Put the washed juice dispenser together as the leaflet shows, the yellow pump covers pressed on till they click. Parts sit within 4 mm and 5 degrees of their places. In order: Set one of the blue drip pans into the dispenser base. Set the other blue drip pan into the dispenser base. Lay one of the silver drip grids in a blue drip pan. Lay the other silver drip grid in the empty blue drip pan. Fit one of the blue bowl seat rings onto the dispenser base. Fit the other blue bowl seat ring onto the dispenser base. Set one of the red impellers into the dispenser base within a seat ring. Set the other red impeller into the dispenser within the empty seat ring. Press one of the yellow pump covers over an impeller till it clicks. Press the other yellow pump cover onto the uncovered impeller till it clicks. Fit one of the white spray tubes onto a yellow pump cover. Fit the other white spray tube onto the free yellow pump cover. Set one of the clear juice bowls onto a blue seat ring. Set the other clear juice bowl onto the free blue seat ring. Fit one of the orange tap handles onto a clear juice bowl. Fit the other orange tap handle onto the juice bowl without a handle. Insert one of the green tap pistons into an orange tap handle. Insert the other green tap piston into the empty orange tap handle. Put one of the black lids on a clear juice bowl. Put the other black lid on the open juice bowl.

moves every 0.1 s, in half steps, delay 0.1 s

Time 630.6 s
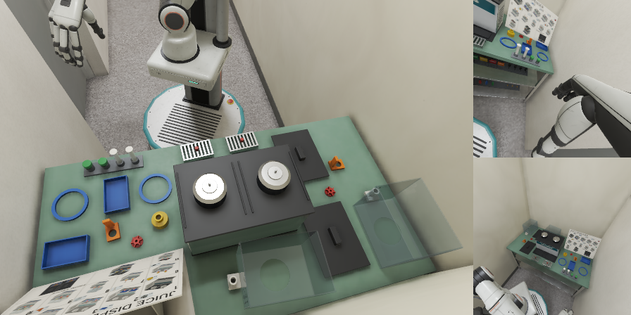C559 R372674466500600500472500404136t521485675i530648677m506649678r482650673l460647646e472574507

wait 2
Ri501500500m501500500r500485502l500497502
Ri503500500m502500500r501441491l502469509
Rm503500500r502417458l509424494
Ri502501500r503433425l510416454
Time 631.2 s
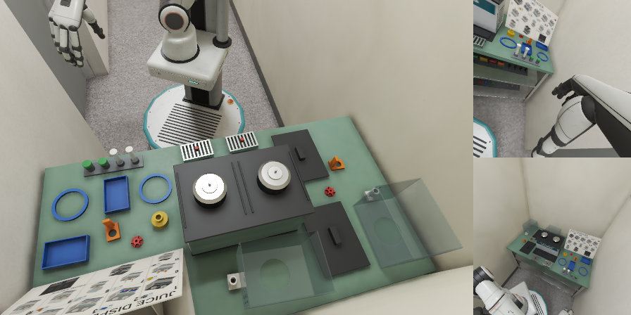C559 R372674466500600500472500404136t521485675i532648677m507649678r483604669l462624654e472574507

Rr502471437l506449436
Rl501487453
Rr501500493l500501482
Ri501499500r500501497l501501493
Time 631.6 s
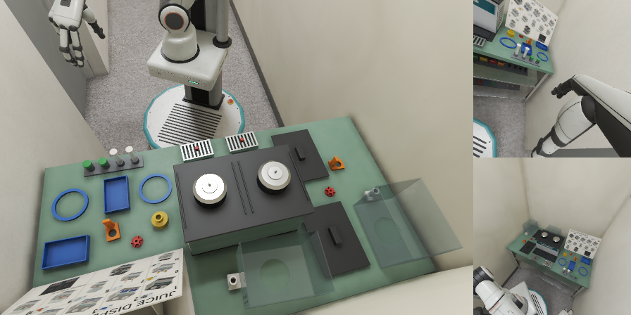C559 R372674466500600500472500404136t521484675i533648677m509649678r485557596l469554590e472574507

R496502486500498500500t500506502i501494501m500494500l501501495
R490504464500496500500t500511501i500490500m500488500
R488508438498492499500t500511501i500494499m500488500
R485512418496490501500t500511500i500496498m500488500
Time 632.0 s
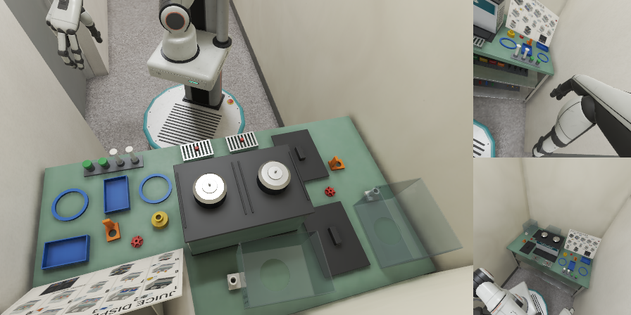C559 R370675460500600501474501403124t522493677i533636680m509640678r486557594l470555585e470573508

R487514406495490503500t500511500i500493499m500488500
R493514401495490503500t500512500i500489500m500488500
R500514398493490502500t500511500i500489500m500488500
R505516397493490502500t500511500i500489500m500488500
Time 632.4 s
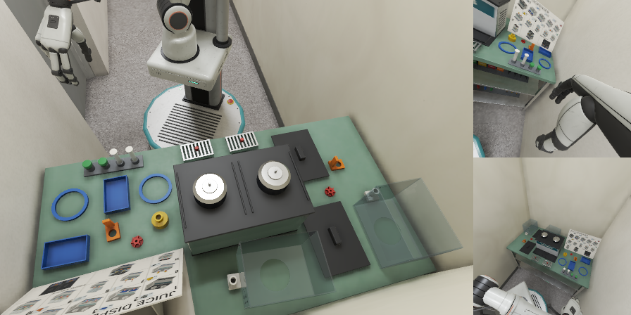C559 R368678439500600499482499402097t522507677i533626678m509624678r486557594l470555585e457571509

R508514400493492502500t500510500i500489500m500488500
R510514400491492501500t500509500i500489500m500488500
R510514399491492501500t500509500i500488500m500488500
R511516397491492501500t500509500i500488500m500488500
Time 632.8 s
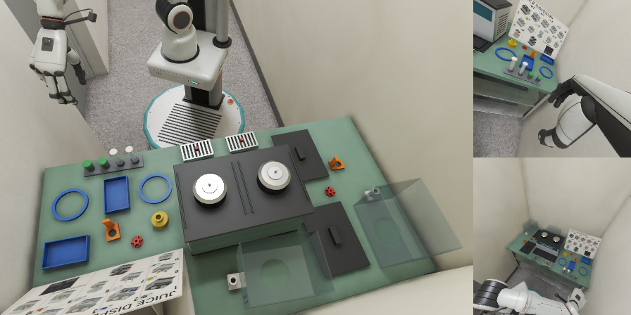C559 R369682417500600497489497401069t522520677i533612678m509608678r486557594l470555585e445570504

R512514399491492501500t500510500i500488500m500489500
R512514401491492501500t500510500i500494500m500495500
R512514399491492501500t500510500i500494500m500496500
R512514399491492501500t500504499i500496499m500496499r500500499
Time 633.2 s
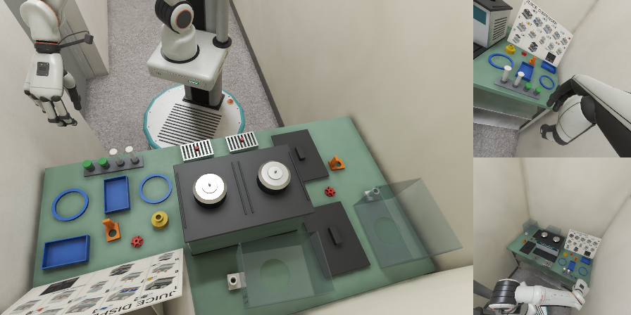C559 R372686394500600493496493400045t522532677i533599678m509597678r486557594l470555585e435571494

R512514399492492500500t501519495i499487497m500489496r500500496l501501497
R512514399494492500500t500501500i500499500m500499500r500499500l501500500
R512514401493492502500t501511498i500496499m500496499r500500499l500500499
R512514401491492501500t499493502i501505501m500506502r500500502l500500502
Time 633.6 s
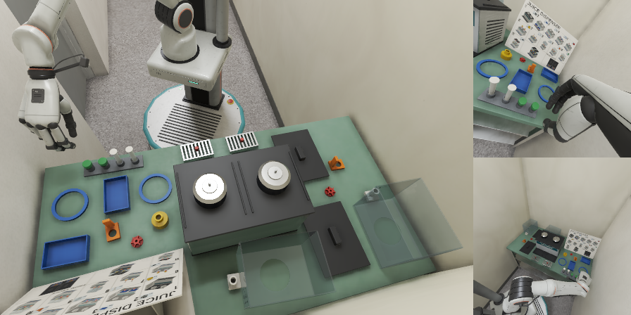C559 R374689372500600491502491400027t522542675i533592677m509591677r486557592l470555583e426576481

R512514401492492500500
R514514402492492500500
R514514402492492500500i500501501
R512516401492492500500
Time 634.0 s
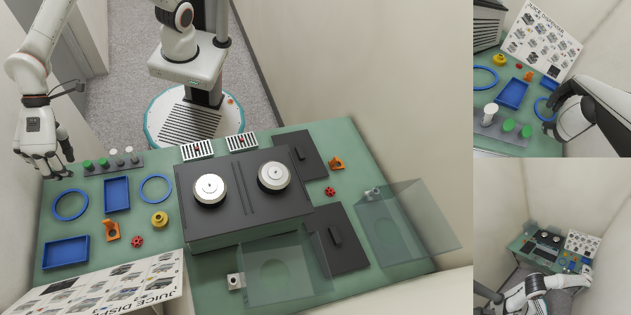C559 R377693350501599488509488401035t521538676i534595678m509595678r486557594l469555585e420583467

R512518399492492500500
R514520402491494501500
R514520402491494501500
R511520403492492500500
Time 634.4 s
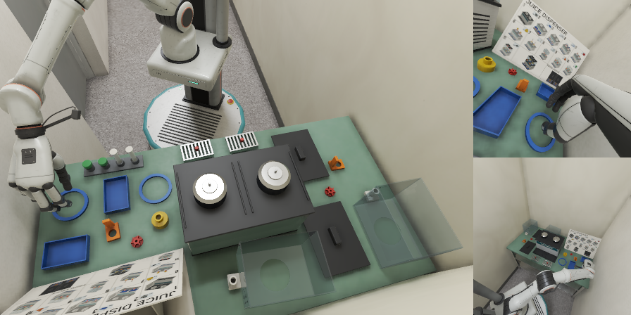C559 R380698327502599485515484402036t521538676i534595678m509595678r486557594l469555585e416595452

R509522404492492500500
R507522408494494500500
R504516426494496500500
R502510446494496500500
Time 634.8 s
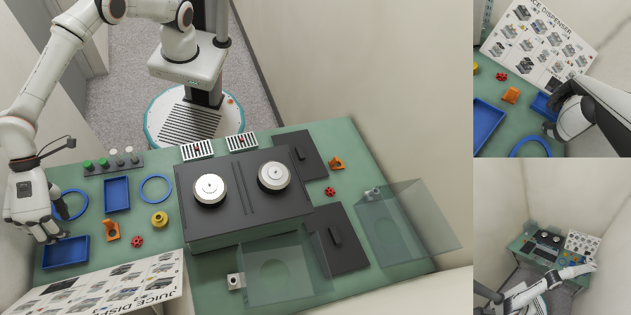C559 R382704307504598483520482404036t521538676i534595678m509595678r486557594l469555585e412612438

R499504468
R498500487
hold
hold
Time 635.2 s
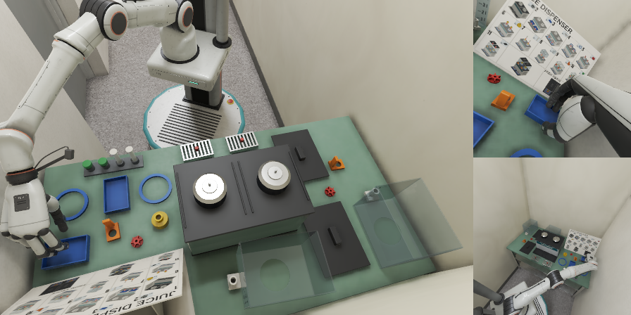C559 R382705300504598481522480404036t521538676i534595678m509595678r486557594l469555585e411621433

hold
hold
hold
R499494504
hold
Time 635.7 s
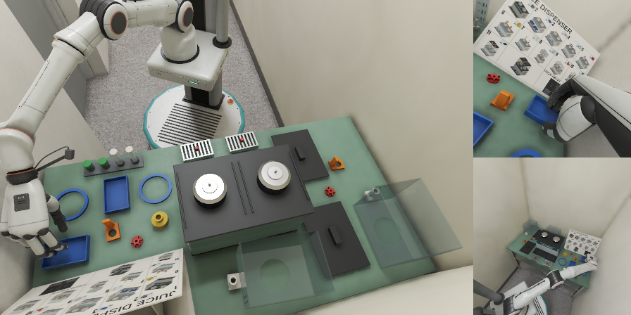C559 R382705300504598480521480404036t521538676i534595678m509595678r486557594l469555585e411620433

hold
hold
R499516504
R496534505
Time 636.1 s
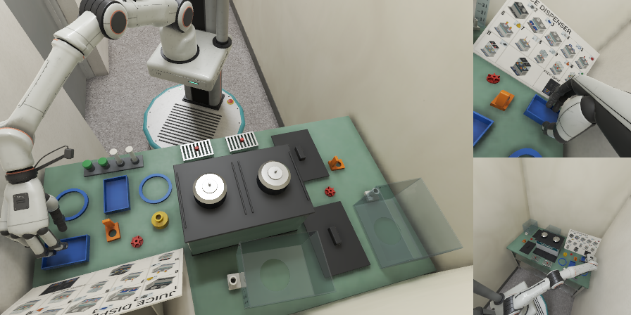C559 R382704301504598480521480404036t521538676i534595678m509595678r486557594l469555585e411620433

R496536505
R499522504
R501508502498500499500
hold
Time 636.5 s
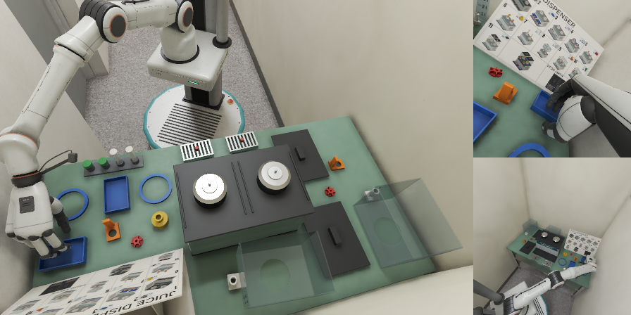C559 R381711301504598480521480404036t521538676i534595678m509595678r486557594l469555585e411622433

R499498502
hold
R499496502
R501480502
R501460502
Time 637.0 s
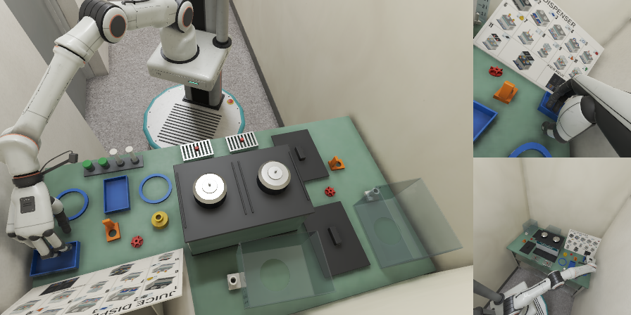C559 R381712301504598480521479404036t521538676i534595678m509595678r486557594l469555585e410623433

R500448500498502506500
R499454498498502514500
R496472493495504522500
R493492489494506525500
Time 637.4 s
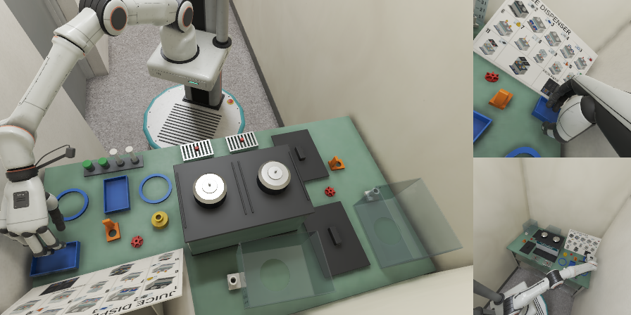C559 R381703301500598479521479405036t521538676i534595678m509595678r486557594l469555585e412617434

R493508489494508525500
R491512489494506525500
R492512491496504520500
R495510494498504514500
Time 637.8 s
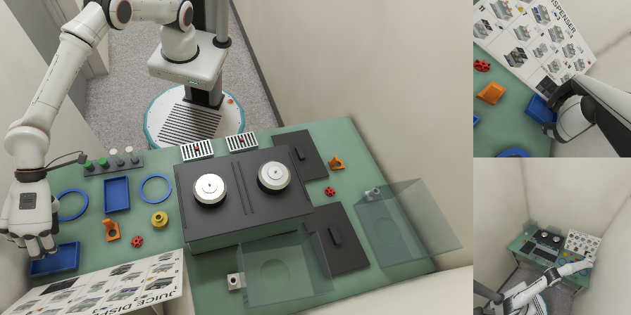C559 R378703298480595475521479404036t521538676i534595678m509595678r486557594l470555585e417613435

hold
R500498500499500504500
hold
hold
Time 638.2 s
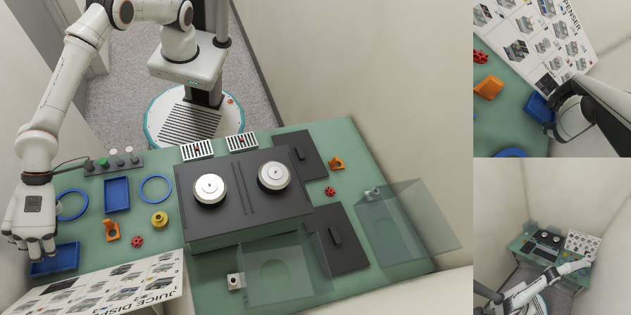C559 R376704297474593475520480404036t521538676i534595678m509595678r486557594l470555585e418613434

hold
hold
R501500502
hold
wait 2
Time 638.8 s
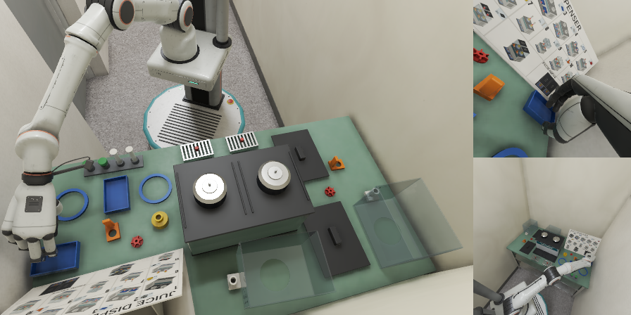C559 R377705297473593474521480404036t521538676i534595678m509595678r486557594l470555585e418613434

R501516504
R501534504
R499536504
R499522502
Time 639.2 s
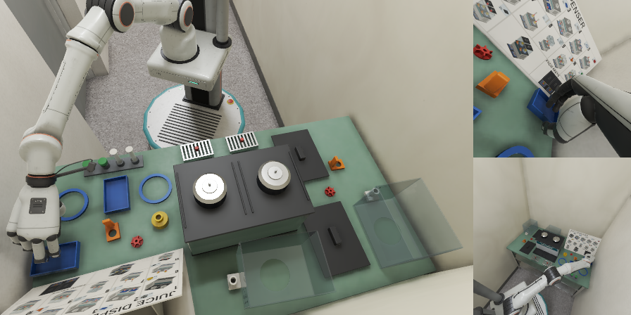C559 R377710297473593475521480404036t521538676i534595678m509595678r486557594l470555585e418615434

R499508502
hold
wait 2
Rt500505500i500494500m500495500
hold
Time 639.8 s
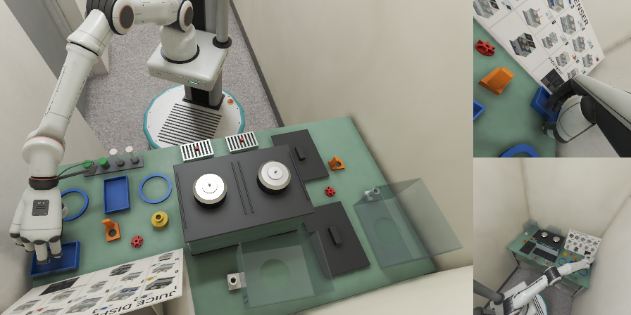C559 R377712297473593475521480404036t521538676i534595678m509595678r486557594l470555585e418616433

Ri500494499m500495500
Rt500503500i500494499m500495500
Rt500503500i500495500m500495500
Rt500503500m500495500
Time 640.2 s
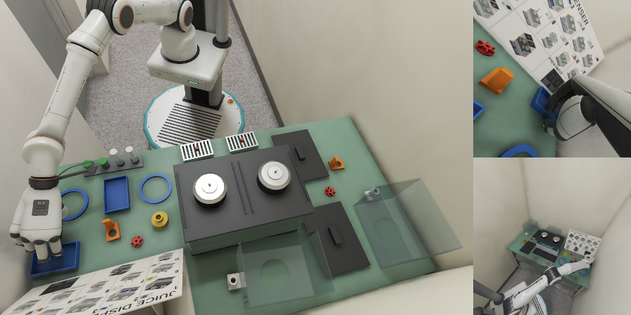C559 R377712297473593475521480404024t521543676i534587678m509589678r486557594l470555585e418616433

Rt500504500i500496500m500495500
Rt500504500i500495500m500495500
Rt500504500i500495500m500495500
Rt500504500i500495500m500495500
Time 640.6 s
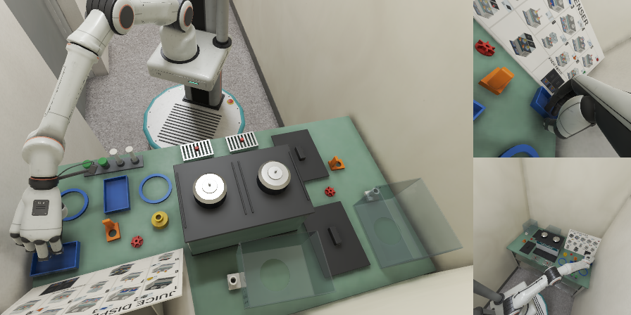C559 R377712297473593475521480404013t521548676i534581678m509582678r486557594l470555585e418616433

Rt500504500i500495500m500495500
Rt500504500i500495500m500495500
Rt500504500
Rt500504500
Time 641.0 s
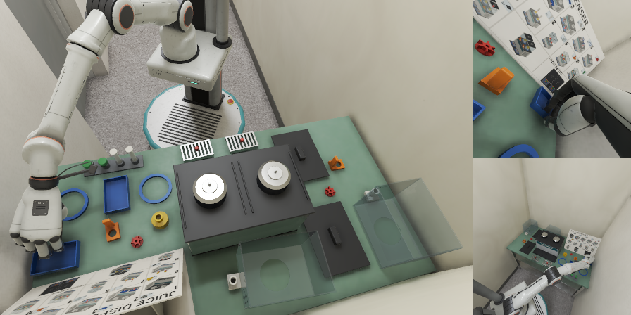C559 R377712297473593475521480404002t522552676i534575678m509576678r486557594l470555585e418616433

Rt500508497i499496498m500496498r500500499l501500499
Rt501517494i498491497m500492496r500500496l501500496
Rt502524491i497488495m499488494
Rt502523491m499489494r500500496l501501496
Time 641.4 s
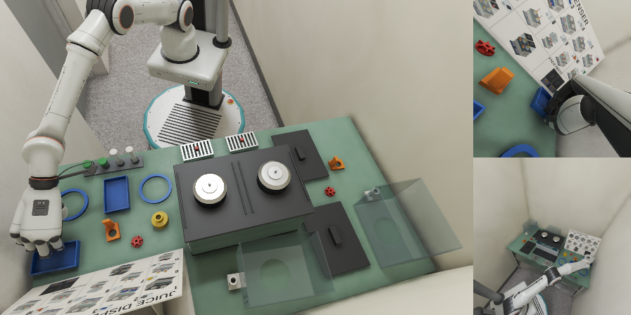C559 R377712297473593475521480404000t522555676i534573678m509574678r486557591l470556582e418616433

Rt503524491i496488495m499488494r500500496l501501496
Rr500501496
Rr500501496l500501497
Rr500501496l500501497
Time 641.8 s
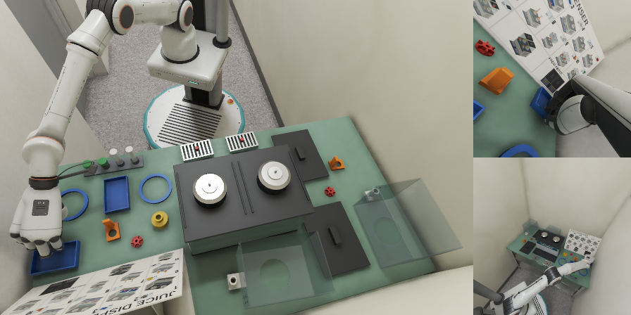C559 R377712297473593475521480404000t522555676i533573678m510573678r486557586l470557578e418616433

hold
R501486502r500501496l500501497
R505464504
R516438509
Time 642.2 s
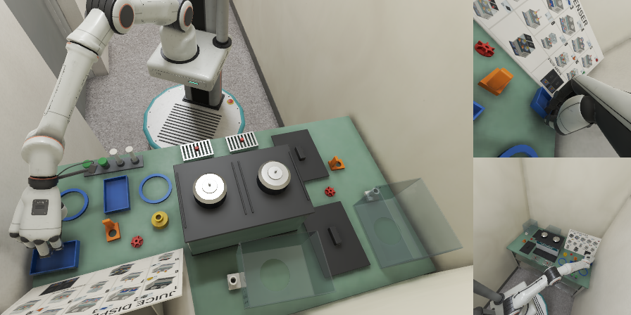C559 R377710297473593474521480404000t522555676i533573678m510573678r486558581l469558574e418616433

R531420516498498499500r499502499l500501499
R543412524499498498500
R552412529499500498500
R556416530499500498500r500502499
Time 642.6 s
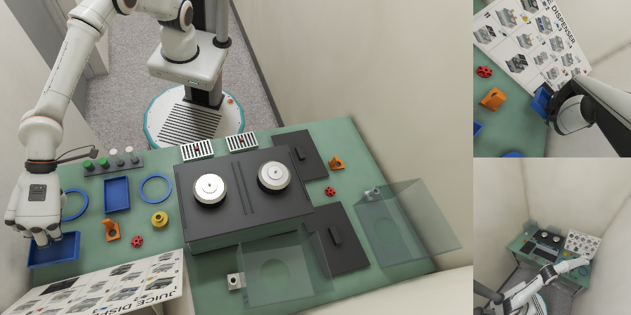C559 R384693301474593473521478405000t522555676i533573678m510573678r486560580l469559573e422605439

R560418531
R563420534501500498500
R565424535499502498500
R568428538
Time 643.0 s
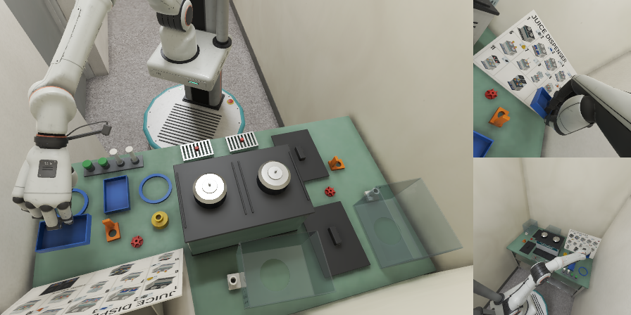C559 R398675307475592471521476405000t522555676i533573678m510573678r486561579l469559572e429592449

R569430540501502498500
R571436543501504498500
R576440546501506498500
R579448549499506498500
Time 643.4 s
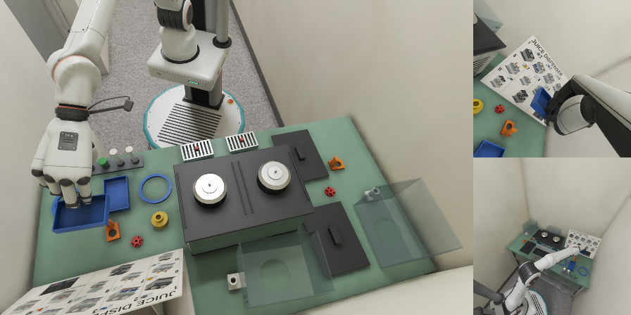C559 R414661316476592470518474405000t522555676i533573678m510573678r486562579l469559572e437582462

R578456553499506498500
R579466558501506498500
R582474561501508498500
R582484565499506498500
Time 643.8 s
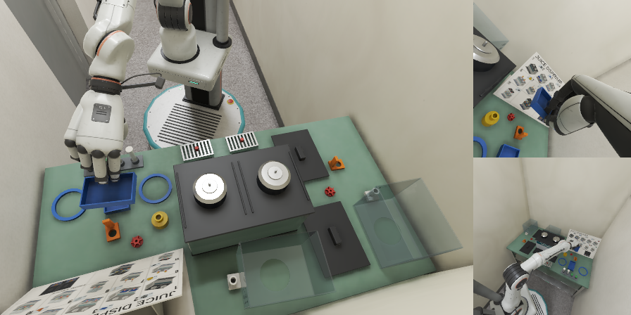C559 R431652327476592470513472405000t522555676i533573678m510573678r486562579l469559572e444575476

R579494568498504499500
R578504572499502498500
R578510574499500498500
R575516575499500498500
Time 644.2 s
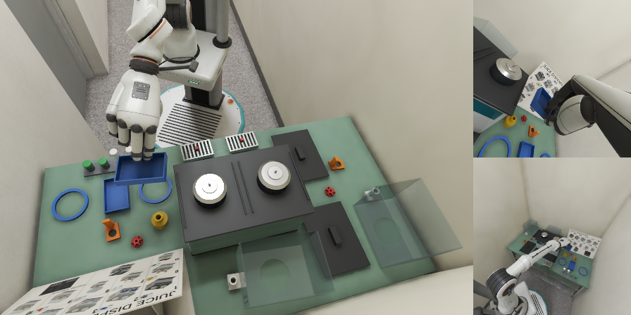C559 R449651342476592468511470405000t522555676i533573678m510573678r486562579l469559572e448571491

R573522575499498498500
R571528574499496498500
R570530572497496495500
R572534572497496495500
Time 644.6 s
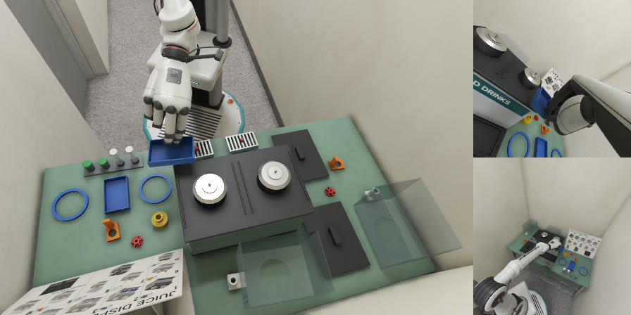C559 R465656358478591465512467406000t522555676i533573678m510573678r486562579l469559572e447570504

R572538570499494498500i498489496
R575544563499494498500
R576552553499494496500
R577558543499494496500
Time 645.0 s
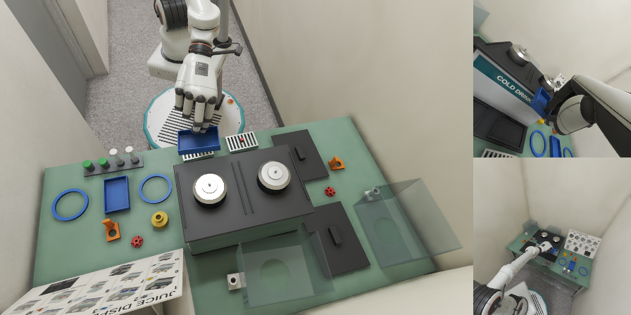C559 R481665373481590461515464408000t522555676i534573678m510573678r486562579l469559572e444570511

R577564530499496498500
R577568522499496498500
R576572519501494498500
R570572517501494498500
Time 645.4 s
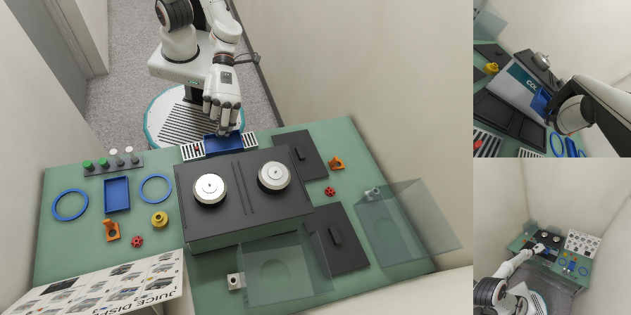C559 R498679379483590460517462409000t522555676i534573678m510573678r486562579l469559572e448570503

R570576517501494498500
R566574518501494498500
R559570518501494498500
R550558515
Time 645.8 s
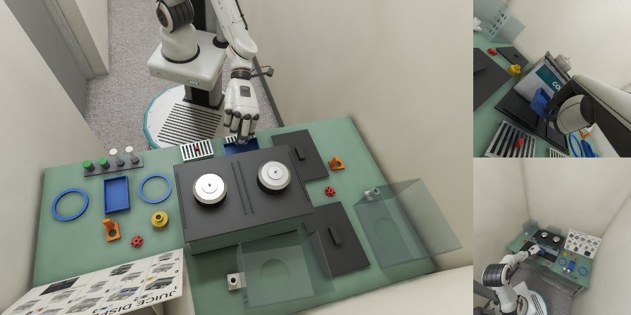C559 R513696383485590460520463409000t522555676i534573678m510573678r486562579l469559572e461572490

R536544511501496498500
R520526508
R509510505
hold
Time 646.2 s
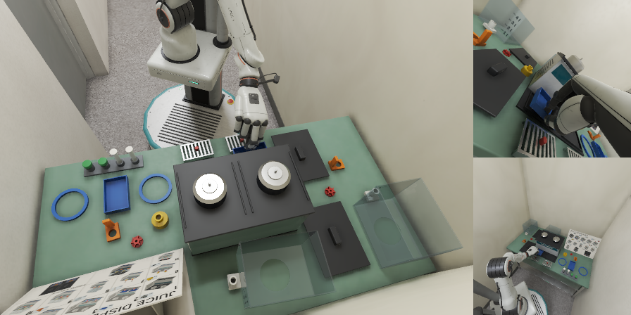C559 R520704385486590460522463410000t522555676i534573678m510573678r486562579l469559572e470576483

hold
hold
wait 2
R496498499
hold
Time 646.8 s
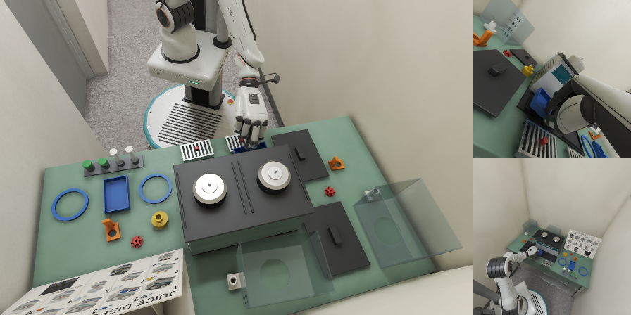C559 R521704385486590460522463410000t522555676i534573678m510573678r486562579l469559572e470576483

hold
hold
R500502492496498501500
R503506482494498500500
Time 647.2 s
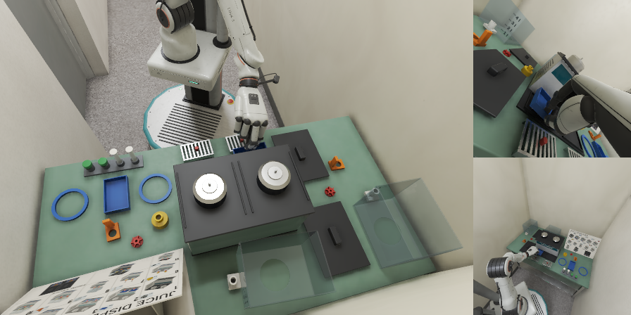C559 R520704385486590459522463410000t522555676i534573678m510573678r486562579l469559572e470576483

R504508480
R503506482496498499500
R501510490
R498512499498500499500
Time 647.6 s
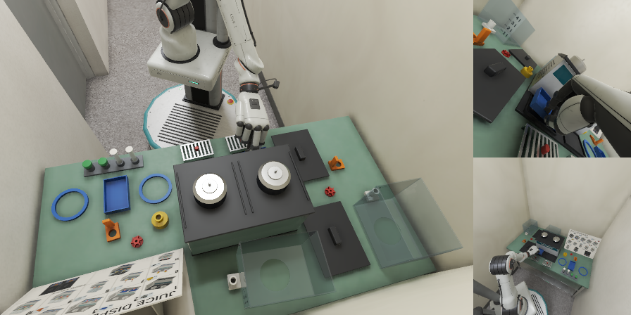C559 R521707380487589456524460411000t522555676i534573678m510573678r486562579l469559572e473578480

R489506507
R482502511
R488502507505500506500
R498504499511500512500
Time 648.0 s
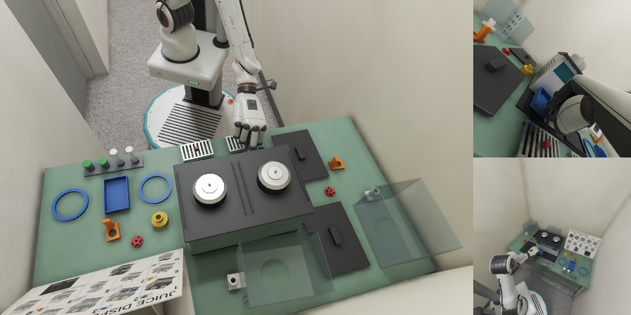C559 R519708381487589456524460411000t522555676i534573678m510573678r486562579l469559572e473578479

R502506494513502512500
R502506494514502510500
R504506495514500510500
R504506495512500510500
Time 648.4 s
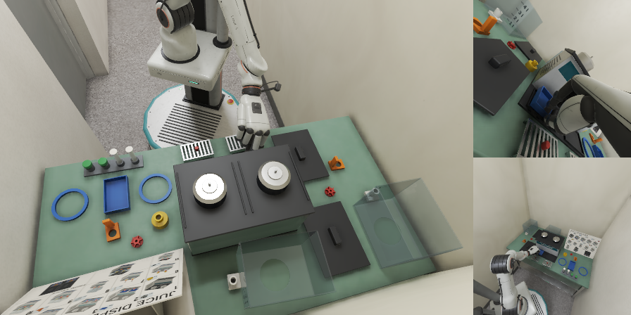C559 R520709380479591465526470408000t522555676i534573678m510573678r486562579l469559572e474578478

R503504497
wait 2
Rt503518494i498492497m498491496
Rt501506498i499497499m499497498
Rt500499500i500501500m501500500
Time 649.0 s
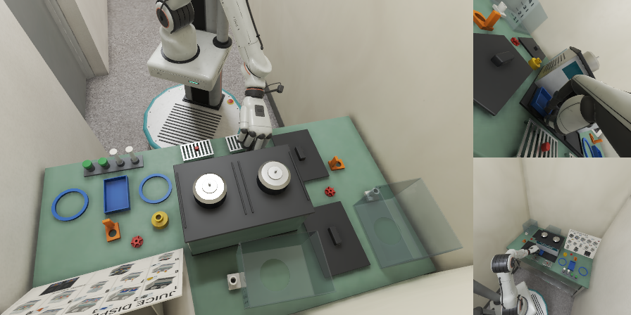C559 R521710380476592468527475407000t522555676i534573678m509573678r486562579l469559572e475579477

Rt500499500i500501500m501501500
Rt500499500i500502500m500502500
Rt500498500i500502500m500502500
Rt500494500i500508500m500507500r500499502l500499502
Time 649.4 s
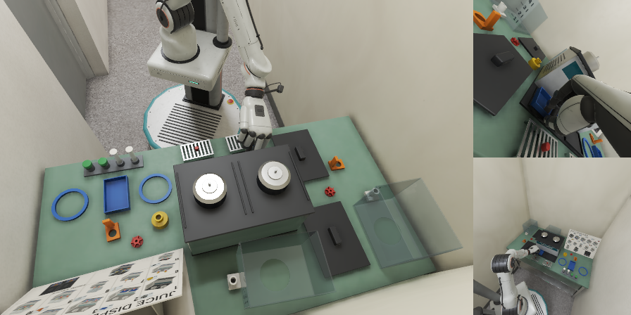C559 R521710380476592468527475407002t522553676i534576679m510576678r486562579l469559572e475579477

Rt500489500i500514500m500515500r500500505l500500504
Rt500490500m499515499r500499506l500499505
Rt500495500m499508500r500499504l502497508
Rm499501500r500496506
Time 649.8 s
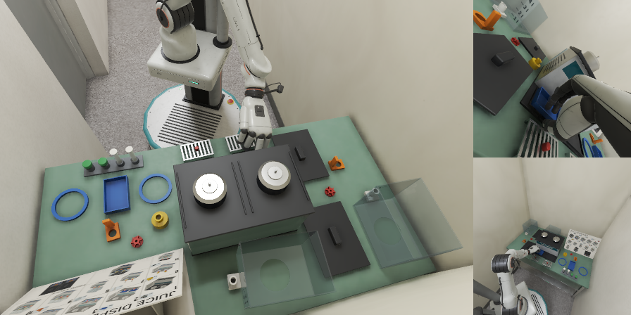C559 R521710380476592468527475407027t522542676i534589679m509591677r486560585l468558577e475579477

Rt500501500r500497505l501499503
Ri499500499r500498505l500500503
hold
Rr500500503
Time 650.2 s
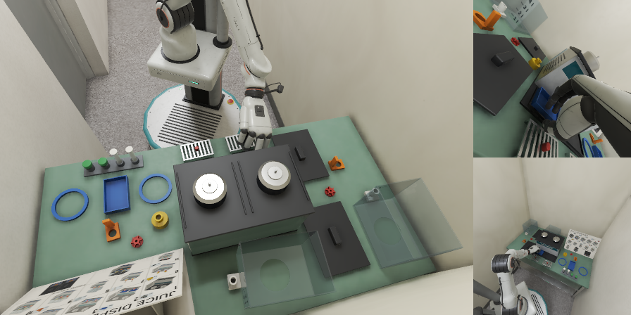C559 R521710380476592468527475407026t522543676i534590678m509590677r486557592l469556583e475579477

hold
hold
R498474501t500493500i500507500m500507500
R491450503502500499500t500487500i500512500m500512500
R467434511506500495500t500483500i500516500m500516500
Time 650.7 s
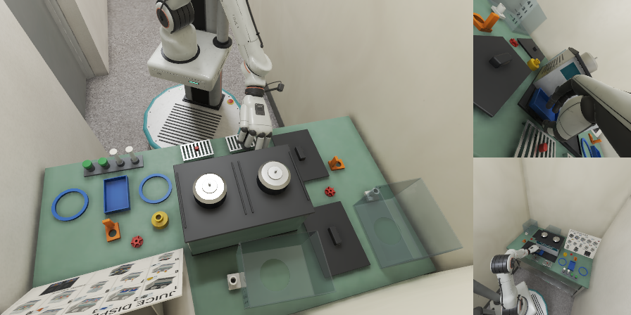C559 R521706380476592468527475407034t522539676i533594678m509595677r486557594l469556584e474578478

R443432516509502490500t500483500i500517500m500517500
R426432515510504488500t500483500i500517500m500517500
R415438510510504488500t500483500i500517500m500517500
R411442502510504488500t500483500i500517500m500516500
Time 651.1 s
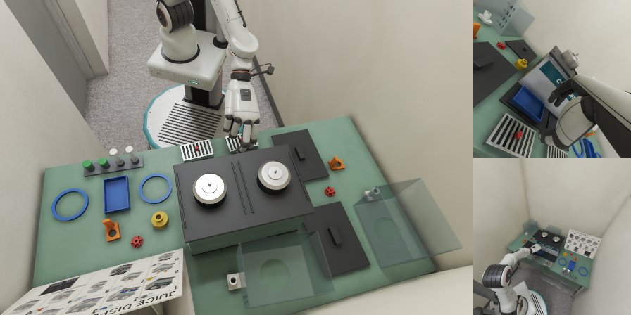C559 R509692383482595474524479405078t522517676i533616678m509617678r486557594l469556584e459572490

R409446495510506488500t500483500i500517500m500517500
R417456491509506490500t500483500i500515500m500516500
R426464488507504492500i500510500
R436470489506504494500
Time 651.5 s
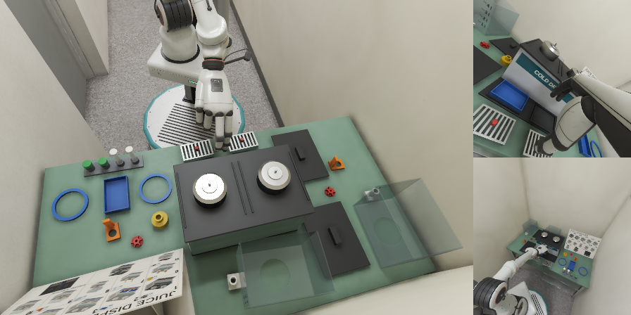C559 R491682382490598481519483403123t521494677i533639678m509639678r486557594l469556584e448570504

R445478489506502494500
R451484489506500494500
R453490490506500495500
R453488490504502495500
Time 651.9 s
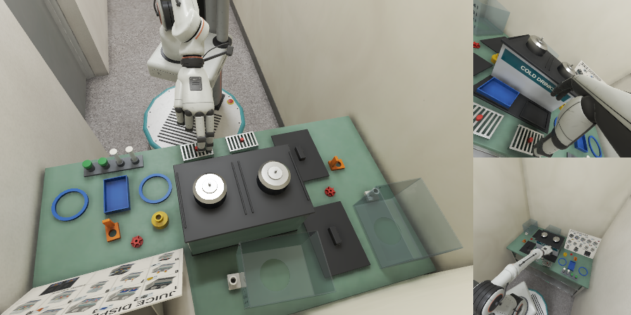C559 R479678379496599485517486403128t521491677i533641678m509641678r486557594l469556584e446570508

R453492490504500493500
R454496488504500493500
R452500485504500493500
R452502485504498495500
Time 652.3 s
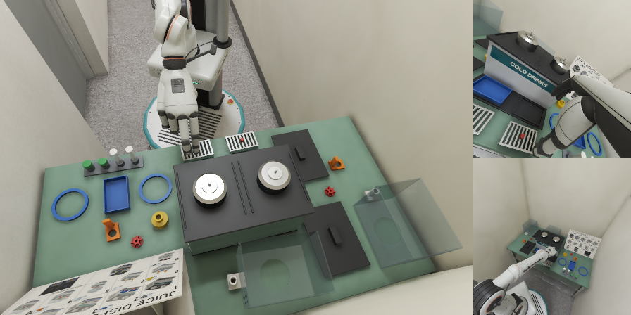C559 R470676376501599488516488402128t521491677i533641678m509641678r486557594l469556584e447570507

R451502483504498495500
R443508476507498492500
R433514467507498490500
R428520457508498488500
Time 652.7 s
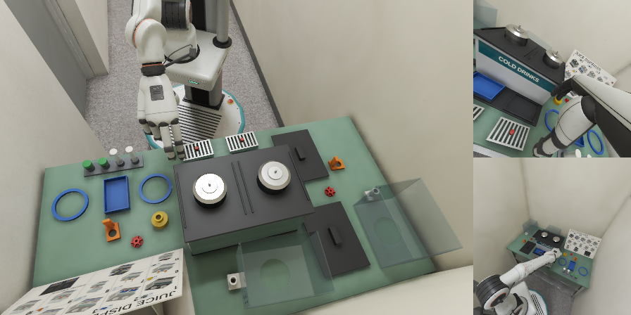C559 R458678371507600493517492402128t521491677i533641678m509641678r486557594l469556584e447570501

R423524445508496488500
R422530434508496488500
R427532431508496488500
R431532433508496488500
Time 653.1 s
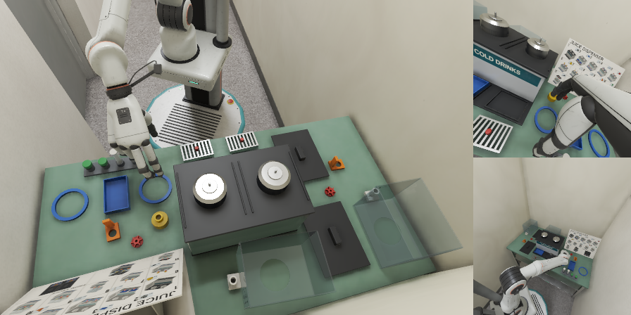C559 R442684358517599501519498402128t521491677i533641678m509641678r486557594l469556584e442573481

R431534433505498491500
R427540438501498496500
R425544450499496498500
R424546460498496499500
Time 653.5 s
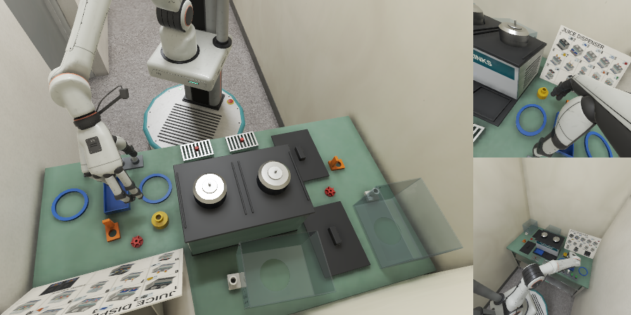C559 R427693344523597506523501403128t521491677i533641678m509641678r486557594l469556584e432583461

R427546473498498501500
R436540484498498501500
R450530493
R469518499
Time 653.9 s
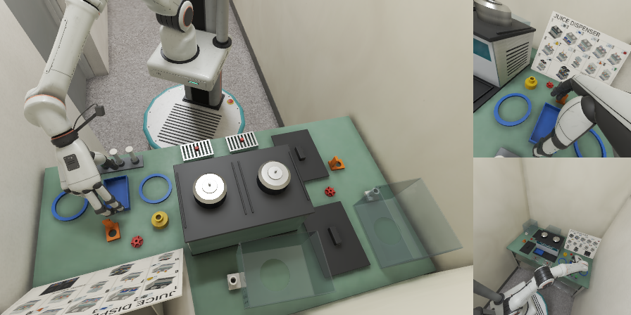C559 R411703338524597507525501403128t521491677i533641678m509641678r486557594l469556584e422594450

R489506501
hold
R501498502499500502500
hold
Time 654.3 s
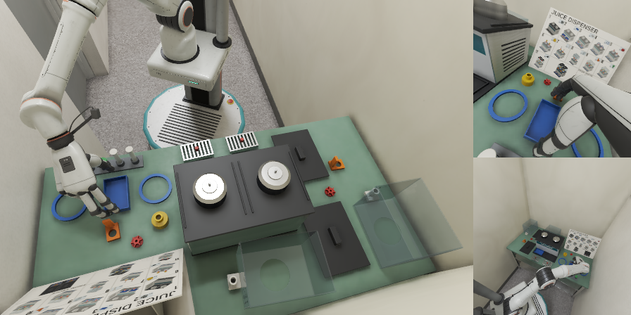C559 R409704338523597506525500403128t521491677i533641678m509641678r486557594l469556584e420596448

hold
R502498501
hold
R501498502
R501498502
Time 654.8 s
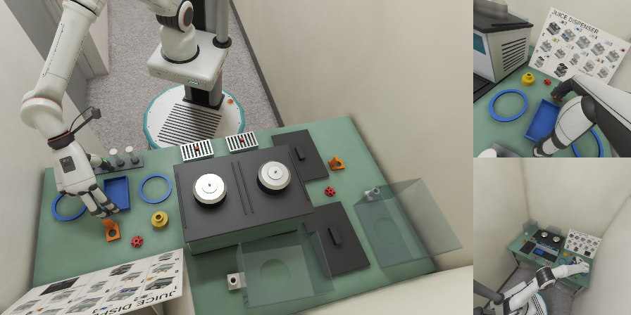C559 R409704338523597506525500403128t521491677i533641678m509641678r486557594l469556584e420596448

hold
hold
R499518502
R499536502500498500500
R501538502
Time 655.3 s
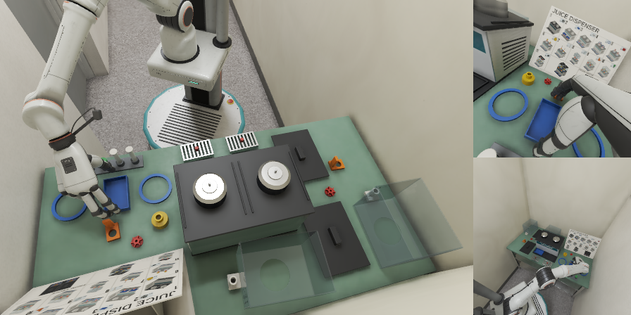C559 R409707338523597506525500403128t521491677i533641678m509641678r486557594l469556584e420596448

R500522500
R501510502
hold
hold
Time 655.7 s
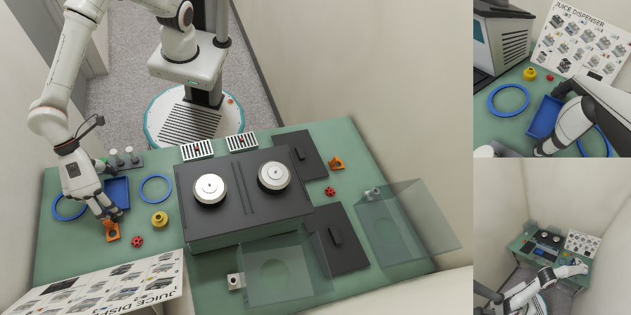C559 R409712339523597507526500403128t521491677i533641678m509641678r486557594l469556584e419599446

hold
Rt500503500i500497500m500497500
Rt500509500i500491500m500491500
Rt500512500i500488500m500487500
Rt500501500i500499500m500499500
Rt500507502i500500501m500500501r500500499l501500499
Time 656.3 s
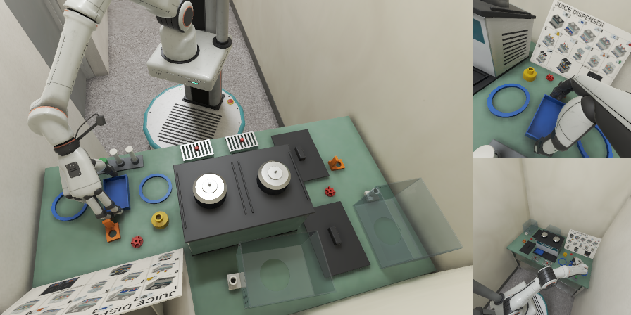C559 R409712338523597506526500403116t522496676i533634678m509634678r486557594l469556584e419598446

Rt500514502i500497501m500497500r500500496l501501496
Rt500516502i500493501m500493500
Rm500492500r500500496l501501496
Ri499492501m500491500r500500496l501501497
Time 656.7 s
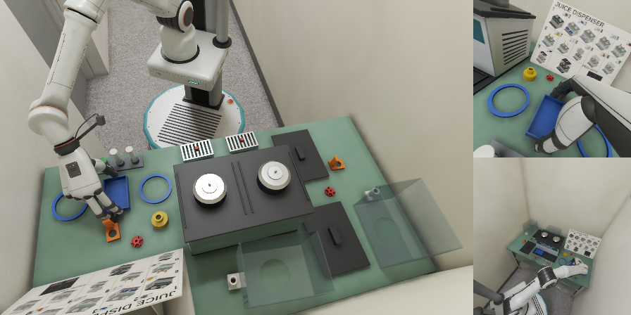C559 R409712338523597506526500403115t521499677i534635678m509636678r486557590l470557581e419598446

Rr500500496l500501497
Rm500492500r500501496l500500497
R499494502r500501496l500501497
R502474501500502500500
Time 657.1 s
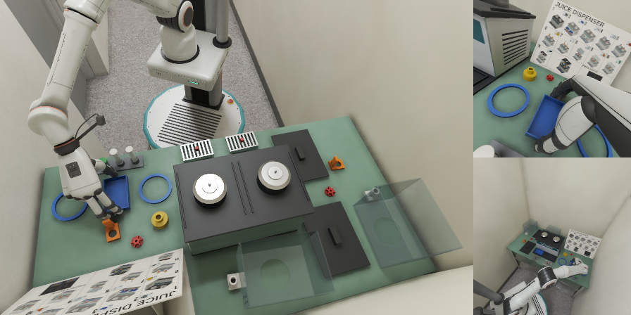C559 R409712338523597507526500403115t521498677i533635678m509635678r486557585l470558577e419598446

R508452502501508498500t501515501r499501497l500501497
R525438508501518496500
R541436510503528497500r499502498l500501498
R550444513503532497500
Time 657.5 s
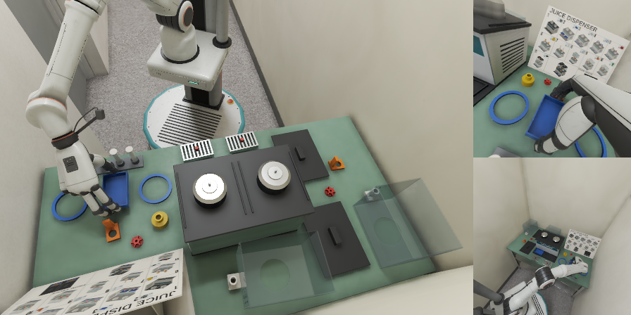C559 R412703339525597505519500402115t522499677i533635678m509635678r486558581l469559574e422593450

R554458516503534497500
R552468520504536495500r500502498
R552470522501536496500
R552474522501534496500
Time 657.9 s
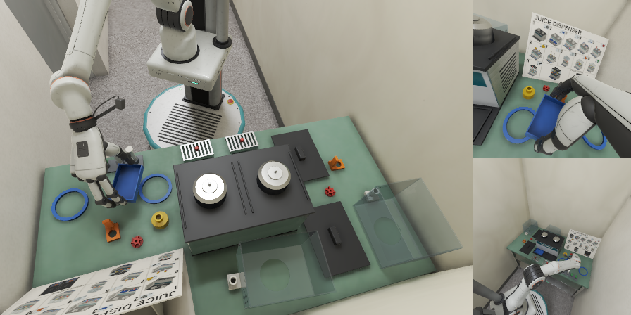C559 R423694342529596500492503400115t522499677i533635678m509635678r486560580l469560573e432583461

R550478522501532496500
R544484520503530497500
R538488518503526497500
R536490518501524498500
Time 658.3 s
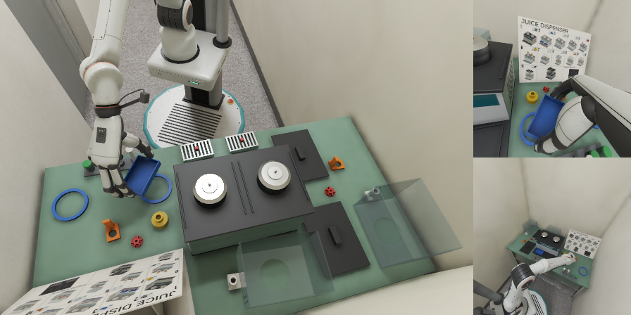C559 R434689346530595493467503406115t522499677i533635678m509635678r486561579l469560572e440577471

R535490517501522498500
R533494516501522496500
R530498518501520496500
R530498518501520498500
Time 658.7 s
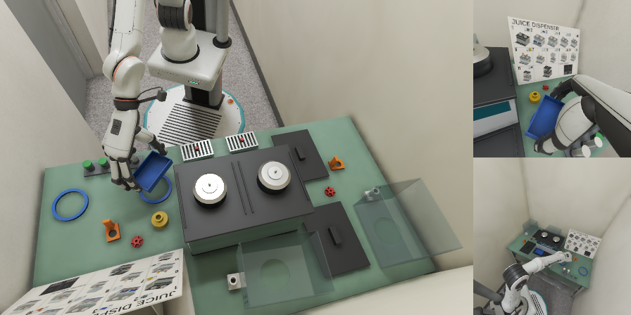C559 R442688349531594487451504413115t522499677i533635678m509635678r486561579l469560572e444575477

R530502518501522498500
R530504520501520498500
R531508520501520498500
R537512524501524498500
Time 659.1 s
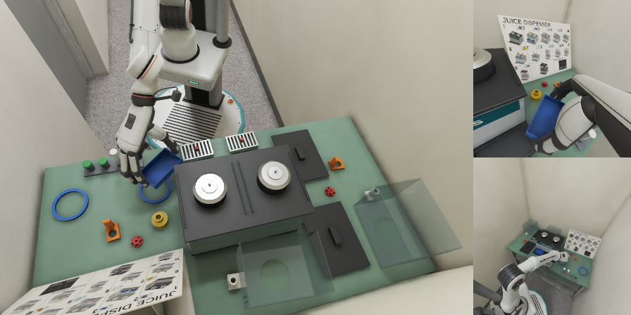C559 R449688353530594483438505422115t522499677i533635678m509635678r486561579l469560572e447573481

R539514524499526496500
R544518526499528496500
R552522529499532496500
R558526530497536497500
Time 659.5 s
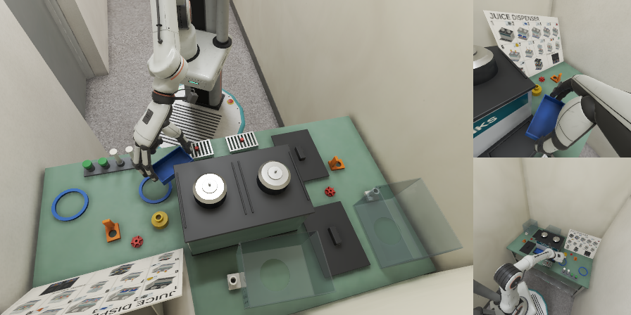C559 R458692358529593477424507435115t522499677i533635678m509635678r486561579l469560572e450573482

R561528527497536497500
R560528523499534496500
R561530521500532494500
R551526518499528496500
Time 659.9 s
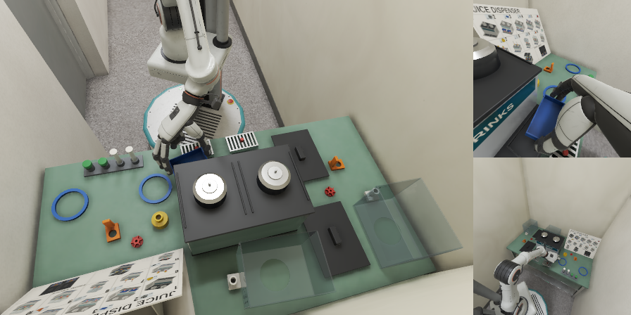C559 R470698363523592468409507458115t522499677i533635678m509635678r486561579l469560572e456574479

R540520514499522498500
R525510508501512498500
hold
R499500502501500498500
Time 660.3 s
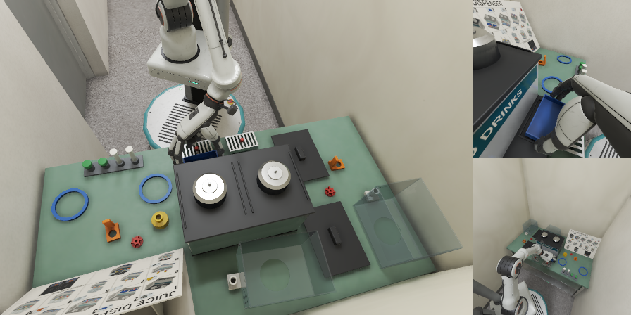C559 R479702366518591463404508474115t522499677i533635678m509635678r486561579l469560572e463577474

hold
hold
R500502492501498498500
R503508482
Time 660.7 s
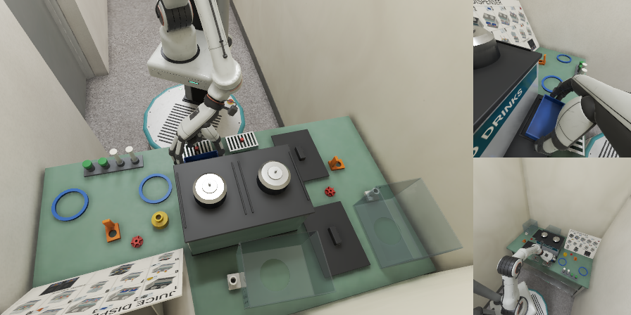C559 R479702366518591463404509474115t522499677i533635678m509635678r486561579l469560572e463577474

R505510478
R504508480
R501510490
R498512499
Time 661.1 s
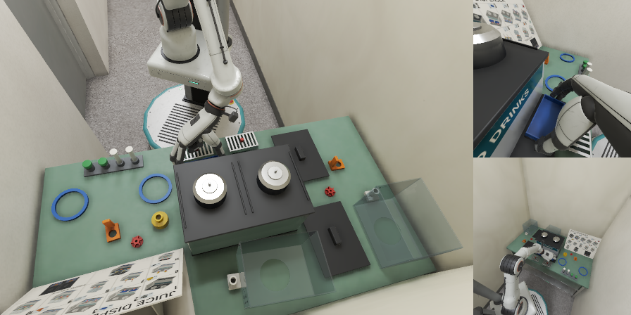C559 R481705361519591464404510473115t522499677i533635678m509635678r486561579l469560572e464579470

R489508509
R481502513500500500500
R488502507505500504500
R498506499512502510500
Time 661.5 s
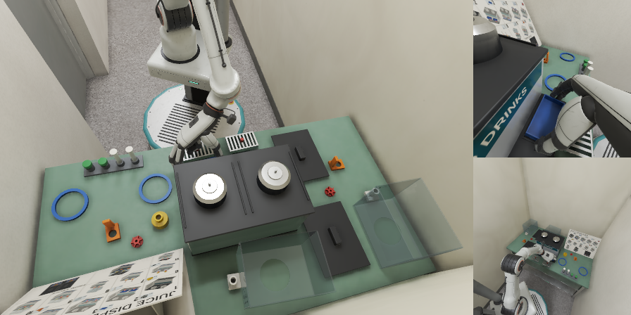C559 R479707362519591464404510473115t522498677i534635678m509635678r486561579l469560572e464579469

R503510497515502513500t498516502i500494501
R503510497515500513500
R505510497512500510500
R506508495510502509500
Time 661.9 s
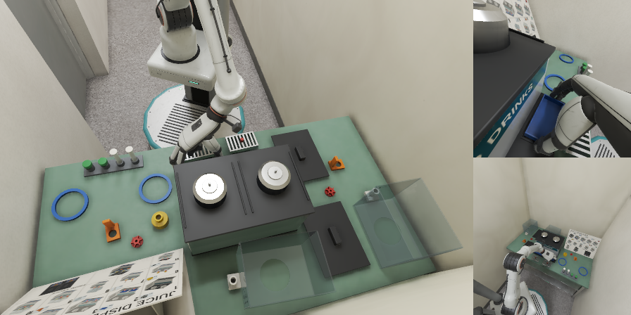C559 R479709361512595472404504474115t523497677i534634679m509634678r486561579l469560572e467582464

R504504499
hold
R499500502
hold
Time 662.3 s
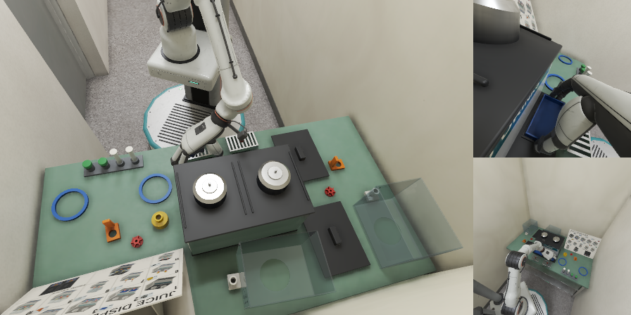C559 R480710360507597476403501475115t522498677i534635679m509635678r486561579l469560572e469585461

Rt499511501i500495501m500495500
Rt500504500i500498500m500498500
Rt500499500i500501500m500501500
Rt500499500i500501500m500501500
Rt500498500i500502500m500502500
Rt500498500i500502500m500502500
hold
Ri500502500m500503500r500498503l501498503
Rt500499500r500498505l500498504
Ri499501500r500496507l501497508
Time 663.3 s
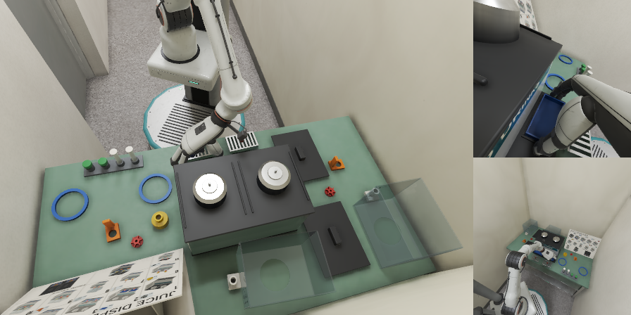C559 R480710360507597476403501475123t522494677i534639678m509639678r486560580l469559573e469585461

Rt500499500i499501500r500498508l500499505
Rt500499500l500501504
Rr500501505l500500502
R499496502r500500503l501500502
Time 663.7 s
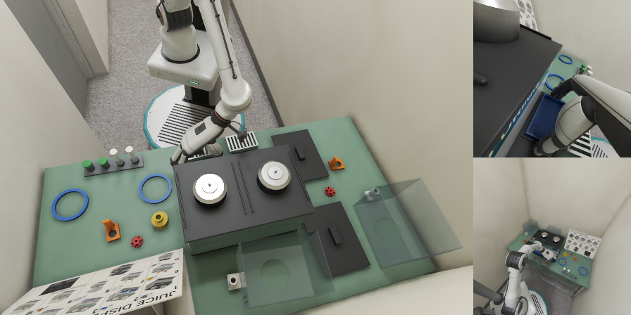C559 R480710360507597476403501475126t522493677i533641678m509640678r486557589l469557580e469585461

R499484502r500500503
R499472502l501499502
R499468502
R498474501
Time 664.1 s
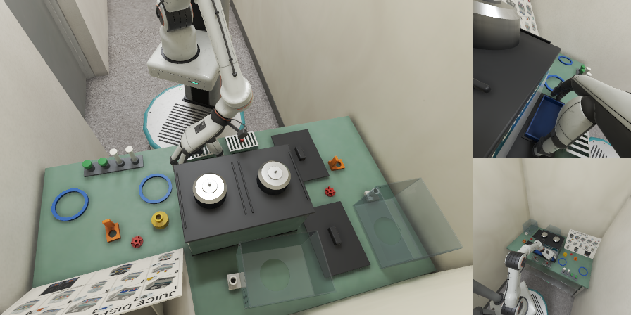C559 R480707360507597476403501475127t522492677i533641678m509640678r486557593l470557583e469584463

R498484501l500499501
hold
hold
hold
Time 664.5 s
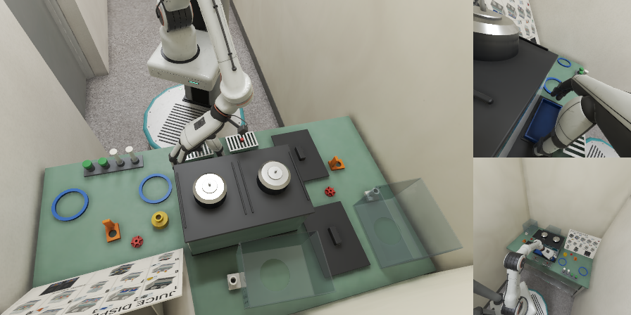C559 R480704360507597476403501475127t522492677i533641678m509640678r486557594l469555584e468583464

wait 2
Rt500499500i499501500m499492499
Rt500496499i495504499m497461490
Rt500494499i491506499m498431460
Rt500493498i490506498m501438440
R499498502t500496499m502468445
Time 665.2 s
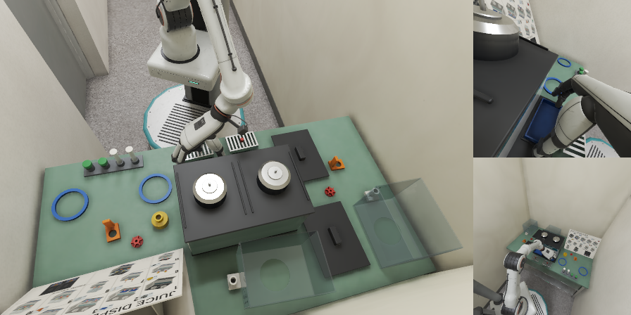C559 R480704360507597476403501475110t521488676i528646677m507594662r486557594l469555584e468583464

Rm501492476
Rm500498490
Rm500500495
hold
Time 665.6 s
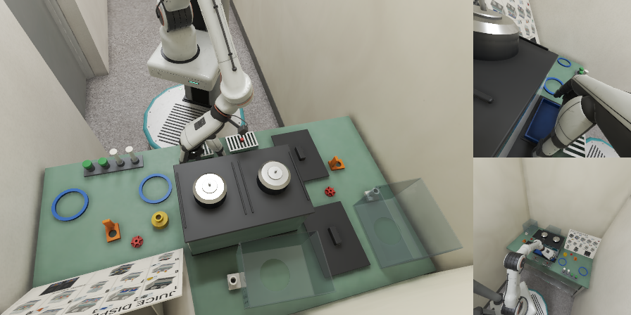C559 R480704360507597476403501475097t521484675i522644678m508562610r486557594l469555584e468583464

hold
hold
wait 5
R494494521502494501500t500508501i500498500
R486492540502486501500t500514501i500492500
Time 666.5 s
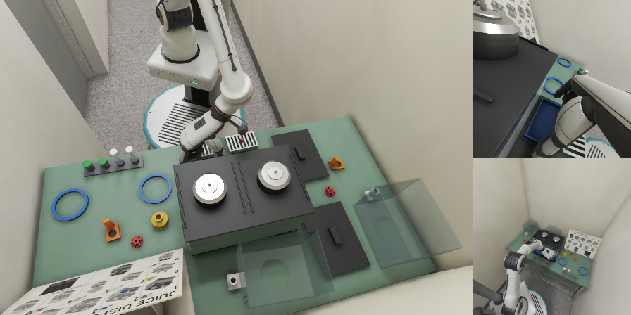C559 R480704361507597477403501474097t521485675i522643678m509562606r486557594l469555584e468583464

R478494558502478501500t500516501i500491500
R474498570504474501500t500513500i500492499
R476508570503474503500t500513500i500491499
R480518565503476503500t500514500i500489500
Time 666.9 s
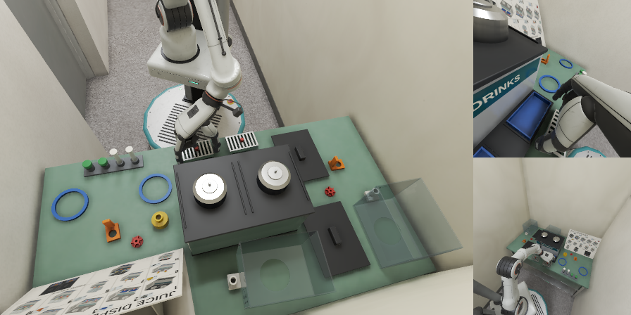C559 R475703374510597480409501458071t522504676i522631678m509562606r486557594l469555584e462577475

R487520550504482501500t500513500i500488500
R489514534504488501500t500510498i500488500
R494506519502492501500t500509493i500489494
Rt500509486i500488486
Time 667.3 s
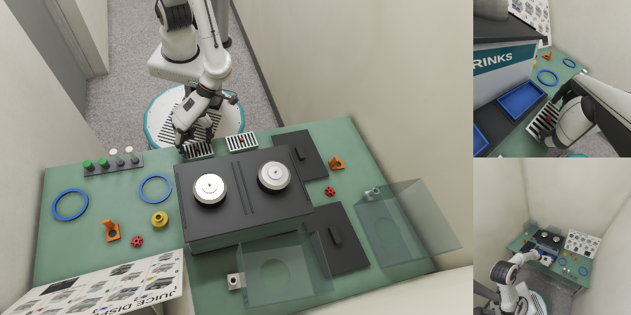C559 R473707384511598484416501446047t522520675i522615678m509562606r486557594l469555584e458573483

Rt500507487i501488480
R498500499i502490485
R498502499t502506491i502491493
R498518499t502510493i500498499
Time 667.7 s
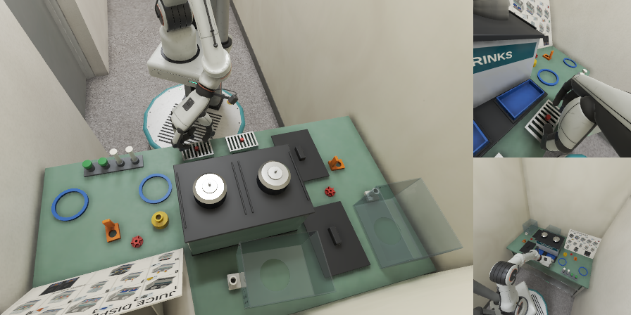C559 R473708384511598484416501446030t522529661i524599657m509562606r486557594l469555584e458573483

R498534499t501504495i500497500
R498536501
R499524502t500499500
R499510502t500504500
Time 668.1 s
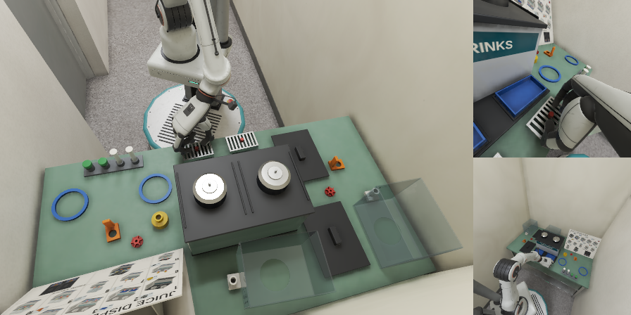C559 R473714384511598484416501446022t524535654i524595657m509562606r486557594l469555584e460575479

Rt500503499i500498499m500500499
Rt500502500i500499500m500500499
Rt500501500i500497499
Rt501505499i501495498m500500496r500501496l501501497
Rt501501500i500501500m500500501r500500501l501500500
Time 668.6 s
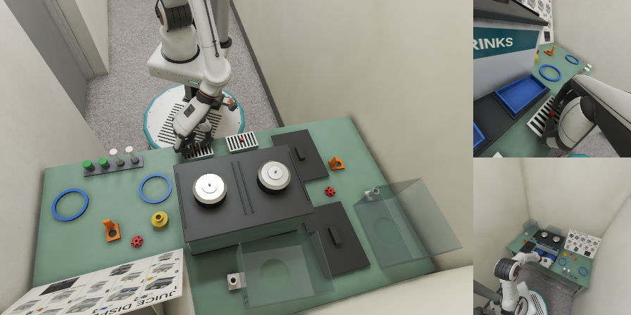C559 R473715384512598484416501446019t524538654i524594656m509562605r486557594l469555584e460575478

R498500501t500499501r500500501
R496500501t500498501
hold
hold
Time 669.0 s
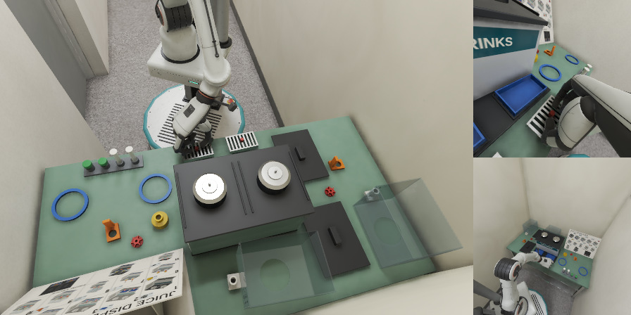C559 R473715384511598484416501446018t524539655i524595656m509562605r486557594l470555584e460575478

R499498502499500502500
hold
Rt500506500i500495500
hold
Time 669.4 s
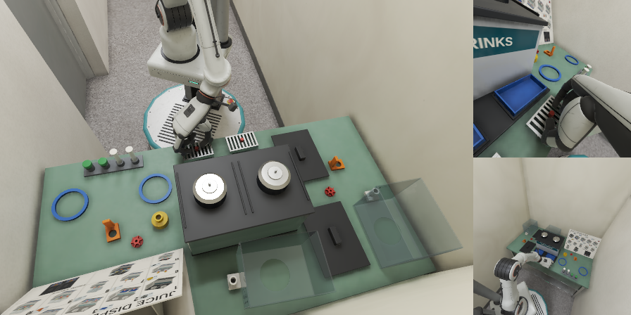C559 R472715384511598484416500446018t524539655i524595656m509562605r486557594l470555584e461575478

Ri500495500
Ri500495500
Ri500495500
Rt500501500i501495500
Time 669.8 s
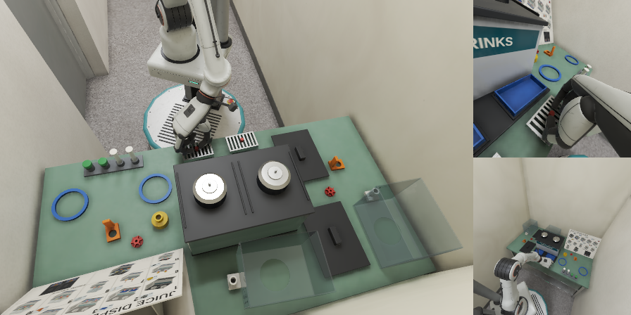C559 R472715384511598484416500446009t524545655i525590657m509562605r486557594l470555584e461575478

Rt500503500i501495500
Rt500503500i501495500
Rt500504500i500495500
Rt500504500i500495500
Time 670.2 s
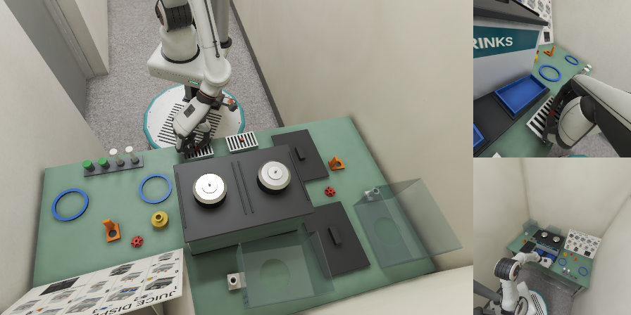C559 R472715384511598484416500446004t524547655i526584657m509562605r486557594l470555584e461575478

Rt500504500i500495500
Rt500501499i500498499
Rt501504497i501494496m500500497r500500497l500501498
Rt501508495i502491494m500499495r500500496l501500496
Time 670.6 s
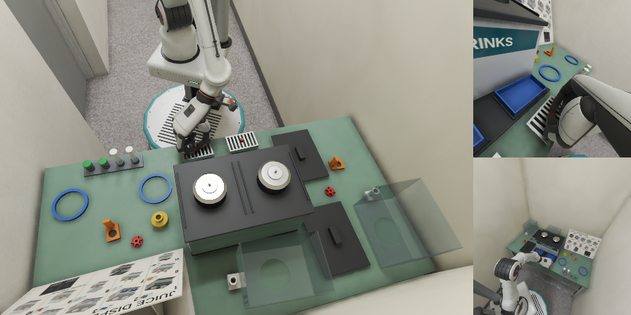C559 R472715384511598484416500446000t524549655i526581657m509562605r486557593l470555584e461575478

Rt501509496i502491495r500500496l501501496
Rt501510496i502490495m500500495r500500496l501501496
Rm500500495r500500496l501501496
Rm500500496r500501496l500501497
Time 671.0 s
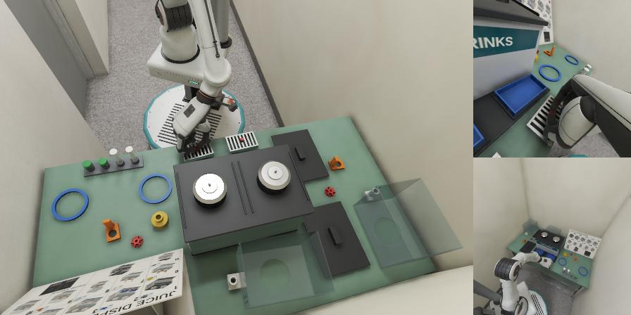C559 R472715384511598484416500446000t524550654i526579656m509561599r486557588l470557579e461575478

Rm500500496r500501496l500501497
R498486499m500500496r499501496l500501497
R499466496499502498500m500500496r499501496l500501497
R506452479498504493500m500501497l500501497
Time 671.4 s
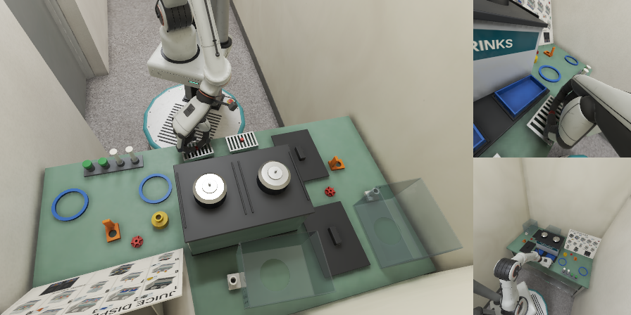C559 R472713384511598483416500446000t524550654i526579656m509561593r486558583l470558575e460575478

R514446456495506488500m500502498r500502498
R518458436495508488500
R519474424497510491500t502510496m500502498r500502499
R517490432497508495500
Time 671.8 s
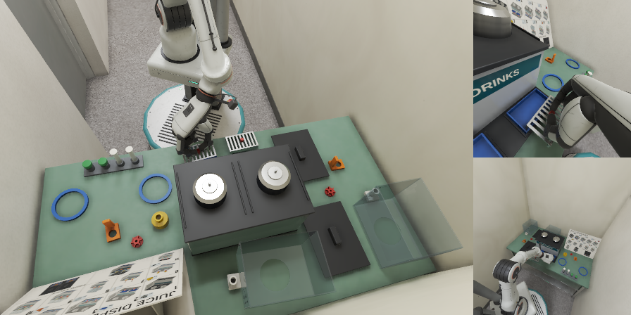C559 R476704372517596480413505451000t524550654i526579656m509563590r486560580l469559572e459574480

R511496449497506497500
R506498468
R502498488
hold
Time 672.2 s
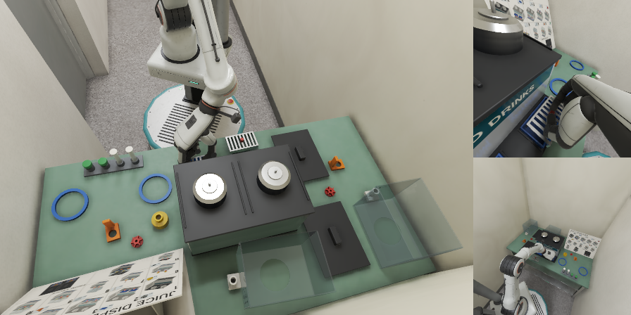C559 R479703362518596479411507454000t524550654i526579656m509564589r486561580l469559572e462578471

hold
hold
R502504492500498500500
R505510485499496502500
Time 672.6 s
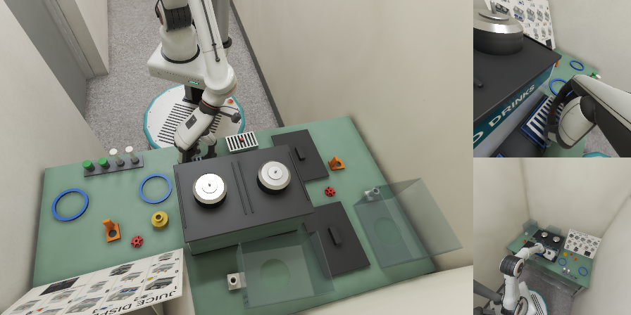C559 R479703362518596478412506454000t524550654i526579656m509564589r486561580l469559572e462578471

R504512489
R501508498
R496504505500500500500
R495502509502500501500
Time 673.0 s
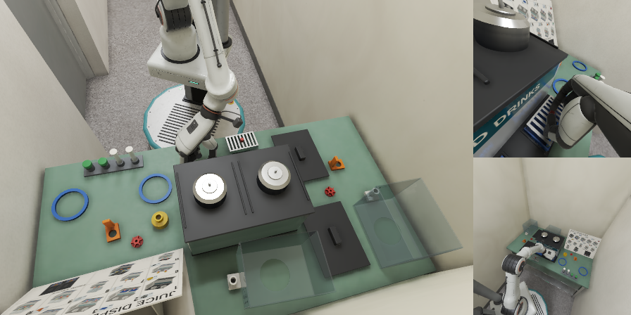C559 R480706360518596478412506452000t524550654i526579656m509564589r486561580l469559572e463580468

R495502503508500502500
R497504497511500504500
R497504497510500501500
R496502499506500500500
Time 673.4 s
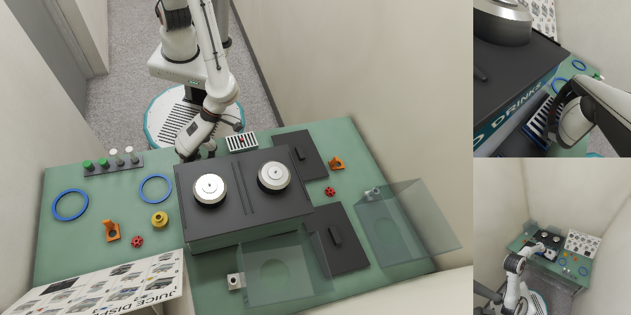C559 R479707360516597484412507453000t524550654i526579656m509564589r486561580l469559572e463580466

R496506499501500502500
R500512500498500506500
R503518503497500510500
R505520504496500513500
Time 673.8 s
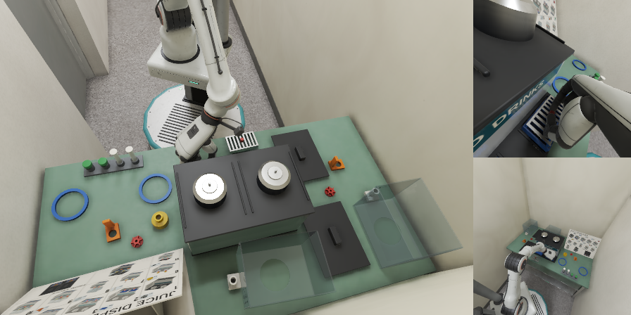C559 R479710360513598485412505453000t524550654i526579656m509564589r486561580l469559572e464582464

R504514501497500510500
R502502501
hold
hold
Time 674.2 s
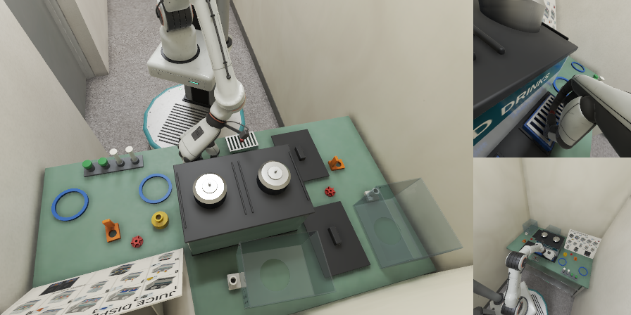C559 R479712360508598484412499453000t525550654i526579656m509564589r486561580l469559572e467584462

Rt501507497i501493497
Rt500502499i500497499
Rt500499500i500501500
Rt500499500
Rt500499500i500502500
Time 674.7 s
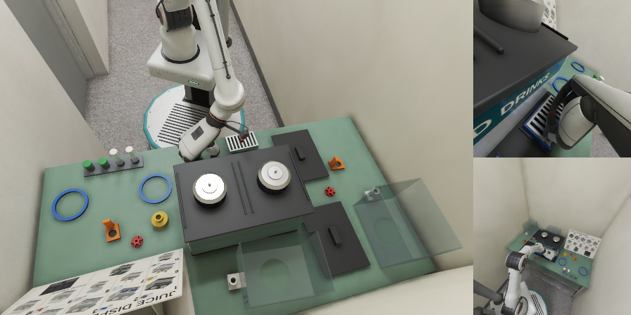C559 R479712360508598484412499453003t524549654i526581657m509564589r486561580l469559572e467584462

Rt500498500i500502500
Rt500494500i499507499m500499503r500499502l500499502
Rt500493500i499509499m500499508r500498506l501496504
Rt500496500m500499508r500498505l501498507
Rt500499500m500500509r500498509l501499505
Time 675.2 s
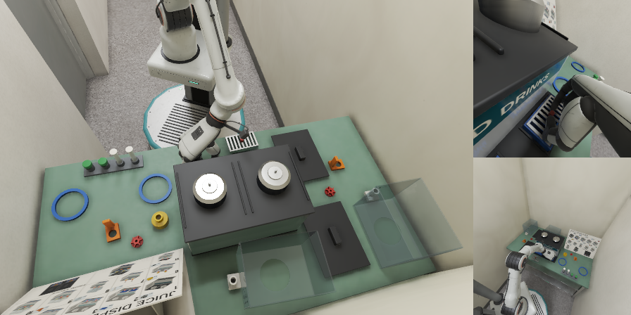C559 R479712360508598484412499453011t524543654i525588656m509563593r486559583l469557574e467584462

Rt500501500m500499508l500500503
Rm500499507r500499506l500500502
Rm500500503l500500502
Rm500500502l501500502
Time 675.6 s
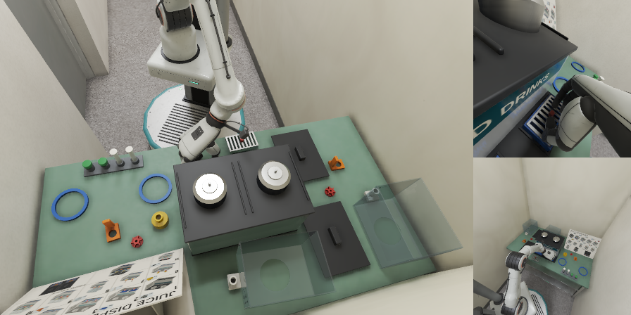C559 R479712360508598484412499453013t524543654i525591656m509562604r486557592l469556580e467584462

Rr500500501l501500502
R499494502t500496500i499503500l500500503
R501476504
R509456511503500503500l500500502
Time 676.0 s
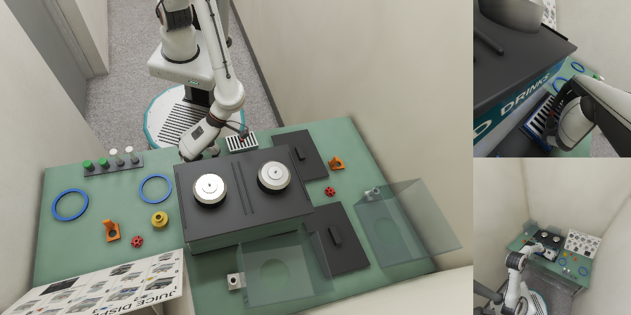C559 R479711360508598484412499453015t524541654i524593656m509562605r486557594l470556584e467584462

R532454533509498505500
R556468555513496506500
R569486569513496506500
R573498575511496504500
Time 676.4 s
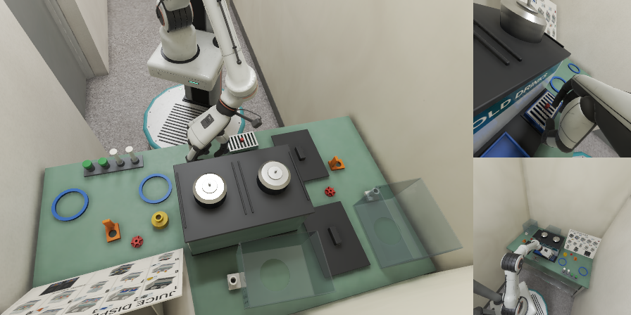C559 R488703368504599490413499451018t524539654i524594656m509562606r486557594l470556585e468581468

R573508577511496504500
R573512577510496503500
R569514574508496502500
R563514568508496502500
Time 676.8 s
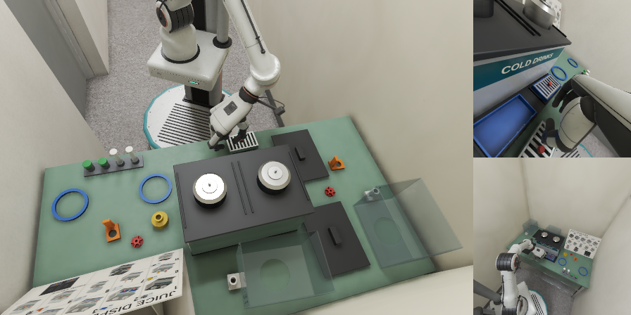C559 R503705385501600496414499449018t524539654i524594656m509562606r486557594l470556585e474581472

R551512553508496500500
R536508538
R519504520504498499500
hold
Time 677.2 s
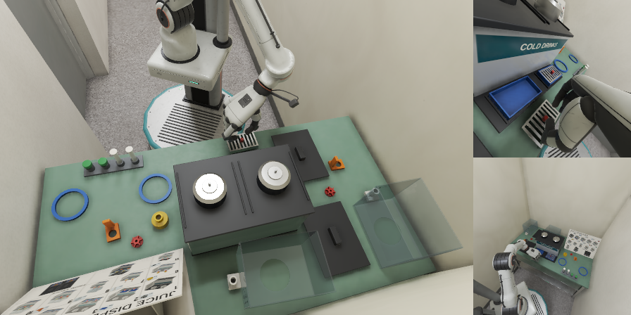C559 R513707395500600500415499447018t524539654i524594656m509562606r486557594l470556585e479581475

hold
hold
R498518501
R498536501
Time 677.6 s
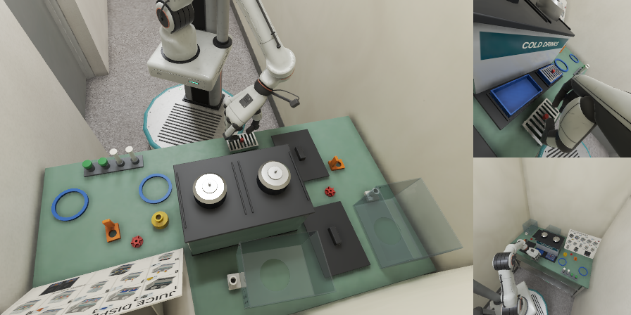C559 R514708395500600501415500447018t524539654i524594656m509562606r486557594l470556585e479582475

R499536502501500498500
R499524502
R498510501
hold
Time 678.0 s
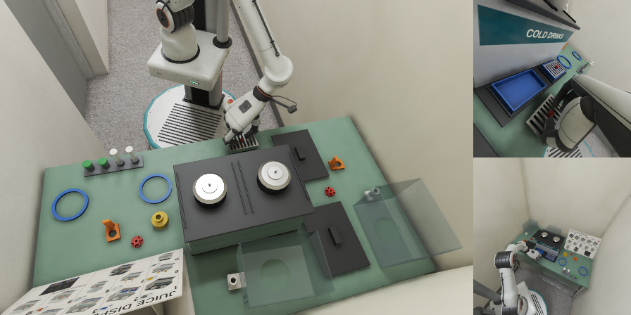C559 R514715395500600501415501447018t524539654i524594656m509562606r486557594l470556585e481584472

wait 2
Rt500505500i500498500
Rt500507500i500496500
Ri500496500
Rt500502500i500495500
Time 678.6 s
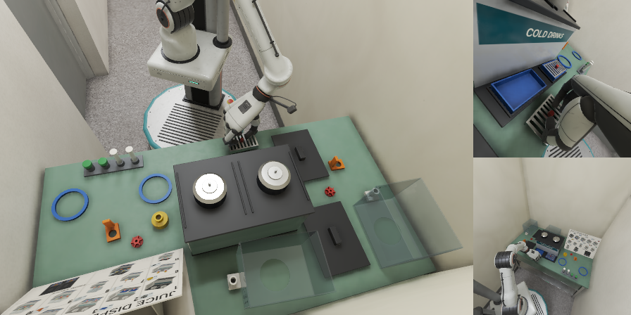C559 R513715395500600501415501447013t524543654i524592656m509562606r486557594l470556585e481584472

Ri500495500
Rt500501500i500495500
Rt500502500i500495500
Rt500503500i500495500
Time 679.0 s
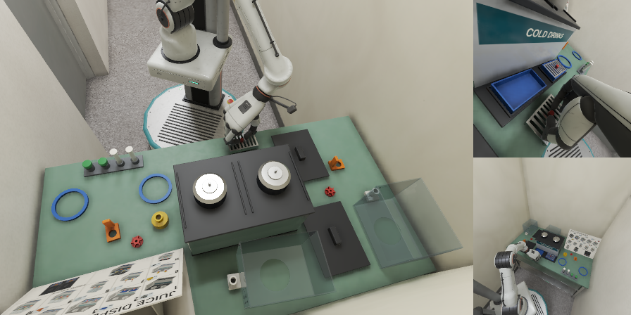C559 R513715395500600501415501447007t524546654i525587657m509562605r486557594l470556585e481584472

Rt500503500i500495500
Rt500503500i500495500
Rt500504500i500495500
Rt500499500i500499499
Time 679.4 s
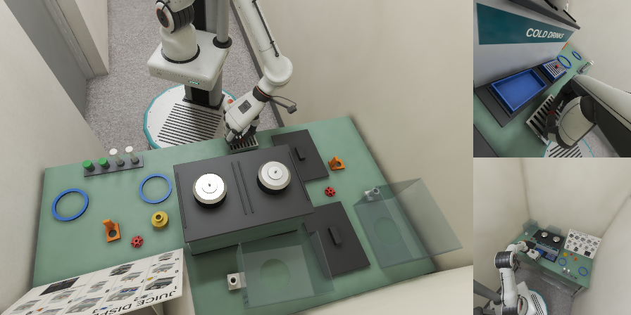C559 R513715395500600501415501447002t524549655i526581657m509562605r486557594l470556585e481584472

Rt501503498i501496497m500500498r499501498l501500498
Rt501507496i501493495m500499495r500500496l501500496
Rt502510495i502491495r500500496
Rt501509496m500500495r500500496l501501496
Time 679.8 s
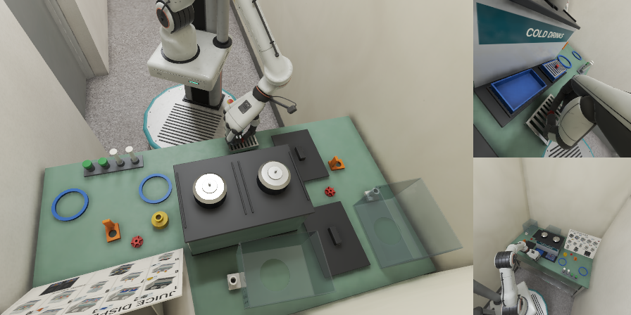C559 R513715395500600501415501447000t524550654i526579656m509561602r486557591l470556582e481584472

Rt501510496i502491496m500500495r500500496l501501496
Rm500500496r500501496
Rm500500496r500501496l500501497
R500494500m500500496r499501496l500501497
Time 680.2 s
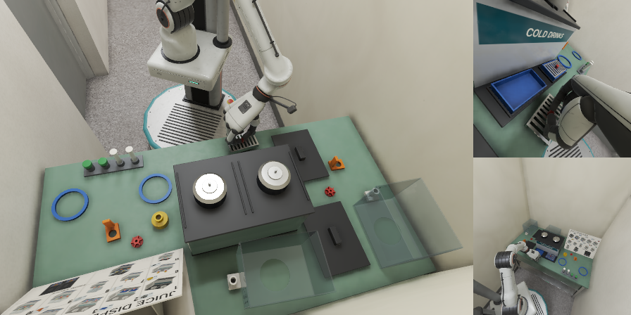C559 R513715395500600501415501447000t524550654i527579656m509561596r486557586l470557578e481584472

R501476498498502499500m500500496r499501496l500501497
R501456490499502498500m500501496l500501497
R509444469498506493500r500502498
R517444445497510489500
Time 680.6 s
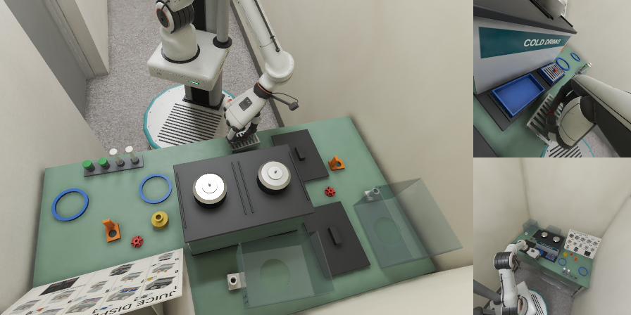C559 R514708393502600500415502448000t524550654i527579656m509562591r486558581l469559574e480583473

R520464429495510488500m500502498r500502498l500501499
R521486425495510490500
R519500437496508493500
R514504456497506495500
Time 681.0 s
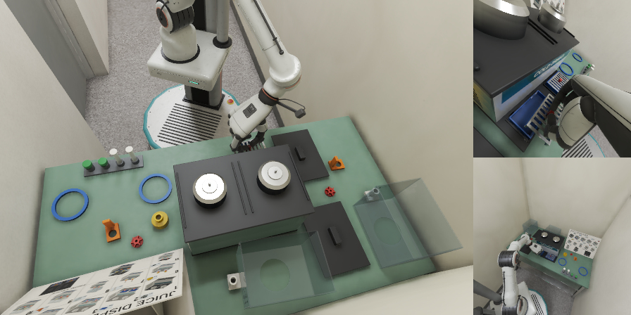C559 R520702378510599497411507455000t524550654i527579656m509564589r486560580l469560572e480585468

R505502478
hold
hold
hold
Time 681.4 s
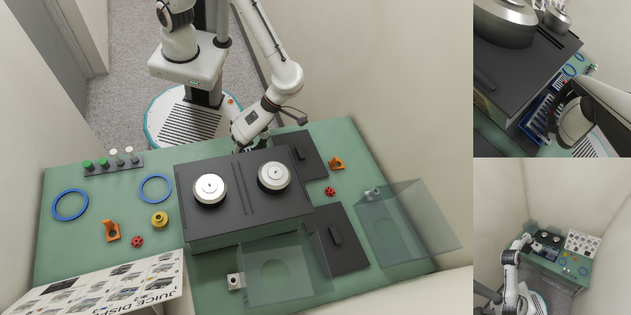C559 R521703373511599496410508457000t524550654i527579656m509564589r486560580l469560572e482588464

hold
R502502492500502500500
R505508483499506502500
R504512489
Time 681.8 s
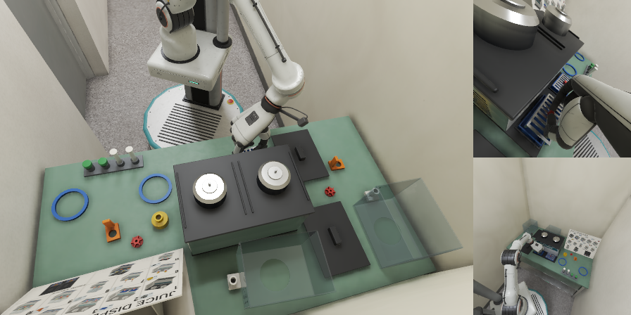C559 R522704372511599496410508458000t524550654i527579656m509564589r486560580l469560572e482589464

R501510498
R496504505
R496500507500500500500
R495500503508500502500
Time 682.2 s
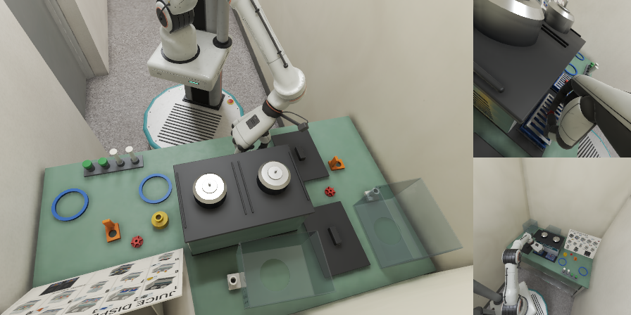C559 R522706371510599496409507459000t524550654i527579656m509564589r486560580l469560572e484591462

R497504497514500502500
R497506495510500501500t503510496i501491496r499501500
R495506496504500501500
R496506499501500502500
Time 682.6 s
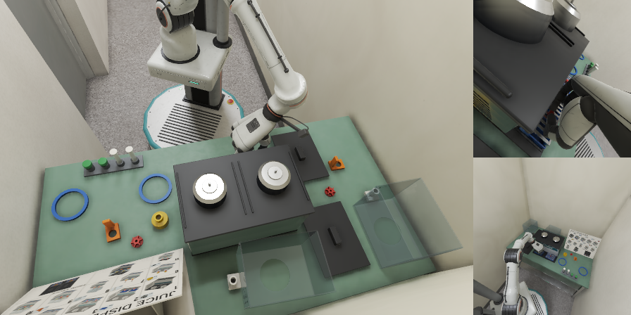C559 R521707371508600503409509460000t524551654i526579656m509564589r486561580l469560572e485593459

R500510500499500504500
R503518503497500510500
R505522504496500513500
R504512501497500510500
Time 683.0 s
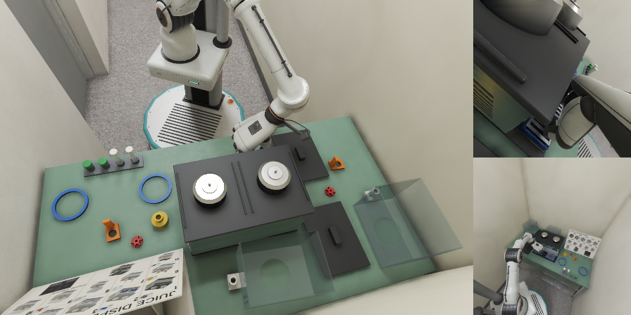C559 R521711371503600502409503459000t524550654i526579656m509564589r485561580l469560572e487596457

R501502502
hold
hold
R498498501500500500500t502507497i501494497
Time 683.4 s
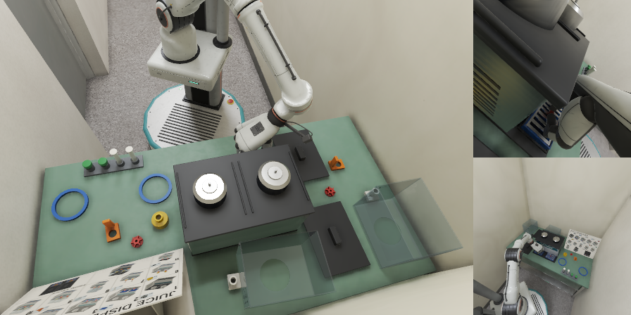C559 R521712371500600501409500459000t525550654i526579656m509564589r485561580l469560572e490598457

Rt500502499i500498499
Rt500499500i500501500
R499498502t500499500i500501500
Rt500498500i500502500
Ri500502500
Rt500494500i499507500m500499503r500499502l500499502
Rt500493500i499509500m500499508r500498506l500500504
Rt500496500m500499508r500498505l501498505
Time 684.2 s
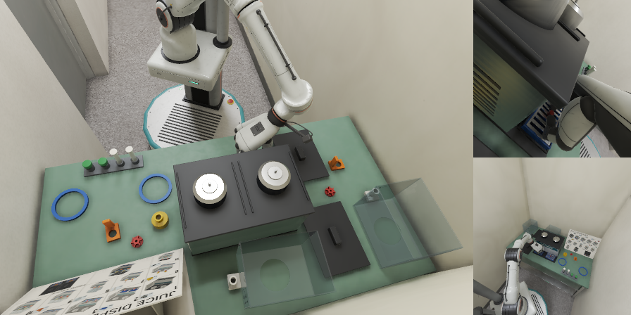C559 R522712371500600501409500459009t524545654i525586657m509563591r485560581l468559574e490598457

Rm499500509r500498509l502497508
Rm499499508l501497505
Rm500499507r500499506l501498504
Rm500500503l500500502
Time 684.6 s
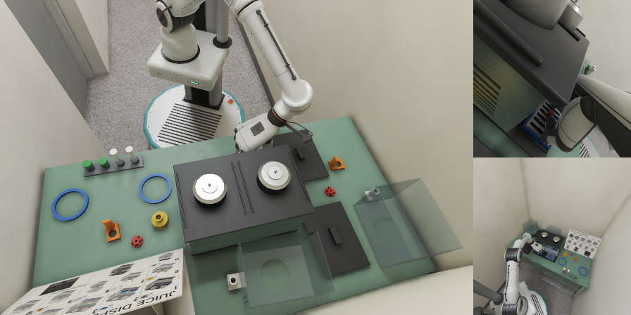C559 R522712371500600501409500459013t524542654i525591657m509562602r486557591l469556582e490598457

Rm500500502r500500502l501500502
Rl501500502
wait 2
R498476501
R498454501
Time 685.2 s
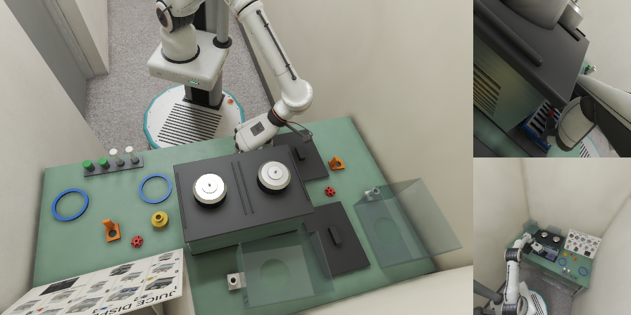C559 R522712371500600501409500459013t524542654i525591657m509561605r486557594l470555585e490598457

R499448502
R499460502
R499476502
hold
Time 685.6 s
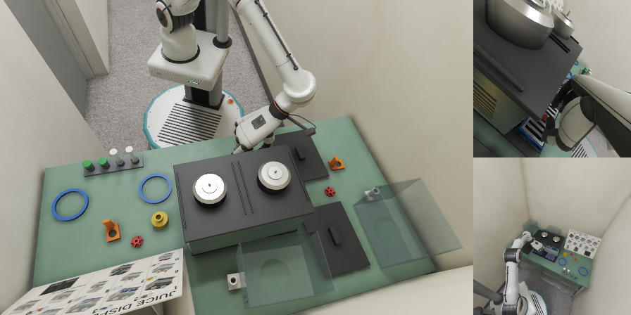C559 R521703371500600501409500459013t524542654i525591657m509561605r486557594l470555585e488595459

hold
hold
hold
Rt500499502i499502503
Rt500492511i497513514
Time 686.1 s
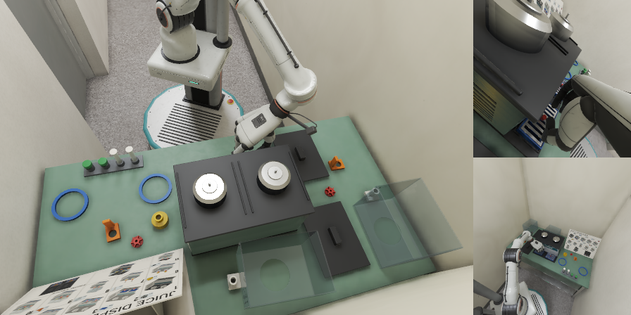C559 R522702371500600501409500459013t524542654i525591657m509561605r486557594l470555585e487594459

Rt500472522i496534521
Rt499453519i497547514
Rt500457508i500538503
Rt498474499i501520498
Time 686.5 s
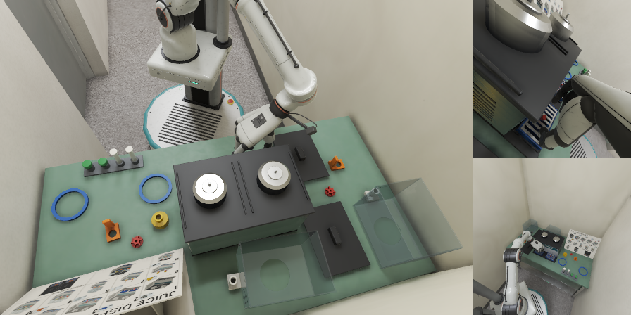C559 R522702371500600501409500459061t524512677i520628679m509562605r486557594l470555585e487594459

Rt498488498
hold
hold
hold
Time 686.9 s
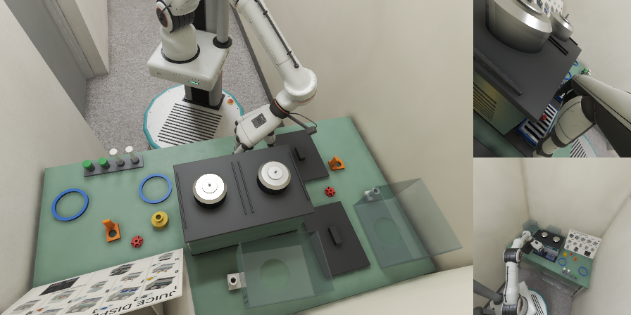C559 R522702371500600501409500459099t521485675i521648676m509562605r486557594l470555585e487594459

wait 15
R475492501t500506502i500493502
R446486498t500509502i500489502
R420482494500498500500t500508501
R404482491500496500500i500495500
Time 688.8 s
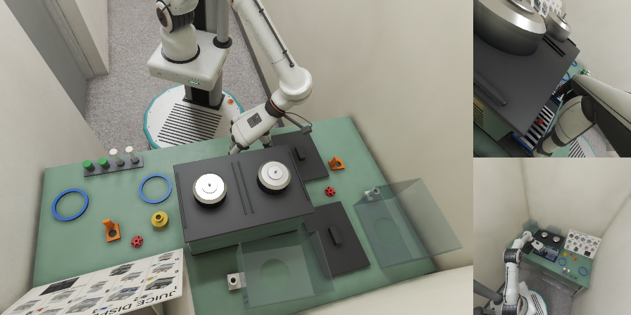C559 R516700370500600501409500459090t522490677i521641678m509562605r486557594l470555585e484592460

R395484487t500503500i500497500
R395488482499498502500t500504500
R394492478499496502500t500501500
R394496476499496502500t500506501i500493501m500500498r500500498l500500498
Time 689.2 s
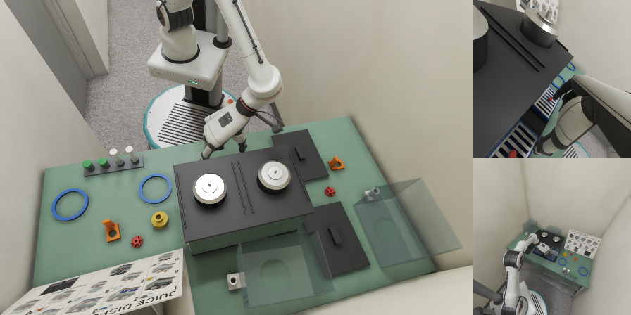C559 R494698367500600501410501457081t522496677i521635678m509562605r486557594l470555585e473585463

R394500476t499500500i500499500m500500501r500500501l500500501
R395504474498498501500t500506501i500495501m500500499r500500499l500500499
R394504471498496501500t500498499i500504499m500500501r500500501l500500501
R396504470497496503500t500501500i500499500
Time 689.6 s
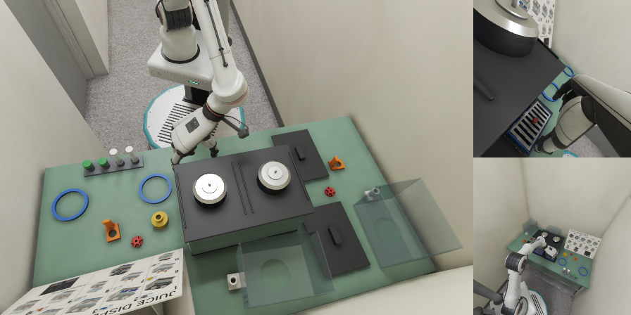C559 R471698361500600501411501454076t521499677i521631679m509562605r486557593l470555584e464582464

R396506470497496503500t500507501i500492501m500500497r500501497l501501497
R397506468499496502500t500499500i500502500m500500501r500500501l501500500
R397506468499496502500t500497499m500500501r500500501
R397508468
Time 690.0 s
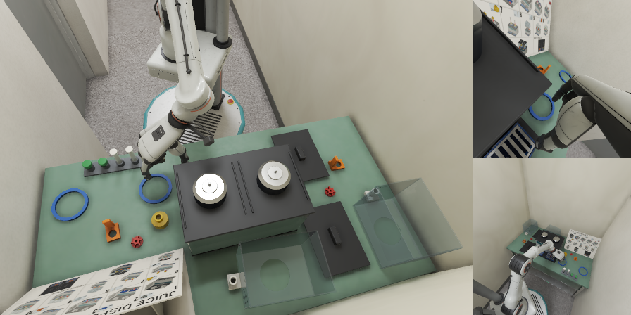C559 R448700354500600502413501451070t522503678i521628679m509562604r486557592l470556583e456582461

R397508468497498503500i500502499
R395508468497496503500
R395506468498496501500
R397508468498496501500
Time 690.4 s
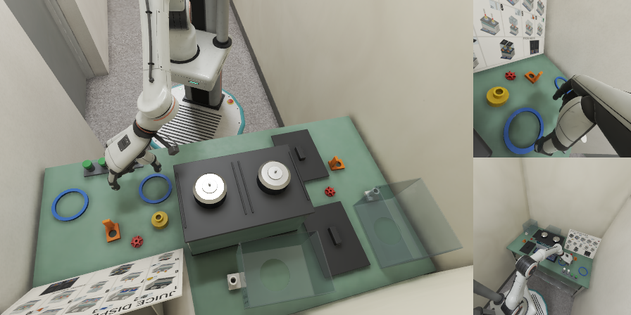C559 R426702347500600501414500449078t521498677i521634678m509562605r486557594l470555584e449584457

R397506466
R397506466497496503500
R397508466
R397508466496496501500
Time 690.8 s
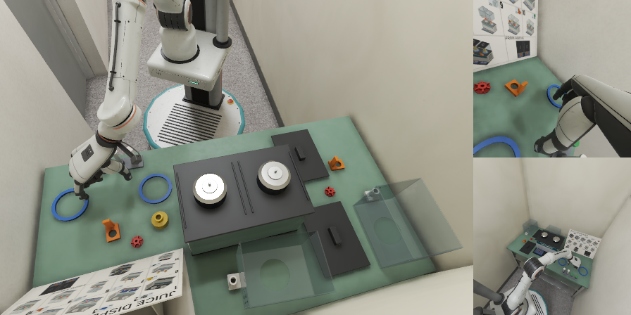C559 R403704339500600501416500446078t521498677i521634678m509562605r486557594l470555584e440589451

R401508467498496501500
R408506472498498501500
R428504476497498503500
R448502484497498503500
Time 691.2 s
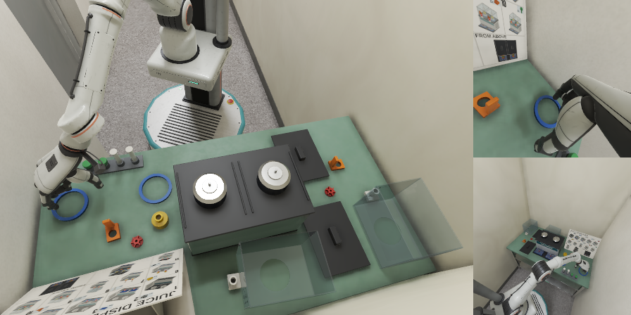C559 R382706332500600501417501444078t521498677i521634678m509562605r486557594l470555584e431596445

R475500492
R492498498
hold
hold
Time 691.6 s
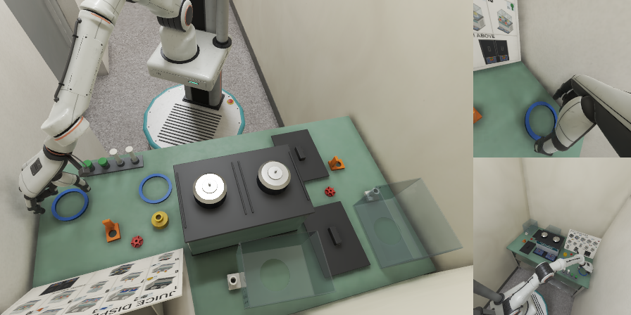C559 R375707330499600500418499443078t521498677i521634678m509562605r486557594l470555584e427598443

hold
hold
R504498501
hold
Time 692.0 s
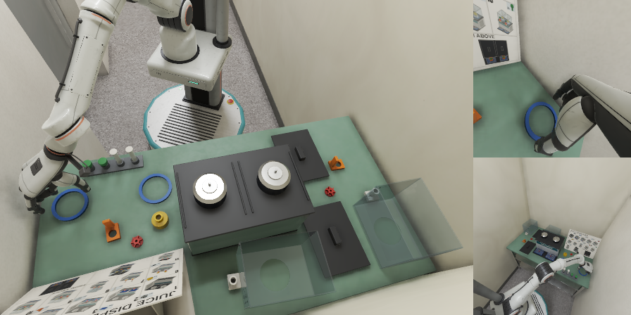C559 R375707330499600499418499443078t521498677i521634678m509562605r486557594l470555584e428598443

hold
hold
R499514502
R499530502
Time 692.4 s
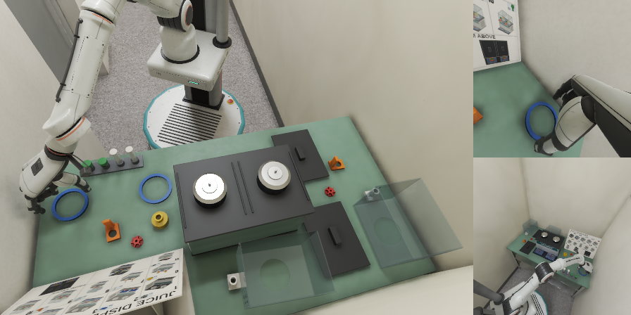C559 R375707330499600499418499443078t521498677i521634678m509562605r486557594l470555584e428598443

R501536502
R501528502
R499520502
R499514502
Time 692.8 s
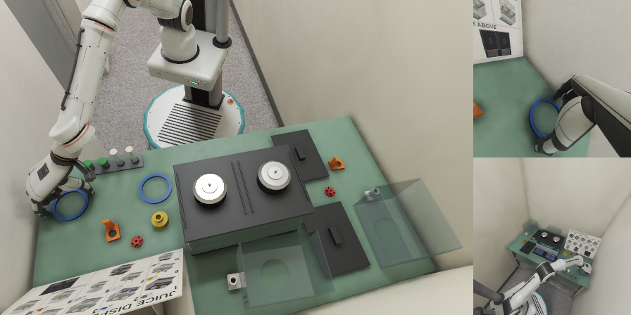C559 R375714330499600500418499443078t521498677i521634678m509562605r486557594l470555584e427601441

hold
hold
R499506502
hold
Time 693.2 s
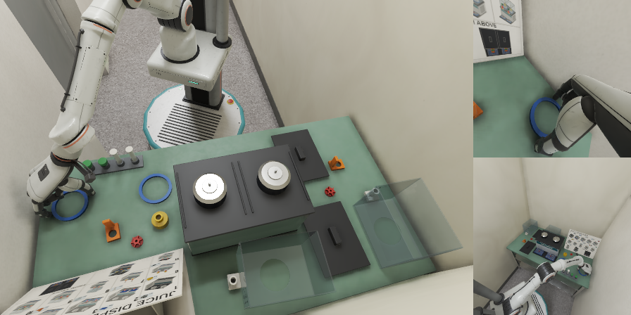C559 R375715330500600500418500443079t521498676i521634678m509562605r486557594l470555584e427601440

Rt500504500i500496500
Rt500509500i500491500
Rt500513500i500488500
Rt500505501i500497501
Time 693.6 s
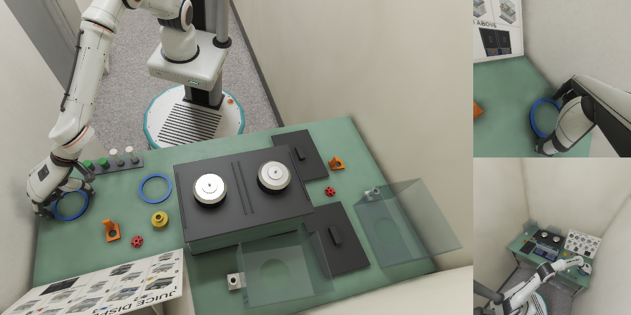C559 R375715330500600500418500443074t521500676i521629678m509562605r486557594l470555584e427602440

Rt501508501i501495501m500500498r500500498l500500498
Rt501510501i501493501m500499495r500500496l501500496
Rr500500496
Rm500500495r500500496l501501496
Rm500500495r500500496l501501496
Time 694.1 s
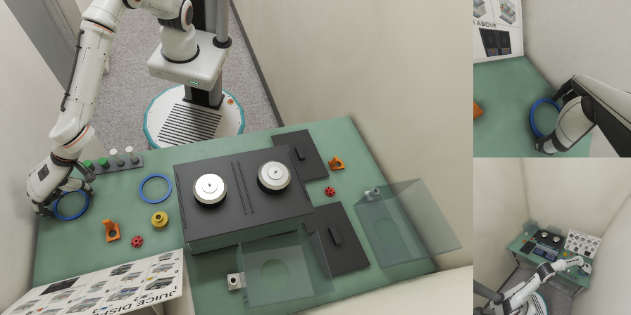C559 R375715330500600500418500443072t521501676i522627678m509561601r486557590l470555581e427601440

Rm500500496r500501496
Rm500500496r500501496l500501497
R499502502m501500496r500501496l500501497
R501482502
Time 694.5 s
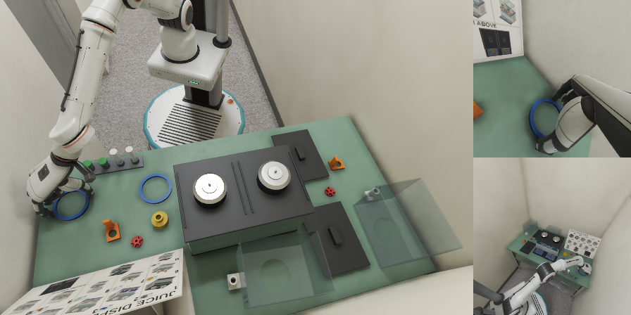C559 R375715330500600500418500443072t521501676i522627678m509561595r486558585l470557577e427601440

R508456502499498502500i500493500m500501497r499501497l500501498
R532430499498490499500
R555420498500482500500t500508501m500502498r499502498l500501499
R572424497500478500500
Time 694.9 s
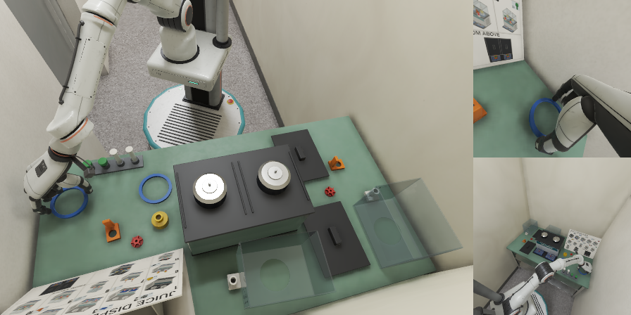C559 R378707330500600499420499441071t521502676i521628678m509562591r486558582l469558574e429597444

R583432496500476500500
R589436496501472498500
R591438497501472498500
R589442496501472498500
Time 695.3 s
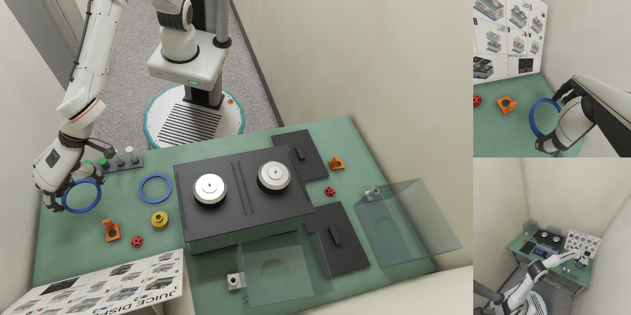C559 R396691328499600499432498427072t521503677i521628678m509563590r485560581l469559573e435589451

R591444497501472498500
R589444496501472498500
R591442497501472496500
R594442495501472496500
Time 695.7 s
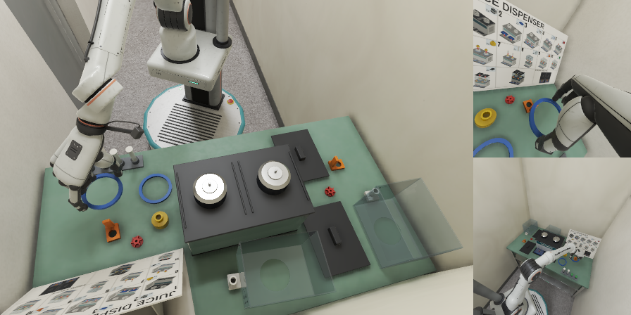C559 R415679327498600498449498414072t521503677i521628678m509563590r485560581l469559573e441584457

R592442495501470498500
R592442495501470498500
R592444495501472498500
R594444495501472498500
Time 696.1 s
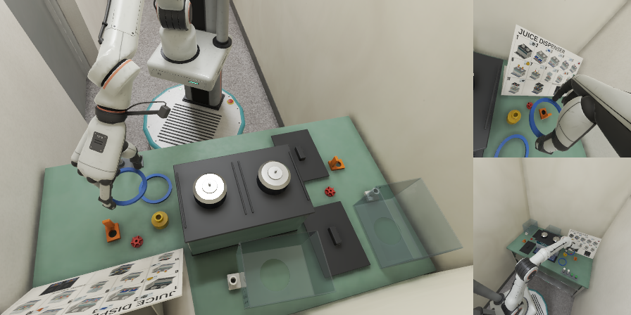C559 R435667326499600499469498405072t521503677i521628678m509563590r485560581l469559573e445582461

R594446495501472496500
R594448493501470496500
R594452493501470498500
R597458492501470498500
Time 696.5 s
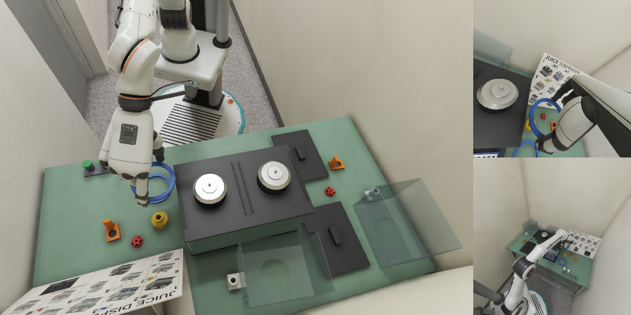C559 R456655324499600499490499400072t521503677i521628678m509563590r485560581l469559573e449581461

R599466493501470496500
R599482493499472496500
R594492493499472498500
R572502497501478498500
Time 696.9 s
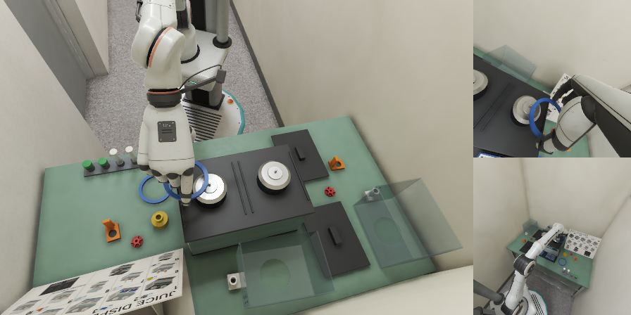C559 R478648322500600499512500401072t521503677i521628678m509563590r485560581l469559573e454584457

R549504498501484498500
R525502499499490496500
hold
hold
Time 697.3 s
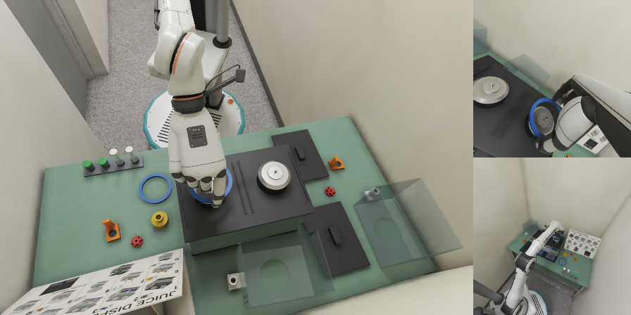C559 R490649321500600500525500403072t521503677i521628678m509563590r485560581l469559573e457587454

hold
hold
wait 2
R497498503
hold
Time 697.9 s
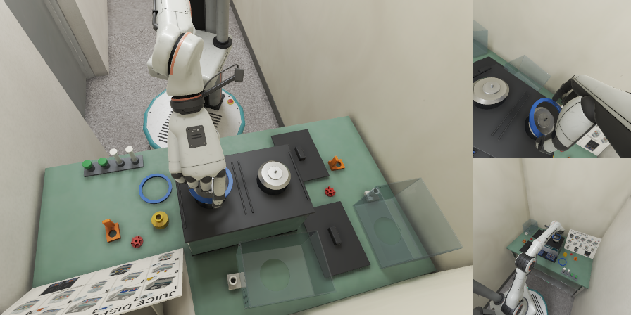C559 R490649321501600500525499403072t521503677i521628678m509563590r485560581l469559573e457587454

hold
hold
R499516504499502502500
R497534503501502504500
R497540503
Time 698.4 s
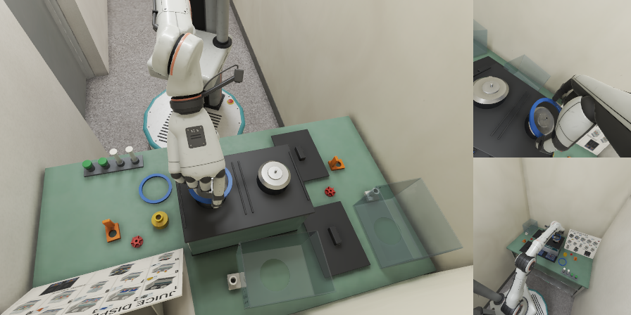C559 R490651321500600499525499403072t521503677i521628678m509563590r485560581l469559573e457586454

R497534503
R499530504
R499528502
R499528502
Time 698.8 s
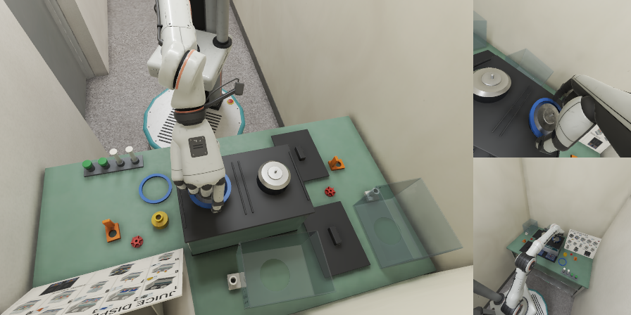C559 R490659322499600500525500403072t521503677i521628678m509563590r485560581l469559573e457587454

R497528503
R497524503
R499518502
R499508502
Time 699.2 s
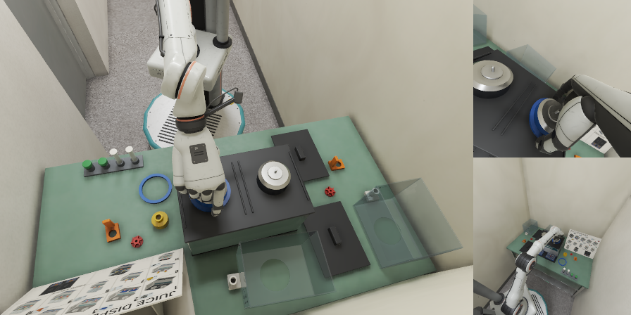C559 R489666322499600500525500403072t521503677i521628678m509563590r485560581l469559573e457587453

hold
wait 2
Rt499504500i500496500
Rt500501500i499500500
Rt500499500i500501500
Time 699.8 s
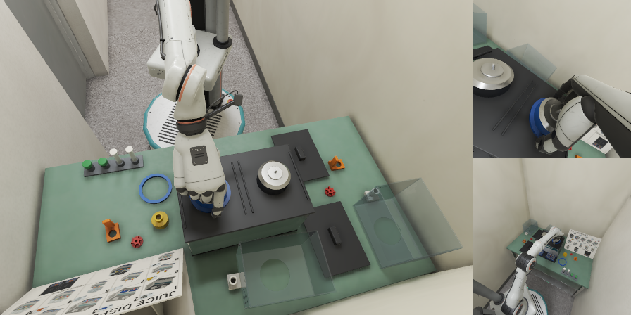C559 R490667322499600500525500403072t521502677i521628678m509563590r485560581l469559573e457587453

Rt500498500i500502500
Rt500498500
Rt500497500i500503500
Rt500498500i500505500m500499504r500499502l500499502
Rt501500500i500504500m500499508r501496505l500500504
Rm499500509r500498508l500499505
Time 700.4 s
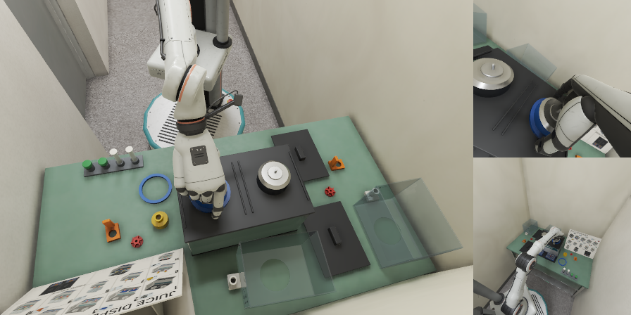C559 R490667322499600500525500403079t521498677i521634678m509563593r486559582l469558574e457587453

Rm500500505r500499507
Rm500500505r500501505l500499502
Rm500500505r500500503l500500502
Rm499500506l501500502
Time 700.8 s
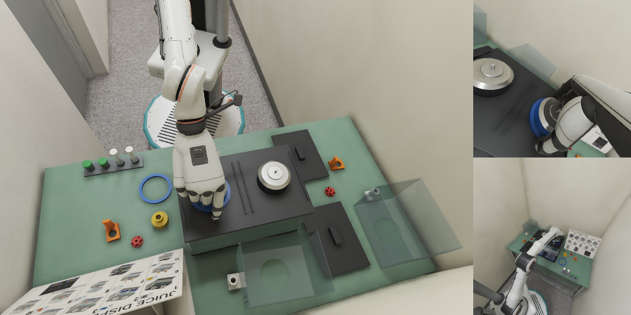C559 R489667322499600500525500403078t522499677i521634678m509562601r486557590l469557579e457587453

Rm500500504r500500501l501500502
Rm500499501
R499488502m500499498l500499501
R499468504l500499501
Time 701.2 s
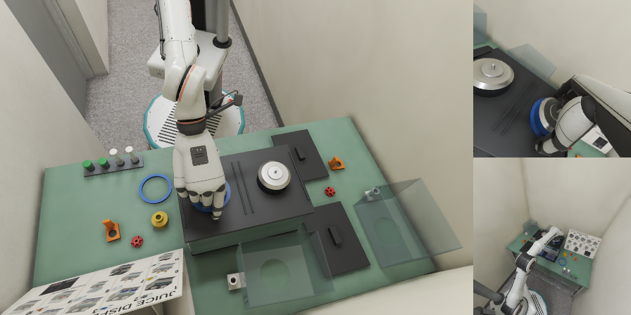C559 R490667322499600500525500403078t522499677i521634678m509562605r486557592l469557581e457587453

R499444504m500500498
R498424501m500501500r500500501l501499501
R481426507m500500501l501499502
R452440519r500500501
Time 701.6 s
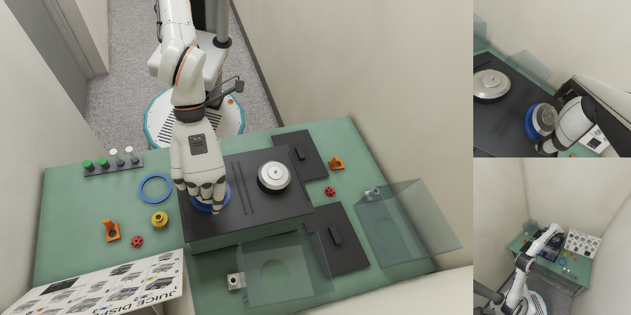C559 R489654322499600500525500403078t522499677i521635678m509562604r486557592l470556583e457587454

R430460529m500500501r500500501
R419480534m500500501l500500501
R417494533
R422498530
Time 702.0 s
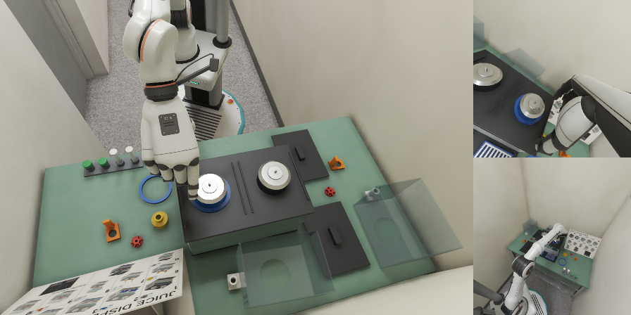C559 R474647327499600499525500403078t522499677i521635678m509562605r486557594l470555584e452582461

R435498526
R450498520
R471500514
R488500507
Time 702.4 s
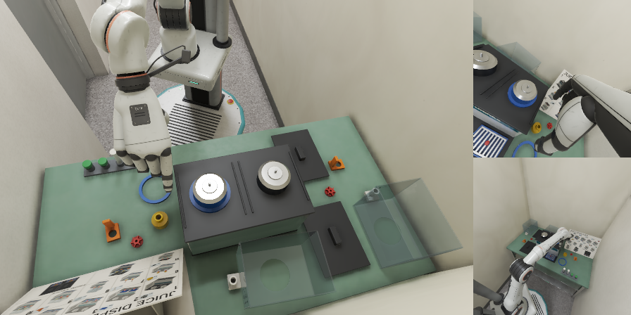C559 R461647332499600499525500403078t522499677i521635678m509562605r486557594l470555585e447579466

R497498503
hold
hold
B500503500
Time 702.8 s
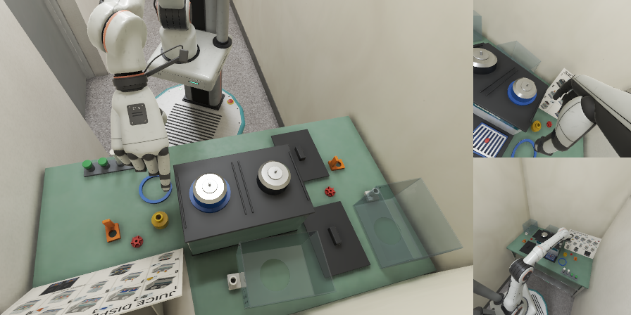C559 R460648332499600500524500403078t522499677i521635678m509562605r486557594l470555585e447579467

B501512500
B503524500
B505537500
B505547500
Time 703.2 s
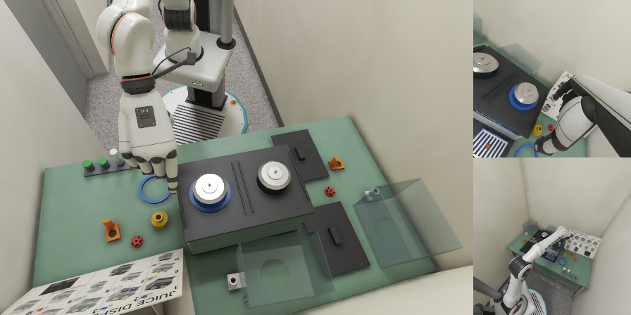C559 R467647330499600500524500403078t522499677i521635678m509562605r486557594l470555585e452579465

B506555499
B507559499
B507561500
B507561500
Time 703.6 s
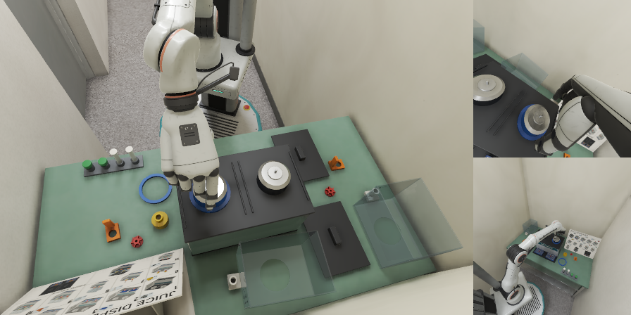C559 R489648320499600500524500403078t522499677i521635678m509562605r486557594l470555585e473579456

B506558500
B505551500
B505543500
B504532500
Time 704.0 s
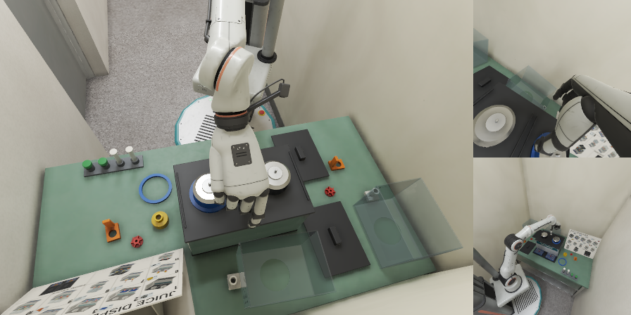C559 R513648310499600500524500403078t522499677i521635678m509562605r486557594l470555585e497579446

B502520500
B501508500
hold
hold
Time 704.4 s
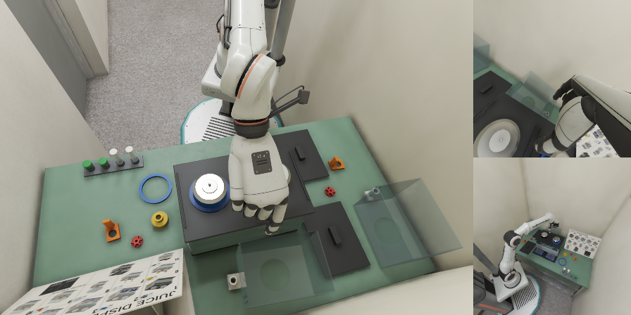C559 R519648307498600500524500403078t522499677i521635678m509562605r486557594l470555585e506579442

hold
hold
hold
hold
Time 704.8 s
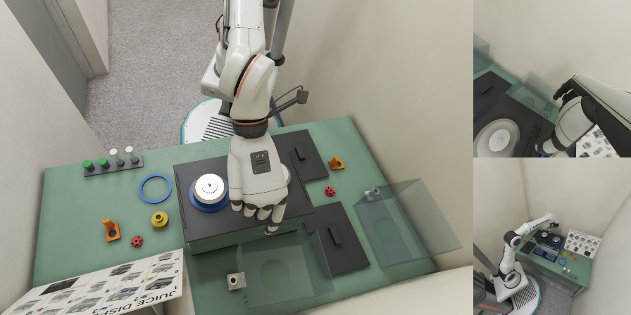C559 R519648307499600500524500403078t522499677i521635678m509562605r486557594l470555585e506579442

R476498511
R449500518
R423502526498498499500
R408506532
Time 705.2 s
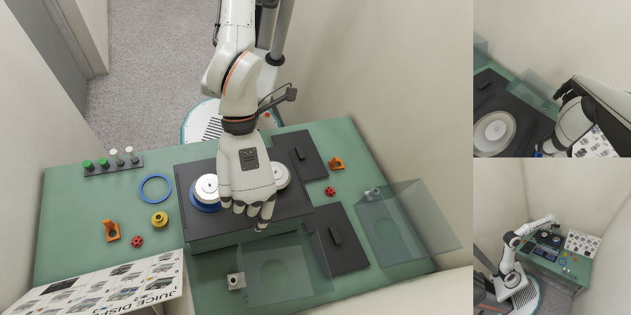C559 R512648310499600500524500403078t522499677i521635678m509562605r486557594l470555585e505578443

R401506535501498498500
R398510533501496498500
R400518532500496500500
R400524534
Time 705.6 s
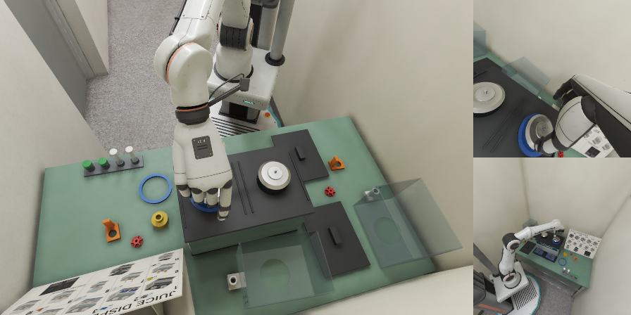C559 R490650316500600499527499404078t522499677i521635678m509562605r486557594l470555585e499576448

R402530533500498500500
R405536531500496500500
R408548532
R417554533500496500500
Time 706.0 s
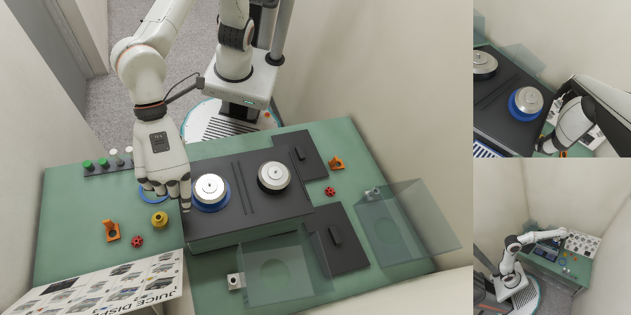C559 R469658323500600498529498404078t522499677i521635678m509562605r486557594l470555585e494577449

R426566536499494502500
R436574539499494502500
R449582543502494501500
R455586543502494501500
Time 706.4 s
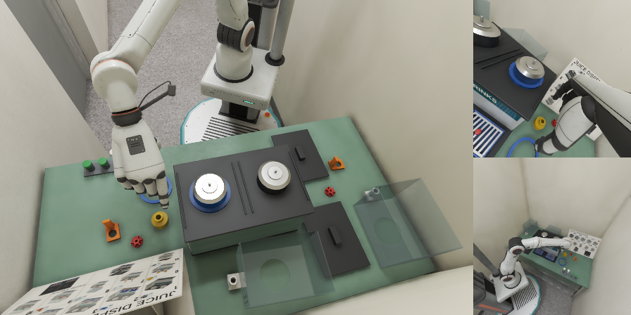C559 R453674331500600498533498406078t522499677i521635678m509562605r486557594l470555585e487578447

R462590541500494500500
R466588542499494502500
R469586541499494502500
R472580537500494500500
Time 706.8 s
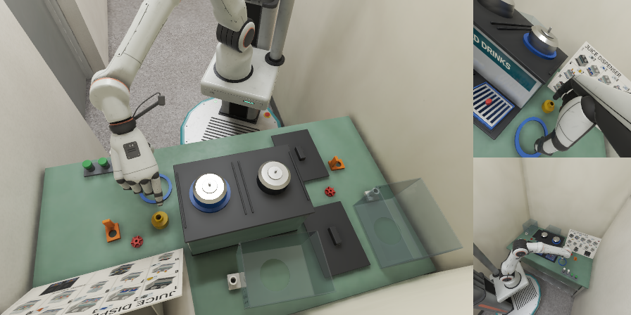C559 R445694340500600498538498407078t522499677i521635678m509562605r486557594l470555585e481581445

R476564530
R485542521502498501500
R494520513
R499504504499498502500
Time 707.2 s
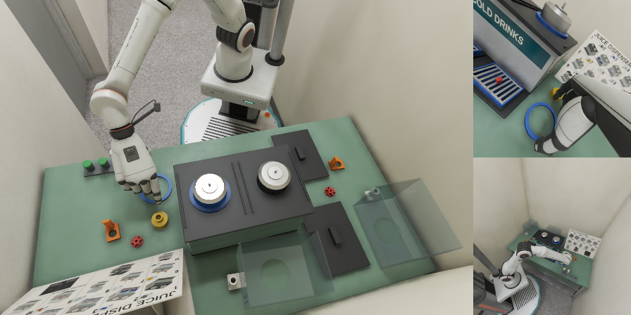C559 R440707346501600499541499409078t522499677i521635678m509562605r486557594l470555585e475585442

hold
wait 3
R502498501
R504498501
hold
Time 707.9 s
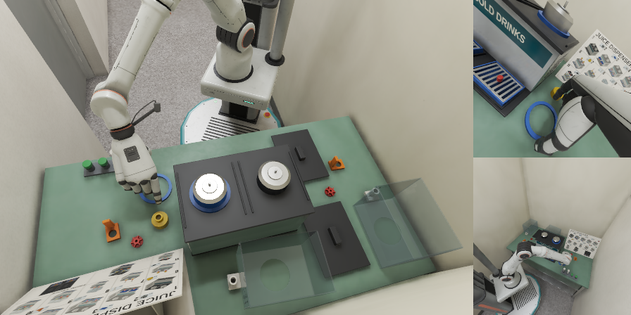C559 R440707346500600499541499409078t522499677i521635678m509562605r486557594l470555585e475585442

hold
hold
R499512502
R499528502500502500500
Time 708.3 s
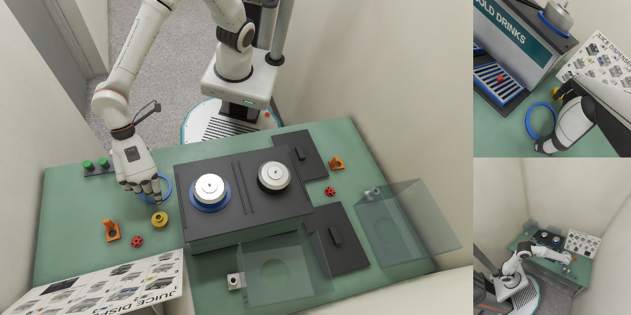C559 R441707346500600499541499409078t522499677i521635678m509562605r486557594l470555585e475585442

R499534502
R501528502
R501520502
R501514502
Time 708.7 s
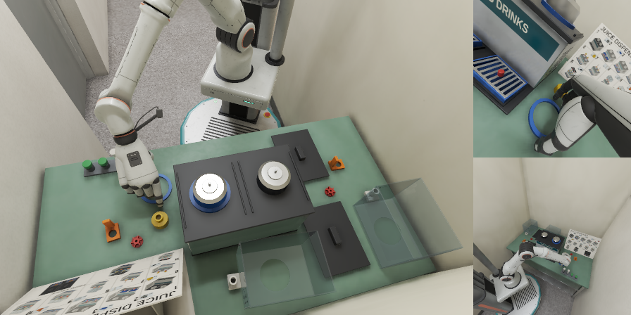C559 R440714346500600499540499409078t522499677i521635678m509562605r486557594l470555585e473587439

hold
R501506502t499500500
hold
R501504502
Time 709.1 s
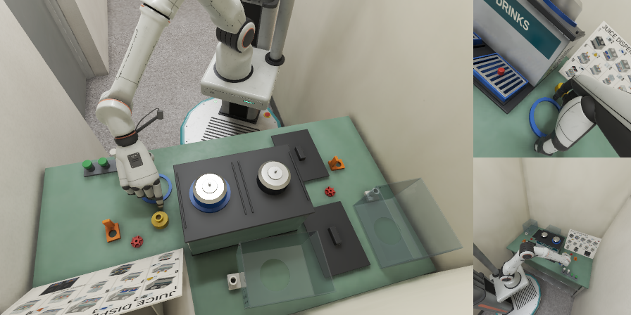C559 R440715346499600500540500408078t522499676i521635678m509562605r486557594l470555585e473587438

Rt499503500i500496500
Rt500509500i501491500
Ri501493500
Rt500507501i501495501m500500499r500500499l501500499
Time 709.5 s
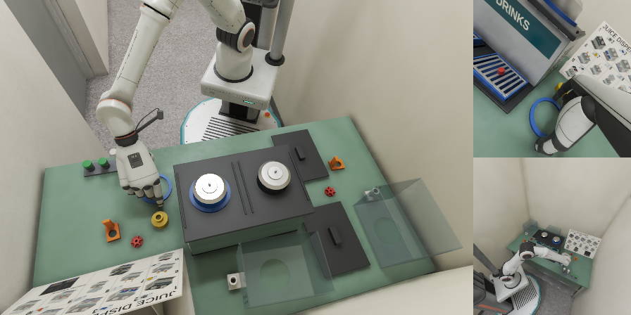C559 R440715346499600500540500408073t522501676i521629678m509562605r486557594l470555585e473587438

Rt500511501i500492501m500499495r500500496l501501496
hold
Rm500500495r500500496l501501496
Rm500500495r500500496l501501497
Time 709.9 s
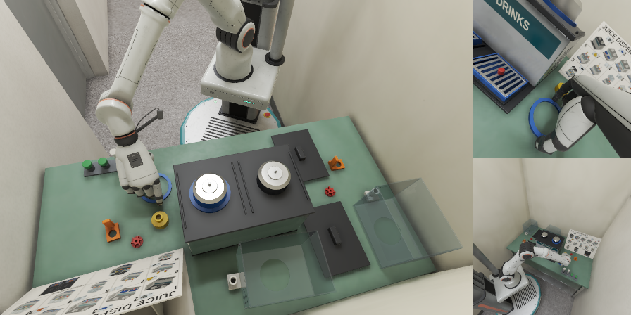C559 R440715346499600500540500408069t521503677i521626678m509561601r486557590l470556581e473587439

Rr500500496l500501497
Rm501500496r500501496l500500497
Rm501500496r500501496l500501497
R502500501
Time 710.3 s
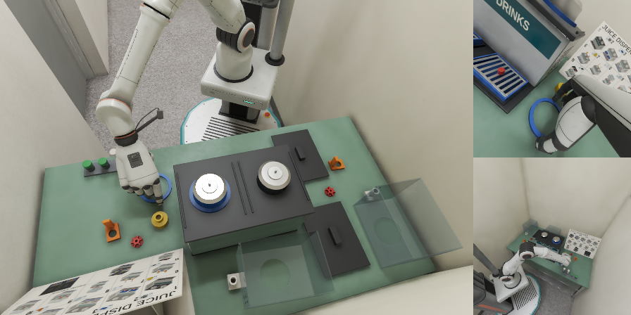C559 R440715346499600500540500408069t521503677i521626678m509561595r486557585l470557577e473587439

R501480502m500501497r499501497l500501497
R503452505
R504420514498502499500i501493500m500502498r499502498
R510404522500504500500
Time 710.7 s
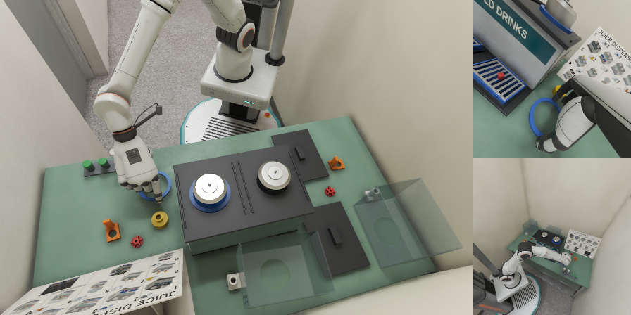C559 R441708346500600499540499408069t521504677i521627678m509562591r486558581l469559574e475586441

R513398527500504500500
R515394532500504500500
R519394533502506499500
R526398531502506499500
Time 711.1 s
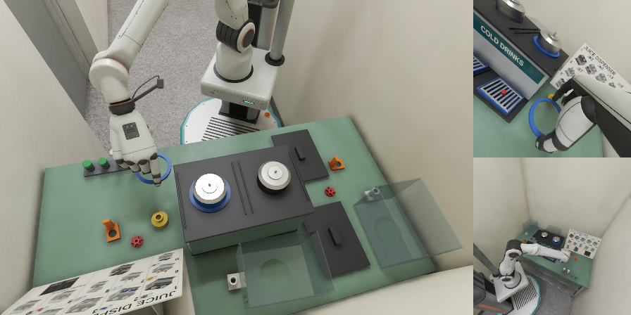C559 R443685352499600497537498407069t521504677i522627678m510563590r486559581l469559573e484577453

R536402526502506499500
R550406522502506499500
R568418510502504499500
R582432498502504499500
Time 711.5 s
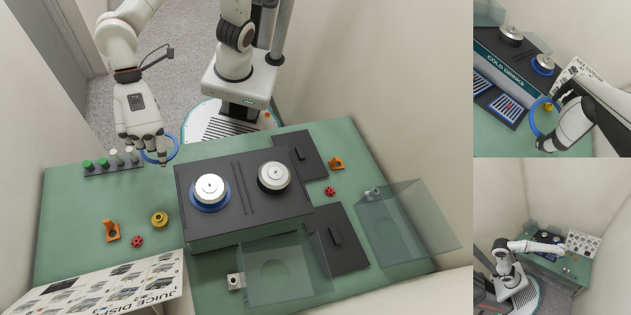C559 R453665357499600498532498405069t521504677i522627678m510563590r486559581l469559573e495572466

R594448487502504499500
R600458481
R601466477500502500500
R602472473
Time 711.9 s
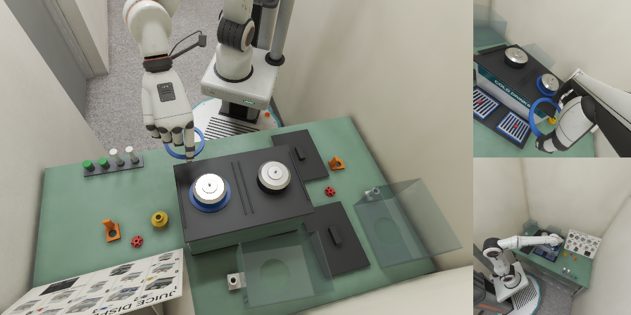C559 R473654354499600499530499405069t521505677i522627678m510563590r486559581l469559573e503570475

R601478470501502498500
R600480468499504498500
R601484464
R601486464499502498500
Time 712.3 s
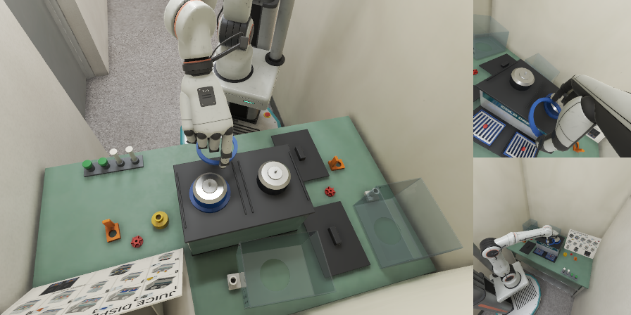C559 R496649347499600499527500404069t521505677i522627678m510563590r486559581l469559573e505570477

R598490461
R600494462499502498500
R593500462498504499500
R586502464
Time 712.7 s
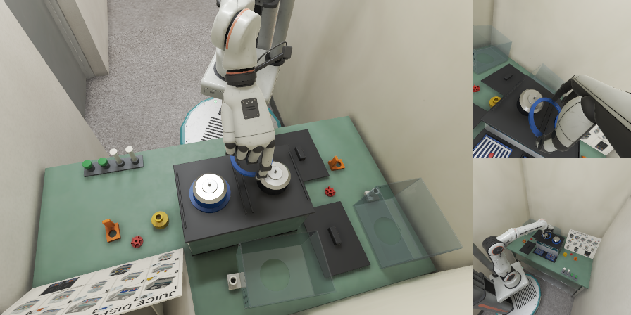C559 R518648338499600500526500403069t521505677i522627678m510563590r486559581l469559573e506570472

R570504471499502498500
R548506481
R521502492
hold
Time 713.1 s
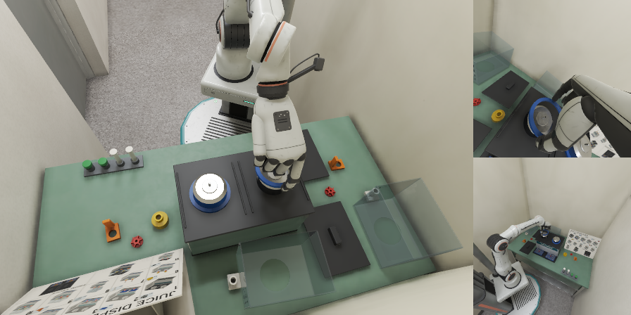C559 R532649332499600500524500403069t521505677i522627678m510563590r486559581l469559573e508571465

hold
hold
hold
hold
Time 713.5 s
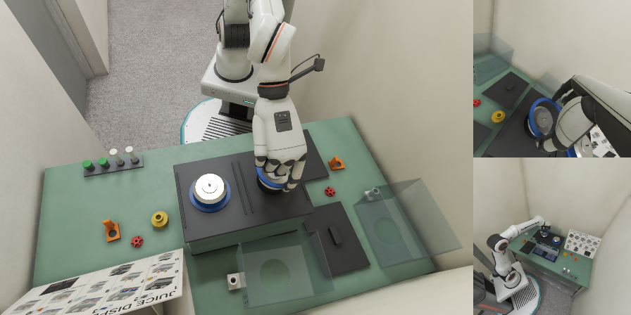C559 R532649332500600500524500403069t521505677i522627678m510563590r486559581l469559573e508571465

hold
R497500503
hold
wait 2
R497516503499500502500
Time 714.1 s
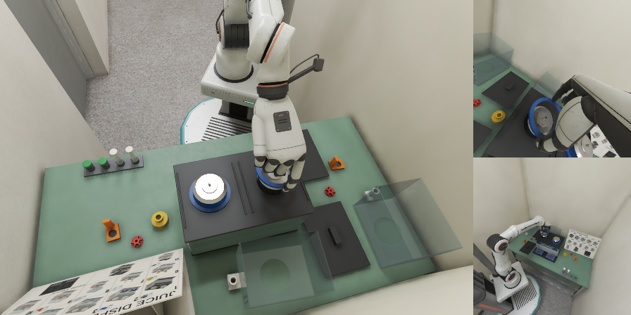C559 R532649332500600499524500403069t521505677i522627678m510563590r485559581l469559573e508571465

R499534504
R499540504499500502500
R499534502
R499532502t501508500i499492500r500501499
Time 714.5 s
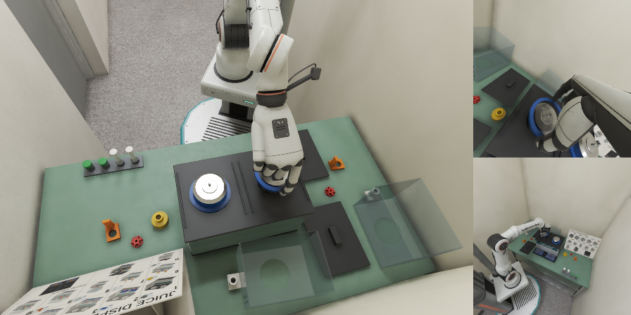C559 R532656332498600499524500403069t521505677i522627678m510563590r485559581l469559573e508571465

R499530502
R499528502
R499528504
R497524503
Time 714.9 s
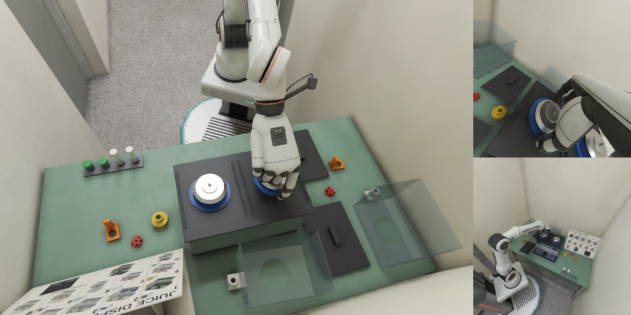C559 R532663332498600499524500403069t522504676i520627678m510563590r486560580l469559573e508572463

R498518501
hold
hold
hold
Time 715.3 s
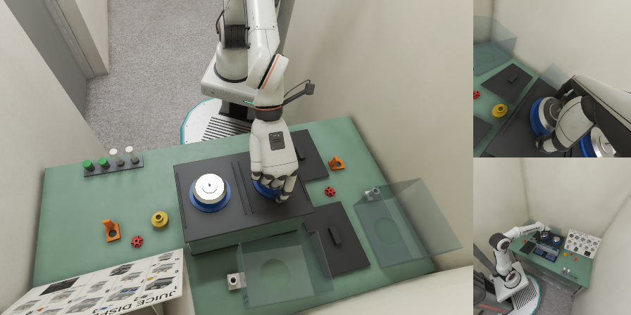C559 R532667332498600499524500403069t522504676i520627678m510563590r486560580l469559573e508572462

hold
Rt500506501i501495501
Rt500502500i500498500
Rt500499500i500501500
Rt500498500
Rt500498500i500502500
Rt500498500i500502500
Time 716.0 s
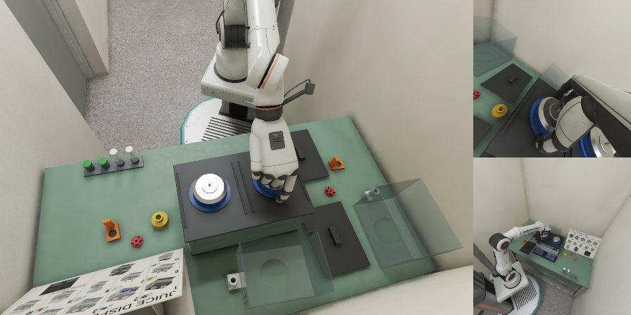C559 R532667332498600499524500403073t522502677i521629678m510563590r486560580l469559573e508572462

Rt500495500i500506500m500499502r500499502l500499502
Rt500496500m500499508r500498506l500498505
Rt500498500i501503500m499500508l500499504
Rm499500509l501498508
Rt499501500m500500507r500497505l501499506
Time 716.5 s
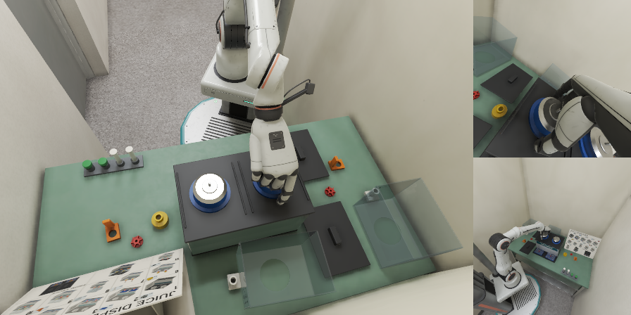C559 R532667332498600499524500403079t522498676i521634678m509562598r486558586l469557578e508572462

Rr500498505l501499505
Rm500500503r500499504
Rr500501502l501500501
Rr500501502
R499496502t500504500i500496500r500501502
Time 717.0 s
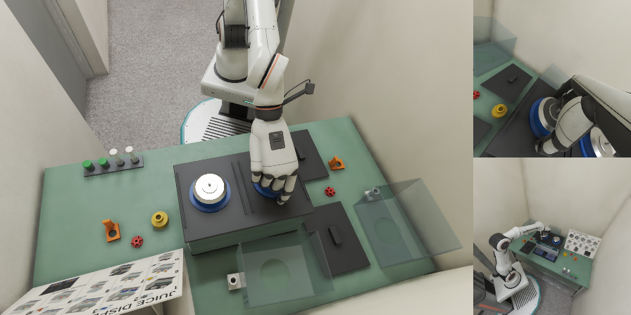C559 R532667332498600499524500403078t521498676i521634678m509562605r486556592l470555584e508572462

R499474502t500509500i500490500
R499446502t500513500i500487500
R505422504500502500500t500512500i500487500
R517416507500506500500t500512500i500487500
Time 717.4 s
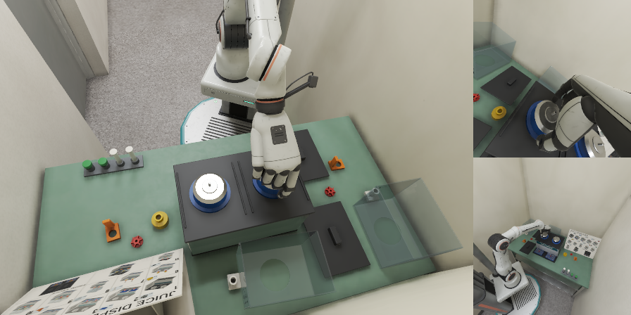C559 R532659332498600499524499403061t521510676i521622678m509562605r486557593l470555584e508572464

R548448513500518500500t500511500i500487500
R578492518500528500500t500510500i500488500
R592526520502532501500t500509500i500490500
R592540522500532500500t500509500i500496500
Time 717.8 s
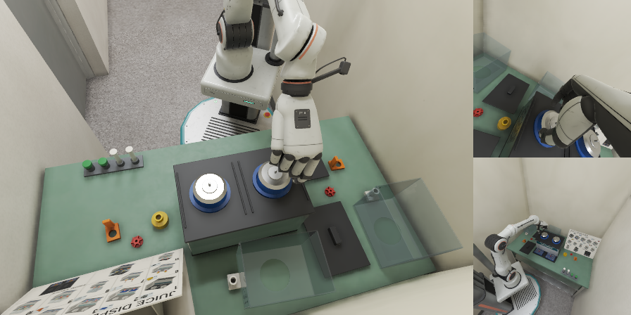C559 R545651335499600499509499400040t521523677i522606678m509562605r486557593l470555584e509571467

R589552523500532500500t500499500
R584558520500534500500t500502500i500495500m500500498r500500499l500500499
R578568518501536498500t500502500i500498500m500500501r500500501l500500501
R571574515499536498500t500503500m500500501r500500501l500500501
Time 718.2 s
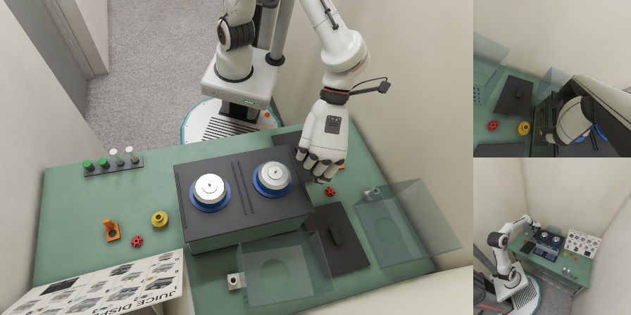C559 R564664340498600500483500401033t521527677i522601678m509562604r486557593l470555584e516572462

R562582515498536499500
R557584513500536500500t500501500i500499500
R553588512501536498500t500505499i500495499m500500498r500500498l501500498
R550588513501536498500t500507499i500493499m500499495r500500496l501500496
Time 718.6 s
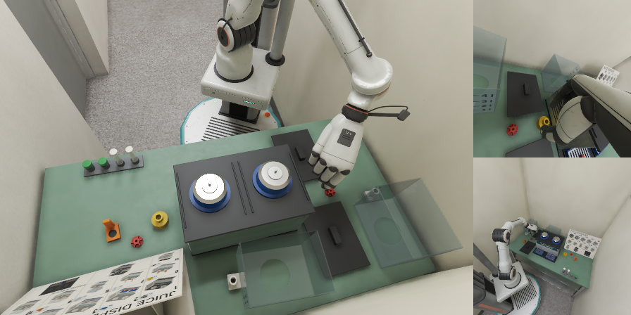C559 R578682343499600500456500410031t521530677i522601678m509562605r486557594l470555585e528578451

R548586513501534498500t500499500i499501500m500500499r500500499l501500499
R547582510500534500500t500498501m500500503r500500502l500500502
R537568509500528500500m500500503
R527548508500520500500m500500502
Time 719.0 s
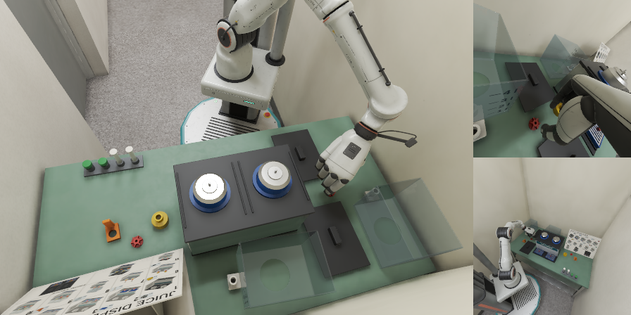C559 R589701345499600501434500425028t521531677i521600678m509561605r486557593l470555584e543588441

R513524504501510498500
R503508503
hold
R499498502500500500500
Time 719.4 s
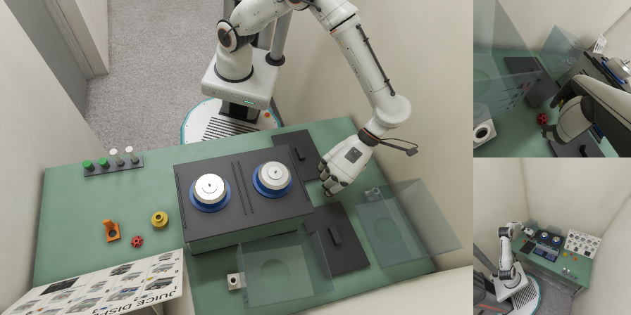C559 R592706346499600501429500430029t521531677i521601678m509561606r486557594l470555585e548593437

hold
hold
R500518500
R500536500
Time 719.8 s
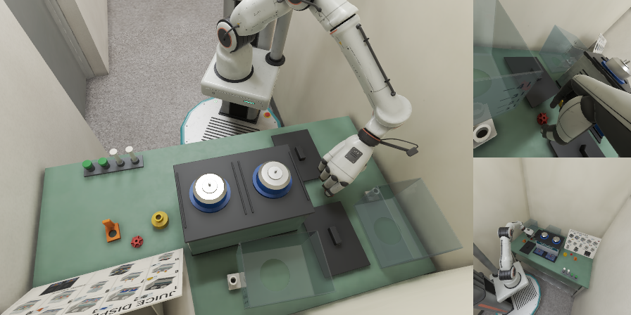C559 R592707346499600501429500430029t521531677i521601678m509561606r486557594l470555585e548593437

R499538502
R498524501499500498500
R498510501
R498502501
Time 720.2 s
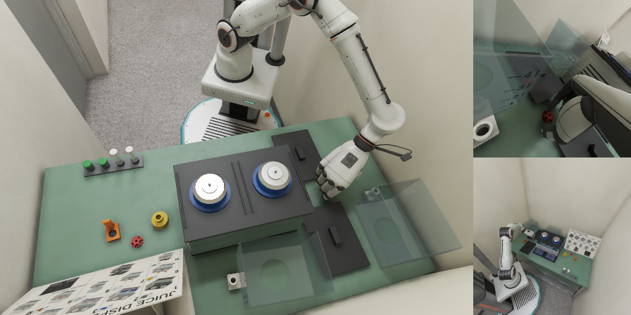C559 R592714346500600501429500430029t521531677i521601678m509561606r486557594l470555585e550596435

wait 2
Rt500507500i500495500
Rt500512500i500490500
Rt500513500i500489500
Rt500512500i501488500
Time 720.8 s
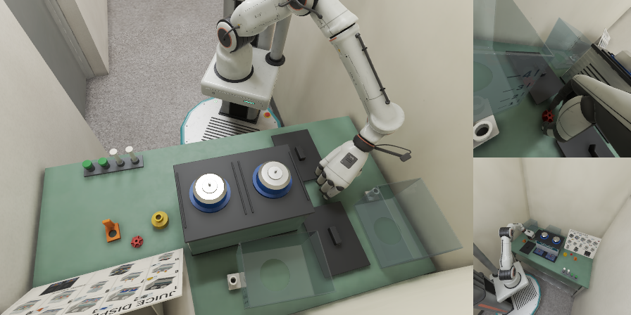C559 R592714346500600501429500430017t521540677i521594678m509561606r486557594l470555585e550596435

Rt500501499i500499499
Rt501504498i501495498m500500498r500501498l500500498
Rt501508497i501492497m500499495r500500496l501500496
Rt501510497i501491498r500500496l501501496
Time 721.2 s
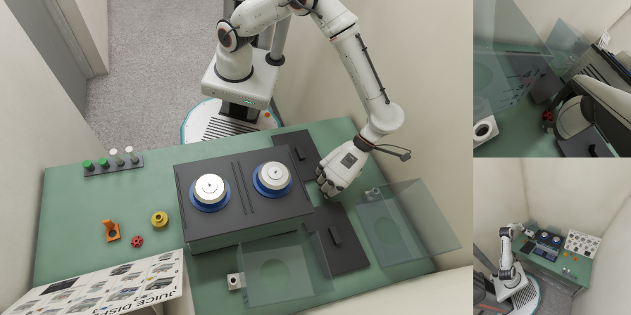C559 R592714346500600501429500430015t521541677i522593678m509562605r486557592l470556584e550596435

Rt501510498i501491498m500500495r500500496l501501496
Rm500500495r500500496l501501496
Rm500500495r500500496
Rm500500496r500501496l500501497
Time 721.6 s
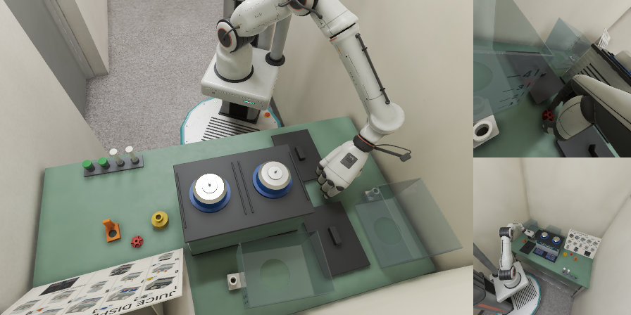C559 R592714346500600501429500430014t521542677i522592678m510561598r486557587l470557578e550596435

Ri501490498m500500496r499501496l500501497
R498486501m500500496r499501496l500501497
R496466501500498500500
R488442498500494500500m500501497r500502498l500501498
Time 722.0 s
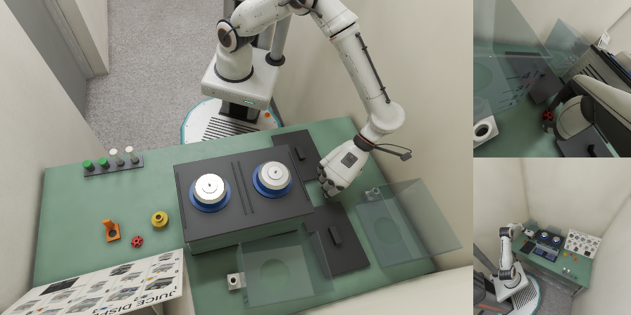C559 R592712346500600501429500430014t521542677i521592678m510561592r486558582l469558574e550595436

R475424494500488500500
R461414490500484500500m499502498r500502498
R452412487500480500500
R448414486500478500500
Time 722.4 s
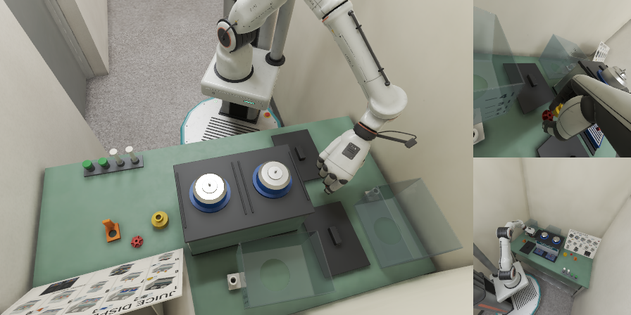C559 R586696344500600501436500423015t521541677i521592678m509563589r486560580l469559573e542588441

R444416485500478500500
R444418485499476502500
R441416486499476502500
R440420486500476500500
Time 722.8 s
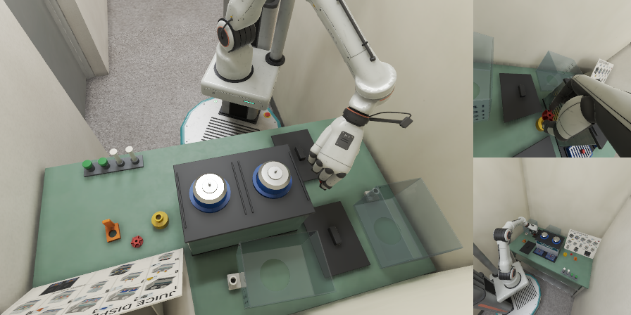C559 R574678340499600501452500412015t521541677i521592678m509563589r486560580l469559573e529579449

R438420483500476500500
R436424484500476500500
R431426485498474499500
R427432486498474499500
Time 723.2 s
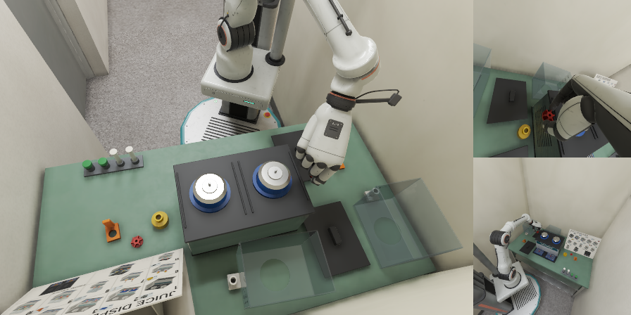C559 R560661336500600501469501405015t521541677i521592678m509563589r486560580l469559573e519574457

R423438487500474500500
R418450489500474500500
R416468495498476499500
R425484498498480499500
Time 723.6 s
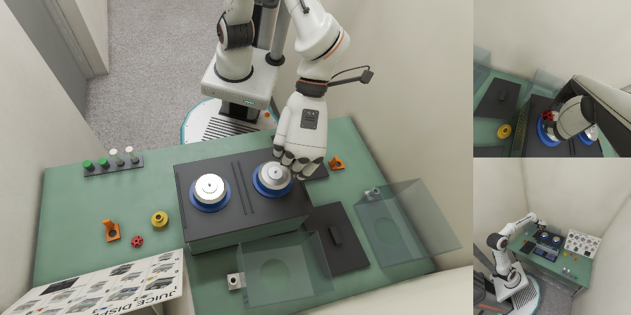C559 R543649333500600500489500401015t521541677i521592678m509563589r486560580l469559573e511572464

R441494501500486500500
R463500503499492502500
R484502504
hold
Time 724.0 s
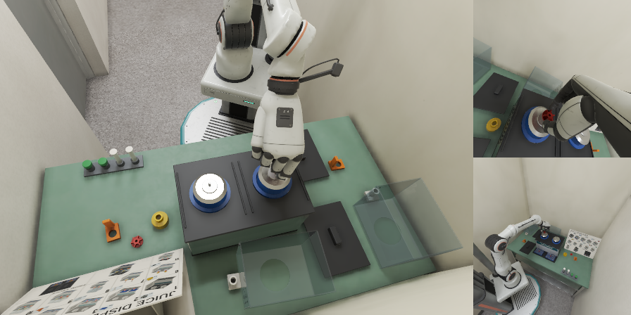C559 R532648333500600500499500400015t521541677i521592678m509563589r486560580l469559573e508571467

hold
R499498502500500500500
hold
R498502501
R499510504
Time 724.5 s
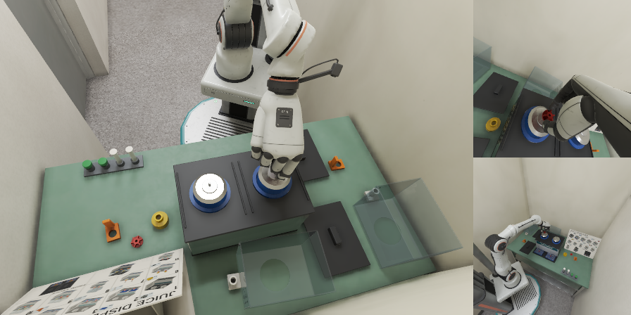C559 R532648333500600500499500400015t521542677i521592678m509563589r486560580l469559573e508571467

R499516504500498500500
R499516502
R498516501
R498514501
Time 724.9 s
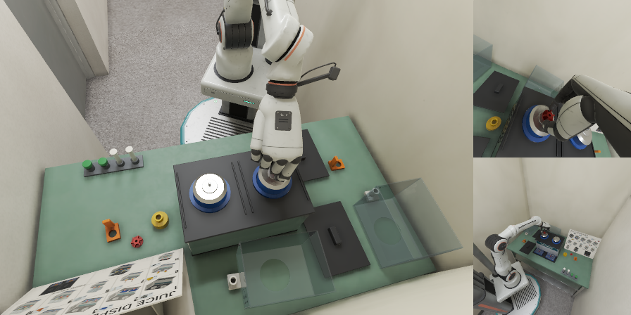C559 R532651333500600500499500400015t521542677i521592678m509563589r486560580l469559573e508571467

R498510501
hold
hold
hold
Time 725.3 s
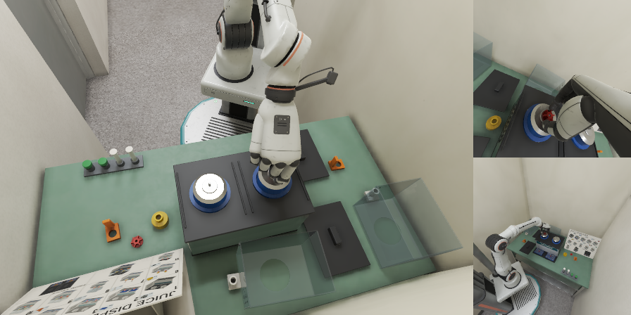C559 R532654333500600500499500400015t521541677i521592678m509563589r486560580l469559573e508571466

Rt500505499i501495499
Rt500499500i500499500
Ri500501500
Rt500499500i500502500
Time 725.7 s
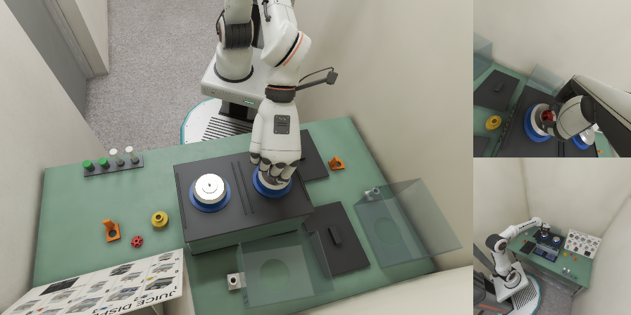C559 R532654333500600500499500400017t521540677i521593678m509563589r486560580l469559573e509571466

Rt500498500i500502500
Rt500497500i500503500
Rt500495500i500504500m500501504r500500504l500499502
Ri500503500m500499506r500498505l501497508
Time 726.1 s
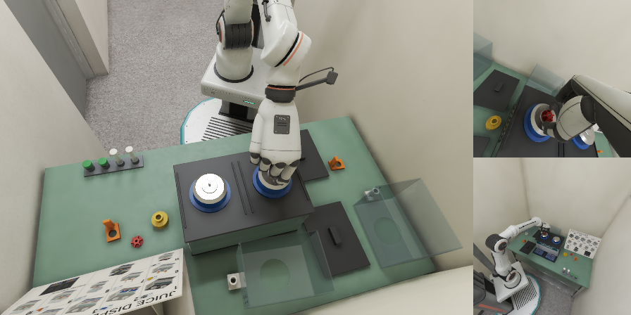C559 R532654333500600500499500400021t521537677i521596678m509563589r486560580l469559573e509571466

Ri500501500m500498512r500496506l500499506
Rr500498507l500499503
Rm500500507r500499506l500500502
Rr500501505l501500502
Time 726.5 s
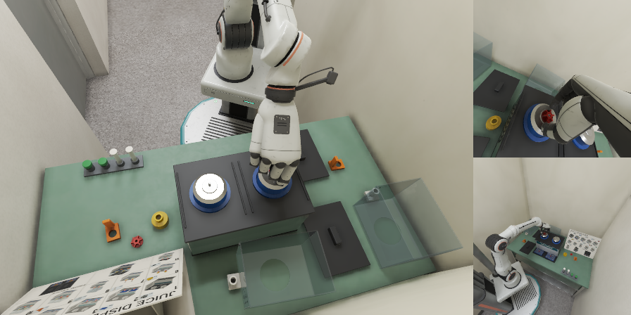C559 R532654333500600500499500400024t521535677i522599678m509561601r486557589l469557579e509571466

Rm500500503r500500503l501500502
Rm500500503r500500503l500500502
Rl500500502
R498486501t501497500i500502500m500501501l500500502
R495464503
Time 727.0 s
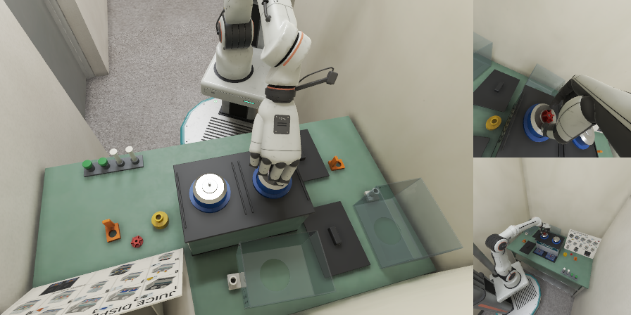C559 R532654333500600500499500400024t521534677i522599678m509561605r486557594l469557583e509571466

R473450498500504500500l501499501
R438454489500510500500
R410470481500514500500l501499501
R398488479500516500500
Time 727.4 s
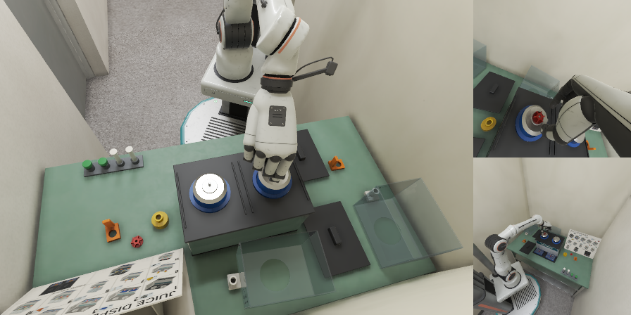C559 R526646331500600500496500400028t522532677i522601678m509562605r486557594l470556584e508571467

R394500478500518500500
R396506478500518500500
R396510478499518502500
R396514478499518502500
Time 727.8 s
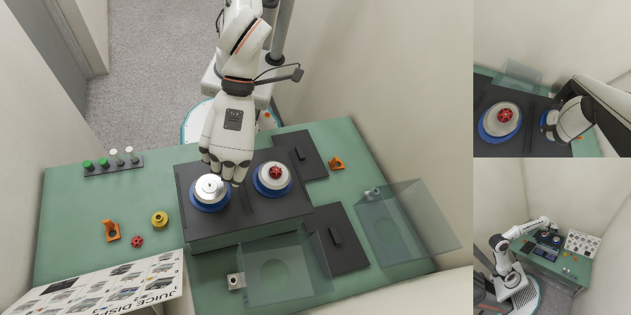C559 R503645326501600500483500401028t522532677i522601678m509562605r486557594l470555585e506572463

R398518477499518502500
R398524477499518502500
R403534476499518502500
R408542474497518503500
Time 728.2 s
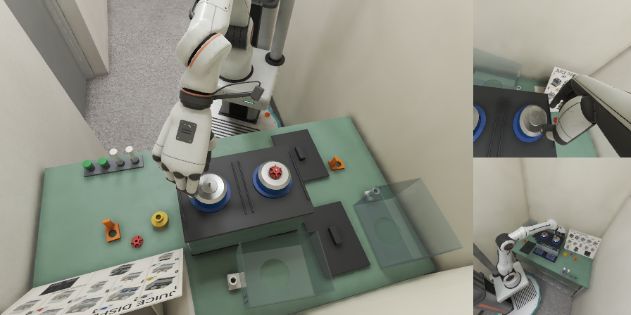C559 R481649321501600501470501405028t522532677i522601678m509562605r486557594l470555585e502574455

R412554473497520503500
R422560474499520502500
R429570472499520502500
R434578471497520503500
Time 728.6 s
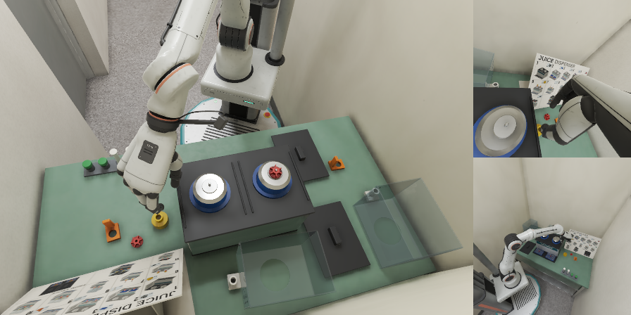C559 R462660315501600501457501410028t522532677i522601678m509562605r486557594l470555585e497578445

R441582475497518503500
R445584475499518502500
R449588474499520502500
R451590475498520501500
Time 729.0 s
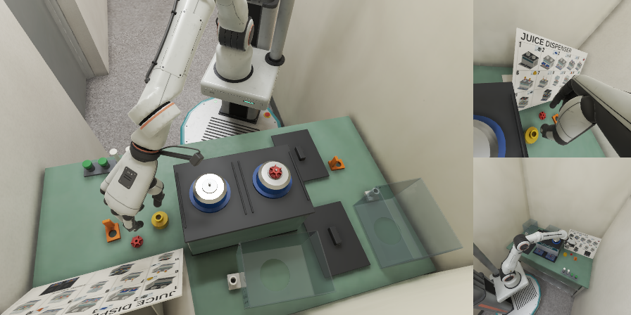C559 R448678309501600501444501417028t522532677i522601678m509562605r486557594l470555585e491585433

R455586478497518503500
R456582478497518503500
R464574481498516501500
R473554485499510502500
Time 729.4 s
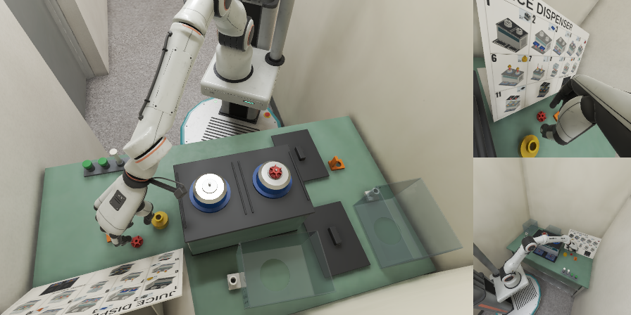C559 R437698303501600501433501426028t522532677i522601678m509562605r486557594l470555585e486595422

R484530491499506504500
R495512496
hold
hold
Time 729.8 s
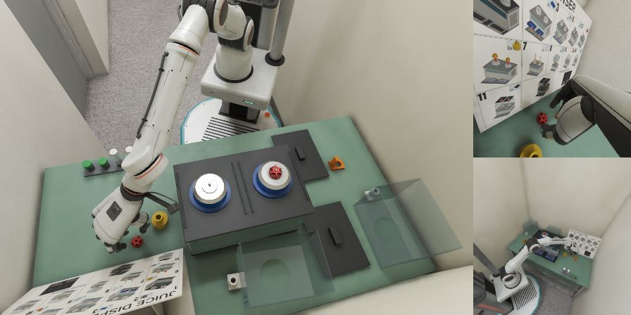C559 R433706301500600501429501430028t522532677i522601678m509562605r486557594l470555585e484600417

hold
hold
hold
R504498501
hold
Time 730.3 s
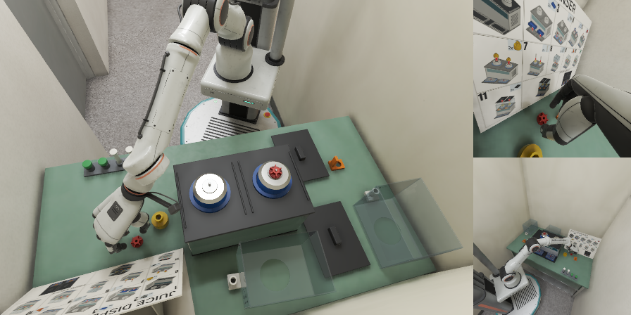C559 R433706301500600501429500429028t522532677i522601678m509562605r486557594l470555585e484600417

hold
hold
R500512500
R500526500499502498500
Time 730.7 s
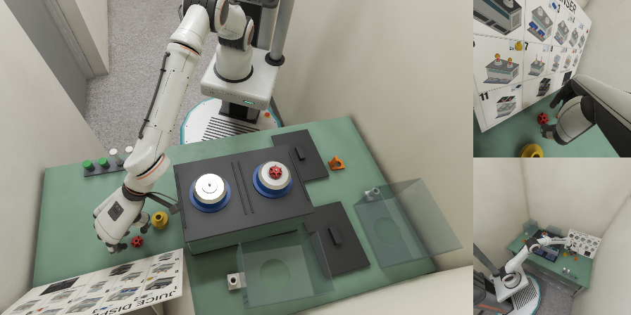C559 R434706301500600501429500429028t522532677i522601678m509562605r486557594l470555585e484600417

R501530502
R499524502500502500500
R499518502
R501514502
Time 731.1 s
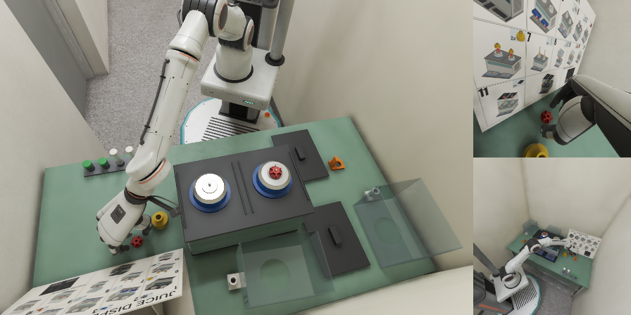C559 R434712301501600500428501430028t522532677i522601678m509562605r486557594l470555585e484602415

R501506502
hold
hold
hold
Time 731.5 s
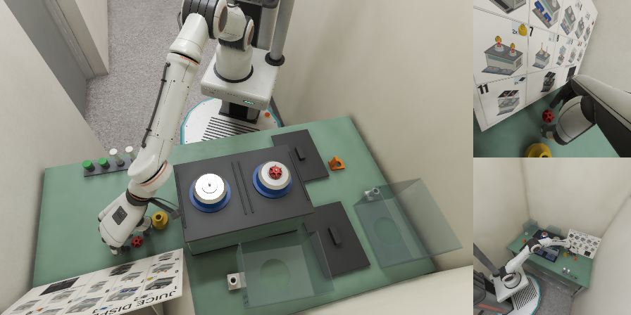C559 R434714301500600500428501431028t522532677i522601678m509562605r486557594l470555585e484603415

Rt500504500i500496500
Rt500509500i500491500
Rt499513500i500487500
R499500502t500512500i501486500
Rt500510500i500493500
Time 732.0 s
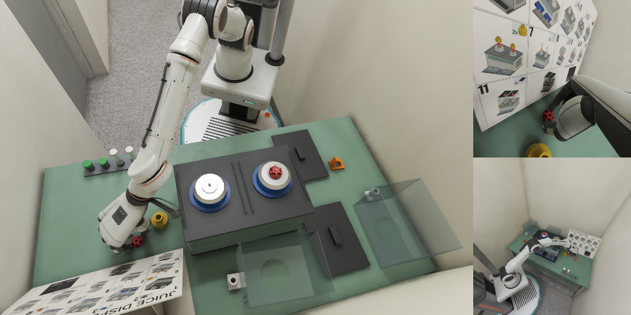C559 R434714301500600500428500431013t521542677i522591679m509562605r486557594l470555585e484603415

Rt500500499i500497499
Rt500503498i501494498m500500499r500500499l500500499
Rt501506498i502490497m500500496r500500496l500500497
Rt501510497i502489497m500499495l501500496
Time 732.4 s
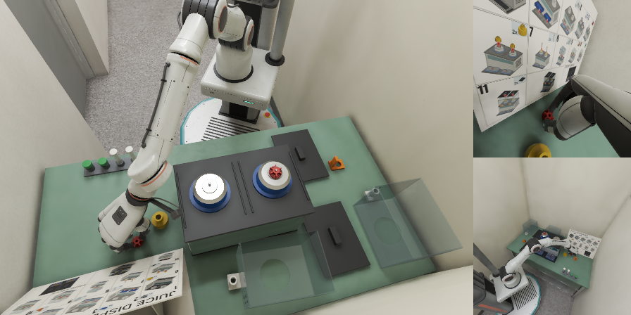C559 R434714301500600500428500431009t521544676i522587678m509562605r486557594l470555584e484603415

Ri501490497m500500495r500500496l501501496
Rt501510497m500500495r500500496l501501496
Rm500500496r500500496l501501496
Rm500500496r499501496l500501497
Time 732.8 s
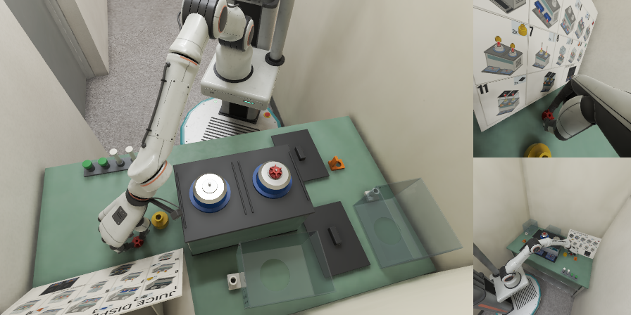C559 R434714301500600500428501431007t521545676i522586678m509562598r486557588l470556579e484603415

R501496502m500500496r499501496l500501497
R501478502500498500500
R506454502m500500496r500501496l500501497
R517428507500492500500
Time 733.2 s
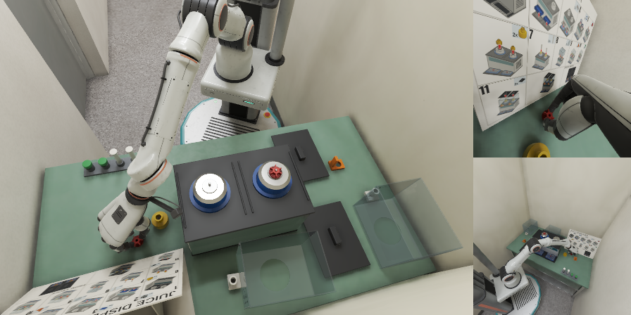C559 R434711301500600500429501430007t521545676i522586678m509562594r486557583l470558575e484602415

R530416511500486500500t501509498m500501496r500502498l500501498
R540410514500482500500
R548412515500478500500m500501498r499502499l500501499
R551416518501476498500
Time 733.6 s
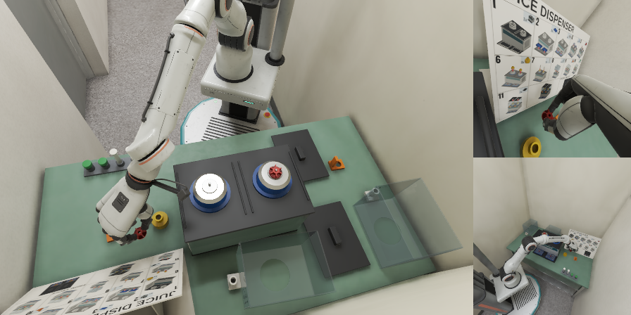C559 R441694303500600500437500423008t521545676i522586678m509563590r486559581l469559573e487593423

R551416518501476498500r499502499
R553414518501476498500
R557416520502476499500
R559418520502474499500
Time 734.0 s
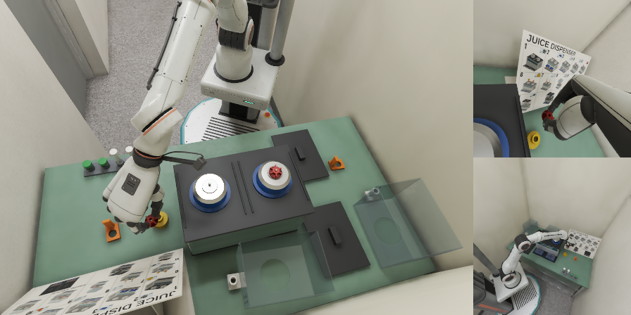C559 R452676306499600500451499413008t521545676i522586678m510564589r485561580l469560572e492585433

R561420521501474498500
R562424521501474498500
R566430524501474496500
R571436528501472496500
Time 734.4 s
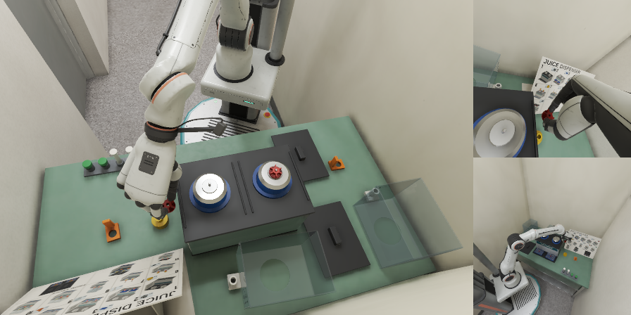C559 R466659311499600500469499405008t521545676i522586678m510564589r485561580l469560572e496579442

R576442532501470498500
R577458536502472499500
R572476539502476499500
R556492534501480498500
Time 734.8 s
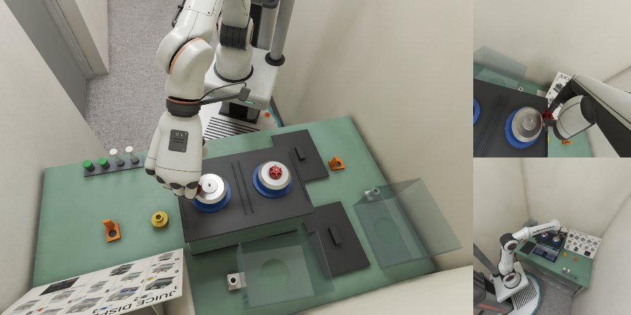C559 R482648318499600500490500401008t521545676i522586678m510564589r485561580l469560572e500575451

R540498527501486496500
R518500516
hold
hold
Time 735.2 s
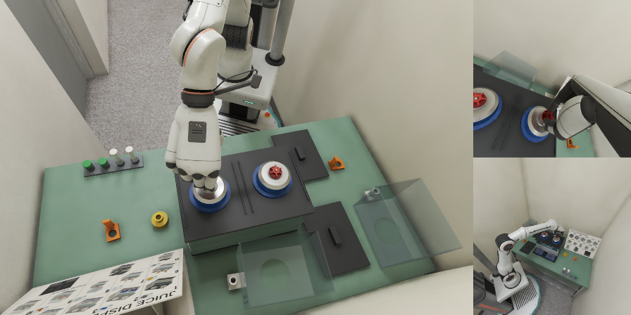C559 R489648322500600500498500400008t521545676i522586678m510564589r485561580l469560572e502573457

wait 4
R499498504
hold
hold
hold
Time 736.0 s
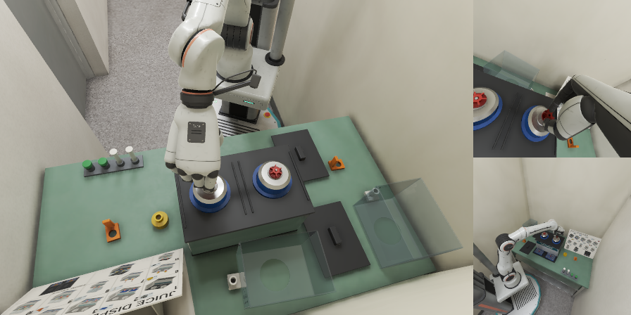C559 R489648322500600501498501400008t521545676i522586678m510564589r485561580l469560572e502573457

R501506502
R502514501499498502500
R502516501
R499514502
R499514504498500499500
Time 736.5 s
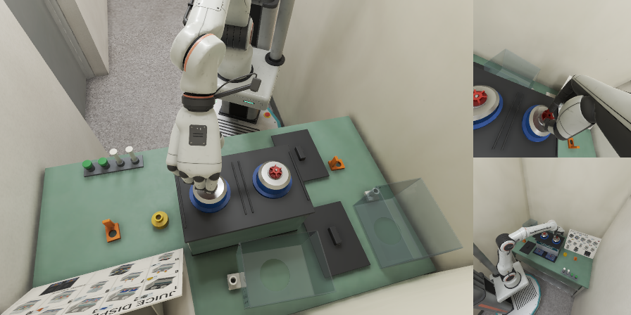C559 R489651322499600501499501400008t521545676i522586678m510564589r485561580l469560572e502573456

R499514504
hold
R499500502
hold
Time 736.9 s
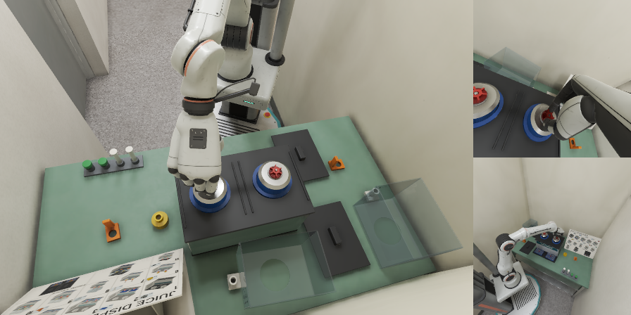C559 R489654322500600500499500400008t521545676i522586678m510564589r485561580l469560572e502573456

hold
Rt500505499i501495499
Rt500501500i500500501
Rt500499500i500501500
Rt500498500i500501499
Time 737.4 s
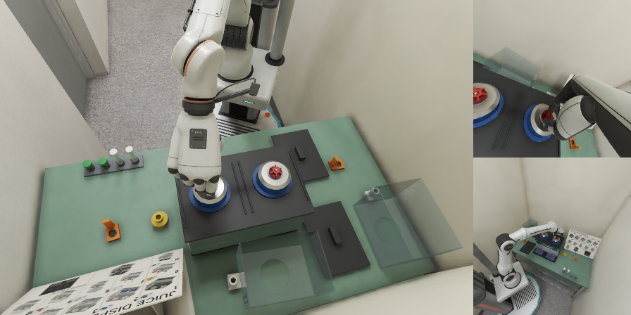C559 R489654322500600500499500400009t521545676i522587679m510564589r485561580l469560572e502573456

Rt500498500i499502499
Rt500497500i499503500
Rt500491500i499511500m500499506r500497504l501497503
Rr501496505l500498504
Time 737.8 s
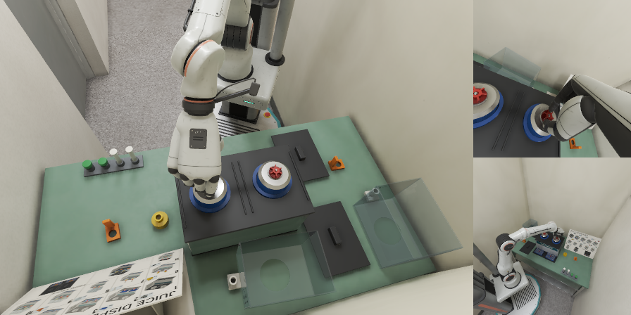C559 R489654322500600500499500400014t521541676i521590678m510564589r485561580l469560572e502573456

Rt500495500i500506500m499499511r500498508l501498508
Rm499500506r500499505l501499505
Rm499501505r500500503
Rm500500503r500500503l500500502
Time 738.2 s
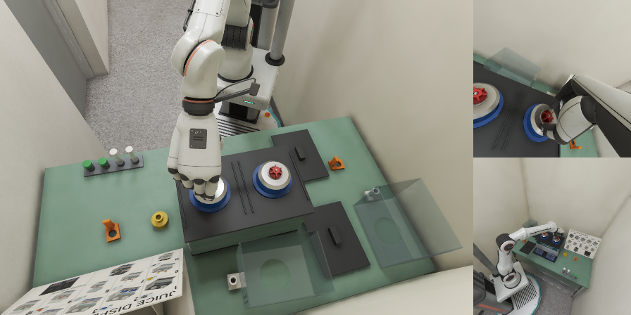C559 R489654322500600500499500400025t521535676i521599678m509562600r486557588l469556580e502573456

Rm500500503r500500503l500500502
Rm500500503r500500503l500500502
Rm500500503r500500503l501500502
R497486503l501500502
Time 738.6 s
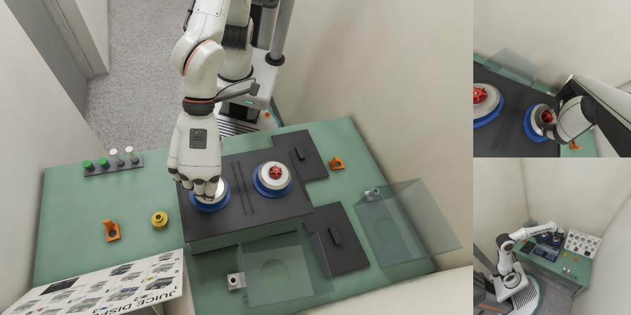C559 R489654322500600500499500400025t521534676i522599678m509562603r486557592l469556582e502573456

R495466503m500500502
R473466498500498500500r500500501l501499501
R440492492500492500500
R416524489500488500500
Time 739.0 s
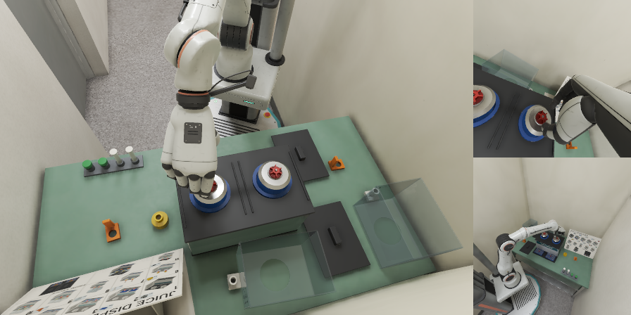C559 R485649321499600500500500400024t521534676i522599678m509562605r486557594l470556584e501573456

R411546489500488500500
R417560491500488500500
R427570492500490500500
R435576493498490499500
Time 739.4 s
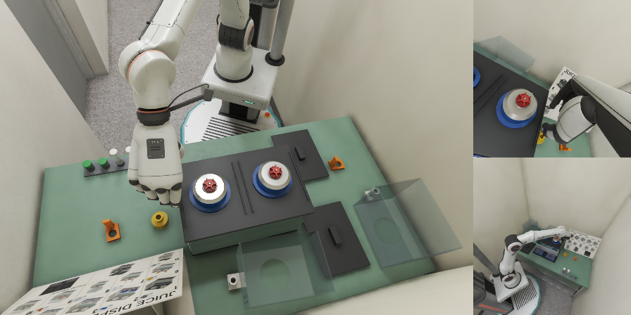C559 R467660319500600501510501400024t521535676i522599678m509562605r486557594l470555584e495577448

R445582496498490499500
R454590499498490501500
R460594500499490502500
R466590502499492502500
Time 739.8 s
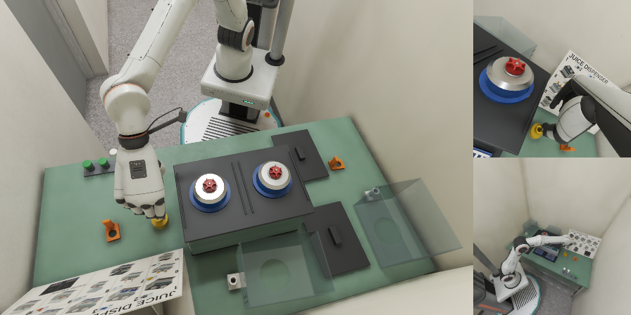C559 R455679317500600500518500402024t521535676i522599678m509562605r486557594l470555584e487582439

R472586502498492499500
R479574502498494499500
R483556501498496501500
R491532501
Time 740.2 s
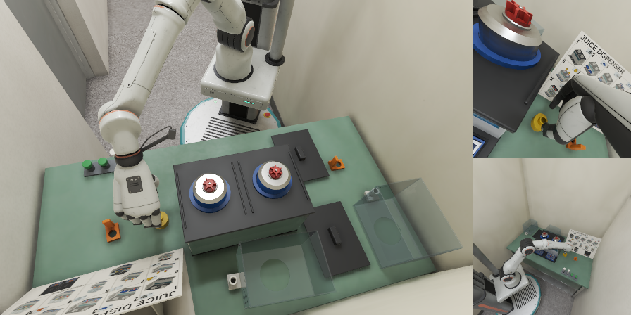C559 R449697317500600500524500403024t521535676i522599678m509562605r486557594l470555584e481589432

hold
R501500502500500500500
R501498502
hold
R499508502
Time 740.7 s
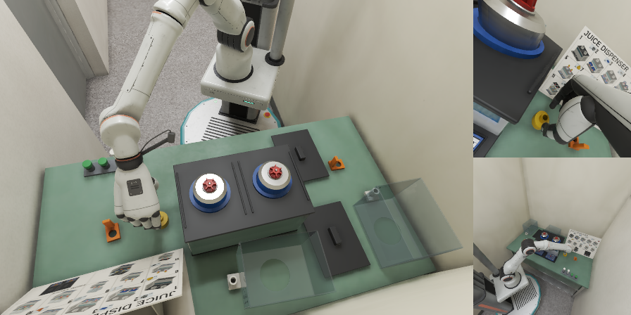C559 R448700317500600500524500403024t521535676i522599678m509562605r486557594l470555584e479590430

R501526502
R501536502
R501530502
R501516502
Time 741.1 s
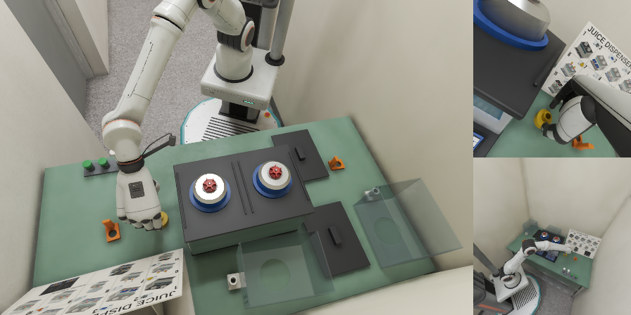C559 R448705318500600500524500403024t521535676i522599678m509562605r486557594l470555584e478592429

hold
hold
hold
Rt500505500i500494500
Rt500511500i500488500
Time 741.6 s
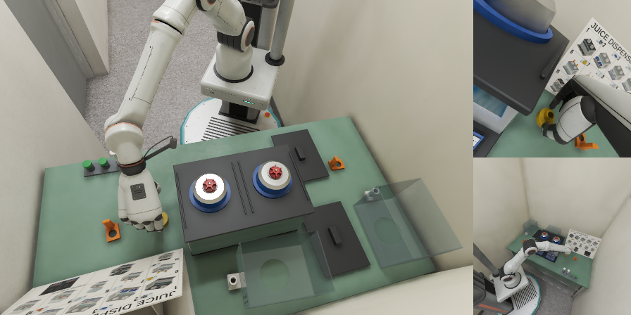C559 R449708318500600500524500403024t521535676i522599678m509562605r486557594l470555584e478592428

Rt500511500i500487500
Rt500511500i501488500
Rt500508500i501493500
Rt501503499i501494498m500500499r500500499
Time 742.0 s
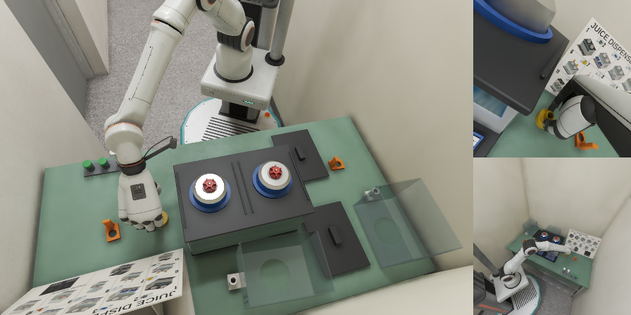C559 R449708318500600500524500403008t521545677i522586679m509562606r486557594l470555584e478592428

R499500502t502512495i502485494m500500496r500500496l500501497
Rt503521492i504477491m500499495l501500496
Rt503524492i504478491m500500495r500500496l501501496
Rt503525492i504477492m500500495r500500496l501501496
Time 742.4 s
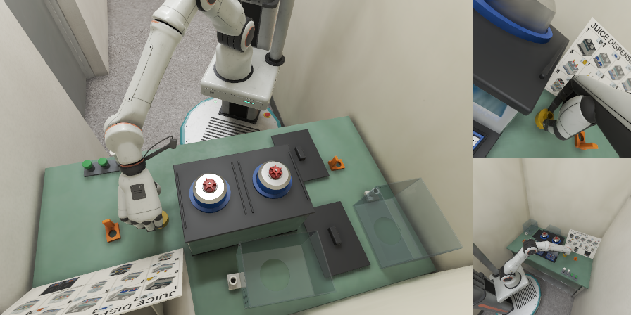C559 R449708318500600500524500403006t521545676i522584678m509562602r486557591l470556582e478592428

Ri504477491m500500496r500500496
Rm500500496r500501496l500501497
Rm500500496r500501496l500501497
R500486500m500500496r500501496l500501497
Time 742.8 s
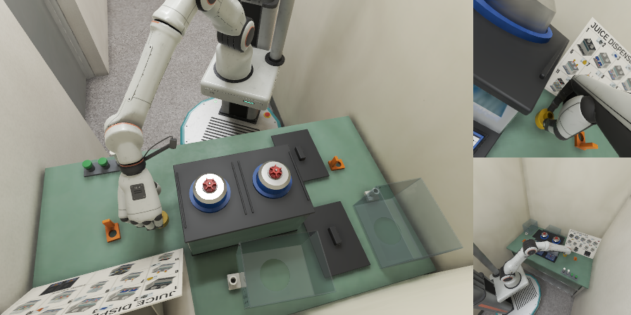C559 R448708318500600500524500403006t521546676i523584678m509562597r486557586l470557577e478592428

R502462501m500500496r500501496l500501497
R504436499t504525492m500500496l500501497
R509414499500504500500m500501497r499502498
R511402497500506500500
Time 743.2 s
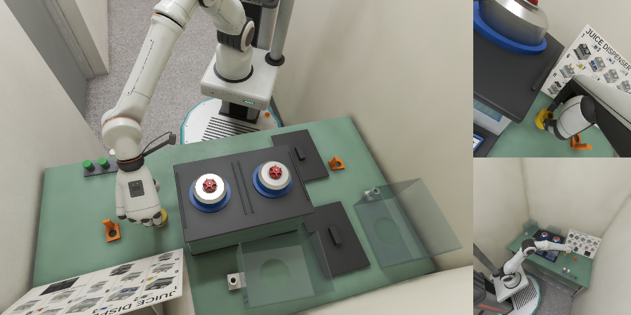C559 R449700317499600500524500403006t521546676i523584678m509562591r486558581l469559573e480590430

R515396498502508501500
R520396498502508501500m500501499r500502499
R522396496500508500500
R528398498500508500500
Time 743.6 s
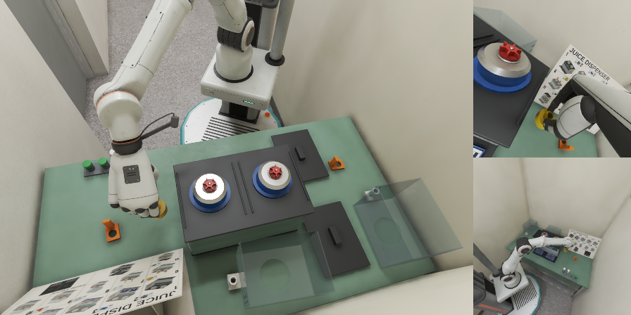C559 R452678316499600500518500402007t521546676i523584678m509564590r486560580l469559572e485584437

R535400500502510501500
R545406503502510501500
R557412505500510500500
R567420508500510500500
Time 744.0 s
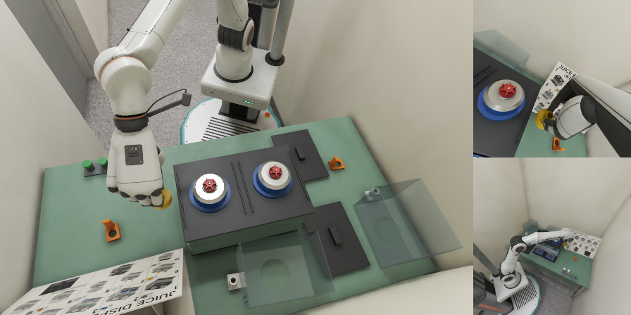C559 R460657316499600500511500401007t521546676i523584678m509564589r486561580l469559572e491579443

R576432513500510500500
R583450517500510500500
R586470518502508501500
R576488519502506501500
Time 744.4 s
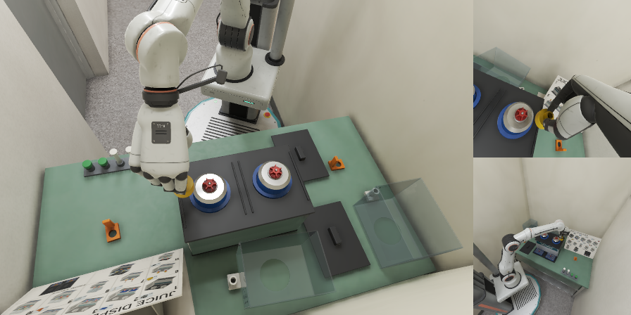C559 R476642318499600499503499400007t521546676i523584678m509564589r486561580l469559572e498575451

R558500516501506498500t505525492i503477492
R534504513501504498500
R513504506
hold
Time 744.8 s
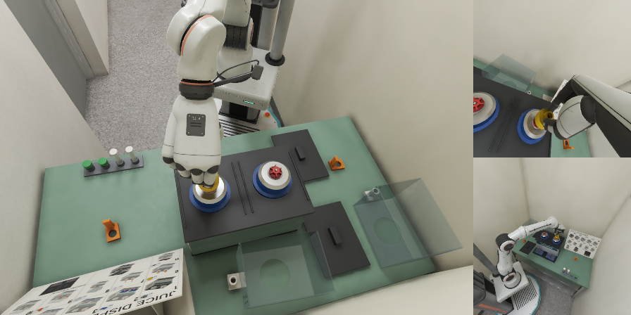C559 R489642321499600500498500400007t522546676i522584678m509564589r486561580l469559572e502573457

hold
hold
R499510504
R498524506498500499500
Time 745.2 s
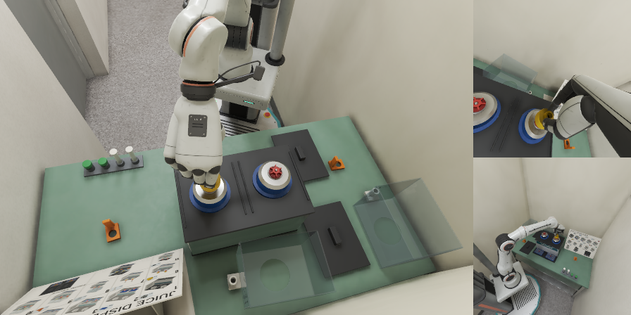C559 R490642321499600500498500400007t522546676i522584678m509564589r486561580l469559572e502573456

R497528503
R497524503496500501500
R499522504
R501518504
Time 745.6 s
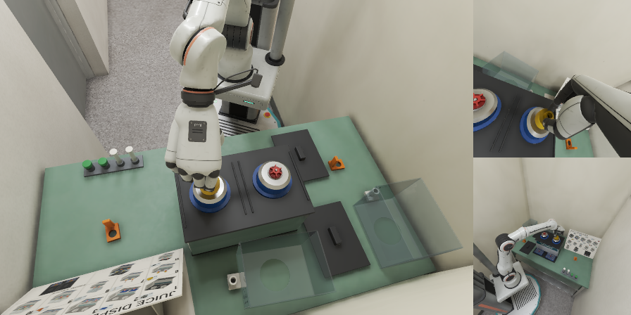C559 R489648321499600499498499400007t522546676i522584678m509564589r486561580l469559572e502573457

R499520502
R499526502
R499528502t501523492i504475490
hold
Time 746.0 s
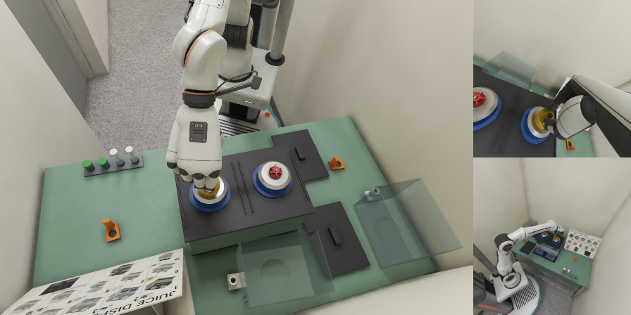C559 R489649322499600497498497400007t523546676i522584678m509564589r486561580l469559572e502573458

hold
hold
R499516502
R499508504
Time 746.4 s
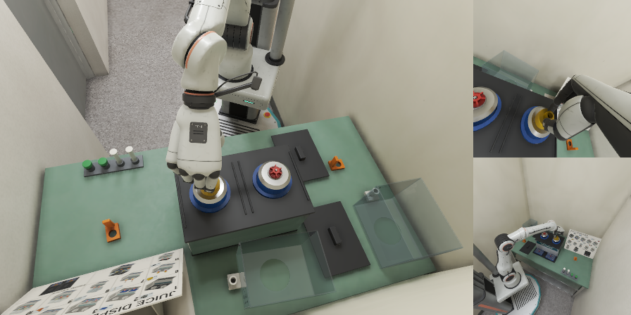C559 R489649322499600498498498400007t522546676i522583678m509564589r486561580l469559572e502573457

R499500504
R499494504498500499500
R499492504
hold
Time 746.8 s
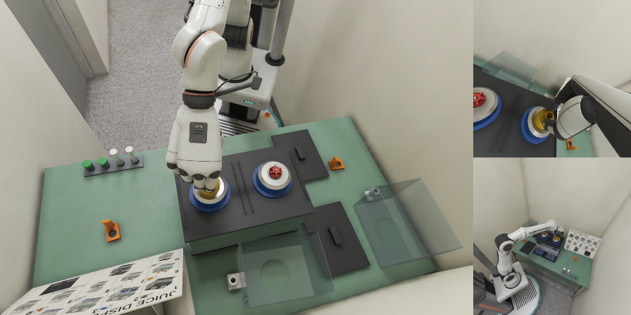C559 R489649322499600498498498400007t522546676i522584678m509564589r486561580l469559572e502573458

hold
Rt501512497i502487496
Rt500501500i500500501
Rt500499500i500501500
Rt500499499i500501499
Rt500498500i500501499
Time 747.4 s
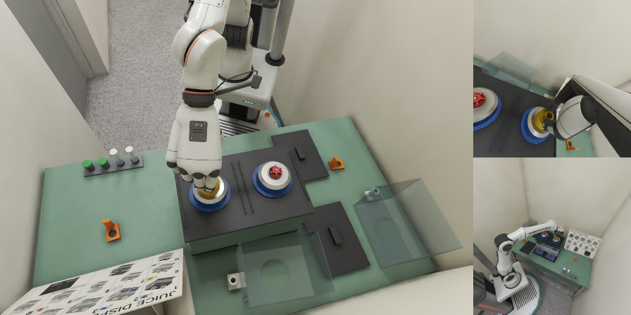C559 R489648322499600497498497400010t522544676i522586679m509564589r486561580l469559572e502573458

Rt500498500i500502500
Rt500492501i499510500m500497504r500497504l500500503
Rt500494501m500499505r500496505l500498505
Ri499506500m500499511r500498508l501497508
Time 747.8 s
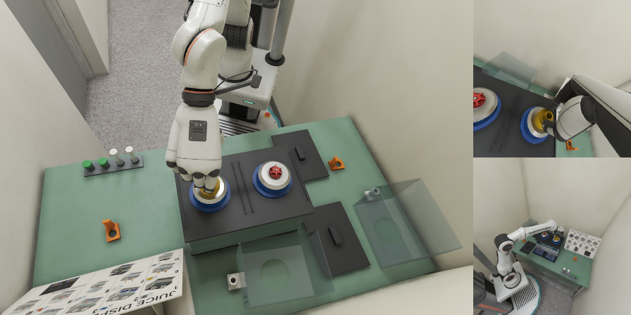C559 R489648322499600497498497400015t522541676i522590678m509563590r486560581l469559573e502573458

Rm499501507r500499505l501498507
Rm499500504r500500503l500500504
Rm500500503r500500503l500500502
Rm500500503r500500503l500500502
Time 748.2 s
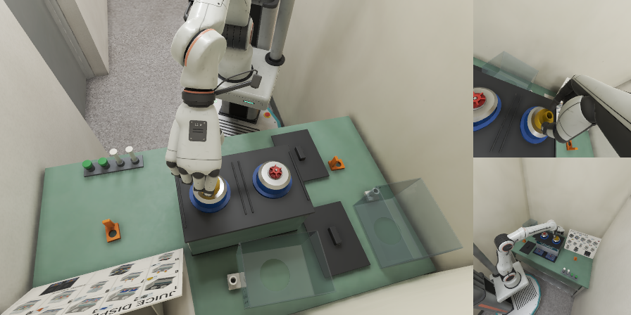C559 R489648322499600497498497400022t522536677i521597678m509562599r486557588l469556581e502573458

Rm500500503r500500503
Rm500500503r500500503l501500502
R501486502t499497500i500502500m500500503
R501464502m500500503l501499501
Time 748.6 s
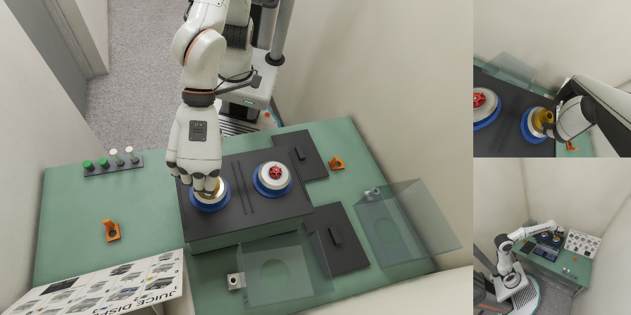C559 R489648322499600497498497400022t522536677i521597678m509562603r486557592l469556584e502573458

R515450505500508500500
R541454509500522500500
R560472510500532500500
R565488512500534500500
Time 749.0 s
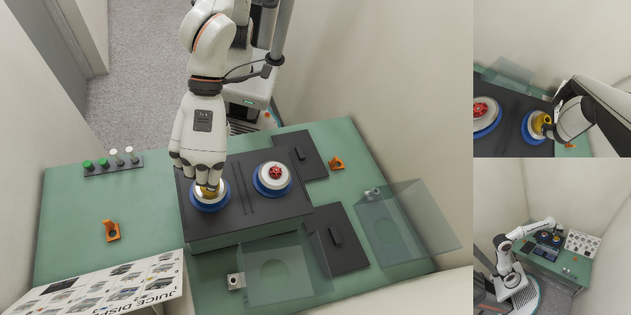C559 R493640322499600498491497400025t521534677i521599678m509562605r486557593l470555585e504572460

R565502512502534501500
R566506510500536500500
R566510510500536500500
R564512511501534498500
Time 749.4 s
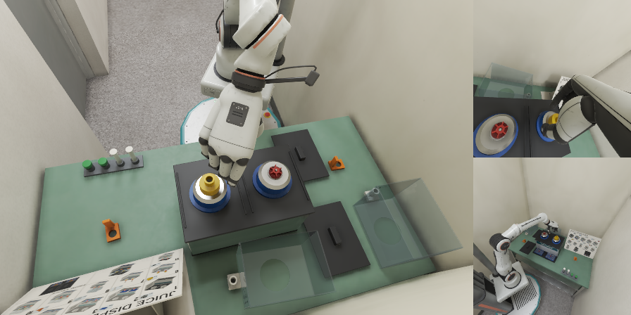C559 R508640324499600498464497407026t521533677i521599678m509562605r486557593l470555585e507572462

R564512511499534496500
R564512511499534496500
R563512513499534496500
R563514513499534496500
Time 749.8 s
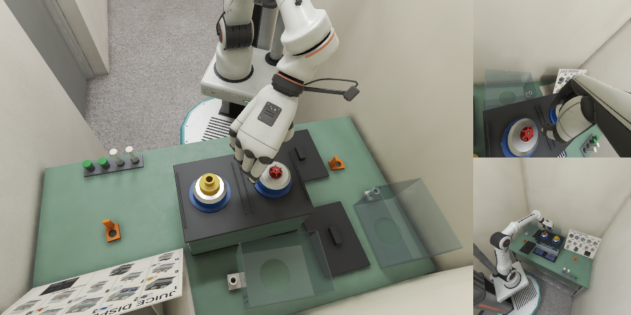C559 R522642326500600497441497420026t521533677i521599678m509562605r486557593l470555585e512573459

R563516513497534495500
R563516513497534495500
R561516513499534498500
R561518513499534498500
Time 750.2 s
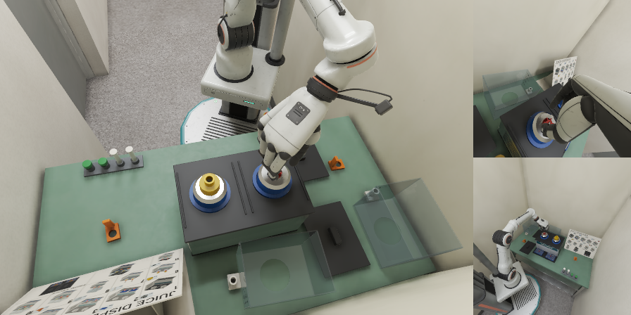C559 R537645329502600493421497438026t521533677i521599678m509562605r486557593l470555585e518575453

R559522514499534496500
R557524518499534496500
R554526516499534498500
R551530518497534497500
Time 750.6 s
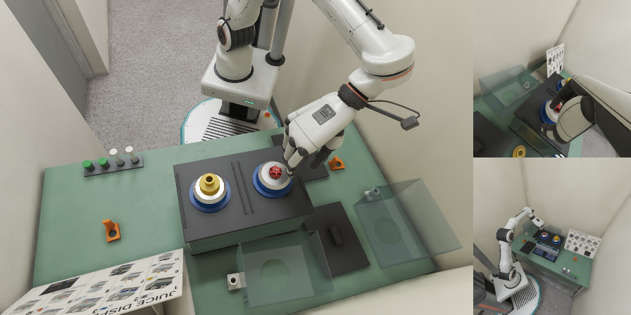C559 R550650332502600490408498462026t521533677i521599678m509562605r486557593l470555585e526580445

R549534519497534497500
R547538519499536498500
R543540517498534499500
R538542518498534499500
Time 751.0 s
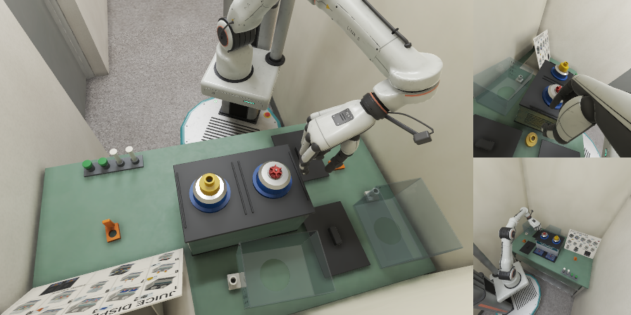C559 R561657335500599487401498488026t521533677i521599678m509562605r486557593l470555585e535586438

R535544517496534499500
R531550516496534499500
R523552513498534499500
R517556512498534499500
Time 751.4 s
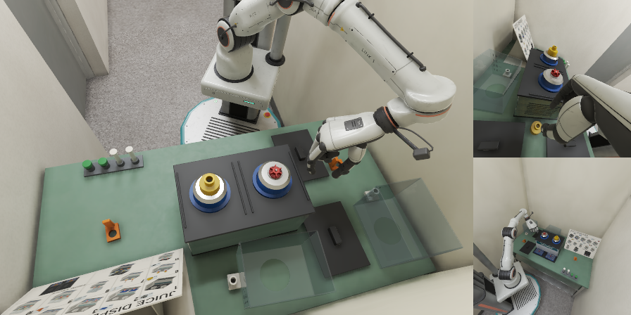C559 R569667338495599484401498515026t521533677i521599678m509562605r486557593l470555585e543595431

R509560511496534499500
R501560511496534499500
R494560506496534499500
R486562504498534501500
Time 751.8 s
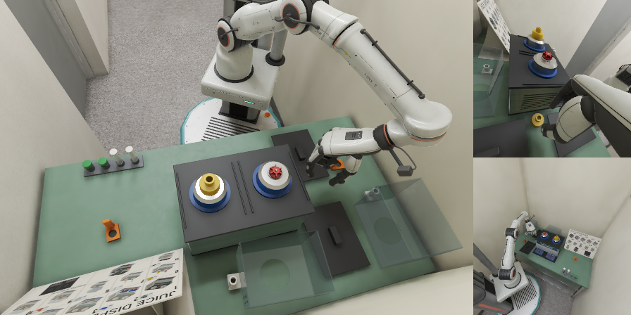C559 R571680340490598483409498541026t521533677i521599678m509562605r486557593l470555585e548604424

R478562504498534501500
R471558499496532501500
R473550500498526499500
R477536501498520499500
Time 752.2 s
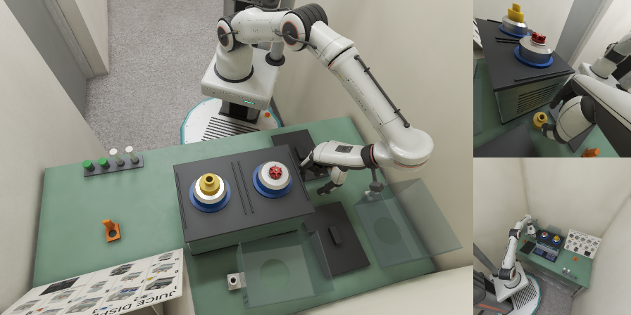C559 R567695340484597483423499564026t521533677i521599678m509562605r486557593l470555585e549612418

R485520502498512499500
R493506502
hold
hold
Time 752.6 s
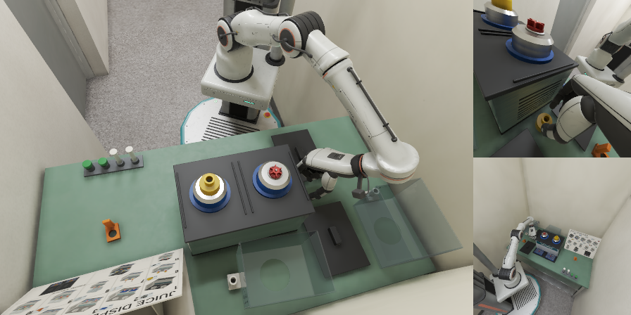C559 R564700340482597484430499571026t521533677i521599678m509562605r486557593l470555585e548614415

R499516502
R500534500501500498500
R500534500
R499520502
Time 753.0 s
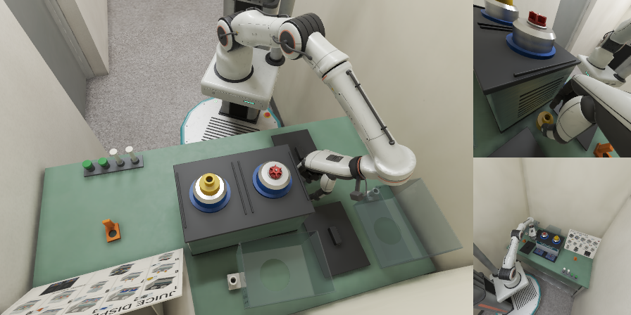C559 R564704340483597484430499571026t521533677i521599678m509562605r486557593l470555585e548616414

R499508504
hold
R499498502
hold
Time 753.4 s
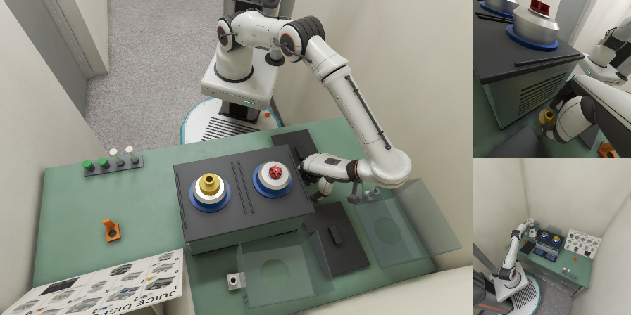C559 R564707340483597484430500571026t521533677i521599678m509562605r486557593l470555585e548617414

Rt500505500i500496500
Rt500511500i500490500
Rt501514500i501486500
Rt500513500i501486500
Rt500504499i500494499
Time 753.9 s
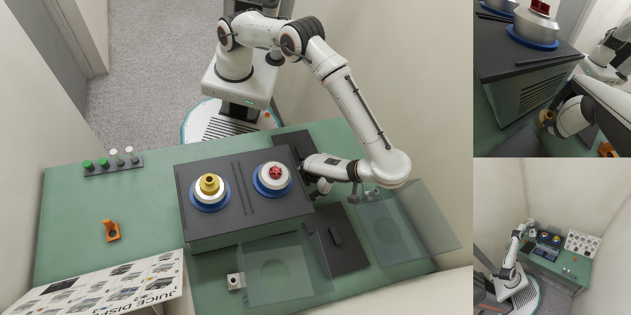C559 R564708340483597484430500571008t522545677i522588679m509562605r486557593l470555585e548617414

Rt501512495i502487495m500500496r500500497l500501497
Rt503521492i504479492m500499495r500500496l501500496
Rt503525491i504477491m500500495r500500496l501501496
Rt503525492m500500495r500500496l501501496
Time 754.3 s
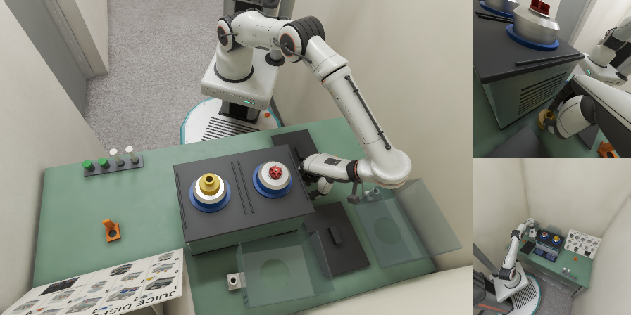C559 R564708340483597484430500571005t521547676i523585678m509561601r486557590l470556581e548617414

Ri504477491m500500495r500500496l501501496
Rm500500496r499501496l500501497
R498494501m500500496r499501496l500501497
R499472502500498500500m500500496r500501496l500501497
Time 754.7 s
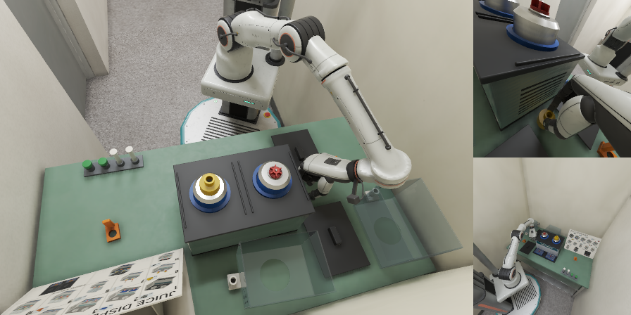C559 R564707340483597484430500571005t521547676i524585678m509562596r486558585l470557577e548617414

R503446503500494500500t504525492m500500496r500501496l500501497
R512422508500486500500m500501496l500501497
R518406510500478500500r499502498
R514398510499470502500m500502498l500501499
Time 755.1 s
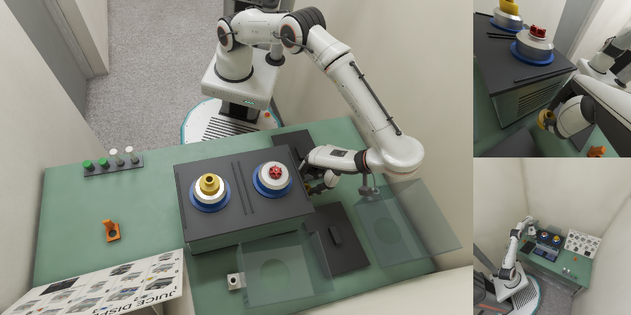C559 R566694341485597483424500565006t521547676i524585678m509563590r486559581l469559573e548612417

R508400509499464502500
R498406506499464502500t505525492i502477491r500502499
R491410503499464502500
R482416503501464502500
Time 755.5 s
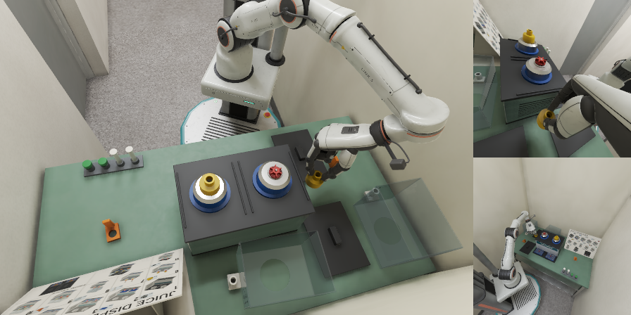C559 R567673341490597479409500542006t521547676i523585678m509564589r486561579l469560572e545600426

R479420502501464502500
R469424499500464500500
R459428496500464500500
R450436493499464502500
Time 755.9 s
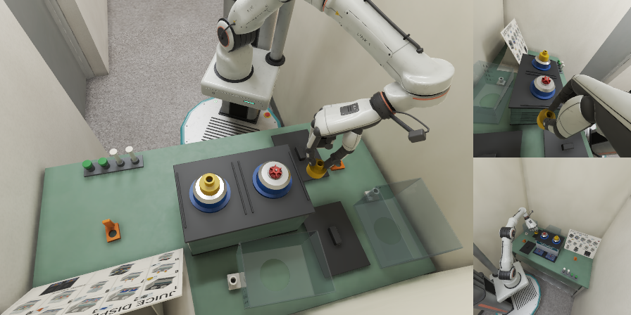C559 R562656341496598478401499515006t521547676i522585678m510564589r486561579l469560572e538588437

R444442491498464501500
R440446492498464501500
R436450491500464500500
R435460488500464500500
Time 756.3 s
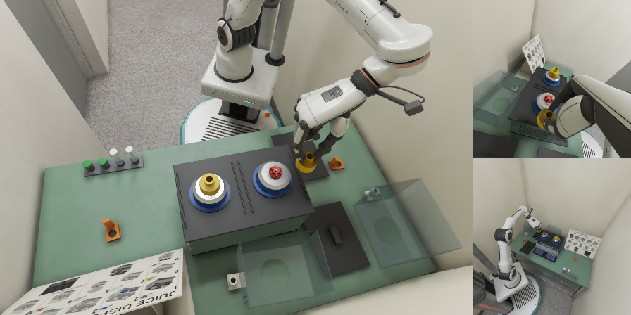C559 R550644338502597478401499486006t522547676i522585678m510564589r486561579l469560572e527579448

R433470486498464501500
R435486486498466501500
R443502487498470499500
R455512488498476499500
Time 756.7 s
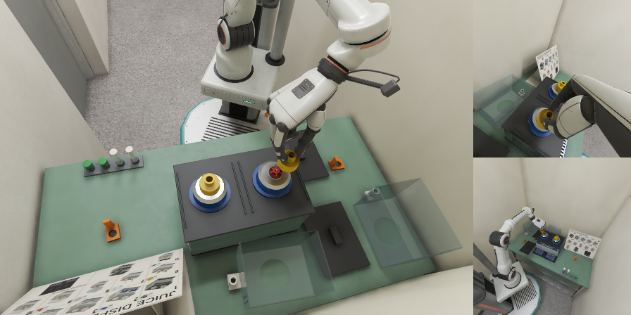C559 R537639335508598480408499460006t522547676i522585678m510564589r486561579l469560572e517573459

R471512493498484499500
R484508497498492501500
hold
hold
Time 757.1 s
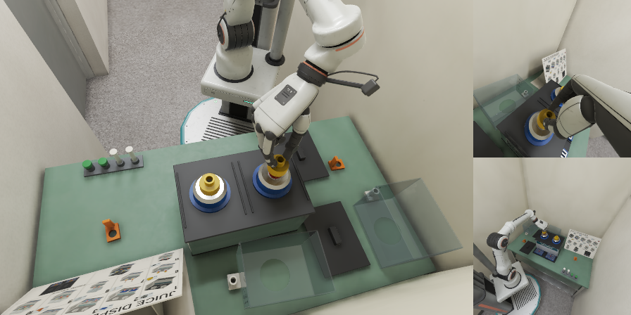C559 R532642333510597480413499450006t522547676i522585678m510564589r486561579l469560572e513572463

hold
R498512501
R498524501
R498528499501500498500
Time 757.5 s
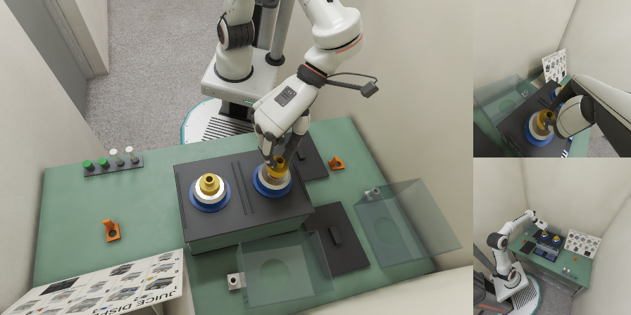C559 R532644333510597480413499450006t522547676i522585678m510564589r486561579l469560572e513572463

R498526501
R498524501
R499518502500500500500
R499518504
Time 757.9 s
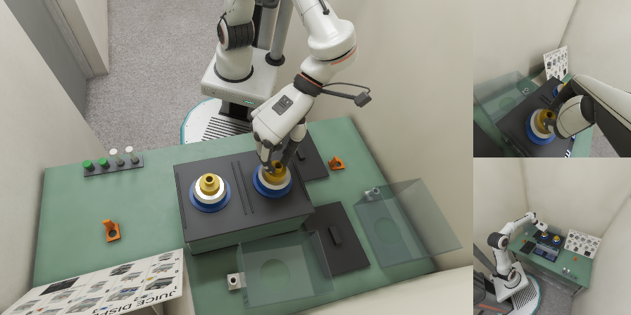C559 R532649333511597480413500450006t521547676i522585678m510564589r486561579l469560572e513572462

R499524502
R498524501
R498524499t502524492
hold
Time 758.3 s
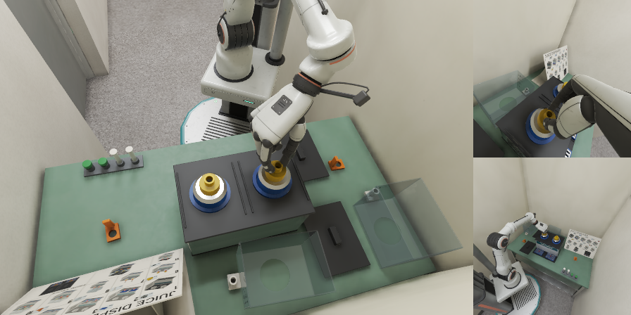C559 R532649334512597480413500450006t522547676i522585678m510564589r486561579l469560572e513572462

hold
R499516502
R499508502
R499500502500500500500
R499494502
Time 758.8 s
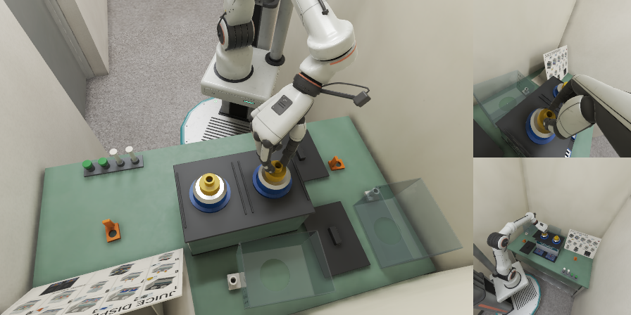C559 R532649333512597480413500450006t521547676i522585678m510564589r486561579l469560572e513572462

R499492504
hold
R497494503498500499500
hold
hold
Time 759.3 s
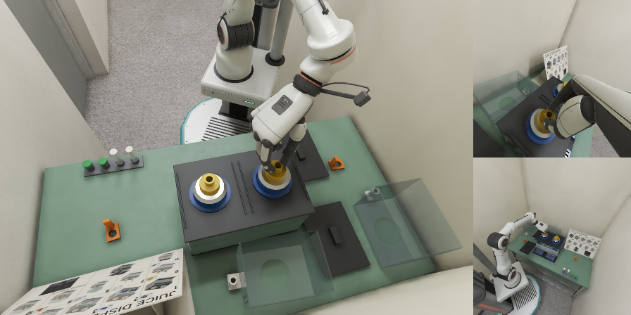C559 R532649333512597480413500450006t521547676i522585678m510564589r486561579l469560572e513572463

Rt502518495i503482494
Rt501506498i501494498
R499494502t500499500i500501500
Rt500499500i500501500
Rt500499500i500501500
Rt500498500i499502500
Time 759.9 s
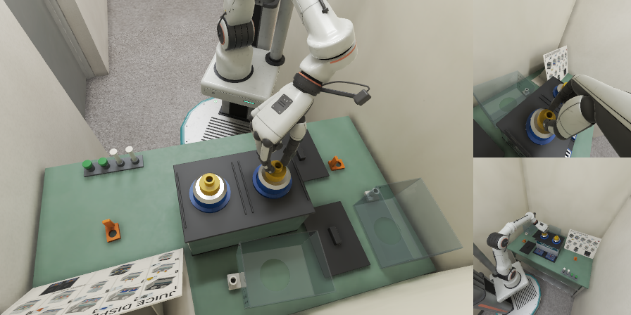C559 R532649333512597479413500450010t521545676i522588678m510564589r486561579l469560572e513572463

Rt500495500i499505500m500499502r500499502l500499502
Rt500493500i499508500m500501505l500500504
Ri500506500m499500507r500497508l500498505
Rt501497500m500496508r500498505l501497508
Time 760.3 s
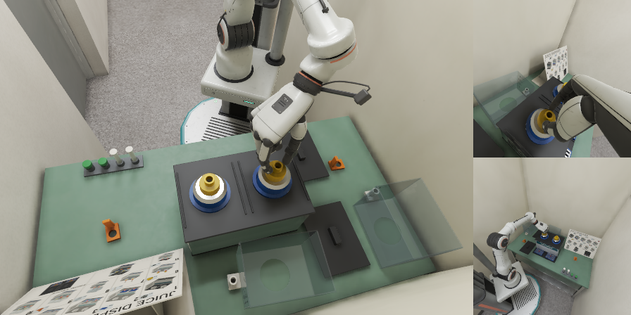C559 R532649333512597479413500450019t521539676i521595678m510564593r486560582l468559575e513572463

Rm500498509r500496506
Rm500500507r500498505l501498504
Rt500499500m499502505l501500502
Rm499500503r500500503l501500502
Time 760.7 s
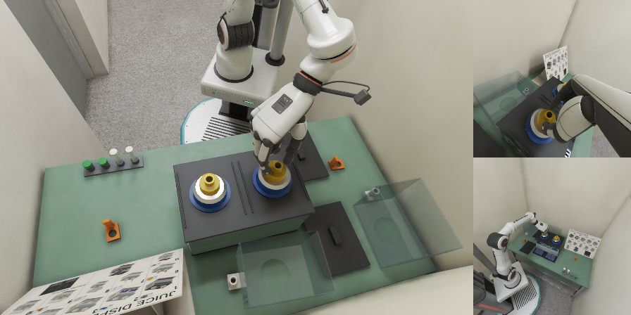C559 R532649333512597480413500450021t521537676i522596678m509562603r486556590l469555583e513572463

Rr500501502
Rr500501502
Rr500501502
R497494503
R495474503
R488456505502496501500
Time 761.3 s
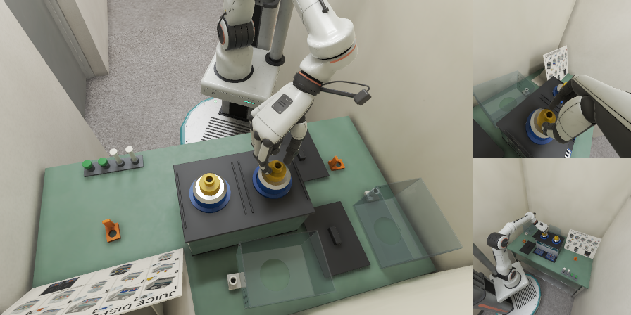C559 R532648334512597480413500450021t521537676i522596678m509562605r486557594l470556584e513572463

R459460517505488504500
R429476528509482505500
R412500536509478505500
R407518536505476504500
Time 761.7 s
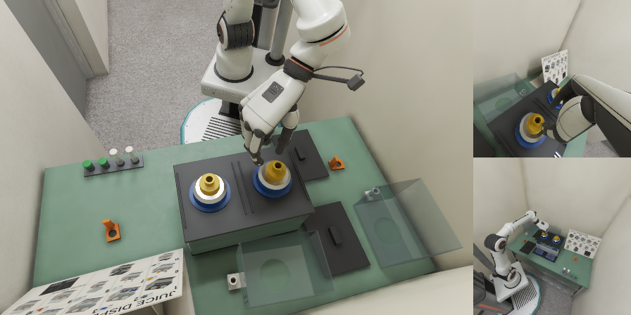C559 R523641337511598484417500444021t521537676i522596678m509562605r486557594l470556584e510571468

R408530534503476503500
R408532534503476505500
R408536534503478505500
R408536532503478505500
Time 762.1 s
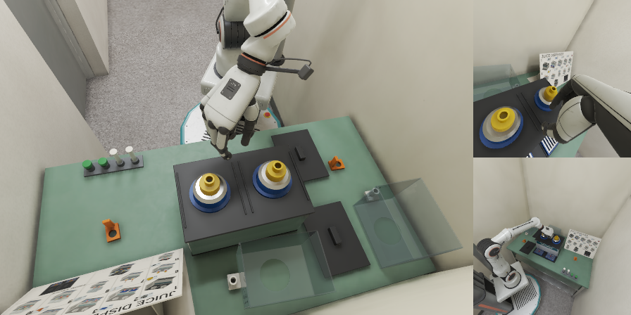C559 R503647344511599490430501429021t521537676i522596678m509562605r486557594l470556584e506570480

R408538532503478505500
R410538533503478505500
R410538533503478505500
R411540531502478507500
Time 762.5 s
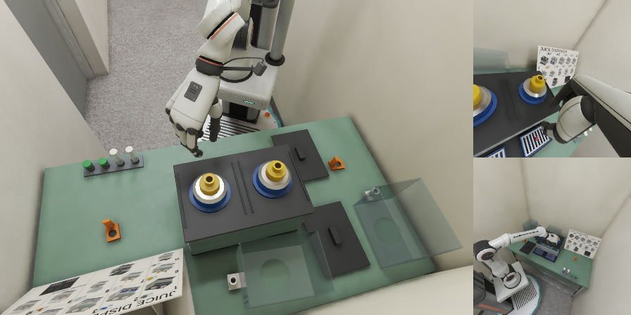C559 R483656351510599494444501417021t521537676i522596678m509562605r486557594l470556584e507570485

R411542529502478507500
R411544529502476507500
R412544527500476506500
R415544526501478504500
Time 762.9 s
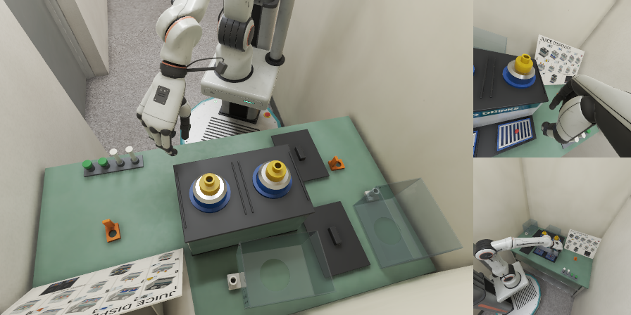C559 R463665358507600498459501409021t521537676i522596678m509562605r486557594l470556584e507570482

R415544526502478507500
R415544526502476507500
R412546527500476506500
R412546527500476506500
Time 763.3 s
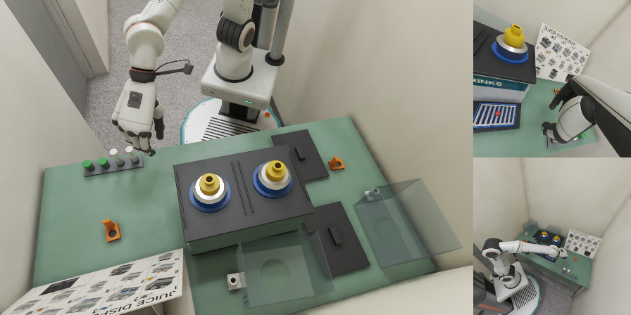C559 R444675364504600500476501403021t521537676i522596678m509562605r486557594l470556584e501570474

R416544527500478506500
R423540525501480504500i501500500m499500501
R440534519499484502500
R458524514499488502500
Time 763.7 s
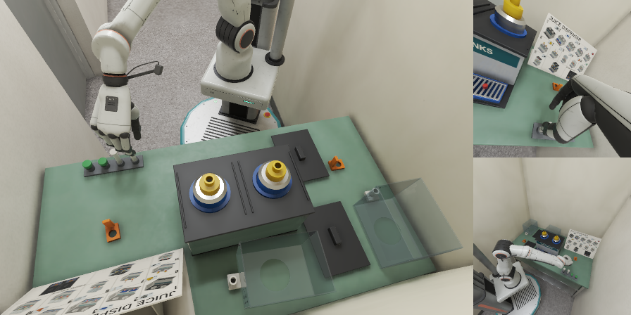C559 R425685369501600501493501400021t521537676i522596678m508561605r486557594l470556584e489573465

R479510508
hold
R501498502
hold
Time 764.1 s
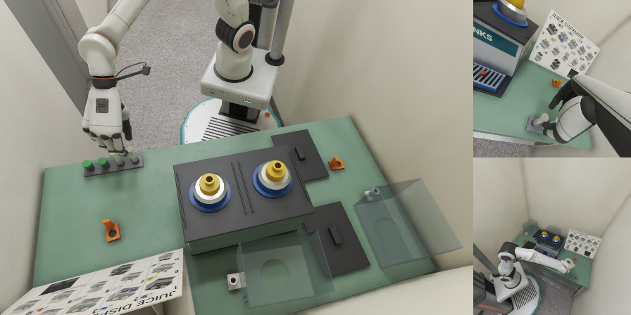C559 R419689371500600500498500400021t521537676i523597678m508561606r486557594l470556584e484575462

R500502500
R502518501499500502500
R503536503
R503544503
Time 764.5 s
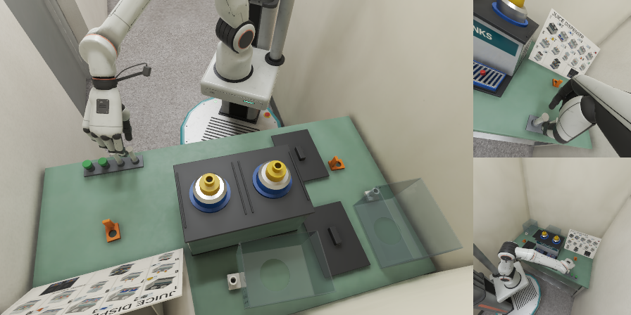C559 R419690371499600500498500400021t521537676i523597678m508561606r486557594l470556584e484575462

R500544500
R502534501
R501522502
R501510502
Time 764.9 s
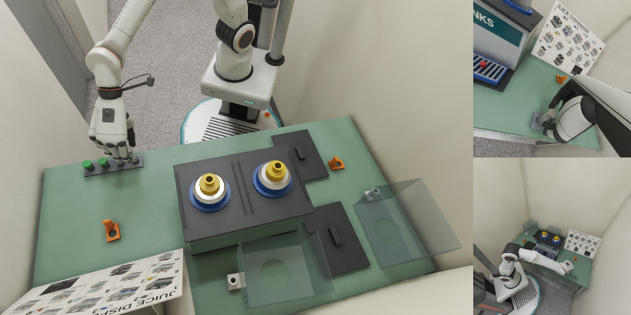C559 R419700371499600501498501400021t521537676i523597678m508561606r486557594l470556584e480576459

R500502500499500502500
hold
hold
R501498502
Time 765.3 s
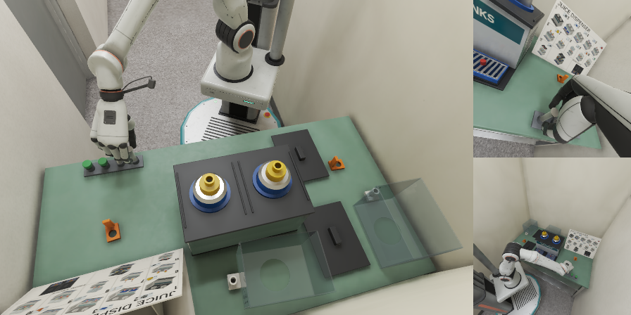C559 R419701371499600500498500400021t521537676i523597678m508561606r486557594l470556584e480577458

hold
Rt500504500i500495500
hold
Rt500504500i500495499
Rt500504500i500495499
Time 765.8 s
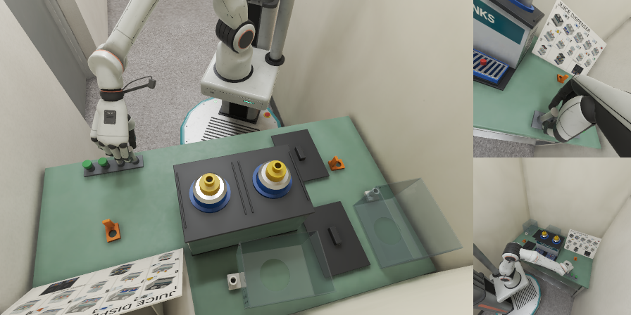C559 R420701371499600500498500400016t521540676i523593678m508561606r486557594l470556584e480577458

Ri500496500
Rt500503500m499500500
Rt500503500i501497500
Rt500504500i501495500
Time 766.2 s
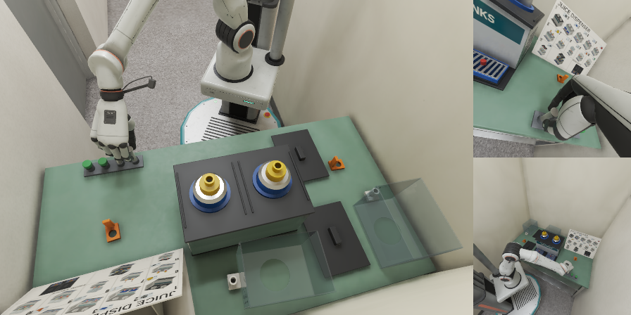C559 R420701371499600500498500400010t522544676i524589678m507561606r486557594l470556584e480577458

Rt500504500
Rt499504500i500496500
Rt499504500i500495500
Rt500504500
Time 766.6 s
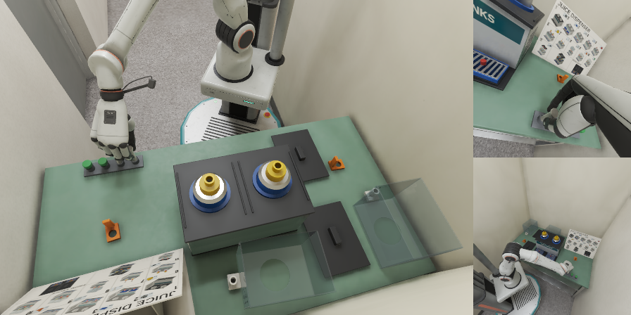C559 R420701371499600500498500400003t521549677i525584678m507561606r486557594l470556584e480577458

Rt501503499i500497498m500500499r500500499
Rt501508497i500493496m501500496r500500496l500500497
Rt502512496i501489496m501500495l501500496
Rm501500495r500500496l501501496
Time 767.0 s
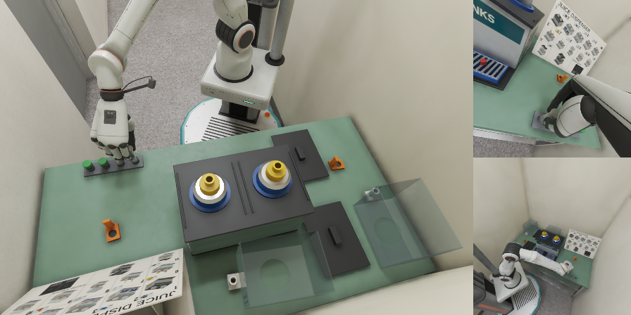C559 R420701371499600500498500400001t521550676i524582677m508562603r486557591l470556582e480577458

Ri501489497m501500495r500500496l501501496
Ri500489496m501500496r500500496
Rm501500496r500501496l500501497
Rm500500496r500501496l500501497
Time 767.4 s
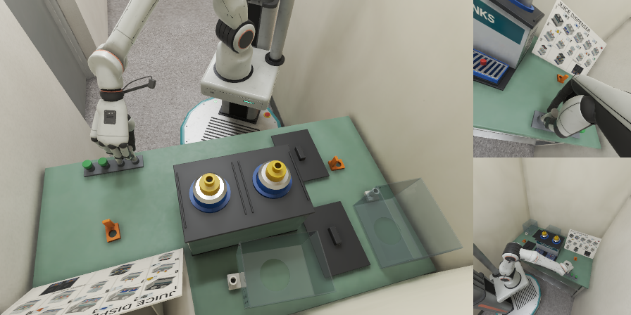C559 R420701371499600500498500400001t521550676i523582678m509562597r486557586l470557578e480577458

Ri501490497m500500496r499501496l500501497
Rt501511497m500500496r499501496l500501497
Rm500500496l500501497
R502498501m500501497r500502498l500501498
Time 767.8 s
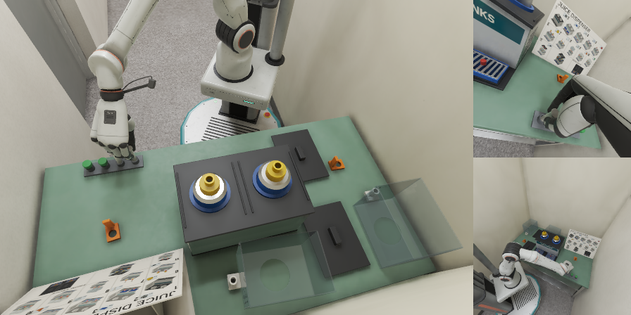C559 R420701371499600500498500400001t521550676i523582678m509562592r486558581l469559574e480577458

hold
hold
R500474500m500501499r499502499
R503448497
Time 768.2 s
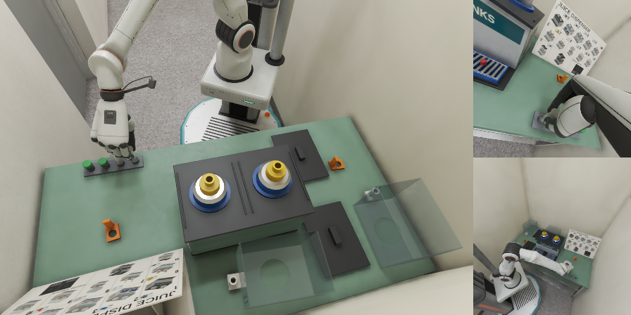C559 R420701371499600501498501400001t521550676i523582678m509563590r486560580l469559572e480577458

R519426487504500499500
R537420476509498499500
R551416463508498500500
R559422458508500500500
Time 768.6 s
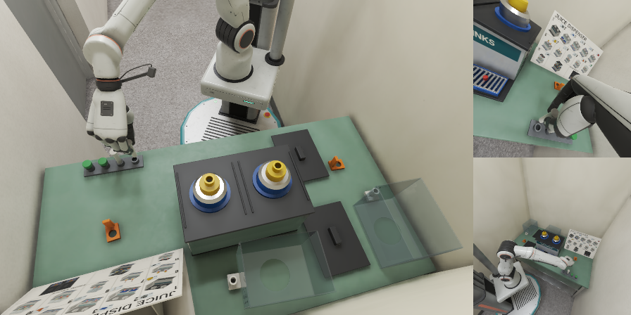C559 R425685367499600504499504400002t521550676i523582678m509564589r485561579l469559572e487574462

R565426453507500498500
R567430452507500498500
R567434452506500500500
R568434450506500500500
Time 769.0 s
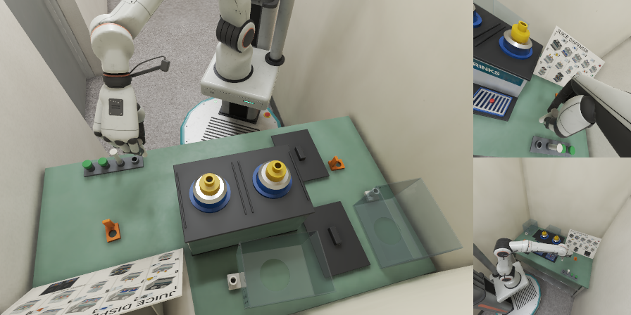C559 R439669357499600509498509400002t521550676i523582678m509564589r485561579l469559572e493572464

R570434450505500497500
R570436450505500497500
R570440450505498497500
R572442449504498499500
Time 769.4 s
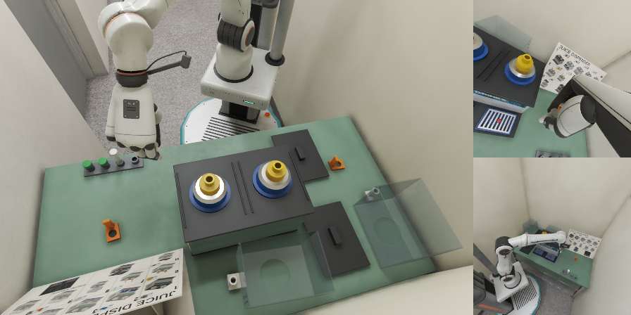C559 R454655345499599514499514401002t521550676i523582678m509564589r485561579l469559572e496572462

R575444448504500499500
R575446448504500499500
R573448445505500497500t500510497i502489496
R573450445505500497500
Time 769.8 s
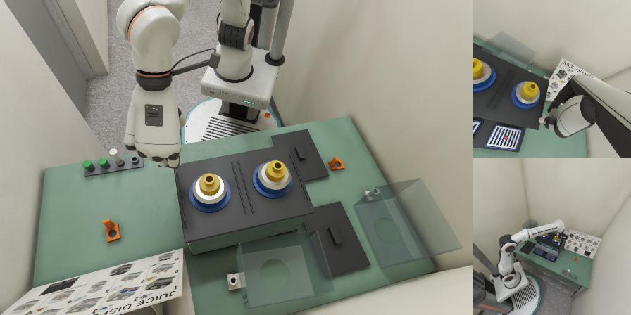C559 R471643334499598518499518402002t521550676i523582678m509564589r485561579l469559572e497574455

R573456447
R570460450500500500500
R554470462500500500500
R535480473501500498500
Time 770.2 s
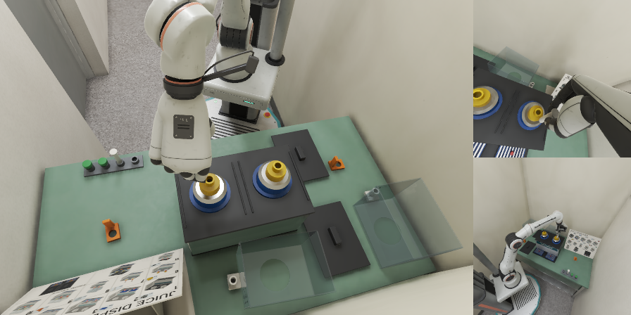C559 R486633322498598520499520402002t519550676i523582677m509564589r485561579l469559572e499578443

R517488486
hold
R499498504
hold
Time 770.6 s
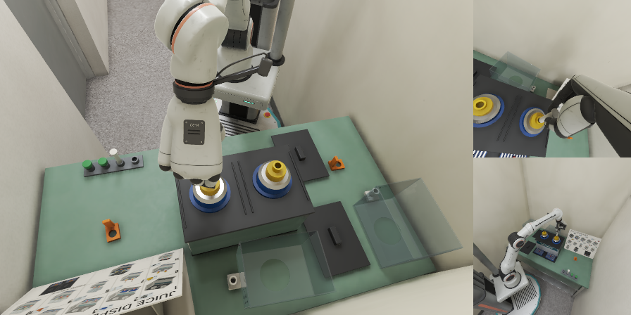C559 R490632319499598521499521402002t519550676i523582677m509564589r485561579l469559572e500580439

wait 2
R497498503t503511497i501490497
hold
R497498503
hold
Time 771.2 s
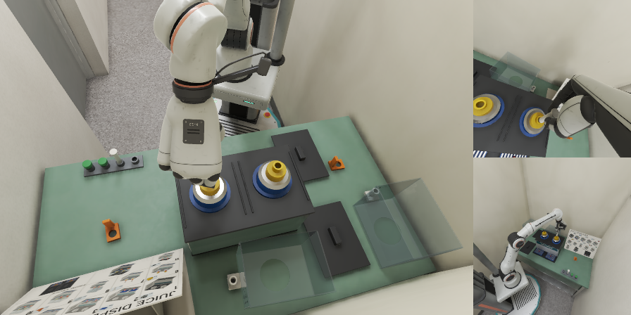C559 R490632319499598521499521402002t520550676i523582678m509564589r485561579l469559572e500580439

hold
hold
R499504502501500498500
R499508504
R499510504
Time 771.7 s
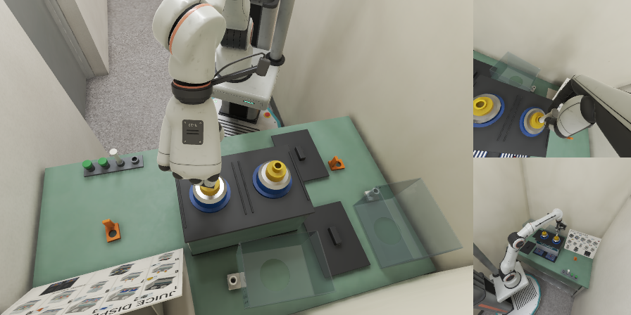C559 R489633319500598521499521402002t520550676i523582678m509564589r485561579l469559572e500580439

R501506502
hold
R500502500
R498502499
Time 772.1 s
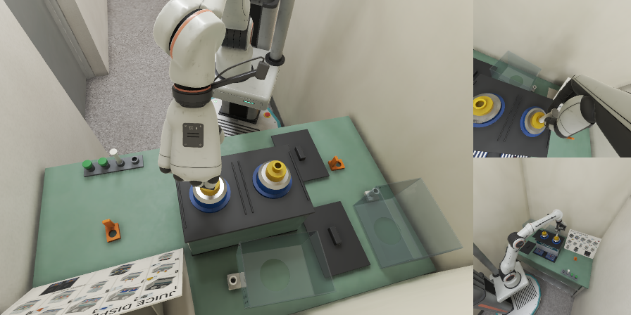C559 R490634319500598521499521402002t520550676i523582678m509564589r485561579l469559572e500580439

R498500499
R498498506492500500500
R500500513481500500500
R499500523473500500500
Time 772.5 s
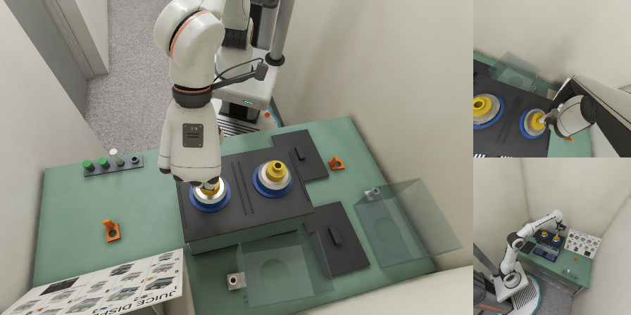C559 R489635319500598517499517402002t520550676i523582678m509564589r485561579l469559572e500579441

R500502527471500499500
R499502518479500500500
R500500508
hold
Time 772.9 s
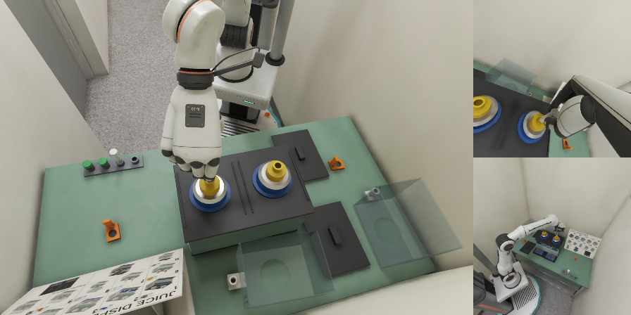C559 R490636322500600500499500400002t520550676i523582678m509564589r485561579l469559572e502573456

hold
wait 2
R499504502
R499510502
R499512504
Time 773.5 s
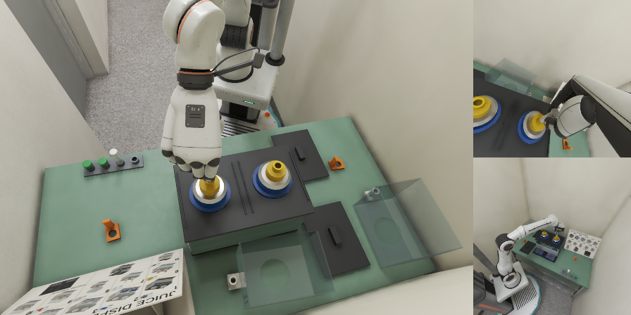C559 R490636322500600501499501400002t520550676i523582678m509564589r485561579l469559572e502573457

R499508504
R499504502
R499500502
hold
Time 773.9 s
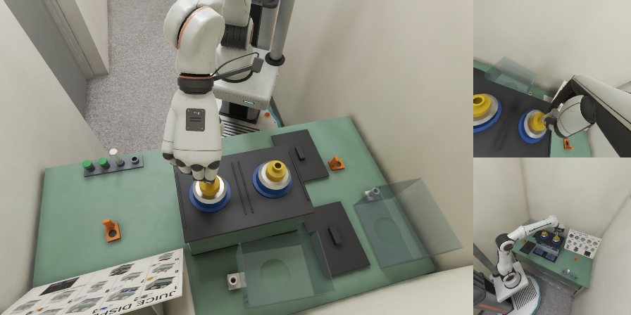C559 R489638322500600501499501400002t520550676i523582678m509564589r485561579l469559572e502573457

hold
Rt501505498i501495498
Rt499500500i500499500
Rt500499500i500501500
Rt500499500i499502500
Rt501498500i500502500
Rt501497500i500503500
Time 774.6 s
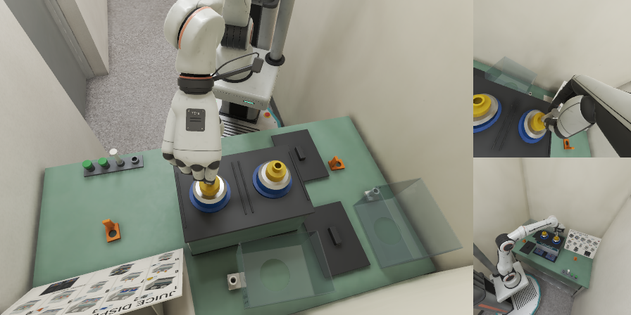C559 R489638322500600501499501400005t519548676i522584678m509564589r485561579l469559572e502573457

Rt501492500i499509500m500497504r500498505l501498504
Rt501490500i499511500m500499505l500498504
Rm500499511r500498509l501497508
Rr500498507l500499505
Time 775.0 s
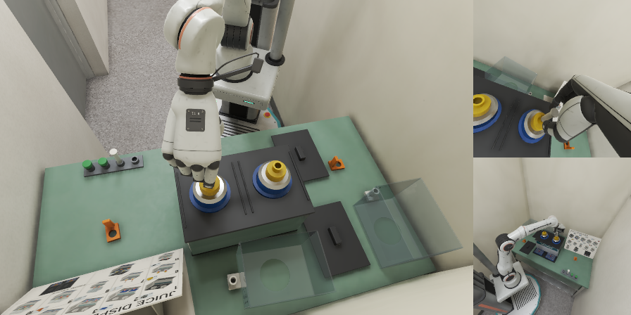C559 R489639322500600501499501400018t521539676i522594678m509562594r486559584l469557576e502573457

Rm500500504r500500505l501500504
Rm499500503r500500503l501500502
Rm499500503r500500503l501500502
Rl500500502
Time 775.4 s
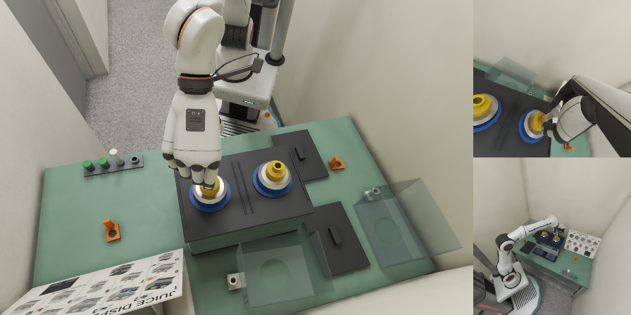C559 R489639322500600501499501400021t521537676i522596678m509562601r486558591l469556582e502573457

Rm500500503r500499502l501500502
hold
Rl501499501
hold
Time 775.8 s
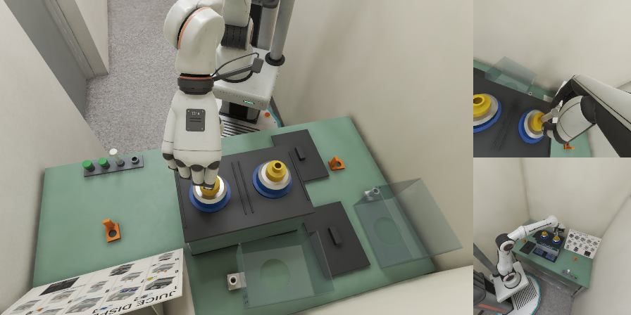C559 R489639322500600501499501400021t521537676i522597678m509561605r486557594l470556584e502573457

hold
hold
hold
hold
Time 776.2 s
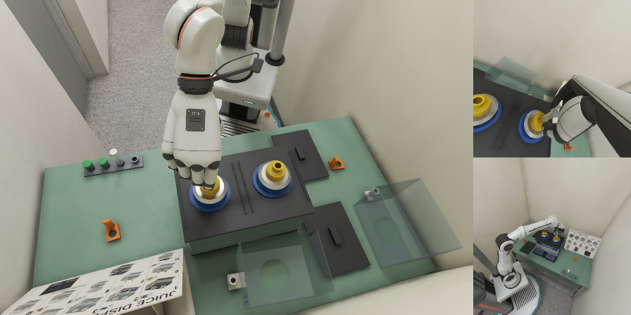C559 R489639322500600501499501400021t521537676i522597678m509561605r486557594l470555584e502573457

R499474502
R497448503
R480434511
R461442517
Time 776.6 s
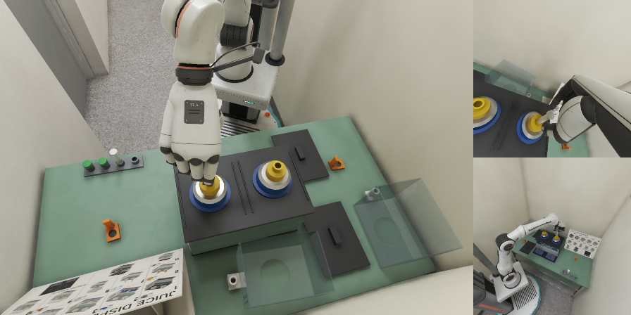C559 R489631322500600500499500400021t521537676i522596678m509561605r486557594l470555584e502573457

R437478529
R421522539500500500500
R415550545
R419556546
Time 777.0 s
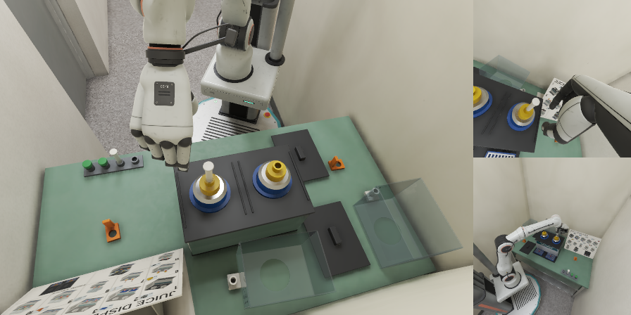C559 R474630328500600500499500400021t521537676i522596678m509561605r486557594l470555584e500573459

R423558545
R423562545
R425564546
R428562545
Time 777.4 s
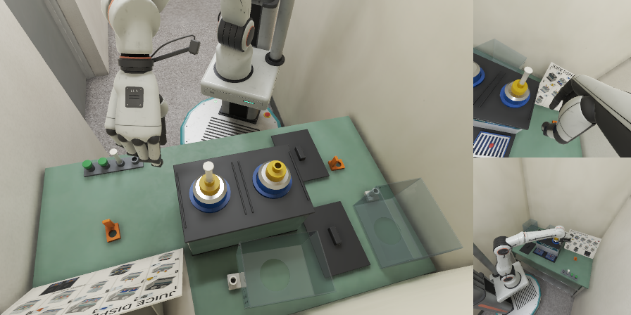C559 R457644338501600500499500400021t521537676i522596678m509561605r486557594l470555584e498572463

R428564545
R428564545501502502500
R428564545
R428564545
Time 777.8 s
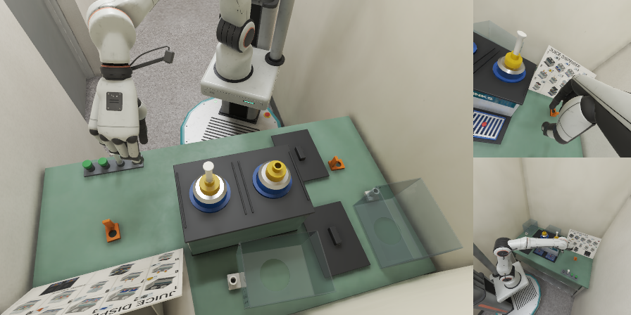C559 R441658348500600500499500400021t521537676i522596678m509561605r486557594l470555584e495572464

R428562545499500502500
R430564545
R430564545
R430564545
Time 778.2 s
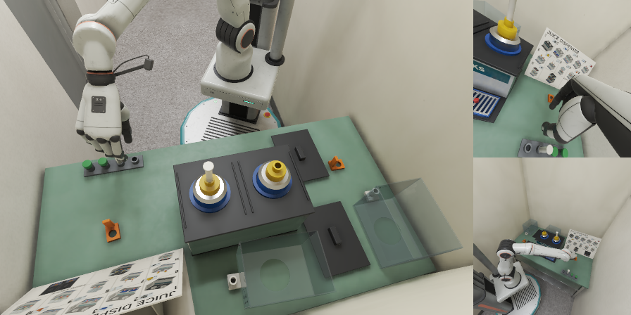C559 R425672357500600500499500400021t521537676i522596678m509561605r486557594l470555584e489574461

R431560541
R436556539
R451544531
R468530524
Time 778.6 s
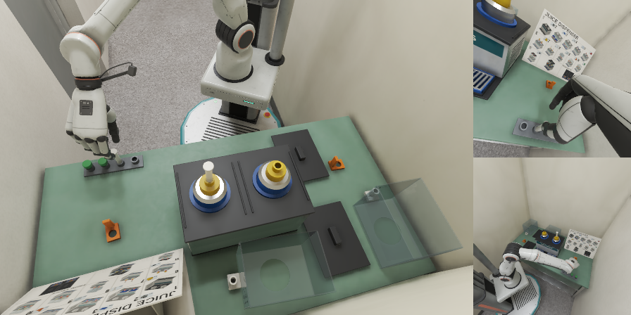C559 R410686366500600500498500400021t521537676i522596678m509561605r486557594l470555584e479577458

R486514512
R496502505
hold
R502498501
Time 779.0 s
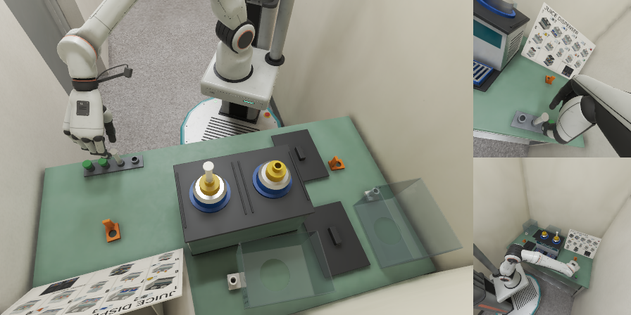C559 R407689368500600500498500400021t521537676i522596678m509561605r486557594l470555584e476578457

hold
hold
R504498501
R504498499
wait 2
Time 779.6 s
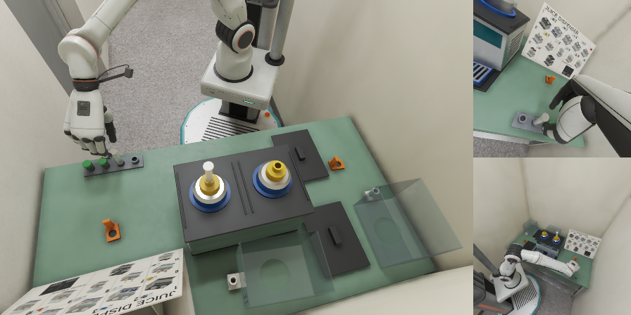C559 R407689368499600500498500400021t521537676i522596678m509561605r486557594l470555584e476578457

hold
R501518502
R501538502
R501548502
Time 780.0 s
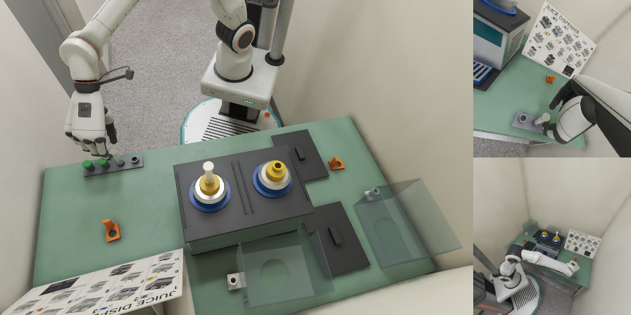C559 R407692368499600501498501400021t521537676i522596678m509561605r486557594l470555584e476578457

R501542502
R502532501
R502520501
R502508501499500502500
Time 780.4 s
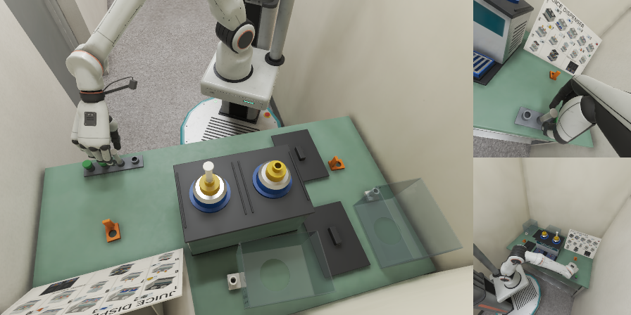C559 R407700368500600501498501400021t521537676i522596678m509561605r486557594l470555584e472581454

R501502502
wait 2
Rt500501501i499498500
Rt500504501i499495500
hold
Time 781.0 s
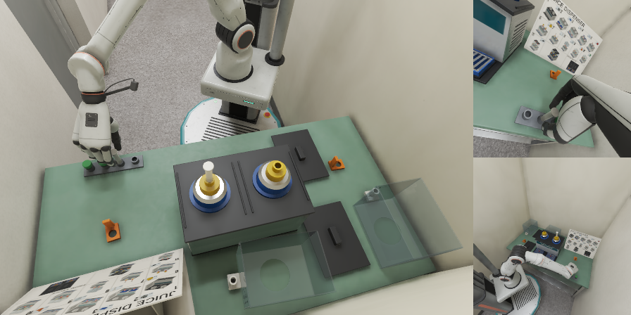C559 R407701368499600501498501400021t521537676i522596678m509561605r486557594l470555584e472581454

Rt500506500i500494500
Rt500506500i500494500
Rt500506500i500494500
Rt500505500i501494500
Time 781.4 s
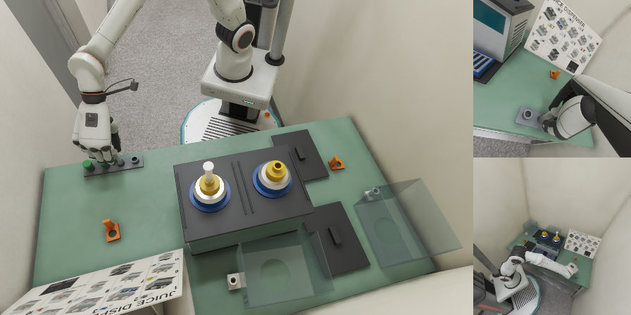C559 R407701368499600501498501400011t521543677i522590678m509561605r486557594l470555584e472581454

Rt500506500i501494500
Rt500506500i501494500
Rt500501499i500498499
Rt501505498i501494498m500500499r500501499l500500499
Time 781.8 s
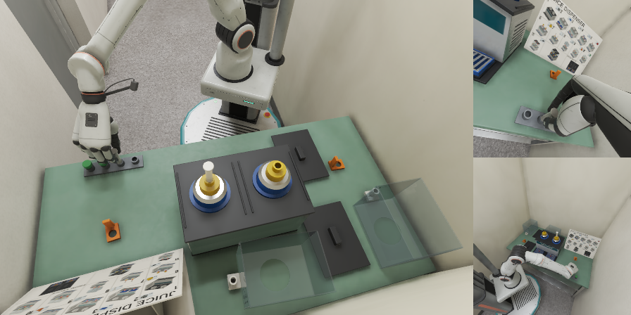C559 R407701368499600501498501400002t521549677i523584679m509561605r486557594l470555584e472581454

Rt501510496i501490496m500500496r500500496l501501497
Rt501514496i502488496m500500495r500500496l501501496
Rm500500495r500500496l501501496
Rm500500495r500500496l501501496
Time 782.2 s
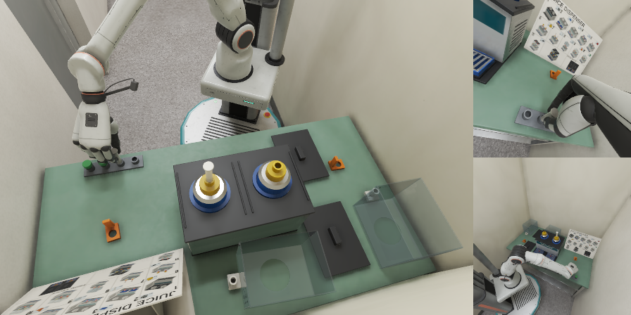C559 R407701368499600501498501400001t521550676i523582678m509562602r486557591l470556581e472581454

Rm500500496r500501496
Rm500500496r500501496l500501497
R502494501m500500496r500501496l500501497
R502474501
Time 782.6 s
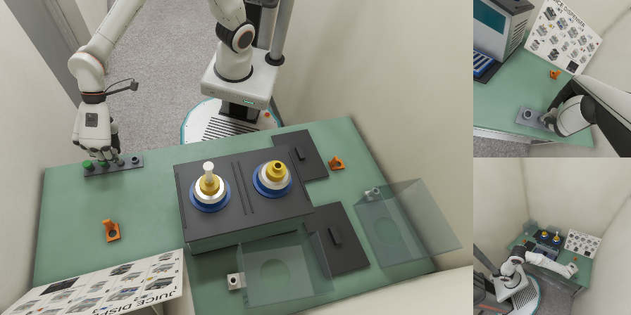C559 R407701368499600501498501400001t521550676i523582678m509562596r486558586l470557577e472581454

R506448500m500500496r500501496l500501497
R526428496
R554424489m500501497r499502498l500501498
R574428483502500499500
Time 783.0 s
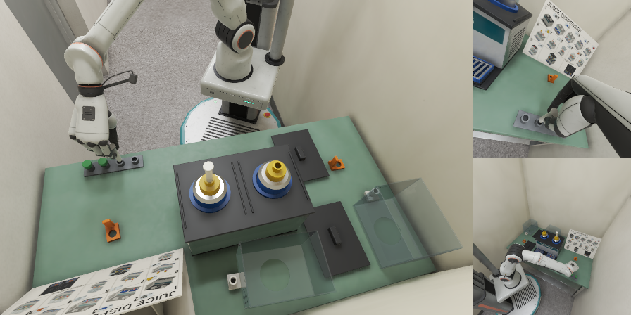C559 R410692368499600500498500400001t521550676i523582678m509562591r486558581l469559573e477578457

R586434480504500499500m500501498r499502499
R589442477506500500500
R591444478507500498500
R592448478507498498500
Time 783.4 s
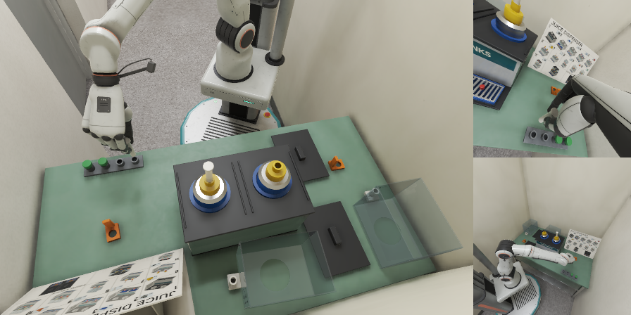C559 R427677363498600503498503400001t521550676i523582678m509564589r485560580l469559572e490573464

R595448477506498500500
R595448477505500497500
R592450478505500497500
R593450476505500497500
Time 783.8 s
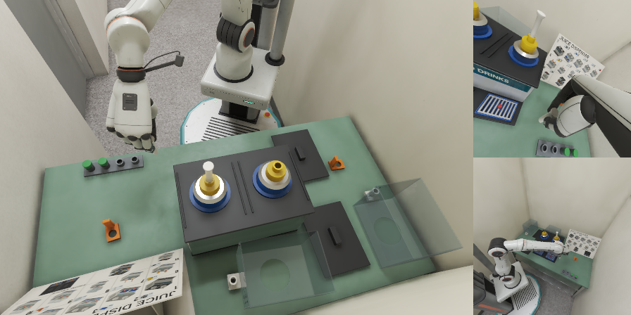C559 R448666358498600507498507400001t521550676i523582678m509564589r485560580l469559572e499571470

R594452474505500497500
R593452476505498497500
R594452474505498497500
R594454474504500499500
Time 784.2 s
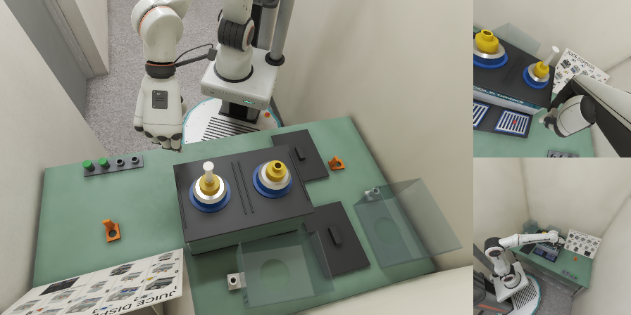C559 R469655353499599511499511401001t521550676i523582678m509564589r485560580l469559572e503570473

R594456473504500499500
R595456471505500497500
R595458471505500497500
R594460468505498497500
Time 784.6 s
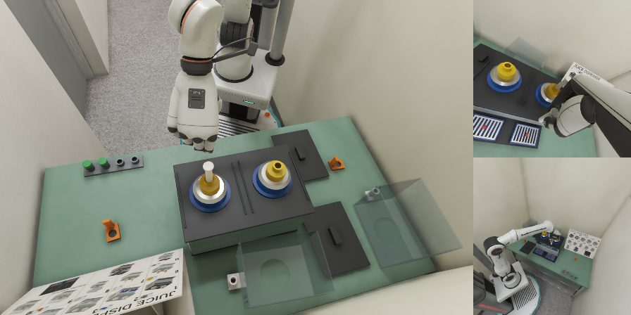C559 R490646347499599515498515401001t521550676i523582678m509564589r485560580l469559572e504570471

R594462466505498497500
R595466464505500497500
R593468462
R591472463502500499500
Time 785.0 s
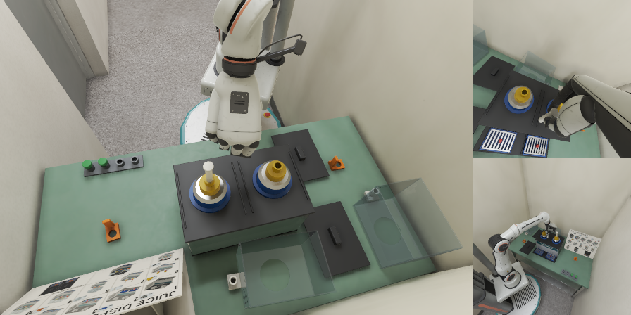C559 R511637339499598519499519402001t521550676i523582678m509564589r485560580l469559572e506572463

R584476465
R567484473501500498500t502512496r500501499
R546488481501500498500
R521494492
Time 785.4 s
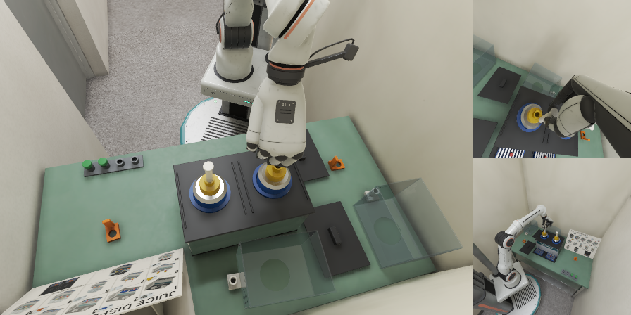C559 R529632331499598521499521402001t521550676i523582678m509564589r486561580l469559572e510575452

R504496499
R497498503
hold
hold
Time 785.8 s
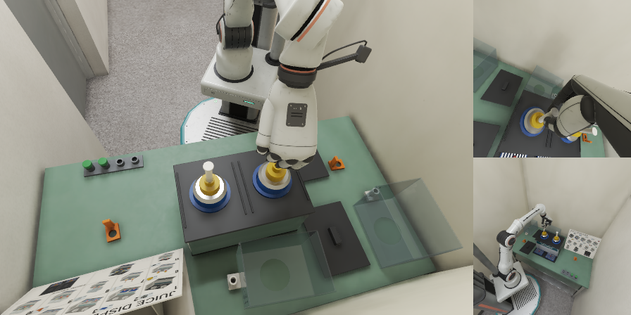C559 R533632330499598521499521402001t522550676i523582678m509564589r486561580l469559572e511575450

hold
R497498503
R494498505
hold
hold
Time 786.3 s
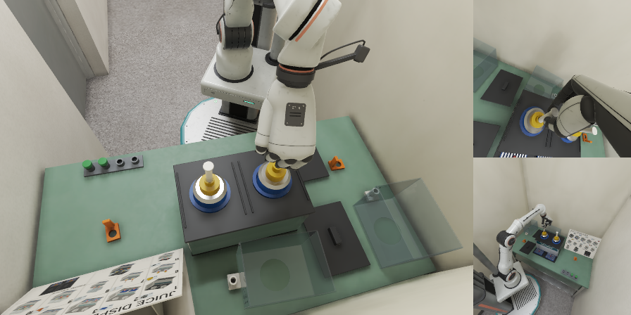C559 R532632330499598521499521402001t522550676i523582678m509564589r486561580l469559572e511575450

hold
R497502503
R495506503498500499500
R497508503
R499506502
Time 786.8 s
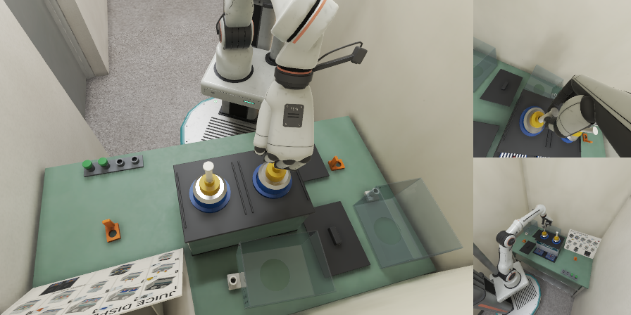C559 R532633330500598521499521402001t522550676i523582678m509564589r486561580l469559572e511575451

hold
R498502499
hold
R498500499498500499500
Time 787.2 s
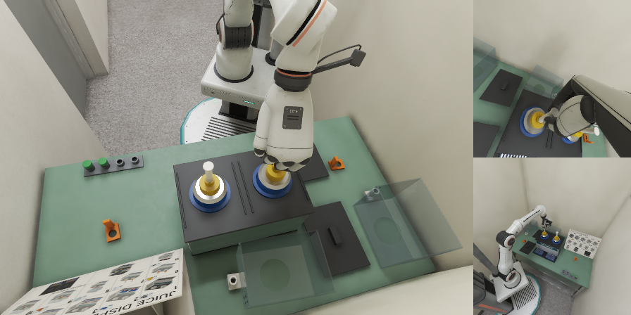C559 R532634330500598521499521402001t522550676i523582678m509564589r486561580l469559572e511575451

R498498506490498499500
R498500514481500500500
R497498524473500500500
R500502527471500499500
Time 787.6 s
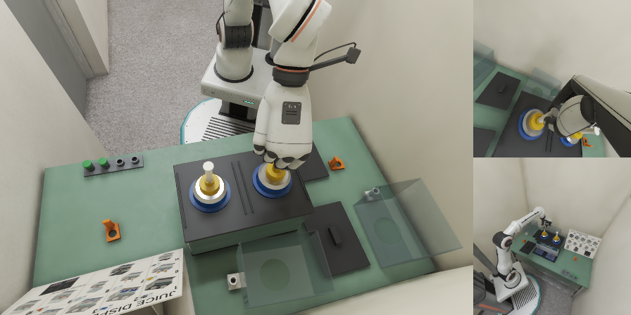C559 R532635330500599511499511401001t522550676i523582678m509564589r486561580l469559572e510573456

R499500518479500500500
R500500508
hold
hold
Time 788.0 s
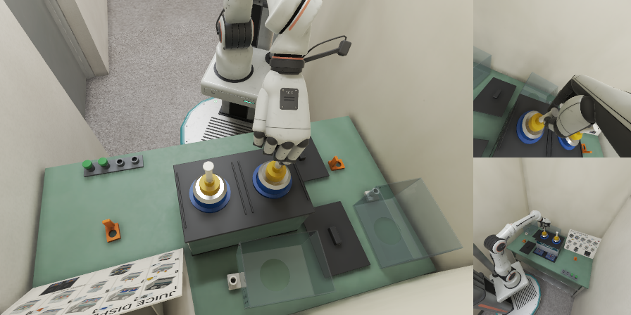C559 R532635333500600499500499400001t522550676i523582678m509564589r486561580l469559572e508571468

R499504502
R499510504
R499512504
R498508501
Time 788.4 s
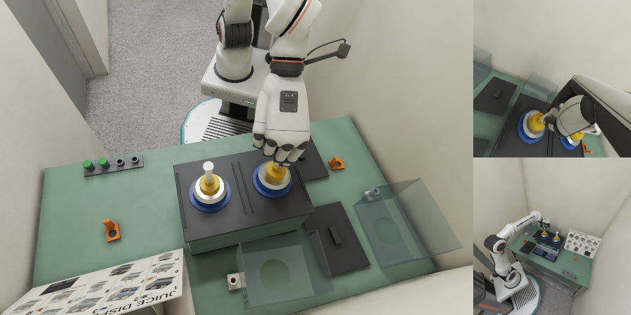C559 R532637333500600499500499400001t522550676i523582678m509564589r486561580l469559572e508571468

R498504501
hold
hold
hold
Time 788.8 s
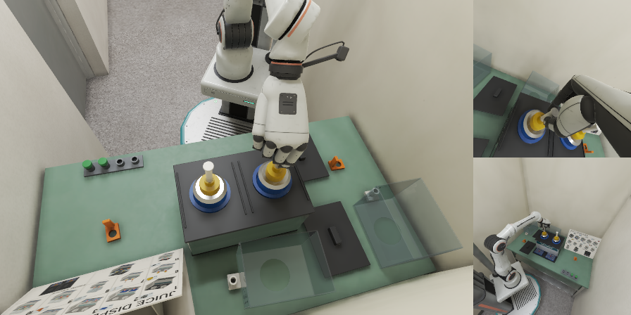C559 R532638333500600499500499400001t522550676i523582678m509564589r486561580l469559572e508571468

Rt501506498i501494498
Rt500501500i500499500
Rt500499500i500501500
Rt500499500i500502500
Rt500498500i500502500
Rt500497500i499502500
Rt500492500i499508500m500499506r500497504l501498504
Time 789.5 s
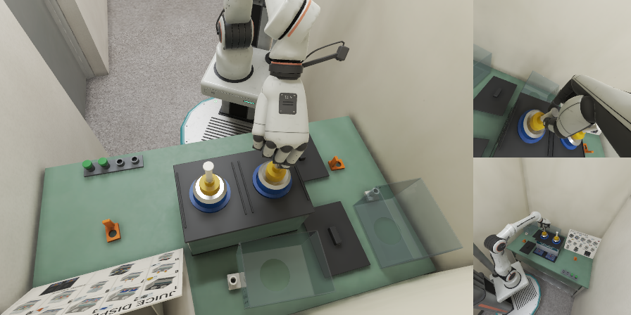C559 R532638333500600499500499400005t522548676i523585678m509564589r486561580l469559572e508571468

Rt500490500i499511500r500496505l500498504
Rm500499511r500498508l501497508
Rm500500506r500499505
Rm499501505r500500503l500500504
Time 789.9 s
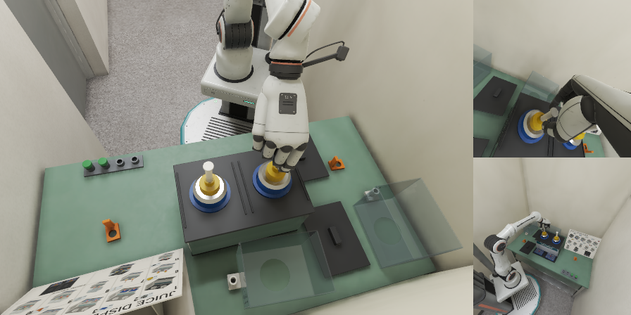C559 R532638333500600499500499400019t521538676i522595678m509562597r486557585l469557577e508571468

Rm499500503r500500503l500500503
Rm500500503r500500503
Rm500500503r500500503l501500502
Rm500500503r500500503l501500502
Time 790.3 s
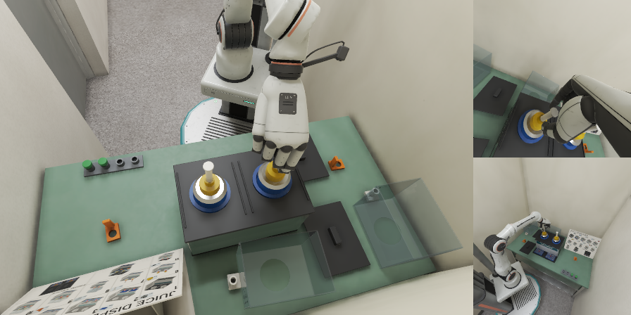C559 R532638333500600499500499400021t521537676i522597678m509562602r486557591l469556583e508571468

hold
hold
R499474502m500500501
R499452502
R499446502
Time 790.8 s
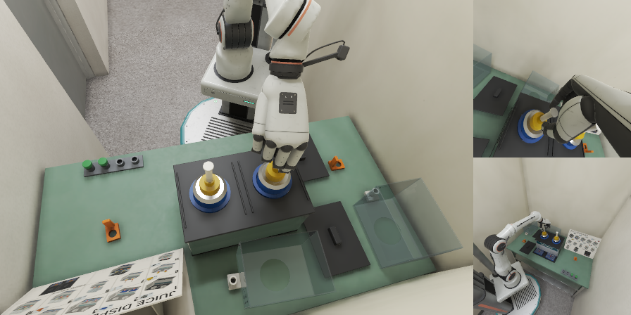C559 R532637333500600499500499400021t521537676i522597678m509562605r486557593l470556585e508571468

R498456501
R498472501
hold
hold
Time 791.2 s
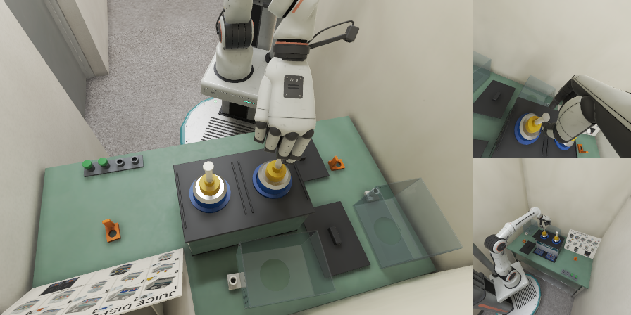C559 R532627333500600499500499400021t521537676i522597678m509562605r486557593l470556585e508571468

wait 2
Rt500497501i499505500m500500501
Rt500477503i499527498m499505514r500500508l500499502
Rt500445496i500560487m497538546r497515540l501499520
Rt500426480i502567478m495584548r492564563l495529557
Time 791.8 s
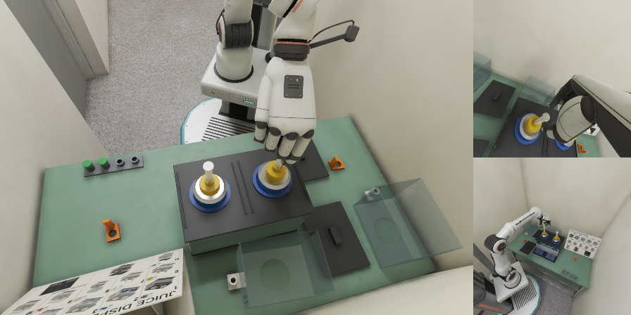C559 R532627332500600499500499400034t521530678i521606678m509563610r486557596l470555585e508571468

Rt497440473i505550476m497607523r494610543l488590553
Rt498467478i505523485m500576498r498602506l482618507
Rt501489489i506514489r504560485l491584476
Rt502495495i504508494m501514494r503524488l500532476
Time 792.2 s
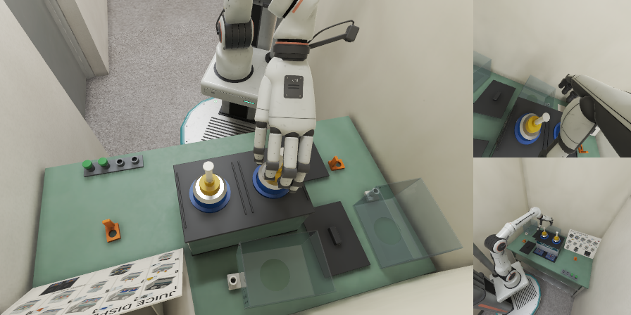C559 R532627332500600499500499400136t519452654i526677653m504671654r479661655l457643645e508571468

Rl502510487
R504504495501500498500t500505503i501494507m500498505r500497505l505493507
R515514479t500510509i500488512m500489512r500489512l503488513
R524524463499498496500t500512511i500488512m500488512r500488512l502487513
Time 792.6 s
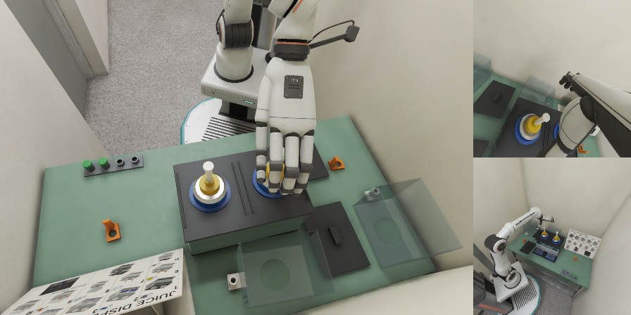C559 R532628332500600499500499400136t521448650i530683649m505683651r482684645l458673624e508571467

R531530455498498493500t500511509i500488511m500488511r500488511
R529530453497498491500t500511507i500488510m500488510r500488510l500495504
R527532452497498491500t500510506i500487510m500488510r500488509l500495504
R522532448497498489500i500494504m500495504r500495504
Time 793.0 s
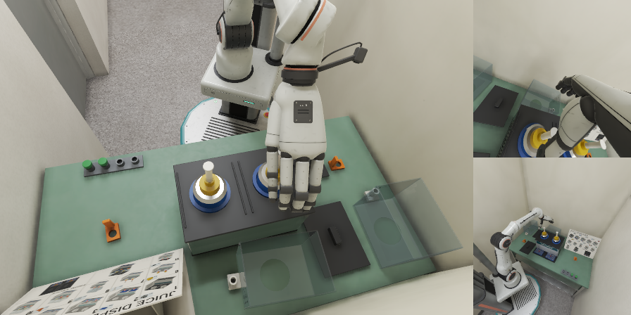C559 R539634322504600499501499400136t521464663i530666665m505666667r482667661l460659637e510573458

R518534447497496489500t500504502i500495503m500496502r500496503
R510536447497496489500t500502501m500498501
R504538445497496491500t500504502
R498538445496496493500t501500500i500498501m500498501
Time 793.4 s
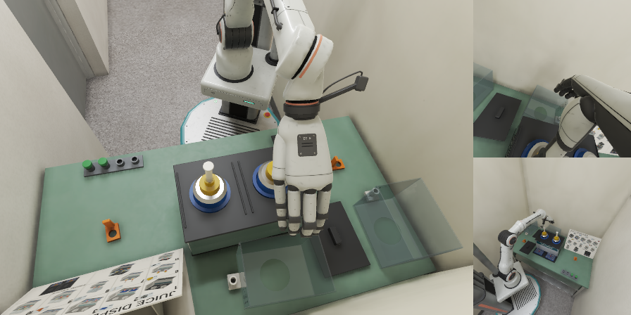C559 R544642311512599499504499400136t521472668i530658671m506659672r482660667l460655640e512577446

R492538445496494493500t500502499i500497501m500498500
R487538446497494495500t500501501i500501500m500500499
R485538447497494495500t500503502i501500500m501500500
R483538447497494495500t500507503i500498501m500499501
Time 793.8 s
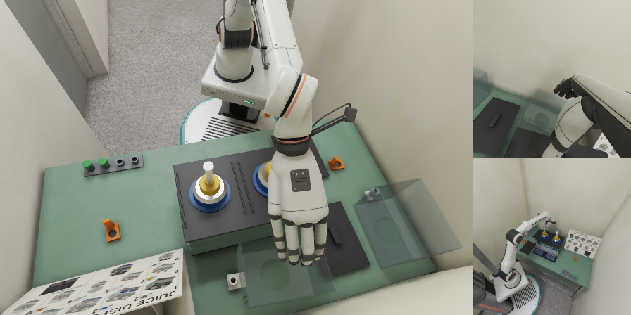C559 R543651298516599500508498400136t521474668i529656672m506657673r482659667l460655640e512583434

R480538448497496497500t500500501i500501499m500501500
R480540448497496497500
R480540448497494495500t500497499i500502499
R481536452497494495500
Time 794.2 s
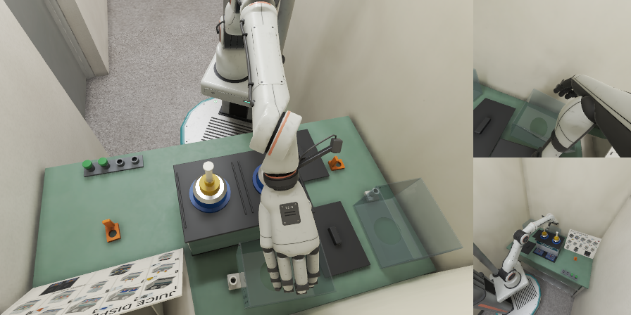C559 R540660286518598500513498401136t521476671i530657671m506658673r482659667l460655640e511592422

R485530462497496497500
R488516478
R494506492498500499500
hold
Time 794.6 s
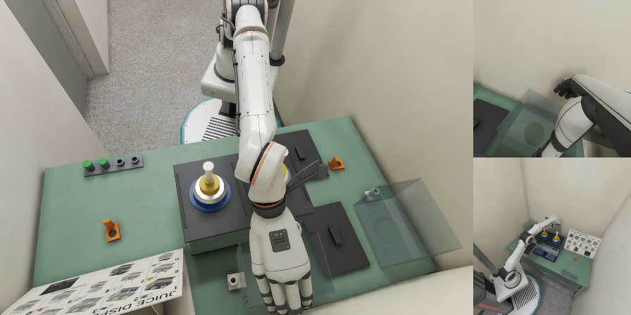C559 R537667277520598500517497401136t522476670i530658671m506659672r482659667l460655640e509601413

hold
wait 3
R499496502
hold
R499496502
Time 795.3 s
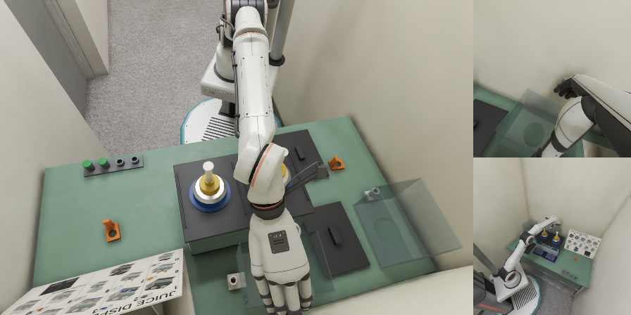C559 R537667277520598500516497401136t522476670i530658671m506659672r482659667l460655640e509601413

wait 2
R498516501
R498536501
R499544504
R499538504
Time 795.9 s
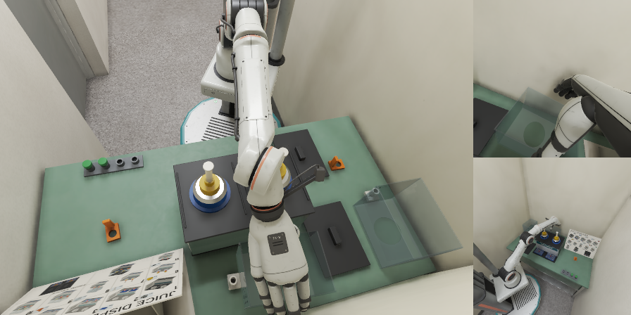C559 R537671277520598500516497401136t522476670i530658671m506659672r482659667l460655640e509602412

R499528504
R497520503
R498508501
hold
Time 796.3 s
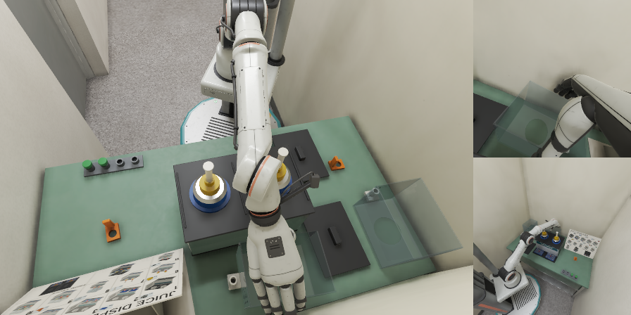C559 R537678277520598500516497401136t522476670i530658671m506659672r482659667l460655640e509602412

hold
Rt500502502i500498502m500497502r500497502l500491506
Rt500508505i500493505m500492505r500491505l500489507
Rt500512506i500488506m500488505r500487505
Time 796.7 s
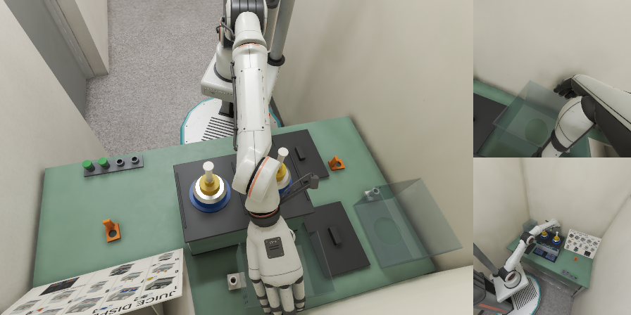C559 R537679277520598500516497401136t521476671i530657673m506657674r482657669l460650644e509602411

Rt500513504i500485504m500488503r500487503l501500500
Rt500510503i500494502m500501499r500501500l500502499
Rt500524506i500491503m500500499r500498501l500501499
Rt500536507i500486504m500496500r500496501l500499501
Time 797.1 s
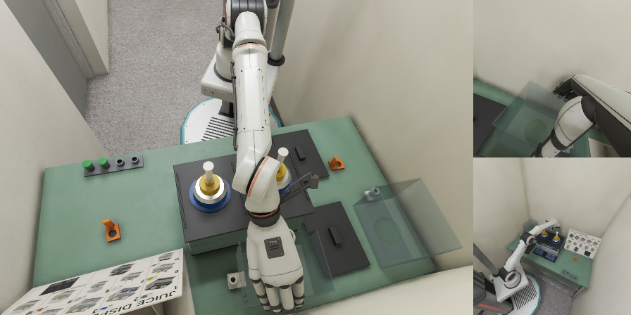C559 R537679277520598500516496401136t522479673i530652676m506650677r482650672l460648645e509602411

Rt500537506i499480505m500492501r500494502
Rt500534506i499479506m500491501r500496501l500501500
Rl500499500
Rt499533506l500498501
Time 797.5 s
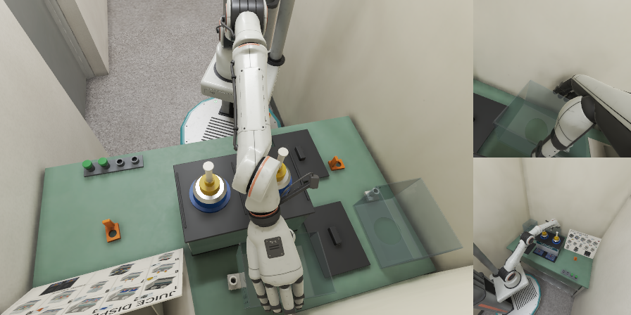C559 R537679277520598500516496401136t522483674i530653675m506651676r482651672l460648645e509602411

Rr501495501l500498501
Rl499500500
R499496502
R499478504r501493502l499501500
R498452506501498498500
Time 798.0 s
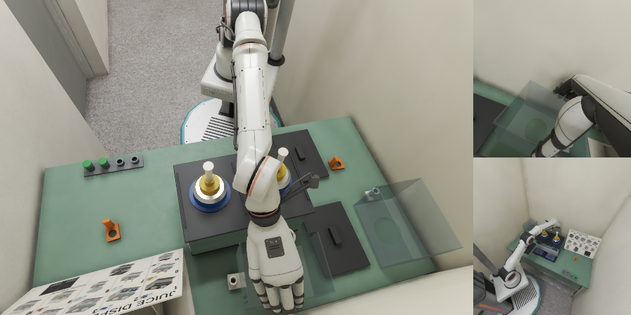C559 R537678277520598500516497401136t522482674i530653675m506650676r482650672l461645647e509602411

R498418508l499499501
R495398511498496499500t499534506r501494501l499501499
R496392513500494500500
R496394511500494500500l500501500
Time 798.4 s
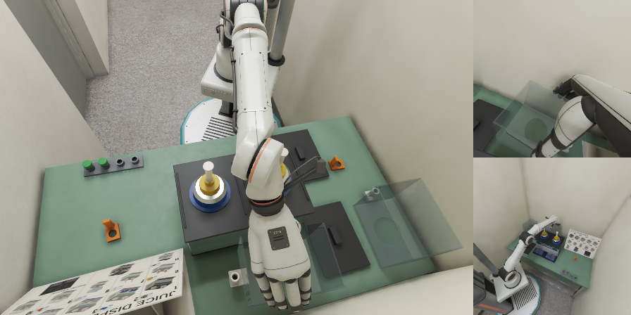C559 R537662278521598500519496402136t522482674i529653675m506650676r482650672l460645647e509600414

R498394508500494500500
R496394505500494500500
R495394511t498534506i500480506l499502499
R494402521
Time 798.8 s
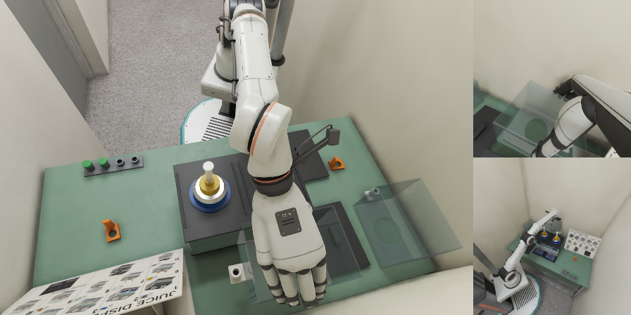C559 R537640279520598501523496403136t522482674i530653675m506650676r482650672l460647646e508602412

R491428535500504500500l500500499
R490458547500506500500l500498501
R489474551500506500500t500534506m501491501r500496501l501500500
R487486548500506500500r500493502l500501499
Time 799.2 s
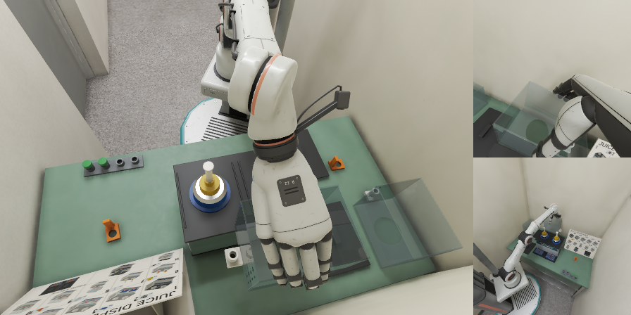C559 R535627287521598500520496402136t520482674i530653675m506650676r482650672l460648645e508597416

R489496543500506500500r500496501l500501500
R494498527
hold
hold
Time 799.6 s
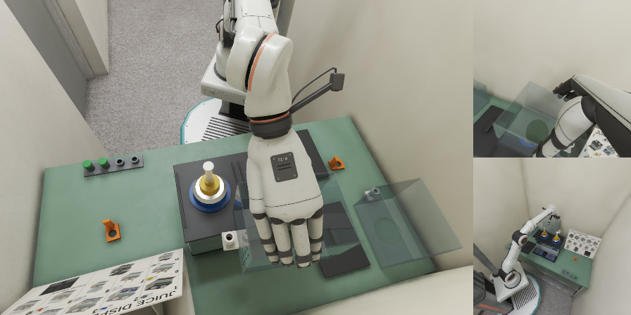C559 R533626294521598499516496401136t520482674i530653675m506650676r482650672l460649645e507587428

hold
hold
R498494506t501533506l500499501
hold
hold
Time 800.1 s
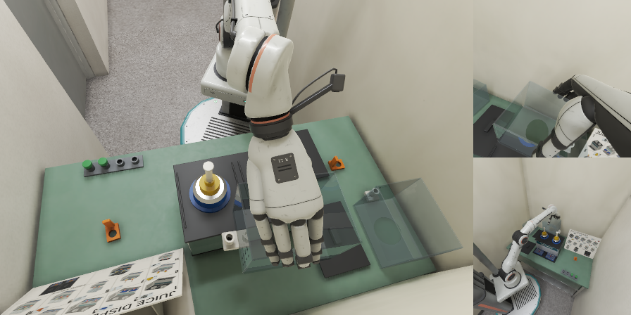C559 R533627294521598500516496401136t520482674i530653675m506650676r482651672l460649645e507587427

Rt501533506l500498501
hold
Rl499498501
R497490503
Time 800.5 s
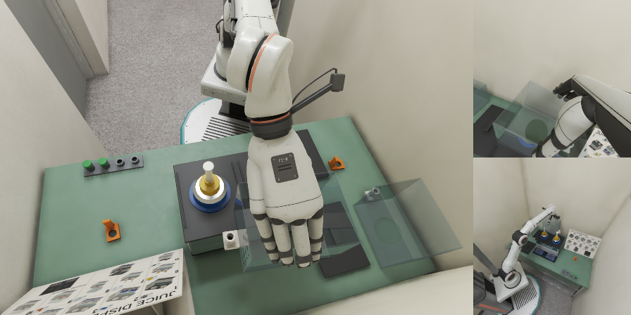C559 R533627294521598500516496401136t521482674i530653675m506650677r482650672l461645647e507587427

R497478503r501493502l499502499e499486498
R499460504e499468498
R499446504e499460496
R499444504e500462494
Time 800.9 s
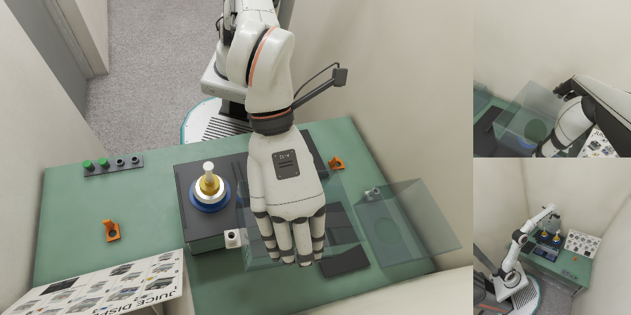C559 R533623294521598500517496401136t522482674i530653675m506650677r482650672l461645647e507584427

R497452503r500495501l500498501e499462496
R497456503e499462498
R499456504e499462498
R499464504r501494501l499503499e500460500
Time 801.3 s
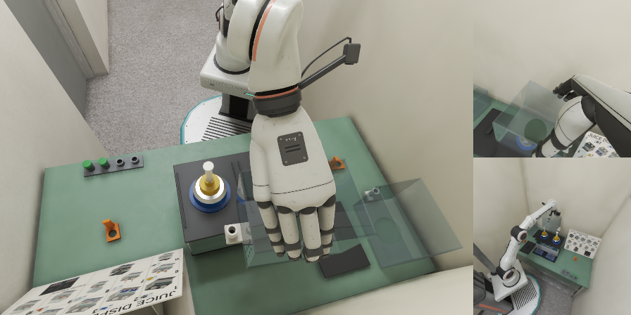C559 R533613294521598500517496401136t522482674i530653675m506650677r482650672l461643648e507575427

R499480504e499472502
hold
Rm500491502l500503499
hold
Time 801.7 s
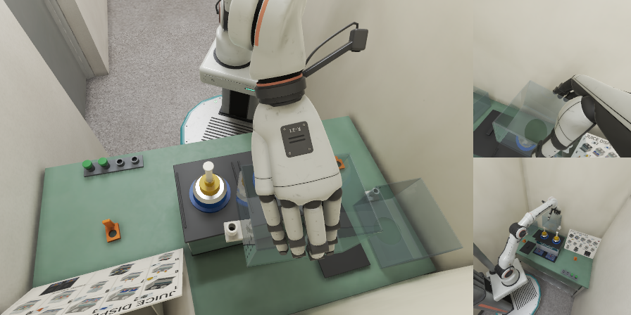C559 R533609294520598500517496401136t522482674i530653675m506650677r483650672l460646646e507569428

hold
R489482507500508500500t499533506m500491501l500498501
R478470510500516500500
R469456513500526500500l500498501
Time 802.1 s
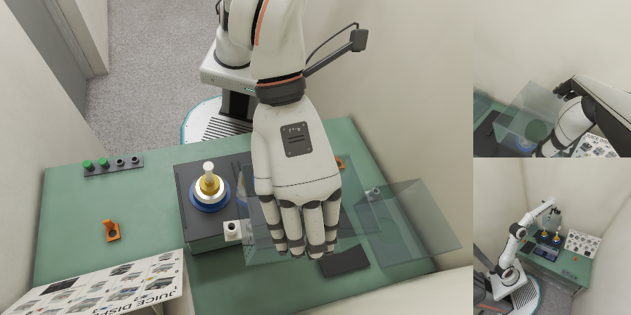C559 R533608294521598499514496401136t522482674i530653675m506650677r483650672l461646647e507569428

R464450514500532500500l499501499
R464448516499534502500
R461448517499534502500
R463450520499534502500
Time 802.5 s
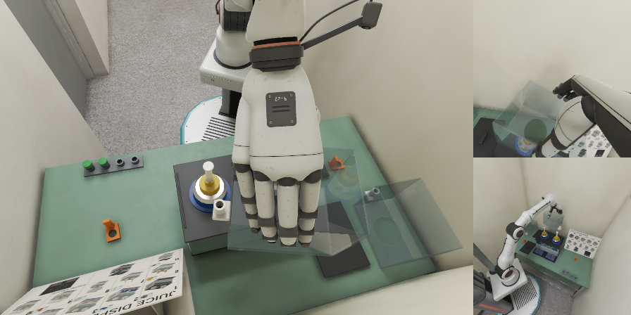C559 R526599296520598495491496400136t522482674i530653675m506650677r483650672l461642648e507565433

R463452520499534502500
R464458522501534502500
R463464526502536501500
R462474528500536500500r500494502l499505498
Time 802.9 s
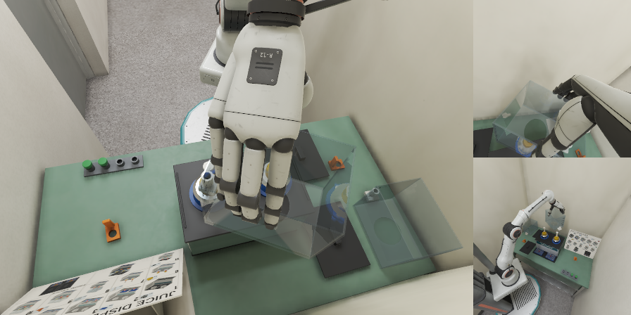C559 R518590300518598489466496406136t522481674i530652675m506650677r483650672l461642649e508563437

R463480531499534502500
R465486533501534502500
R464490535501536502500
R462494534501534502500i499481505r501495501l500502499
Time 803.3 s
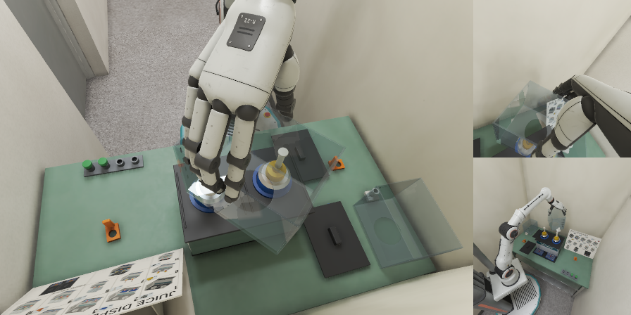C559 R510586305515598484441496419136t522481674i530653675m506650677r482650673l460646646e509560442

R462494534502534501500
R464496535504534501500
R464498535504536501500l500498501
R464498537502536501500
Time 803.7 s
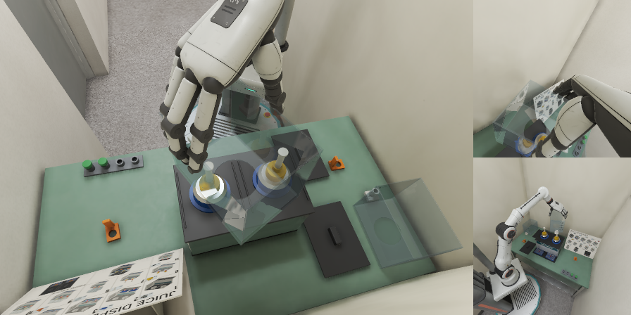C559 R502585312510598481422496437136t522482674i530652675m506650677r482650672l460648645e509559446

R462500536501534502500
R462502534503534503500l500501499
R465510531504532501500
R471528525502526501500
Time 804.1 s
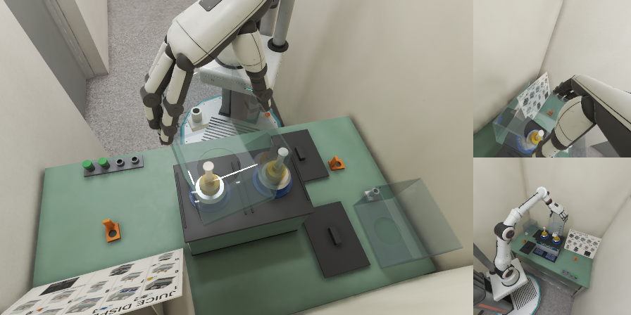C559 R494586319504598479408496461136t521482674i530652675m506650677r482650672l460646646e509558448

R480546519502518501500
R490564512
R496576505
R499580504502500501500
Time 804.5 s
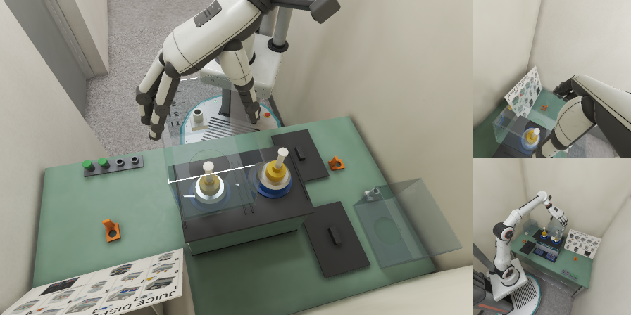C559 R489596322502598479404496474136t521482674i530652675m506650677r482650672l460647645e509557450

R498574506
R498560506
R499542504
R499518504
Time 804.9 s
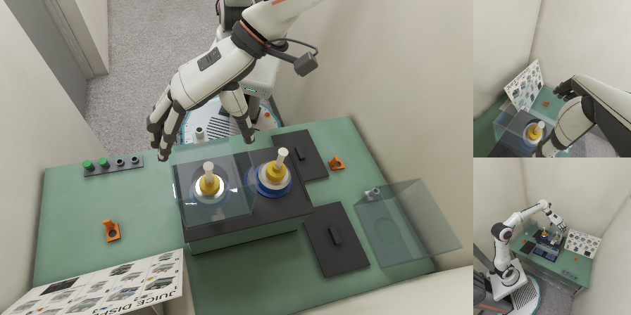C559 R489614323502598480404496474136t521482674i530652675m506650677r482650672l460647645e509557452

hold
hold
hold
hold
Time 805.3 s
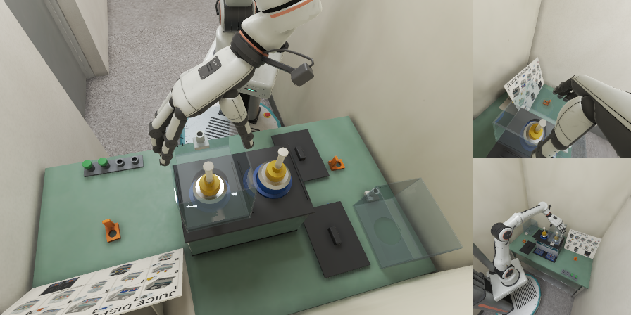C559 R490617323502598480404496474136t521482674i530652675m506650677r482650672l460647645e509556452

hold
R498496501
hold
hold
hold
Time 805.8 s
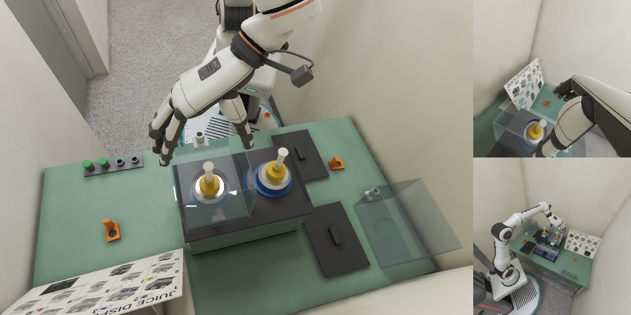C559 R489617322502598480404496474136t521482674i530652675m506650677r482650672l460647645e509557452

R499508504502500501500
R499520502t498532506i500481505m500490501l500501500
R499524502502502501500
R499516504
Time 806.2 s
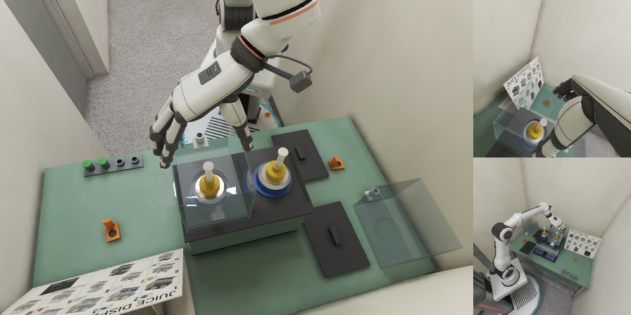C559 R489620322501598481404496474136t521482674i530652675m506650677r482650672l460648645e509557451

R496516505501500498500r500494502l500498501
R495516503
R491518501501500496500
R493518502502500494500
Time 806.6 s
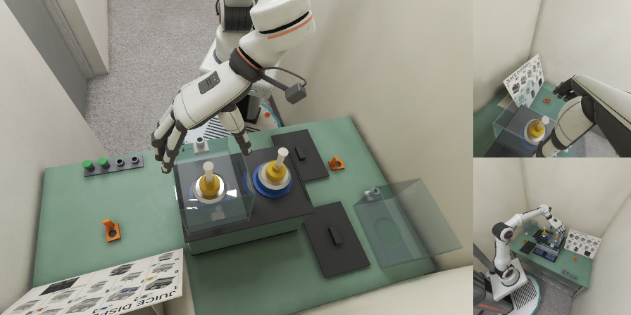C559 R489625322502598482403497474136t520482674i530652676m506650677r482650673l460647646e509557451

R495512503t501532506i500482505l500501499
R497508503
R497502503
R495498503
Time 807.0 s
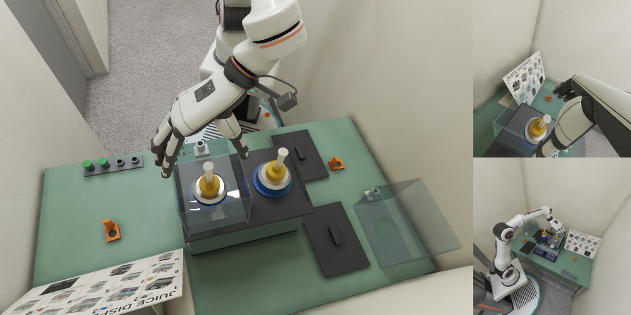C559 R488629322504598483403500474136t521482674i530652675m506650677r482650673l460647645e508557450

R499498502499500502500
R505502504498500506500
R509504505498500506500
R506502506499500504500
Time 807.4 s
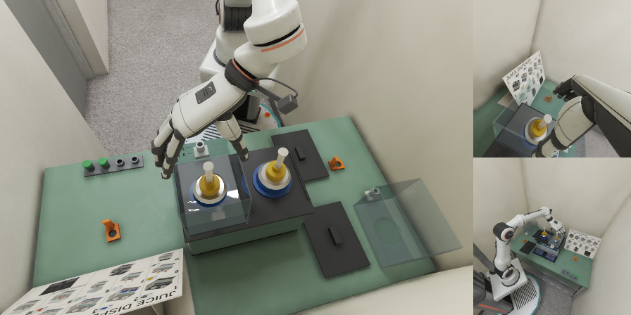C559 R488630322503598482403498474136t522482674i530652675m506650677r482650673l460648645e509557450

R503498505
hold
hold
R499498504t499524505i500486504m500493501r500496501l500501500
Rt500508502i500495501m500498500r500499500
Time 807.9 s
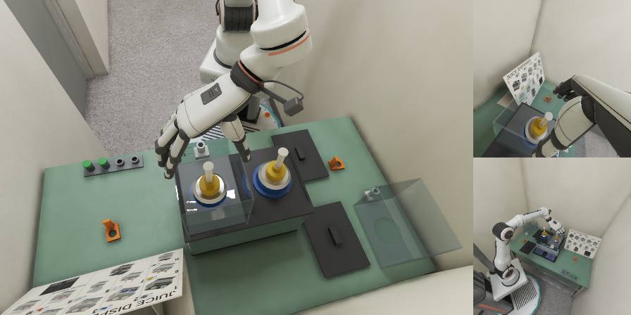C559 R489631323501598482404496474136t522482674i530652675m506650677r482650673l460648645e509557450

Rt500499500i500501500m500501500r500501500
Rt500499499i500502499m500501499r500501499l500500499
Rt500499499i500502499m500502499r500502499l500502498
Rt500499498i500505497m500503498r500503498l500503498
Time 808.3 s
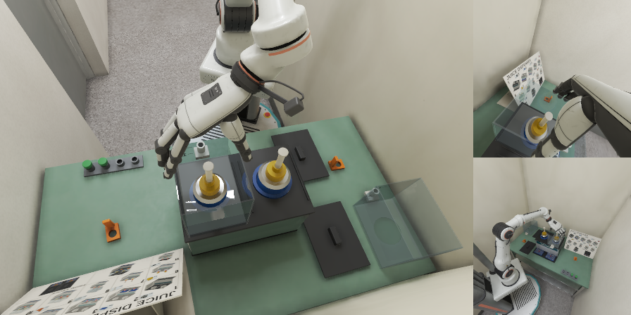C559 R490631323501598482404496474136t522479673i530654675m506651677r482651672l460648645e509557450

Rt500498498i500510495m500503498r500503498
Ri500511494r500502499
R499500502t500499500i500509495
Ri500505497m500501500r500502499l500501499
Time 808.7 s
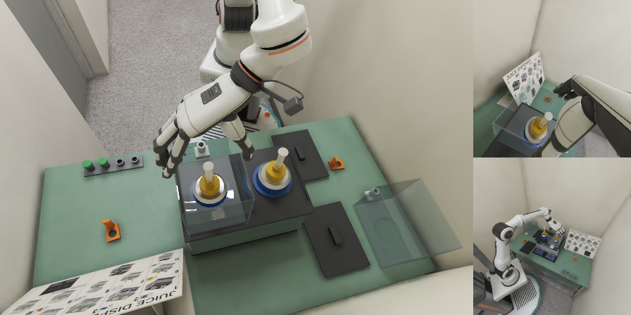C559 R489631323501598482404496474136t522477671i530656674m506654674r482654670l460651643e509557450

Rt500501500i500503498
Ri501503498l500502499
hold
R499494502
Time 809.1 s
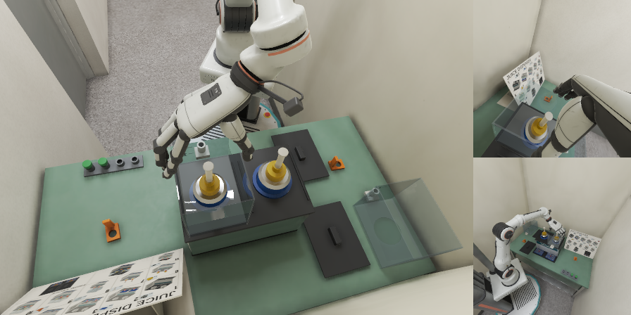C559 R489631323501598482404496474136t522478671i530655674m506655674r482656669l460653642e509557450

R499476502
R499458504
R499452504i500505497
R499460504
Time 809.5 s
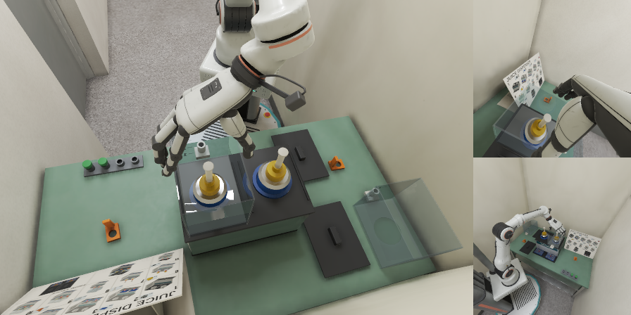C559 R490626322501598482404496474136t522478671i530655675m506655674r482656669l460653642e509557450

R499476502
hold
hold
hold
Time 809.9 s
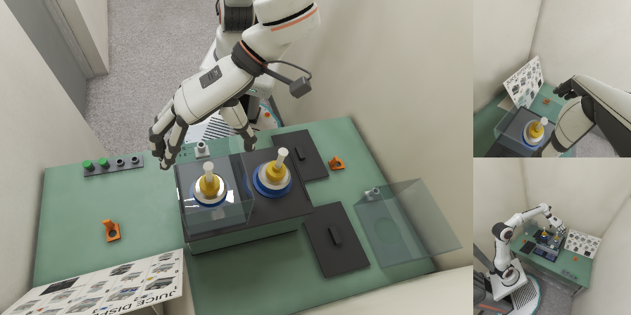C559 R490621322501598482404496474136t522478671i530654675m506655674r482656669l460653642e509557451

Ri500502498
Rt500500501i499501499m500491501r500498500
Rt500502502i496500500m500454495r500469502l500488506
Rt500505503i494499500m501422468r501423483l504447510
Rt500506503i494498500m502429442r503413446l509410481
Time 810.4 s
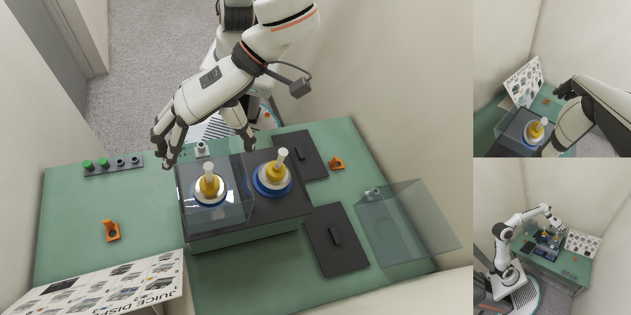C559 R490621322501598482404496474136t522478672i528650676m506637675r482646671l461650644e509557451

Rm503459442r503442429l508424444
Ri498499500r502480453l504464437
Rm501496488r501497484l502494468
Rm500499496r501500497l501500493
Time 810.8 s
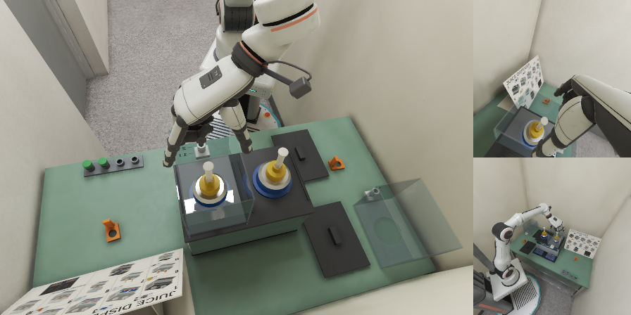C559 R490621323501598482403496474100t522484675i522648676m509563609r485557602l469555597e509557451

Rr501500497l501500497
Rm500500499l501500497
Rr500500497
Rr500500497l500500498
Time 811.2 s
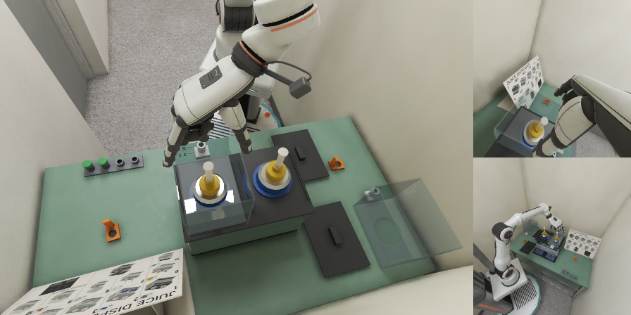C559 R490621322501598482404496474099t522484675i522648676m509562606r486556597l471555587e509557451

hold
Rr500501498l500501499
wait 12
R510494501502492501500t500508502i500491502
R525490499502482501500t500514502i500485502
R540484500504474501500t500516501i500484501
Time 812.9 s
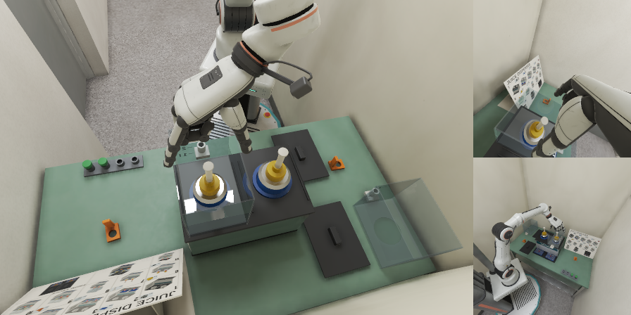C559 R490621322501598483404496472096t522486676i522646677m509562606r486557595l470556585e509557451

R549484498506468502500t500511500i500488500
R553486498506464502500t500509500i500489500
R553490498506464502500t500511500i500488500
R556492496504462501500t500511500i500488500
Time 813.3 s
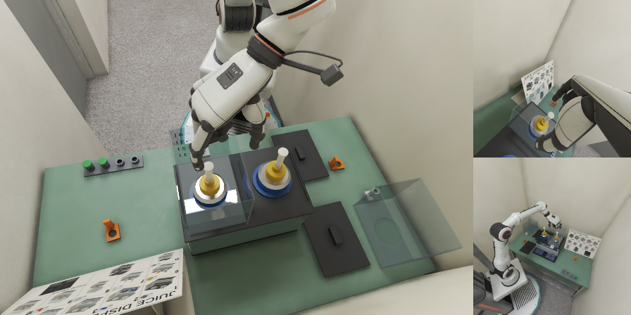C559 R501618322503599487413496450069t522504677i522626678m509562606r486557595l470556585e510556453

R554496496503464503500t500510500i500488500
R553498498503464503500t500509500i500488500
R555500498503462503500t500509500i500488500
R553502498503464503500t500509500i500488500
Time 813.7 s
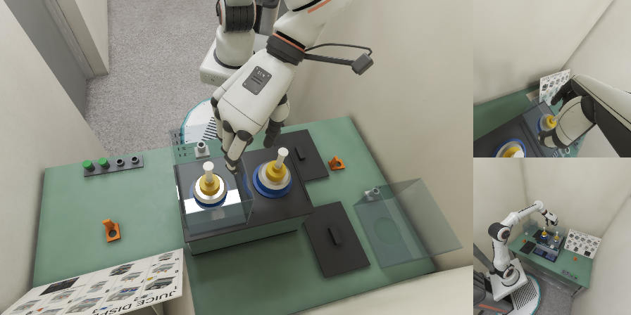C559 R513618321503600492431496428047t522517677i522610678m509562606r486557595l470556585e511556455

R554506496503464503500t500510500i500495500
R554510496503464503500t500510500i500496500
R553514498503464503500t500502499i500496499r500500499l500500499
R551518497503464503500t500510498i501486497m500500497r499501496l500500497
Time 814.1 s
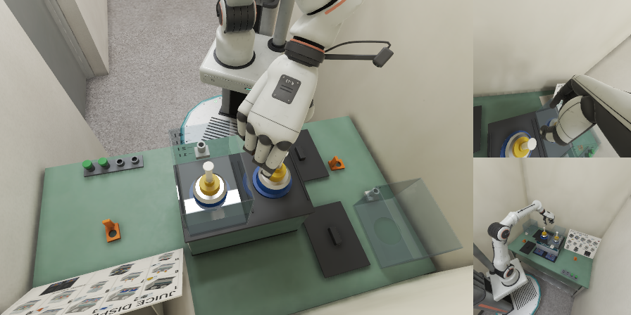C559 R525619319500600496454497411030t522529677i522600678m509562605r486557595l470556585e512556455

R549520496503464505500t499504500i499500500m500501500r500500499l500499500
R549524496501462504500t500509499i500495499m500500499r500500499l500500499
R549526496501464504500t500498501i499506502m500500502r500500502l500500501
R549526496501464504500t500498501i499504501
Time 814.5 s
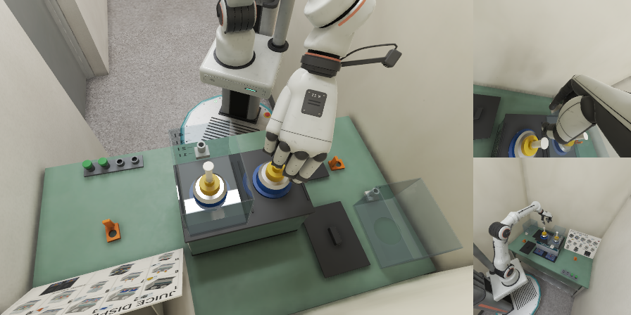C559 R537624318496600499480498402020t521537676i522594677m509562604r486557593l470555584e513557453

R551526497501464504500t500497501
R549526496499464504500
R549528496498464506500
R549526496498464506500
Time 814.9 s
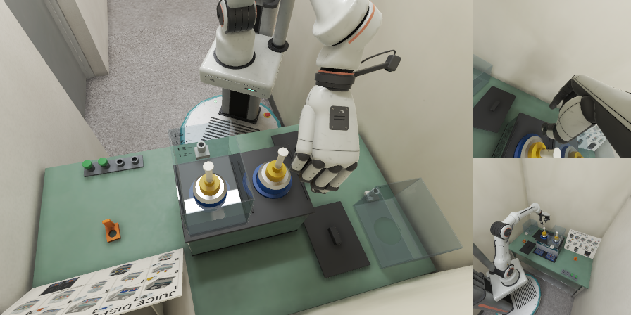C559 R548630317491600498508498400024t521535677i521598678m509562606r486557594l470555584e515558450

R551526497499464504500
R549528498499464504500
R549528498497464503500
R549526498497464503500
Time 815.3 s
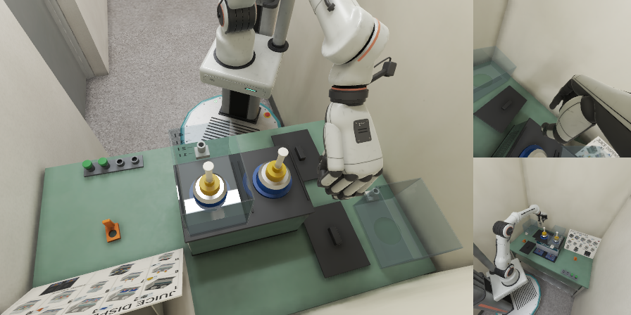C559 R559636316487599494536499407024t521535677i521598678m509562606r486557594l470555584e518560446

R549526498496464505500
R547526498497464503500
R547526498497464503500
R547528496495464503500
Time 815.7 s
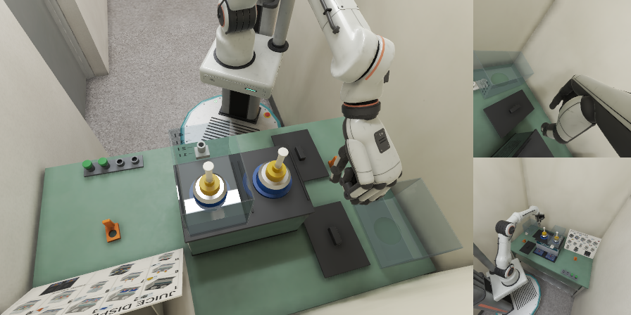C559 R570642314485598488560500420024t521535677i521598678m509562606r486557594l470555584e520562441

R549528496496464501500
R549528498498462501500
R549526498496462501500
R549526498496464501500
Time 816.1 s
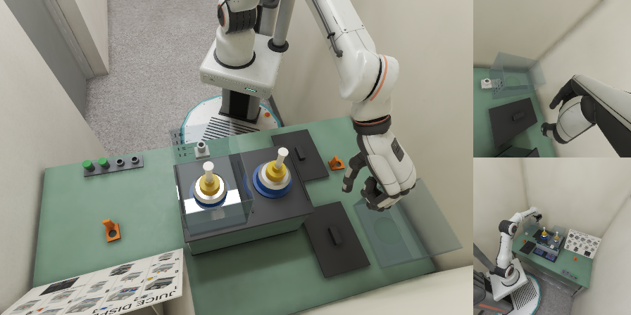C559 R581649313485597481580500440024t521535677i521598678m509562606r486557594l470555584e523566435

R547526498496464501500
R547528498496464499500
R547528496496464499500
R547528496496464499500
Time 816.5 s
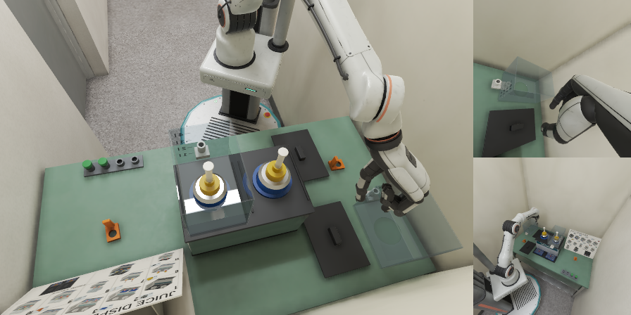C559 R593655311490596474593500464024t521535677i521598678m509562606r486557594l470555584e527571429

R547528498496462499500
R547528498496462499500
R545528497496464499500
R543526496494466498500
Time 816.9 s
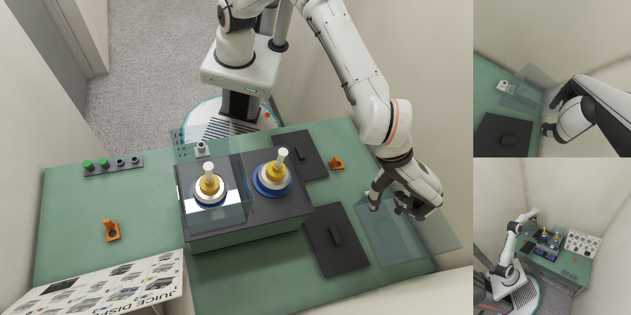C559 R604661310497595469600501493024t521535677i521598678m509562606r486557594l470555584e532580420

R540524498494468498500
R532518499496474499500
R521512498498482499500
R508504500
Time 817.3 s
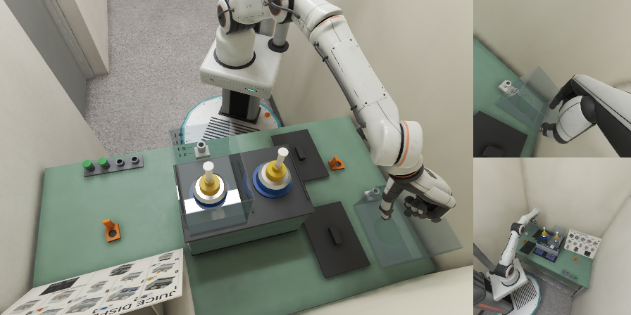C559 R614667309505594466599501517024t521535677i521598678m509562606r486557594l470555584e536590413

R501500502501498498500
hold
hold
Rt500505500i500496500
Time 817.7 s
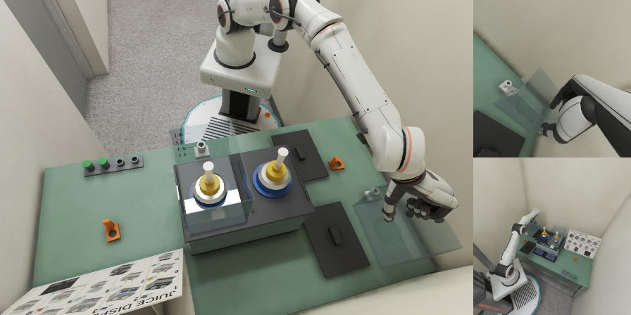C559 R615668308507594466598500520024t521535677i521598678m509562606r486557594l470555584e537593412

Rt500507500i500494500
Ri500494500
Rt500502500i500497500
Rt500508498i501491498m500500498r500500499l501500499
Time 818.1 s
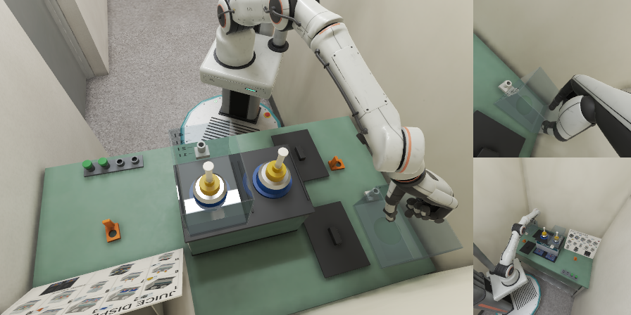C559 R615668308507594466598500520015t522541677i522593678m509562606r486557594l470555584e537593412

Rt500502500i500497500m499500500r499500500l501500500
Rt501507498i501492498m500500499r500500499l500500499
Rt501515495i502484495m500500496r500500496l500501497
Rt499498500i499502500m500500501r500500501l500500501
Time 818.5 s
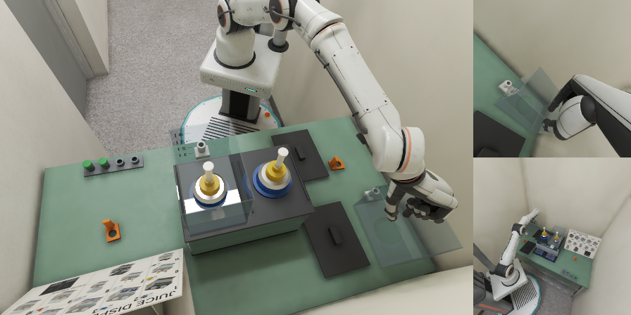C559 R615668308507594466598500520008t522545676i522587678m509562605r486557593l470555584e537593412

Rt499493502r500500502
Ri498511503
hold
hold
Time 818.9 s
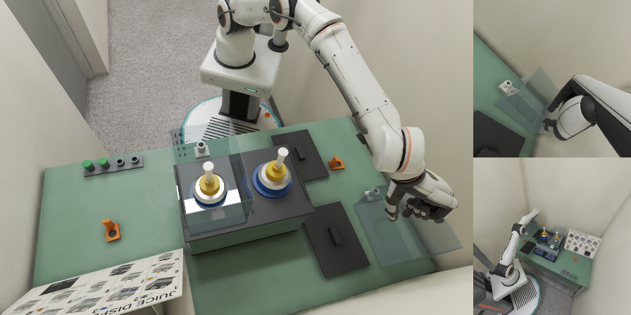C559 R615668308507594466598500520009t521545676i522588678m509562606r486557594l469555585e537593412

R499514502
R499530502
R499538502
R499532502i500501500m499500500
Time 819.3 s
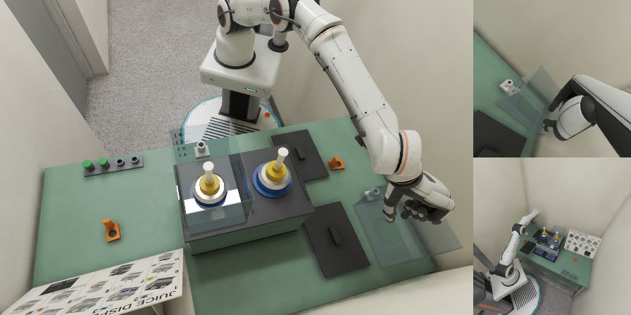C559 R615671308507594467598500520010t521544676i522588678m509562606r486557594l469555585e537593411

R497524503
R497516503
Ri500501500
R499500504
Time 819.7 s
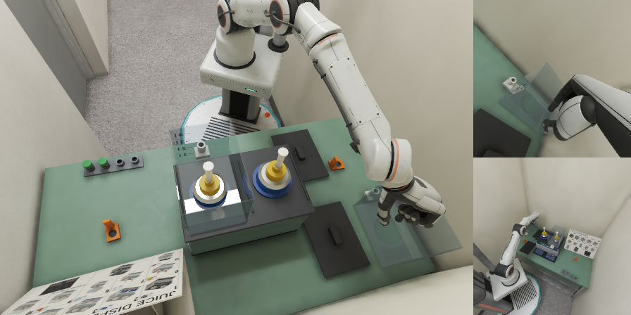C559 R615678308507594466598500520010t521544676i522588678m508562606r486557594l469555585e537595411

Ri501501500
Rm499500499
Rt500502500i501499500
Rt500504500i500498500
hold
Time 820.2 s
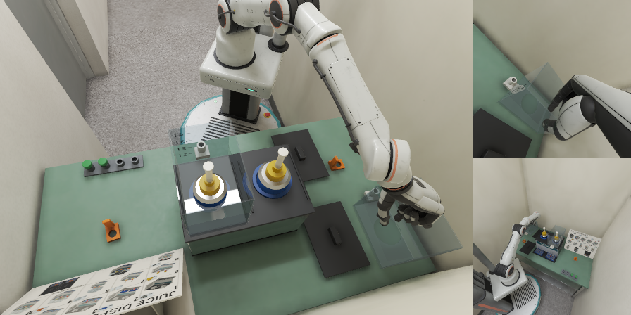C559 R615678308507594466598500520009t521545676i524587678m507562606r486557594l469555585e537595411

Rt500504500i500498500
Rt500503500i501498500
Rt500503500i501498500
Rt500503500i500498500m499500500
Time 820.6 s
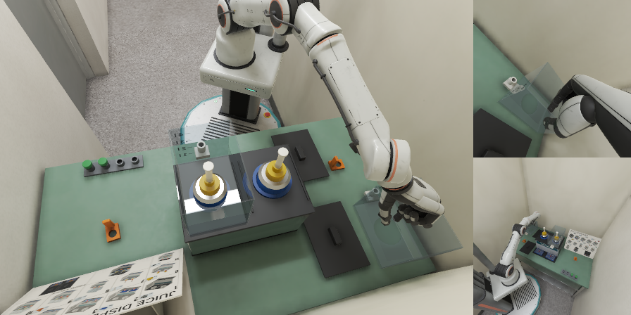C559 R615678308507594466598500520003t522550676i525585678m507562605r486557594l469555585e537595411

Rt500503500i500498500
Rt500503500i500498500
Rt499503500i500498500
Rt499503500i500497500
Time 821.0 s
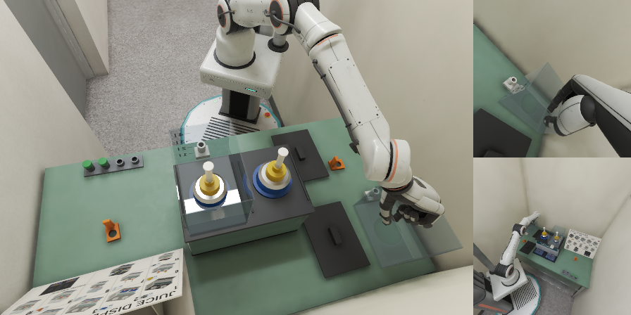C559 R615678308507594466598500520000t522553676i525583678m506562605r486557594l469555585e537595411

Rt500503500
Rt500504500i500497500
Rt500499500i500497500
hold
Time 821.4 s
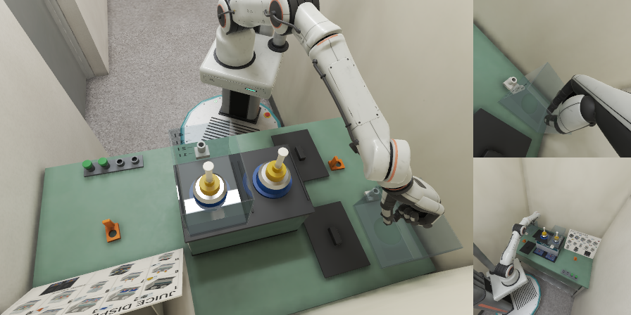C559 R615678308507594466598500520000t521556677i525579678m506562605r486557594l469555585e537595411

Ri500497500m501500500
Rt500502500i499500500
Rt501508498i500495498m501500498r500500497l501500498
Rt501513496i501489496m501500495r500500496l501501496
Rt502514495i502487495r500500496
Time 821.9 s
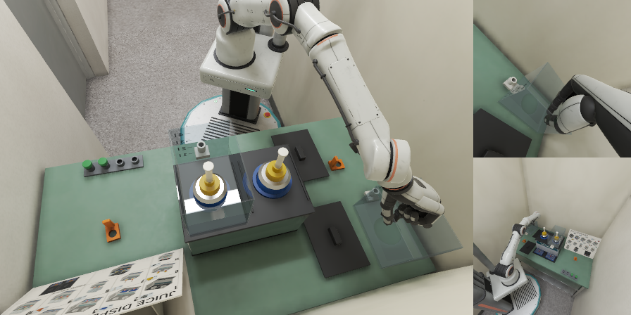C559 R615678308507594466598500520000t521557676i524577678m508562604r486557592l470555583e537595411

Rm501500495r500500496l501501496
Ri501488495m501500496r500500496l501501497
Rt501513496m501500496r500501496l501501497
R499496502m500500496r500501496l500501497
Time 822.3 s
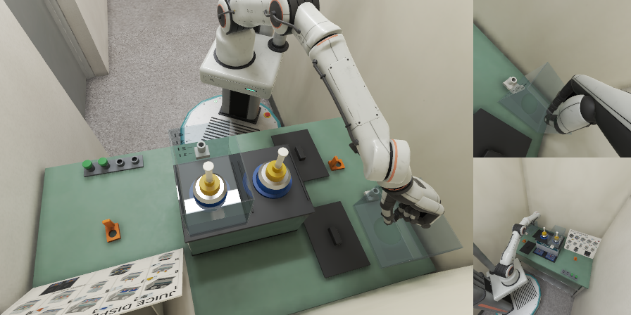C559 R615678308507594466598500520000t521557676i524576677m509562597r486557587l470557578e537595411

Rm500500496r500501496l500501497
R498496501m500500496r500501496l500501497
R491494501m500500496r499501496l500501497
R484490499
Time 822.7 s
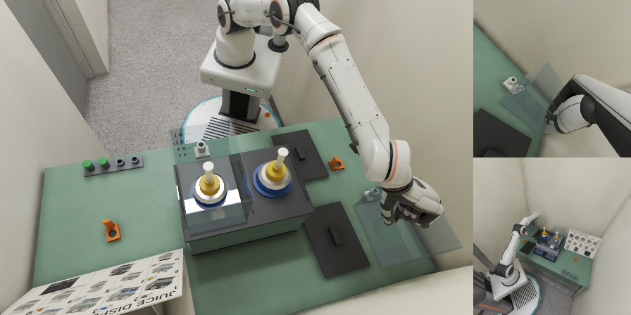C559 R615678308507594466598500520000t521558676i524577677m509562592r486558582l470559574e537595411

R480490498m500501497r499502498l500501498
R478492497
R480498498
R484500499
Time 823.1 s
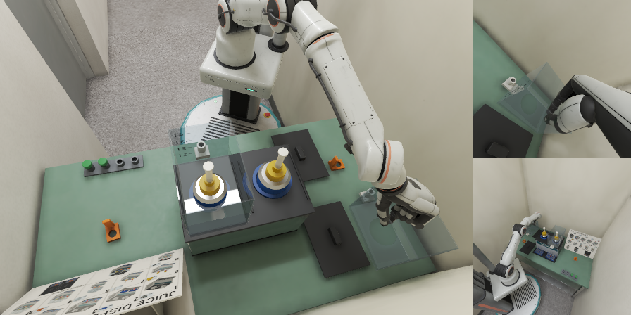C559 R611677307507594466598500520000t521558676i524577677m509563589r485560580l469560572e535594411

R491498501
hold
hold
hold
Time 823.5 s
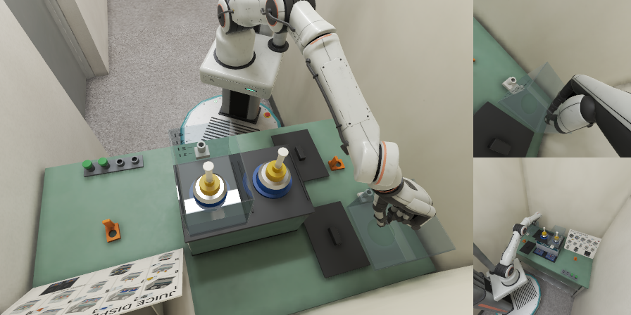C559 R609678307507594466598500520000t521558676i524577677m509563589r485560580l469560572e534593410

R499498504t501510497i501491497
Rt500503499i500497499
Rt500499500i500501500
Rt500499500i500501500
Rt500499500i500502500
Rt501499500i500503500
Rt501497499i500504500
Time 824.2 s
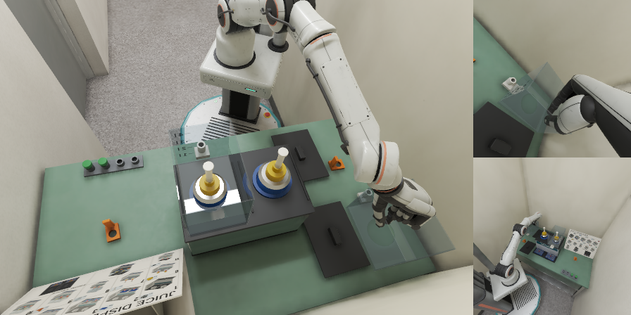C559 R609678307507594466598500520000t521555677i524578677m509563589r485560580l469560572e534593411

Ri500502500
Rm500500501r500500501l500500501
Rt500497501i499501501m500500503r501497504l499499502
Rt500497501i499502501m500498510r501498509l500497507
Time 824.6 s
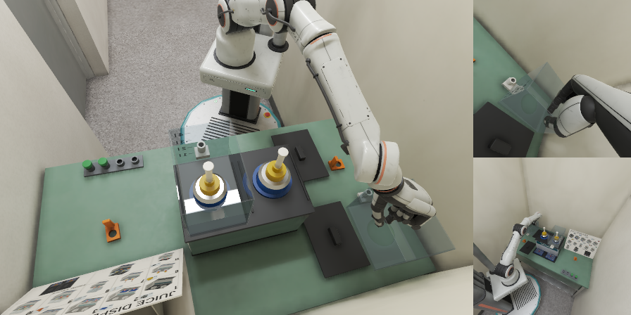C559 R609678307507594466598500520000t521552676i524581677m509563590r486560580l468560573e535593411

Ri499502500m500499507r500499506l501497509
Rm500497507r500499504l501499505
Rm500498505r499500503l501500502
Rm500499505r500500503l501500502
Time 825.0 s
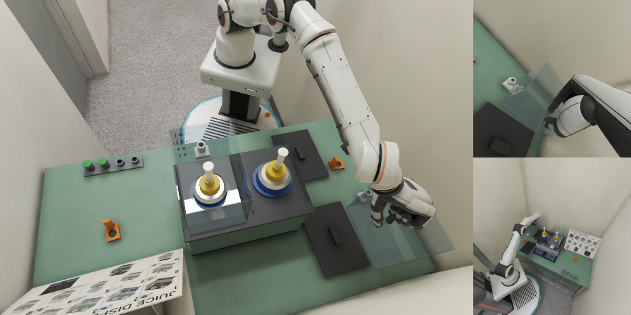C559 R609678307507594466598500520001t521550677i523583678m509560599r486557588l469557581e535593411

R499494502r500500503
R499476502m500501502r500500503l500500502
R498458501m499501502r500500503l500499502
R497450503l501499501
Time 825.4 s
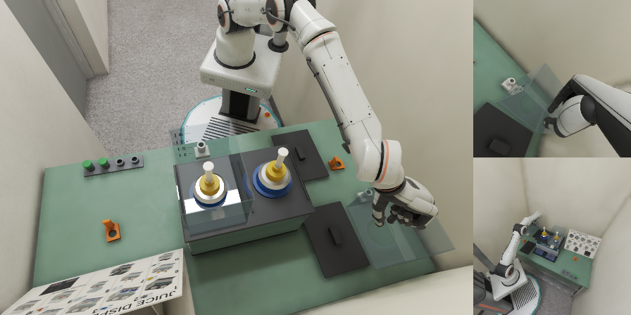C559 R609675307507594466598500520001t521549677i523584678m509561603r486557592l469557583e534593411

R499458504m500501502l501499501
R499474502m500501501
R499490502
hold
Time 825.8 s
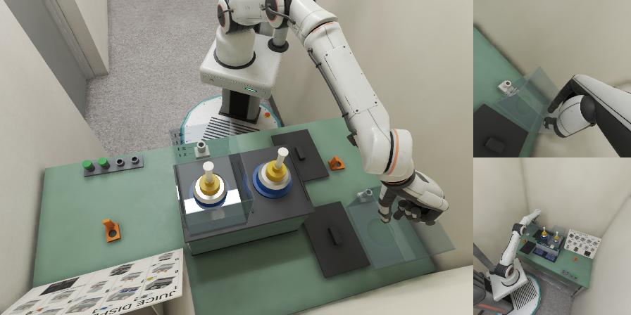C559 R609668307507594466598500520002t521549677i523584678m509562605r486557594l470555585e534591412

hold
Rt500499500i500501500
Rt500488503i498517502m500502507r500500502
Rt497455503i498552497m498518532r498504521l500499507
Rt497427491i498581481m496564552r495535555l498510541
Rt500420473i503577469m495601537r494593557l492559563
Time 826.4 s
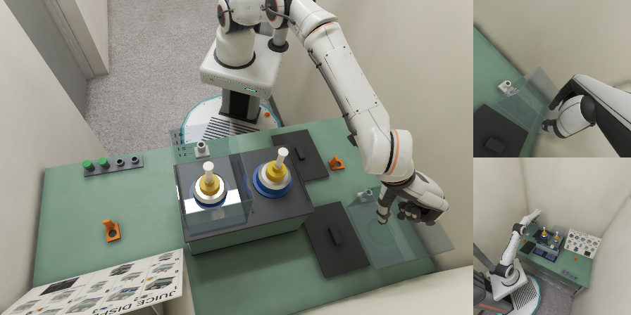C559 R609668307507594466598500520033t520532680i521606679m508566619r486557601l470555587e534591412

Rt501444470i507541477m498599505r497613525l483612530
Rt500474481i505514489m501558488r501580495l486604490
Rt501492492i506507495m502522491r503532489l496555472
Rt501497497r501515491l503516485
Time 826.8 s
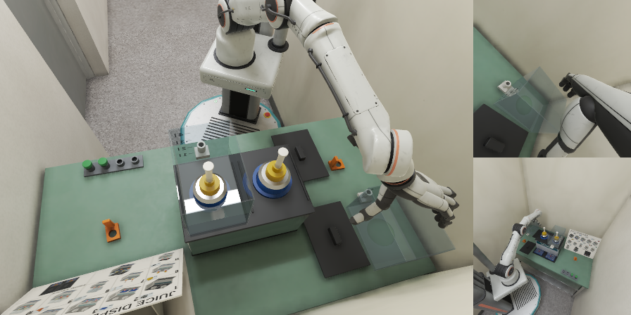C559 R609668307507594466598500520136t520450652i526679651m504680651r481671652l455660636e534591412

Rt501502500i502499502m501498503r500504500l505500501
Rt500509506i500491510m500492509r500495508l504493508
Rt500511511i500487512m500488512r500490511l503490510
Rt500512511i500487512m500488512r500488511l501489510
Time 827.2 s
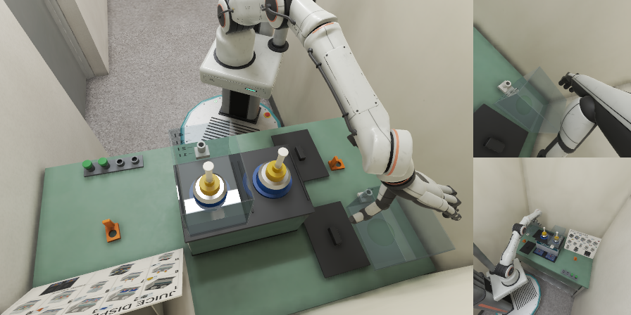C559 R609668307507594466598500520136t521451652i530680653m506681653r482680650l459671626e534591412

Rt500510508i500487511m500487511r500488510l500489509
Rt500510507i500488510m500487510r500488510l500492507
Rt500507504i500494504m500493505r500495504l500498502
Rt500505503i500494504m500495504r500495503l500498501
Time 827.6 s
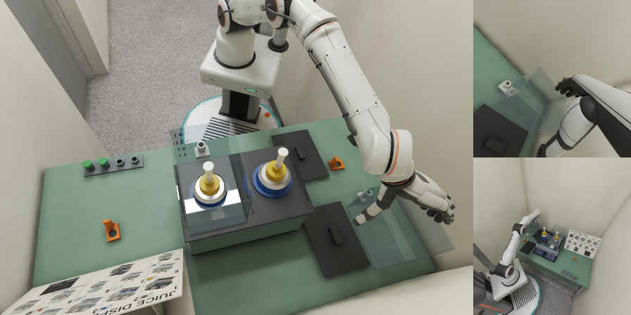C559 R609668307507594466598500520136t521466665i530663668m506664669r482664664l460657639e534591412

Rt500503501i500497502m500497502r500497502
Rt500503502
Ri500498501m500498501
Rt500501499i500496501m500497501
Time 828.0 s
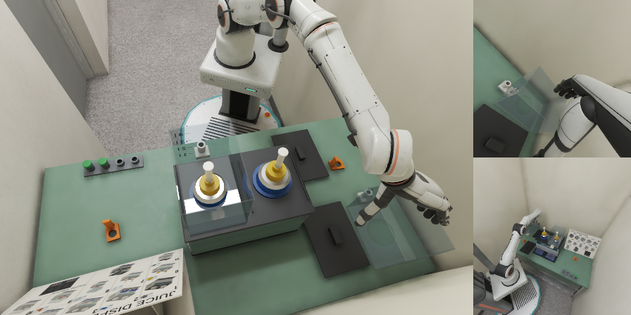C559 R609668307507594466598500520136t521472668i529658672m506659672r483659667l461651643e534591412

Rt500501500i501500500m500499500
Rt500502501m500501499
Ri500502499
Rm500501500
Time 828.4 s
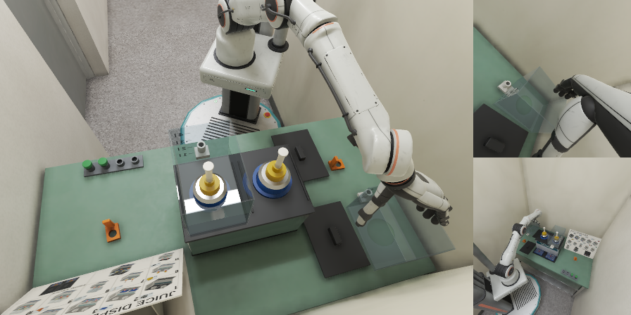C559 R609668307507594466598500520136t521475669i530657672m506658672r483659668l461651643e534591412

hold
hold
R499488504e501492498
R499472504e501476498
R499456502e501464498
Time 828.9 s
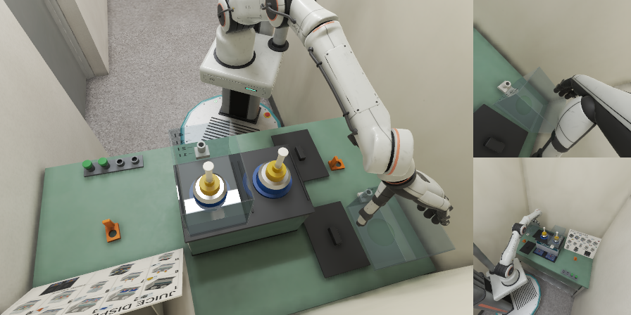C559 R609666307507594466598500520136t521476670i530657672m506658673r483659668l461651643e534591412

R498448501e501460498
R498448501e501460498
R499452504e501460498
R499456504e502460499
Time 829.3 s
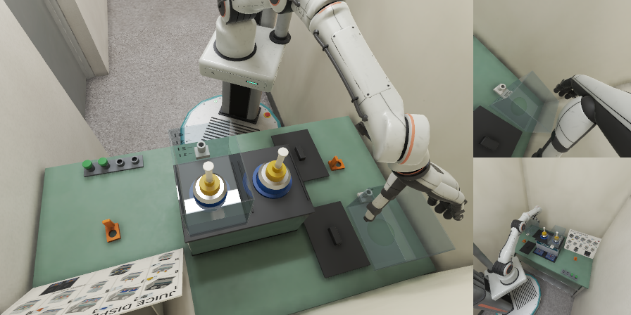C559 R609656307507594466598500520136t521476670i530657672m506658673r483659668l461651643e534582412

R499458504e501462498
R497466503e501464498
R498480501e501474496
R499494502e501492496
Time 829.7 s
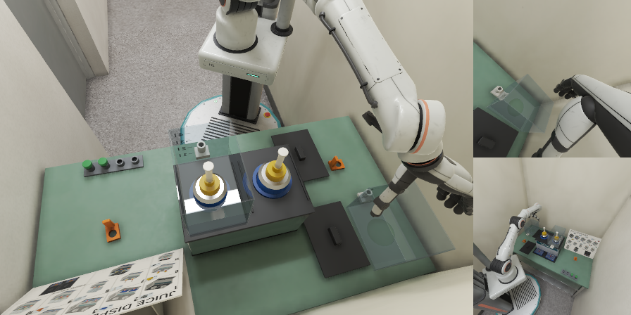C559 R609648307507594466598500520136t521476670i530657672m506658673r483659668l461651643e534572412

hold
R499496504
hold
hold
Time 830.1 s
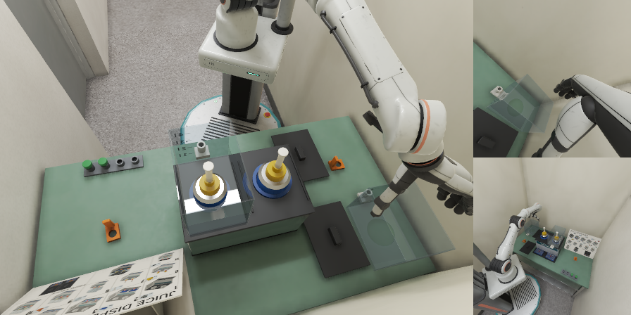C559 R609648307507594466598500520136t521476670i530657672m506658673r483659668l461651643e534571412

R508508502502498501500
R522522505504498501500
R537540507508500500500
R549550511510500501500
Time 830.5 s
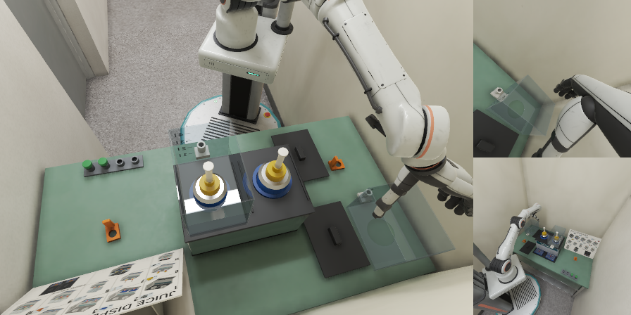C559 R613651307507595469598500521136t521476670i530657672m506658673r483659668l461651643e535574410

R551554510510498501500
R550552509511498499500
R541544509509498499500
R529532507504498499500
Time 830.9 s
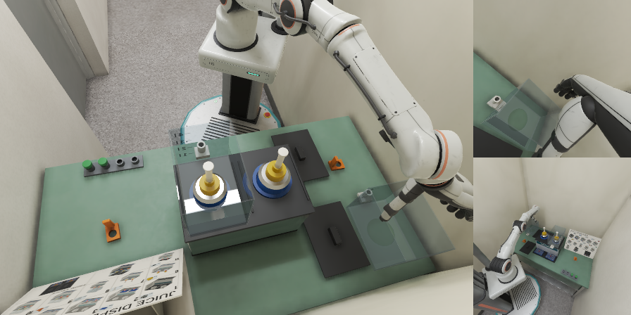C559 R624664309506597478598499522136t521476670i530657672m506658673r483659668l461651643e542590405

R517514505502500499500
R505504504
hold
hold
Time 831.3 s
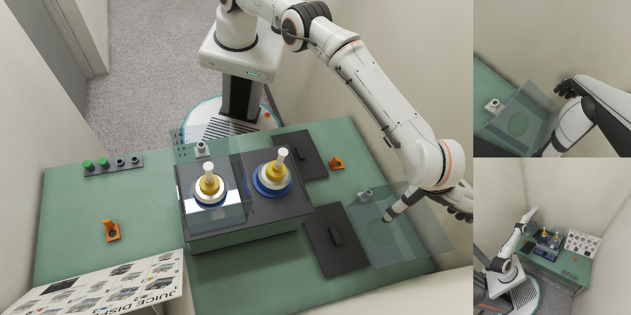C559 R627668310506598480597499522136t521476670i530657672m506658673r483659668l461651643e545600403

hold
hold
R499516502
R499534502
R499544504
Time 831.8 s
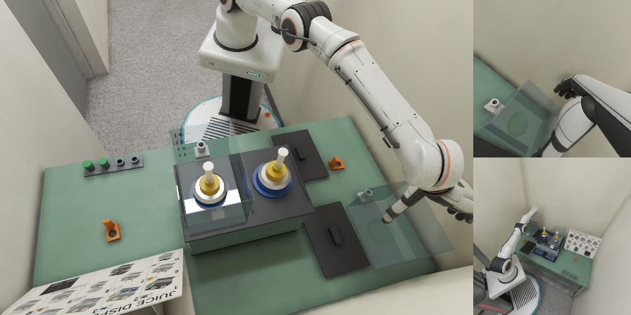C559 R627669310506598479597498522136t521476670i530657672m506658673r483659668l461651643e545600403

R499538504
R499528504
R499518504
R499506504
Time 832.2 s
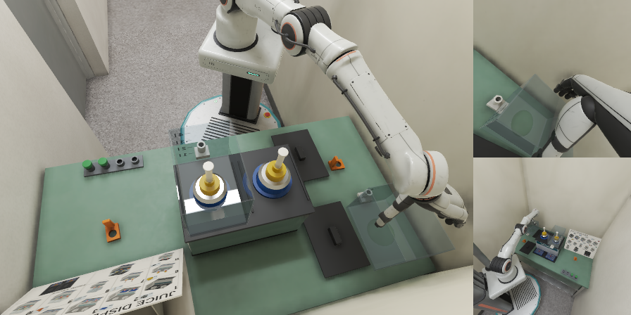C559 R627678310506598480597499522136t521476670i530657672m506658673r483659668l461651643e545603402

hold
hold
hold
hold
Rt500505503i500495503m500494503r500494504l499493505
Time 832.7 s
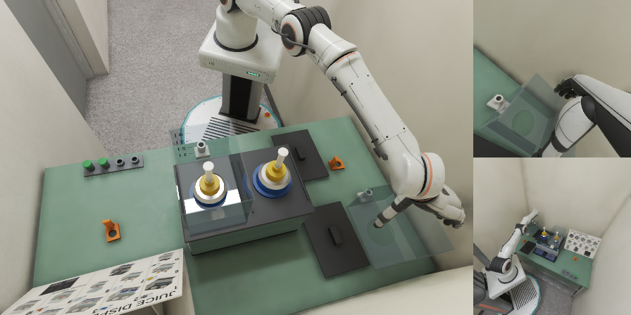C559 R627679310506598480597498522136t521476670i530657672m506658673r483659668l461651643e545603402

Rt500510506i500490506m500489505r500488505
Rt500511506i500489506m500488505r500487504l500495503
Rt501503501i500499500m500489502r500489502l500498501
Rt501510502i500493502m500502499r500498501l500502499
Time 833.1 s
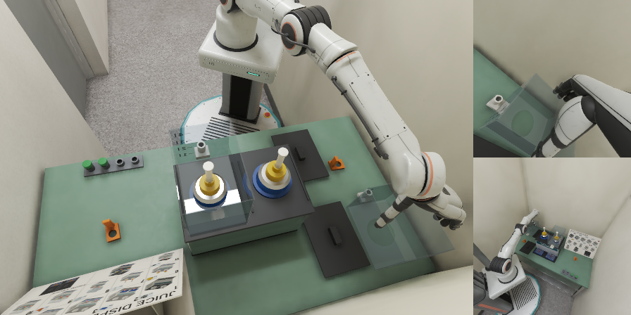C559 R627678310506598479597498522136t521477672i530653675m506649678r482648672l460643648e545602402

Rt501526506i500489503m500501499r500498501
Rt501538508i500484505m500497500r500497501
Rt501538509i499481506m500492501
Ri499479506r500497501
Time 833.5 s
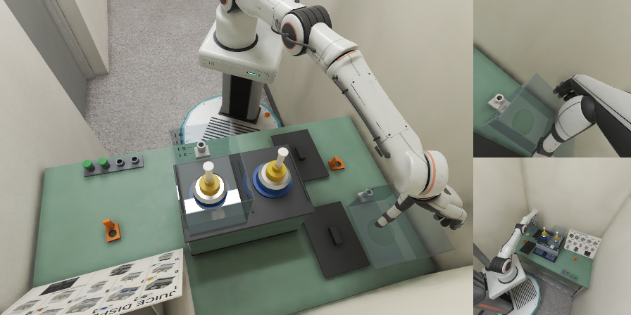C559 R627678310505598479598500522136t521481674i530654675m506651676r482651672l460645647e546602402

Rt499532505i500477507m500490502
Rm500491501r501496501
R499502504
hold
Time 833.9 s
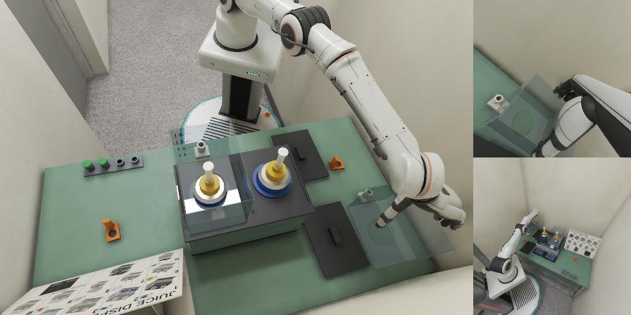C559 R627678310507598480597498522136t521483674i530654675m505650677r482650672l460645647e545603402

R496490505
R494466506t499533505r500493502
R483434507
R465406512
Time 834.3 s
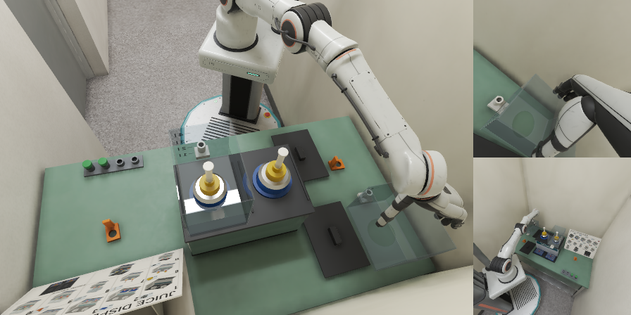C559 R626675310506598480597498522136t521482674i530654675m506650677r482650672l460645647e545601403

R450398520
R441400522
R437406522
R435408522
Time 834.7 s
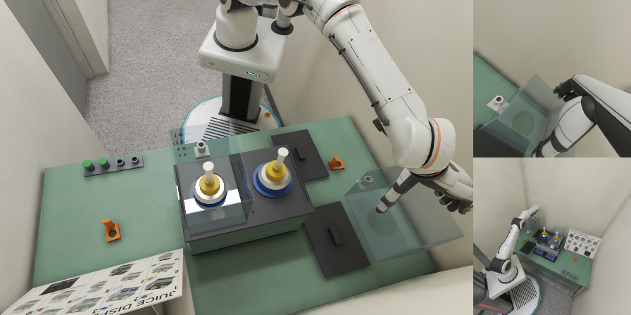C559 R616654313507597479597498522136t521482674i530654675m506650677r482650672l460645647e539580408

R435408522502498501500
R434408524i499478506m501492501r501495501
R432410523
R432410523
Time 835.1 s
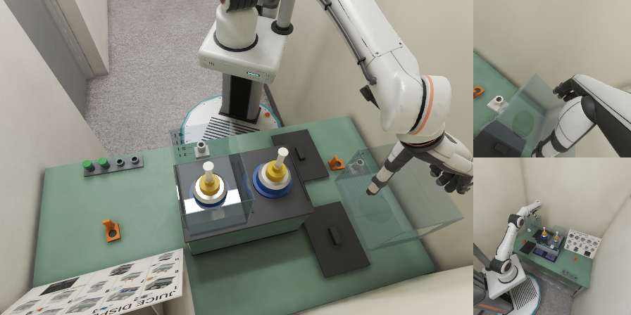C559 R601635318508597478597498523136t521482674i530654675m506650677r483650672l460645647e530565415

R430410522
R432410523
R430414522
R428412522
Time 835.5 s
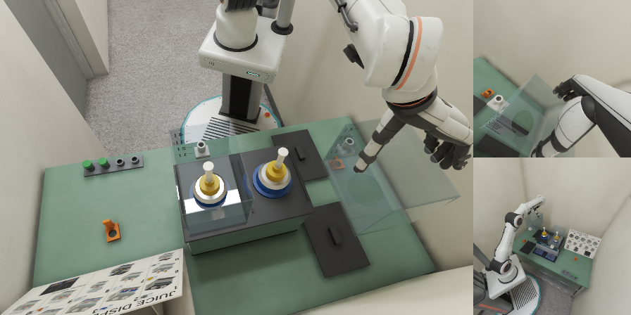C559 R587617322508597478597498523136t521483674i530654675m506650677r483650672l460645647e523556422

R428414522
R426414521
R423420520
R418424521501498502500
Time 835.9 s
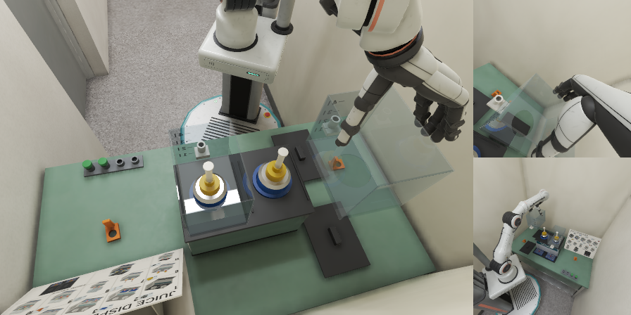C559 R571599326508597479597498523136t521483674i530654675m506650677r483650672l460645647e516550427

R412434521
R403448522
R397466521
R395484516502498501500
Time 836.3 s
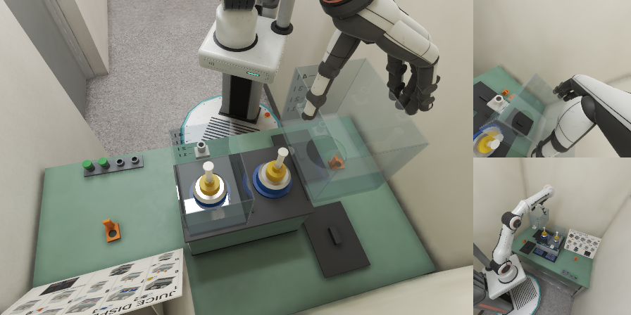C559 R551587330508597478597498525136t521483674i530654675m506650677r483650672l460645647e510546431

R406506513
R426528511
R455548509
R480570504
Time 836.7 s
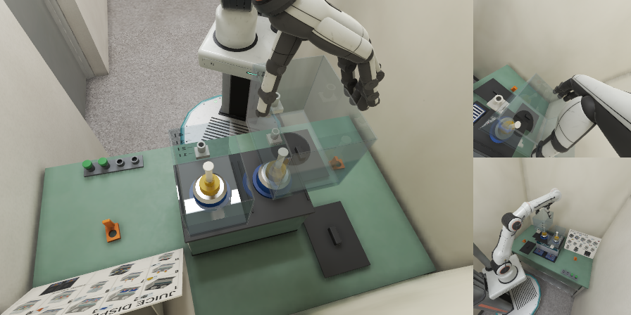C559 R533591332508597478597497526136t521483674i530653675m506650677r483650672l460645647e503544434

R495584503
R499584504
R499570504
R499556504
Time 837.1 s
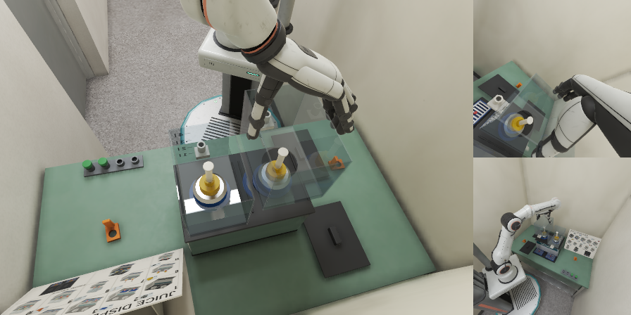C559 R532610333508598479597498525136t521483674i530653675m506650677r483650672l460645647e503544436

R499532504
R496510505
R497496503
Rt498532505i499478506r500494502
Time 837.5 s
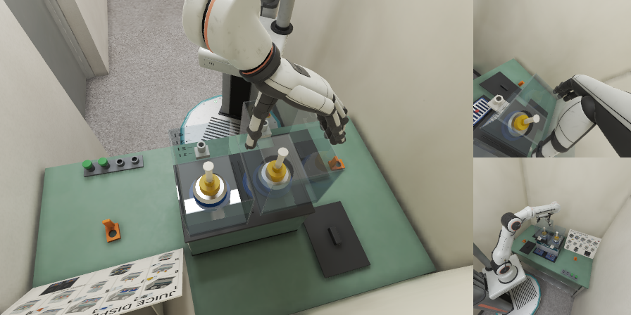C559 R532617333507598479597498525136t521483674i530653675m506650677r483650672l460645647e503544435

hold
R499502504502500501500r500496501
R499514504
R499522504502500501500
R499520504
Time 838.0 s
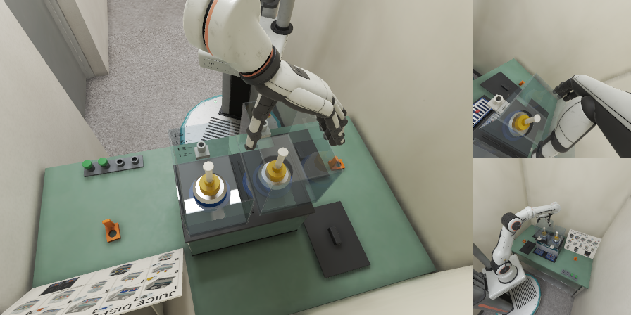C559 R532618333507598480597498525136t521483674i530653675m506650677r483650672l460645647e503544435

R501518504
R501516504499500502500
R503516505499500504500
R505516504499500504500
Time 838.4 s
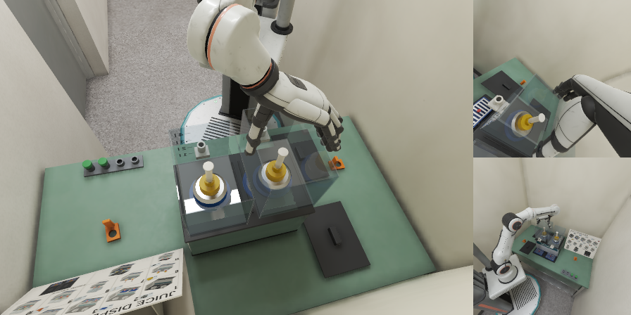C559 R532624333506598481597499525136t521483674i530653675m506650677r483650672l460645647e503545434

R505516506499500504500
R501512504
R501504504
R501500504
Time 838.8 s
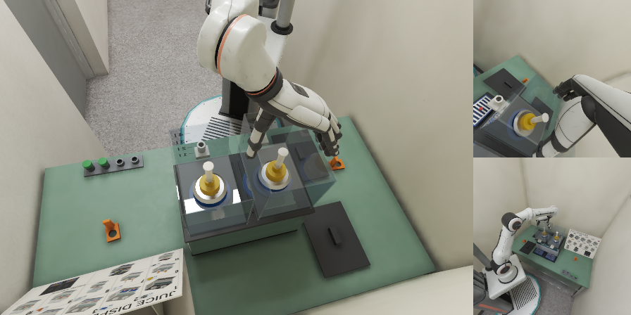C559 R533628333504598480597502525136t521483674i530653675m506650677r483650672l460645647e504544434

R501498504501500498500
R495500503501500496500
R489502501502500494500
R489502501500500494500
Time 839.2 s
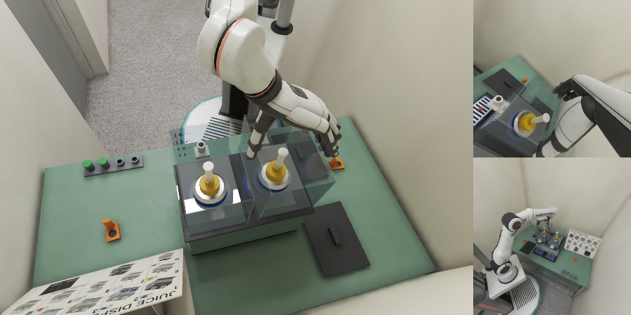C559 R533629333505598480597500525136t521483674i530653675m506650677r483650672l460645647e504545434

R491500501
hold
hold
Rt500531505i498477506m500492501
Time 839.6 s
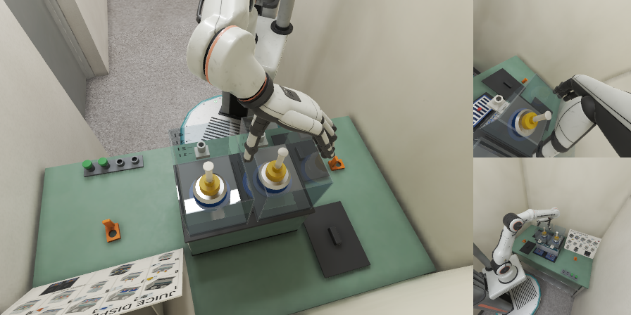C559 R532631333507598480597498525136t521483674i530653675m506650677r483650672l460645647e503545433

hold
R499498502t500516504i499489504m500496501r500498501
Rt499500500i501500500m501500500r501500500
Rt500499500i501500500m500501500r500501499l500501500
Rt499500500i500501499m500502498r500502499l500502499
Rt500501500i500503498m500503498r500503498
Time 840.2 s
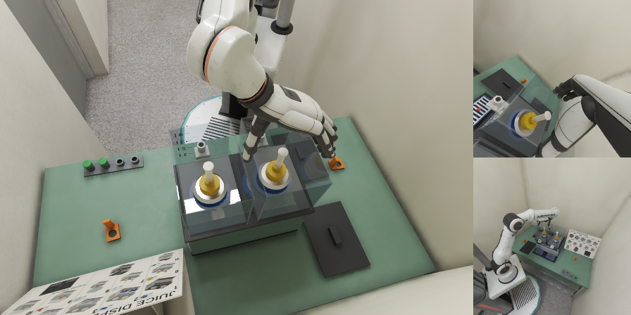C559 R532630333508598480597497525136t521478673i531654675m506651677r483651672l460645647e503545433

Rt500500501i500507496m500503498r500503498l500503498
Rt500494497i500510494m500507496r500507496l500506496
Rt501495497i500510493m500505497r499505497
Rt501496497i500511492m499502499r499502499l499508495
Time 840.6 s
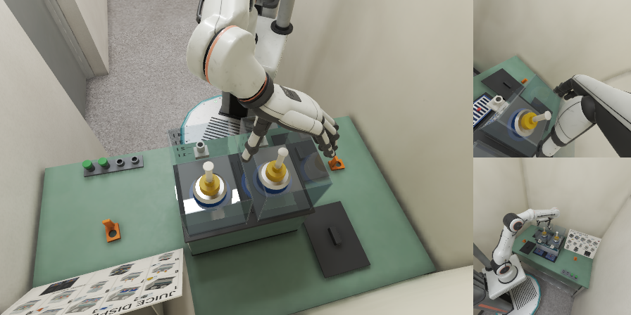C559 R532630333508598480597497525136t520476672i530658673m506657673r483657668l461647646e503545433

Ri500501498m499498502r500498501l499505497
Rt501497496i500493503l499504497
Rt501498497i500490506r500499501
hold
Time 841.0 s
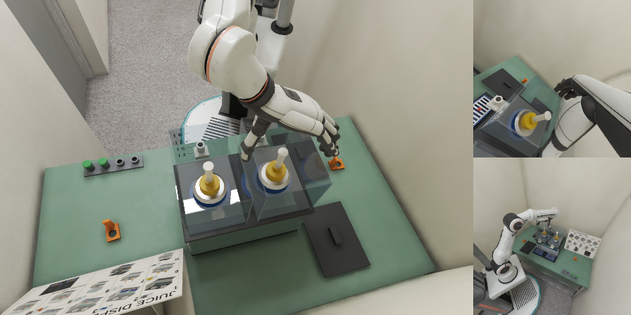C559 R532631333507598480597498525136t521476670i530660671m505656674r483656669l460651643e503545433

Rt500498499l499504497
Rt500499500l499504497
hold
Rt500497500
Rt500495499
Rt500494499l499504497
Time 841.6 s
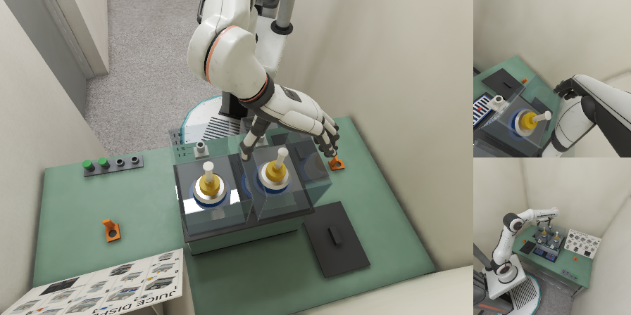C559 R532631333507598480597498525136t521477670i530655673m505656674r482656669l461649645e503545433

Rt500493498
Rt500492497
Rt500492497
Rl499504497
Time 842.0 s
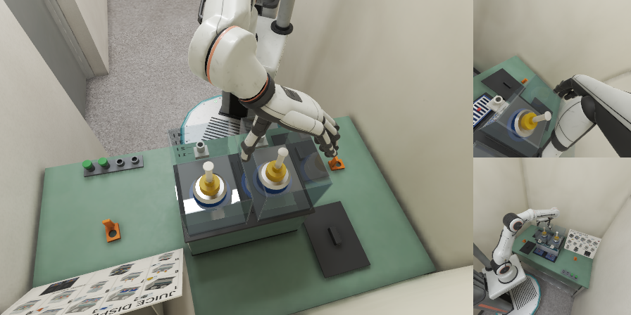C559 R532631333507598480597498525136t521474670i530655673m505656674r482656669l461648645e503545433

Rt500493497
R495498503t500493497
R495486503t500493497
R495468503t500493497l499504497
R497454503
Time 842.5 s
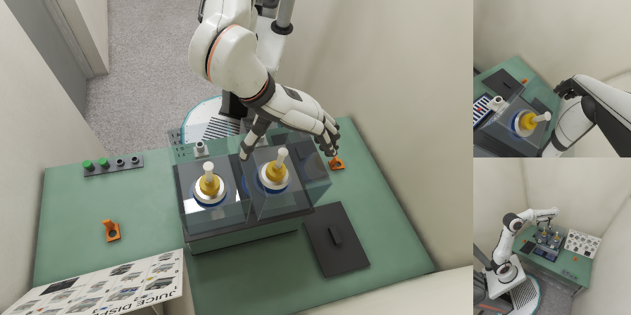C559 R532630333507598480597498525136t521470669i530655673m505656674r482656669l461648645e503545433

R498452501
R498464501t500497498
Rt501509504
R499496504t501511505
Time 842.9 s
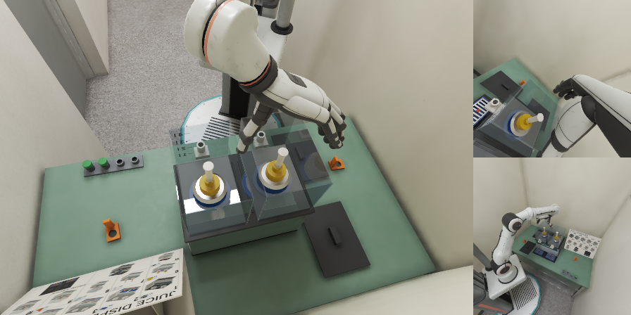C559 R532621332508598480597498525136t521466666i530655673m505656674r482656669l461648645e503544434

Rt501509504
hold
Rt500502501i499499500m500498500l500503498
Rt500502501i497498501m500479501r500488502l500502499
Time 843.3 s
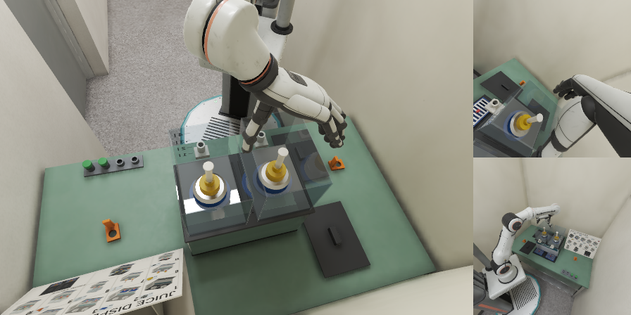C559 R532621333507598480597498525136t522477671i530655673m505656674r482656669l461648645e503544434

Rt500504502i495496502m501434484r500443496l501474508
Rt500506503i494495502m502417452r502414466l506426495
Rt500506503i495495502m503441439r503423432l509412458
Rt500504502i497497501m502476459r499463436l507444436
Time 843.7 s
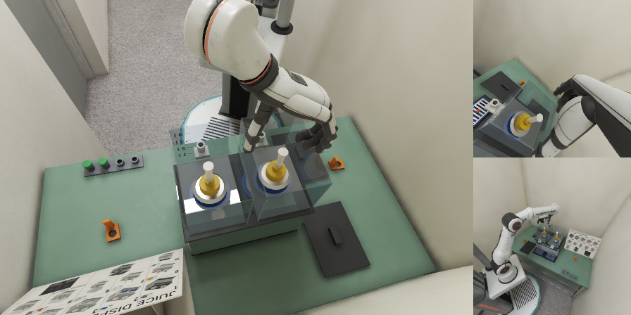C559 R532621333507598480597498525110t521482674i524650676m507574639r486577647l466588648e503544434

Rm501495485r502491464l502485450
Rm500497491l501500482
Rr501500497l501500497
R506494506502504501500t500507502i500495502r500501497l500501496
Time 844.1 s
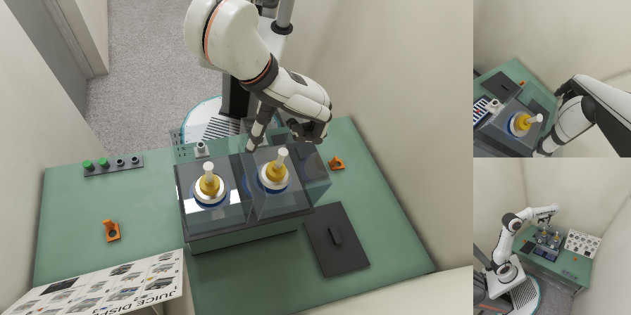C559 R532621333507598480597498525100t522484675i522648676m508562609r486556596l470554589e503544434

R519490512502512501500t500513502i500489502
R535484521504520501500t500514501i500489501l500501497
R548480527504526501500i500492500
R556482530506530500500i500495498
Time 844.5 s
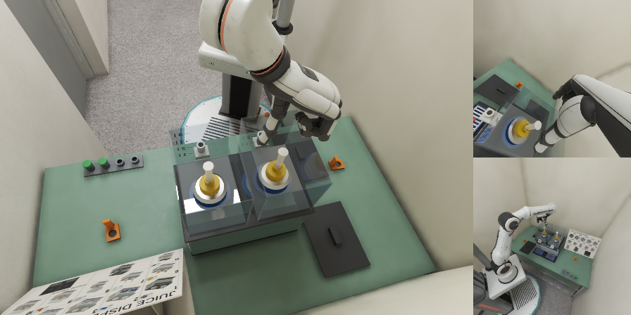C559 R537619336504598483599498514080t522497677i522635679m508562606r486557593l469555585e504542438

R560486531506534500500i499492499
R560492531506534500500t499502498i499490499
R559494533504534499500t500508499i500488500
R558496530505534497500t500511500i500487500
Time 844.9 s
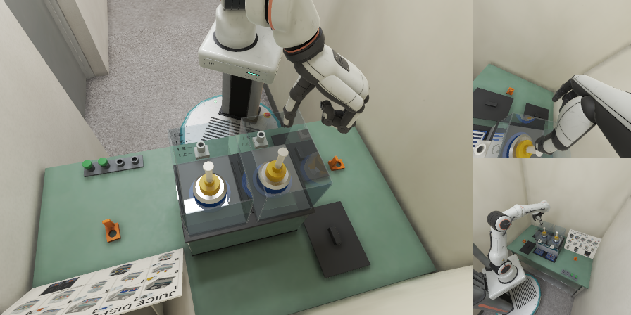C559 R551617342499599488599499488069t521503677i521624678m508562606r486557593l469555585e508537449

R558500530505534497500t500512500i500487500
R556508530505532497500t500512500i500488500
R553514531506532495500t500510500i500488500
R551524530506534495500t500510500i500489500
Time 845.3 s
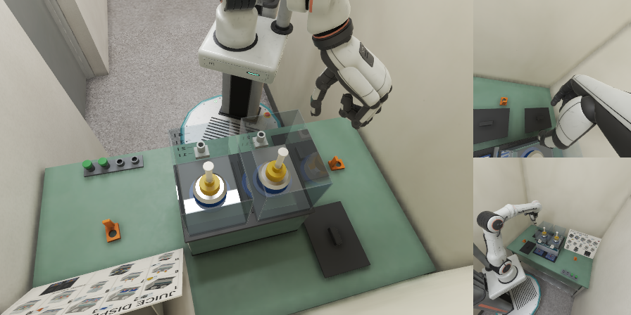C559 R563618348498600493593499463045t522518677i521608678m508561606r486557593l469555585e510534459

R547532529506534495500t500510500i500495500
R546540529506534495500t500510500i500496500
R544546528504534495500t500499500i500499500
R542550528504534495500t500506499i500489498m500500498r500500499l501500498
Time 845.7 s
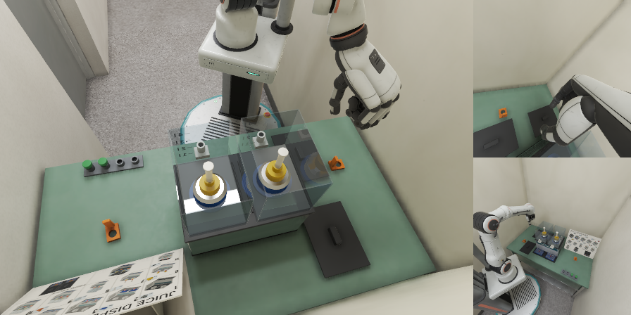C559 R574626355500600499579500439030t522530677i522600678m508561606r486557593l469555585e511533464

R542552528504534495500t500502500i500498500m500501500r500500501l501500500
R540552527503532497500t500505500r500500501
R536550526501530496500t500503500i500499500m500501501
R532548525501528496500t501515497i501485497m500500497r500500497l500501497
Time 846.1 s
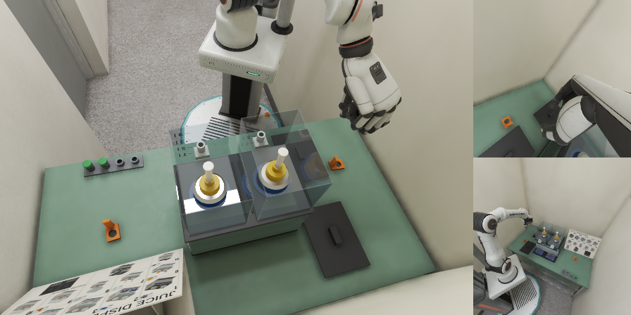C559 R584638360503600502562500421026t522533677i522598678m508562605r486557594l470555585e513533466

R529544521501524498500t500502500i500498500m501500500r500500499l500501500
R528540519501522498500i499506501m500500501r500500501l500500501
R525540520501522498500
R521542519499520498500
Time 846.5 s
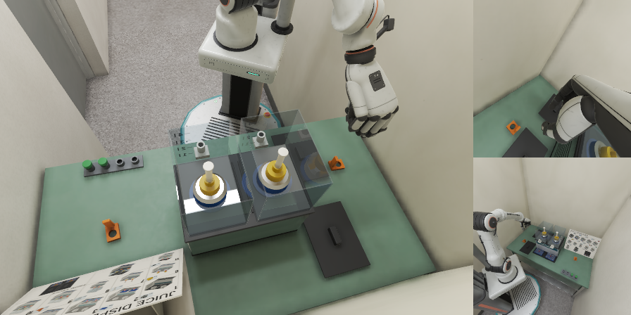C559 R591648365505600503546500411021t522536676i522596678m509562605r486557594l469556585e516533465

R519546519499520498500t500499500
R520548517501520496500
R519550514501518496500
R514558515501516498500
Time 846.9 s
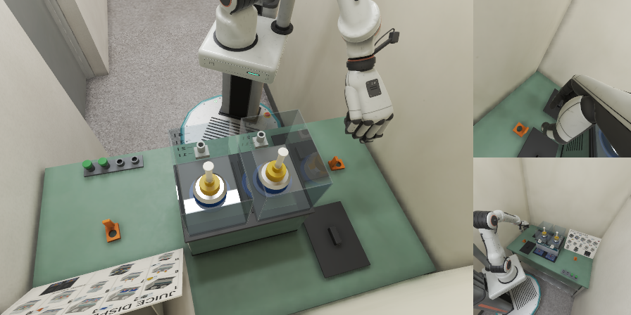C559 R596659369508600503533500406023t521535676i522598678m509562605r486557594l469556585e520535462

R512562514501516496500
R509566513499514496500
R503572509499512496500
R500576508499508496500
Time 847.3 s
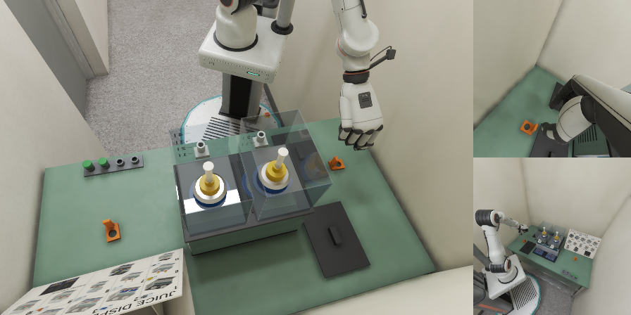C559 R598674372510600503523501403023t521535676i522598678m509562605r486557594l469556585e528538457

R497572503501504496500
R493570502501502496500
R492562500
R492552500499500498500
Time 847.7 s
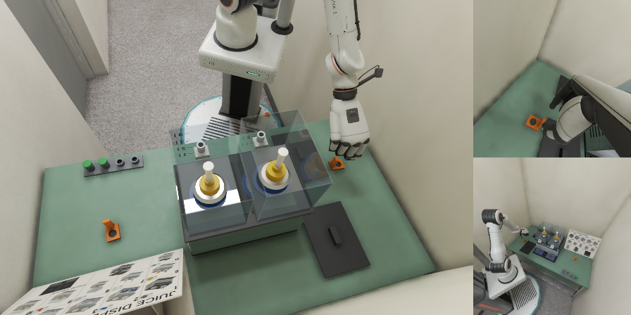C559 R598690373511599504520502402024t521535676i522598678m509562605r486557594l469556585e535543448

R492538498499500496500
R496518499
hold
hold
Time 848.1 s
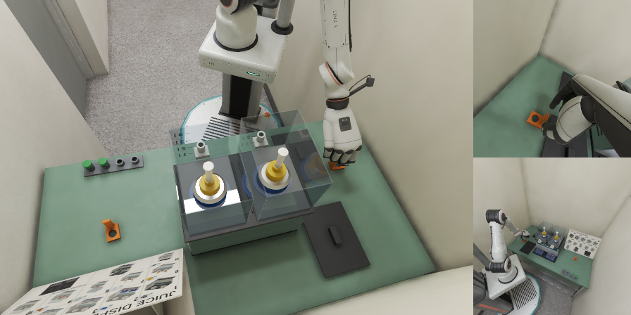C559 R597697373513599505520502402024t521535676i522598678m509562605r486557594l469556585e539547443

R498498501
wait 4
R498498499
hold
R498500499
hold
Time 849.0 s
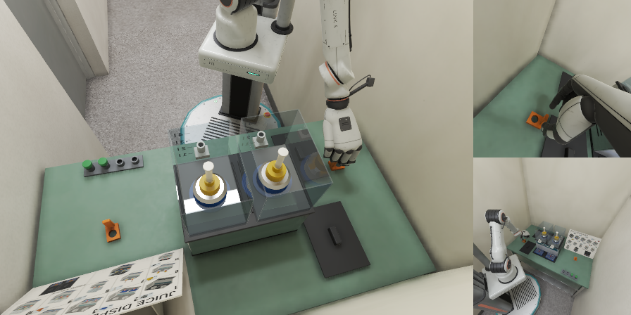C559 R597697373513599504520502402024t521535676i522598678m509562605r486557594l469556585e539547443

hold
R498518501499498502500
R498540501
R499550502
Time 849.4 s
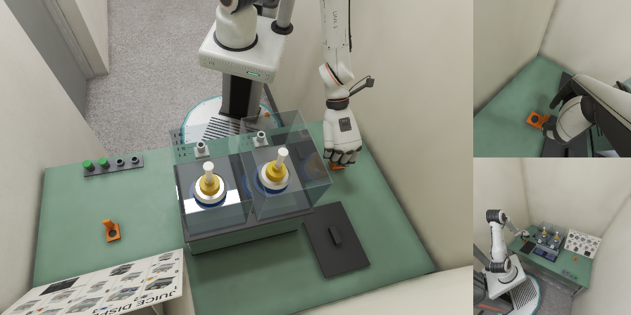C559 R597699373512599504520502402024t521535676i522598678m509562605r486557594l469556585e540548442

R499544502499500498500
R499534502
R498522499
R498508499
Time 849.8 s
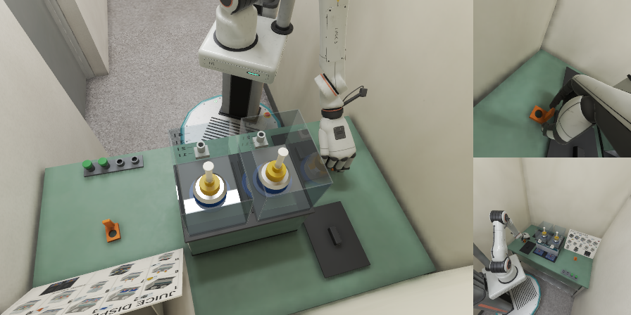C559 R596709373512599504521502402024t521535676i522598678m509562605r486557594l469556585e545553437

hold
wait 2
R499498502
Rt500504500i500495500
hold
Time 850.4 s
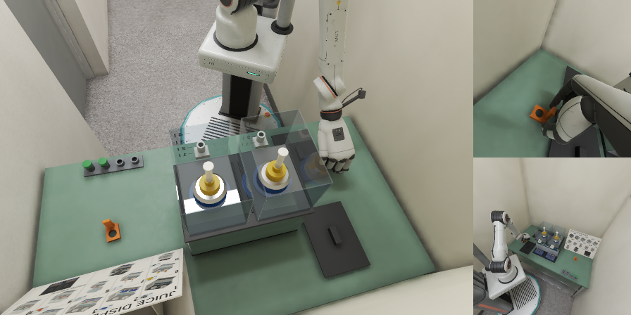C559 R596710373513599504521501402024t521535676i522598678m509562605r486557594l469556585e546554436

Rt500504500i500495500
Rt500503500i500495500
Rt500503500i500495500
Rt500503500i500495500
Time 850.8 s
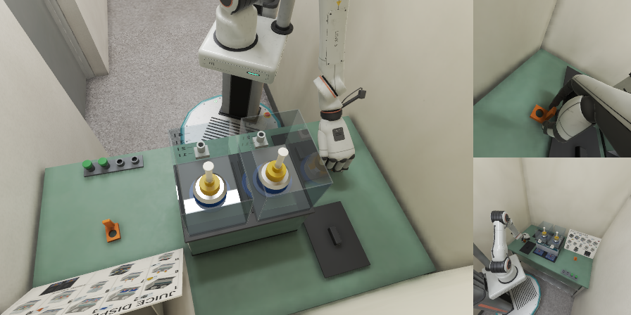C559 R597710373513599504521501402016t522540676i522592678m509562605r486557594l469556585e546554436

Rt500503500i500495500
Rt499503500i500495500
Rt499504500i500494500
Rt500504500i501494500
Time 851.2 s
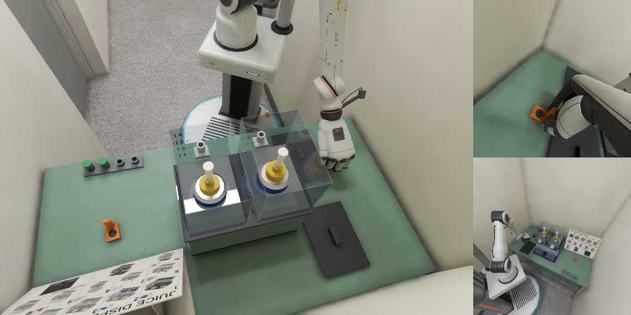C559 R597710373513599504521501402009t522543676i522586678m509562605r486557594l469556585e546554436

Rt501504499i501495498r500500499l501500499
Rt501513496i502486495m500500496r500500496l501500497
Rt502522492i503478491l501501496
Rt503524492i504477491m500500495r500500496l501501496
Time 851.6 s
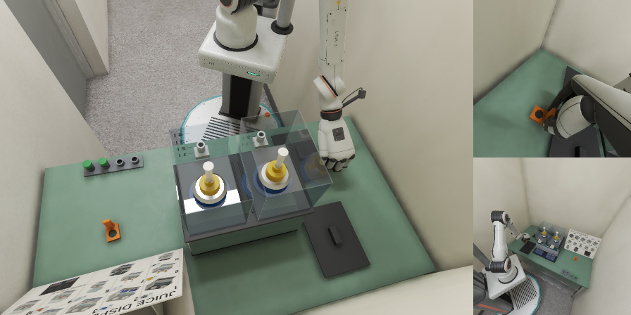C559 R596710373513599504521501402007t521544676i523583678m509562604r486557592l470556584e546554436

Rt503525492i504476491m500500495r500500496l501501496
Rr500500496
Rm500500496r500501496l500501497
Rm500500496r500501496l500501497
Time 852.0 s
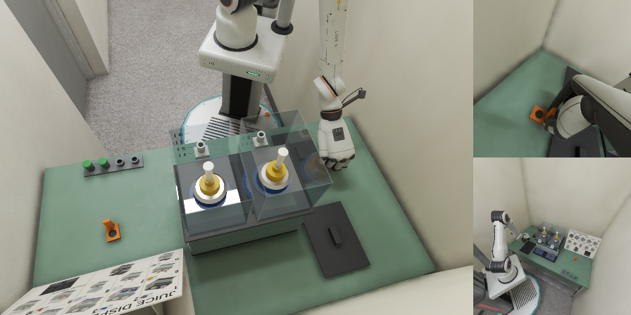C559 R596710373513599504521501402006t521546676i522583678m509563598r486557587l470557578e546554436

hold
R498486501m500500496r500501496l500501497
R495464503500504500500
R487442502501512498500m500500496r499501497l500501497
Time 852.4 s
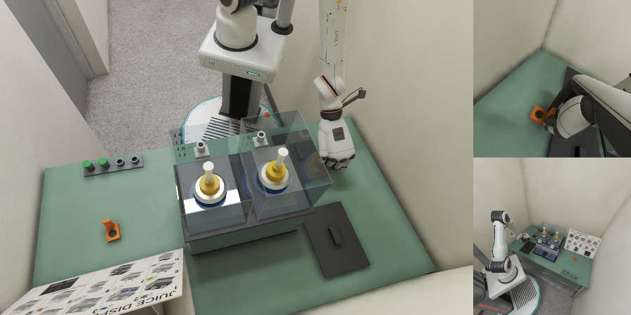C559 R596709373513599504521501402006t521546676i522583678m509563594r486558583l470558575e545554436

R474430504500522494500
R464428508500530494500m500501497r499502499
R462438509502532494500
R459446510501534496500
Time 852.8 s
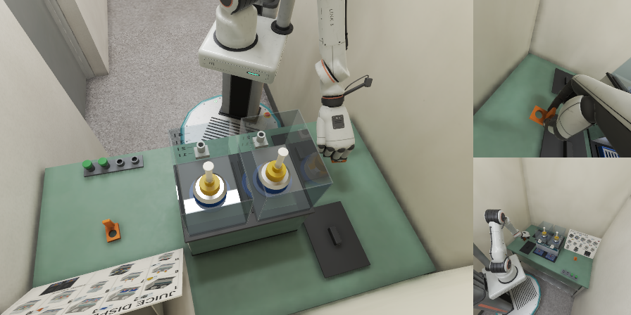C559 R592695373517599501505500400006t521546676i522583678m509563590r486559580l469559572e537545446

R457450510501536496500
R457452510501536498500
R458454508501536498500
R459456510501534498500
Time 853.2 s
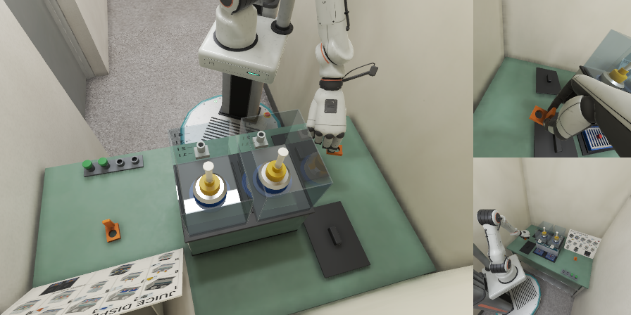C559 R584684374521598496479500402006t521546676i522583678m509564589r485560580l469559572e530539455

R459456510499534498500
R457456512499536498500
R457456510499536498500
R457456510499534498500
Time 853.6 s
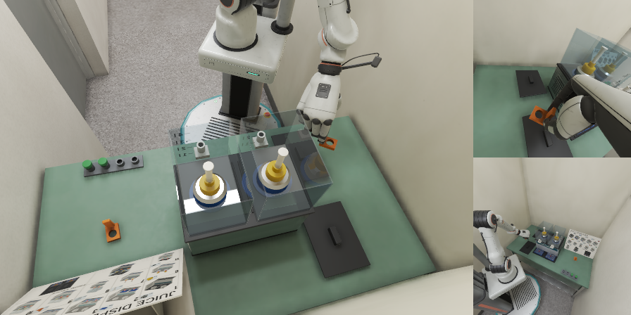C559 R575674376522597489453500412006t521546676i522583678m509564589r485560580l469559572e523535463

R457456512499534498500
R455456511499536498500
R452456512499536498500
R448456513496536499500
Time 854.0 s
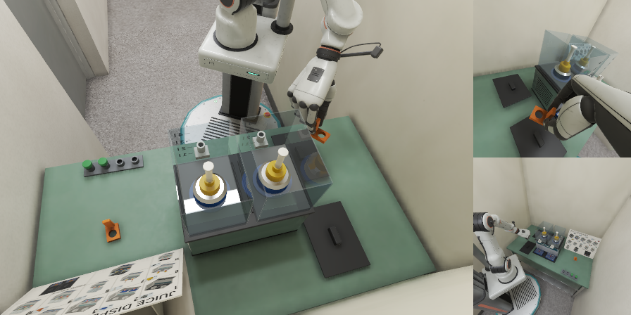C559 R566664378521596481432500427006t521546676i522583678m509564589r485560580l469559572e517533469

R443458514496536499500
R436458516496536499500
R426460517496536499500
R413466511496534499500
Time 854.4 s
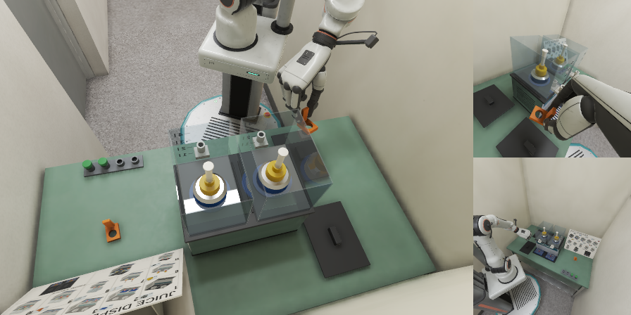C559 R554655380517595474415500447006t521546676i522583678m509564589r485560580l469559572e510532476

R403474497494532498500
R403484483496526501500
R406494471498520501500
R424500468498516501500
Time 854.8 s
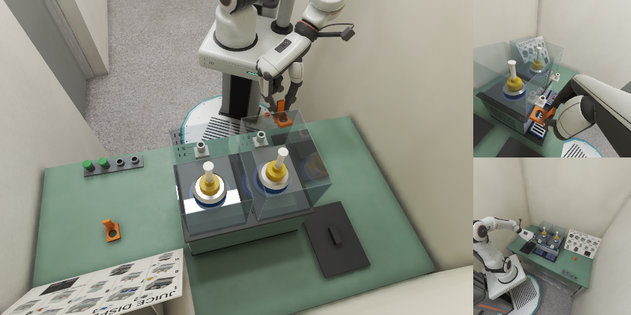C559 R534649379512594467405501468006t521546676i522583678m509564589r485560580l469559572e504532483

R442502472499512504500
R464502481499506504500
hold
hold
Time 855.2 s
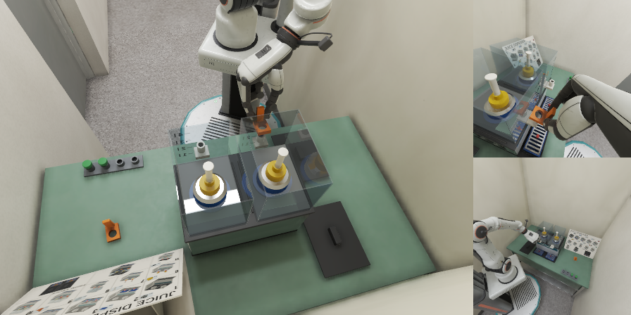C559 R521650373509594467403501475006t521546676i522583678m509564589r485560580l469559572e505532482

R498498501
hold
R498502501498502499500
R500506500
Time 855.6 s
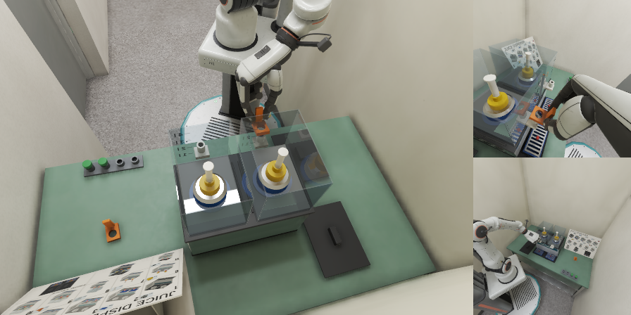C559 R521649373508594466403500475006t521546676i522583678m509564589r485560580l469559572e505532482

R500510500498500499500
R500512500
R498510499
R499506498
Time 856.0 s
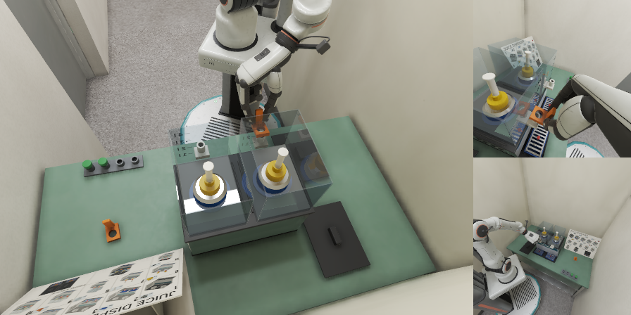C559 R521652373509593465403500476006t521546676i522583678m509564589r485560580l469559572e506532480

R499502496
R499500496
R499500496502500501500
R500500494504500501500
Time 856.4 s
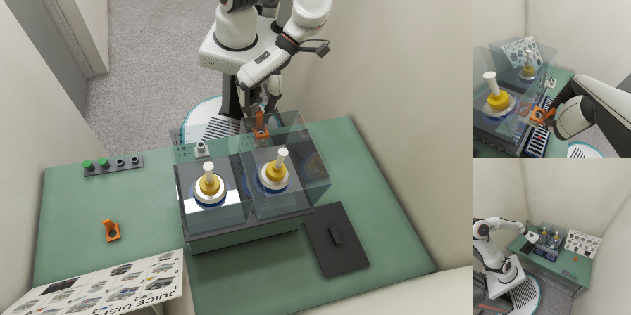C559 R521653372509593465403500476006t521546676i522583678m509564589r485560580l469559572e507532479

R500498492511500504500
R500496492520500504500
R501496490524500505500
R500498492524500505500
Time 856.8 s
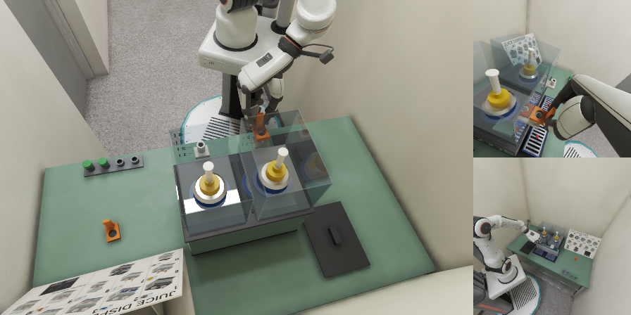C559 R522653371507596473403500476006t521546676i522583678m509564589r485560580l469559572e509532475

R502500494518500503500
hold
hold
hold
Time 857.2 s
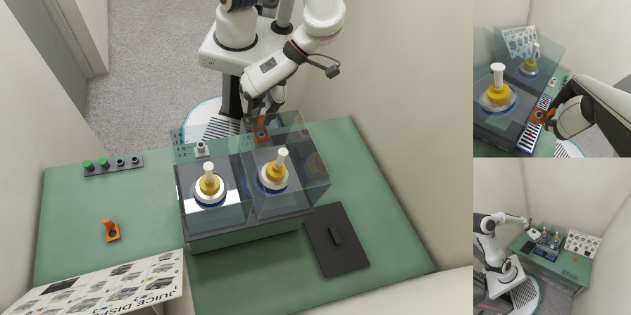C559 R522653370504599486403500476006t521546676i522583678m509564589r485560580l469559572e512533469

hold
R498510501
R498522501
R498522499
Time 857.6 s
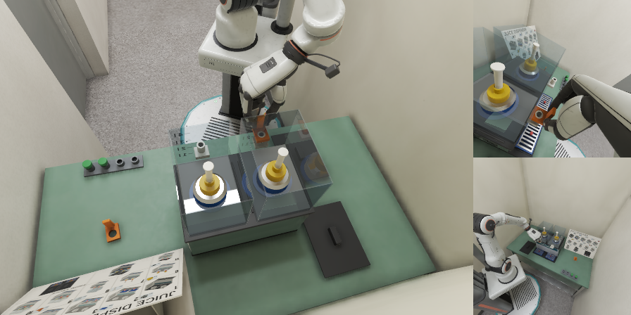C559 R522654370504599486403500476006t521546676i522583678m509564589r485560580l469559572e512533469

R499516498t504524492r500501499
R498508499
R498502501500500500500
hold
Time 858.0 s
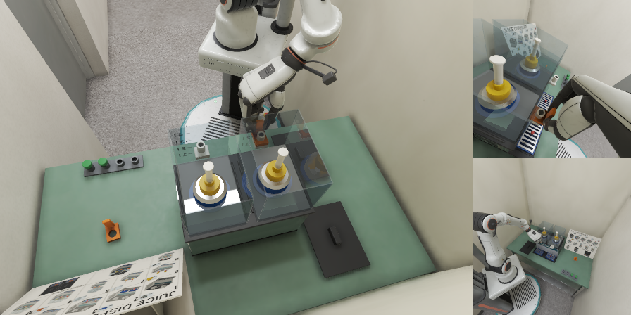C559 R522657370504599486403500476006t521546676i522583678m509564589r486561579l469559572e513533466

hold
Rt503519495i503482494
Rt501506498i501494498
Rt500499500i500501500
Rt500499500i500501500
Rt500499500i499502500
Rt500498500
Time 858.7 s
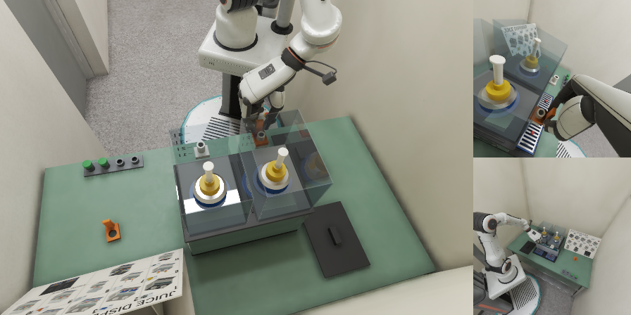C559 R522658370504599486403500476010t521543676i522585678m509564589r486561579l469559572e513533466

Rt500495500i499507500m500499502r500499502l500499502
R499498502t501491500i499511500m500500503
Rt501494500m500498510r500497508l500499506
Rt501499500m500499506r500498506l502496506
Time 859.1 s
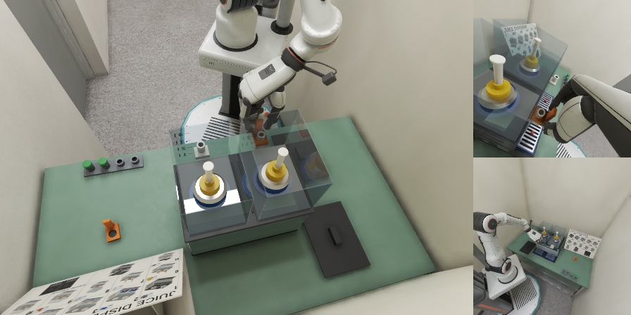C559 R522658370504599486403500476021t521536676i521594678m509563592r486560581l468558574e513533466

Rm500499509l501498508
Rm500500507r500500503
Rm499500507r500500503l500501504
Rr500500503l501500502
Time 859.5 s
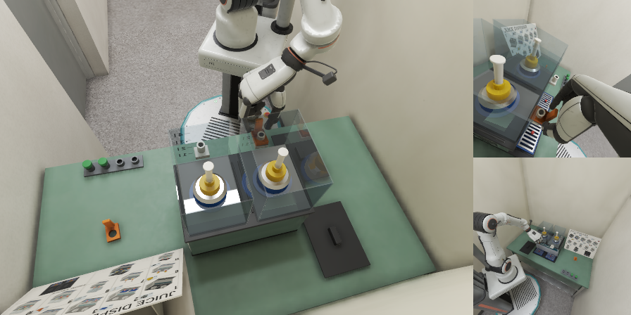C559 R522658370504599486403500476021t522537676i521597678m509561603r486558589l469556582e513533466

Rr500500503l501500502
Rt500497501i500502500r500500503
Rt500492501i500507500
Rt500492500r500499502
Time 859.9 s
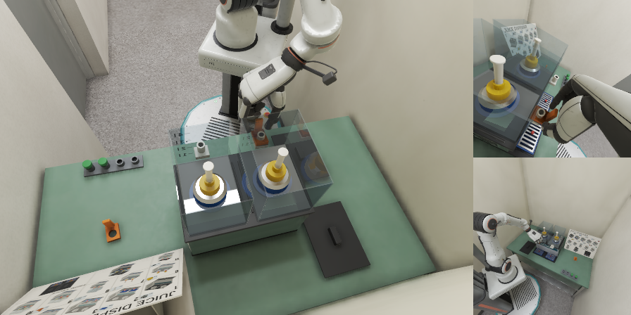C559 R522658370504599486403500476023t522535677i522598678m509562605r486558592l470556585e513533466

hold
Rr500500501
hold
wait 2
R498500501498500499500
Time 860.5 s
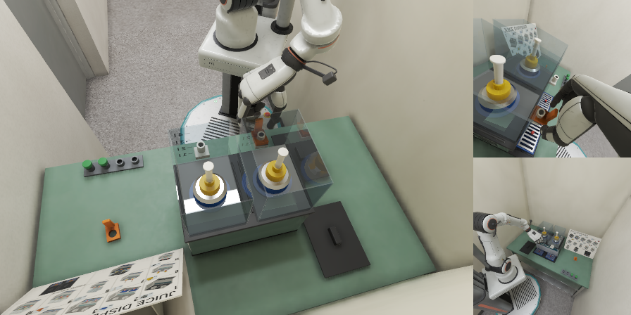C559 R522658370504599486403500476033t521529676i522604678m508562605r486557594l470556585e513533466

R498502501494498498500
R499502502492498498500
R499500502494500498500
R500500500494500498500
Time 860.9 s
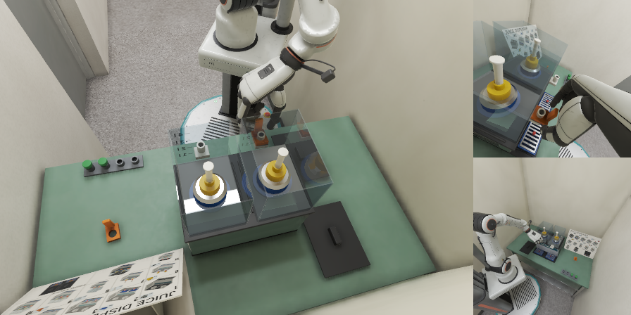C559 R522658370505598482403500475033t521529676i522604678m508562605r486557594l470556585e513533467

R498502501494498498500
R497502503492498498500
R498502501492500498500
R499502502494500498500
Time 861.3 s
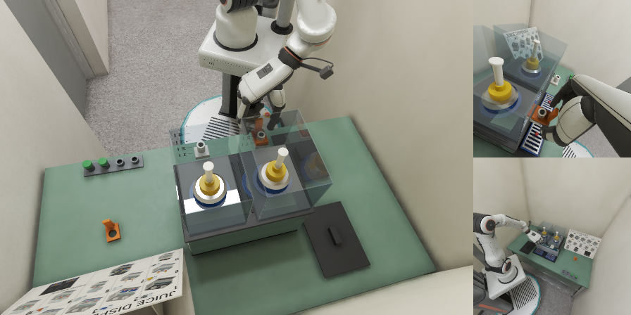C559 R522659369507597477403501474033t521529676i522604678m508562605r486557594l470556585e512533469

R500502500494498498500
R499502502492498498500
R498502501492498500500
R498502501494498500500
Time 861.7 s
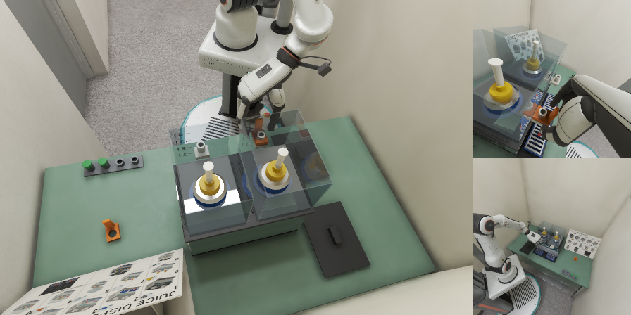C559 R522659369508596473404501473033t521529676i522604678m508562605r486557594l470556585e511532470

R499502502494500498500
R499502502494500498500
R499502502494498498500
R498502501492498498500
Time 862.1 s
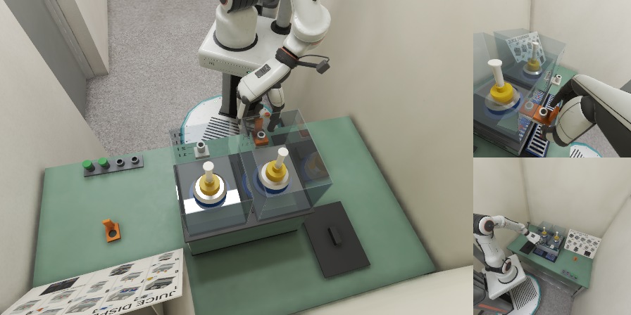C559 R523660369509594468404500473033t521529676i522604678m508562605r486557594l470556585e511532471

R498502501492500498500
R499502502494500498500
R499502502494498498500
R498502501494498498500
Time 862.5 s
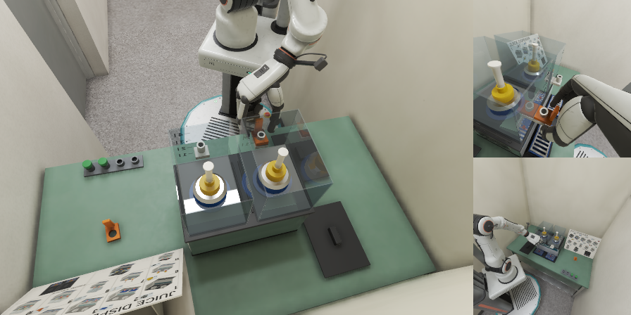C559 R523661369511593464404500472033t521529676i522604678m508562605r486557594l470556585e510532472

R498502501494500498500
R499502502492500498500
R499502502492498498500
R498502501494498498500
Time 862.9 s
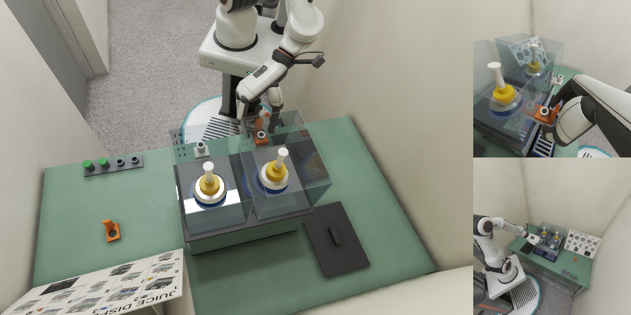C559 R523661369513590459404500471033t521529676i522604678m508562605r486557594l470556585e510532472

R498502499494500498500
R498502501494500498500
R499502502494498498500
hold
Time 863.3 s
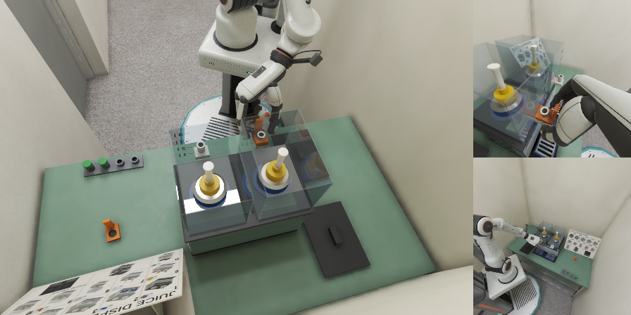C559 R523662368514588456405500470033t521529676i522604678m508562605r486557594l470556585e510532473

R498500501498500499500
R498500501
hold
Rt500503500i500496499
Rt500509500i500490499
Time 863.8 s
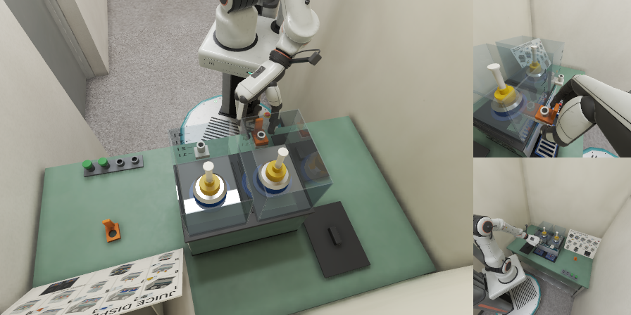C559 R523662368515588454405500470033t521529676i522604678m508562605r486557594l470556585e510532473

Rt500512500i500488500
Rt500511500i500489500
Rt500510500i500490500
Rt500505498i500494498m500500499r500500498l500500499
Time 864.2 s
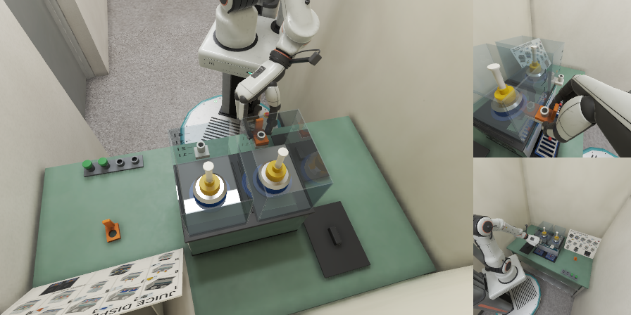C559 R523662368514588454405500470018t522538677i522594679m508562605r486557594l470556585e510532473

Rt501513496i502486495m500500496r500500496l500500496
Rt502521493i504479492m500500495r500500496l501500496
Ri503480494m500500495r500500496l501501496
Rt502522494i503479494m500500496r500500496l501501496
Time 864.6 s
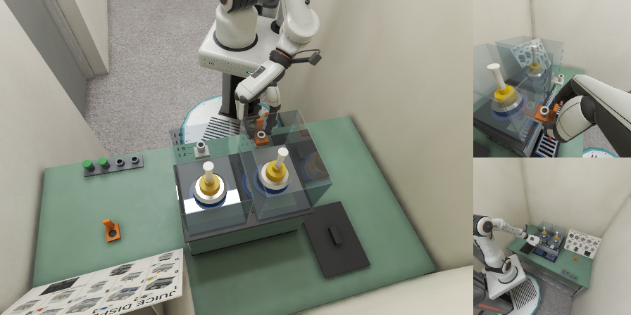C559 R523662368514588454405500470017t522539676i522592677m509562601r486557590l470556582e510532473

Ri502479494m500500496r500500496
Rm500500496r500501496l500501497
Rm500500496r500501496l500501497
Rm500500496r500501496l500501497
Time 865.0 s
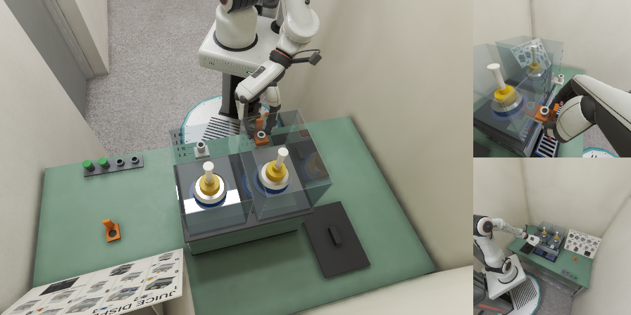C559 R523662368514588454405500470017t522539676i522593678m509562596r486557585l470557577e510532473

R498498499502502501500m500500496r499501496l500501497
R500498500504502501500
R501500498506502502500m500502498r499502498l500501498
R498500499506502502500
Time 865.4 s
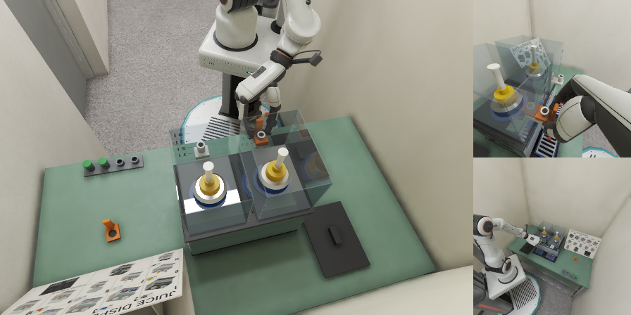C559 R523662368514589456404500471017t522539676i521593678m509562591r486558581l469559573e510532472

R498500499506502502500
R498498499506504502500m500501499r500502499
R501500498506504502500
R501500498506502502500
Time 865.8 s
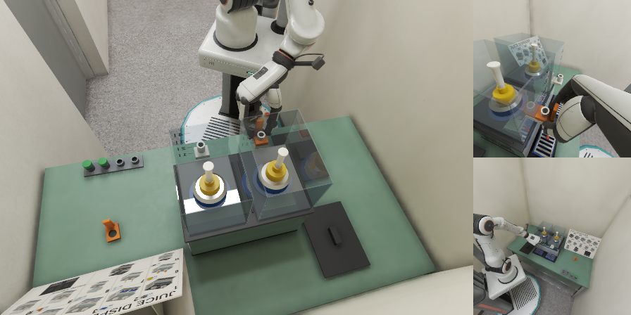C559 R523662368511591459404500473018t522539676i521593678m509564589r486560580l469560572e511532471

hold
hold
hold
Rt501511498i502489498
Rt500499500i500499500
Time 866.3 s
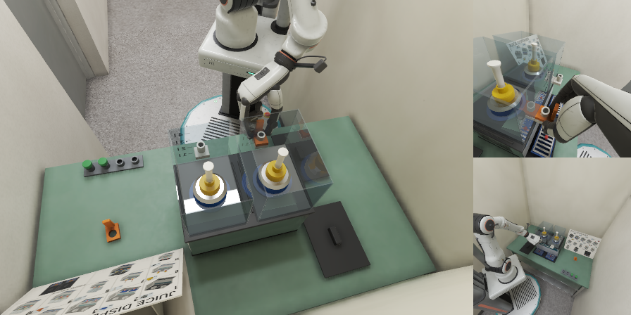C559 R523662368510592462404500473018t521539676i521593678m509565589r486561579l469559572e512532470

Ri500501500
Rt500499500i500501500
Rt500498500i500502500
Rt500497500i500502500
Rt500493500i500507500m500498506r500498505l501498504
Rt500495500i500506500m500497510l500498504
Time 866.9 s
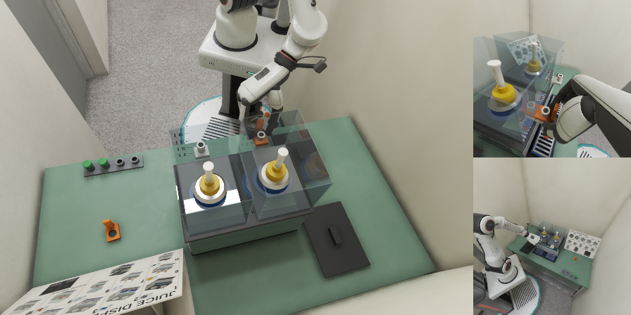C559 R523662368510592462404500473023t521536676i521596678m509565589r486561579l469559572e512533470

Rm500497511r500497509l501497508
Rm500500509r500499506l500499505
Rm500501506r500500505l500500504
Rm500500503r500500503l501500502
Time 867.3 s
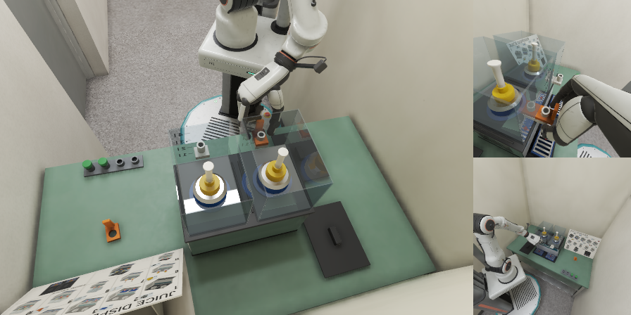C559 R523662368510592462404500473029t521531676i521602678m509561601r486558588l469556580e512532470

Rm500500502r500500503l501500502
Rr500500503l501500502
Rr500499502l500500502
R498486501i500499500r500499502l501499502
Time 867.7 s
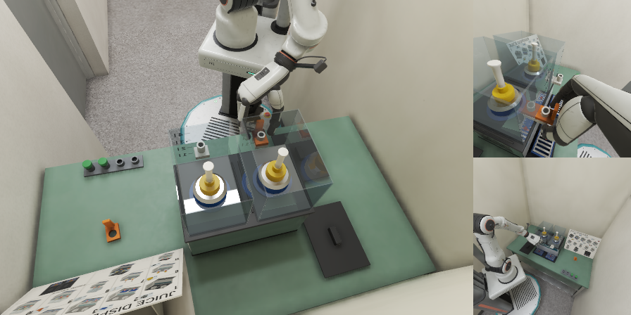C559 R523662368510592462404500473030t521531676i521602678m509561605r486558593l469556583e512532470

R498464501t501505499i501494499m500500499r500499500l501499500
R496438501t500501500i500497500m500500501r500500501l501500501
R490416499502500501500t500503500i500497500m500500501r500500499
R467416492506500502500t501510499i501490498m500500497r500501497l500501498
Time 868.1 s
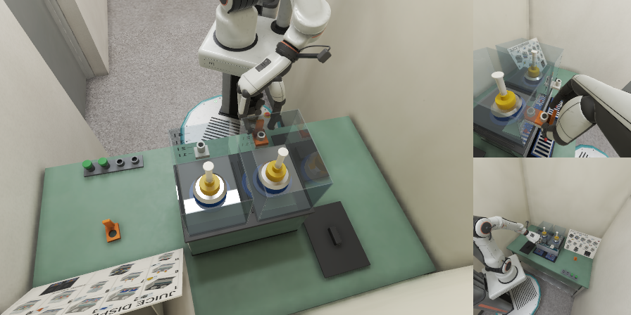C559 R523653368510592461404500473026t521533676i522599678m509561605r486557594l470556584e509532475

R434436484510500503500t500499501i500499500m500501500r499500500l500499500
R410466479510498501500t500506499i500493499m500501499r500500499l500500499
R400488478510498503500t499496501i499505501m500500502r500500502l500500501
R396502478507500504500
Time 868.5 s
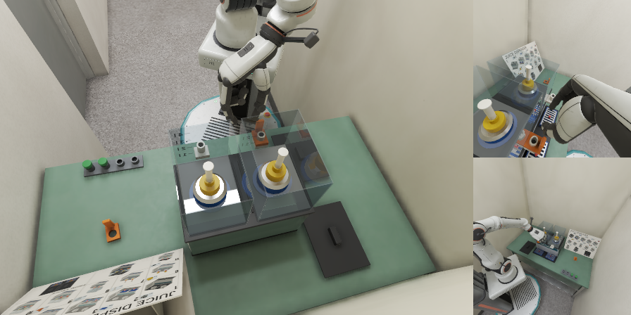C559 R508641364510594468404501472018t522538676i522593677m509562604r486557592l470556584e504532484

R398514479505500504500
R398520479505498504500
R398522477505498504500
R398526477503500505500
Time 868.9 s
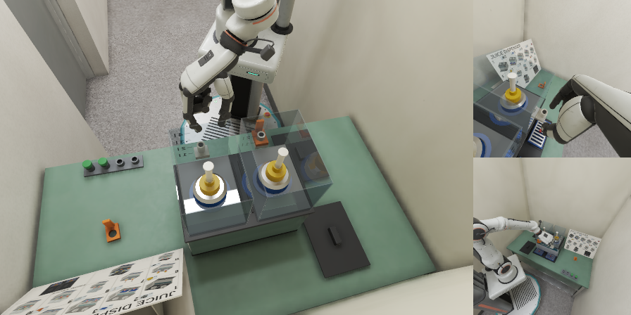C559 R486644359510596474405502470024t521535677i522598678m509561605r486557594l469556584e506532481

R401532476503500505500
R404536472505500506500
R405540469505498506500
R410544466
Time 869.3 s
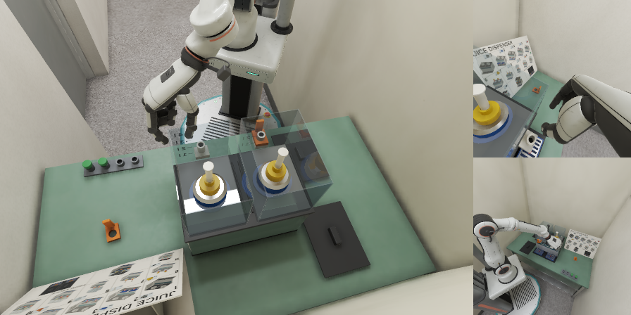C559 R464652353508597478405501468024t521535677i522598678m509561605r486557594l469556584e504532469

R413548463501500502500
R419550458503500503500
R423552451503500505500
R426554448501500504500
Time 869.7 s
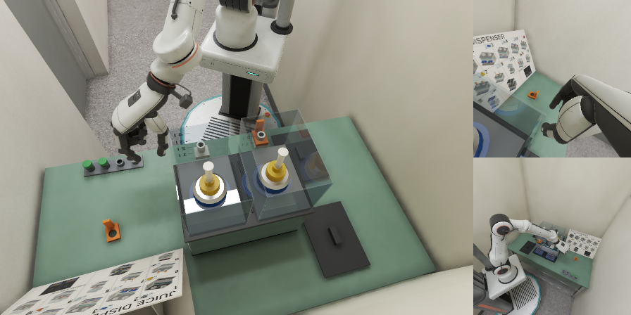C559 R446662344508598481406502467024t521535677i522598678m509561605r486557594l469556584e497536453

R429556445501500504500
R432556443501500504500
R436560443501500502500
R440564444501500502500
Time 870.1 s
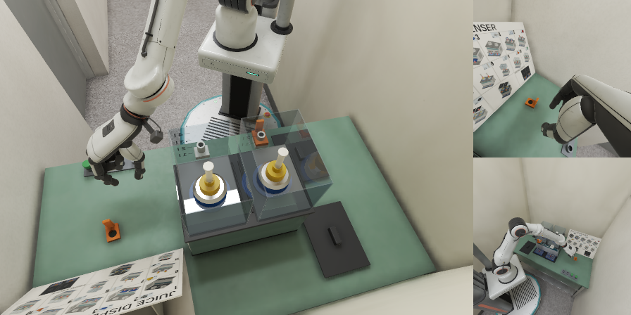C559 R430675332507598484406501466024t521535677i522598678m509561605r486557594l469556584e488546435

R444566443501500504500
R448564444501500504500
R449564447501500504500
R457558455501500504500
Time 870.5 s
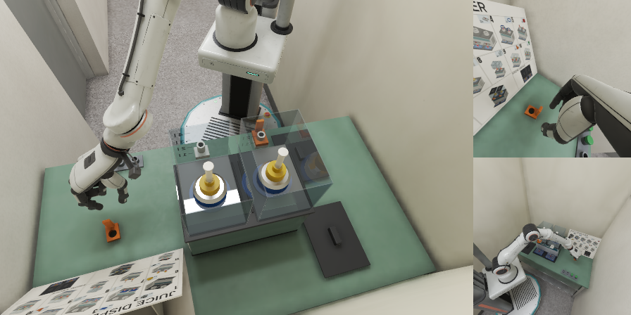C559 R418689319506599487406501465024t521535677i522598678m509561605r486557594l469556584e478561420

R471546466
R484526478
R494510492
hold
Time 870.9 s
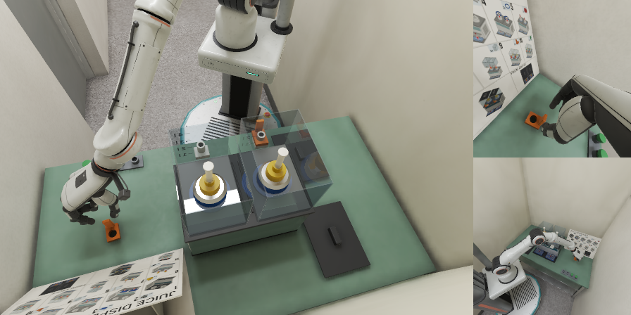C559 R411697313505599488406501465024t521535677i522598678m509561605r486557594l469556584e474572413

hold
R502500499500500500500
hold
R502508501500498500500
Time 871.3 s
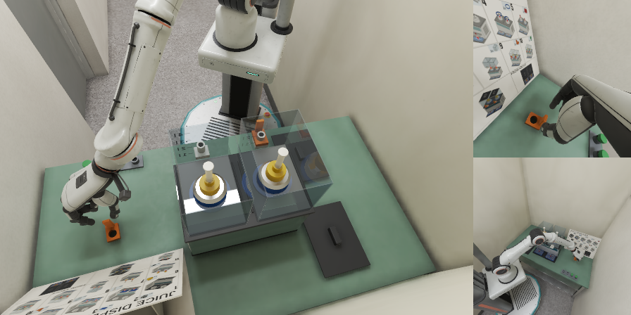C559 R411698313505599487406500465024t521535677i522598678m509561605r486557594l469556584e474573412

R504528499
R506544500500498500500
R504548499
R501540502
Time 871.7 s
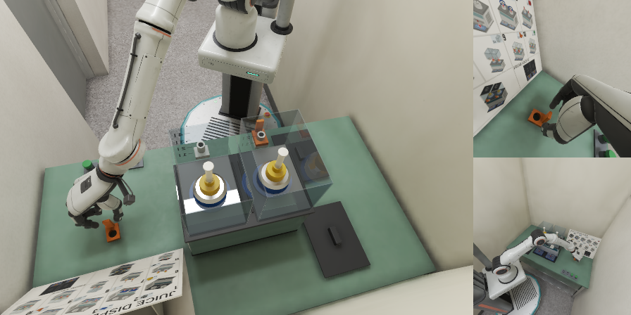C559 R412705312505599488407501464024t521535677i522598678m509561605r486557594l469556584e473576411

R499528502
R499514502
R499504502
hold
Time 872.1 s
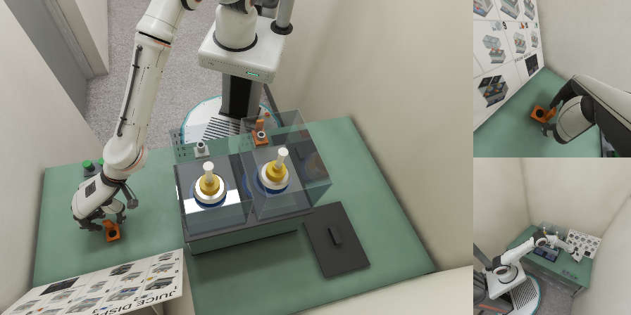C559 R412711312505599488407501464024t521535677i522598678m509561605r486557594l469556584e472580409

hold
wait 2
R503498503
hold
hold
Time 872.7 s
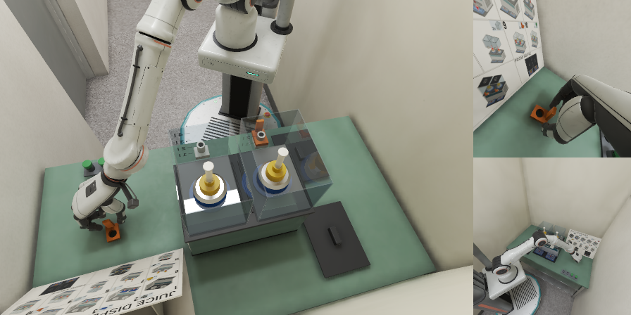C559 R413711313505599488407500464024t521535677i522598678m509561605r486557594l469556584e472580409

hold
Rt500507500i499496500
hold
Rt500506500i500495500
Rt500505500i500495500
Rt500504500i500495500
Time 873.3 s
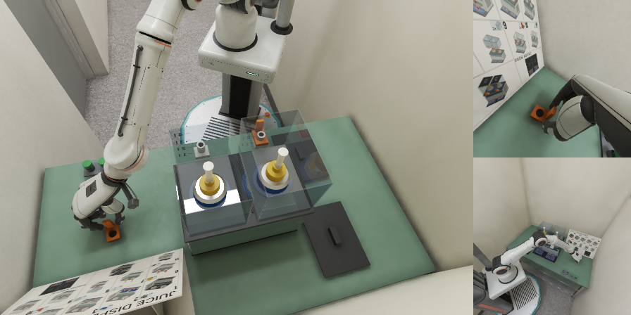C559 R413711313505599488407500464015t521541677i521595678m509561605r486557594l469556584e472580409

Rt500505500i500495500
Rt500505500i501495500
Rt500505500i501495500
Rt500501500i500499500
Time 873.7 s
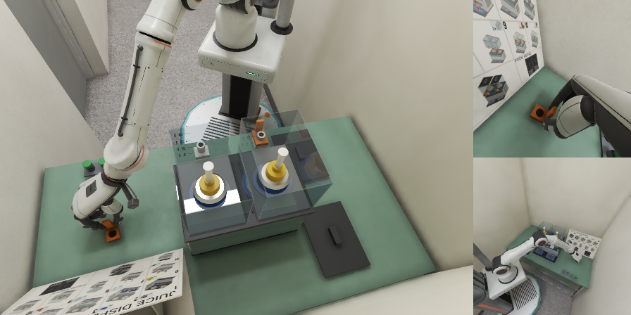C559 R413711313505599488407500464007t521547677i522589678m509561605r486557594l469556584e472580409

Rt501509497i501491497m499500499r500500498l501500499
Rt502518494i503482494m500500496r500500496l501500496
Rt502525491i504476491m500500495r500500496
Rm500500495r500500496l501501496
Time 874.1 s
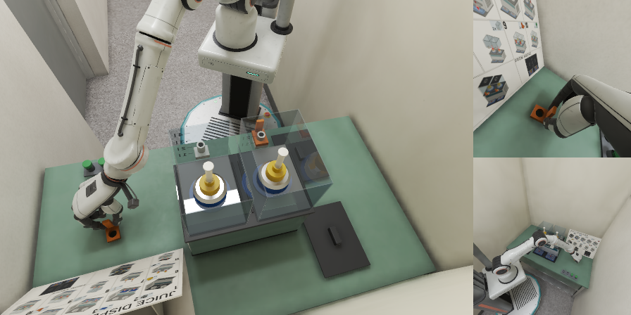C559 R413711313505599488407500464004t522549677i522587678m509562604r486557592l470556583e472580409

Ri503476492m500500495r500500496l501501496
Rm500500496r500501496
Rm500500496r500501496l500501497
Ri504476491m500500496r500501496l500501497
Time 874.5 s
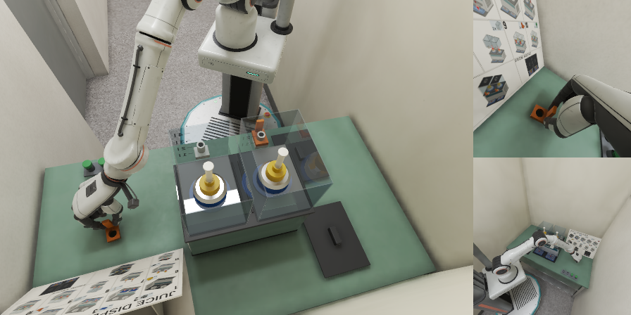C559 R413711313505599488407500464003t521550676i522586678m509562597r486557586l470557578e472580409

R503486503
R504464507m500500496r499501497l500501497
R511440518498500499500
R521424534494502498500m500501497r499502498l500501498
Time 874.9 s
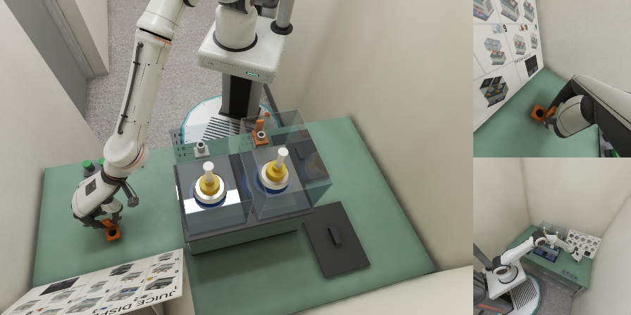C559 R413707313505599487407500464004t521549676i522586678m509562593r486558582l470558574e473577410

R531418549494504498500
R539422558497504497500
R544426562497504497500m500501499r500502499
R547428565497504497500
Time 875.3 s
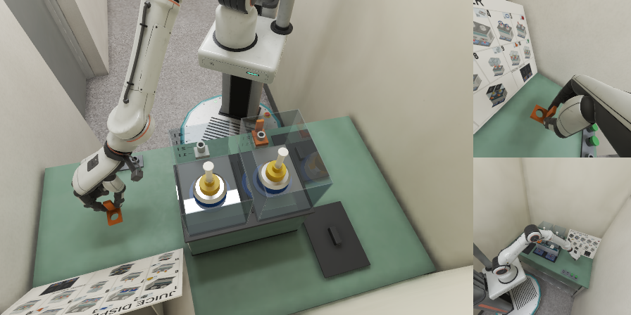C559 R419690322506598483406500466004t521549676i522586678m509563590r486560580l469559572e478561420

R550432568497504497500
R552438568497504497500
R557442568497504495500
R562446569497504495500
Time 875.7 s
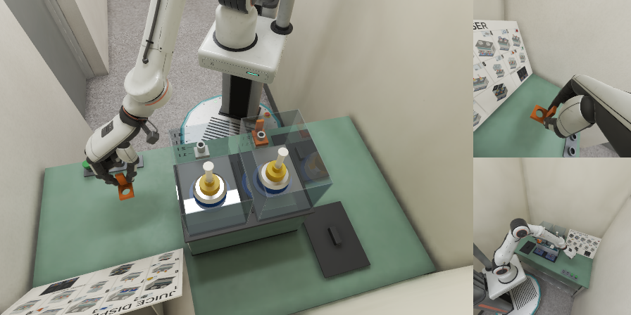C559 R430675336506597479405499470004t521549676i522586678m510564589r486561580l469559572e487546436

R566450571497504497500
R569454567497502497500
R572454564495502496500
R576456559495504496500
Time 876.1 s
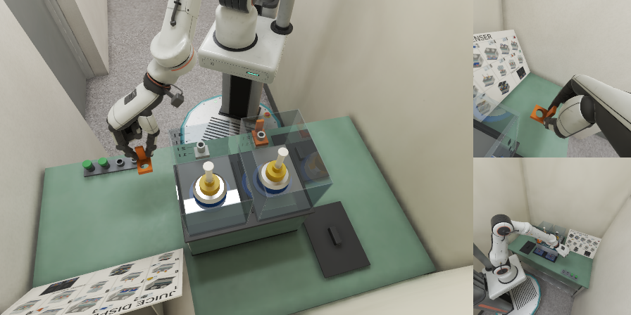C559 R444664351506596474404499473004t521549676i522586678m510564589r486561580l469559572e497536455

R582460553495504494500
R590464542495502494500
R592468528495502496500
R591476516495502496500
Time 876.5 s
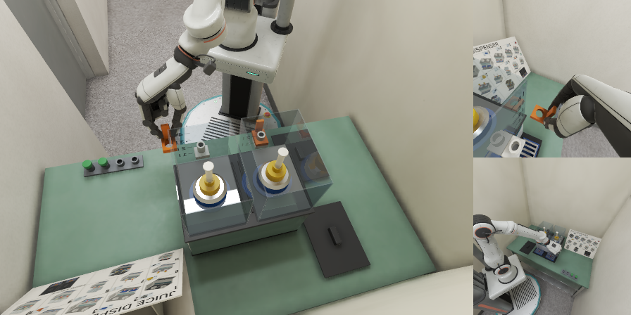C559 R462654362507595469403499476004t521549676i522586678m510564589r486561580l469559572e505532474

R580484506497500495500
R561490500499498496500
R538496499
hold
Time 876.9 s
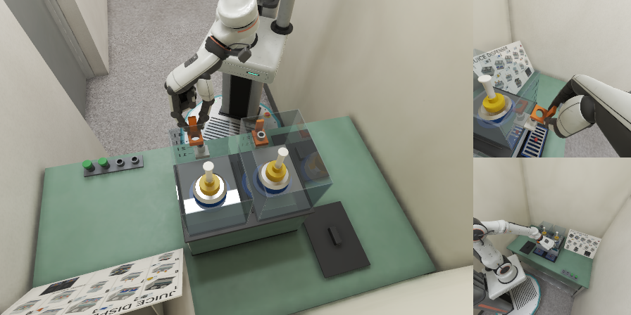C559 R479650363507593465403499477004t521549676i522586678m510564589r486561580l469559572e506532482

R502500499
hold
hold
R499498502
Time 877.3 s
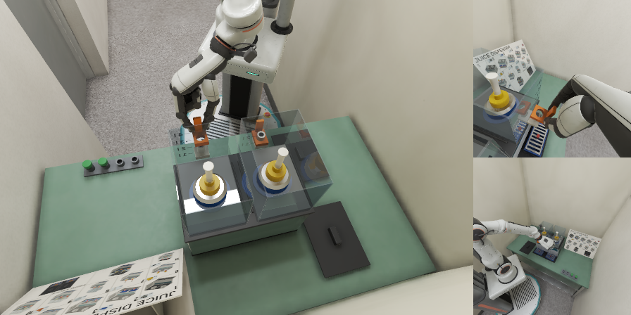C559 R481650363508594466403500477004t521549676i522586678m510564589r486561580l469559572e506532482

R499498502498500499500
R499504502
R498508499496502499500
R498512499
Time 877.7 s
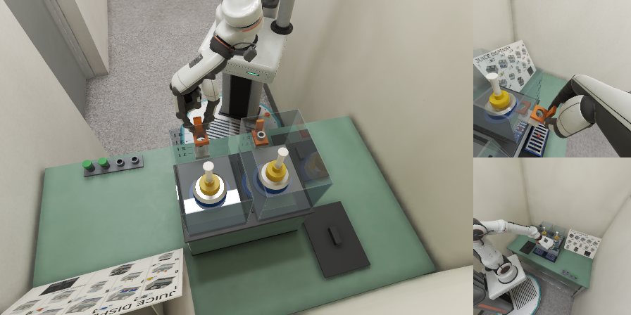C559 R481650363508593465403500477004t521549676i522586678m510564589r486561580l469559572e506532482

R499512502t503524492
R500508500
R501502496
R499500496
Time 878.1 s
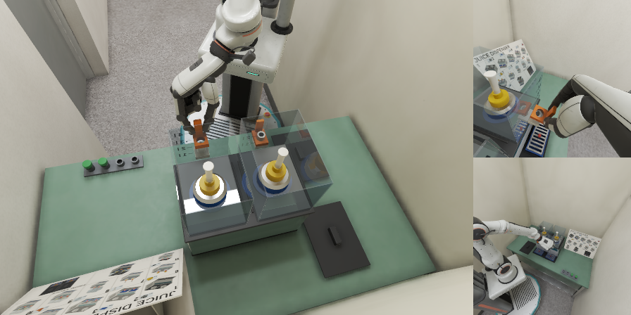C559 R481653363508593464403500477005t521549676i522586678m510564589r486561580l469559572e506532480

R499502496
R502500494504500501500
R502498492510500503500
R501496490515500505500
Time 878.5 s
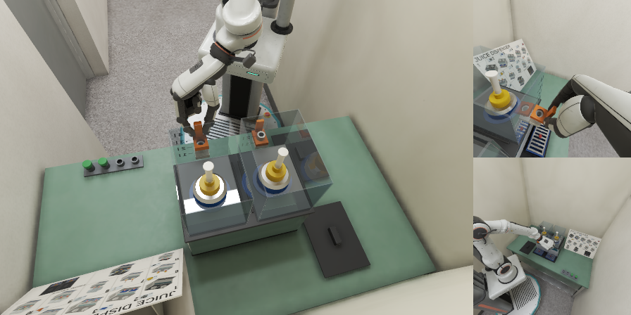C559 R481653362508593465403500477005t522549676i522586678m510564589r486561580l469559572e506532478

R502498492522500505500
R502498492524500505500
R502500492522500505500
R502500494514500502500
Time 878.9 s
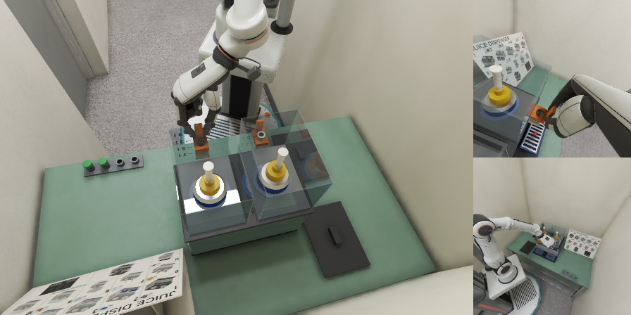C559 R481653360504598479403499478005t521549676i522586678m510564589r486561580l469559572e506532471

hold
hold
hold
R499510502
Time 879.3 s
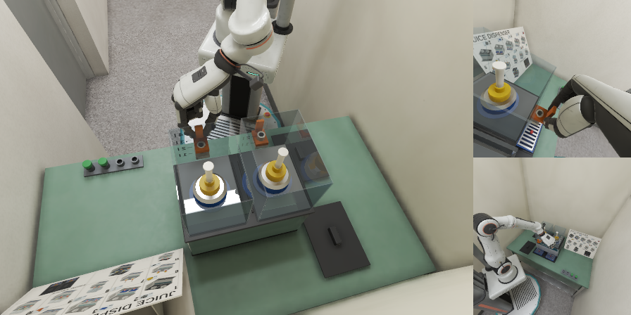C559 R481653360503599485403499478005t522549676i522586678m510564589r486561580l469559572e507533467

R499522502
R498524499
R498516499
R500508500
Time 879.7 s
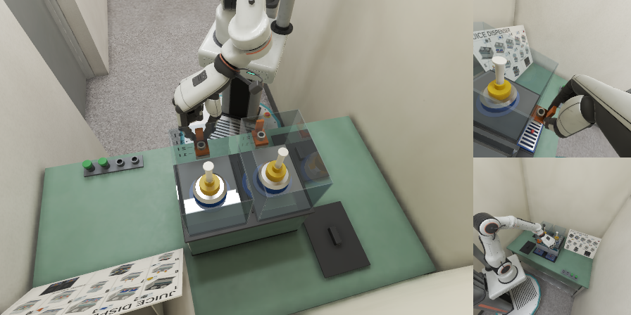C559 R481657360503599485403500478005t521549676i522586678m510564589r486561580l469559572e507533465

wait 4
Rt503518494i503482494
Rt501506498i501494498
Rt500499500i500501500
Rt500499500i500501500
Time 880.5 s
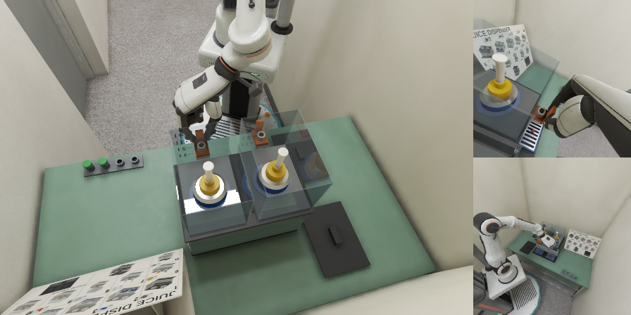C559 R481658360503599485403499478006t522548676i522587678m510564589r486561580l469559572e507533464

Rt500499500i500501500
Rt500498500i500502500
Rt500493500i499505500m500499502r500499502l500499502
Rt500489500i499509500m500500503r500500505
Rt500492500i499506500m500498509r500497508l501497507
Ri500502500m499499506r500499504l501499504
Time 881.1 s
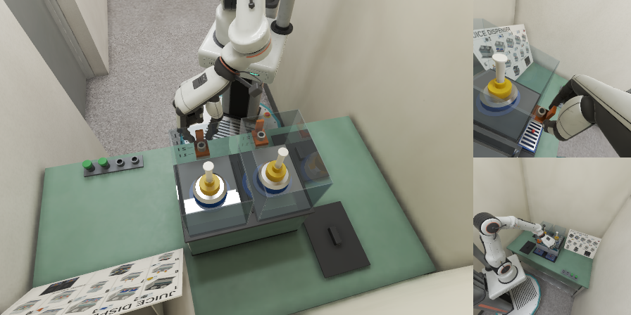C559 R481658360503599485403500478017t521540677i521594678m510563591r486561582l469559574e507533464

Rm499499510r500496506l501498507
Rr500497505l501499506
Rm500500507
Rr500500503
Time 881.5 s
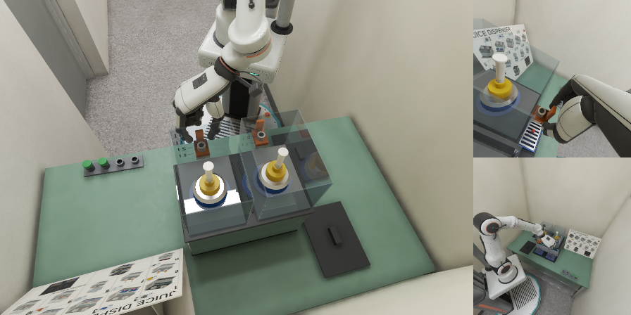C559 R481658360503599485403500478021t521536677i521597678m509561602r486556591l470556582e507533464

Rr500501502l500500501
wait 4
R498500501
hold
hold
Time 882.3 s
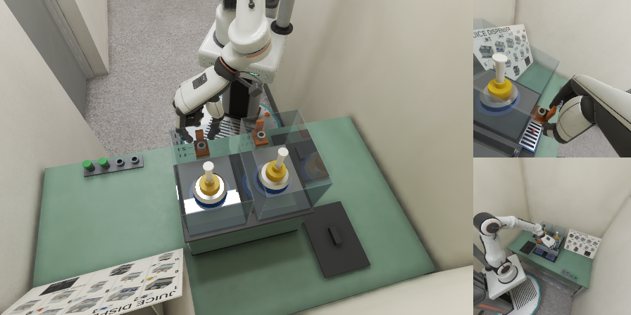C559 R481658360503599485403500478021t521536677i521596678m509561605r486557594l469556585e507533464

hold
R499474502t500496500i500504500
R497446503
R481426509498504499500
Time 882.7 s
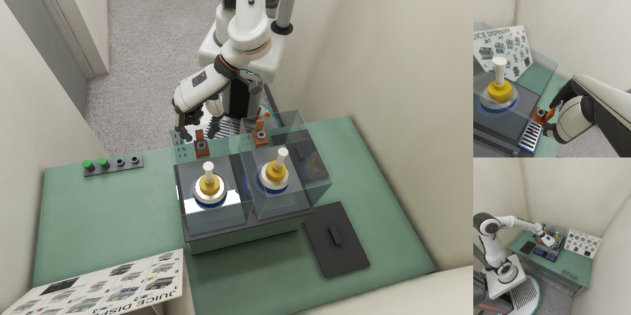C559 R481654359503599485403499478024t521534677i522598678m509562605r486557594l469556585e507533465

R460426515496508499500
R431456519496516499500
R410496520496522499500
R403532516498524499500
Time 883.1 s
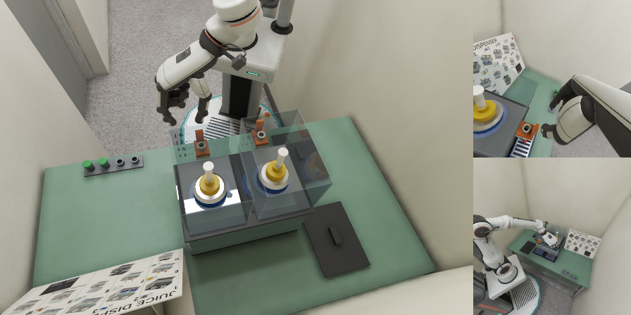C559 R470643362502598482401500486027t521532677i522600678m509562605r486557594l469556585e506532475

R404552512498524501500
R407562509498526501500
R412566508498526501500
R415568505497524503500
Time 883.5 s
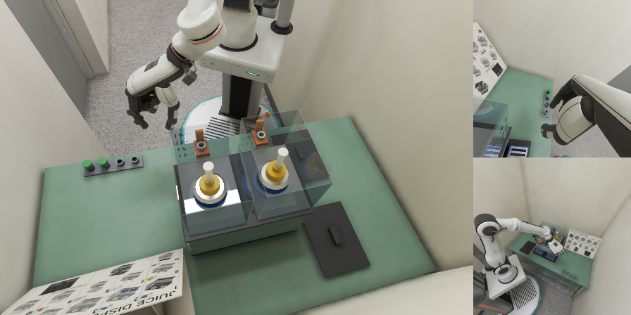C559 R450654364501598480400501505027t521532677i522600678m509562605r486557594l469556585e503533466

R415570505497524503500
R417570506499524504500
R417570506499524504500
R417570504497524503500
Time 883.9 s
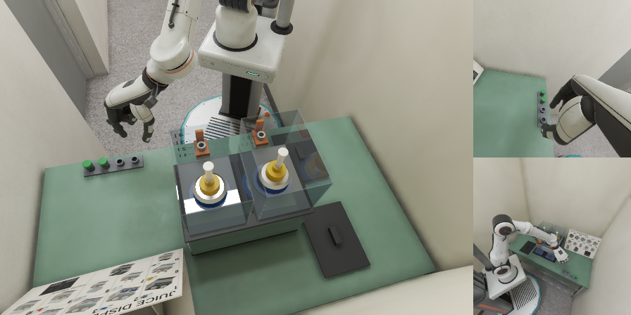C559 R431669365496598479402501522027t521532677i522600678m509562605r486557594l469556585e495537451

R417570504497522503500
R419570504499522504500
R419570504499524502500
R421568505498524501500
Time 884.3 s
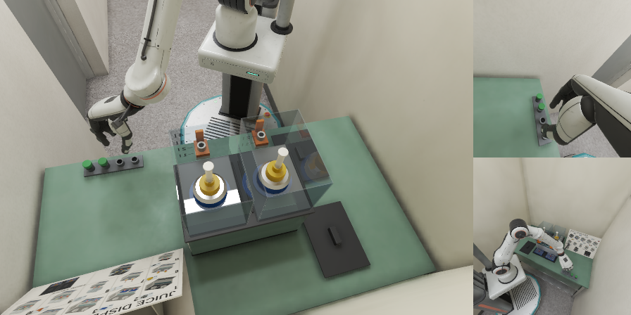C559 R413684365493598479408501538027t521532677i522600678m509562605r486557594l469556585e484546436

R425566506497522503500
R442552505499516504500
R461536503499512504500
R480518502
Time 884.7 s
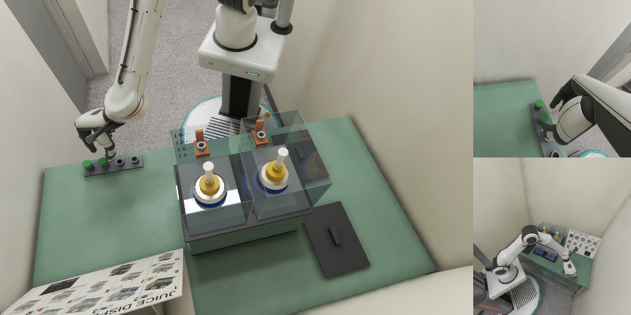C559 R398696366489597480414501551027t521532677i522600678m509562605r486557594l469556585e473557427

hold
hold
hold
hold
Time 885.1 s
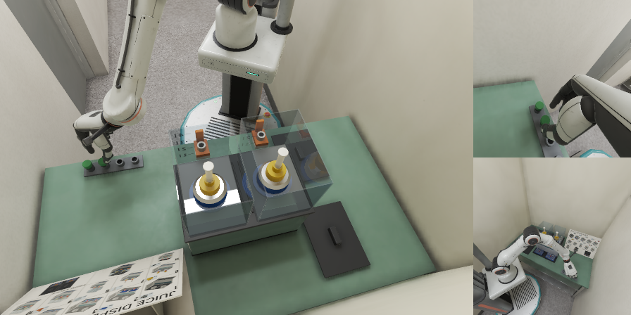C559 R396698366488597480415500552027t521532677i522600678m509562605r486557594l469556585e472560425

hold
R502498501
hold
R502498501
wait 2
R502514501
R502528499501500498500
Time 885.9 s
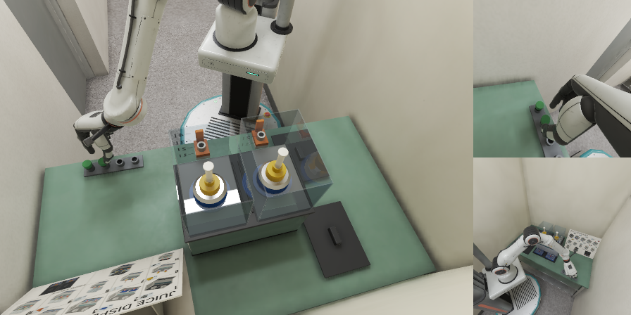C559 R396698366488597480415500552027t521532677i522600678m509562605r486557594l469556585e472560425

R502532499
R502524501
R501520502
R499514502
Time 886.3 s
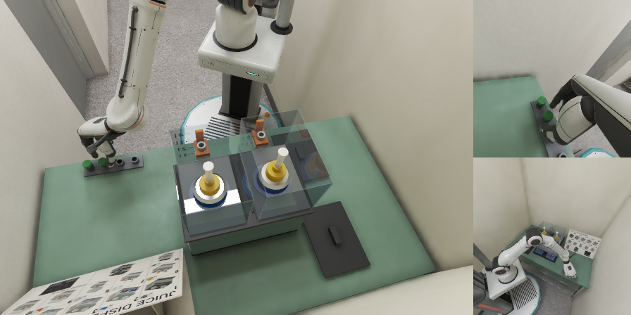C559 R397705366489597480415501552027t521532677i522600678m509562605r486557594l469556585e470564422

hold
hold
hold
hold
hold
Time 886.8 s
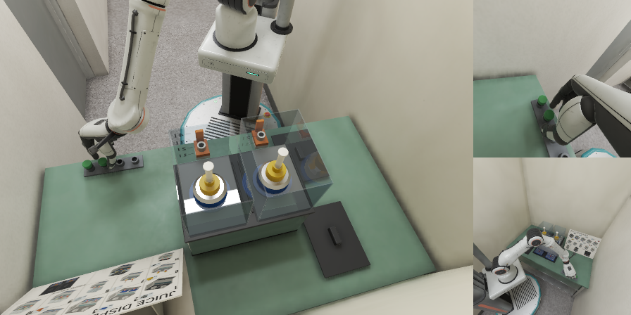C559 R397707366489597480415501552027t521532677i522600678m509562605r486557594l469556585e469565421

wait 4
Rt501507500i500494500
Rt500512500i500488500
Rt500513500i500487500
Rt500511500i501488500
Rt500501500i500498500
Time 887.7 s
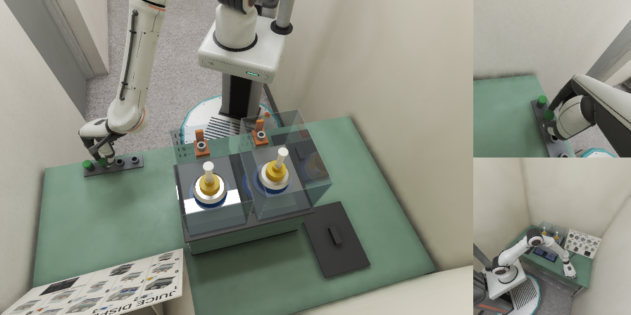C559 R397706366489597480415501552011t521544677i522590679m509562605r486557594l469556585e469565421

Rt501503498i501493497m500500499r500501499l501500499
Rt501509496i502488495m500500496r500500496l501500496
Rt501515495i502485495m500499495r500500496
Ri502487496m500500495r500500496l501501496
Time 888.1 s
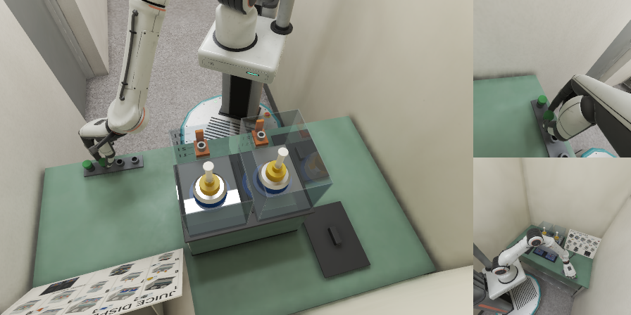C559 R397707366489597480415501552010t521543676i522587678m509562603r486557591l470556582e469565421

Rm500500495r500500496l501501496
Rt502514496m500500496r500500496
Rm500500496r500501496l500501497
Rm500500496r500501496l500501497
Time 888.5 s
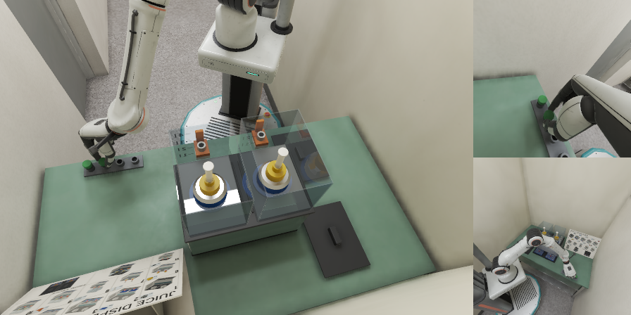C559 R397707366489597480415501552010t521544676i522587678m509562597r486557586l470557577e469565421

R501484502m500500496r499501496l500501497
R501462502m500500496r499501497l500501497
R511440499498498499500
R528424496497492495500m500501497r500502498l500501498
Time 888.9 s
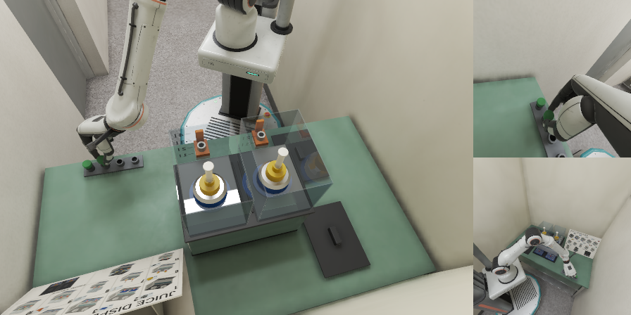C559 R397701366489597480415501552010t521544676i522587678m509562592r486558581l469558574e470563423

R548420494496484493500
R562424490497480491500
R571430486497478491500m500501499r499502499
R576434486497476491500
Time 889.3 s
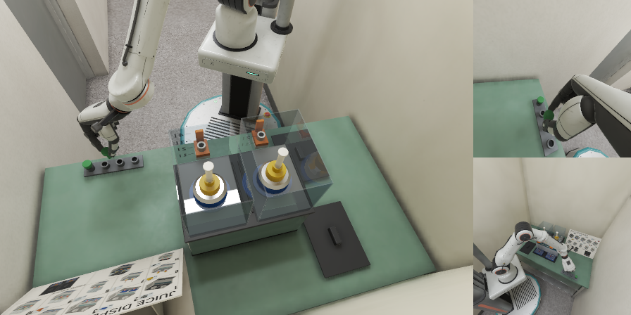C559 R408684364496597476409507542010t521544676i522587678m509563589r486560580l469559572e479550433

R579436487497476491500
R579438487499476491500
R579440487499474489500
R580440485499474489500
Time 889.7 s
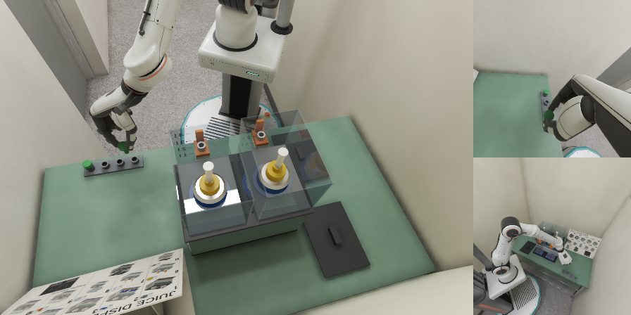C559 R426671360506596474404512525011t521544676i522587678m509564589r485561579l469559572e489541444

R582440485499474489500
R582442485499476489500
R582446485499476489500
R584446484500474492500
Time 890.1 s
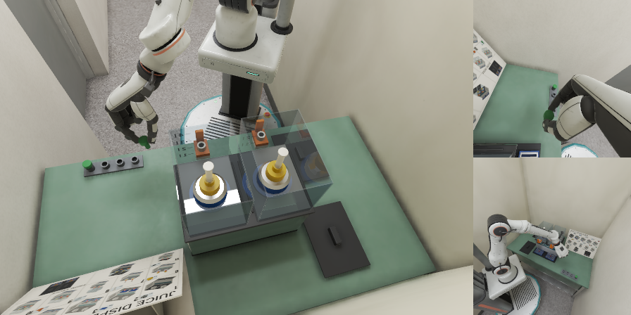C559 R444658357516596475402518507011t521544676i522587678m509564589r485561579l469559572e497536456

R590450486500474494500
R594458487499474496500
R593470489499476496500
R592480493501478496500
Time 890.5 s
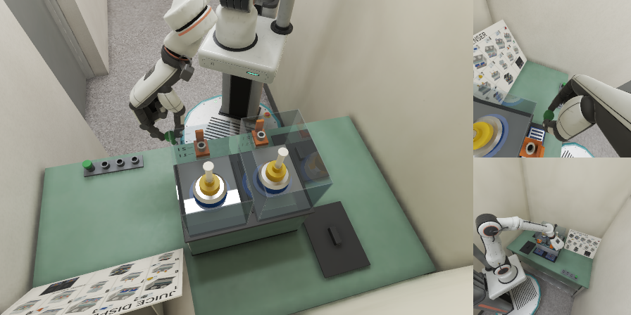C559 R464648354522595479403520488011t521544676i522587678m509564589r485561579l469559572e502533465

R579490495501482498500
R559498497499488498500
R535502500499492498500
R515502500501496498500
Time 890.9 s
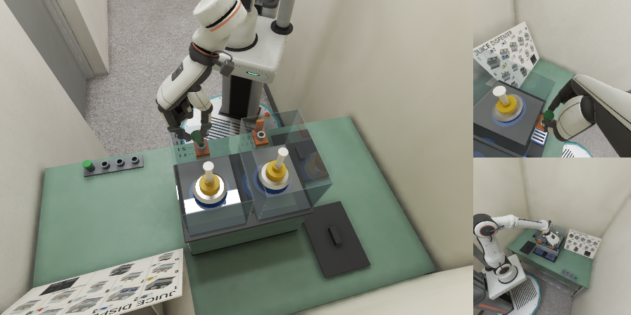C559 R480646353525595481405520478011t521544676i522587678m509564589r485561579l469559572e505532469

hold
hold
hold
hold
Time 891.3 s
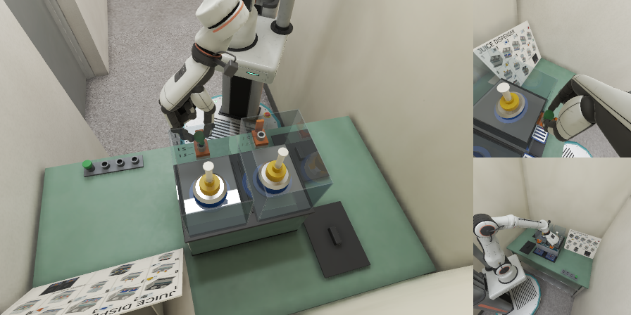C559 R481646353525595482405521477011t521544676i522587678m509564589r485561579l469559572e505532469

R499504502501500498500
R499508502
R499508502
R499506504
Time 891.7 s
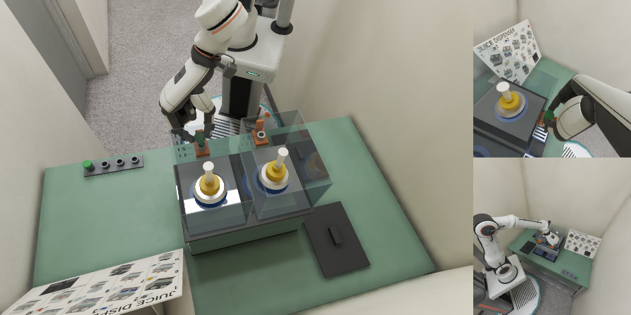C559 R481648353526595483405522477011t521544676i522587678m509564589r485561579l469559572e505532468

R498504501
R496502501
R496502501
R496500501499498502500
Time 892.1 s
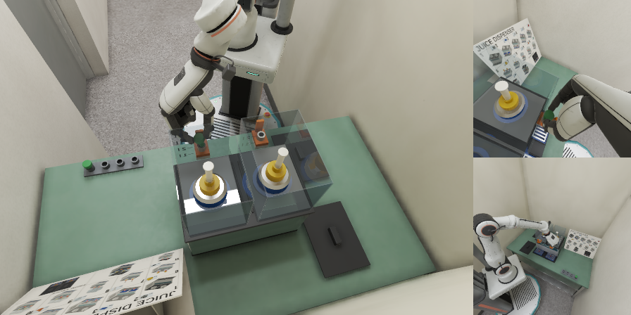C559 R480649353526595483405522477011t521544676i522587678m509564589r485561579l469559572e505533468

R501500502497500510500
R507500504495500517500
R515502507494500525500
R517504505494500527500
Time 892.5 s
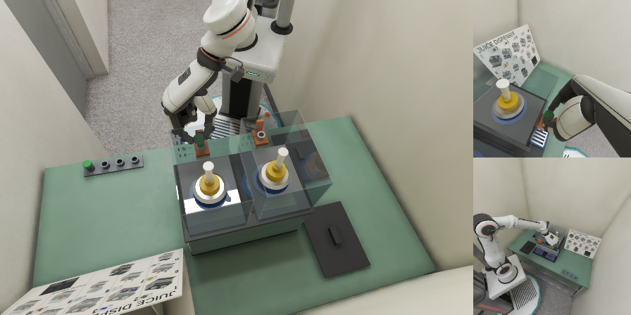C559 R481649353518596480404513476011t521544676i522587678m509564589r485561579l469559572e505532468

R514504502494500519500
hold
R499500502
hold
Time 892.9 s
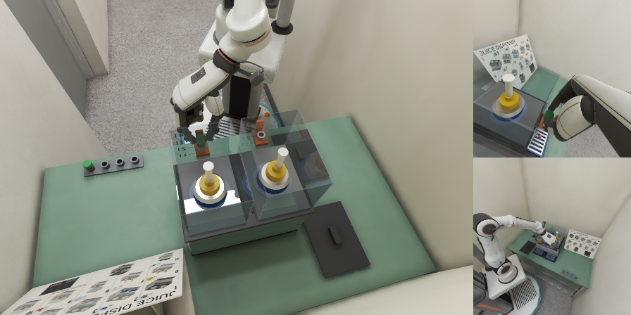C559 R482650354506597477403501476011t521544676i522587678m509564589r485561579l469559572e506533468

hold
hold
R499512502
R499524502
R499526502
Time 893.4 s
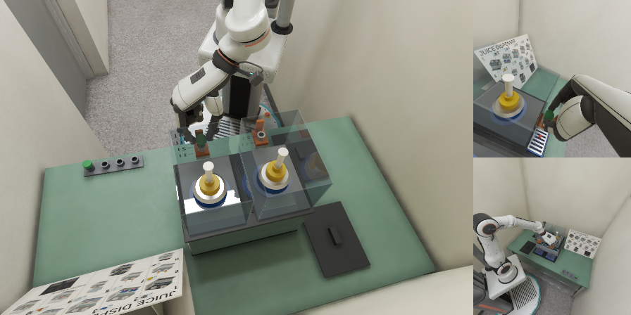C559 R482651354507597478403501476011t521544676i522587678m509564589r485561579l469559572e506533467

R499520502
hold
Rt503514496
hold
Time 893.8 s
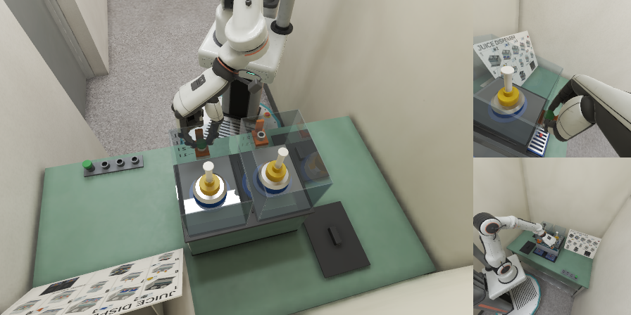C559 R482656354507597478403501476010t521544676i522587678m509564589r485561579l469559572e506533465

hold
Rt501507498i501493498
Rt499500500i500499500
Rt500499500i500501500
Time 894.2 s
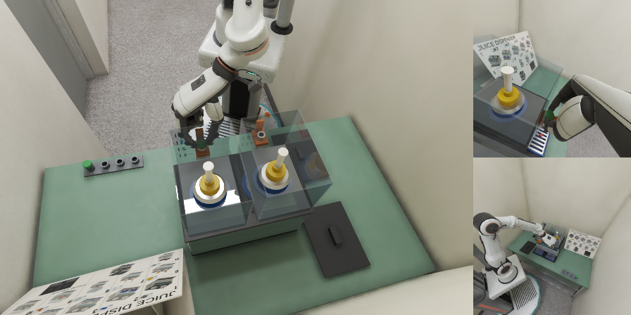C559 R482656354507597478403501476011t522544676i522588678m509564589r485561579l469559572e506533465

Rt500498500i500501500
R499500502t500498500i500502500
Rt500497500i500502500
Rt500495500i500507500m500499506r500498505l501498505
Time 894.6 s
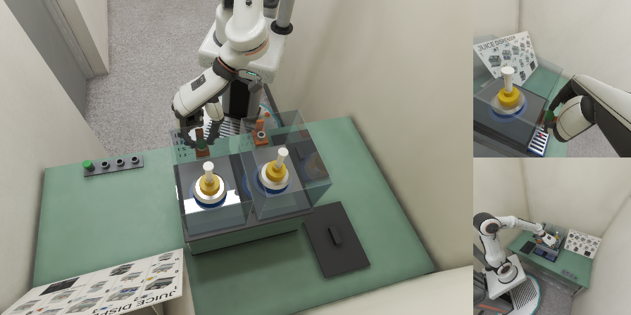C559 R482655354507597478403501476014t521541676i522590678m509564589r485561579l469559572e506533465

Ri499506500l500498505
Rm499499511r501496506l501498508
Rt500499501m500497507r500498507l501499506
Rm500498506r500499506l500501504
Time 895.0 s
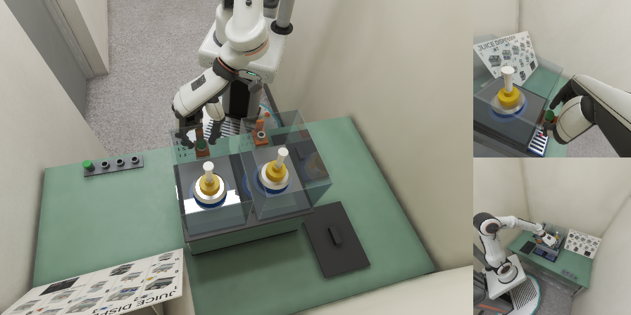C559 R482656354507597478403501476022t521537676i522597678m509562596r486558585l469557578e506533465

Rm500500503r500501505l500500502
Rm500501503r500500503l501500502
Rm500501503r500500503l501498503
Rl501499501
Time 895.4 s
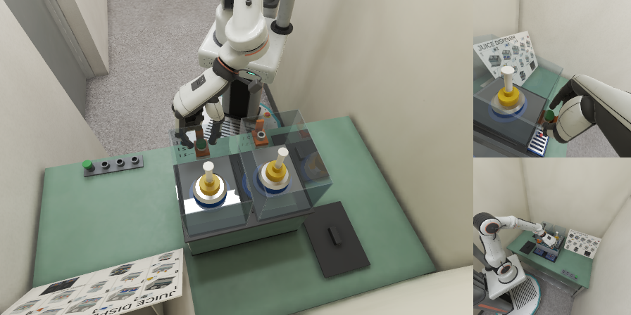C559 R482656354507597478403501476022t521536677i521597678m509561603r486557592l469557583e506533465

Rm499501502l500499501
hold
hold
R498500501
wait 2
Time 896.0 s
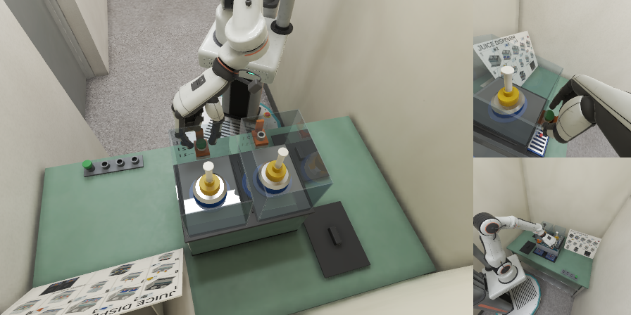C559 R482656354507597478403501476022t521536677i522597678m509562605r486557594l469555585e506533465

R499498502
R499494502t500498500i500502500
R499474502t500497500i500503500
R495452503
R479434508498494499500
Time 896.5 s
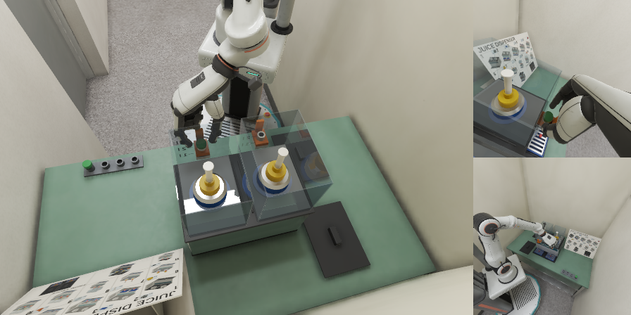C559 R482652354507597477403501476026t521534677i522599678m509562605r486557594l469555585e506533466

R456430514494488498500
R428446517492482498500
R408470520492476498500
R407488517494476498500
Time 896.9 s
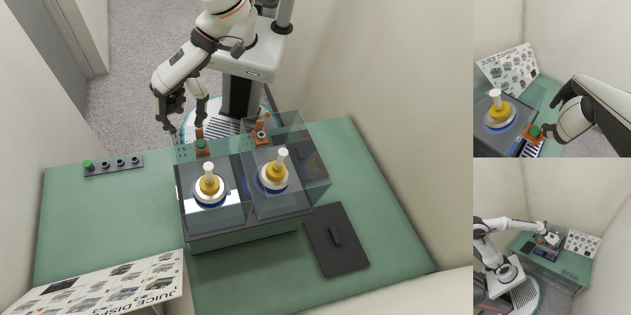C559 R471640356511596475406501465027t521533677i522600678m509562605r486557594l469555585e506532478

R414496515494478498500
R423500512494482498500
R438504510496486501500
R450506507498490501500
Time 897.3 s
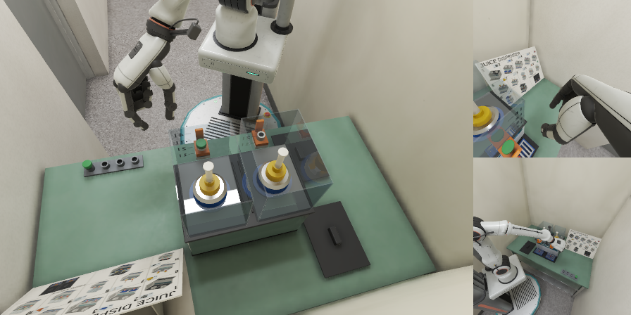C559 R453639359517595473413502450027t521533677i522600678m509562605r486557594l469555585e506532481

R453508509498490499500
R453510509496490499500
R453514509496490501500
R456518507498490501500
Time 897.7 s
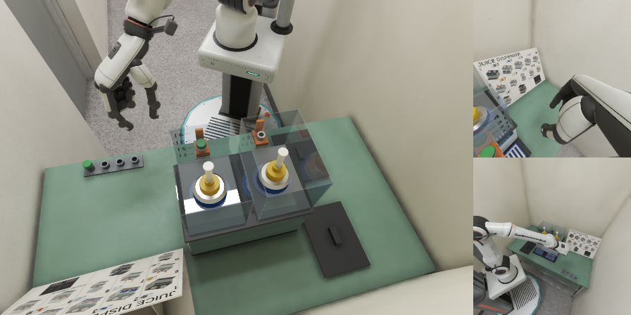C559 R443641360520594473418501443027t521533677i522600678m509562605r486557594l469555585e504532477

R456518505498490499500
R456520505498490499500
R454526507496490499500
R450534506496490499500
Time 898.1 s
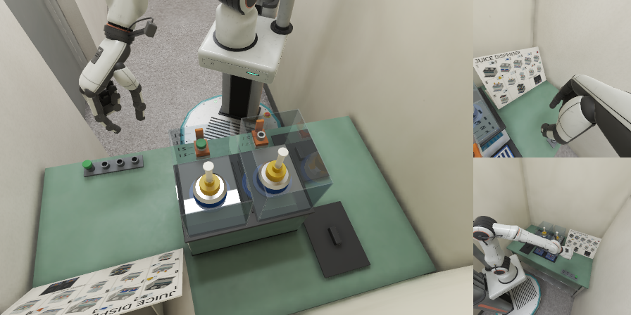C559 R433646361523594474422501437027t521533677i522600678m509562605r486557594l469555585e499532471

R448540505496490499500
R442548505496488499500
R434560505498488499500
R427570505498488499500
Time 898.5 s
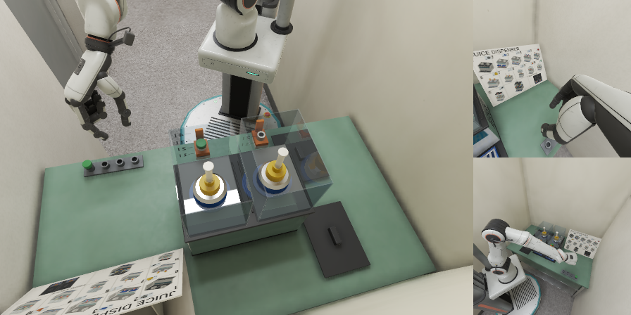C559 R421656362527593474428502430027t521533677i522600678m509562605r486557594l469555585e488535463

R427574505496488499500
R427574505496488499500
R428576503496488499500
R430576504496488499500
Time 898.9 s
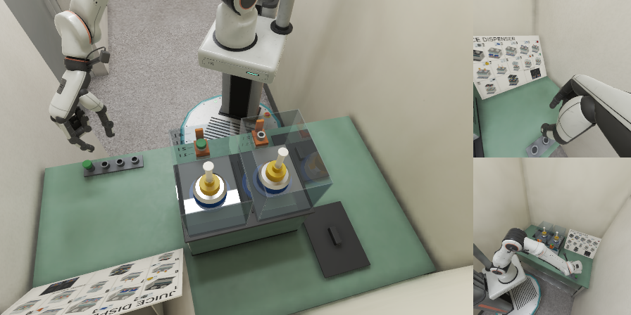C559 R405672363532592476436502423027t521533677i522600678m509562605r486557594l469555585e468545453

R432576504496490501500
R432574504496490501500
R436570503498490499500
R445560502498492499500
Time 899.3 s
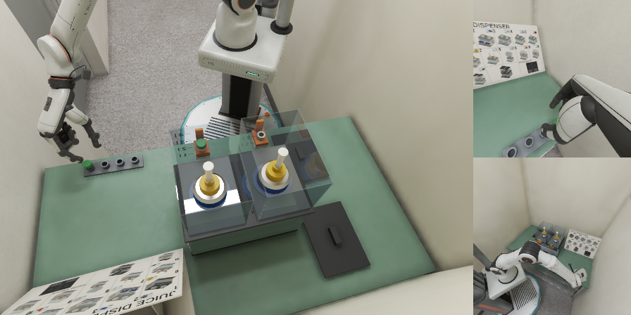C559 R390689363536591477443501418027t521533677i522600678m509562605r486557594l469555585e449561447

R460546502498494499500
R476528503498496501500
R491510501
hold
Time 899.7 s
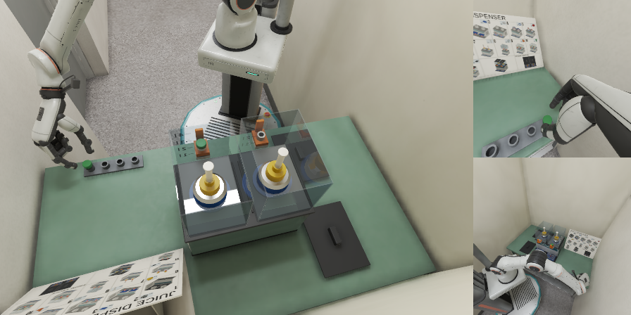C559 R381699364538590478447501415027t521533677i522600678m509562605r486557594l469555585e439573445

hold
hold
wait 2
R504496499
R506496500
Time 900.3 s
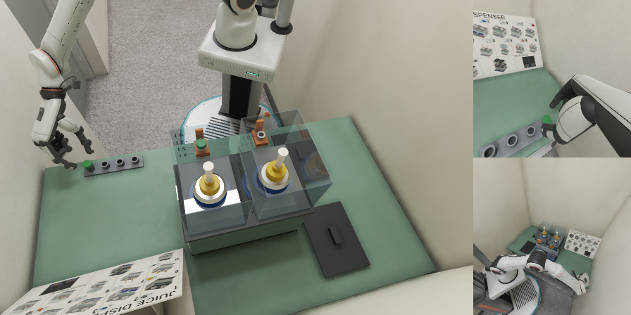C559 R381699363537590477447501415027t521533677i522600678m509562605r486557594l469555585e439574445

hold
hold
hold
R501512502
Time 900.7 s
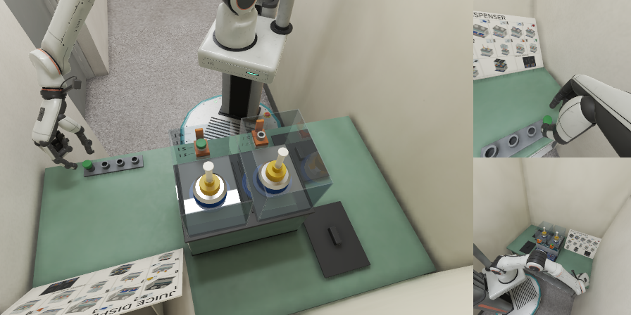C559 R382698363537590477447501415027t521533677i522600678m509562605r486557594l469555585e440573445

R503526503
R503530503
R504524501
R504520501
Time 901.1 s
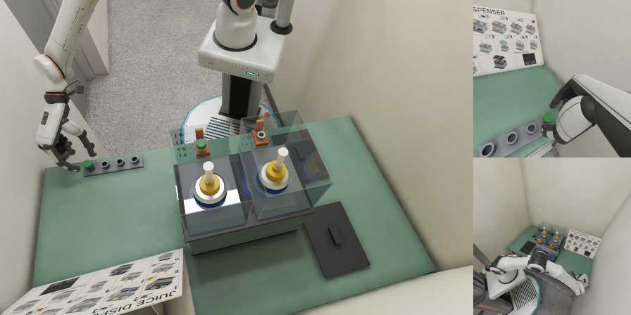C559 R382704364537590477447501415027t521533677i522600678m509562605r486557594l469555585e438576444

R502514501
hold
hold
hold
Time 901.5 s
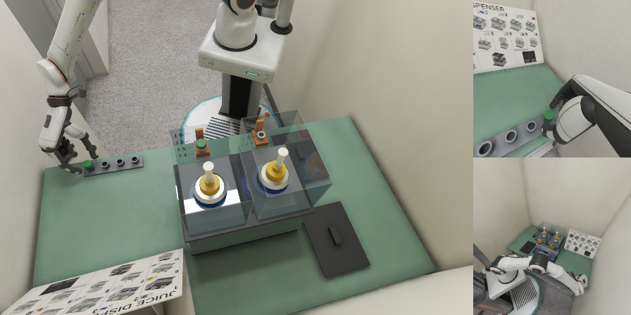C559 R382707364537590477447501415027t521533677i522600678m509562605r486557594l469555585e437578443

hold
Rt500505500i499497500
Rt500510500i499491500
Rt500513500i500487500
Rt500513500i501486500
Rt500503499i500496499r500500499
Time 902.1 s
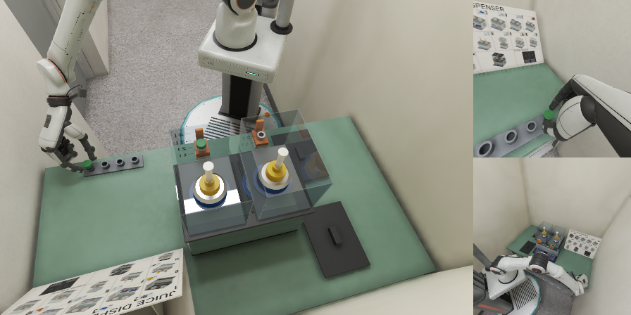C559 R382707364537590477447501415013t521542677i521592679m509562605r486557594l469555585e437578443

Rt501507497i501492497m500500497r500501497l501501498
Rt501513495i502487495m500499495r500500496l501501496
Rt502516496i502487496m500500495r500500496
Ri502486496m500500495r500500496l501501496
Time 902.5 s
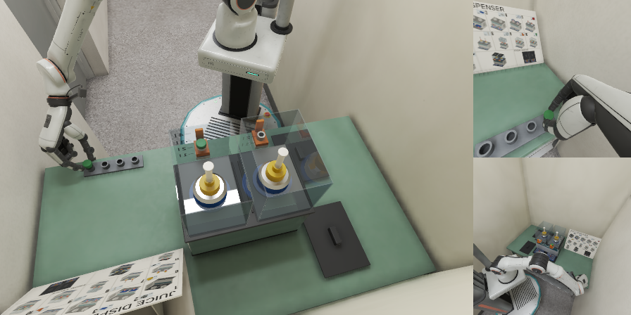C559 R382707364537590477447501415009t521544676i522588678m509562603r486557591l470556583e437578443

Rm500500496r500500496l501501497
Rt501515496m500500496r500501496l501501497
Rm500500496r500501496l500501497
Rm500500496r500501496l500501497
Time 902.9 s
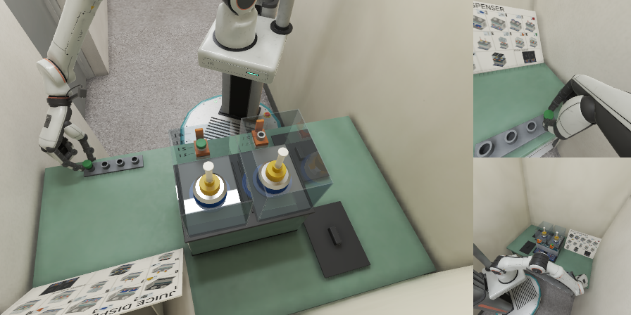C559 R382707364537590477447501415009t521545677i522588678m509562597r486557586l470557578e437578443

R502494501m500500496r499501496l500501497
R502472501m500500496r499501497l500501497
R508448502
R529428503505504497500m500501497r500502498l500501498
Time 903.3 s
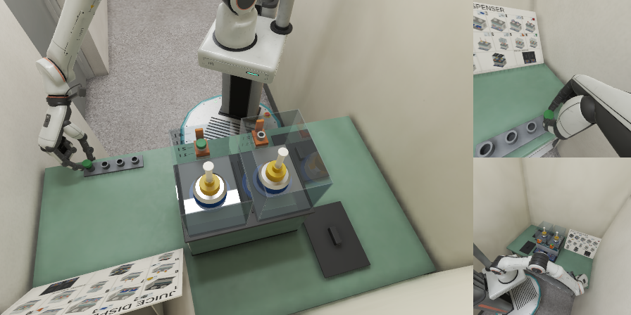C559 R382705363537590477447501415009t521545677i522588678m509562592r486559582l469559574e438577444

R552422501508508494500
R573422501508510494500
R584430505508510494500
R592436505508512494500
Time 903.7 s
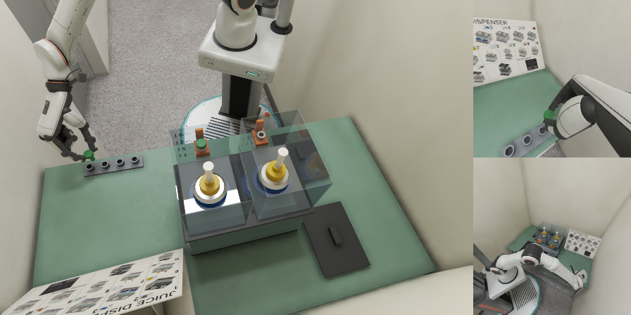C559 R392689364538590478442505419010t521545677i522588678m509563589r486560580l469560572e449562446

R595440504508512494500
R597442505508512494500
R595444504509512492500
R597444505507512492500
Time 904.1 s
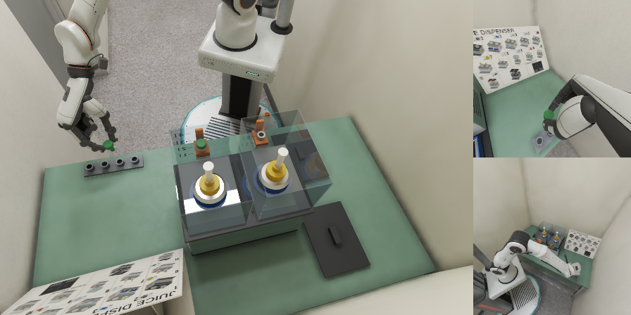C559 R412675365539590479434511426010t521545677i522588678m509563589r486560580l469560572e467546451

R597444505506512494500
R597446505506512494500
R597448505506512494500
R599448505504512493500
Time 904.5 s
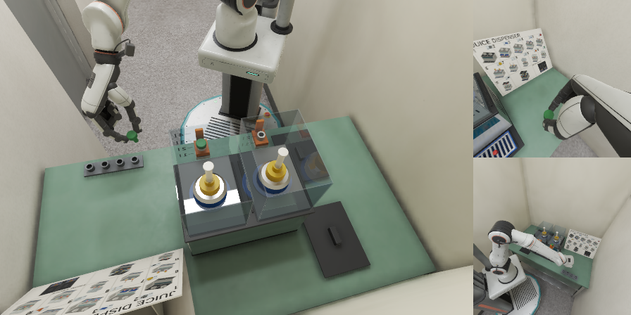C559 R432664366540589478427517434010t521545677i522588678m509563589r486560580l469560572e485536460

R597448505504512495500
R595450504503510497500
R591454505501510496500
R587458504501510496500
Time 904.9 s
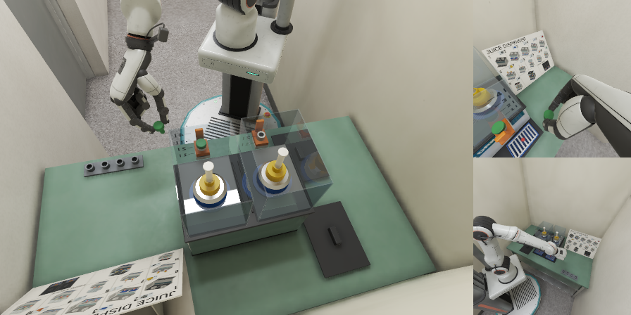C559 R453652366540589476421519442010t521545677i522588678m509563589r486560580l469560572e501532474

R584462501501510498500
R582468498501510498500
R580474498503510497500
R581476496502512499500
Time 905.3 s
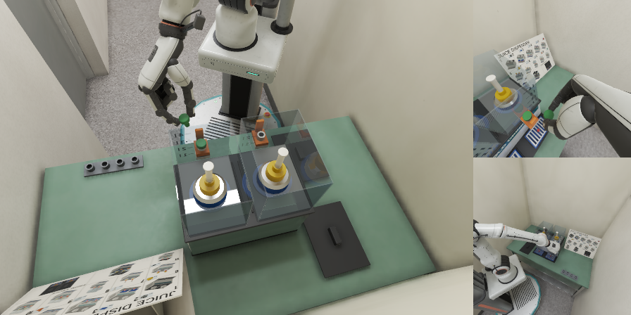C559 R472644367538588472416520449010t521545677i522588678m509563589r486560580l469560572e509532488

R584482492501512498500
R585490489501512498500
R590496488501514498500
R595504491501516498500
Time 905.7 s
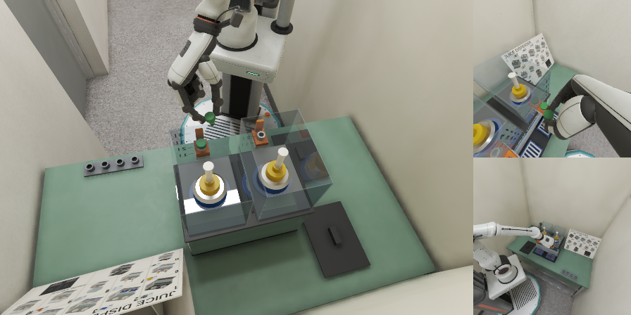C559 R490640365535588469412520458010t521545677i522588678m509563589r486560580l469560572e508533495

R601512498501516498500
R600520501501514498500
R596524502501512496500
R577522503501510496500
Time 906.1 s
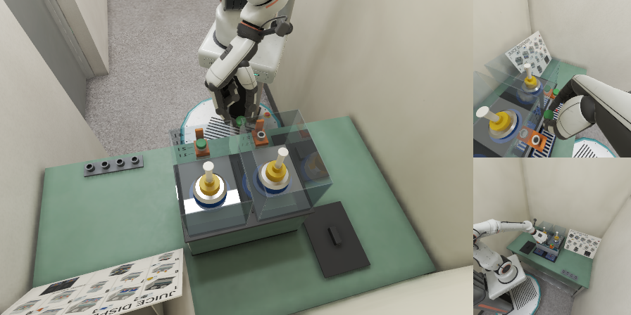C559 R511643364530588464407520469010t521545677i522588678m509563589r486560580l469560572e504532491

R551516503501506498500
R526508504
R508504502
hold
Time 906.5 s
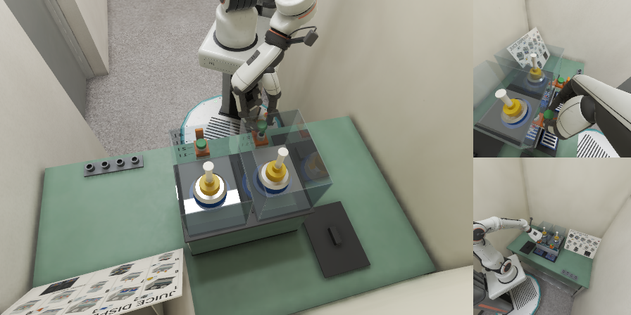C559 R523646365528588463405520475010t521545677i522588678m509563589r486560580l469560572e504532484

hold
R498498501501500498500
hold
R498502501
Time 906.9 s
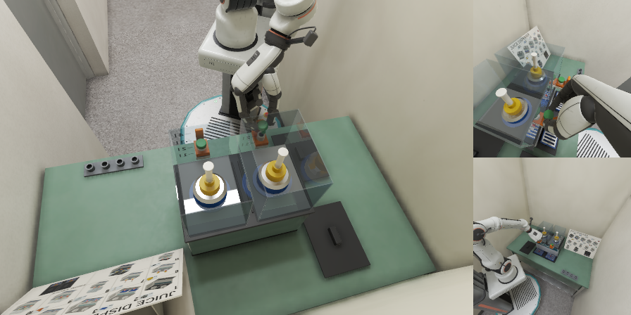C559 R523646365529588463406521475010t521545677i522588678m509563589r486560580l469560572e504532484

R498508501
R498510501
R498508501
R498506501
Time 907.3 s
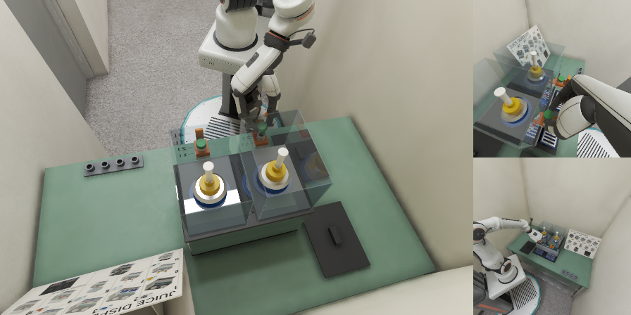C559 R523648365530588463406521475010t521545677i522588678m509563589r486560580l469560572e505532484

R496504501
R496502501
R496502501
R498502501499500504500
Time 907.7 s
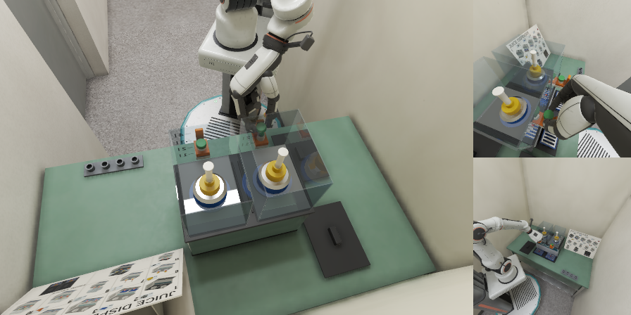C559 R522649365530588463406521475010t521545677i522588678m509563589r486560580l469560572e505532483

R501500502496500511500
R509502505494500521500
R515504505493500529500
R516504503494500525500
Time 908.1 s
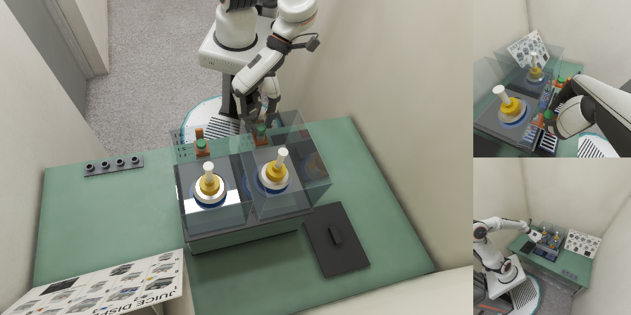C559 R523650365522590461404512474010t521545677i522588678m509563589r486560580l469560572e505532481

R508502500496500511500
hold
hold
hold
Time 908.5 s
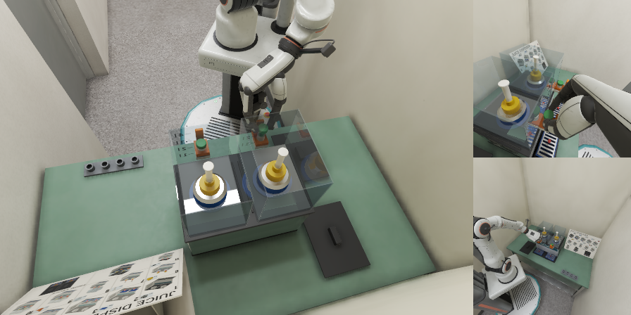C559 R524650365512590459403501474010t521545677i522588678m509563589r486560580l469560572e508532477

hold
R496500501
R495500503
hold
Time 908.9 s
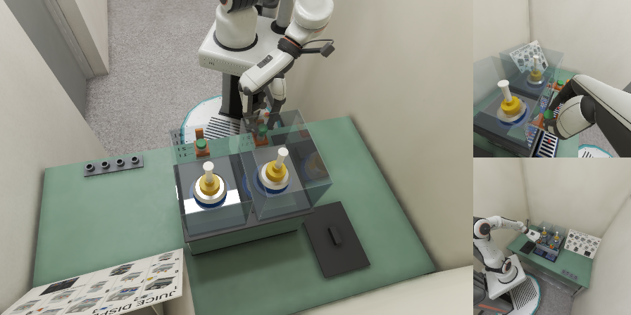C559 R524650365512590459403501474010t521545677i522588678m509563589r486560580l469560572e508532477

hold
hold
R498512501
R498526501
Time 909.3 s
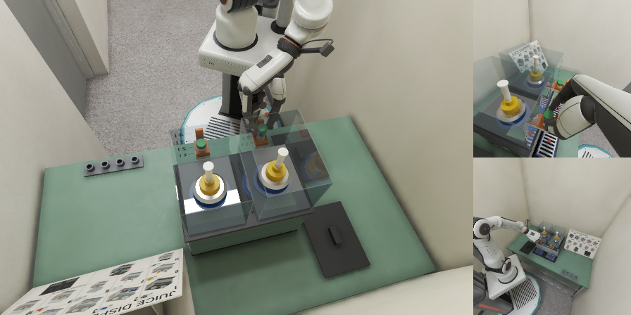C559 R524651365512590459404501474010t521545677i522588678m509563589r486560580l469560572e508532477

R498526501
R498520501
hold
hold
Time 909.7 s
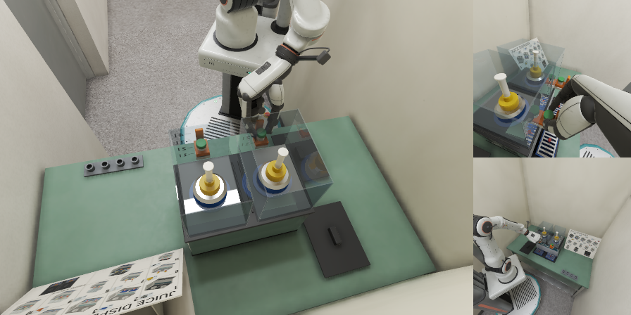C559 R524656365512590459403501474010t521545677i522588678m509563589r486560580l469560572e509532474

R498500501
hold
Rt502512497i502490497
Rt501504499i501497499
Rt500499500i500501500
Rt499499500i499501500
Rt499498500i499502500
Rt500498500i500502500
Rt500494500i500505500m500499502r500499502l500499502
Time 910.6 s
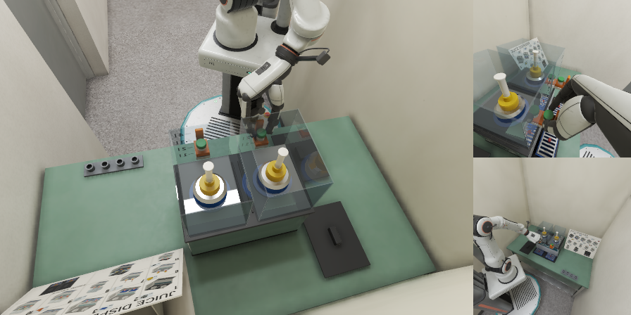C559 R524656365512590459403501474013t521543677i521590678m509563589r486560580l469560572e510532473

Rt500493500i500506500m500500503r500496504
Rt500495500m500499510r500498508l500498505
Rm500499506r500499506l501497508
Rm500497507r500500504
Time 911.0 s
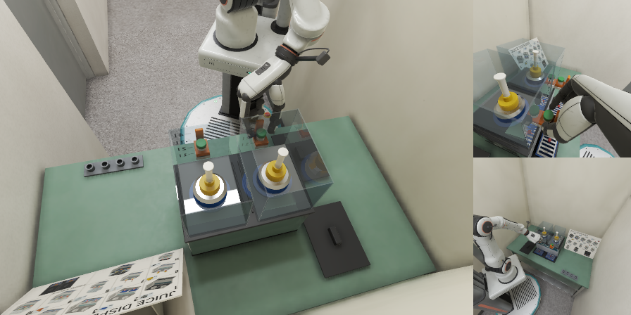C559 R524656365512590459403501474023t521536677i522597678m509562594r486557584l468558575e510532473

Rm500498505r500500503l500500504
Rm500499505r500500503l501500502
Rr500500503l501500502
Rm500501502r500500503
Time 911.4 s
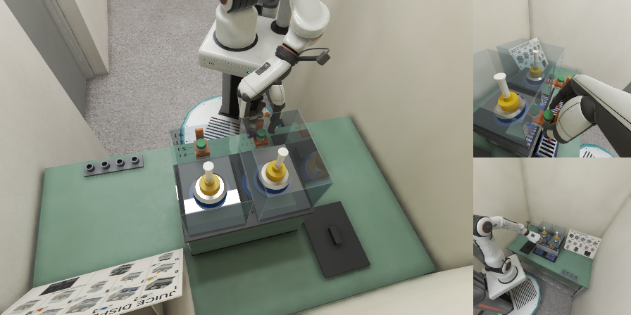C559 R524656365512590459403501474022t521535677i522598678m509560602r486557590l469556582e510532473

R499496502m500501502r500500503l500499502
R499480502m500501502
R497462503m499501502
R495454511m499501501
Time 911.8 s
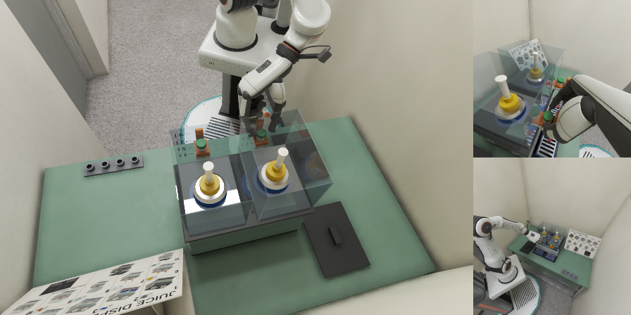C559 R524653365512590459403501474023t521535677i522598678m509561604r486557594l469555585e509532475

R494458519l501500500
R494478527
R491502529m500501501
R492508519
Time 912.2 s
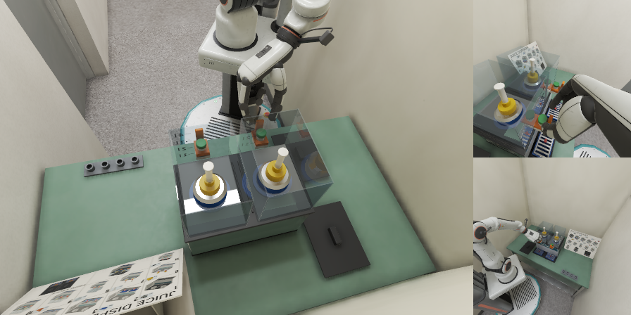C559 R523647370512590459403501474023t521535677i522598678m509561605r486557594l470555585e504532483

hold
hold
R500500500
hold
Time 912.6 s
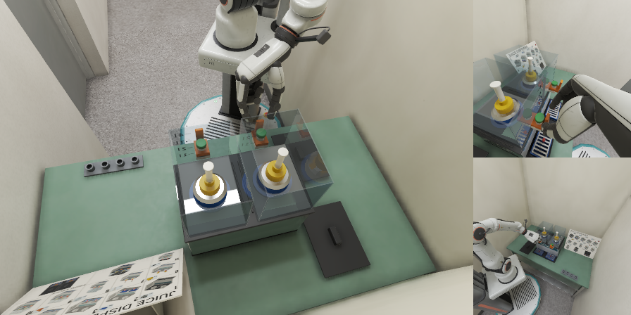C559 R522647371512590459403501474023t521535677i522598678m509562605r486557594l470555585e503532484

hold
Rt500499500i500502501m500500501
Rt500488502i501515503m499501513
Rt500470502i502531502m498520548
Rt500458499i506540498m497552565
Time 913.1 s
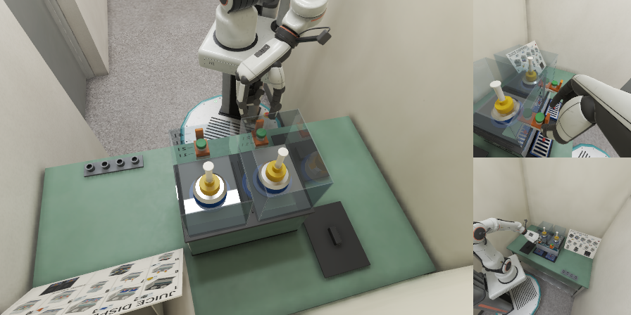C559 R522647371512590459403501474036t521528678i522609681m508561616r486557594l470555585e504532484

Rt500463496i510532496m499581550
Ri509518496m502557521
Rm503532502
Rm502513500
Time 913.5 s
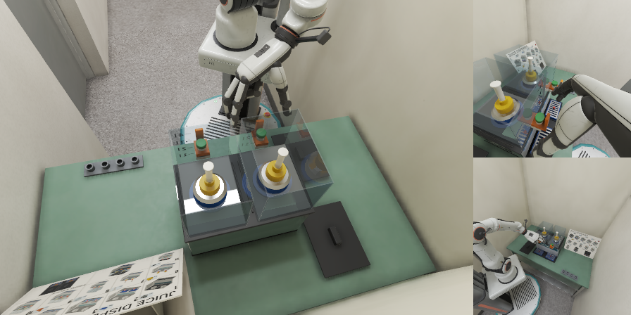C559 R522647371512590459403501474136t521485675i533647677m508639678r486557594l470555585e504532484

hold
hold
hold
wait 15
R510488516504502501500t500510502i500491502m500496500
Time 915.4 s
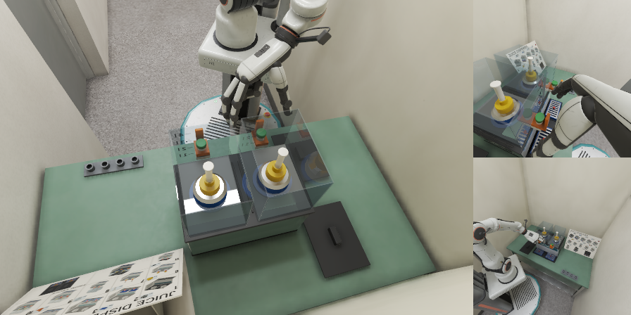C559 R522647371512590459403501474136t521485675i534648677m509649678r486557594l470555585e504532484

R524478532510504503500t500515502i500485502m500490500
R539482550520504504500t500515501i500485501m500488500
R552502556527504506500t500510500i500489500m500488500
R561532548529502507500t500509500i500490500m500488500
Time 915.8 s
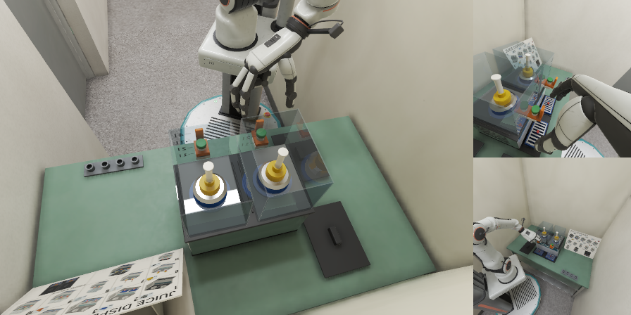C559 R528644380508594467403500477113t521501677i533632678m509638678r486557594l470555585e502532485

R563558534530500505500t500511500i500489500m500488500
R559574520526500504500t500511500i500489500m500488500
R556580509522500503500t500509500i500489500m500488500
R554584502516498501500t500509500i500489500m500488500
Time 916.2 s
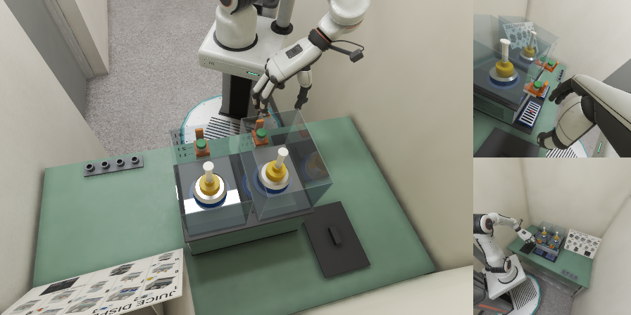C559 R541658387502599486402499478085t521514677i533618678m509622678r486557594l470555585e513532472

R553586498511496499500t500508500i500488500m500488500
R550586493507496498500t500509500i500488500m500488500
R548584488507498498500t500509500i500489500m500488500
R548584486506498500500t500510500i500494500m500489500
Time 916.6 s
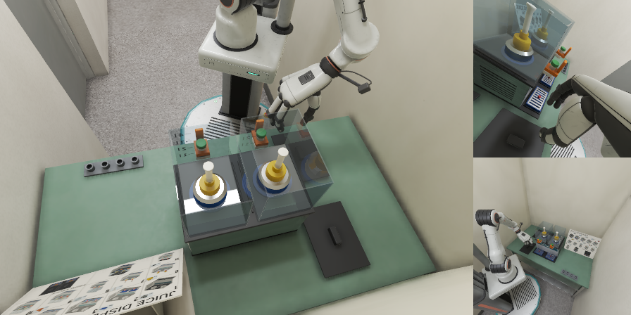C559 R553677386501600494403500477059t521524677i533602678m509606678r486557594l470555585e530538456

R548584486506496500500t500510500i500496500m500495500
R546580487507496498500t500504500m500497500
R541572488505498497500
R533556489502498499500t500502500
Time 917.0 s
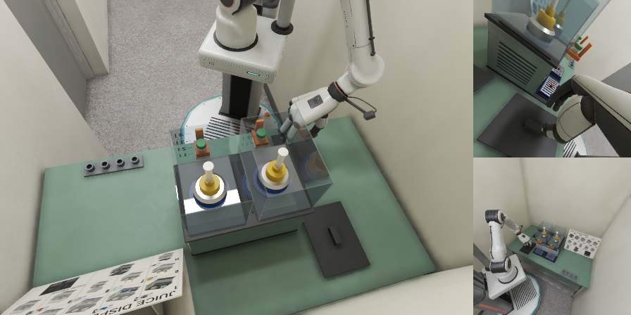C559 R563695383500600500403500475042t521534677i533597678m509598678r486557594l470555585e545549443

R523540493502498499500
R509520497
hold
hold
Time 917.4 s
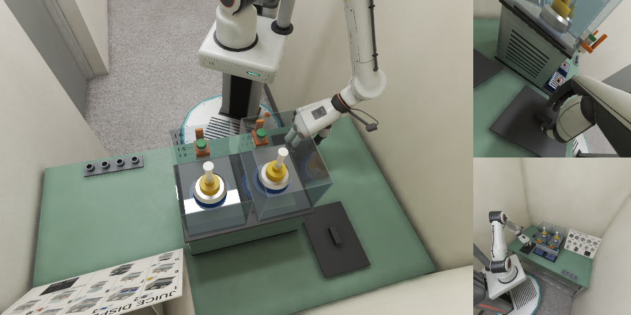C559 R568702382500600501403500474040t521535677i533597678m509597678r486557594l470555585e551557438

hold
R500520500
R500538500
R499538502
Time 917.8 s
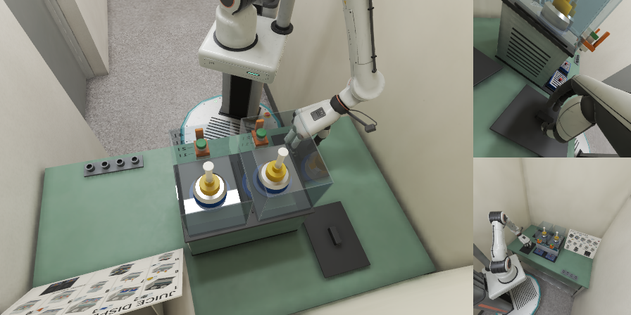C559 R568705382501600501403501474040t521536677i533597678m509597678r486557594l470555585e552557438

R499524502500498500500
hold
R498502501
R498498501
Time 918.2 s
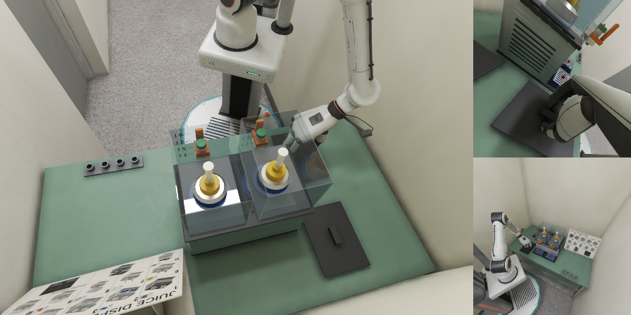C559 R568710382500600501404501473040t521536677i533597678m509597678r486557594l470555585e555561435

hold
Rt500504500i500496500m500497500
Rt500506500i500494500m500495500
Rt500506500i500494500m500495500
Rt500506500i500494500m500495500
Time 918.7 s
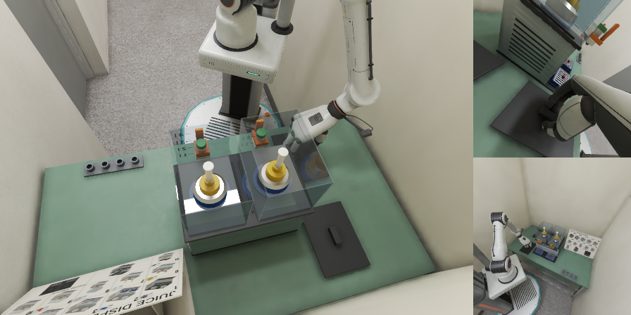C559 R568710382500600501404501473031t521540677i533592678m508594678r486557594l470555585e554561435

Rt500505500i500494500m500495500
Rt500506500i500493500m500495500
Rt500506500i500493500m500495500
Rt500501499i500499499m500495500
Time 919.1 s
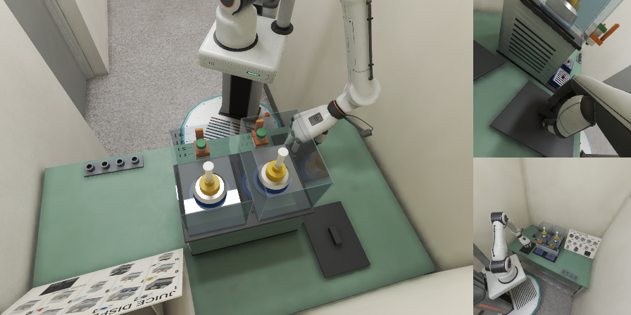C559 R568710382500600501404501473020t521545678i534586679m508587678r486557594l470555585e554561435

Rm500494500
Rt501515496i499491498m500495498r500500498l500500498
Rt502528492i498485496m500492495r500500496l500500496
Rt503537487i497482494m499488493r500500496l501501496
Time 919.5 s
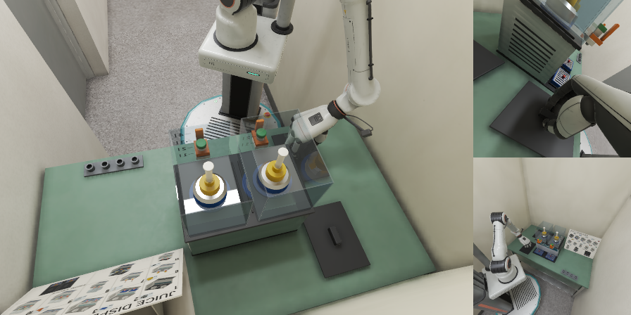C559 R568710382500600501404501473017t521545677i534584679m509584678r486557593l470555584e554561435

Ri496482493m499487493r500500496l501501496
Rt504534487m499486493r500500496l501501496
Rr500500496
Rr500501496l500501497
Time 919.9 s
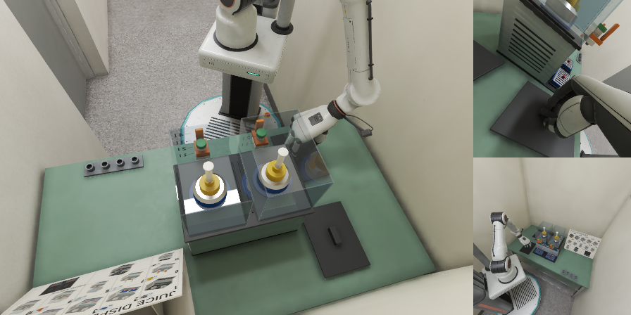C559 R568710382500600501404501473016t520547677i533583679m508585678r486557587l470556578e554561435

Rr499501496l500501497
R500494500
R500474500i497482493r499501497l500501497
R501450498
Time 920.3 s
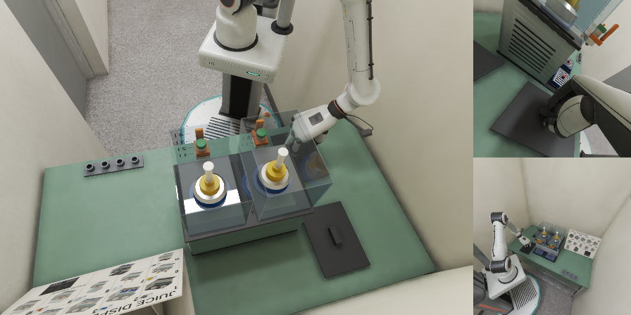C559 R568709382500600501404501473016t520547677i533584679m508585678r486558583l470558575e554561436

R500424492
R503406484500502500500t505533488r500502498l500501499
R505396478
R507394477
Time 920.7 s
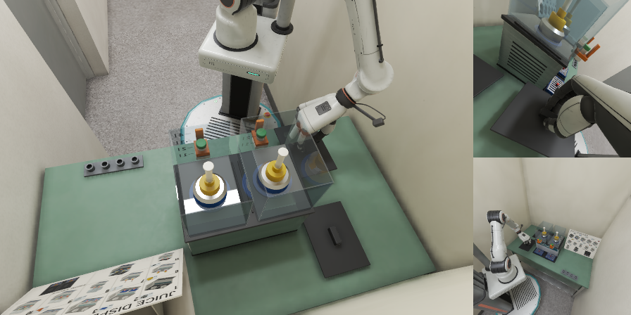C559 R569692379501600501403501474016t520547677i534584679m508585678r486559580l469559573e548553440

R507396477
R508396475500502500500
R506398475
R504398472499502502500
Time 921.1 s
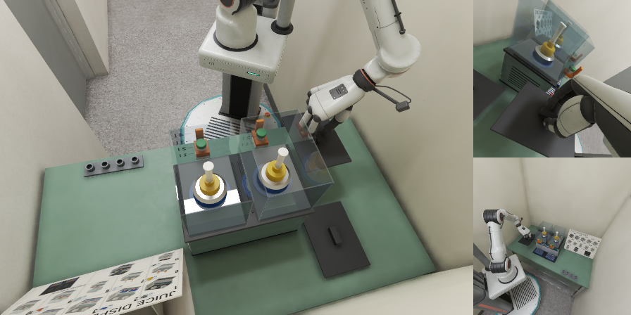C559 R570669373501600501403501475016t520547677i534584679m508585678r486560580l469559572e541546446

R504396472
R505396470500502500500
R501400471
R497398468t506533488i497481493r500502499
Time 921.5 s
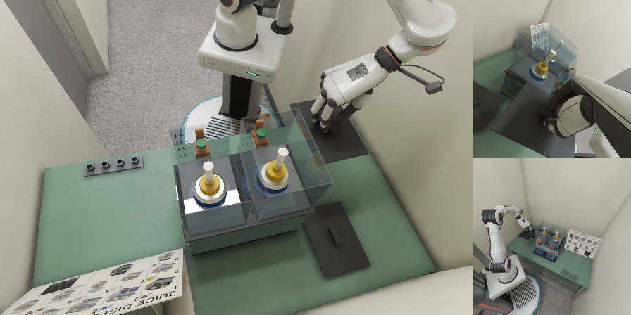C559 R572646367501600501403501476016t520547677i534584679m508585678r486560580l469559572e536543449

R492400466500502500500
R485404462
R469412457498502499500
R450424451
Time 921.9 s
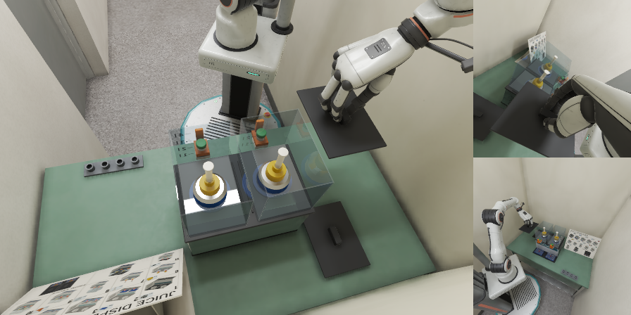C559 R569625359501600501403501477016t521547677i534583679m508585678r486561579l469559572e534542448

R431444445497500497500
R419466444497500497500
R412484446497500497500
R410494445497500497500
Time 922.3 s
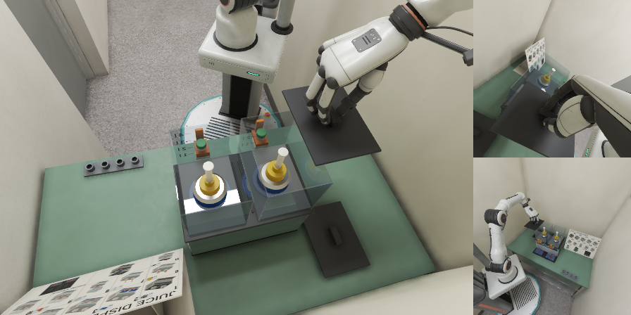C559 R554615346503600500403503477016t521547677i534583679m508585678r486562579l469559572e529541446

R411500448
R417504451496500499500
R436506464
R455504476496500501500
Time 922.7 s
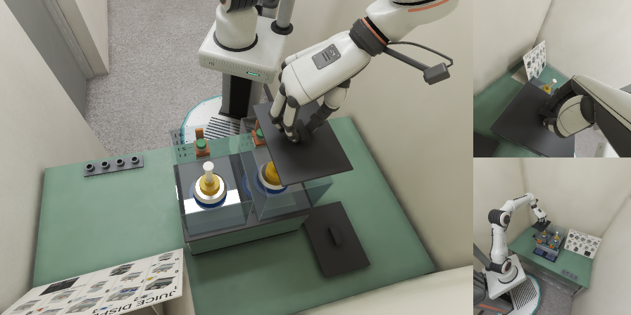C559 R536615335505600499403505477016t521547677i534583679m508585678r486562579l469559572e523541443

R478500489
hold
hold
Rt507533488i496480492m500487494
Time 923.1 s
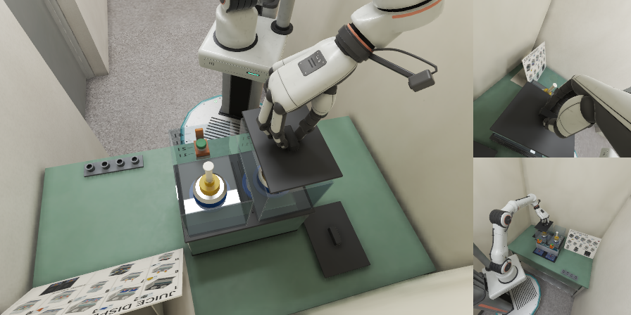C559 R532616332505600498403505477016t521547677i534583679m508585678r486562579l469559572e521542442

R499500504
R497508503498500499500
R496514505497500497500
R496516505
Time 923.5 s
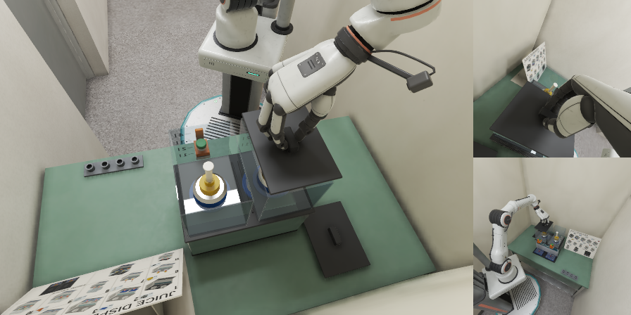C559 R532617332506600497403505477016t522547677i535583679m510585678r486562579l469559572e521541442

R497512503
R497508503
R496502505
R496498505
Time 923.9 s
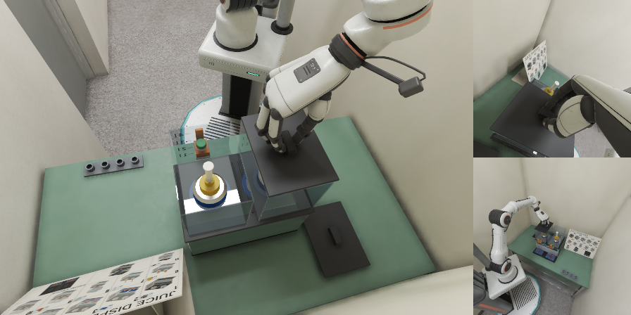C559 R532620332506600497403505477016t522547677i535583679m510585678r486562579l469559572e521541443

R497500503499500502500
R499502502501500504500
R501506502503500505500
R502506501503500505500
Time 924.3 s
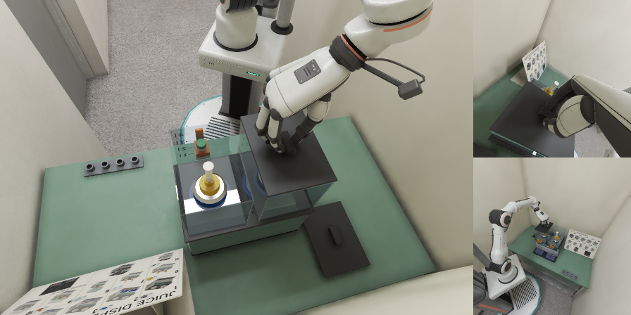C559 R531621333504600497403503477016t522547677i535583679m510585678r486562579l469559572e521541443

R502504501503500505500
R501502502
hold
hold
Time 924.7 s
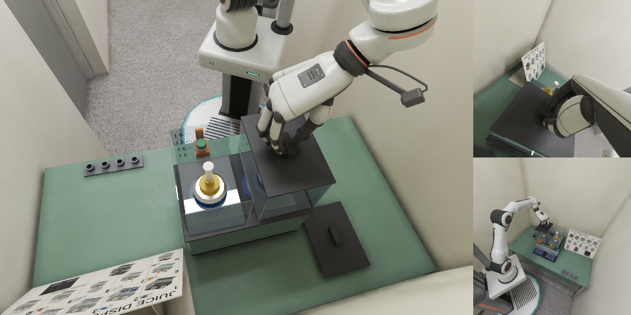C559 R532622332501600499403501477016t522547677i535583679m510585678r486562579l469559572e522543441

Rt503517495i498489496m499494497
Rt499500500i500499500m500499500
Rt500499500i500501500m500501500
Rt500499500i500502500m500502500
Rt500499500i500502500m500502500
Rt500498500i500503500m500503500
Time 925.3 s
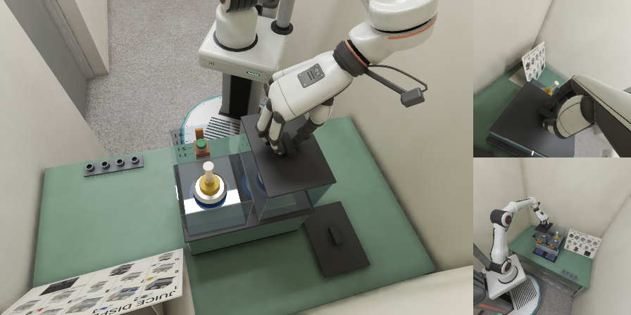C559 R532622333501600499403501477021t521544677i535585679m510587678r486562579l469559572e522543441

Rt500493499i499509499m500508500r500498505l501498504
Rt500492499i499510499m500509500l500498504
Rt500495500m500506500r500497509l501497508
Rt500498500r500499506l500499505
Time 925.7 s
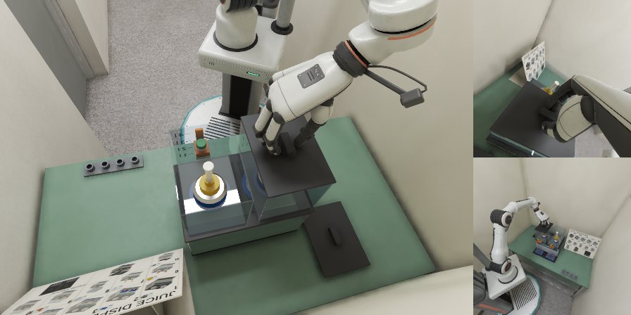C559 R532623333501600499403501477037t521537677i534595678m510595678r486559584l469557576e522543441

Rm499500500r499500505l500500504
Rr500500503l501500502
Rr500500503l501500502
Rr500500503l501500502
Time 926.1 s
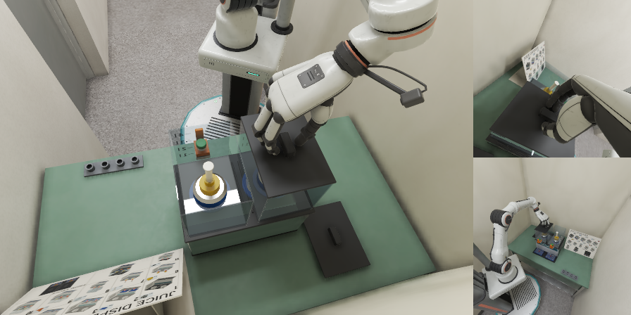C559 R532623333501600499403501477039t521537677i534596678m509596678r486558591l469556582e522543441

Rr500499502l500500502
hold
Rr500499501l501499501
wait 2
R497498503
hold
R499498504
R499498504
hold
R499494504
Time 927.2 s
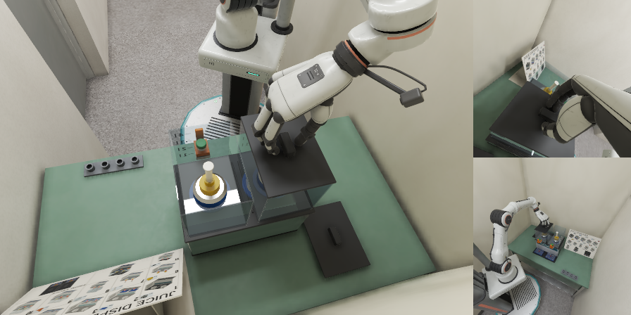C559 R532623333501600499403501477039t521537677i534596678m509596678r486557594l470555585e522542441

R499474504
R503452503498500499500
R524442503490500499500
R553450504480500496500
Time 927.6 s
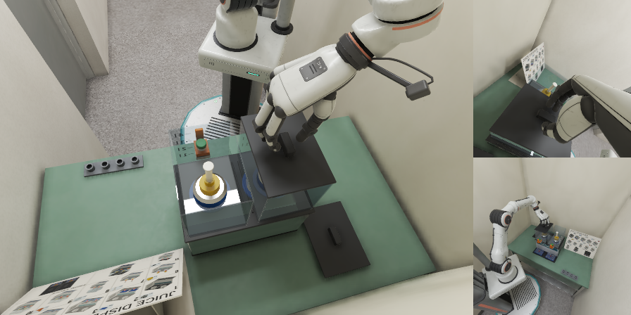C559 R532617333502600498403501477039t521537677i534596678m509596678r486557594l470555585e522542442

R579476503478502495500
R594506502480502496500
R599526499480500496500
R595536498482500497500
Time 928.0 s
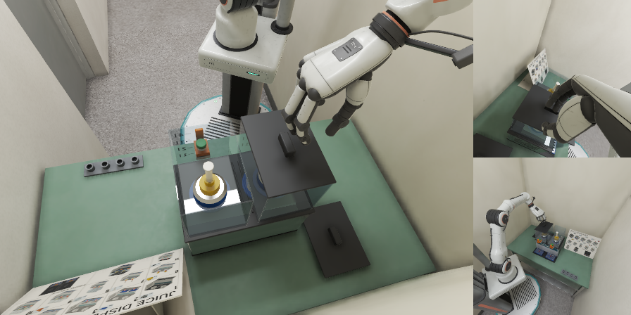C559 R548612332504599483403500478039t521537677i534597678m509596678r486557594l470555585e526542445

R589546496485500495500
R585558495487498496500
R572568489
R560578483
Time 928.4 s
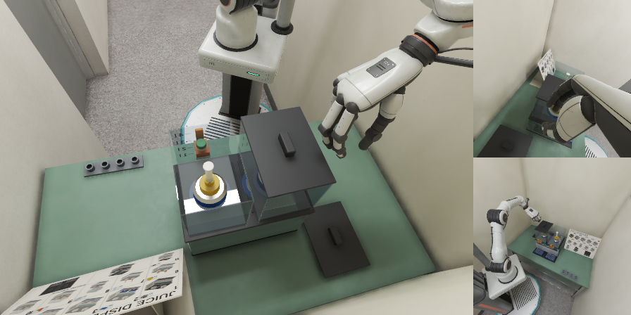C559 R569622330506596472403499478039t521536677i534597678m509596678r486557594l470555585e535546442

R546590479499500498500
R534594477499498498500
R523596474
R515598471
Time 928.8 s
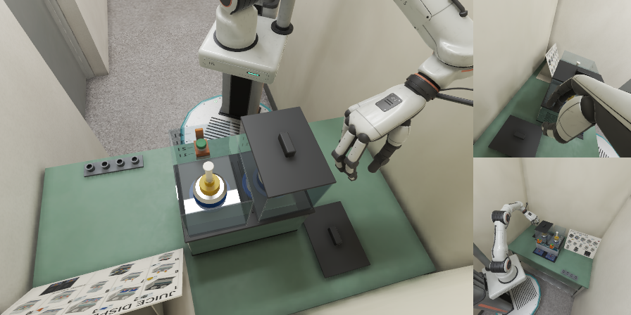C559 R581641325506595471403499477039t521536677i534597678m509596678r486557594l470555585e544555434

R509598471
R507600471499496498500
R505600470
R504598472
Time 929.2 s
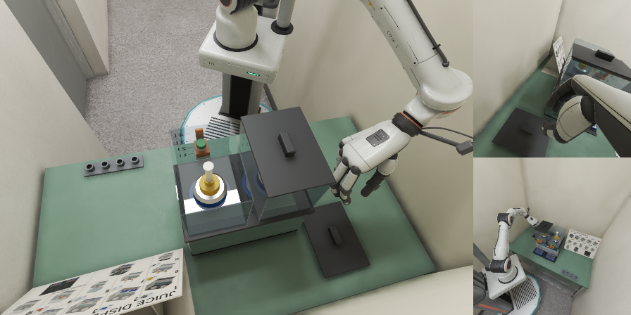C559 R584664319507595471403500476039t521536677i534597678m509596678r486557594l470555585e550566425

R503598471500498500500
R501598469
R501596471
R500588473499498498500
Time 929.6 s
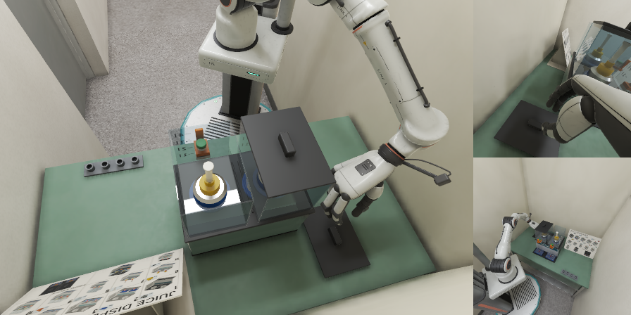C559 R586686312507596471403499475039t521536677i534597678m509596678r486557594l470555585e555581417

R498570479
R496548484498498499500
R497522495
hold
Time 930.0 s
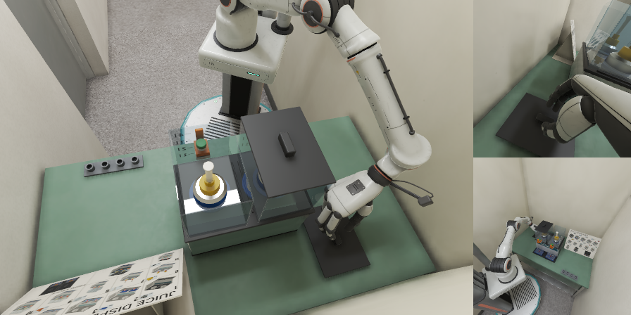C559 R587702307507595471403500474039t521536677i534597678m509596678r486557594l470555585e557594412

R498496501
hold
hold
hold
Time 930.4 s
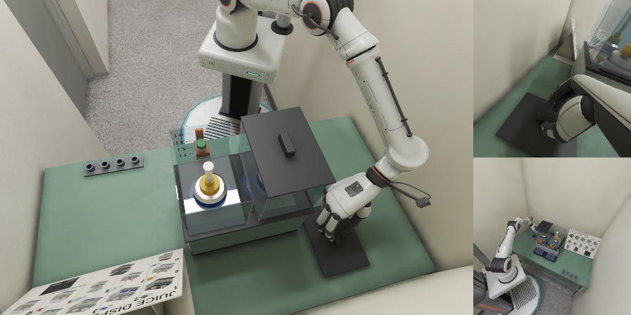C559 R586703307508595471403500474039t521536677i534597678m509596678r486557594l470555585e557594412

R499518502
R500536500500498500500
R499538502
R499524502
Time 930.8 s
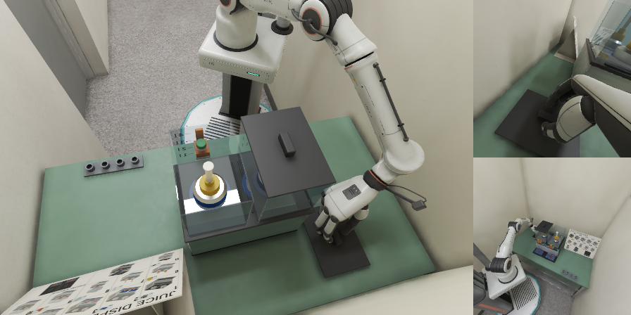C559 R586708307508595471404500473039t521536677i534597678m509596678r486557594l470555585e558597412

R499510502
hold
hold
Rt500505500i500496500m500496501
hold
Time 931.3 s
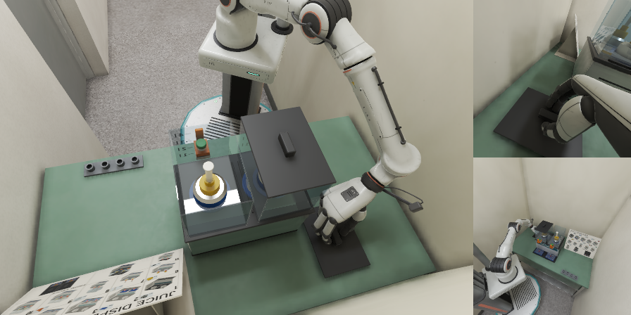C559 R586710307508595471404500473038t521537677i534596678m509595677r486557594l470555585e558599411

Rt500505500i500496500m500496500
Rt500505500i500496500m500495500
Rt500504500i500496500
Rt500504500i500495500m500496500
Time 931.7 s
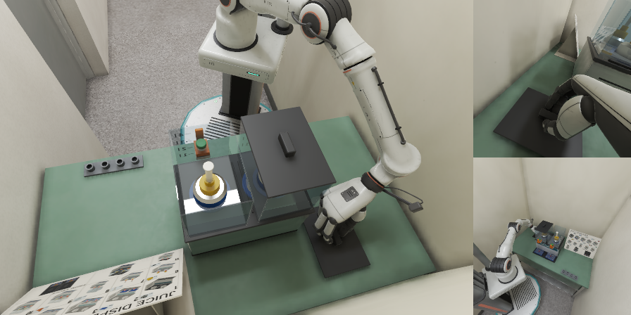C559 R586710307508595471404499473025t521544677i534591678m509590677r486557594l470555585e558599411

Rt500499500i500495500m500496500
Rt500499500i500495500m500496501
Ri500495500m500496501
Ri500501500m500496501
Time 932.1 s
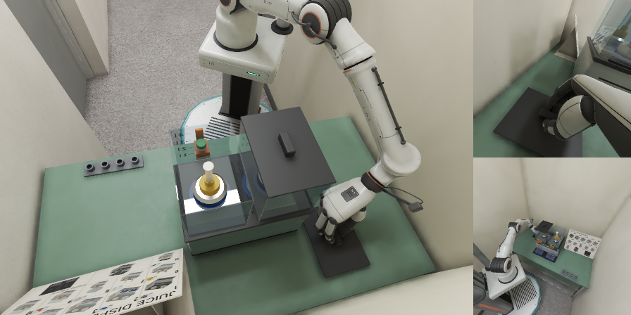C559 R586710307508595471404500473021t521543677i534585678m509585678r486557594l470555585e558599411

Rm500495500
Rt501508498i499496499m500498499
Rt502520494i498489497m499494496r500500497l500501497
Rt503531490i497485495m499489494r500500496l501500496
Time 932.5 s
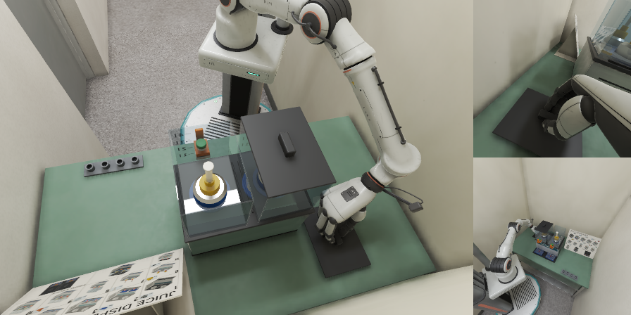C559 R586710307508595471404500473019t521543677i534583678m509583678r486557594l470555584e558599411

Rt503532489i497485495m499487494r500500496l501501496
Rr500500496l501501496
Rr500500496
Rr500501496l500501497
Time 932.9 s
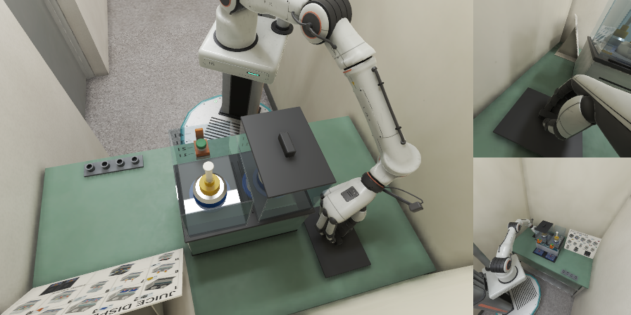C559 R587710307508595471404500473016t521545676i533583678m509583677r486557588l470557579e558599411

Rr500501496l500501497
R499488504
R498464506r499501496l500501497
R498432508
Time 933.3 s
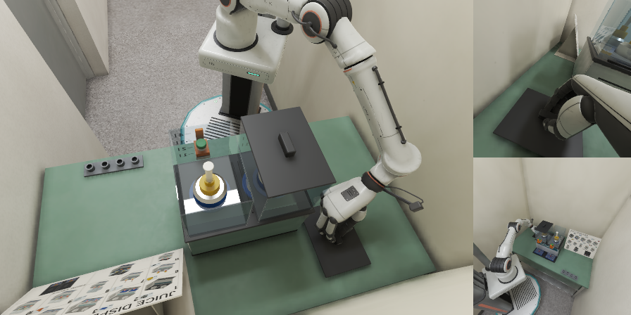C559 R587709307508595471404500473016t521546676i533583678m509583677r486558583l470558575e558599411

R496406511
R497398518r500502498l500501498
R496394520
R495394522
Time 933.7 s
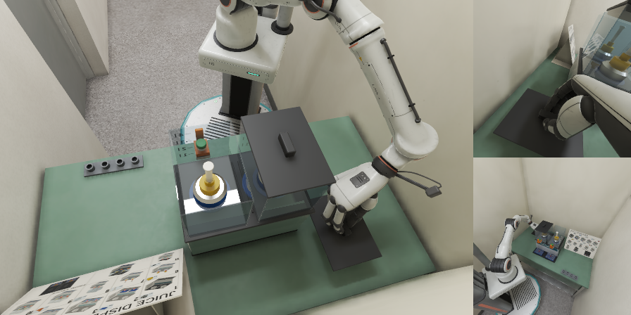C559 R586689309508595471404500473016t521546676i533583678m509583677r486559580l469559573e555585415

R495392522502502501500
R497392524
R495392524
R493394523
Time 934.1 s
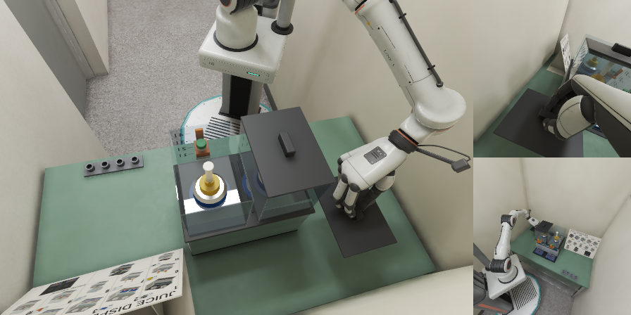C559 R586666314508595471404500473016t521546676i533583678m509583677r486560580l469560572e552571422

R493394523
R490394524
R489394524
R485394522500502500500
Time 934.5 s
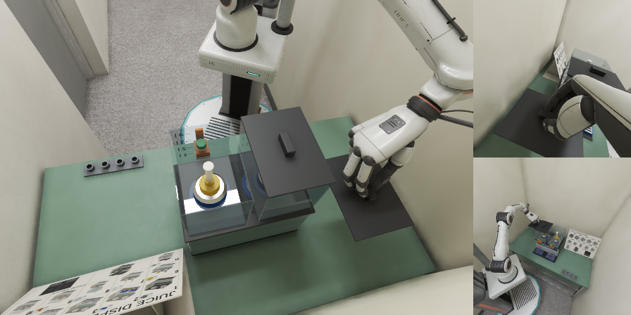C559 R584643319508595471404500473016t521546676i533583678m509583677r486560580l469560572e547561429

R478394523
R466400521
R449408518
R429424514
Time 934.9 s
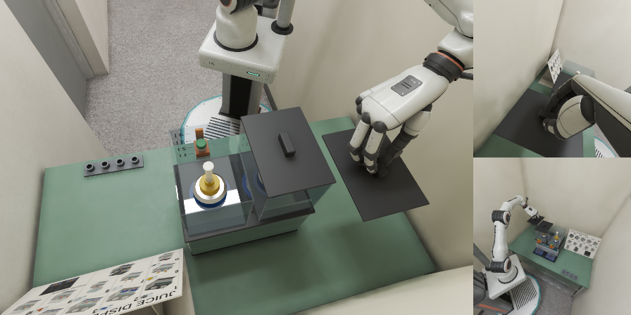C559 R578621323508595471403500474016t521546676i533583678m509583677r486560580l469560572e541552435

R412442508
R402460505498502499500
R394472503
R393480502499502498500
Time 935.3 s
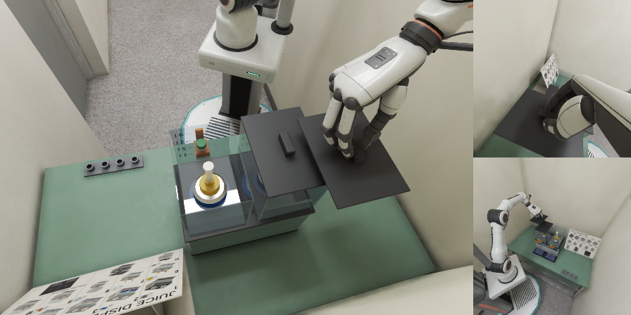C559 R559610324508595470403501475016t521546676i533583678m509583677r486560580l469560572e530544443

R394488503
R393494502
R393498502
R393502501498502499500
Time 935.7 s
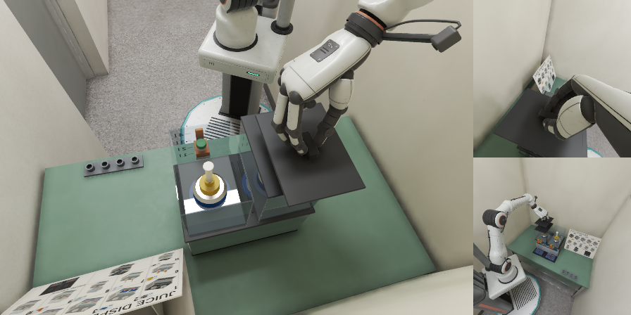C559 R535609324510595470403502475016t521546676i533583678m509583677r486560580l469560572e520538450

R391506500
R393508501
R395512501498502499500
R397516502
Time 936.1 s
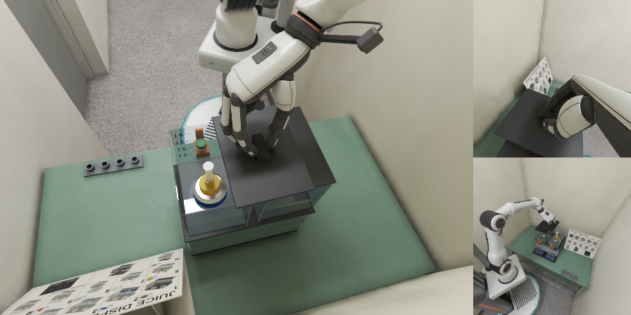C559 R512611323511595469403503475016t521546676i533583678m509583677r486560580l469560572e513536455

R401518501
R416516499498502501500
R437512501
R461506503t503530490i498484494r499501499
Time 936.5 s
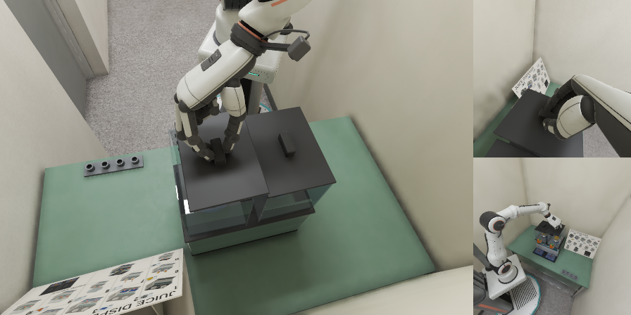C559 R492615323512594468403504476016t521546676i533583678m509583677r486560580l469560572e508535457

hold
hold
hold
hold
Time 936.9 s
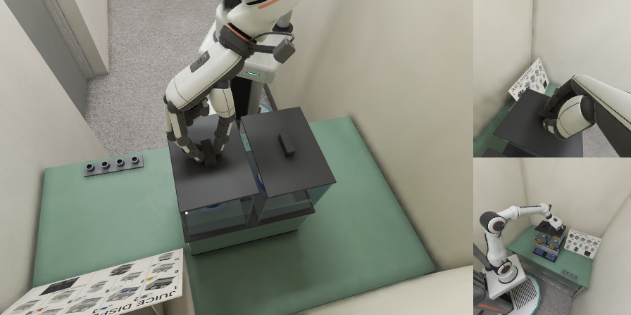C559 R489616323512594468403504476016t521546676i534582678m509583677r485561579l469560572e507535457

hold
R498506501500504500500
R498514499499506502500
R500516500
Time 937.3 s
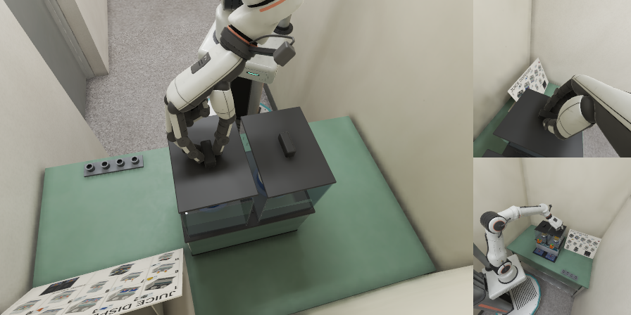C559 R489617322510594468403503478016t521546676i534582678m509583677r485561579l469560572e507535457

R499514504500502500500
R496508505
R496502505
R496498505502500501500
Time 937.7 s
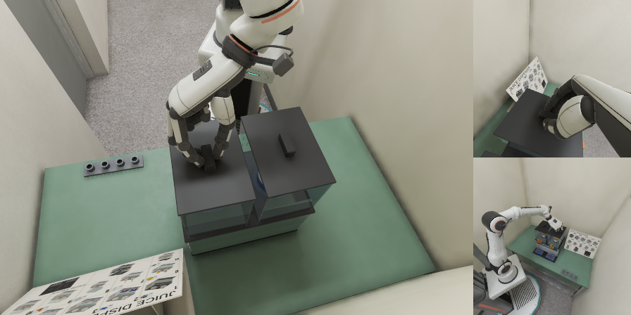C559 R489620322510594468402503479016t521546676i534582678m509583677r485561579l469560572e508535455

R497500503501500502500
R499504502501500504500
R501506502503500505500
R501506502503500505500
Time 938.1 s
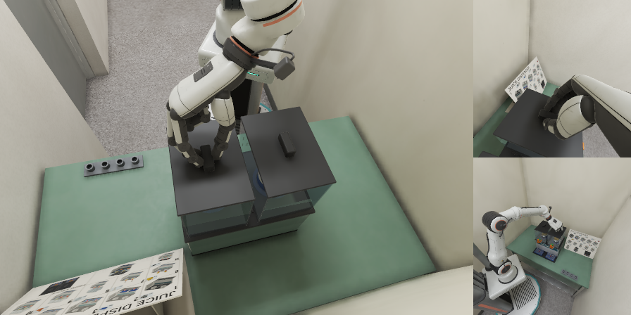C559 R489621323507595469402501479016t521546677i534582678m509583677r485561579l469560572e508535455

R502504501501500504500
hold
R501498502
hold
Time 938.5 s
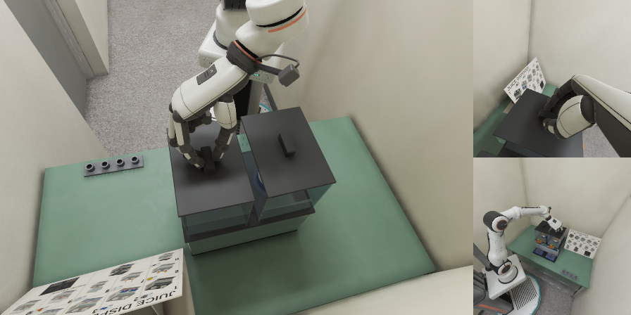C559 R489622322505595470402499479016t521546676i534582678m509583677r485561579l469560572e508536453

hold
R499500502t503522493i497488496m499490496
Rt501508498i499496499m500497499
Rt500499500i500501500m500501500
Rt500499500m500501500
Rt500499500i500502500m500502500
Rt500498500i500502500m500502500
Rt500495500i500507500m500506500r500499502l500499502
Rt501491500i500511500m500512501
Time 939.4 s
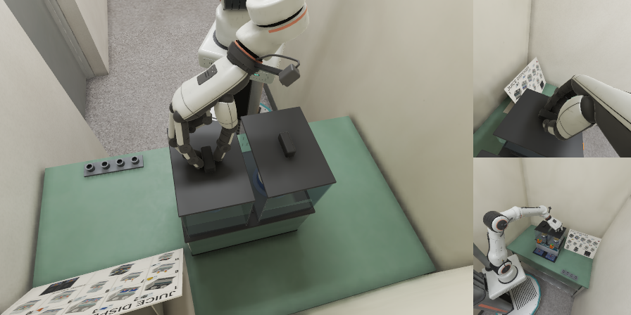C559 R489622322505595470402499479021t520543677i534585678m509586677r485561579l469560572e508536453

Rt501495500m500513501r500498509l501497507
Rm500511501r500498506l502496506
Rm500508501l501498507
Rr500500503l501500505
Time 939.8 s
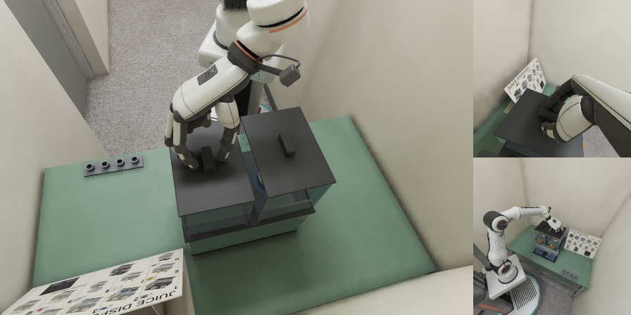C559 R489622322505595470402498479040t521536677i534596678m509598677r486558587l469556578e508536453

Rm500503501r500500503
Rm500501501r500500503l501500503
Rm500500501r500500503
Rm500499501r500500503
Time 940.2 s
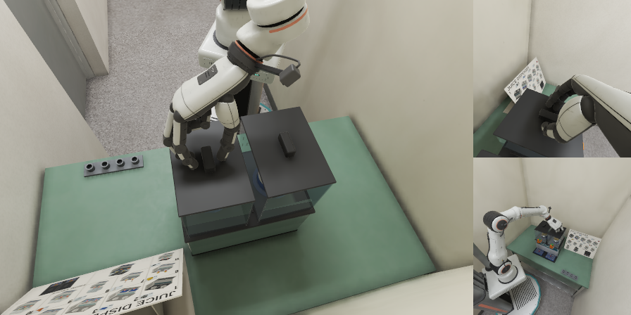C559 R489622322505595470402498479041t521536677i534596678m509600678r486558590l470556584e508536453

Rm500499501
R499496502t500497500i500503500m500502501r500499502
R499480502t500491500i500509500m500509500
R499458504502498501500t500486500i500514500m500516500
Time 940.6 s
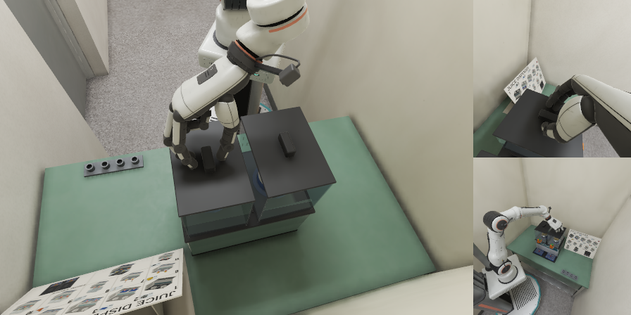C559 R489622322505595470402498479041t521536677i534597678m509600678r486557593l470555585e508536453

R496438513506494500500t500484500i500516500m500515499
R492436525512490502500t500483500i500517500m500514500
R488450540518482503500m500508500
R485472556520476504500m500504500
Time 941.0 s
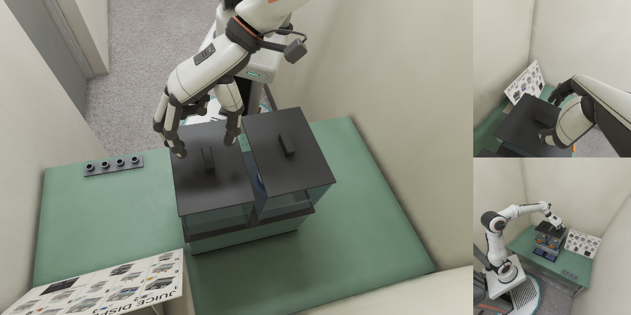C559 R488611325505597475403499475079t521517677i534617679m509618678r486557594l470555585e508535456

R482486566517474505500
R481492569515472505500
R483498570513470504500
R482502572513472506500
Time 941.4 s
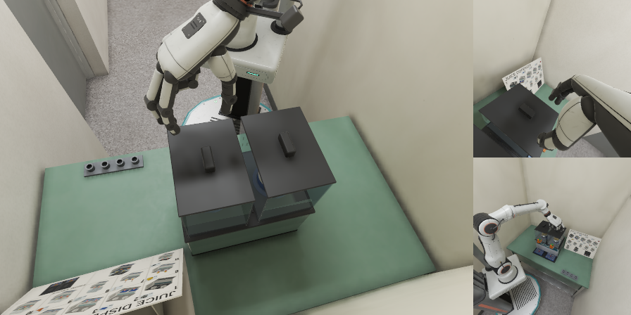C559 R485607339505599489410499456090t521511677i534622678m509622678r486557594l470555585e506532468

R483502568511474505500
R484502560511474505500
R487502548509480505500
R491502535505488504500
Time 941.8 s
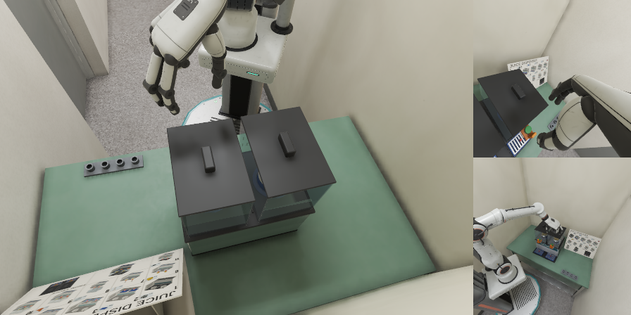C559 R481608354502600498422500438090t521511677i534622678m509622678r486557594l470555585e506532483

R497500518503494503500
hold
hold
hold
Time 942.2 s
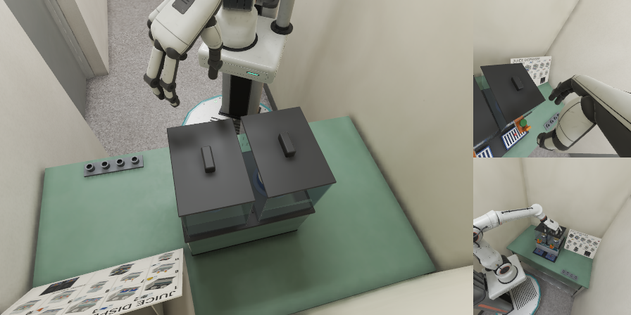C559 R480608359500600501426500433090t521511677i534622678m509622678r486557594l470555585e506532487

hold
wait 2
R500500500
hold
hold
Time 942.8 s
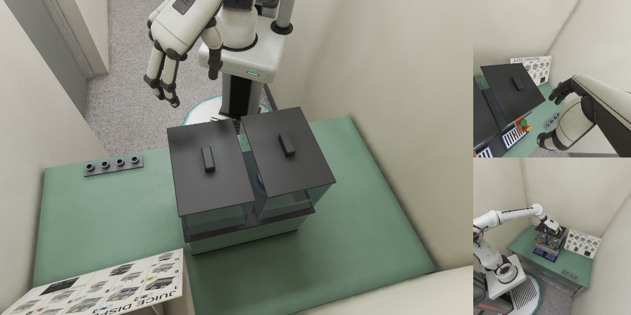C559 R480608358500600501426500433090t521511677i534622678m509622678r486557594l470555585e506532487

hold
Rt500499500i499501500m500499499
Rt500494501i496508501m499483494
Rt500484501i492517501m498453471
Rt500479499i491520499m499446446
Rt501482497i492515496m501464444
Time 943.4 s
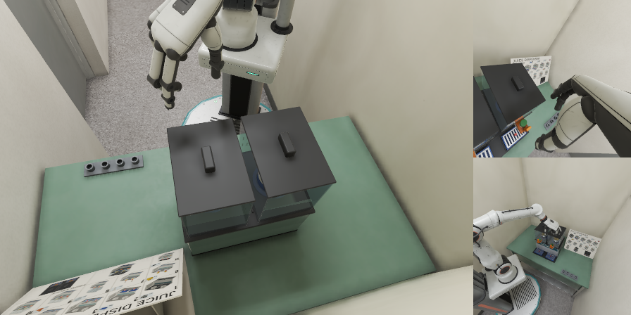C559 R480608358500600501426500433091t521498678i528638680m507584657r486557594l470555585e506532487

Ri497508497
Ri498505498m501496487
Rt500498500m500500492
hold
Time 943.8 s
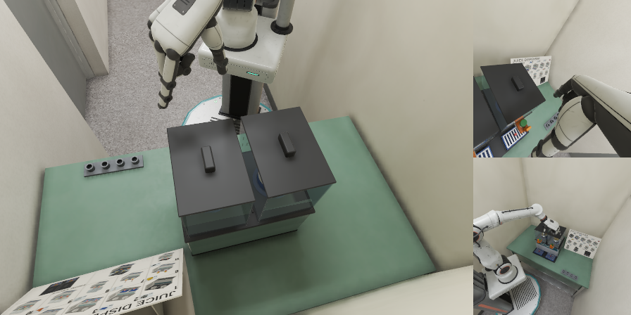C559 R480608358500600501426500433097t522485675i522645678m509561611r486557594l470555585e506532487

hold
hold
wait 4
R498514506495506496500t500506501i500499500
R496530511492512493500t500512502i500494501
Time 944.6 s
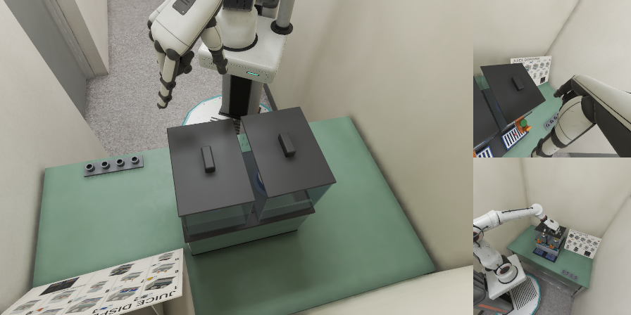C559 R480608358500600501426500433098t522484675i522645677m509562606r486557594l470555585e506532487

R495546515486520490500t500515501i500490500
R495556515483524488500t500513500i500493499
R498566514483526488500t500511500
R500568508480526490500t499511500i499494499
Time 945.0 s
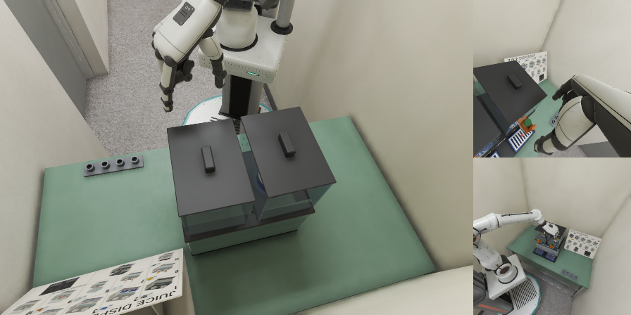C559 R480618360507599491417500444075t522501677i522632679m509562606r486557594l470555585e507532490

R501572502480526490500t499512500i499489500
R503572497480526492500t500510500i500489500
R504572493479526494500t500510500i500489500
R507568492479524494500t500509500i500489500
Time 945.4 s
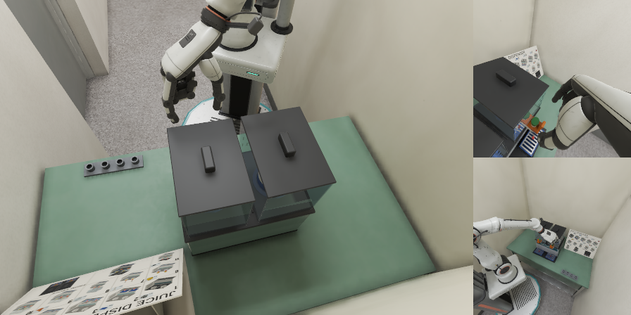C559 R481634360511596475408500461056t521515677i521621678m509562606r486557594l470555585e506532488

R505554491485520495500t500509500i500488500
R502536494489514496500t500502500i500495500
R501516498t501506499i501492499m500500498r500501498l500500499
R499504502498502499500t500500499i500497500m501500500r500501500l501500500
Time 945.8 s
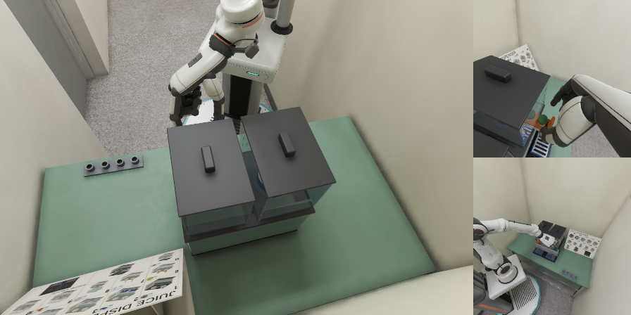C559 R482646358510592462403500475039t521524677i521608678m509562606r486557594l470555585e506532481

Rt500504500i500497500m500500501l501500500
Rt500509499i500491499m500500499r500500499l500500499
Rt500501501i500499500m499500500r500499500l499500500
R498508501492500500500t500499500l500500501
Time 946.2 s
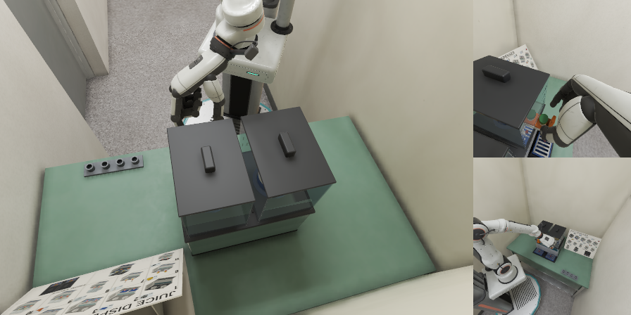C559 R482646358510592461403500476031t522530676i522602678m509562605r486557593l470556584e506532481

R497520503486498498500t500497501m500500501r500500501l501500501
R498534506489496496500
R498544506490498497500
R501550504
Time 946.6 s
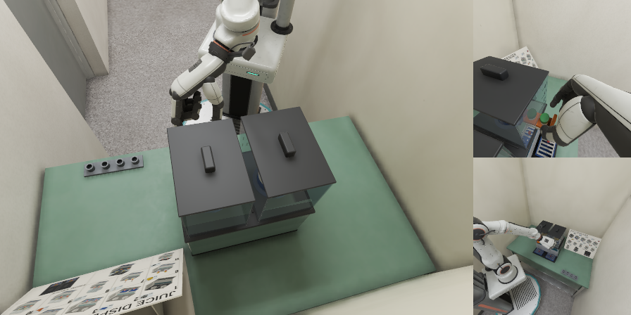C559 R482651358512589455403500474033t521529677i522604678m509561605r486557594l470556585e506532480

R501548504
R499534502
R499522502
R499510502
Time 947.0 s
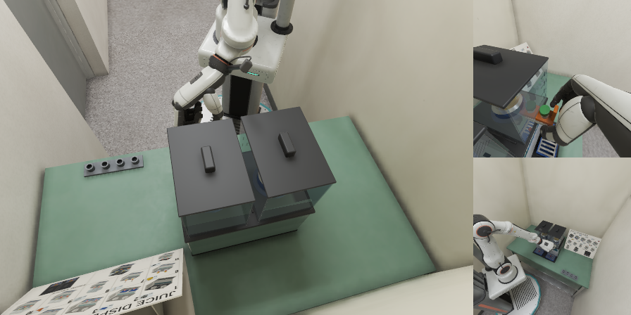C559 R482661358513588453403501474033t522529677i522604678m509561605r486557594l470556585e506532472

hold
hold
Rt500505500i500497500
Rt500510500i500492500
Rt500513500i500488500
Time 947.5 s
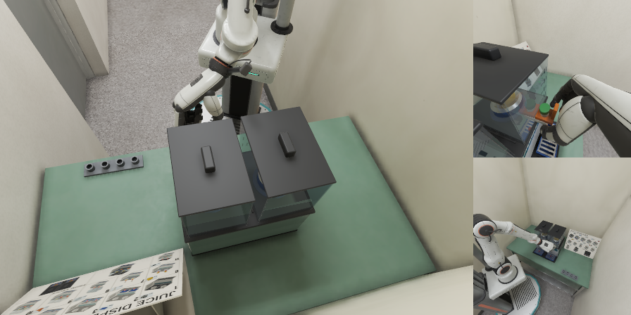C559 R482662358513588453403500475031t522530677i522603678m509561605r486557594l470556585e506532471

Rt500512500i500488500
Rt500506500i500492500
Rt500506497i500492497m500500499r500500498l500500498
Rt501515495i502484495m500500496r500500496l500500496
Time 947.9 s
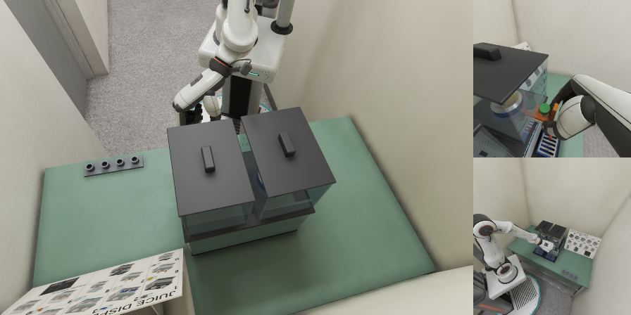C559 R482662358513588453403500475017t522540678i522595679m509561605r486557594l470556585e506532471

Rt502522493i503479493m500500495r500500496l501500496
Rm500500495r500500496l501501496
Rt502523494i503478494m500500495r500500496l501501496
Rm500500496r500501496
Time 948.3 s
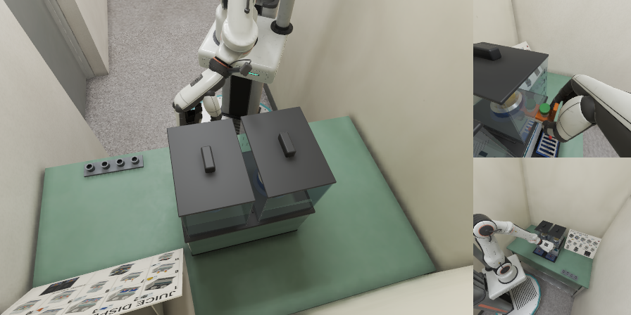C559 R482662358513588453403500475016t522540676i522593678m509562600r486557589l470556580e506532471

Rm500500496r500501496l500501497
Ri503478493m500500496r500501496l500501497
Rt501522494m500500496r500501496l500501497
R498498499502500501500m500500496r499501497l500501497
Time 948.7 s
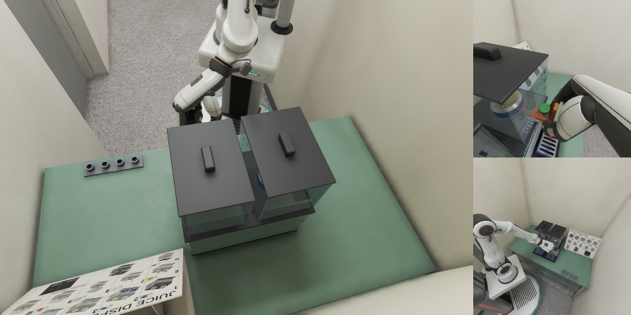C559 R482662358513588453403500475016t522541676i521594678m509562594r486558584l470558576e506532471

R499498498506500502500
R501500498506500502500m500502498r499502498l500501498
R501500498506502502500
R501498498506502502500
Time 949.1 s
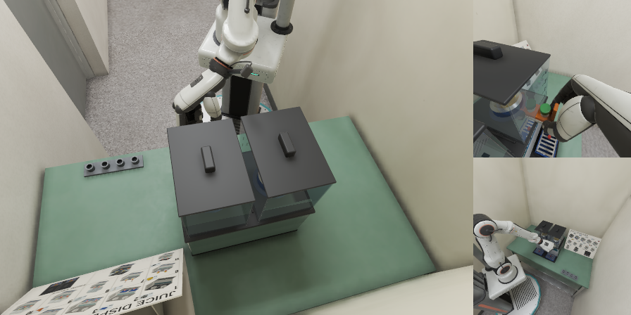C559 R482662358512589456403500475016t521540677i521593678m509562590r486559581l469559573e506532470

R501500498506500500500m500501499r500502499
R500500500504500499500
hold
hold
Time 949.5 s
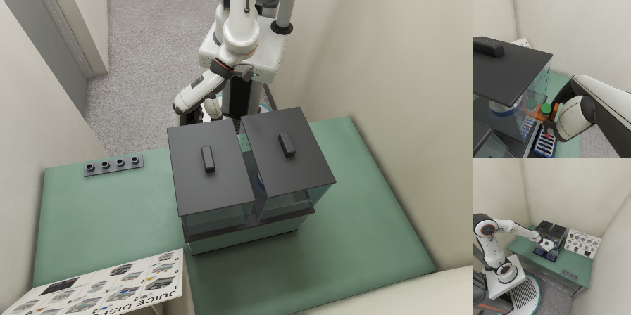C559 R482662358511591460403501475017t521540676i521593678m509564589r486561579l469559572e506532469

Rt502517496i503483496
Rt501506499i501494499
Rt500499500i500501500
Rt500499500i500501500
Rt500498500i500501500
Rt500498500i500502500
Rt500494500i500505500m500499503r500499502l500499502
Rt500493500i500507500m500499508
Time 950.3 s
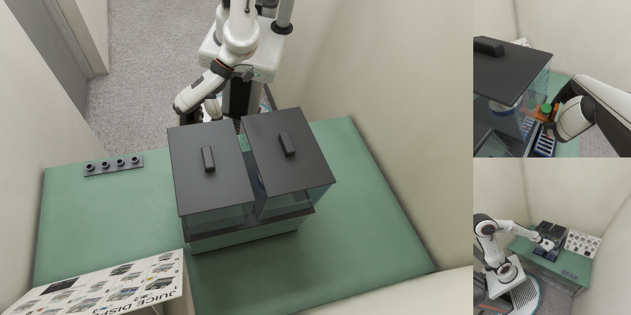C559 R482662358511591460403501475022t521538677i521596678m509564589r486561579l469559572e506532469

Ri500504500m500499508r500497508l501497507
Rm500500509r500498505l501498505
Rm500499507r500496506l502497505
Rm500500503r500498505l501498504
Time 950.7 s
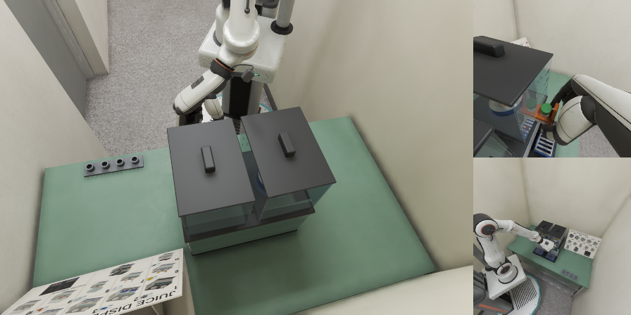C559 R482662357511591460403501475030t521531677i521602678m509563598r486558586l469556578e506532469

Rm499500503
Rr500500503l500500502
Rm500500503r500501502l500501502
Rm500500502r500501502
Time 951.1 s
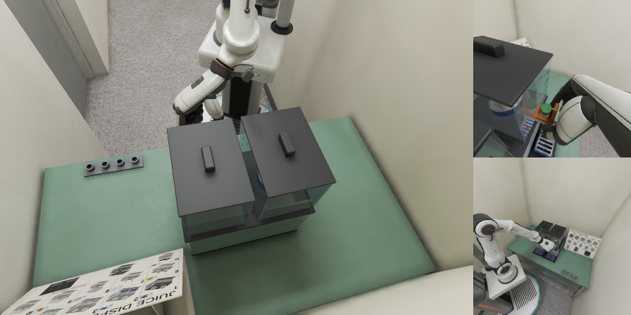C559 R482662357511591460403501475031t521531677i521603678m509562604r486556592l470554582e506532469

Rr500501502l501501502
R499496502t501498500i500502500
R499476502t501492500i500507500
R499454502t500487500i500512500
R499430502502500501500t500484500i500516500
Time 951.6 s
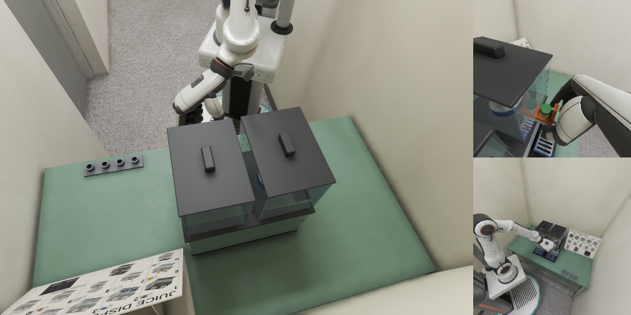C559 R482660358511591460403501476035t522528677i522605678m509562605r486557594l470555585e506532471

R501418504506500502500t500488500i500512500
R504426514515500505500t500493500
R513448527527500506500
R522474536534500506500
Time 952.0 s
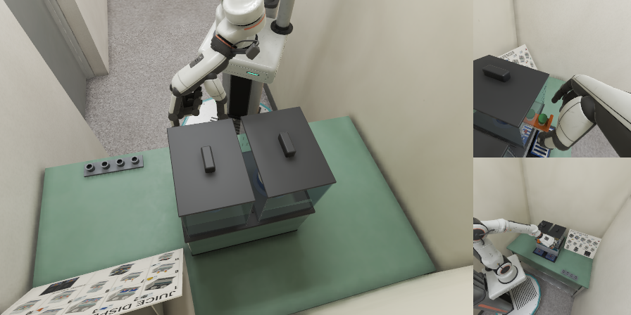C559 R482644359509593464403500476059t521512677i522621678m509562605r486557594l470555585e506532482

R529496540536498507500
R535514542534498506500
R536524540530500505500
R529526534524500505500
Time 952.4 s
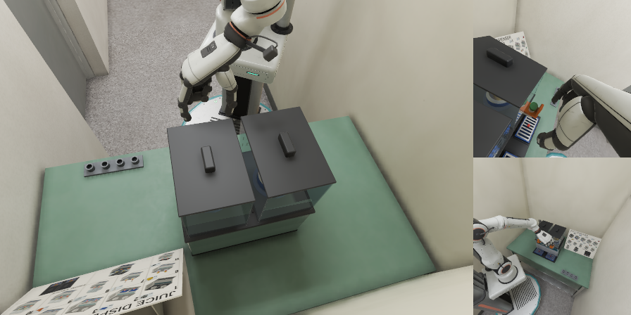C559 R488642369503599488403500476060t521511677i522622678m509562605r486557594l470555585e506532481

R522522524518498503500
R510512514
R503504505504500499500
hold
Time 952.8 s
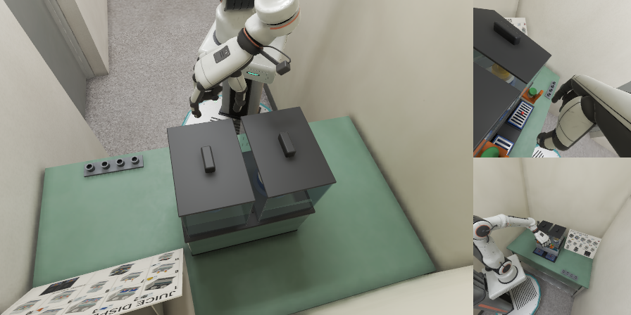C559 R493647375500600500403500475060t521511677i522622678m509562605r486557594l470555585e507532476

hold
hold
hold
hold
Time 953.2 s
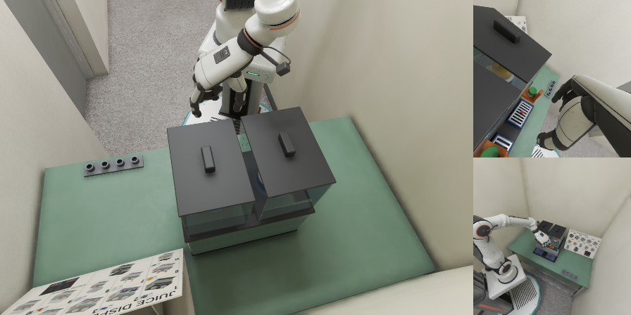C559 R493647375500600501403500476060t521511677i522622678m509562605r486557594l470555585e507532476

hold
hold
hold
hold
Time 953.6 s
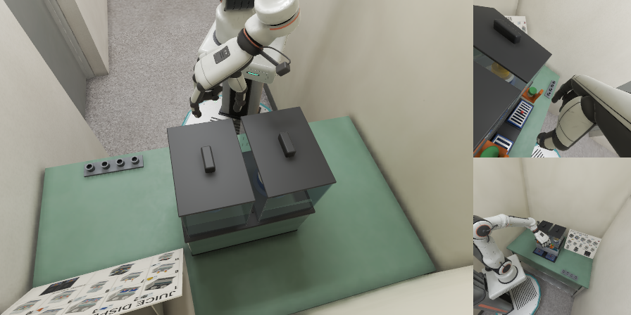C559 R493647375500600501403500475060t521511677i522622678m509562605r486557594l470555585e507532476

hold
hold
hold
hold
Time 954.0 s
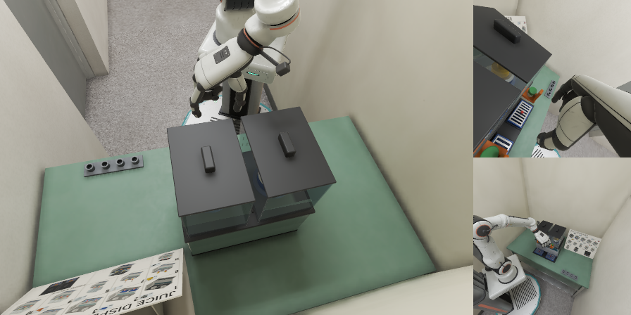C559 R493647375500600501403500475060t521511677i522622678m509562605r486557594l470555585e507532476

done
